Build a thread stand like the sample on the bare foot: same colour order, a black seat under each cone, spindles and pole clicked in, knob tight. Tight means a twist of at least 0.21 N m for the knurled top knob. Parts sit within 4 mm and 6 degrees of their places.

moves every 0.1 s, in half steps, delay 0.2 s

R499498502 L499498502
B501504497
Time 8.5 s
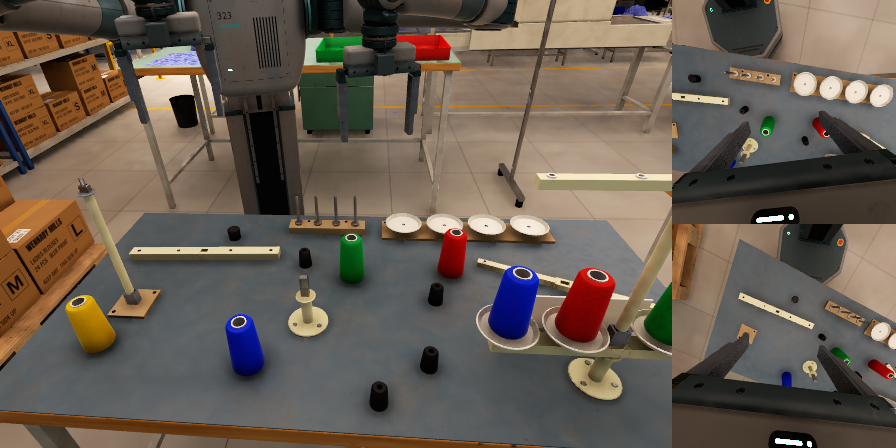C534 R423562436500600500598500521128e339508439 L518579448500600500598500521128e584524500

B504513491
B509525482
B513537473
B517547466
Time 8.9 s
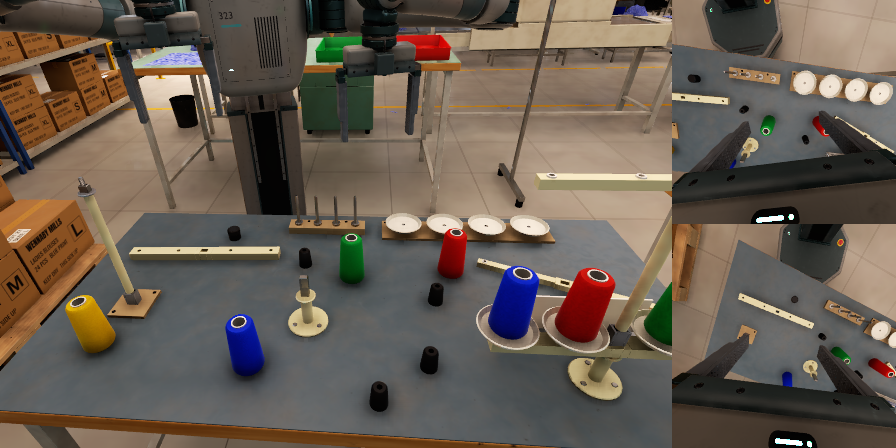C534 R423561436500600500598500519128e340508440 L518578447500600500598500519128e585524498

B520554461
B521558458
B521559456
B521557457
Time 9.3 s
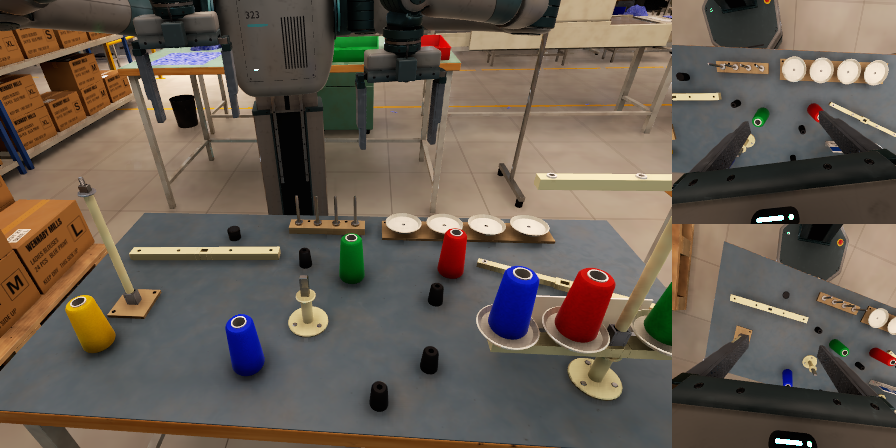C534 R434562434500600500600500507128e352508449 L529579433500600500600500507128e602524475

B520552461
B517545467
B513536474
B508525482
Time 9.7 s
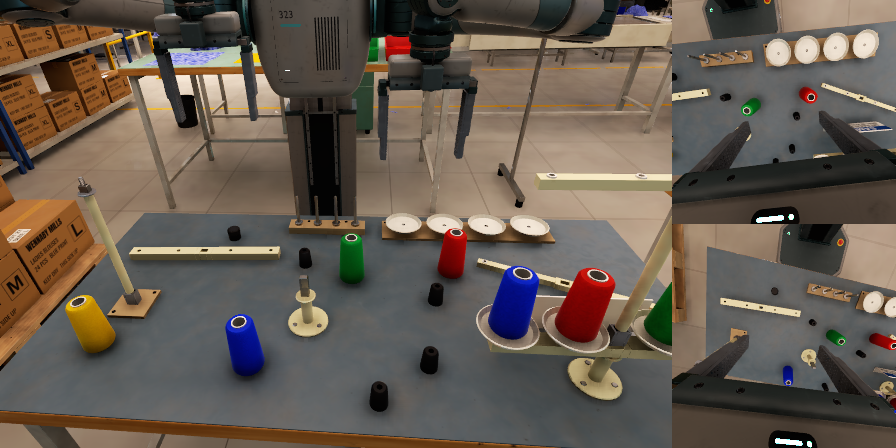C534 R442561431500600500600500496128e360508454 L537579420500600500600500497128e612524456

B503512490
hold
hold
hold
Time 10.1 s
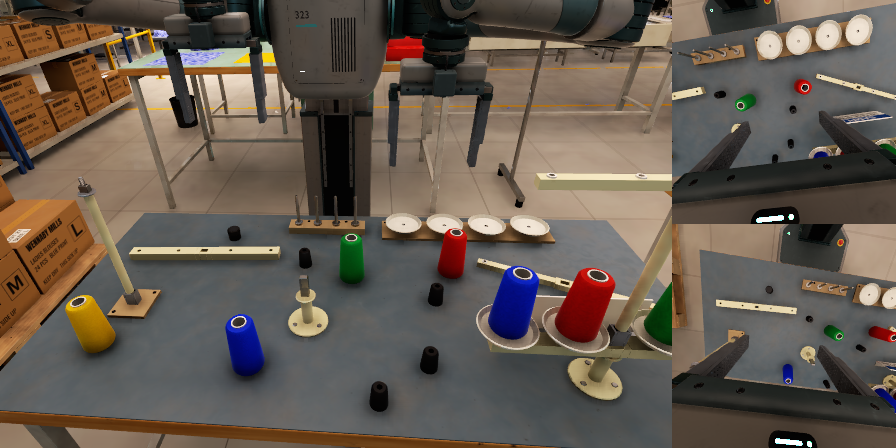C534 R445561430500600500600500492128e365508458 L539579414500600500600500492128e617524444

hold
R506500500
hold
hold
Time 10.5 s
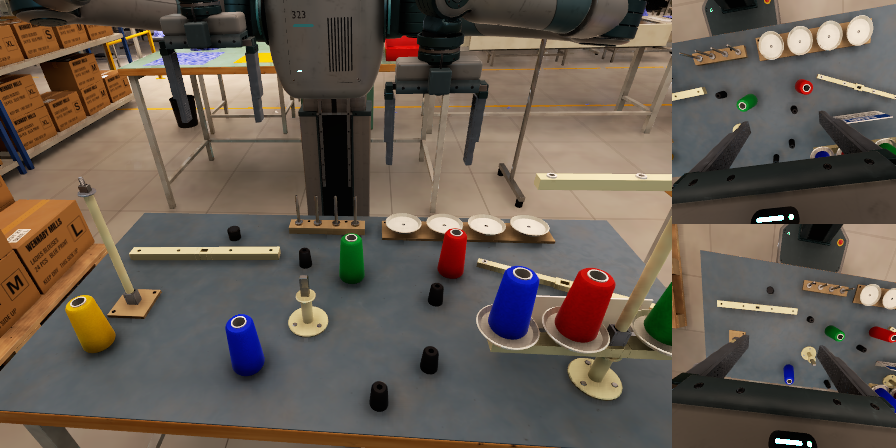C534 R444562430500600500600500492128e365508457 L538579414500600500600500492128e617524445

hold
hold
hold
hold
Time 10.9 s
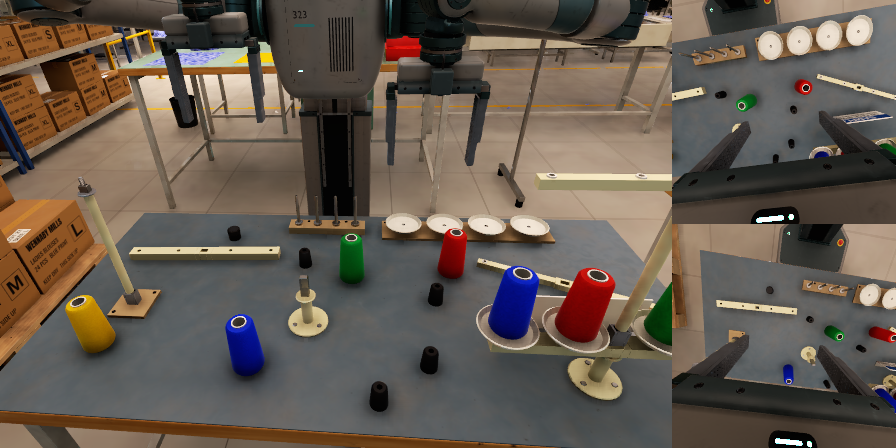C534 R444562430500600500600500492128e365508457 L538579414500600500600500492128e617524445

R493514505500510500460 L480510520500494500460
R484530510500520500460 L457522542500488500460
R474550512500532500460 L432534565500484500460
R467560514500538500472 L419542578500480500460
R464566514500542500500 L411546587500478500460
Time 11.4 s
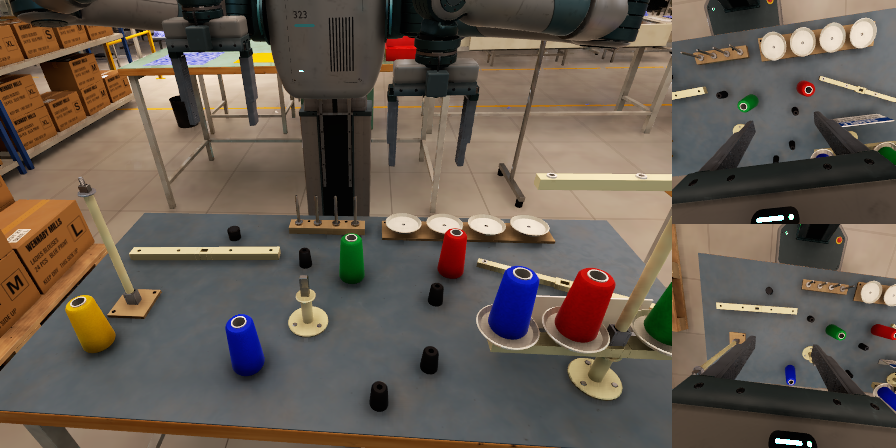C534 R443565431500600500599500485088e363510459 L534581418500600500600500496087e614525442

R466568516500544500500 L408548587500476500474
R466568516500544500500 L407548589500476500500
R466568516500544500500e468534525 L410548588502476501500e408526454
R466568516500544500500 L410548588502476501500
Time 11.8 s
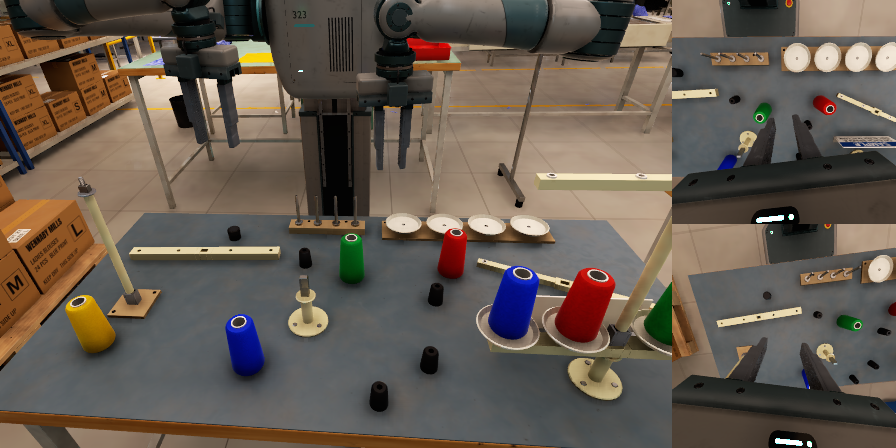C534 R437577433500600500592500460061e357517463 L519590433500600500600500510030e601530434

R466568516500544500500 L410550588502476501500
R466568516500544500500 L408550590500476500500
R466568516499544502500 L410548588499476502500
R466568516497544500500 L410548588500474503500
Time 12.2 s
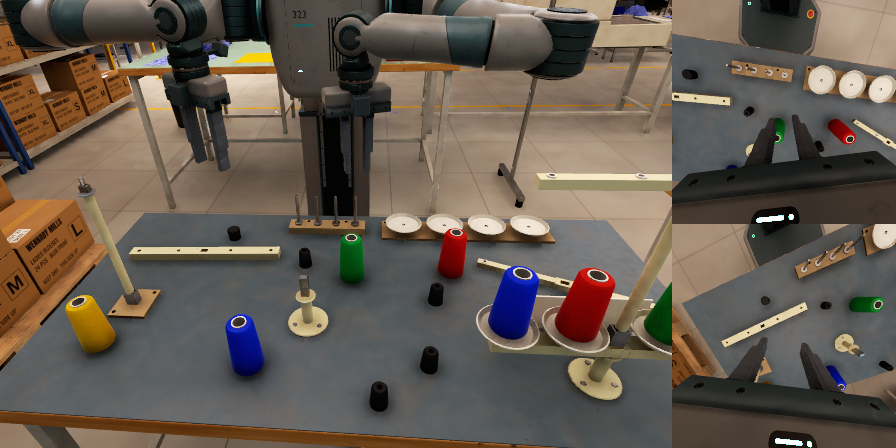C534 R431589435500600501578500437061e352523467 L503599448501600500597499524030e581535427

R466568516497544500500 L413552584500474503500
R469568515500544500500 L427564571502476501500
R469568515500542500500 L444574557500480500500
R470568514500544500500e477534530 L467570535500486500500
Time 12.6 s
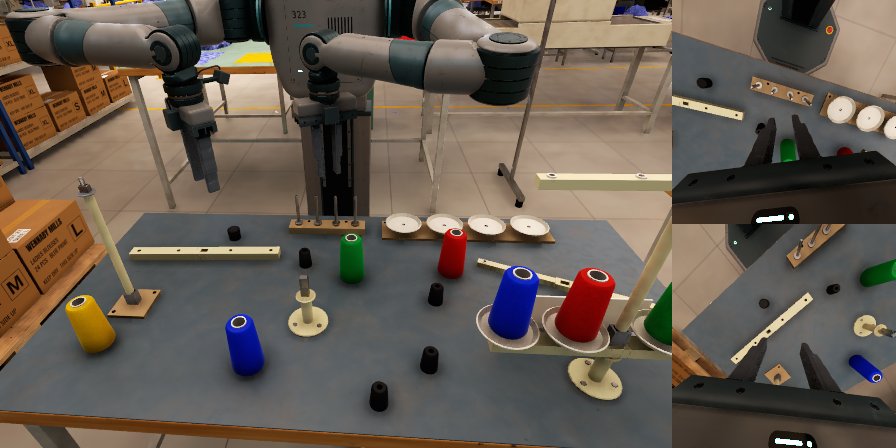C534 R425602438500600500558500418061e347531473 L487608463500600500592500539030e559545423

R469568515500544500500e480530530 L486556517
R470564514500544500500 L498534506500498503500
R471560512500544500500 L502518504
R477552512499544502500
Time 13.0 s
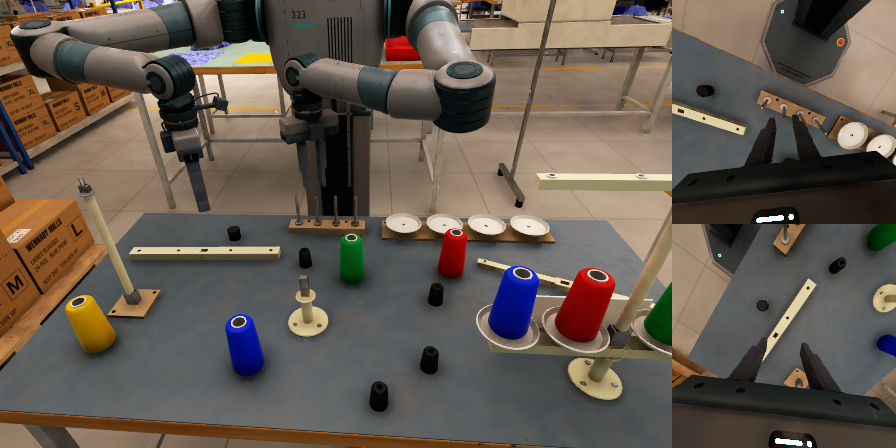C534 R419614440500600500534500406061e343536478 L481619469501600500589499546030e553554425

R481548510499542502500
R484562510500538500500
R484578507500532500500
R486572507500520500500
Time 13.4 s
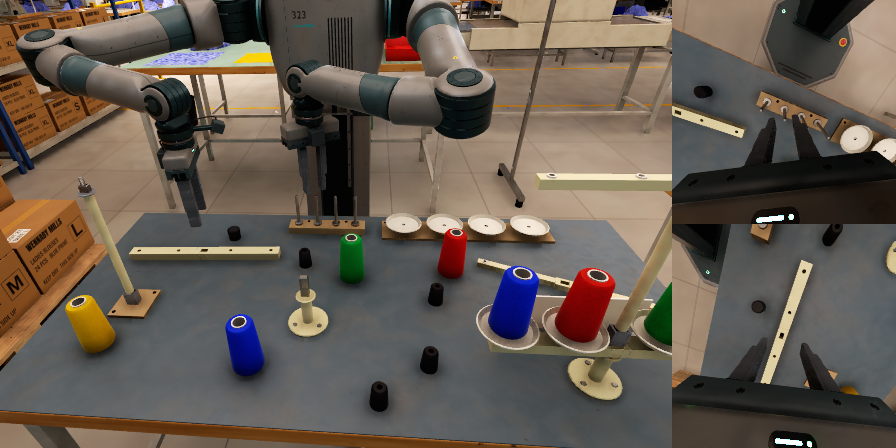C534 R415624442500600500508500400061e341542482 L481621469500600500589500546030e553555425

R493552505
R499530502
R503516503
R503508500
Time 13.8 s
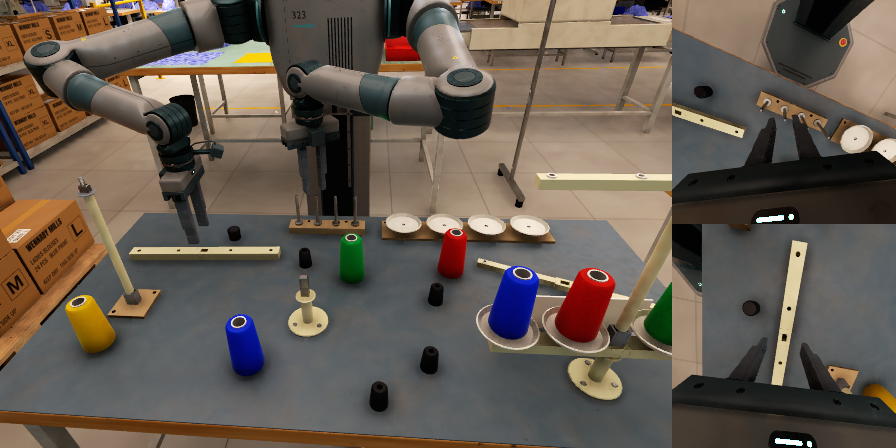C534 R412635443500600501497501400061e341547484 L481621469500600500589500546030e553555425

R502502501
hold
hold
R503500503
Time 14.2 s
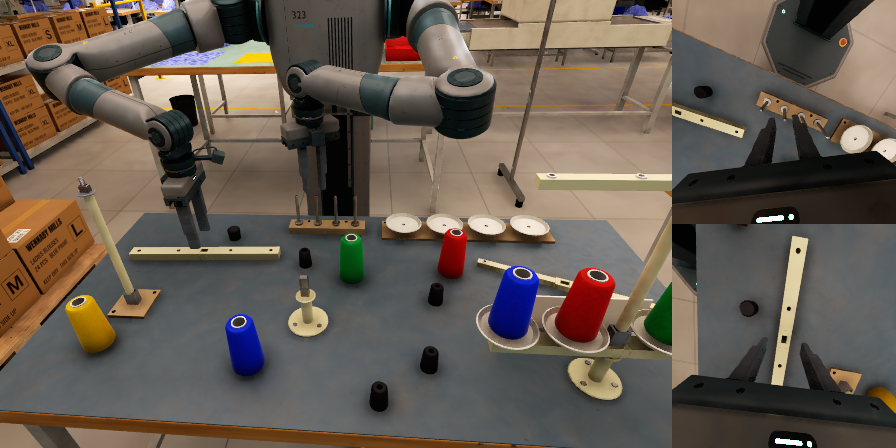C534 R412638443500600500497500400061e342548484 L481621469500600500589500546030e553555425

hold
hold
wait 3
R503496503
R503494503 L503498503
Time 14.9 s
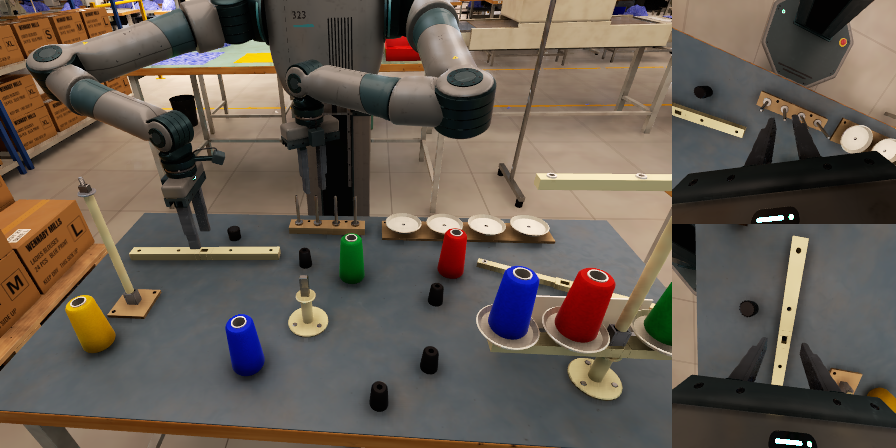C534 R412638443500600500497500400061e342548484 L481621469500600500589500546030e553555425

hold
hold
hold
R503516503
R503536503
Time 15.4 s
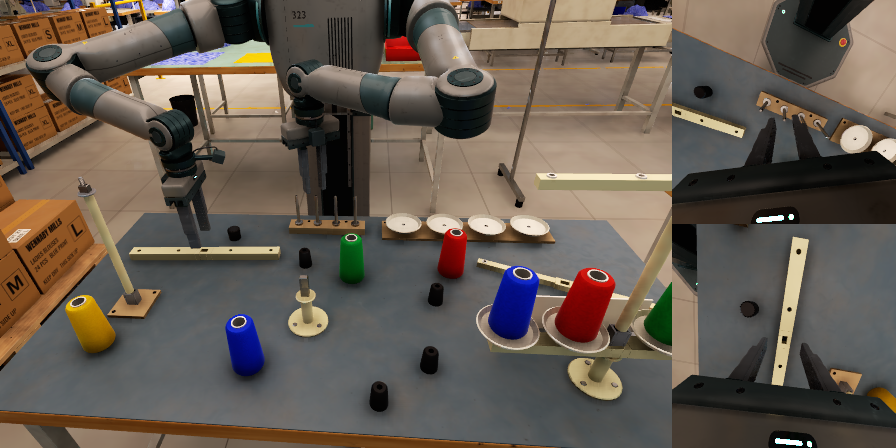C534 R413637443500600500497500400061e342548484 L481621469500600500589500546030e553555425

R503552503e509520492
R503554500
R503544500
R502532501
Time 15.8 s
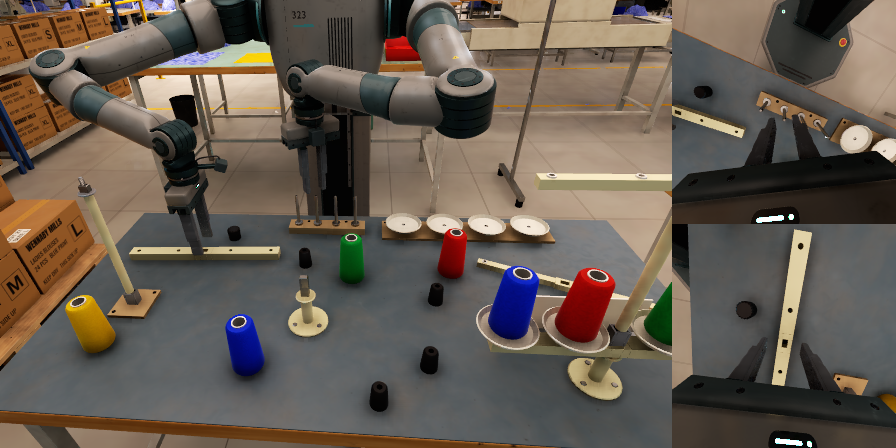C534 R413644443500600501497501400061e342550483 L481621469500600500589500546030e553555425

R500520503
R502510501
hold
hold
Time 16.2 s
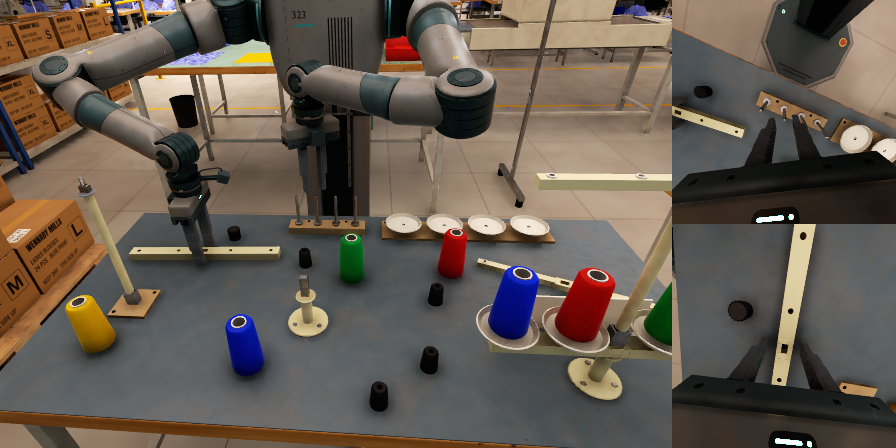C534 R413650443500600501497501400061e344553483 L481621469500600500589500546030e553555425

hold
R502500501500502500460
R502500501500502500460
R502498501500500500460
R502498501499500502473
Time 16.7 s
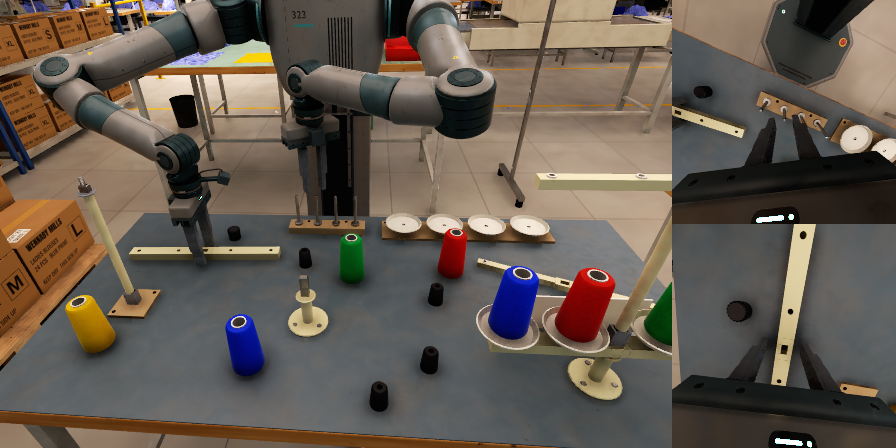C534 R413650443500600500497500400050e344554482 L481621469500600500589500546030e553555425

hold
hold
hold
hold
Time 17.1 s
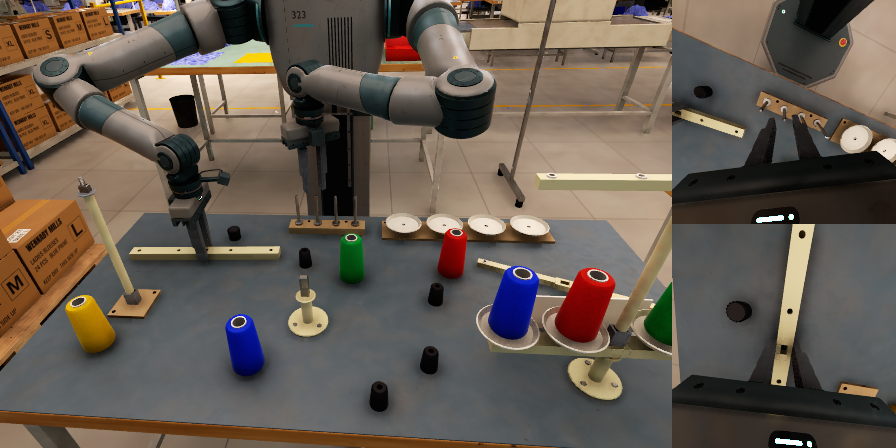C534 R413650443500600500496500400028e344554483 L481621469500600500589500546030e553555425

R503474503
R507450501
R517430496500500500500
R526424491
R547428482
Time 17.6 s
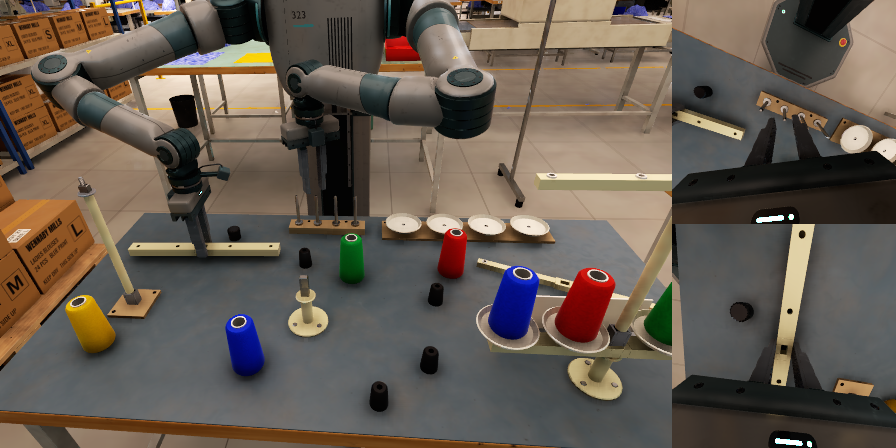C534 R414644442500600500496500400028e343551482 L481621469500600500589500546030e553555425

R564432470500502500500
R583436463e553478425
R594434457
R601434457500502500500
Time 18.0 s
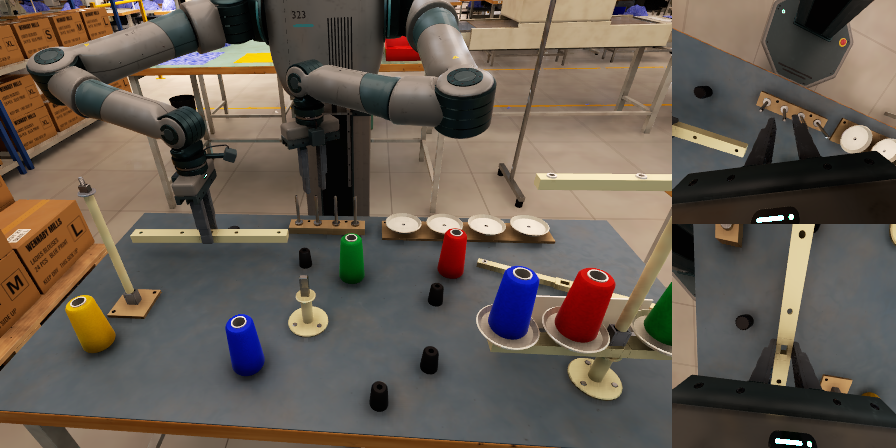C534 R423633438500600500495500400028e349548473 L481621469500600500589500546030e553555425

R604434457
R604434454
R604436454
R605442453498502499500
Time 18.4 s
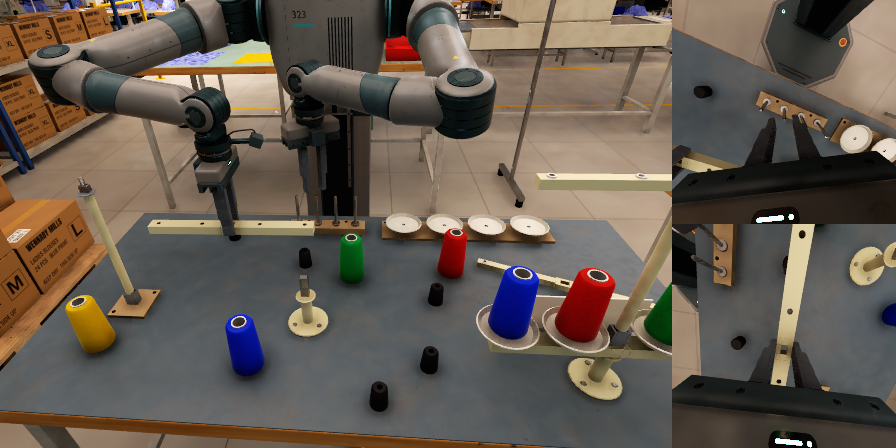C534 R439623431500600501494501400028e359545462 L481621469500600500589500546030e553555425

R610452454e599480432
R614466449e608482434
R613480446497502500500
R601494436
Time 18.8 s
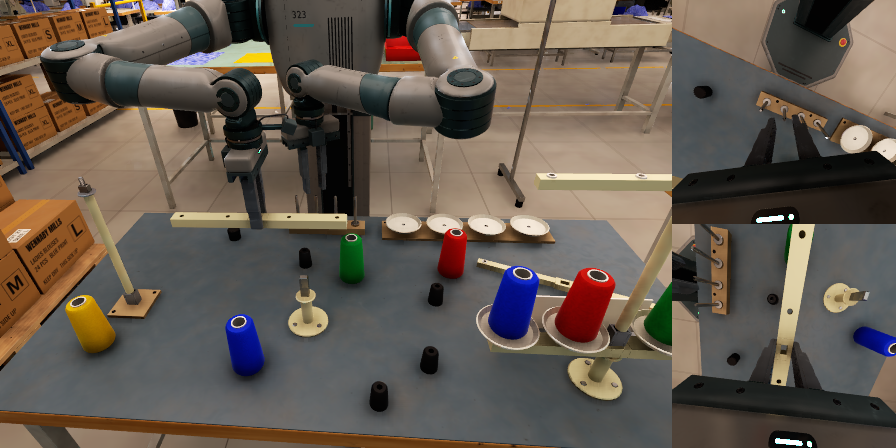C534 R459613421500600501493501400028e379540446 L481621469500600500589500546030e553555425

R582500431498502499500
R553504437
R527504455
R510502472
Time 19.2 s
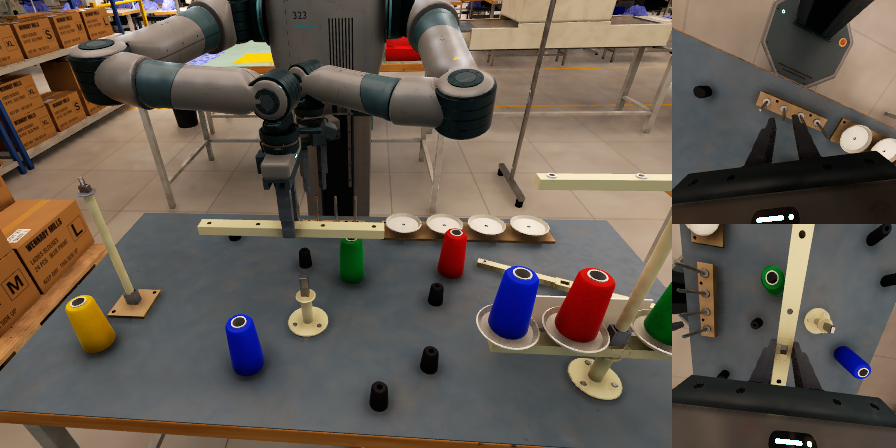C534 R474613410500600501492501400028e393540440 L481621469500600500589500546030e553555425

R503500484
R502498491 L500498503
hold
R501496498
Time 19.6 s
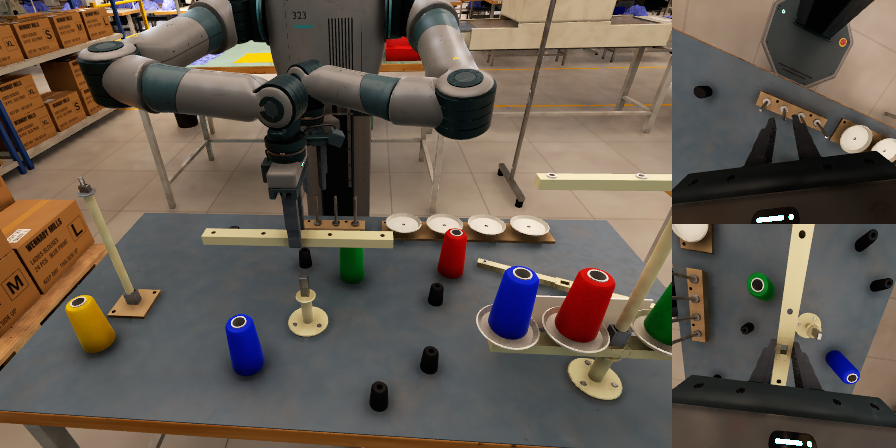C534 R476614405500600500492500400028e398540438 L481621469500600500589500546030e553555425

hold
hold
hold
R506498481
R512502458
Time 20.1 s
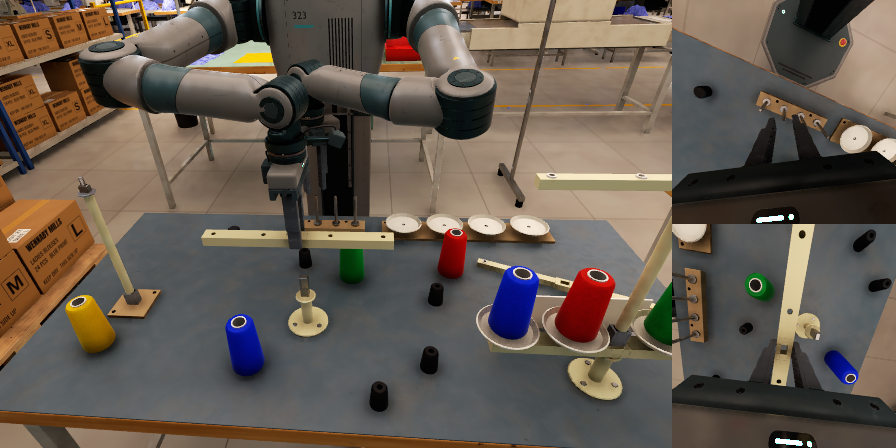C534 R476614404500600500492500400028e398540438 L481621469500600500589500546030e553555425

R516504438
R517506430
R516508432
R512512442
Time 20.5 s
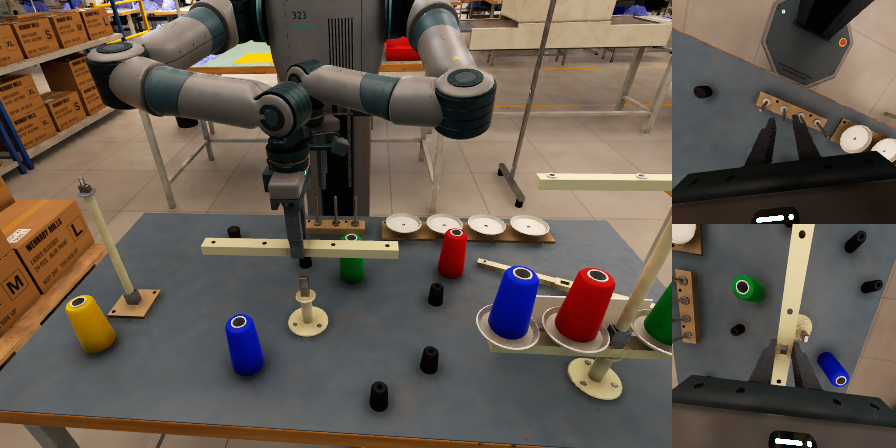C534 R478615395500600501492501400028e404541436 L481621469500600500589500546030e553555425

R508520462
R506528484
R503532497
R500528503
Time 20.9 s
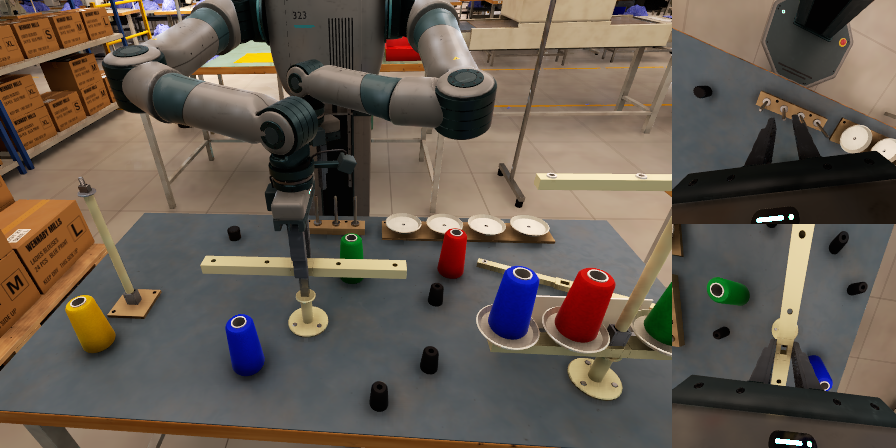C534 R480619387500600500492501400028e410543435 L481621469500600500589500546030e553555425

R500516503
R500508503
hold
hold
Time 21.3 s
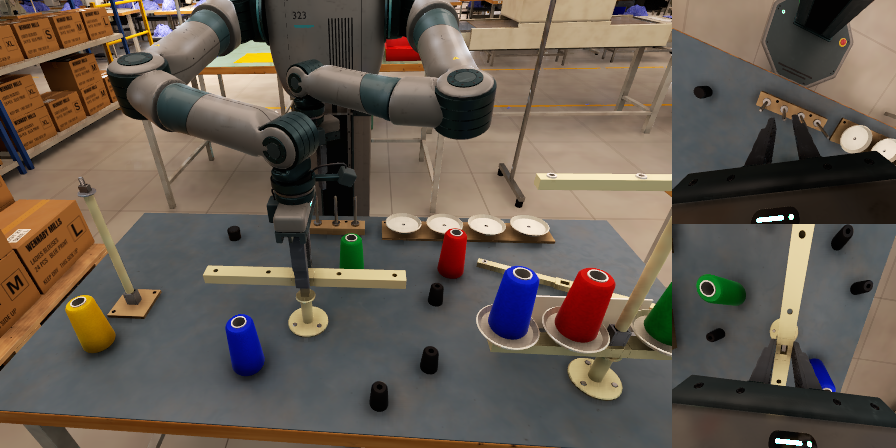C534 R480623387500600500492500400028e410545435 L481621469500600500589500546030e553555425

hold
R502516501 L502522501
R502534501 L502544501e509524508
R500542503 L502564501
R500532503 L502570501
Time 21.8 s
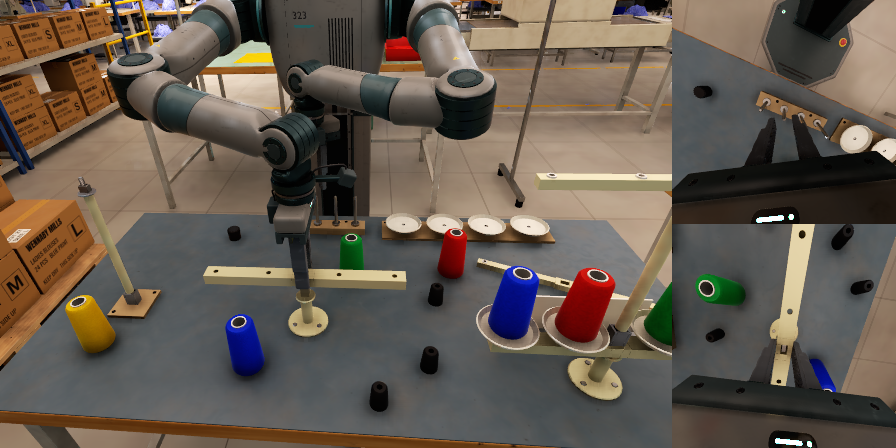C534 R480625387500600500492500400028e411547435 L481623469500600500589500546030e554557426

R500518503499500502500 L502572501
R500510503 L500570503
L500558503
R502502501500500500524 L499542502
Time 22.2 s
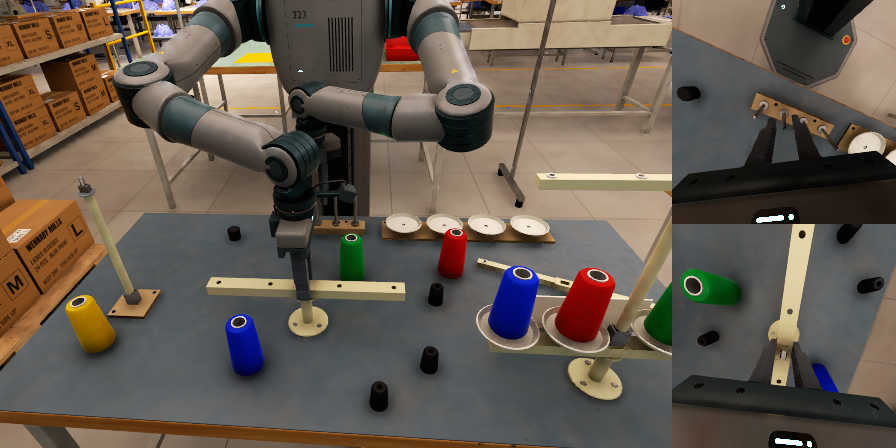C534 R480630387500600500492500400028e411549436 L482634469500600500589500546030e555563427

L499526502
L500516500
L502508501
hold
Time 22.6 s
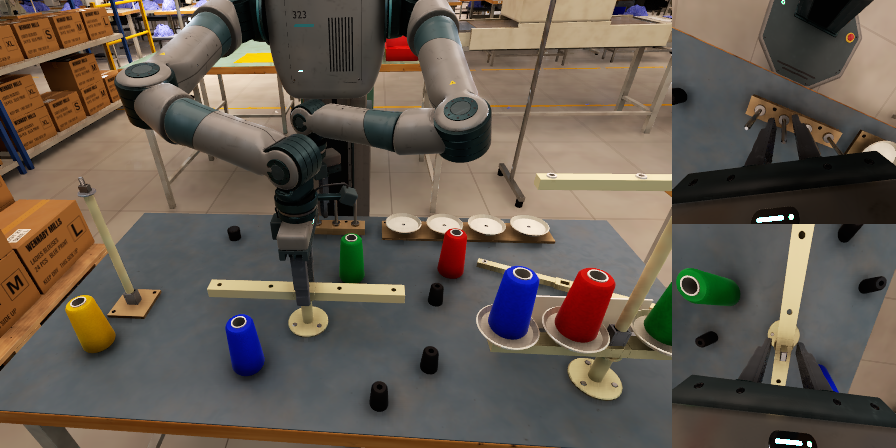C534 R480631387500600500492500400052e412550436 L481643469500600500589500546030e556568430

hold
L500498503500500500470
hold
hold
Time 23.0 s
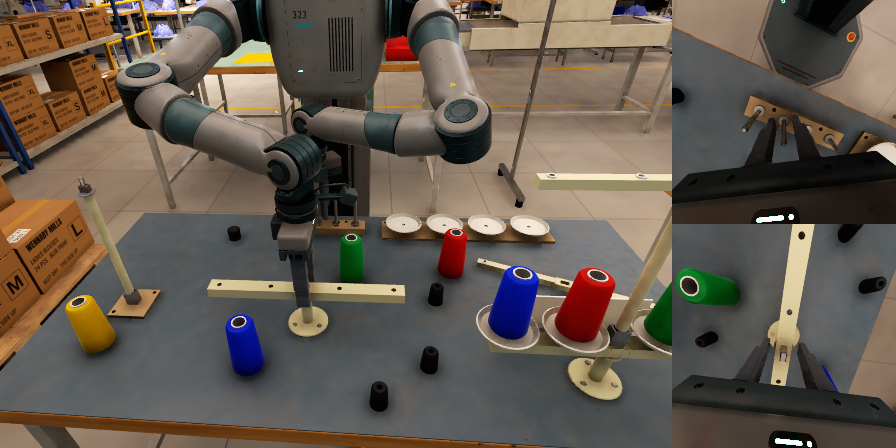C534 R480631387500600500492500400052e412550436 L482644469500600500589500546025e556569430

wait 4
L499500502
R497498503
L499498502
hold
hold
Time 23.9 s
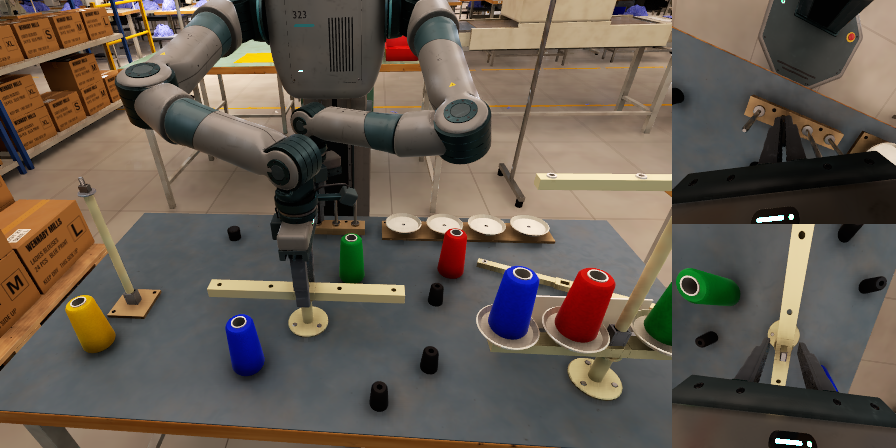C534 R480631387500600500492500400052e412550436 L482644469500600500589500546007e556569430

hold
R500468503
R496438505
R471414515
R443412530
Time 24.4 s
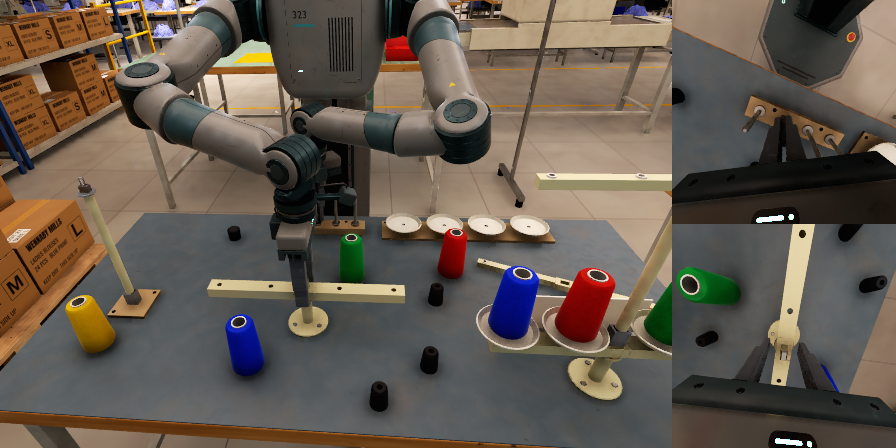C534 R480631387500600500492500400052e411549436 L481644469500600500589500546007e556569430

R412432546
R391458555 L499494502
R380478561 L499470502
R377484561 L500440497
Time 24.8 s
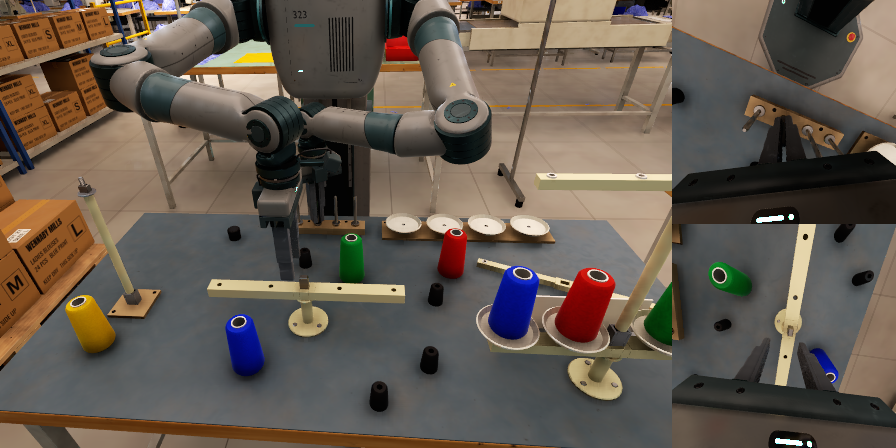C534 R470616392500600499492499400052e395540439 L481644469500600500589500546007e556569430

R379486563 L496410481
R379486563 L492396459
R379486563 L484406429
R377484561e397486575 L479426404
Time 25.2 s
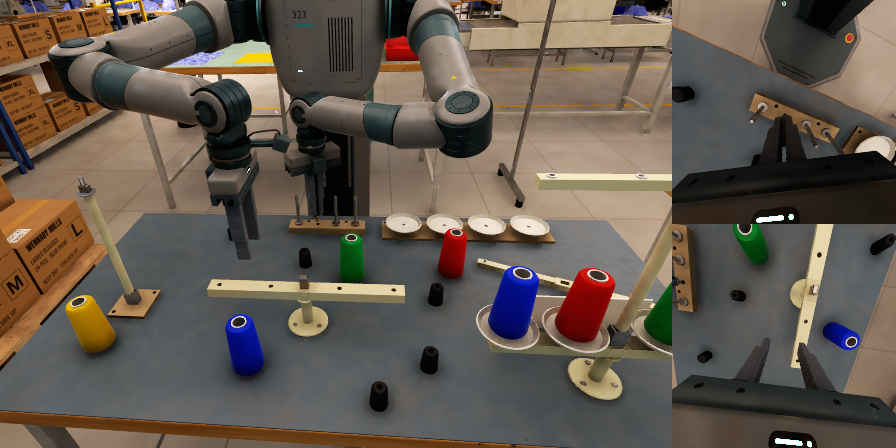C534 R448613403500600499492499400052e374539449 L481633467500600500589500546007e555560427

R382486560e400482581 L476446386
R391486557 L475458377
R413488547 L475464374
R438490536 L474466373
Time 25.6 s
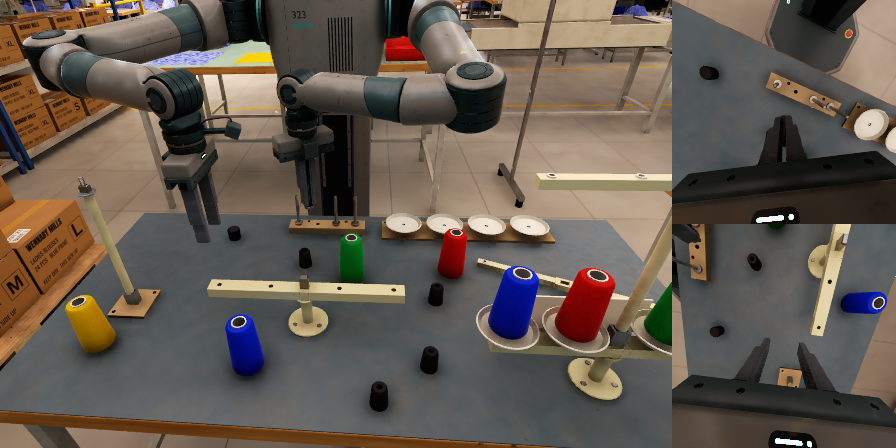C534 R429611412500600499492499400052e359537460 L477621453500600501589500546007e557551424

R465494520 L477466373
L475466372
L477468373
L474466373
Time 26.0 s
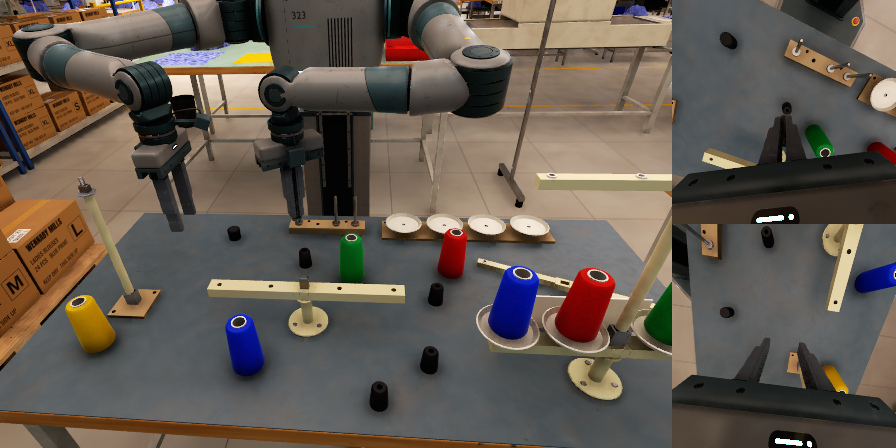C534 R417610419500600500492500400052e349535470 L472615430500600501589499546007e557545423

L475466374
L474470376
L478492387
L480516402
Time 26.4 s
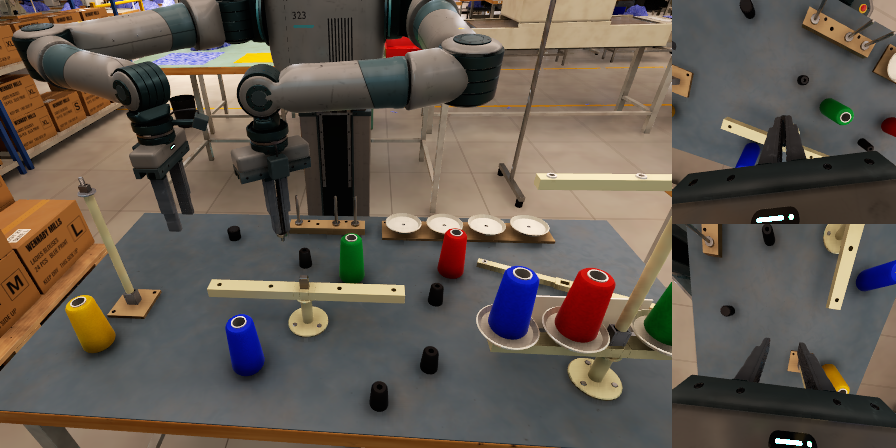C534 R416610419500600500492500400052e349535471 L468610408500600501589499546007e551540423

L489534436
L494536466
L501530490
L502518501
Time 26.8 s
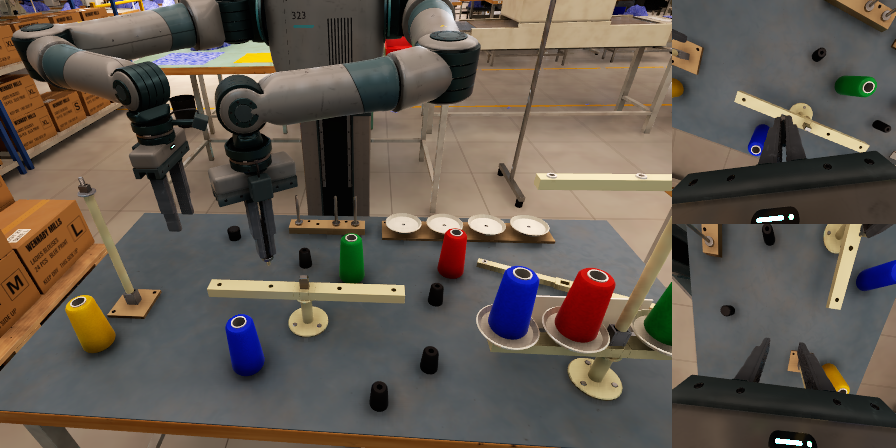C534 R416610419500600500492500400052e349535471 L463612389500600501589500546007e542540423

L502510504
hold
hold
L502500501
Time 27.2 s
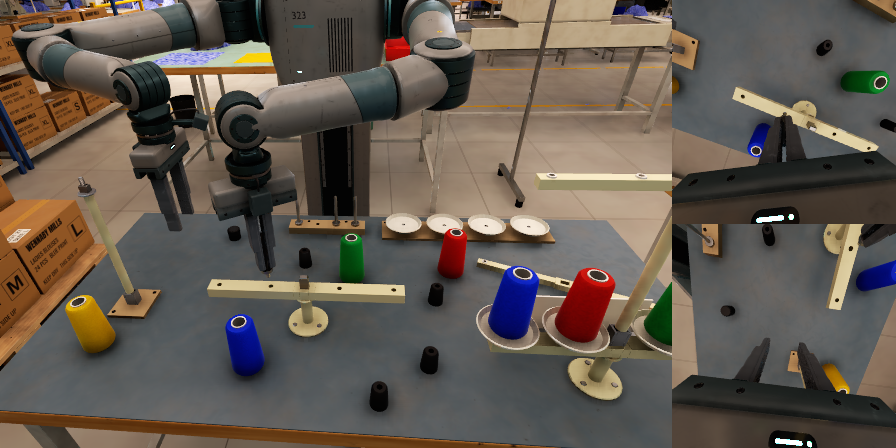C534 R416610419500600500492500400052e349535471 L463615388500600500589500546007e541542423

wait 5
R503498503 L503496503
hold
R504498501
hold
L503498503
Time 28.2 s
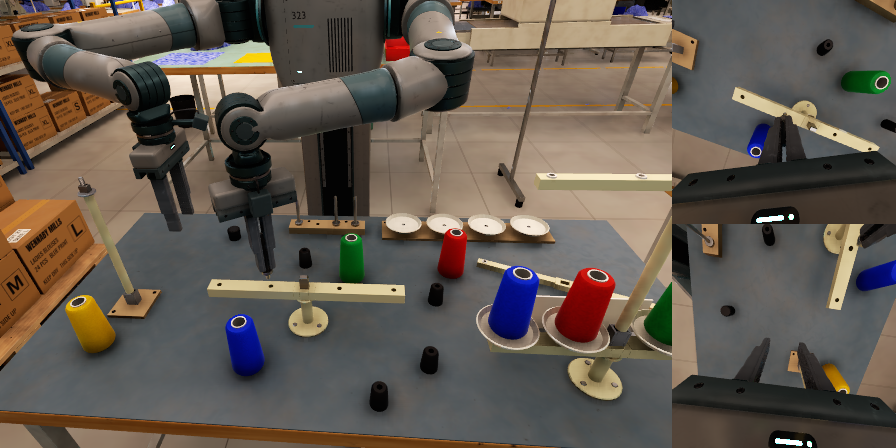C534 R416610419500600500492500400052e349535471 L463616388500600500589500546007e541542423

hold
hold
L505512504
L505528504
L505538504
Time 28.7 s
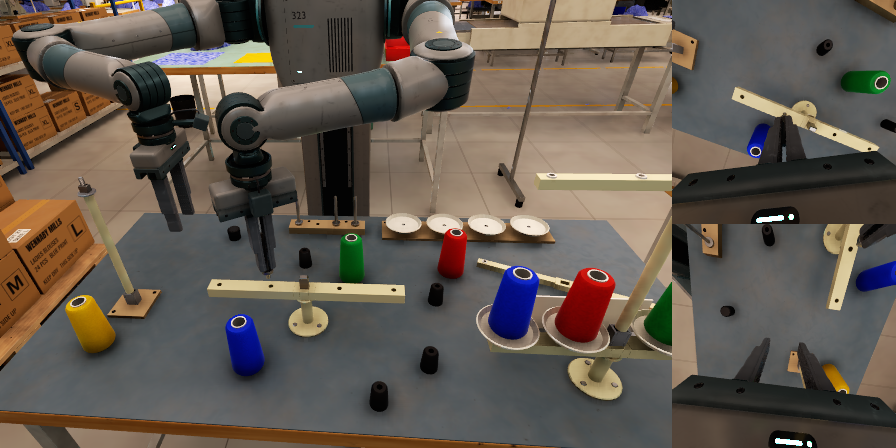C534 R416610419500600500492500400052e349535470 L463616388500600500589500546007e542542423

L503538503
L503534503
L503532503
L503532503
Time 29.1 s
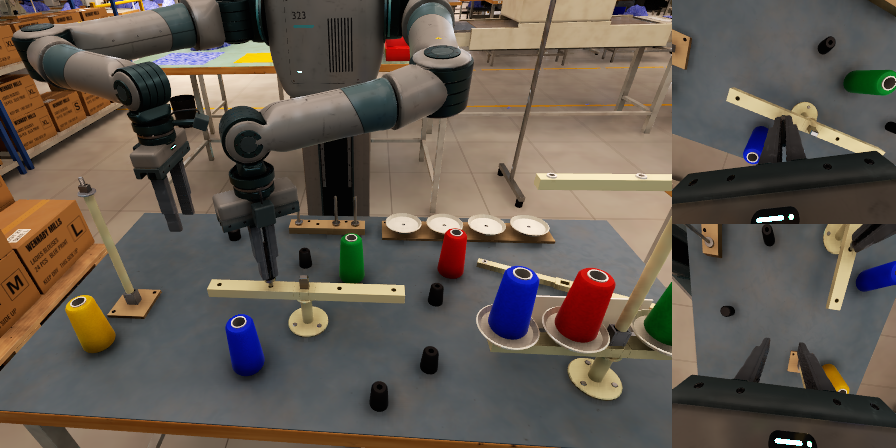C534 R416610419500600500492500400052e349535470 L464622389500600500589500546007e541546424

L502532501
L504536501
L504546501
R501500498
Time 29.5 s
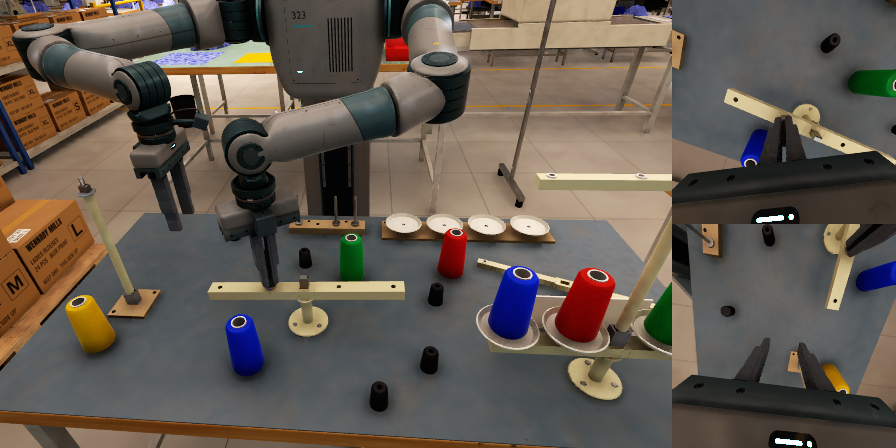C534 R416609419500600500492500400052e349535470 L464625389500600500589500546007e541548424

hold
L506522500
L506510500
L506500500
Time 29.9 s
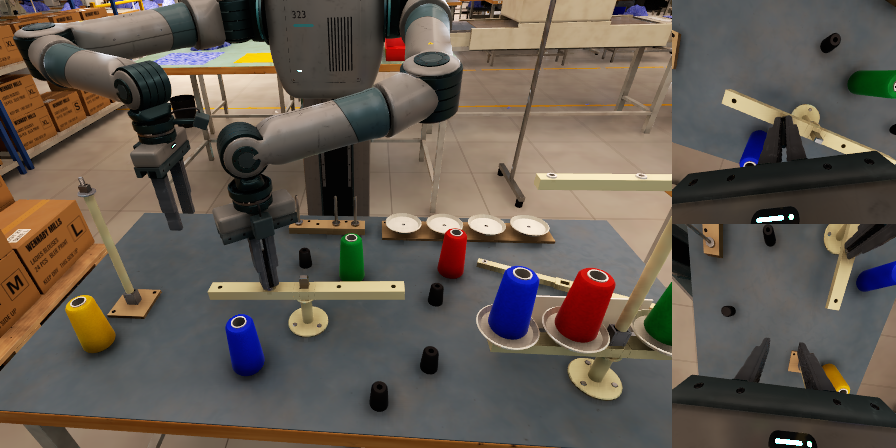C534 R416609419500600500492500400052e350535470 L463627389502600500589498546007e538548424

L506492500
L506490500
L506490500
hold
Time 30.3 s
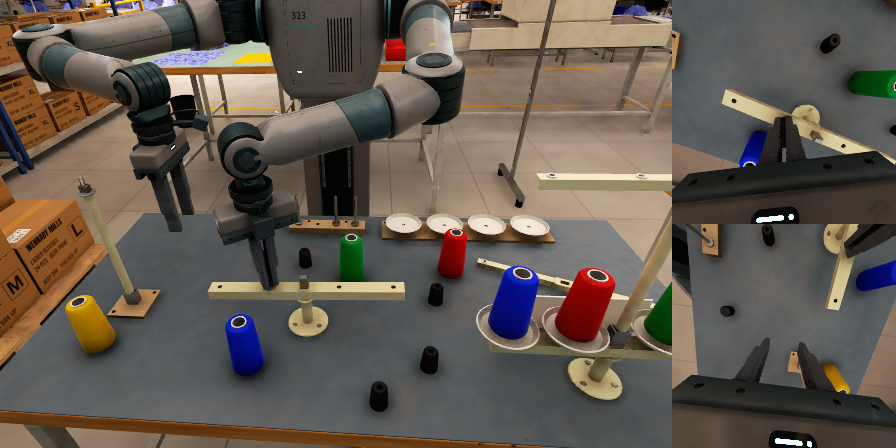C534 R416610419500600500492500400052e349535470 L464627389501600501589498546007e540548424

L504492501
hold
hold
hold
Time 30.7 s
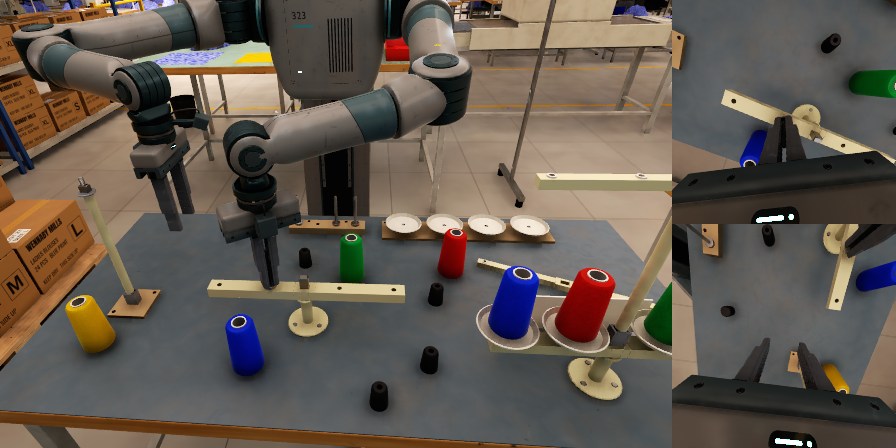C534 R416609419500600500492500400052e349535470 L464626389499600501589501546007e542548424

L504496501
L504498501498500499521
hold
hold
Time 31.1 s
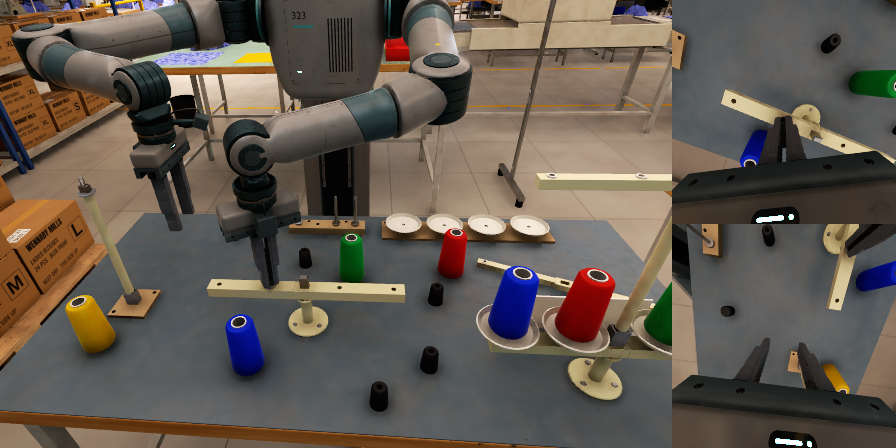C534 R416609419500600500492500400052e349535470 L464626389499600500589501546012e542548424

L500500503
L500494503
L500470503
L502438501
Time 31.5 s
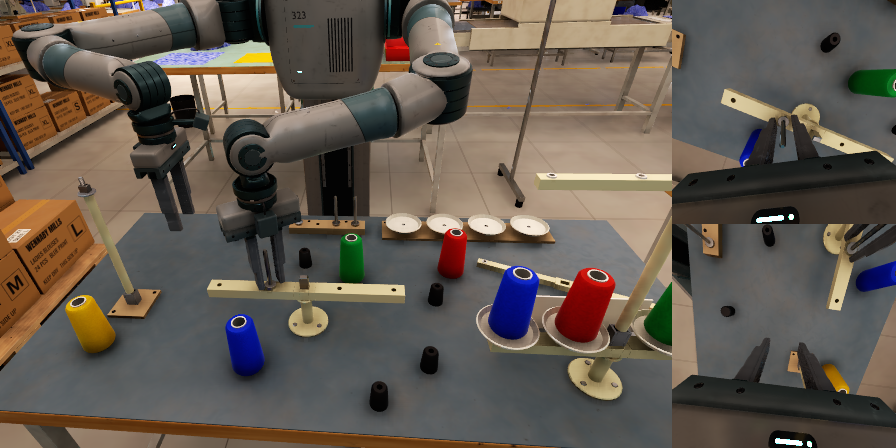C534 R416610419500600500492500400052e349535470 L464626389499600500589500546028e541548424

L502406501
L503384505
L502372510
L504370519501500498503
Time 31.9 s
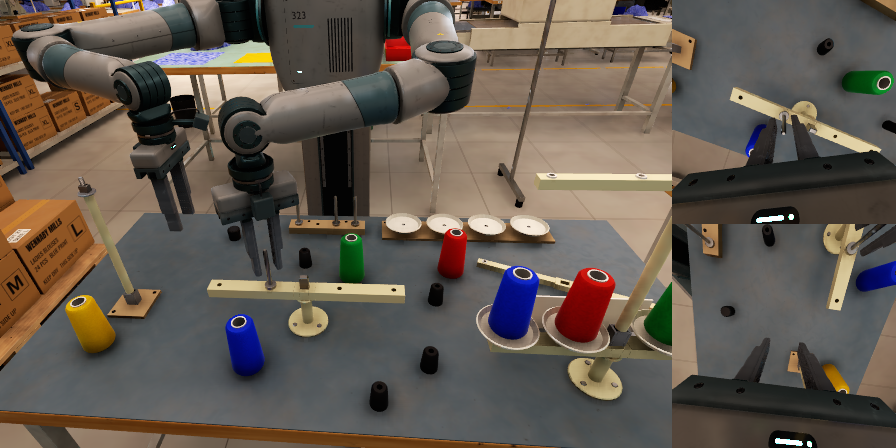C534 R416610419500600500492500400052e349535470 L464612389499600500589501546028e543540423

L505376538
L506386560
L507406587
L509428607
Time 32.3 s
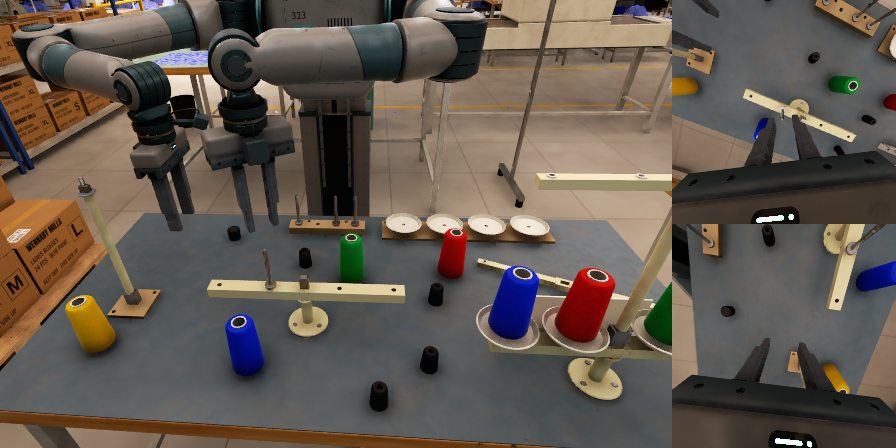C534 R416610419500600500492500400052e349535470 L464593393500600500589500546031e544530422

L510454621
L509474628
L510490634
L510500634
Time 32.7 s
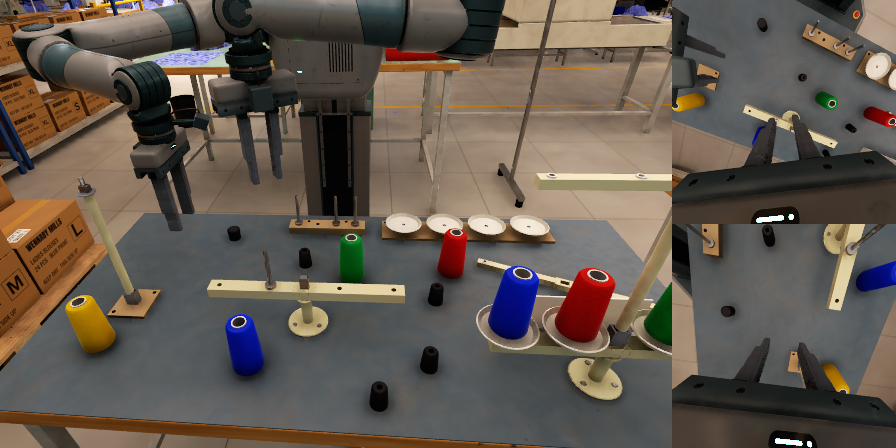C534 R416609419500600500492500400052e349535471 L465580413500600499589500546031e550522422

L510512634
L508524633
L509542628
L507558621
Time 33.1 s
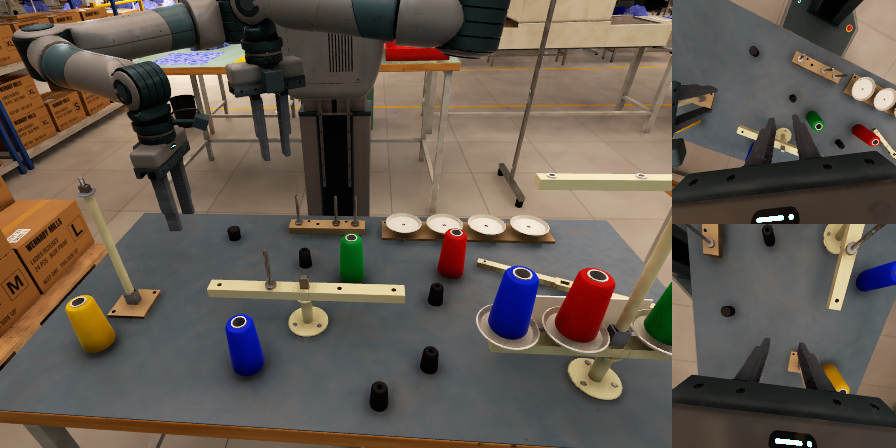C534 R416609419500600500492500400052e349535471 L467581433500600499589500546031e551522422

L508574611
L507586603
L508596593
L507602585
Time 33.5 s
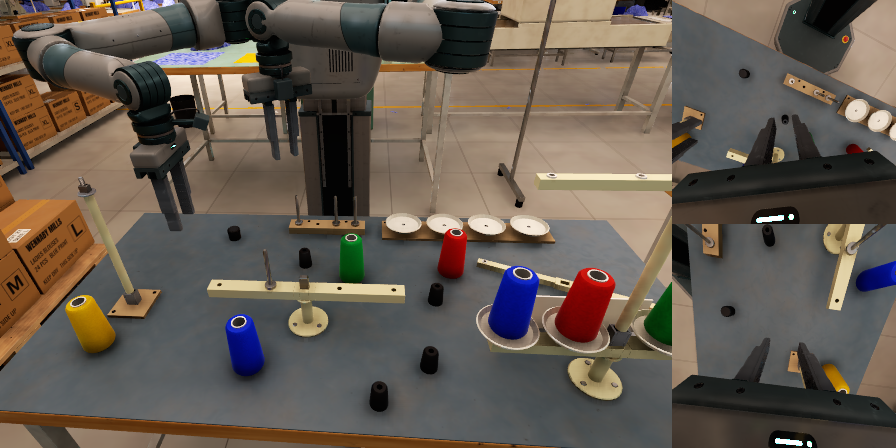C534 R416609419500600500492500400052e349535470 L468592454500600499589500546031e547527422

L506604568
L504602551
L503584531e492558509
L503560518
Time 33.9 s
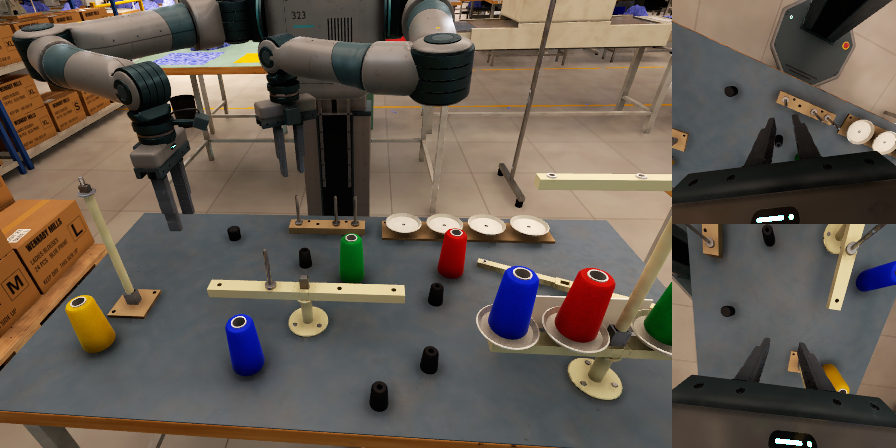C534 R416609419500600500492500400052e349535470 L469612468500600500589500546031e541543423

L503534505
L503518503
hold
hold
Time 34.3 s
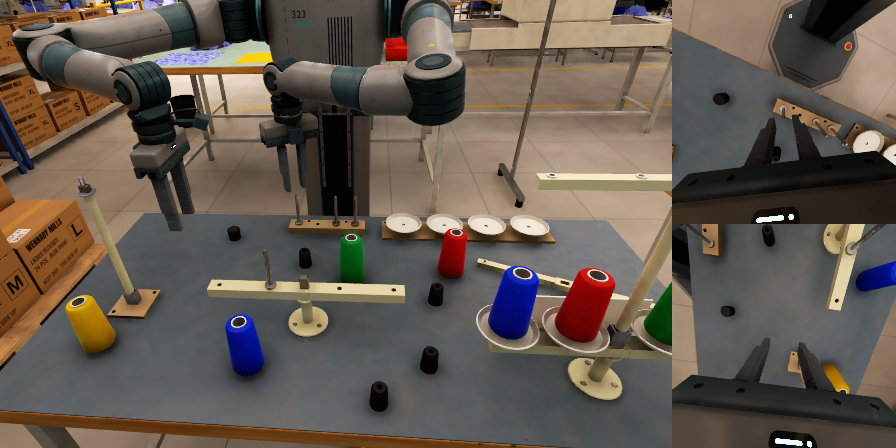C534 R416610419500600500492500400052e349535470 L469620470500600500589500546031e540549424

hold
L502522501
L500546503
L500566503
L500570500
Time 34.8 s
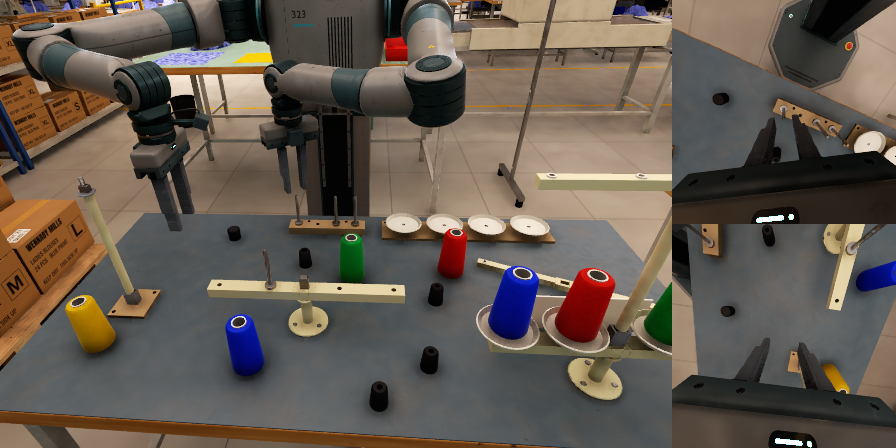C534 R416609419500600500492500400052e349535470 L469623470500600500589500546031e540551425

L502572501
L502570501
L503558503
L502542501
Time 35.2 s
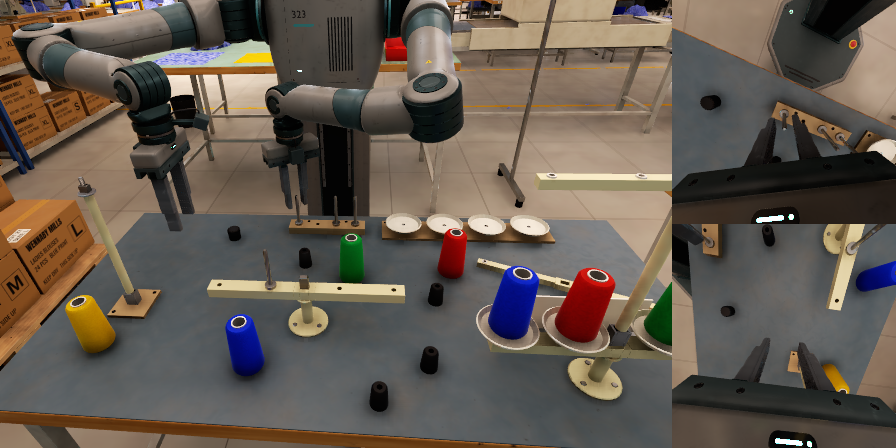C534 R416610419500600500492500400052e349535470 L469635470500600501589499546031e541560427

L502526501
L502516501
hold
L502504501
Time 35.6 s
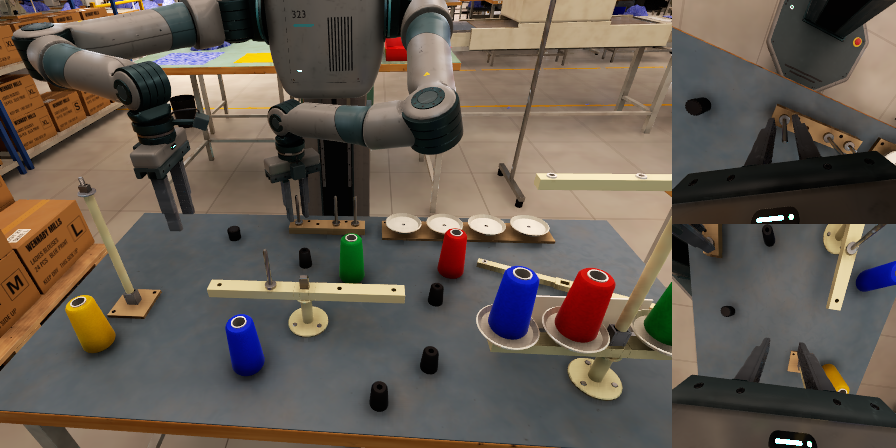C534 R416609419500600500492500400052e349535470 L469643470500600500589500546031e541564428

hold
L502500501499500502469
hold
hold
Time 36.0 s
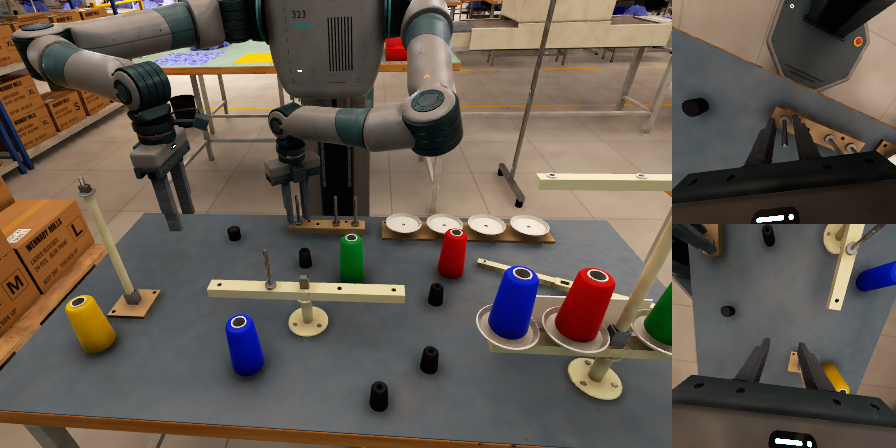C534 R416610419500600500492500400052e349535470 L469644470500600500589500546031e542564428

L502498504500500500500
hold
hold
L502498501
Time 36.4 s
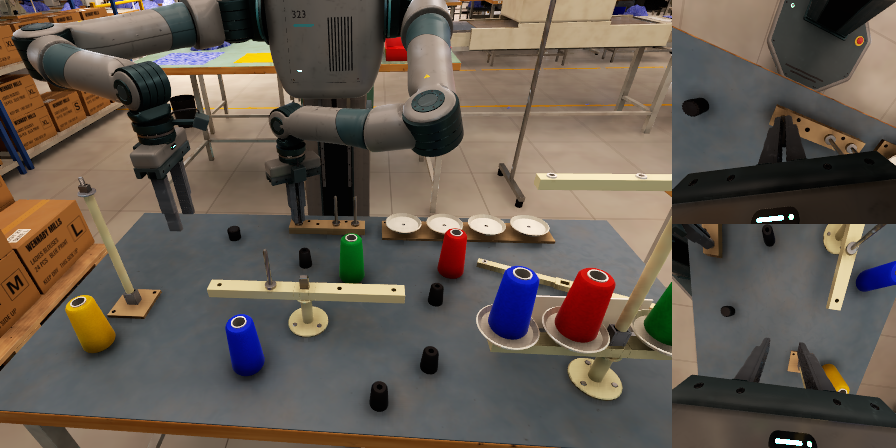C534 R416610419500600500492500400052e349535470 L469644470500600500589500546007e542564428

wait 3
L502474501
L503448500
L505430494
L512426486
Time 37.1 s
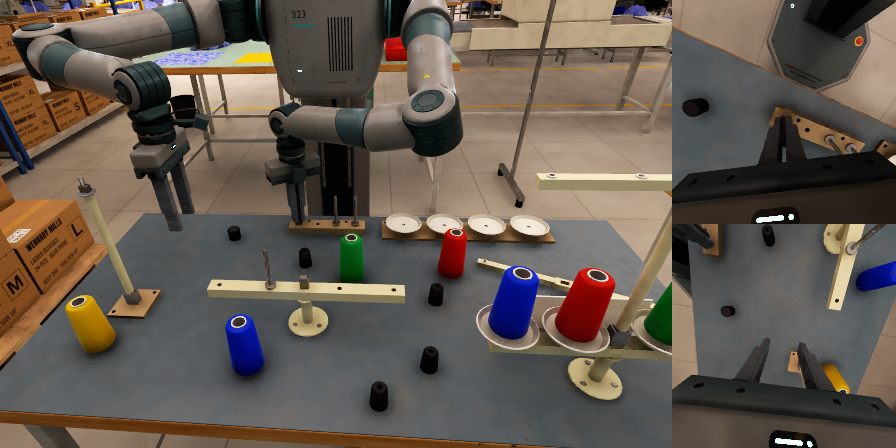C534 R416610419500600500492500400052e349535470 L469642470500600500589500546007e541562428

L522430471
L532436453
L547442432
L555444416
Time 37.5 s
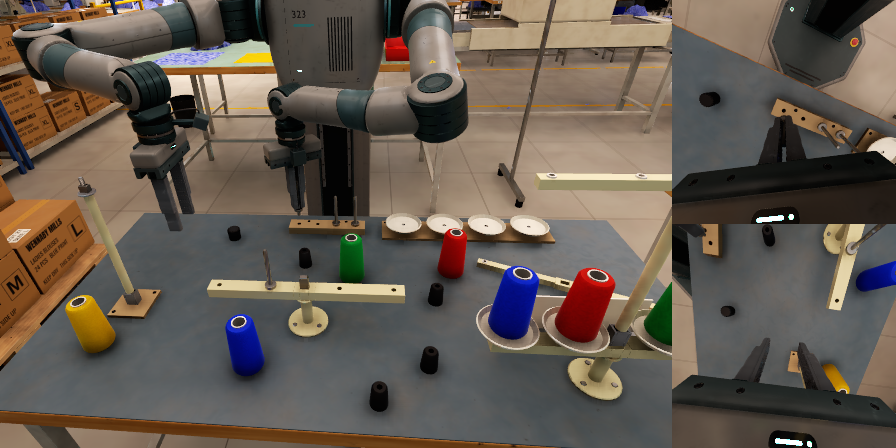C534 R416610419500600500492500400052e349535470 L471629466500600500589500546007e546553425

L562446405
L563448401
L564448400
L564448400
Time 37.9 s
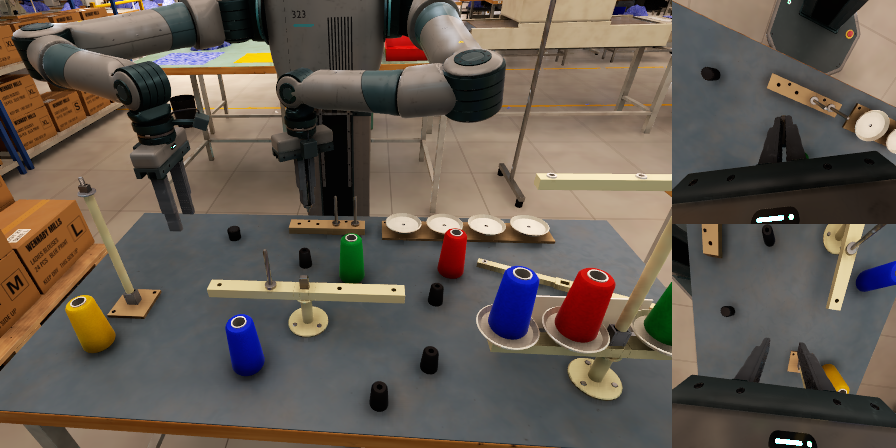C534 R416610419500600500492500400052e349535470 L479621454500600500589500546007e558546424

L565446401
L565446401
L565448401
Re503500497 L564450400e558460515
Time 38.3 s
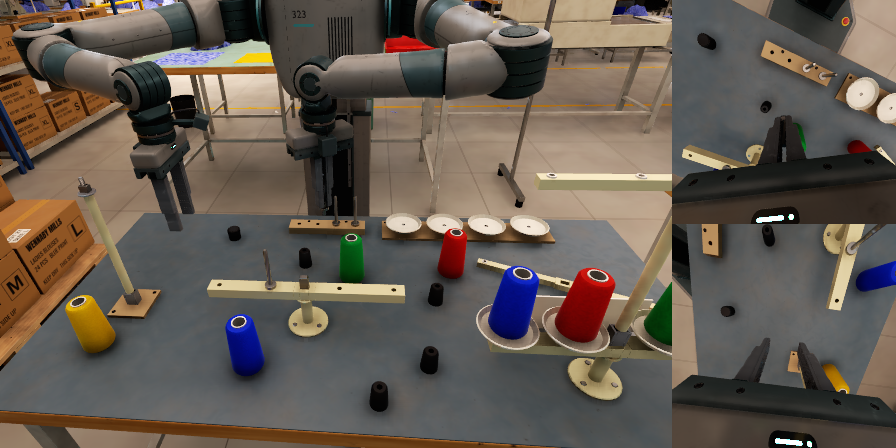C534 R416610419500600500492500400052e349535471 L491611433500600500589500546007e577536425

L565458398
L568466395
L569480393
L570494392
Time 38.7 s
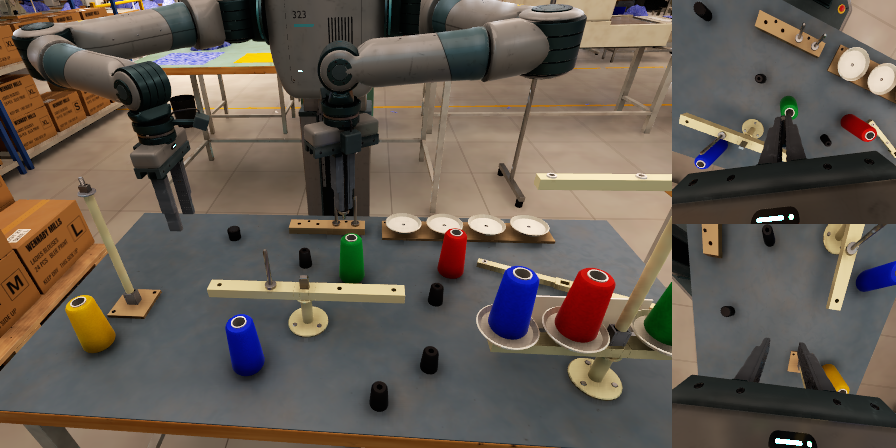C534 R416610419500600500492500400052e349535471 L502603415500600501589500546007e587530428

L569508393
L567522396
L556544412
L547562429
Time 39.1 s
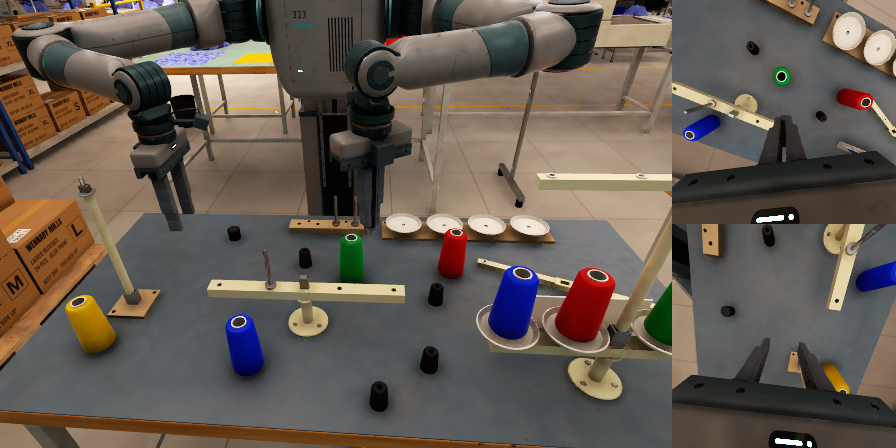C534 R416609419500600500492500400052e349535471 L514603396500600501589500546007e592530430

L528562458
L514548480
L504528495
L502516501
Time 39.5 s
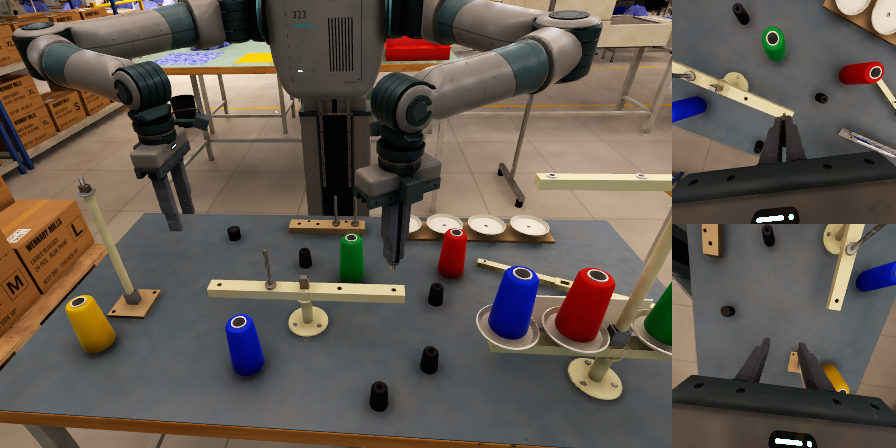C534 R417610419500600500492500400052e349535471 L521612384500600501589500546007e592536430

L500508503
hold
hold
hold
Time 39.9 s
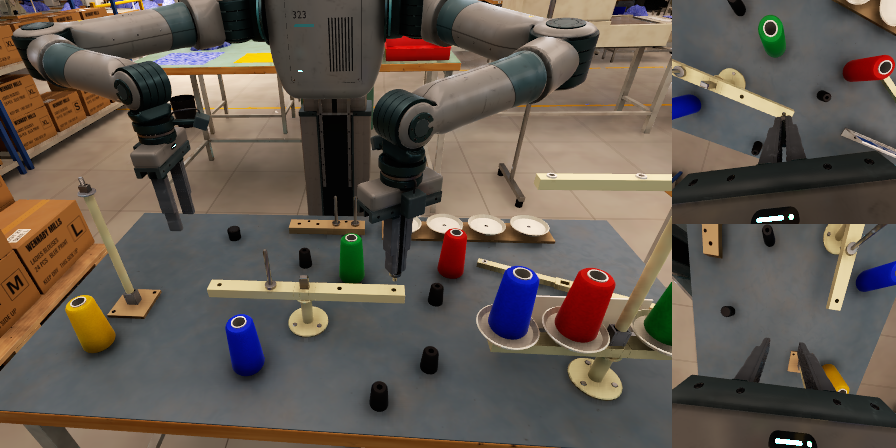C534 R416609419500600500492500400052e349535471 L521616384500600500589500546007e592537431

hold
L500514503
L500530503
L500542503
L502540501
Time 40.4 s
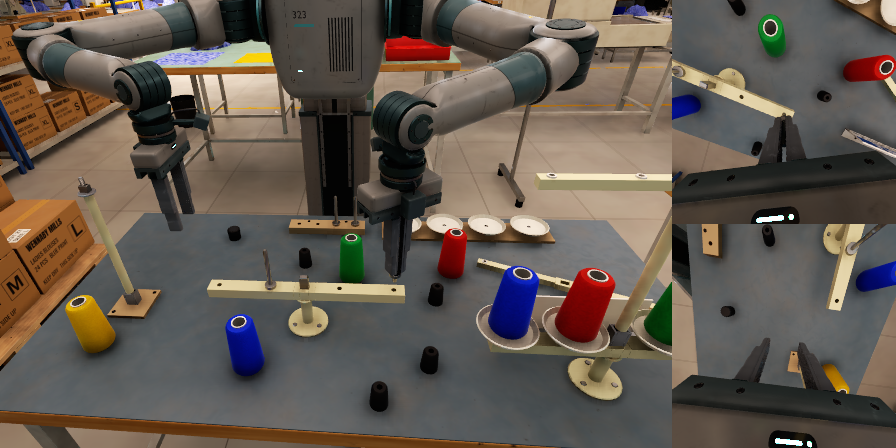C534 R416609419500600500492500400052e349535471 L521616384500600500589500546007e592538431

L502536501
L500536503
L502536504
L502536501e487518497
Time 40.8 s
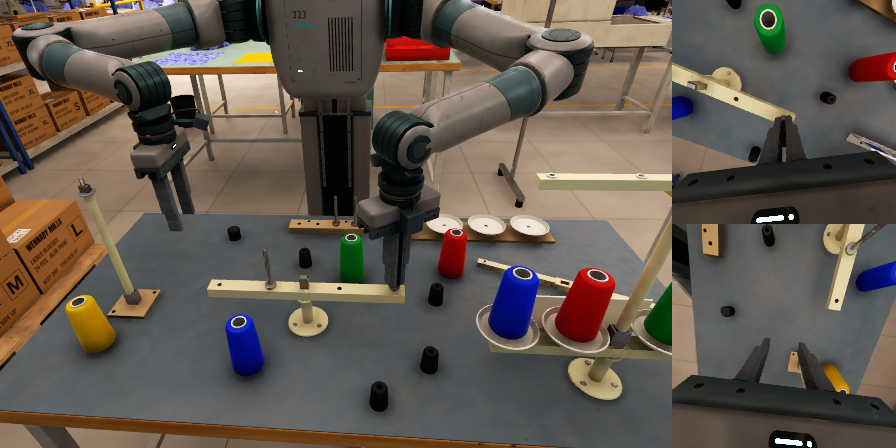C534 R416609419500600500492500400052e349535471 L521624384500600500589500546007e591543431

L503534503e491514498
L502544504
L502544504
L502540504
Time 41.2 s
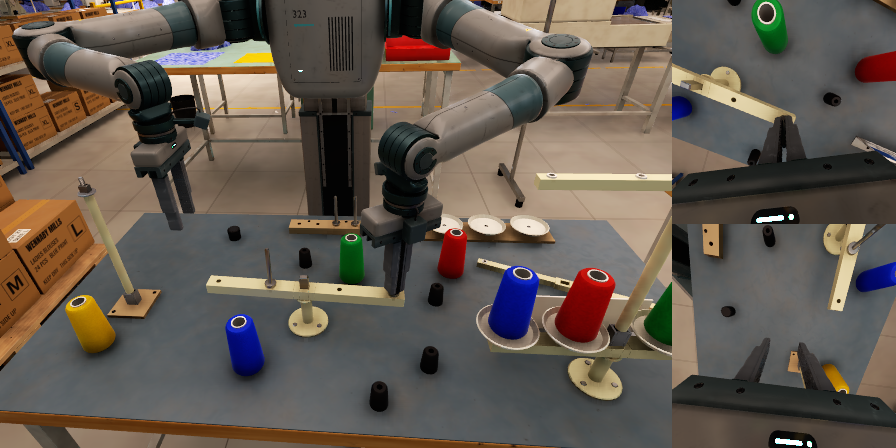C534 R417609419500600500492500400052e349535470 L521627384497600499589503546007e592544431

L502522504
L502506504
L502494504
L502484504
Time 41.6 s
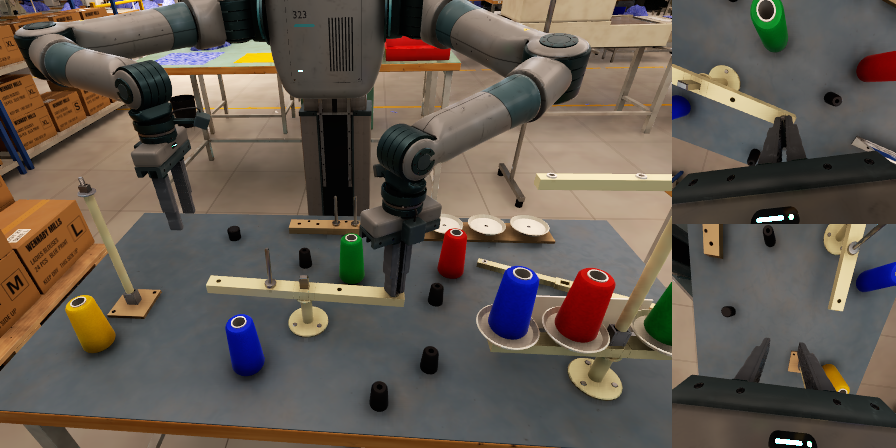C534 R417609419500600500492500400052e350535470 L521628384497600498589503546007e592544431

L500482503
L499482504
hold
hold
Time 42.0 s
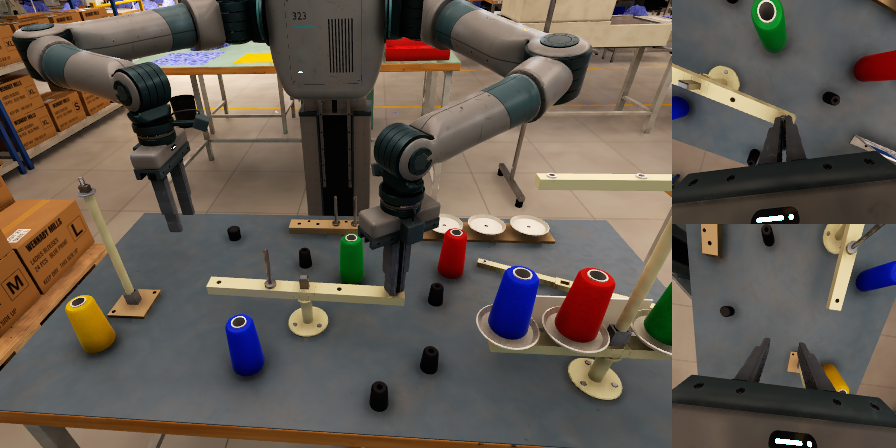C534 R416610419500600500492500400052e349535471 L521626383500600500589500546007e590542430

hold
hold
hold
R524498518500500500478 L500498503
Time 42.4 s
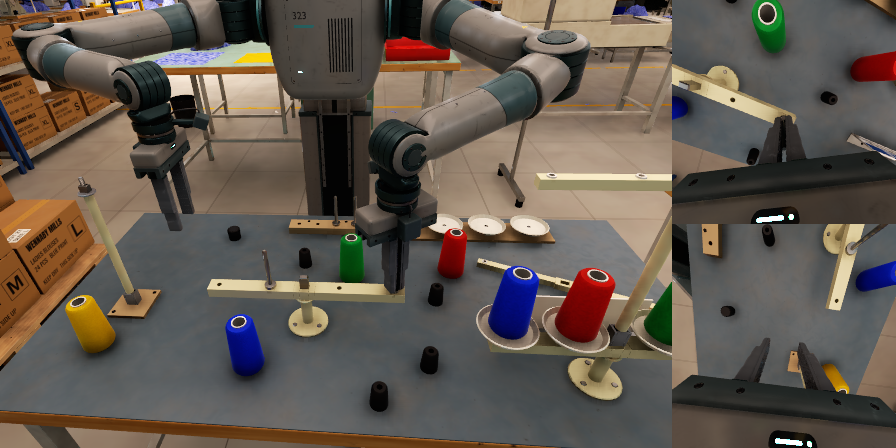C534 R416609419500600500492500400052e349535471 L521626384502600500589499546007e590542430

R548498533 L500500503500500503521
R577500552
R593500560
R605500568500498500500 L502500501500500503500
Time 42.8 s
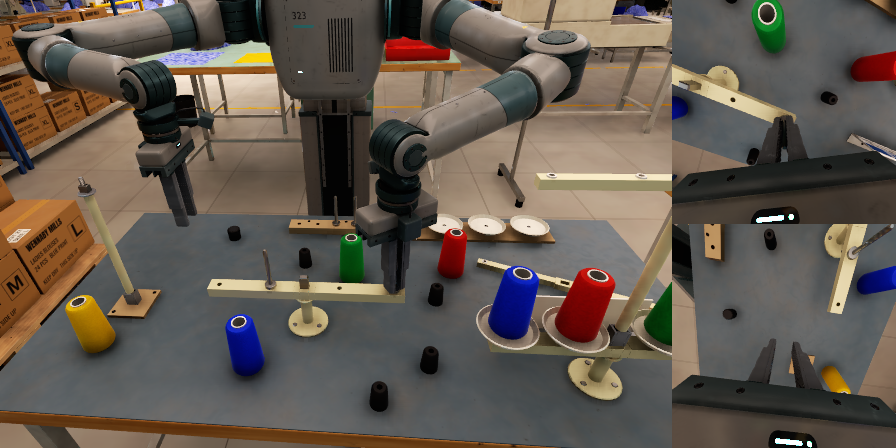C534 R421609422500600500492500400030e351536468 L521626384501600500589499546028e590542430

R608498570 L502494501
R607500572 L502468501
R607500572 L500436503500498500500
R607500572501498498500e580510439 L500400503500496500500
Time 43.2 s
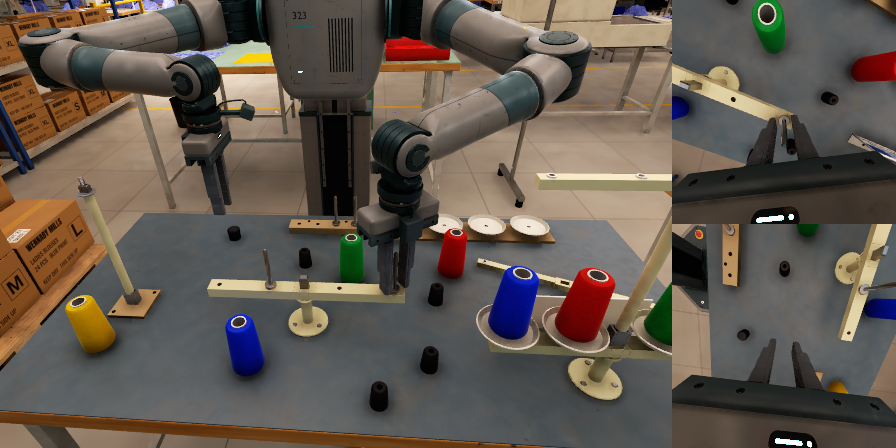C534 R439610433500600500493499400030e361538459 L521625384500600500589500546028e591541430

R607498572 L503378505500494500500
R607498572 L514372517500492500500
R607500572 L530380536500492500540
R608500570 L552408562500492500540
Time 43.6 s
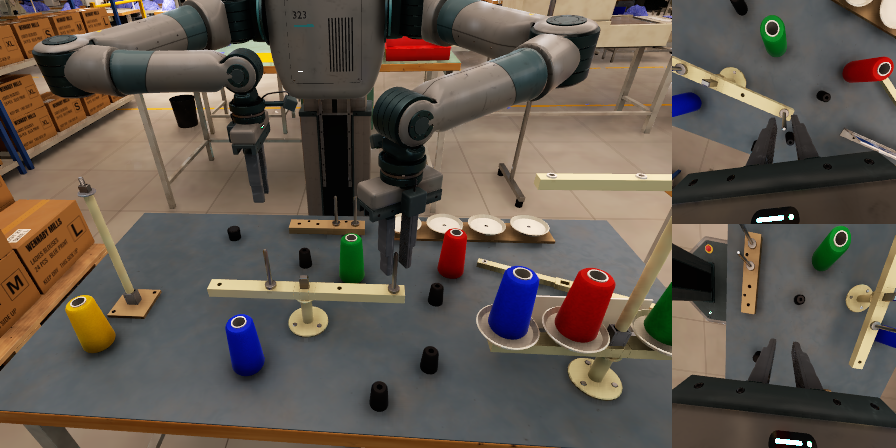C534 R458610445500600500493500400030e376539448 L521608384500600500588500548028e593531431

R608500570500498500500 L572440582500492500540
R607500572 L585476598501492498540
R604506569e630518464 L591500603503492500540
R589524562e613526475 L590518605503492500513
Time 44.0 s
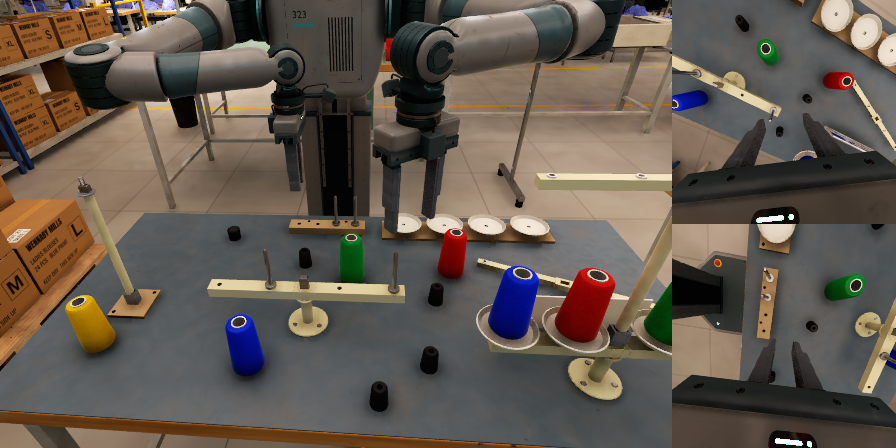C534 R477610457500600500494500400030e398543438 L531594394500600499585501552085e608525438

R571546549501498498500 L588530603503492500500e593510576
R542552531e545534496 L584540602501492498500e589518581
R518546515e519540506 L581548600501492498500e584522584
R503528505 L581552600503494500500e581524590
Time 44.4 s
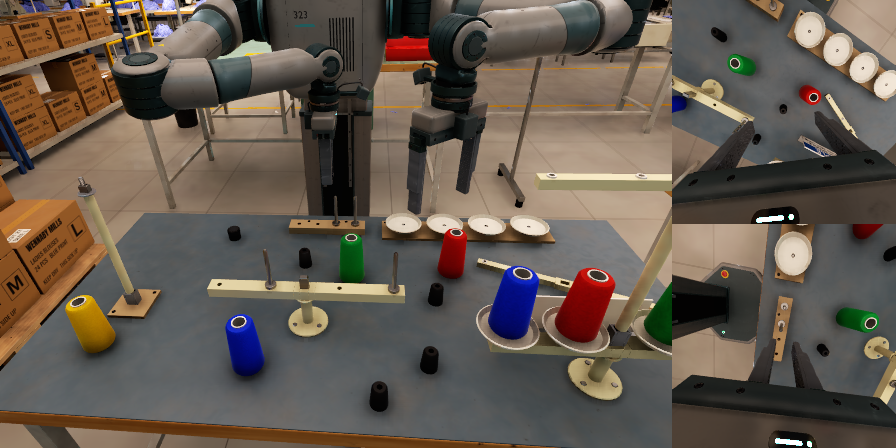C534 R491614466499600500495500400030e413546435 L545596410500600499583501556112e621526448

R500516503 L582554598503494500500
R499506502 L583554597502494501500
L582554598500492500500
L581554597500492500500
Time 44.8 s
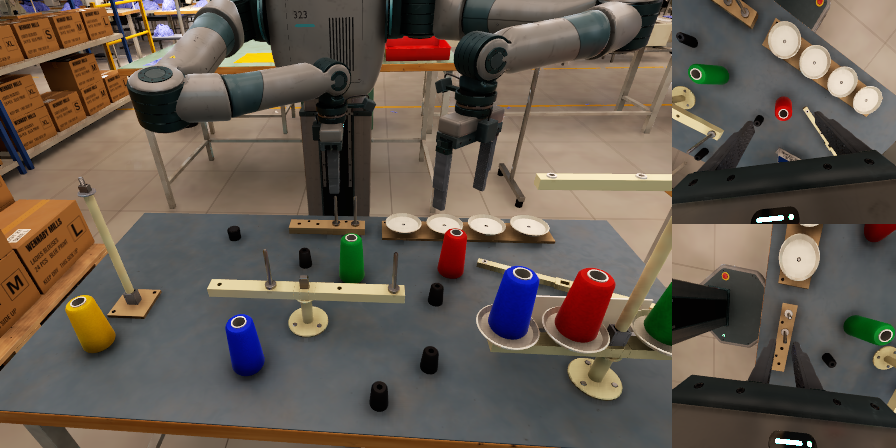C534 R494620468500600500495500400030e416552435 L562606429500600500580500560112e639531469

L581552597501492498500
L581552597501492498500
L579556593501492498500
L569568582500492500500
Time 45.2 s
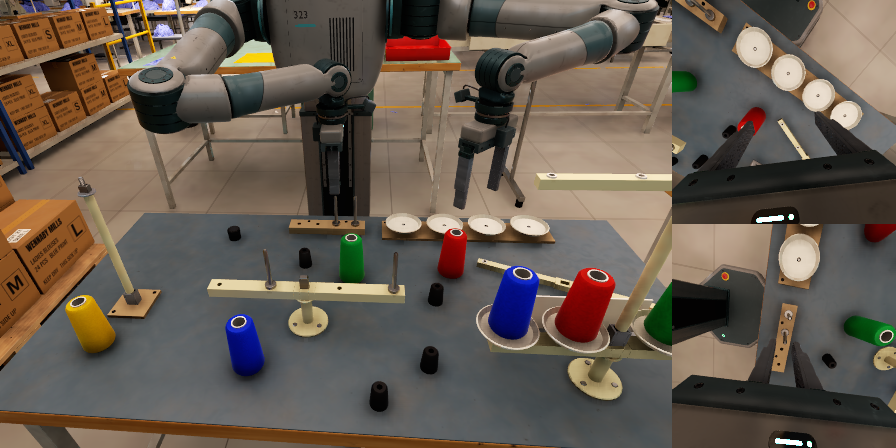C534 R494621468500600500495500400030e416552436 L575615443499600499578501563112e648534484

L555578565500494500500
L533572541
L516556521
L504534508
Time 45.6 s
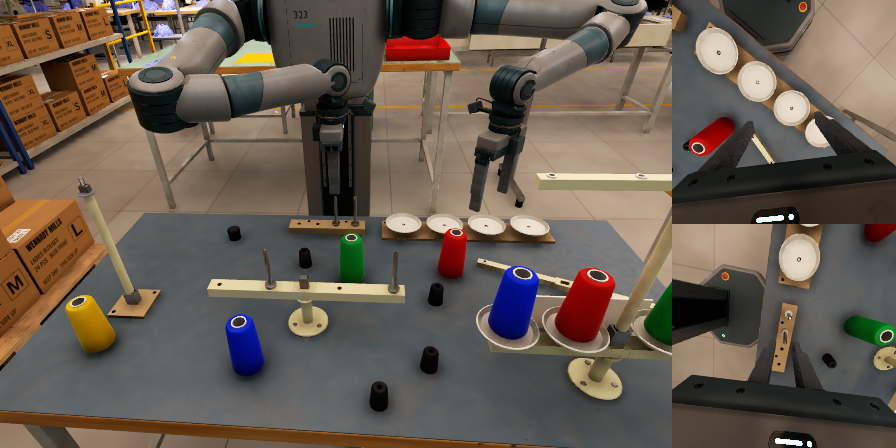C534 R494621468500600500495500400030e416552436 L589628458499600500574501567112e655535505

L499518504
L499506502
hold
hold
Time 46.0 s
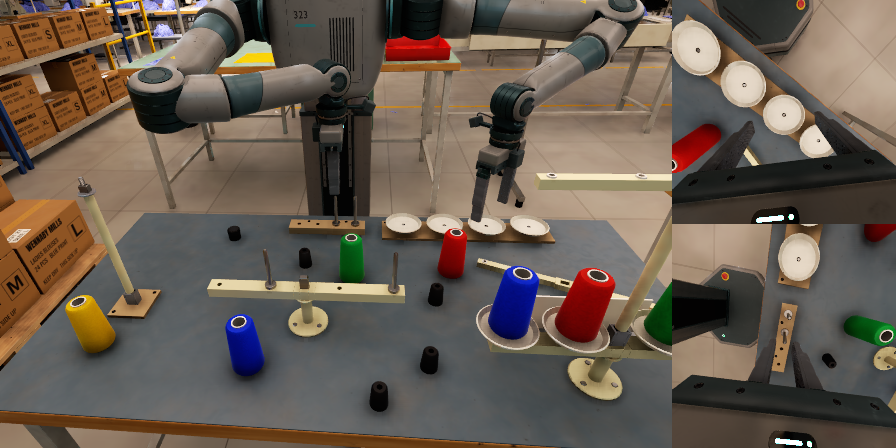C534 R494621468500600500495500400030e416552436 L590635460500600500574500567112e655536505

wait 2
L496498502
R496500502 L494498500
L494498500
hold
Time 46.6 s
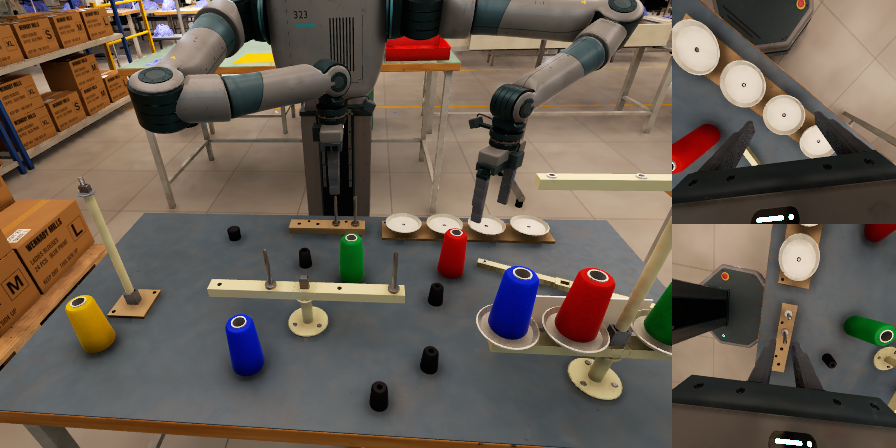C534 R494621468500600500495500400030e416552436 L590635460500600500574500567112e655536505

hold
hold
R499522502
R500544500
R500564500
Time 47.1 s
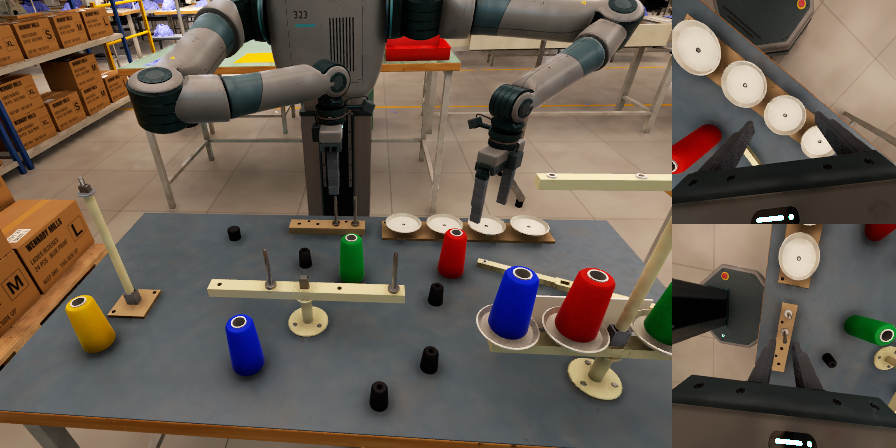C534 R494621468500600500495500400030e415553436 L589635460500600500574500567112e655536504

R500570500
R497572500
R499570502
R499558502
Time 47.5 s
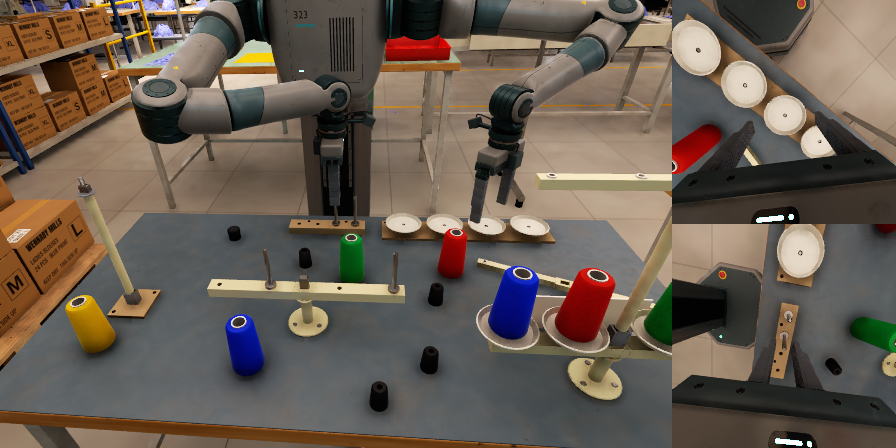C534 R494630467500600501495501400030e415559437 L589635460500600500574500567112e655536504

R499542502
R499526502
R499516502
hold
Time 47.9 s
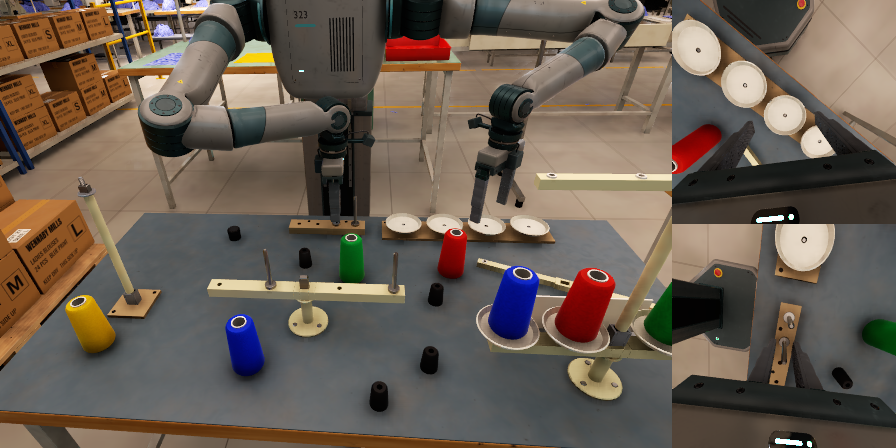C534 R494641467500600500495500400030e414566440 L589635460500600500574500567112e655536504

hold
R499500502
R499500502500500500470
hold
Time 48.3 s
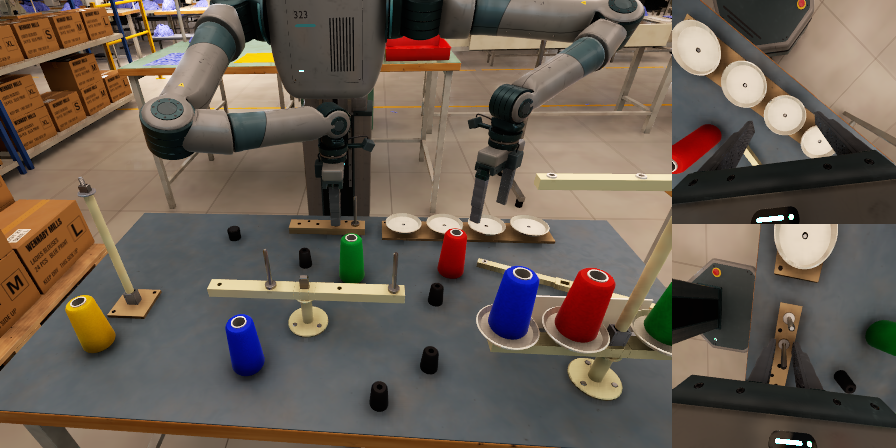C534 R494644467500600500495500400030e414567440 L589635460500600500574500567112e655536504

hold
hold
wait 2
R499474502
R497450500e503464487
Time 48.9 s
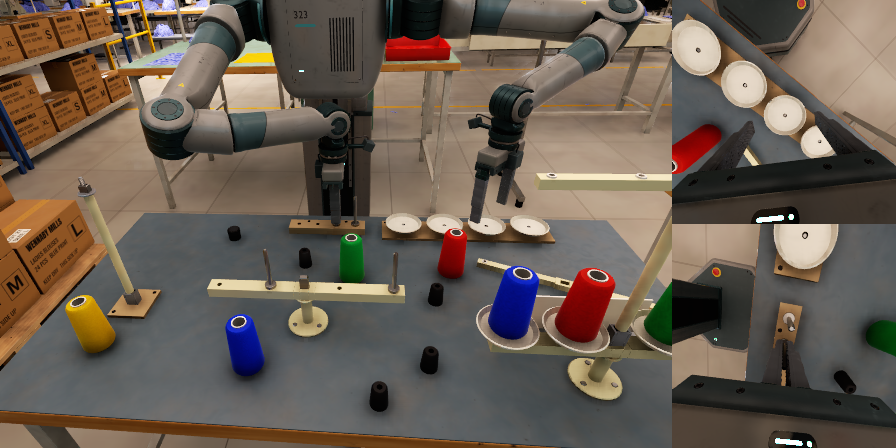C534 R494644467500600500495500400007e414567440 L589635460500600500574500567112e655536504

R494430495e499448483
R486428486
R475434468
R460444448
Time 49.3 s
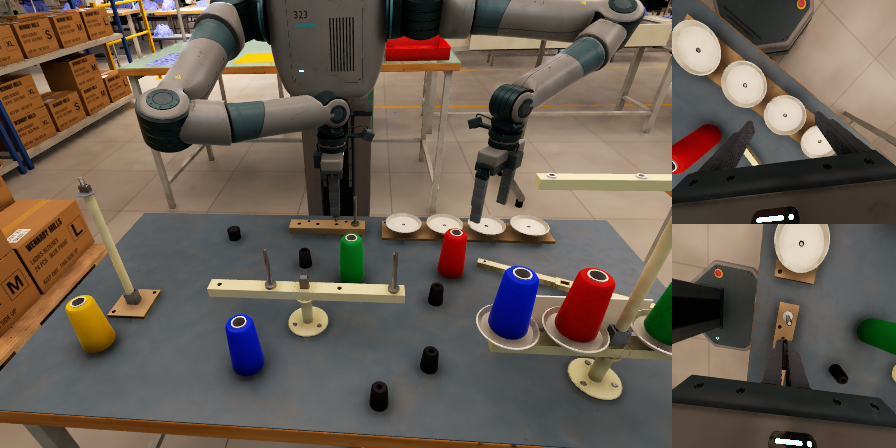C534 R493634466500600500495500400007e413560438 L589635460500600500574500567112e655536504

R446454428
R436462412
R428466402
R428466400
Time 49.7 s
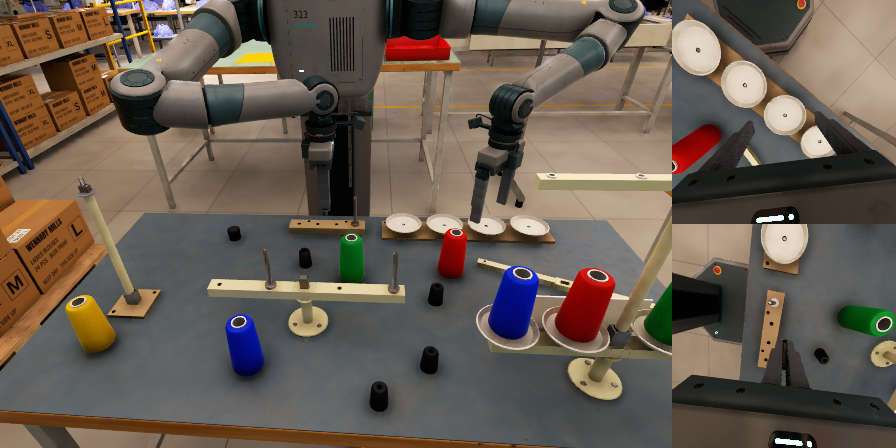C534 R485625455500600501495501400007e402551438 L589635460500600500574500567112e655536504

R426466398
R426466398
R426466398e441460521
R426466401e449464520
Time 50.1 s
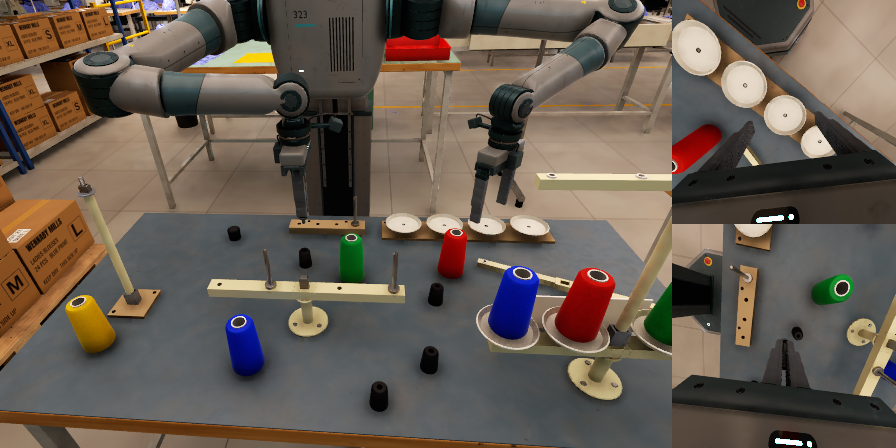C534 R474620439500600501495501400007e391546441 L589635460500600500574500567112e655536504

R428466400e456464518
R428466400
R426466398
R426466398
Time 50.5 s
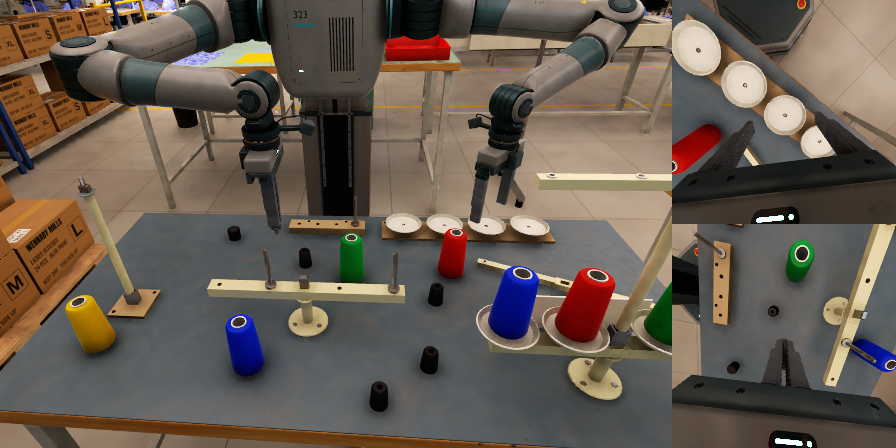C534 R461615421500600501495501400007e381539445 L589635460500600500574500567112e655536504

R425466400
R428472402
R434494410497500500500
R444518424
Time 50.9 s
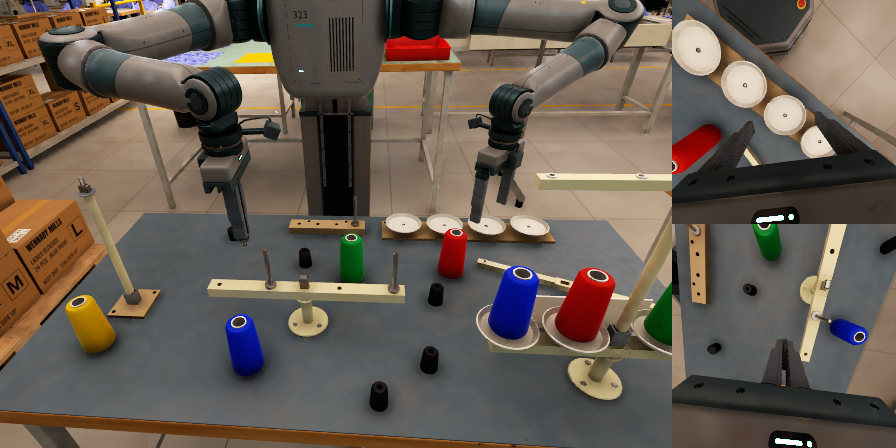C534 R448609403500600501495501400007e376535447 L589635460500600500574500567112e655536504

R462534452
R480536478
R494526495
R497516500
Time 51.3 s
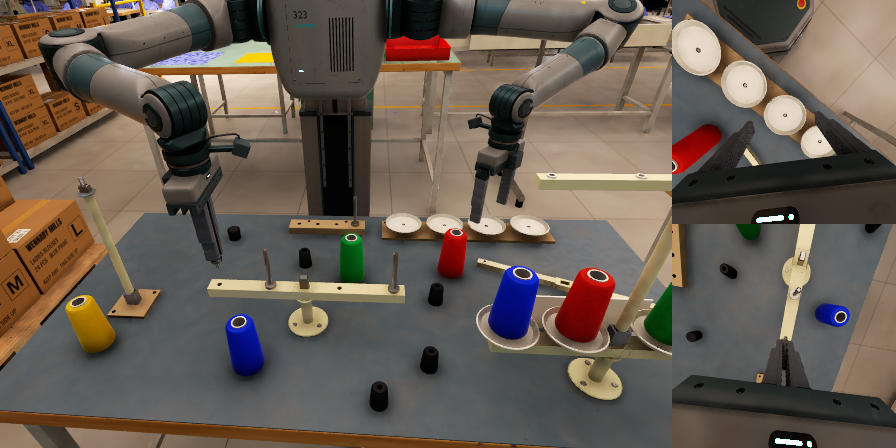C534 R439612391500600501495501400007e376536448 L589635460500600500574500567112e655536504

R499508502
hold
hold
hold
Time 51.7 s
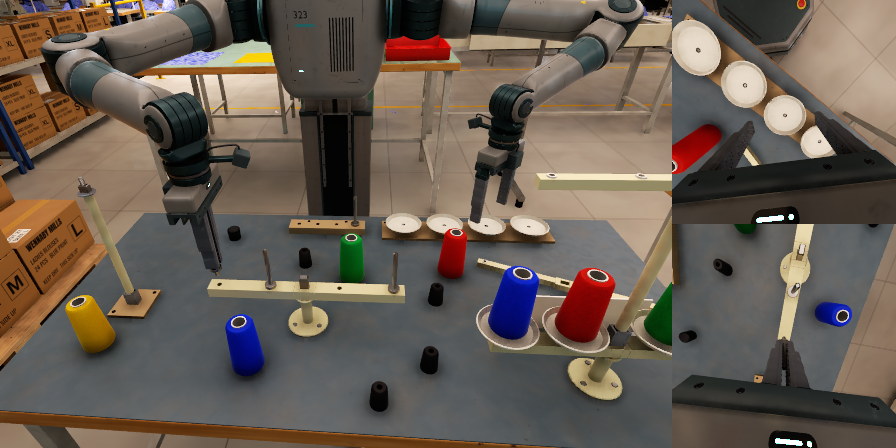C534 R439615390500600500495500400007e376538448 L589635460500600500574500567112e655536504

hold
R499516504
R499532504
R497542503
R499540502
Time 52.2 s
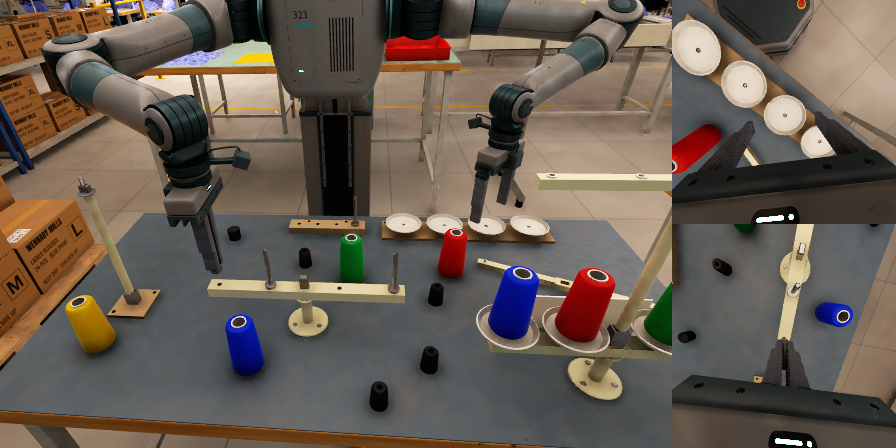C534 R439618391500600500495500400007e376539448 L589635460500600500574500567112e655536504

R499536502
R499536502
R500536503
R499538502 L499498502
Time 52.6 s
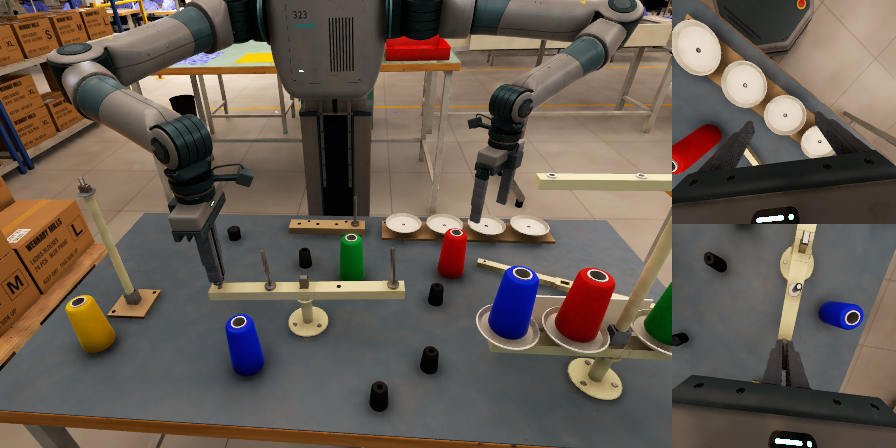C534 R439624391499600500495500400007e377542448 L589635460500600500574500567112e655536504

R500536503
R500542503
R503540505
R502534504
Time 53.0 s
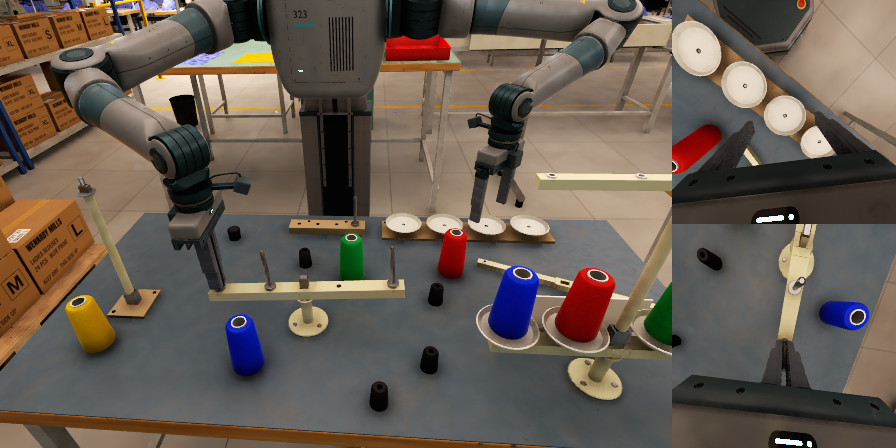C534 R438628390502600499495499400007e376546449 L589635460500600499574501567112e655536504

R503518505
R505500504
R505490504
R505482504e509486492
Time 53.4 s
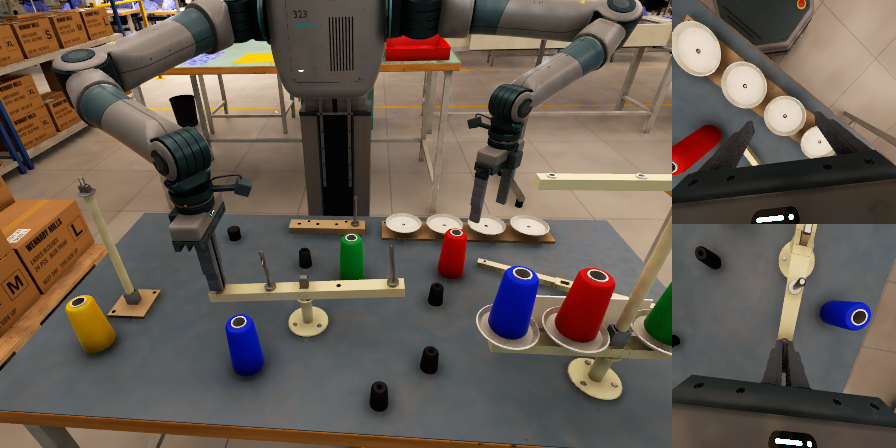C534 R438628390501600499495499400007e377545448 L589635460500600500574500567112e655537504

R506482505e504482495
R506484505e503488497
hold
hold
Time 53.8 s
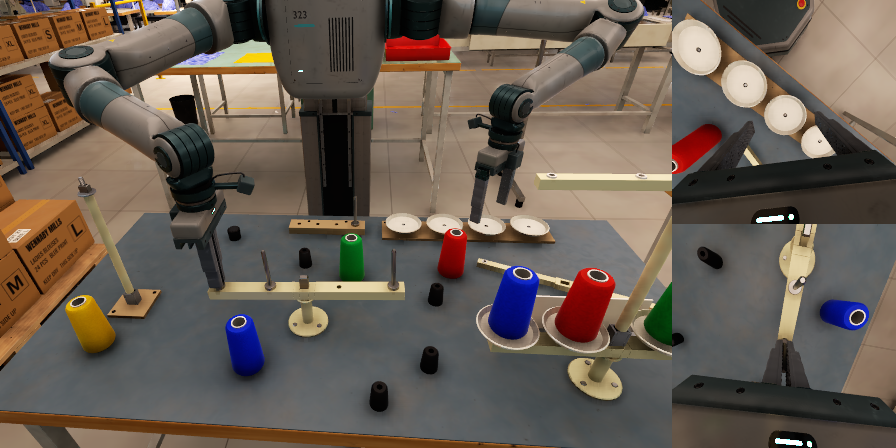C534 R438627390498600500495500400007e378543447 L589635459500600500574500567112e655536504

hold
hold
R504494501
R502496501500500494521
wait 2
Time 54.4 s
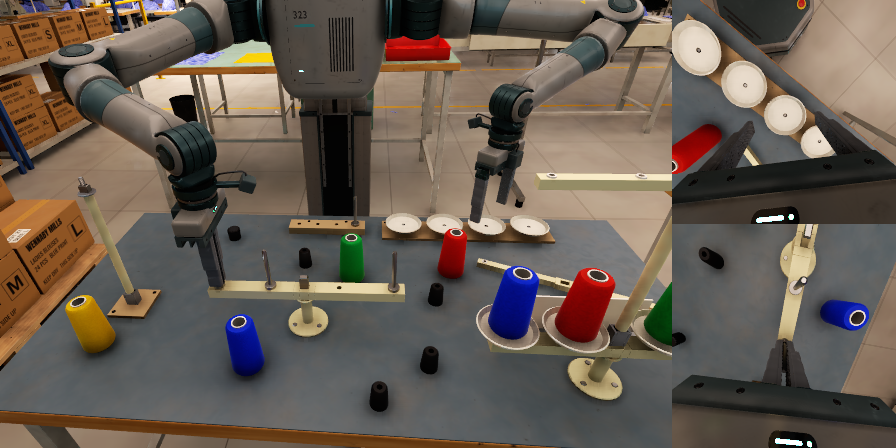C534 R438626391498600500495500400012e378543447 L589635460500600500574500567112e655536504

hold
R499494502
R499470502
R499438502
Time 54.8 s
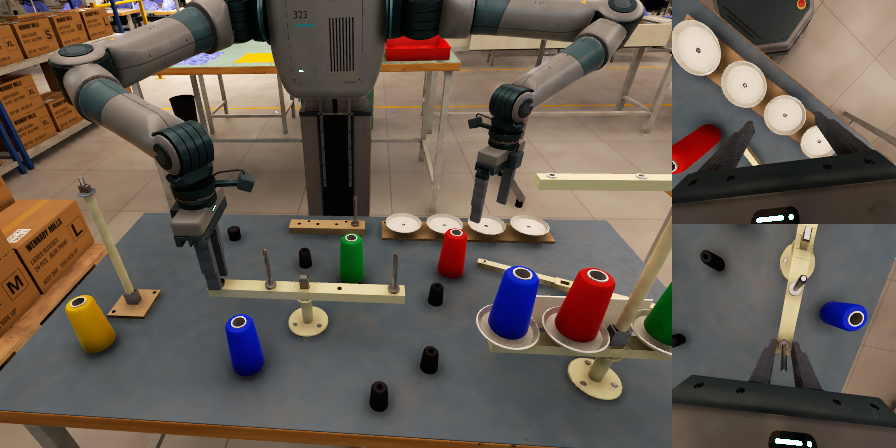C534 R439626391500600500495500400028e377543448 L589635460500600500574500567112e655536504

R499402502
R502380504
R507368511
R516372524500500500503
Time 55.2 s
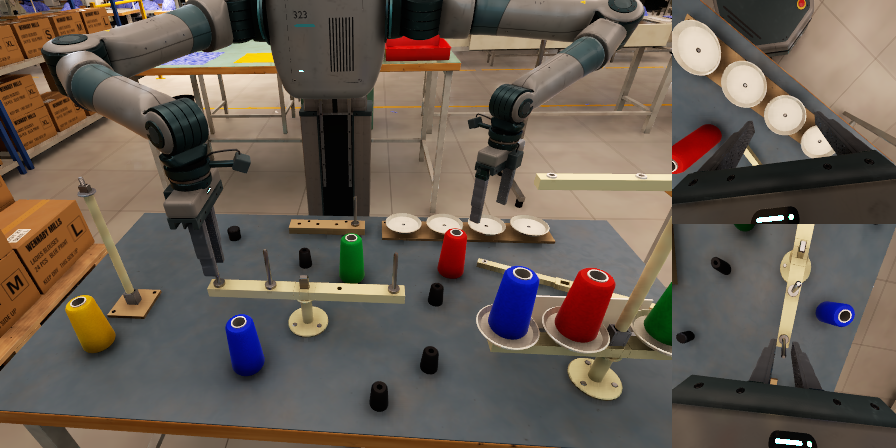C534 R439612390500600500495500400028e376536448 L589635460500600500574500567112e655536504

R538394548
R557424572
R576458590
R584486599e524484487
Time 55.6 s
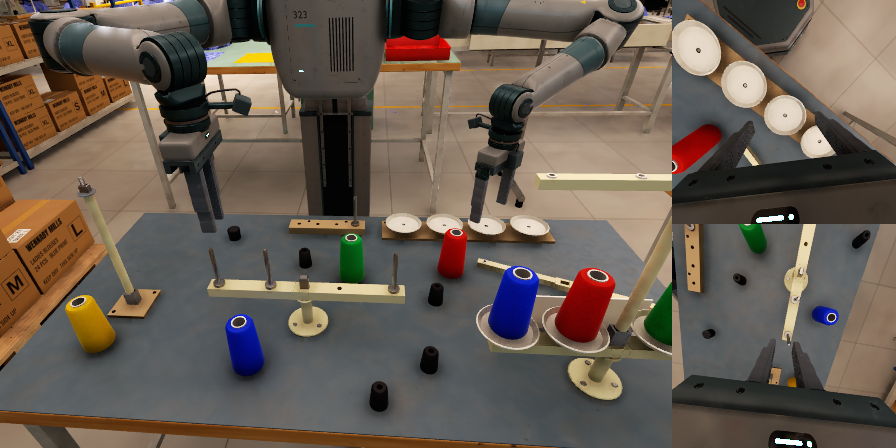C534 R445593397500600499495499400031e376526448 L589635460500600500574500567112e655536504

R588504603e534494482
R587514605 Le498498493
R585522604
R584528602
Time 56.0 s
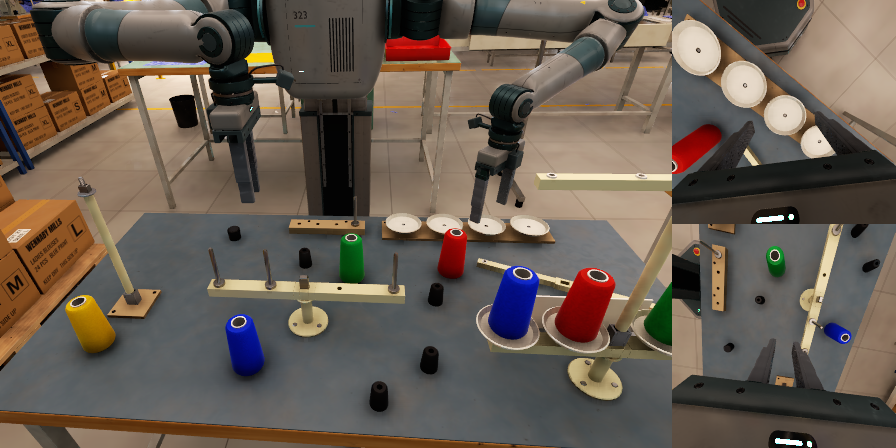C534 R458591412500600499495499400031e379523446 L589635460500600500574500567112e655537504

R584534602
R585534601
R585536601
R585536601
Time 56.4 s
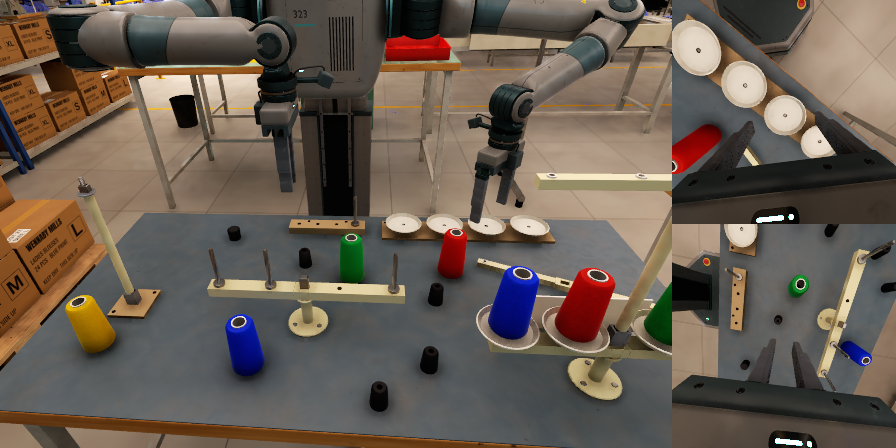C534 R473596429500600499495499400031e388525441 L589635460500600500574500567112e655536504

R584534599
R582534601
R584536599
R582540598
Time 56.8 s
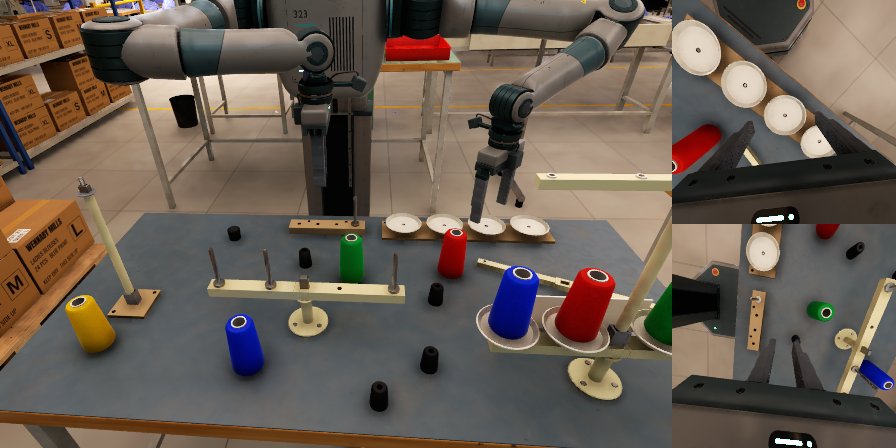C534 R489603446499600500495499400031e403530436 L589635460500600500574500567112e655536504

R573554588
R557566572
R535566545
R516554521
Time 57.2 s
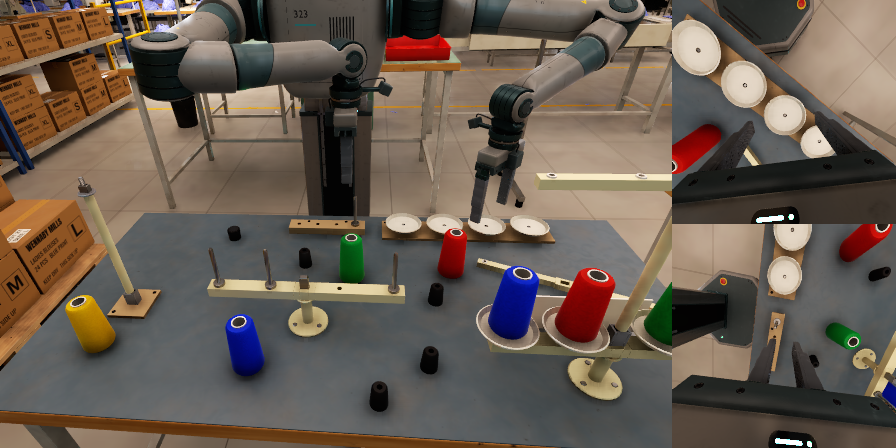C534 R504613464499600500495500400031e426540433 L590635460500600500574500567112e655536504

R504534508
R499518504
hold
hold
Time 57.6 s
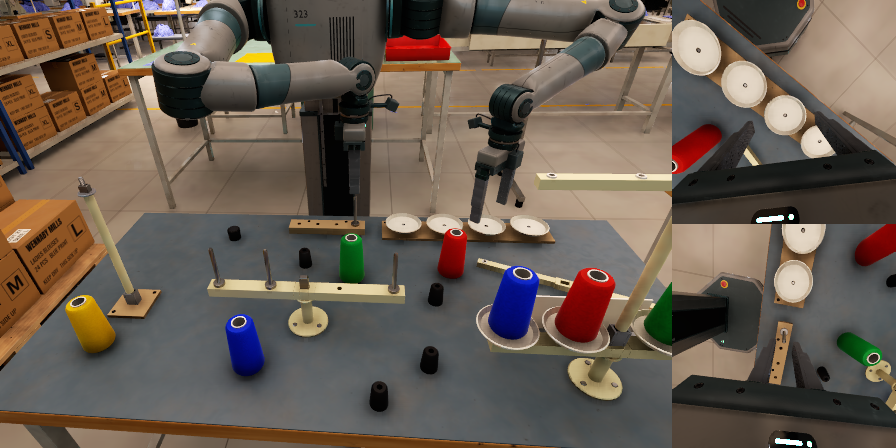C534 R506621466500600500495500400031e429546433 L589635460500600500574500567112e655536504

hold
hold
R499522502e502510501
R500546500
R500564500
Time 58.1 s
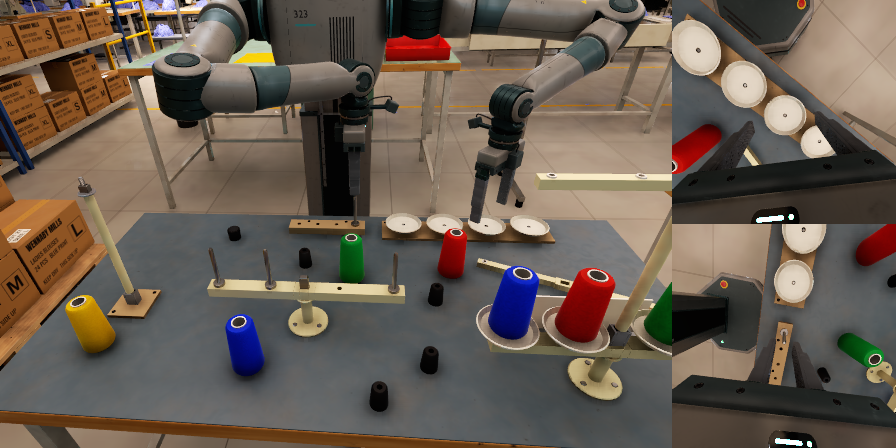C534 R506621466500600500495500400031e429546433 L589635460500600500574500567112e655536504

R500570500
R499572502
R499572502
R499558502
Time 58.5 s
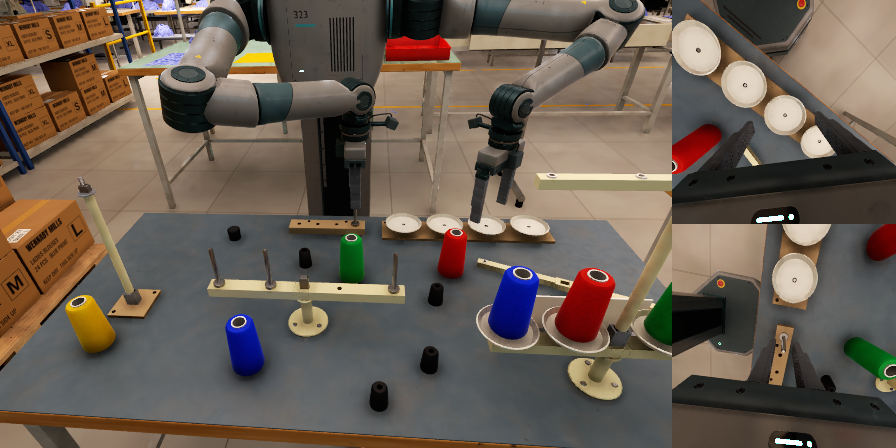C534 R507634466500600500495500400031e429554435 L589635460500600500574500567112e655536504

R499542502
R499526502
R499514502
R497506500
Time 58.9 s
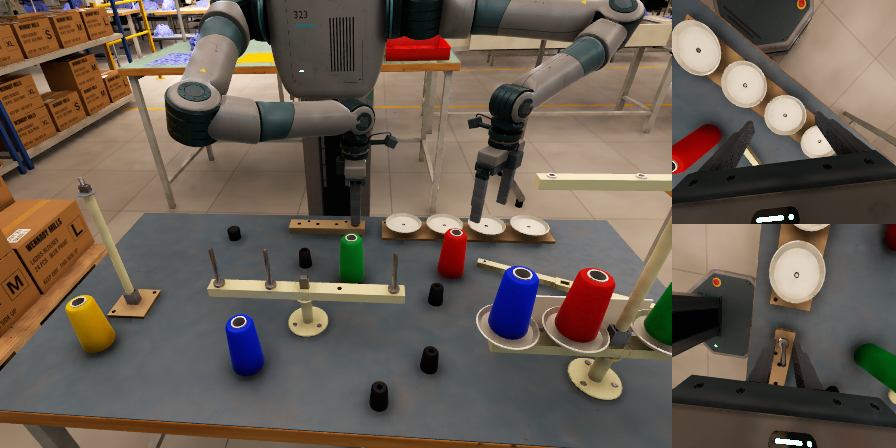C534 R507643466500600500495500400031e429560436 L589635460500600500574500567112e655536504

hold
hold
hold
R500500503500500500469
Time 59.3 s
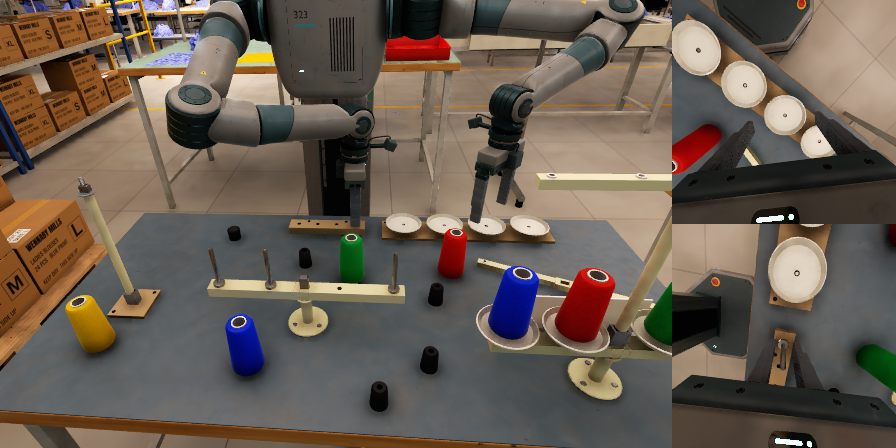C534 R507644466500600500495500400031e429561437 L589635460500600500574500567112e655536504

hold
hold
hold
hold
hold
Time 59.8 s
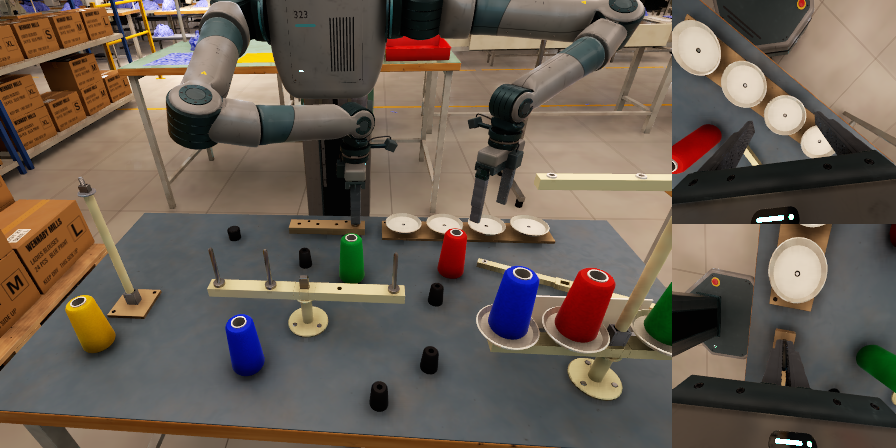C534 R507644466500600500495500400007e429561437 L589635460500600500574500567112e655536504

R497468500
R498436499
R498400487
R495384472e490414481
R491384445e477408483
R488398422e468416489
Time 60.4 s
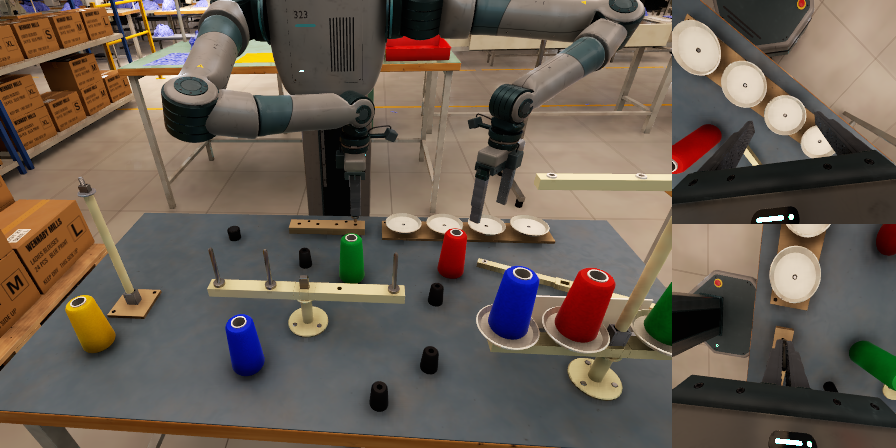C534 R507632465500600500495500400007e428551434 L589635460500600500574500567112e655536504

R486424396e455436494
R483446381
R483464371
R482474367
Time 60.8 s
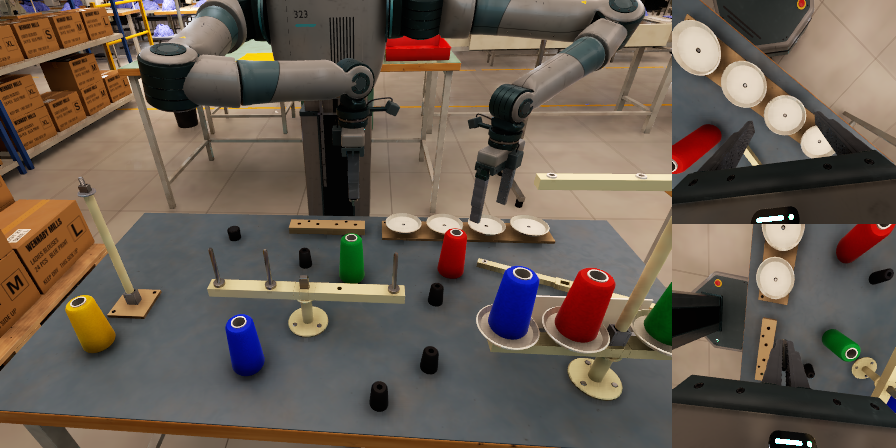C534 R505616450500600500495500400007e421539433 L589635460500600500574500567112e655536504

R482476367
R482478367
R482478367
R482478367
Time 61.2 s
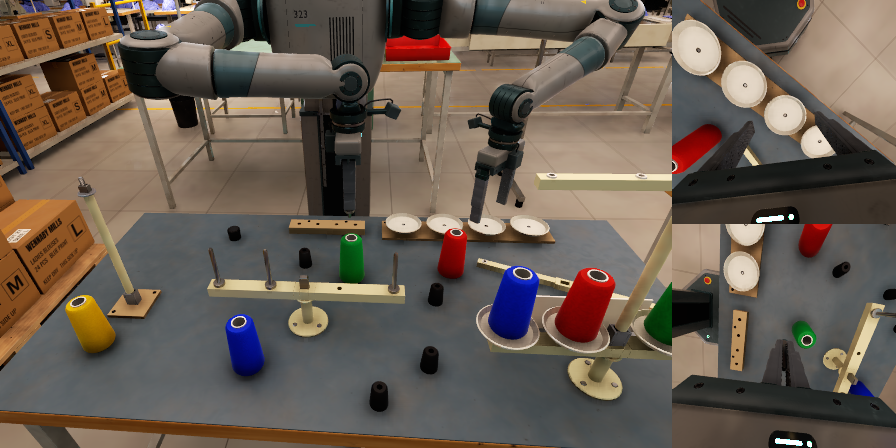C534 R502611427500600501495501400007e417535433 L589635460500600500574500567112e655536504

R482478367
R483482368
R484504379
R486526396
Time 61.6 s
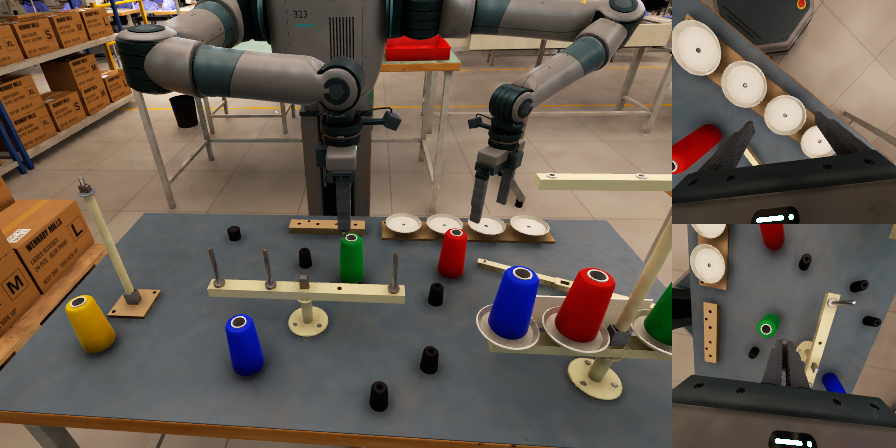C534 R498608403500600501495501400007e420533433 L589635460500600500574500567112e655536504

R489540433
R493538465
R498530490
R499520502
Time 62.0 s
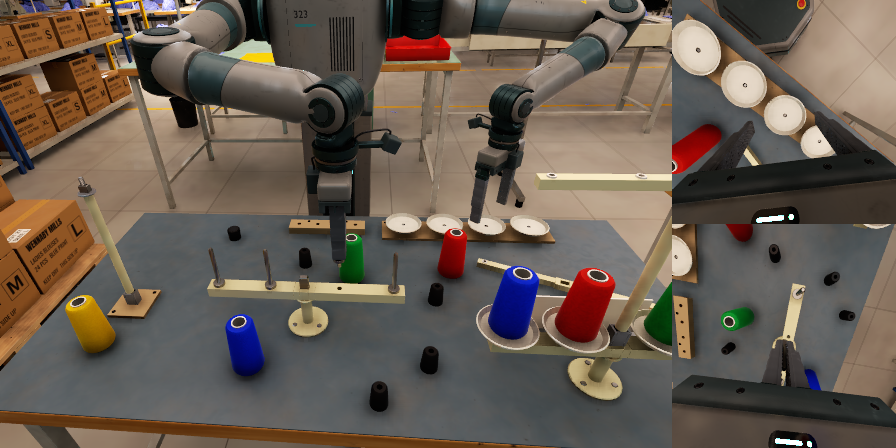C534 R496612386500600501495501400007e425536432 L589635460500600500574500567112e655536504

hold
R499504502
hold
hold
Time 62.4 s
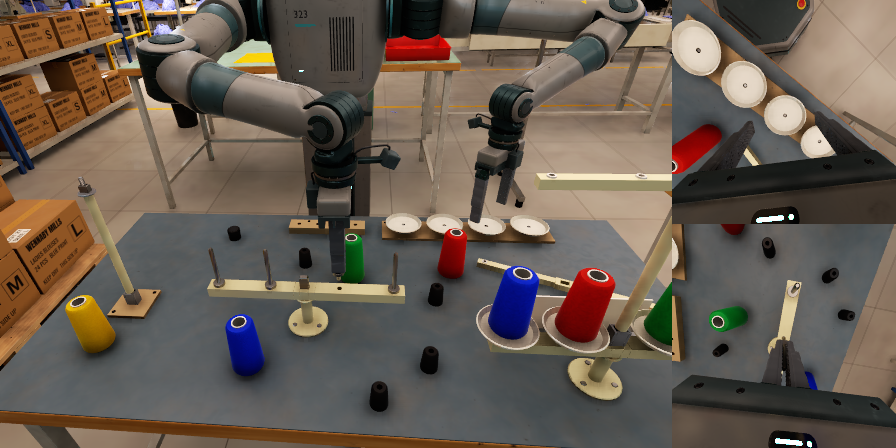C534 R496616386500600500495500400007e425538432 L589635460500600500574500567112e655536504

hold
R499512504
R498526506
R498536506
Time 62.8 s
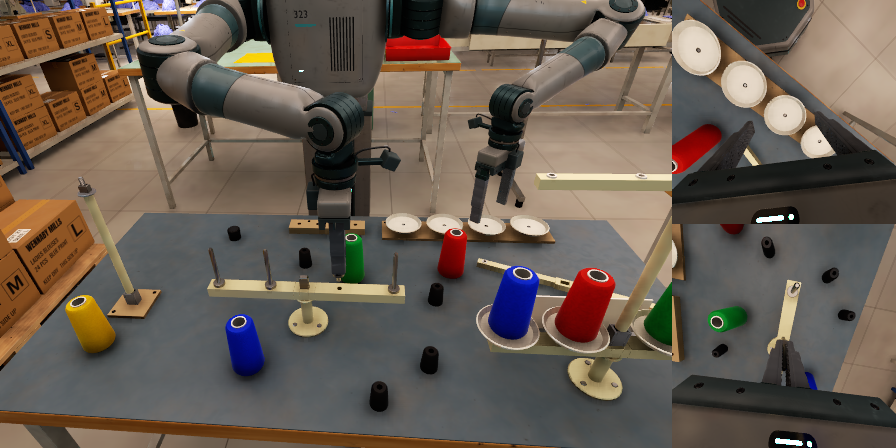C534 R496616385500600500495500400007e426538432 L589635460500600500574500567112e655536504

R497536503
R497534503
R497534503
R497534503
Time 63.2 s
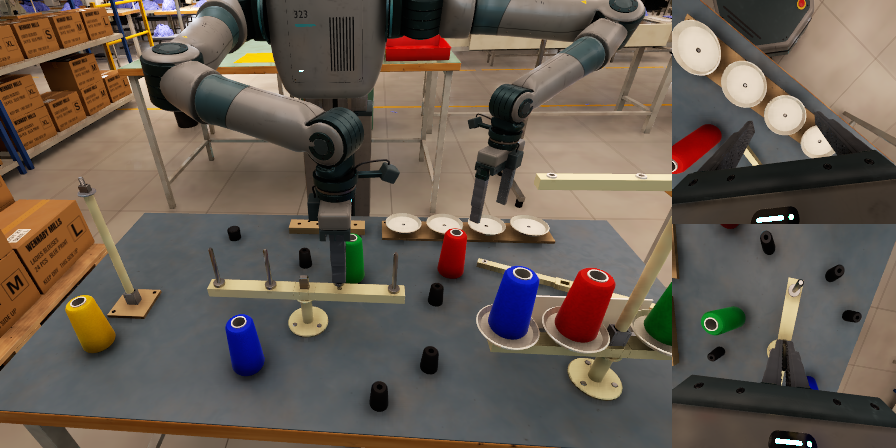C534 R496622386500600500495500400007e426541433 L589635460500600500574500567112e655536504

R499532502
R497536503
R496546502
hold
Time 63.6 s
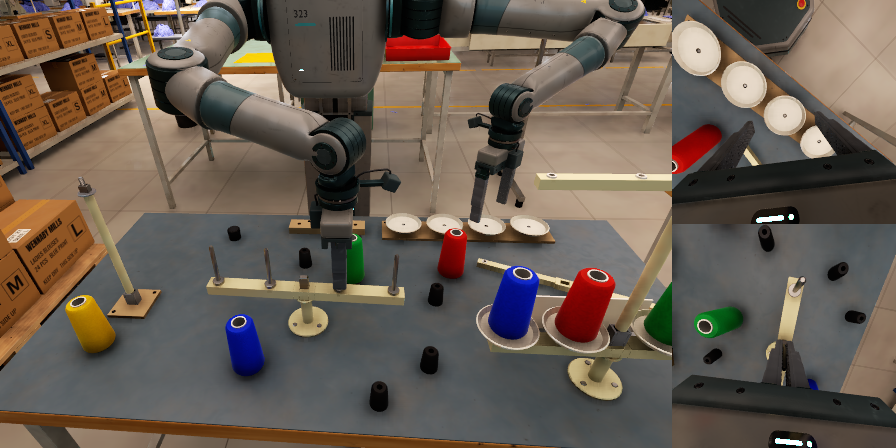C534 R497626386498600499495499400007e428544433 L590635460500600500574501567112e655536504

R493540502
R493524502
R492510504
R492500504
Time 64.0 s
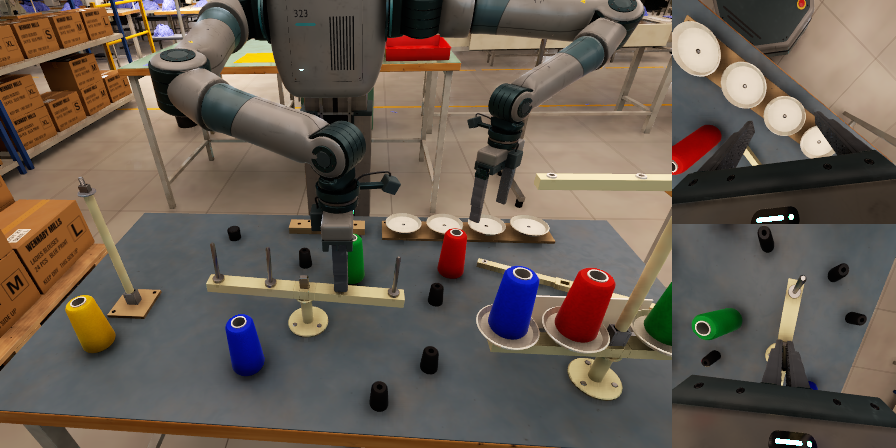C534 R497627386500600499496499400007e428545433 L589635460500600500574500567112e655536503

R492492504
R492490504
hold
R492490504
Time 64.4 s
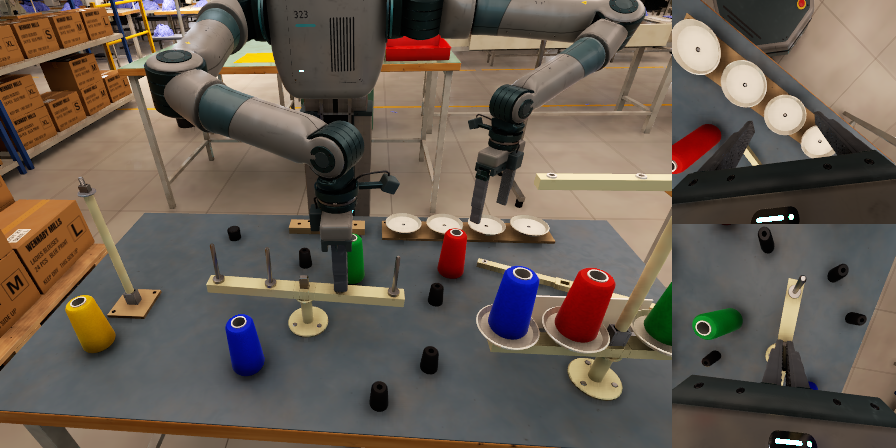C534 R497626386501600500496500400007e426544433 L589635459500600500574500567112e655536504

hold
hold
hold
R493494502 L499516504
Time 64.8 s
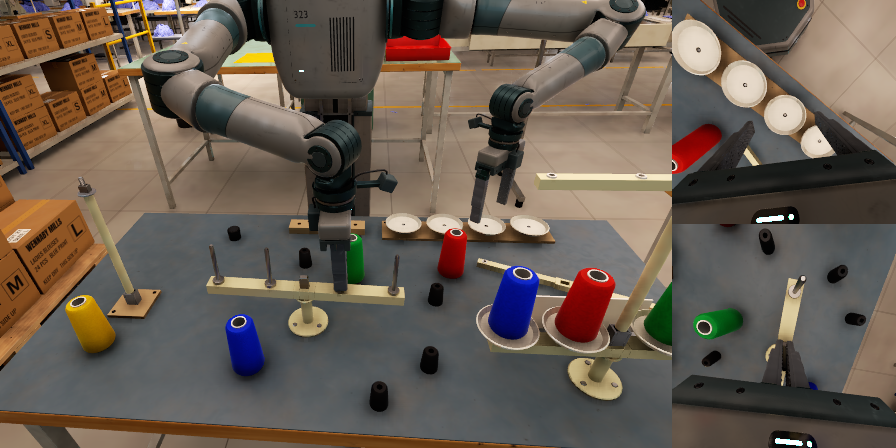C534 R497626386502600500496500400007e425544433 L589635460500600500574500567112e655536504

R494496500500502506521 L500534506
L500548506
R496498502 L500550503
L499542502
L499532502
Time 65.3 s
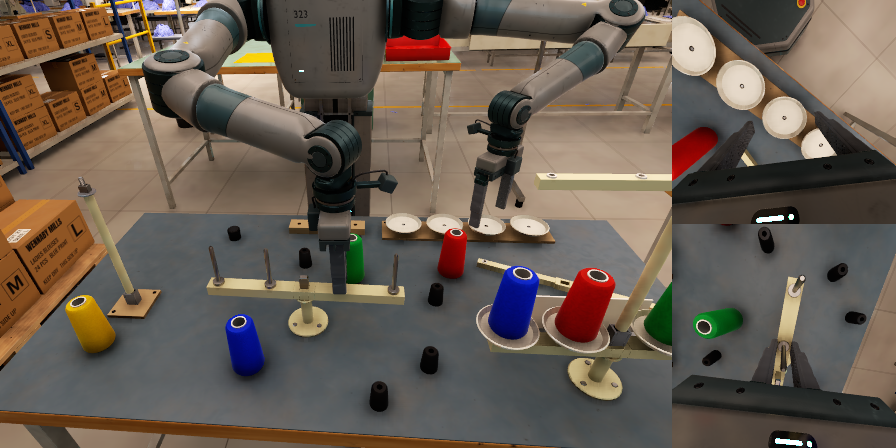C534 R496626386501600500495500400028e426544433 L590640460500600500574500567112e654537503

L499518502
hold
R497496503
L499498502
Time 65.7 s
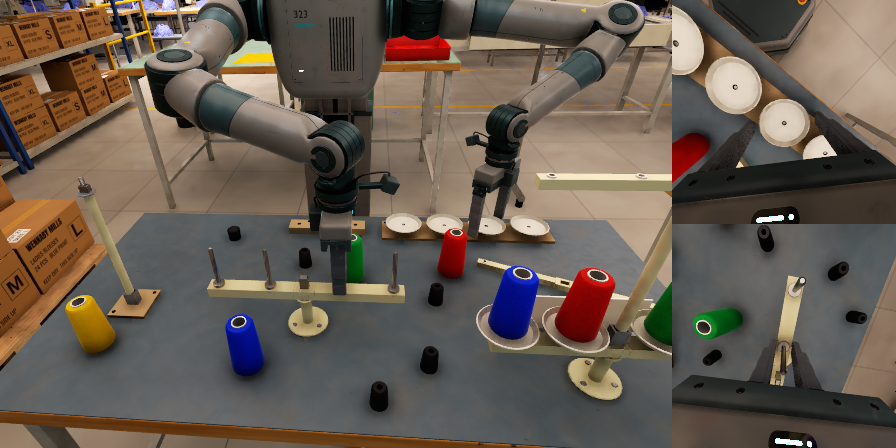C534 R496626386500600500495500400028e427544433 L590647460500600500574500567112e654540500

L499498502500500500473
hold
hold
L499498502500500500495
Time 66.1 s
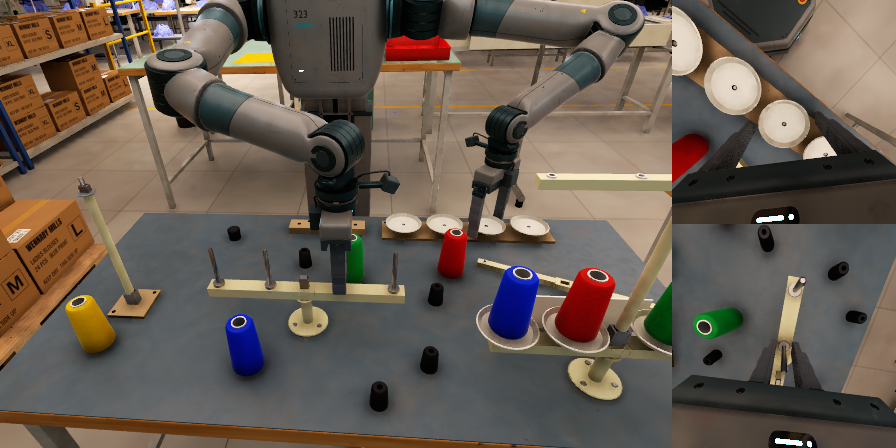C534 R496626386500600500495500400028e427544433 L590647460500600500574500567110e654540500

hold
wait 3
R499468502 L499474502
R499436502 L497448500
R499398502 L491426495
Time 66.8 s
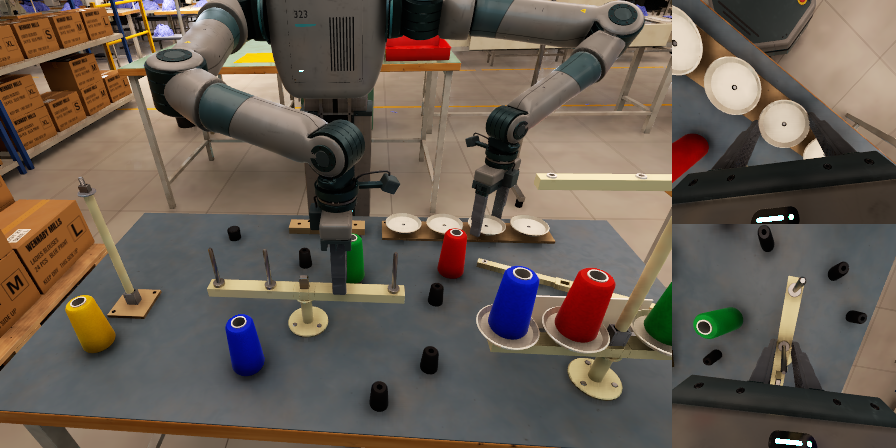C534 R496626386500600500495500400028e427544433 L590647460500600500574500567088e654540500

R496382505 L482420487
R494370508 L465420470
R487374518 L449424455
R468406547 L432428438e469494406
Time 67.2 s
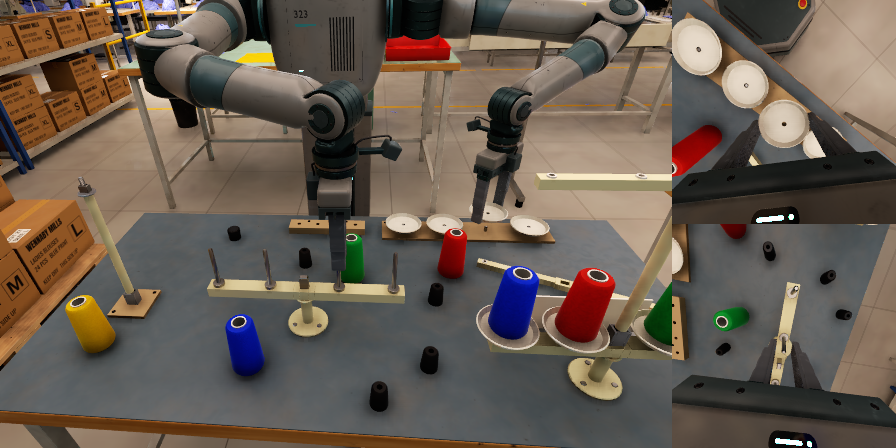C534 R496606386500600500495500400028e424533432 L587633458499600500574501567088e654537501

R447450575 L422430429
R431504594 L414432422
R430542598 L410434421
R436572595 L408442417
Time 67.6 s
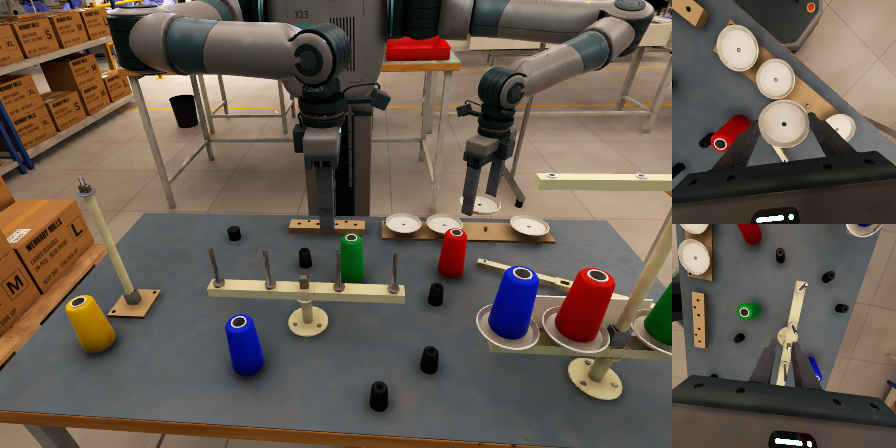C534 R489595396500600499495499400028e412526434 L575621446500600500574500567088e648535484

R441586589e425548520 L406448416
R443592586e435550521 L405454414
R445592584e435550524 L405456414
R444590581 L403456413
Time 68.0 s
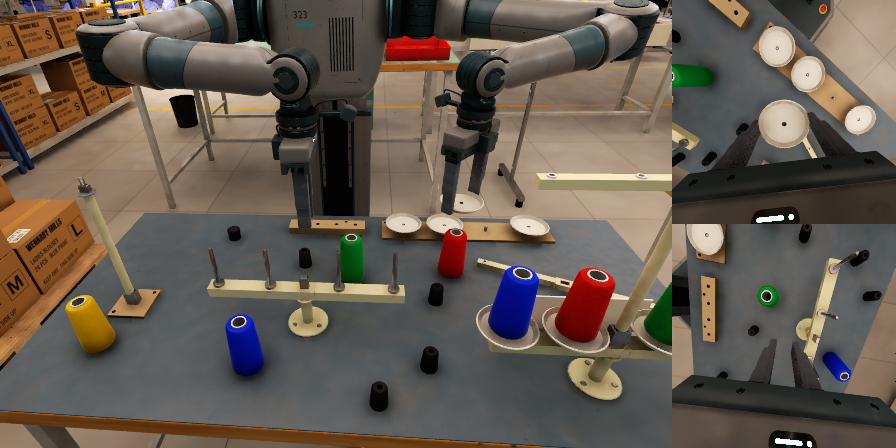C534 R479609411500600499495499400028e398533437 L558611431500600501574500567088e636533464

R448582574 L403458413
R458566562 L403456413
R470548545 L405458414e401478419
R484526525 L406460413e396476425
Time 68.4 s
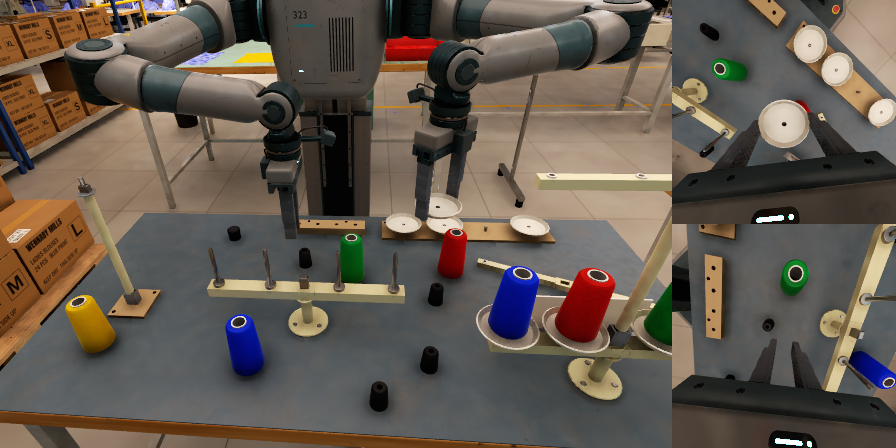C534 R471622423500600500495500400028e390540441 L544605417500600501574500567088e624532451

L403460413
L402470420
R499496502 L403478431
L422490453
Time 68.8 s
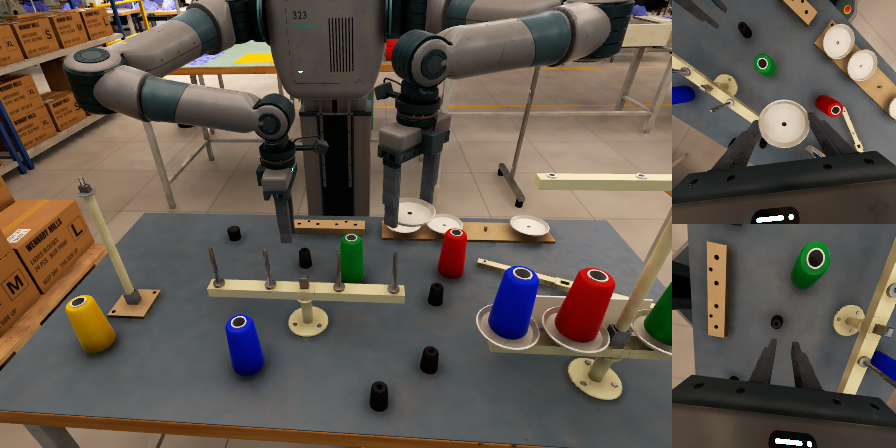C534 R468627427500600500495500400028e386544443 L527599402500600501574499567088e607528438

L445496472
L469500487
L484500494
L491500498
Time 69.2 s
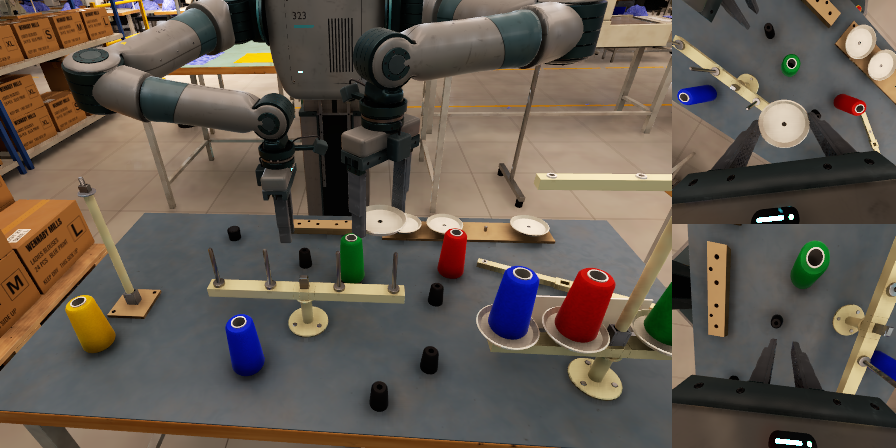C534 R468627427500600500495500400028e386544443 L513597393500600500574500567088e590527430

hold
L497498500
hold
L499498502
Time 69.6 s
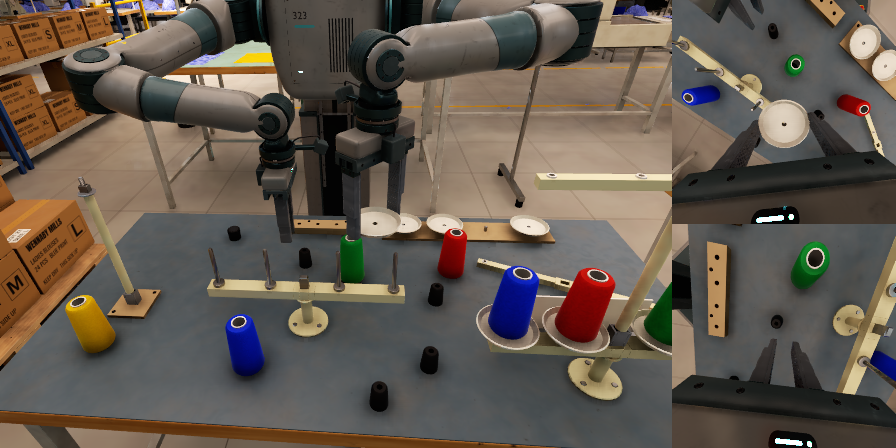C534 R468627427500600500495500400028e386544443 L512597392500600500574500567088e589527429

hold
hold
hold
L500498503
L502498504
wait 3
L478500495
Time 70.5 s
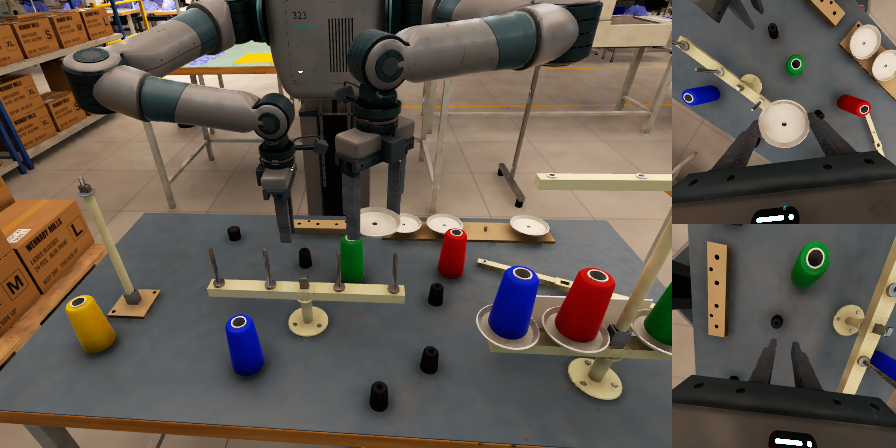C534 R468627427500600500495500400028e386544443 L512597392500600500574500567088e589527429

L458504485
L437506478
L430508475498500499500
L434510479
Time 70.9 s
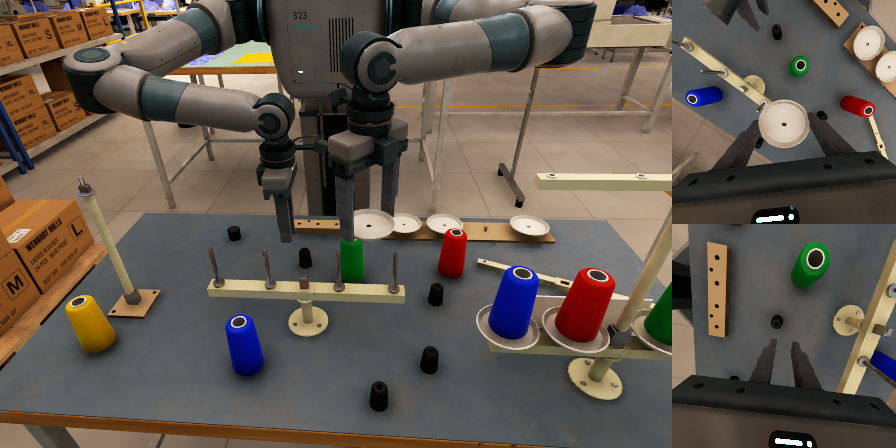C534 R468627427500600500495500400028e386544443 L507598390500600501574500567088e583528427

L446516483
L467524490
L485532496
L497532500
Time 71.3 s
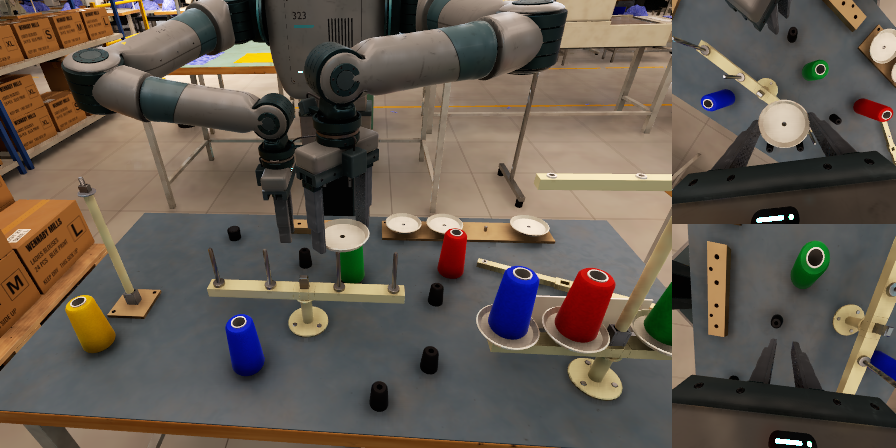C534 R468627427500600500495500400028e386544443 L497600387500600500574500567088e574529425

L502528501
L502516501
L500508503
hold
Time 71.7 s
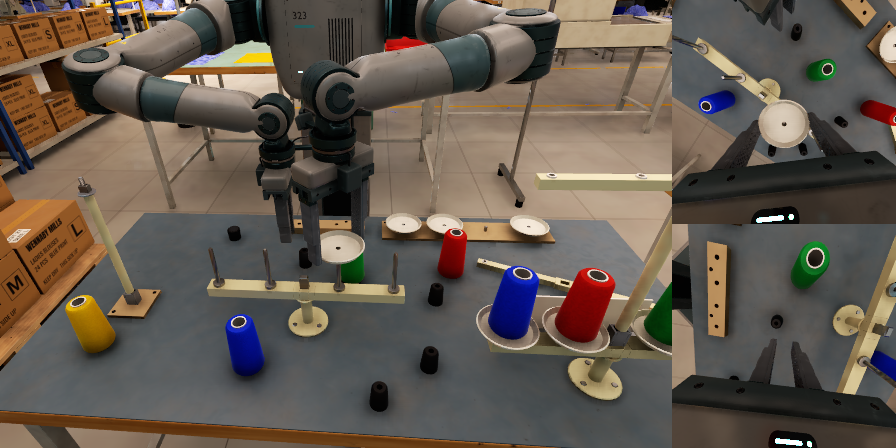C534 R468627427500600500495500400028e386544443 L496606386500600500574500567088e572532424

hold
hold
R524498515
R549496529
R578496545
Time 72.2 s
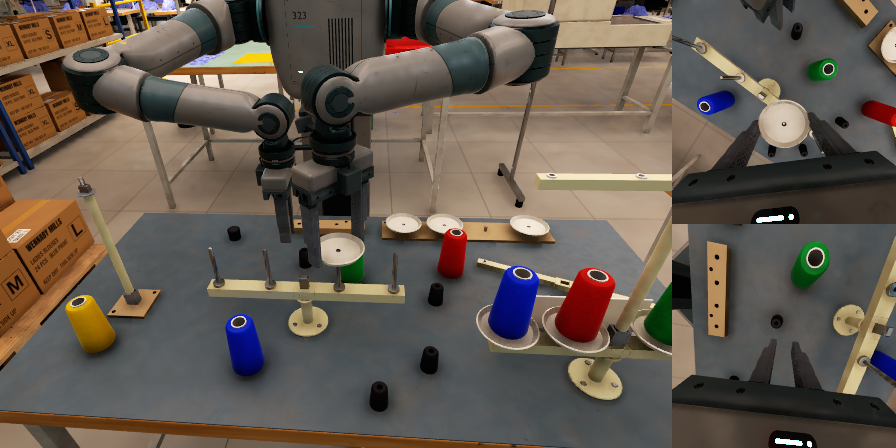C534 R468627427500600500495500400028e387544443 L496607386500600500574500567088e572533424

R595494552
R604494559
R609494560
R609494563e609508477
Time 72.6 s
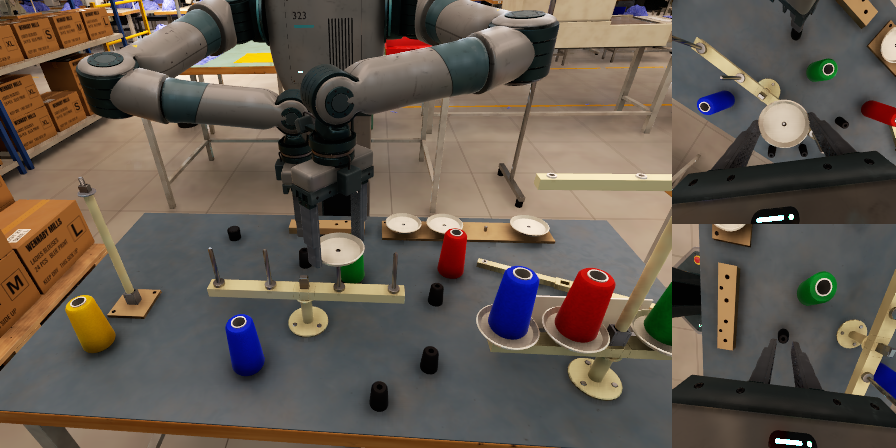C534 R481626434500600500495500400028e400546438 L496607386500600500574500567088e572533424

R610494562
R609494563
R609494563
R607494562
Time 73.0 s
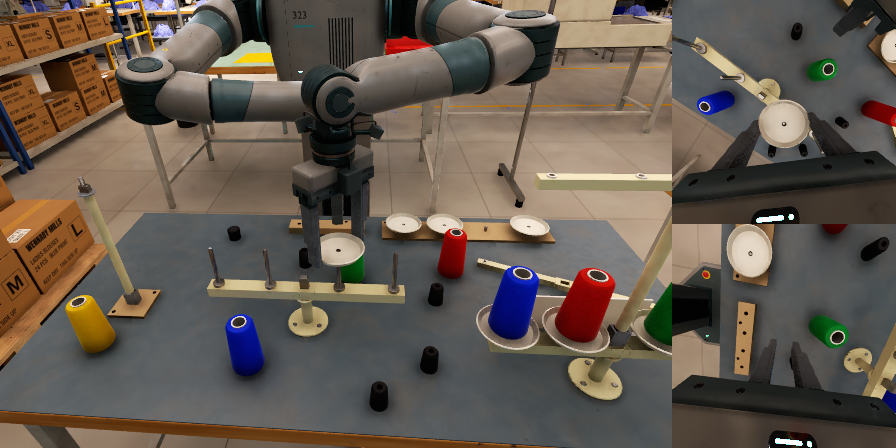C534 R501626445499600500495500400028e421548434 L496607386500600500574500567088e572532424

R609494560500500497540
R609494560500500497540
R607500559500500500540
R592520552500500500540
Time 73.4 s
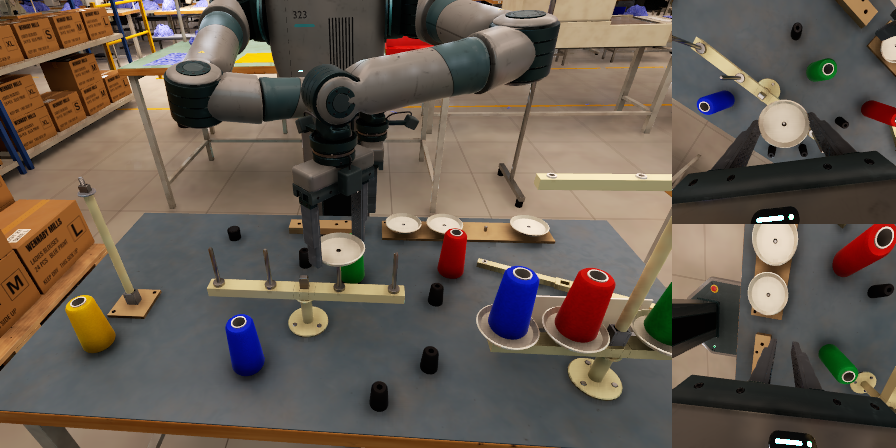C534 R520625455500600500495500400052e441550434 L496607386500600500574500567088e572532424

R573542544500500500535 L500502503
R543550526 L500520503
R520544514 L499544502
R505528504 L499564502
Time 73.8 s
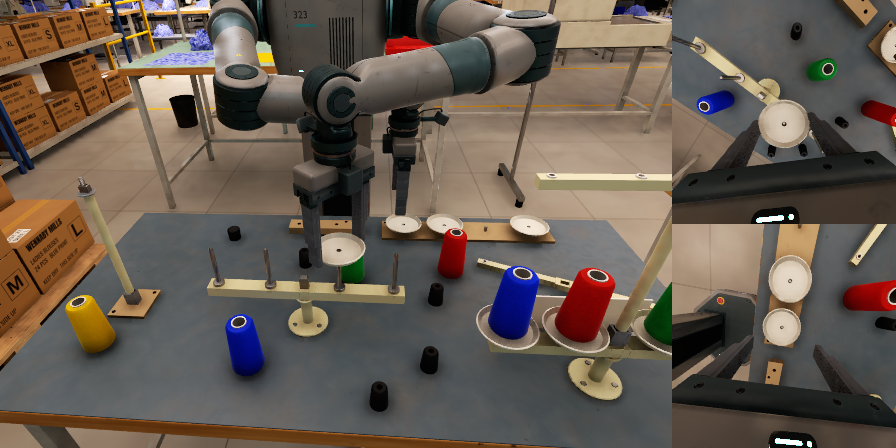C534 R536629463499600500495500400112e457555438 L496607386500600500574500567088e572533424

R500516503 L499570502
R499504502 L500558503
L500542503
L500526503
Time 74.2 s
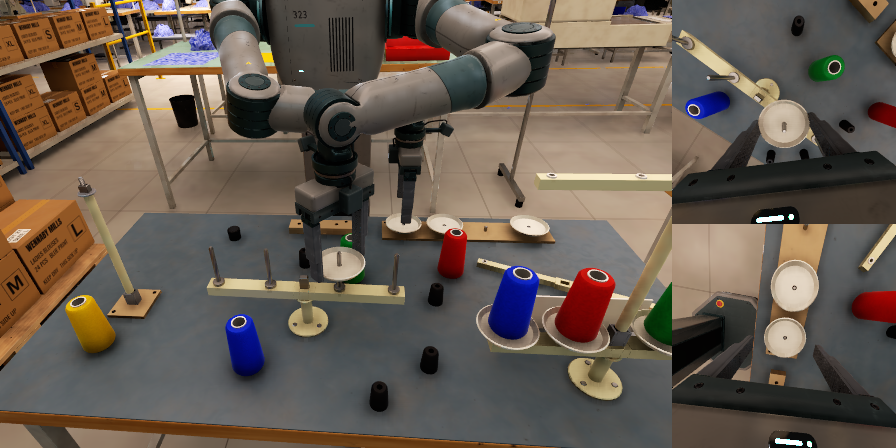C534 R537635464499600500495500400112e458557439 L496618386500600500574500567088e572540425

R499498502 L500516503
L500508503
L500504503501500498520
hold
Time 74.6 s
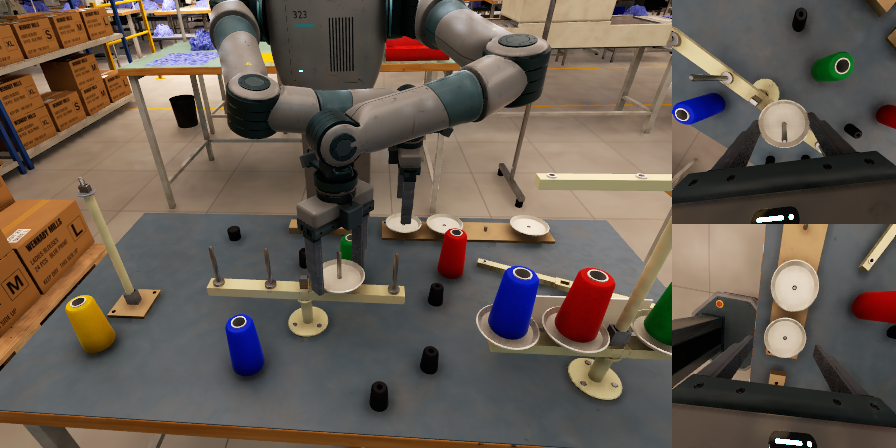C534 R537635464499600500495500400112e458557439 L496623386499600500574501567088e571542425

hold
hold
hold
hold
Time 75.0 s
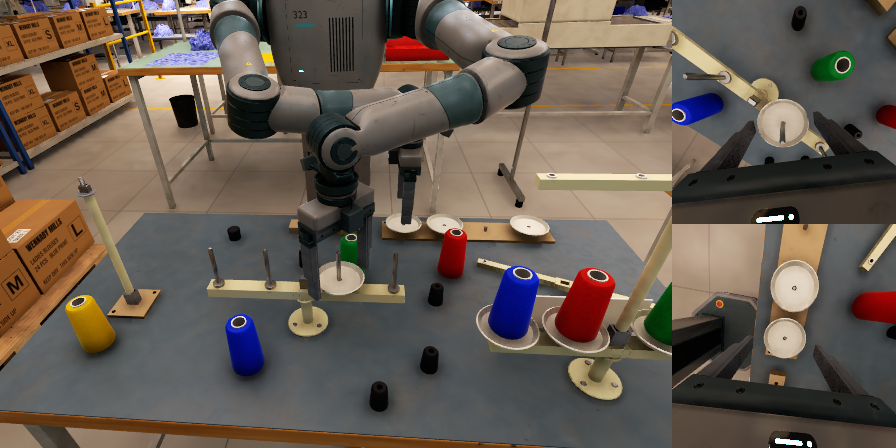C534 R537635464499600500495500400112e458557439 L497623386500600500574500567108e571542425

L499492502
L500466503
L505436504
L523406509
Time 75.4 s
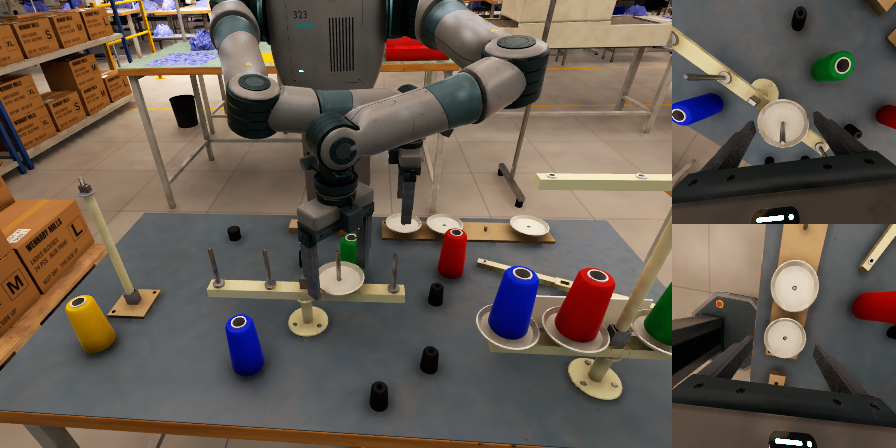C534 R537635464499600500495500400112e458557439 L497623386500600500574500567108e571541425

L547392516
L577400523e581438519
L598416530500500500500
L615444534
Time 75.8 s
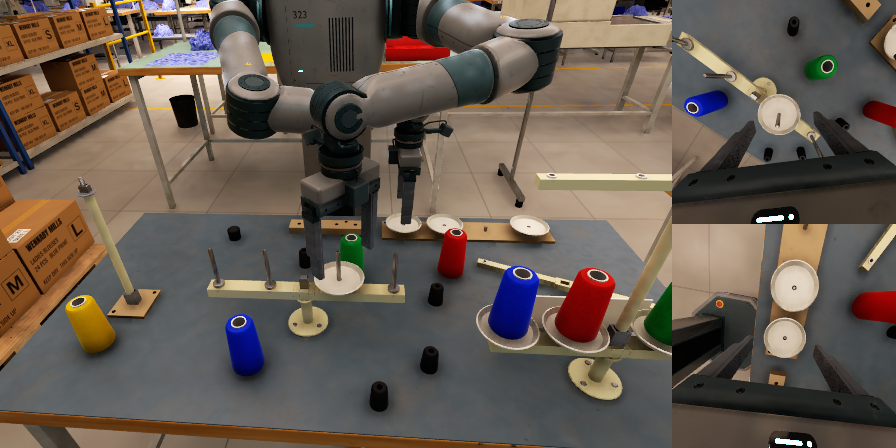C534 R537635464499600500495500400112e458557439 L502607388500600500574500567108e580532426

L624466539501500498460
L628488540501500498460
L627506539501500498460
L618536537501500498482
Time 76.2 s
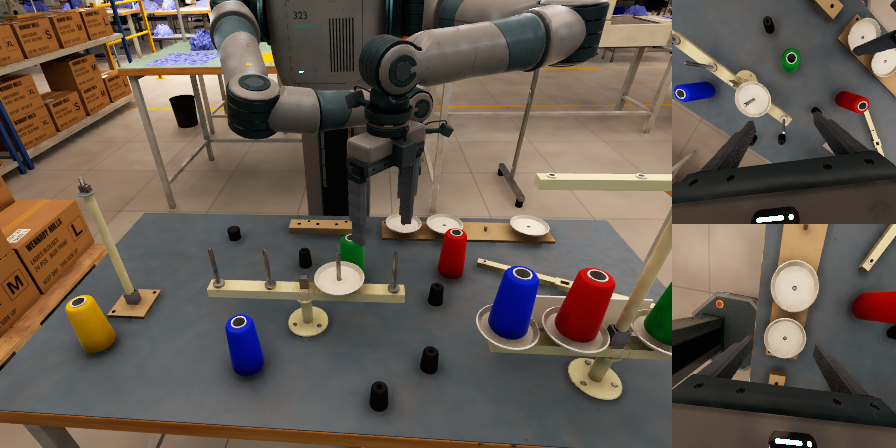C534 R537635464499600500495500400112e458557439 L519599393500600499574501567099e595527431

L601566533
L570596523
L541618514e526554522
L516626506500500500500
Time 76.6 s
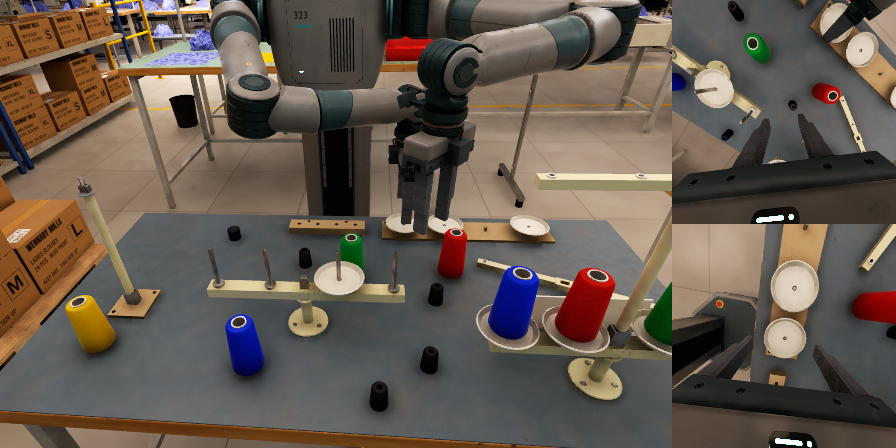C534 R537635464499600500495500400112e457557439 L542606399500600500574500567051e615532444

L505622504
L497596503
L497568503
L499536502
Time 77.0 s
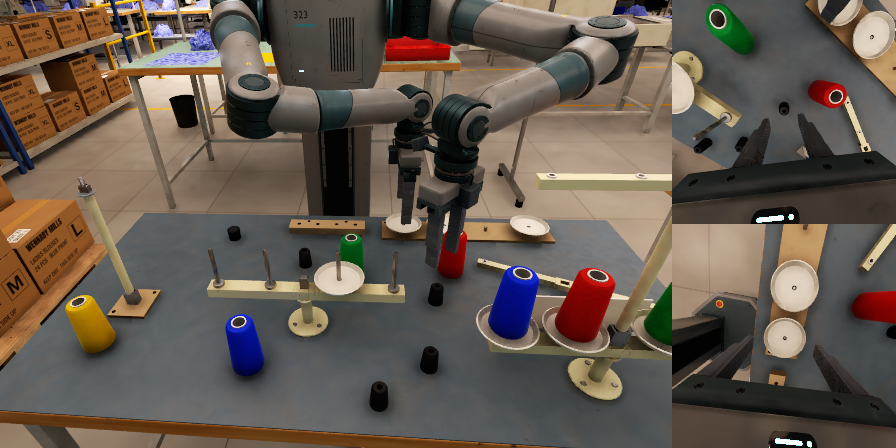C534 R537635464499600500495500400112e457557439 L546627400500600500574500567051e615542445

L499518502
hold
hold
hold
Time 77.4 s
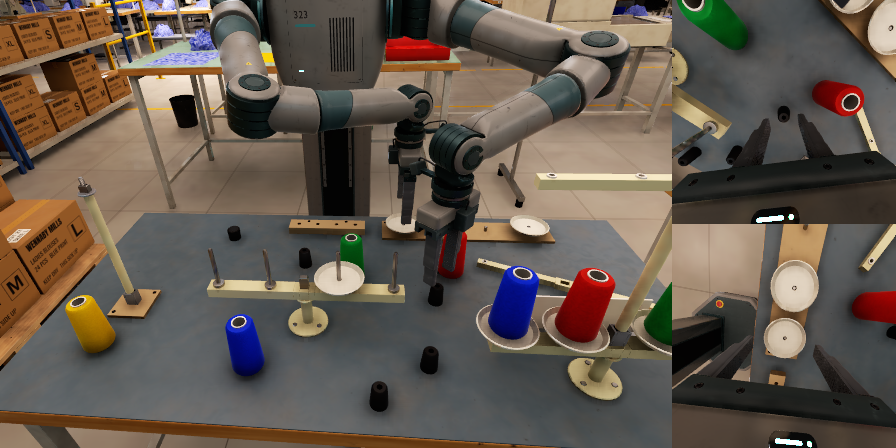C534 R537635464499600500495500400112e457557439 L546634400500600500574500567051e615545445

hold
hold
hold
L496496502
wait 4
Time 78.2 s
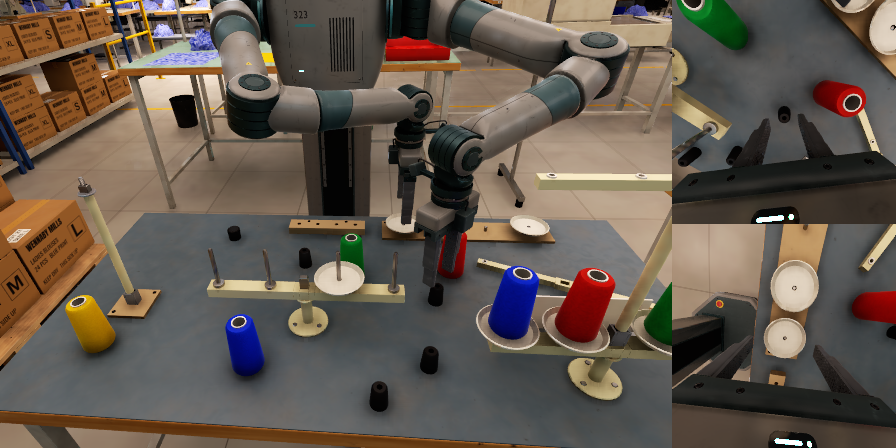C534 R537635464499600500495500400112e457557439 L545634400500600500574500567051e615545444

L499518502
L500538500
L502554501
L500556500
L499548504
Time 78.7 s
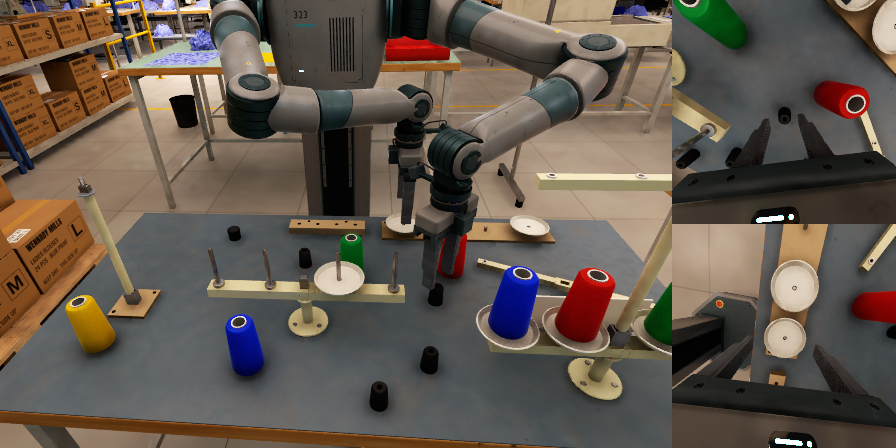C534 R537635464499600500495500400112e457557439 L545637400500600500574500567051e614547444

L499536502
L500522503
L499510502
hold
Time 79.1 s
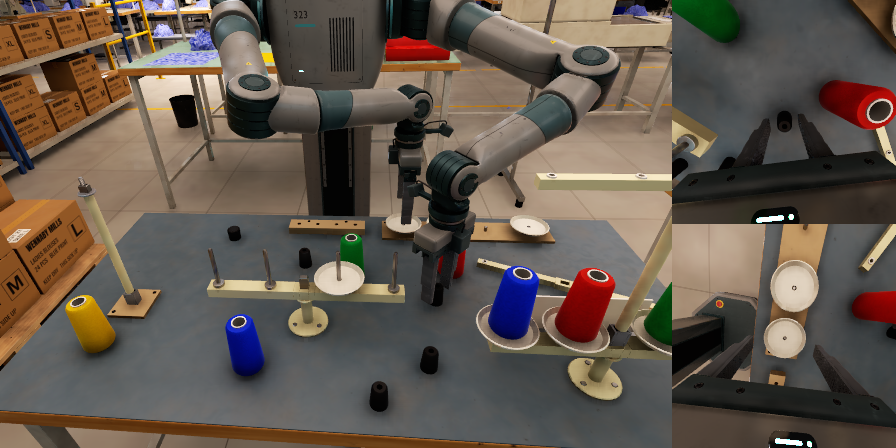C534 R537635464499600500495500400112e457557439 L546646400500600500574500567051e613551444

hold
L499498502500500500470
hold
hold
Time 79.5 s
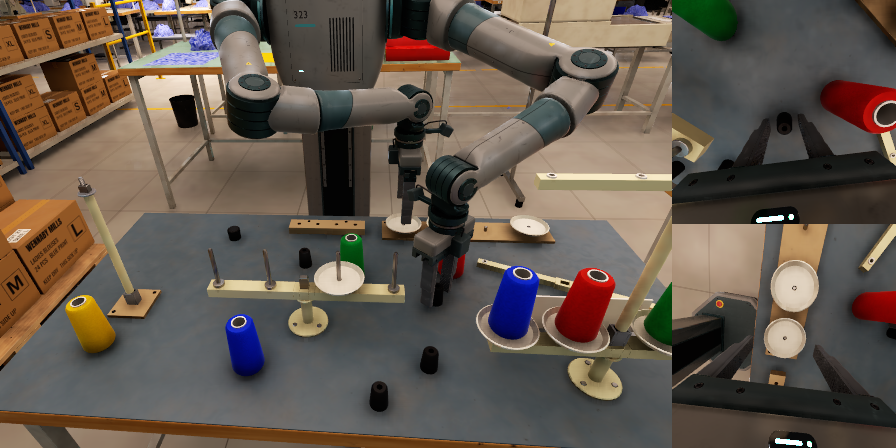C534 R537635464499600500495500400112e457557439 L546648400500600500574500567051e612552444

hold
hold
L497498503500500500492
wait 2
L499498502
L499494502
L499474502
L497448500
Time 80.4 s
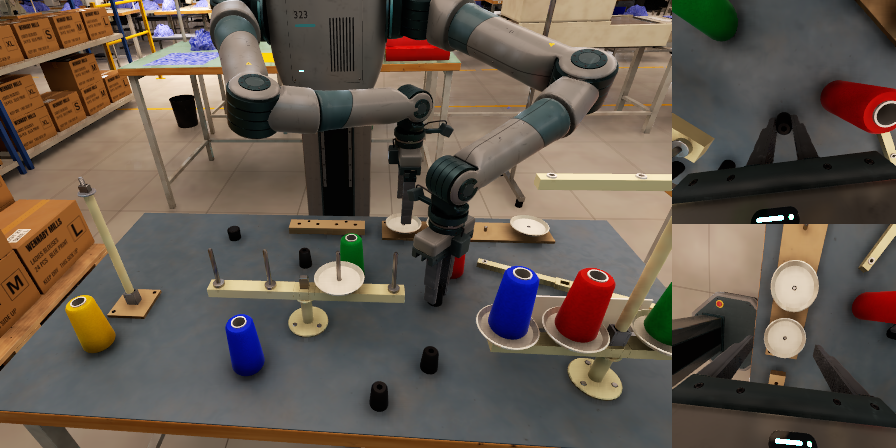C534 R537635464499600500495500400112e457557439 L546648400500600500574500567027e612552444

L494428500
L489420501e502456491
L481412497
L473402495
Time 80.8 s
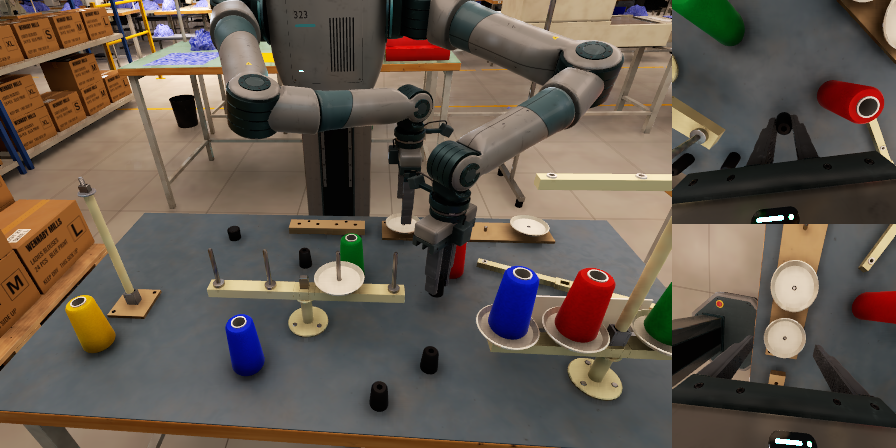C534 R537635464499600500495500400112e457557439 L545638400500600500574501567027e614547444

L462392492
L457384489
L449380489
L444382486
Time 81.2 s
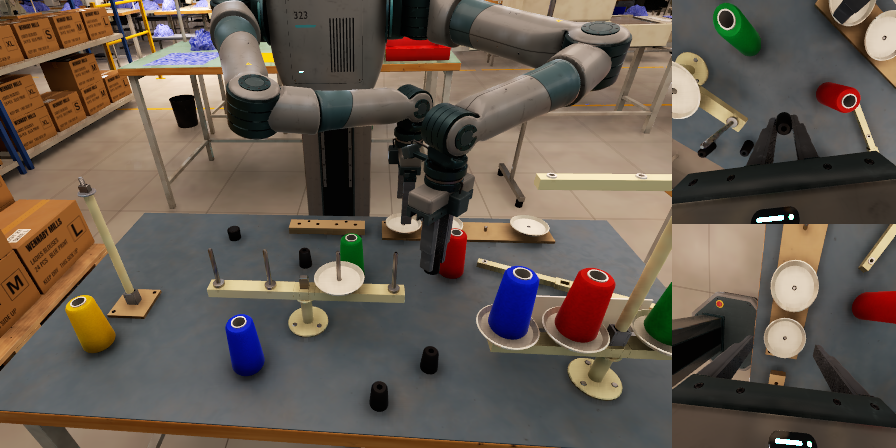C534 R537635464499600500495500400112e457557439 L540620398500600500574500567027e611538441

L430392483
L417402480
L403418476
L393430472e402460454
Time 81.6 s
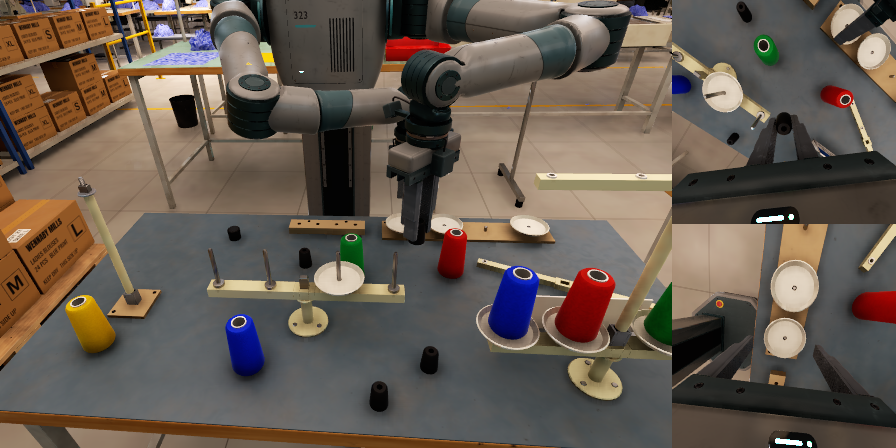C534 R537635464499600500495500400112e457557439 L530603395500600500574500567027e606531437

L385446468
L382460469
L391490471
L407516477
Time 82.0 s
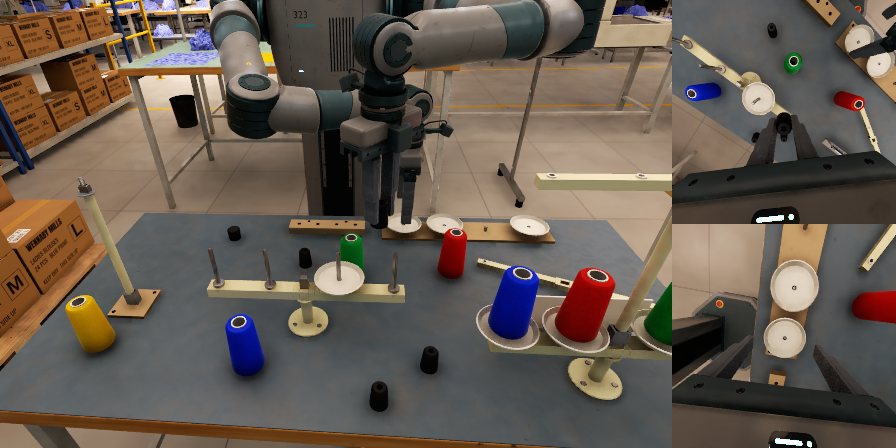C534 R537635464499600500495500400112e458557439 L512591390500600501574500567027e590524429

L439532485
L468534494
L490526499
L496518502
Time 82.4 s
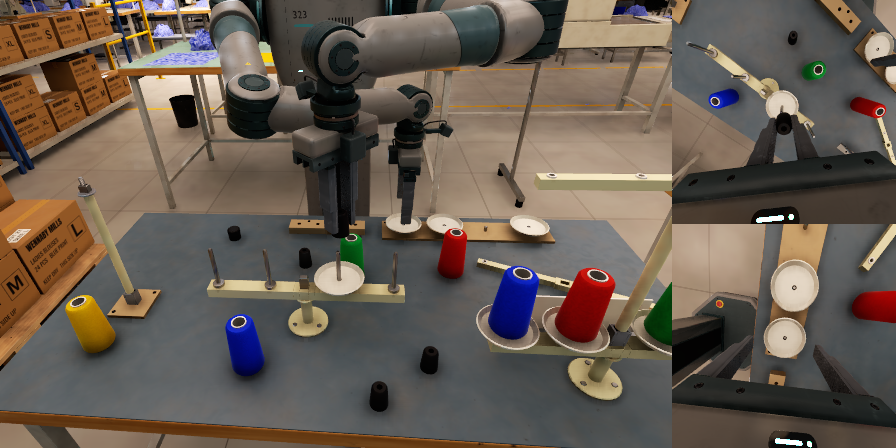C534 R537635464499600500495500400112e458557439 L497595386500600500574500567027e572525424

hold
L499502502
L499500502
hold
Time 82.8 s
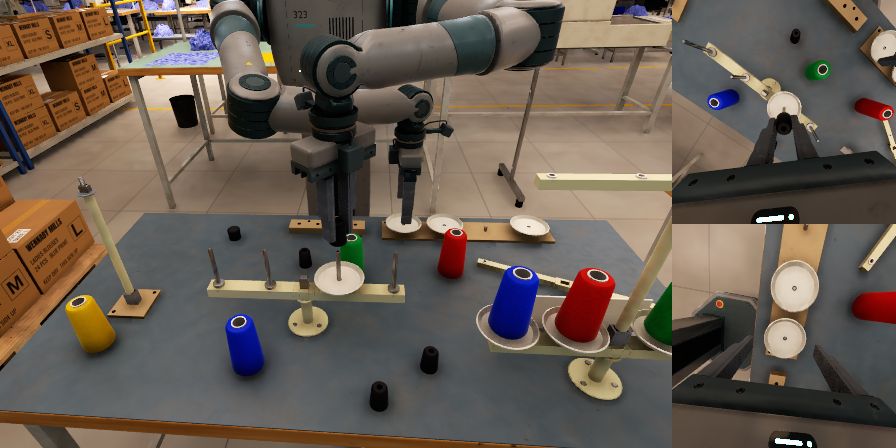C534 R537635464499600500495500400112e458557439 L496597386500600500574500567027e572527424

hold
hold
L496512505
L496524505
L496532505
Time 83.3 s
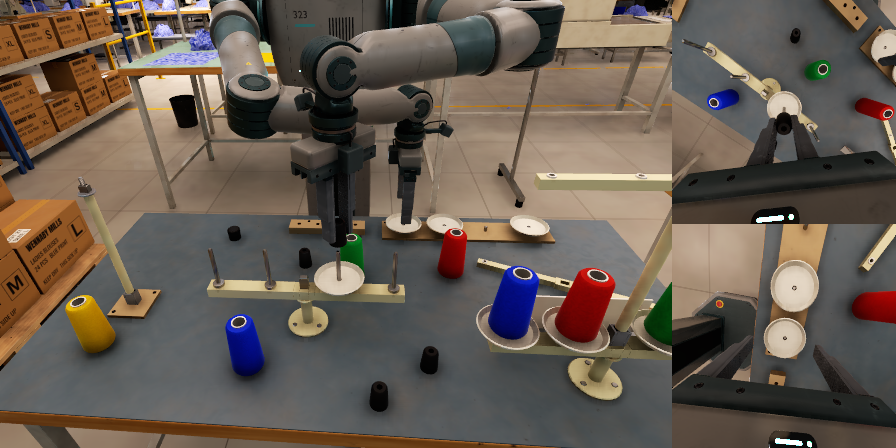C534 R537635464499600500495500400112e458557439 L496598386500600500574500567027e572527424

L497530503
L497526503
L497522503
hold
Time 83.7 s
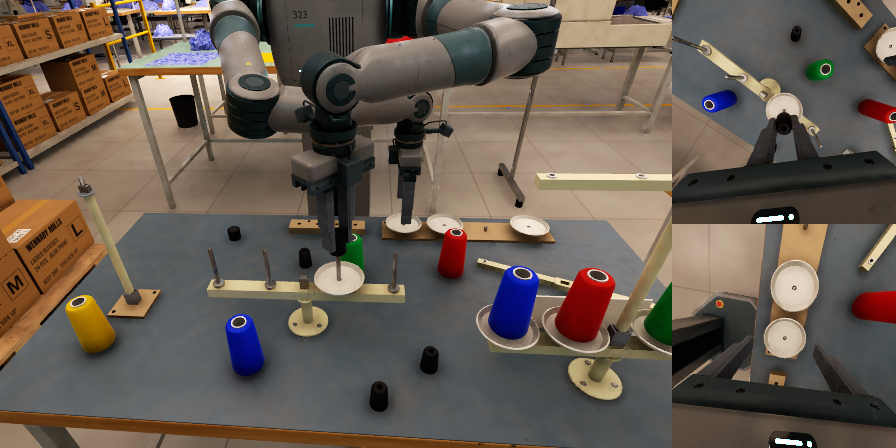C534 R537635464499600500495500400112e458557439 L496604386500600500574500567027e572531424

hold
L499500502
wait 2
R500516500 L497516503
R503534500 L497536503
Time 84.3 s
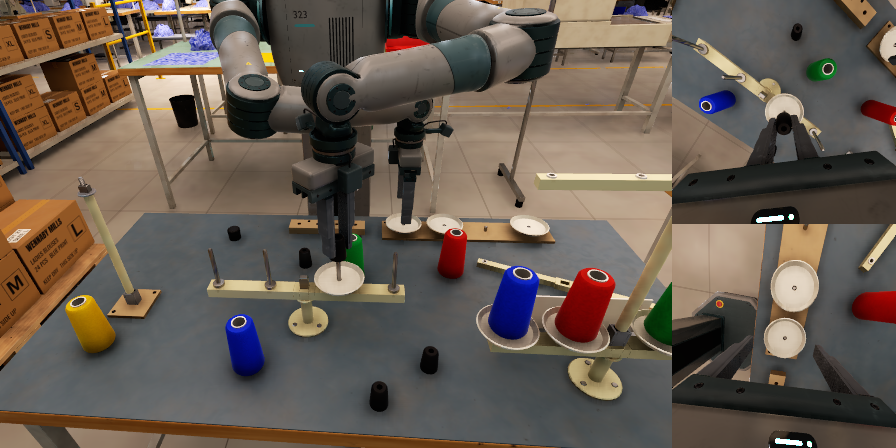C534 R537635464499600500495500400112e458557439 L496606386500600500574500567027e572532424

R503548500 L499552502
R502552501 L499556502
R499544502 L499546502
R497532503 L499532502
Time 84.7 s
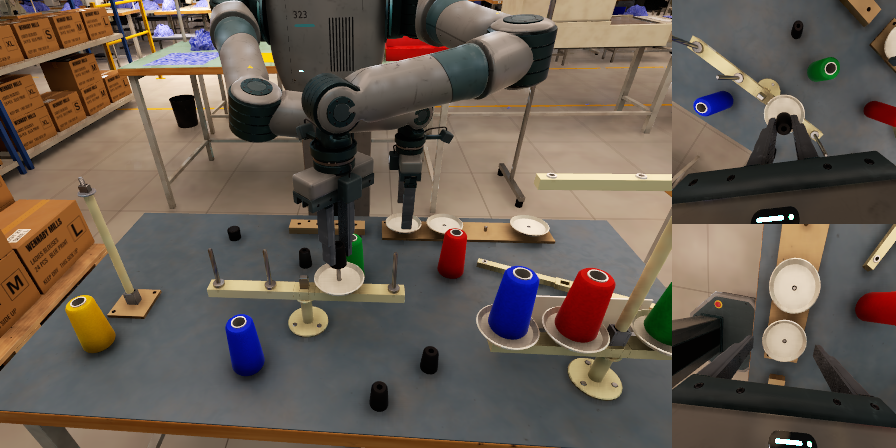C534 R538641464499600500495500400112e458561440 L496612386500600500574500567027e571536424

R499518502 L499516502
R499508502 L499510502
hold
hold
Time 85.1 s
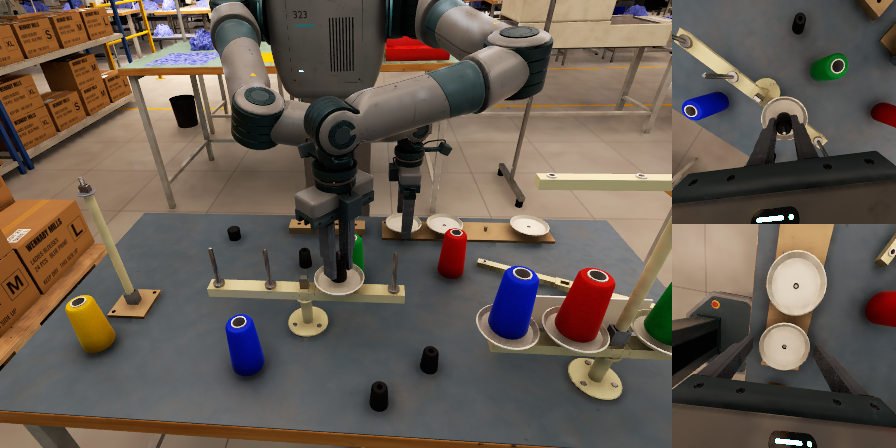C534 R538646464499600500495500400112e458564441 L496618386500600500574500567027e571539424

hold
R499498502498500499473 L497498503
hold
hold
hold
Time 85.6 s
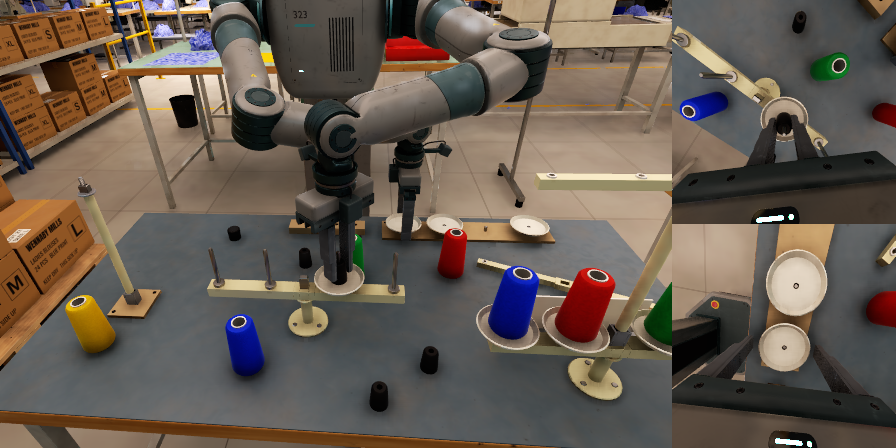C534 R538647464500600500495500400097e458564441 L496619386500600500574500567027e571539424

L499498502500500500519
hold
R499500502500500500490
hold
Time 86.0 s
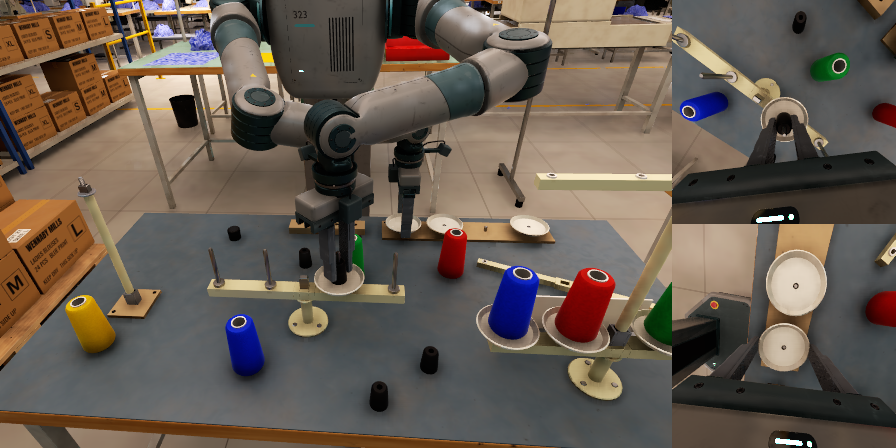C534 R538647464500600500495500400091e458564441 L496619386500600500574500567027e571539424

hold
hold
R497474500 L500468503
R494450500 L503436505
R487430497 L515402513
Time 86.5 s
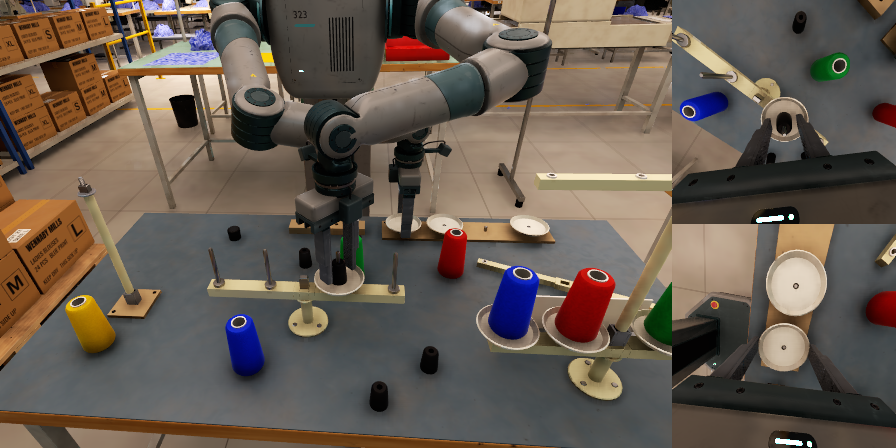C534 R538647464500600500495500400090e458564441 L496619386500600500574500567046e571539424

R477428493 L532394524
R459434484 L562410542
R441442477 L586438557500500500540e593460529
R419450466 L602474565501500498540
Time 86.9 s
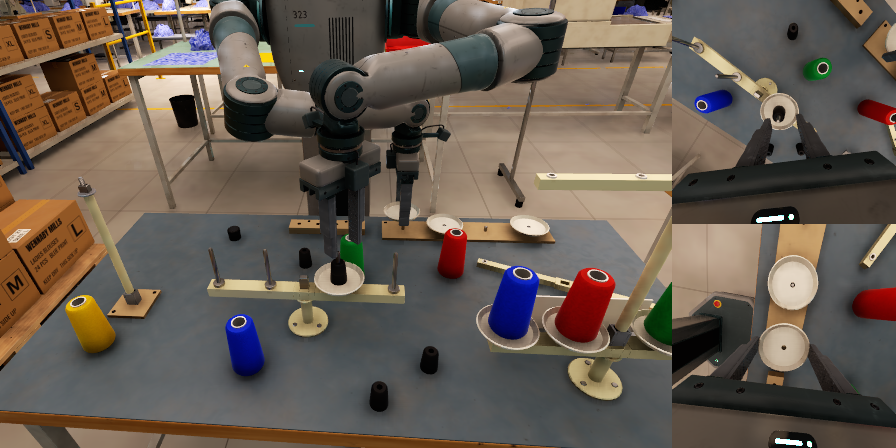C534 R536635463500600500495500400090e456558439 L500603388499600500574501567046e575532425

R403456457 L611502570501500498540
R389460451 L611520573501500498533
R385458450 L611528573
R385458450 L611528573
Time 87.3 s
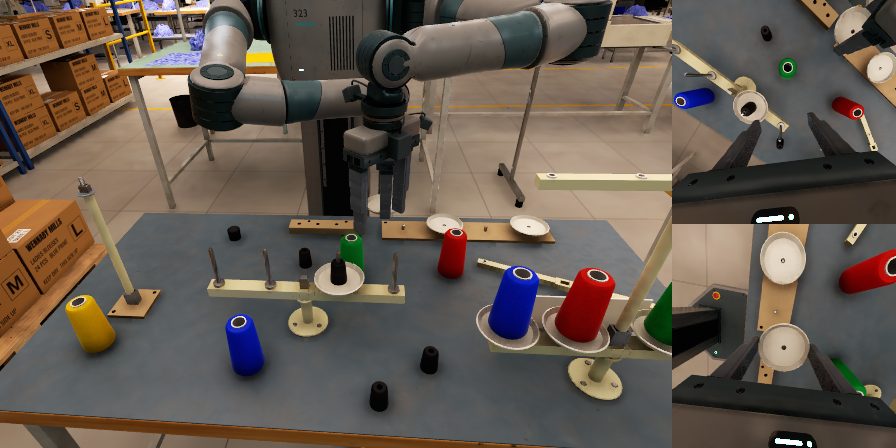C534 R519626455500600500495500400090e437550434 L520599400500600499574501567112e599527433

R385458453 L614530573
R387458451 L614528573
R387458451 L612528571
R385458450 L610528572
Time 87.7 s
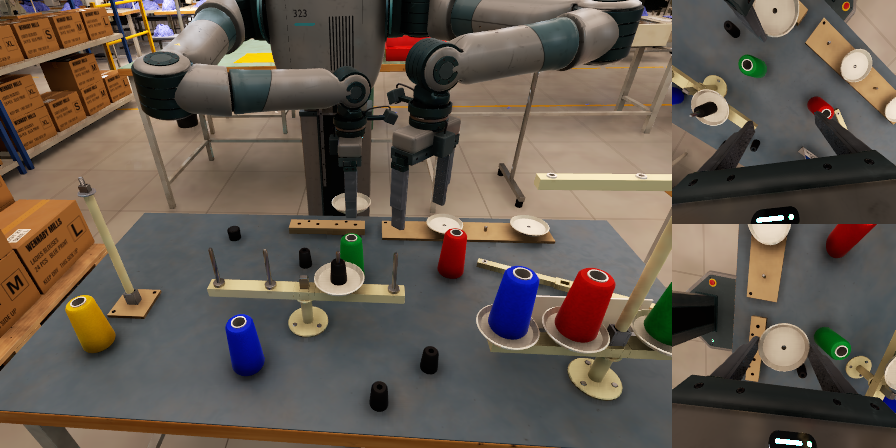C534 R499619446500600500495500400090e415543434 L540605412500600499574501567112e618531446

R385460450 L610528572
R385458450 L610528572
R387458451 L611528573e579504608
R385458450 L612526571e577502617
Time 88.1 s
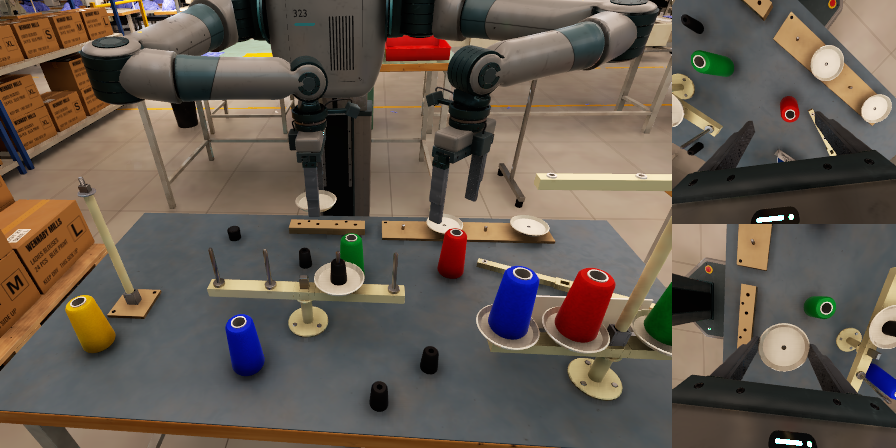C534 R479612437500600500495500400090e394537439 L560610424500600499574501567112e635533463

R385458450 L612526571e568500621
R385460450 L612528571e562502625
R385458450 L610526572e553496626
R387458451 L611528573
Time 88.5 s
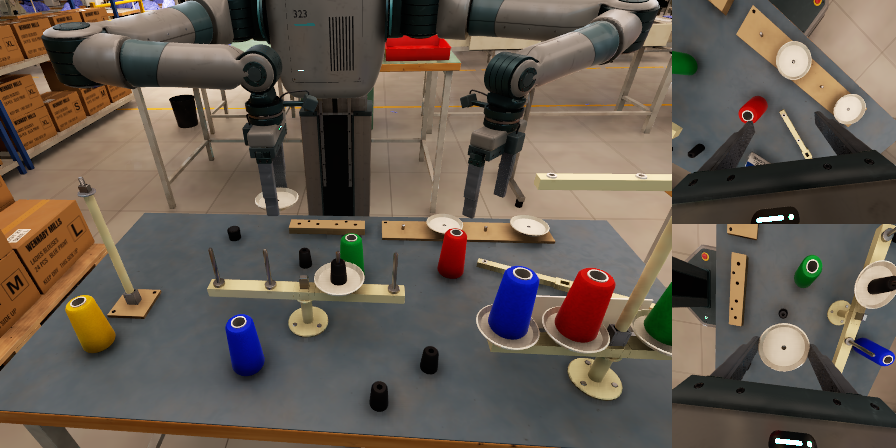C534 R462606430500600500495500400090e380533445 L578614435500600499574501567112e646533479

R389460448 L611526570
R407466437 L612528571
R427476425e477486518 L608530568
R457488433e500490500 L596548560
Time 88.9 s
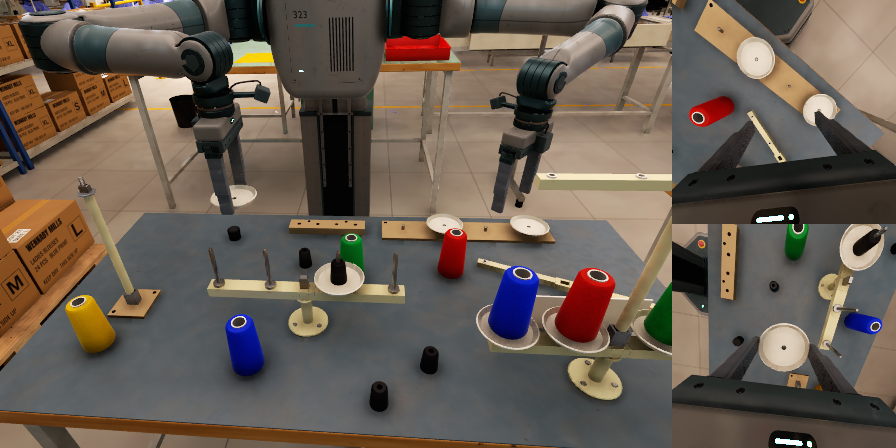C534 R440598419500600500495500400090e364528456 L600620448500600500574501567112e656532509

R482496450e509494492 L578562550
R496502471 L550564534
R500500482 L524552518
R499500492 L506532505
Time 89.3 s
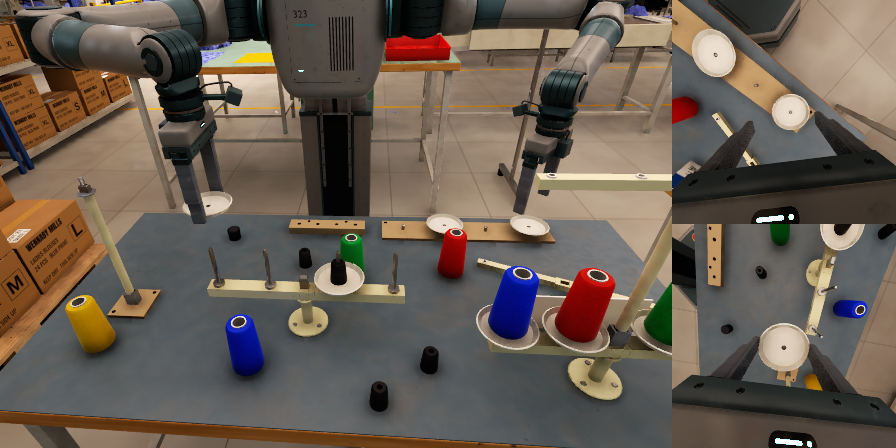C534 R435597409500600500495500400090e364526456 L615630457500600500574500567112e658530523

R498500496 L499516502
L499504502
hold
hold
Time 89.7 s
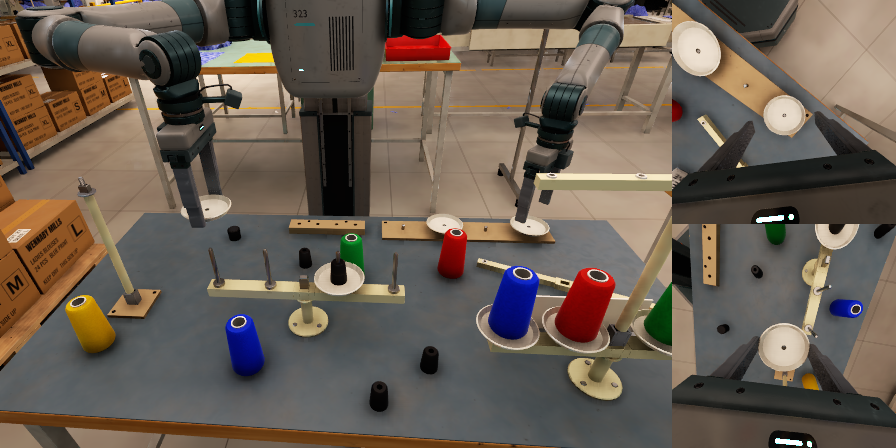C534 R435597408500600500495500400090e365527455 L616635458500600500574500567112e658531522

R504500480
R509504455
R513506435
R514508428
R514512434
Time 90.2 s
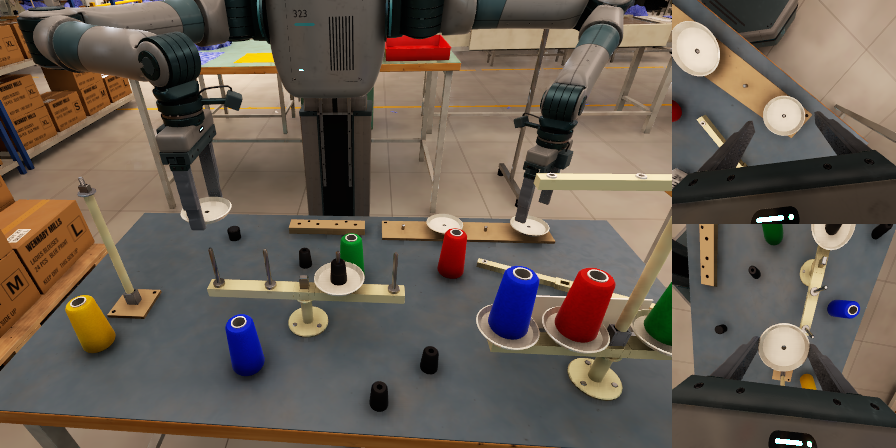C534 R436598403500600500495500400090e369527452 L616635458500600500574500567112e658531522

R510516445
R506526465
R502532486
R498534499
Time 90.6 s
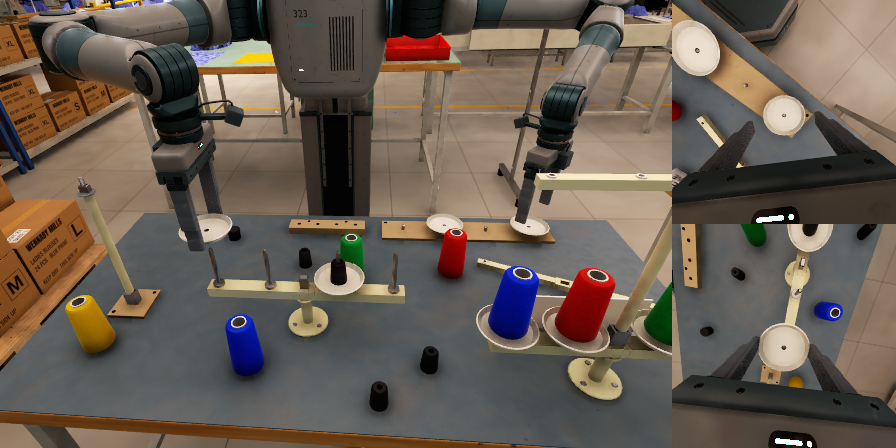C534 R439600392500600501495501400090e374529448 L616635458500600500574500567112e658531522

R499528502
R499518502
hold
hold
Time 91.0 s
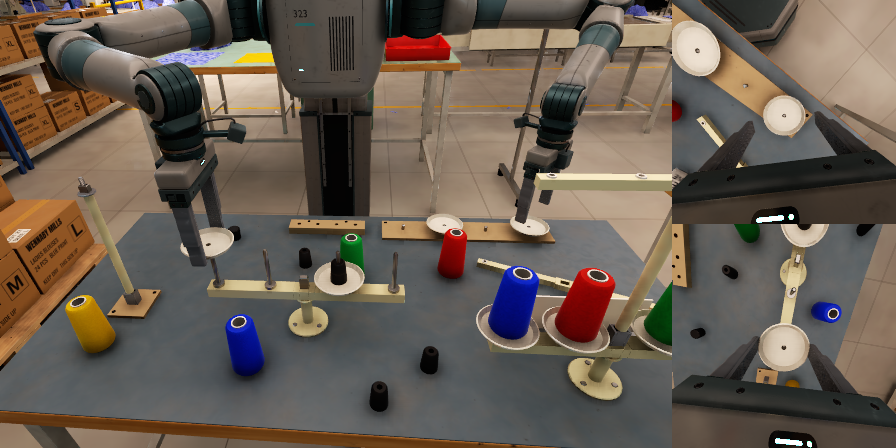C534 R439605390500600500495500400090e376532447 L616635458500600500574500567112e658531522

hold
R497520503 L499516502
R497544503 L499534502
R499566502 L499548502
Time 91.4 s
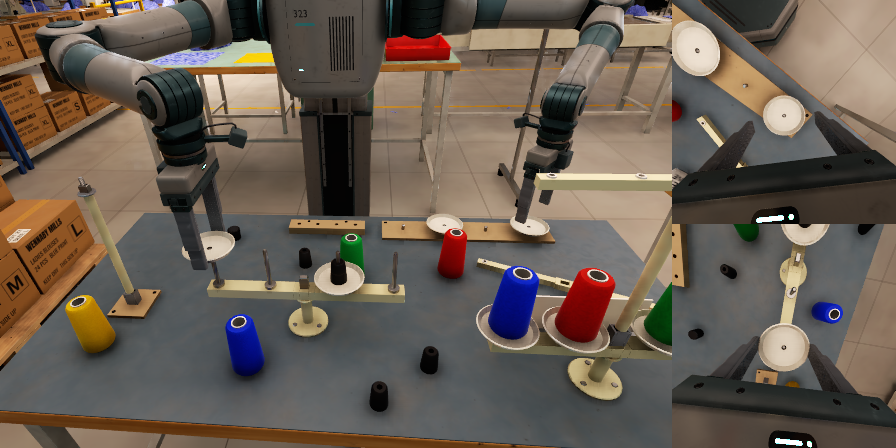C534 R439607390500600500495500400090e376532447 L616635458500600500574500567112e658531522

R499570502 L500550500
R499560502 L500542500
R497542503 L500532503
R497524503 L499518502
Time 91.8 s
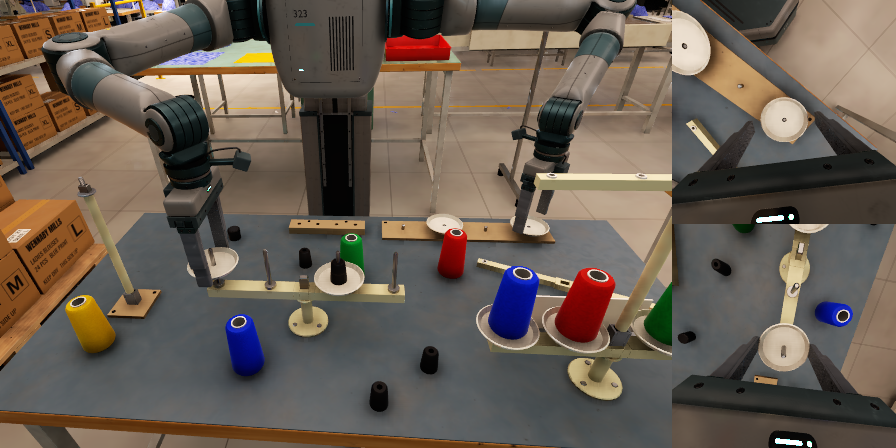C534 R439619390500600500495500400090e377539447 L616644458500600500574500567112e658532518

R497514503
R499508502
hold
hold
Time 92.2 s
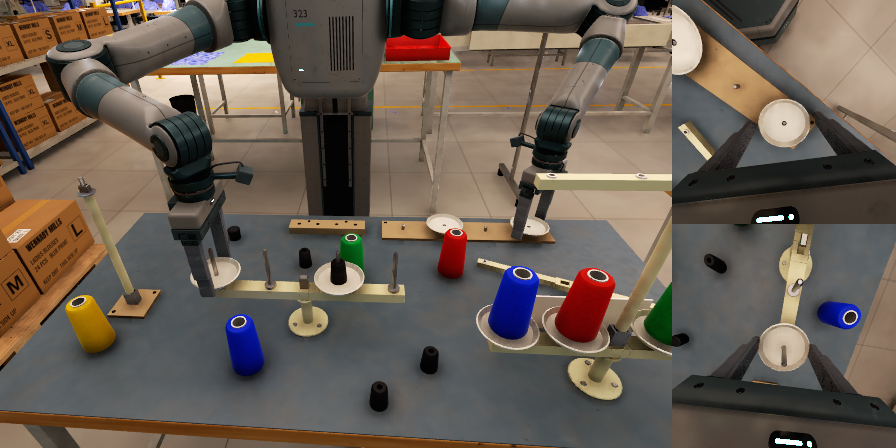C534 R439623390500600500495500400090e377541448 L616647458500600500574500567112e657533516

L499498502500500500473
hold
hold
L497498503500500500495
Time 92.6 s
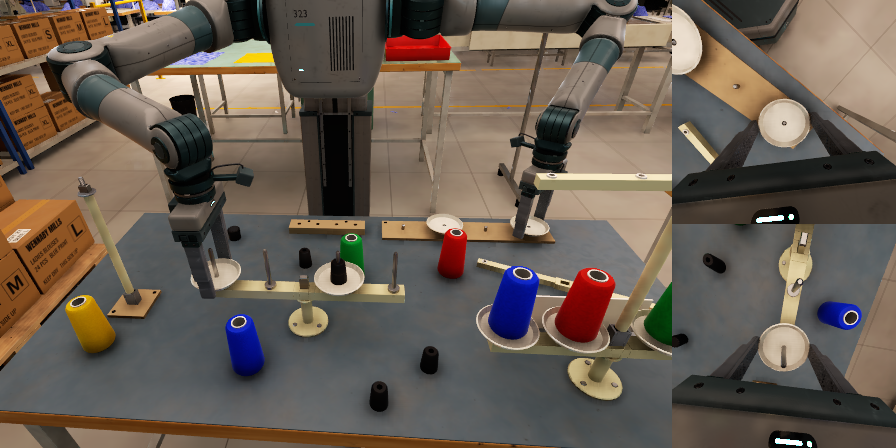C534 R439623390500600500495500400090e377542448 L616647458500600500574500567088e657533516

R499498502500500500518
hold
hold
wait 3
R497500503
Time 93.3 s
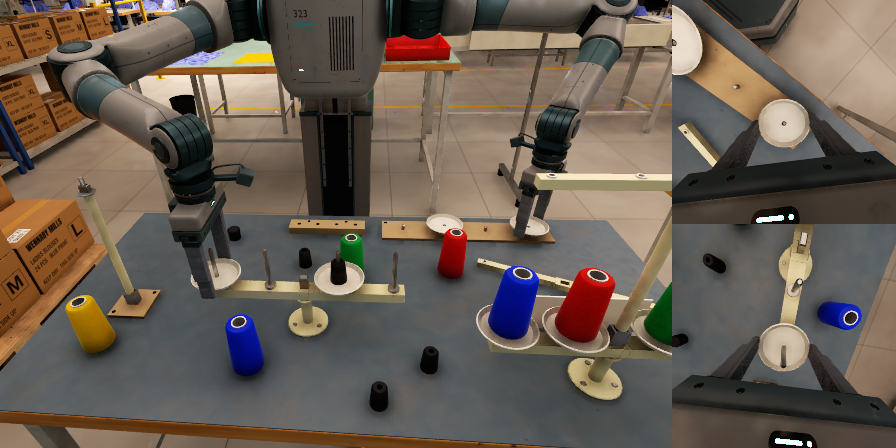C534 R439623390500600500495500400102e377542447 L616647458500600500574500567088e657533516

hold
hold
hold
R500470503e500478497 L499472502
R504446508 L497446500
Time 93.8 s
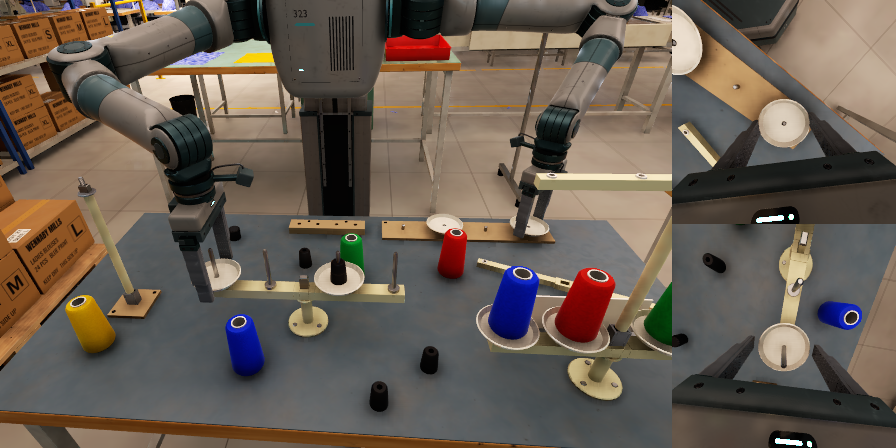C534 R439623390500600500495500400108e377542448 L616647458500600500574500567088e657533516

R522432529 L490426494
R543442557 L479422485
R562470579 L463430469
R573496590 L448438453
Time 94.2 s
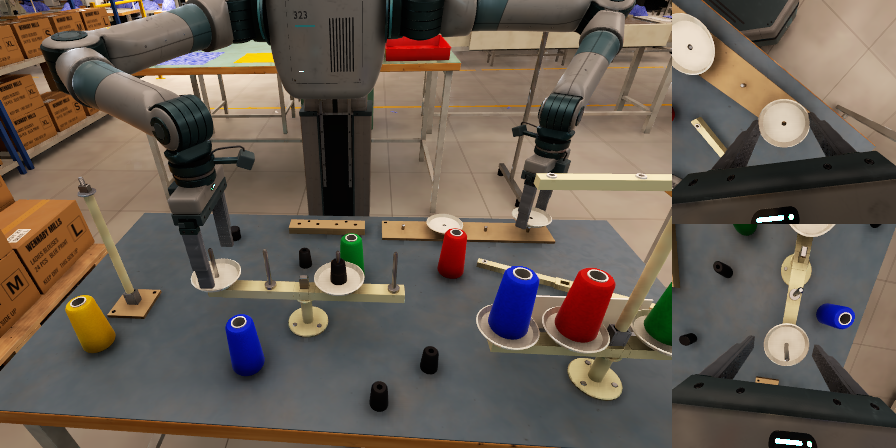C534 R442614394500600500495500400108e376536447 L615636457500600500574500567088e658532520

R577516594 L429446435
R579520596 L416448423
R578522597 L408448417e474506379
R579522598501498498460 L405448417e465500374
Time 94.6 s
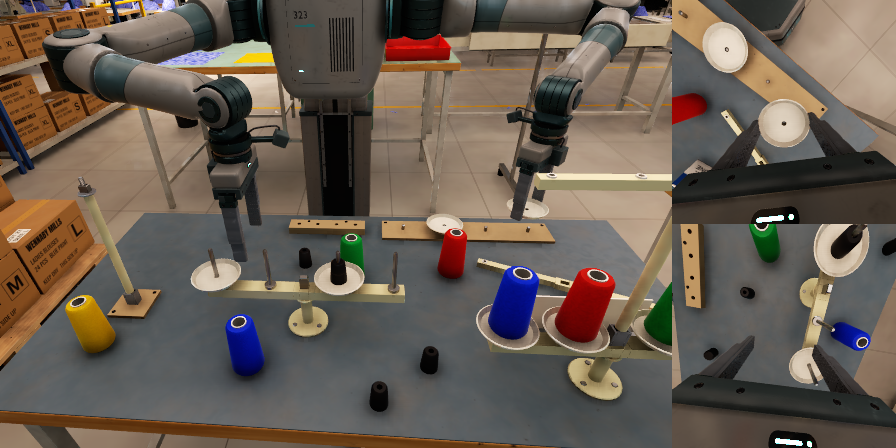C534 R456615410499600499495499400108e379537446 L604627446500600500574500567088e656533508

R576530596501498498460 L405446417
R572540592501500498460 L405446417
R557560572501500498483 L405446414
R541574553 L405448414
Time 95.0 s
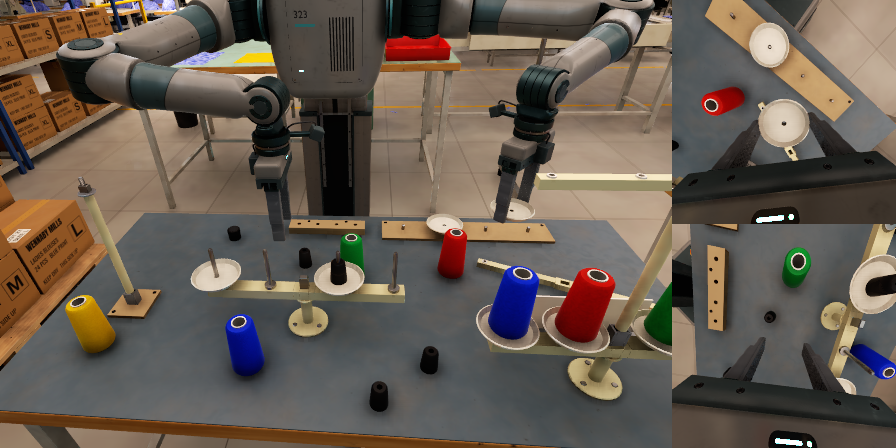C534 R470620426500600500495500400059e387542442 L587618431500600500574500567088e649533487

R523572532 L405448414
R508554515 L404448416e427480388
R500532506 L404446416
R500516503 L404446416
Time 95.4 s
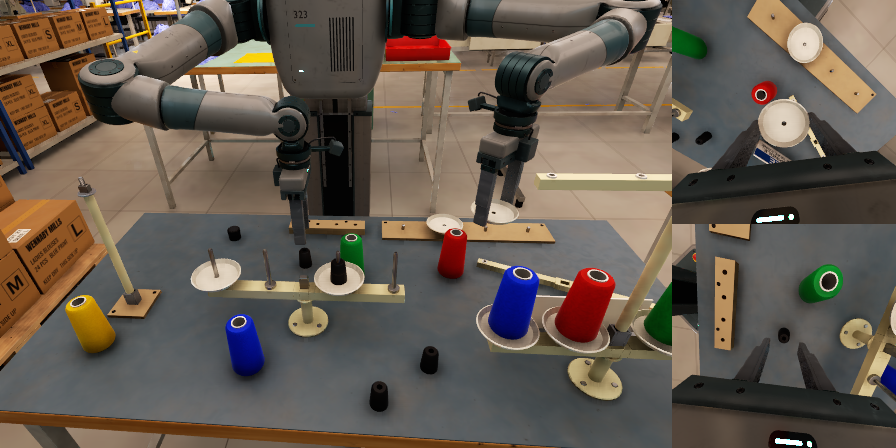C534 R475632433500600500495500400052e392550442 L571609416500600501574500567088e638531467

L404448416
L404450419
L403460423
R497498503 L402472433
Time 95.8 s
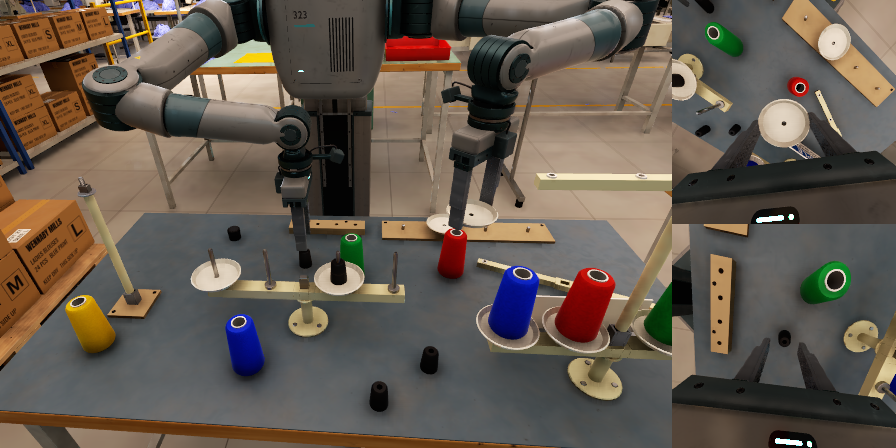C534 R476634433500600500495500400052e393552442 L554600401500600501574500567088e623527450

L421486451
L445494472
L469498487
L481500494
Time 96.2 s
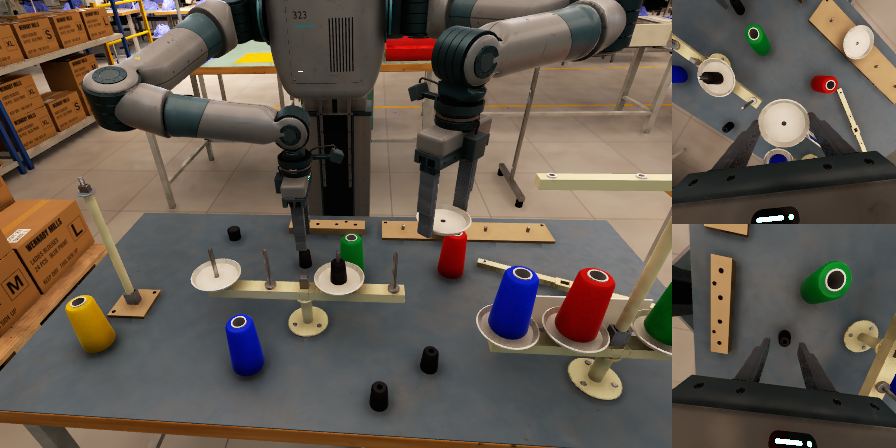C534 R475635433500600500495500400052e392552442 L540597391500600501574499567088e610526440

hold
L493498499
hold
hold
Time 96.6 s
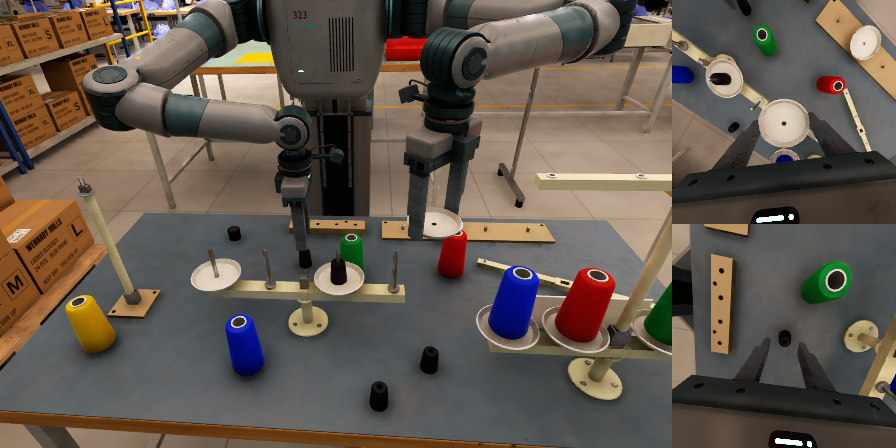C534 R475634433500600500495500400052e392552442 L537597390500600500574500567088e608526438

L499498502
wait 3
L478500495
L456502487
L436506480e436498464
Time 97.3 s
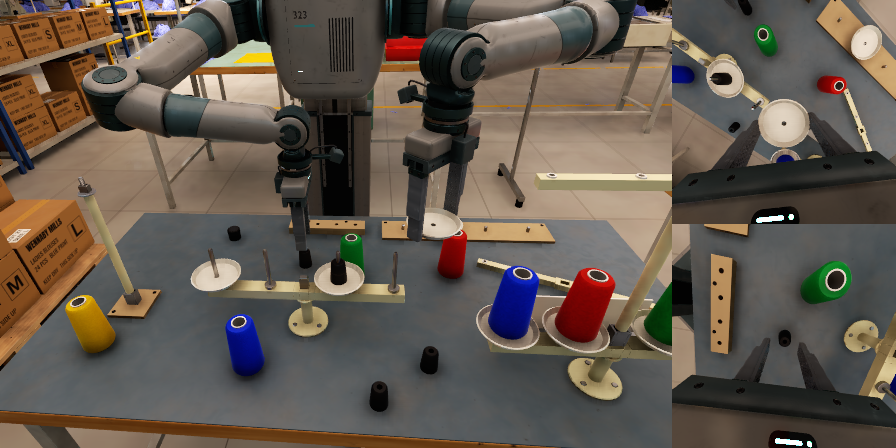C534 R475634433500600500495500400052e392552442 L537597390500600500574500567088e607526438

Re504496498 L428508476
L434512479e438508468
L447514482e450514476
L468526491
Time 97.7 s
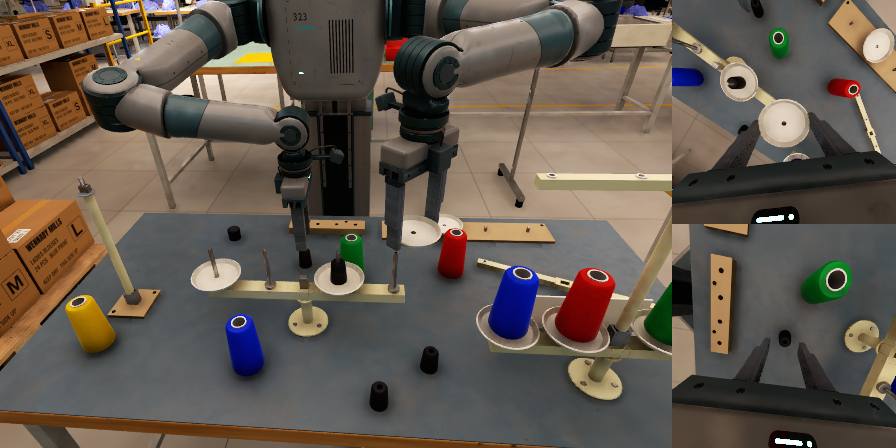C534 R475634433500600500495500400052e392551442 L525599386500600501574500567088e596526432

L485530496
L496530502
L500528503
L500518503
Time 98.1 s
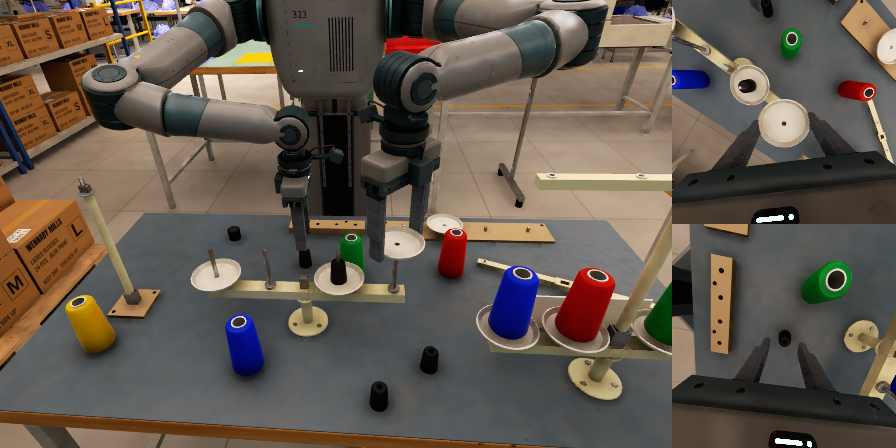C534 R475634433500600500495500400052e393551442 L521604384500600500574500567088e593529430

hold
hold
hold
hold
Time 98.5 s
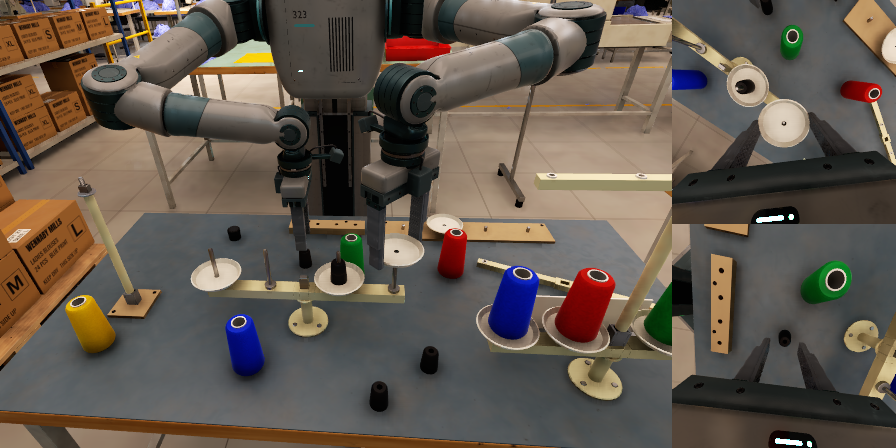C534 R475634433500600500495500400052e392551442 L521607384500600500574500567088e593531430

hold
hold
L502498501
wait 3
R500518500 L500520503
R501538498 L500544503
R500554500 L502566501
R500558500 L500570500
R500550503 L500558500
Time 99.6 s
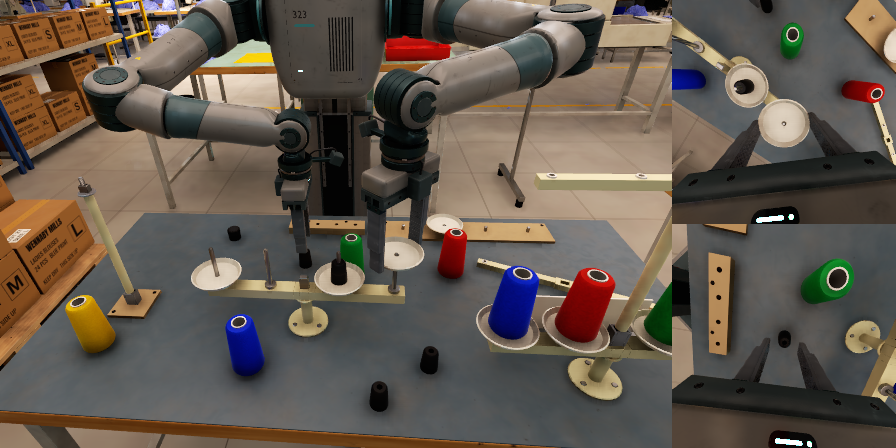C534 R476638433500600500495500400052e393555442 L521611384500600500574500567088e592534430

R500538503 L502544501
R499520502 L502526501
R500510500 L502516501
hold
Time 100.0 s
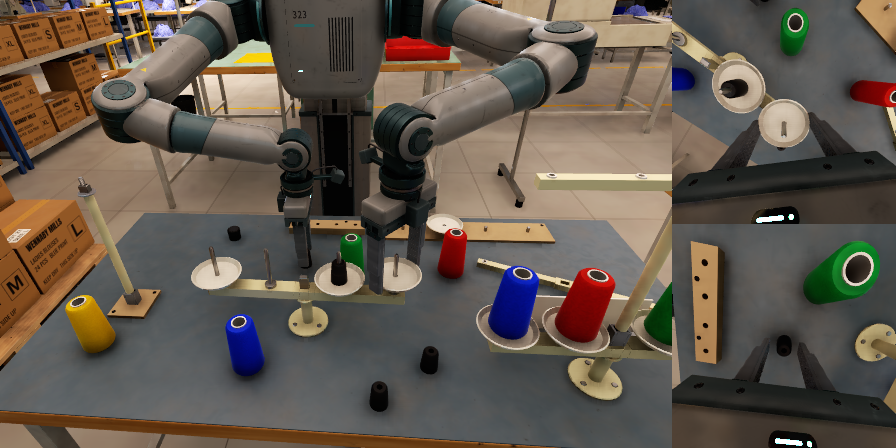C534 R475647433500600500495500400052e394559443 L521621384499600500574500567088e592539431

L502502501
hold
R500498503500500500470
hold
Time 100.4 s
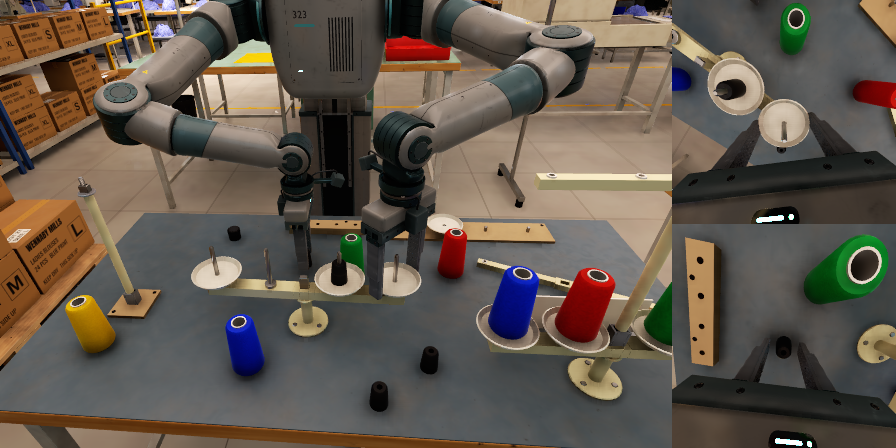C534 R475648432500600500495500400052e394560443 L521623384499600500574500567088e591540431

L502498501
hold
L502498501498498499520
hold
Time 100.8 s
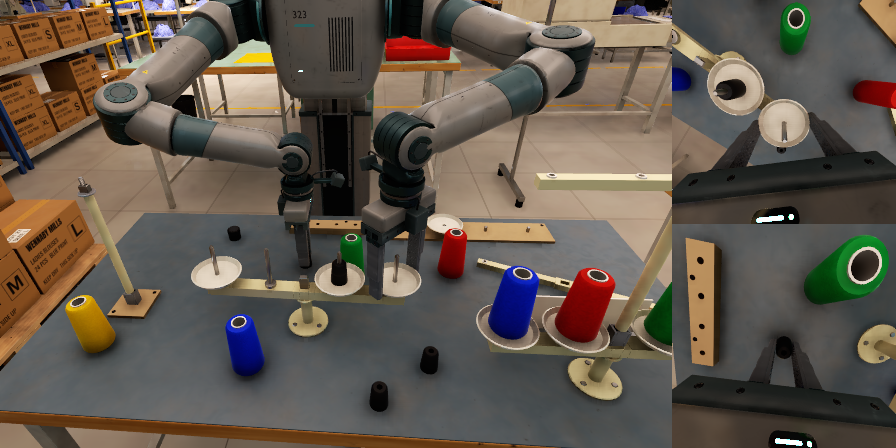C534 R475648432500600500495500400028e394560443 L521623384499600500574500567088e591540431

R500500503500500500490 L499498502
L499498502500500500500
L497498503
R499498502
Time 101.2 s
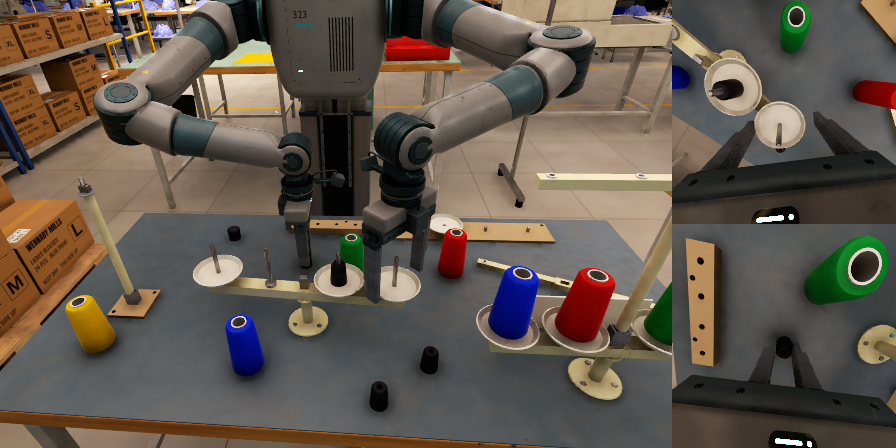C534 R476648432500600500495500400028e394560443 L522623384500600500574500567108e591540431

hold
hold
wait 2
R497474500 L500466503
R497446497 L502434510502500501500
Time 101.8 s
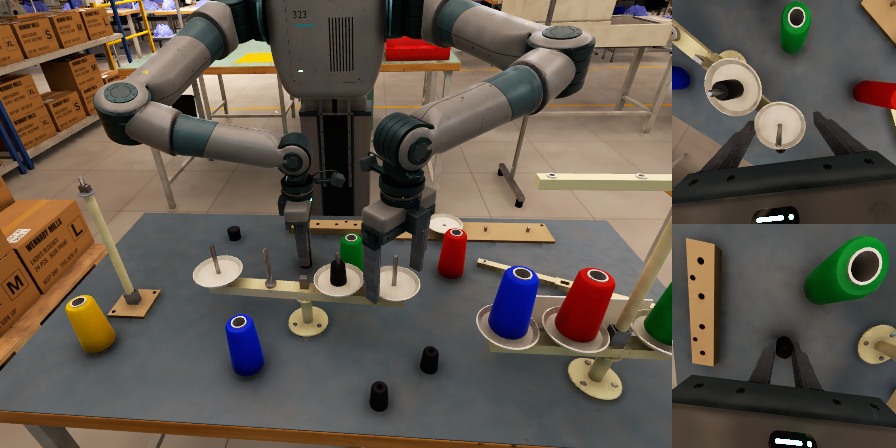C534 R476648432500600500495500400028e394560443 L522623384500600500574500567108e591540431

R491426489 L512402526505500504500
R483420483 L523394551506500505500
R467418467e474438496 L537396573506500505500e564448530
R456416453e482454500 L546410591508500506504e576454540
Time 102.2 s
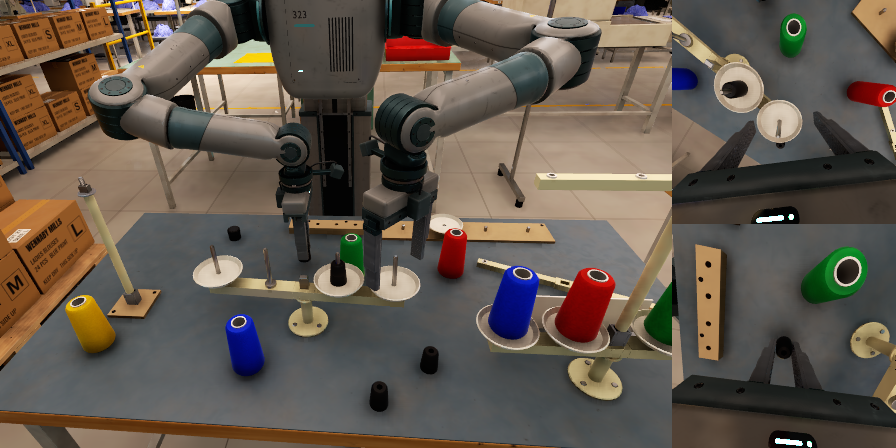C534 R475639431500600500495500400028e392553443 L523612386498600501574500567108e596533432

R445412438e458434506 L554428606509500505500
R436410430 L558450614509500505500
R432406422 L560480618509500505500
R433408425 L561510623509500508500
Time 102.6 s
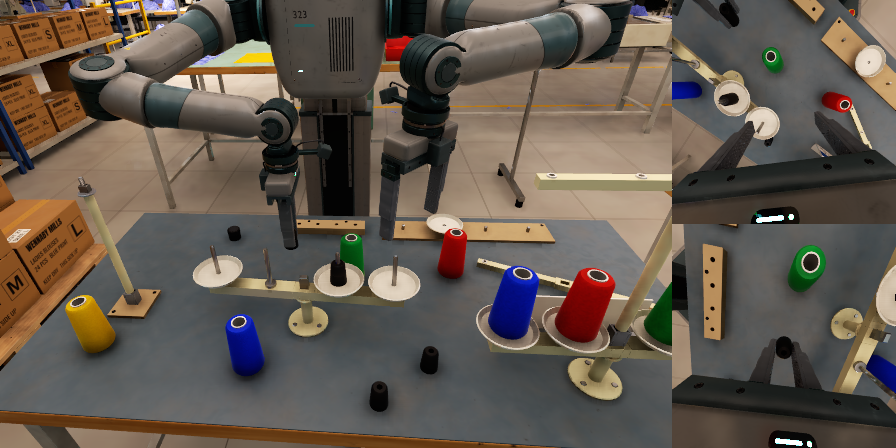C534 R467625422500600500495500400028e385542444 L531597402495600505574501567112e611526440

R434406423 L560538621509500508500
R434406423499500502500 L558554617510500506500e576534572
R431406423 L556564613510500506500e569534574
R431412423 L556566613509500505500e568532578
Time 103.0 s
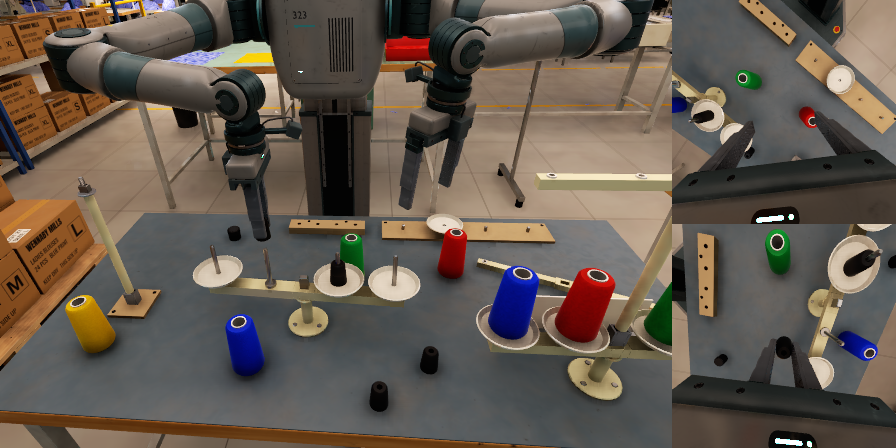C534 R455609409500600501495501400028e378532446 L542599422491599509574501567112e627530453

R431432426 L556566613508500506500e567528585
R439458433 L555564612508500506500
R456488453 L555562609508500506500
R477512475 L553568608509500505500
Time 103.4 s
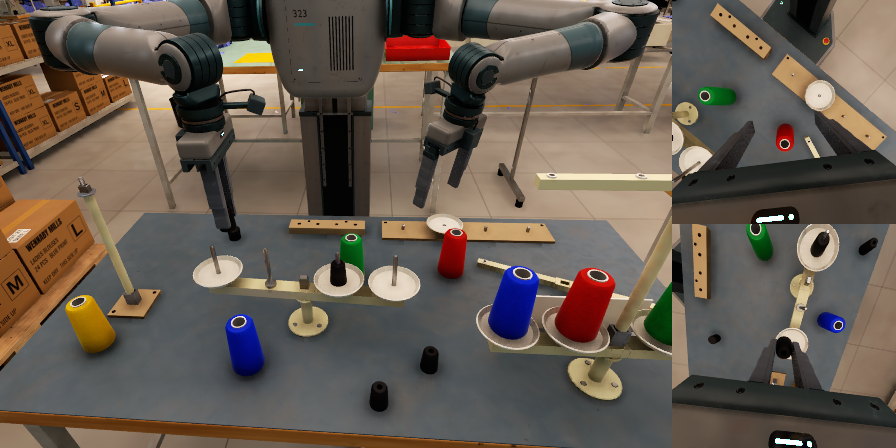C534 R443595395500600501495501400028e376525448 L552611441487598513574501567112e639535468

R491522492 L546578594508500506500
R497518500 L536586575506500505500
R499512502 L522576548
L509558523
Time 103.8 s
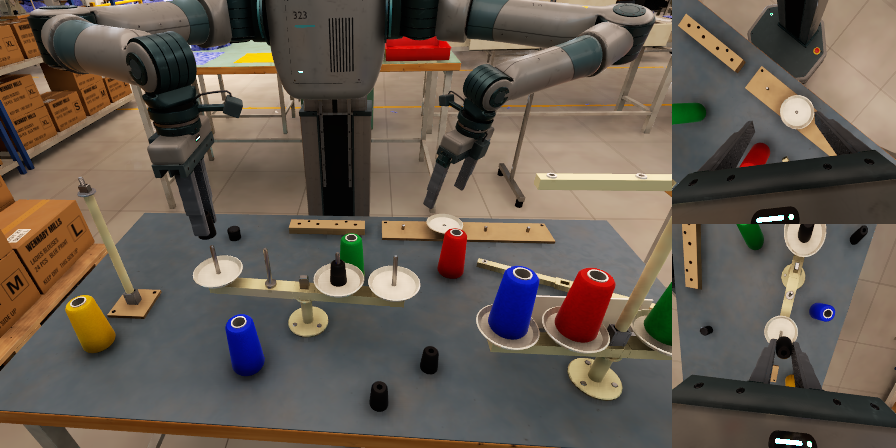C534 R439596390500600500495500400028e376526447 L560622457484597517574500567112e646539481

L501536508
L497518503
hold
L500500503500500500500
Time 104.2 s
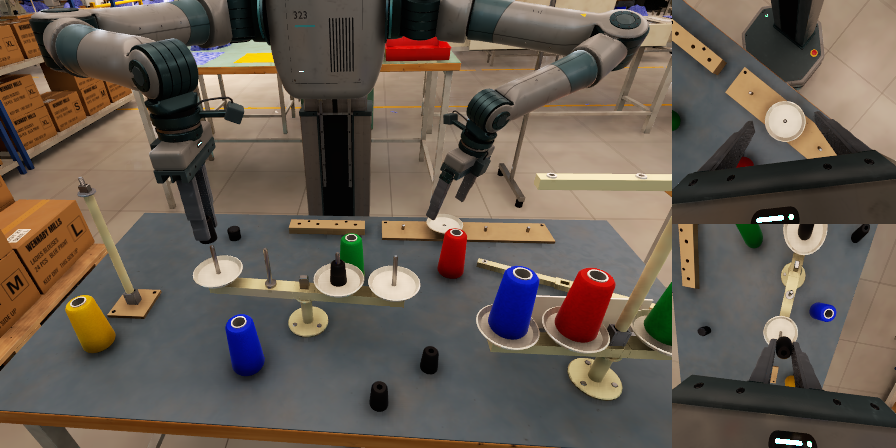C534 R439597390500600500495500400028e376527447 L563634463482597519574500567112e648543485

hold
hold
hold
hold
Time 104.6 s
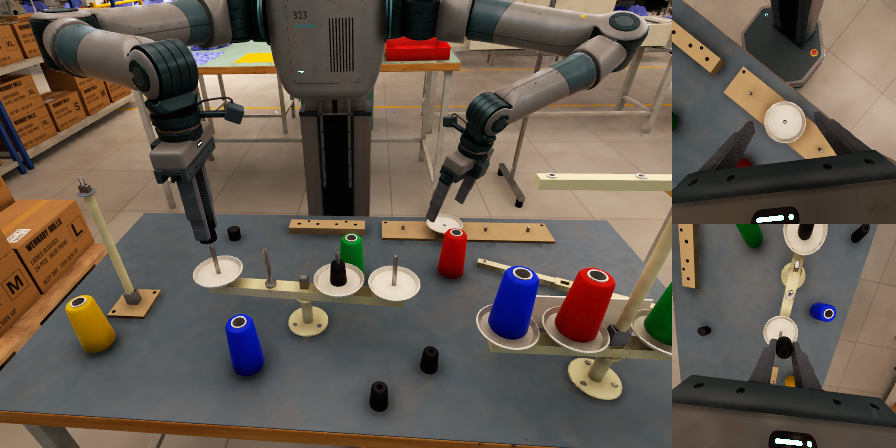C534 R439597390500600500495500400028e376527447 L563635463482597519574500567112e648543485

hold
L497498500
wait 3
R497512510
R496524517
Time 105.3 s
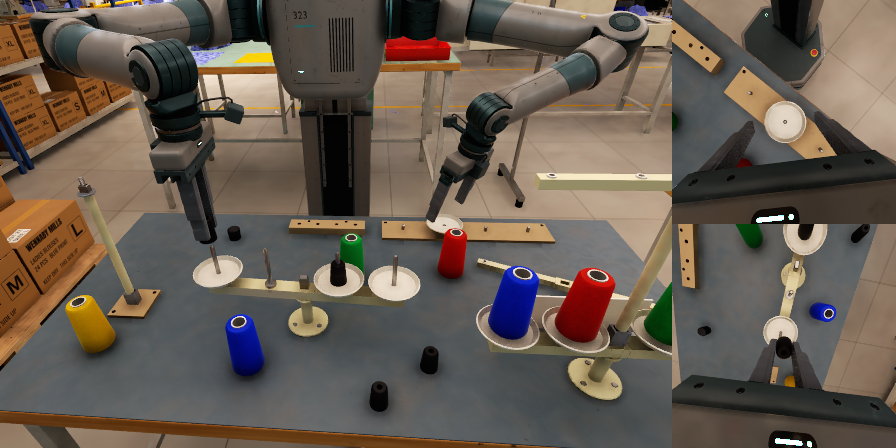C534 R439597390500600500495500400028e376527447 L563635463482597519574500567112e648543485

R496534517
R497532510
R498530506
R497526503
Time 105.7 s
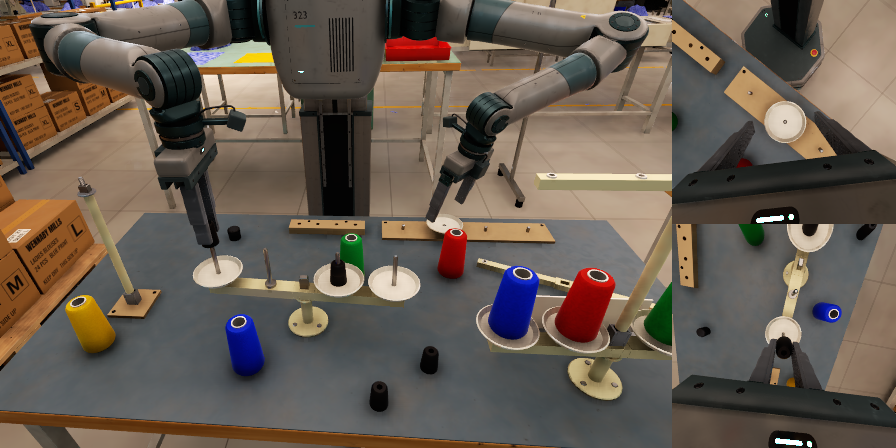C534 R439602392500600500495500400028e375530448 L563635463482597519574500567112e648543485

R499516502
hold
hold
hold
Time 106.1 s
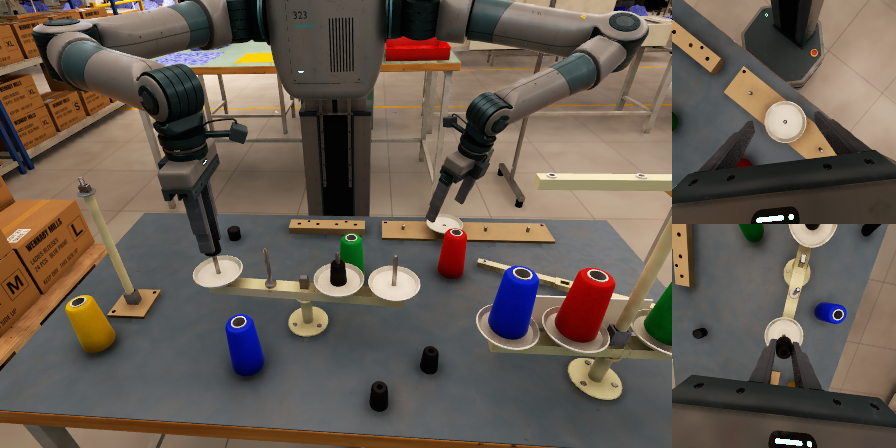C534 R439606392500600500495500400028e375532448 L563635463482597519574500567112e648543485

R497516500 L499516502
R498536496 L499534502
R498554493 L499548502e492514485
R496556492 L499550502
R497546495 L499542502
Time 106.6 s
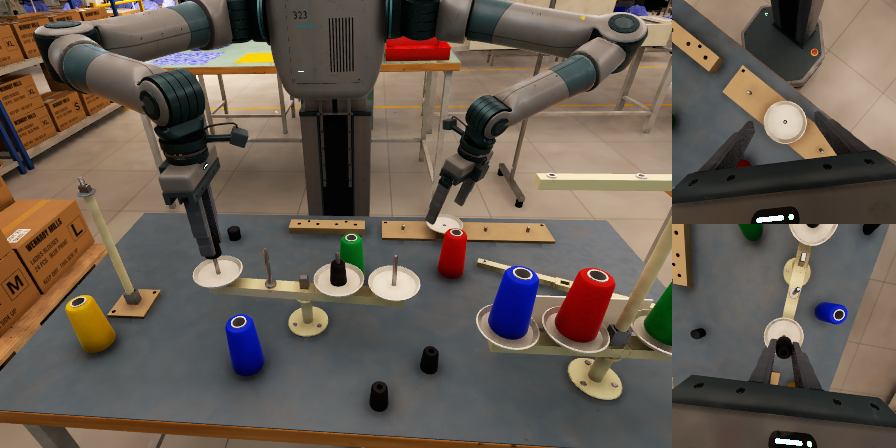C534 R439610392500600500495500400028e376535448 L563638463482597519574500567112e647545484

R497532497 L500532503
R498518499 L500518503
R500510500 L499508502
hold
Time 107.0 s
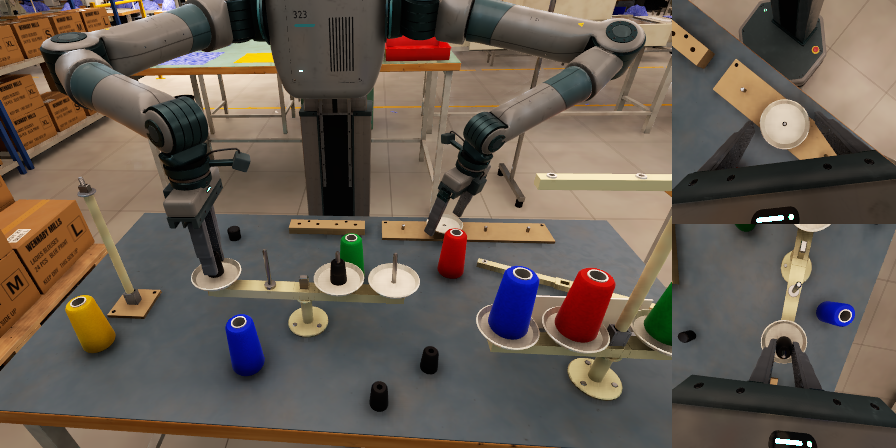C534 R438618391500600500495500400028e376538448 L563646463482597519574500567112e646547482

hold
L499498502
L499498502500500500473
hold
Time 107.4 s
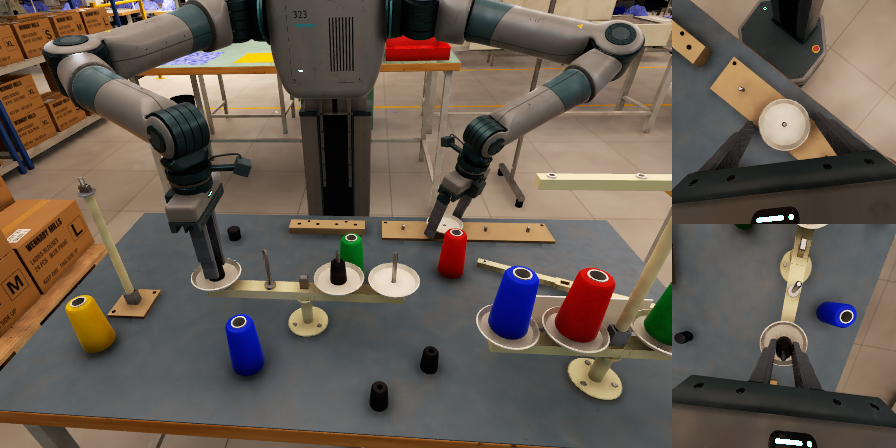C534 R439619390500600500495500400028e377539447 L563647462482597519574500567112e646547482

R499500502
L499500502500500500494
R499500502500500500518
hold
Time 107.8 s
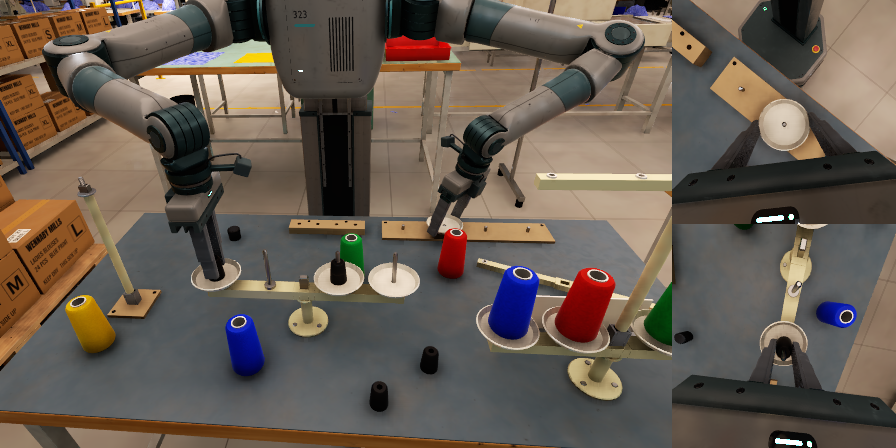C534 R439619390500600500495500400028e377539447 L563647462482597519574500567088e646547482

hold
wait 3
R497470503 L499472502
R497440503 L497446500
R498404509 L487426494
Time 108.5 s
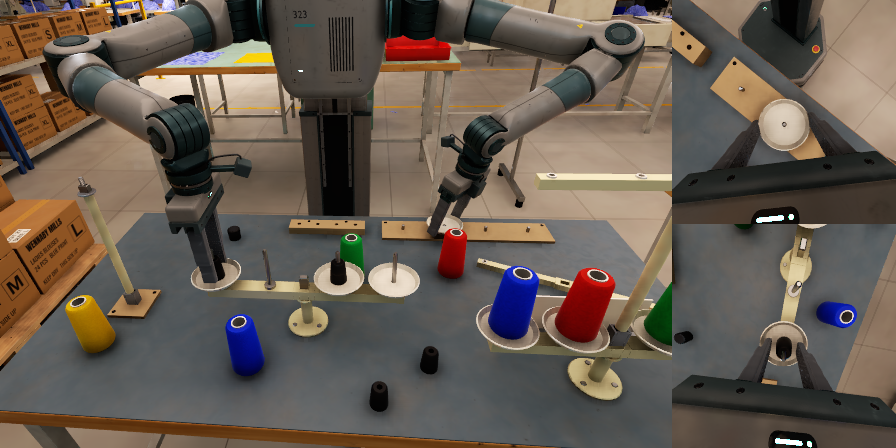C534 R439619390500600500495500400046e377538447 L563646462482597519574500567088e646547482

R502394523 L476424485
R505422556e473456514 L458430472
R506468589e462476523 L438438458
R505522606 L417446443
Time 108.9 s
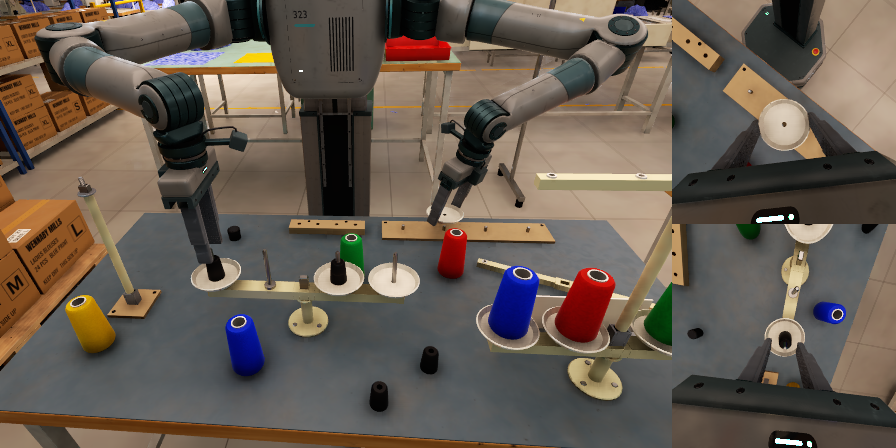C534 R439604392500600500495500400046e374530449 L561635461482597519574500567088e646543481

R507558606 L403450431e428494390
R507582600 L396452425
R508588596 L394450424
R508586593 L394450424
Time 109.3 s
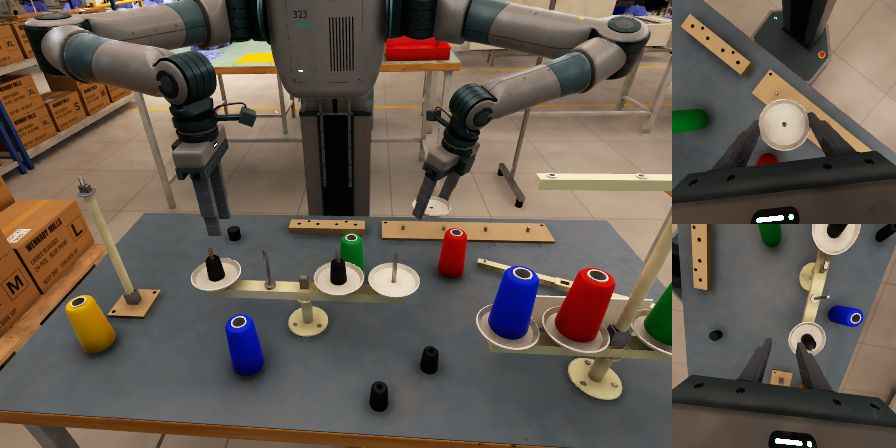C534 R440608409499600500495500400046e367533453 L547626450483597520574500567088e634542463

R507580587 L396450425
R506564570 L394450424e400480410
R504546551 L394450424
R502524528 L394450424
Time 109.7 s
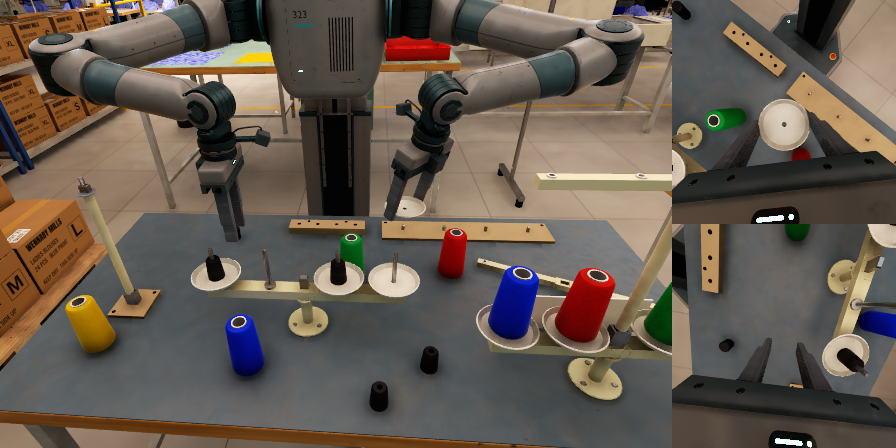C534 R442623425499600500495500400046e364542456 L528617437483596520574500567088e618540446

L396452425
L396450425
L396450425
R500498503 L396450425
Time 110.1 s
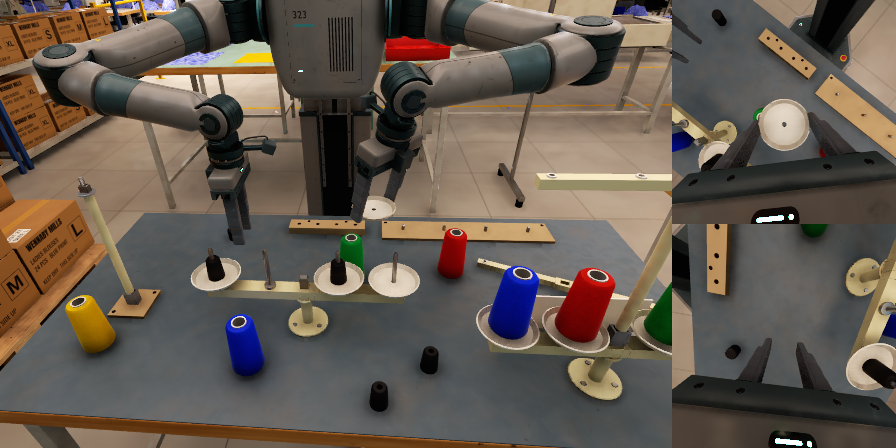C534 R442627429500600500495500400046e364544457 L512610425483596520574499567088e604537437

L394450424
L394452424
L396450425e377470466
L397450423
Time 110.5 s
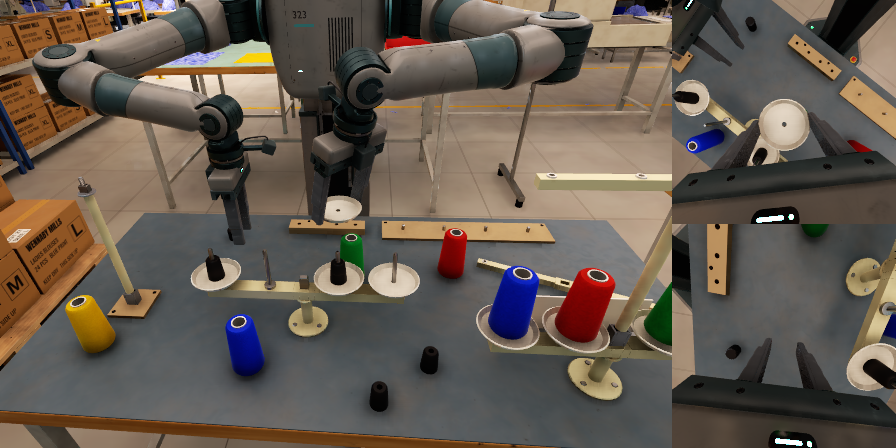C534 R442627429500600500495500400046e364544457 L491600410483596520574499567088e579532426

L399454425
L403476429497500500500
L414502438
L444522458
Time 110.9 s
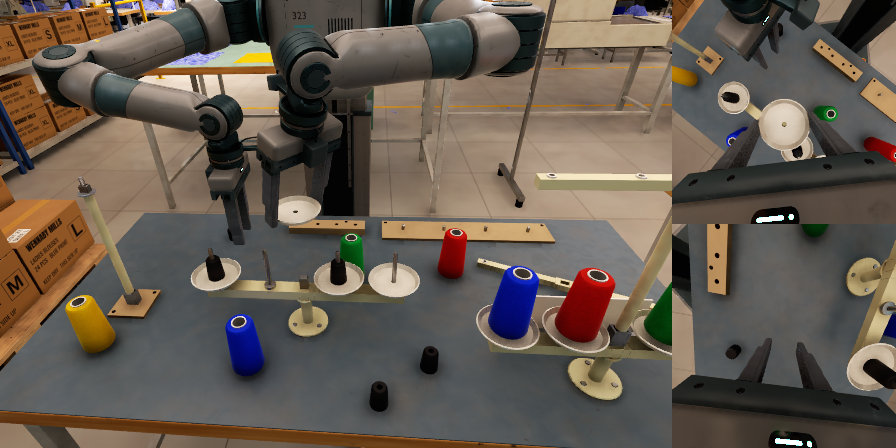C534 R442627429500600500495500400046e364544457 L475593398483596520574499567088e563528423

L473530480
L495526493
R503498503 L503518500
L504510501
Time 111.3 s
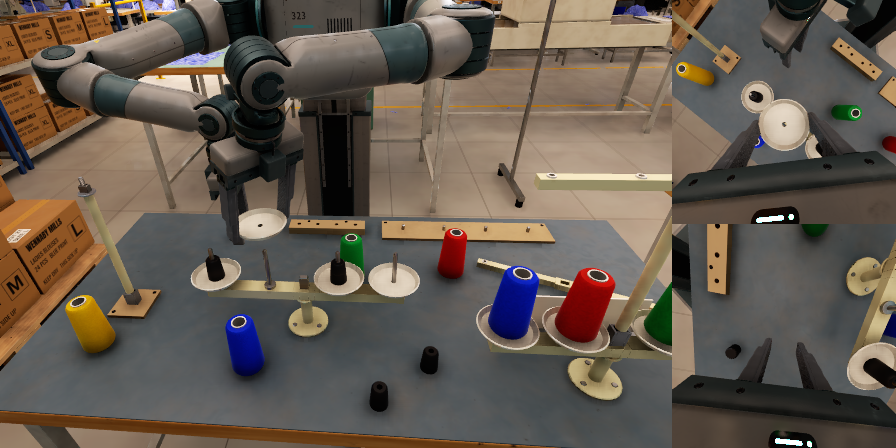C534 R442627429500600500495500400046e364544457 L462596389483597520574499567088e546530422

L502506501
hold
hold
hold
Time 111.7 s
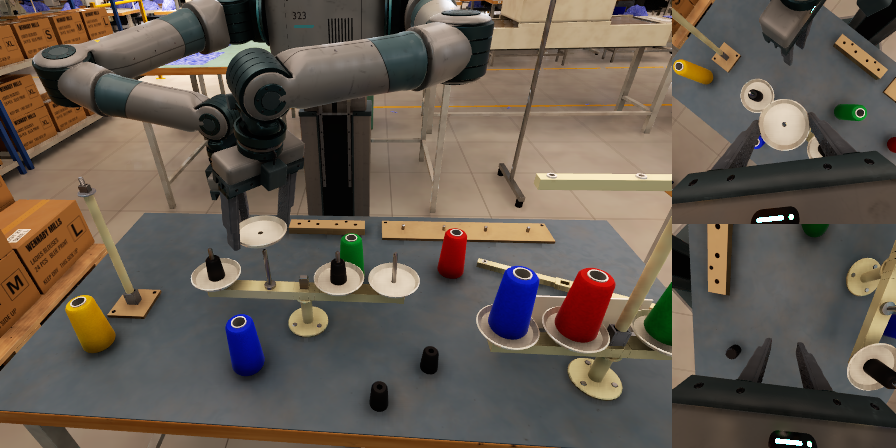C534 R442627429500600500495500400046e364544457 L463598389483597519574500567088e546531422

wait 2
L503498503
R504498501 L506498505
hold
L506498502
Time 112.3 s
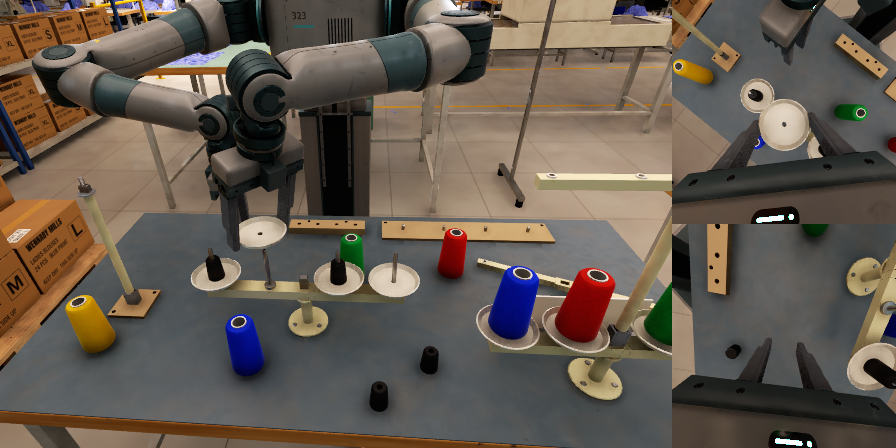C534 R442627429500600500495500400046e364544457 L463598389483597519574500567088e546531422

R503498503
hold
hold
L502512504
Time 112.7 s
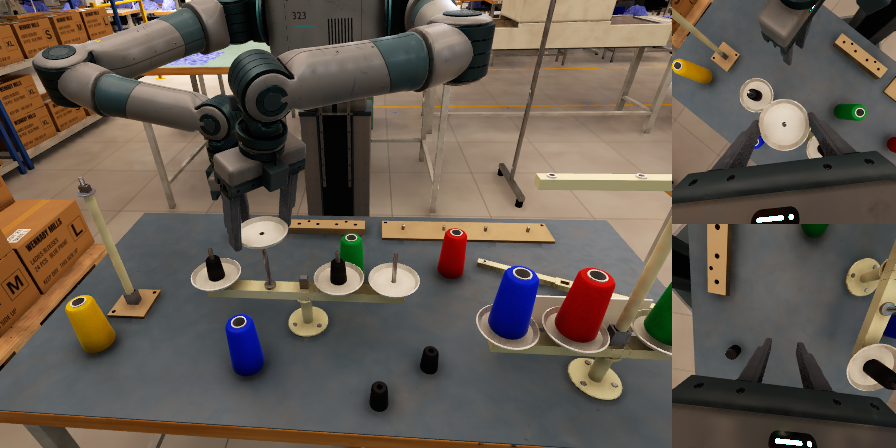C534 R443627429500600500495500400046e364544457 L463598389483597519574500567088e547531422

L502526504
L502534504
L502532504
L503526503
L503522503
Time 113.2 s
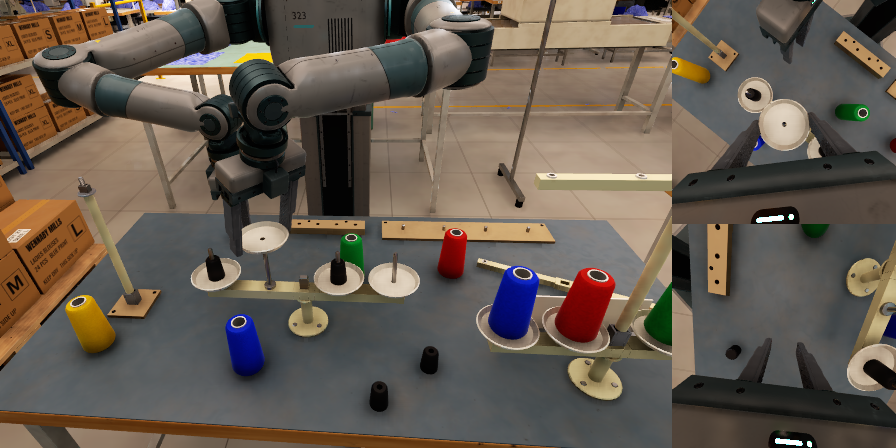C534 R443627429500600500495500400046e364544457 L463603389483597519574500567088e547534422

L503514503
hold
hold
hold
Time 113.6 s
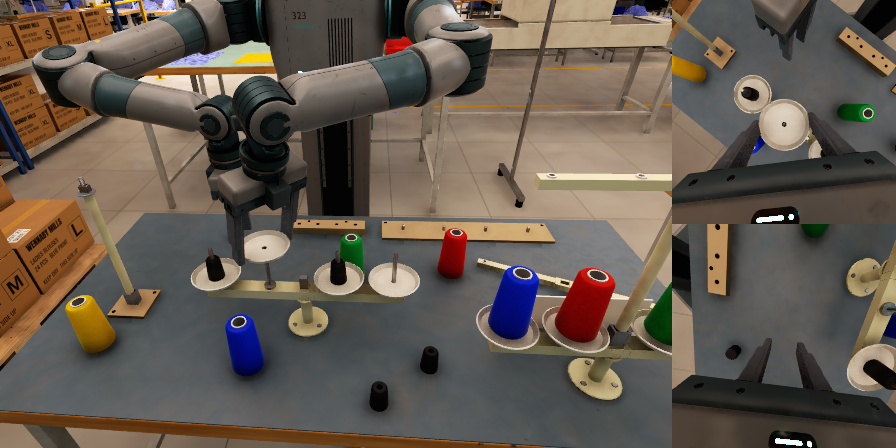C534 R443627429500600500495500400046e364544457 L463606389483597519574500567088e547536422

L502520501
L502544501
L503566503
L503568503
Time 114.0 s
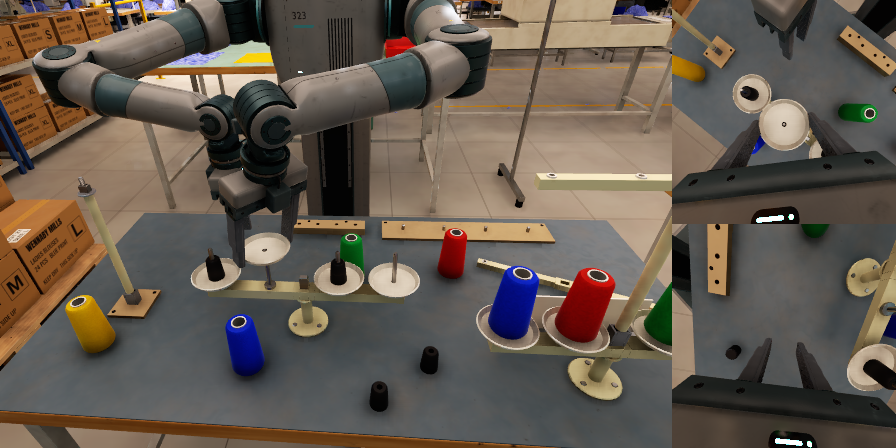C534 R443627430500600500495500400046e364544457 L463608389483597519574500567088e547537422

L503558503
L502542501
L503526503
L503514503
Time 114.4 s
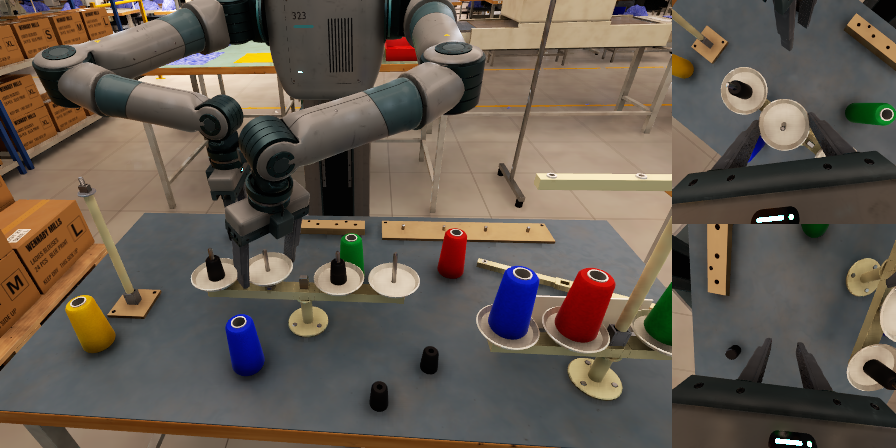C534 R443627429500600500495500400046e364544457 L463621389483597519574500567088e546544423

L503506503
L503504503500500500520
hold
hold
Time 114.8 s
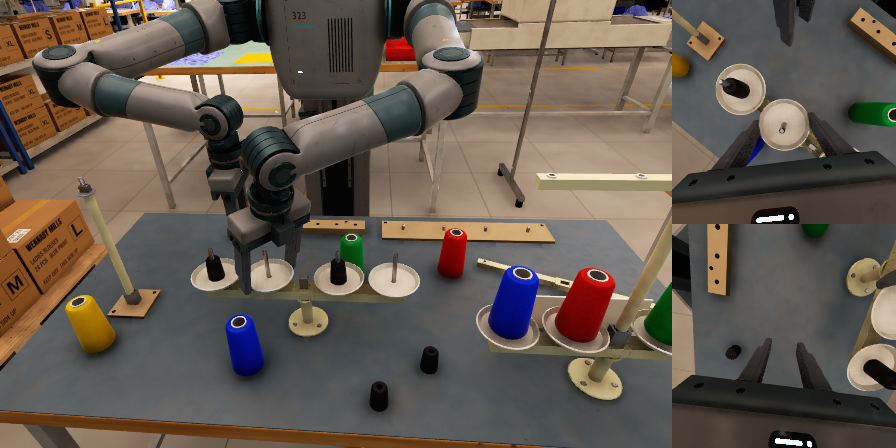C534 R443627429500600500495500400046e364544457 L463623389483597519574500567103e545546423

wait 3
L502492501
L503470503
L510444501498500499500
L538428498495500496500
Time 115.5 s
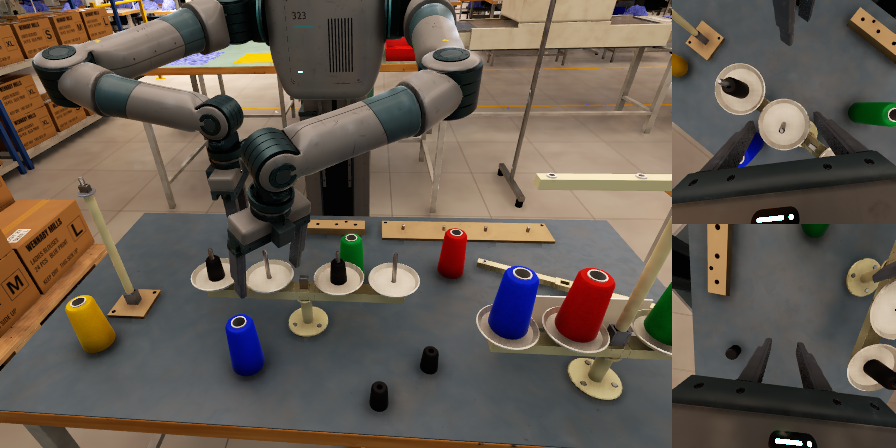C534 R443627429500600500495500400046e364544457 L463623389483597519574500567108e545546423

L571430497492500494500
L605454497492500494500
L623476494494500495500
L631494493494500495500e602486510
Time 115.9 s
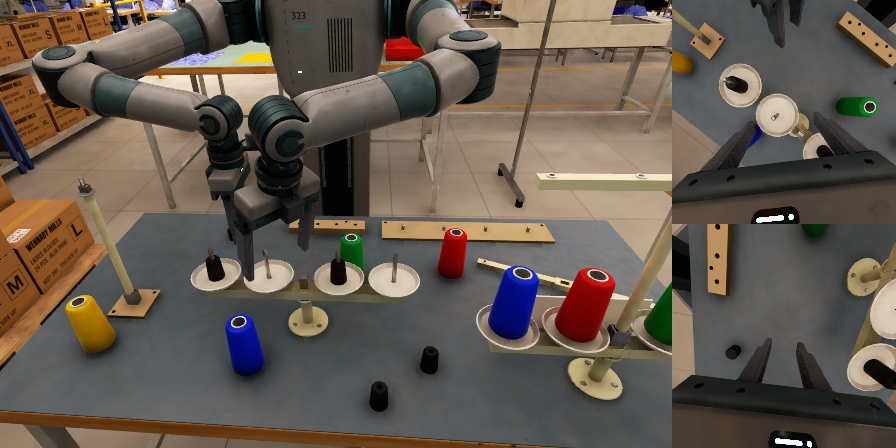C534 R442627430500600500495500400046e364544457 L473611388486598515574500567108e556537422

R507496501500500500529 L631498493495500493500e598484515
R528488498 L630498495495500493500
R558480494 L632500496495500493500
R590468487e575490445 L633498495494500495500
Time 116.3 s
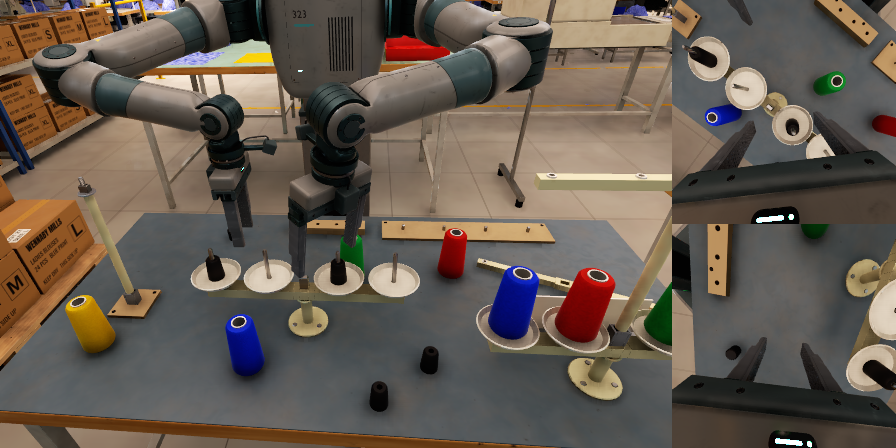C534 R444627429500600500495500400075e365544456 L496610387489599512574500567108e575534425

R612462485e593484437 L634498493492500494500
R624458484e608480434 L633498492492500494500
R625456485 L630498495495500493500
R625456485 L630498495495500493500
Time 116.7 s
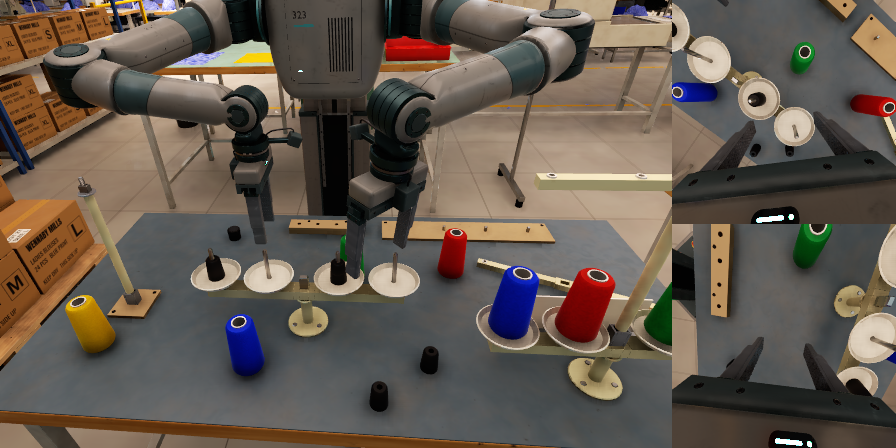C534 R461621426500600501495501400075e380542446 L519610385492599507574501567108e592533430

R625454482 L630502495494500492500
R625456482 L627514495492500491500
R624460484 L620530494492500491500
R614482486 L595556496494500492500
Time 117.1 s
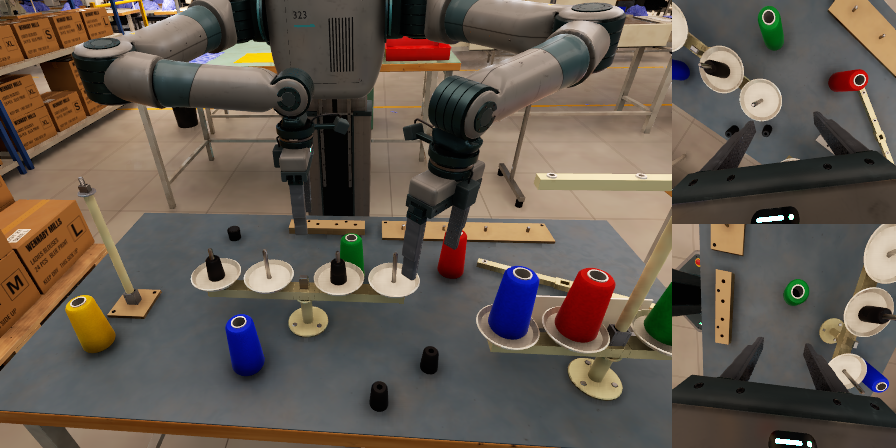C534 R483614423499600501495501400075e401538437 L542611383496600503574501567108e607532438

R600508487 L565574497
R565530492 L535574498
R531538497 L516558500497500497500e497524500
R507530501 L503532503
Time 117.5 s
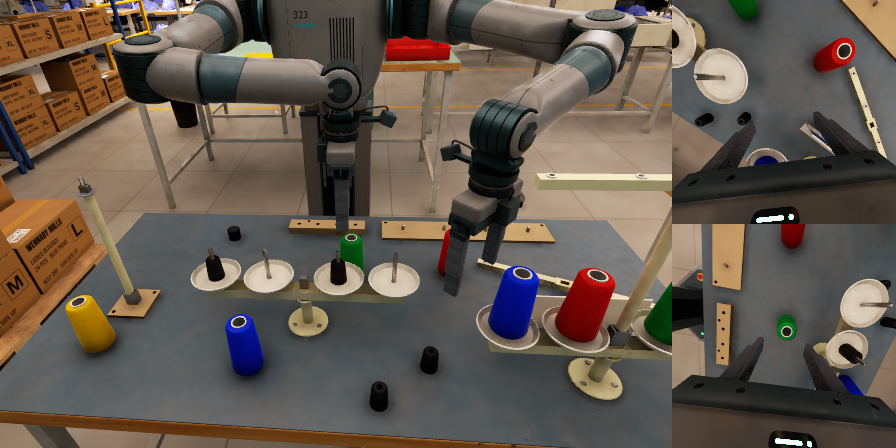C534 R502613420499600501495501400075e418539433 L556623382499600501574500567108e613537442

hold
R499504502 L497502503
L499498502500500500500
hold
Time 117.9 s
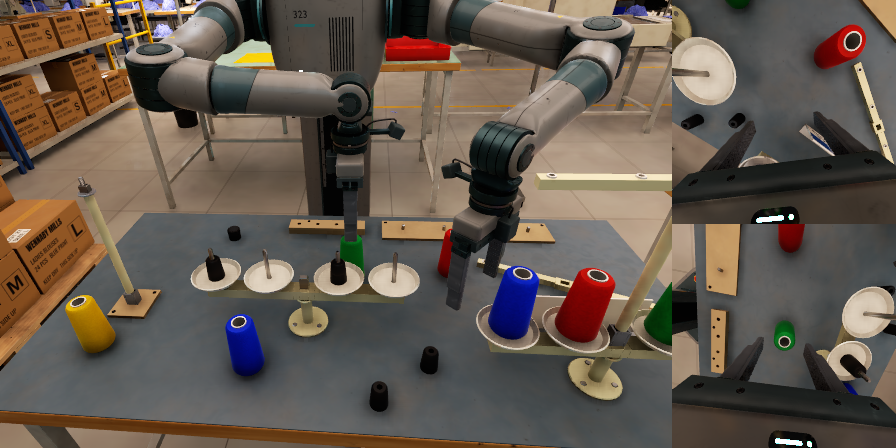C534 R503617420500600500495500400075e420541433 L556627382500600500574500567108e613539443

hold
hold
R497498503
hold
R497498503
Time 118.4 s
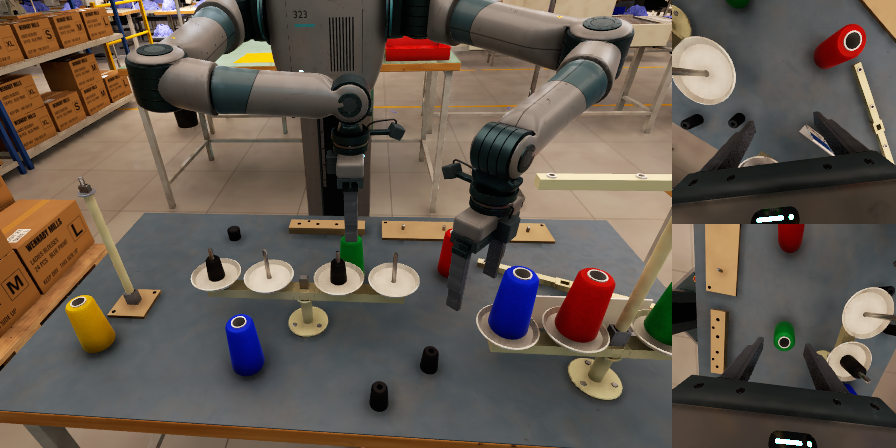C534 R503618420500600500495500400075e420541433 L556627382500600500574500567108e613539443

R495498503 L494496500
hold
hold
L497498503
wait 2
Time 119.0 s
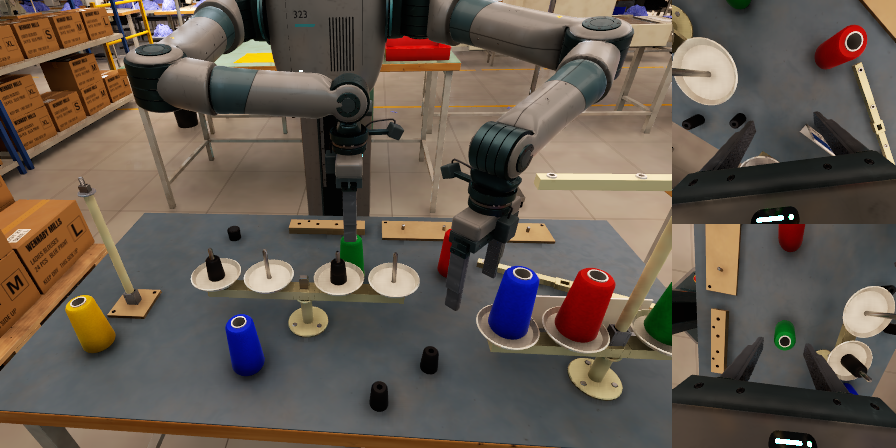C534 R502618420500600500495500400075e419541433 L556627382500600500574500567108e613539442

R499518502
R500540500
R499558502
R499562502
R497552500
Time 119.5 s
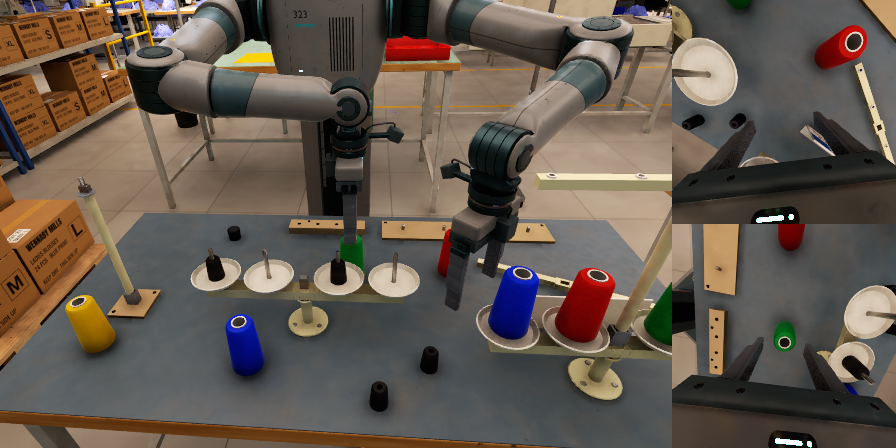C534 R503622420500600501495501400075e420545434 L556627382500600500574500567108e613539442

R499540502
R499522502
R497512503
hold
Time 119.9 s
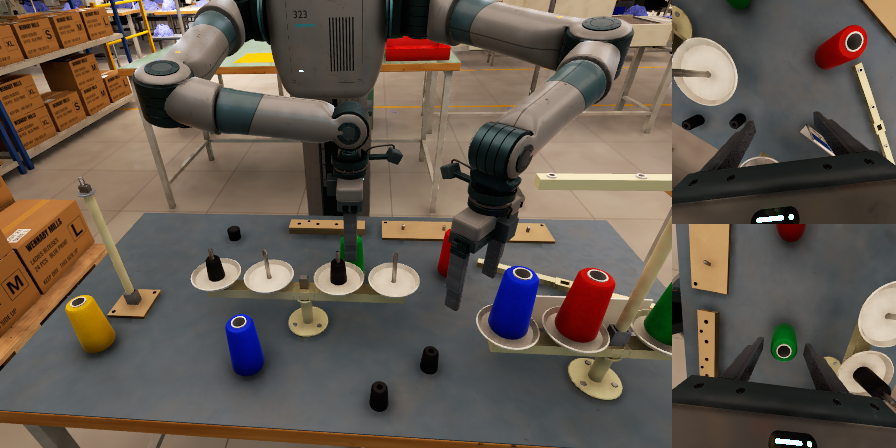C534 R502631420500600501495501400075e420550435 L556627382500600500574500567108e613539442

hold
R499498502
R499498502498500499467
hold
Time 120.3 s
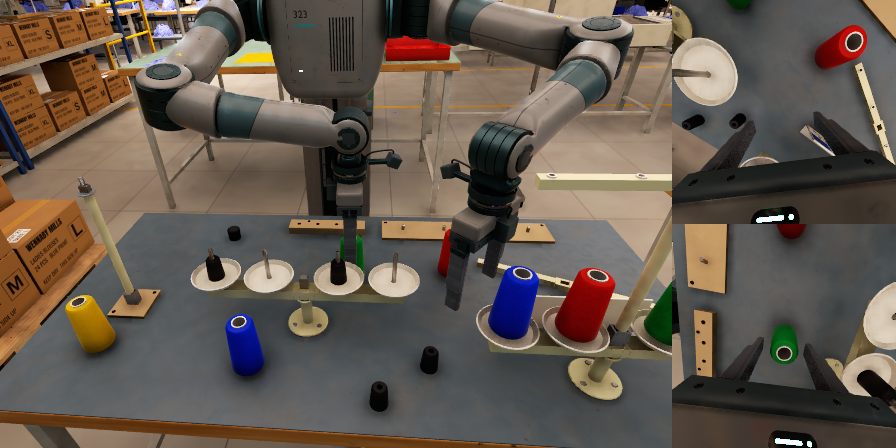C534 R502632420500600500495500400075e420550435 L556627382500600500574500567108e613539442

hold
hold
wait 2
R499472502500500500490
R498442499
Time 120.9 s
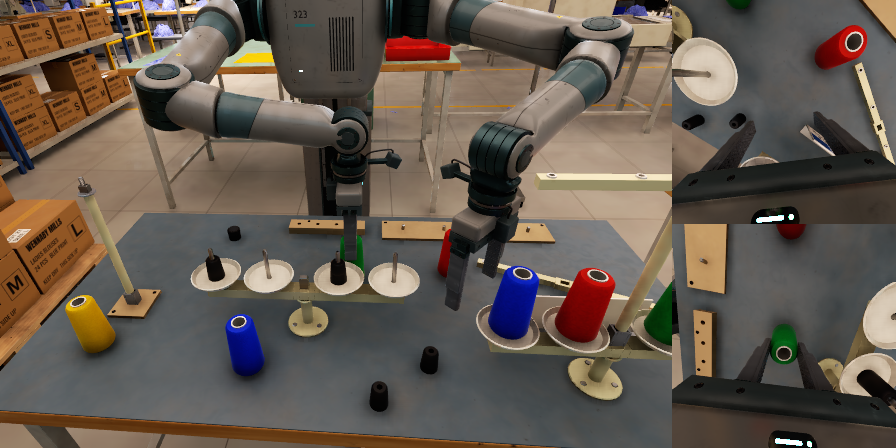C534 R502632420500600500495500400048e420550435 L556627382500600500574500567108e613539442

R498410490
R494392482
R493384468
R491384455
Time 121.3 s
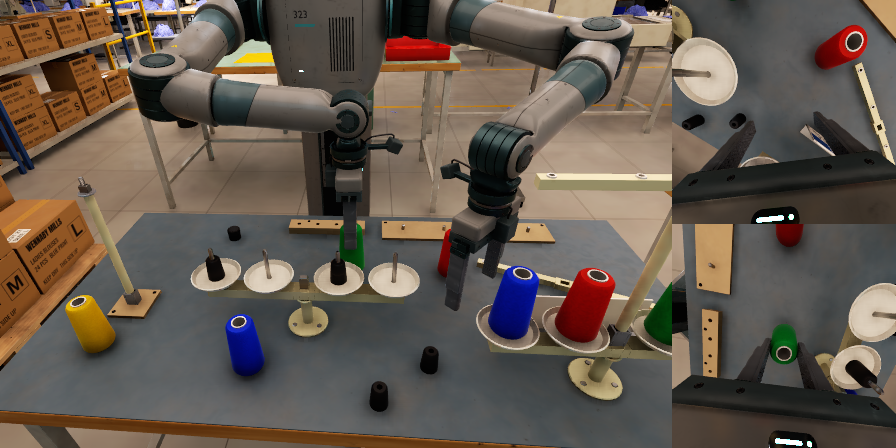C534 R502622419500600500495500400048e419546434 L556627382500600500574500567108e613539442

R488390443
R486394433
R485398427
R485400427
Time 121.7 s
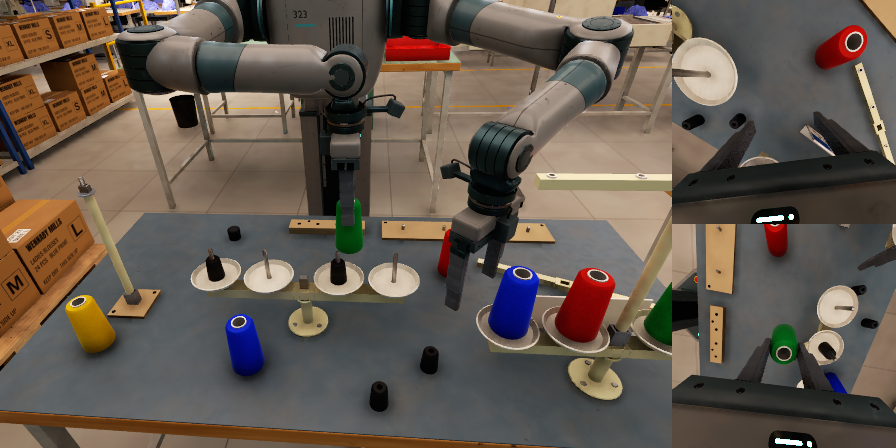C534 R500600409500600500495500400048e419531433 L556627382500600500574500567108e613539442

R487400426
R484404426
R485428427
R486456436
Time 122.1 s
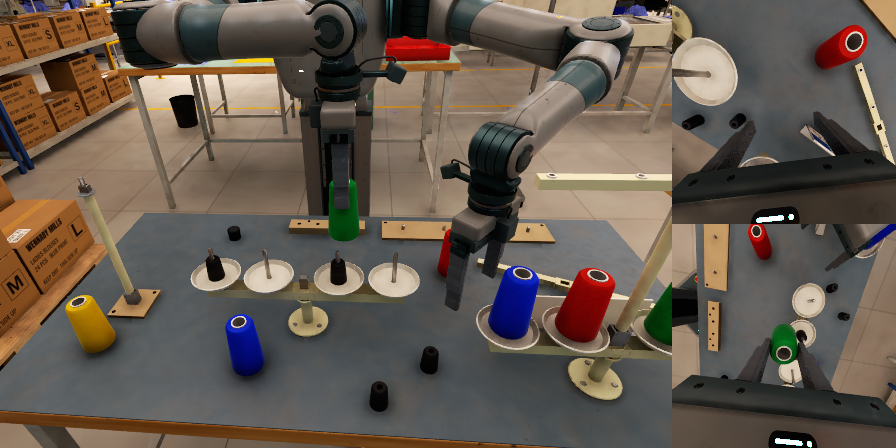C534 R498583395500600501495501400048e422521433 L556627382500600500574500567108e613539442

R489490454
R492512478
R497520495
R499516502
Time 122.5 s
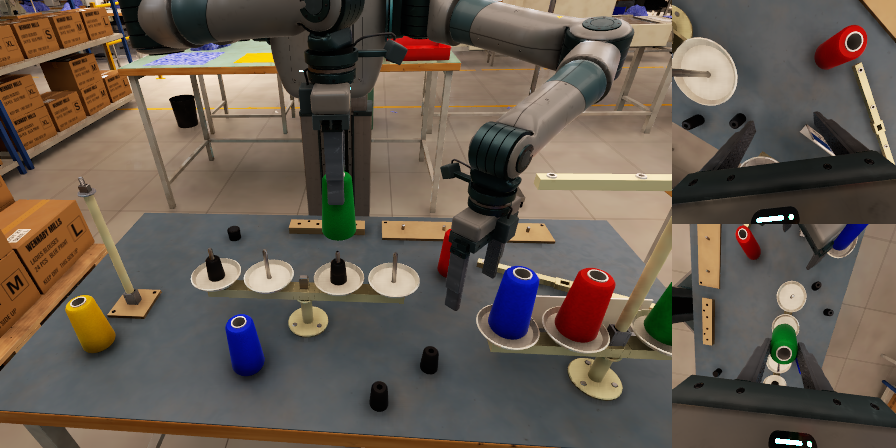C534 R496579386500600500495501400048e425519433 L556627382500600500574500567108e613539442

hold
R497502503
hold
hold
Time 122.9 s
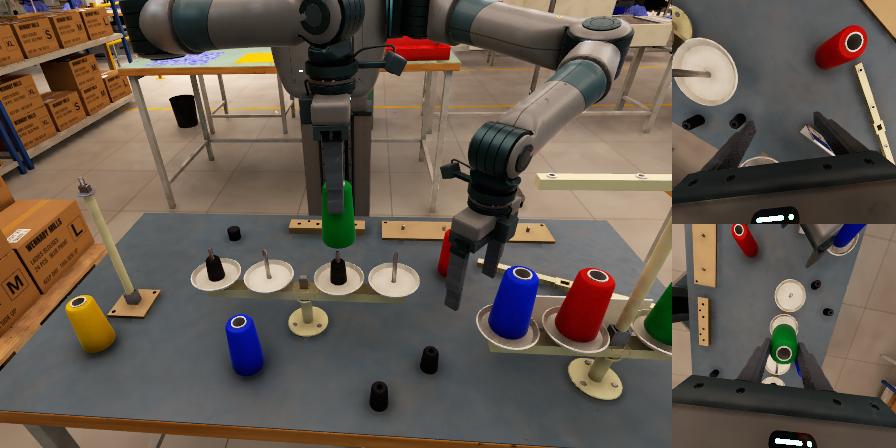C534 R496581386500600500495500400048e425520432 L556627382500600500574500567108e613539442

hold
hold
R496520502
R493542502
R492560504
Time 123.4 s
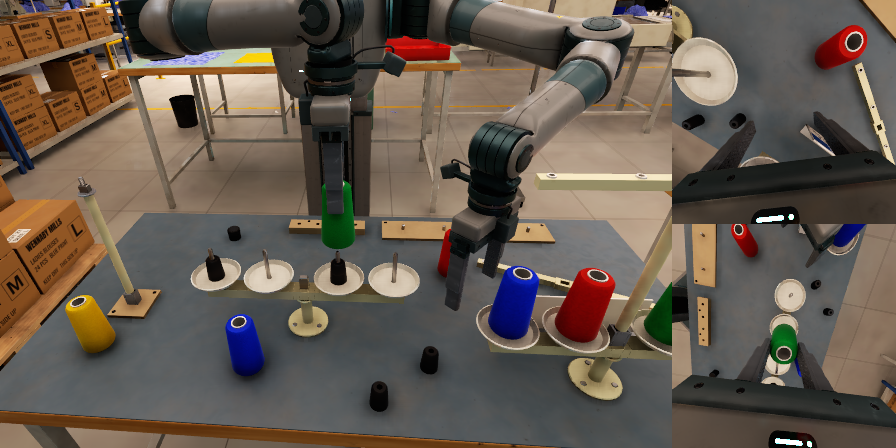C534 R496582386500600500495500400048e425520432 L556627382500600500574500567108e613539442

R495564503
R497564503
R499562504
R499554504
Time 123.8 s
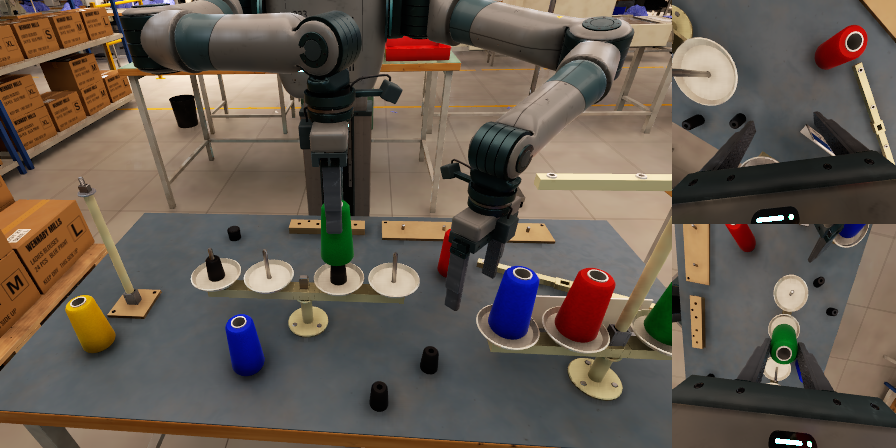C534 R495594386500600500495500400048e424527432 L556627382500600500574500567108e613539442

R499546504
R497528503
hold
hold
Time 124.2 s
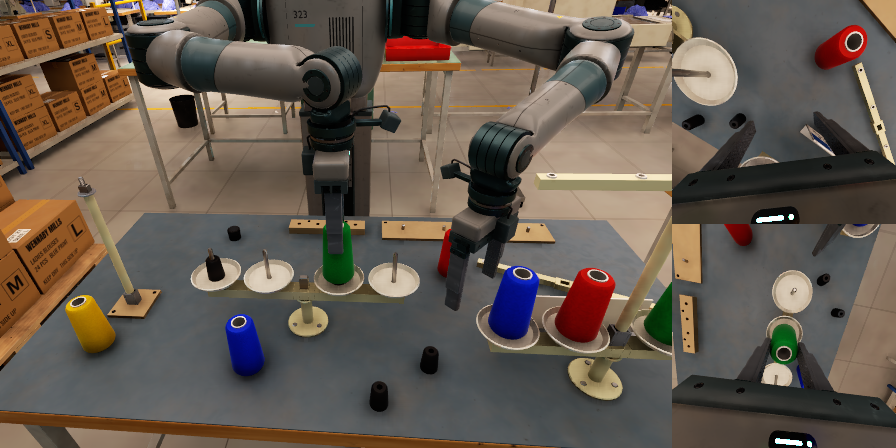C534 R496602386500600500495500400048e424532432 L556627382500600500574500567108e613539442

R499498502
hold
hold
R497498503500500500518
hold
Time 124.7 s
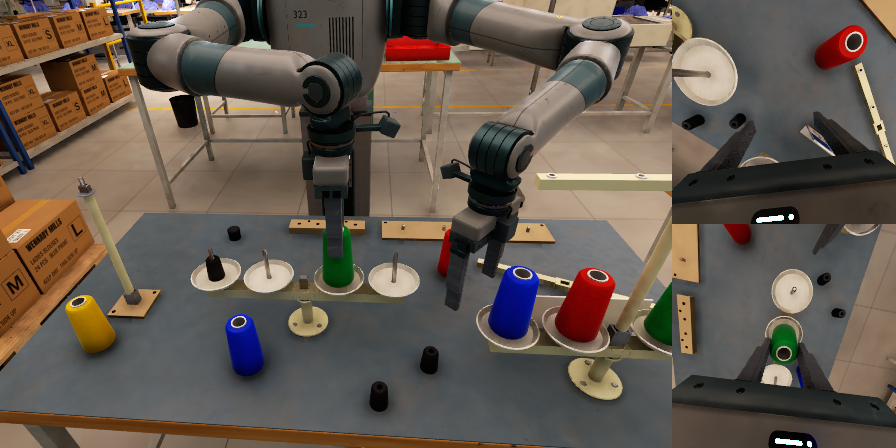C534 R496603386500600500495500400048e424532432 L556627382500600500574500567108e613539442

hold
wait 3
R499492502
R499468502
R493442499500496500500 L496494499500500500460
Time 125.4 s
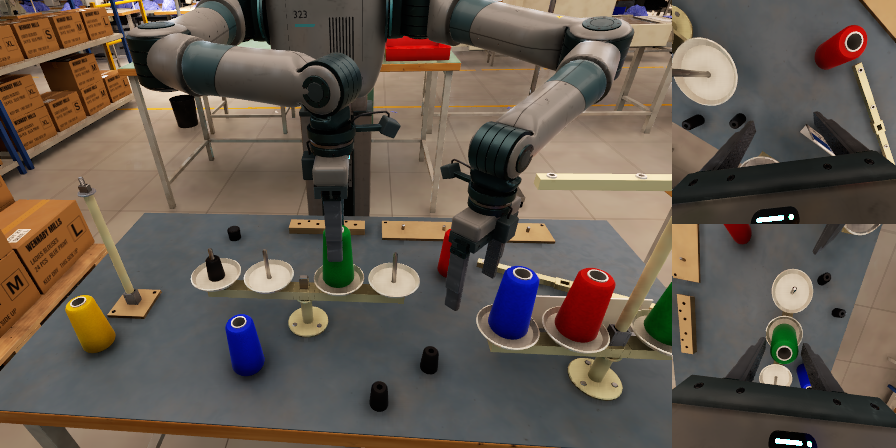C534 R495603386500600500495500400066e424532432 L556627382500600500574500567108e613539442

R468428486500490500500 L482482485500500500460
R438434468500486500500 L462466465500500500460
R409468452500484500500 L441450442500500500480
R393504444500484500509 L426444430
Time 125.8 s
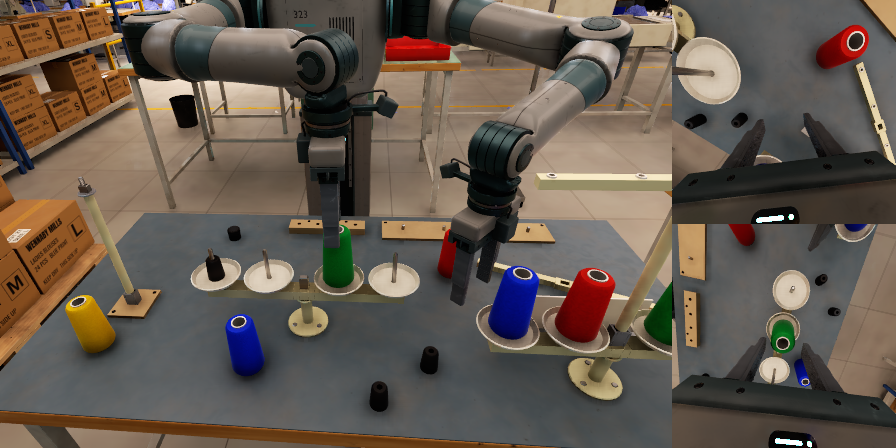C534 R491592383500600500500500400066e421526432 L554625380500600500574500567068e610538440

R389536440500484500500 L418466420
R393550441500484500500 L420502422
R394558442499484502500 L436548436
R399564446499484502500 L457578455
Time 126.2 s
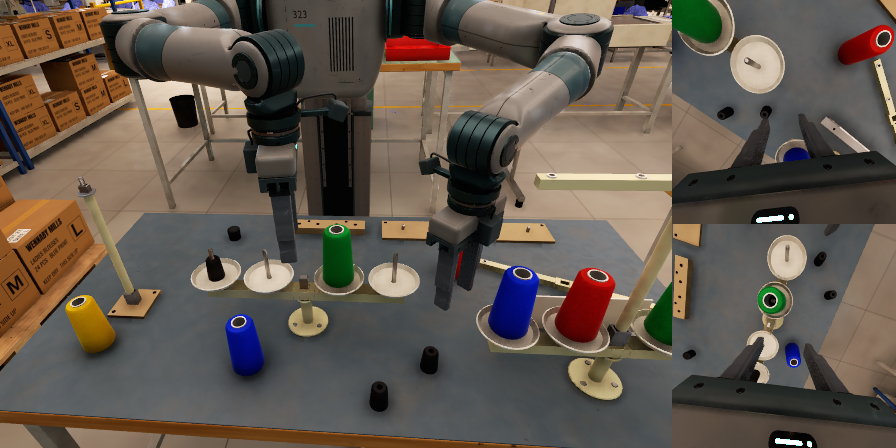C534 R475595374500600501509501400075e414527433 L542619368500600501574500567052e599536433

R412574455497484500500 L477578478
R433582464498486499500 L491562492
R459574481 L499536502
R481556492499496502500 L502518504
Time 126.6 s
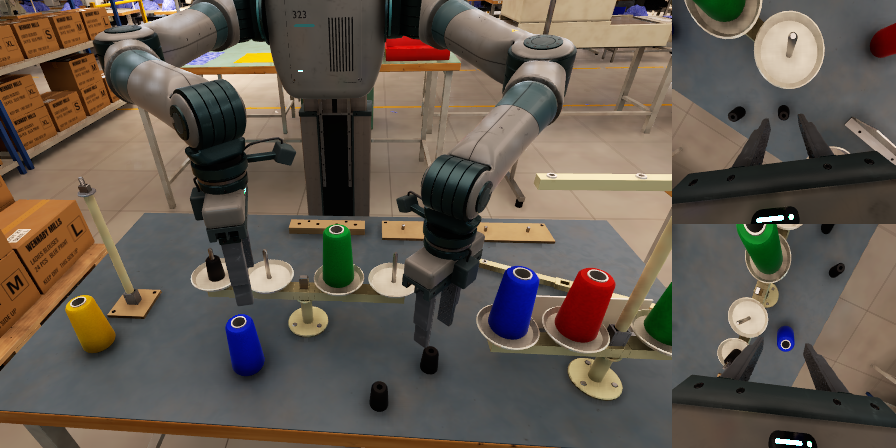C534 R458607365500600500519500402075e409533434 L534631360500600501574499567052e583543428

R494532500
R499518502 L500502503
hold
L499498502
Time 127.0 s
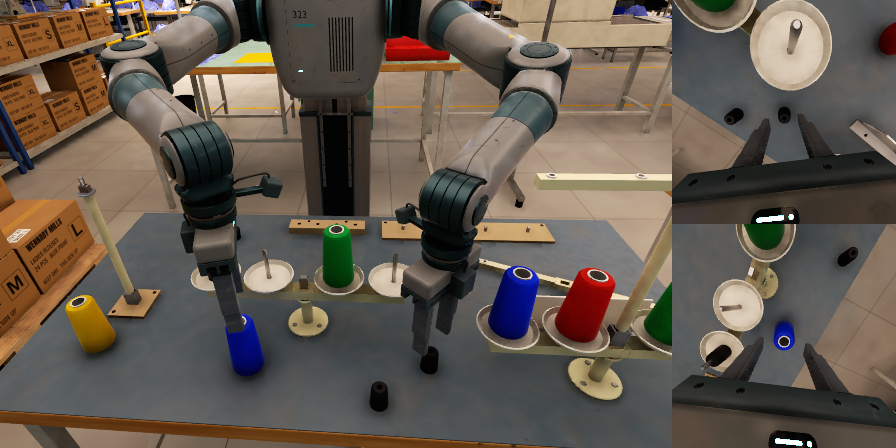C534 R455617363500600500521500402075e409540435 L534634360500600500574500567052e582545428

hold
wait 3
R500496503 L500498503
hold
hold
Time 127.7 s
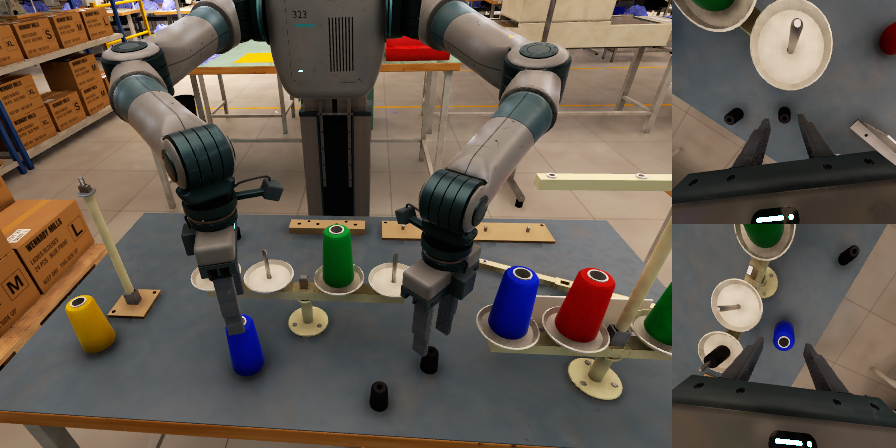C534 R455617363500600500521500402075e409540435 L534634360500600500574500567052e582546428

L503516503
L503536503
L503554503
L500556503
L499548502
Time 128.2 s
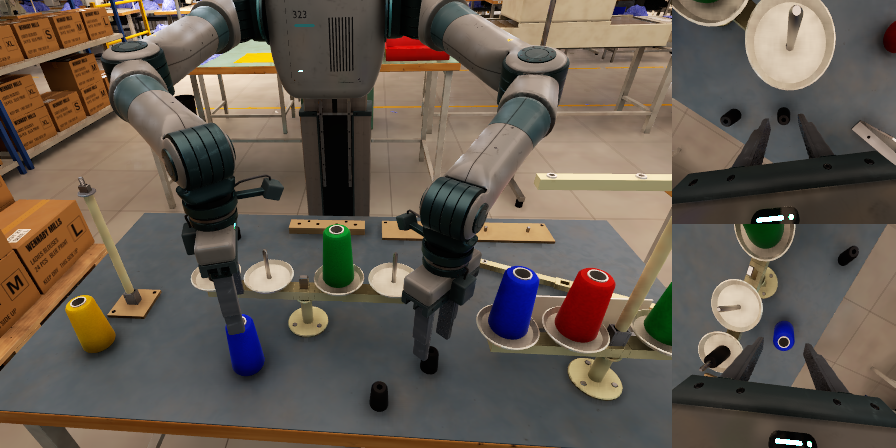C534 R455617363500600500521500402075e410540435 L535640360500600500574500567052e581549428

L499536502
L500520503
L500510503
hold
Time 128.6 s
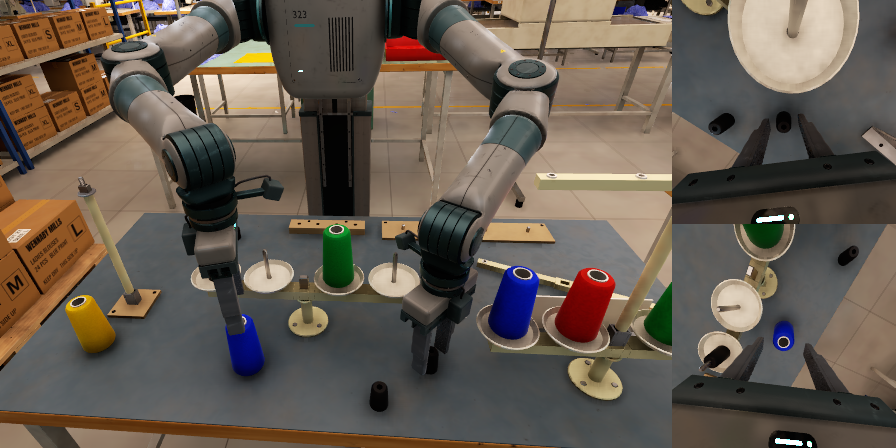C534 R455617363500600500521500402075e410540435 L535647360500600501574500567052e579552429

hold
hold
L497498503500500500470
hold
hold
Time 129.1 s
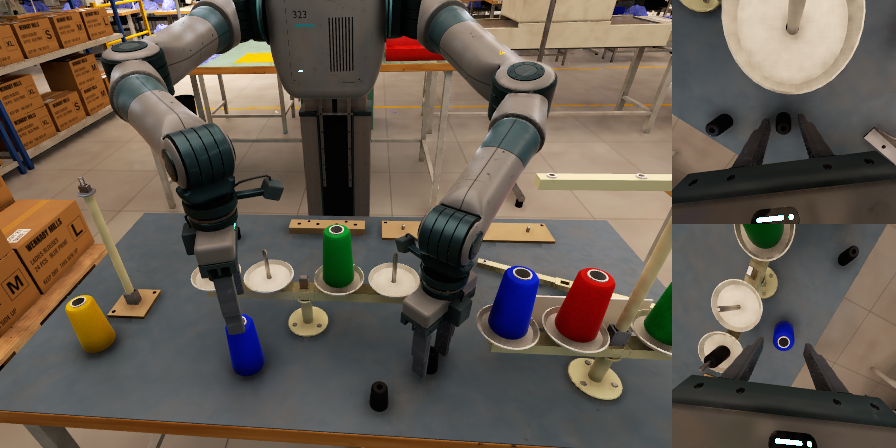C534 R455617363500600500521500402075e410540435 L535648360500600500574500567052e579553429

hold
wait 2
L500466503498500499490
L499434504
L497396510
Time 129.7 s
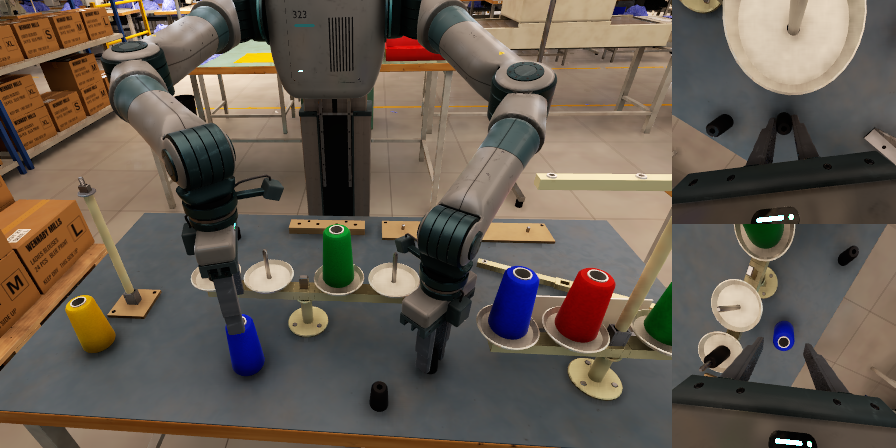C534 R455617363500600500521500402075e410540435 L535648360500600500574500567028e579553429

L492378519
L484368528
L478368539e524426499
Re508500499 L471374549
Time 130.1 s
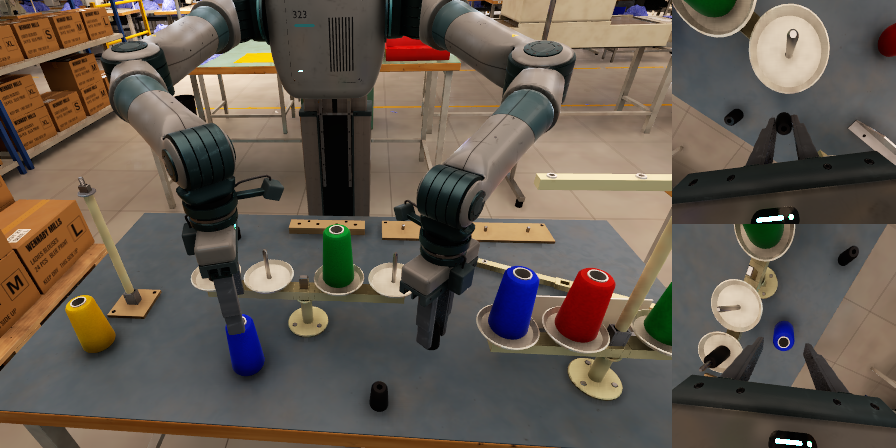C534 R455617363500600500521500402075e410540435 L534628362500600499574501567028e586542429

L467378558
L463380566
L461388571
L459408573
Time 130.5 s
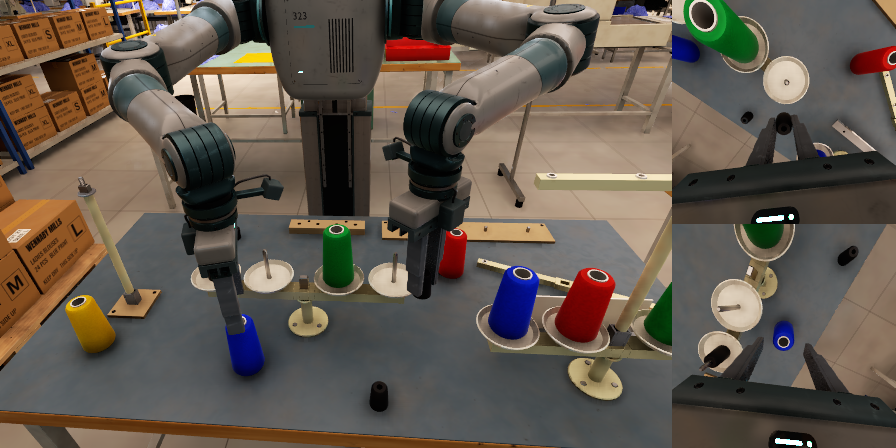C534 R455617362500600500521500402075e409540435 L529609370500600499574501567028e590531429

L459434570
L469474549
L482506527
L494520510
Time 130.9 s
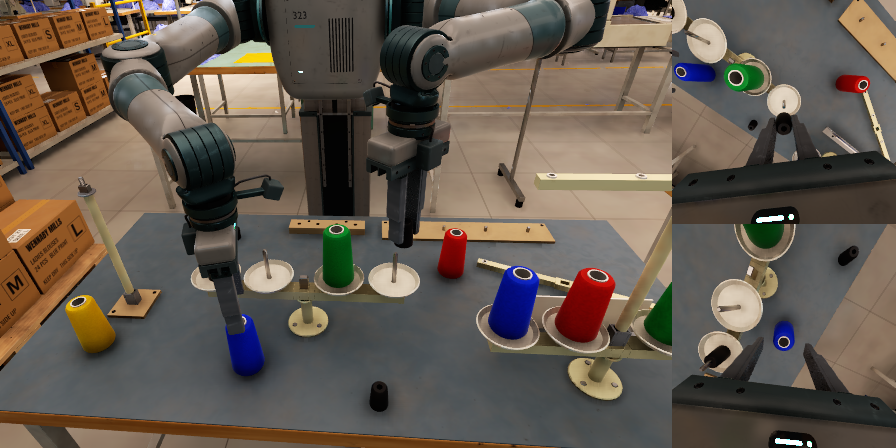C534 R455617363500600500521500402075e410540435 L522594383500600499574500567028e593522431

L499518504502500501500
L499510504
hold
hold
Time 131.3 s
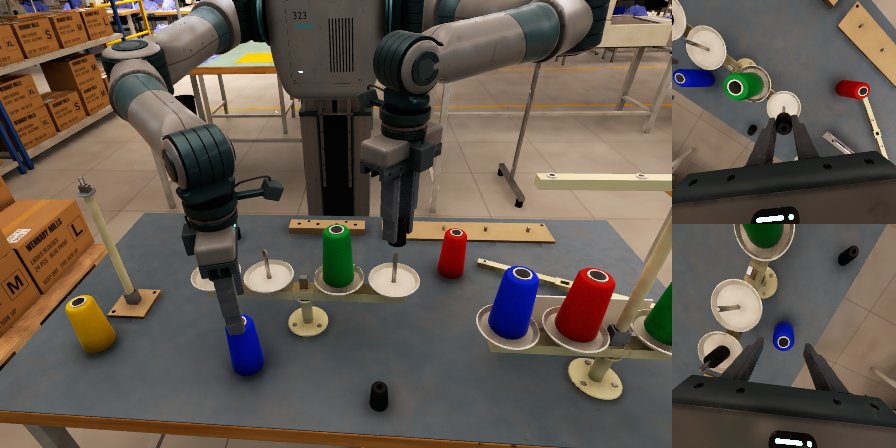C534 R455617362500600500521500402075e410540435 L521597384500600500574500567028e592523431

hold
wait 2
L499512502
L499526502
L499534502
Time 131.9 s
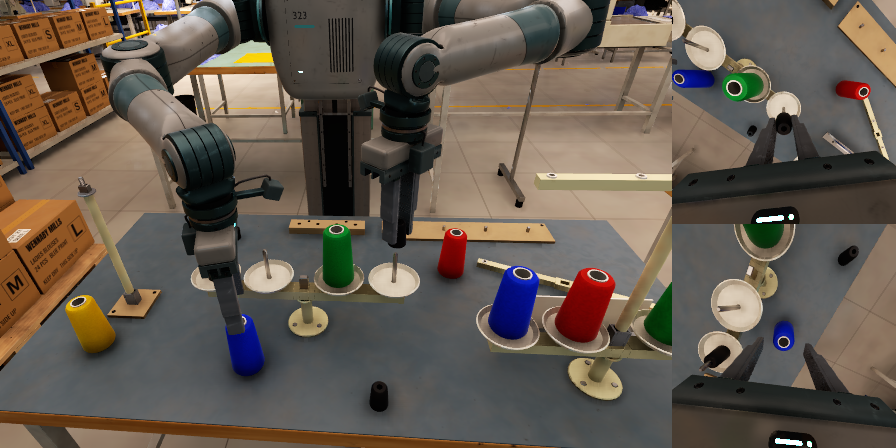C534 R455617363500600500521500402075e410540435 L521597384500600500574500567028e593524431

L499532502
L500526503
L500522503
L500514503
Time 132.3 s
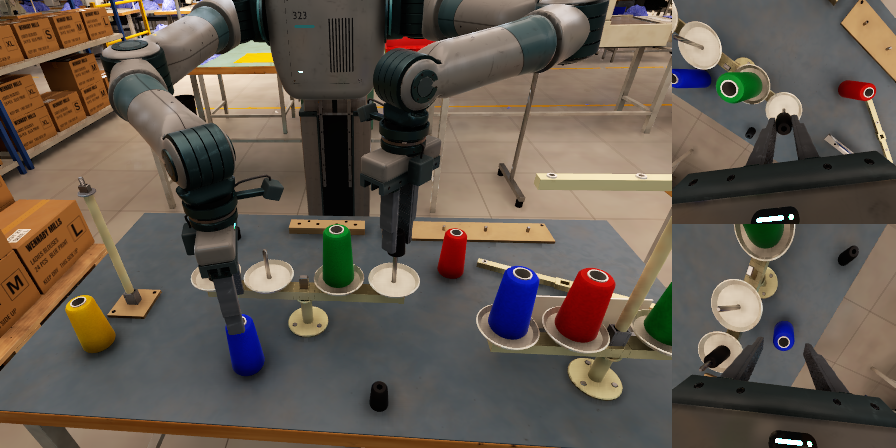C534 R455617363500600500521500402075e410540435 L521603384500600500574500567028e592527430

hold
hold
hold
R499518504 L499516502
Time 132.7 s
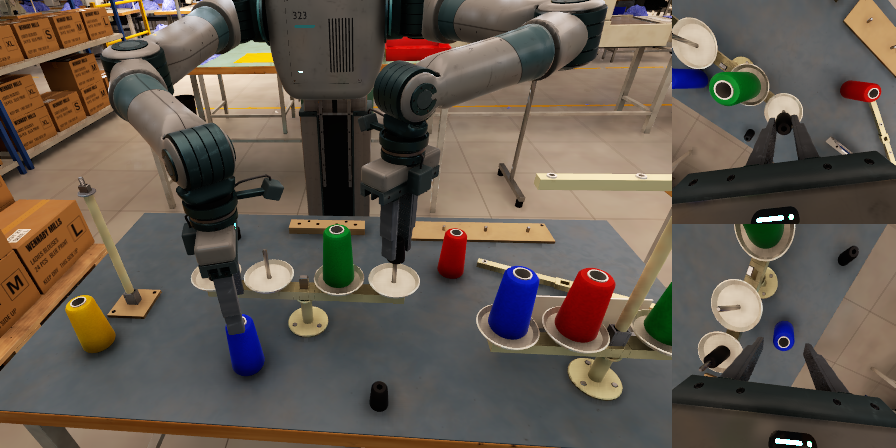C534 R455617363500600500521500402075e410540435 L521606384500600500574500567028e592528430

R499540504 L499536502
R499560504 L500552503
R497562503 L500556503
R497552503 L500546503
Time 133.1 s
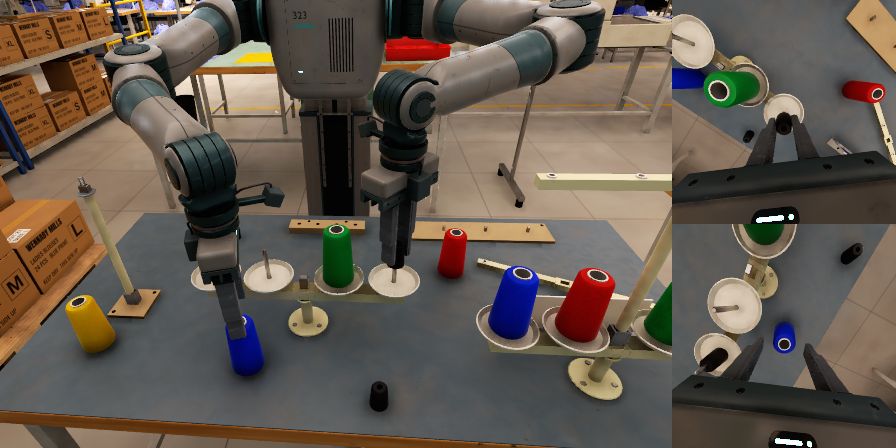C534 R455622363500600500521500402075e410541435 L521610384500600500574500567028e592530430

R499538504 L500532503
R500522503 L500518503
R499512504 L499510502
L499504502
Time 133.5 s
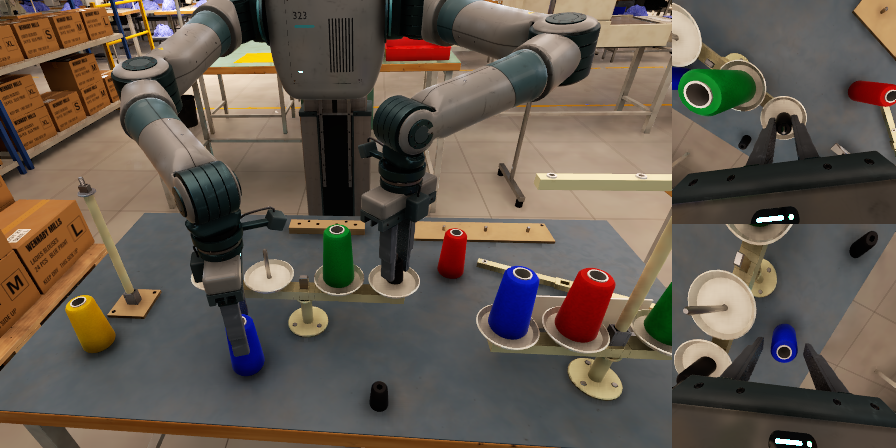C534 R455631363500600500521500402075e412547435 L521618384500600500574500567028e592535430

R499500502
R499498502
R500498503500500500467
hold
hold
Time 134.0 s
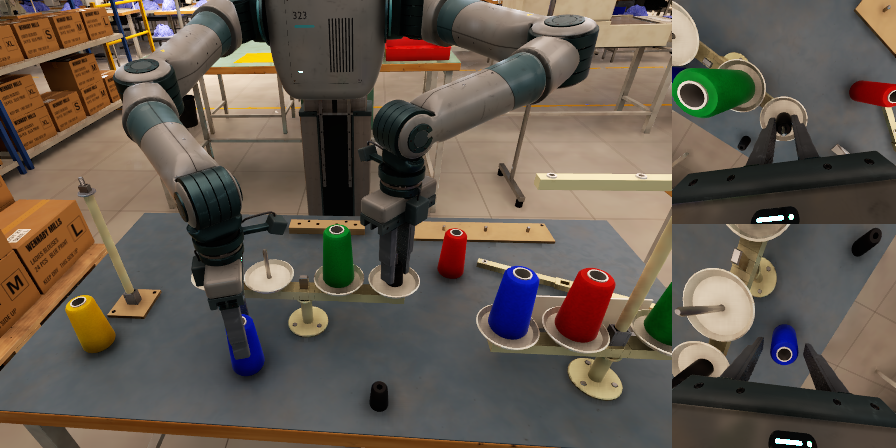C534 R455632363500600500521500402075e412548435 L521619384500600500574500567028e591536430

hold
L500498503500500500518
hold
R499498502498500499490
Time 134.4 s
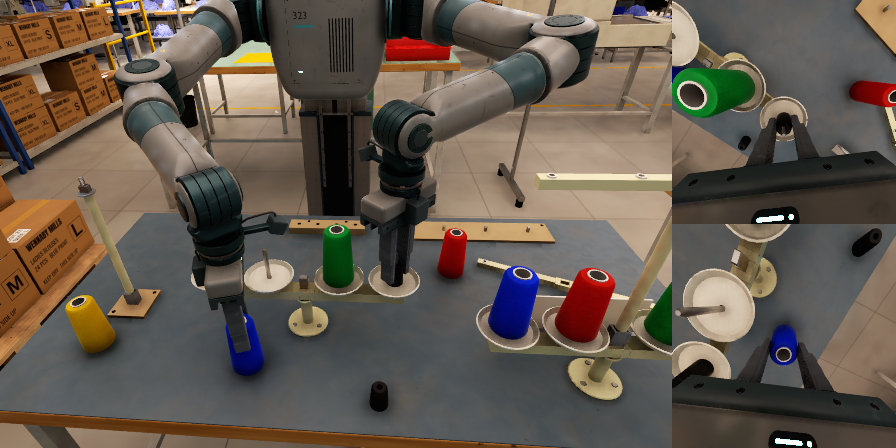C534 R455632363499600500521500402048e412548435 L521619384500600500574500567028e591536430

hold
hold
L499500502
hold
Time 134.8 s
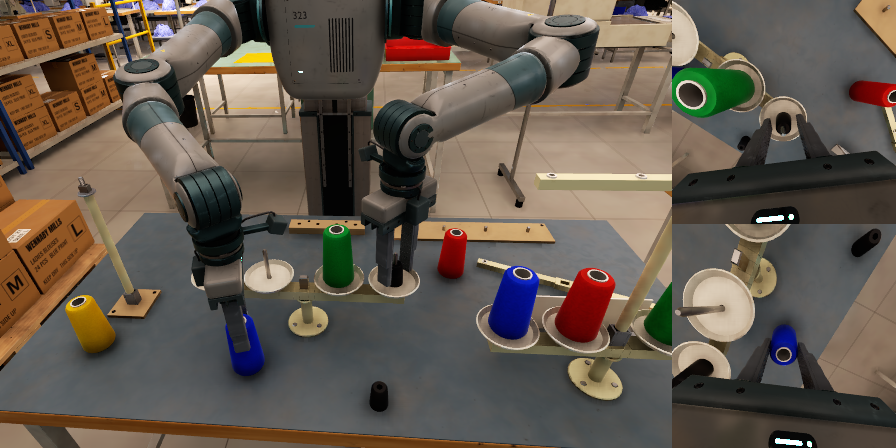C534 R455632363500600500521500402048e412548435 L521619384500600500574500567046e591536430

hold
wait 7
R497472503 L499470502498504499500
R497444503 L499440502497508497500
R495410509500500500500 L498406496494516495500
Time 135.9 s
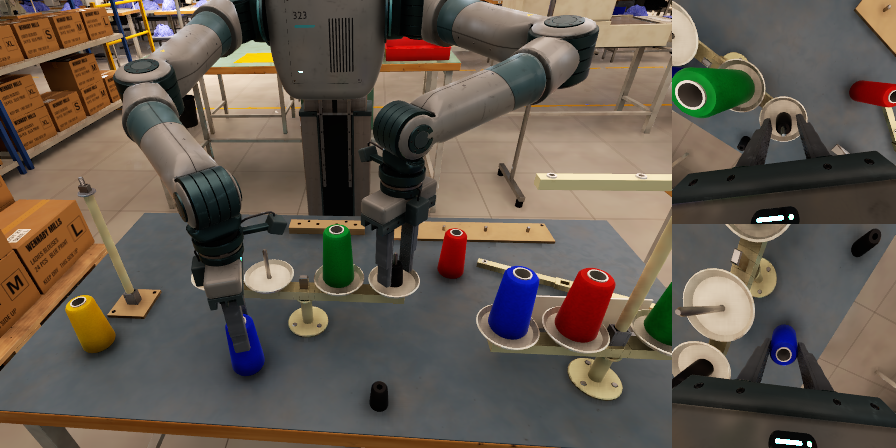C534 R455632363500600500521500402048e412548435 L521619384500600500574500567046e591536430

R493390518 L499396486491522492500
R485380527 L490420453489526491500
R480380536 L480458418489528491506
R474386543 L474506397488528492500
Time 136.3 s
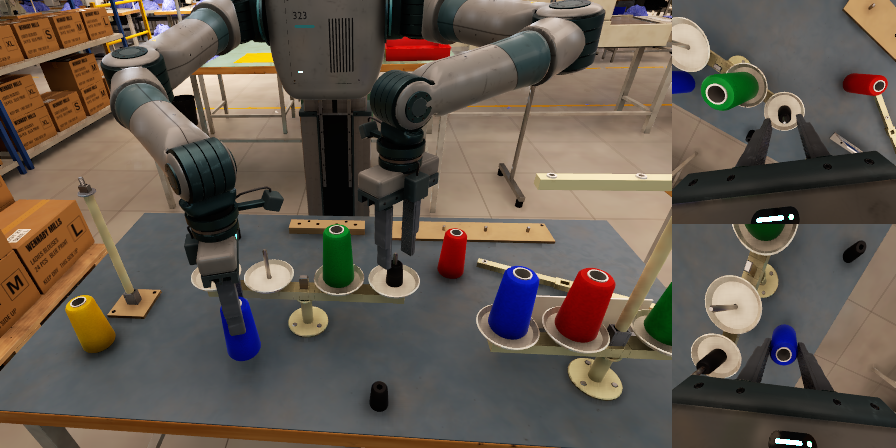C534 R454620364500600500521500402048e408541435 L521606382502600497579500561046e592529430

R470392551 L474542394486528491500
R465396560 L477566400485528493500
R463398568 L476576404484528494500
R459400573 L478580408484530494500
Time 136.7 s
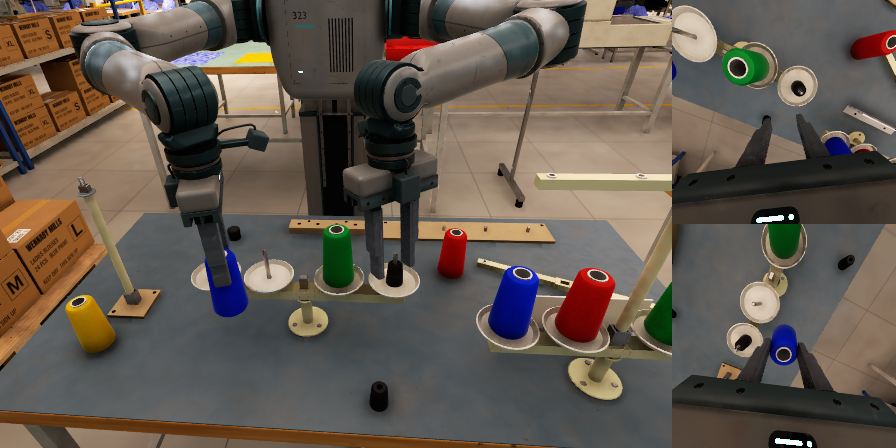C534 R449597371500600499521499402048e394527439 L517606364506599489589500545052e577529425

R461406574 L480584412483530496500
R461432571 L483588428485526496500
R464462564 L488590446487520497500
R477496546 L492578469491512498500
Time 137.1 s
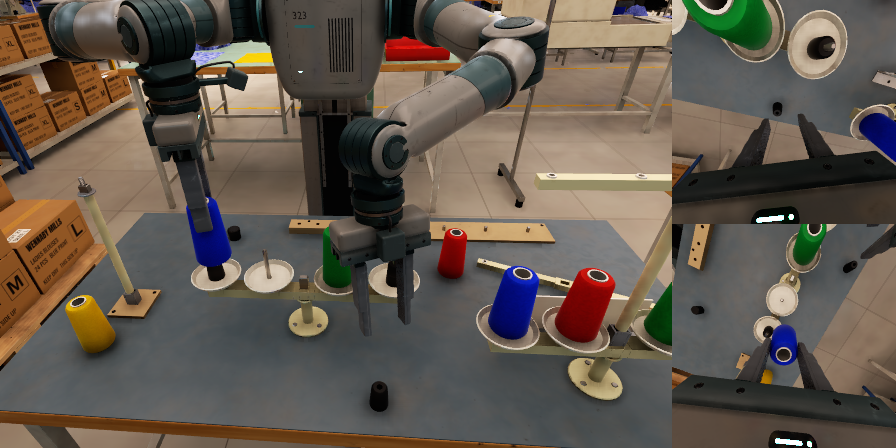C534 R443581383500600499521499402048e381519445 L513619348506598480596500528052e565539423

R489512525 L499558486493506499500
R497518510 L500534497
R502514504 L502518501
R500508503
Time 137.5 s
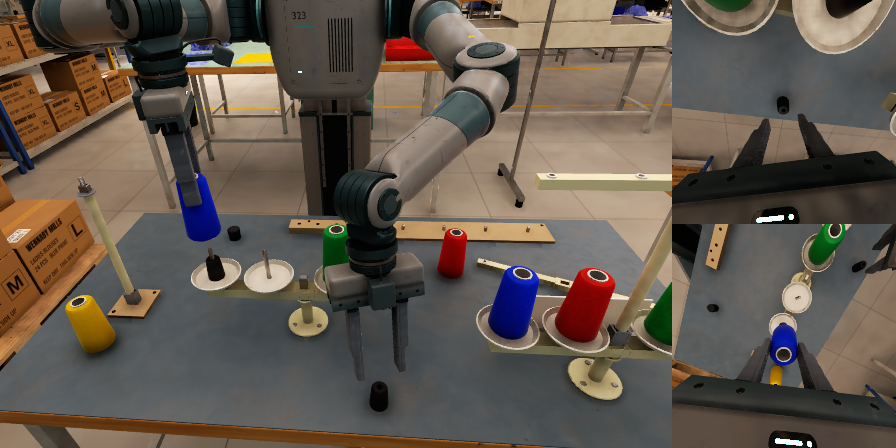C534 R439580390500600500521500402048e376520448 L511632343506597475598500521052e560546424

hold
R500500503
hold
hold
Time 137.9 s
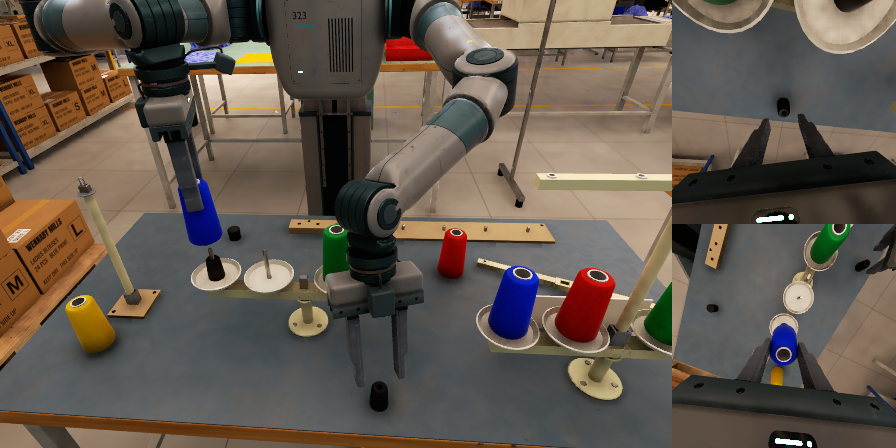C534 R438581390500600500521500402048e376520448 L511634343506597475598500521052e560546424

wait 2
R503496503 L503498503
hold
L503498503
hold
R502498501
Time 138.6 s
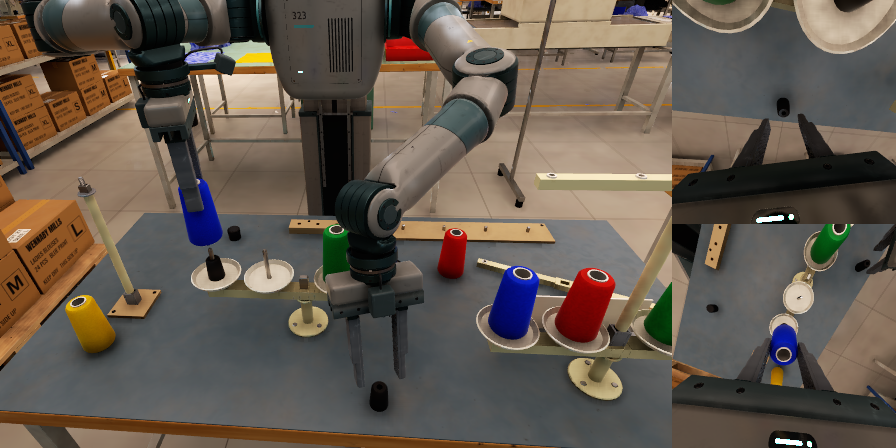C534 R439581390500600500521500402048e376520448 L512634342506597475598500521052e560546424

hold
R502502501
R502520504
R502542504
R502558504
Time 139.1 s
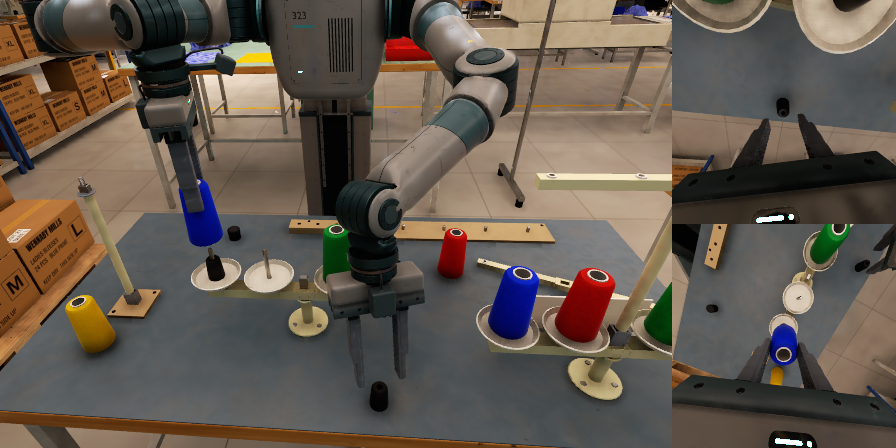C534 R439583390500600500521500402048e376521448 L512634342506597475598500521052e560546424

R500564503
R500564503
R500560503
R502554504
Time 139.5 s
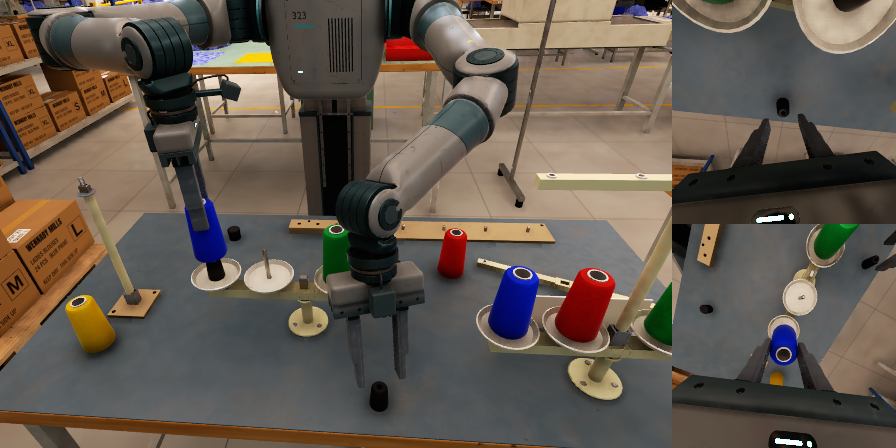C534 R439594390500600500521500402048e376527448 L512634342506597475598500521052e560546424

R502546504
R500530503
hold
hold
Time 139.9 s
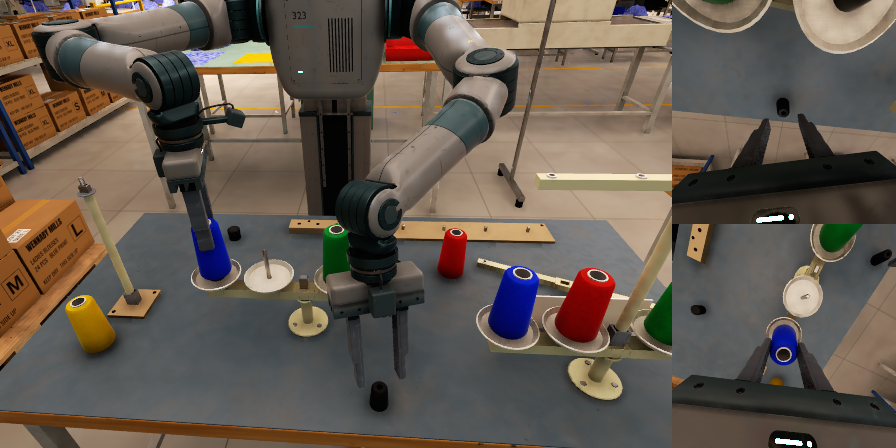C534 R439602391500600500521500402048e376532448 L512634342506597475598500521052e560546424

hold
R502498504500500500518 L502516504
L502536504
L500554506
L502556504
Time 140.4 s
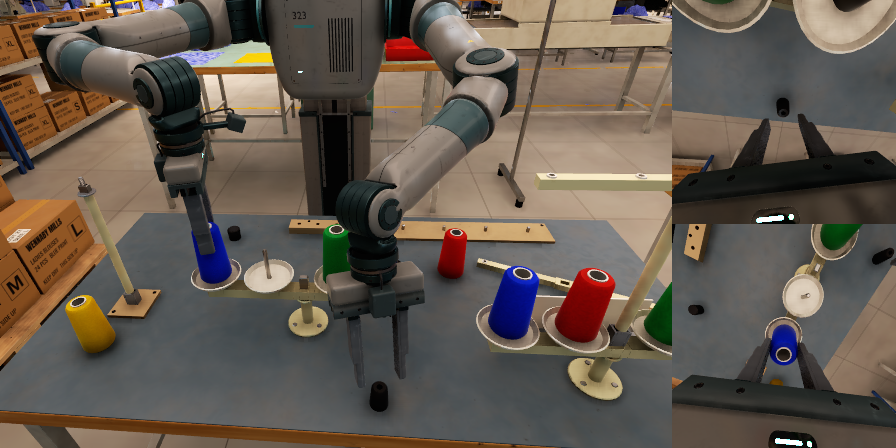C534 R439603391500600500521500402060e376532448 L512635342506597474598500521052e560547424

L500548503
L500536503
L500518503
L502508504
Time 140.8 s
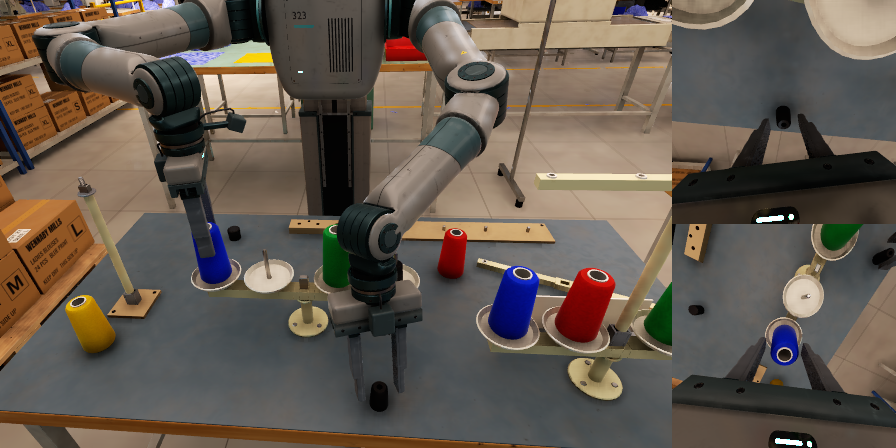C534 R439603391500600500521500402066e376532448 L512644343506597475598500521052e558553425

hold
hold
L502498501500500500470
hold
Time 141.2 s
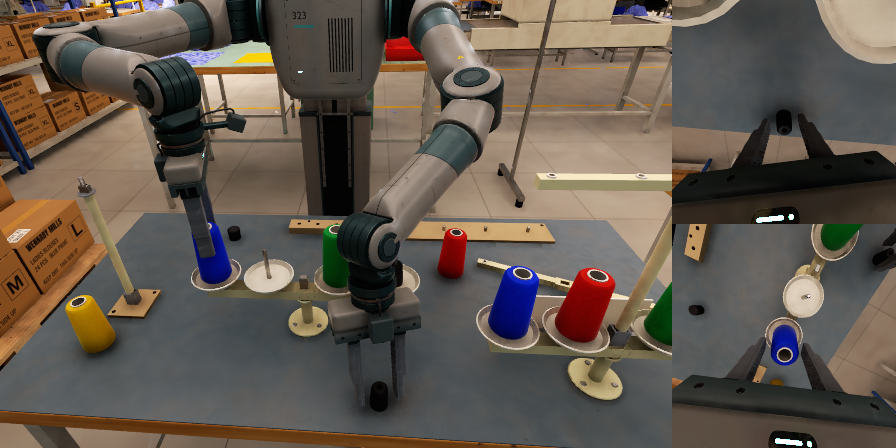C534 R439603391500600500521500402066e376532448 L512647343506597475598500521052e557554425

hold
hold
L502498504500500500491
hold
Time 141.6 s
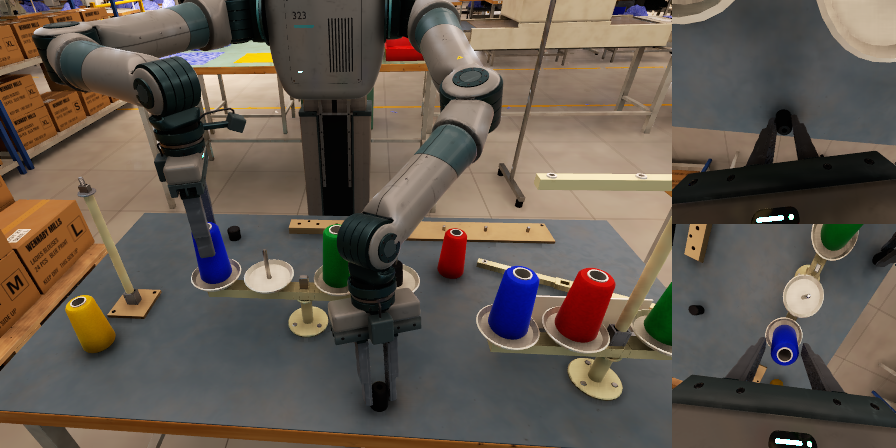C534 R439603391500600500521500402066e376532448 L512647343506597475598500521027e556554425

hold
R499470502 L500472503
R491444498 L498442506
R461436491 L488408514
R426450485 L478394526
R397482479 L461392540
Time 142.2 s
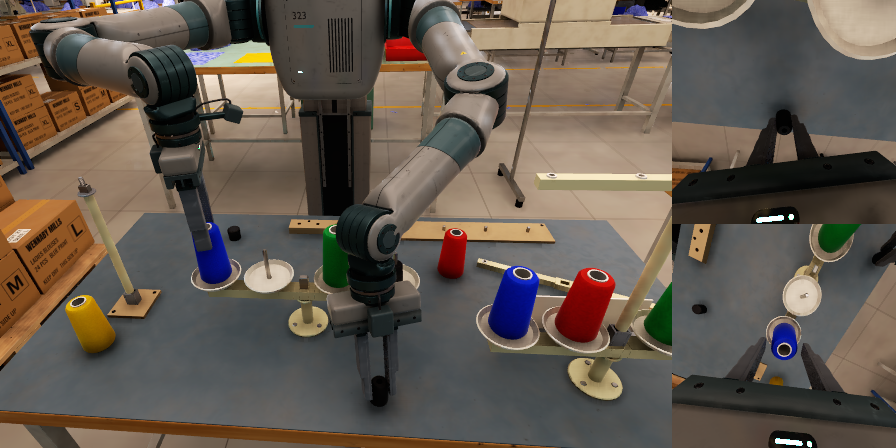C534 R437596390500600500521500402066e374529448 L511640343506597474598500521027e559549424

R384510473500500500509 L446400551e505436494
R377528472e460514529 L434412562
R377534472e465512526 L429420568
R377534472 L425426573
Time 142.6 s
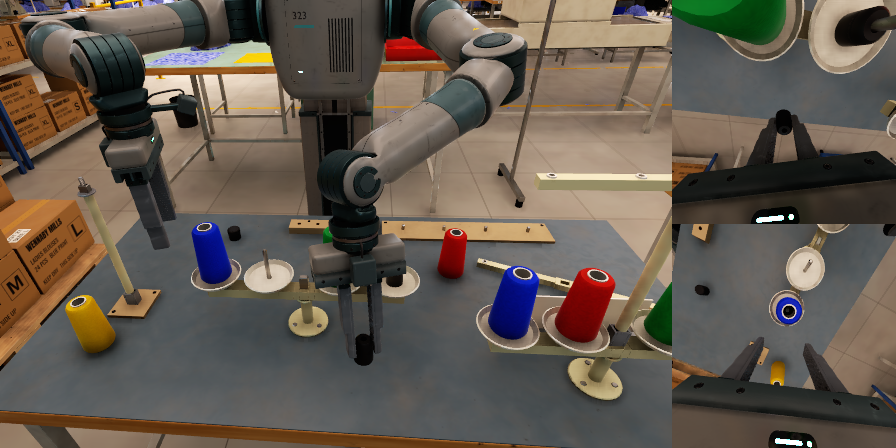C534 R418596385500600500521500402075e367529454 L503622351506596474598500521027e562538423

R380534472 L424428575
R380534472 L424428575
R384536473 L424428575
R399552477 L425430576
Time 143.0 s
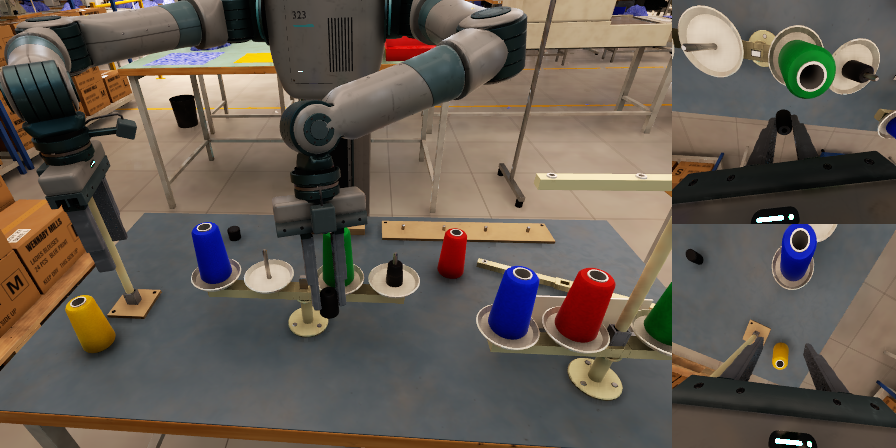C534 R396602380501600501521501402075e361531458 L489609364506596474598500521027e559529422

R420566483 L424428575
R452564488 L427428574
R477552496 L428434573
R496530499 L432458568
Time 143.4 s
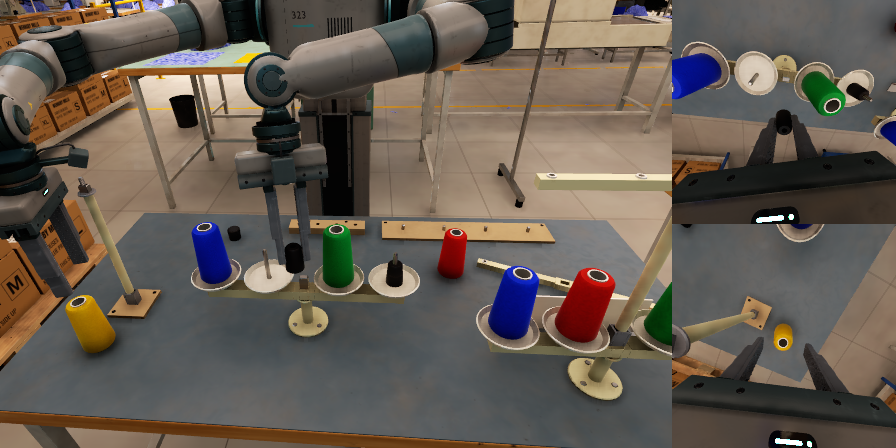C534 R381613377501600501521501402075e360537459 L476597376506596474598500521027e552521422

R503516503 L437486562
L460512542
R502500501 L482524521
L496522507
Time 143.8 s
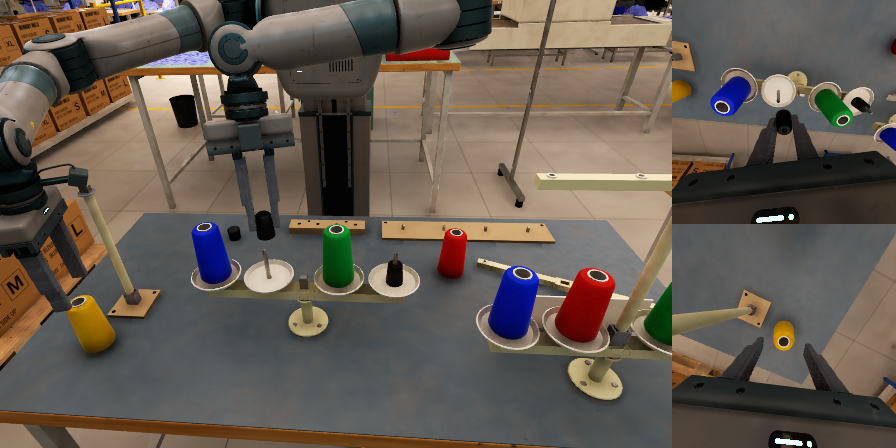C534 R380618377500600500521500402075e361539459 L464593387506597475598500521027e543518423

L502516504
R503496503 L502508504
hold
hold
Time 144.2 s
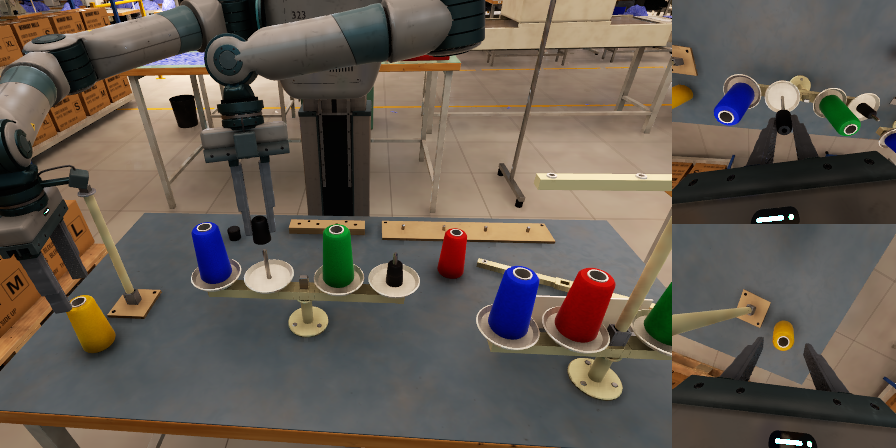C534 R380618376500600500521500402075e361539459 L464597388506597475598500521027e543521423

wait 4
L504498501
hold
hold
hold
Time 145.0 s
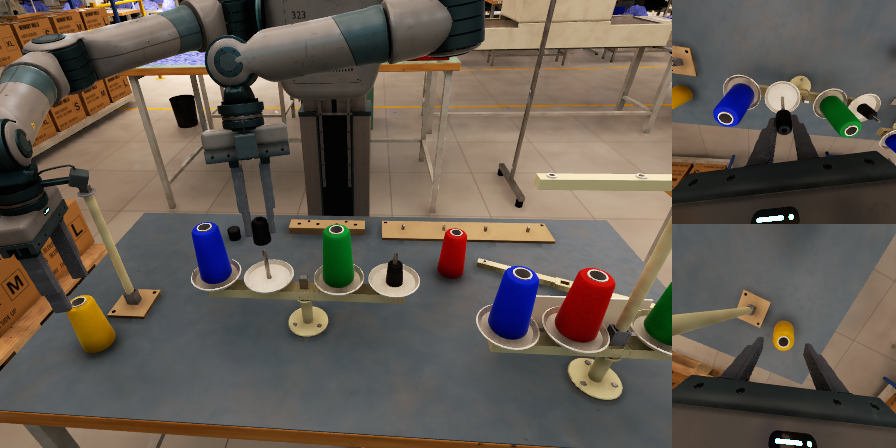C534 R380618376500600500521500402075e361539459 L464597388506597475598500521027e543521423

L503512503
L503526503
L503534503
L502532501
L502528501
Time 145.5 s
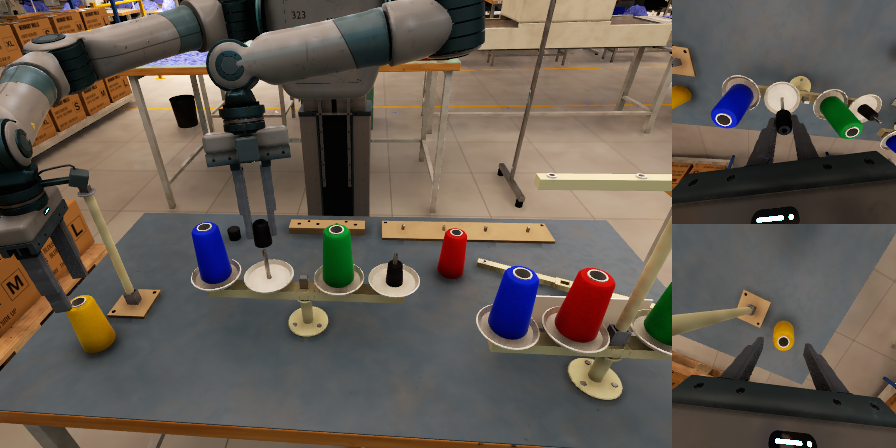C534 R380618376500600500521500402075e361539459 L464600388506597475598500521027e543523422

L503524503
L503514503
hold
hold
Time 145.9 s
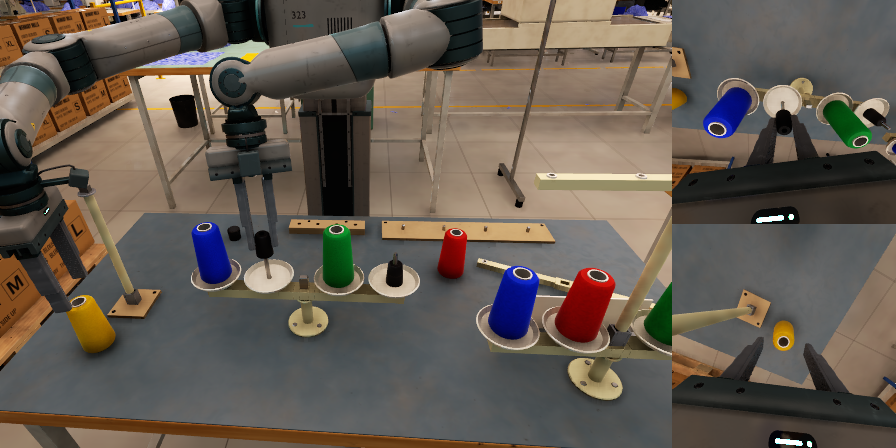C534 R380618376500600500521500402075e361539459 L464604388506597475598500521027e543525422

hold
R502518504 L502518501
R503538505 L502536501
R503558505 L502554501
R503560503 L503556500
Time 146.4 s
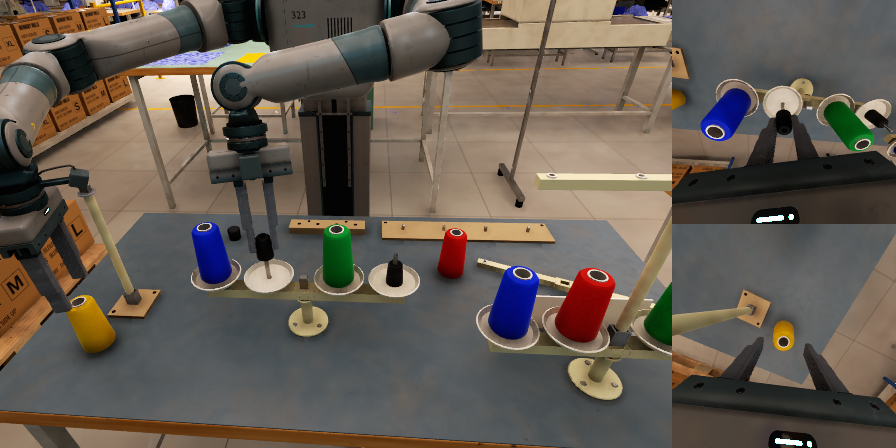C534 R380619377500600500521500402075e361540459 L464607388506597475598500521027e542528422

R502552501 L504546501
R500538503 L503532503
R502522501 L503518503
L503510503
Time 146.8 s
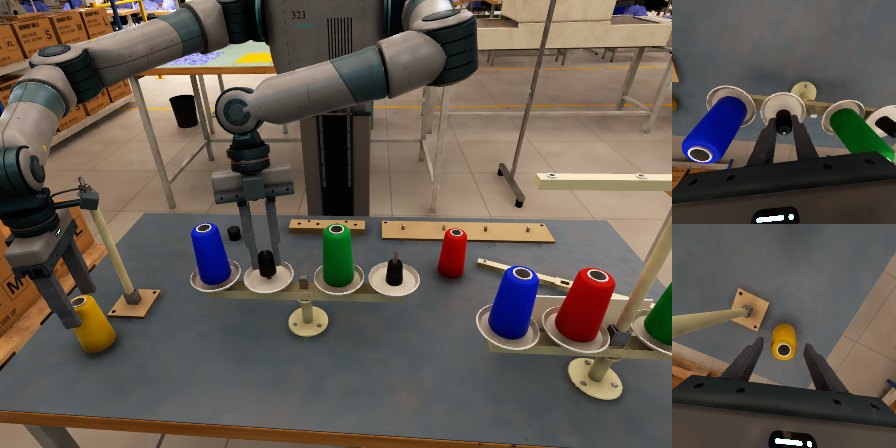C534 R380630377500600501521500402075e362545459 L464616388506597475598500521027e542533422

R503502503
hold
R503498503500500500467
hold
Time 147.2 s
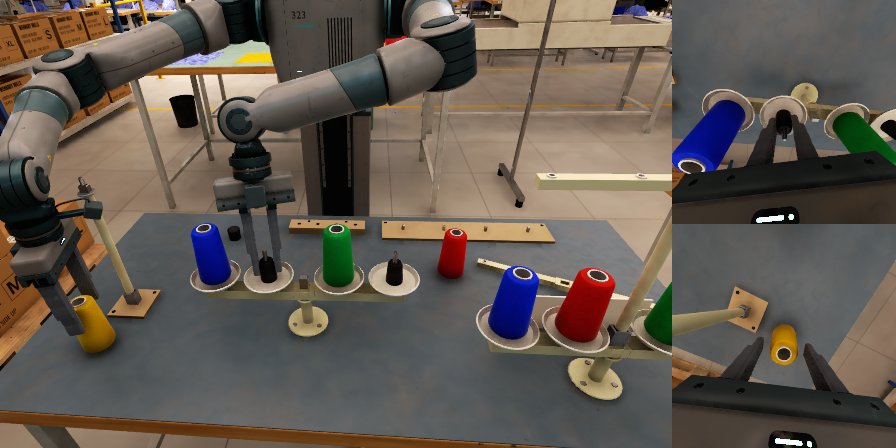C534 R380632377500600500521500402075e363546459 L464618388506597475598500521027e542534422

hold
hold
R503496503500500500493 L503500503500500500519
hold
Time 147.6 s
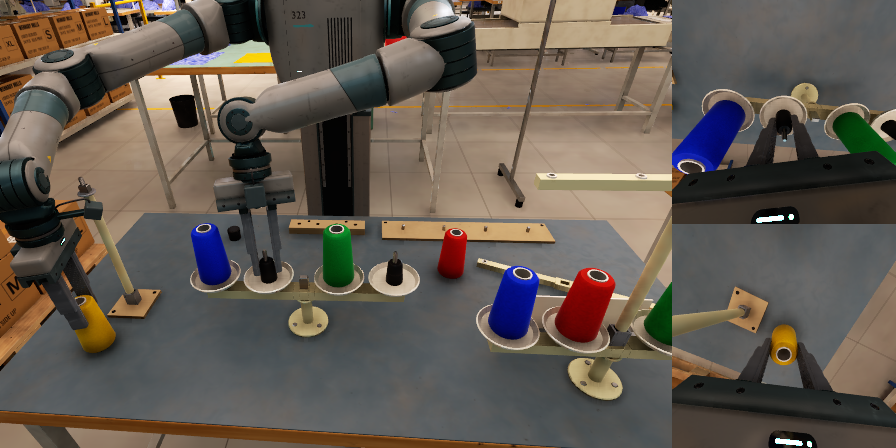C534 R380632377500600500521500402046e363546459 L464618388506597475598500521027e542534422

R503496503500500500504
hold
hold
hold
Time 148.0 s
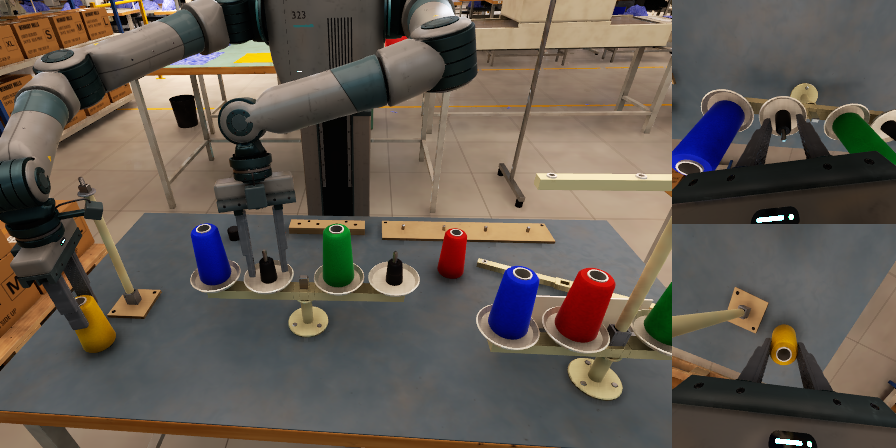C534 R380632377500600501521500402046e363546459 L464618388506597475598500521046e542534423

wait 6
R503470503 L502468501
R506444502 L503436503502498501500
R513422503 L509400505504496501500
R522416505 L521384512506492502500
R535410506 L550392521509490502500
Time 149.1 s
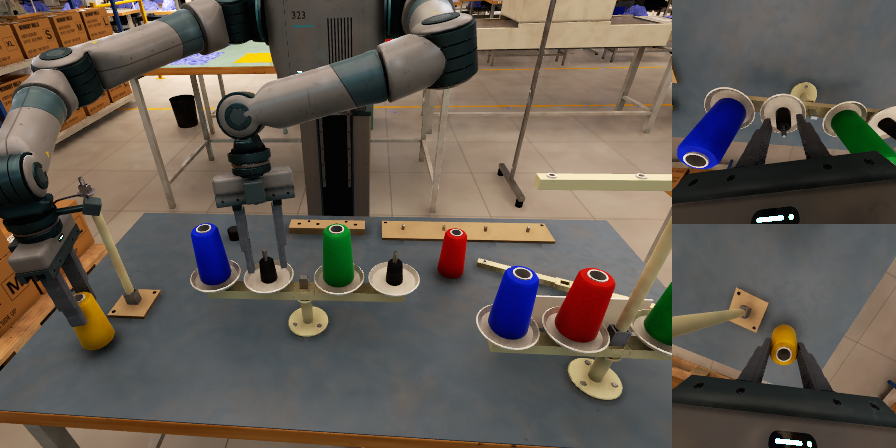C534 R380628377500600500521500402046e362544459 L464614388506597475598500521046e542531422

R550406506 L578414532510490503500
R567400507 L605448539510490503500
R579394506 L622476545509492502500
R583390507 L629496549509492502500
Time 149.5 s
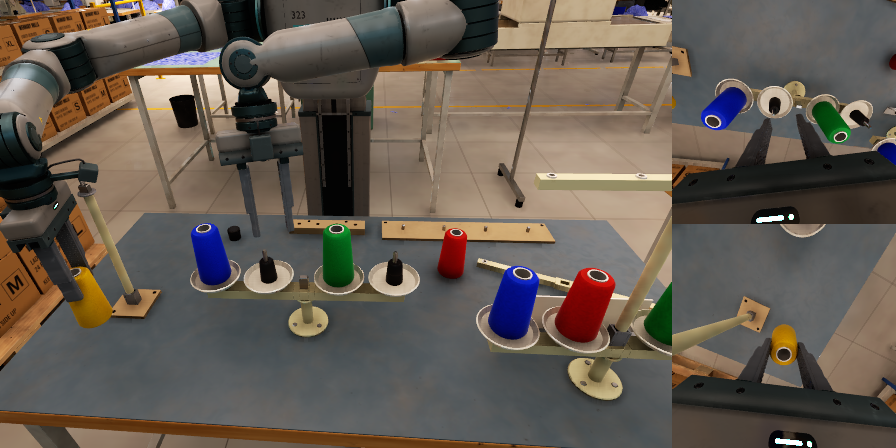C534 R386612377500600500521500402046e361535458 L473595391505598480596500527046e555520423

R586390507500500500500e532444475 L631508550509492502500
R587390508 L628514550509492502500
R590394508 L628520550510492501500
R597402509 L628524550510492501500
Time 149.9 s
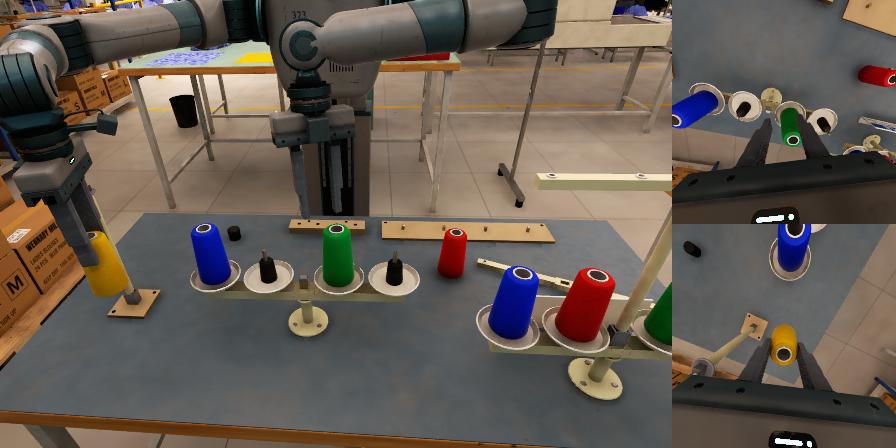C534 R401593378500600500521500402046e365526455 L495594399504599485595501532046e578520426

R603410508 L626526549509492502500
R613422509 L626526549509492502500
R619432508 L626524549509492502529
R626446509 L625524548509492502500e614514570
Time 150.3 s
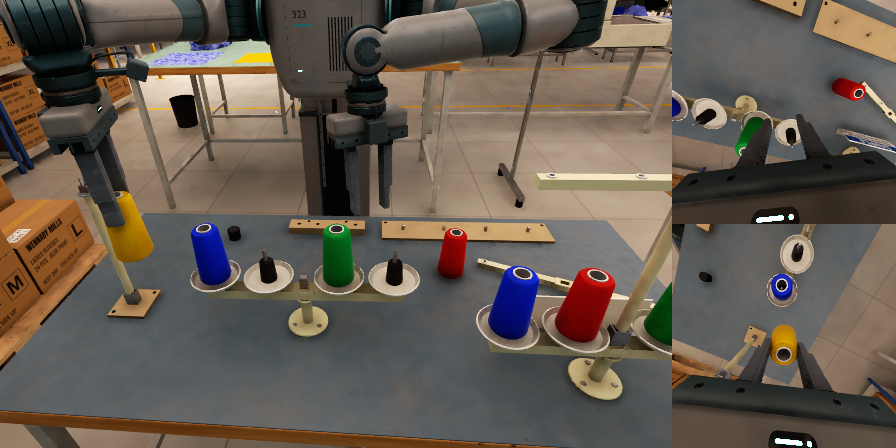C534 R417576379500600500521500402046e373517450 L517598407503599490593501536046e600523434

R630460510 L625524548509492502500
R632474512 L622526548509490502500
R634484511 L620528547509490502500
R634496511 L606544542507492504500
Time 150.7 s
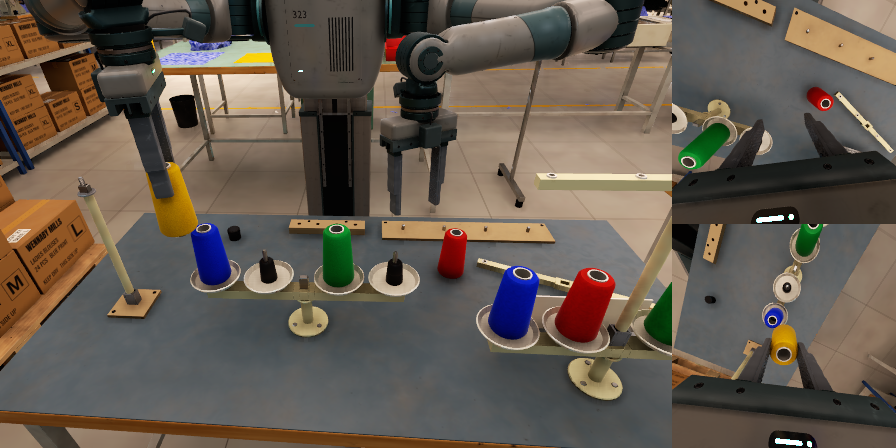C534 R440568380500600500521500402046e387513443 L539603415502600495591500540075e620526447

R636502510 L585560535506492502500
R633506510 L553564524504496501500
R633506510 L524552512503498500500
R630508510e613496478 L505532504
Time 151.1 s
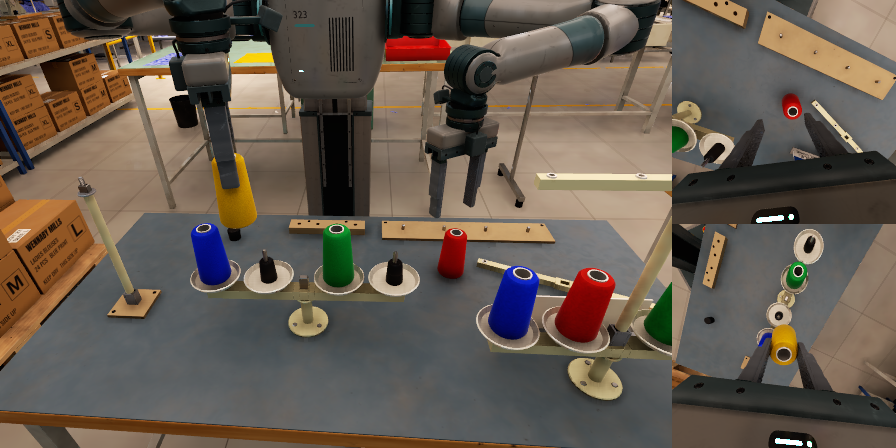C534 R464567381500600500521500402046e404512437 L557611422500600499589501545075e633532460

R633506510 L499516502e498500496
R633506510 L499504502e498496496
R634506511
R633506513
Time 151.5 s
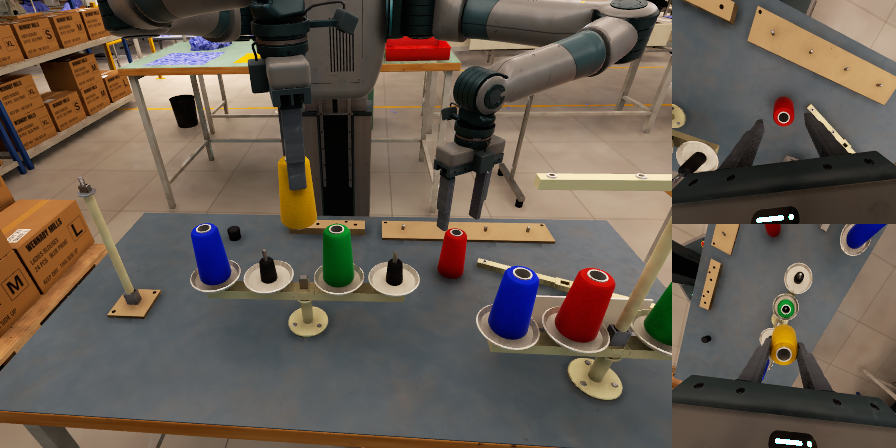C534 R487569382500600501521501402046e424512434 L559617422500600500589500545075e633533460

R630508510
R616528512 L497498503
R594548509
R560554506
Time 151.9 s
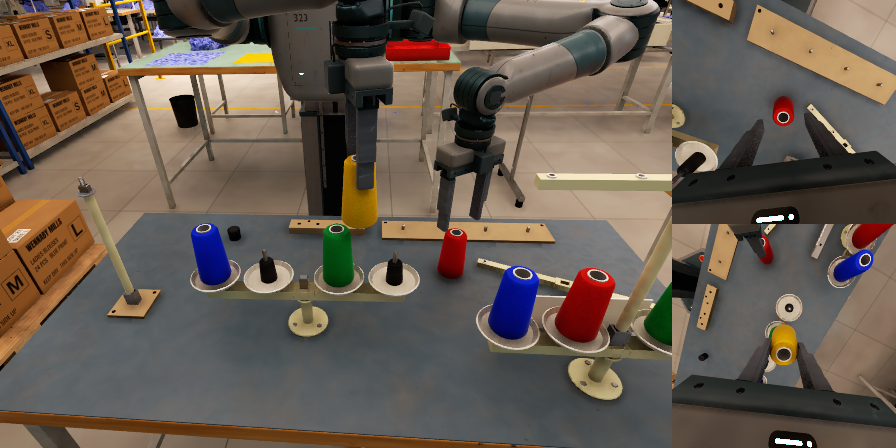C534 R511570383500600501521501402046e446513434 L559617422500600500589500545075e633533460

R529544503
R506528502
R499516504
R497508503
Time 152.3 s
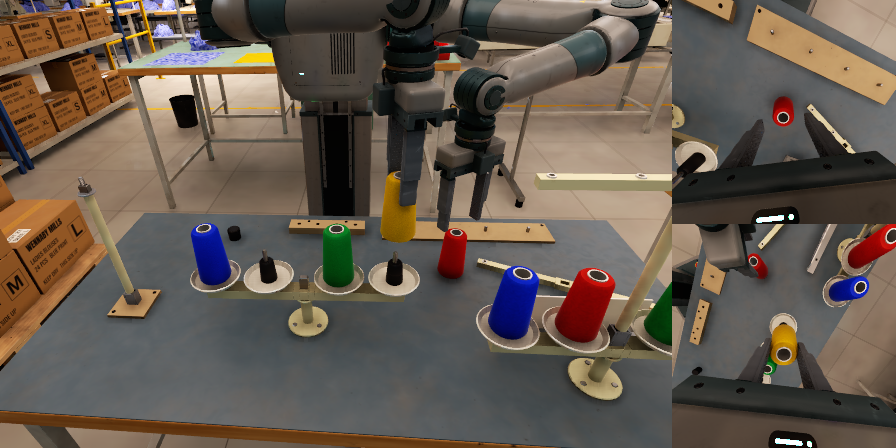C534 R522578384499600500521500402046e453517435 L559618422500600500589500545075e633533460

hold
hold
R497498503
hold
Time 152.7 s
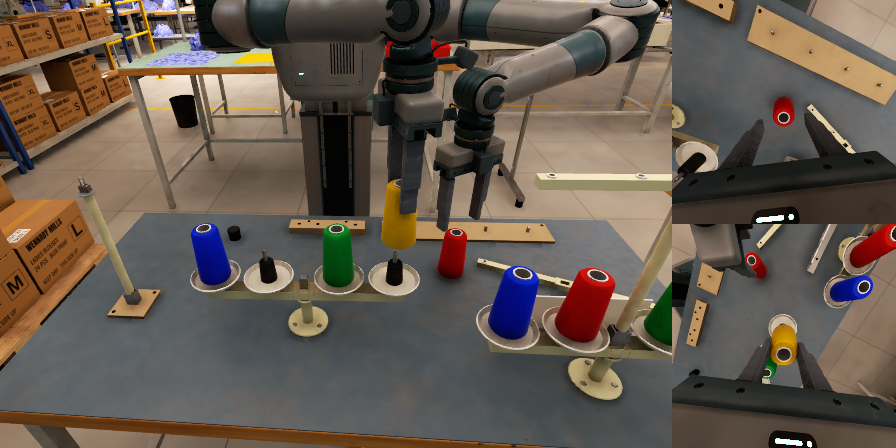C534 R522581384500600500521500402046e453519435 L559617422500600500589500545075e633533460

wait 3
R495498503 L495498503
R493498505
hold
L496498502
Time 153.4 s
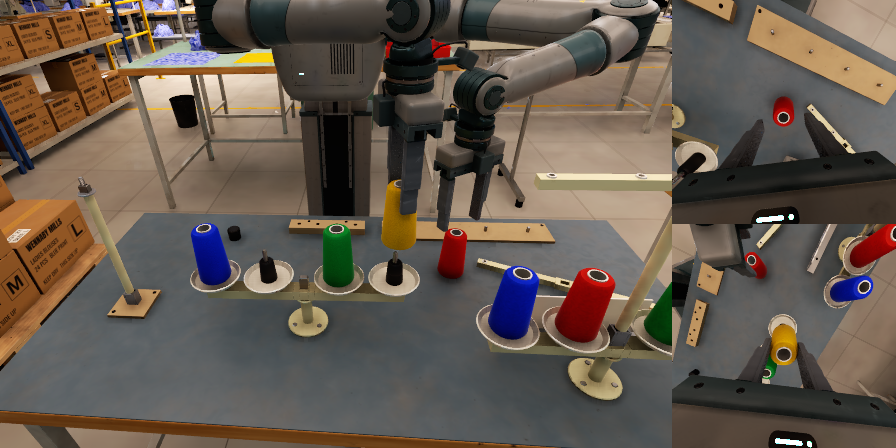C534 R522581384500600500521500402046e453519435 L559618422500600500589500545075e633533460

hold
hold
R498520506
R496542507
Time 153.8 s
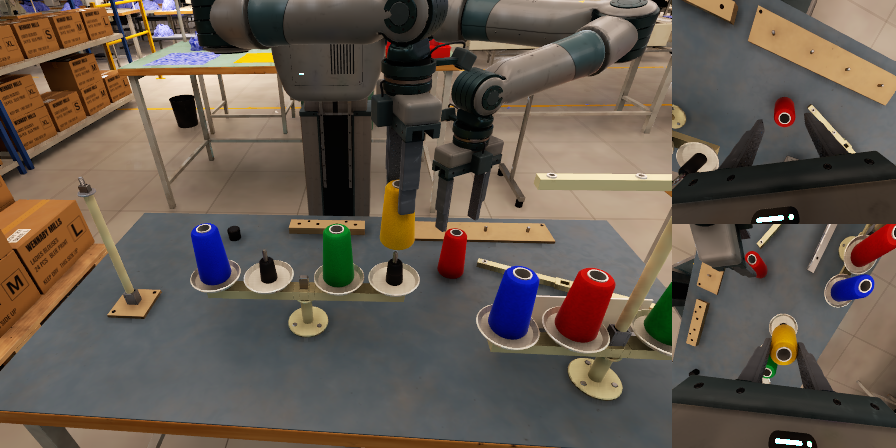C534 R521581384500600500521500402046e452519435 L558618422500600500589500545075e633533460

R496562507
R497564503
R499564502
R497560500
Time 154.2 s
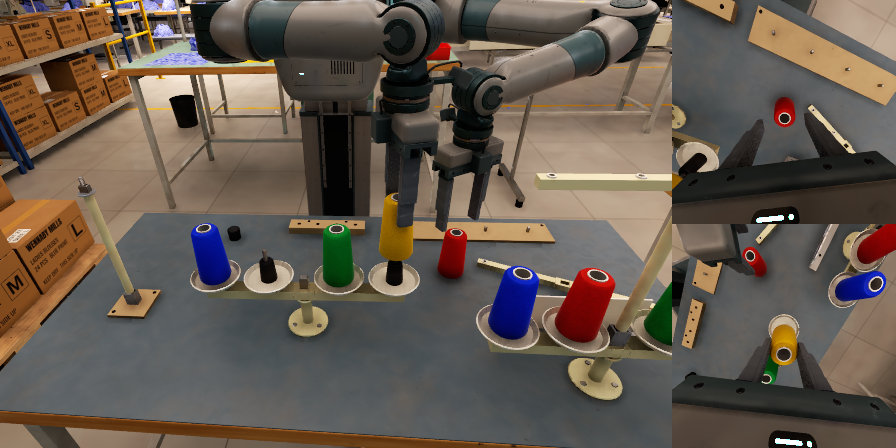C534 R521589384500600500521500402046e451523434 L558618422500600500589500546075e633533460

R498554499
R498546499
R497530500
hold
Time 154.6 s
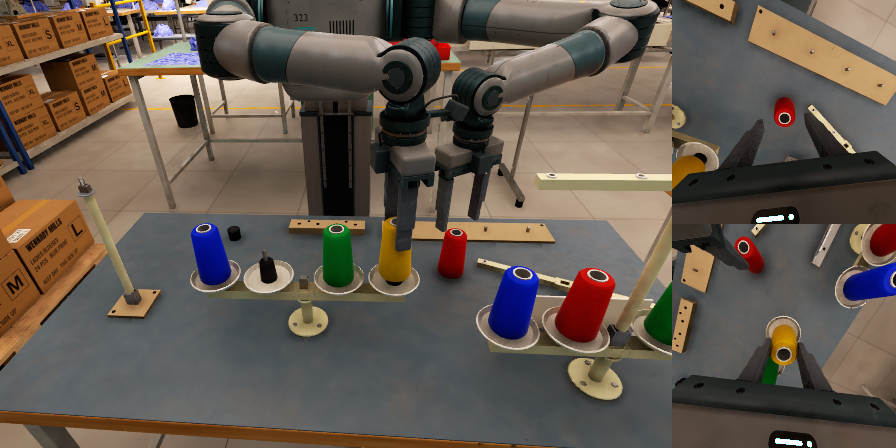C534 R521601384500600500521500402046e452530434 L558618422500600500589500545075e633533460

hold
hold
hold
R499496502500500500520 L500518503
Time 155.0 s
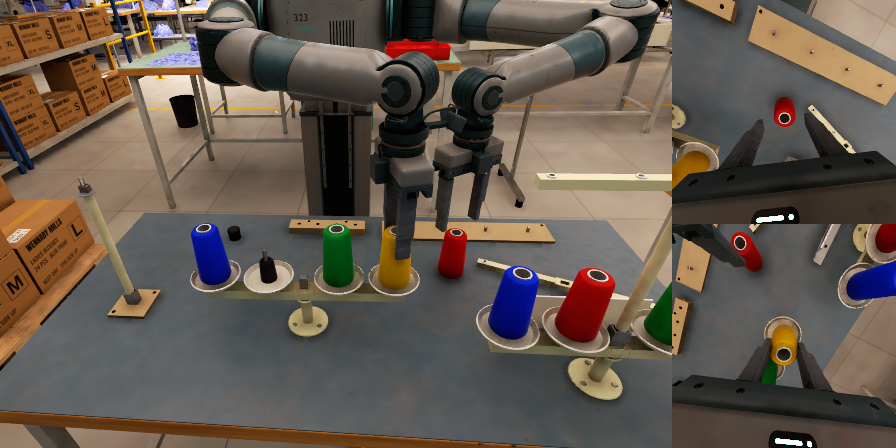C534 R521603384500600500521500402046e452532434 L558618422500600500589500545075e633533460

L500538503
L500556503
L499560502
R497498503 L499552502
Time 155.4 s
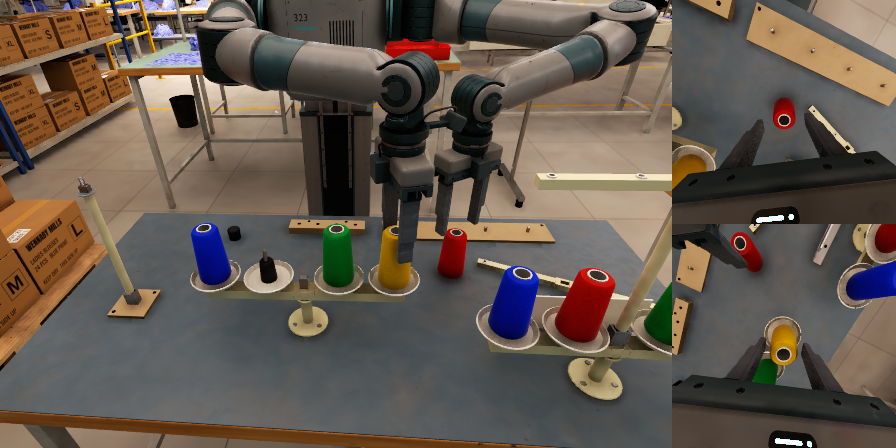C534 R521603384500600500521500402066e452531434 L559623423500600500589500545075e632535459

L499540502
L499522502
L499510502
L499502502
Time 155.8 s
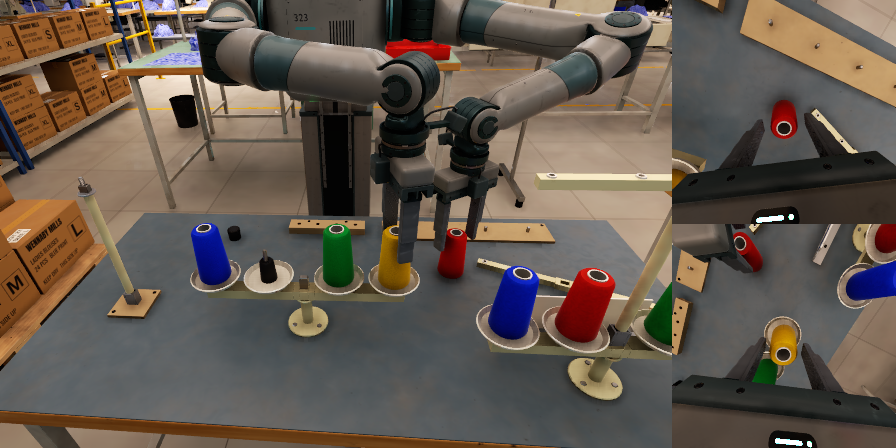C534 R521603384500600500521500402066e452531434 L559631422500600500589500545075e631540459

hold
hold
L497498503500500500467
hold
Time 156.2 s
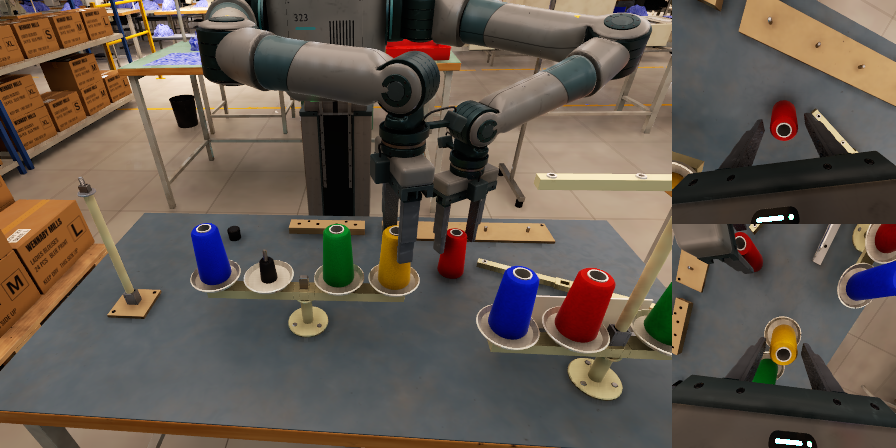C534 R521603384500600500521500402066e452531434 L559632422500600500589500545075e631540459

hold
hold
L499498502
hold
L499498502500500500490
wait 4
R496468505499496502500
R488440505499492504500
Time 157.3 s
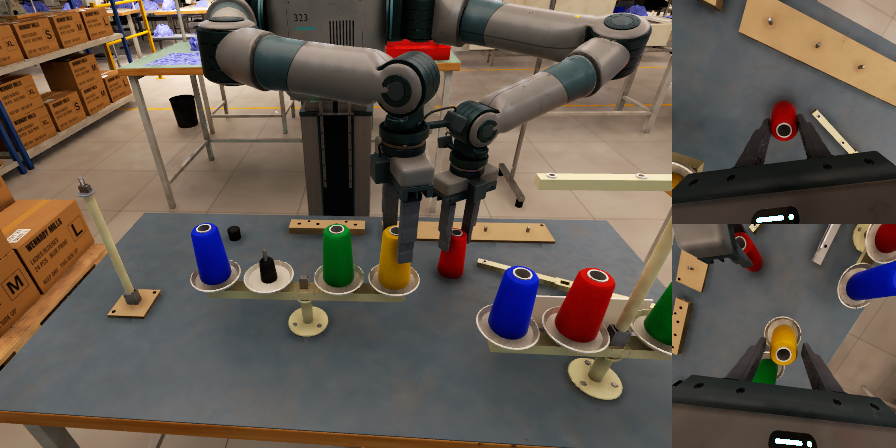C534 R521603384500600500521500402066e452531434 L559632422500600500589500545048e631540459

R465422510496482507500
R438428518497474510500 L499494502
R403446525495470512500 L496472502
R380466530496468515479 L492446501
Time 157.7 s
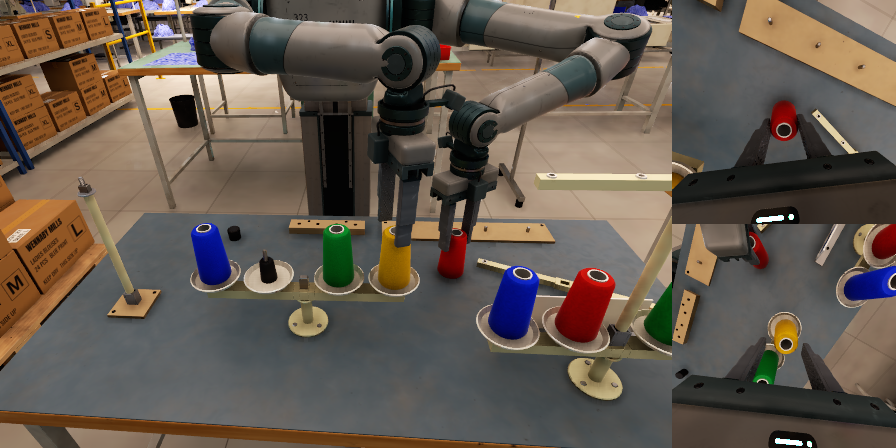C534 R518594384497600499528500404066e450526434 L559632422500600500589500545048e631540459

R365480535496468515500 L483426496e496464492
R362484536494468513500 L470420493
R362486536495470512500 L452420486
R362488536495470512500 L434422479
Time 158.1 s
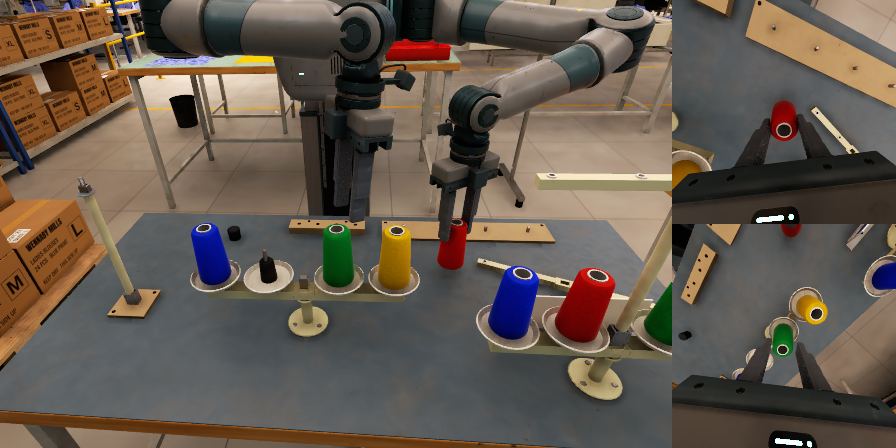C534 R495587390489599493548499412045e426519433 L556621422500600500589500546048e631535458

R362492536494470513500 L417418472
R362496536492468512500 L405414467
R364502534492468512500 L398412466e415452431
R365508535491470511500 L396412465
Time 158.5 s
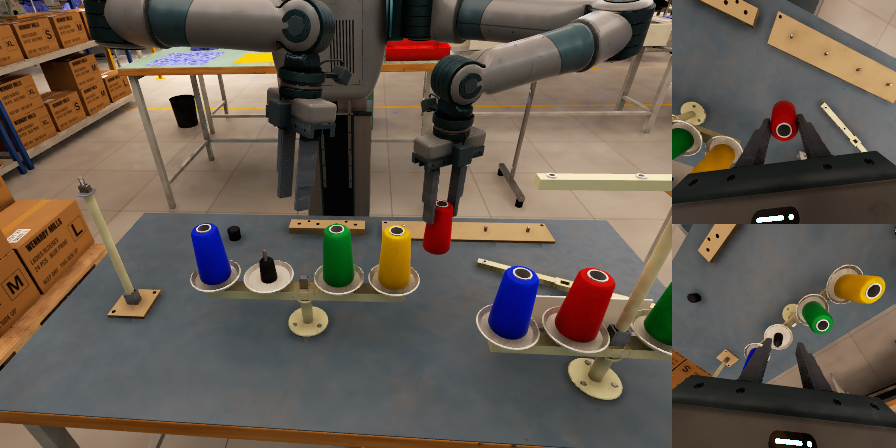C534 R472586396484598486564499423045e403516437 L543608417500600500589500546048e621529448

R367516534491470511500 L396412465
R369522534491468511500 L396412465
R372528533489468509500 L398412466
R374534532489468509500 L399412464
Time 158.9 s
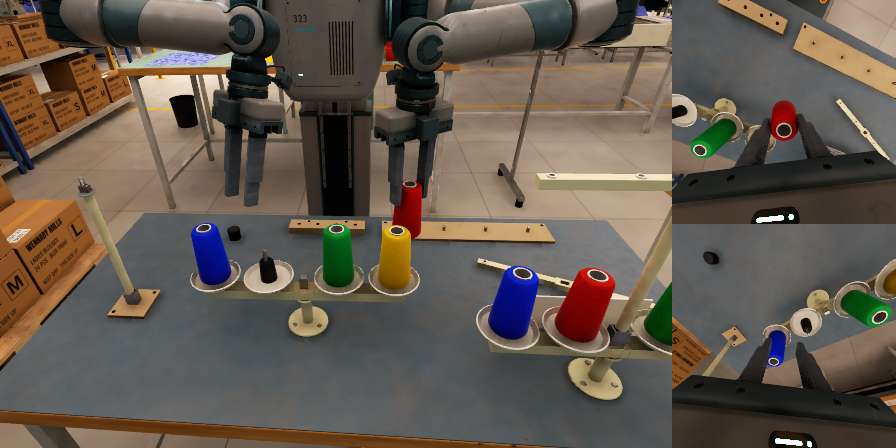C534 R448588401481595476577499437045e381516446 L525593410500600501589500545048e606520438

R376542532488468508500e385522581 L399412464
R379546531488468508500 L396414465
R382550531489470507500 L393420465
R382552531488470505500 L389428461
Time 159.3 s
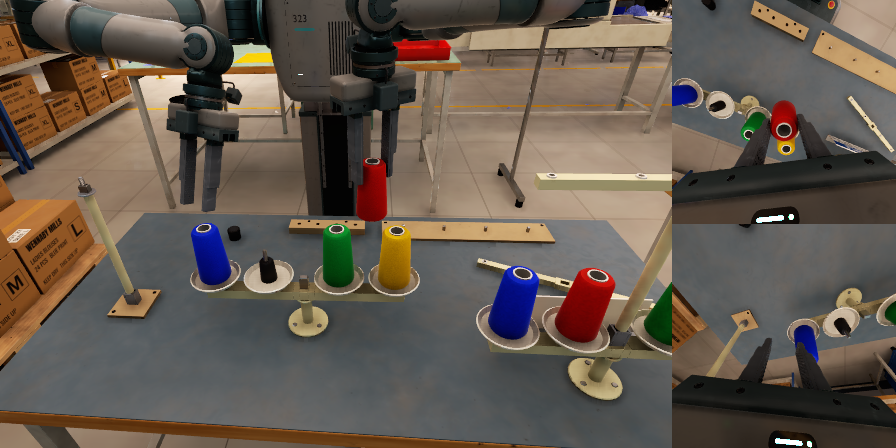C534 R426595407482592466588500453045e360520460 L507577404500600501589500546048e588512430

R383552530488470505500 L383448459e372468475
R385552531486468504500 L377468456
R389550529485468506500 L376492455
R396552524486468504500 L378514455
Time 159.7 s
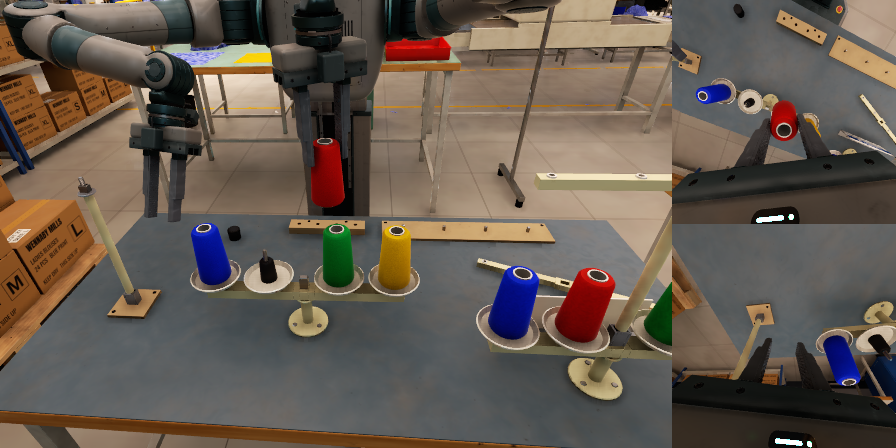C534 R405605412487589456596500471045e341527481 L487568397500600501589499545048e566506426

R413560510486470504500 L395542461
R431566494487474502500 L415562467
R459558486 L447564479
R480542483e500508500 L476552488
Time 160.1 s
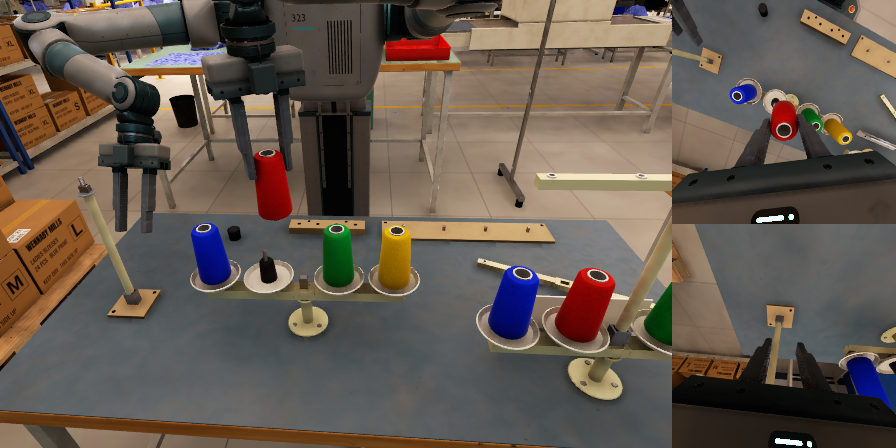C534 R389616414494585447599500489045e331534502 L467573390501600501589499545048e545510424

R496524486e506506487 L497534497
R502512491e504500485 L503518503
R501506496500500500500e502500491 L502508504
Re502504494 L500506506
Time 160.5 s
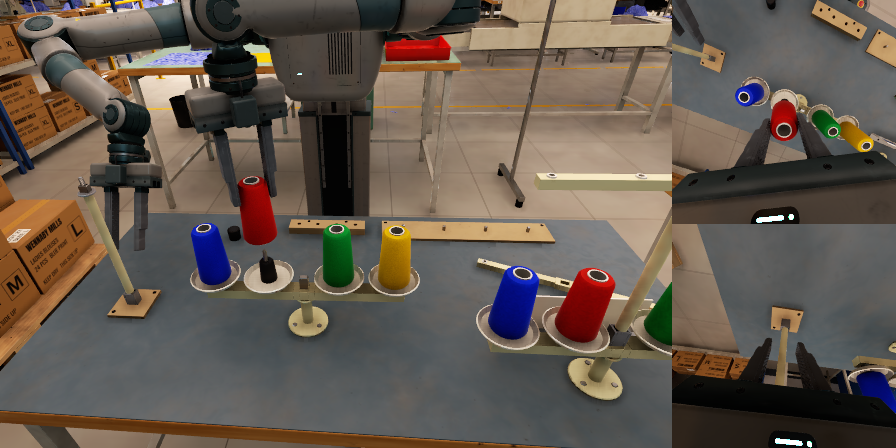C534 R386622411496584446600500492045e331535502 L463580388500600500589500545048e541514424

hold
R502498501
hold
L504498501
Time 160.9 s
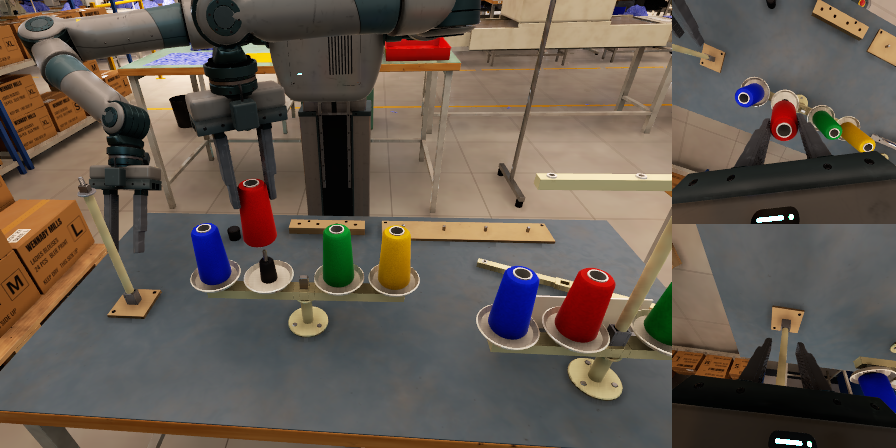C534 R386623411496584446600500492045e331535502 L463581388500600500589500545048e541514424

hold
hold
hold
hold
hold
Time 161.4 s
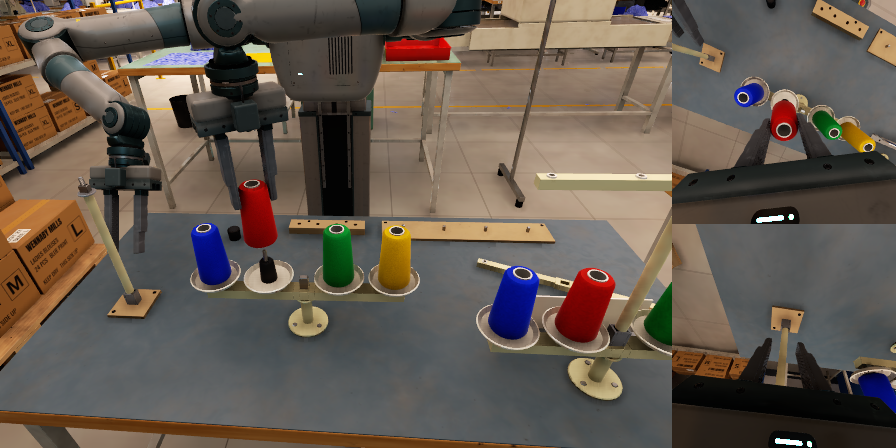C534 R386623411496584446600500492045e331536502 L463581388500600500589500545048e541514424

R504498501
R507498501 L506498502
hold
L506498502
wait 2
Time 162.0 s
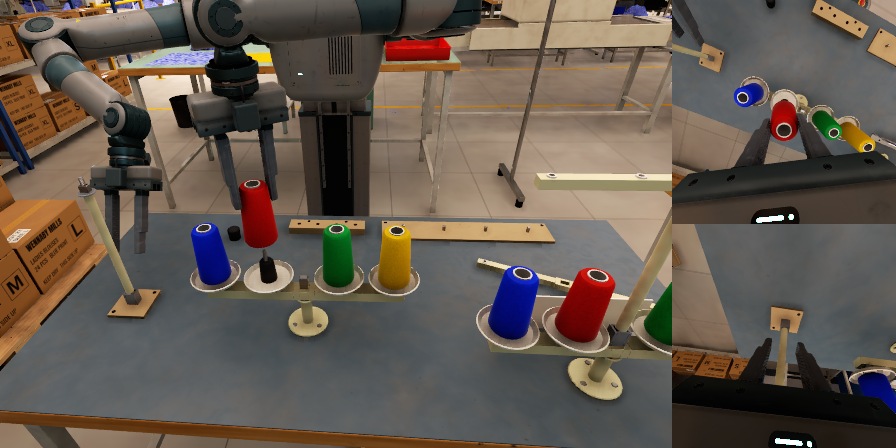C534 R386623411496584446600500492045e331536501 L464581388500600500589500545048e541514424

L503520505
L503542505
L503562505
L503564503
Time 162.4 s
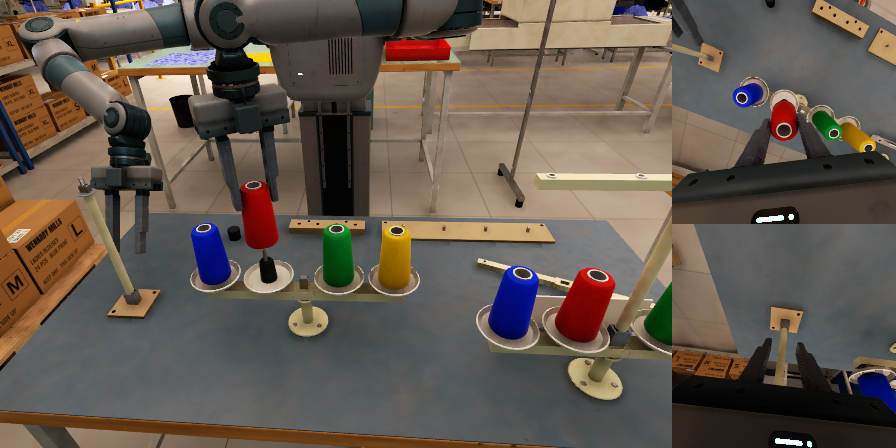C534 R386623411496584446600500492045e331536501 L464583388500600500589500545048e542515424

L502564504
L502558504
L503554505
L502546504
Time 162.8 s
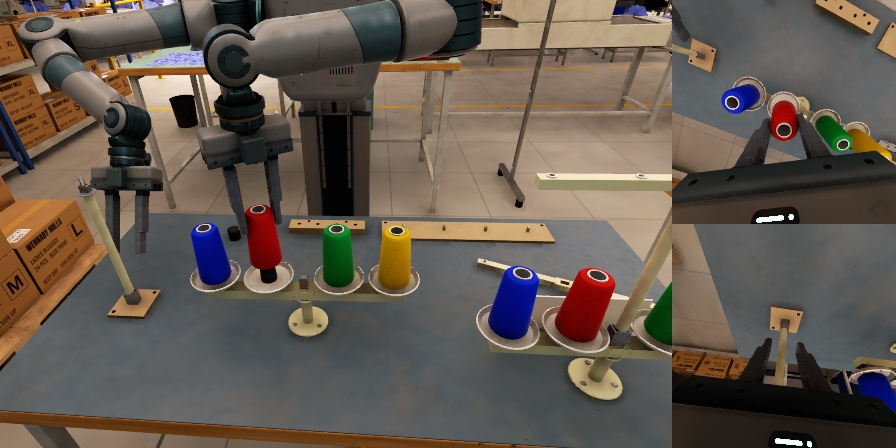C534 R386623411496584446600500492045e331536501 L464595389500600500589500546048e542521423

L502530504
hold
hold
hold
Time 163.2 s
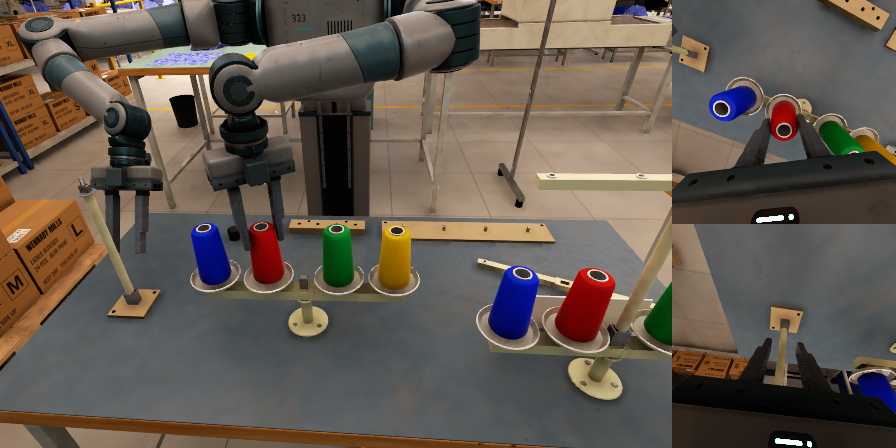C534 R386623411496584446600500492045e331536501 L464603389500600500589500545048e542527422

R501520490 L503498503500500500518
R498542477
R498560465
R497564461
R500554466
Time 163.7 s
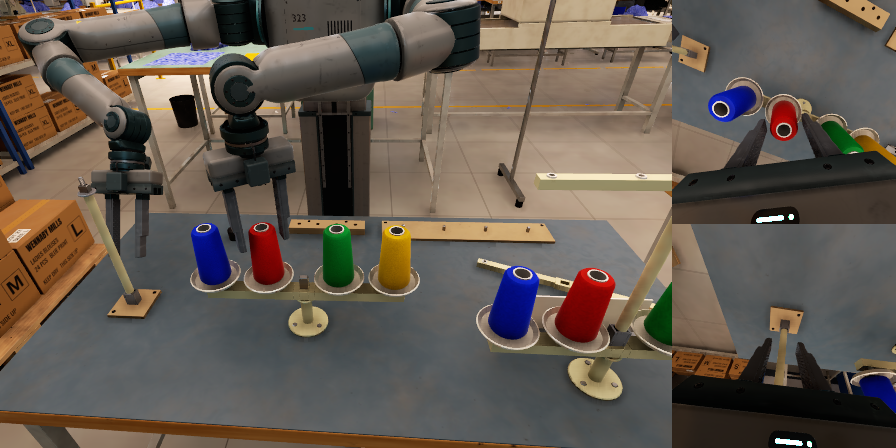C534 R386626409496584446600500492045e332537499 L464603389500600500589500545066e542527422

R499538476
R500522484
R499512492
R501506496
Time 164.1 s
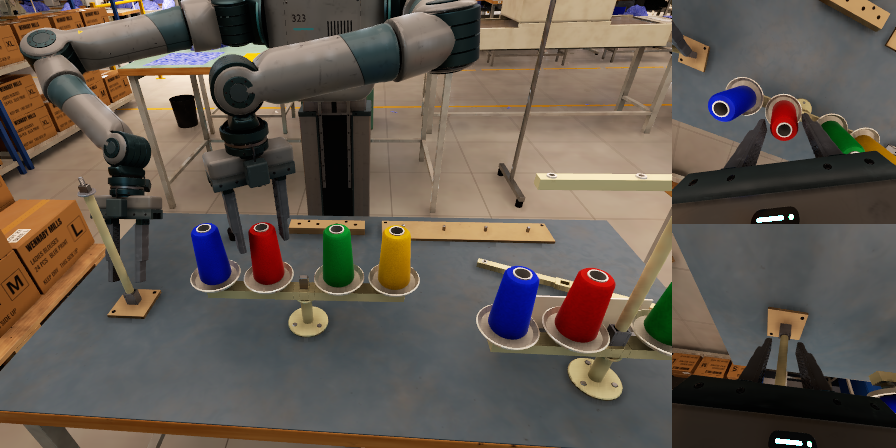C534 R386637402496584446600500492045e335542493 L464603389500600500589500545066e542527422

hold
hold
R502498501
R502498501500500500460
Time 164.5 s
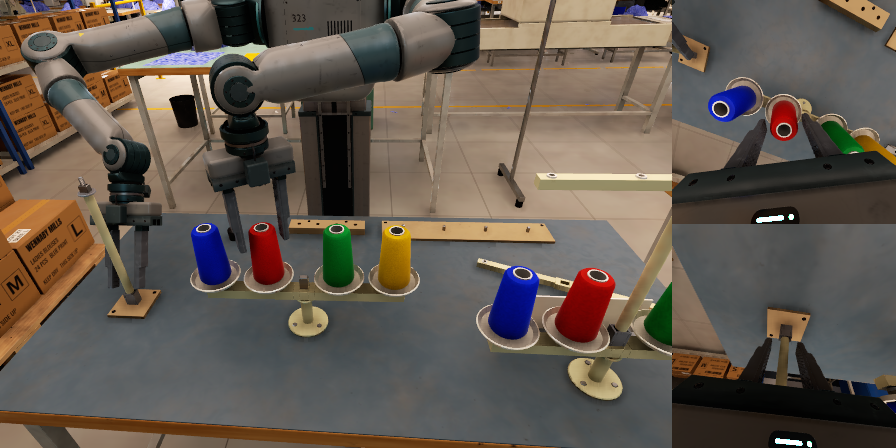C534 R385638401496584446600500492045e336543492 L464603389500600500589500545066e542527422

R502498501500500500460
R502498501500500500463
hold
hold
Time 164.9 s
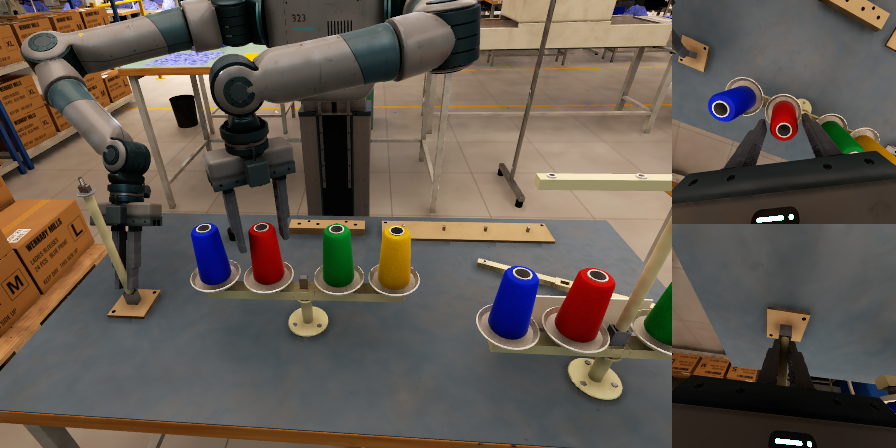C534 R385638401496584446600500492015e336543492 L464603389500600500589500545066e542527422

hold
R503474503 L504468501500498500500
R503448503e497470500 L509438502500496500500
R509424505e493460505 L527408505499492502500
R516416509 L551402511499490502500e547440503
R528418516 L585420514500486500500
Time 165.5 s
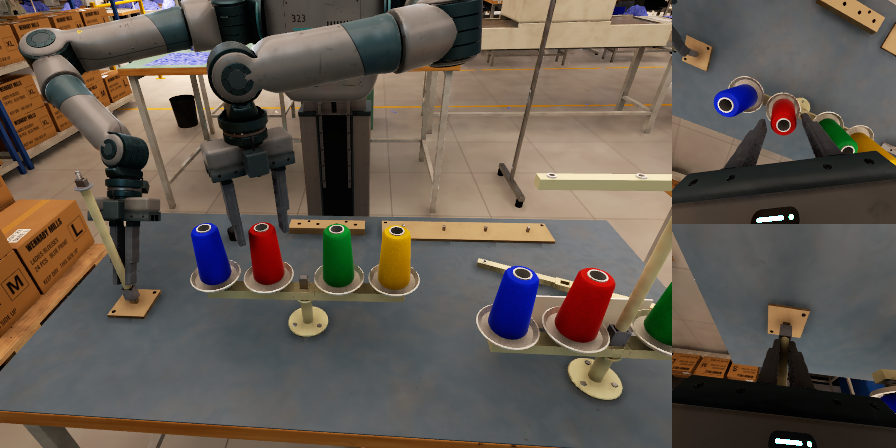C534 R386632401496584446600500492015e335539493 L465595389500600500588500547066e544522423

R542422522 L609446516500484500490
R562426532 L626476518500484500500
R580424539 L631488519500486500500
R593422548 L634496521501486498500
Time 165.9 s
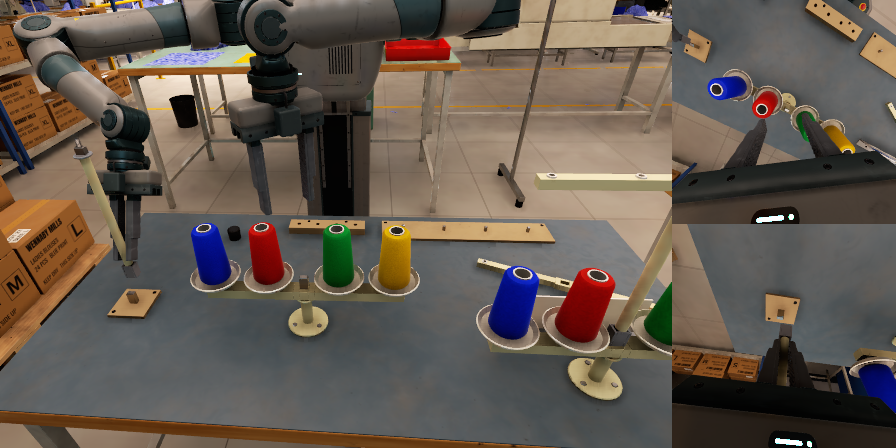C534 R392619404496584446600500492015e334533494 L482584391500600499584501555066e561514424

R596422550 L634498521503486500500
R599422550 L634500521501486498500
R601422548 L634502519501488498500e611500539
R603426545 L634506519501488498500
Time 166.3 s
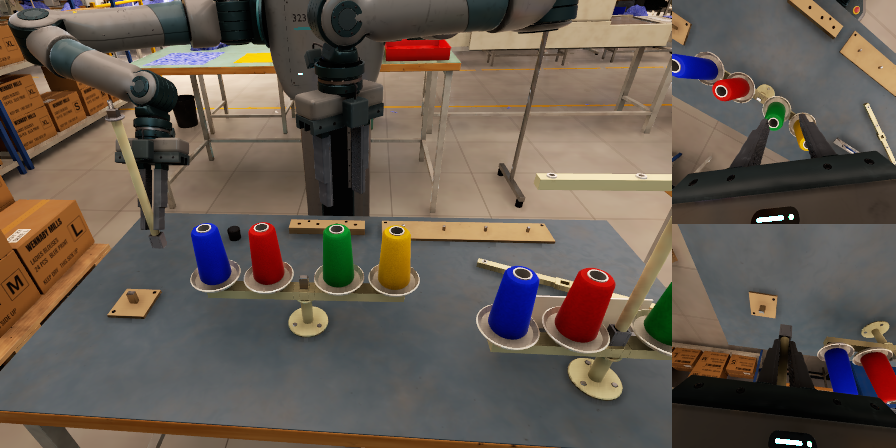C534 R408605412496584446600500492015e338529487 L505584394499600499579501562056e584515428

R610428538 L632510520501488498500
R616438524e588456396 L632516520500488500500
R621448508e604454389 L631522519500488500500
R625464488 L631528519502486501500
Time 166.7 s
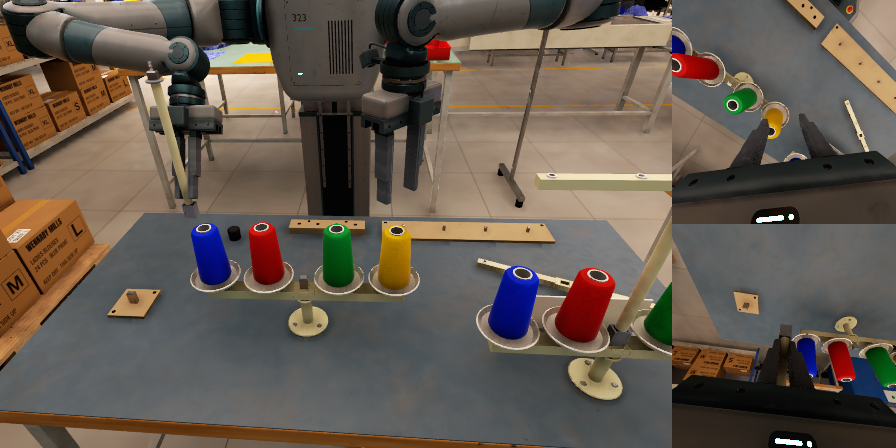C534 R427593419496584446600500492015e348523472 L528585397500600499574500567056e604516437

R625476472 L628534519501486498500
R621494456 L624542521501486498500
R614506442 L621548521501486498500e576528565
R609518433 L618552518500486500500e572530566
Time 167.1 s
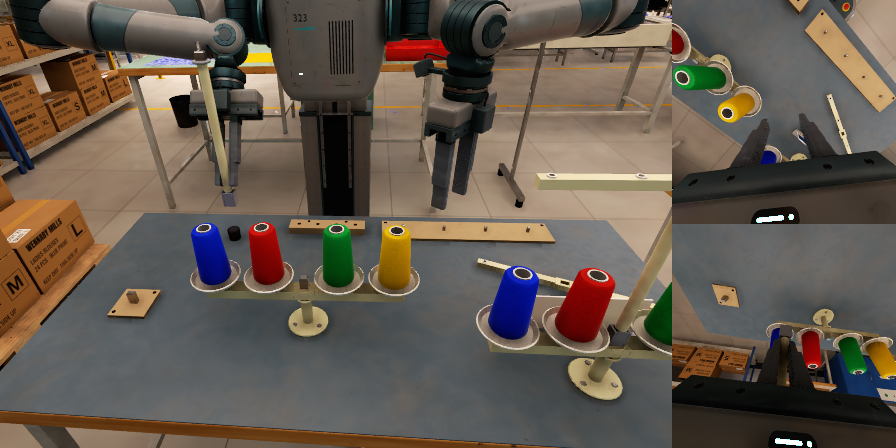C534 R449589414495584446600500492015e368518454 L551591400500600500568500573056e621520448

R604522426 L616556517500488500500e564528567
R601526423 L615560519500488500500e556528563
R597532422 L614562517500488500500
R581540422 L612560516498486499500
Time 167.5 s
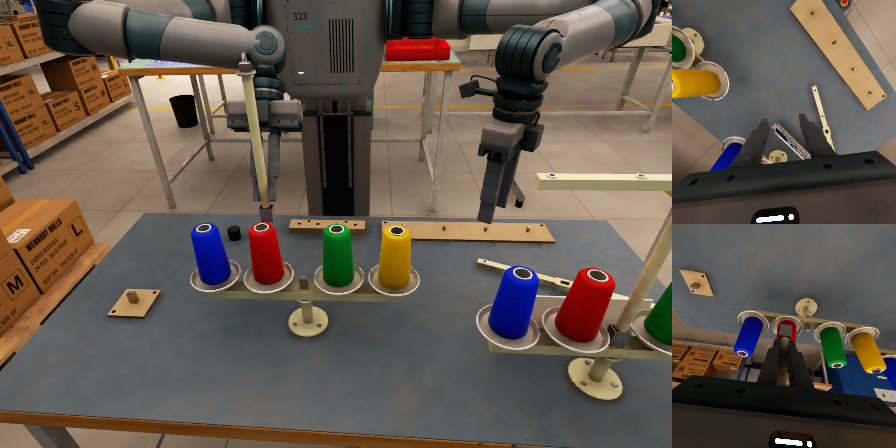C534 R468593402495585447600500492015e387521442 L572602402499600500562500578056e633525461

R561554428 L612564519500486497500
R532550443 L612562519500488497500
R511538462 L611562518501488498500
R498522480 L611562518500486500500
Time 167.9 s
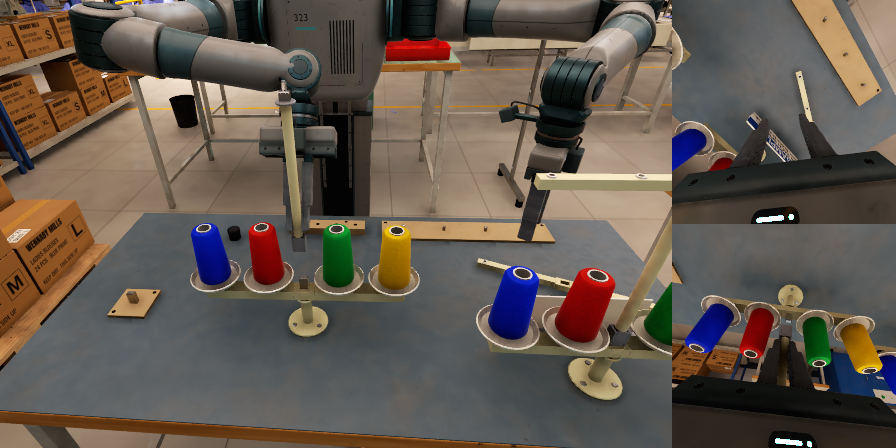C534 R480601389495584447600500492015e401527437 L592613405500600500556500583056e642530472

R496514492 L608566518498484499500
R497506495 L594576516498486499500
R497504497 L571584513498490499500
L540574508e498520499
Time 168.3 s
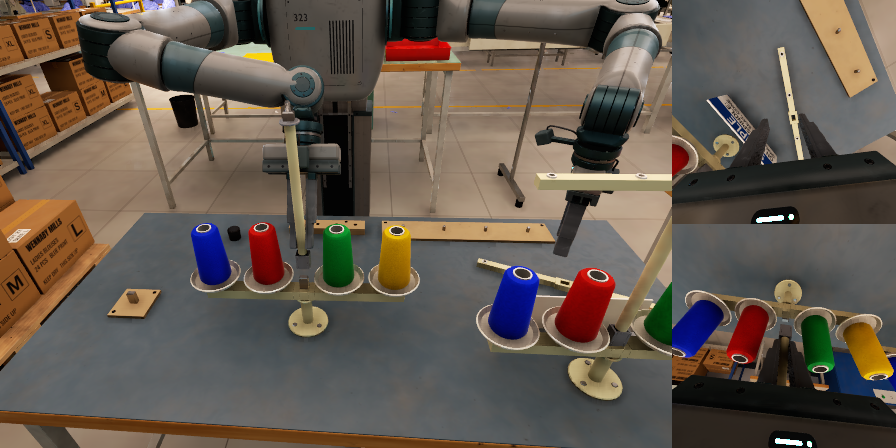C534 R480605386496584446600500492015e401529436 L611625407500600500548500588056e647535481

L517556504e495510490
L504530501
L499514502
hold
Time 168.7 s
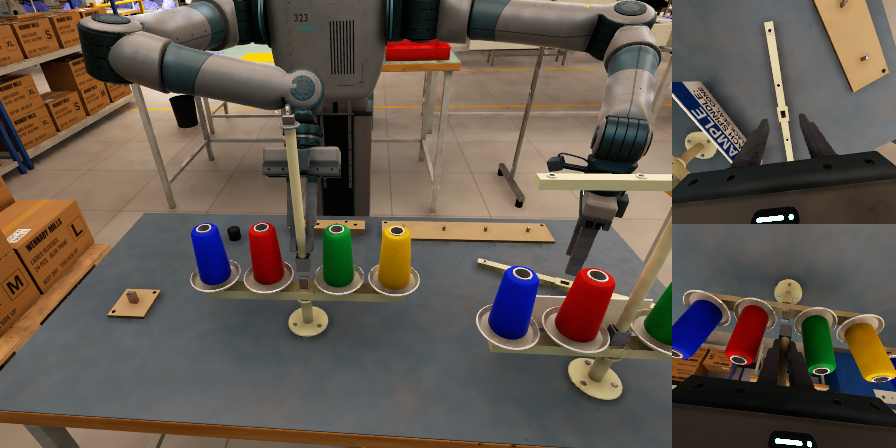C534 R480605385496584446600500492015e401530436 L616636408500600500546500589056e647537482

hold
L499498502
hold
hold
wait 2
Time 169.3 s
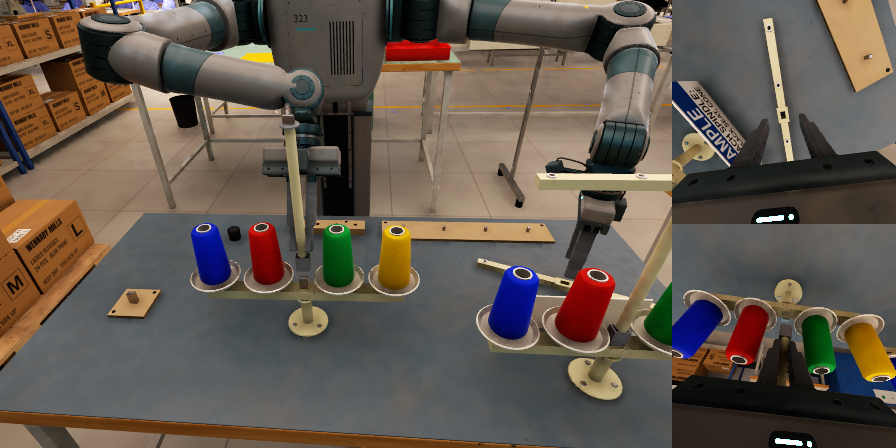C534 R480605385496584446600500492015e401530436 L616638408500600500546500589056e647537481

R496498502 L496496502
R495498503
hold
L496496502
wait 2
R499514502
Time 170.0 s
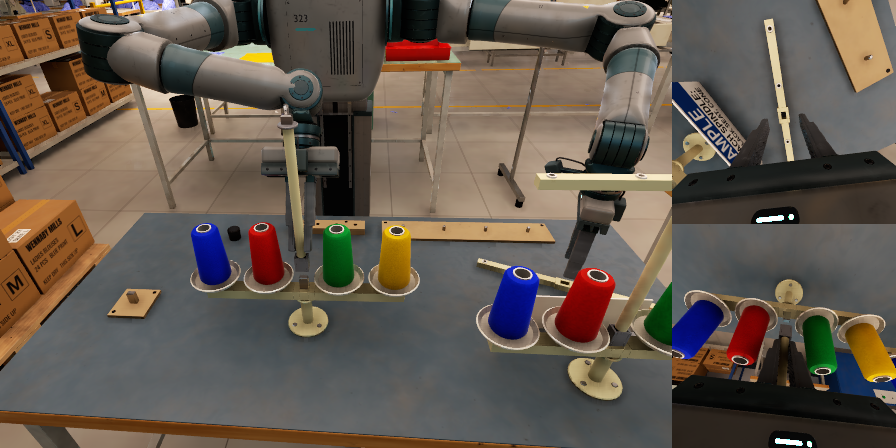C534 R480605386496584446600500492015e401530436 L616638408500600500546500589056e647537481

R499530502
R499538502
R499532502
R497518503
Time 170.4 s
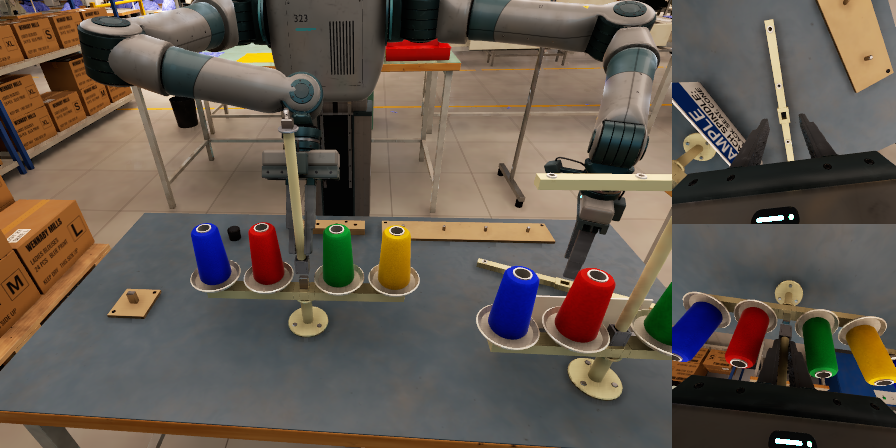C534 R480609385496584446600500492015e401533436 L616638408500600500546500589056e647537481

hold
R497502500
hold
hold
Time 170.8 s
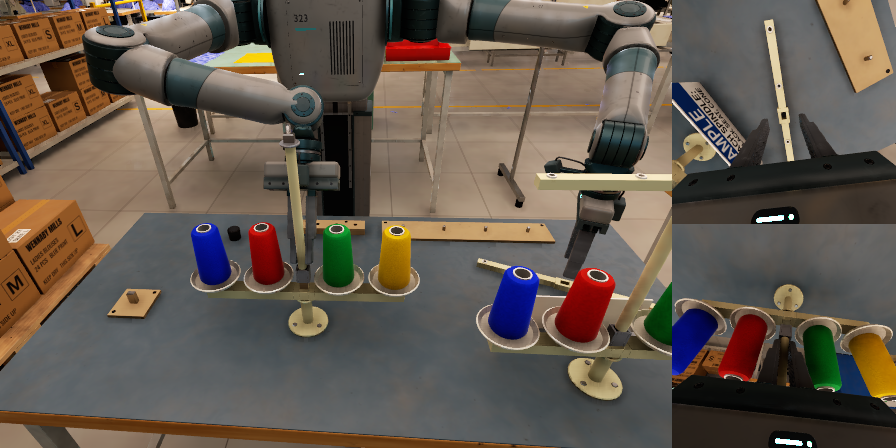C534 R480612386496584446600500492015e401534436 L616638408500600500546500589056e647537481

hold
R499510502
R499524502
R497536500 L499498502
R497538497
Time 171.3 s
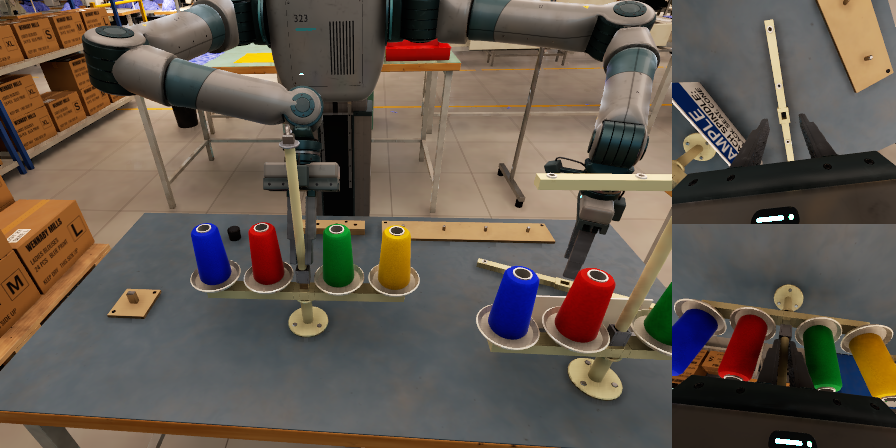C534 R480613386496584446600500492015e401535436 L616637408500600500546500589056e647537481

R497536495
R498540490
R498542490
R496540492
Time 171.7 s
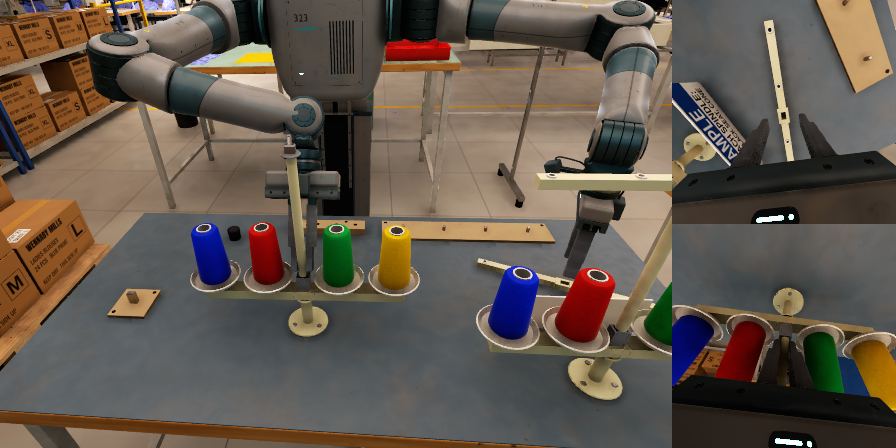C534 R480617386496584446600500492015e402538436 L616637409500600500546500589056e646537481

R497528495
R498514499
R497506500
R499500502
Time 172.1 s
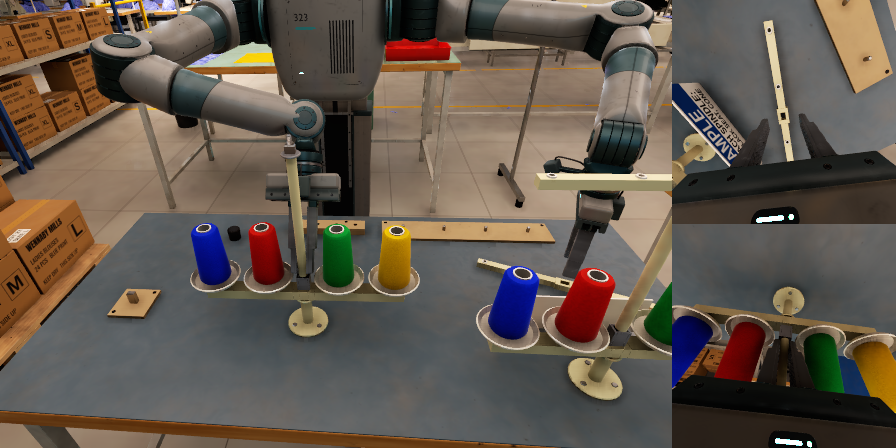C534 R480617385495583444600500492015e402539436 L616638408500600500546500589056e646537480

R499498502
R499496502503500500500
hold
hold
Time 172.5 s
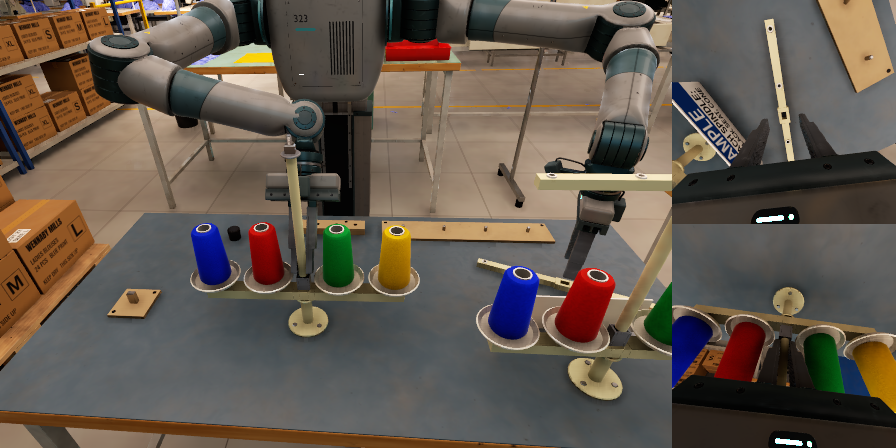C534 R480617385496583445600500492015e402538436 L616638408500600500546500589056e646537481

R497496503 L499516502
R499496504503500500513 L499536502
L499552502
L499554502
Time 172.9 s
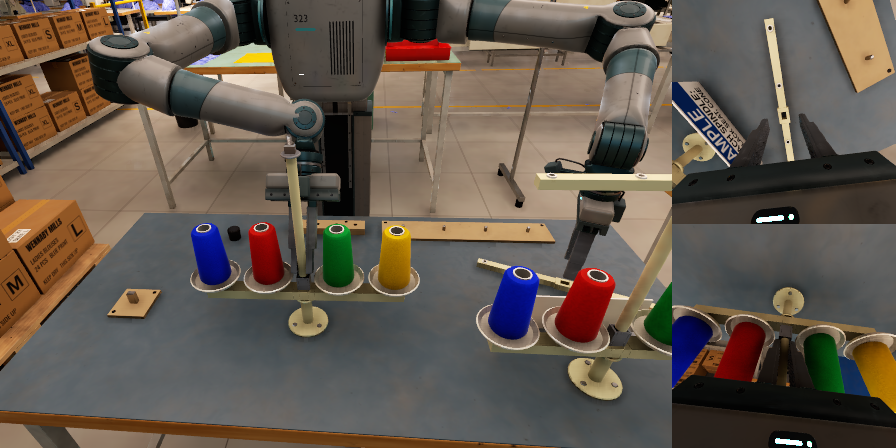C534 R480617385496583445600500492026e402538436 L616640408500600500546500589056e646538480

L497544503
L499532502
L499518502
L499510502
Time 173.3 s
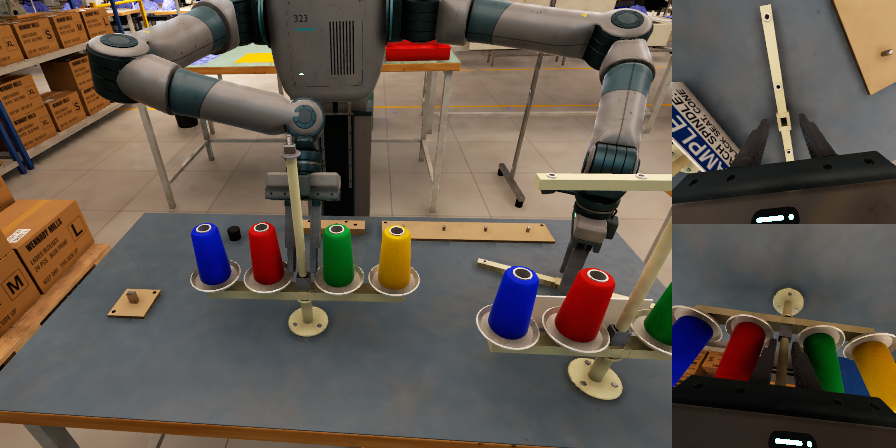C534 R480617386496584446600500492028e402538436 L616649408500600500546500589056e645541478

hold
hold
hold
L499498502500498500460
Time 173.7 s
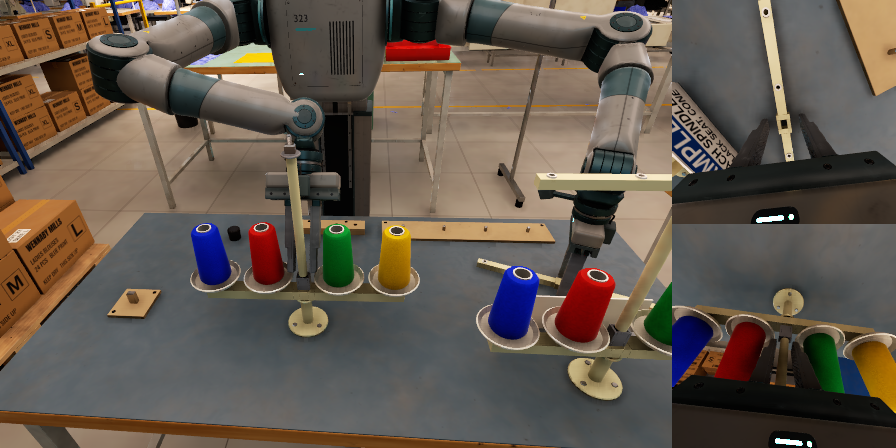C534 R480617386496584446600500492028e402538436 L616650408500600500546500589056e644542477

L499498502500498500460
L499498502500500500460
L497498503500500500477
hold
hold
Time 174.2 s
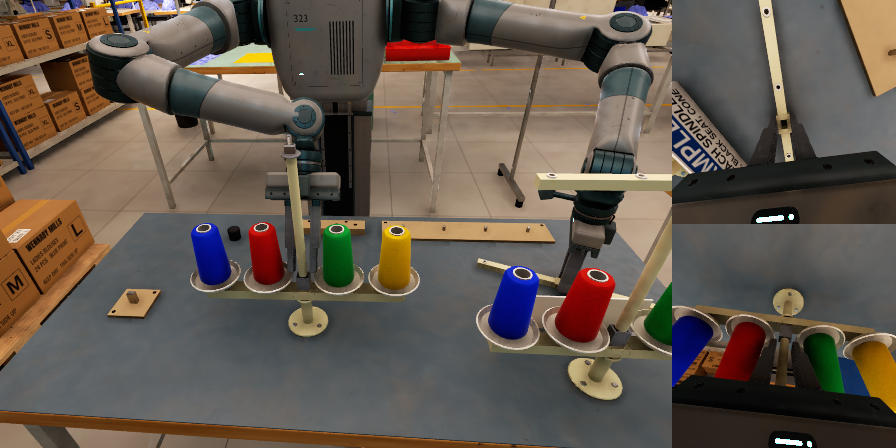C534 R480617386496584446600500492028e402538436 L616650408500600500546500589023e644542477

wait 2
R499474517 L499472502
R500450534 L494446500500498500500
R499422557503498500500 L487424497
R492416574508496499500 L477418496500496500500
R472436589516492500500 L464416493500496500500
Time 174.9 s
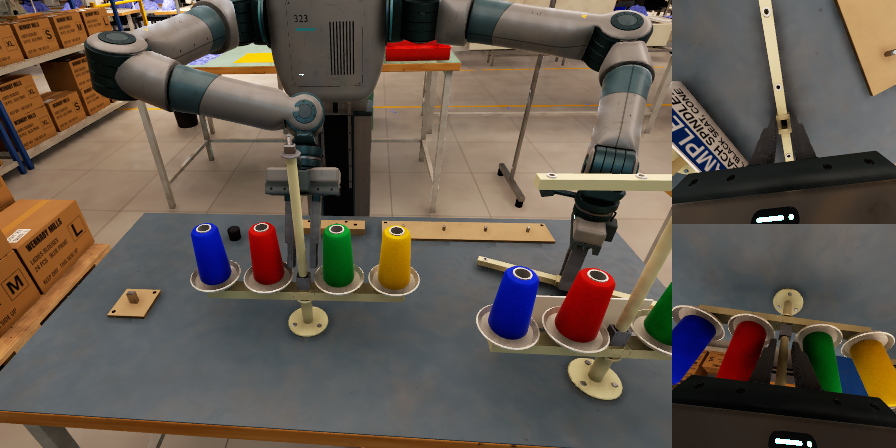C534 R480612389496584446600500492028e401533436 L615646408500600500545500589024e645540479

R450470599523490501527 L449416489500494500500
R431506604526488501500 L433412483500492500500e485472469
R421526603524488499500 L420404480500492500500
R415538601524488499500 L413400476500492500500
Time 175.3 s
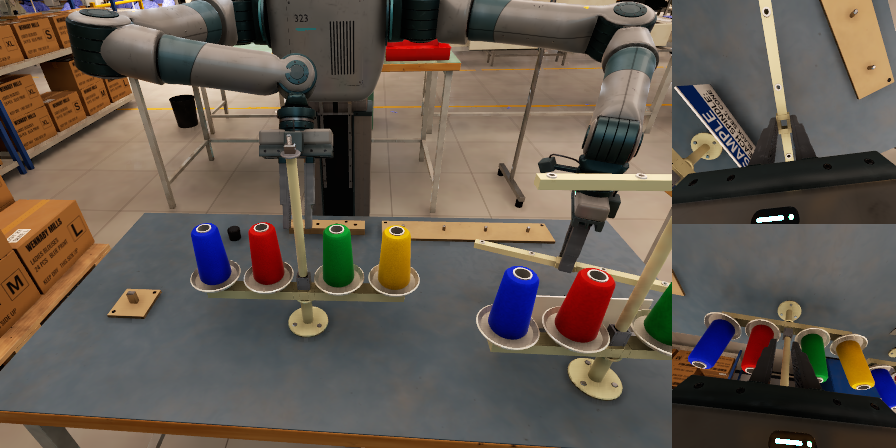C534 R475603404498589454600500497053e391527440 L609631406500600500542500591024e645536478

R415542601524490499500 L412398478500492500500
R415540601524490502500e415514548 L412398478500492500500e480482465
R416540602524490502500e418512551 L412398478500492500500e461462444
R415540601523488504500e419512555 L412398478500492500500
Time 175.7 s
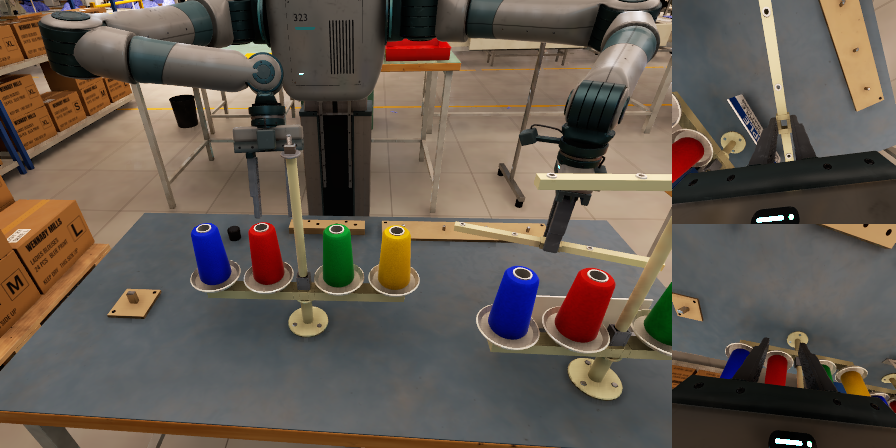C534 R463608419501593465600500503055e378529446 L596617402500600500538500592024e642531473

R415540601523488501500 L410396476501492498500
R413540600521488502500 L412398478501492498500
R413540600523490504500 L410398476500492500500
R416540599525488505500 L412396478500492500500
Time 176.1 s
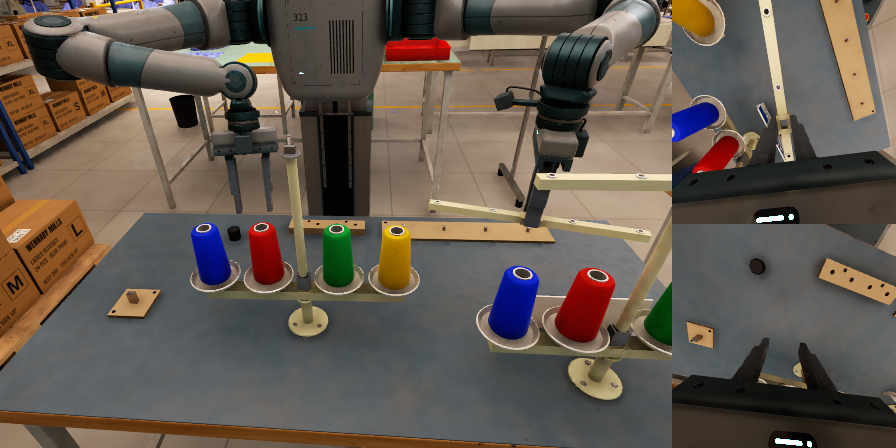C534 R448615437502597478599500510055e364532456 L581599398500600500533500594024e636524464

R421542596526488504500 L412398478500494500500
R433556582523490504500 L412398478500494500500
R447568563517492504500e469530539 L412398478500492500500e428442449
R468566538510494503500 L412398478499492502500
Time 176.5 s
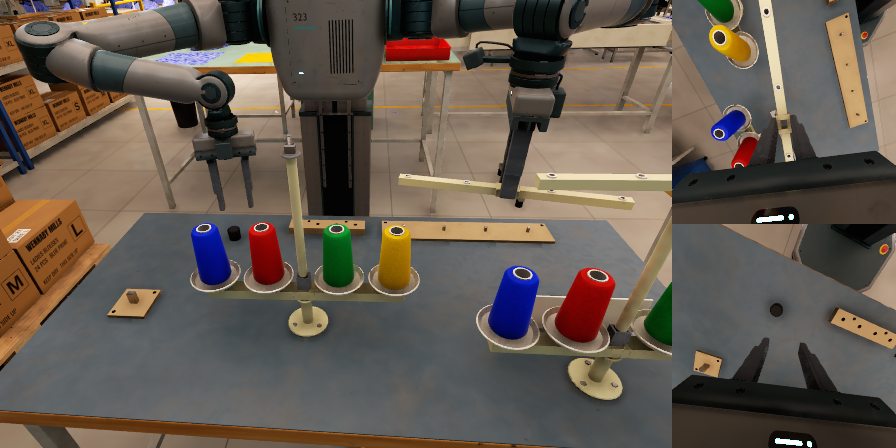C534 R434623453501600492598500517055e351535469 L565582394500600500529500596024e626517454

R485552518 L413398476499492502500
R495530509 L413398476499492502500
R499516504 L412400478500492500500
L407406477498490499500
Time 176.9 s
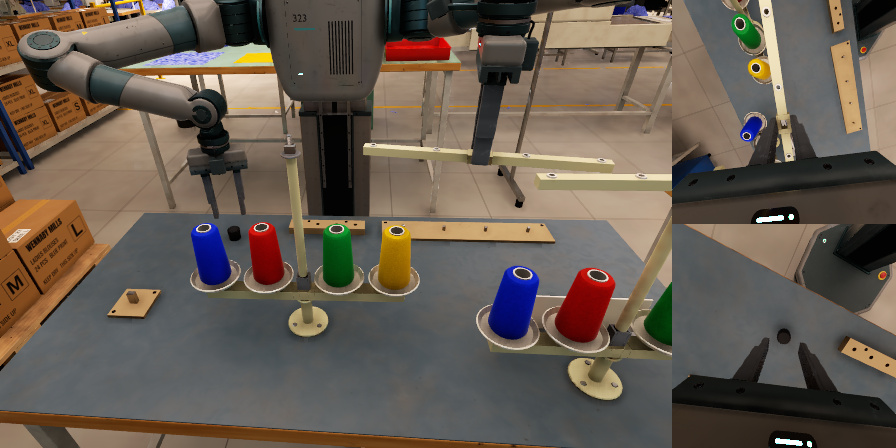C534 R427634462500600500598500521055e347541474 L550564390500600500524500597024e614507446

L401412474498490499500
L393430472500490500500
L384446470500492500500
L377470466499494502500e375476462
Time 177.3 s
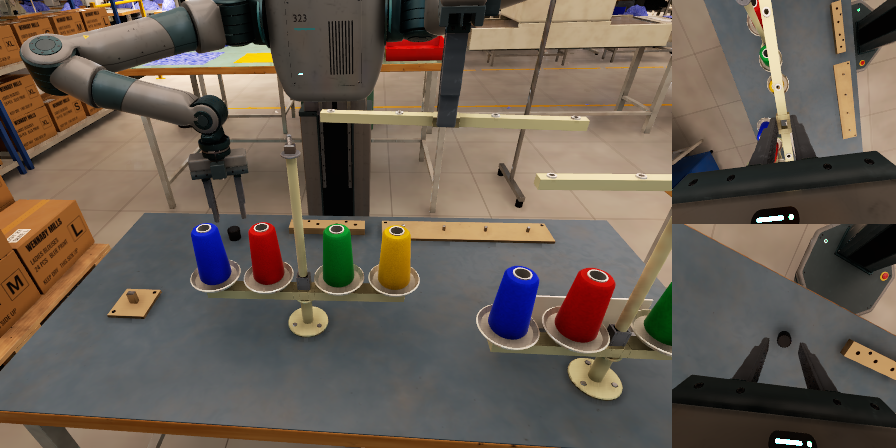C534 R426636462500600500598500521055e347542474 L531546384500600500518500598024e593495437

L374488467497494500500e372488465
L374504467497492500500e368496470
L373514471497492500500
R502498501 L378518489499492502500
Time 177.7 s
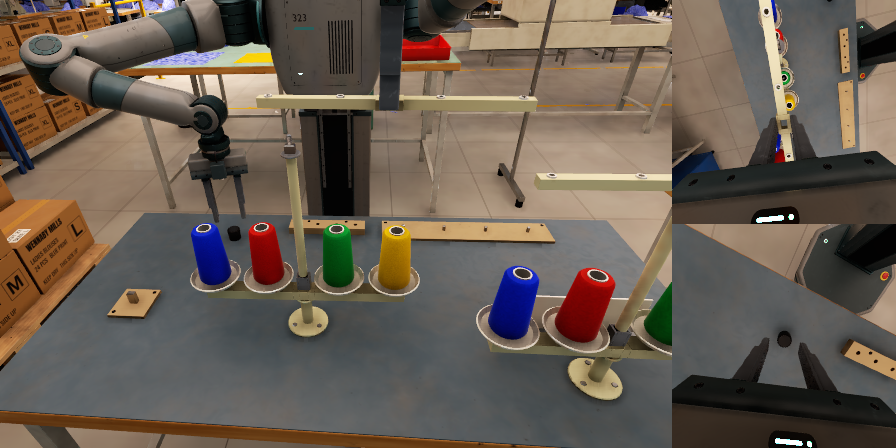C534 R426636462500600500598500521055e347542474 L510541378500600501514499599024e570492431

L392518511499492502500
L423514526
L454508529
L479504524
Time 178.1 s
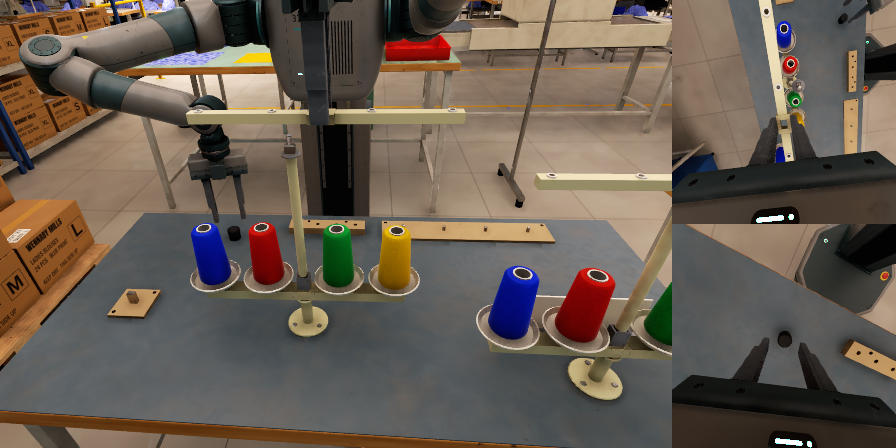C534 R426636462500600500598500521055e347542474 L488545377500600500508499600024e553493429

L491500516
L497500510500500500500
hold
L500498506
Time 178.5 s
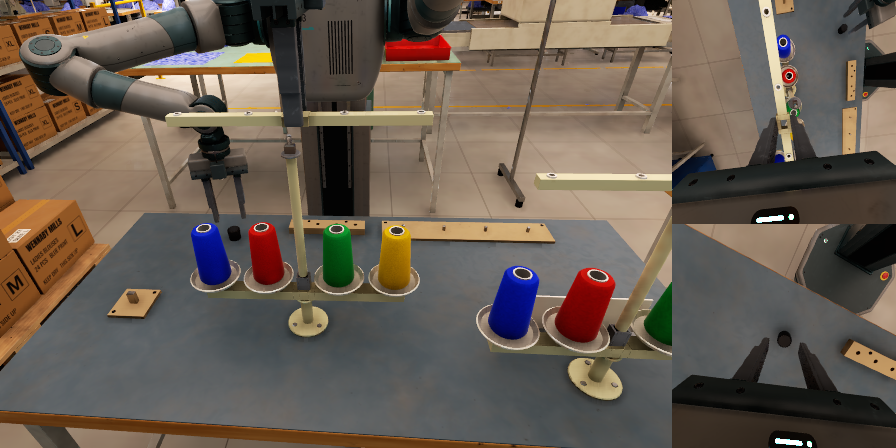C534 R426636462500600500598500521055e347542474 L484546380500600500508500600024e553493429

hold
hold
hold
hold
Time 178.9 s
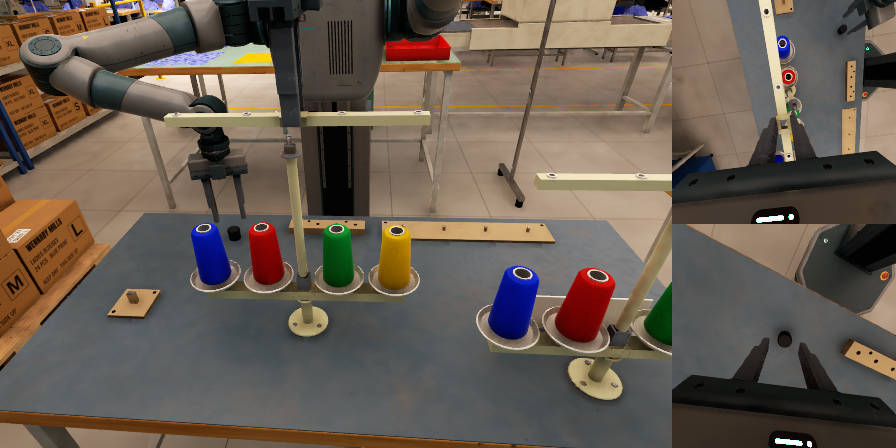C534 R426636462500600500598500521055e347542474 L483546381500600500508500600024e553493429

hold
hold
L505498504
R504498501 L506498505
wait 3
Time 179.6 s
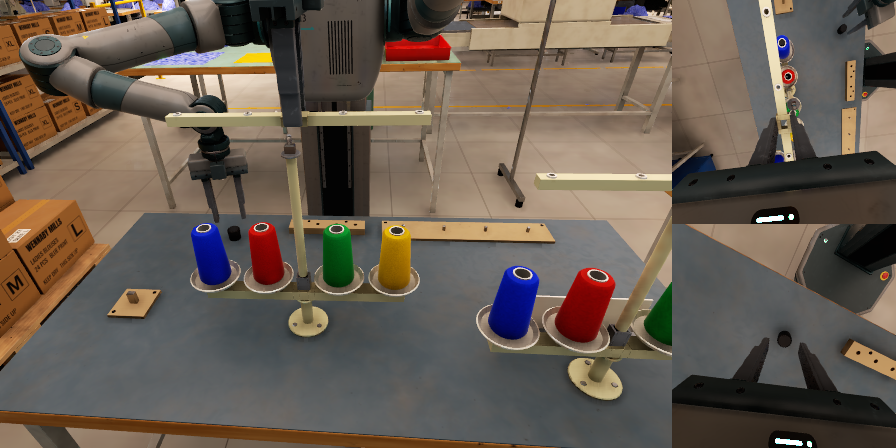C534 R427636462500600500598500521055e347542474 L484546381500600500508500600024e553493429

hold
L491504523
L478514542
L477528543
R503498503 L485538530
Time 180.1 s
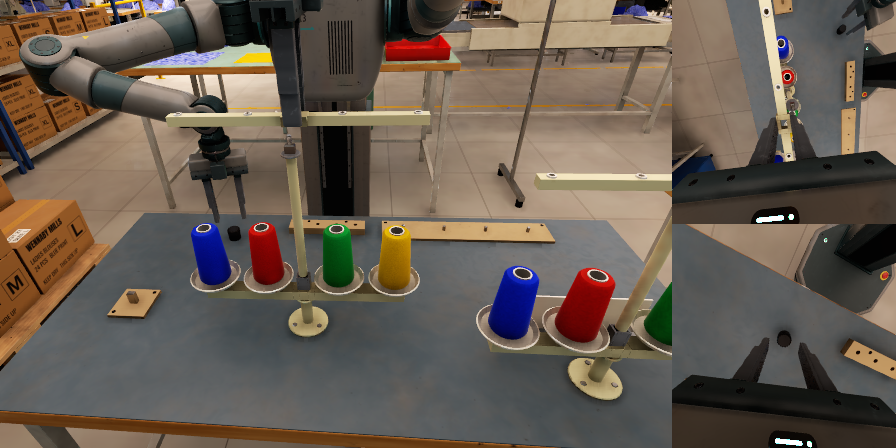C534 R427636462500600500598500521055e347542474 L483547383500600500508500600024e553493429

L496542515
L500540506
L503536503
L503530503
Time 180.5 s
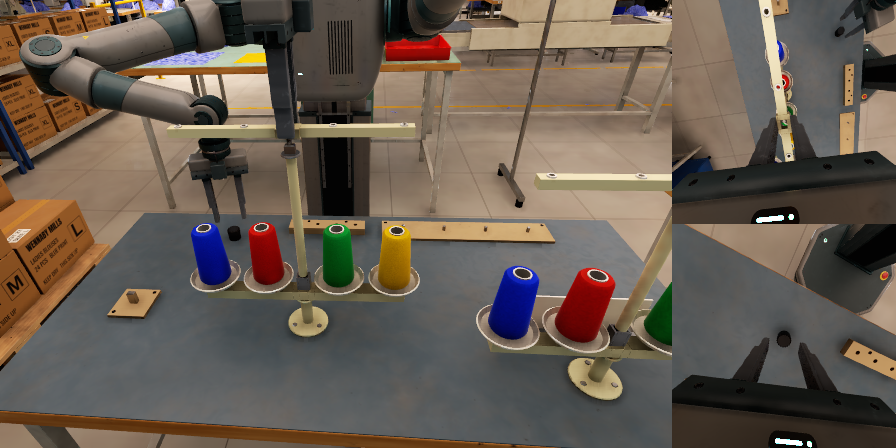C534 R427636462500600500598500521055e347542474 L480553387500600500508500600024e554496428

L503520503
L503512503
hold
hold
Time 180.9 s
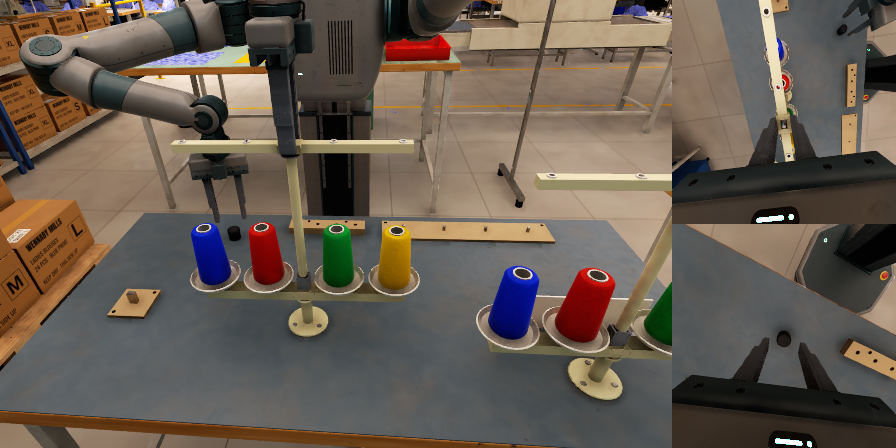C534 R427636462500600500598500521055e347542473 L480559387500600500508500600024e555499427

L503496503
R502502501 L503496503500500500522
R502516501
R500534503
R500550503
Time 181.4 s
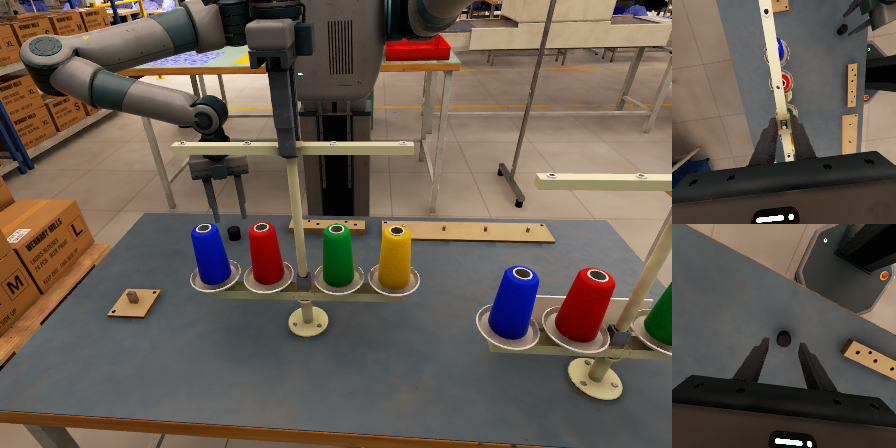C534 R427637462500600500598500521055e348543473 L480559387500600500508500600041e555499427

R500554503
R500546503
R503534503
R503520503
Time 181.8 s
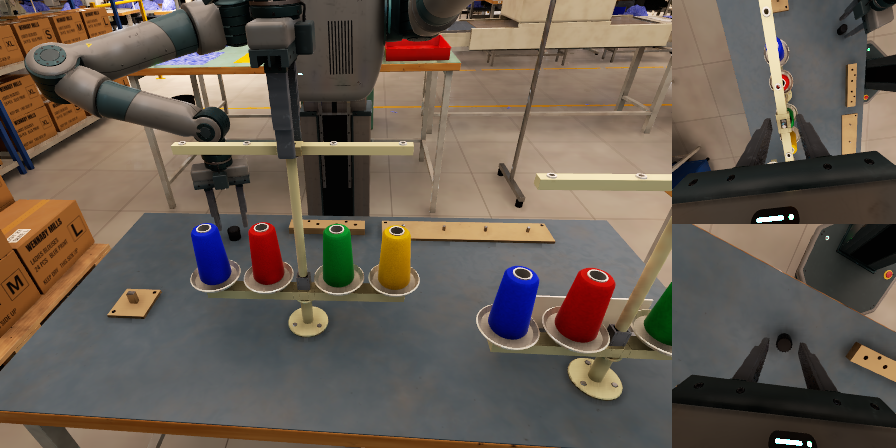C534 R427645462500600500598500521055e348548474 L480559387500600500508500600046e555499427

R502508501
hold
hold
hold
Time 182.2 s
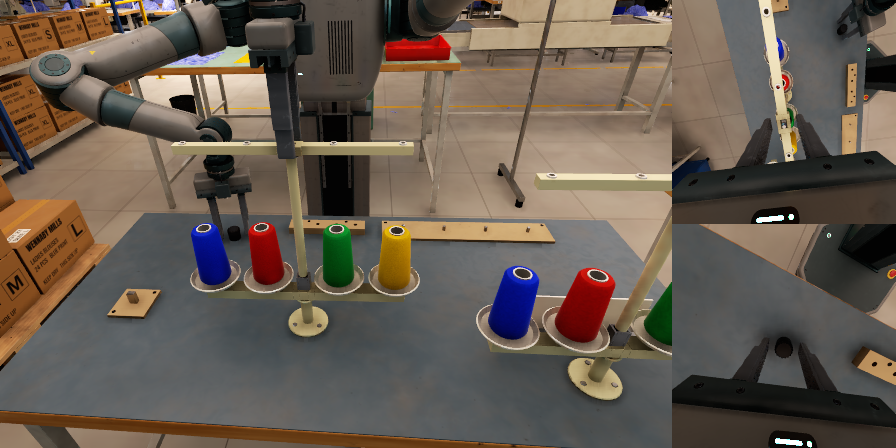C534 R427649462500600500598500522055e349550473 L480559387500600500508500600046e555499427

R502500501500500500471
hold
hold
R502498501500500500492
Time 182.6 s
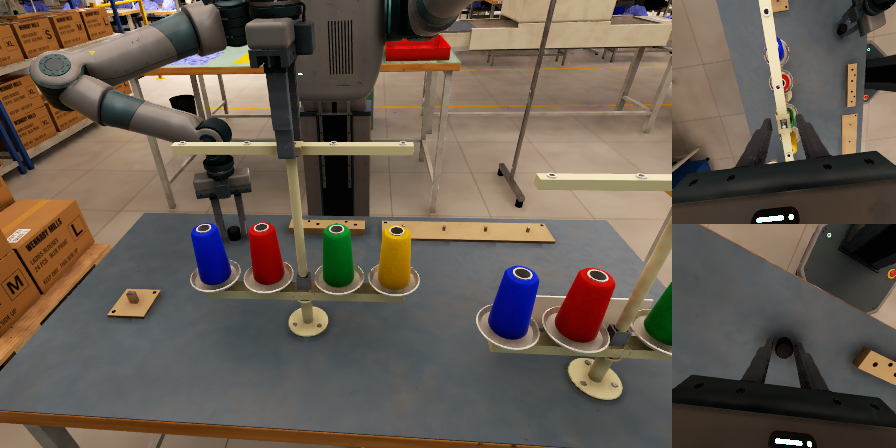C534 R426649462500600500598500522030e349550474 L480559387500600500508500600046e555499427

hold
hold
R502498501500502500504
hold
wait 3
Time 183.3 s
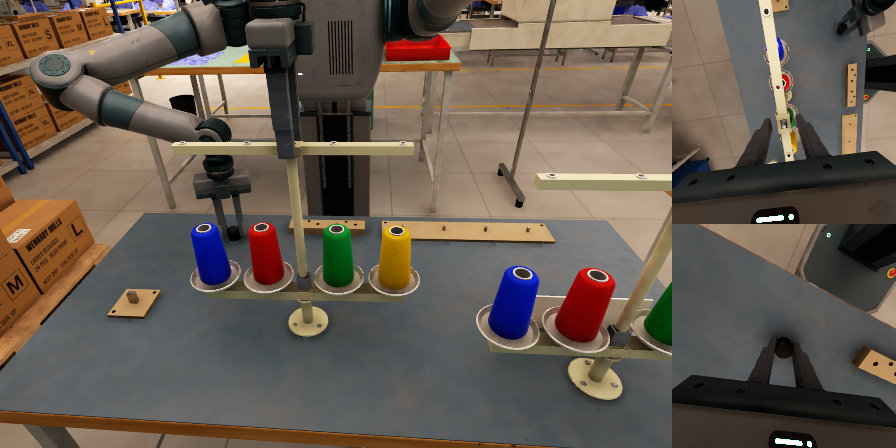C534 R426649462500600500598500521030e349550474 L480559387500600500508500600046e555499427

hold
R503472503 L503468503
R504446498e497464495 L506440508
R506426492e498448490 L525434532
R512420486 L549458563
R518416476 L570496585e594486516
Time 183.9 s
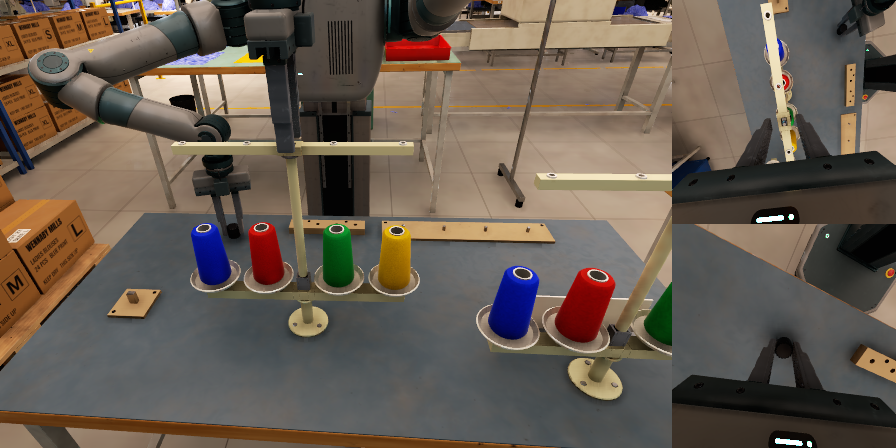C534 R427645462500600500598500521030e348548474 L480555387500600500508500600046e555497428

R524410463 L581526597
R528402448 L584546602
R532394438 L583552604
R536390433 L579552601
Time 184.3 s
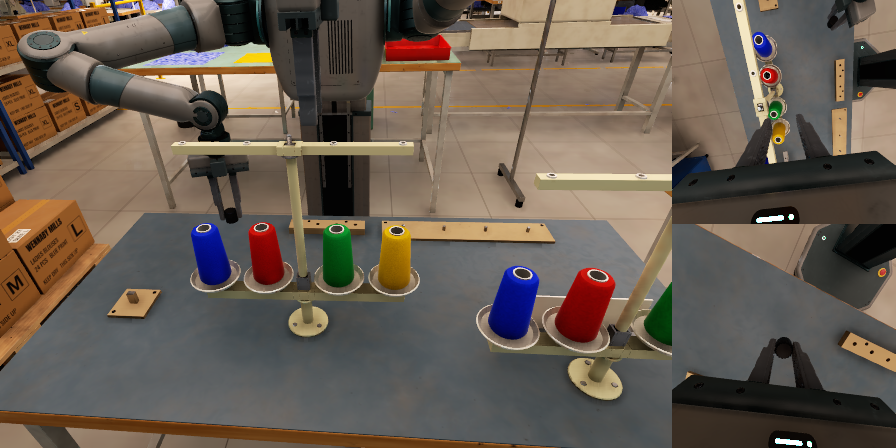C534 R429631458500600500598500521030e349538471 L490552399500600499508501600046e569493431

R538388433e539424463 L573548596503500500524
R538388433 L561540580
R537386432 L545530559
R537388432 L526518535
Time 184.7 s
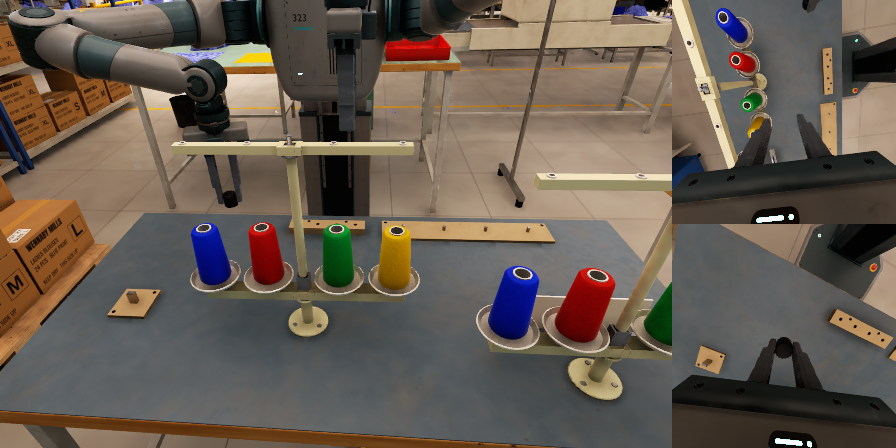C534 R435610445500600500598500521030e356523464 L505561418500600499508501600069e590497435

R536388433 L511508517
R536388433e549436473
R537388432e550436474
R537388432e555436476
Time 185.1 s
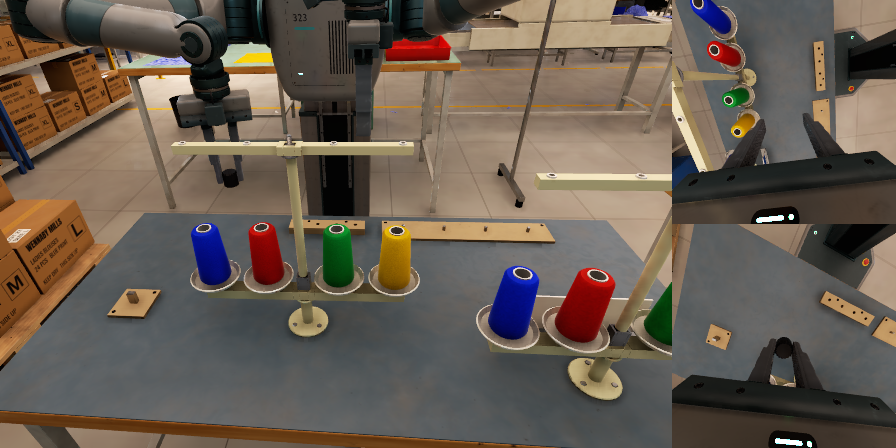C534 R442590432500600500598500521030e363512459 L510565424500600500508500600070e593498436

R536388433
R536386433
R537388432
R538390430
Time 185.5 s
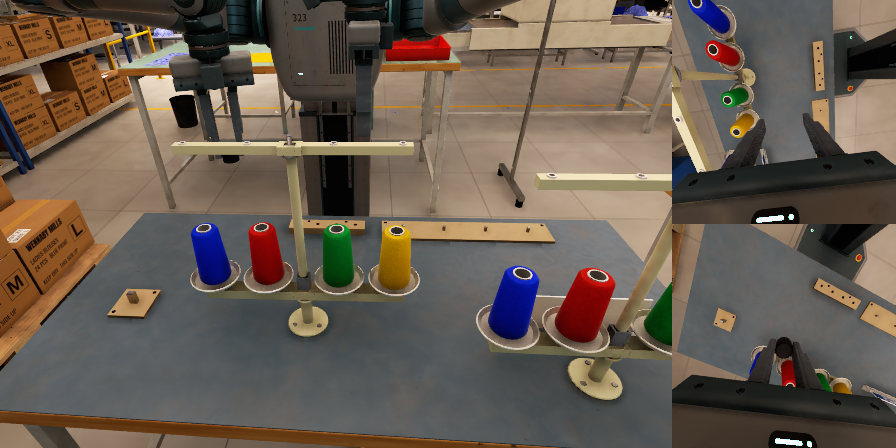C534 R448571420500600501598500521030e372501455 L510565424500600500508500600070e593498436

R539394429
R544406417e585460470
R549424408e601466465
R555448395
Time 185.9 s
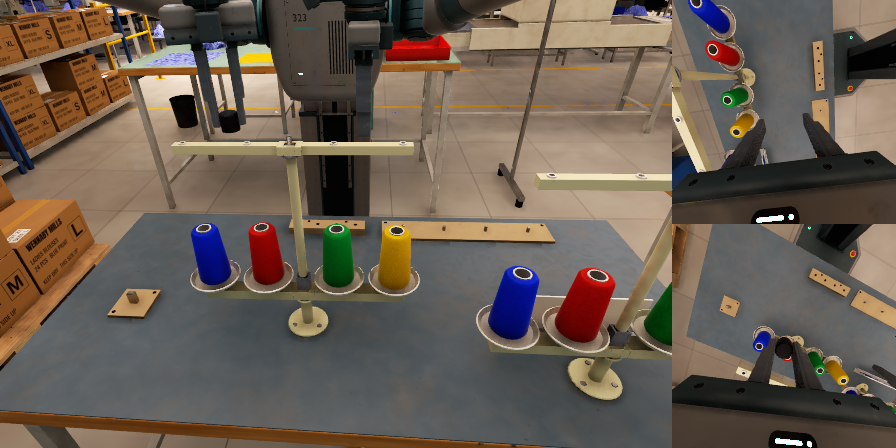C534 R454552407500600501598499521030e384493451 L510565424500600500508500600070e593498436

R560470391
R571492403
R578504427
R567508465
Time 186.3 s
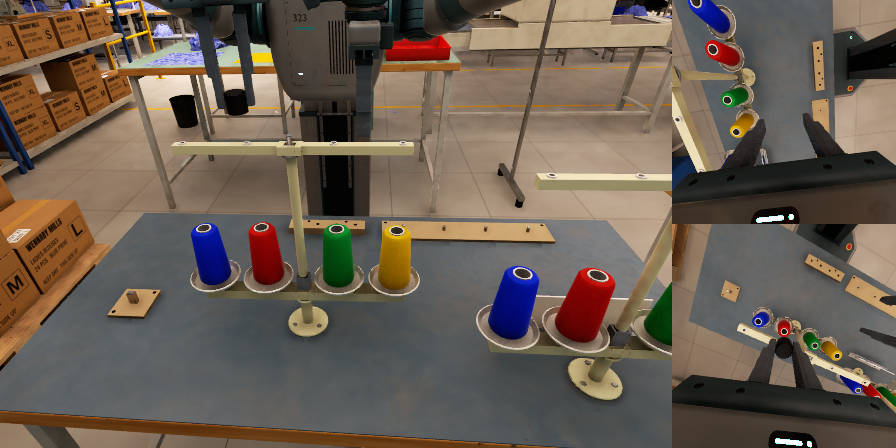C534 R463543391501600501598499521030e399490445 L510565424500600500508500600070e593498436

R546506495
R527504512
R512502513
R507502511
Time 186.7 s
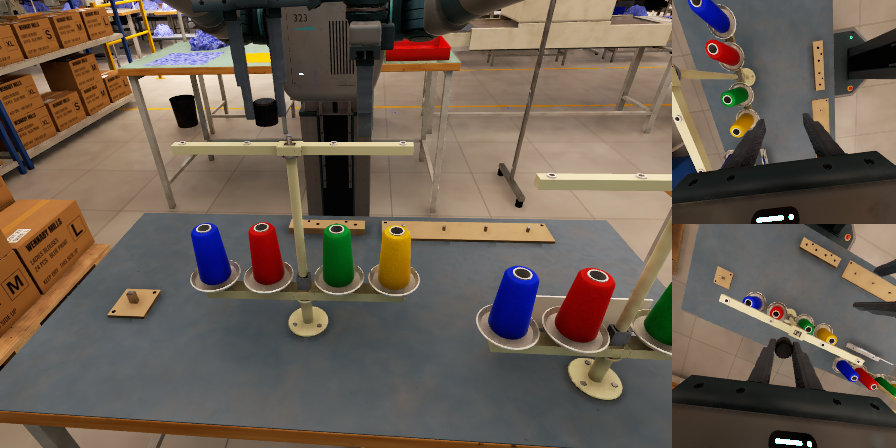C534 R475544382500600500598500521030e415491441 L510565424500600500508500600070e593498436

hold
hold
hold
R499498504
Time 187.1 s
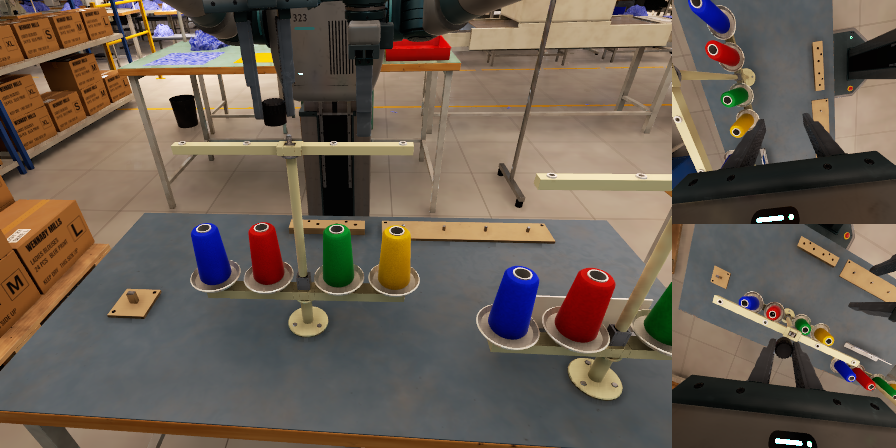C534 R476545383500600500598500521030e415492441 L510565424500600500508500600070e593498436

R499498504
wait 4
R496498505 L496498502
hold
L496498502
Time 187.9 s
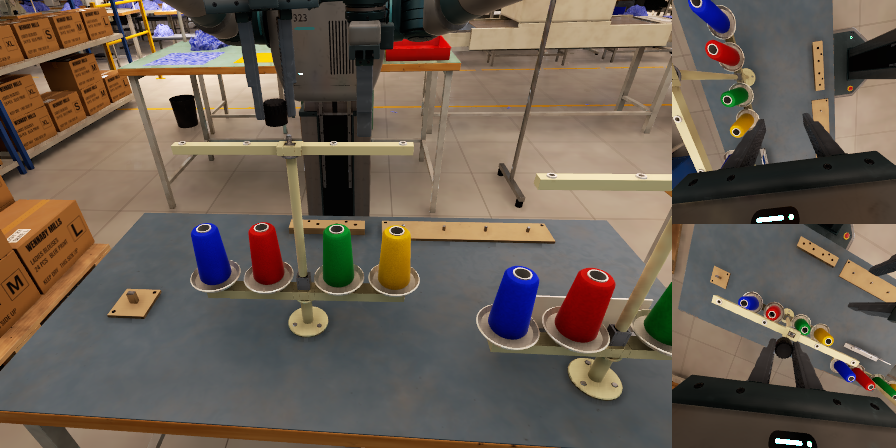C534 R477545383500600500598500521030e415492441 L510565424500600500508500600070e593498436

hold
hold
hold
R511506515
R521516525
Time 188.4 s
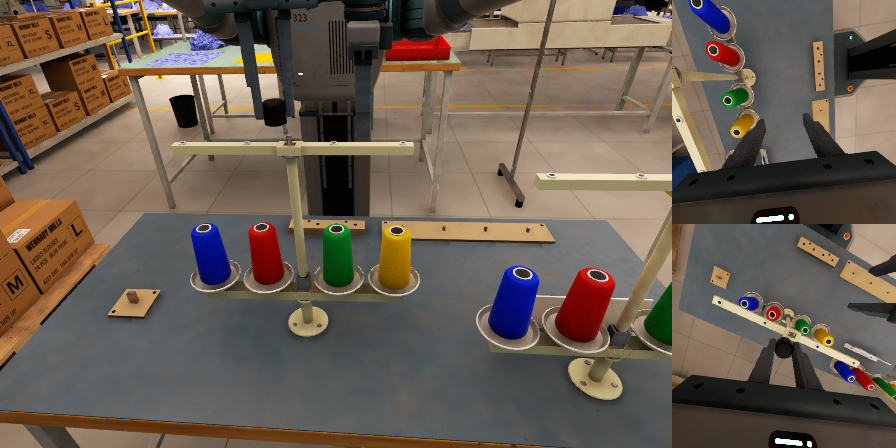C534 R476545384500600500598500521030e414492441 L509565424500600500508500600070e593498436

R522528527
R513534516
R504536508
R499530504
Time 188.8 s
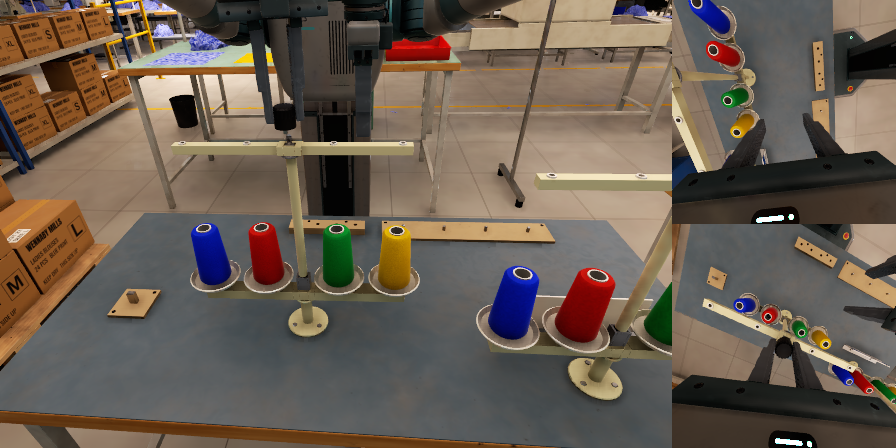C534 R480549387500600500598500521030e414493440 L509565424500600500508500600070e593498436

R497520503
hold
hold
hold
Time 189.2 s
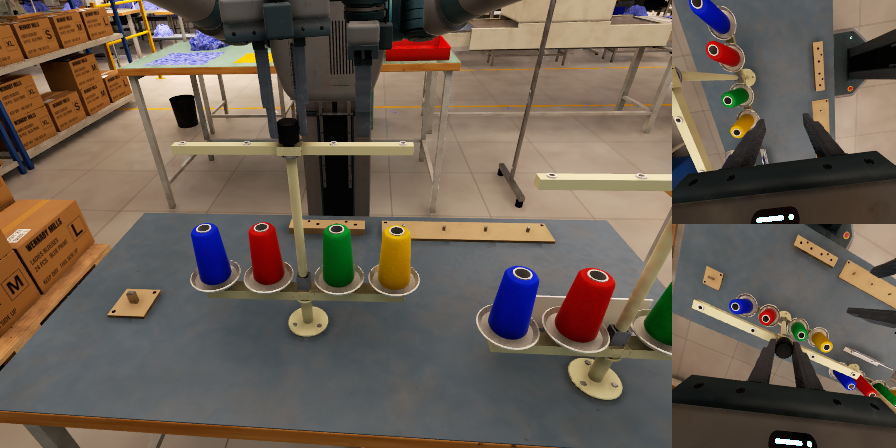C534 R480553387500600500598500521030e413495440 L509565424500600500508500600070e593498436

hold
R499502502500544500500e509488502
R499502502500590500500
R499502502500626500500
R499502502500636500500
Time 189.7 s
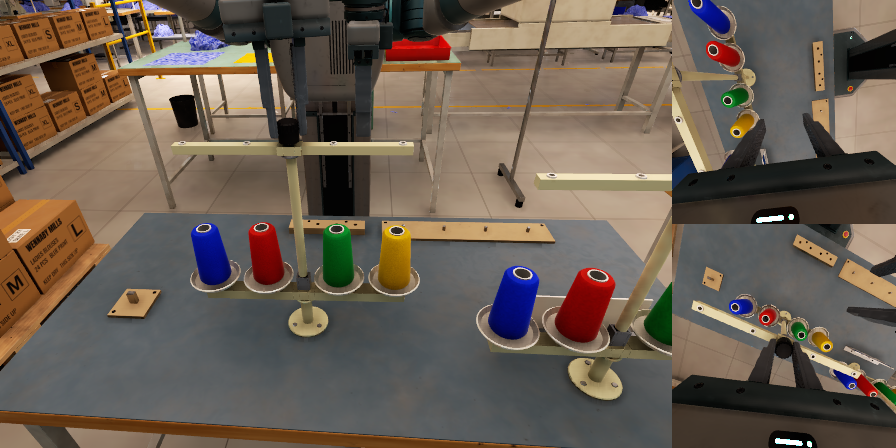C534 R480553387500600500600500508030e413493440 L509565424500600500508500600070e593499436

R497502500500638500500
R497502500500638500500
R497502500500638500500e513478506
R499502502500638500500
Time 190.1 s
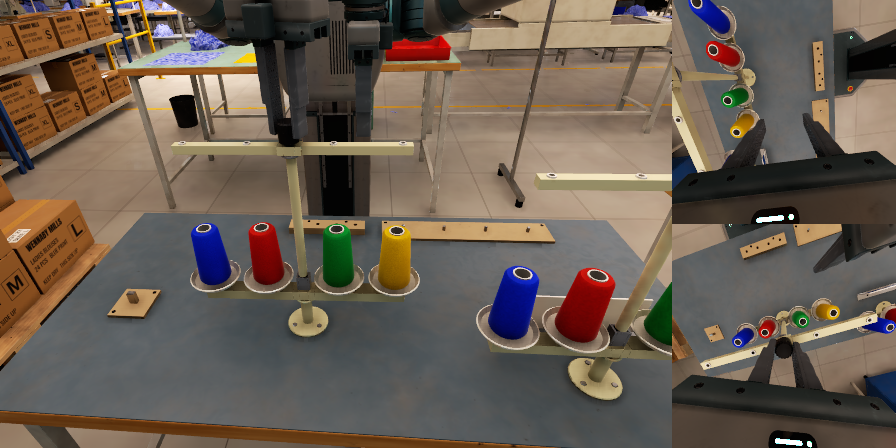C534 R480553387500600500575500434030e414490442 L509565424500600500508500600070e593499436

R499502502500638500500
R499500502500638500500
R497500500502638501500e518474510
R497500503500638500500
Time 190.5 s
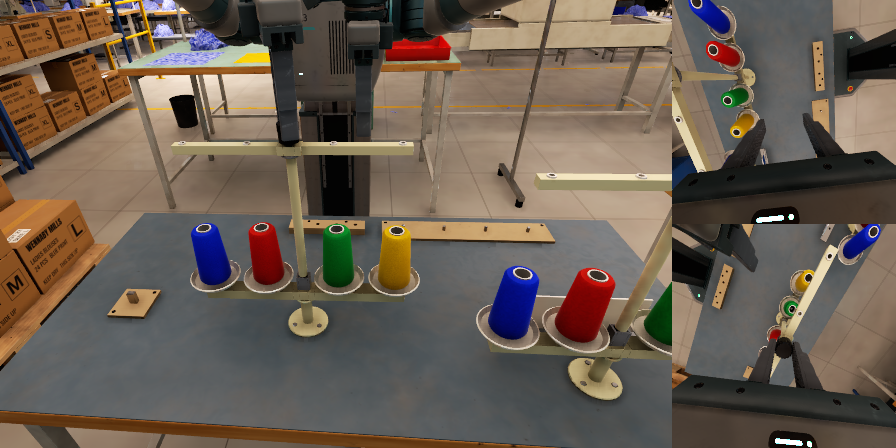C534 R480553387500600500502500400030e415485443 L509565424500600500508500600070e593499436

R497500503500636500500
R497500503500636500500
R497500503500636500500e524474512
R497500503500636500500
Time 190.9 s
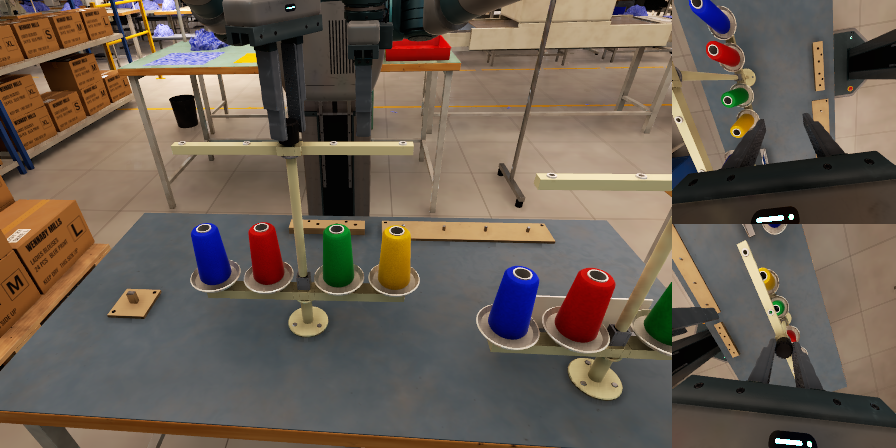C534 R480553387500600500435500424030e417481445 L509565424500600500508500600070e593498436

R497500503500636500500
R497500503500636500500
R499500502500636500500e532472514
R499500502500636500500
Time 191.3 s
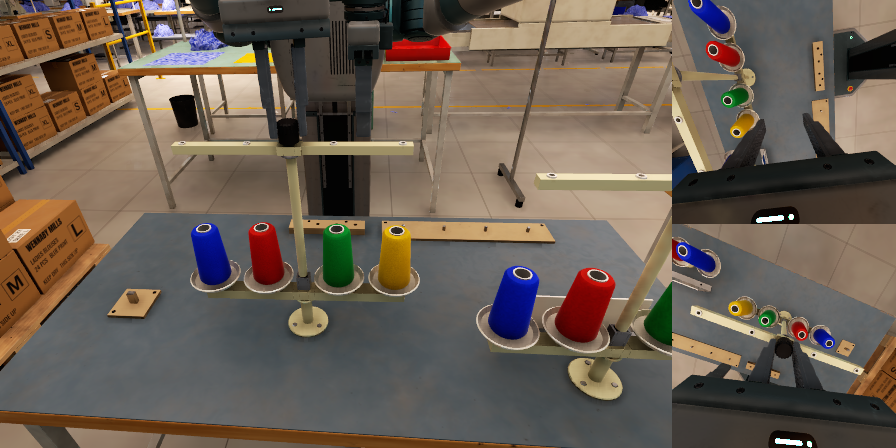C534 R480553387500600500400500507030e421474449 L509565424500600500508500600070e593499436

R499500502500638500500
R499500502500638500500
R499500502500636500500
R499500502500628500500
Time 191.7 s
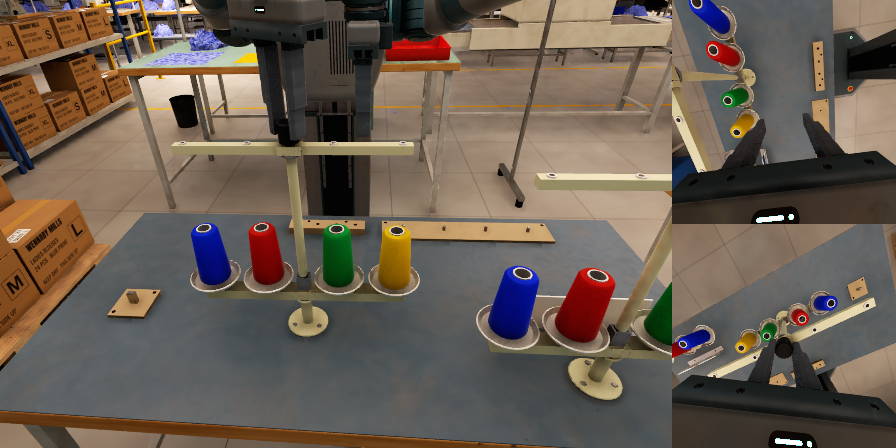C534 R480553387500600500437500578030e427468452 L509565424500600500508500600070e593498436

R499500502500590500500
R499500502500546500512
hold
hold
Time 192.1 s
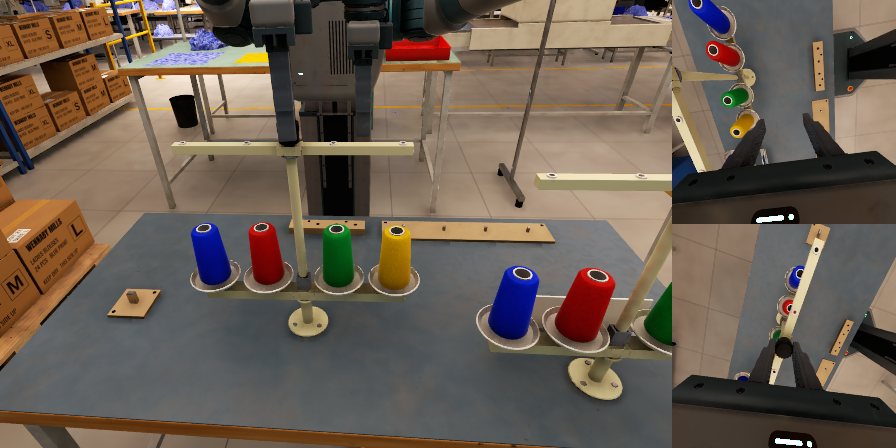C534 R480553387500600500500500600030e431465455 L509565424500600500508500600070e593499436

R499498504500500500500
R498496506500492500500e492512491
R499496507500456500500e462540471
R497498503500412500500e445558459
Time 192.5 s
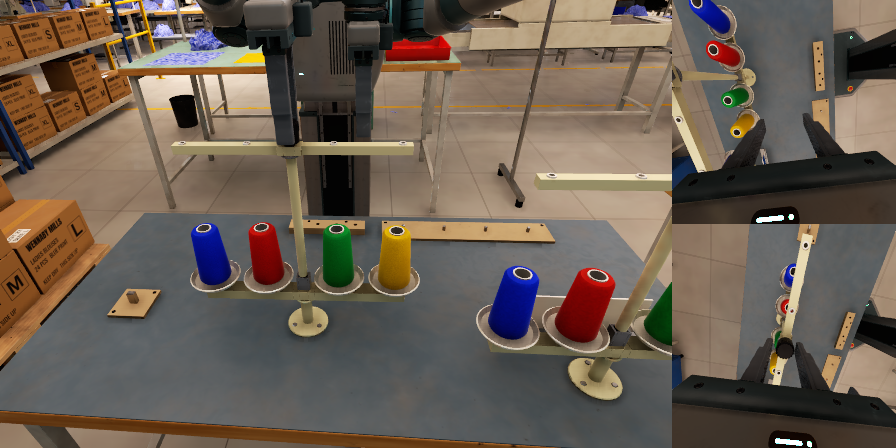C534 R480553387500600500503500600042e431465455 L509565423500600500508500600070e593499436

R497500500500382500500
R496500499498370499500
R499498502498368499500
R499496504498368499500
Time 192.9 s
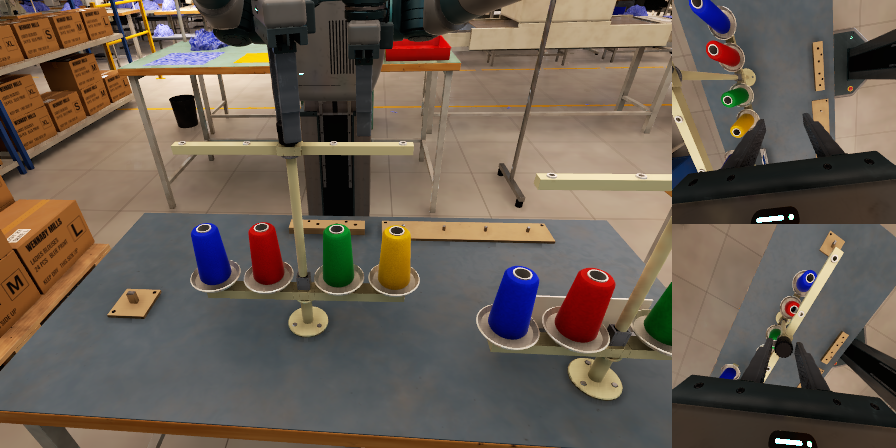C534 R480553387500600500453499589042e422473449 L509565423500600500508500600070e593498436

R499498504500368500500
R499498502500368500500
R499500502500368500500
R499500502500368500500e493534484
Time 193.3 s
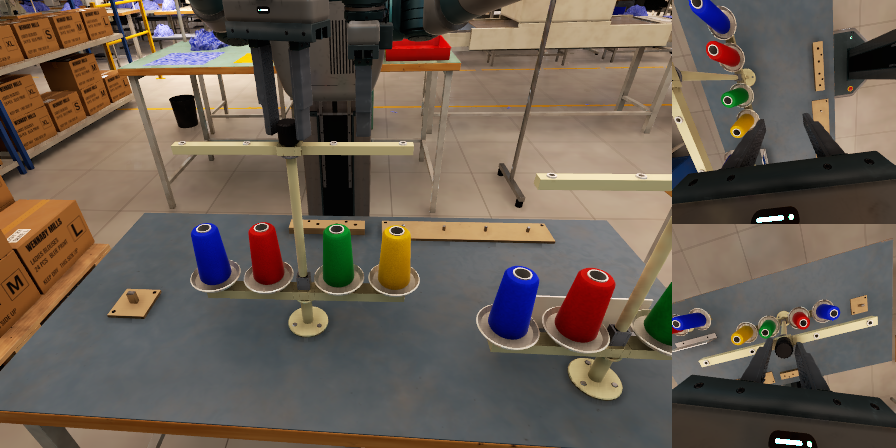C534 R480553387500600500404500528042e418479446 L509565424500600500508500600070e593498436

R499498504500368500500
R499498504500368500500
R499496504500368500500
R497498503500368500500
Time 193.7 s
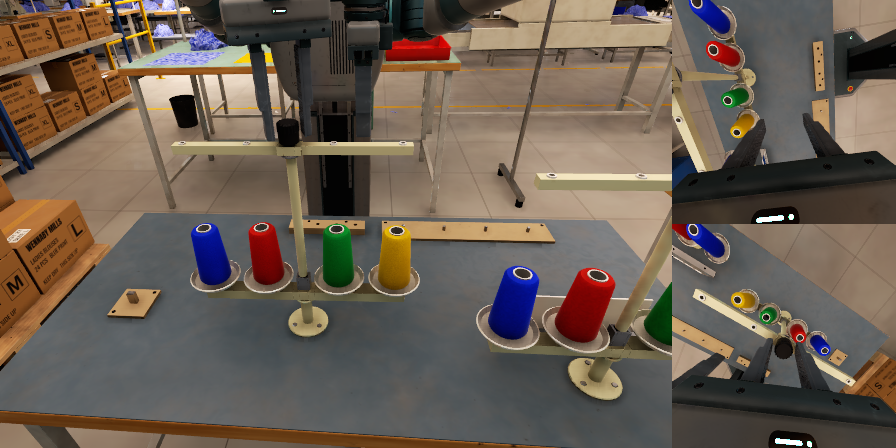C534 R480553387500600500409500459042e416483444 L509565424500600500508500600070e593498436

R499498502500368500500e498530487
R499500502500370500500e502518491
R500498503500370500500
R499498504500370500500
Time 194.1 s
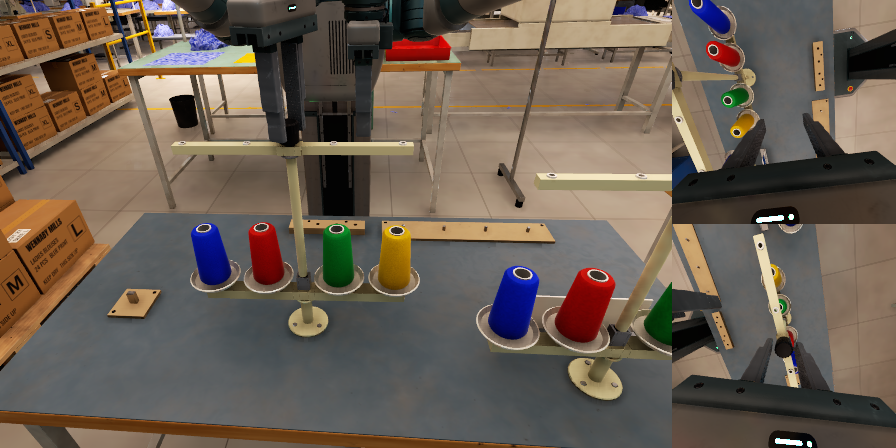C534 R480553387500600500475500403042e414488442 L509565424500600500508500600070e593498436

R499498504500368500500
R497500503500368500500e502526488
R499498502500368500500
R499498502500368500500
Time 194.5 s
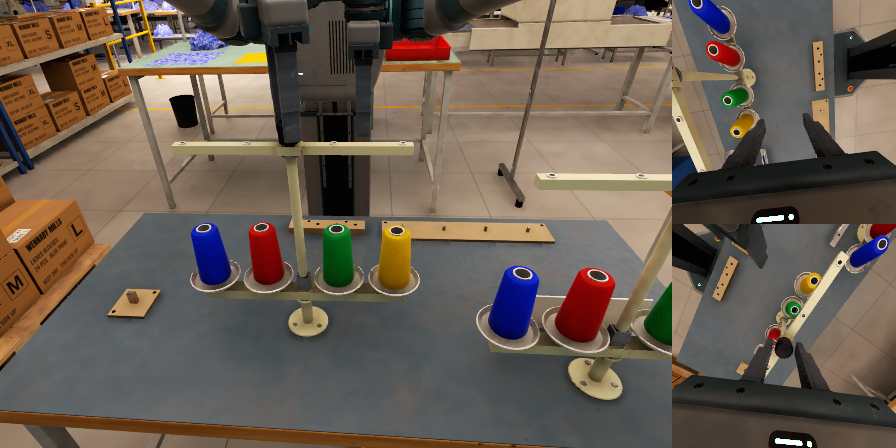C534 R480553387500600500552500414042e413492441 L509565424500600500508500600070e593498436

R497498503500368500500
R497498503500368500500
R497500503500366500500e505520491
R500498503500372500500
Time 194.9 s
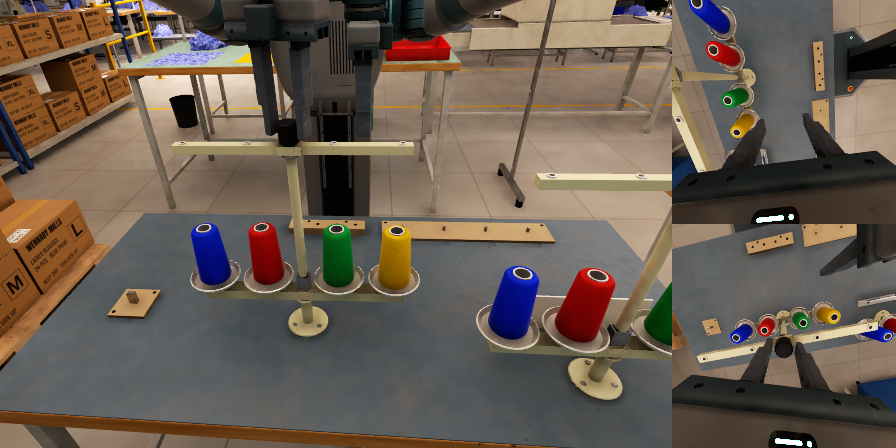C534 R480553387500600500595500468042e413495440 L509565424500600500508500600070e593498436

R500498503500408500500
R500498503500450500500
hold
R497498503
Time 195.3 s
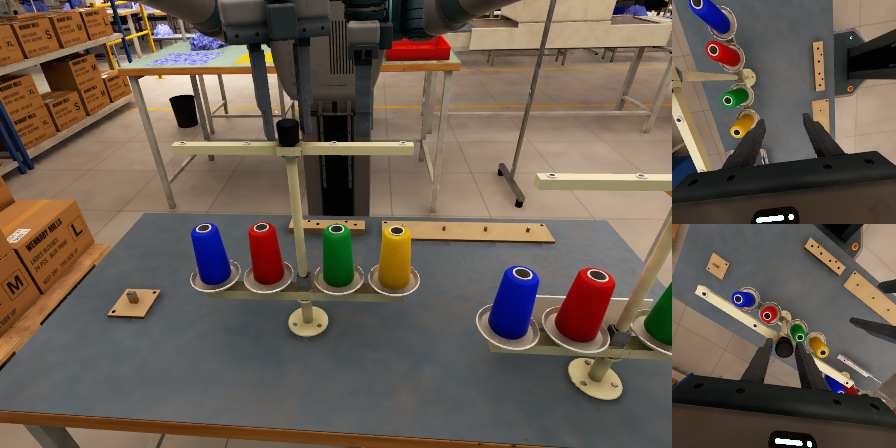C534 R480553387500600500592500540042e413498439 L509565424500600500508500600070e593498436

hold
hold
R499498502499502502484
hold
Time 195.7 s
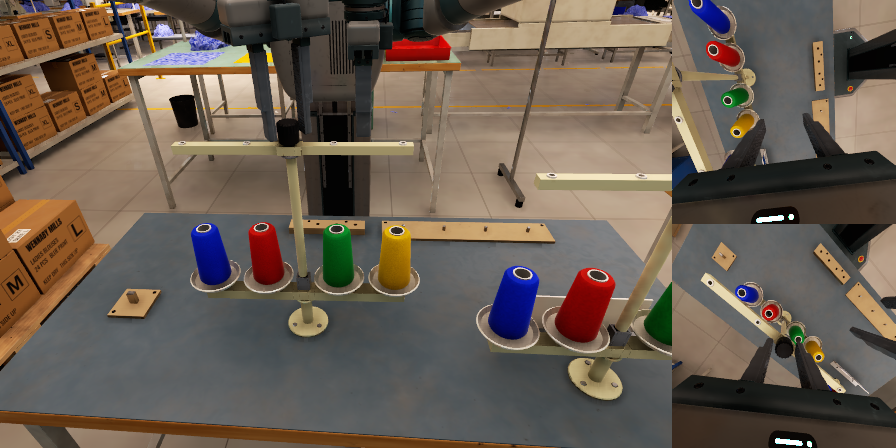C534 R480553387500600500588500547042e413498439 L509565424500600500508500600070e593498436

R500498503
R497498503500500500492
R497498503500520500500
R497498503500562500500
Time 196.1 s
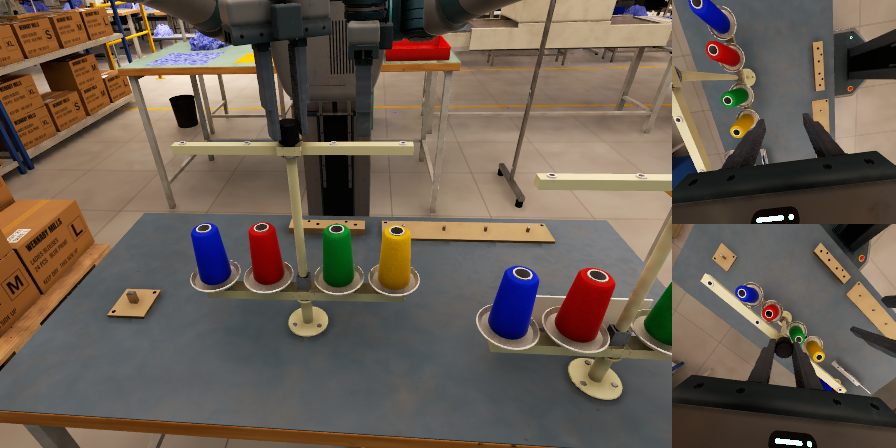C534 R480553387500600500588500547030e413498439 L509565424500600500508500600070e593498436

R497498503500602500500
R497498503500624500500
R497498503500630500500e506482505
R499498502500632500500
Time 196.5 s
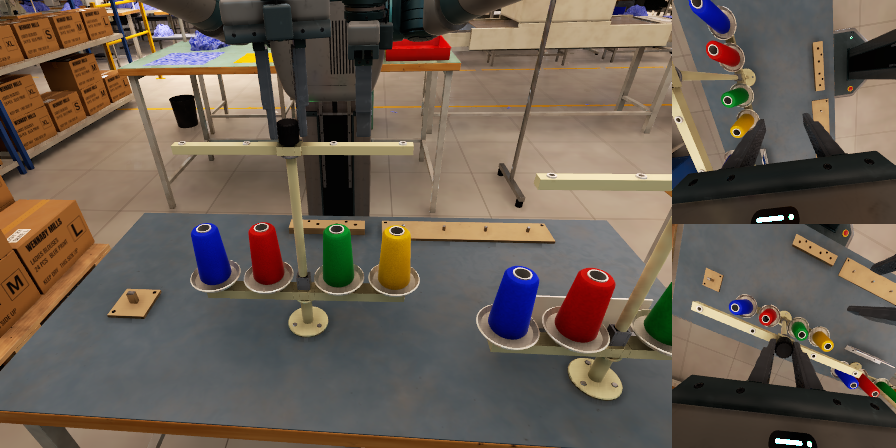C534 R480553387500600500600500499030e413497439 L509565424500600500508500600070e593498436

R500498503500634500500
R500498503500634500500
R499498502500634500500e509478508
R499498502500632500500
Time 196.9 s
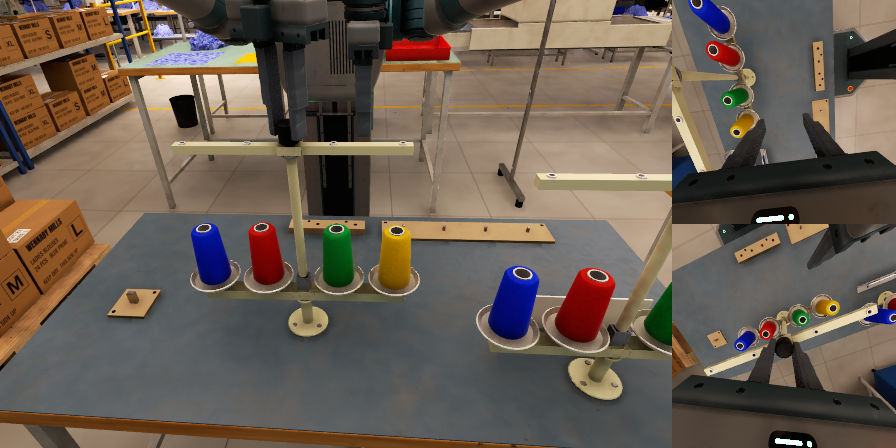C534 R480553387500600500569500427030e414493440 L509565424500600500508500600070e593498436

R499498502500632500500
R499498502500632500500
R499498502500634500500
R499498502500634500500e514474509
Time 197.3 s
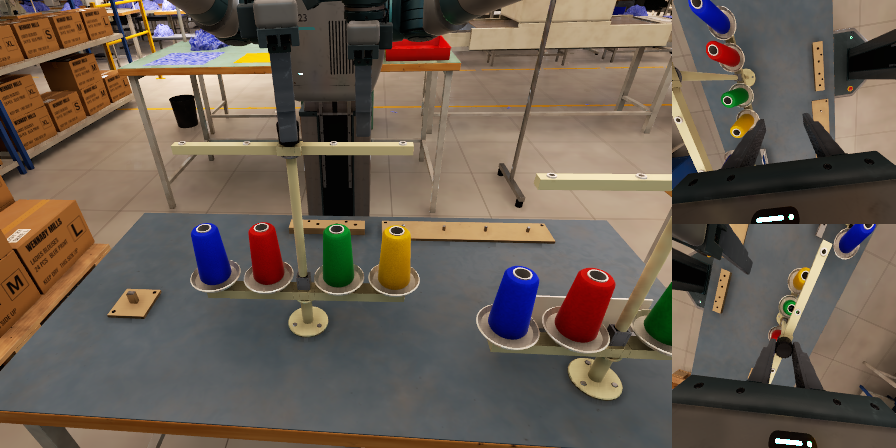C534 R480553387500600500496500400030e414488442 L509565424500600500508500600070e593498436

R499498502500632500500
R499498502500632500500
R499498502500632500500
R499498502500634500500
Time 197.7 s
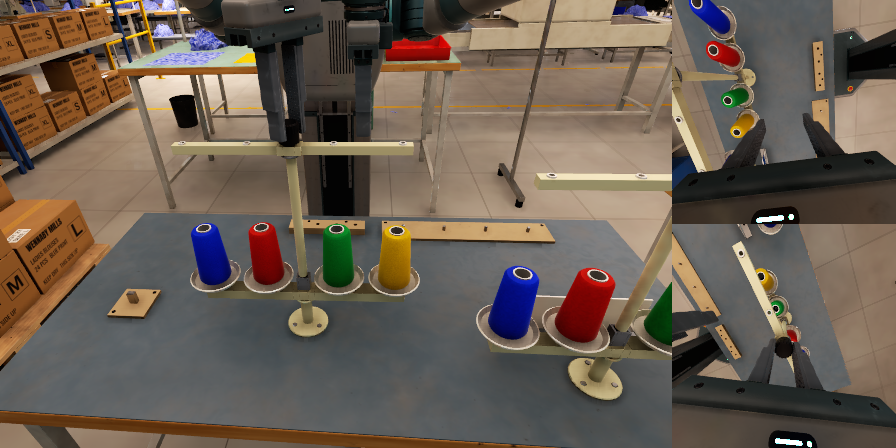C534 R480553387500600500425500434030e416483444 L509565424500600500508500600070e593498436

R499498502500634500500
R499498502500634500500e525470513
R499498502500632500500
R499498502500632500500
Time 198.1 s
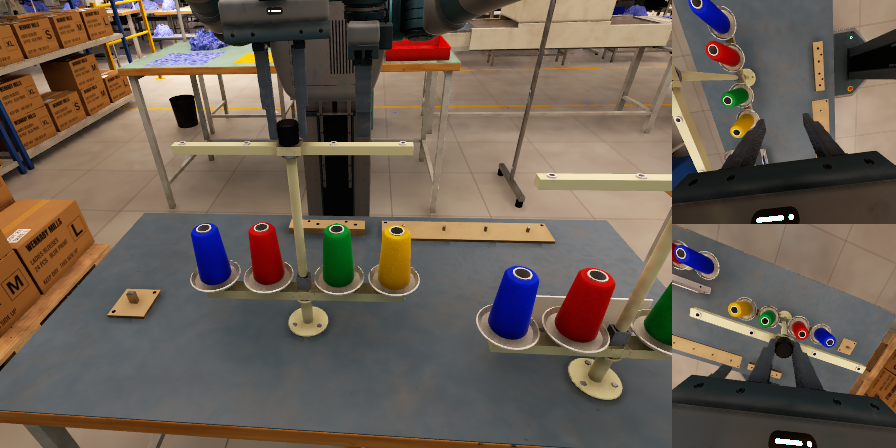C534 R480553387500600500400500509030e418478446 L509565424500600500508500600070e593498436

R499498502500632500500
R499498502500634500500
R497498503500634500500
R497498503500634500500
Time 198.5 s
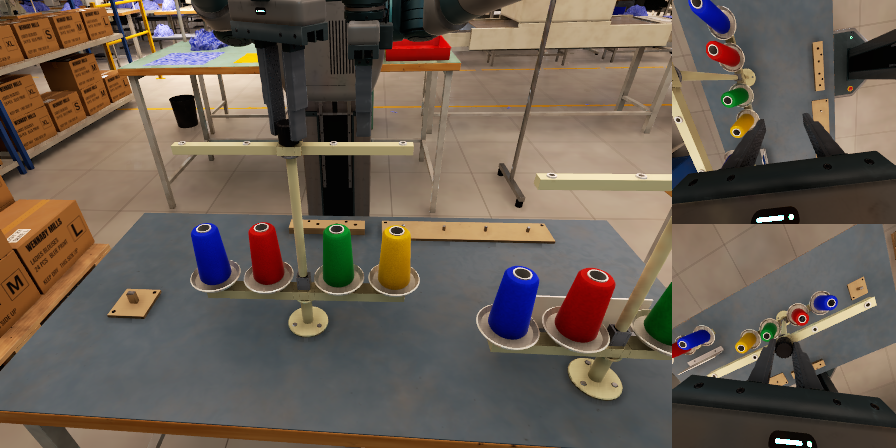C534 R480553387500600500437500578030e423472449 L509565424500600500508500600070e593498436

R497498503500612500500
R497496503500570500500
R497496503500530500512
hold
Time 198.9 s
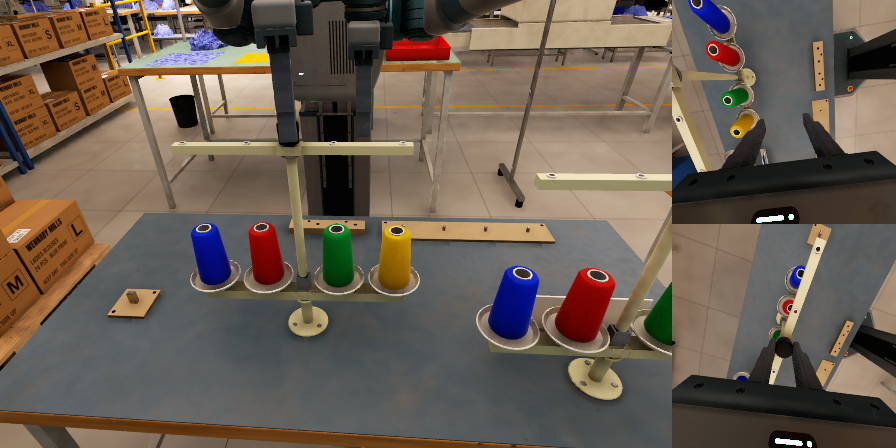C534 R480553387500600500496500600030e426469452 L509565424500600500508500600070e593498436

hold
hold
R500500503500480500500
R500500503500438500500e480534478
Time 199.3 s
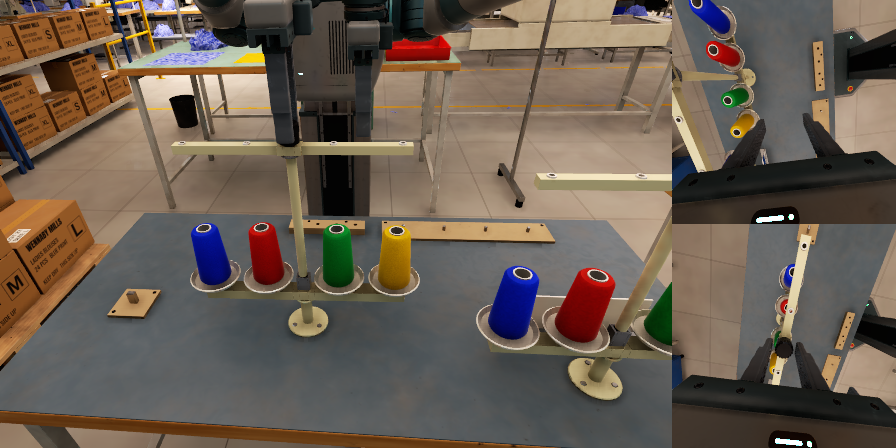C534 R480553387500600500504500600042e427468452 L509565424500600500508500600070e593498436

R499500502500398500500
R496498502500376500500
R496498502500370500500
R497498503500368500500
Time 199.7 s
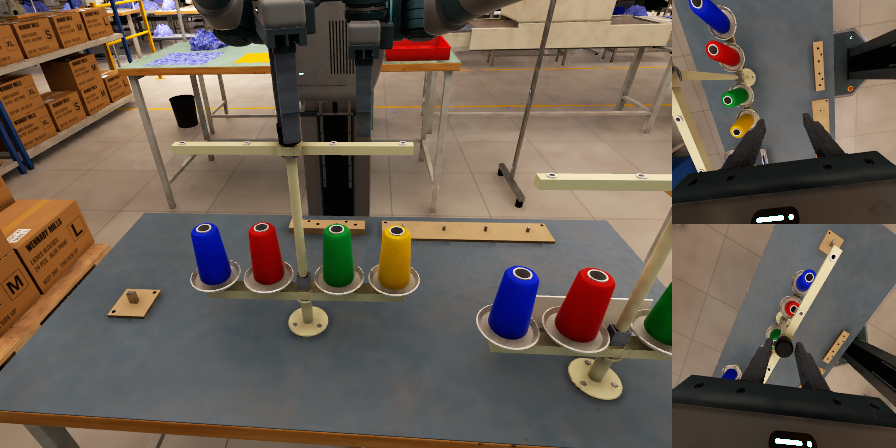C534 R480553387500600500455500589042e423473449 L509565424500600500508500600070e593498436

R499498504500368500500
R500498503501366498500
R499498502501368498500
R499500502501368498500e490534484
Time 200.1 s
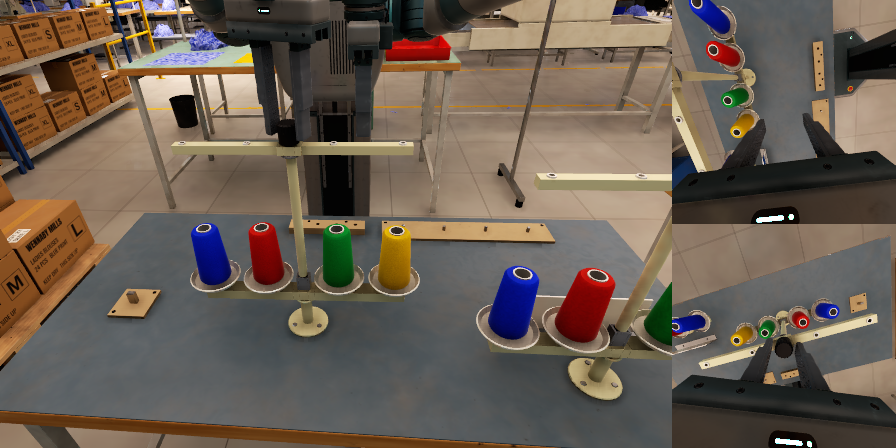C534 R480553387499600500405499530042e418479446 L509565424500600500508500600070e593498436

R497498503498368499500
R499498504498366499500
R497498503498366499500
R497498503500368500500
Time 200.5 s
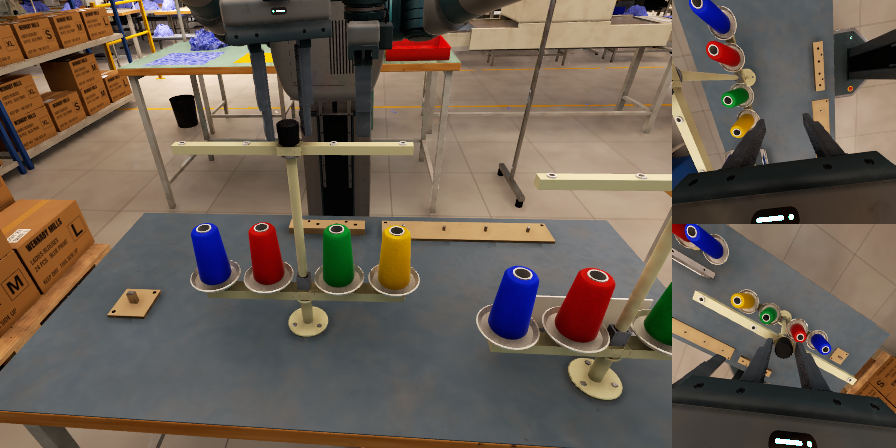C534 R480553387500600500412500452042e416484444 L509565424500600500508500600070e593498436

R499498502500370500500e500530487
R500498503500370500500e504518493
R500498503500370500500
R499498504500370500500
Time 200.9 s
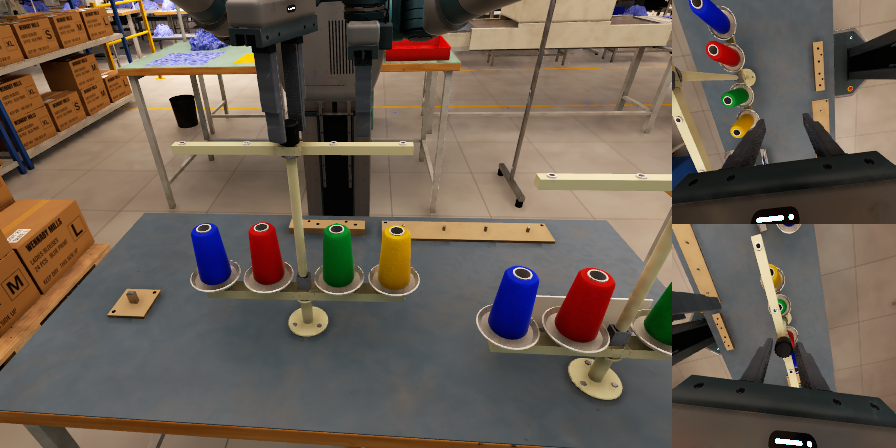C534 R480553387500600500473500404042e414488442 L509565424500600500508500600070e593499436

R497498503500370500500
R497500503500368500500e502524488
R499498502500368500500
R500498503500368500500
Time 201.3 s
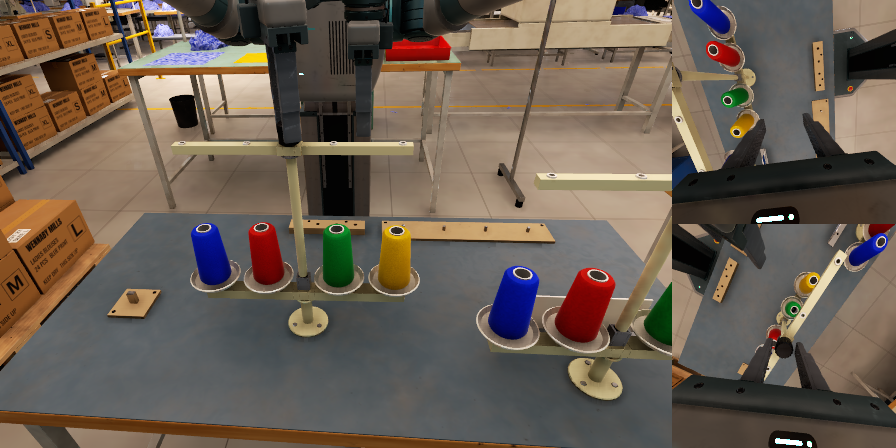C534 R480553387500600500550500413042e413492441 L509565424500600500508500600070e593498436

R499498504500368500500
R497498503500366500500
R497500503500366500500
R499500502500368500500e506520492
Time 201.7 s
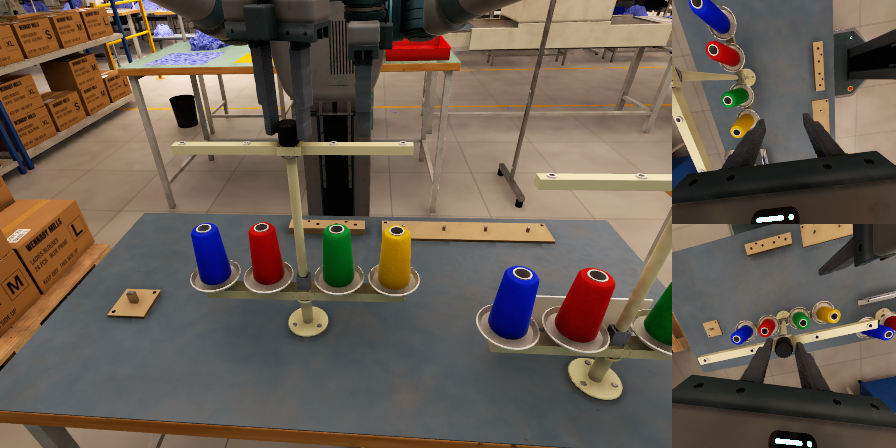C534 R480553387500600500594500466042e413495440 L509565424500600500508500600070e593498436

R499498502500384500500
R500498503500426500500
R499498504500466500500
hold
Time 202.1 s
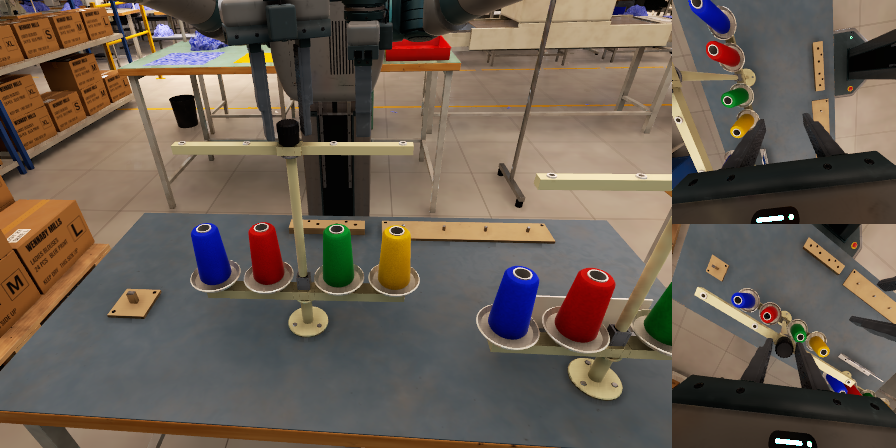C534 R480553387500600500592500539042e413498439 L509565424500600500508500600070e593498436

hold
hold
R499498502500500500483
hold
hold
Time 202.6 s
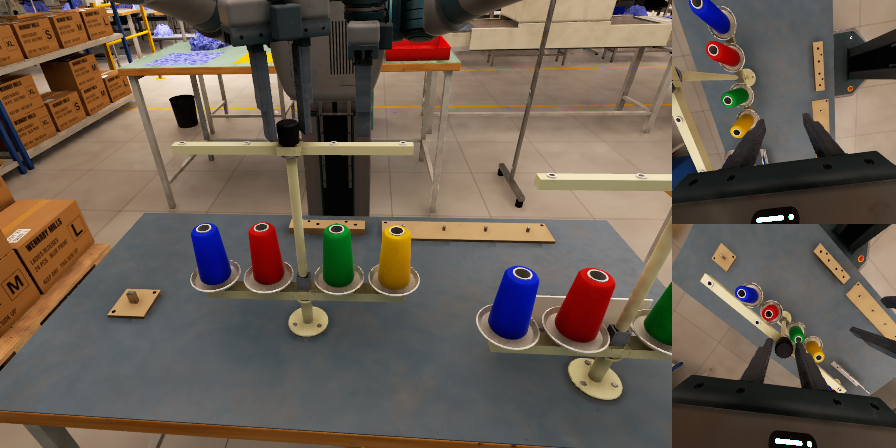C534 R480553387500600500588500547042e413499439 L509565424500600500508500600070e593498436

hold
R499498502500516500500
R499498502500558500492
R499498502499598502500
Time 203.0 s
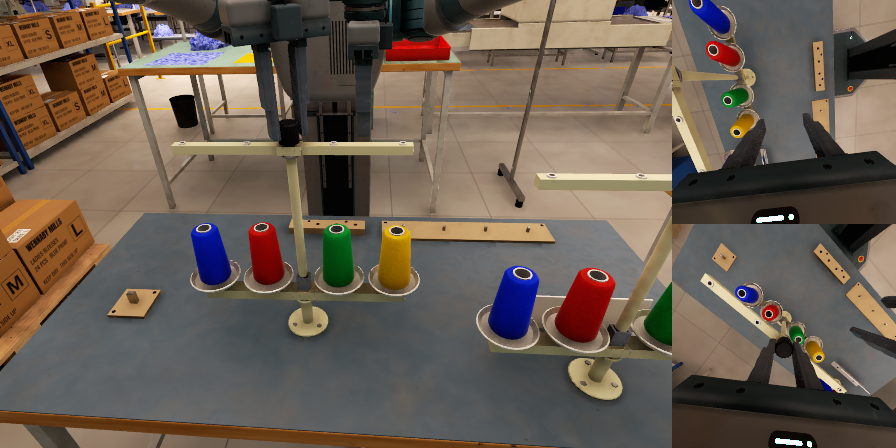C534 R480553387500600501588500547031e413499439 L509565424500600500508500600070e593498436

R497498503499624502500
R497498503499630502500e502482507
R497498503500632500500
R499498502500632500500
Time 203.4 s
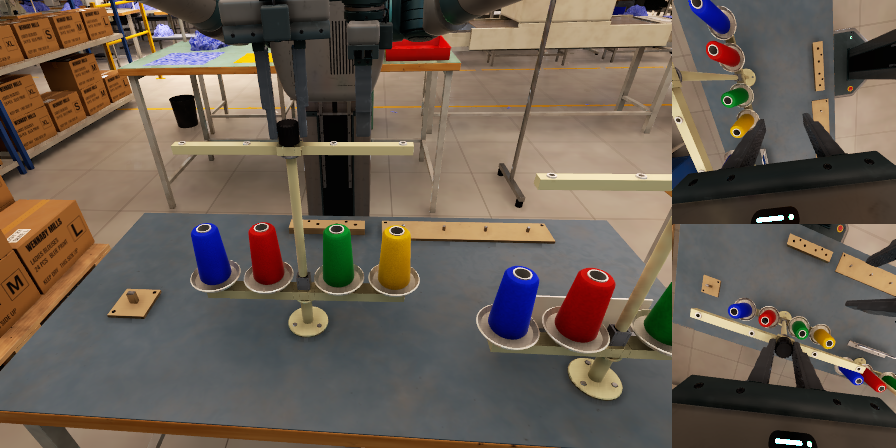C534 R480553387500600500600500501031e413497439 L509565424500600500508500600070e593498436

R499498502499632502500
R499498502499634502500e510478506
R497498503499634502500
R499498502500634500500
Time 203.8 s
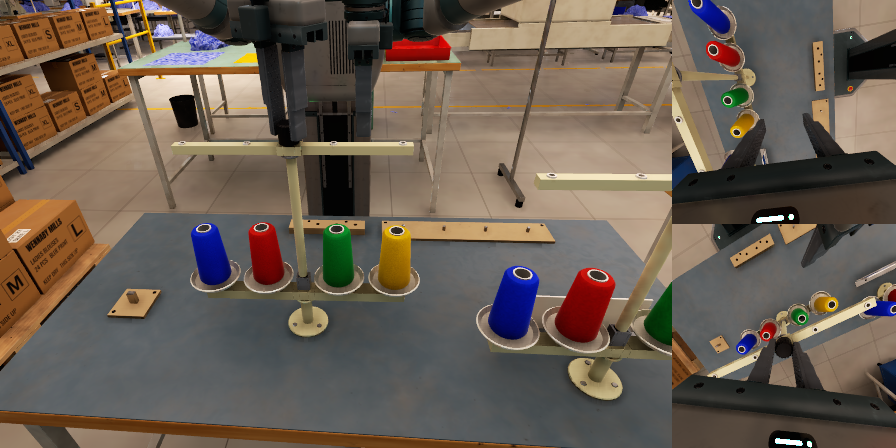C534 R480553387500600500563500422031e413493441 L509565424500600500508500600070e593498436

R499498502500632500500
R499496502500632500500e514476509
R497496503500632500500
R497496503500632500500
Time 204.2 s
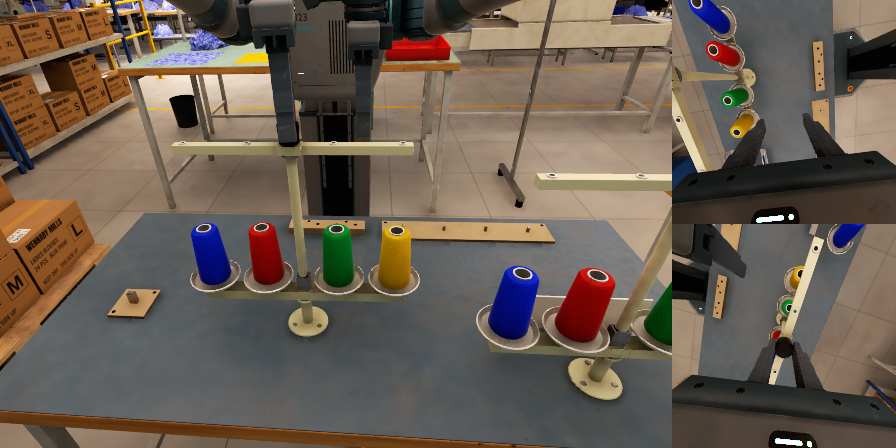C534 R480553387500600500488500401031e414488442 L509565424500600500508500600070e593498436

R499496502502632501500
R499496502502634501500e521474510
R499496502500634500500
R499496502500634500500
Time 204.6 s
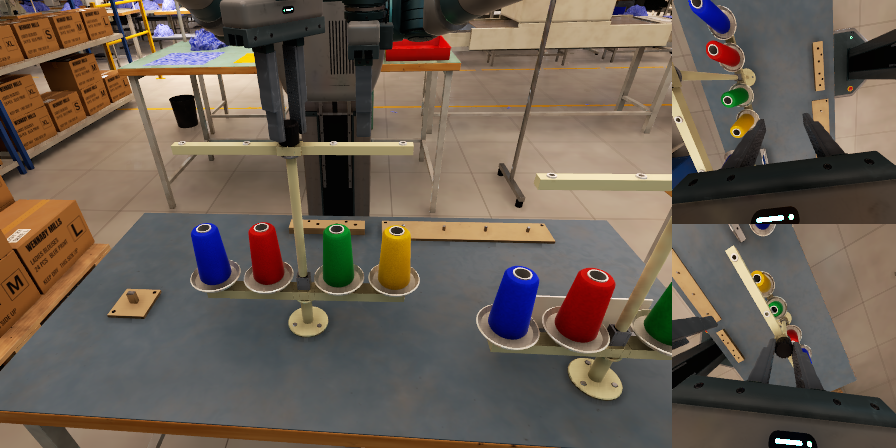C534 R480553387500600500427500432031e415484444 L509565424500600500508500600070e593498436

R499496502500632500500
R497496503500632500500
R497496503500632500500e527470515
R499496502500632500500
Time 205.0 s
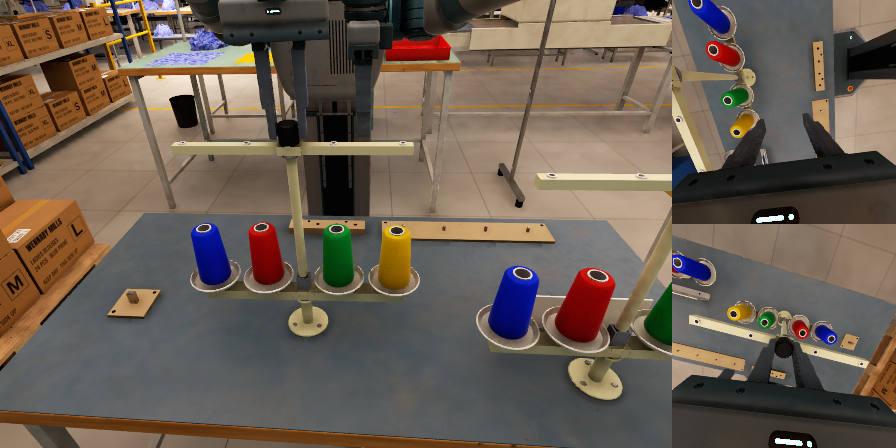C534 R480553387500600500400500506031e418479446 L509565424500600500508500600070e593498436

R499496502500632500500
R499496502500632500500
R497496503500634500500
R497496503500616500500
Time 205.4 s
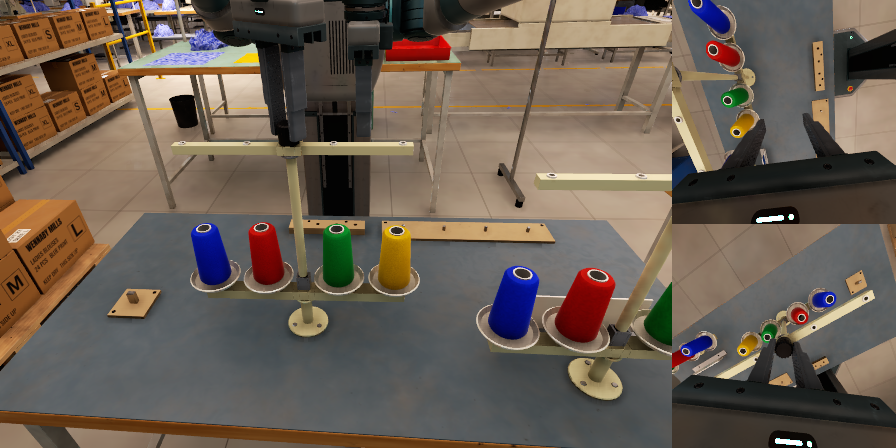C534 R480553387500600500435500576031e422473449 L509565424500600500508500600070e593498436

R497496503500576500500
R497496503500534500511
hold
hold
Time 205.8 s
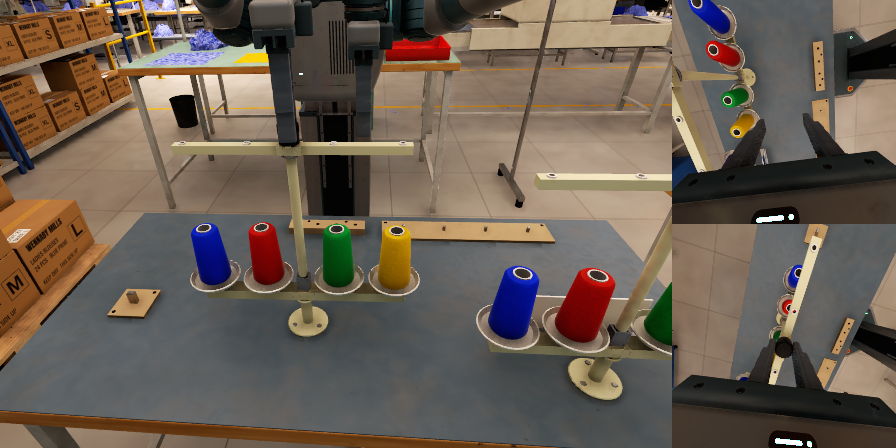C534 R480553387500600500501500600031e426468452 L509565424500600500508500600070e593498436

hold
R500500503500482500500e495518488
R500500503500442500500e480534478
R499498502500402500500
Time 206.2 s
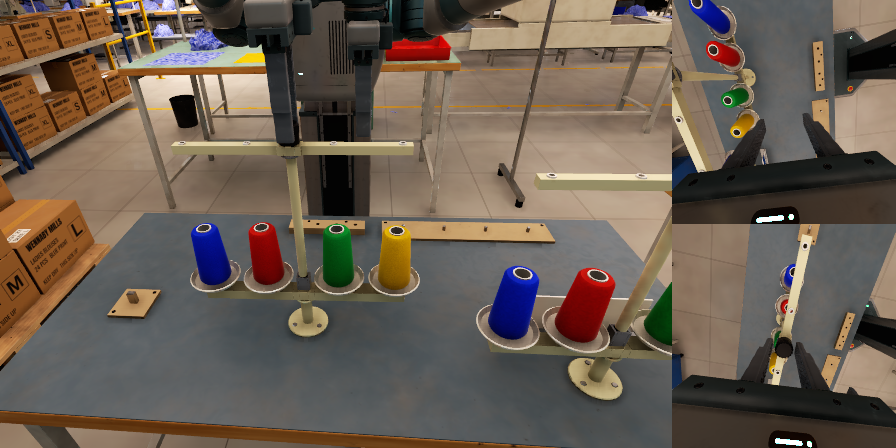C534 R480553387500600500502500600042e426469452 L509565424500600500508500600070e593498436

R496498502500378500500
R497498503500370500500
R497498503500368500500
R499498504500368500500
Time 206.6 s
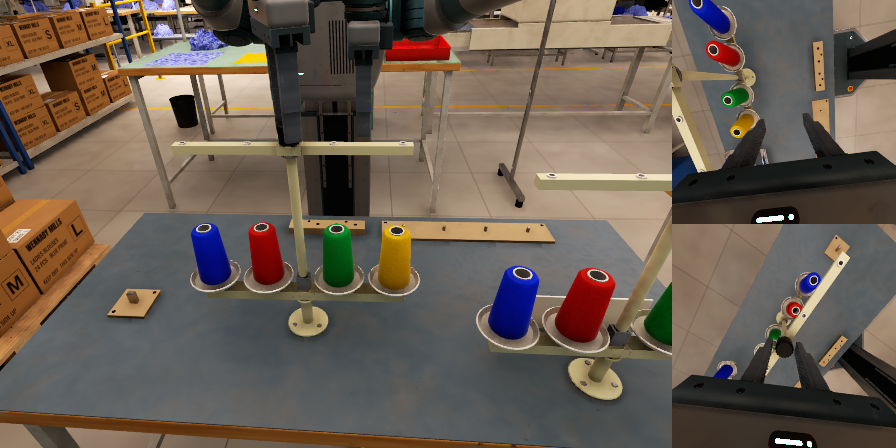C534 R480553387500600500448500585042e421475448 L509565424500600500508500600070e593498436

R497498503500368500500
R499498502500368500500
R499500502500366500500
R500498503501366498500e493532486
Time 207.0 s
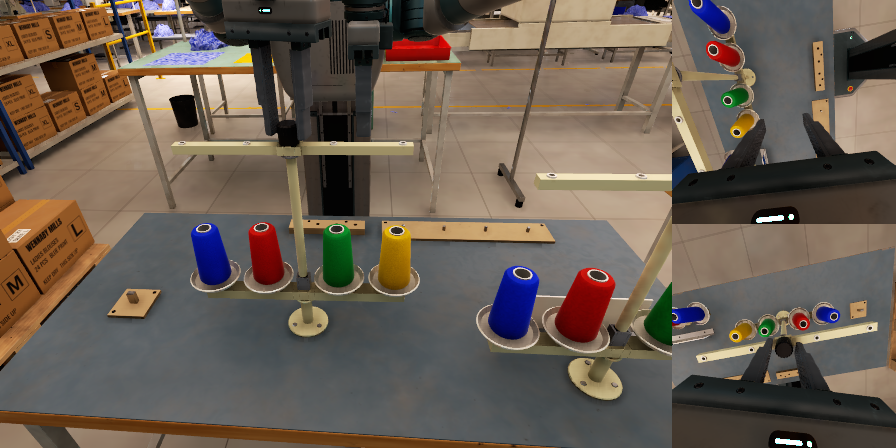C534 R480553387499600500405499531042e418479446 L509565424500600500508500600070e593498436

R497498503501368498500
R497498503500368500500
R497498503498368499500
R500498503500368500500e495528490
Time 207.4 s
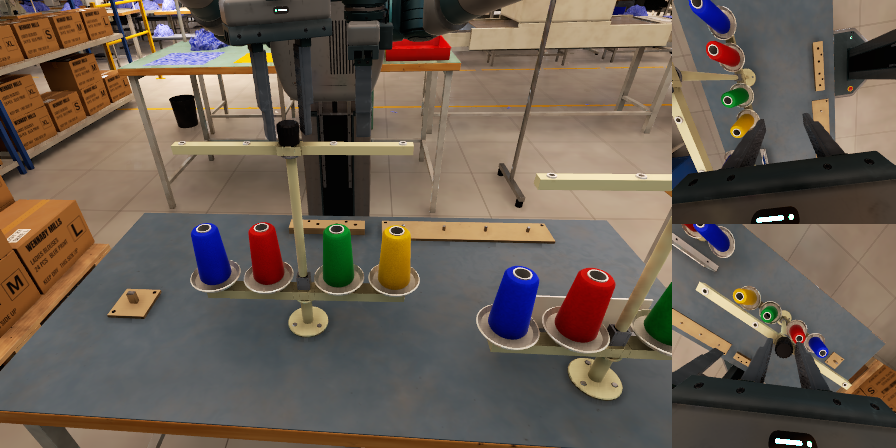C534 R480553387500600500412500453042e416484444 L509565424500600500508500600070e593498436

R500500503500370500500e502518491
R500498503500372500500
R500498503500370500500
R497498503500368500500
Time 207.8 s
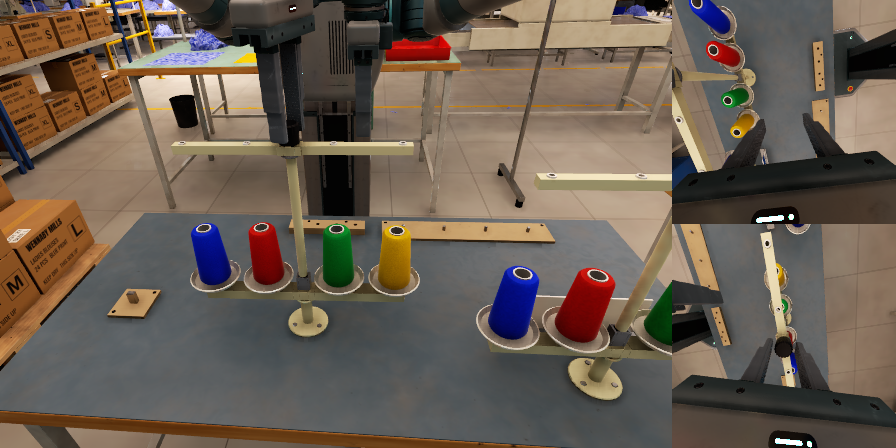C534 R480553387500600500481500402042e414489442 L509565424500600500508500600070e593498436

R497500503500368500500
R497498503500368500500e501526490
R497498503500368500500
R499496504500368500500
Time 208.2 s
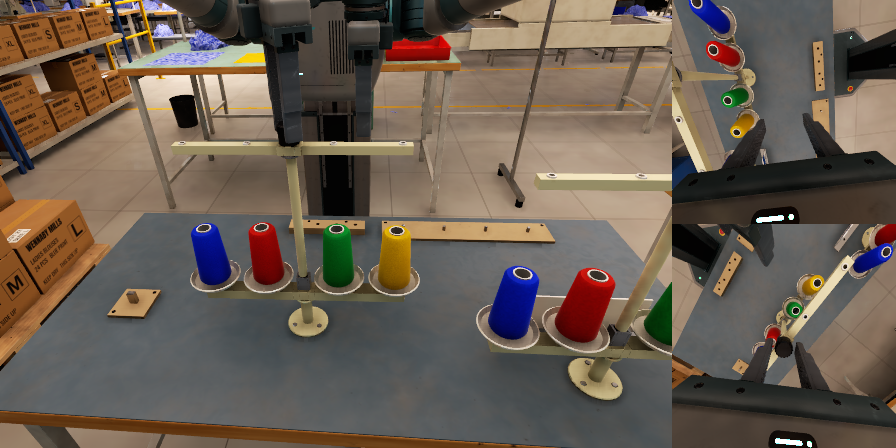C534 R480553387500600500557500418042e413494440 L509565424500600500508500600070e593498436

R499498502500368500500
R499500502500366500500e506520492
R499498502500366500500
R499498504500380500500
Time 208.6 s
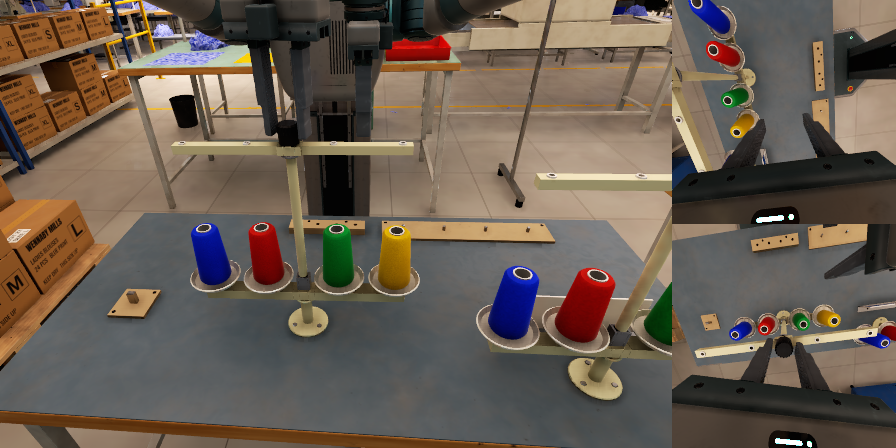C534 R480553387500600500599500484042e413497439 L509565424500600500508500600070e593498436

R499498504500420500500
hold
hold
hold
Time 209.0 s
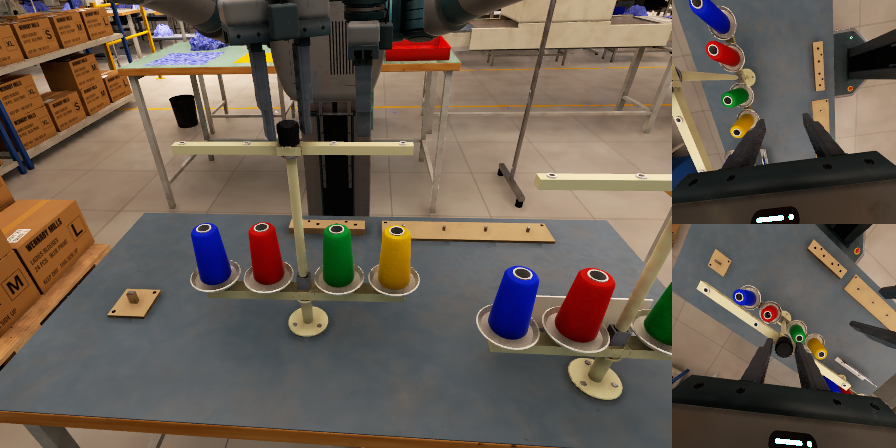C534 R480553387500600500590500544042e413499439 L509565424500600500508500600070e593499436

hold
R499498502499500502484
hold
hold
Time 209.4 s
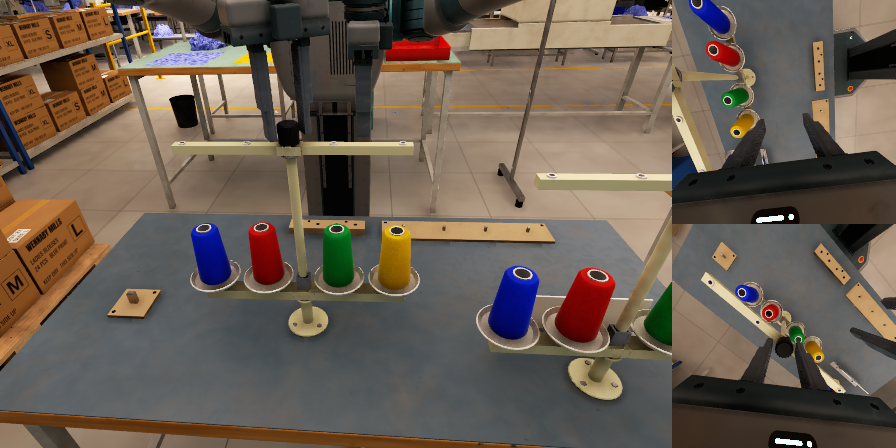C534 R480553387500600500588500548039e413499438 L509565424500600500508500600070e593499436

R497498503500500500493
R497498503500514500500
R497498503500554500500
R497498503500596500500
R497498503500622500500
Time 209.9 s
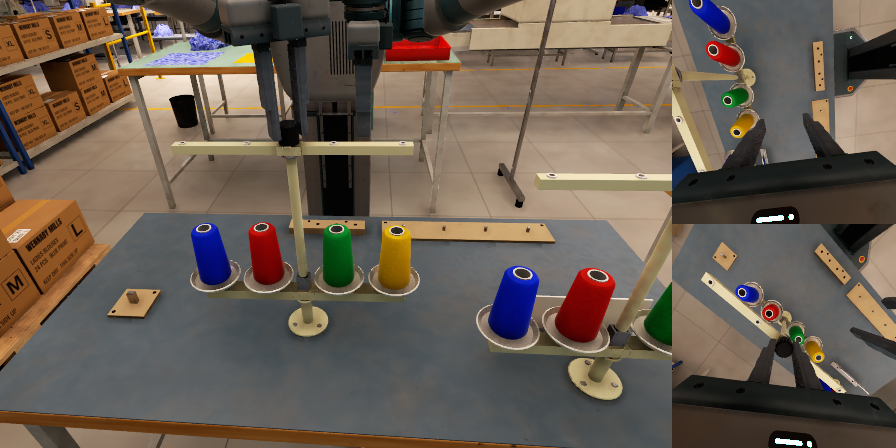C534 R480553387500600500590500544030e413499439 L509565424500600500508500600070e593499436

R497498503500630500500e506480505
R499498502500632500500
R500498503500632500500
R500498503500634500500
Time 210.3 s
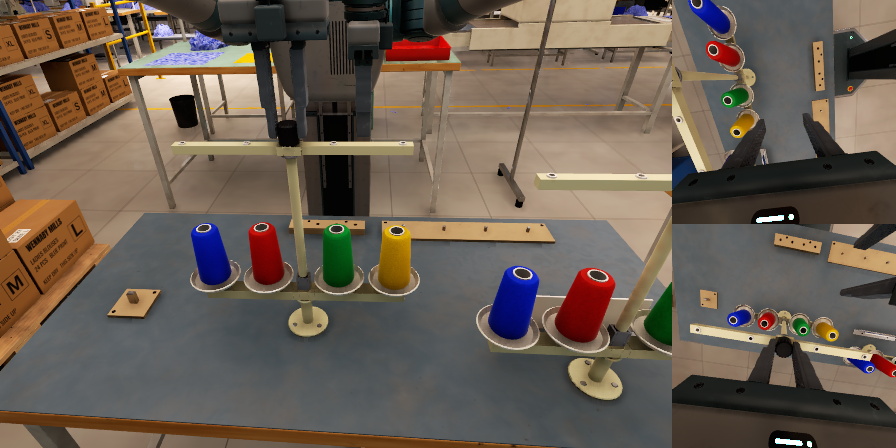C534 R480553387500600500597500474030e413495440 L509565424500600500508500600070e593498436

R497498503500634500500
R497498503500634500500
R499498502500632500500e510478506
R499498502500632500500
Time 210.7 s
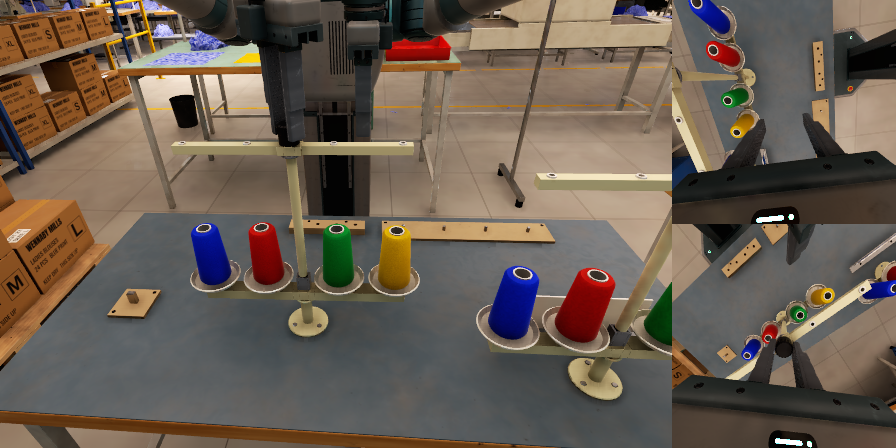C534 R480553387500600500548500412030e413492441 L509565424500600500508500600070e593499436

R499498502500632500500
R499498502500634500500
R499498502500634500500
R499498502500634500500e516474509
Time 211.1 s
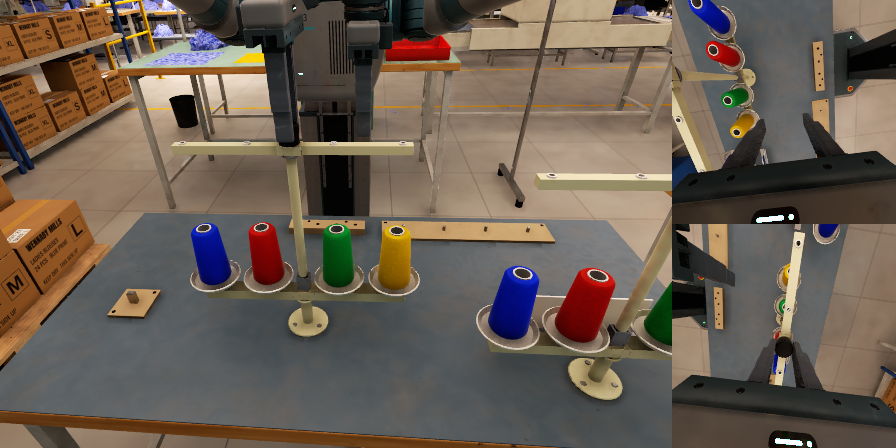C534 R480553387500600500471500404030e415488442 L509565424500600500508500600070e593498436

R499498502500632500500
R499496502500632500500
R499496502500632500500
R499496502500634500500
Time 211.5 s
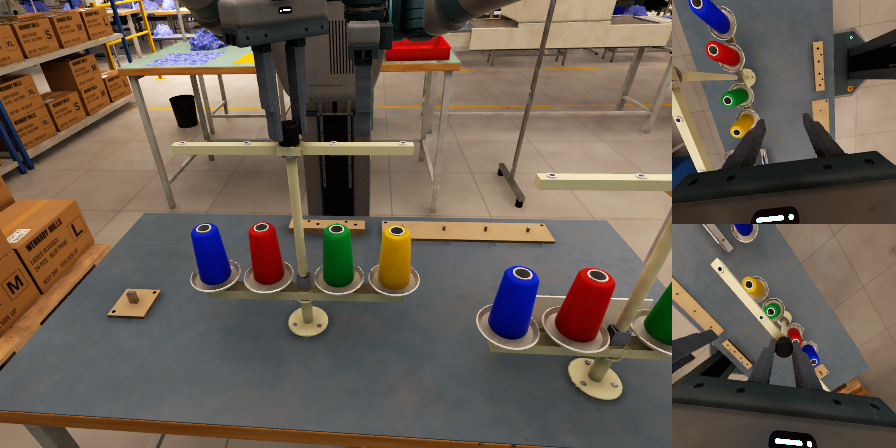C534 R480553387500600500411500455030e416482445 L509565424500600500508500600070e593498436

R499496502500634500500e524472512
R499496502500634500500
R499496502500632500500
R499496502500632500500
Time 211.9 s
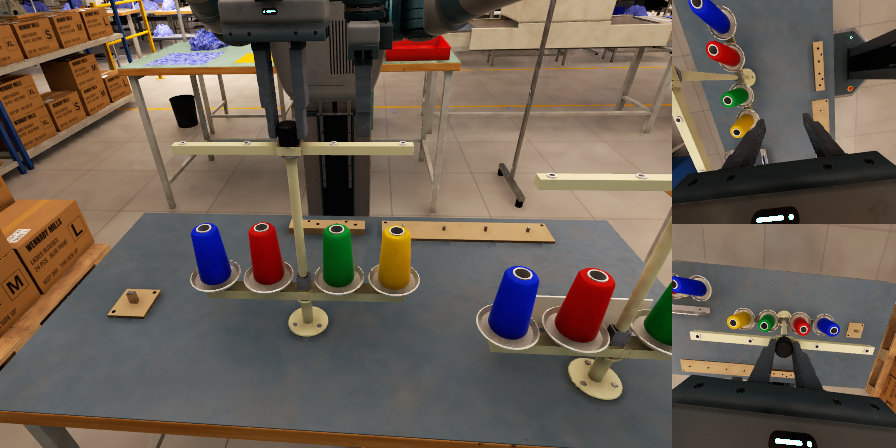C534 R480553387500600500406500533030e419477447 L509565424500600500508500600070e593498436

R499496502500632500500
R497496503500634500500
R497496503502620501500e535474514
R497496503502580501500
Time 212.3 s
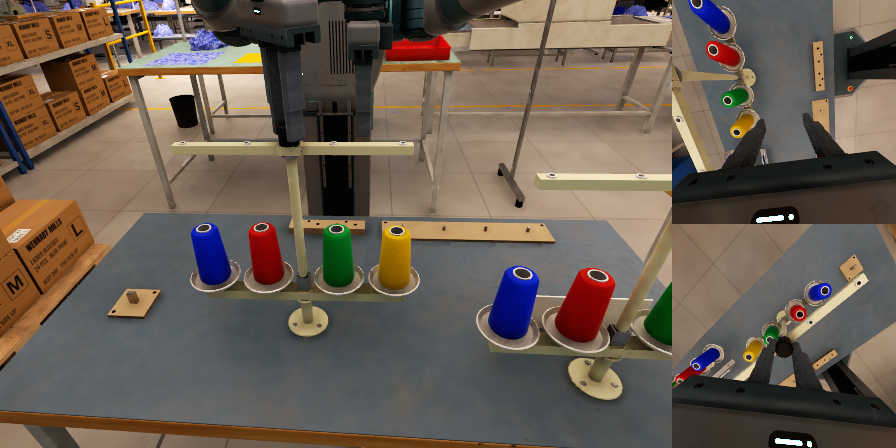C534 R480553387500600500459500591030e423472450 L509565424500600500508500600070e593498436

R497496503500538503512
hold
hold
hold
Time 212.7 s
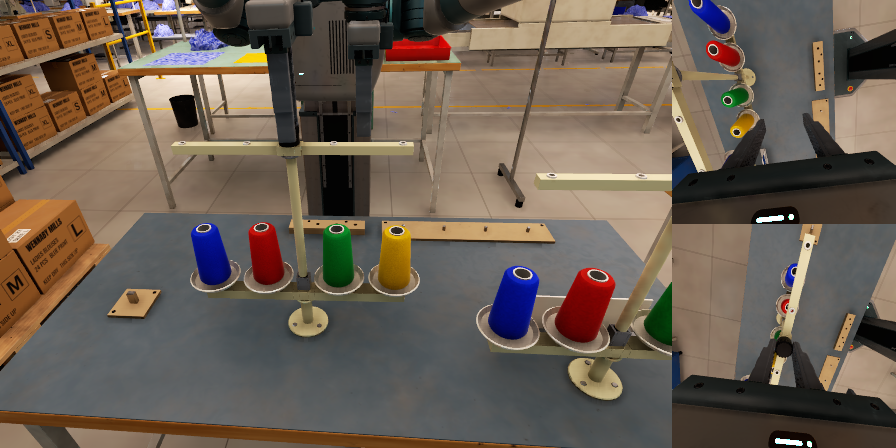C534 R480553387500600500503500600042e426468452 L509565424500600500508500600070e593498436

R497500503500486500500
R500500503501446498500
R499498502501404498500
R497498503500378500500
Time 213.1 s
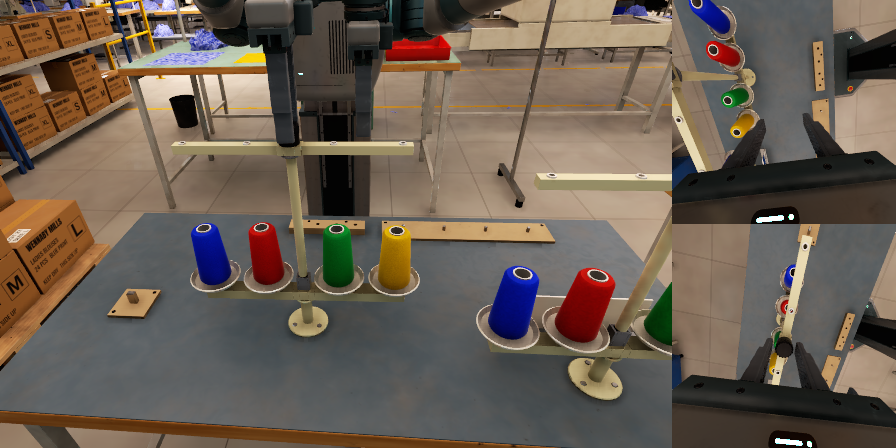C534 R480553387499600500498500600042e426469451 L509565424500600500508500600070e593498436

R497498503498370499500
R497498503500368500500
R497498503500368500500
R500498503500368500500
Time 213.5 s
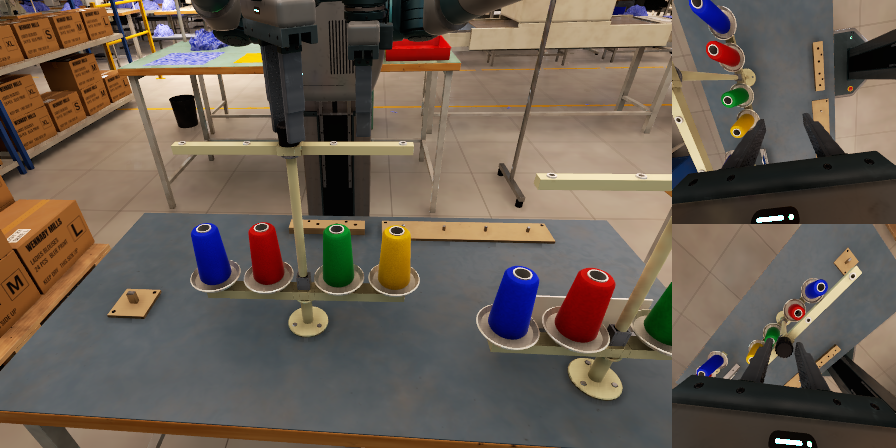C534 R480553387500600500441500581042e422474449 L509565424500600500508500600070e593498436

R499500504500368500500e487534484
R497498503500368500500
R497498503500368500500
R499498502501368498500
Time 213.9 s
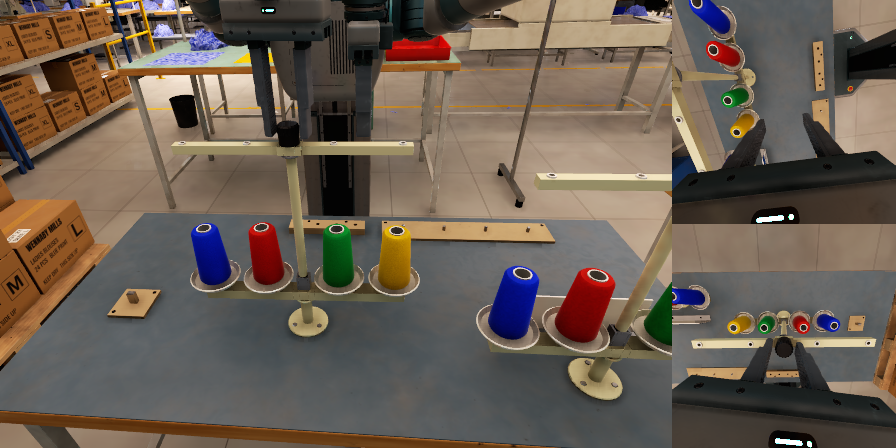C534 R480553387500600500401500514042e418479446 L509565424500600500508500600070e593498436

R500500503501366498500
R499498502500366500500e496530486
R499498502500368500500
R499496504500368500500
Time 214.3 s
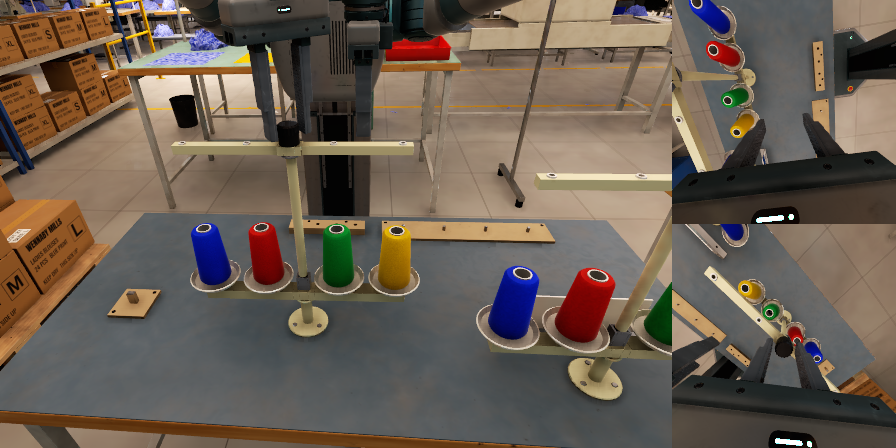C534 R480553387500600500428500430042e415486443 L509565424500600500508500600070e593498436

R499500504501368498500
R499498504500366500500
R499500502500368500500e501526490
R499498502500368500500
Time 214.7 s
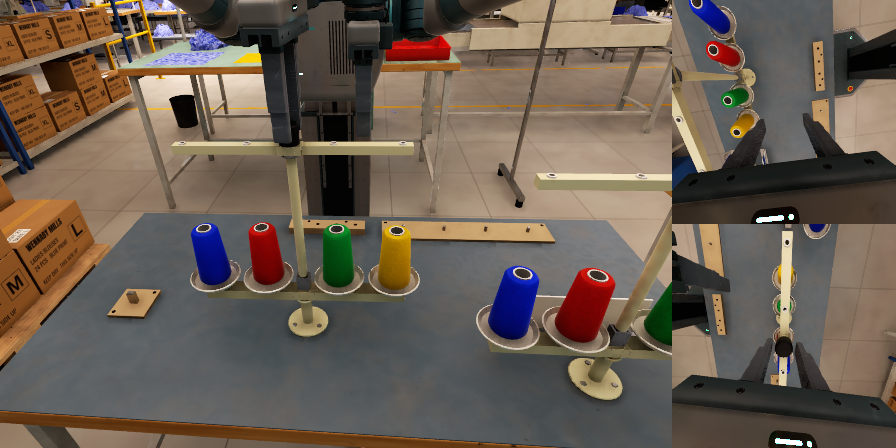C534 R480553387500600500490500400042e414489442 L509565424500600500508500600070e593498436

R500498503500368500500
R499498504500366500500
R497498503500366500500
R497498503500368500500
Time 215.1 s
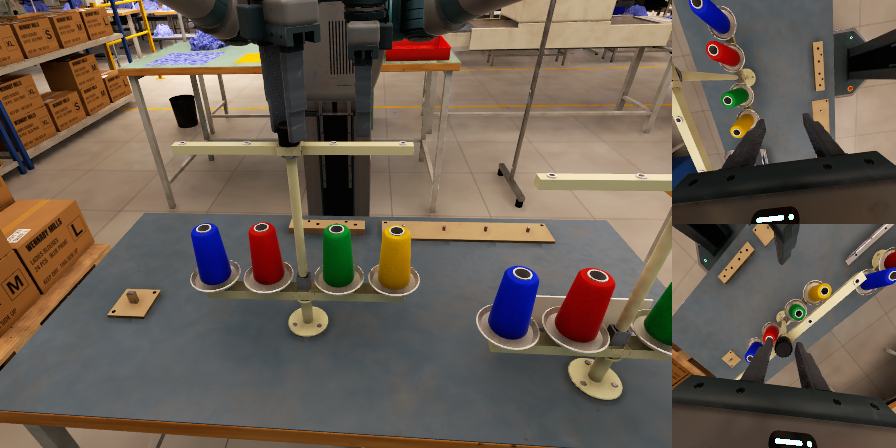C534 R480553387500600500572500431042e413495440 L509565424500600500508500600070e593498436

R497498503500368500500e504520493
R499498502500368500500
R499498504500380500500
R500498503500420500500
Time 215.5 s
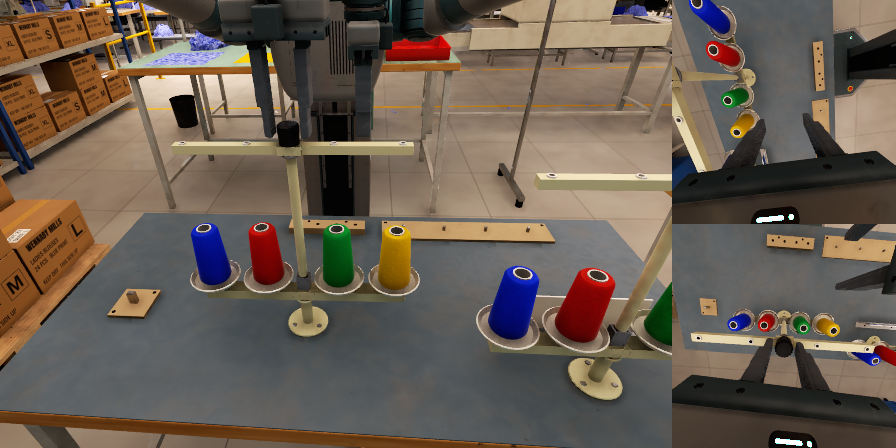C534 R480553387500600500600500494042e413497439 L509565424500600500508500600070e593498436

hold
R499498502
hold
hold
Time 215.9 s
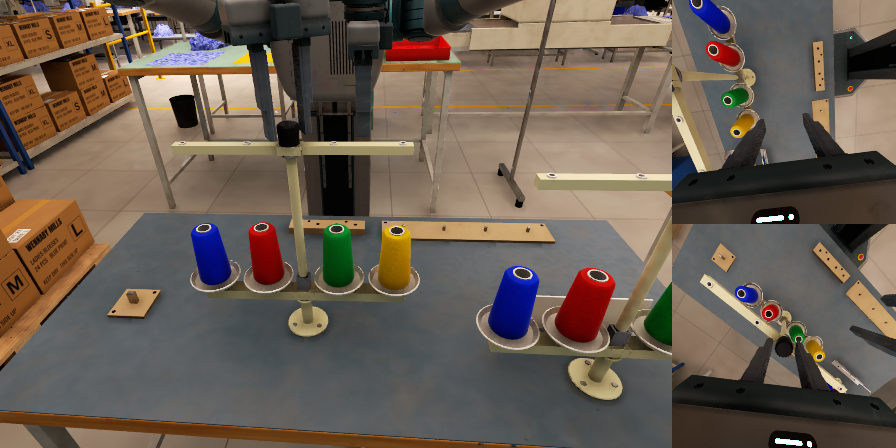C534 R480553387500600500588500547042e413500438 L509565424500600500508500600070e593498436

R497498503500500500482
hold
hold
hold
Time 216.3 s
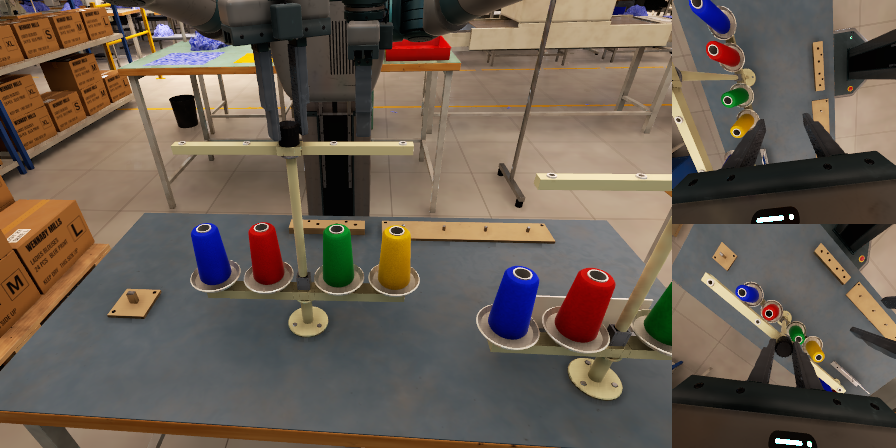C534 R480553387500600500588500548030e413500438 L509565424500600500508500600070e593499436

R497498503500512500500
R497498503500550500490
R497498503500590500500
R499498504500614500500e505484504
R499498504500622500500
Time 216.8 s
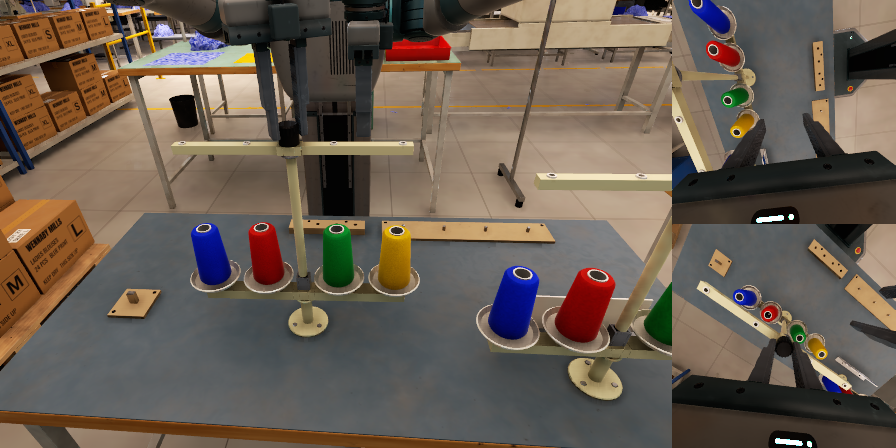C534 R480553387500600500597500524030e413499438 L509565424500600500508500600070e593499436

R499498504500624500500
R497498503500624500500
R500498503500624500500
R500498503500624500500e508482506
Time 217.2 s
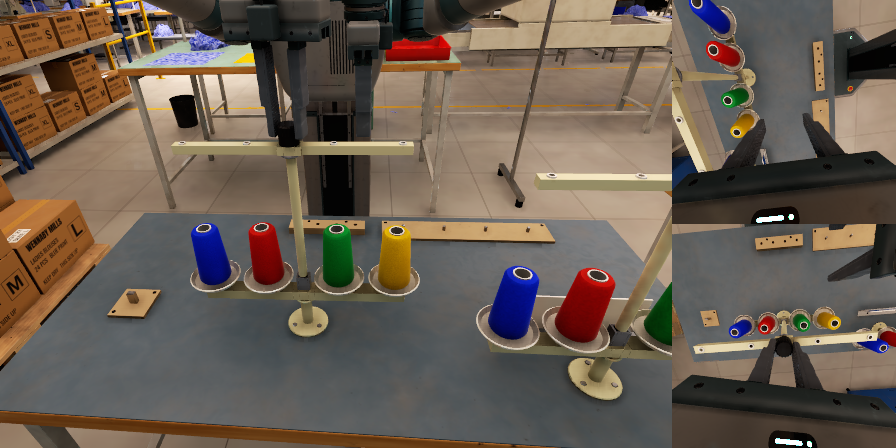C534 R480553387500600500592500461030e413496439 L509565424500600500508500600070e593498436

R500498503500624500500
R500498503500624500500
R500498503500624500500
R500498503500626500500
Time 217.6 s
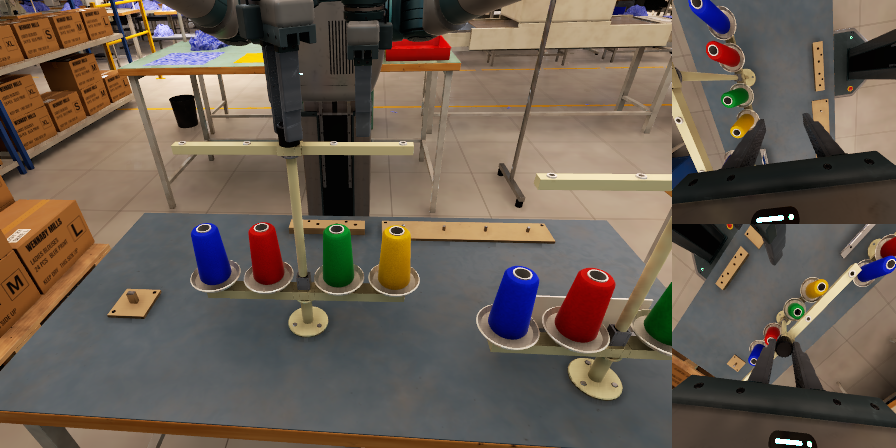C534 R480553387500600500532500405030e414492441 L509565424500600500508500600070e593498436

R499498502500626500500e512478508
R499498502500624500500
R499498502500624500500
R499498502500624500500
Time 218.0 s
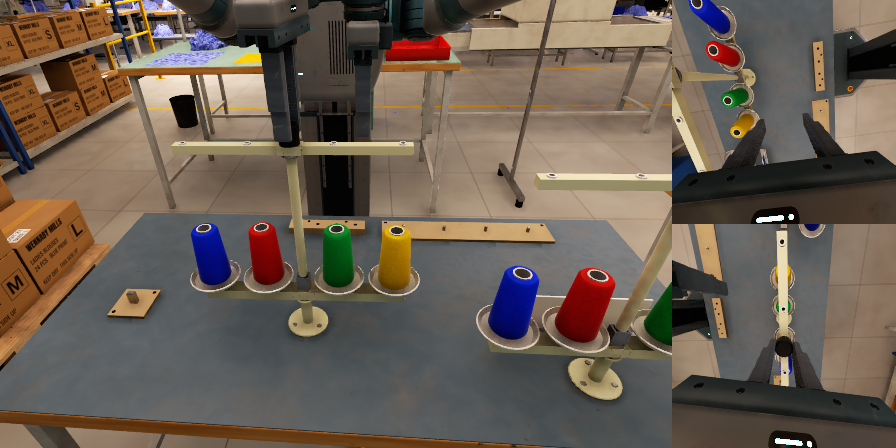C534 R480553387500600500466500406030e414489442 L509565424500600500508500600070e593498436

R499498502500624500500
R499498502500624500500e518474510
R499498502500626500500
R499498502500616500500
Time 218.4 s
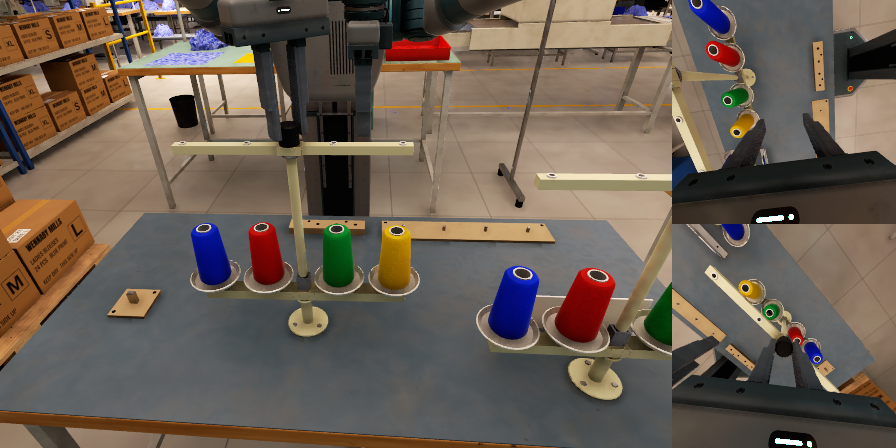C534 R480553387500600500407500462030e416483444 L509565424500600500508500600070e593499436

R499498502500592500500
R499498502500564500500
R499498502500548500500
R499498502500542500500
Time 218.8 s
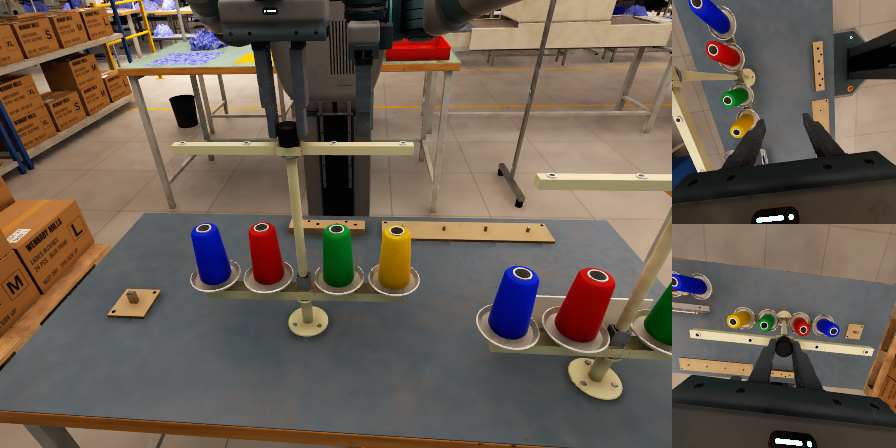C534 R480553387500600500402500521030e418479446 L509565424500600500508500600070e593499436

R499498502500540500500
R499498502500540500500
R499498502500540500500
R499496502500540500500
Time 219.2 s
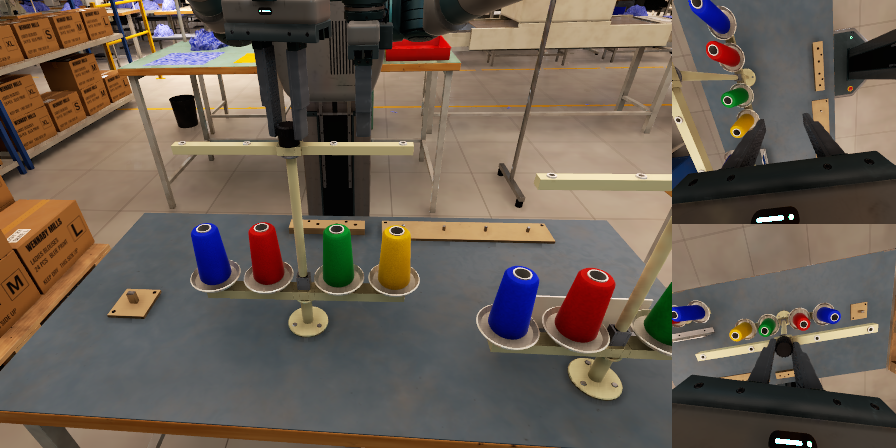C534 R480553387500600500411500545030e419477447 L509565424500600500508500600070e593499436

R499496502500538500500
R497496500500538500500
R499496502500540500500
R499496502500540500500
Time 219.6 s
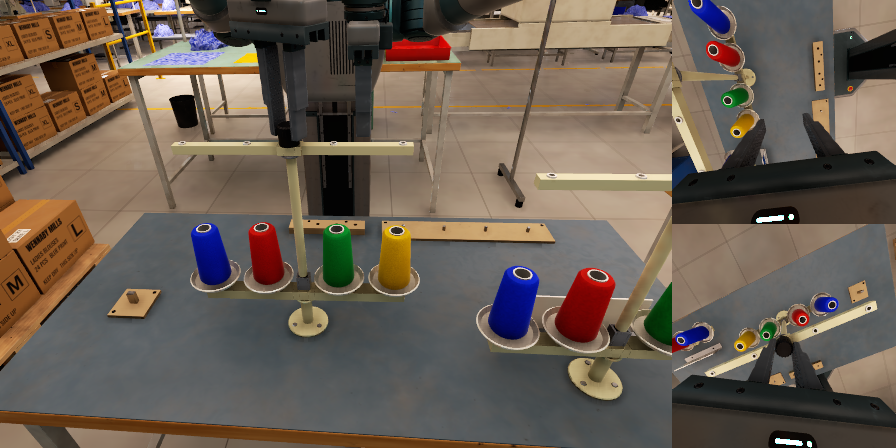C534 R480553387500600500424500564030e420476448 L509565424500600500508500600070e593499436

R497496503500540500500
R496496502500538500500
R499496502500530500500
R497498503500496500500
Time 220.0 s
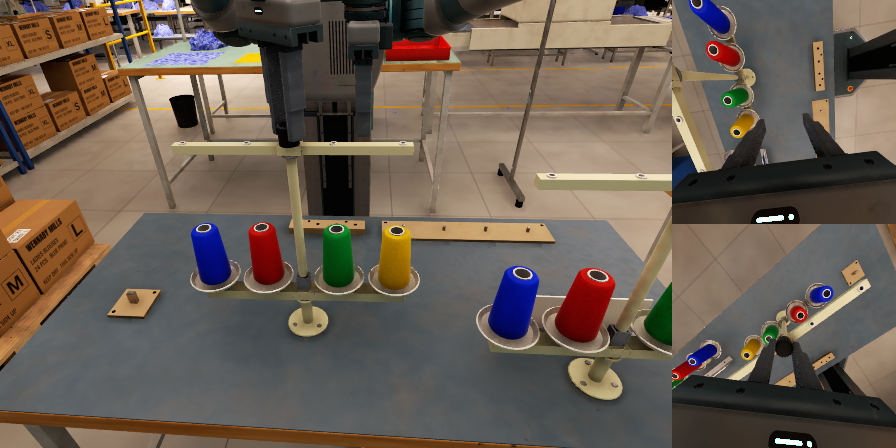C534 R480553387500600500439500579030e421475448 L509565424500600500508500600070e593499436

hold
hold
hold
hold
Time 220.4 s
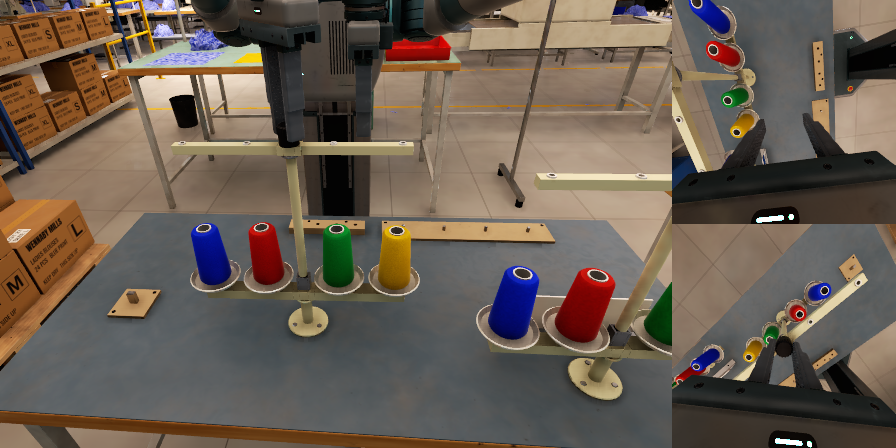C534 R480553387500600500441500580030e421475448 L509565424500600500508500600070e593498436

R497498503500498500518
hold
hold
hold
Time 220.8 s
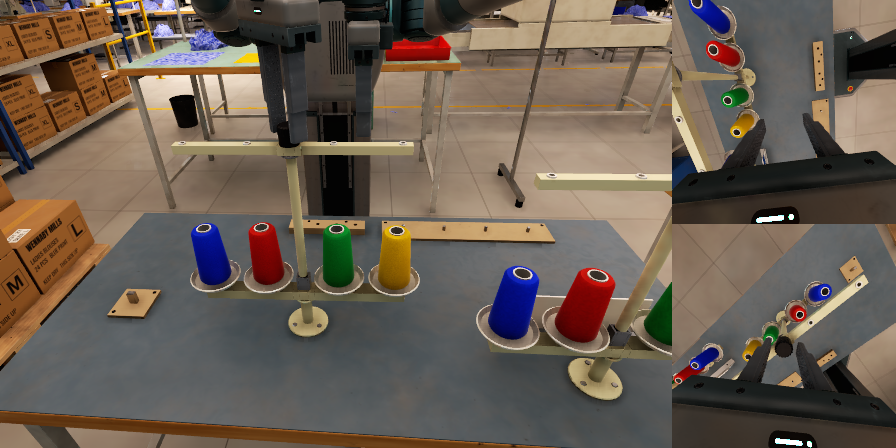C534 R480553387500600500440500580048e421475448 L509565424500600500508500600070e593498436

R500496503
R499474504
R495448506
R472428518
R445426534
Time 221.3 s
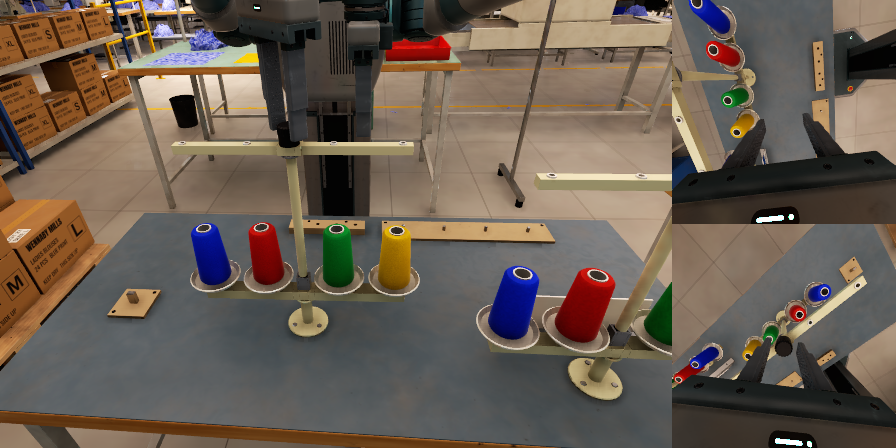C534 R480550387500600500440500580048e421473449 L509565424500600500508500600070e593498436

R416442550
R399466561500500500540
R395484563500500500540
R399490561500500500533
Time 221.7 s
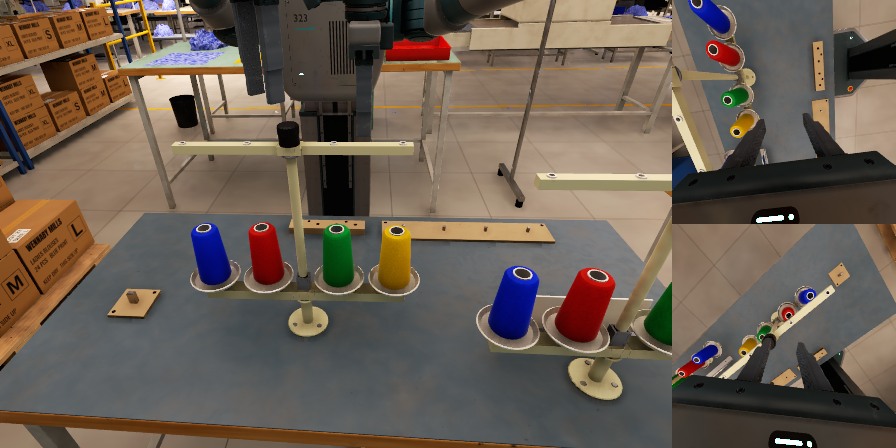C534 R468540394500600499440500580057e409466457 L509565424500600500508500600070e593499436

R419492549e425488539
R441494536e450494528
R468496523e476498513
Re493504502
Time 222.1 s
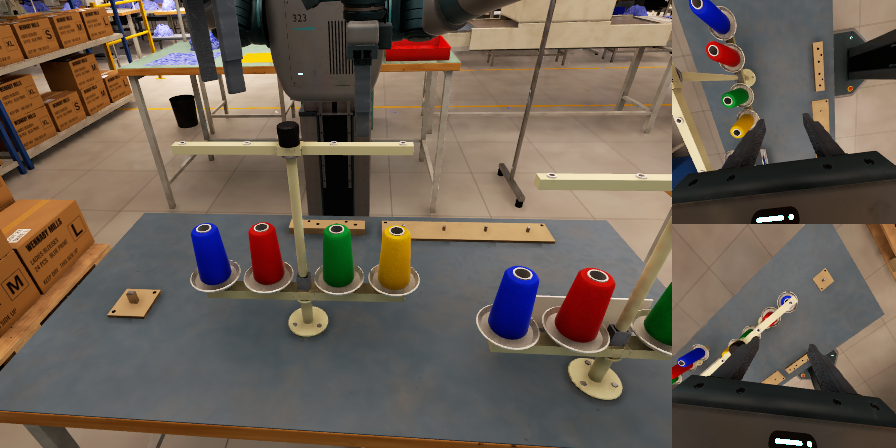C534 R453538403500600499440501580090e393463465 L509565424500600500508500600070e593498436

R496498505
hold
hold
hold
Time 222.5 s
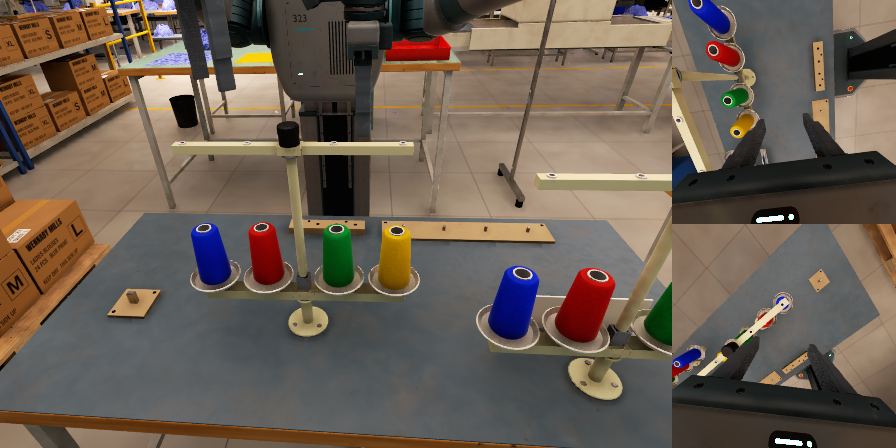C534 R451538404500600500440500580090e392463466 L509565424500600500508500600070e593499436

hold
hold
hold
hold
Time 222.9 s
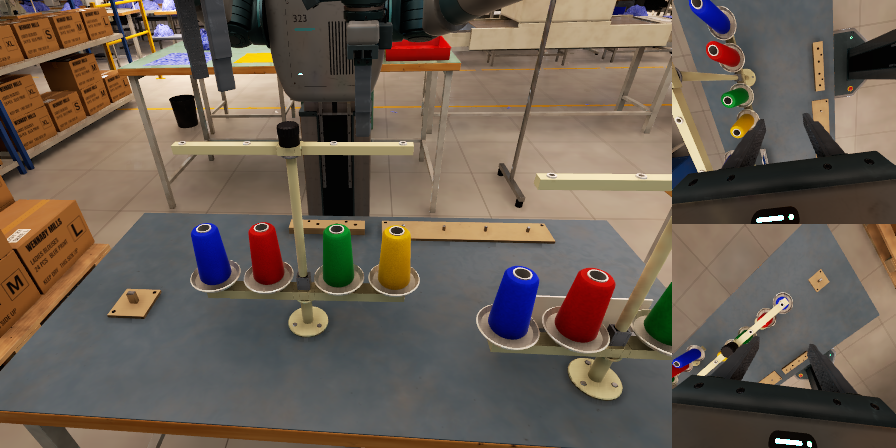C534 R451538404500600500440500580090e392463466 L509565424500600500508500600070e593499436

hold
hold
hold
hold
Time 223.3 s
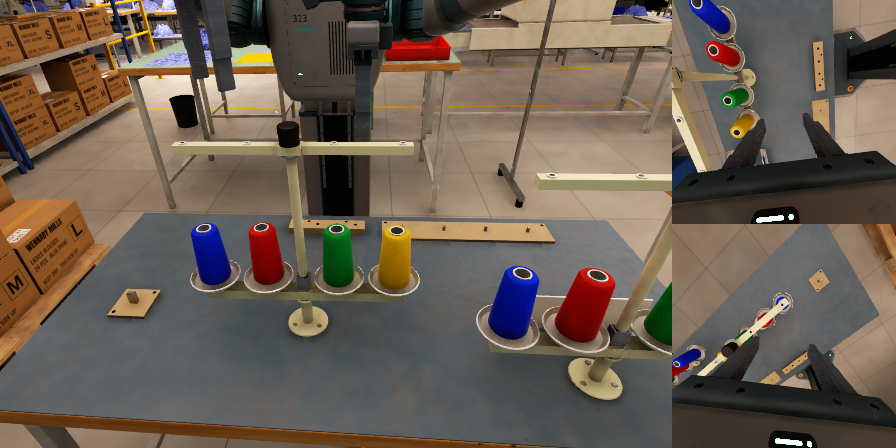C534 R451538404500600500440500580090e392463466 L509565424500600500508500600070e593499436

done
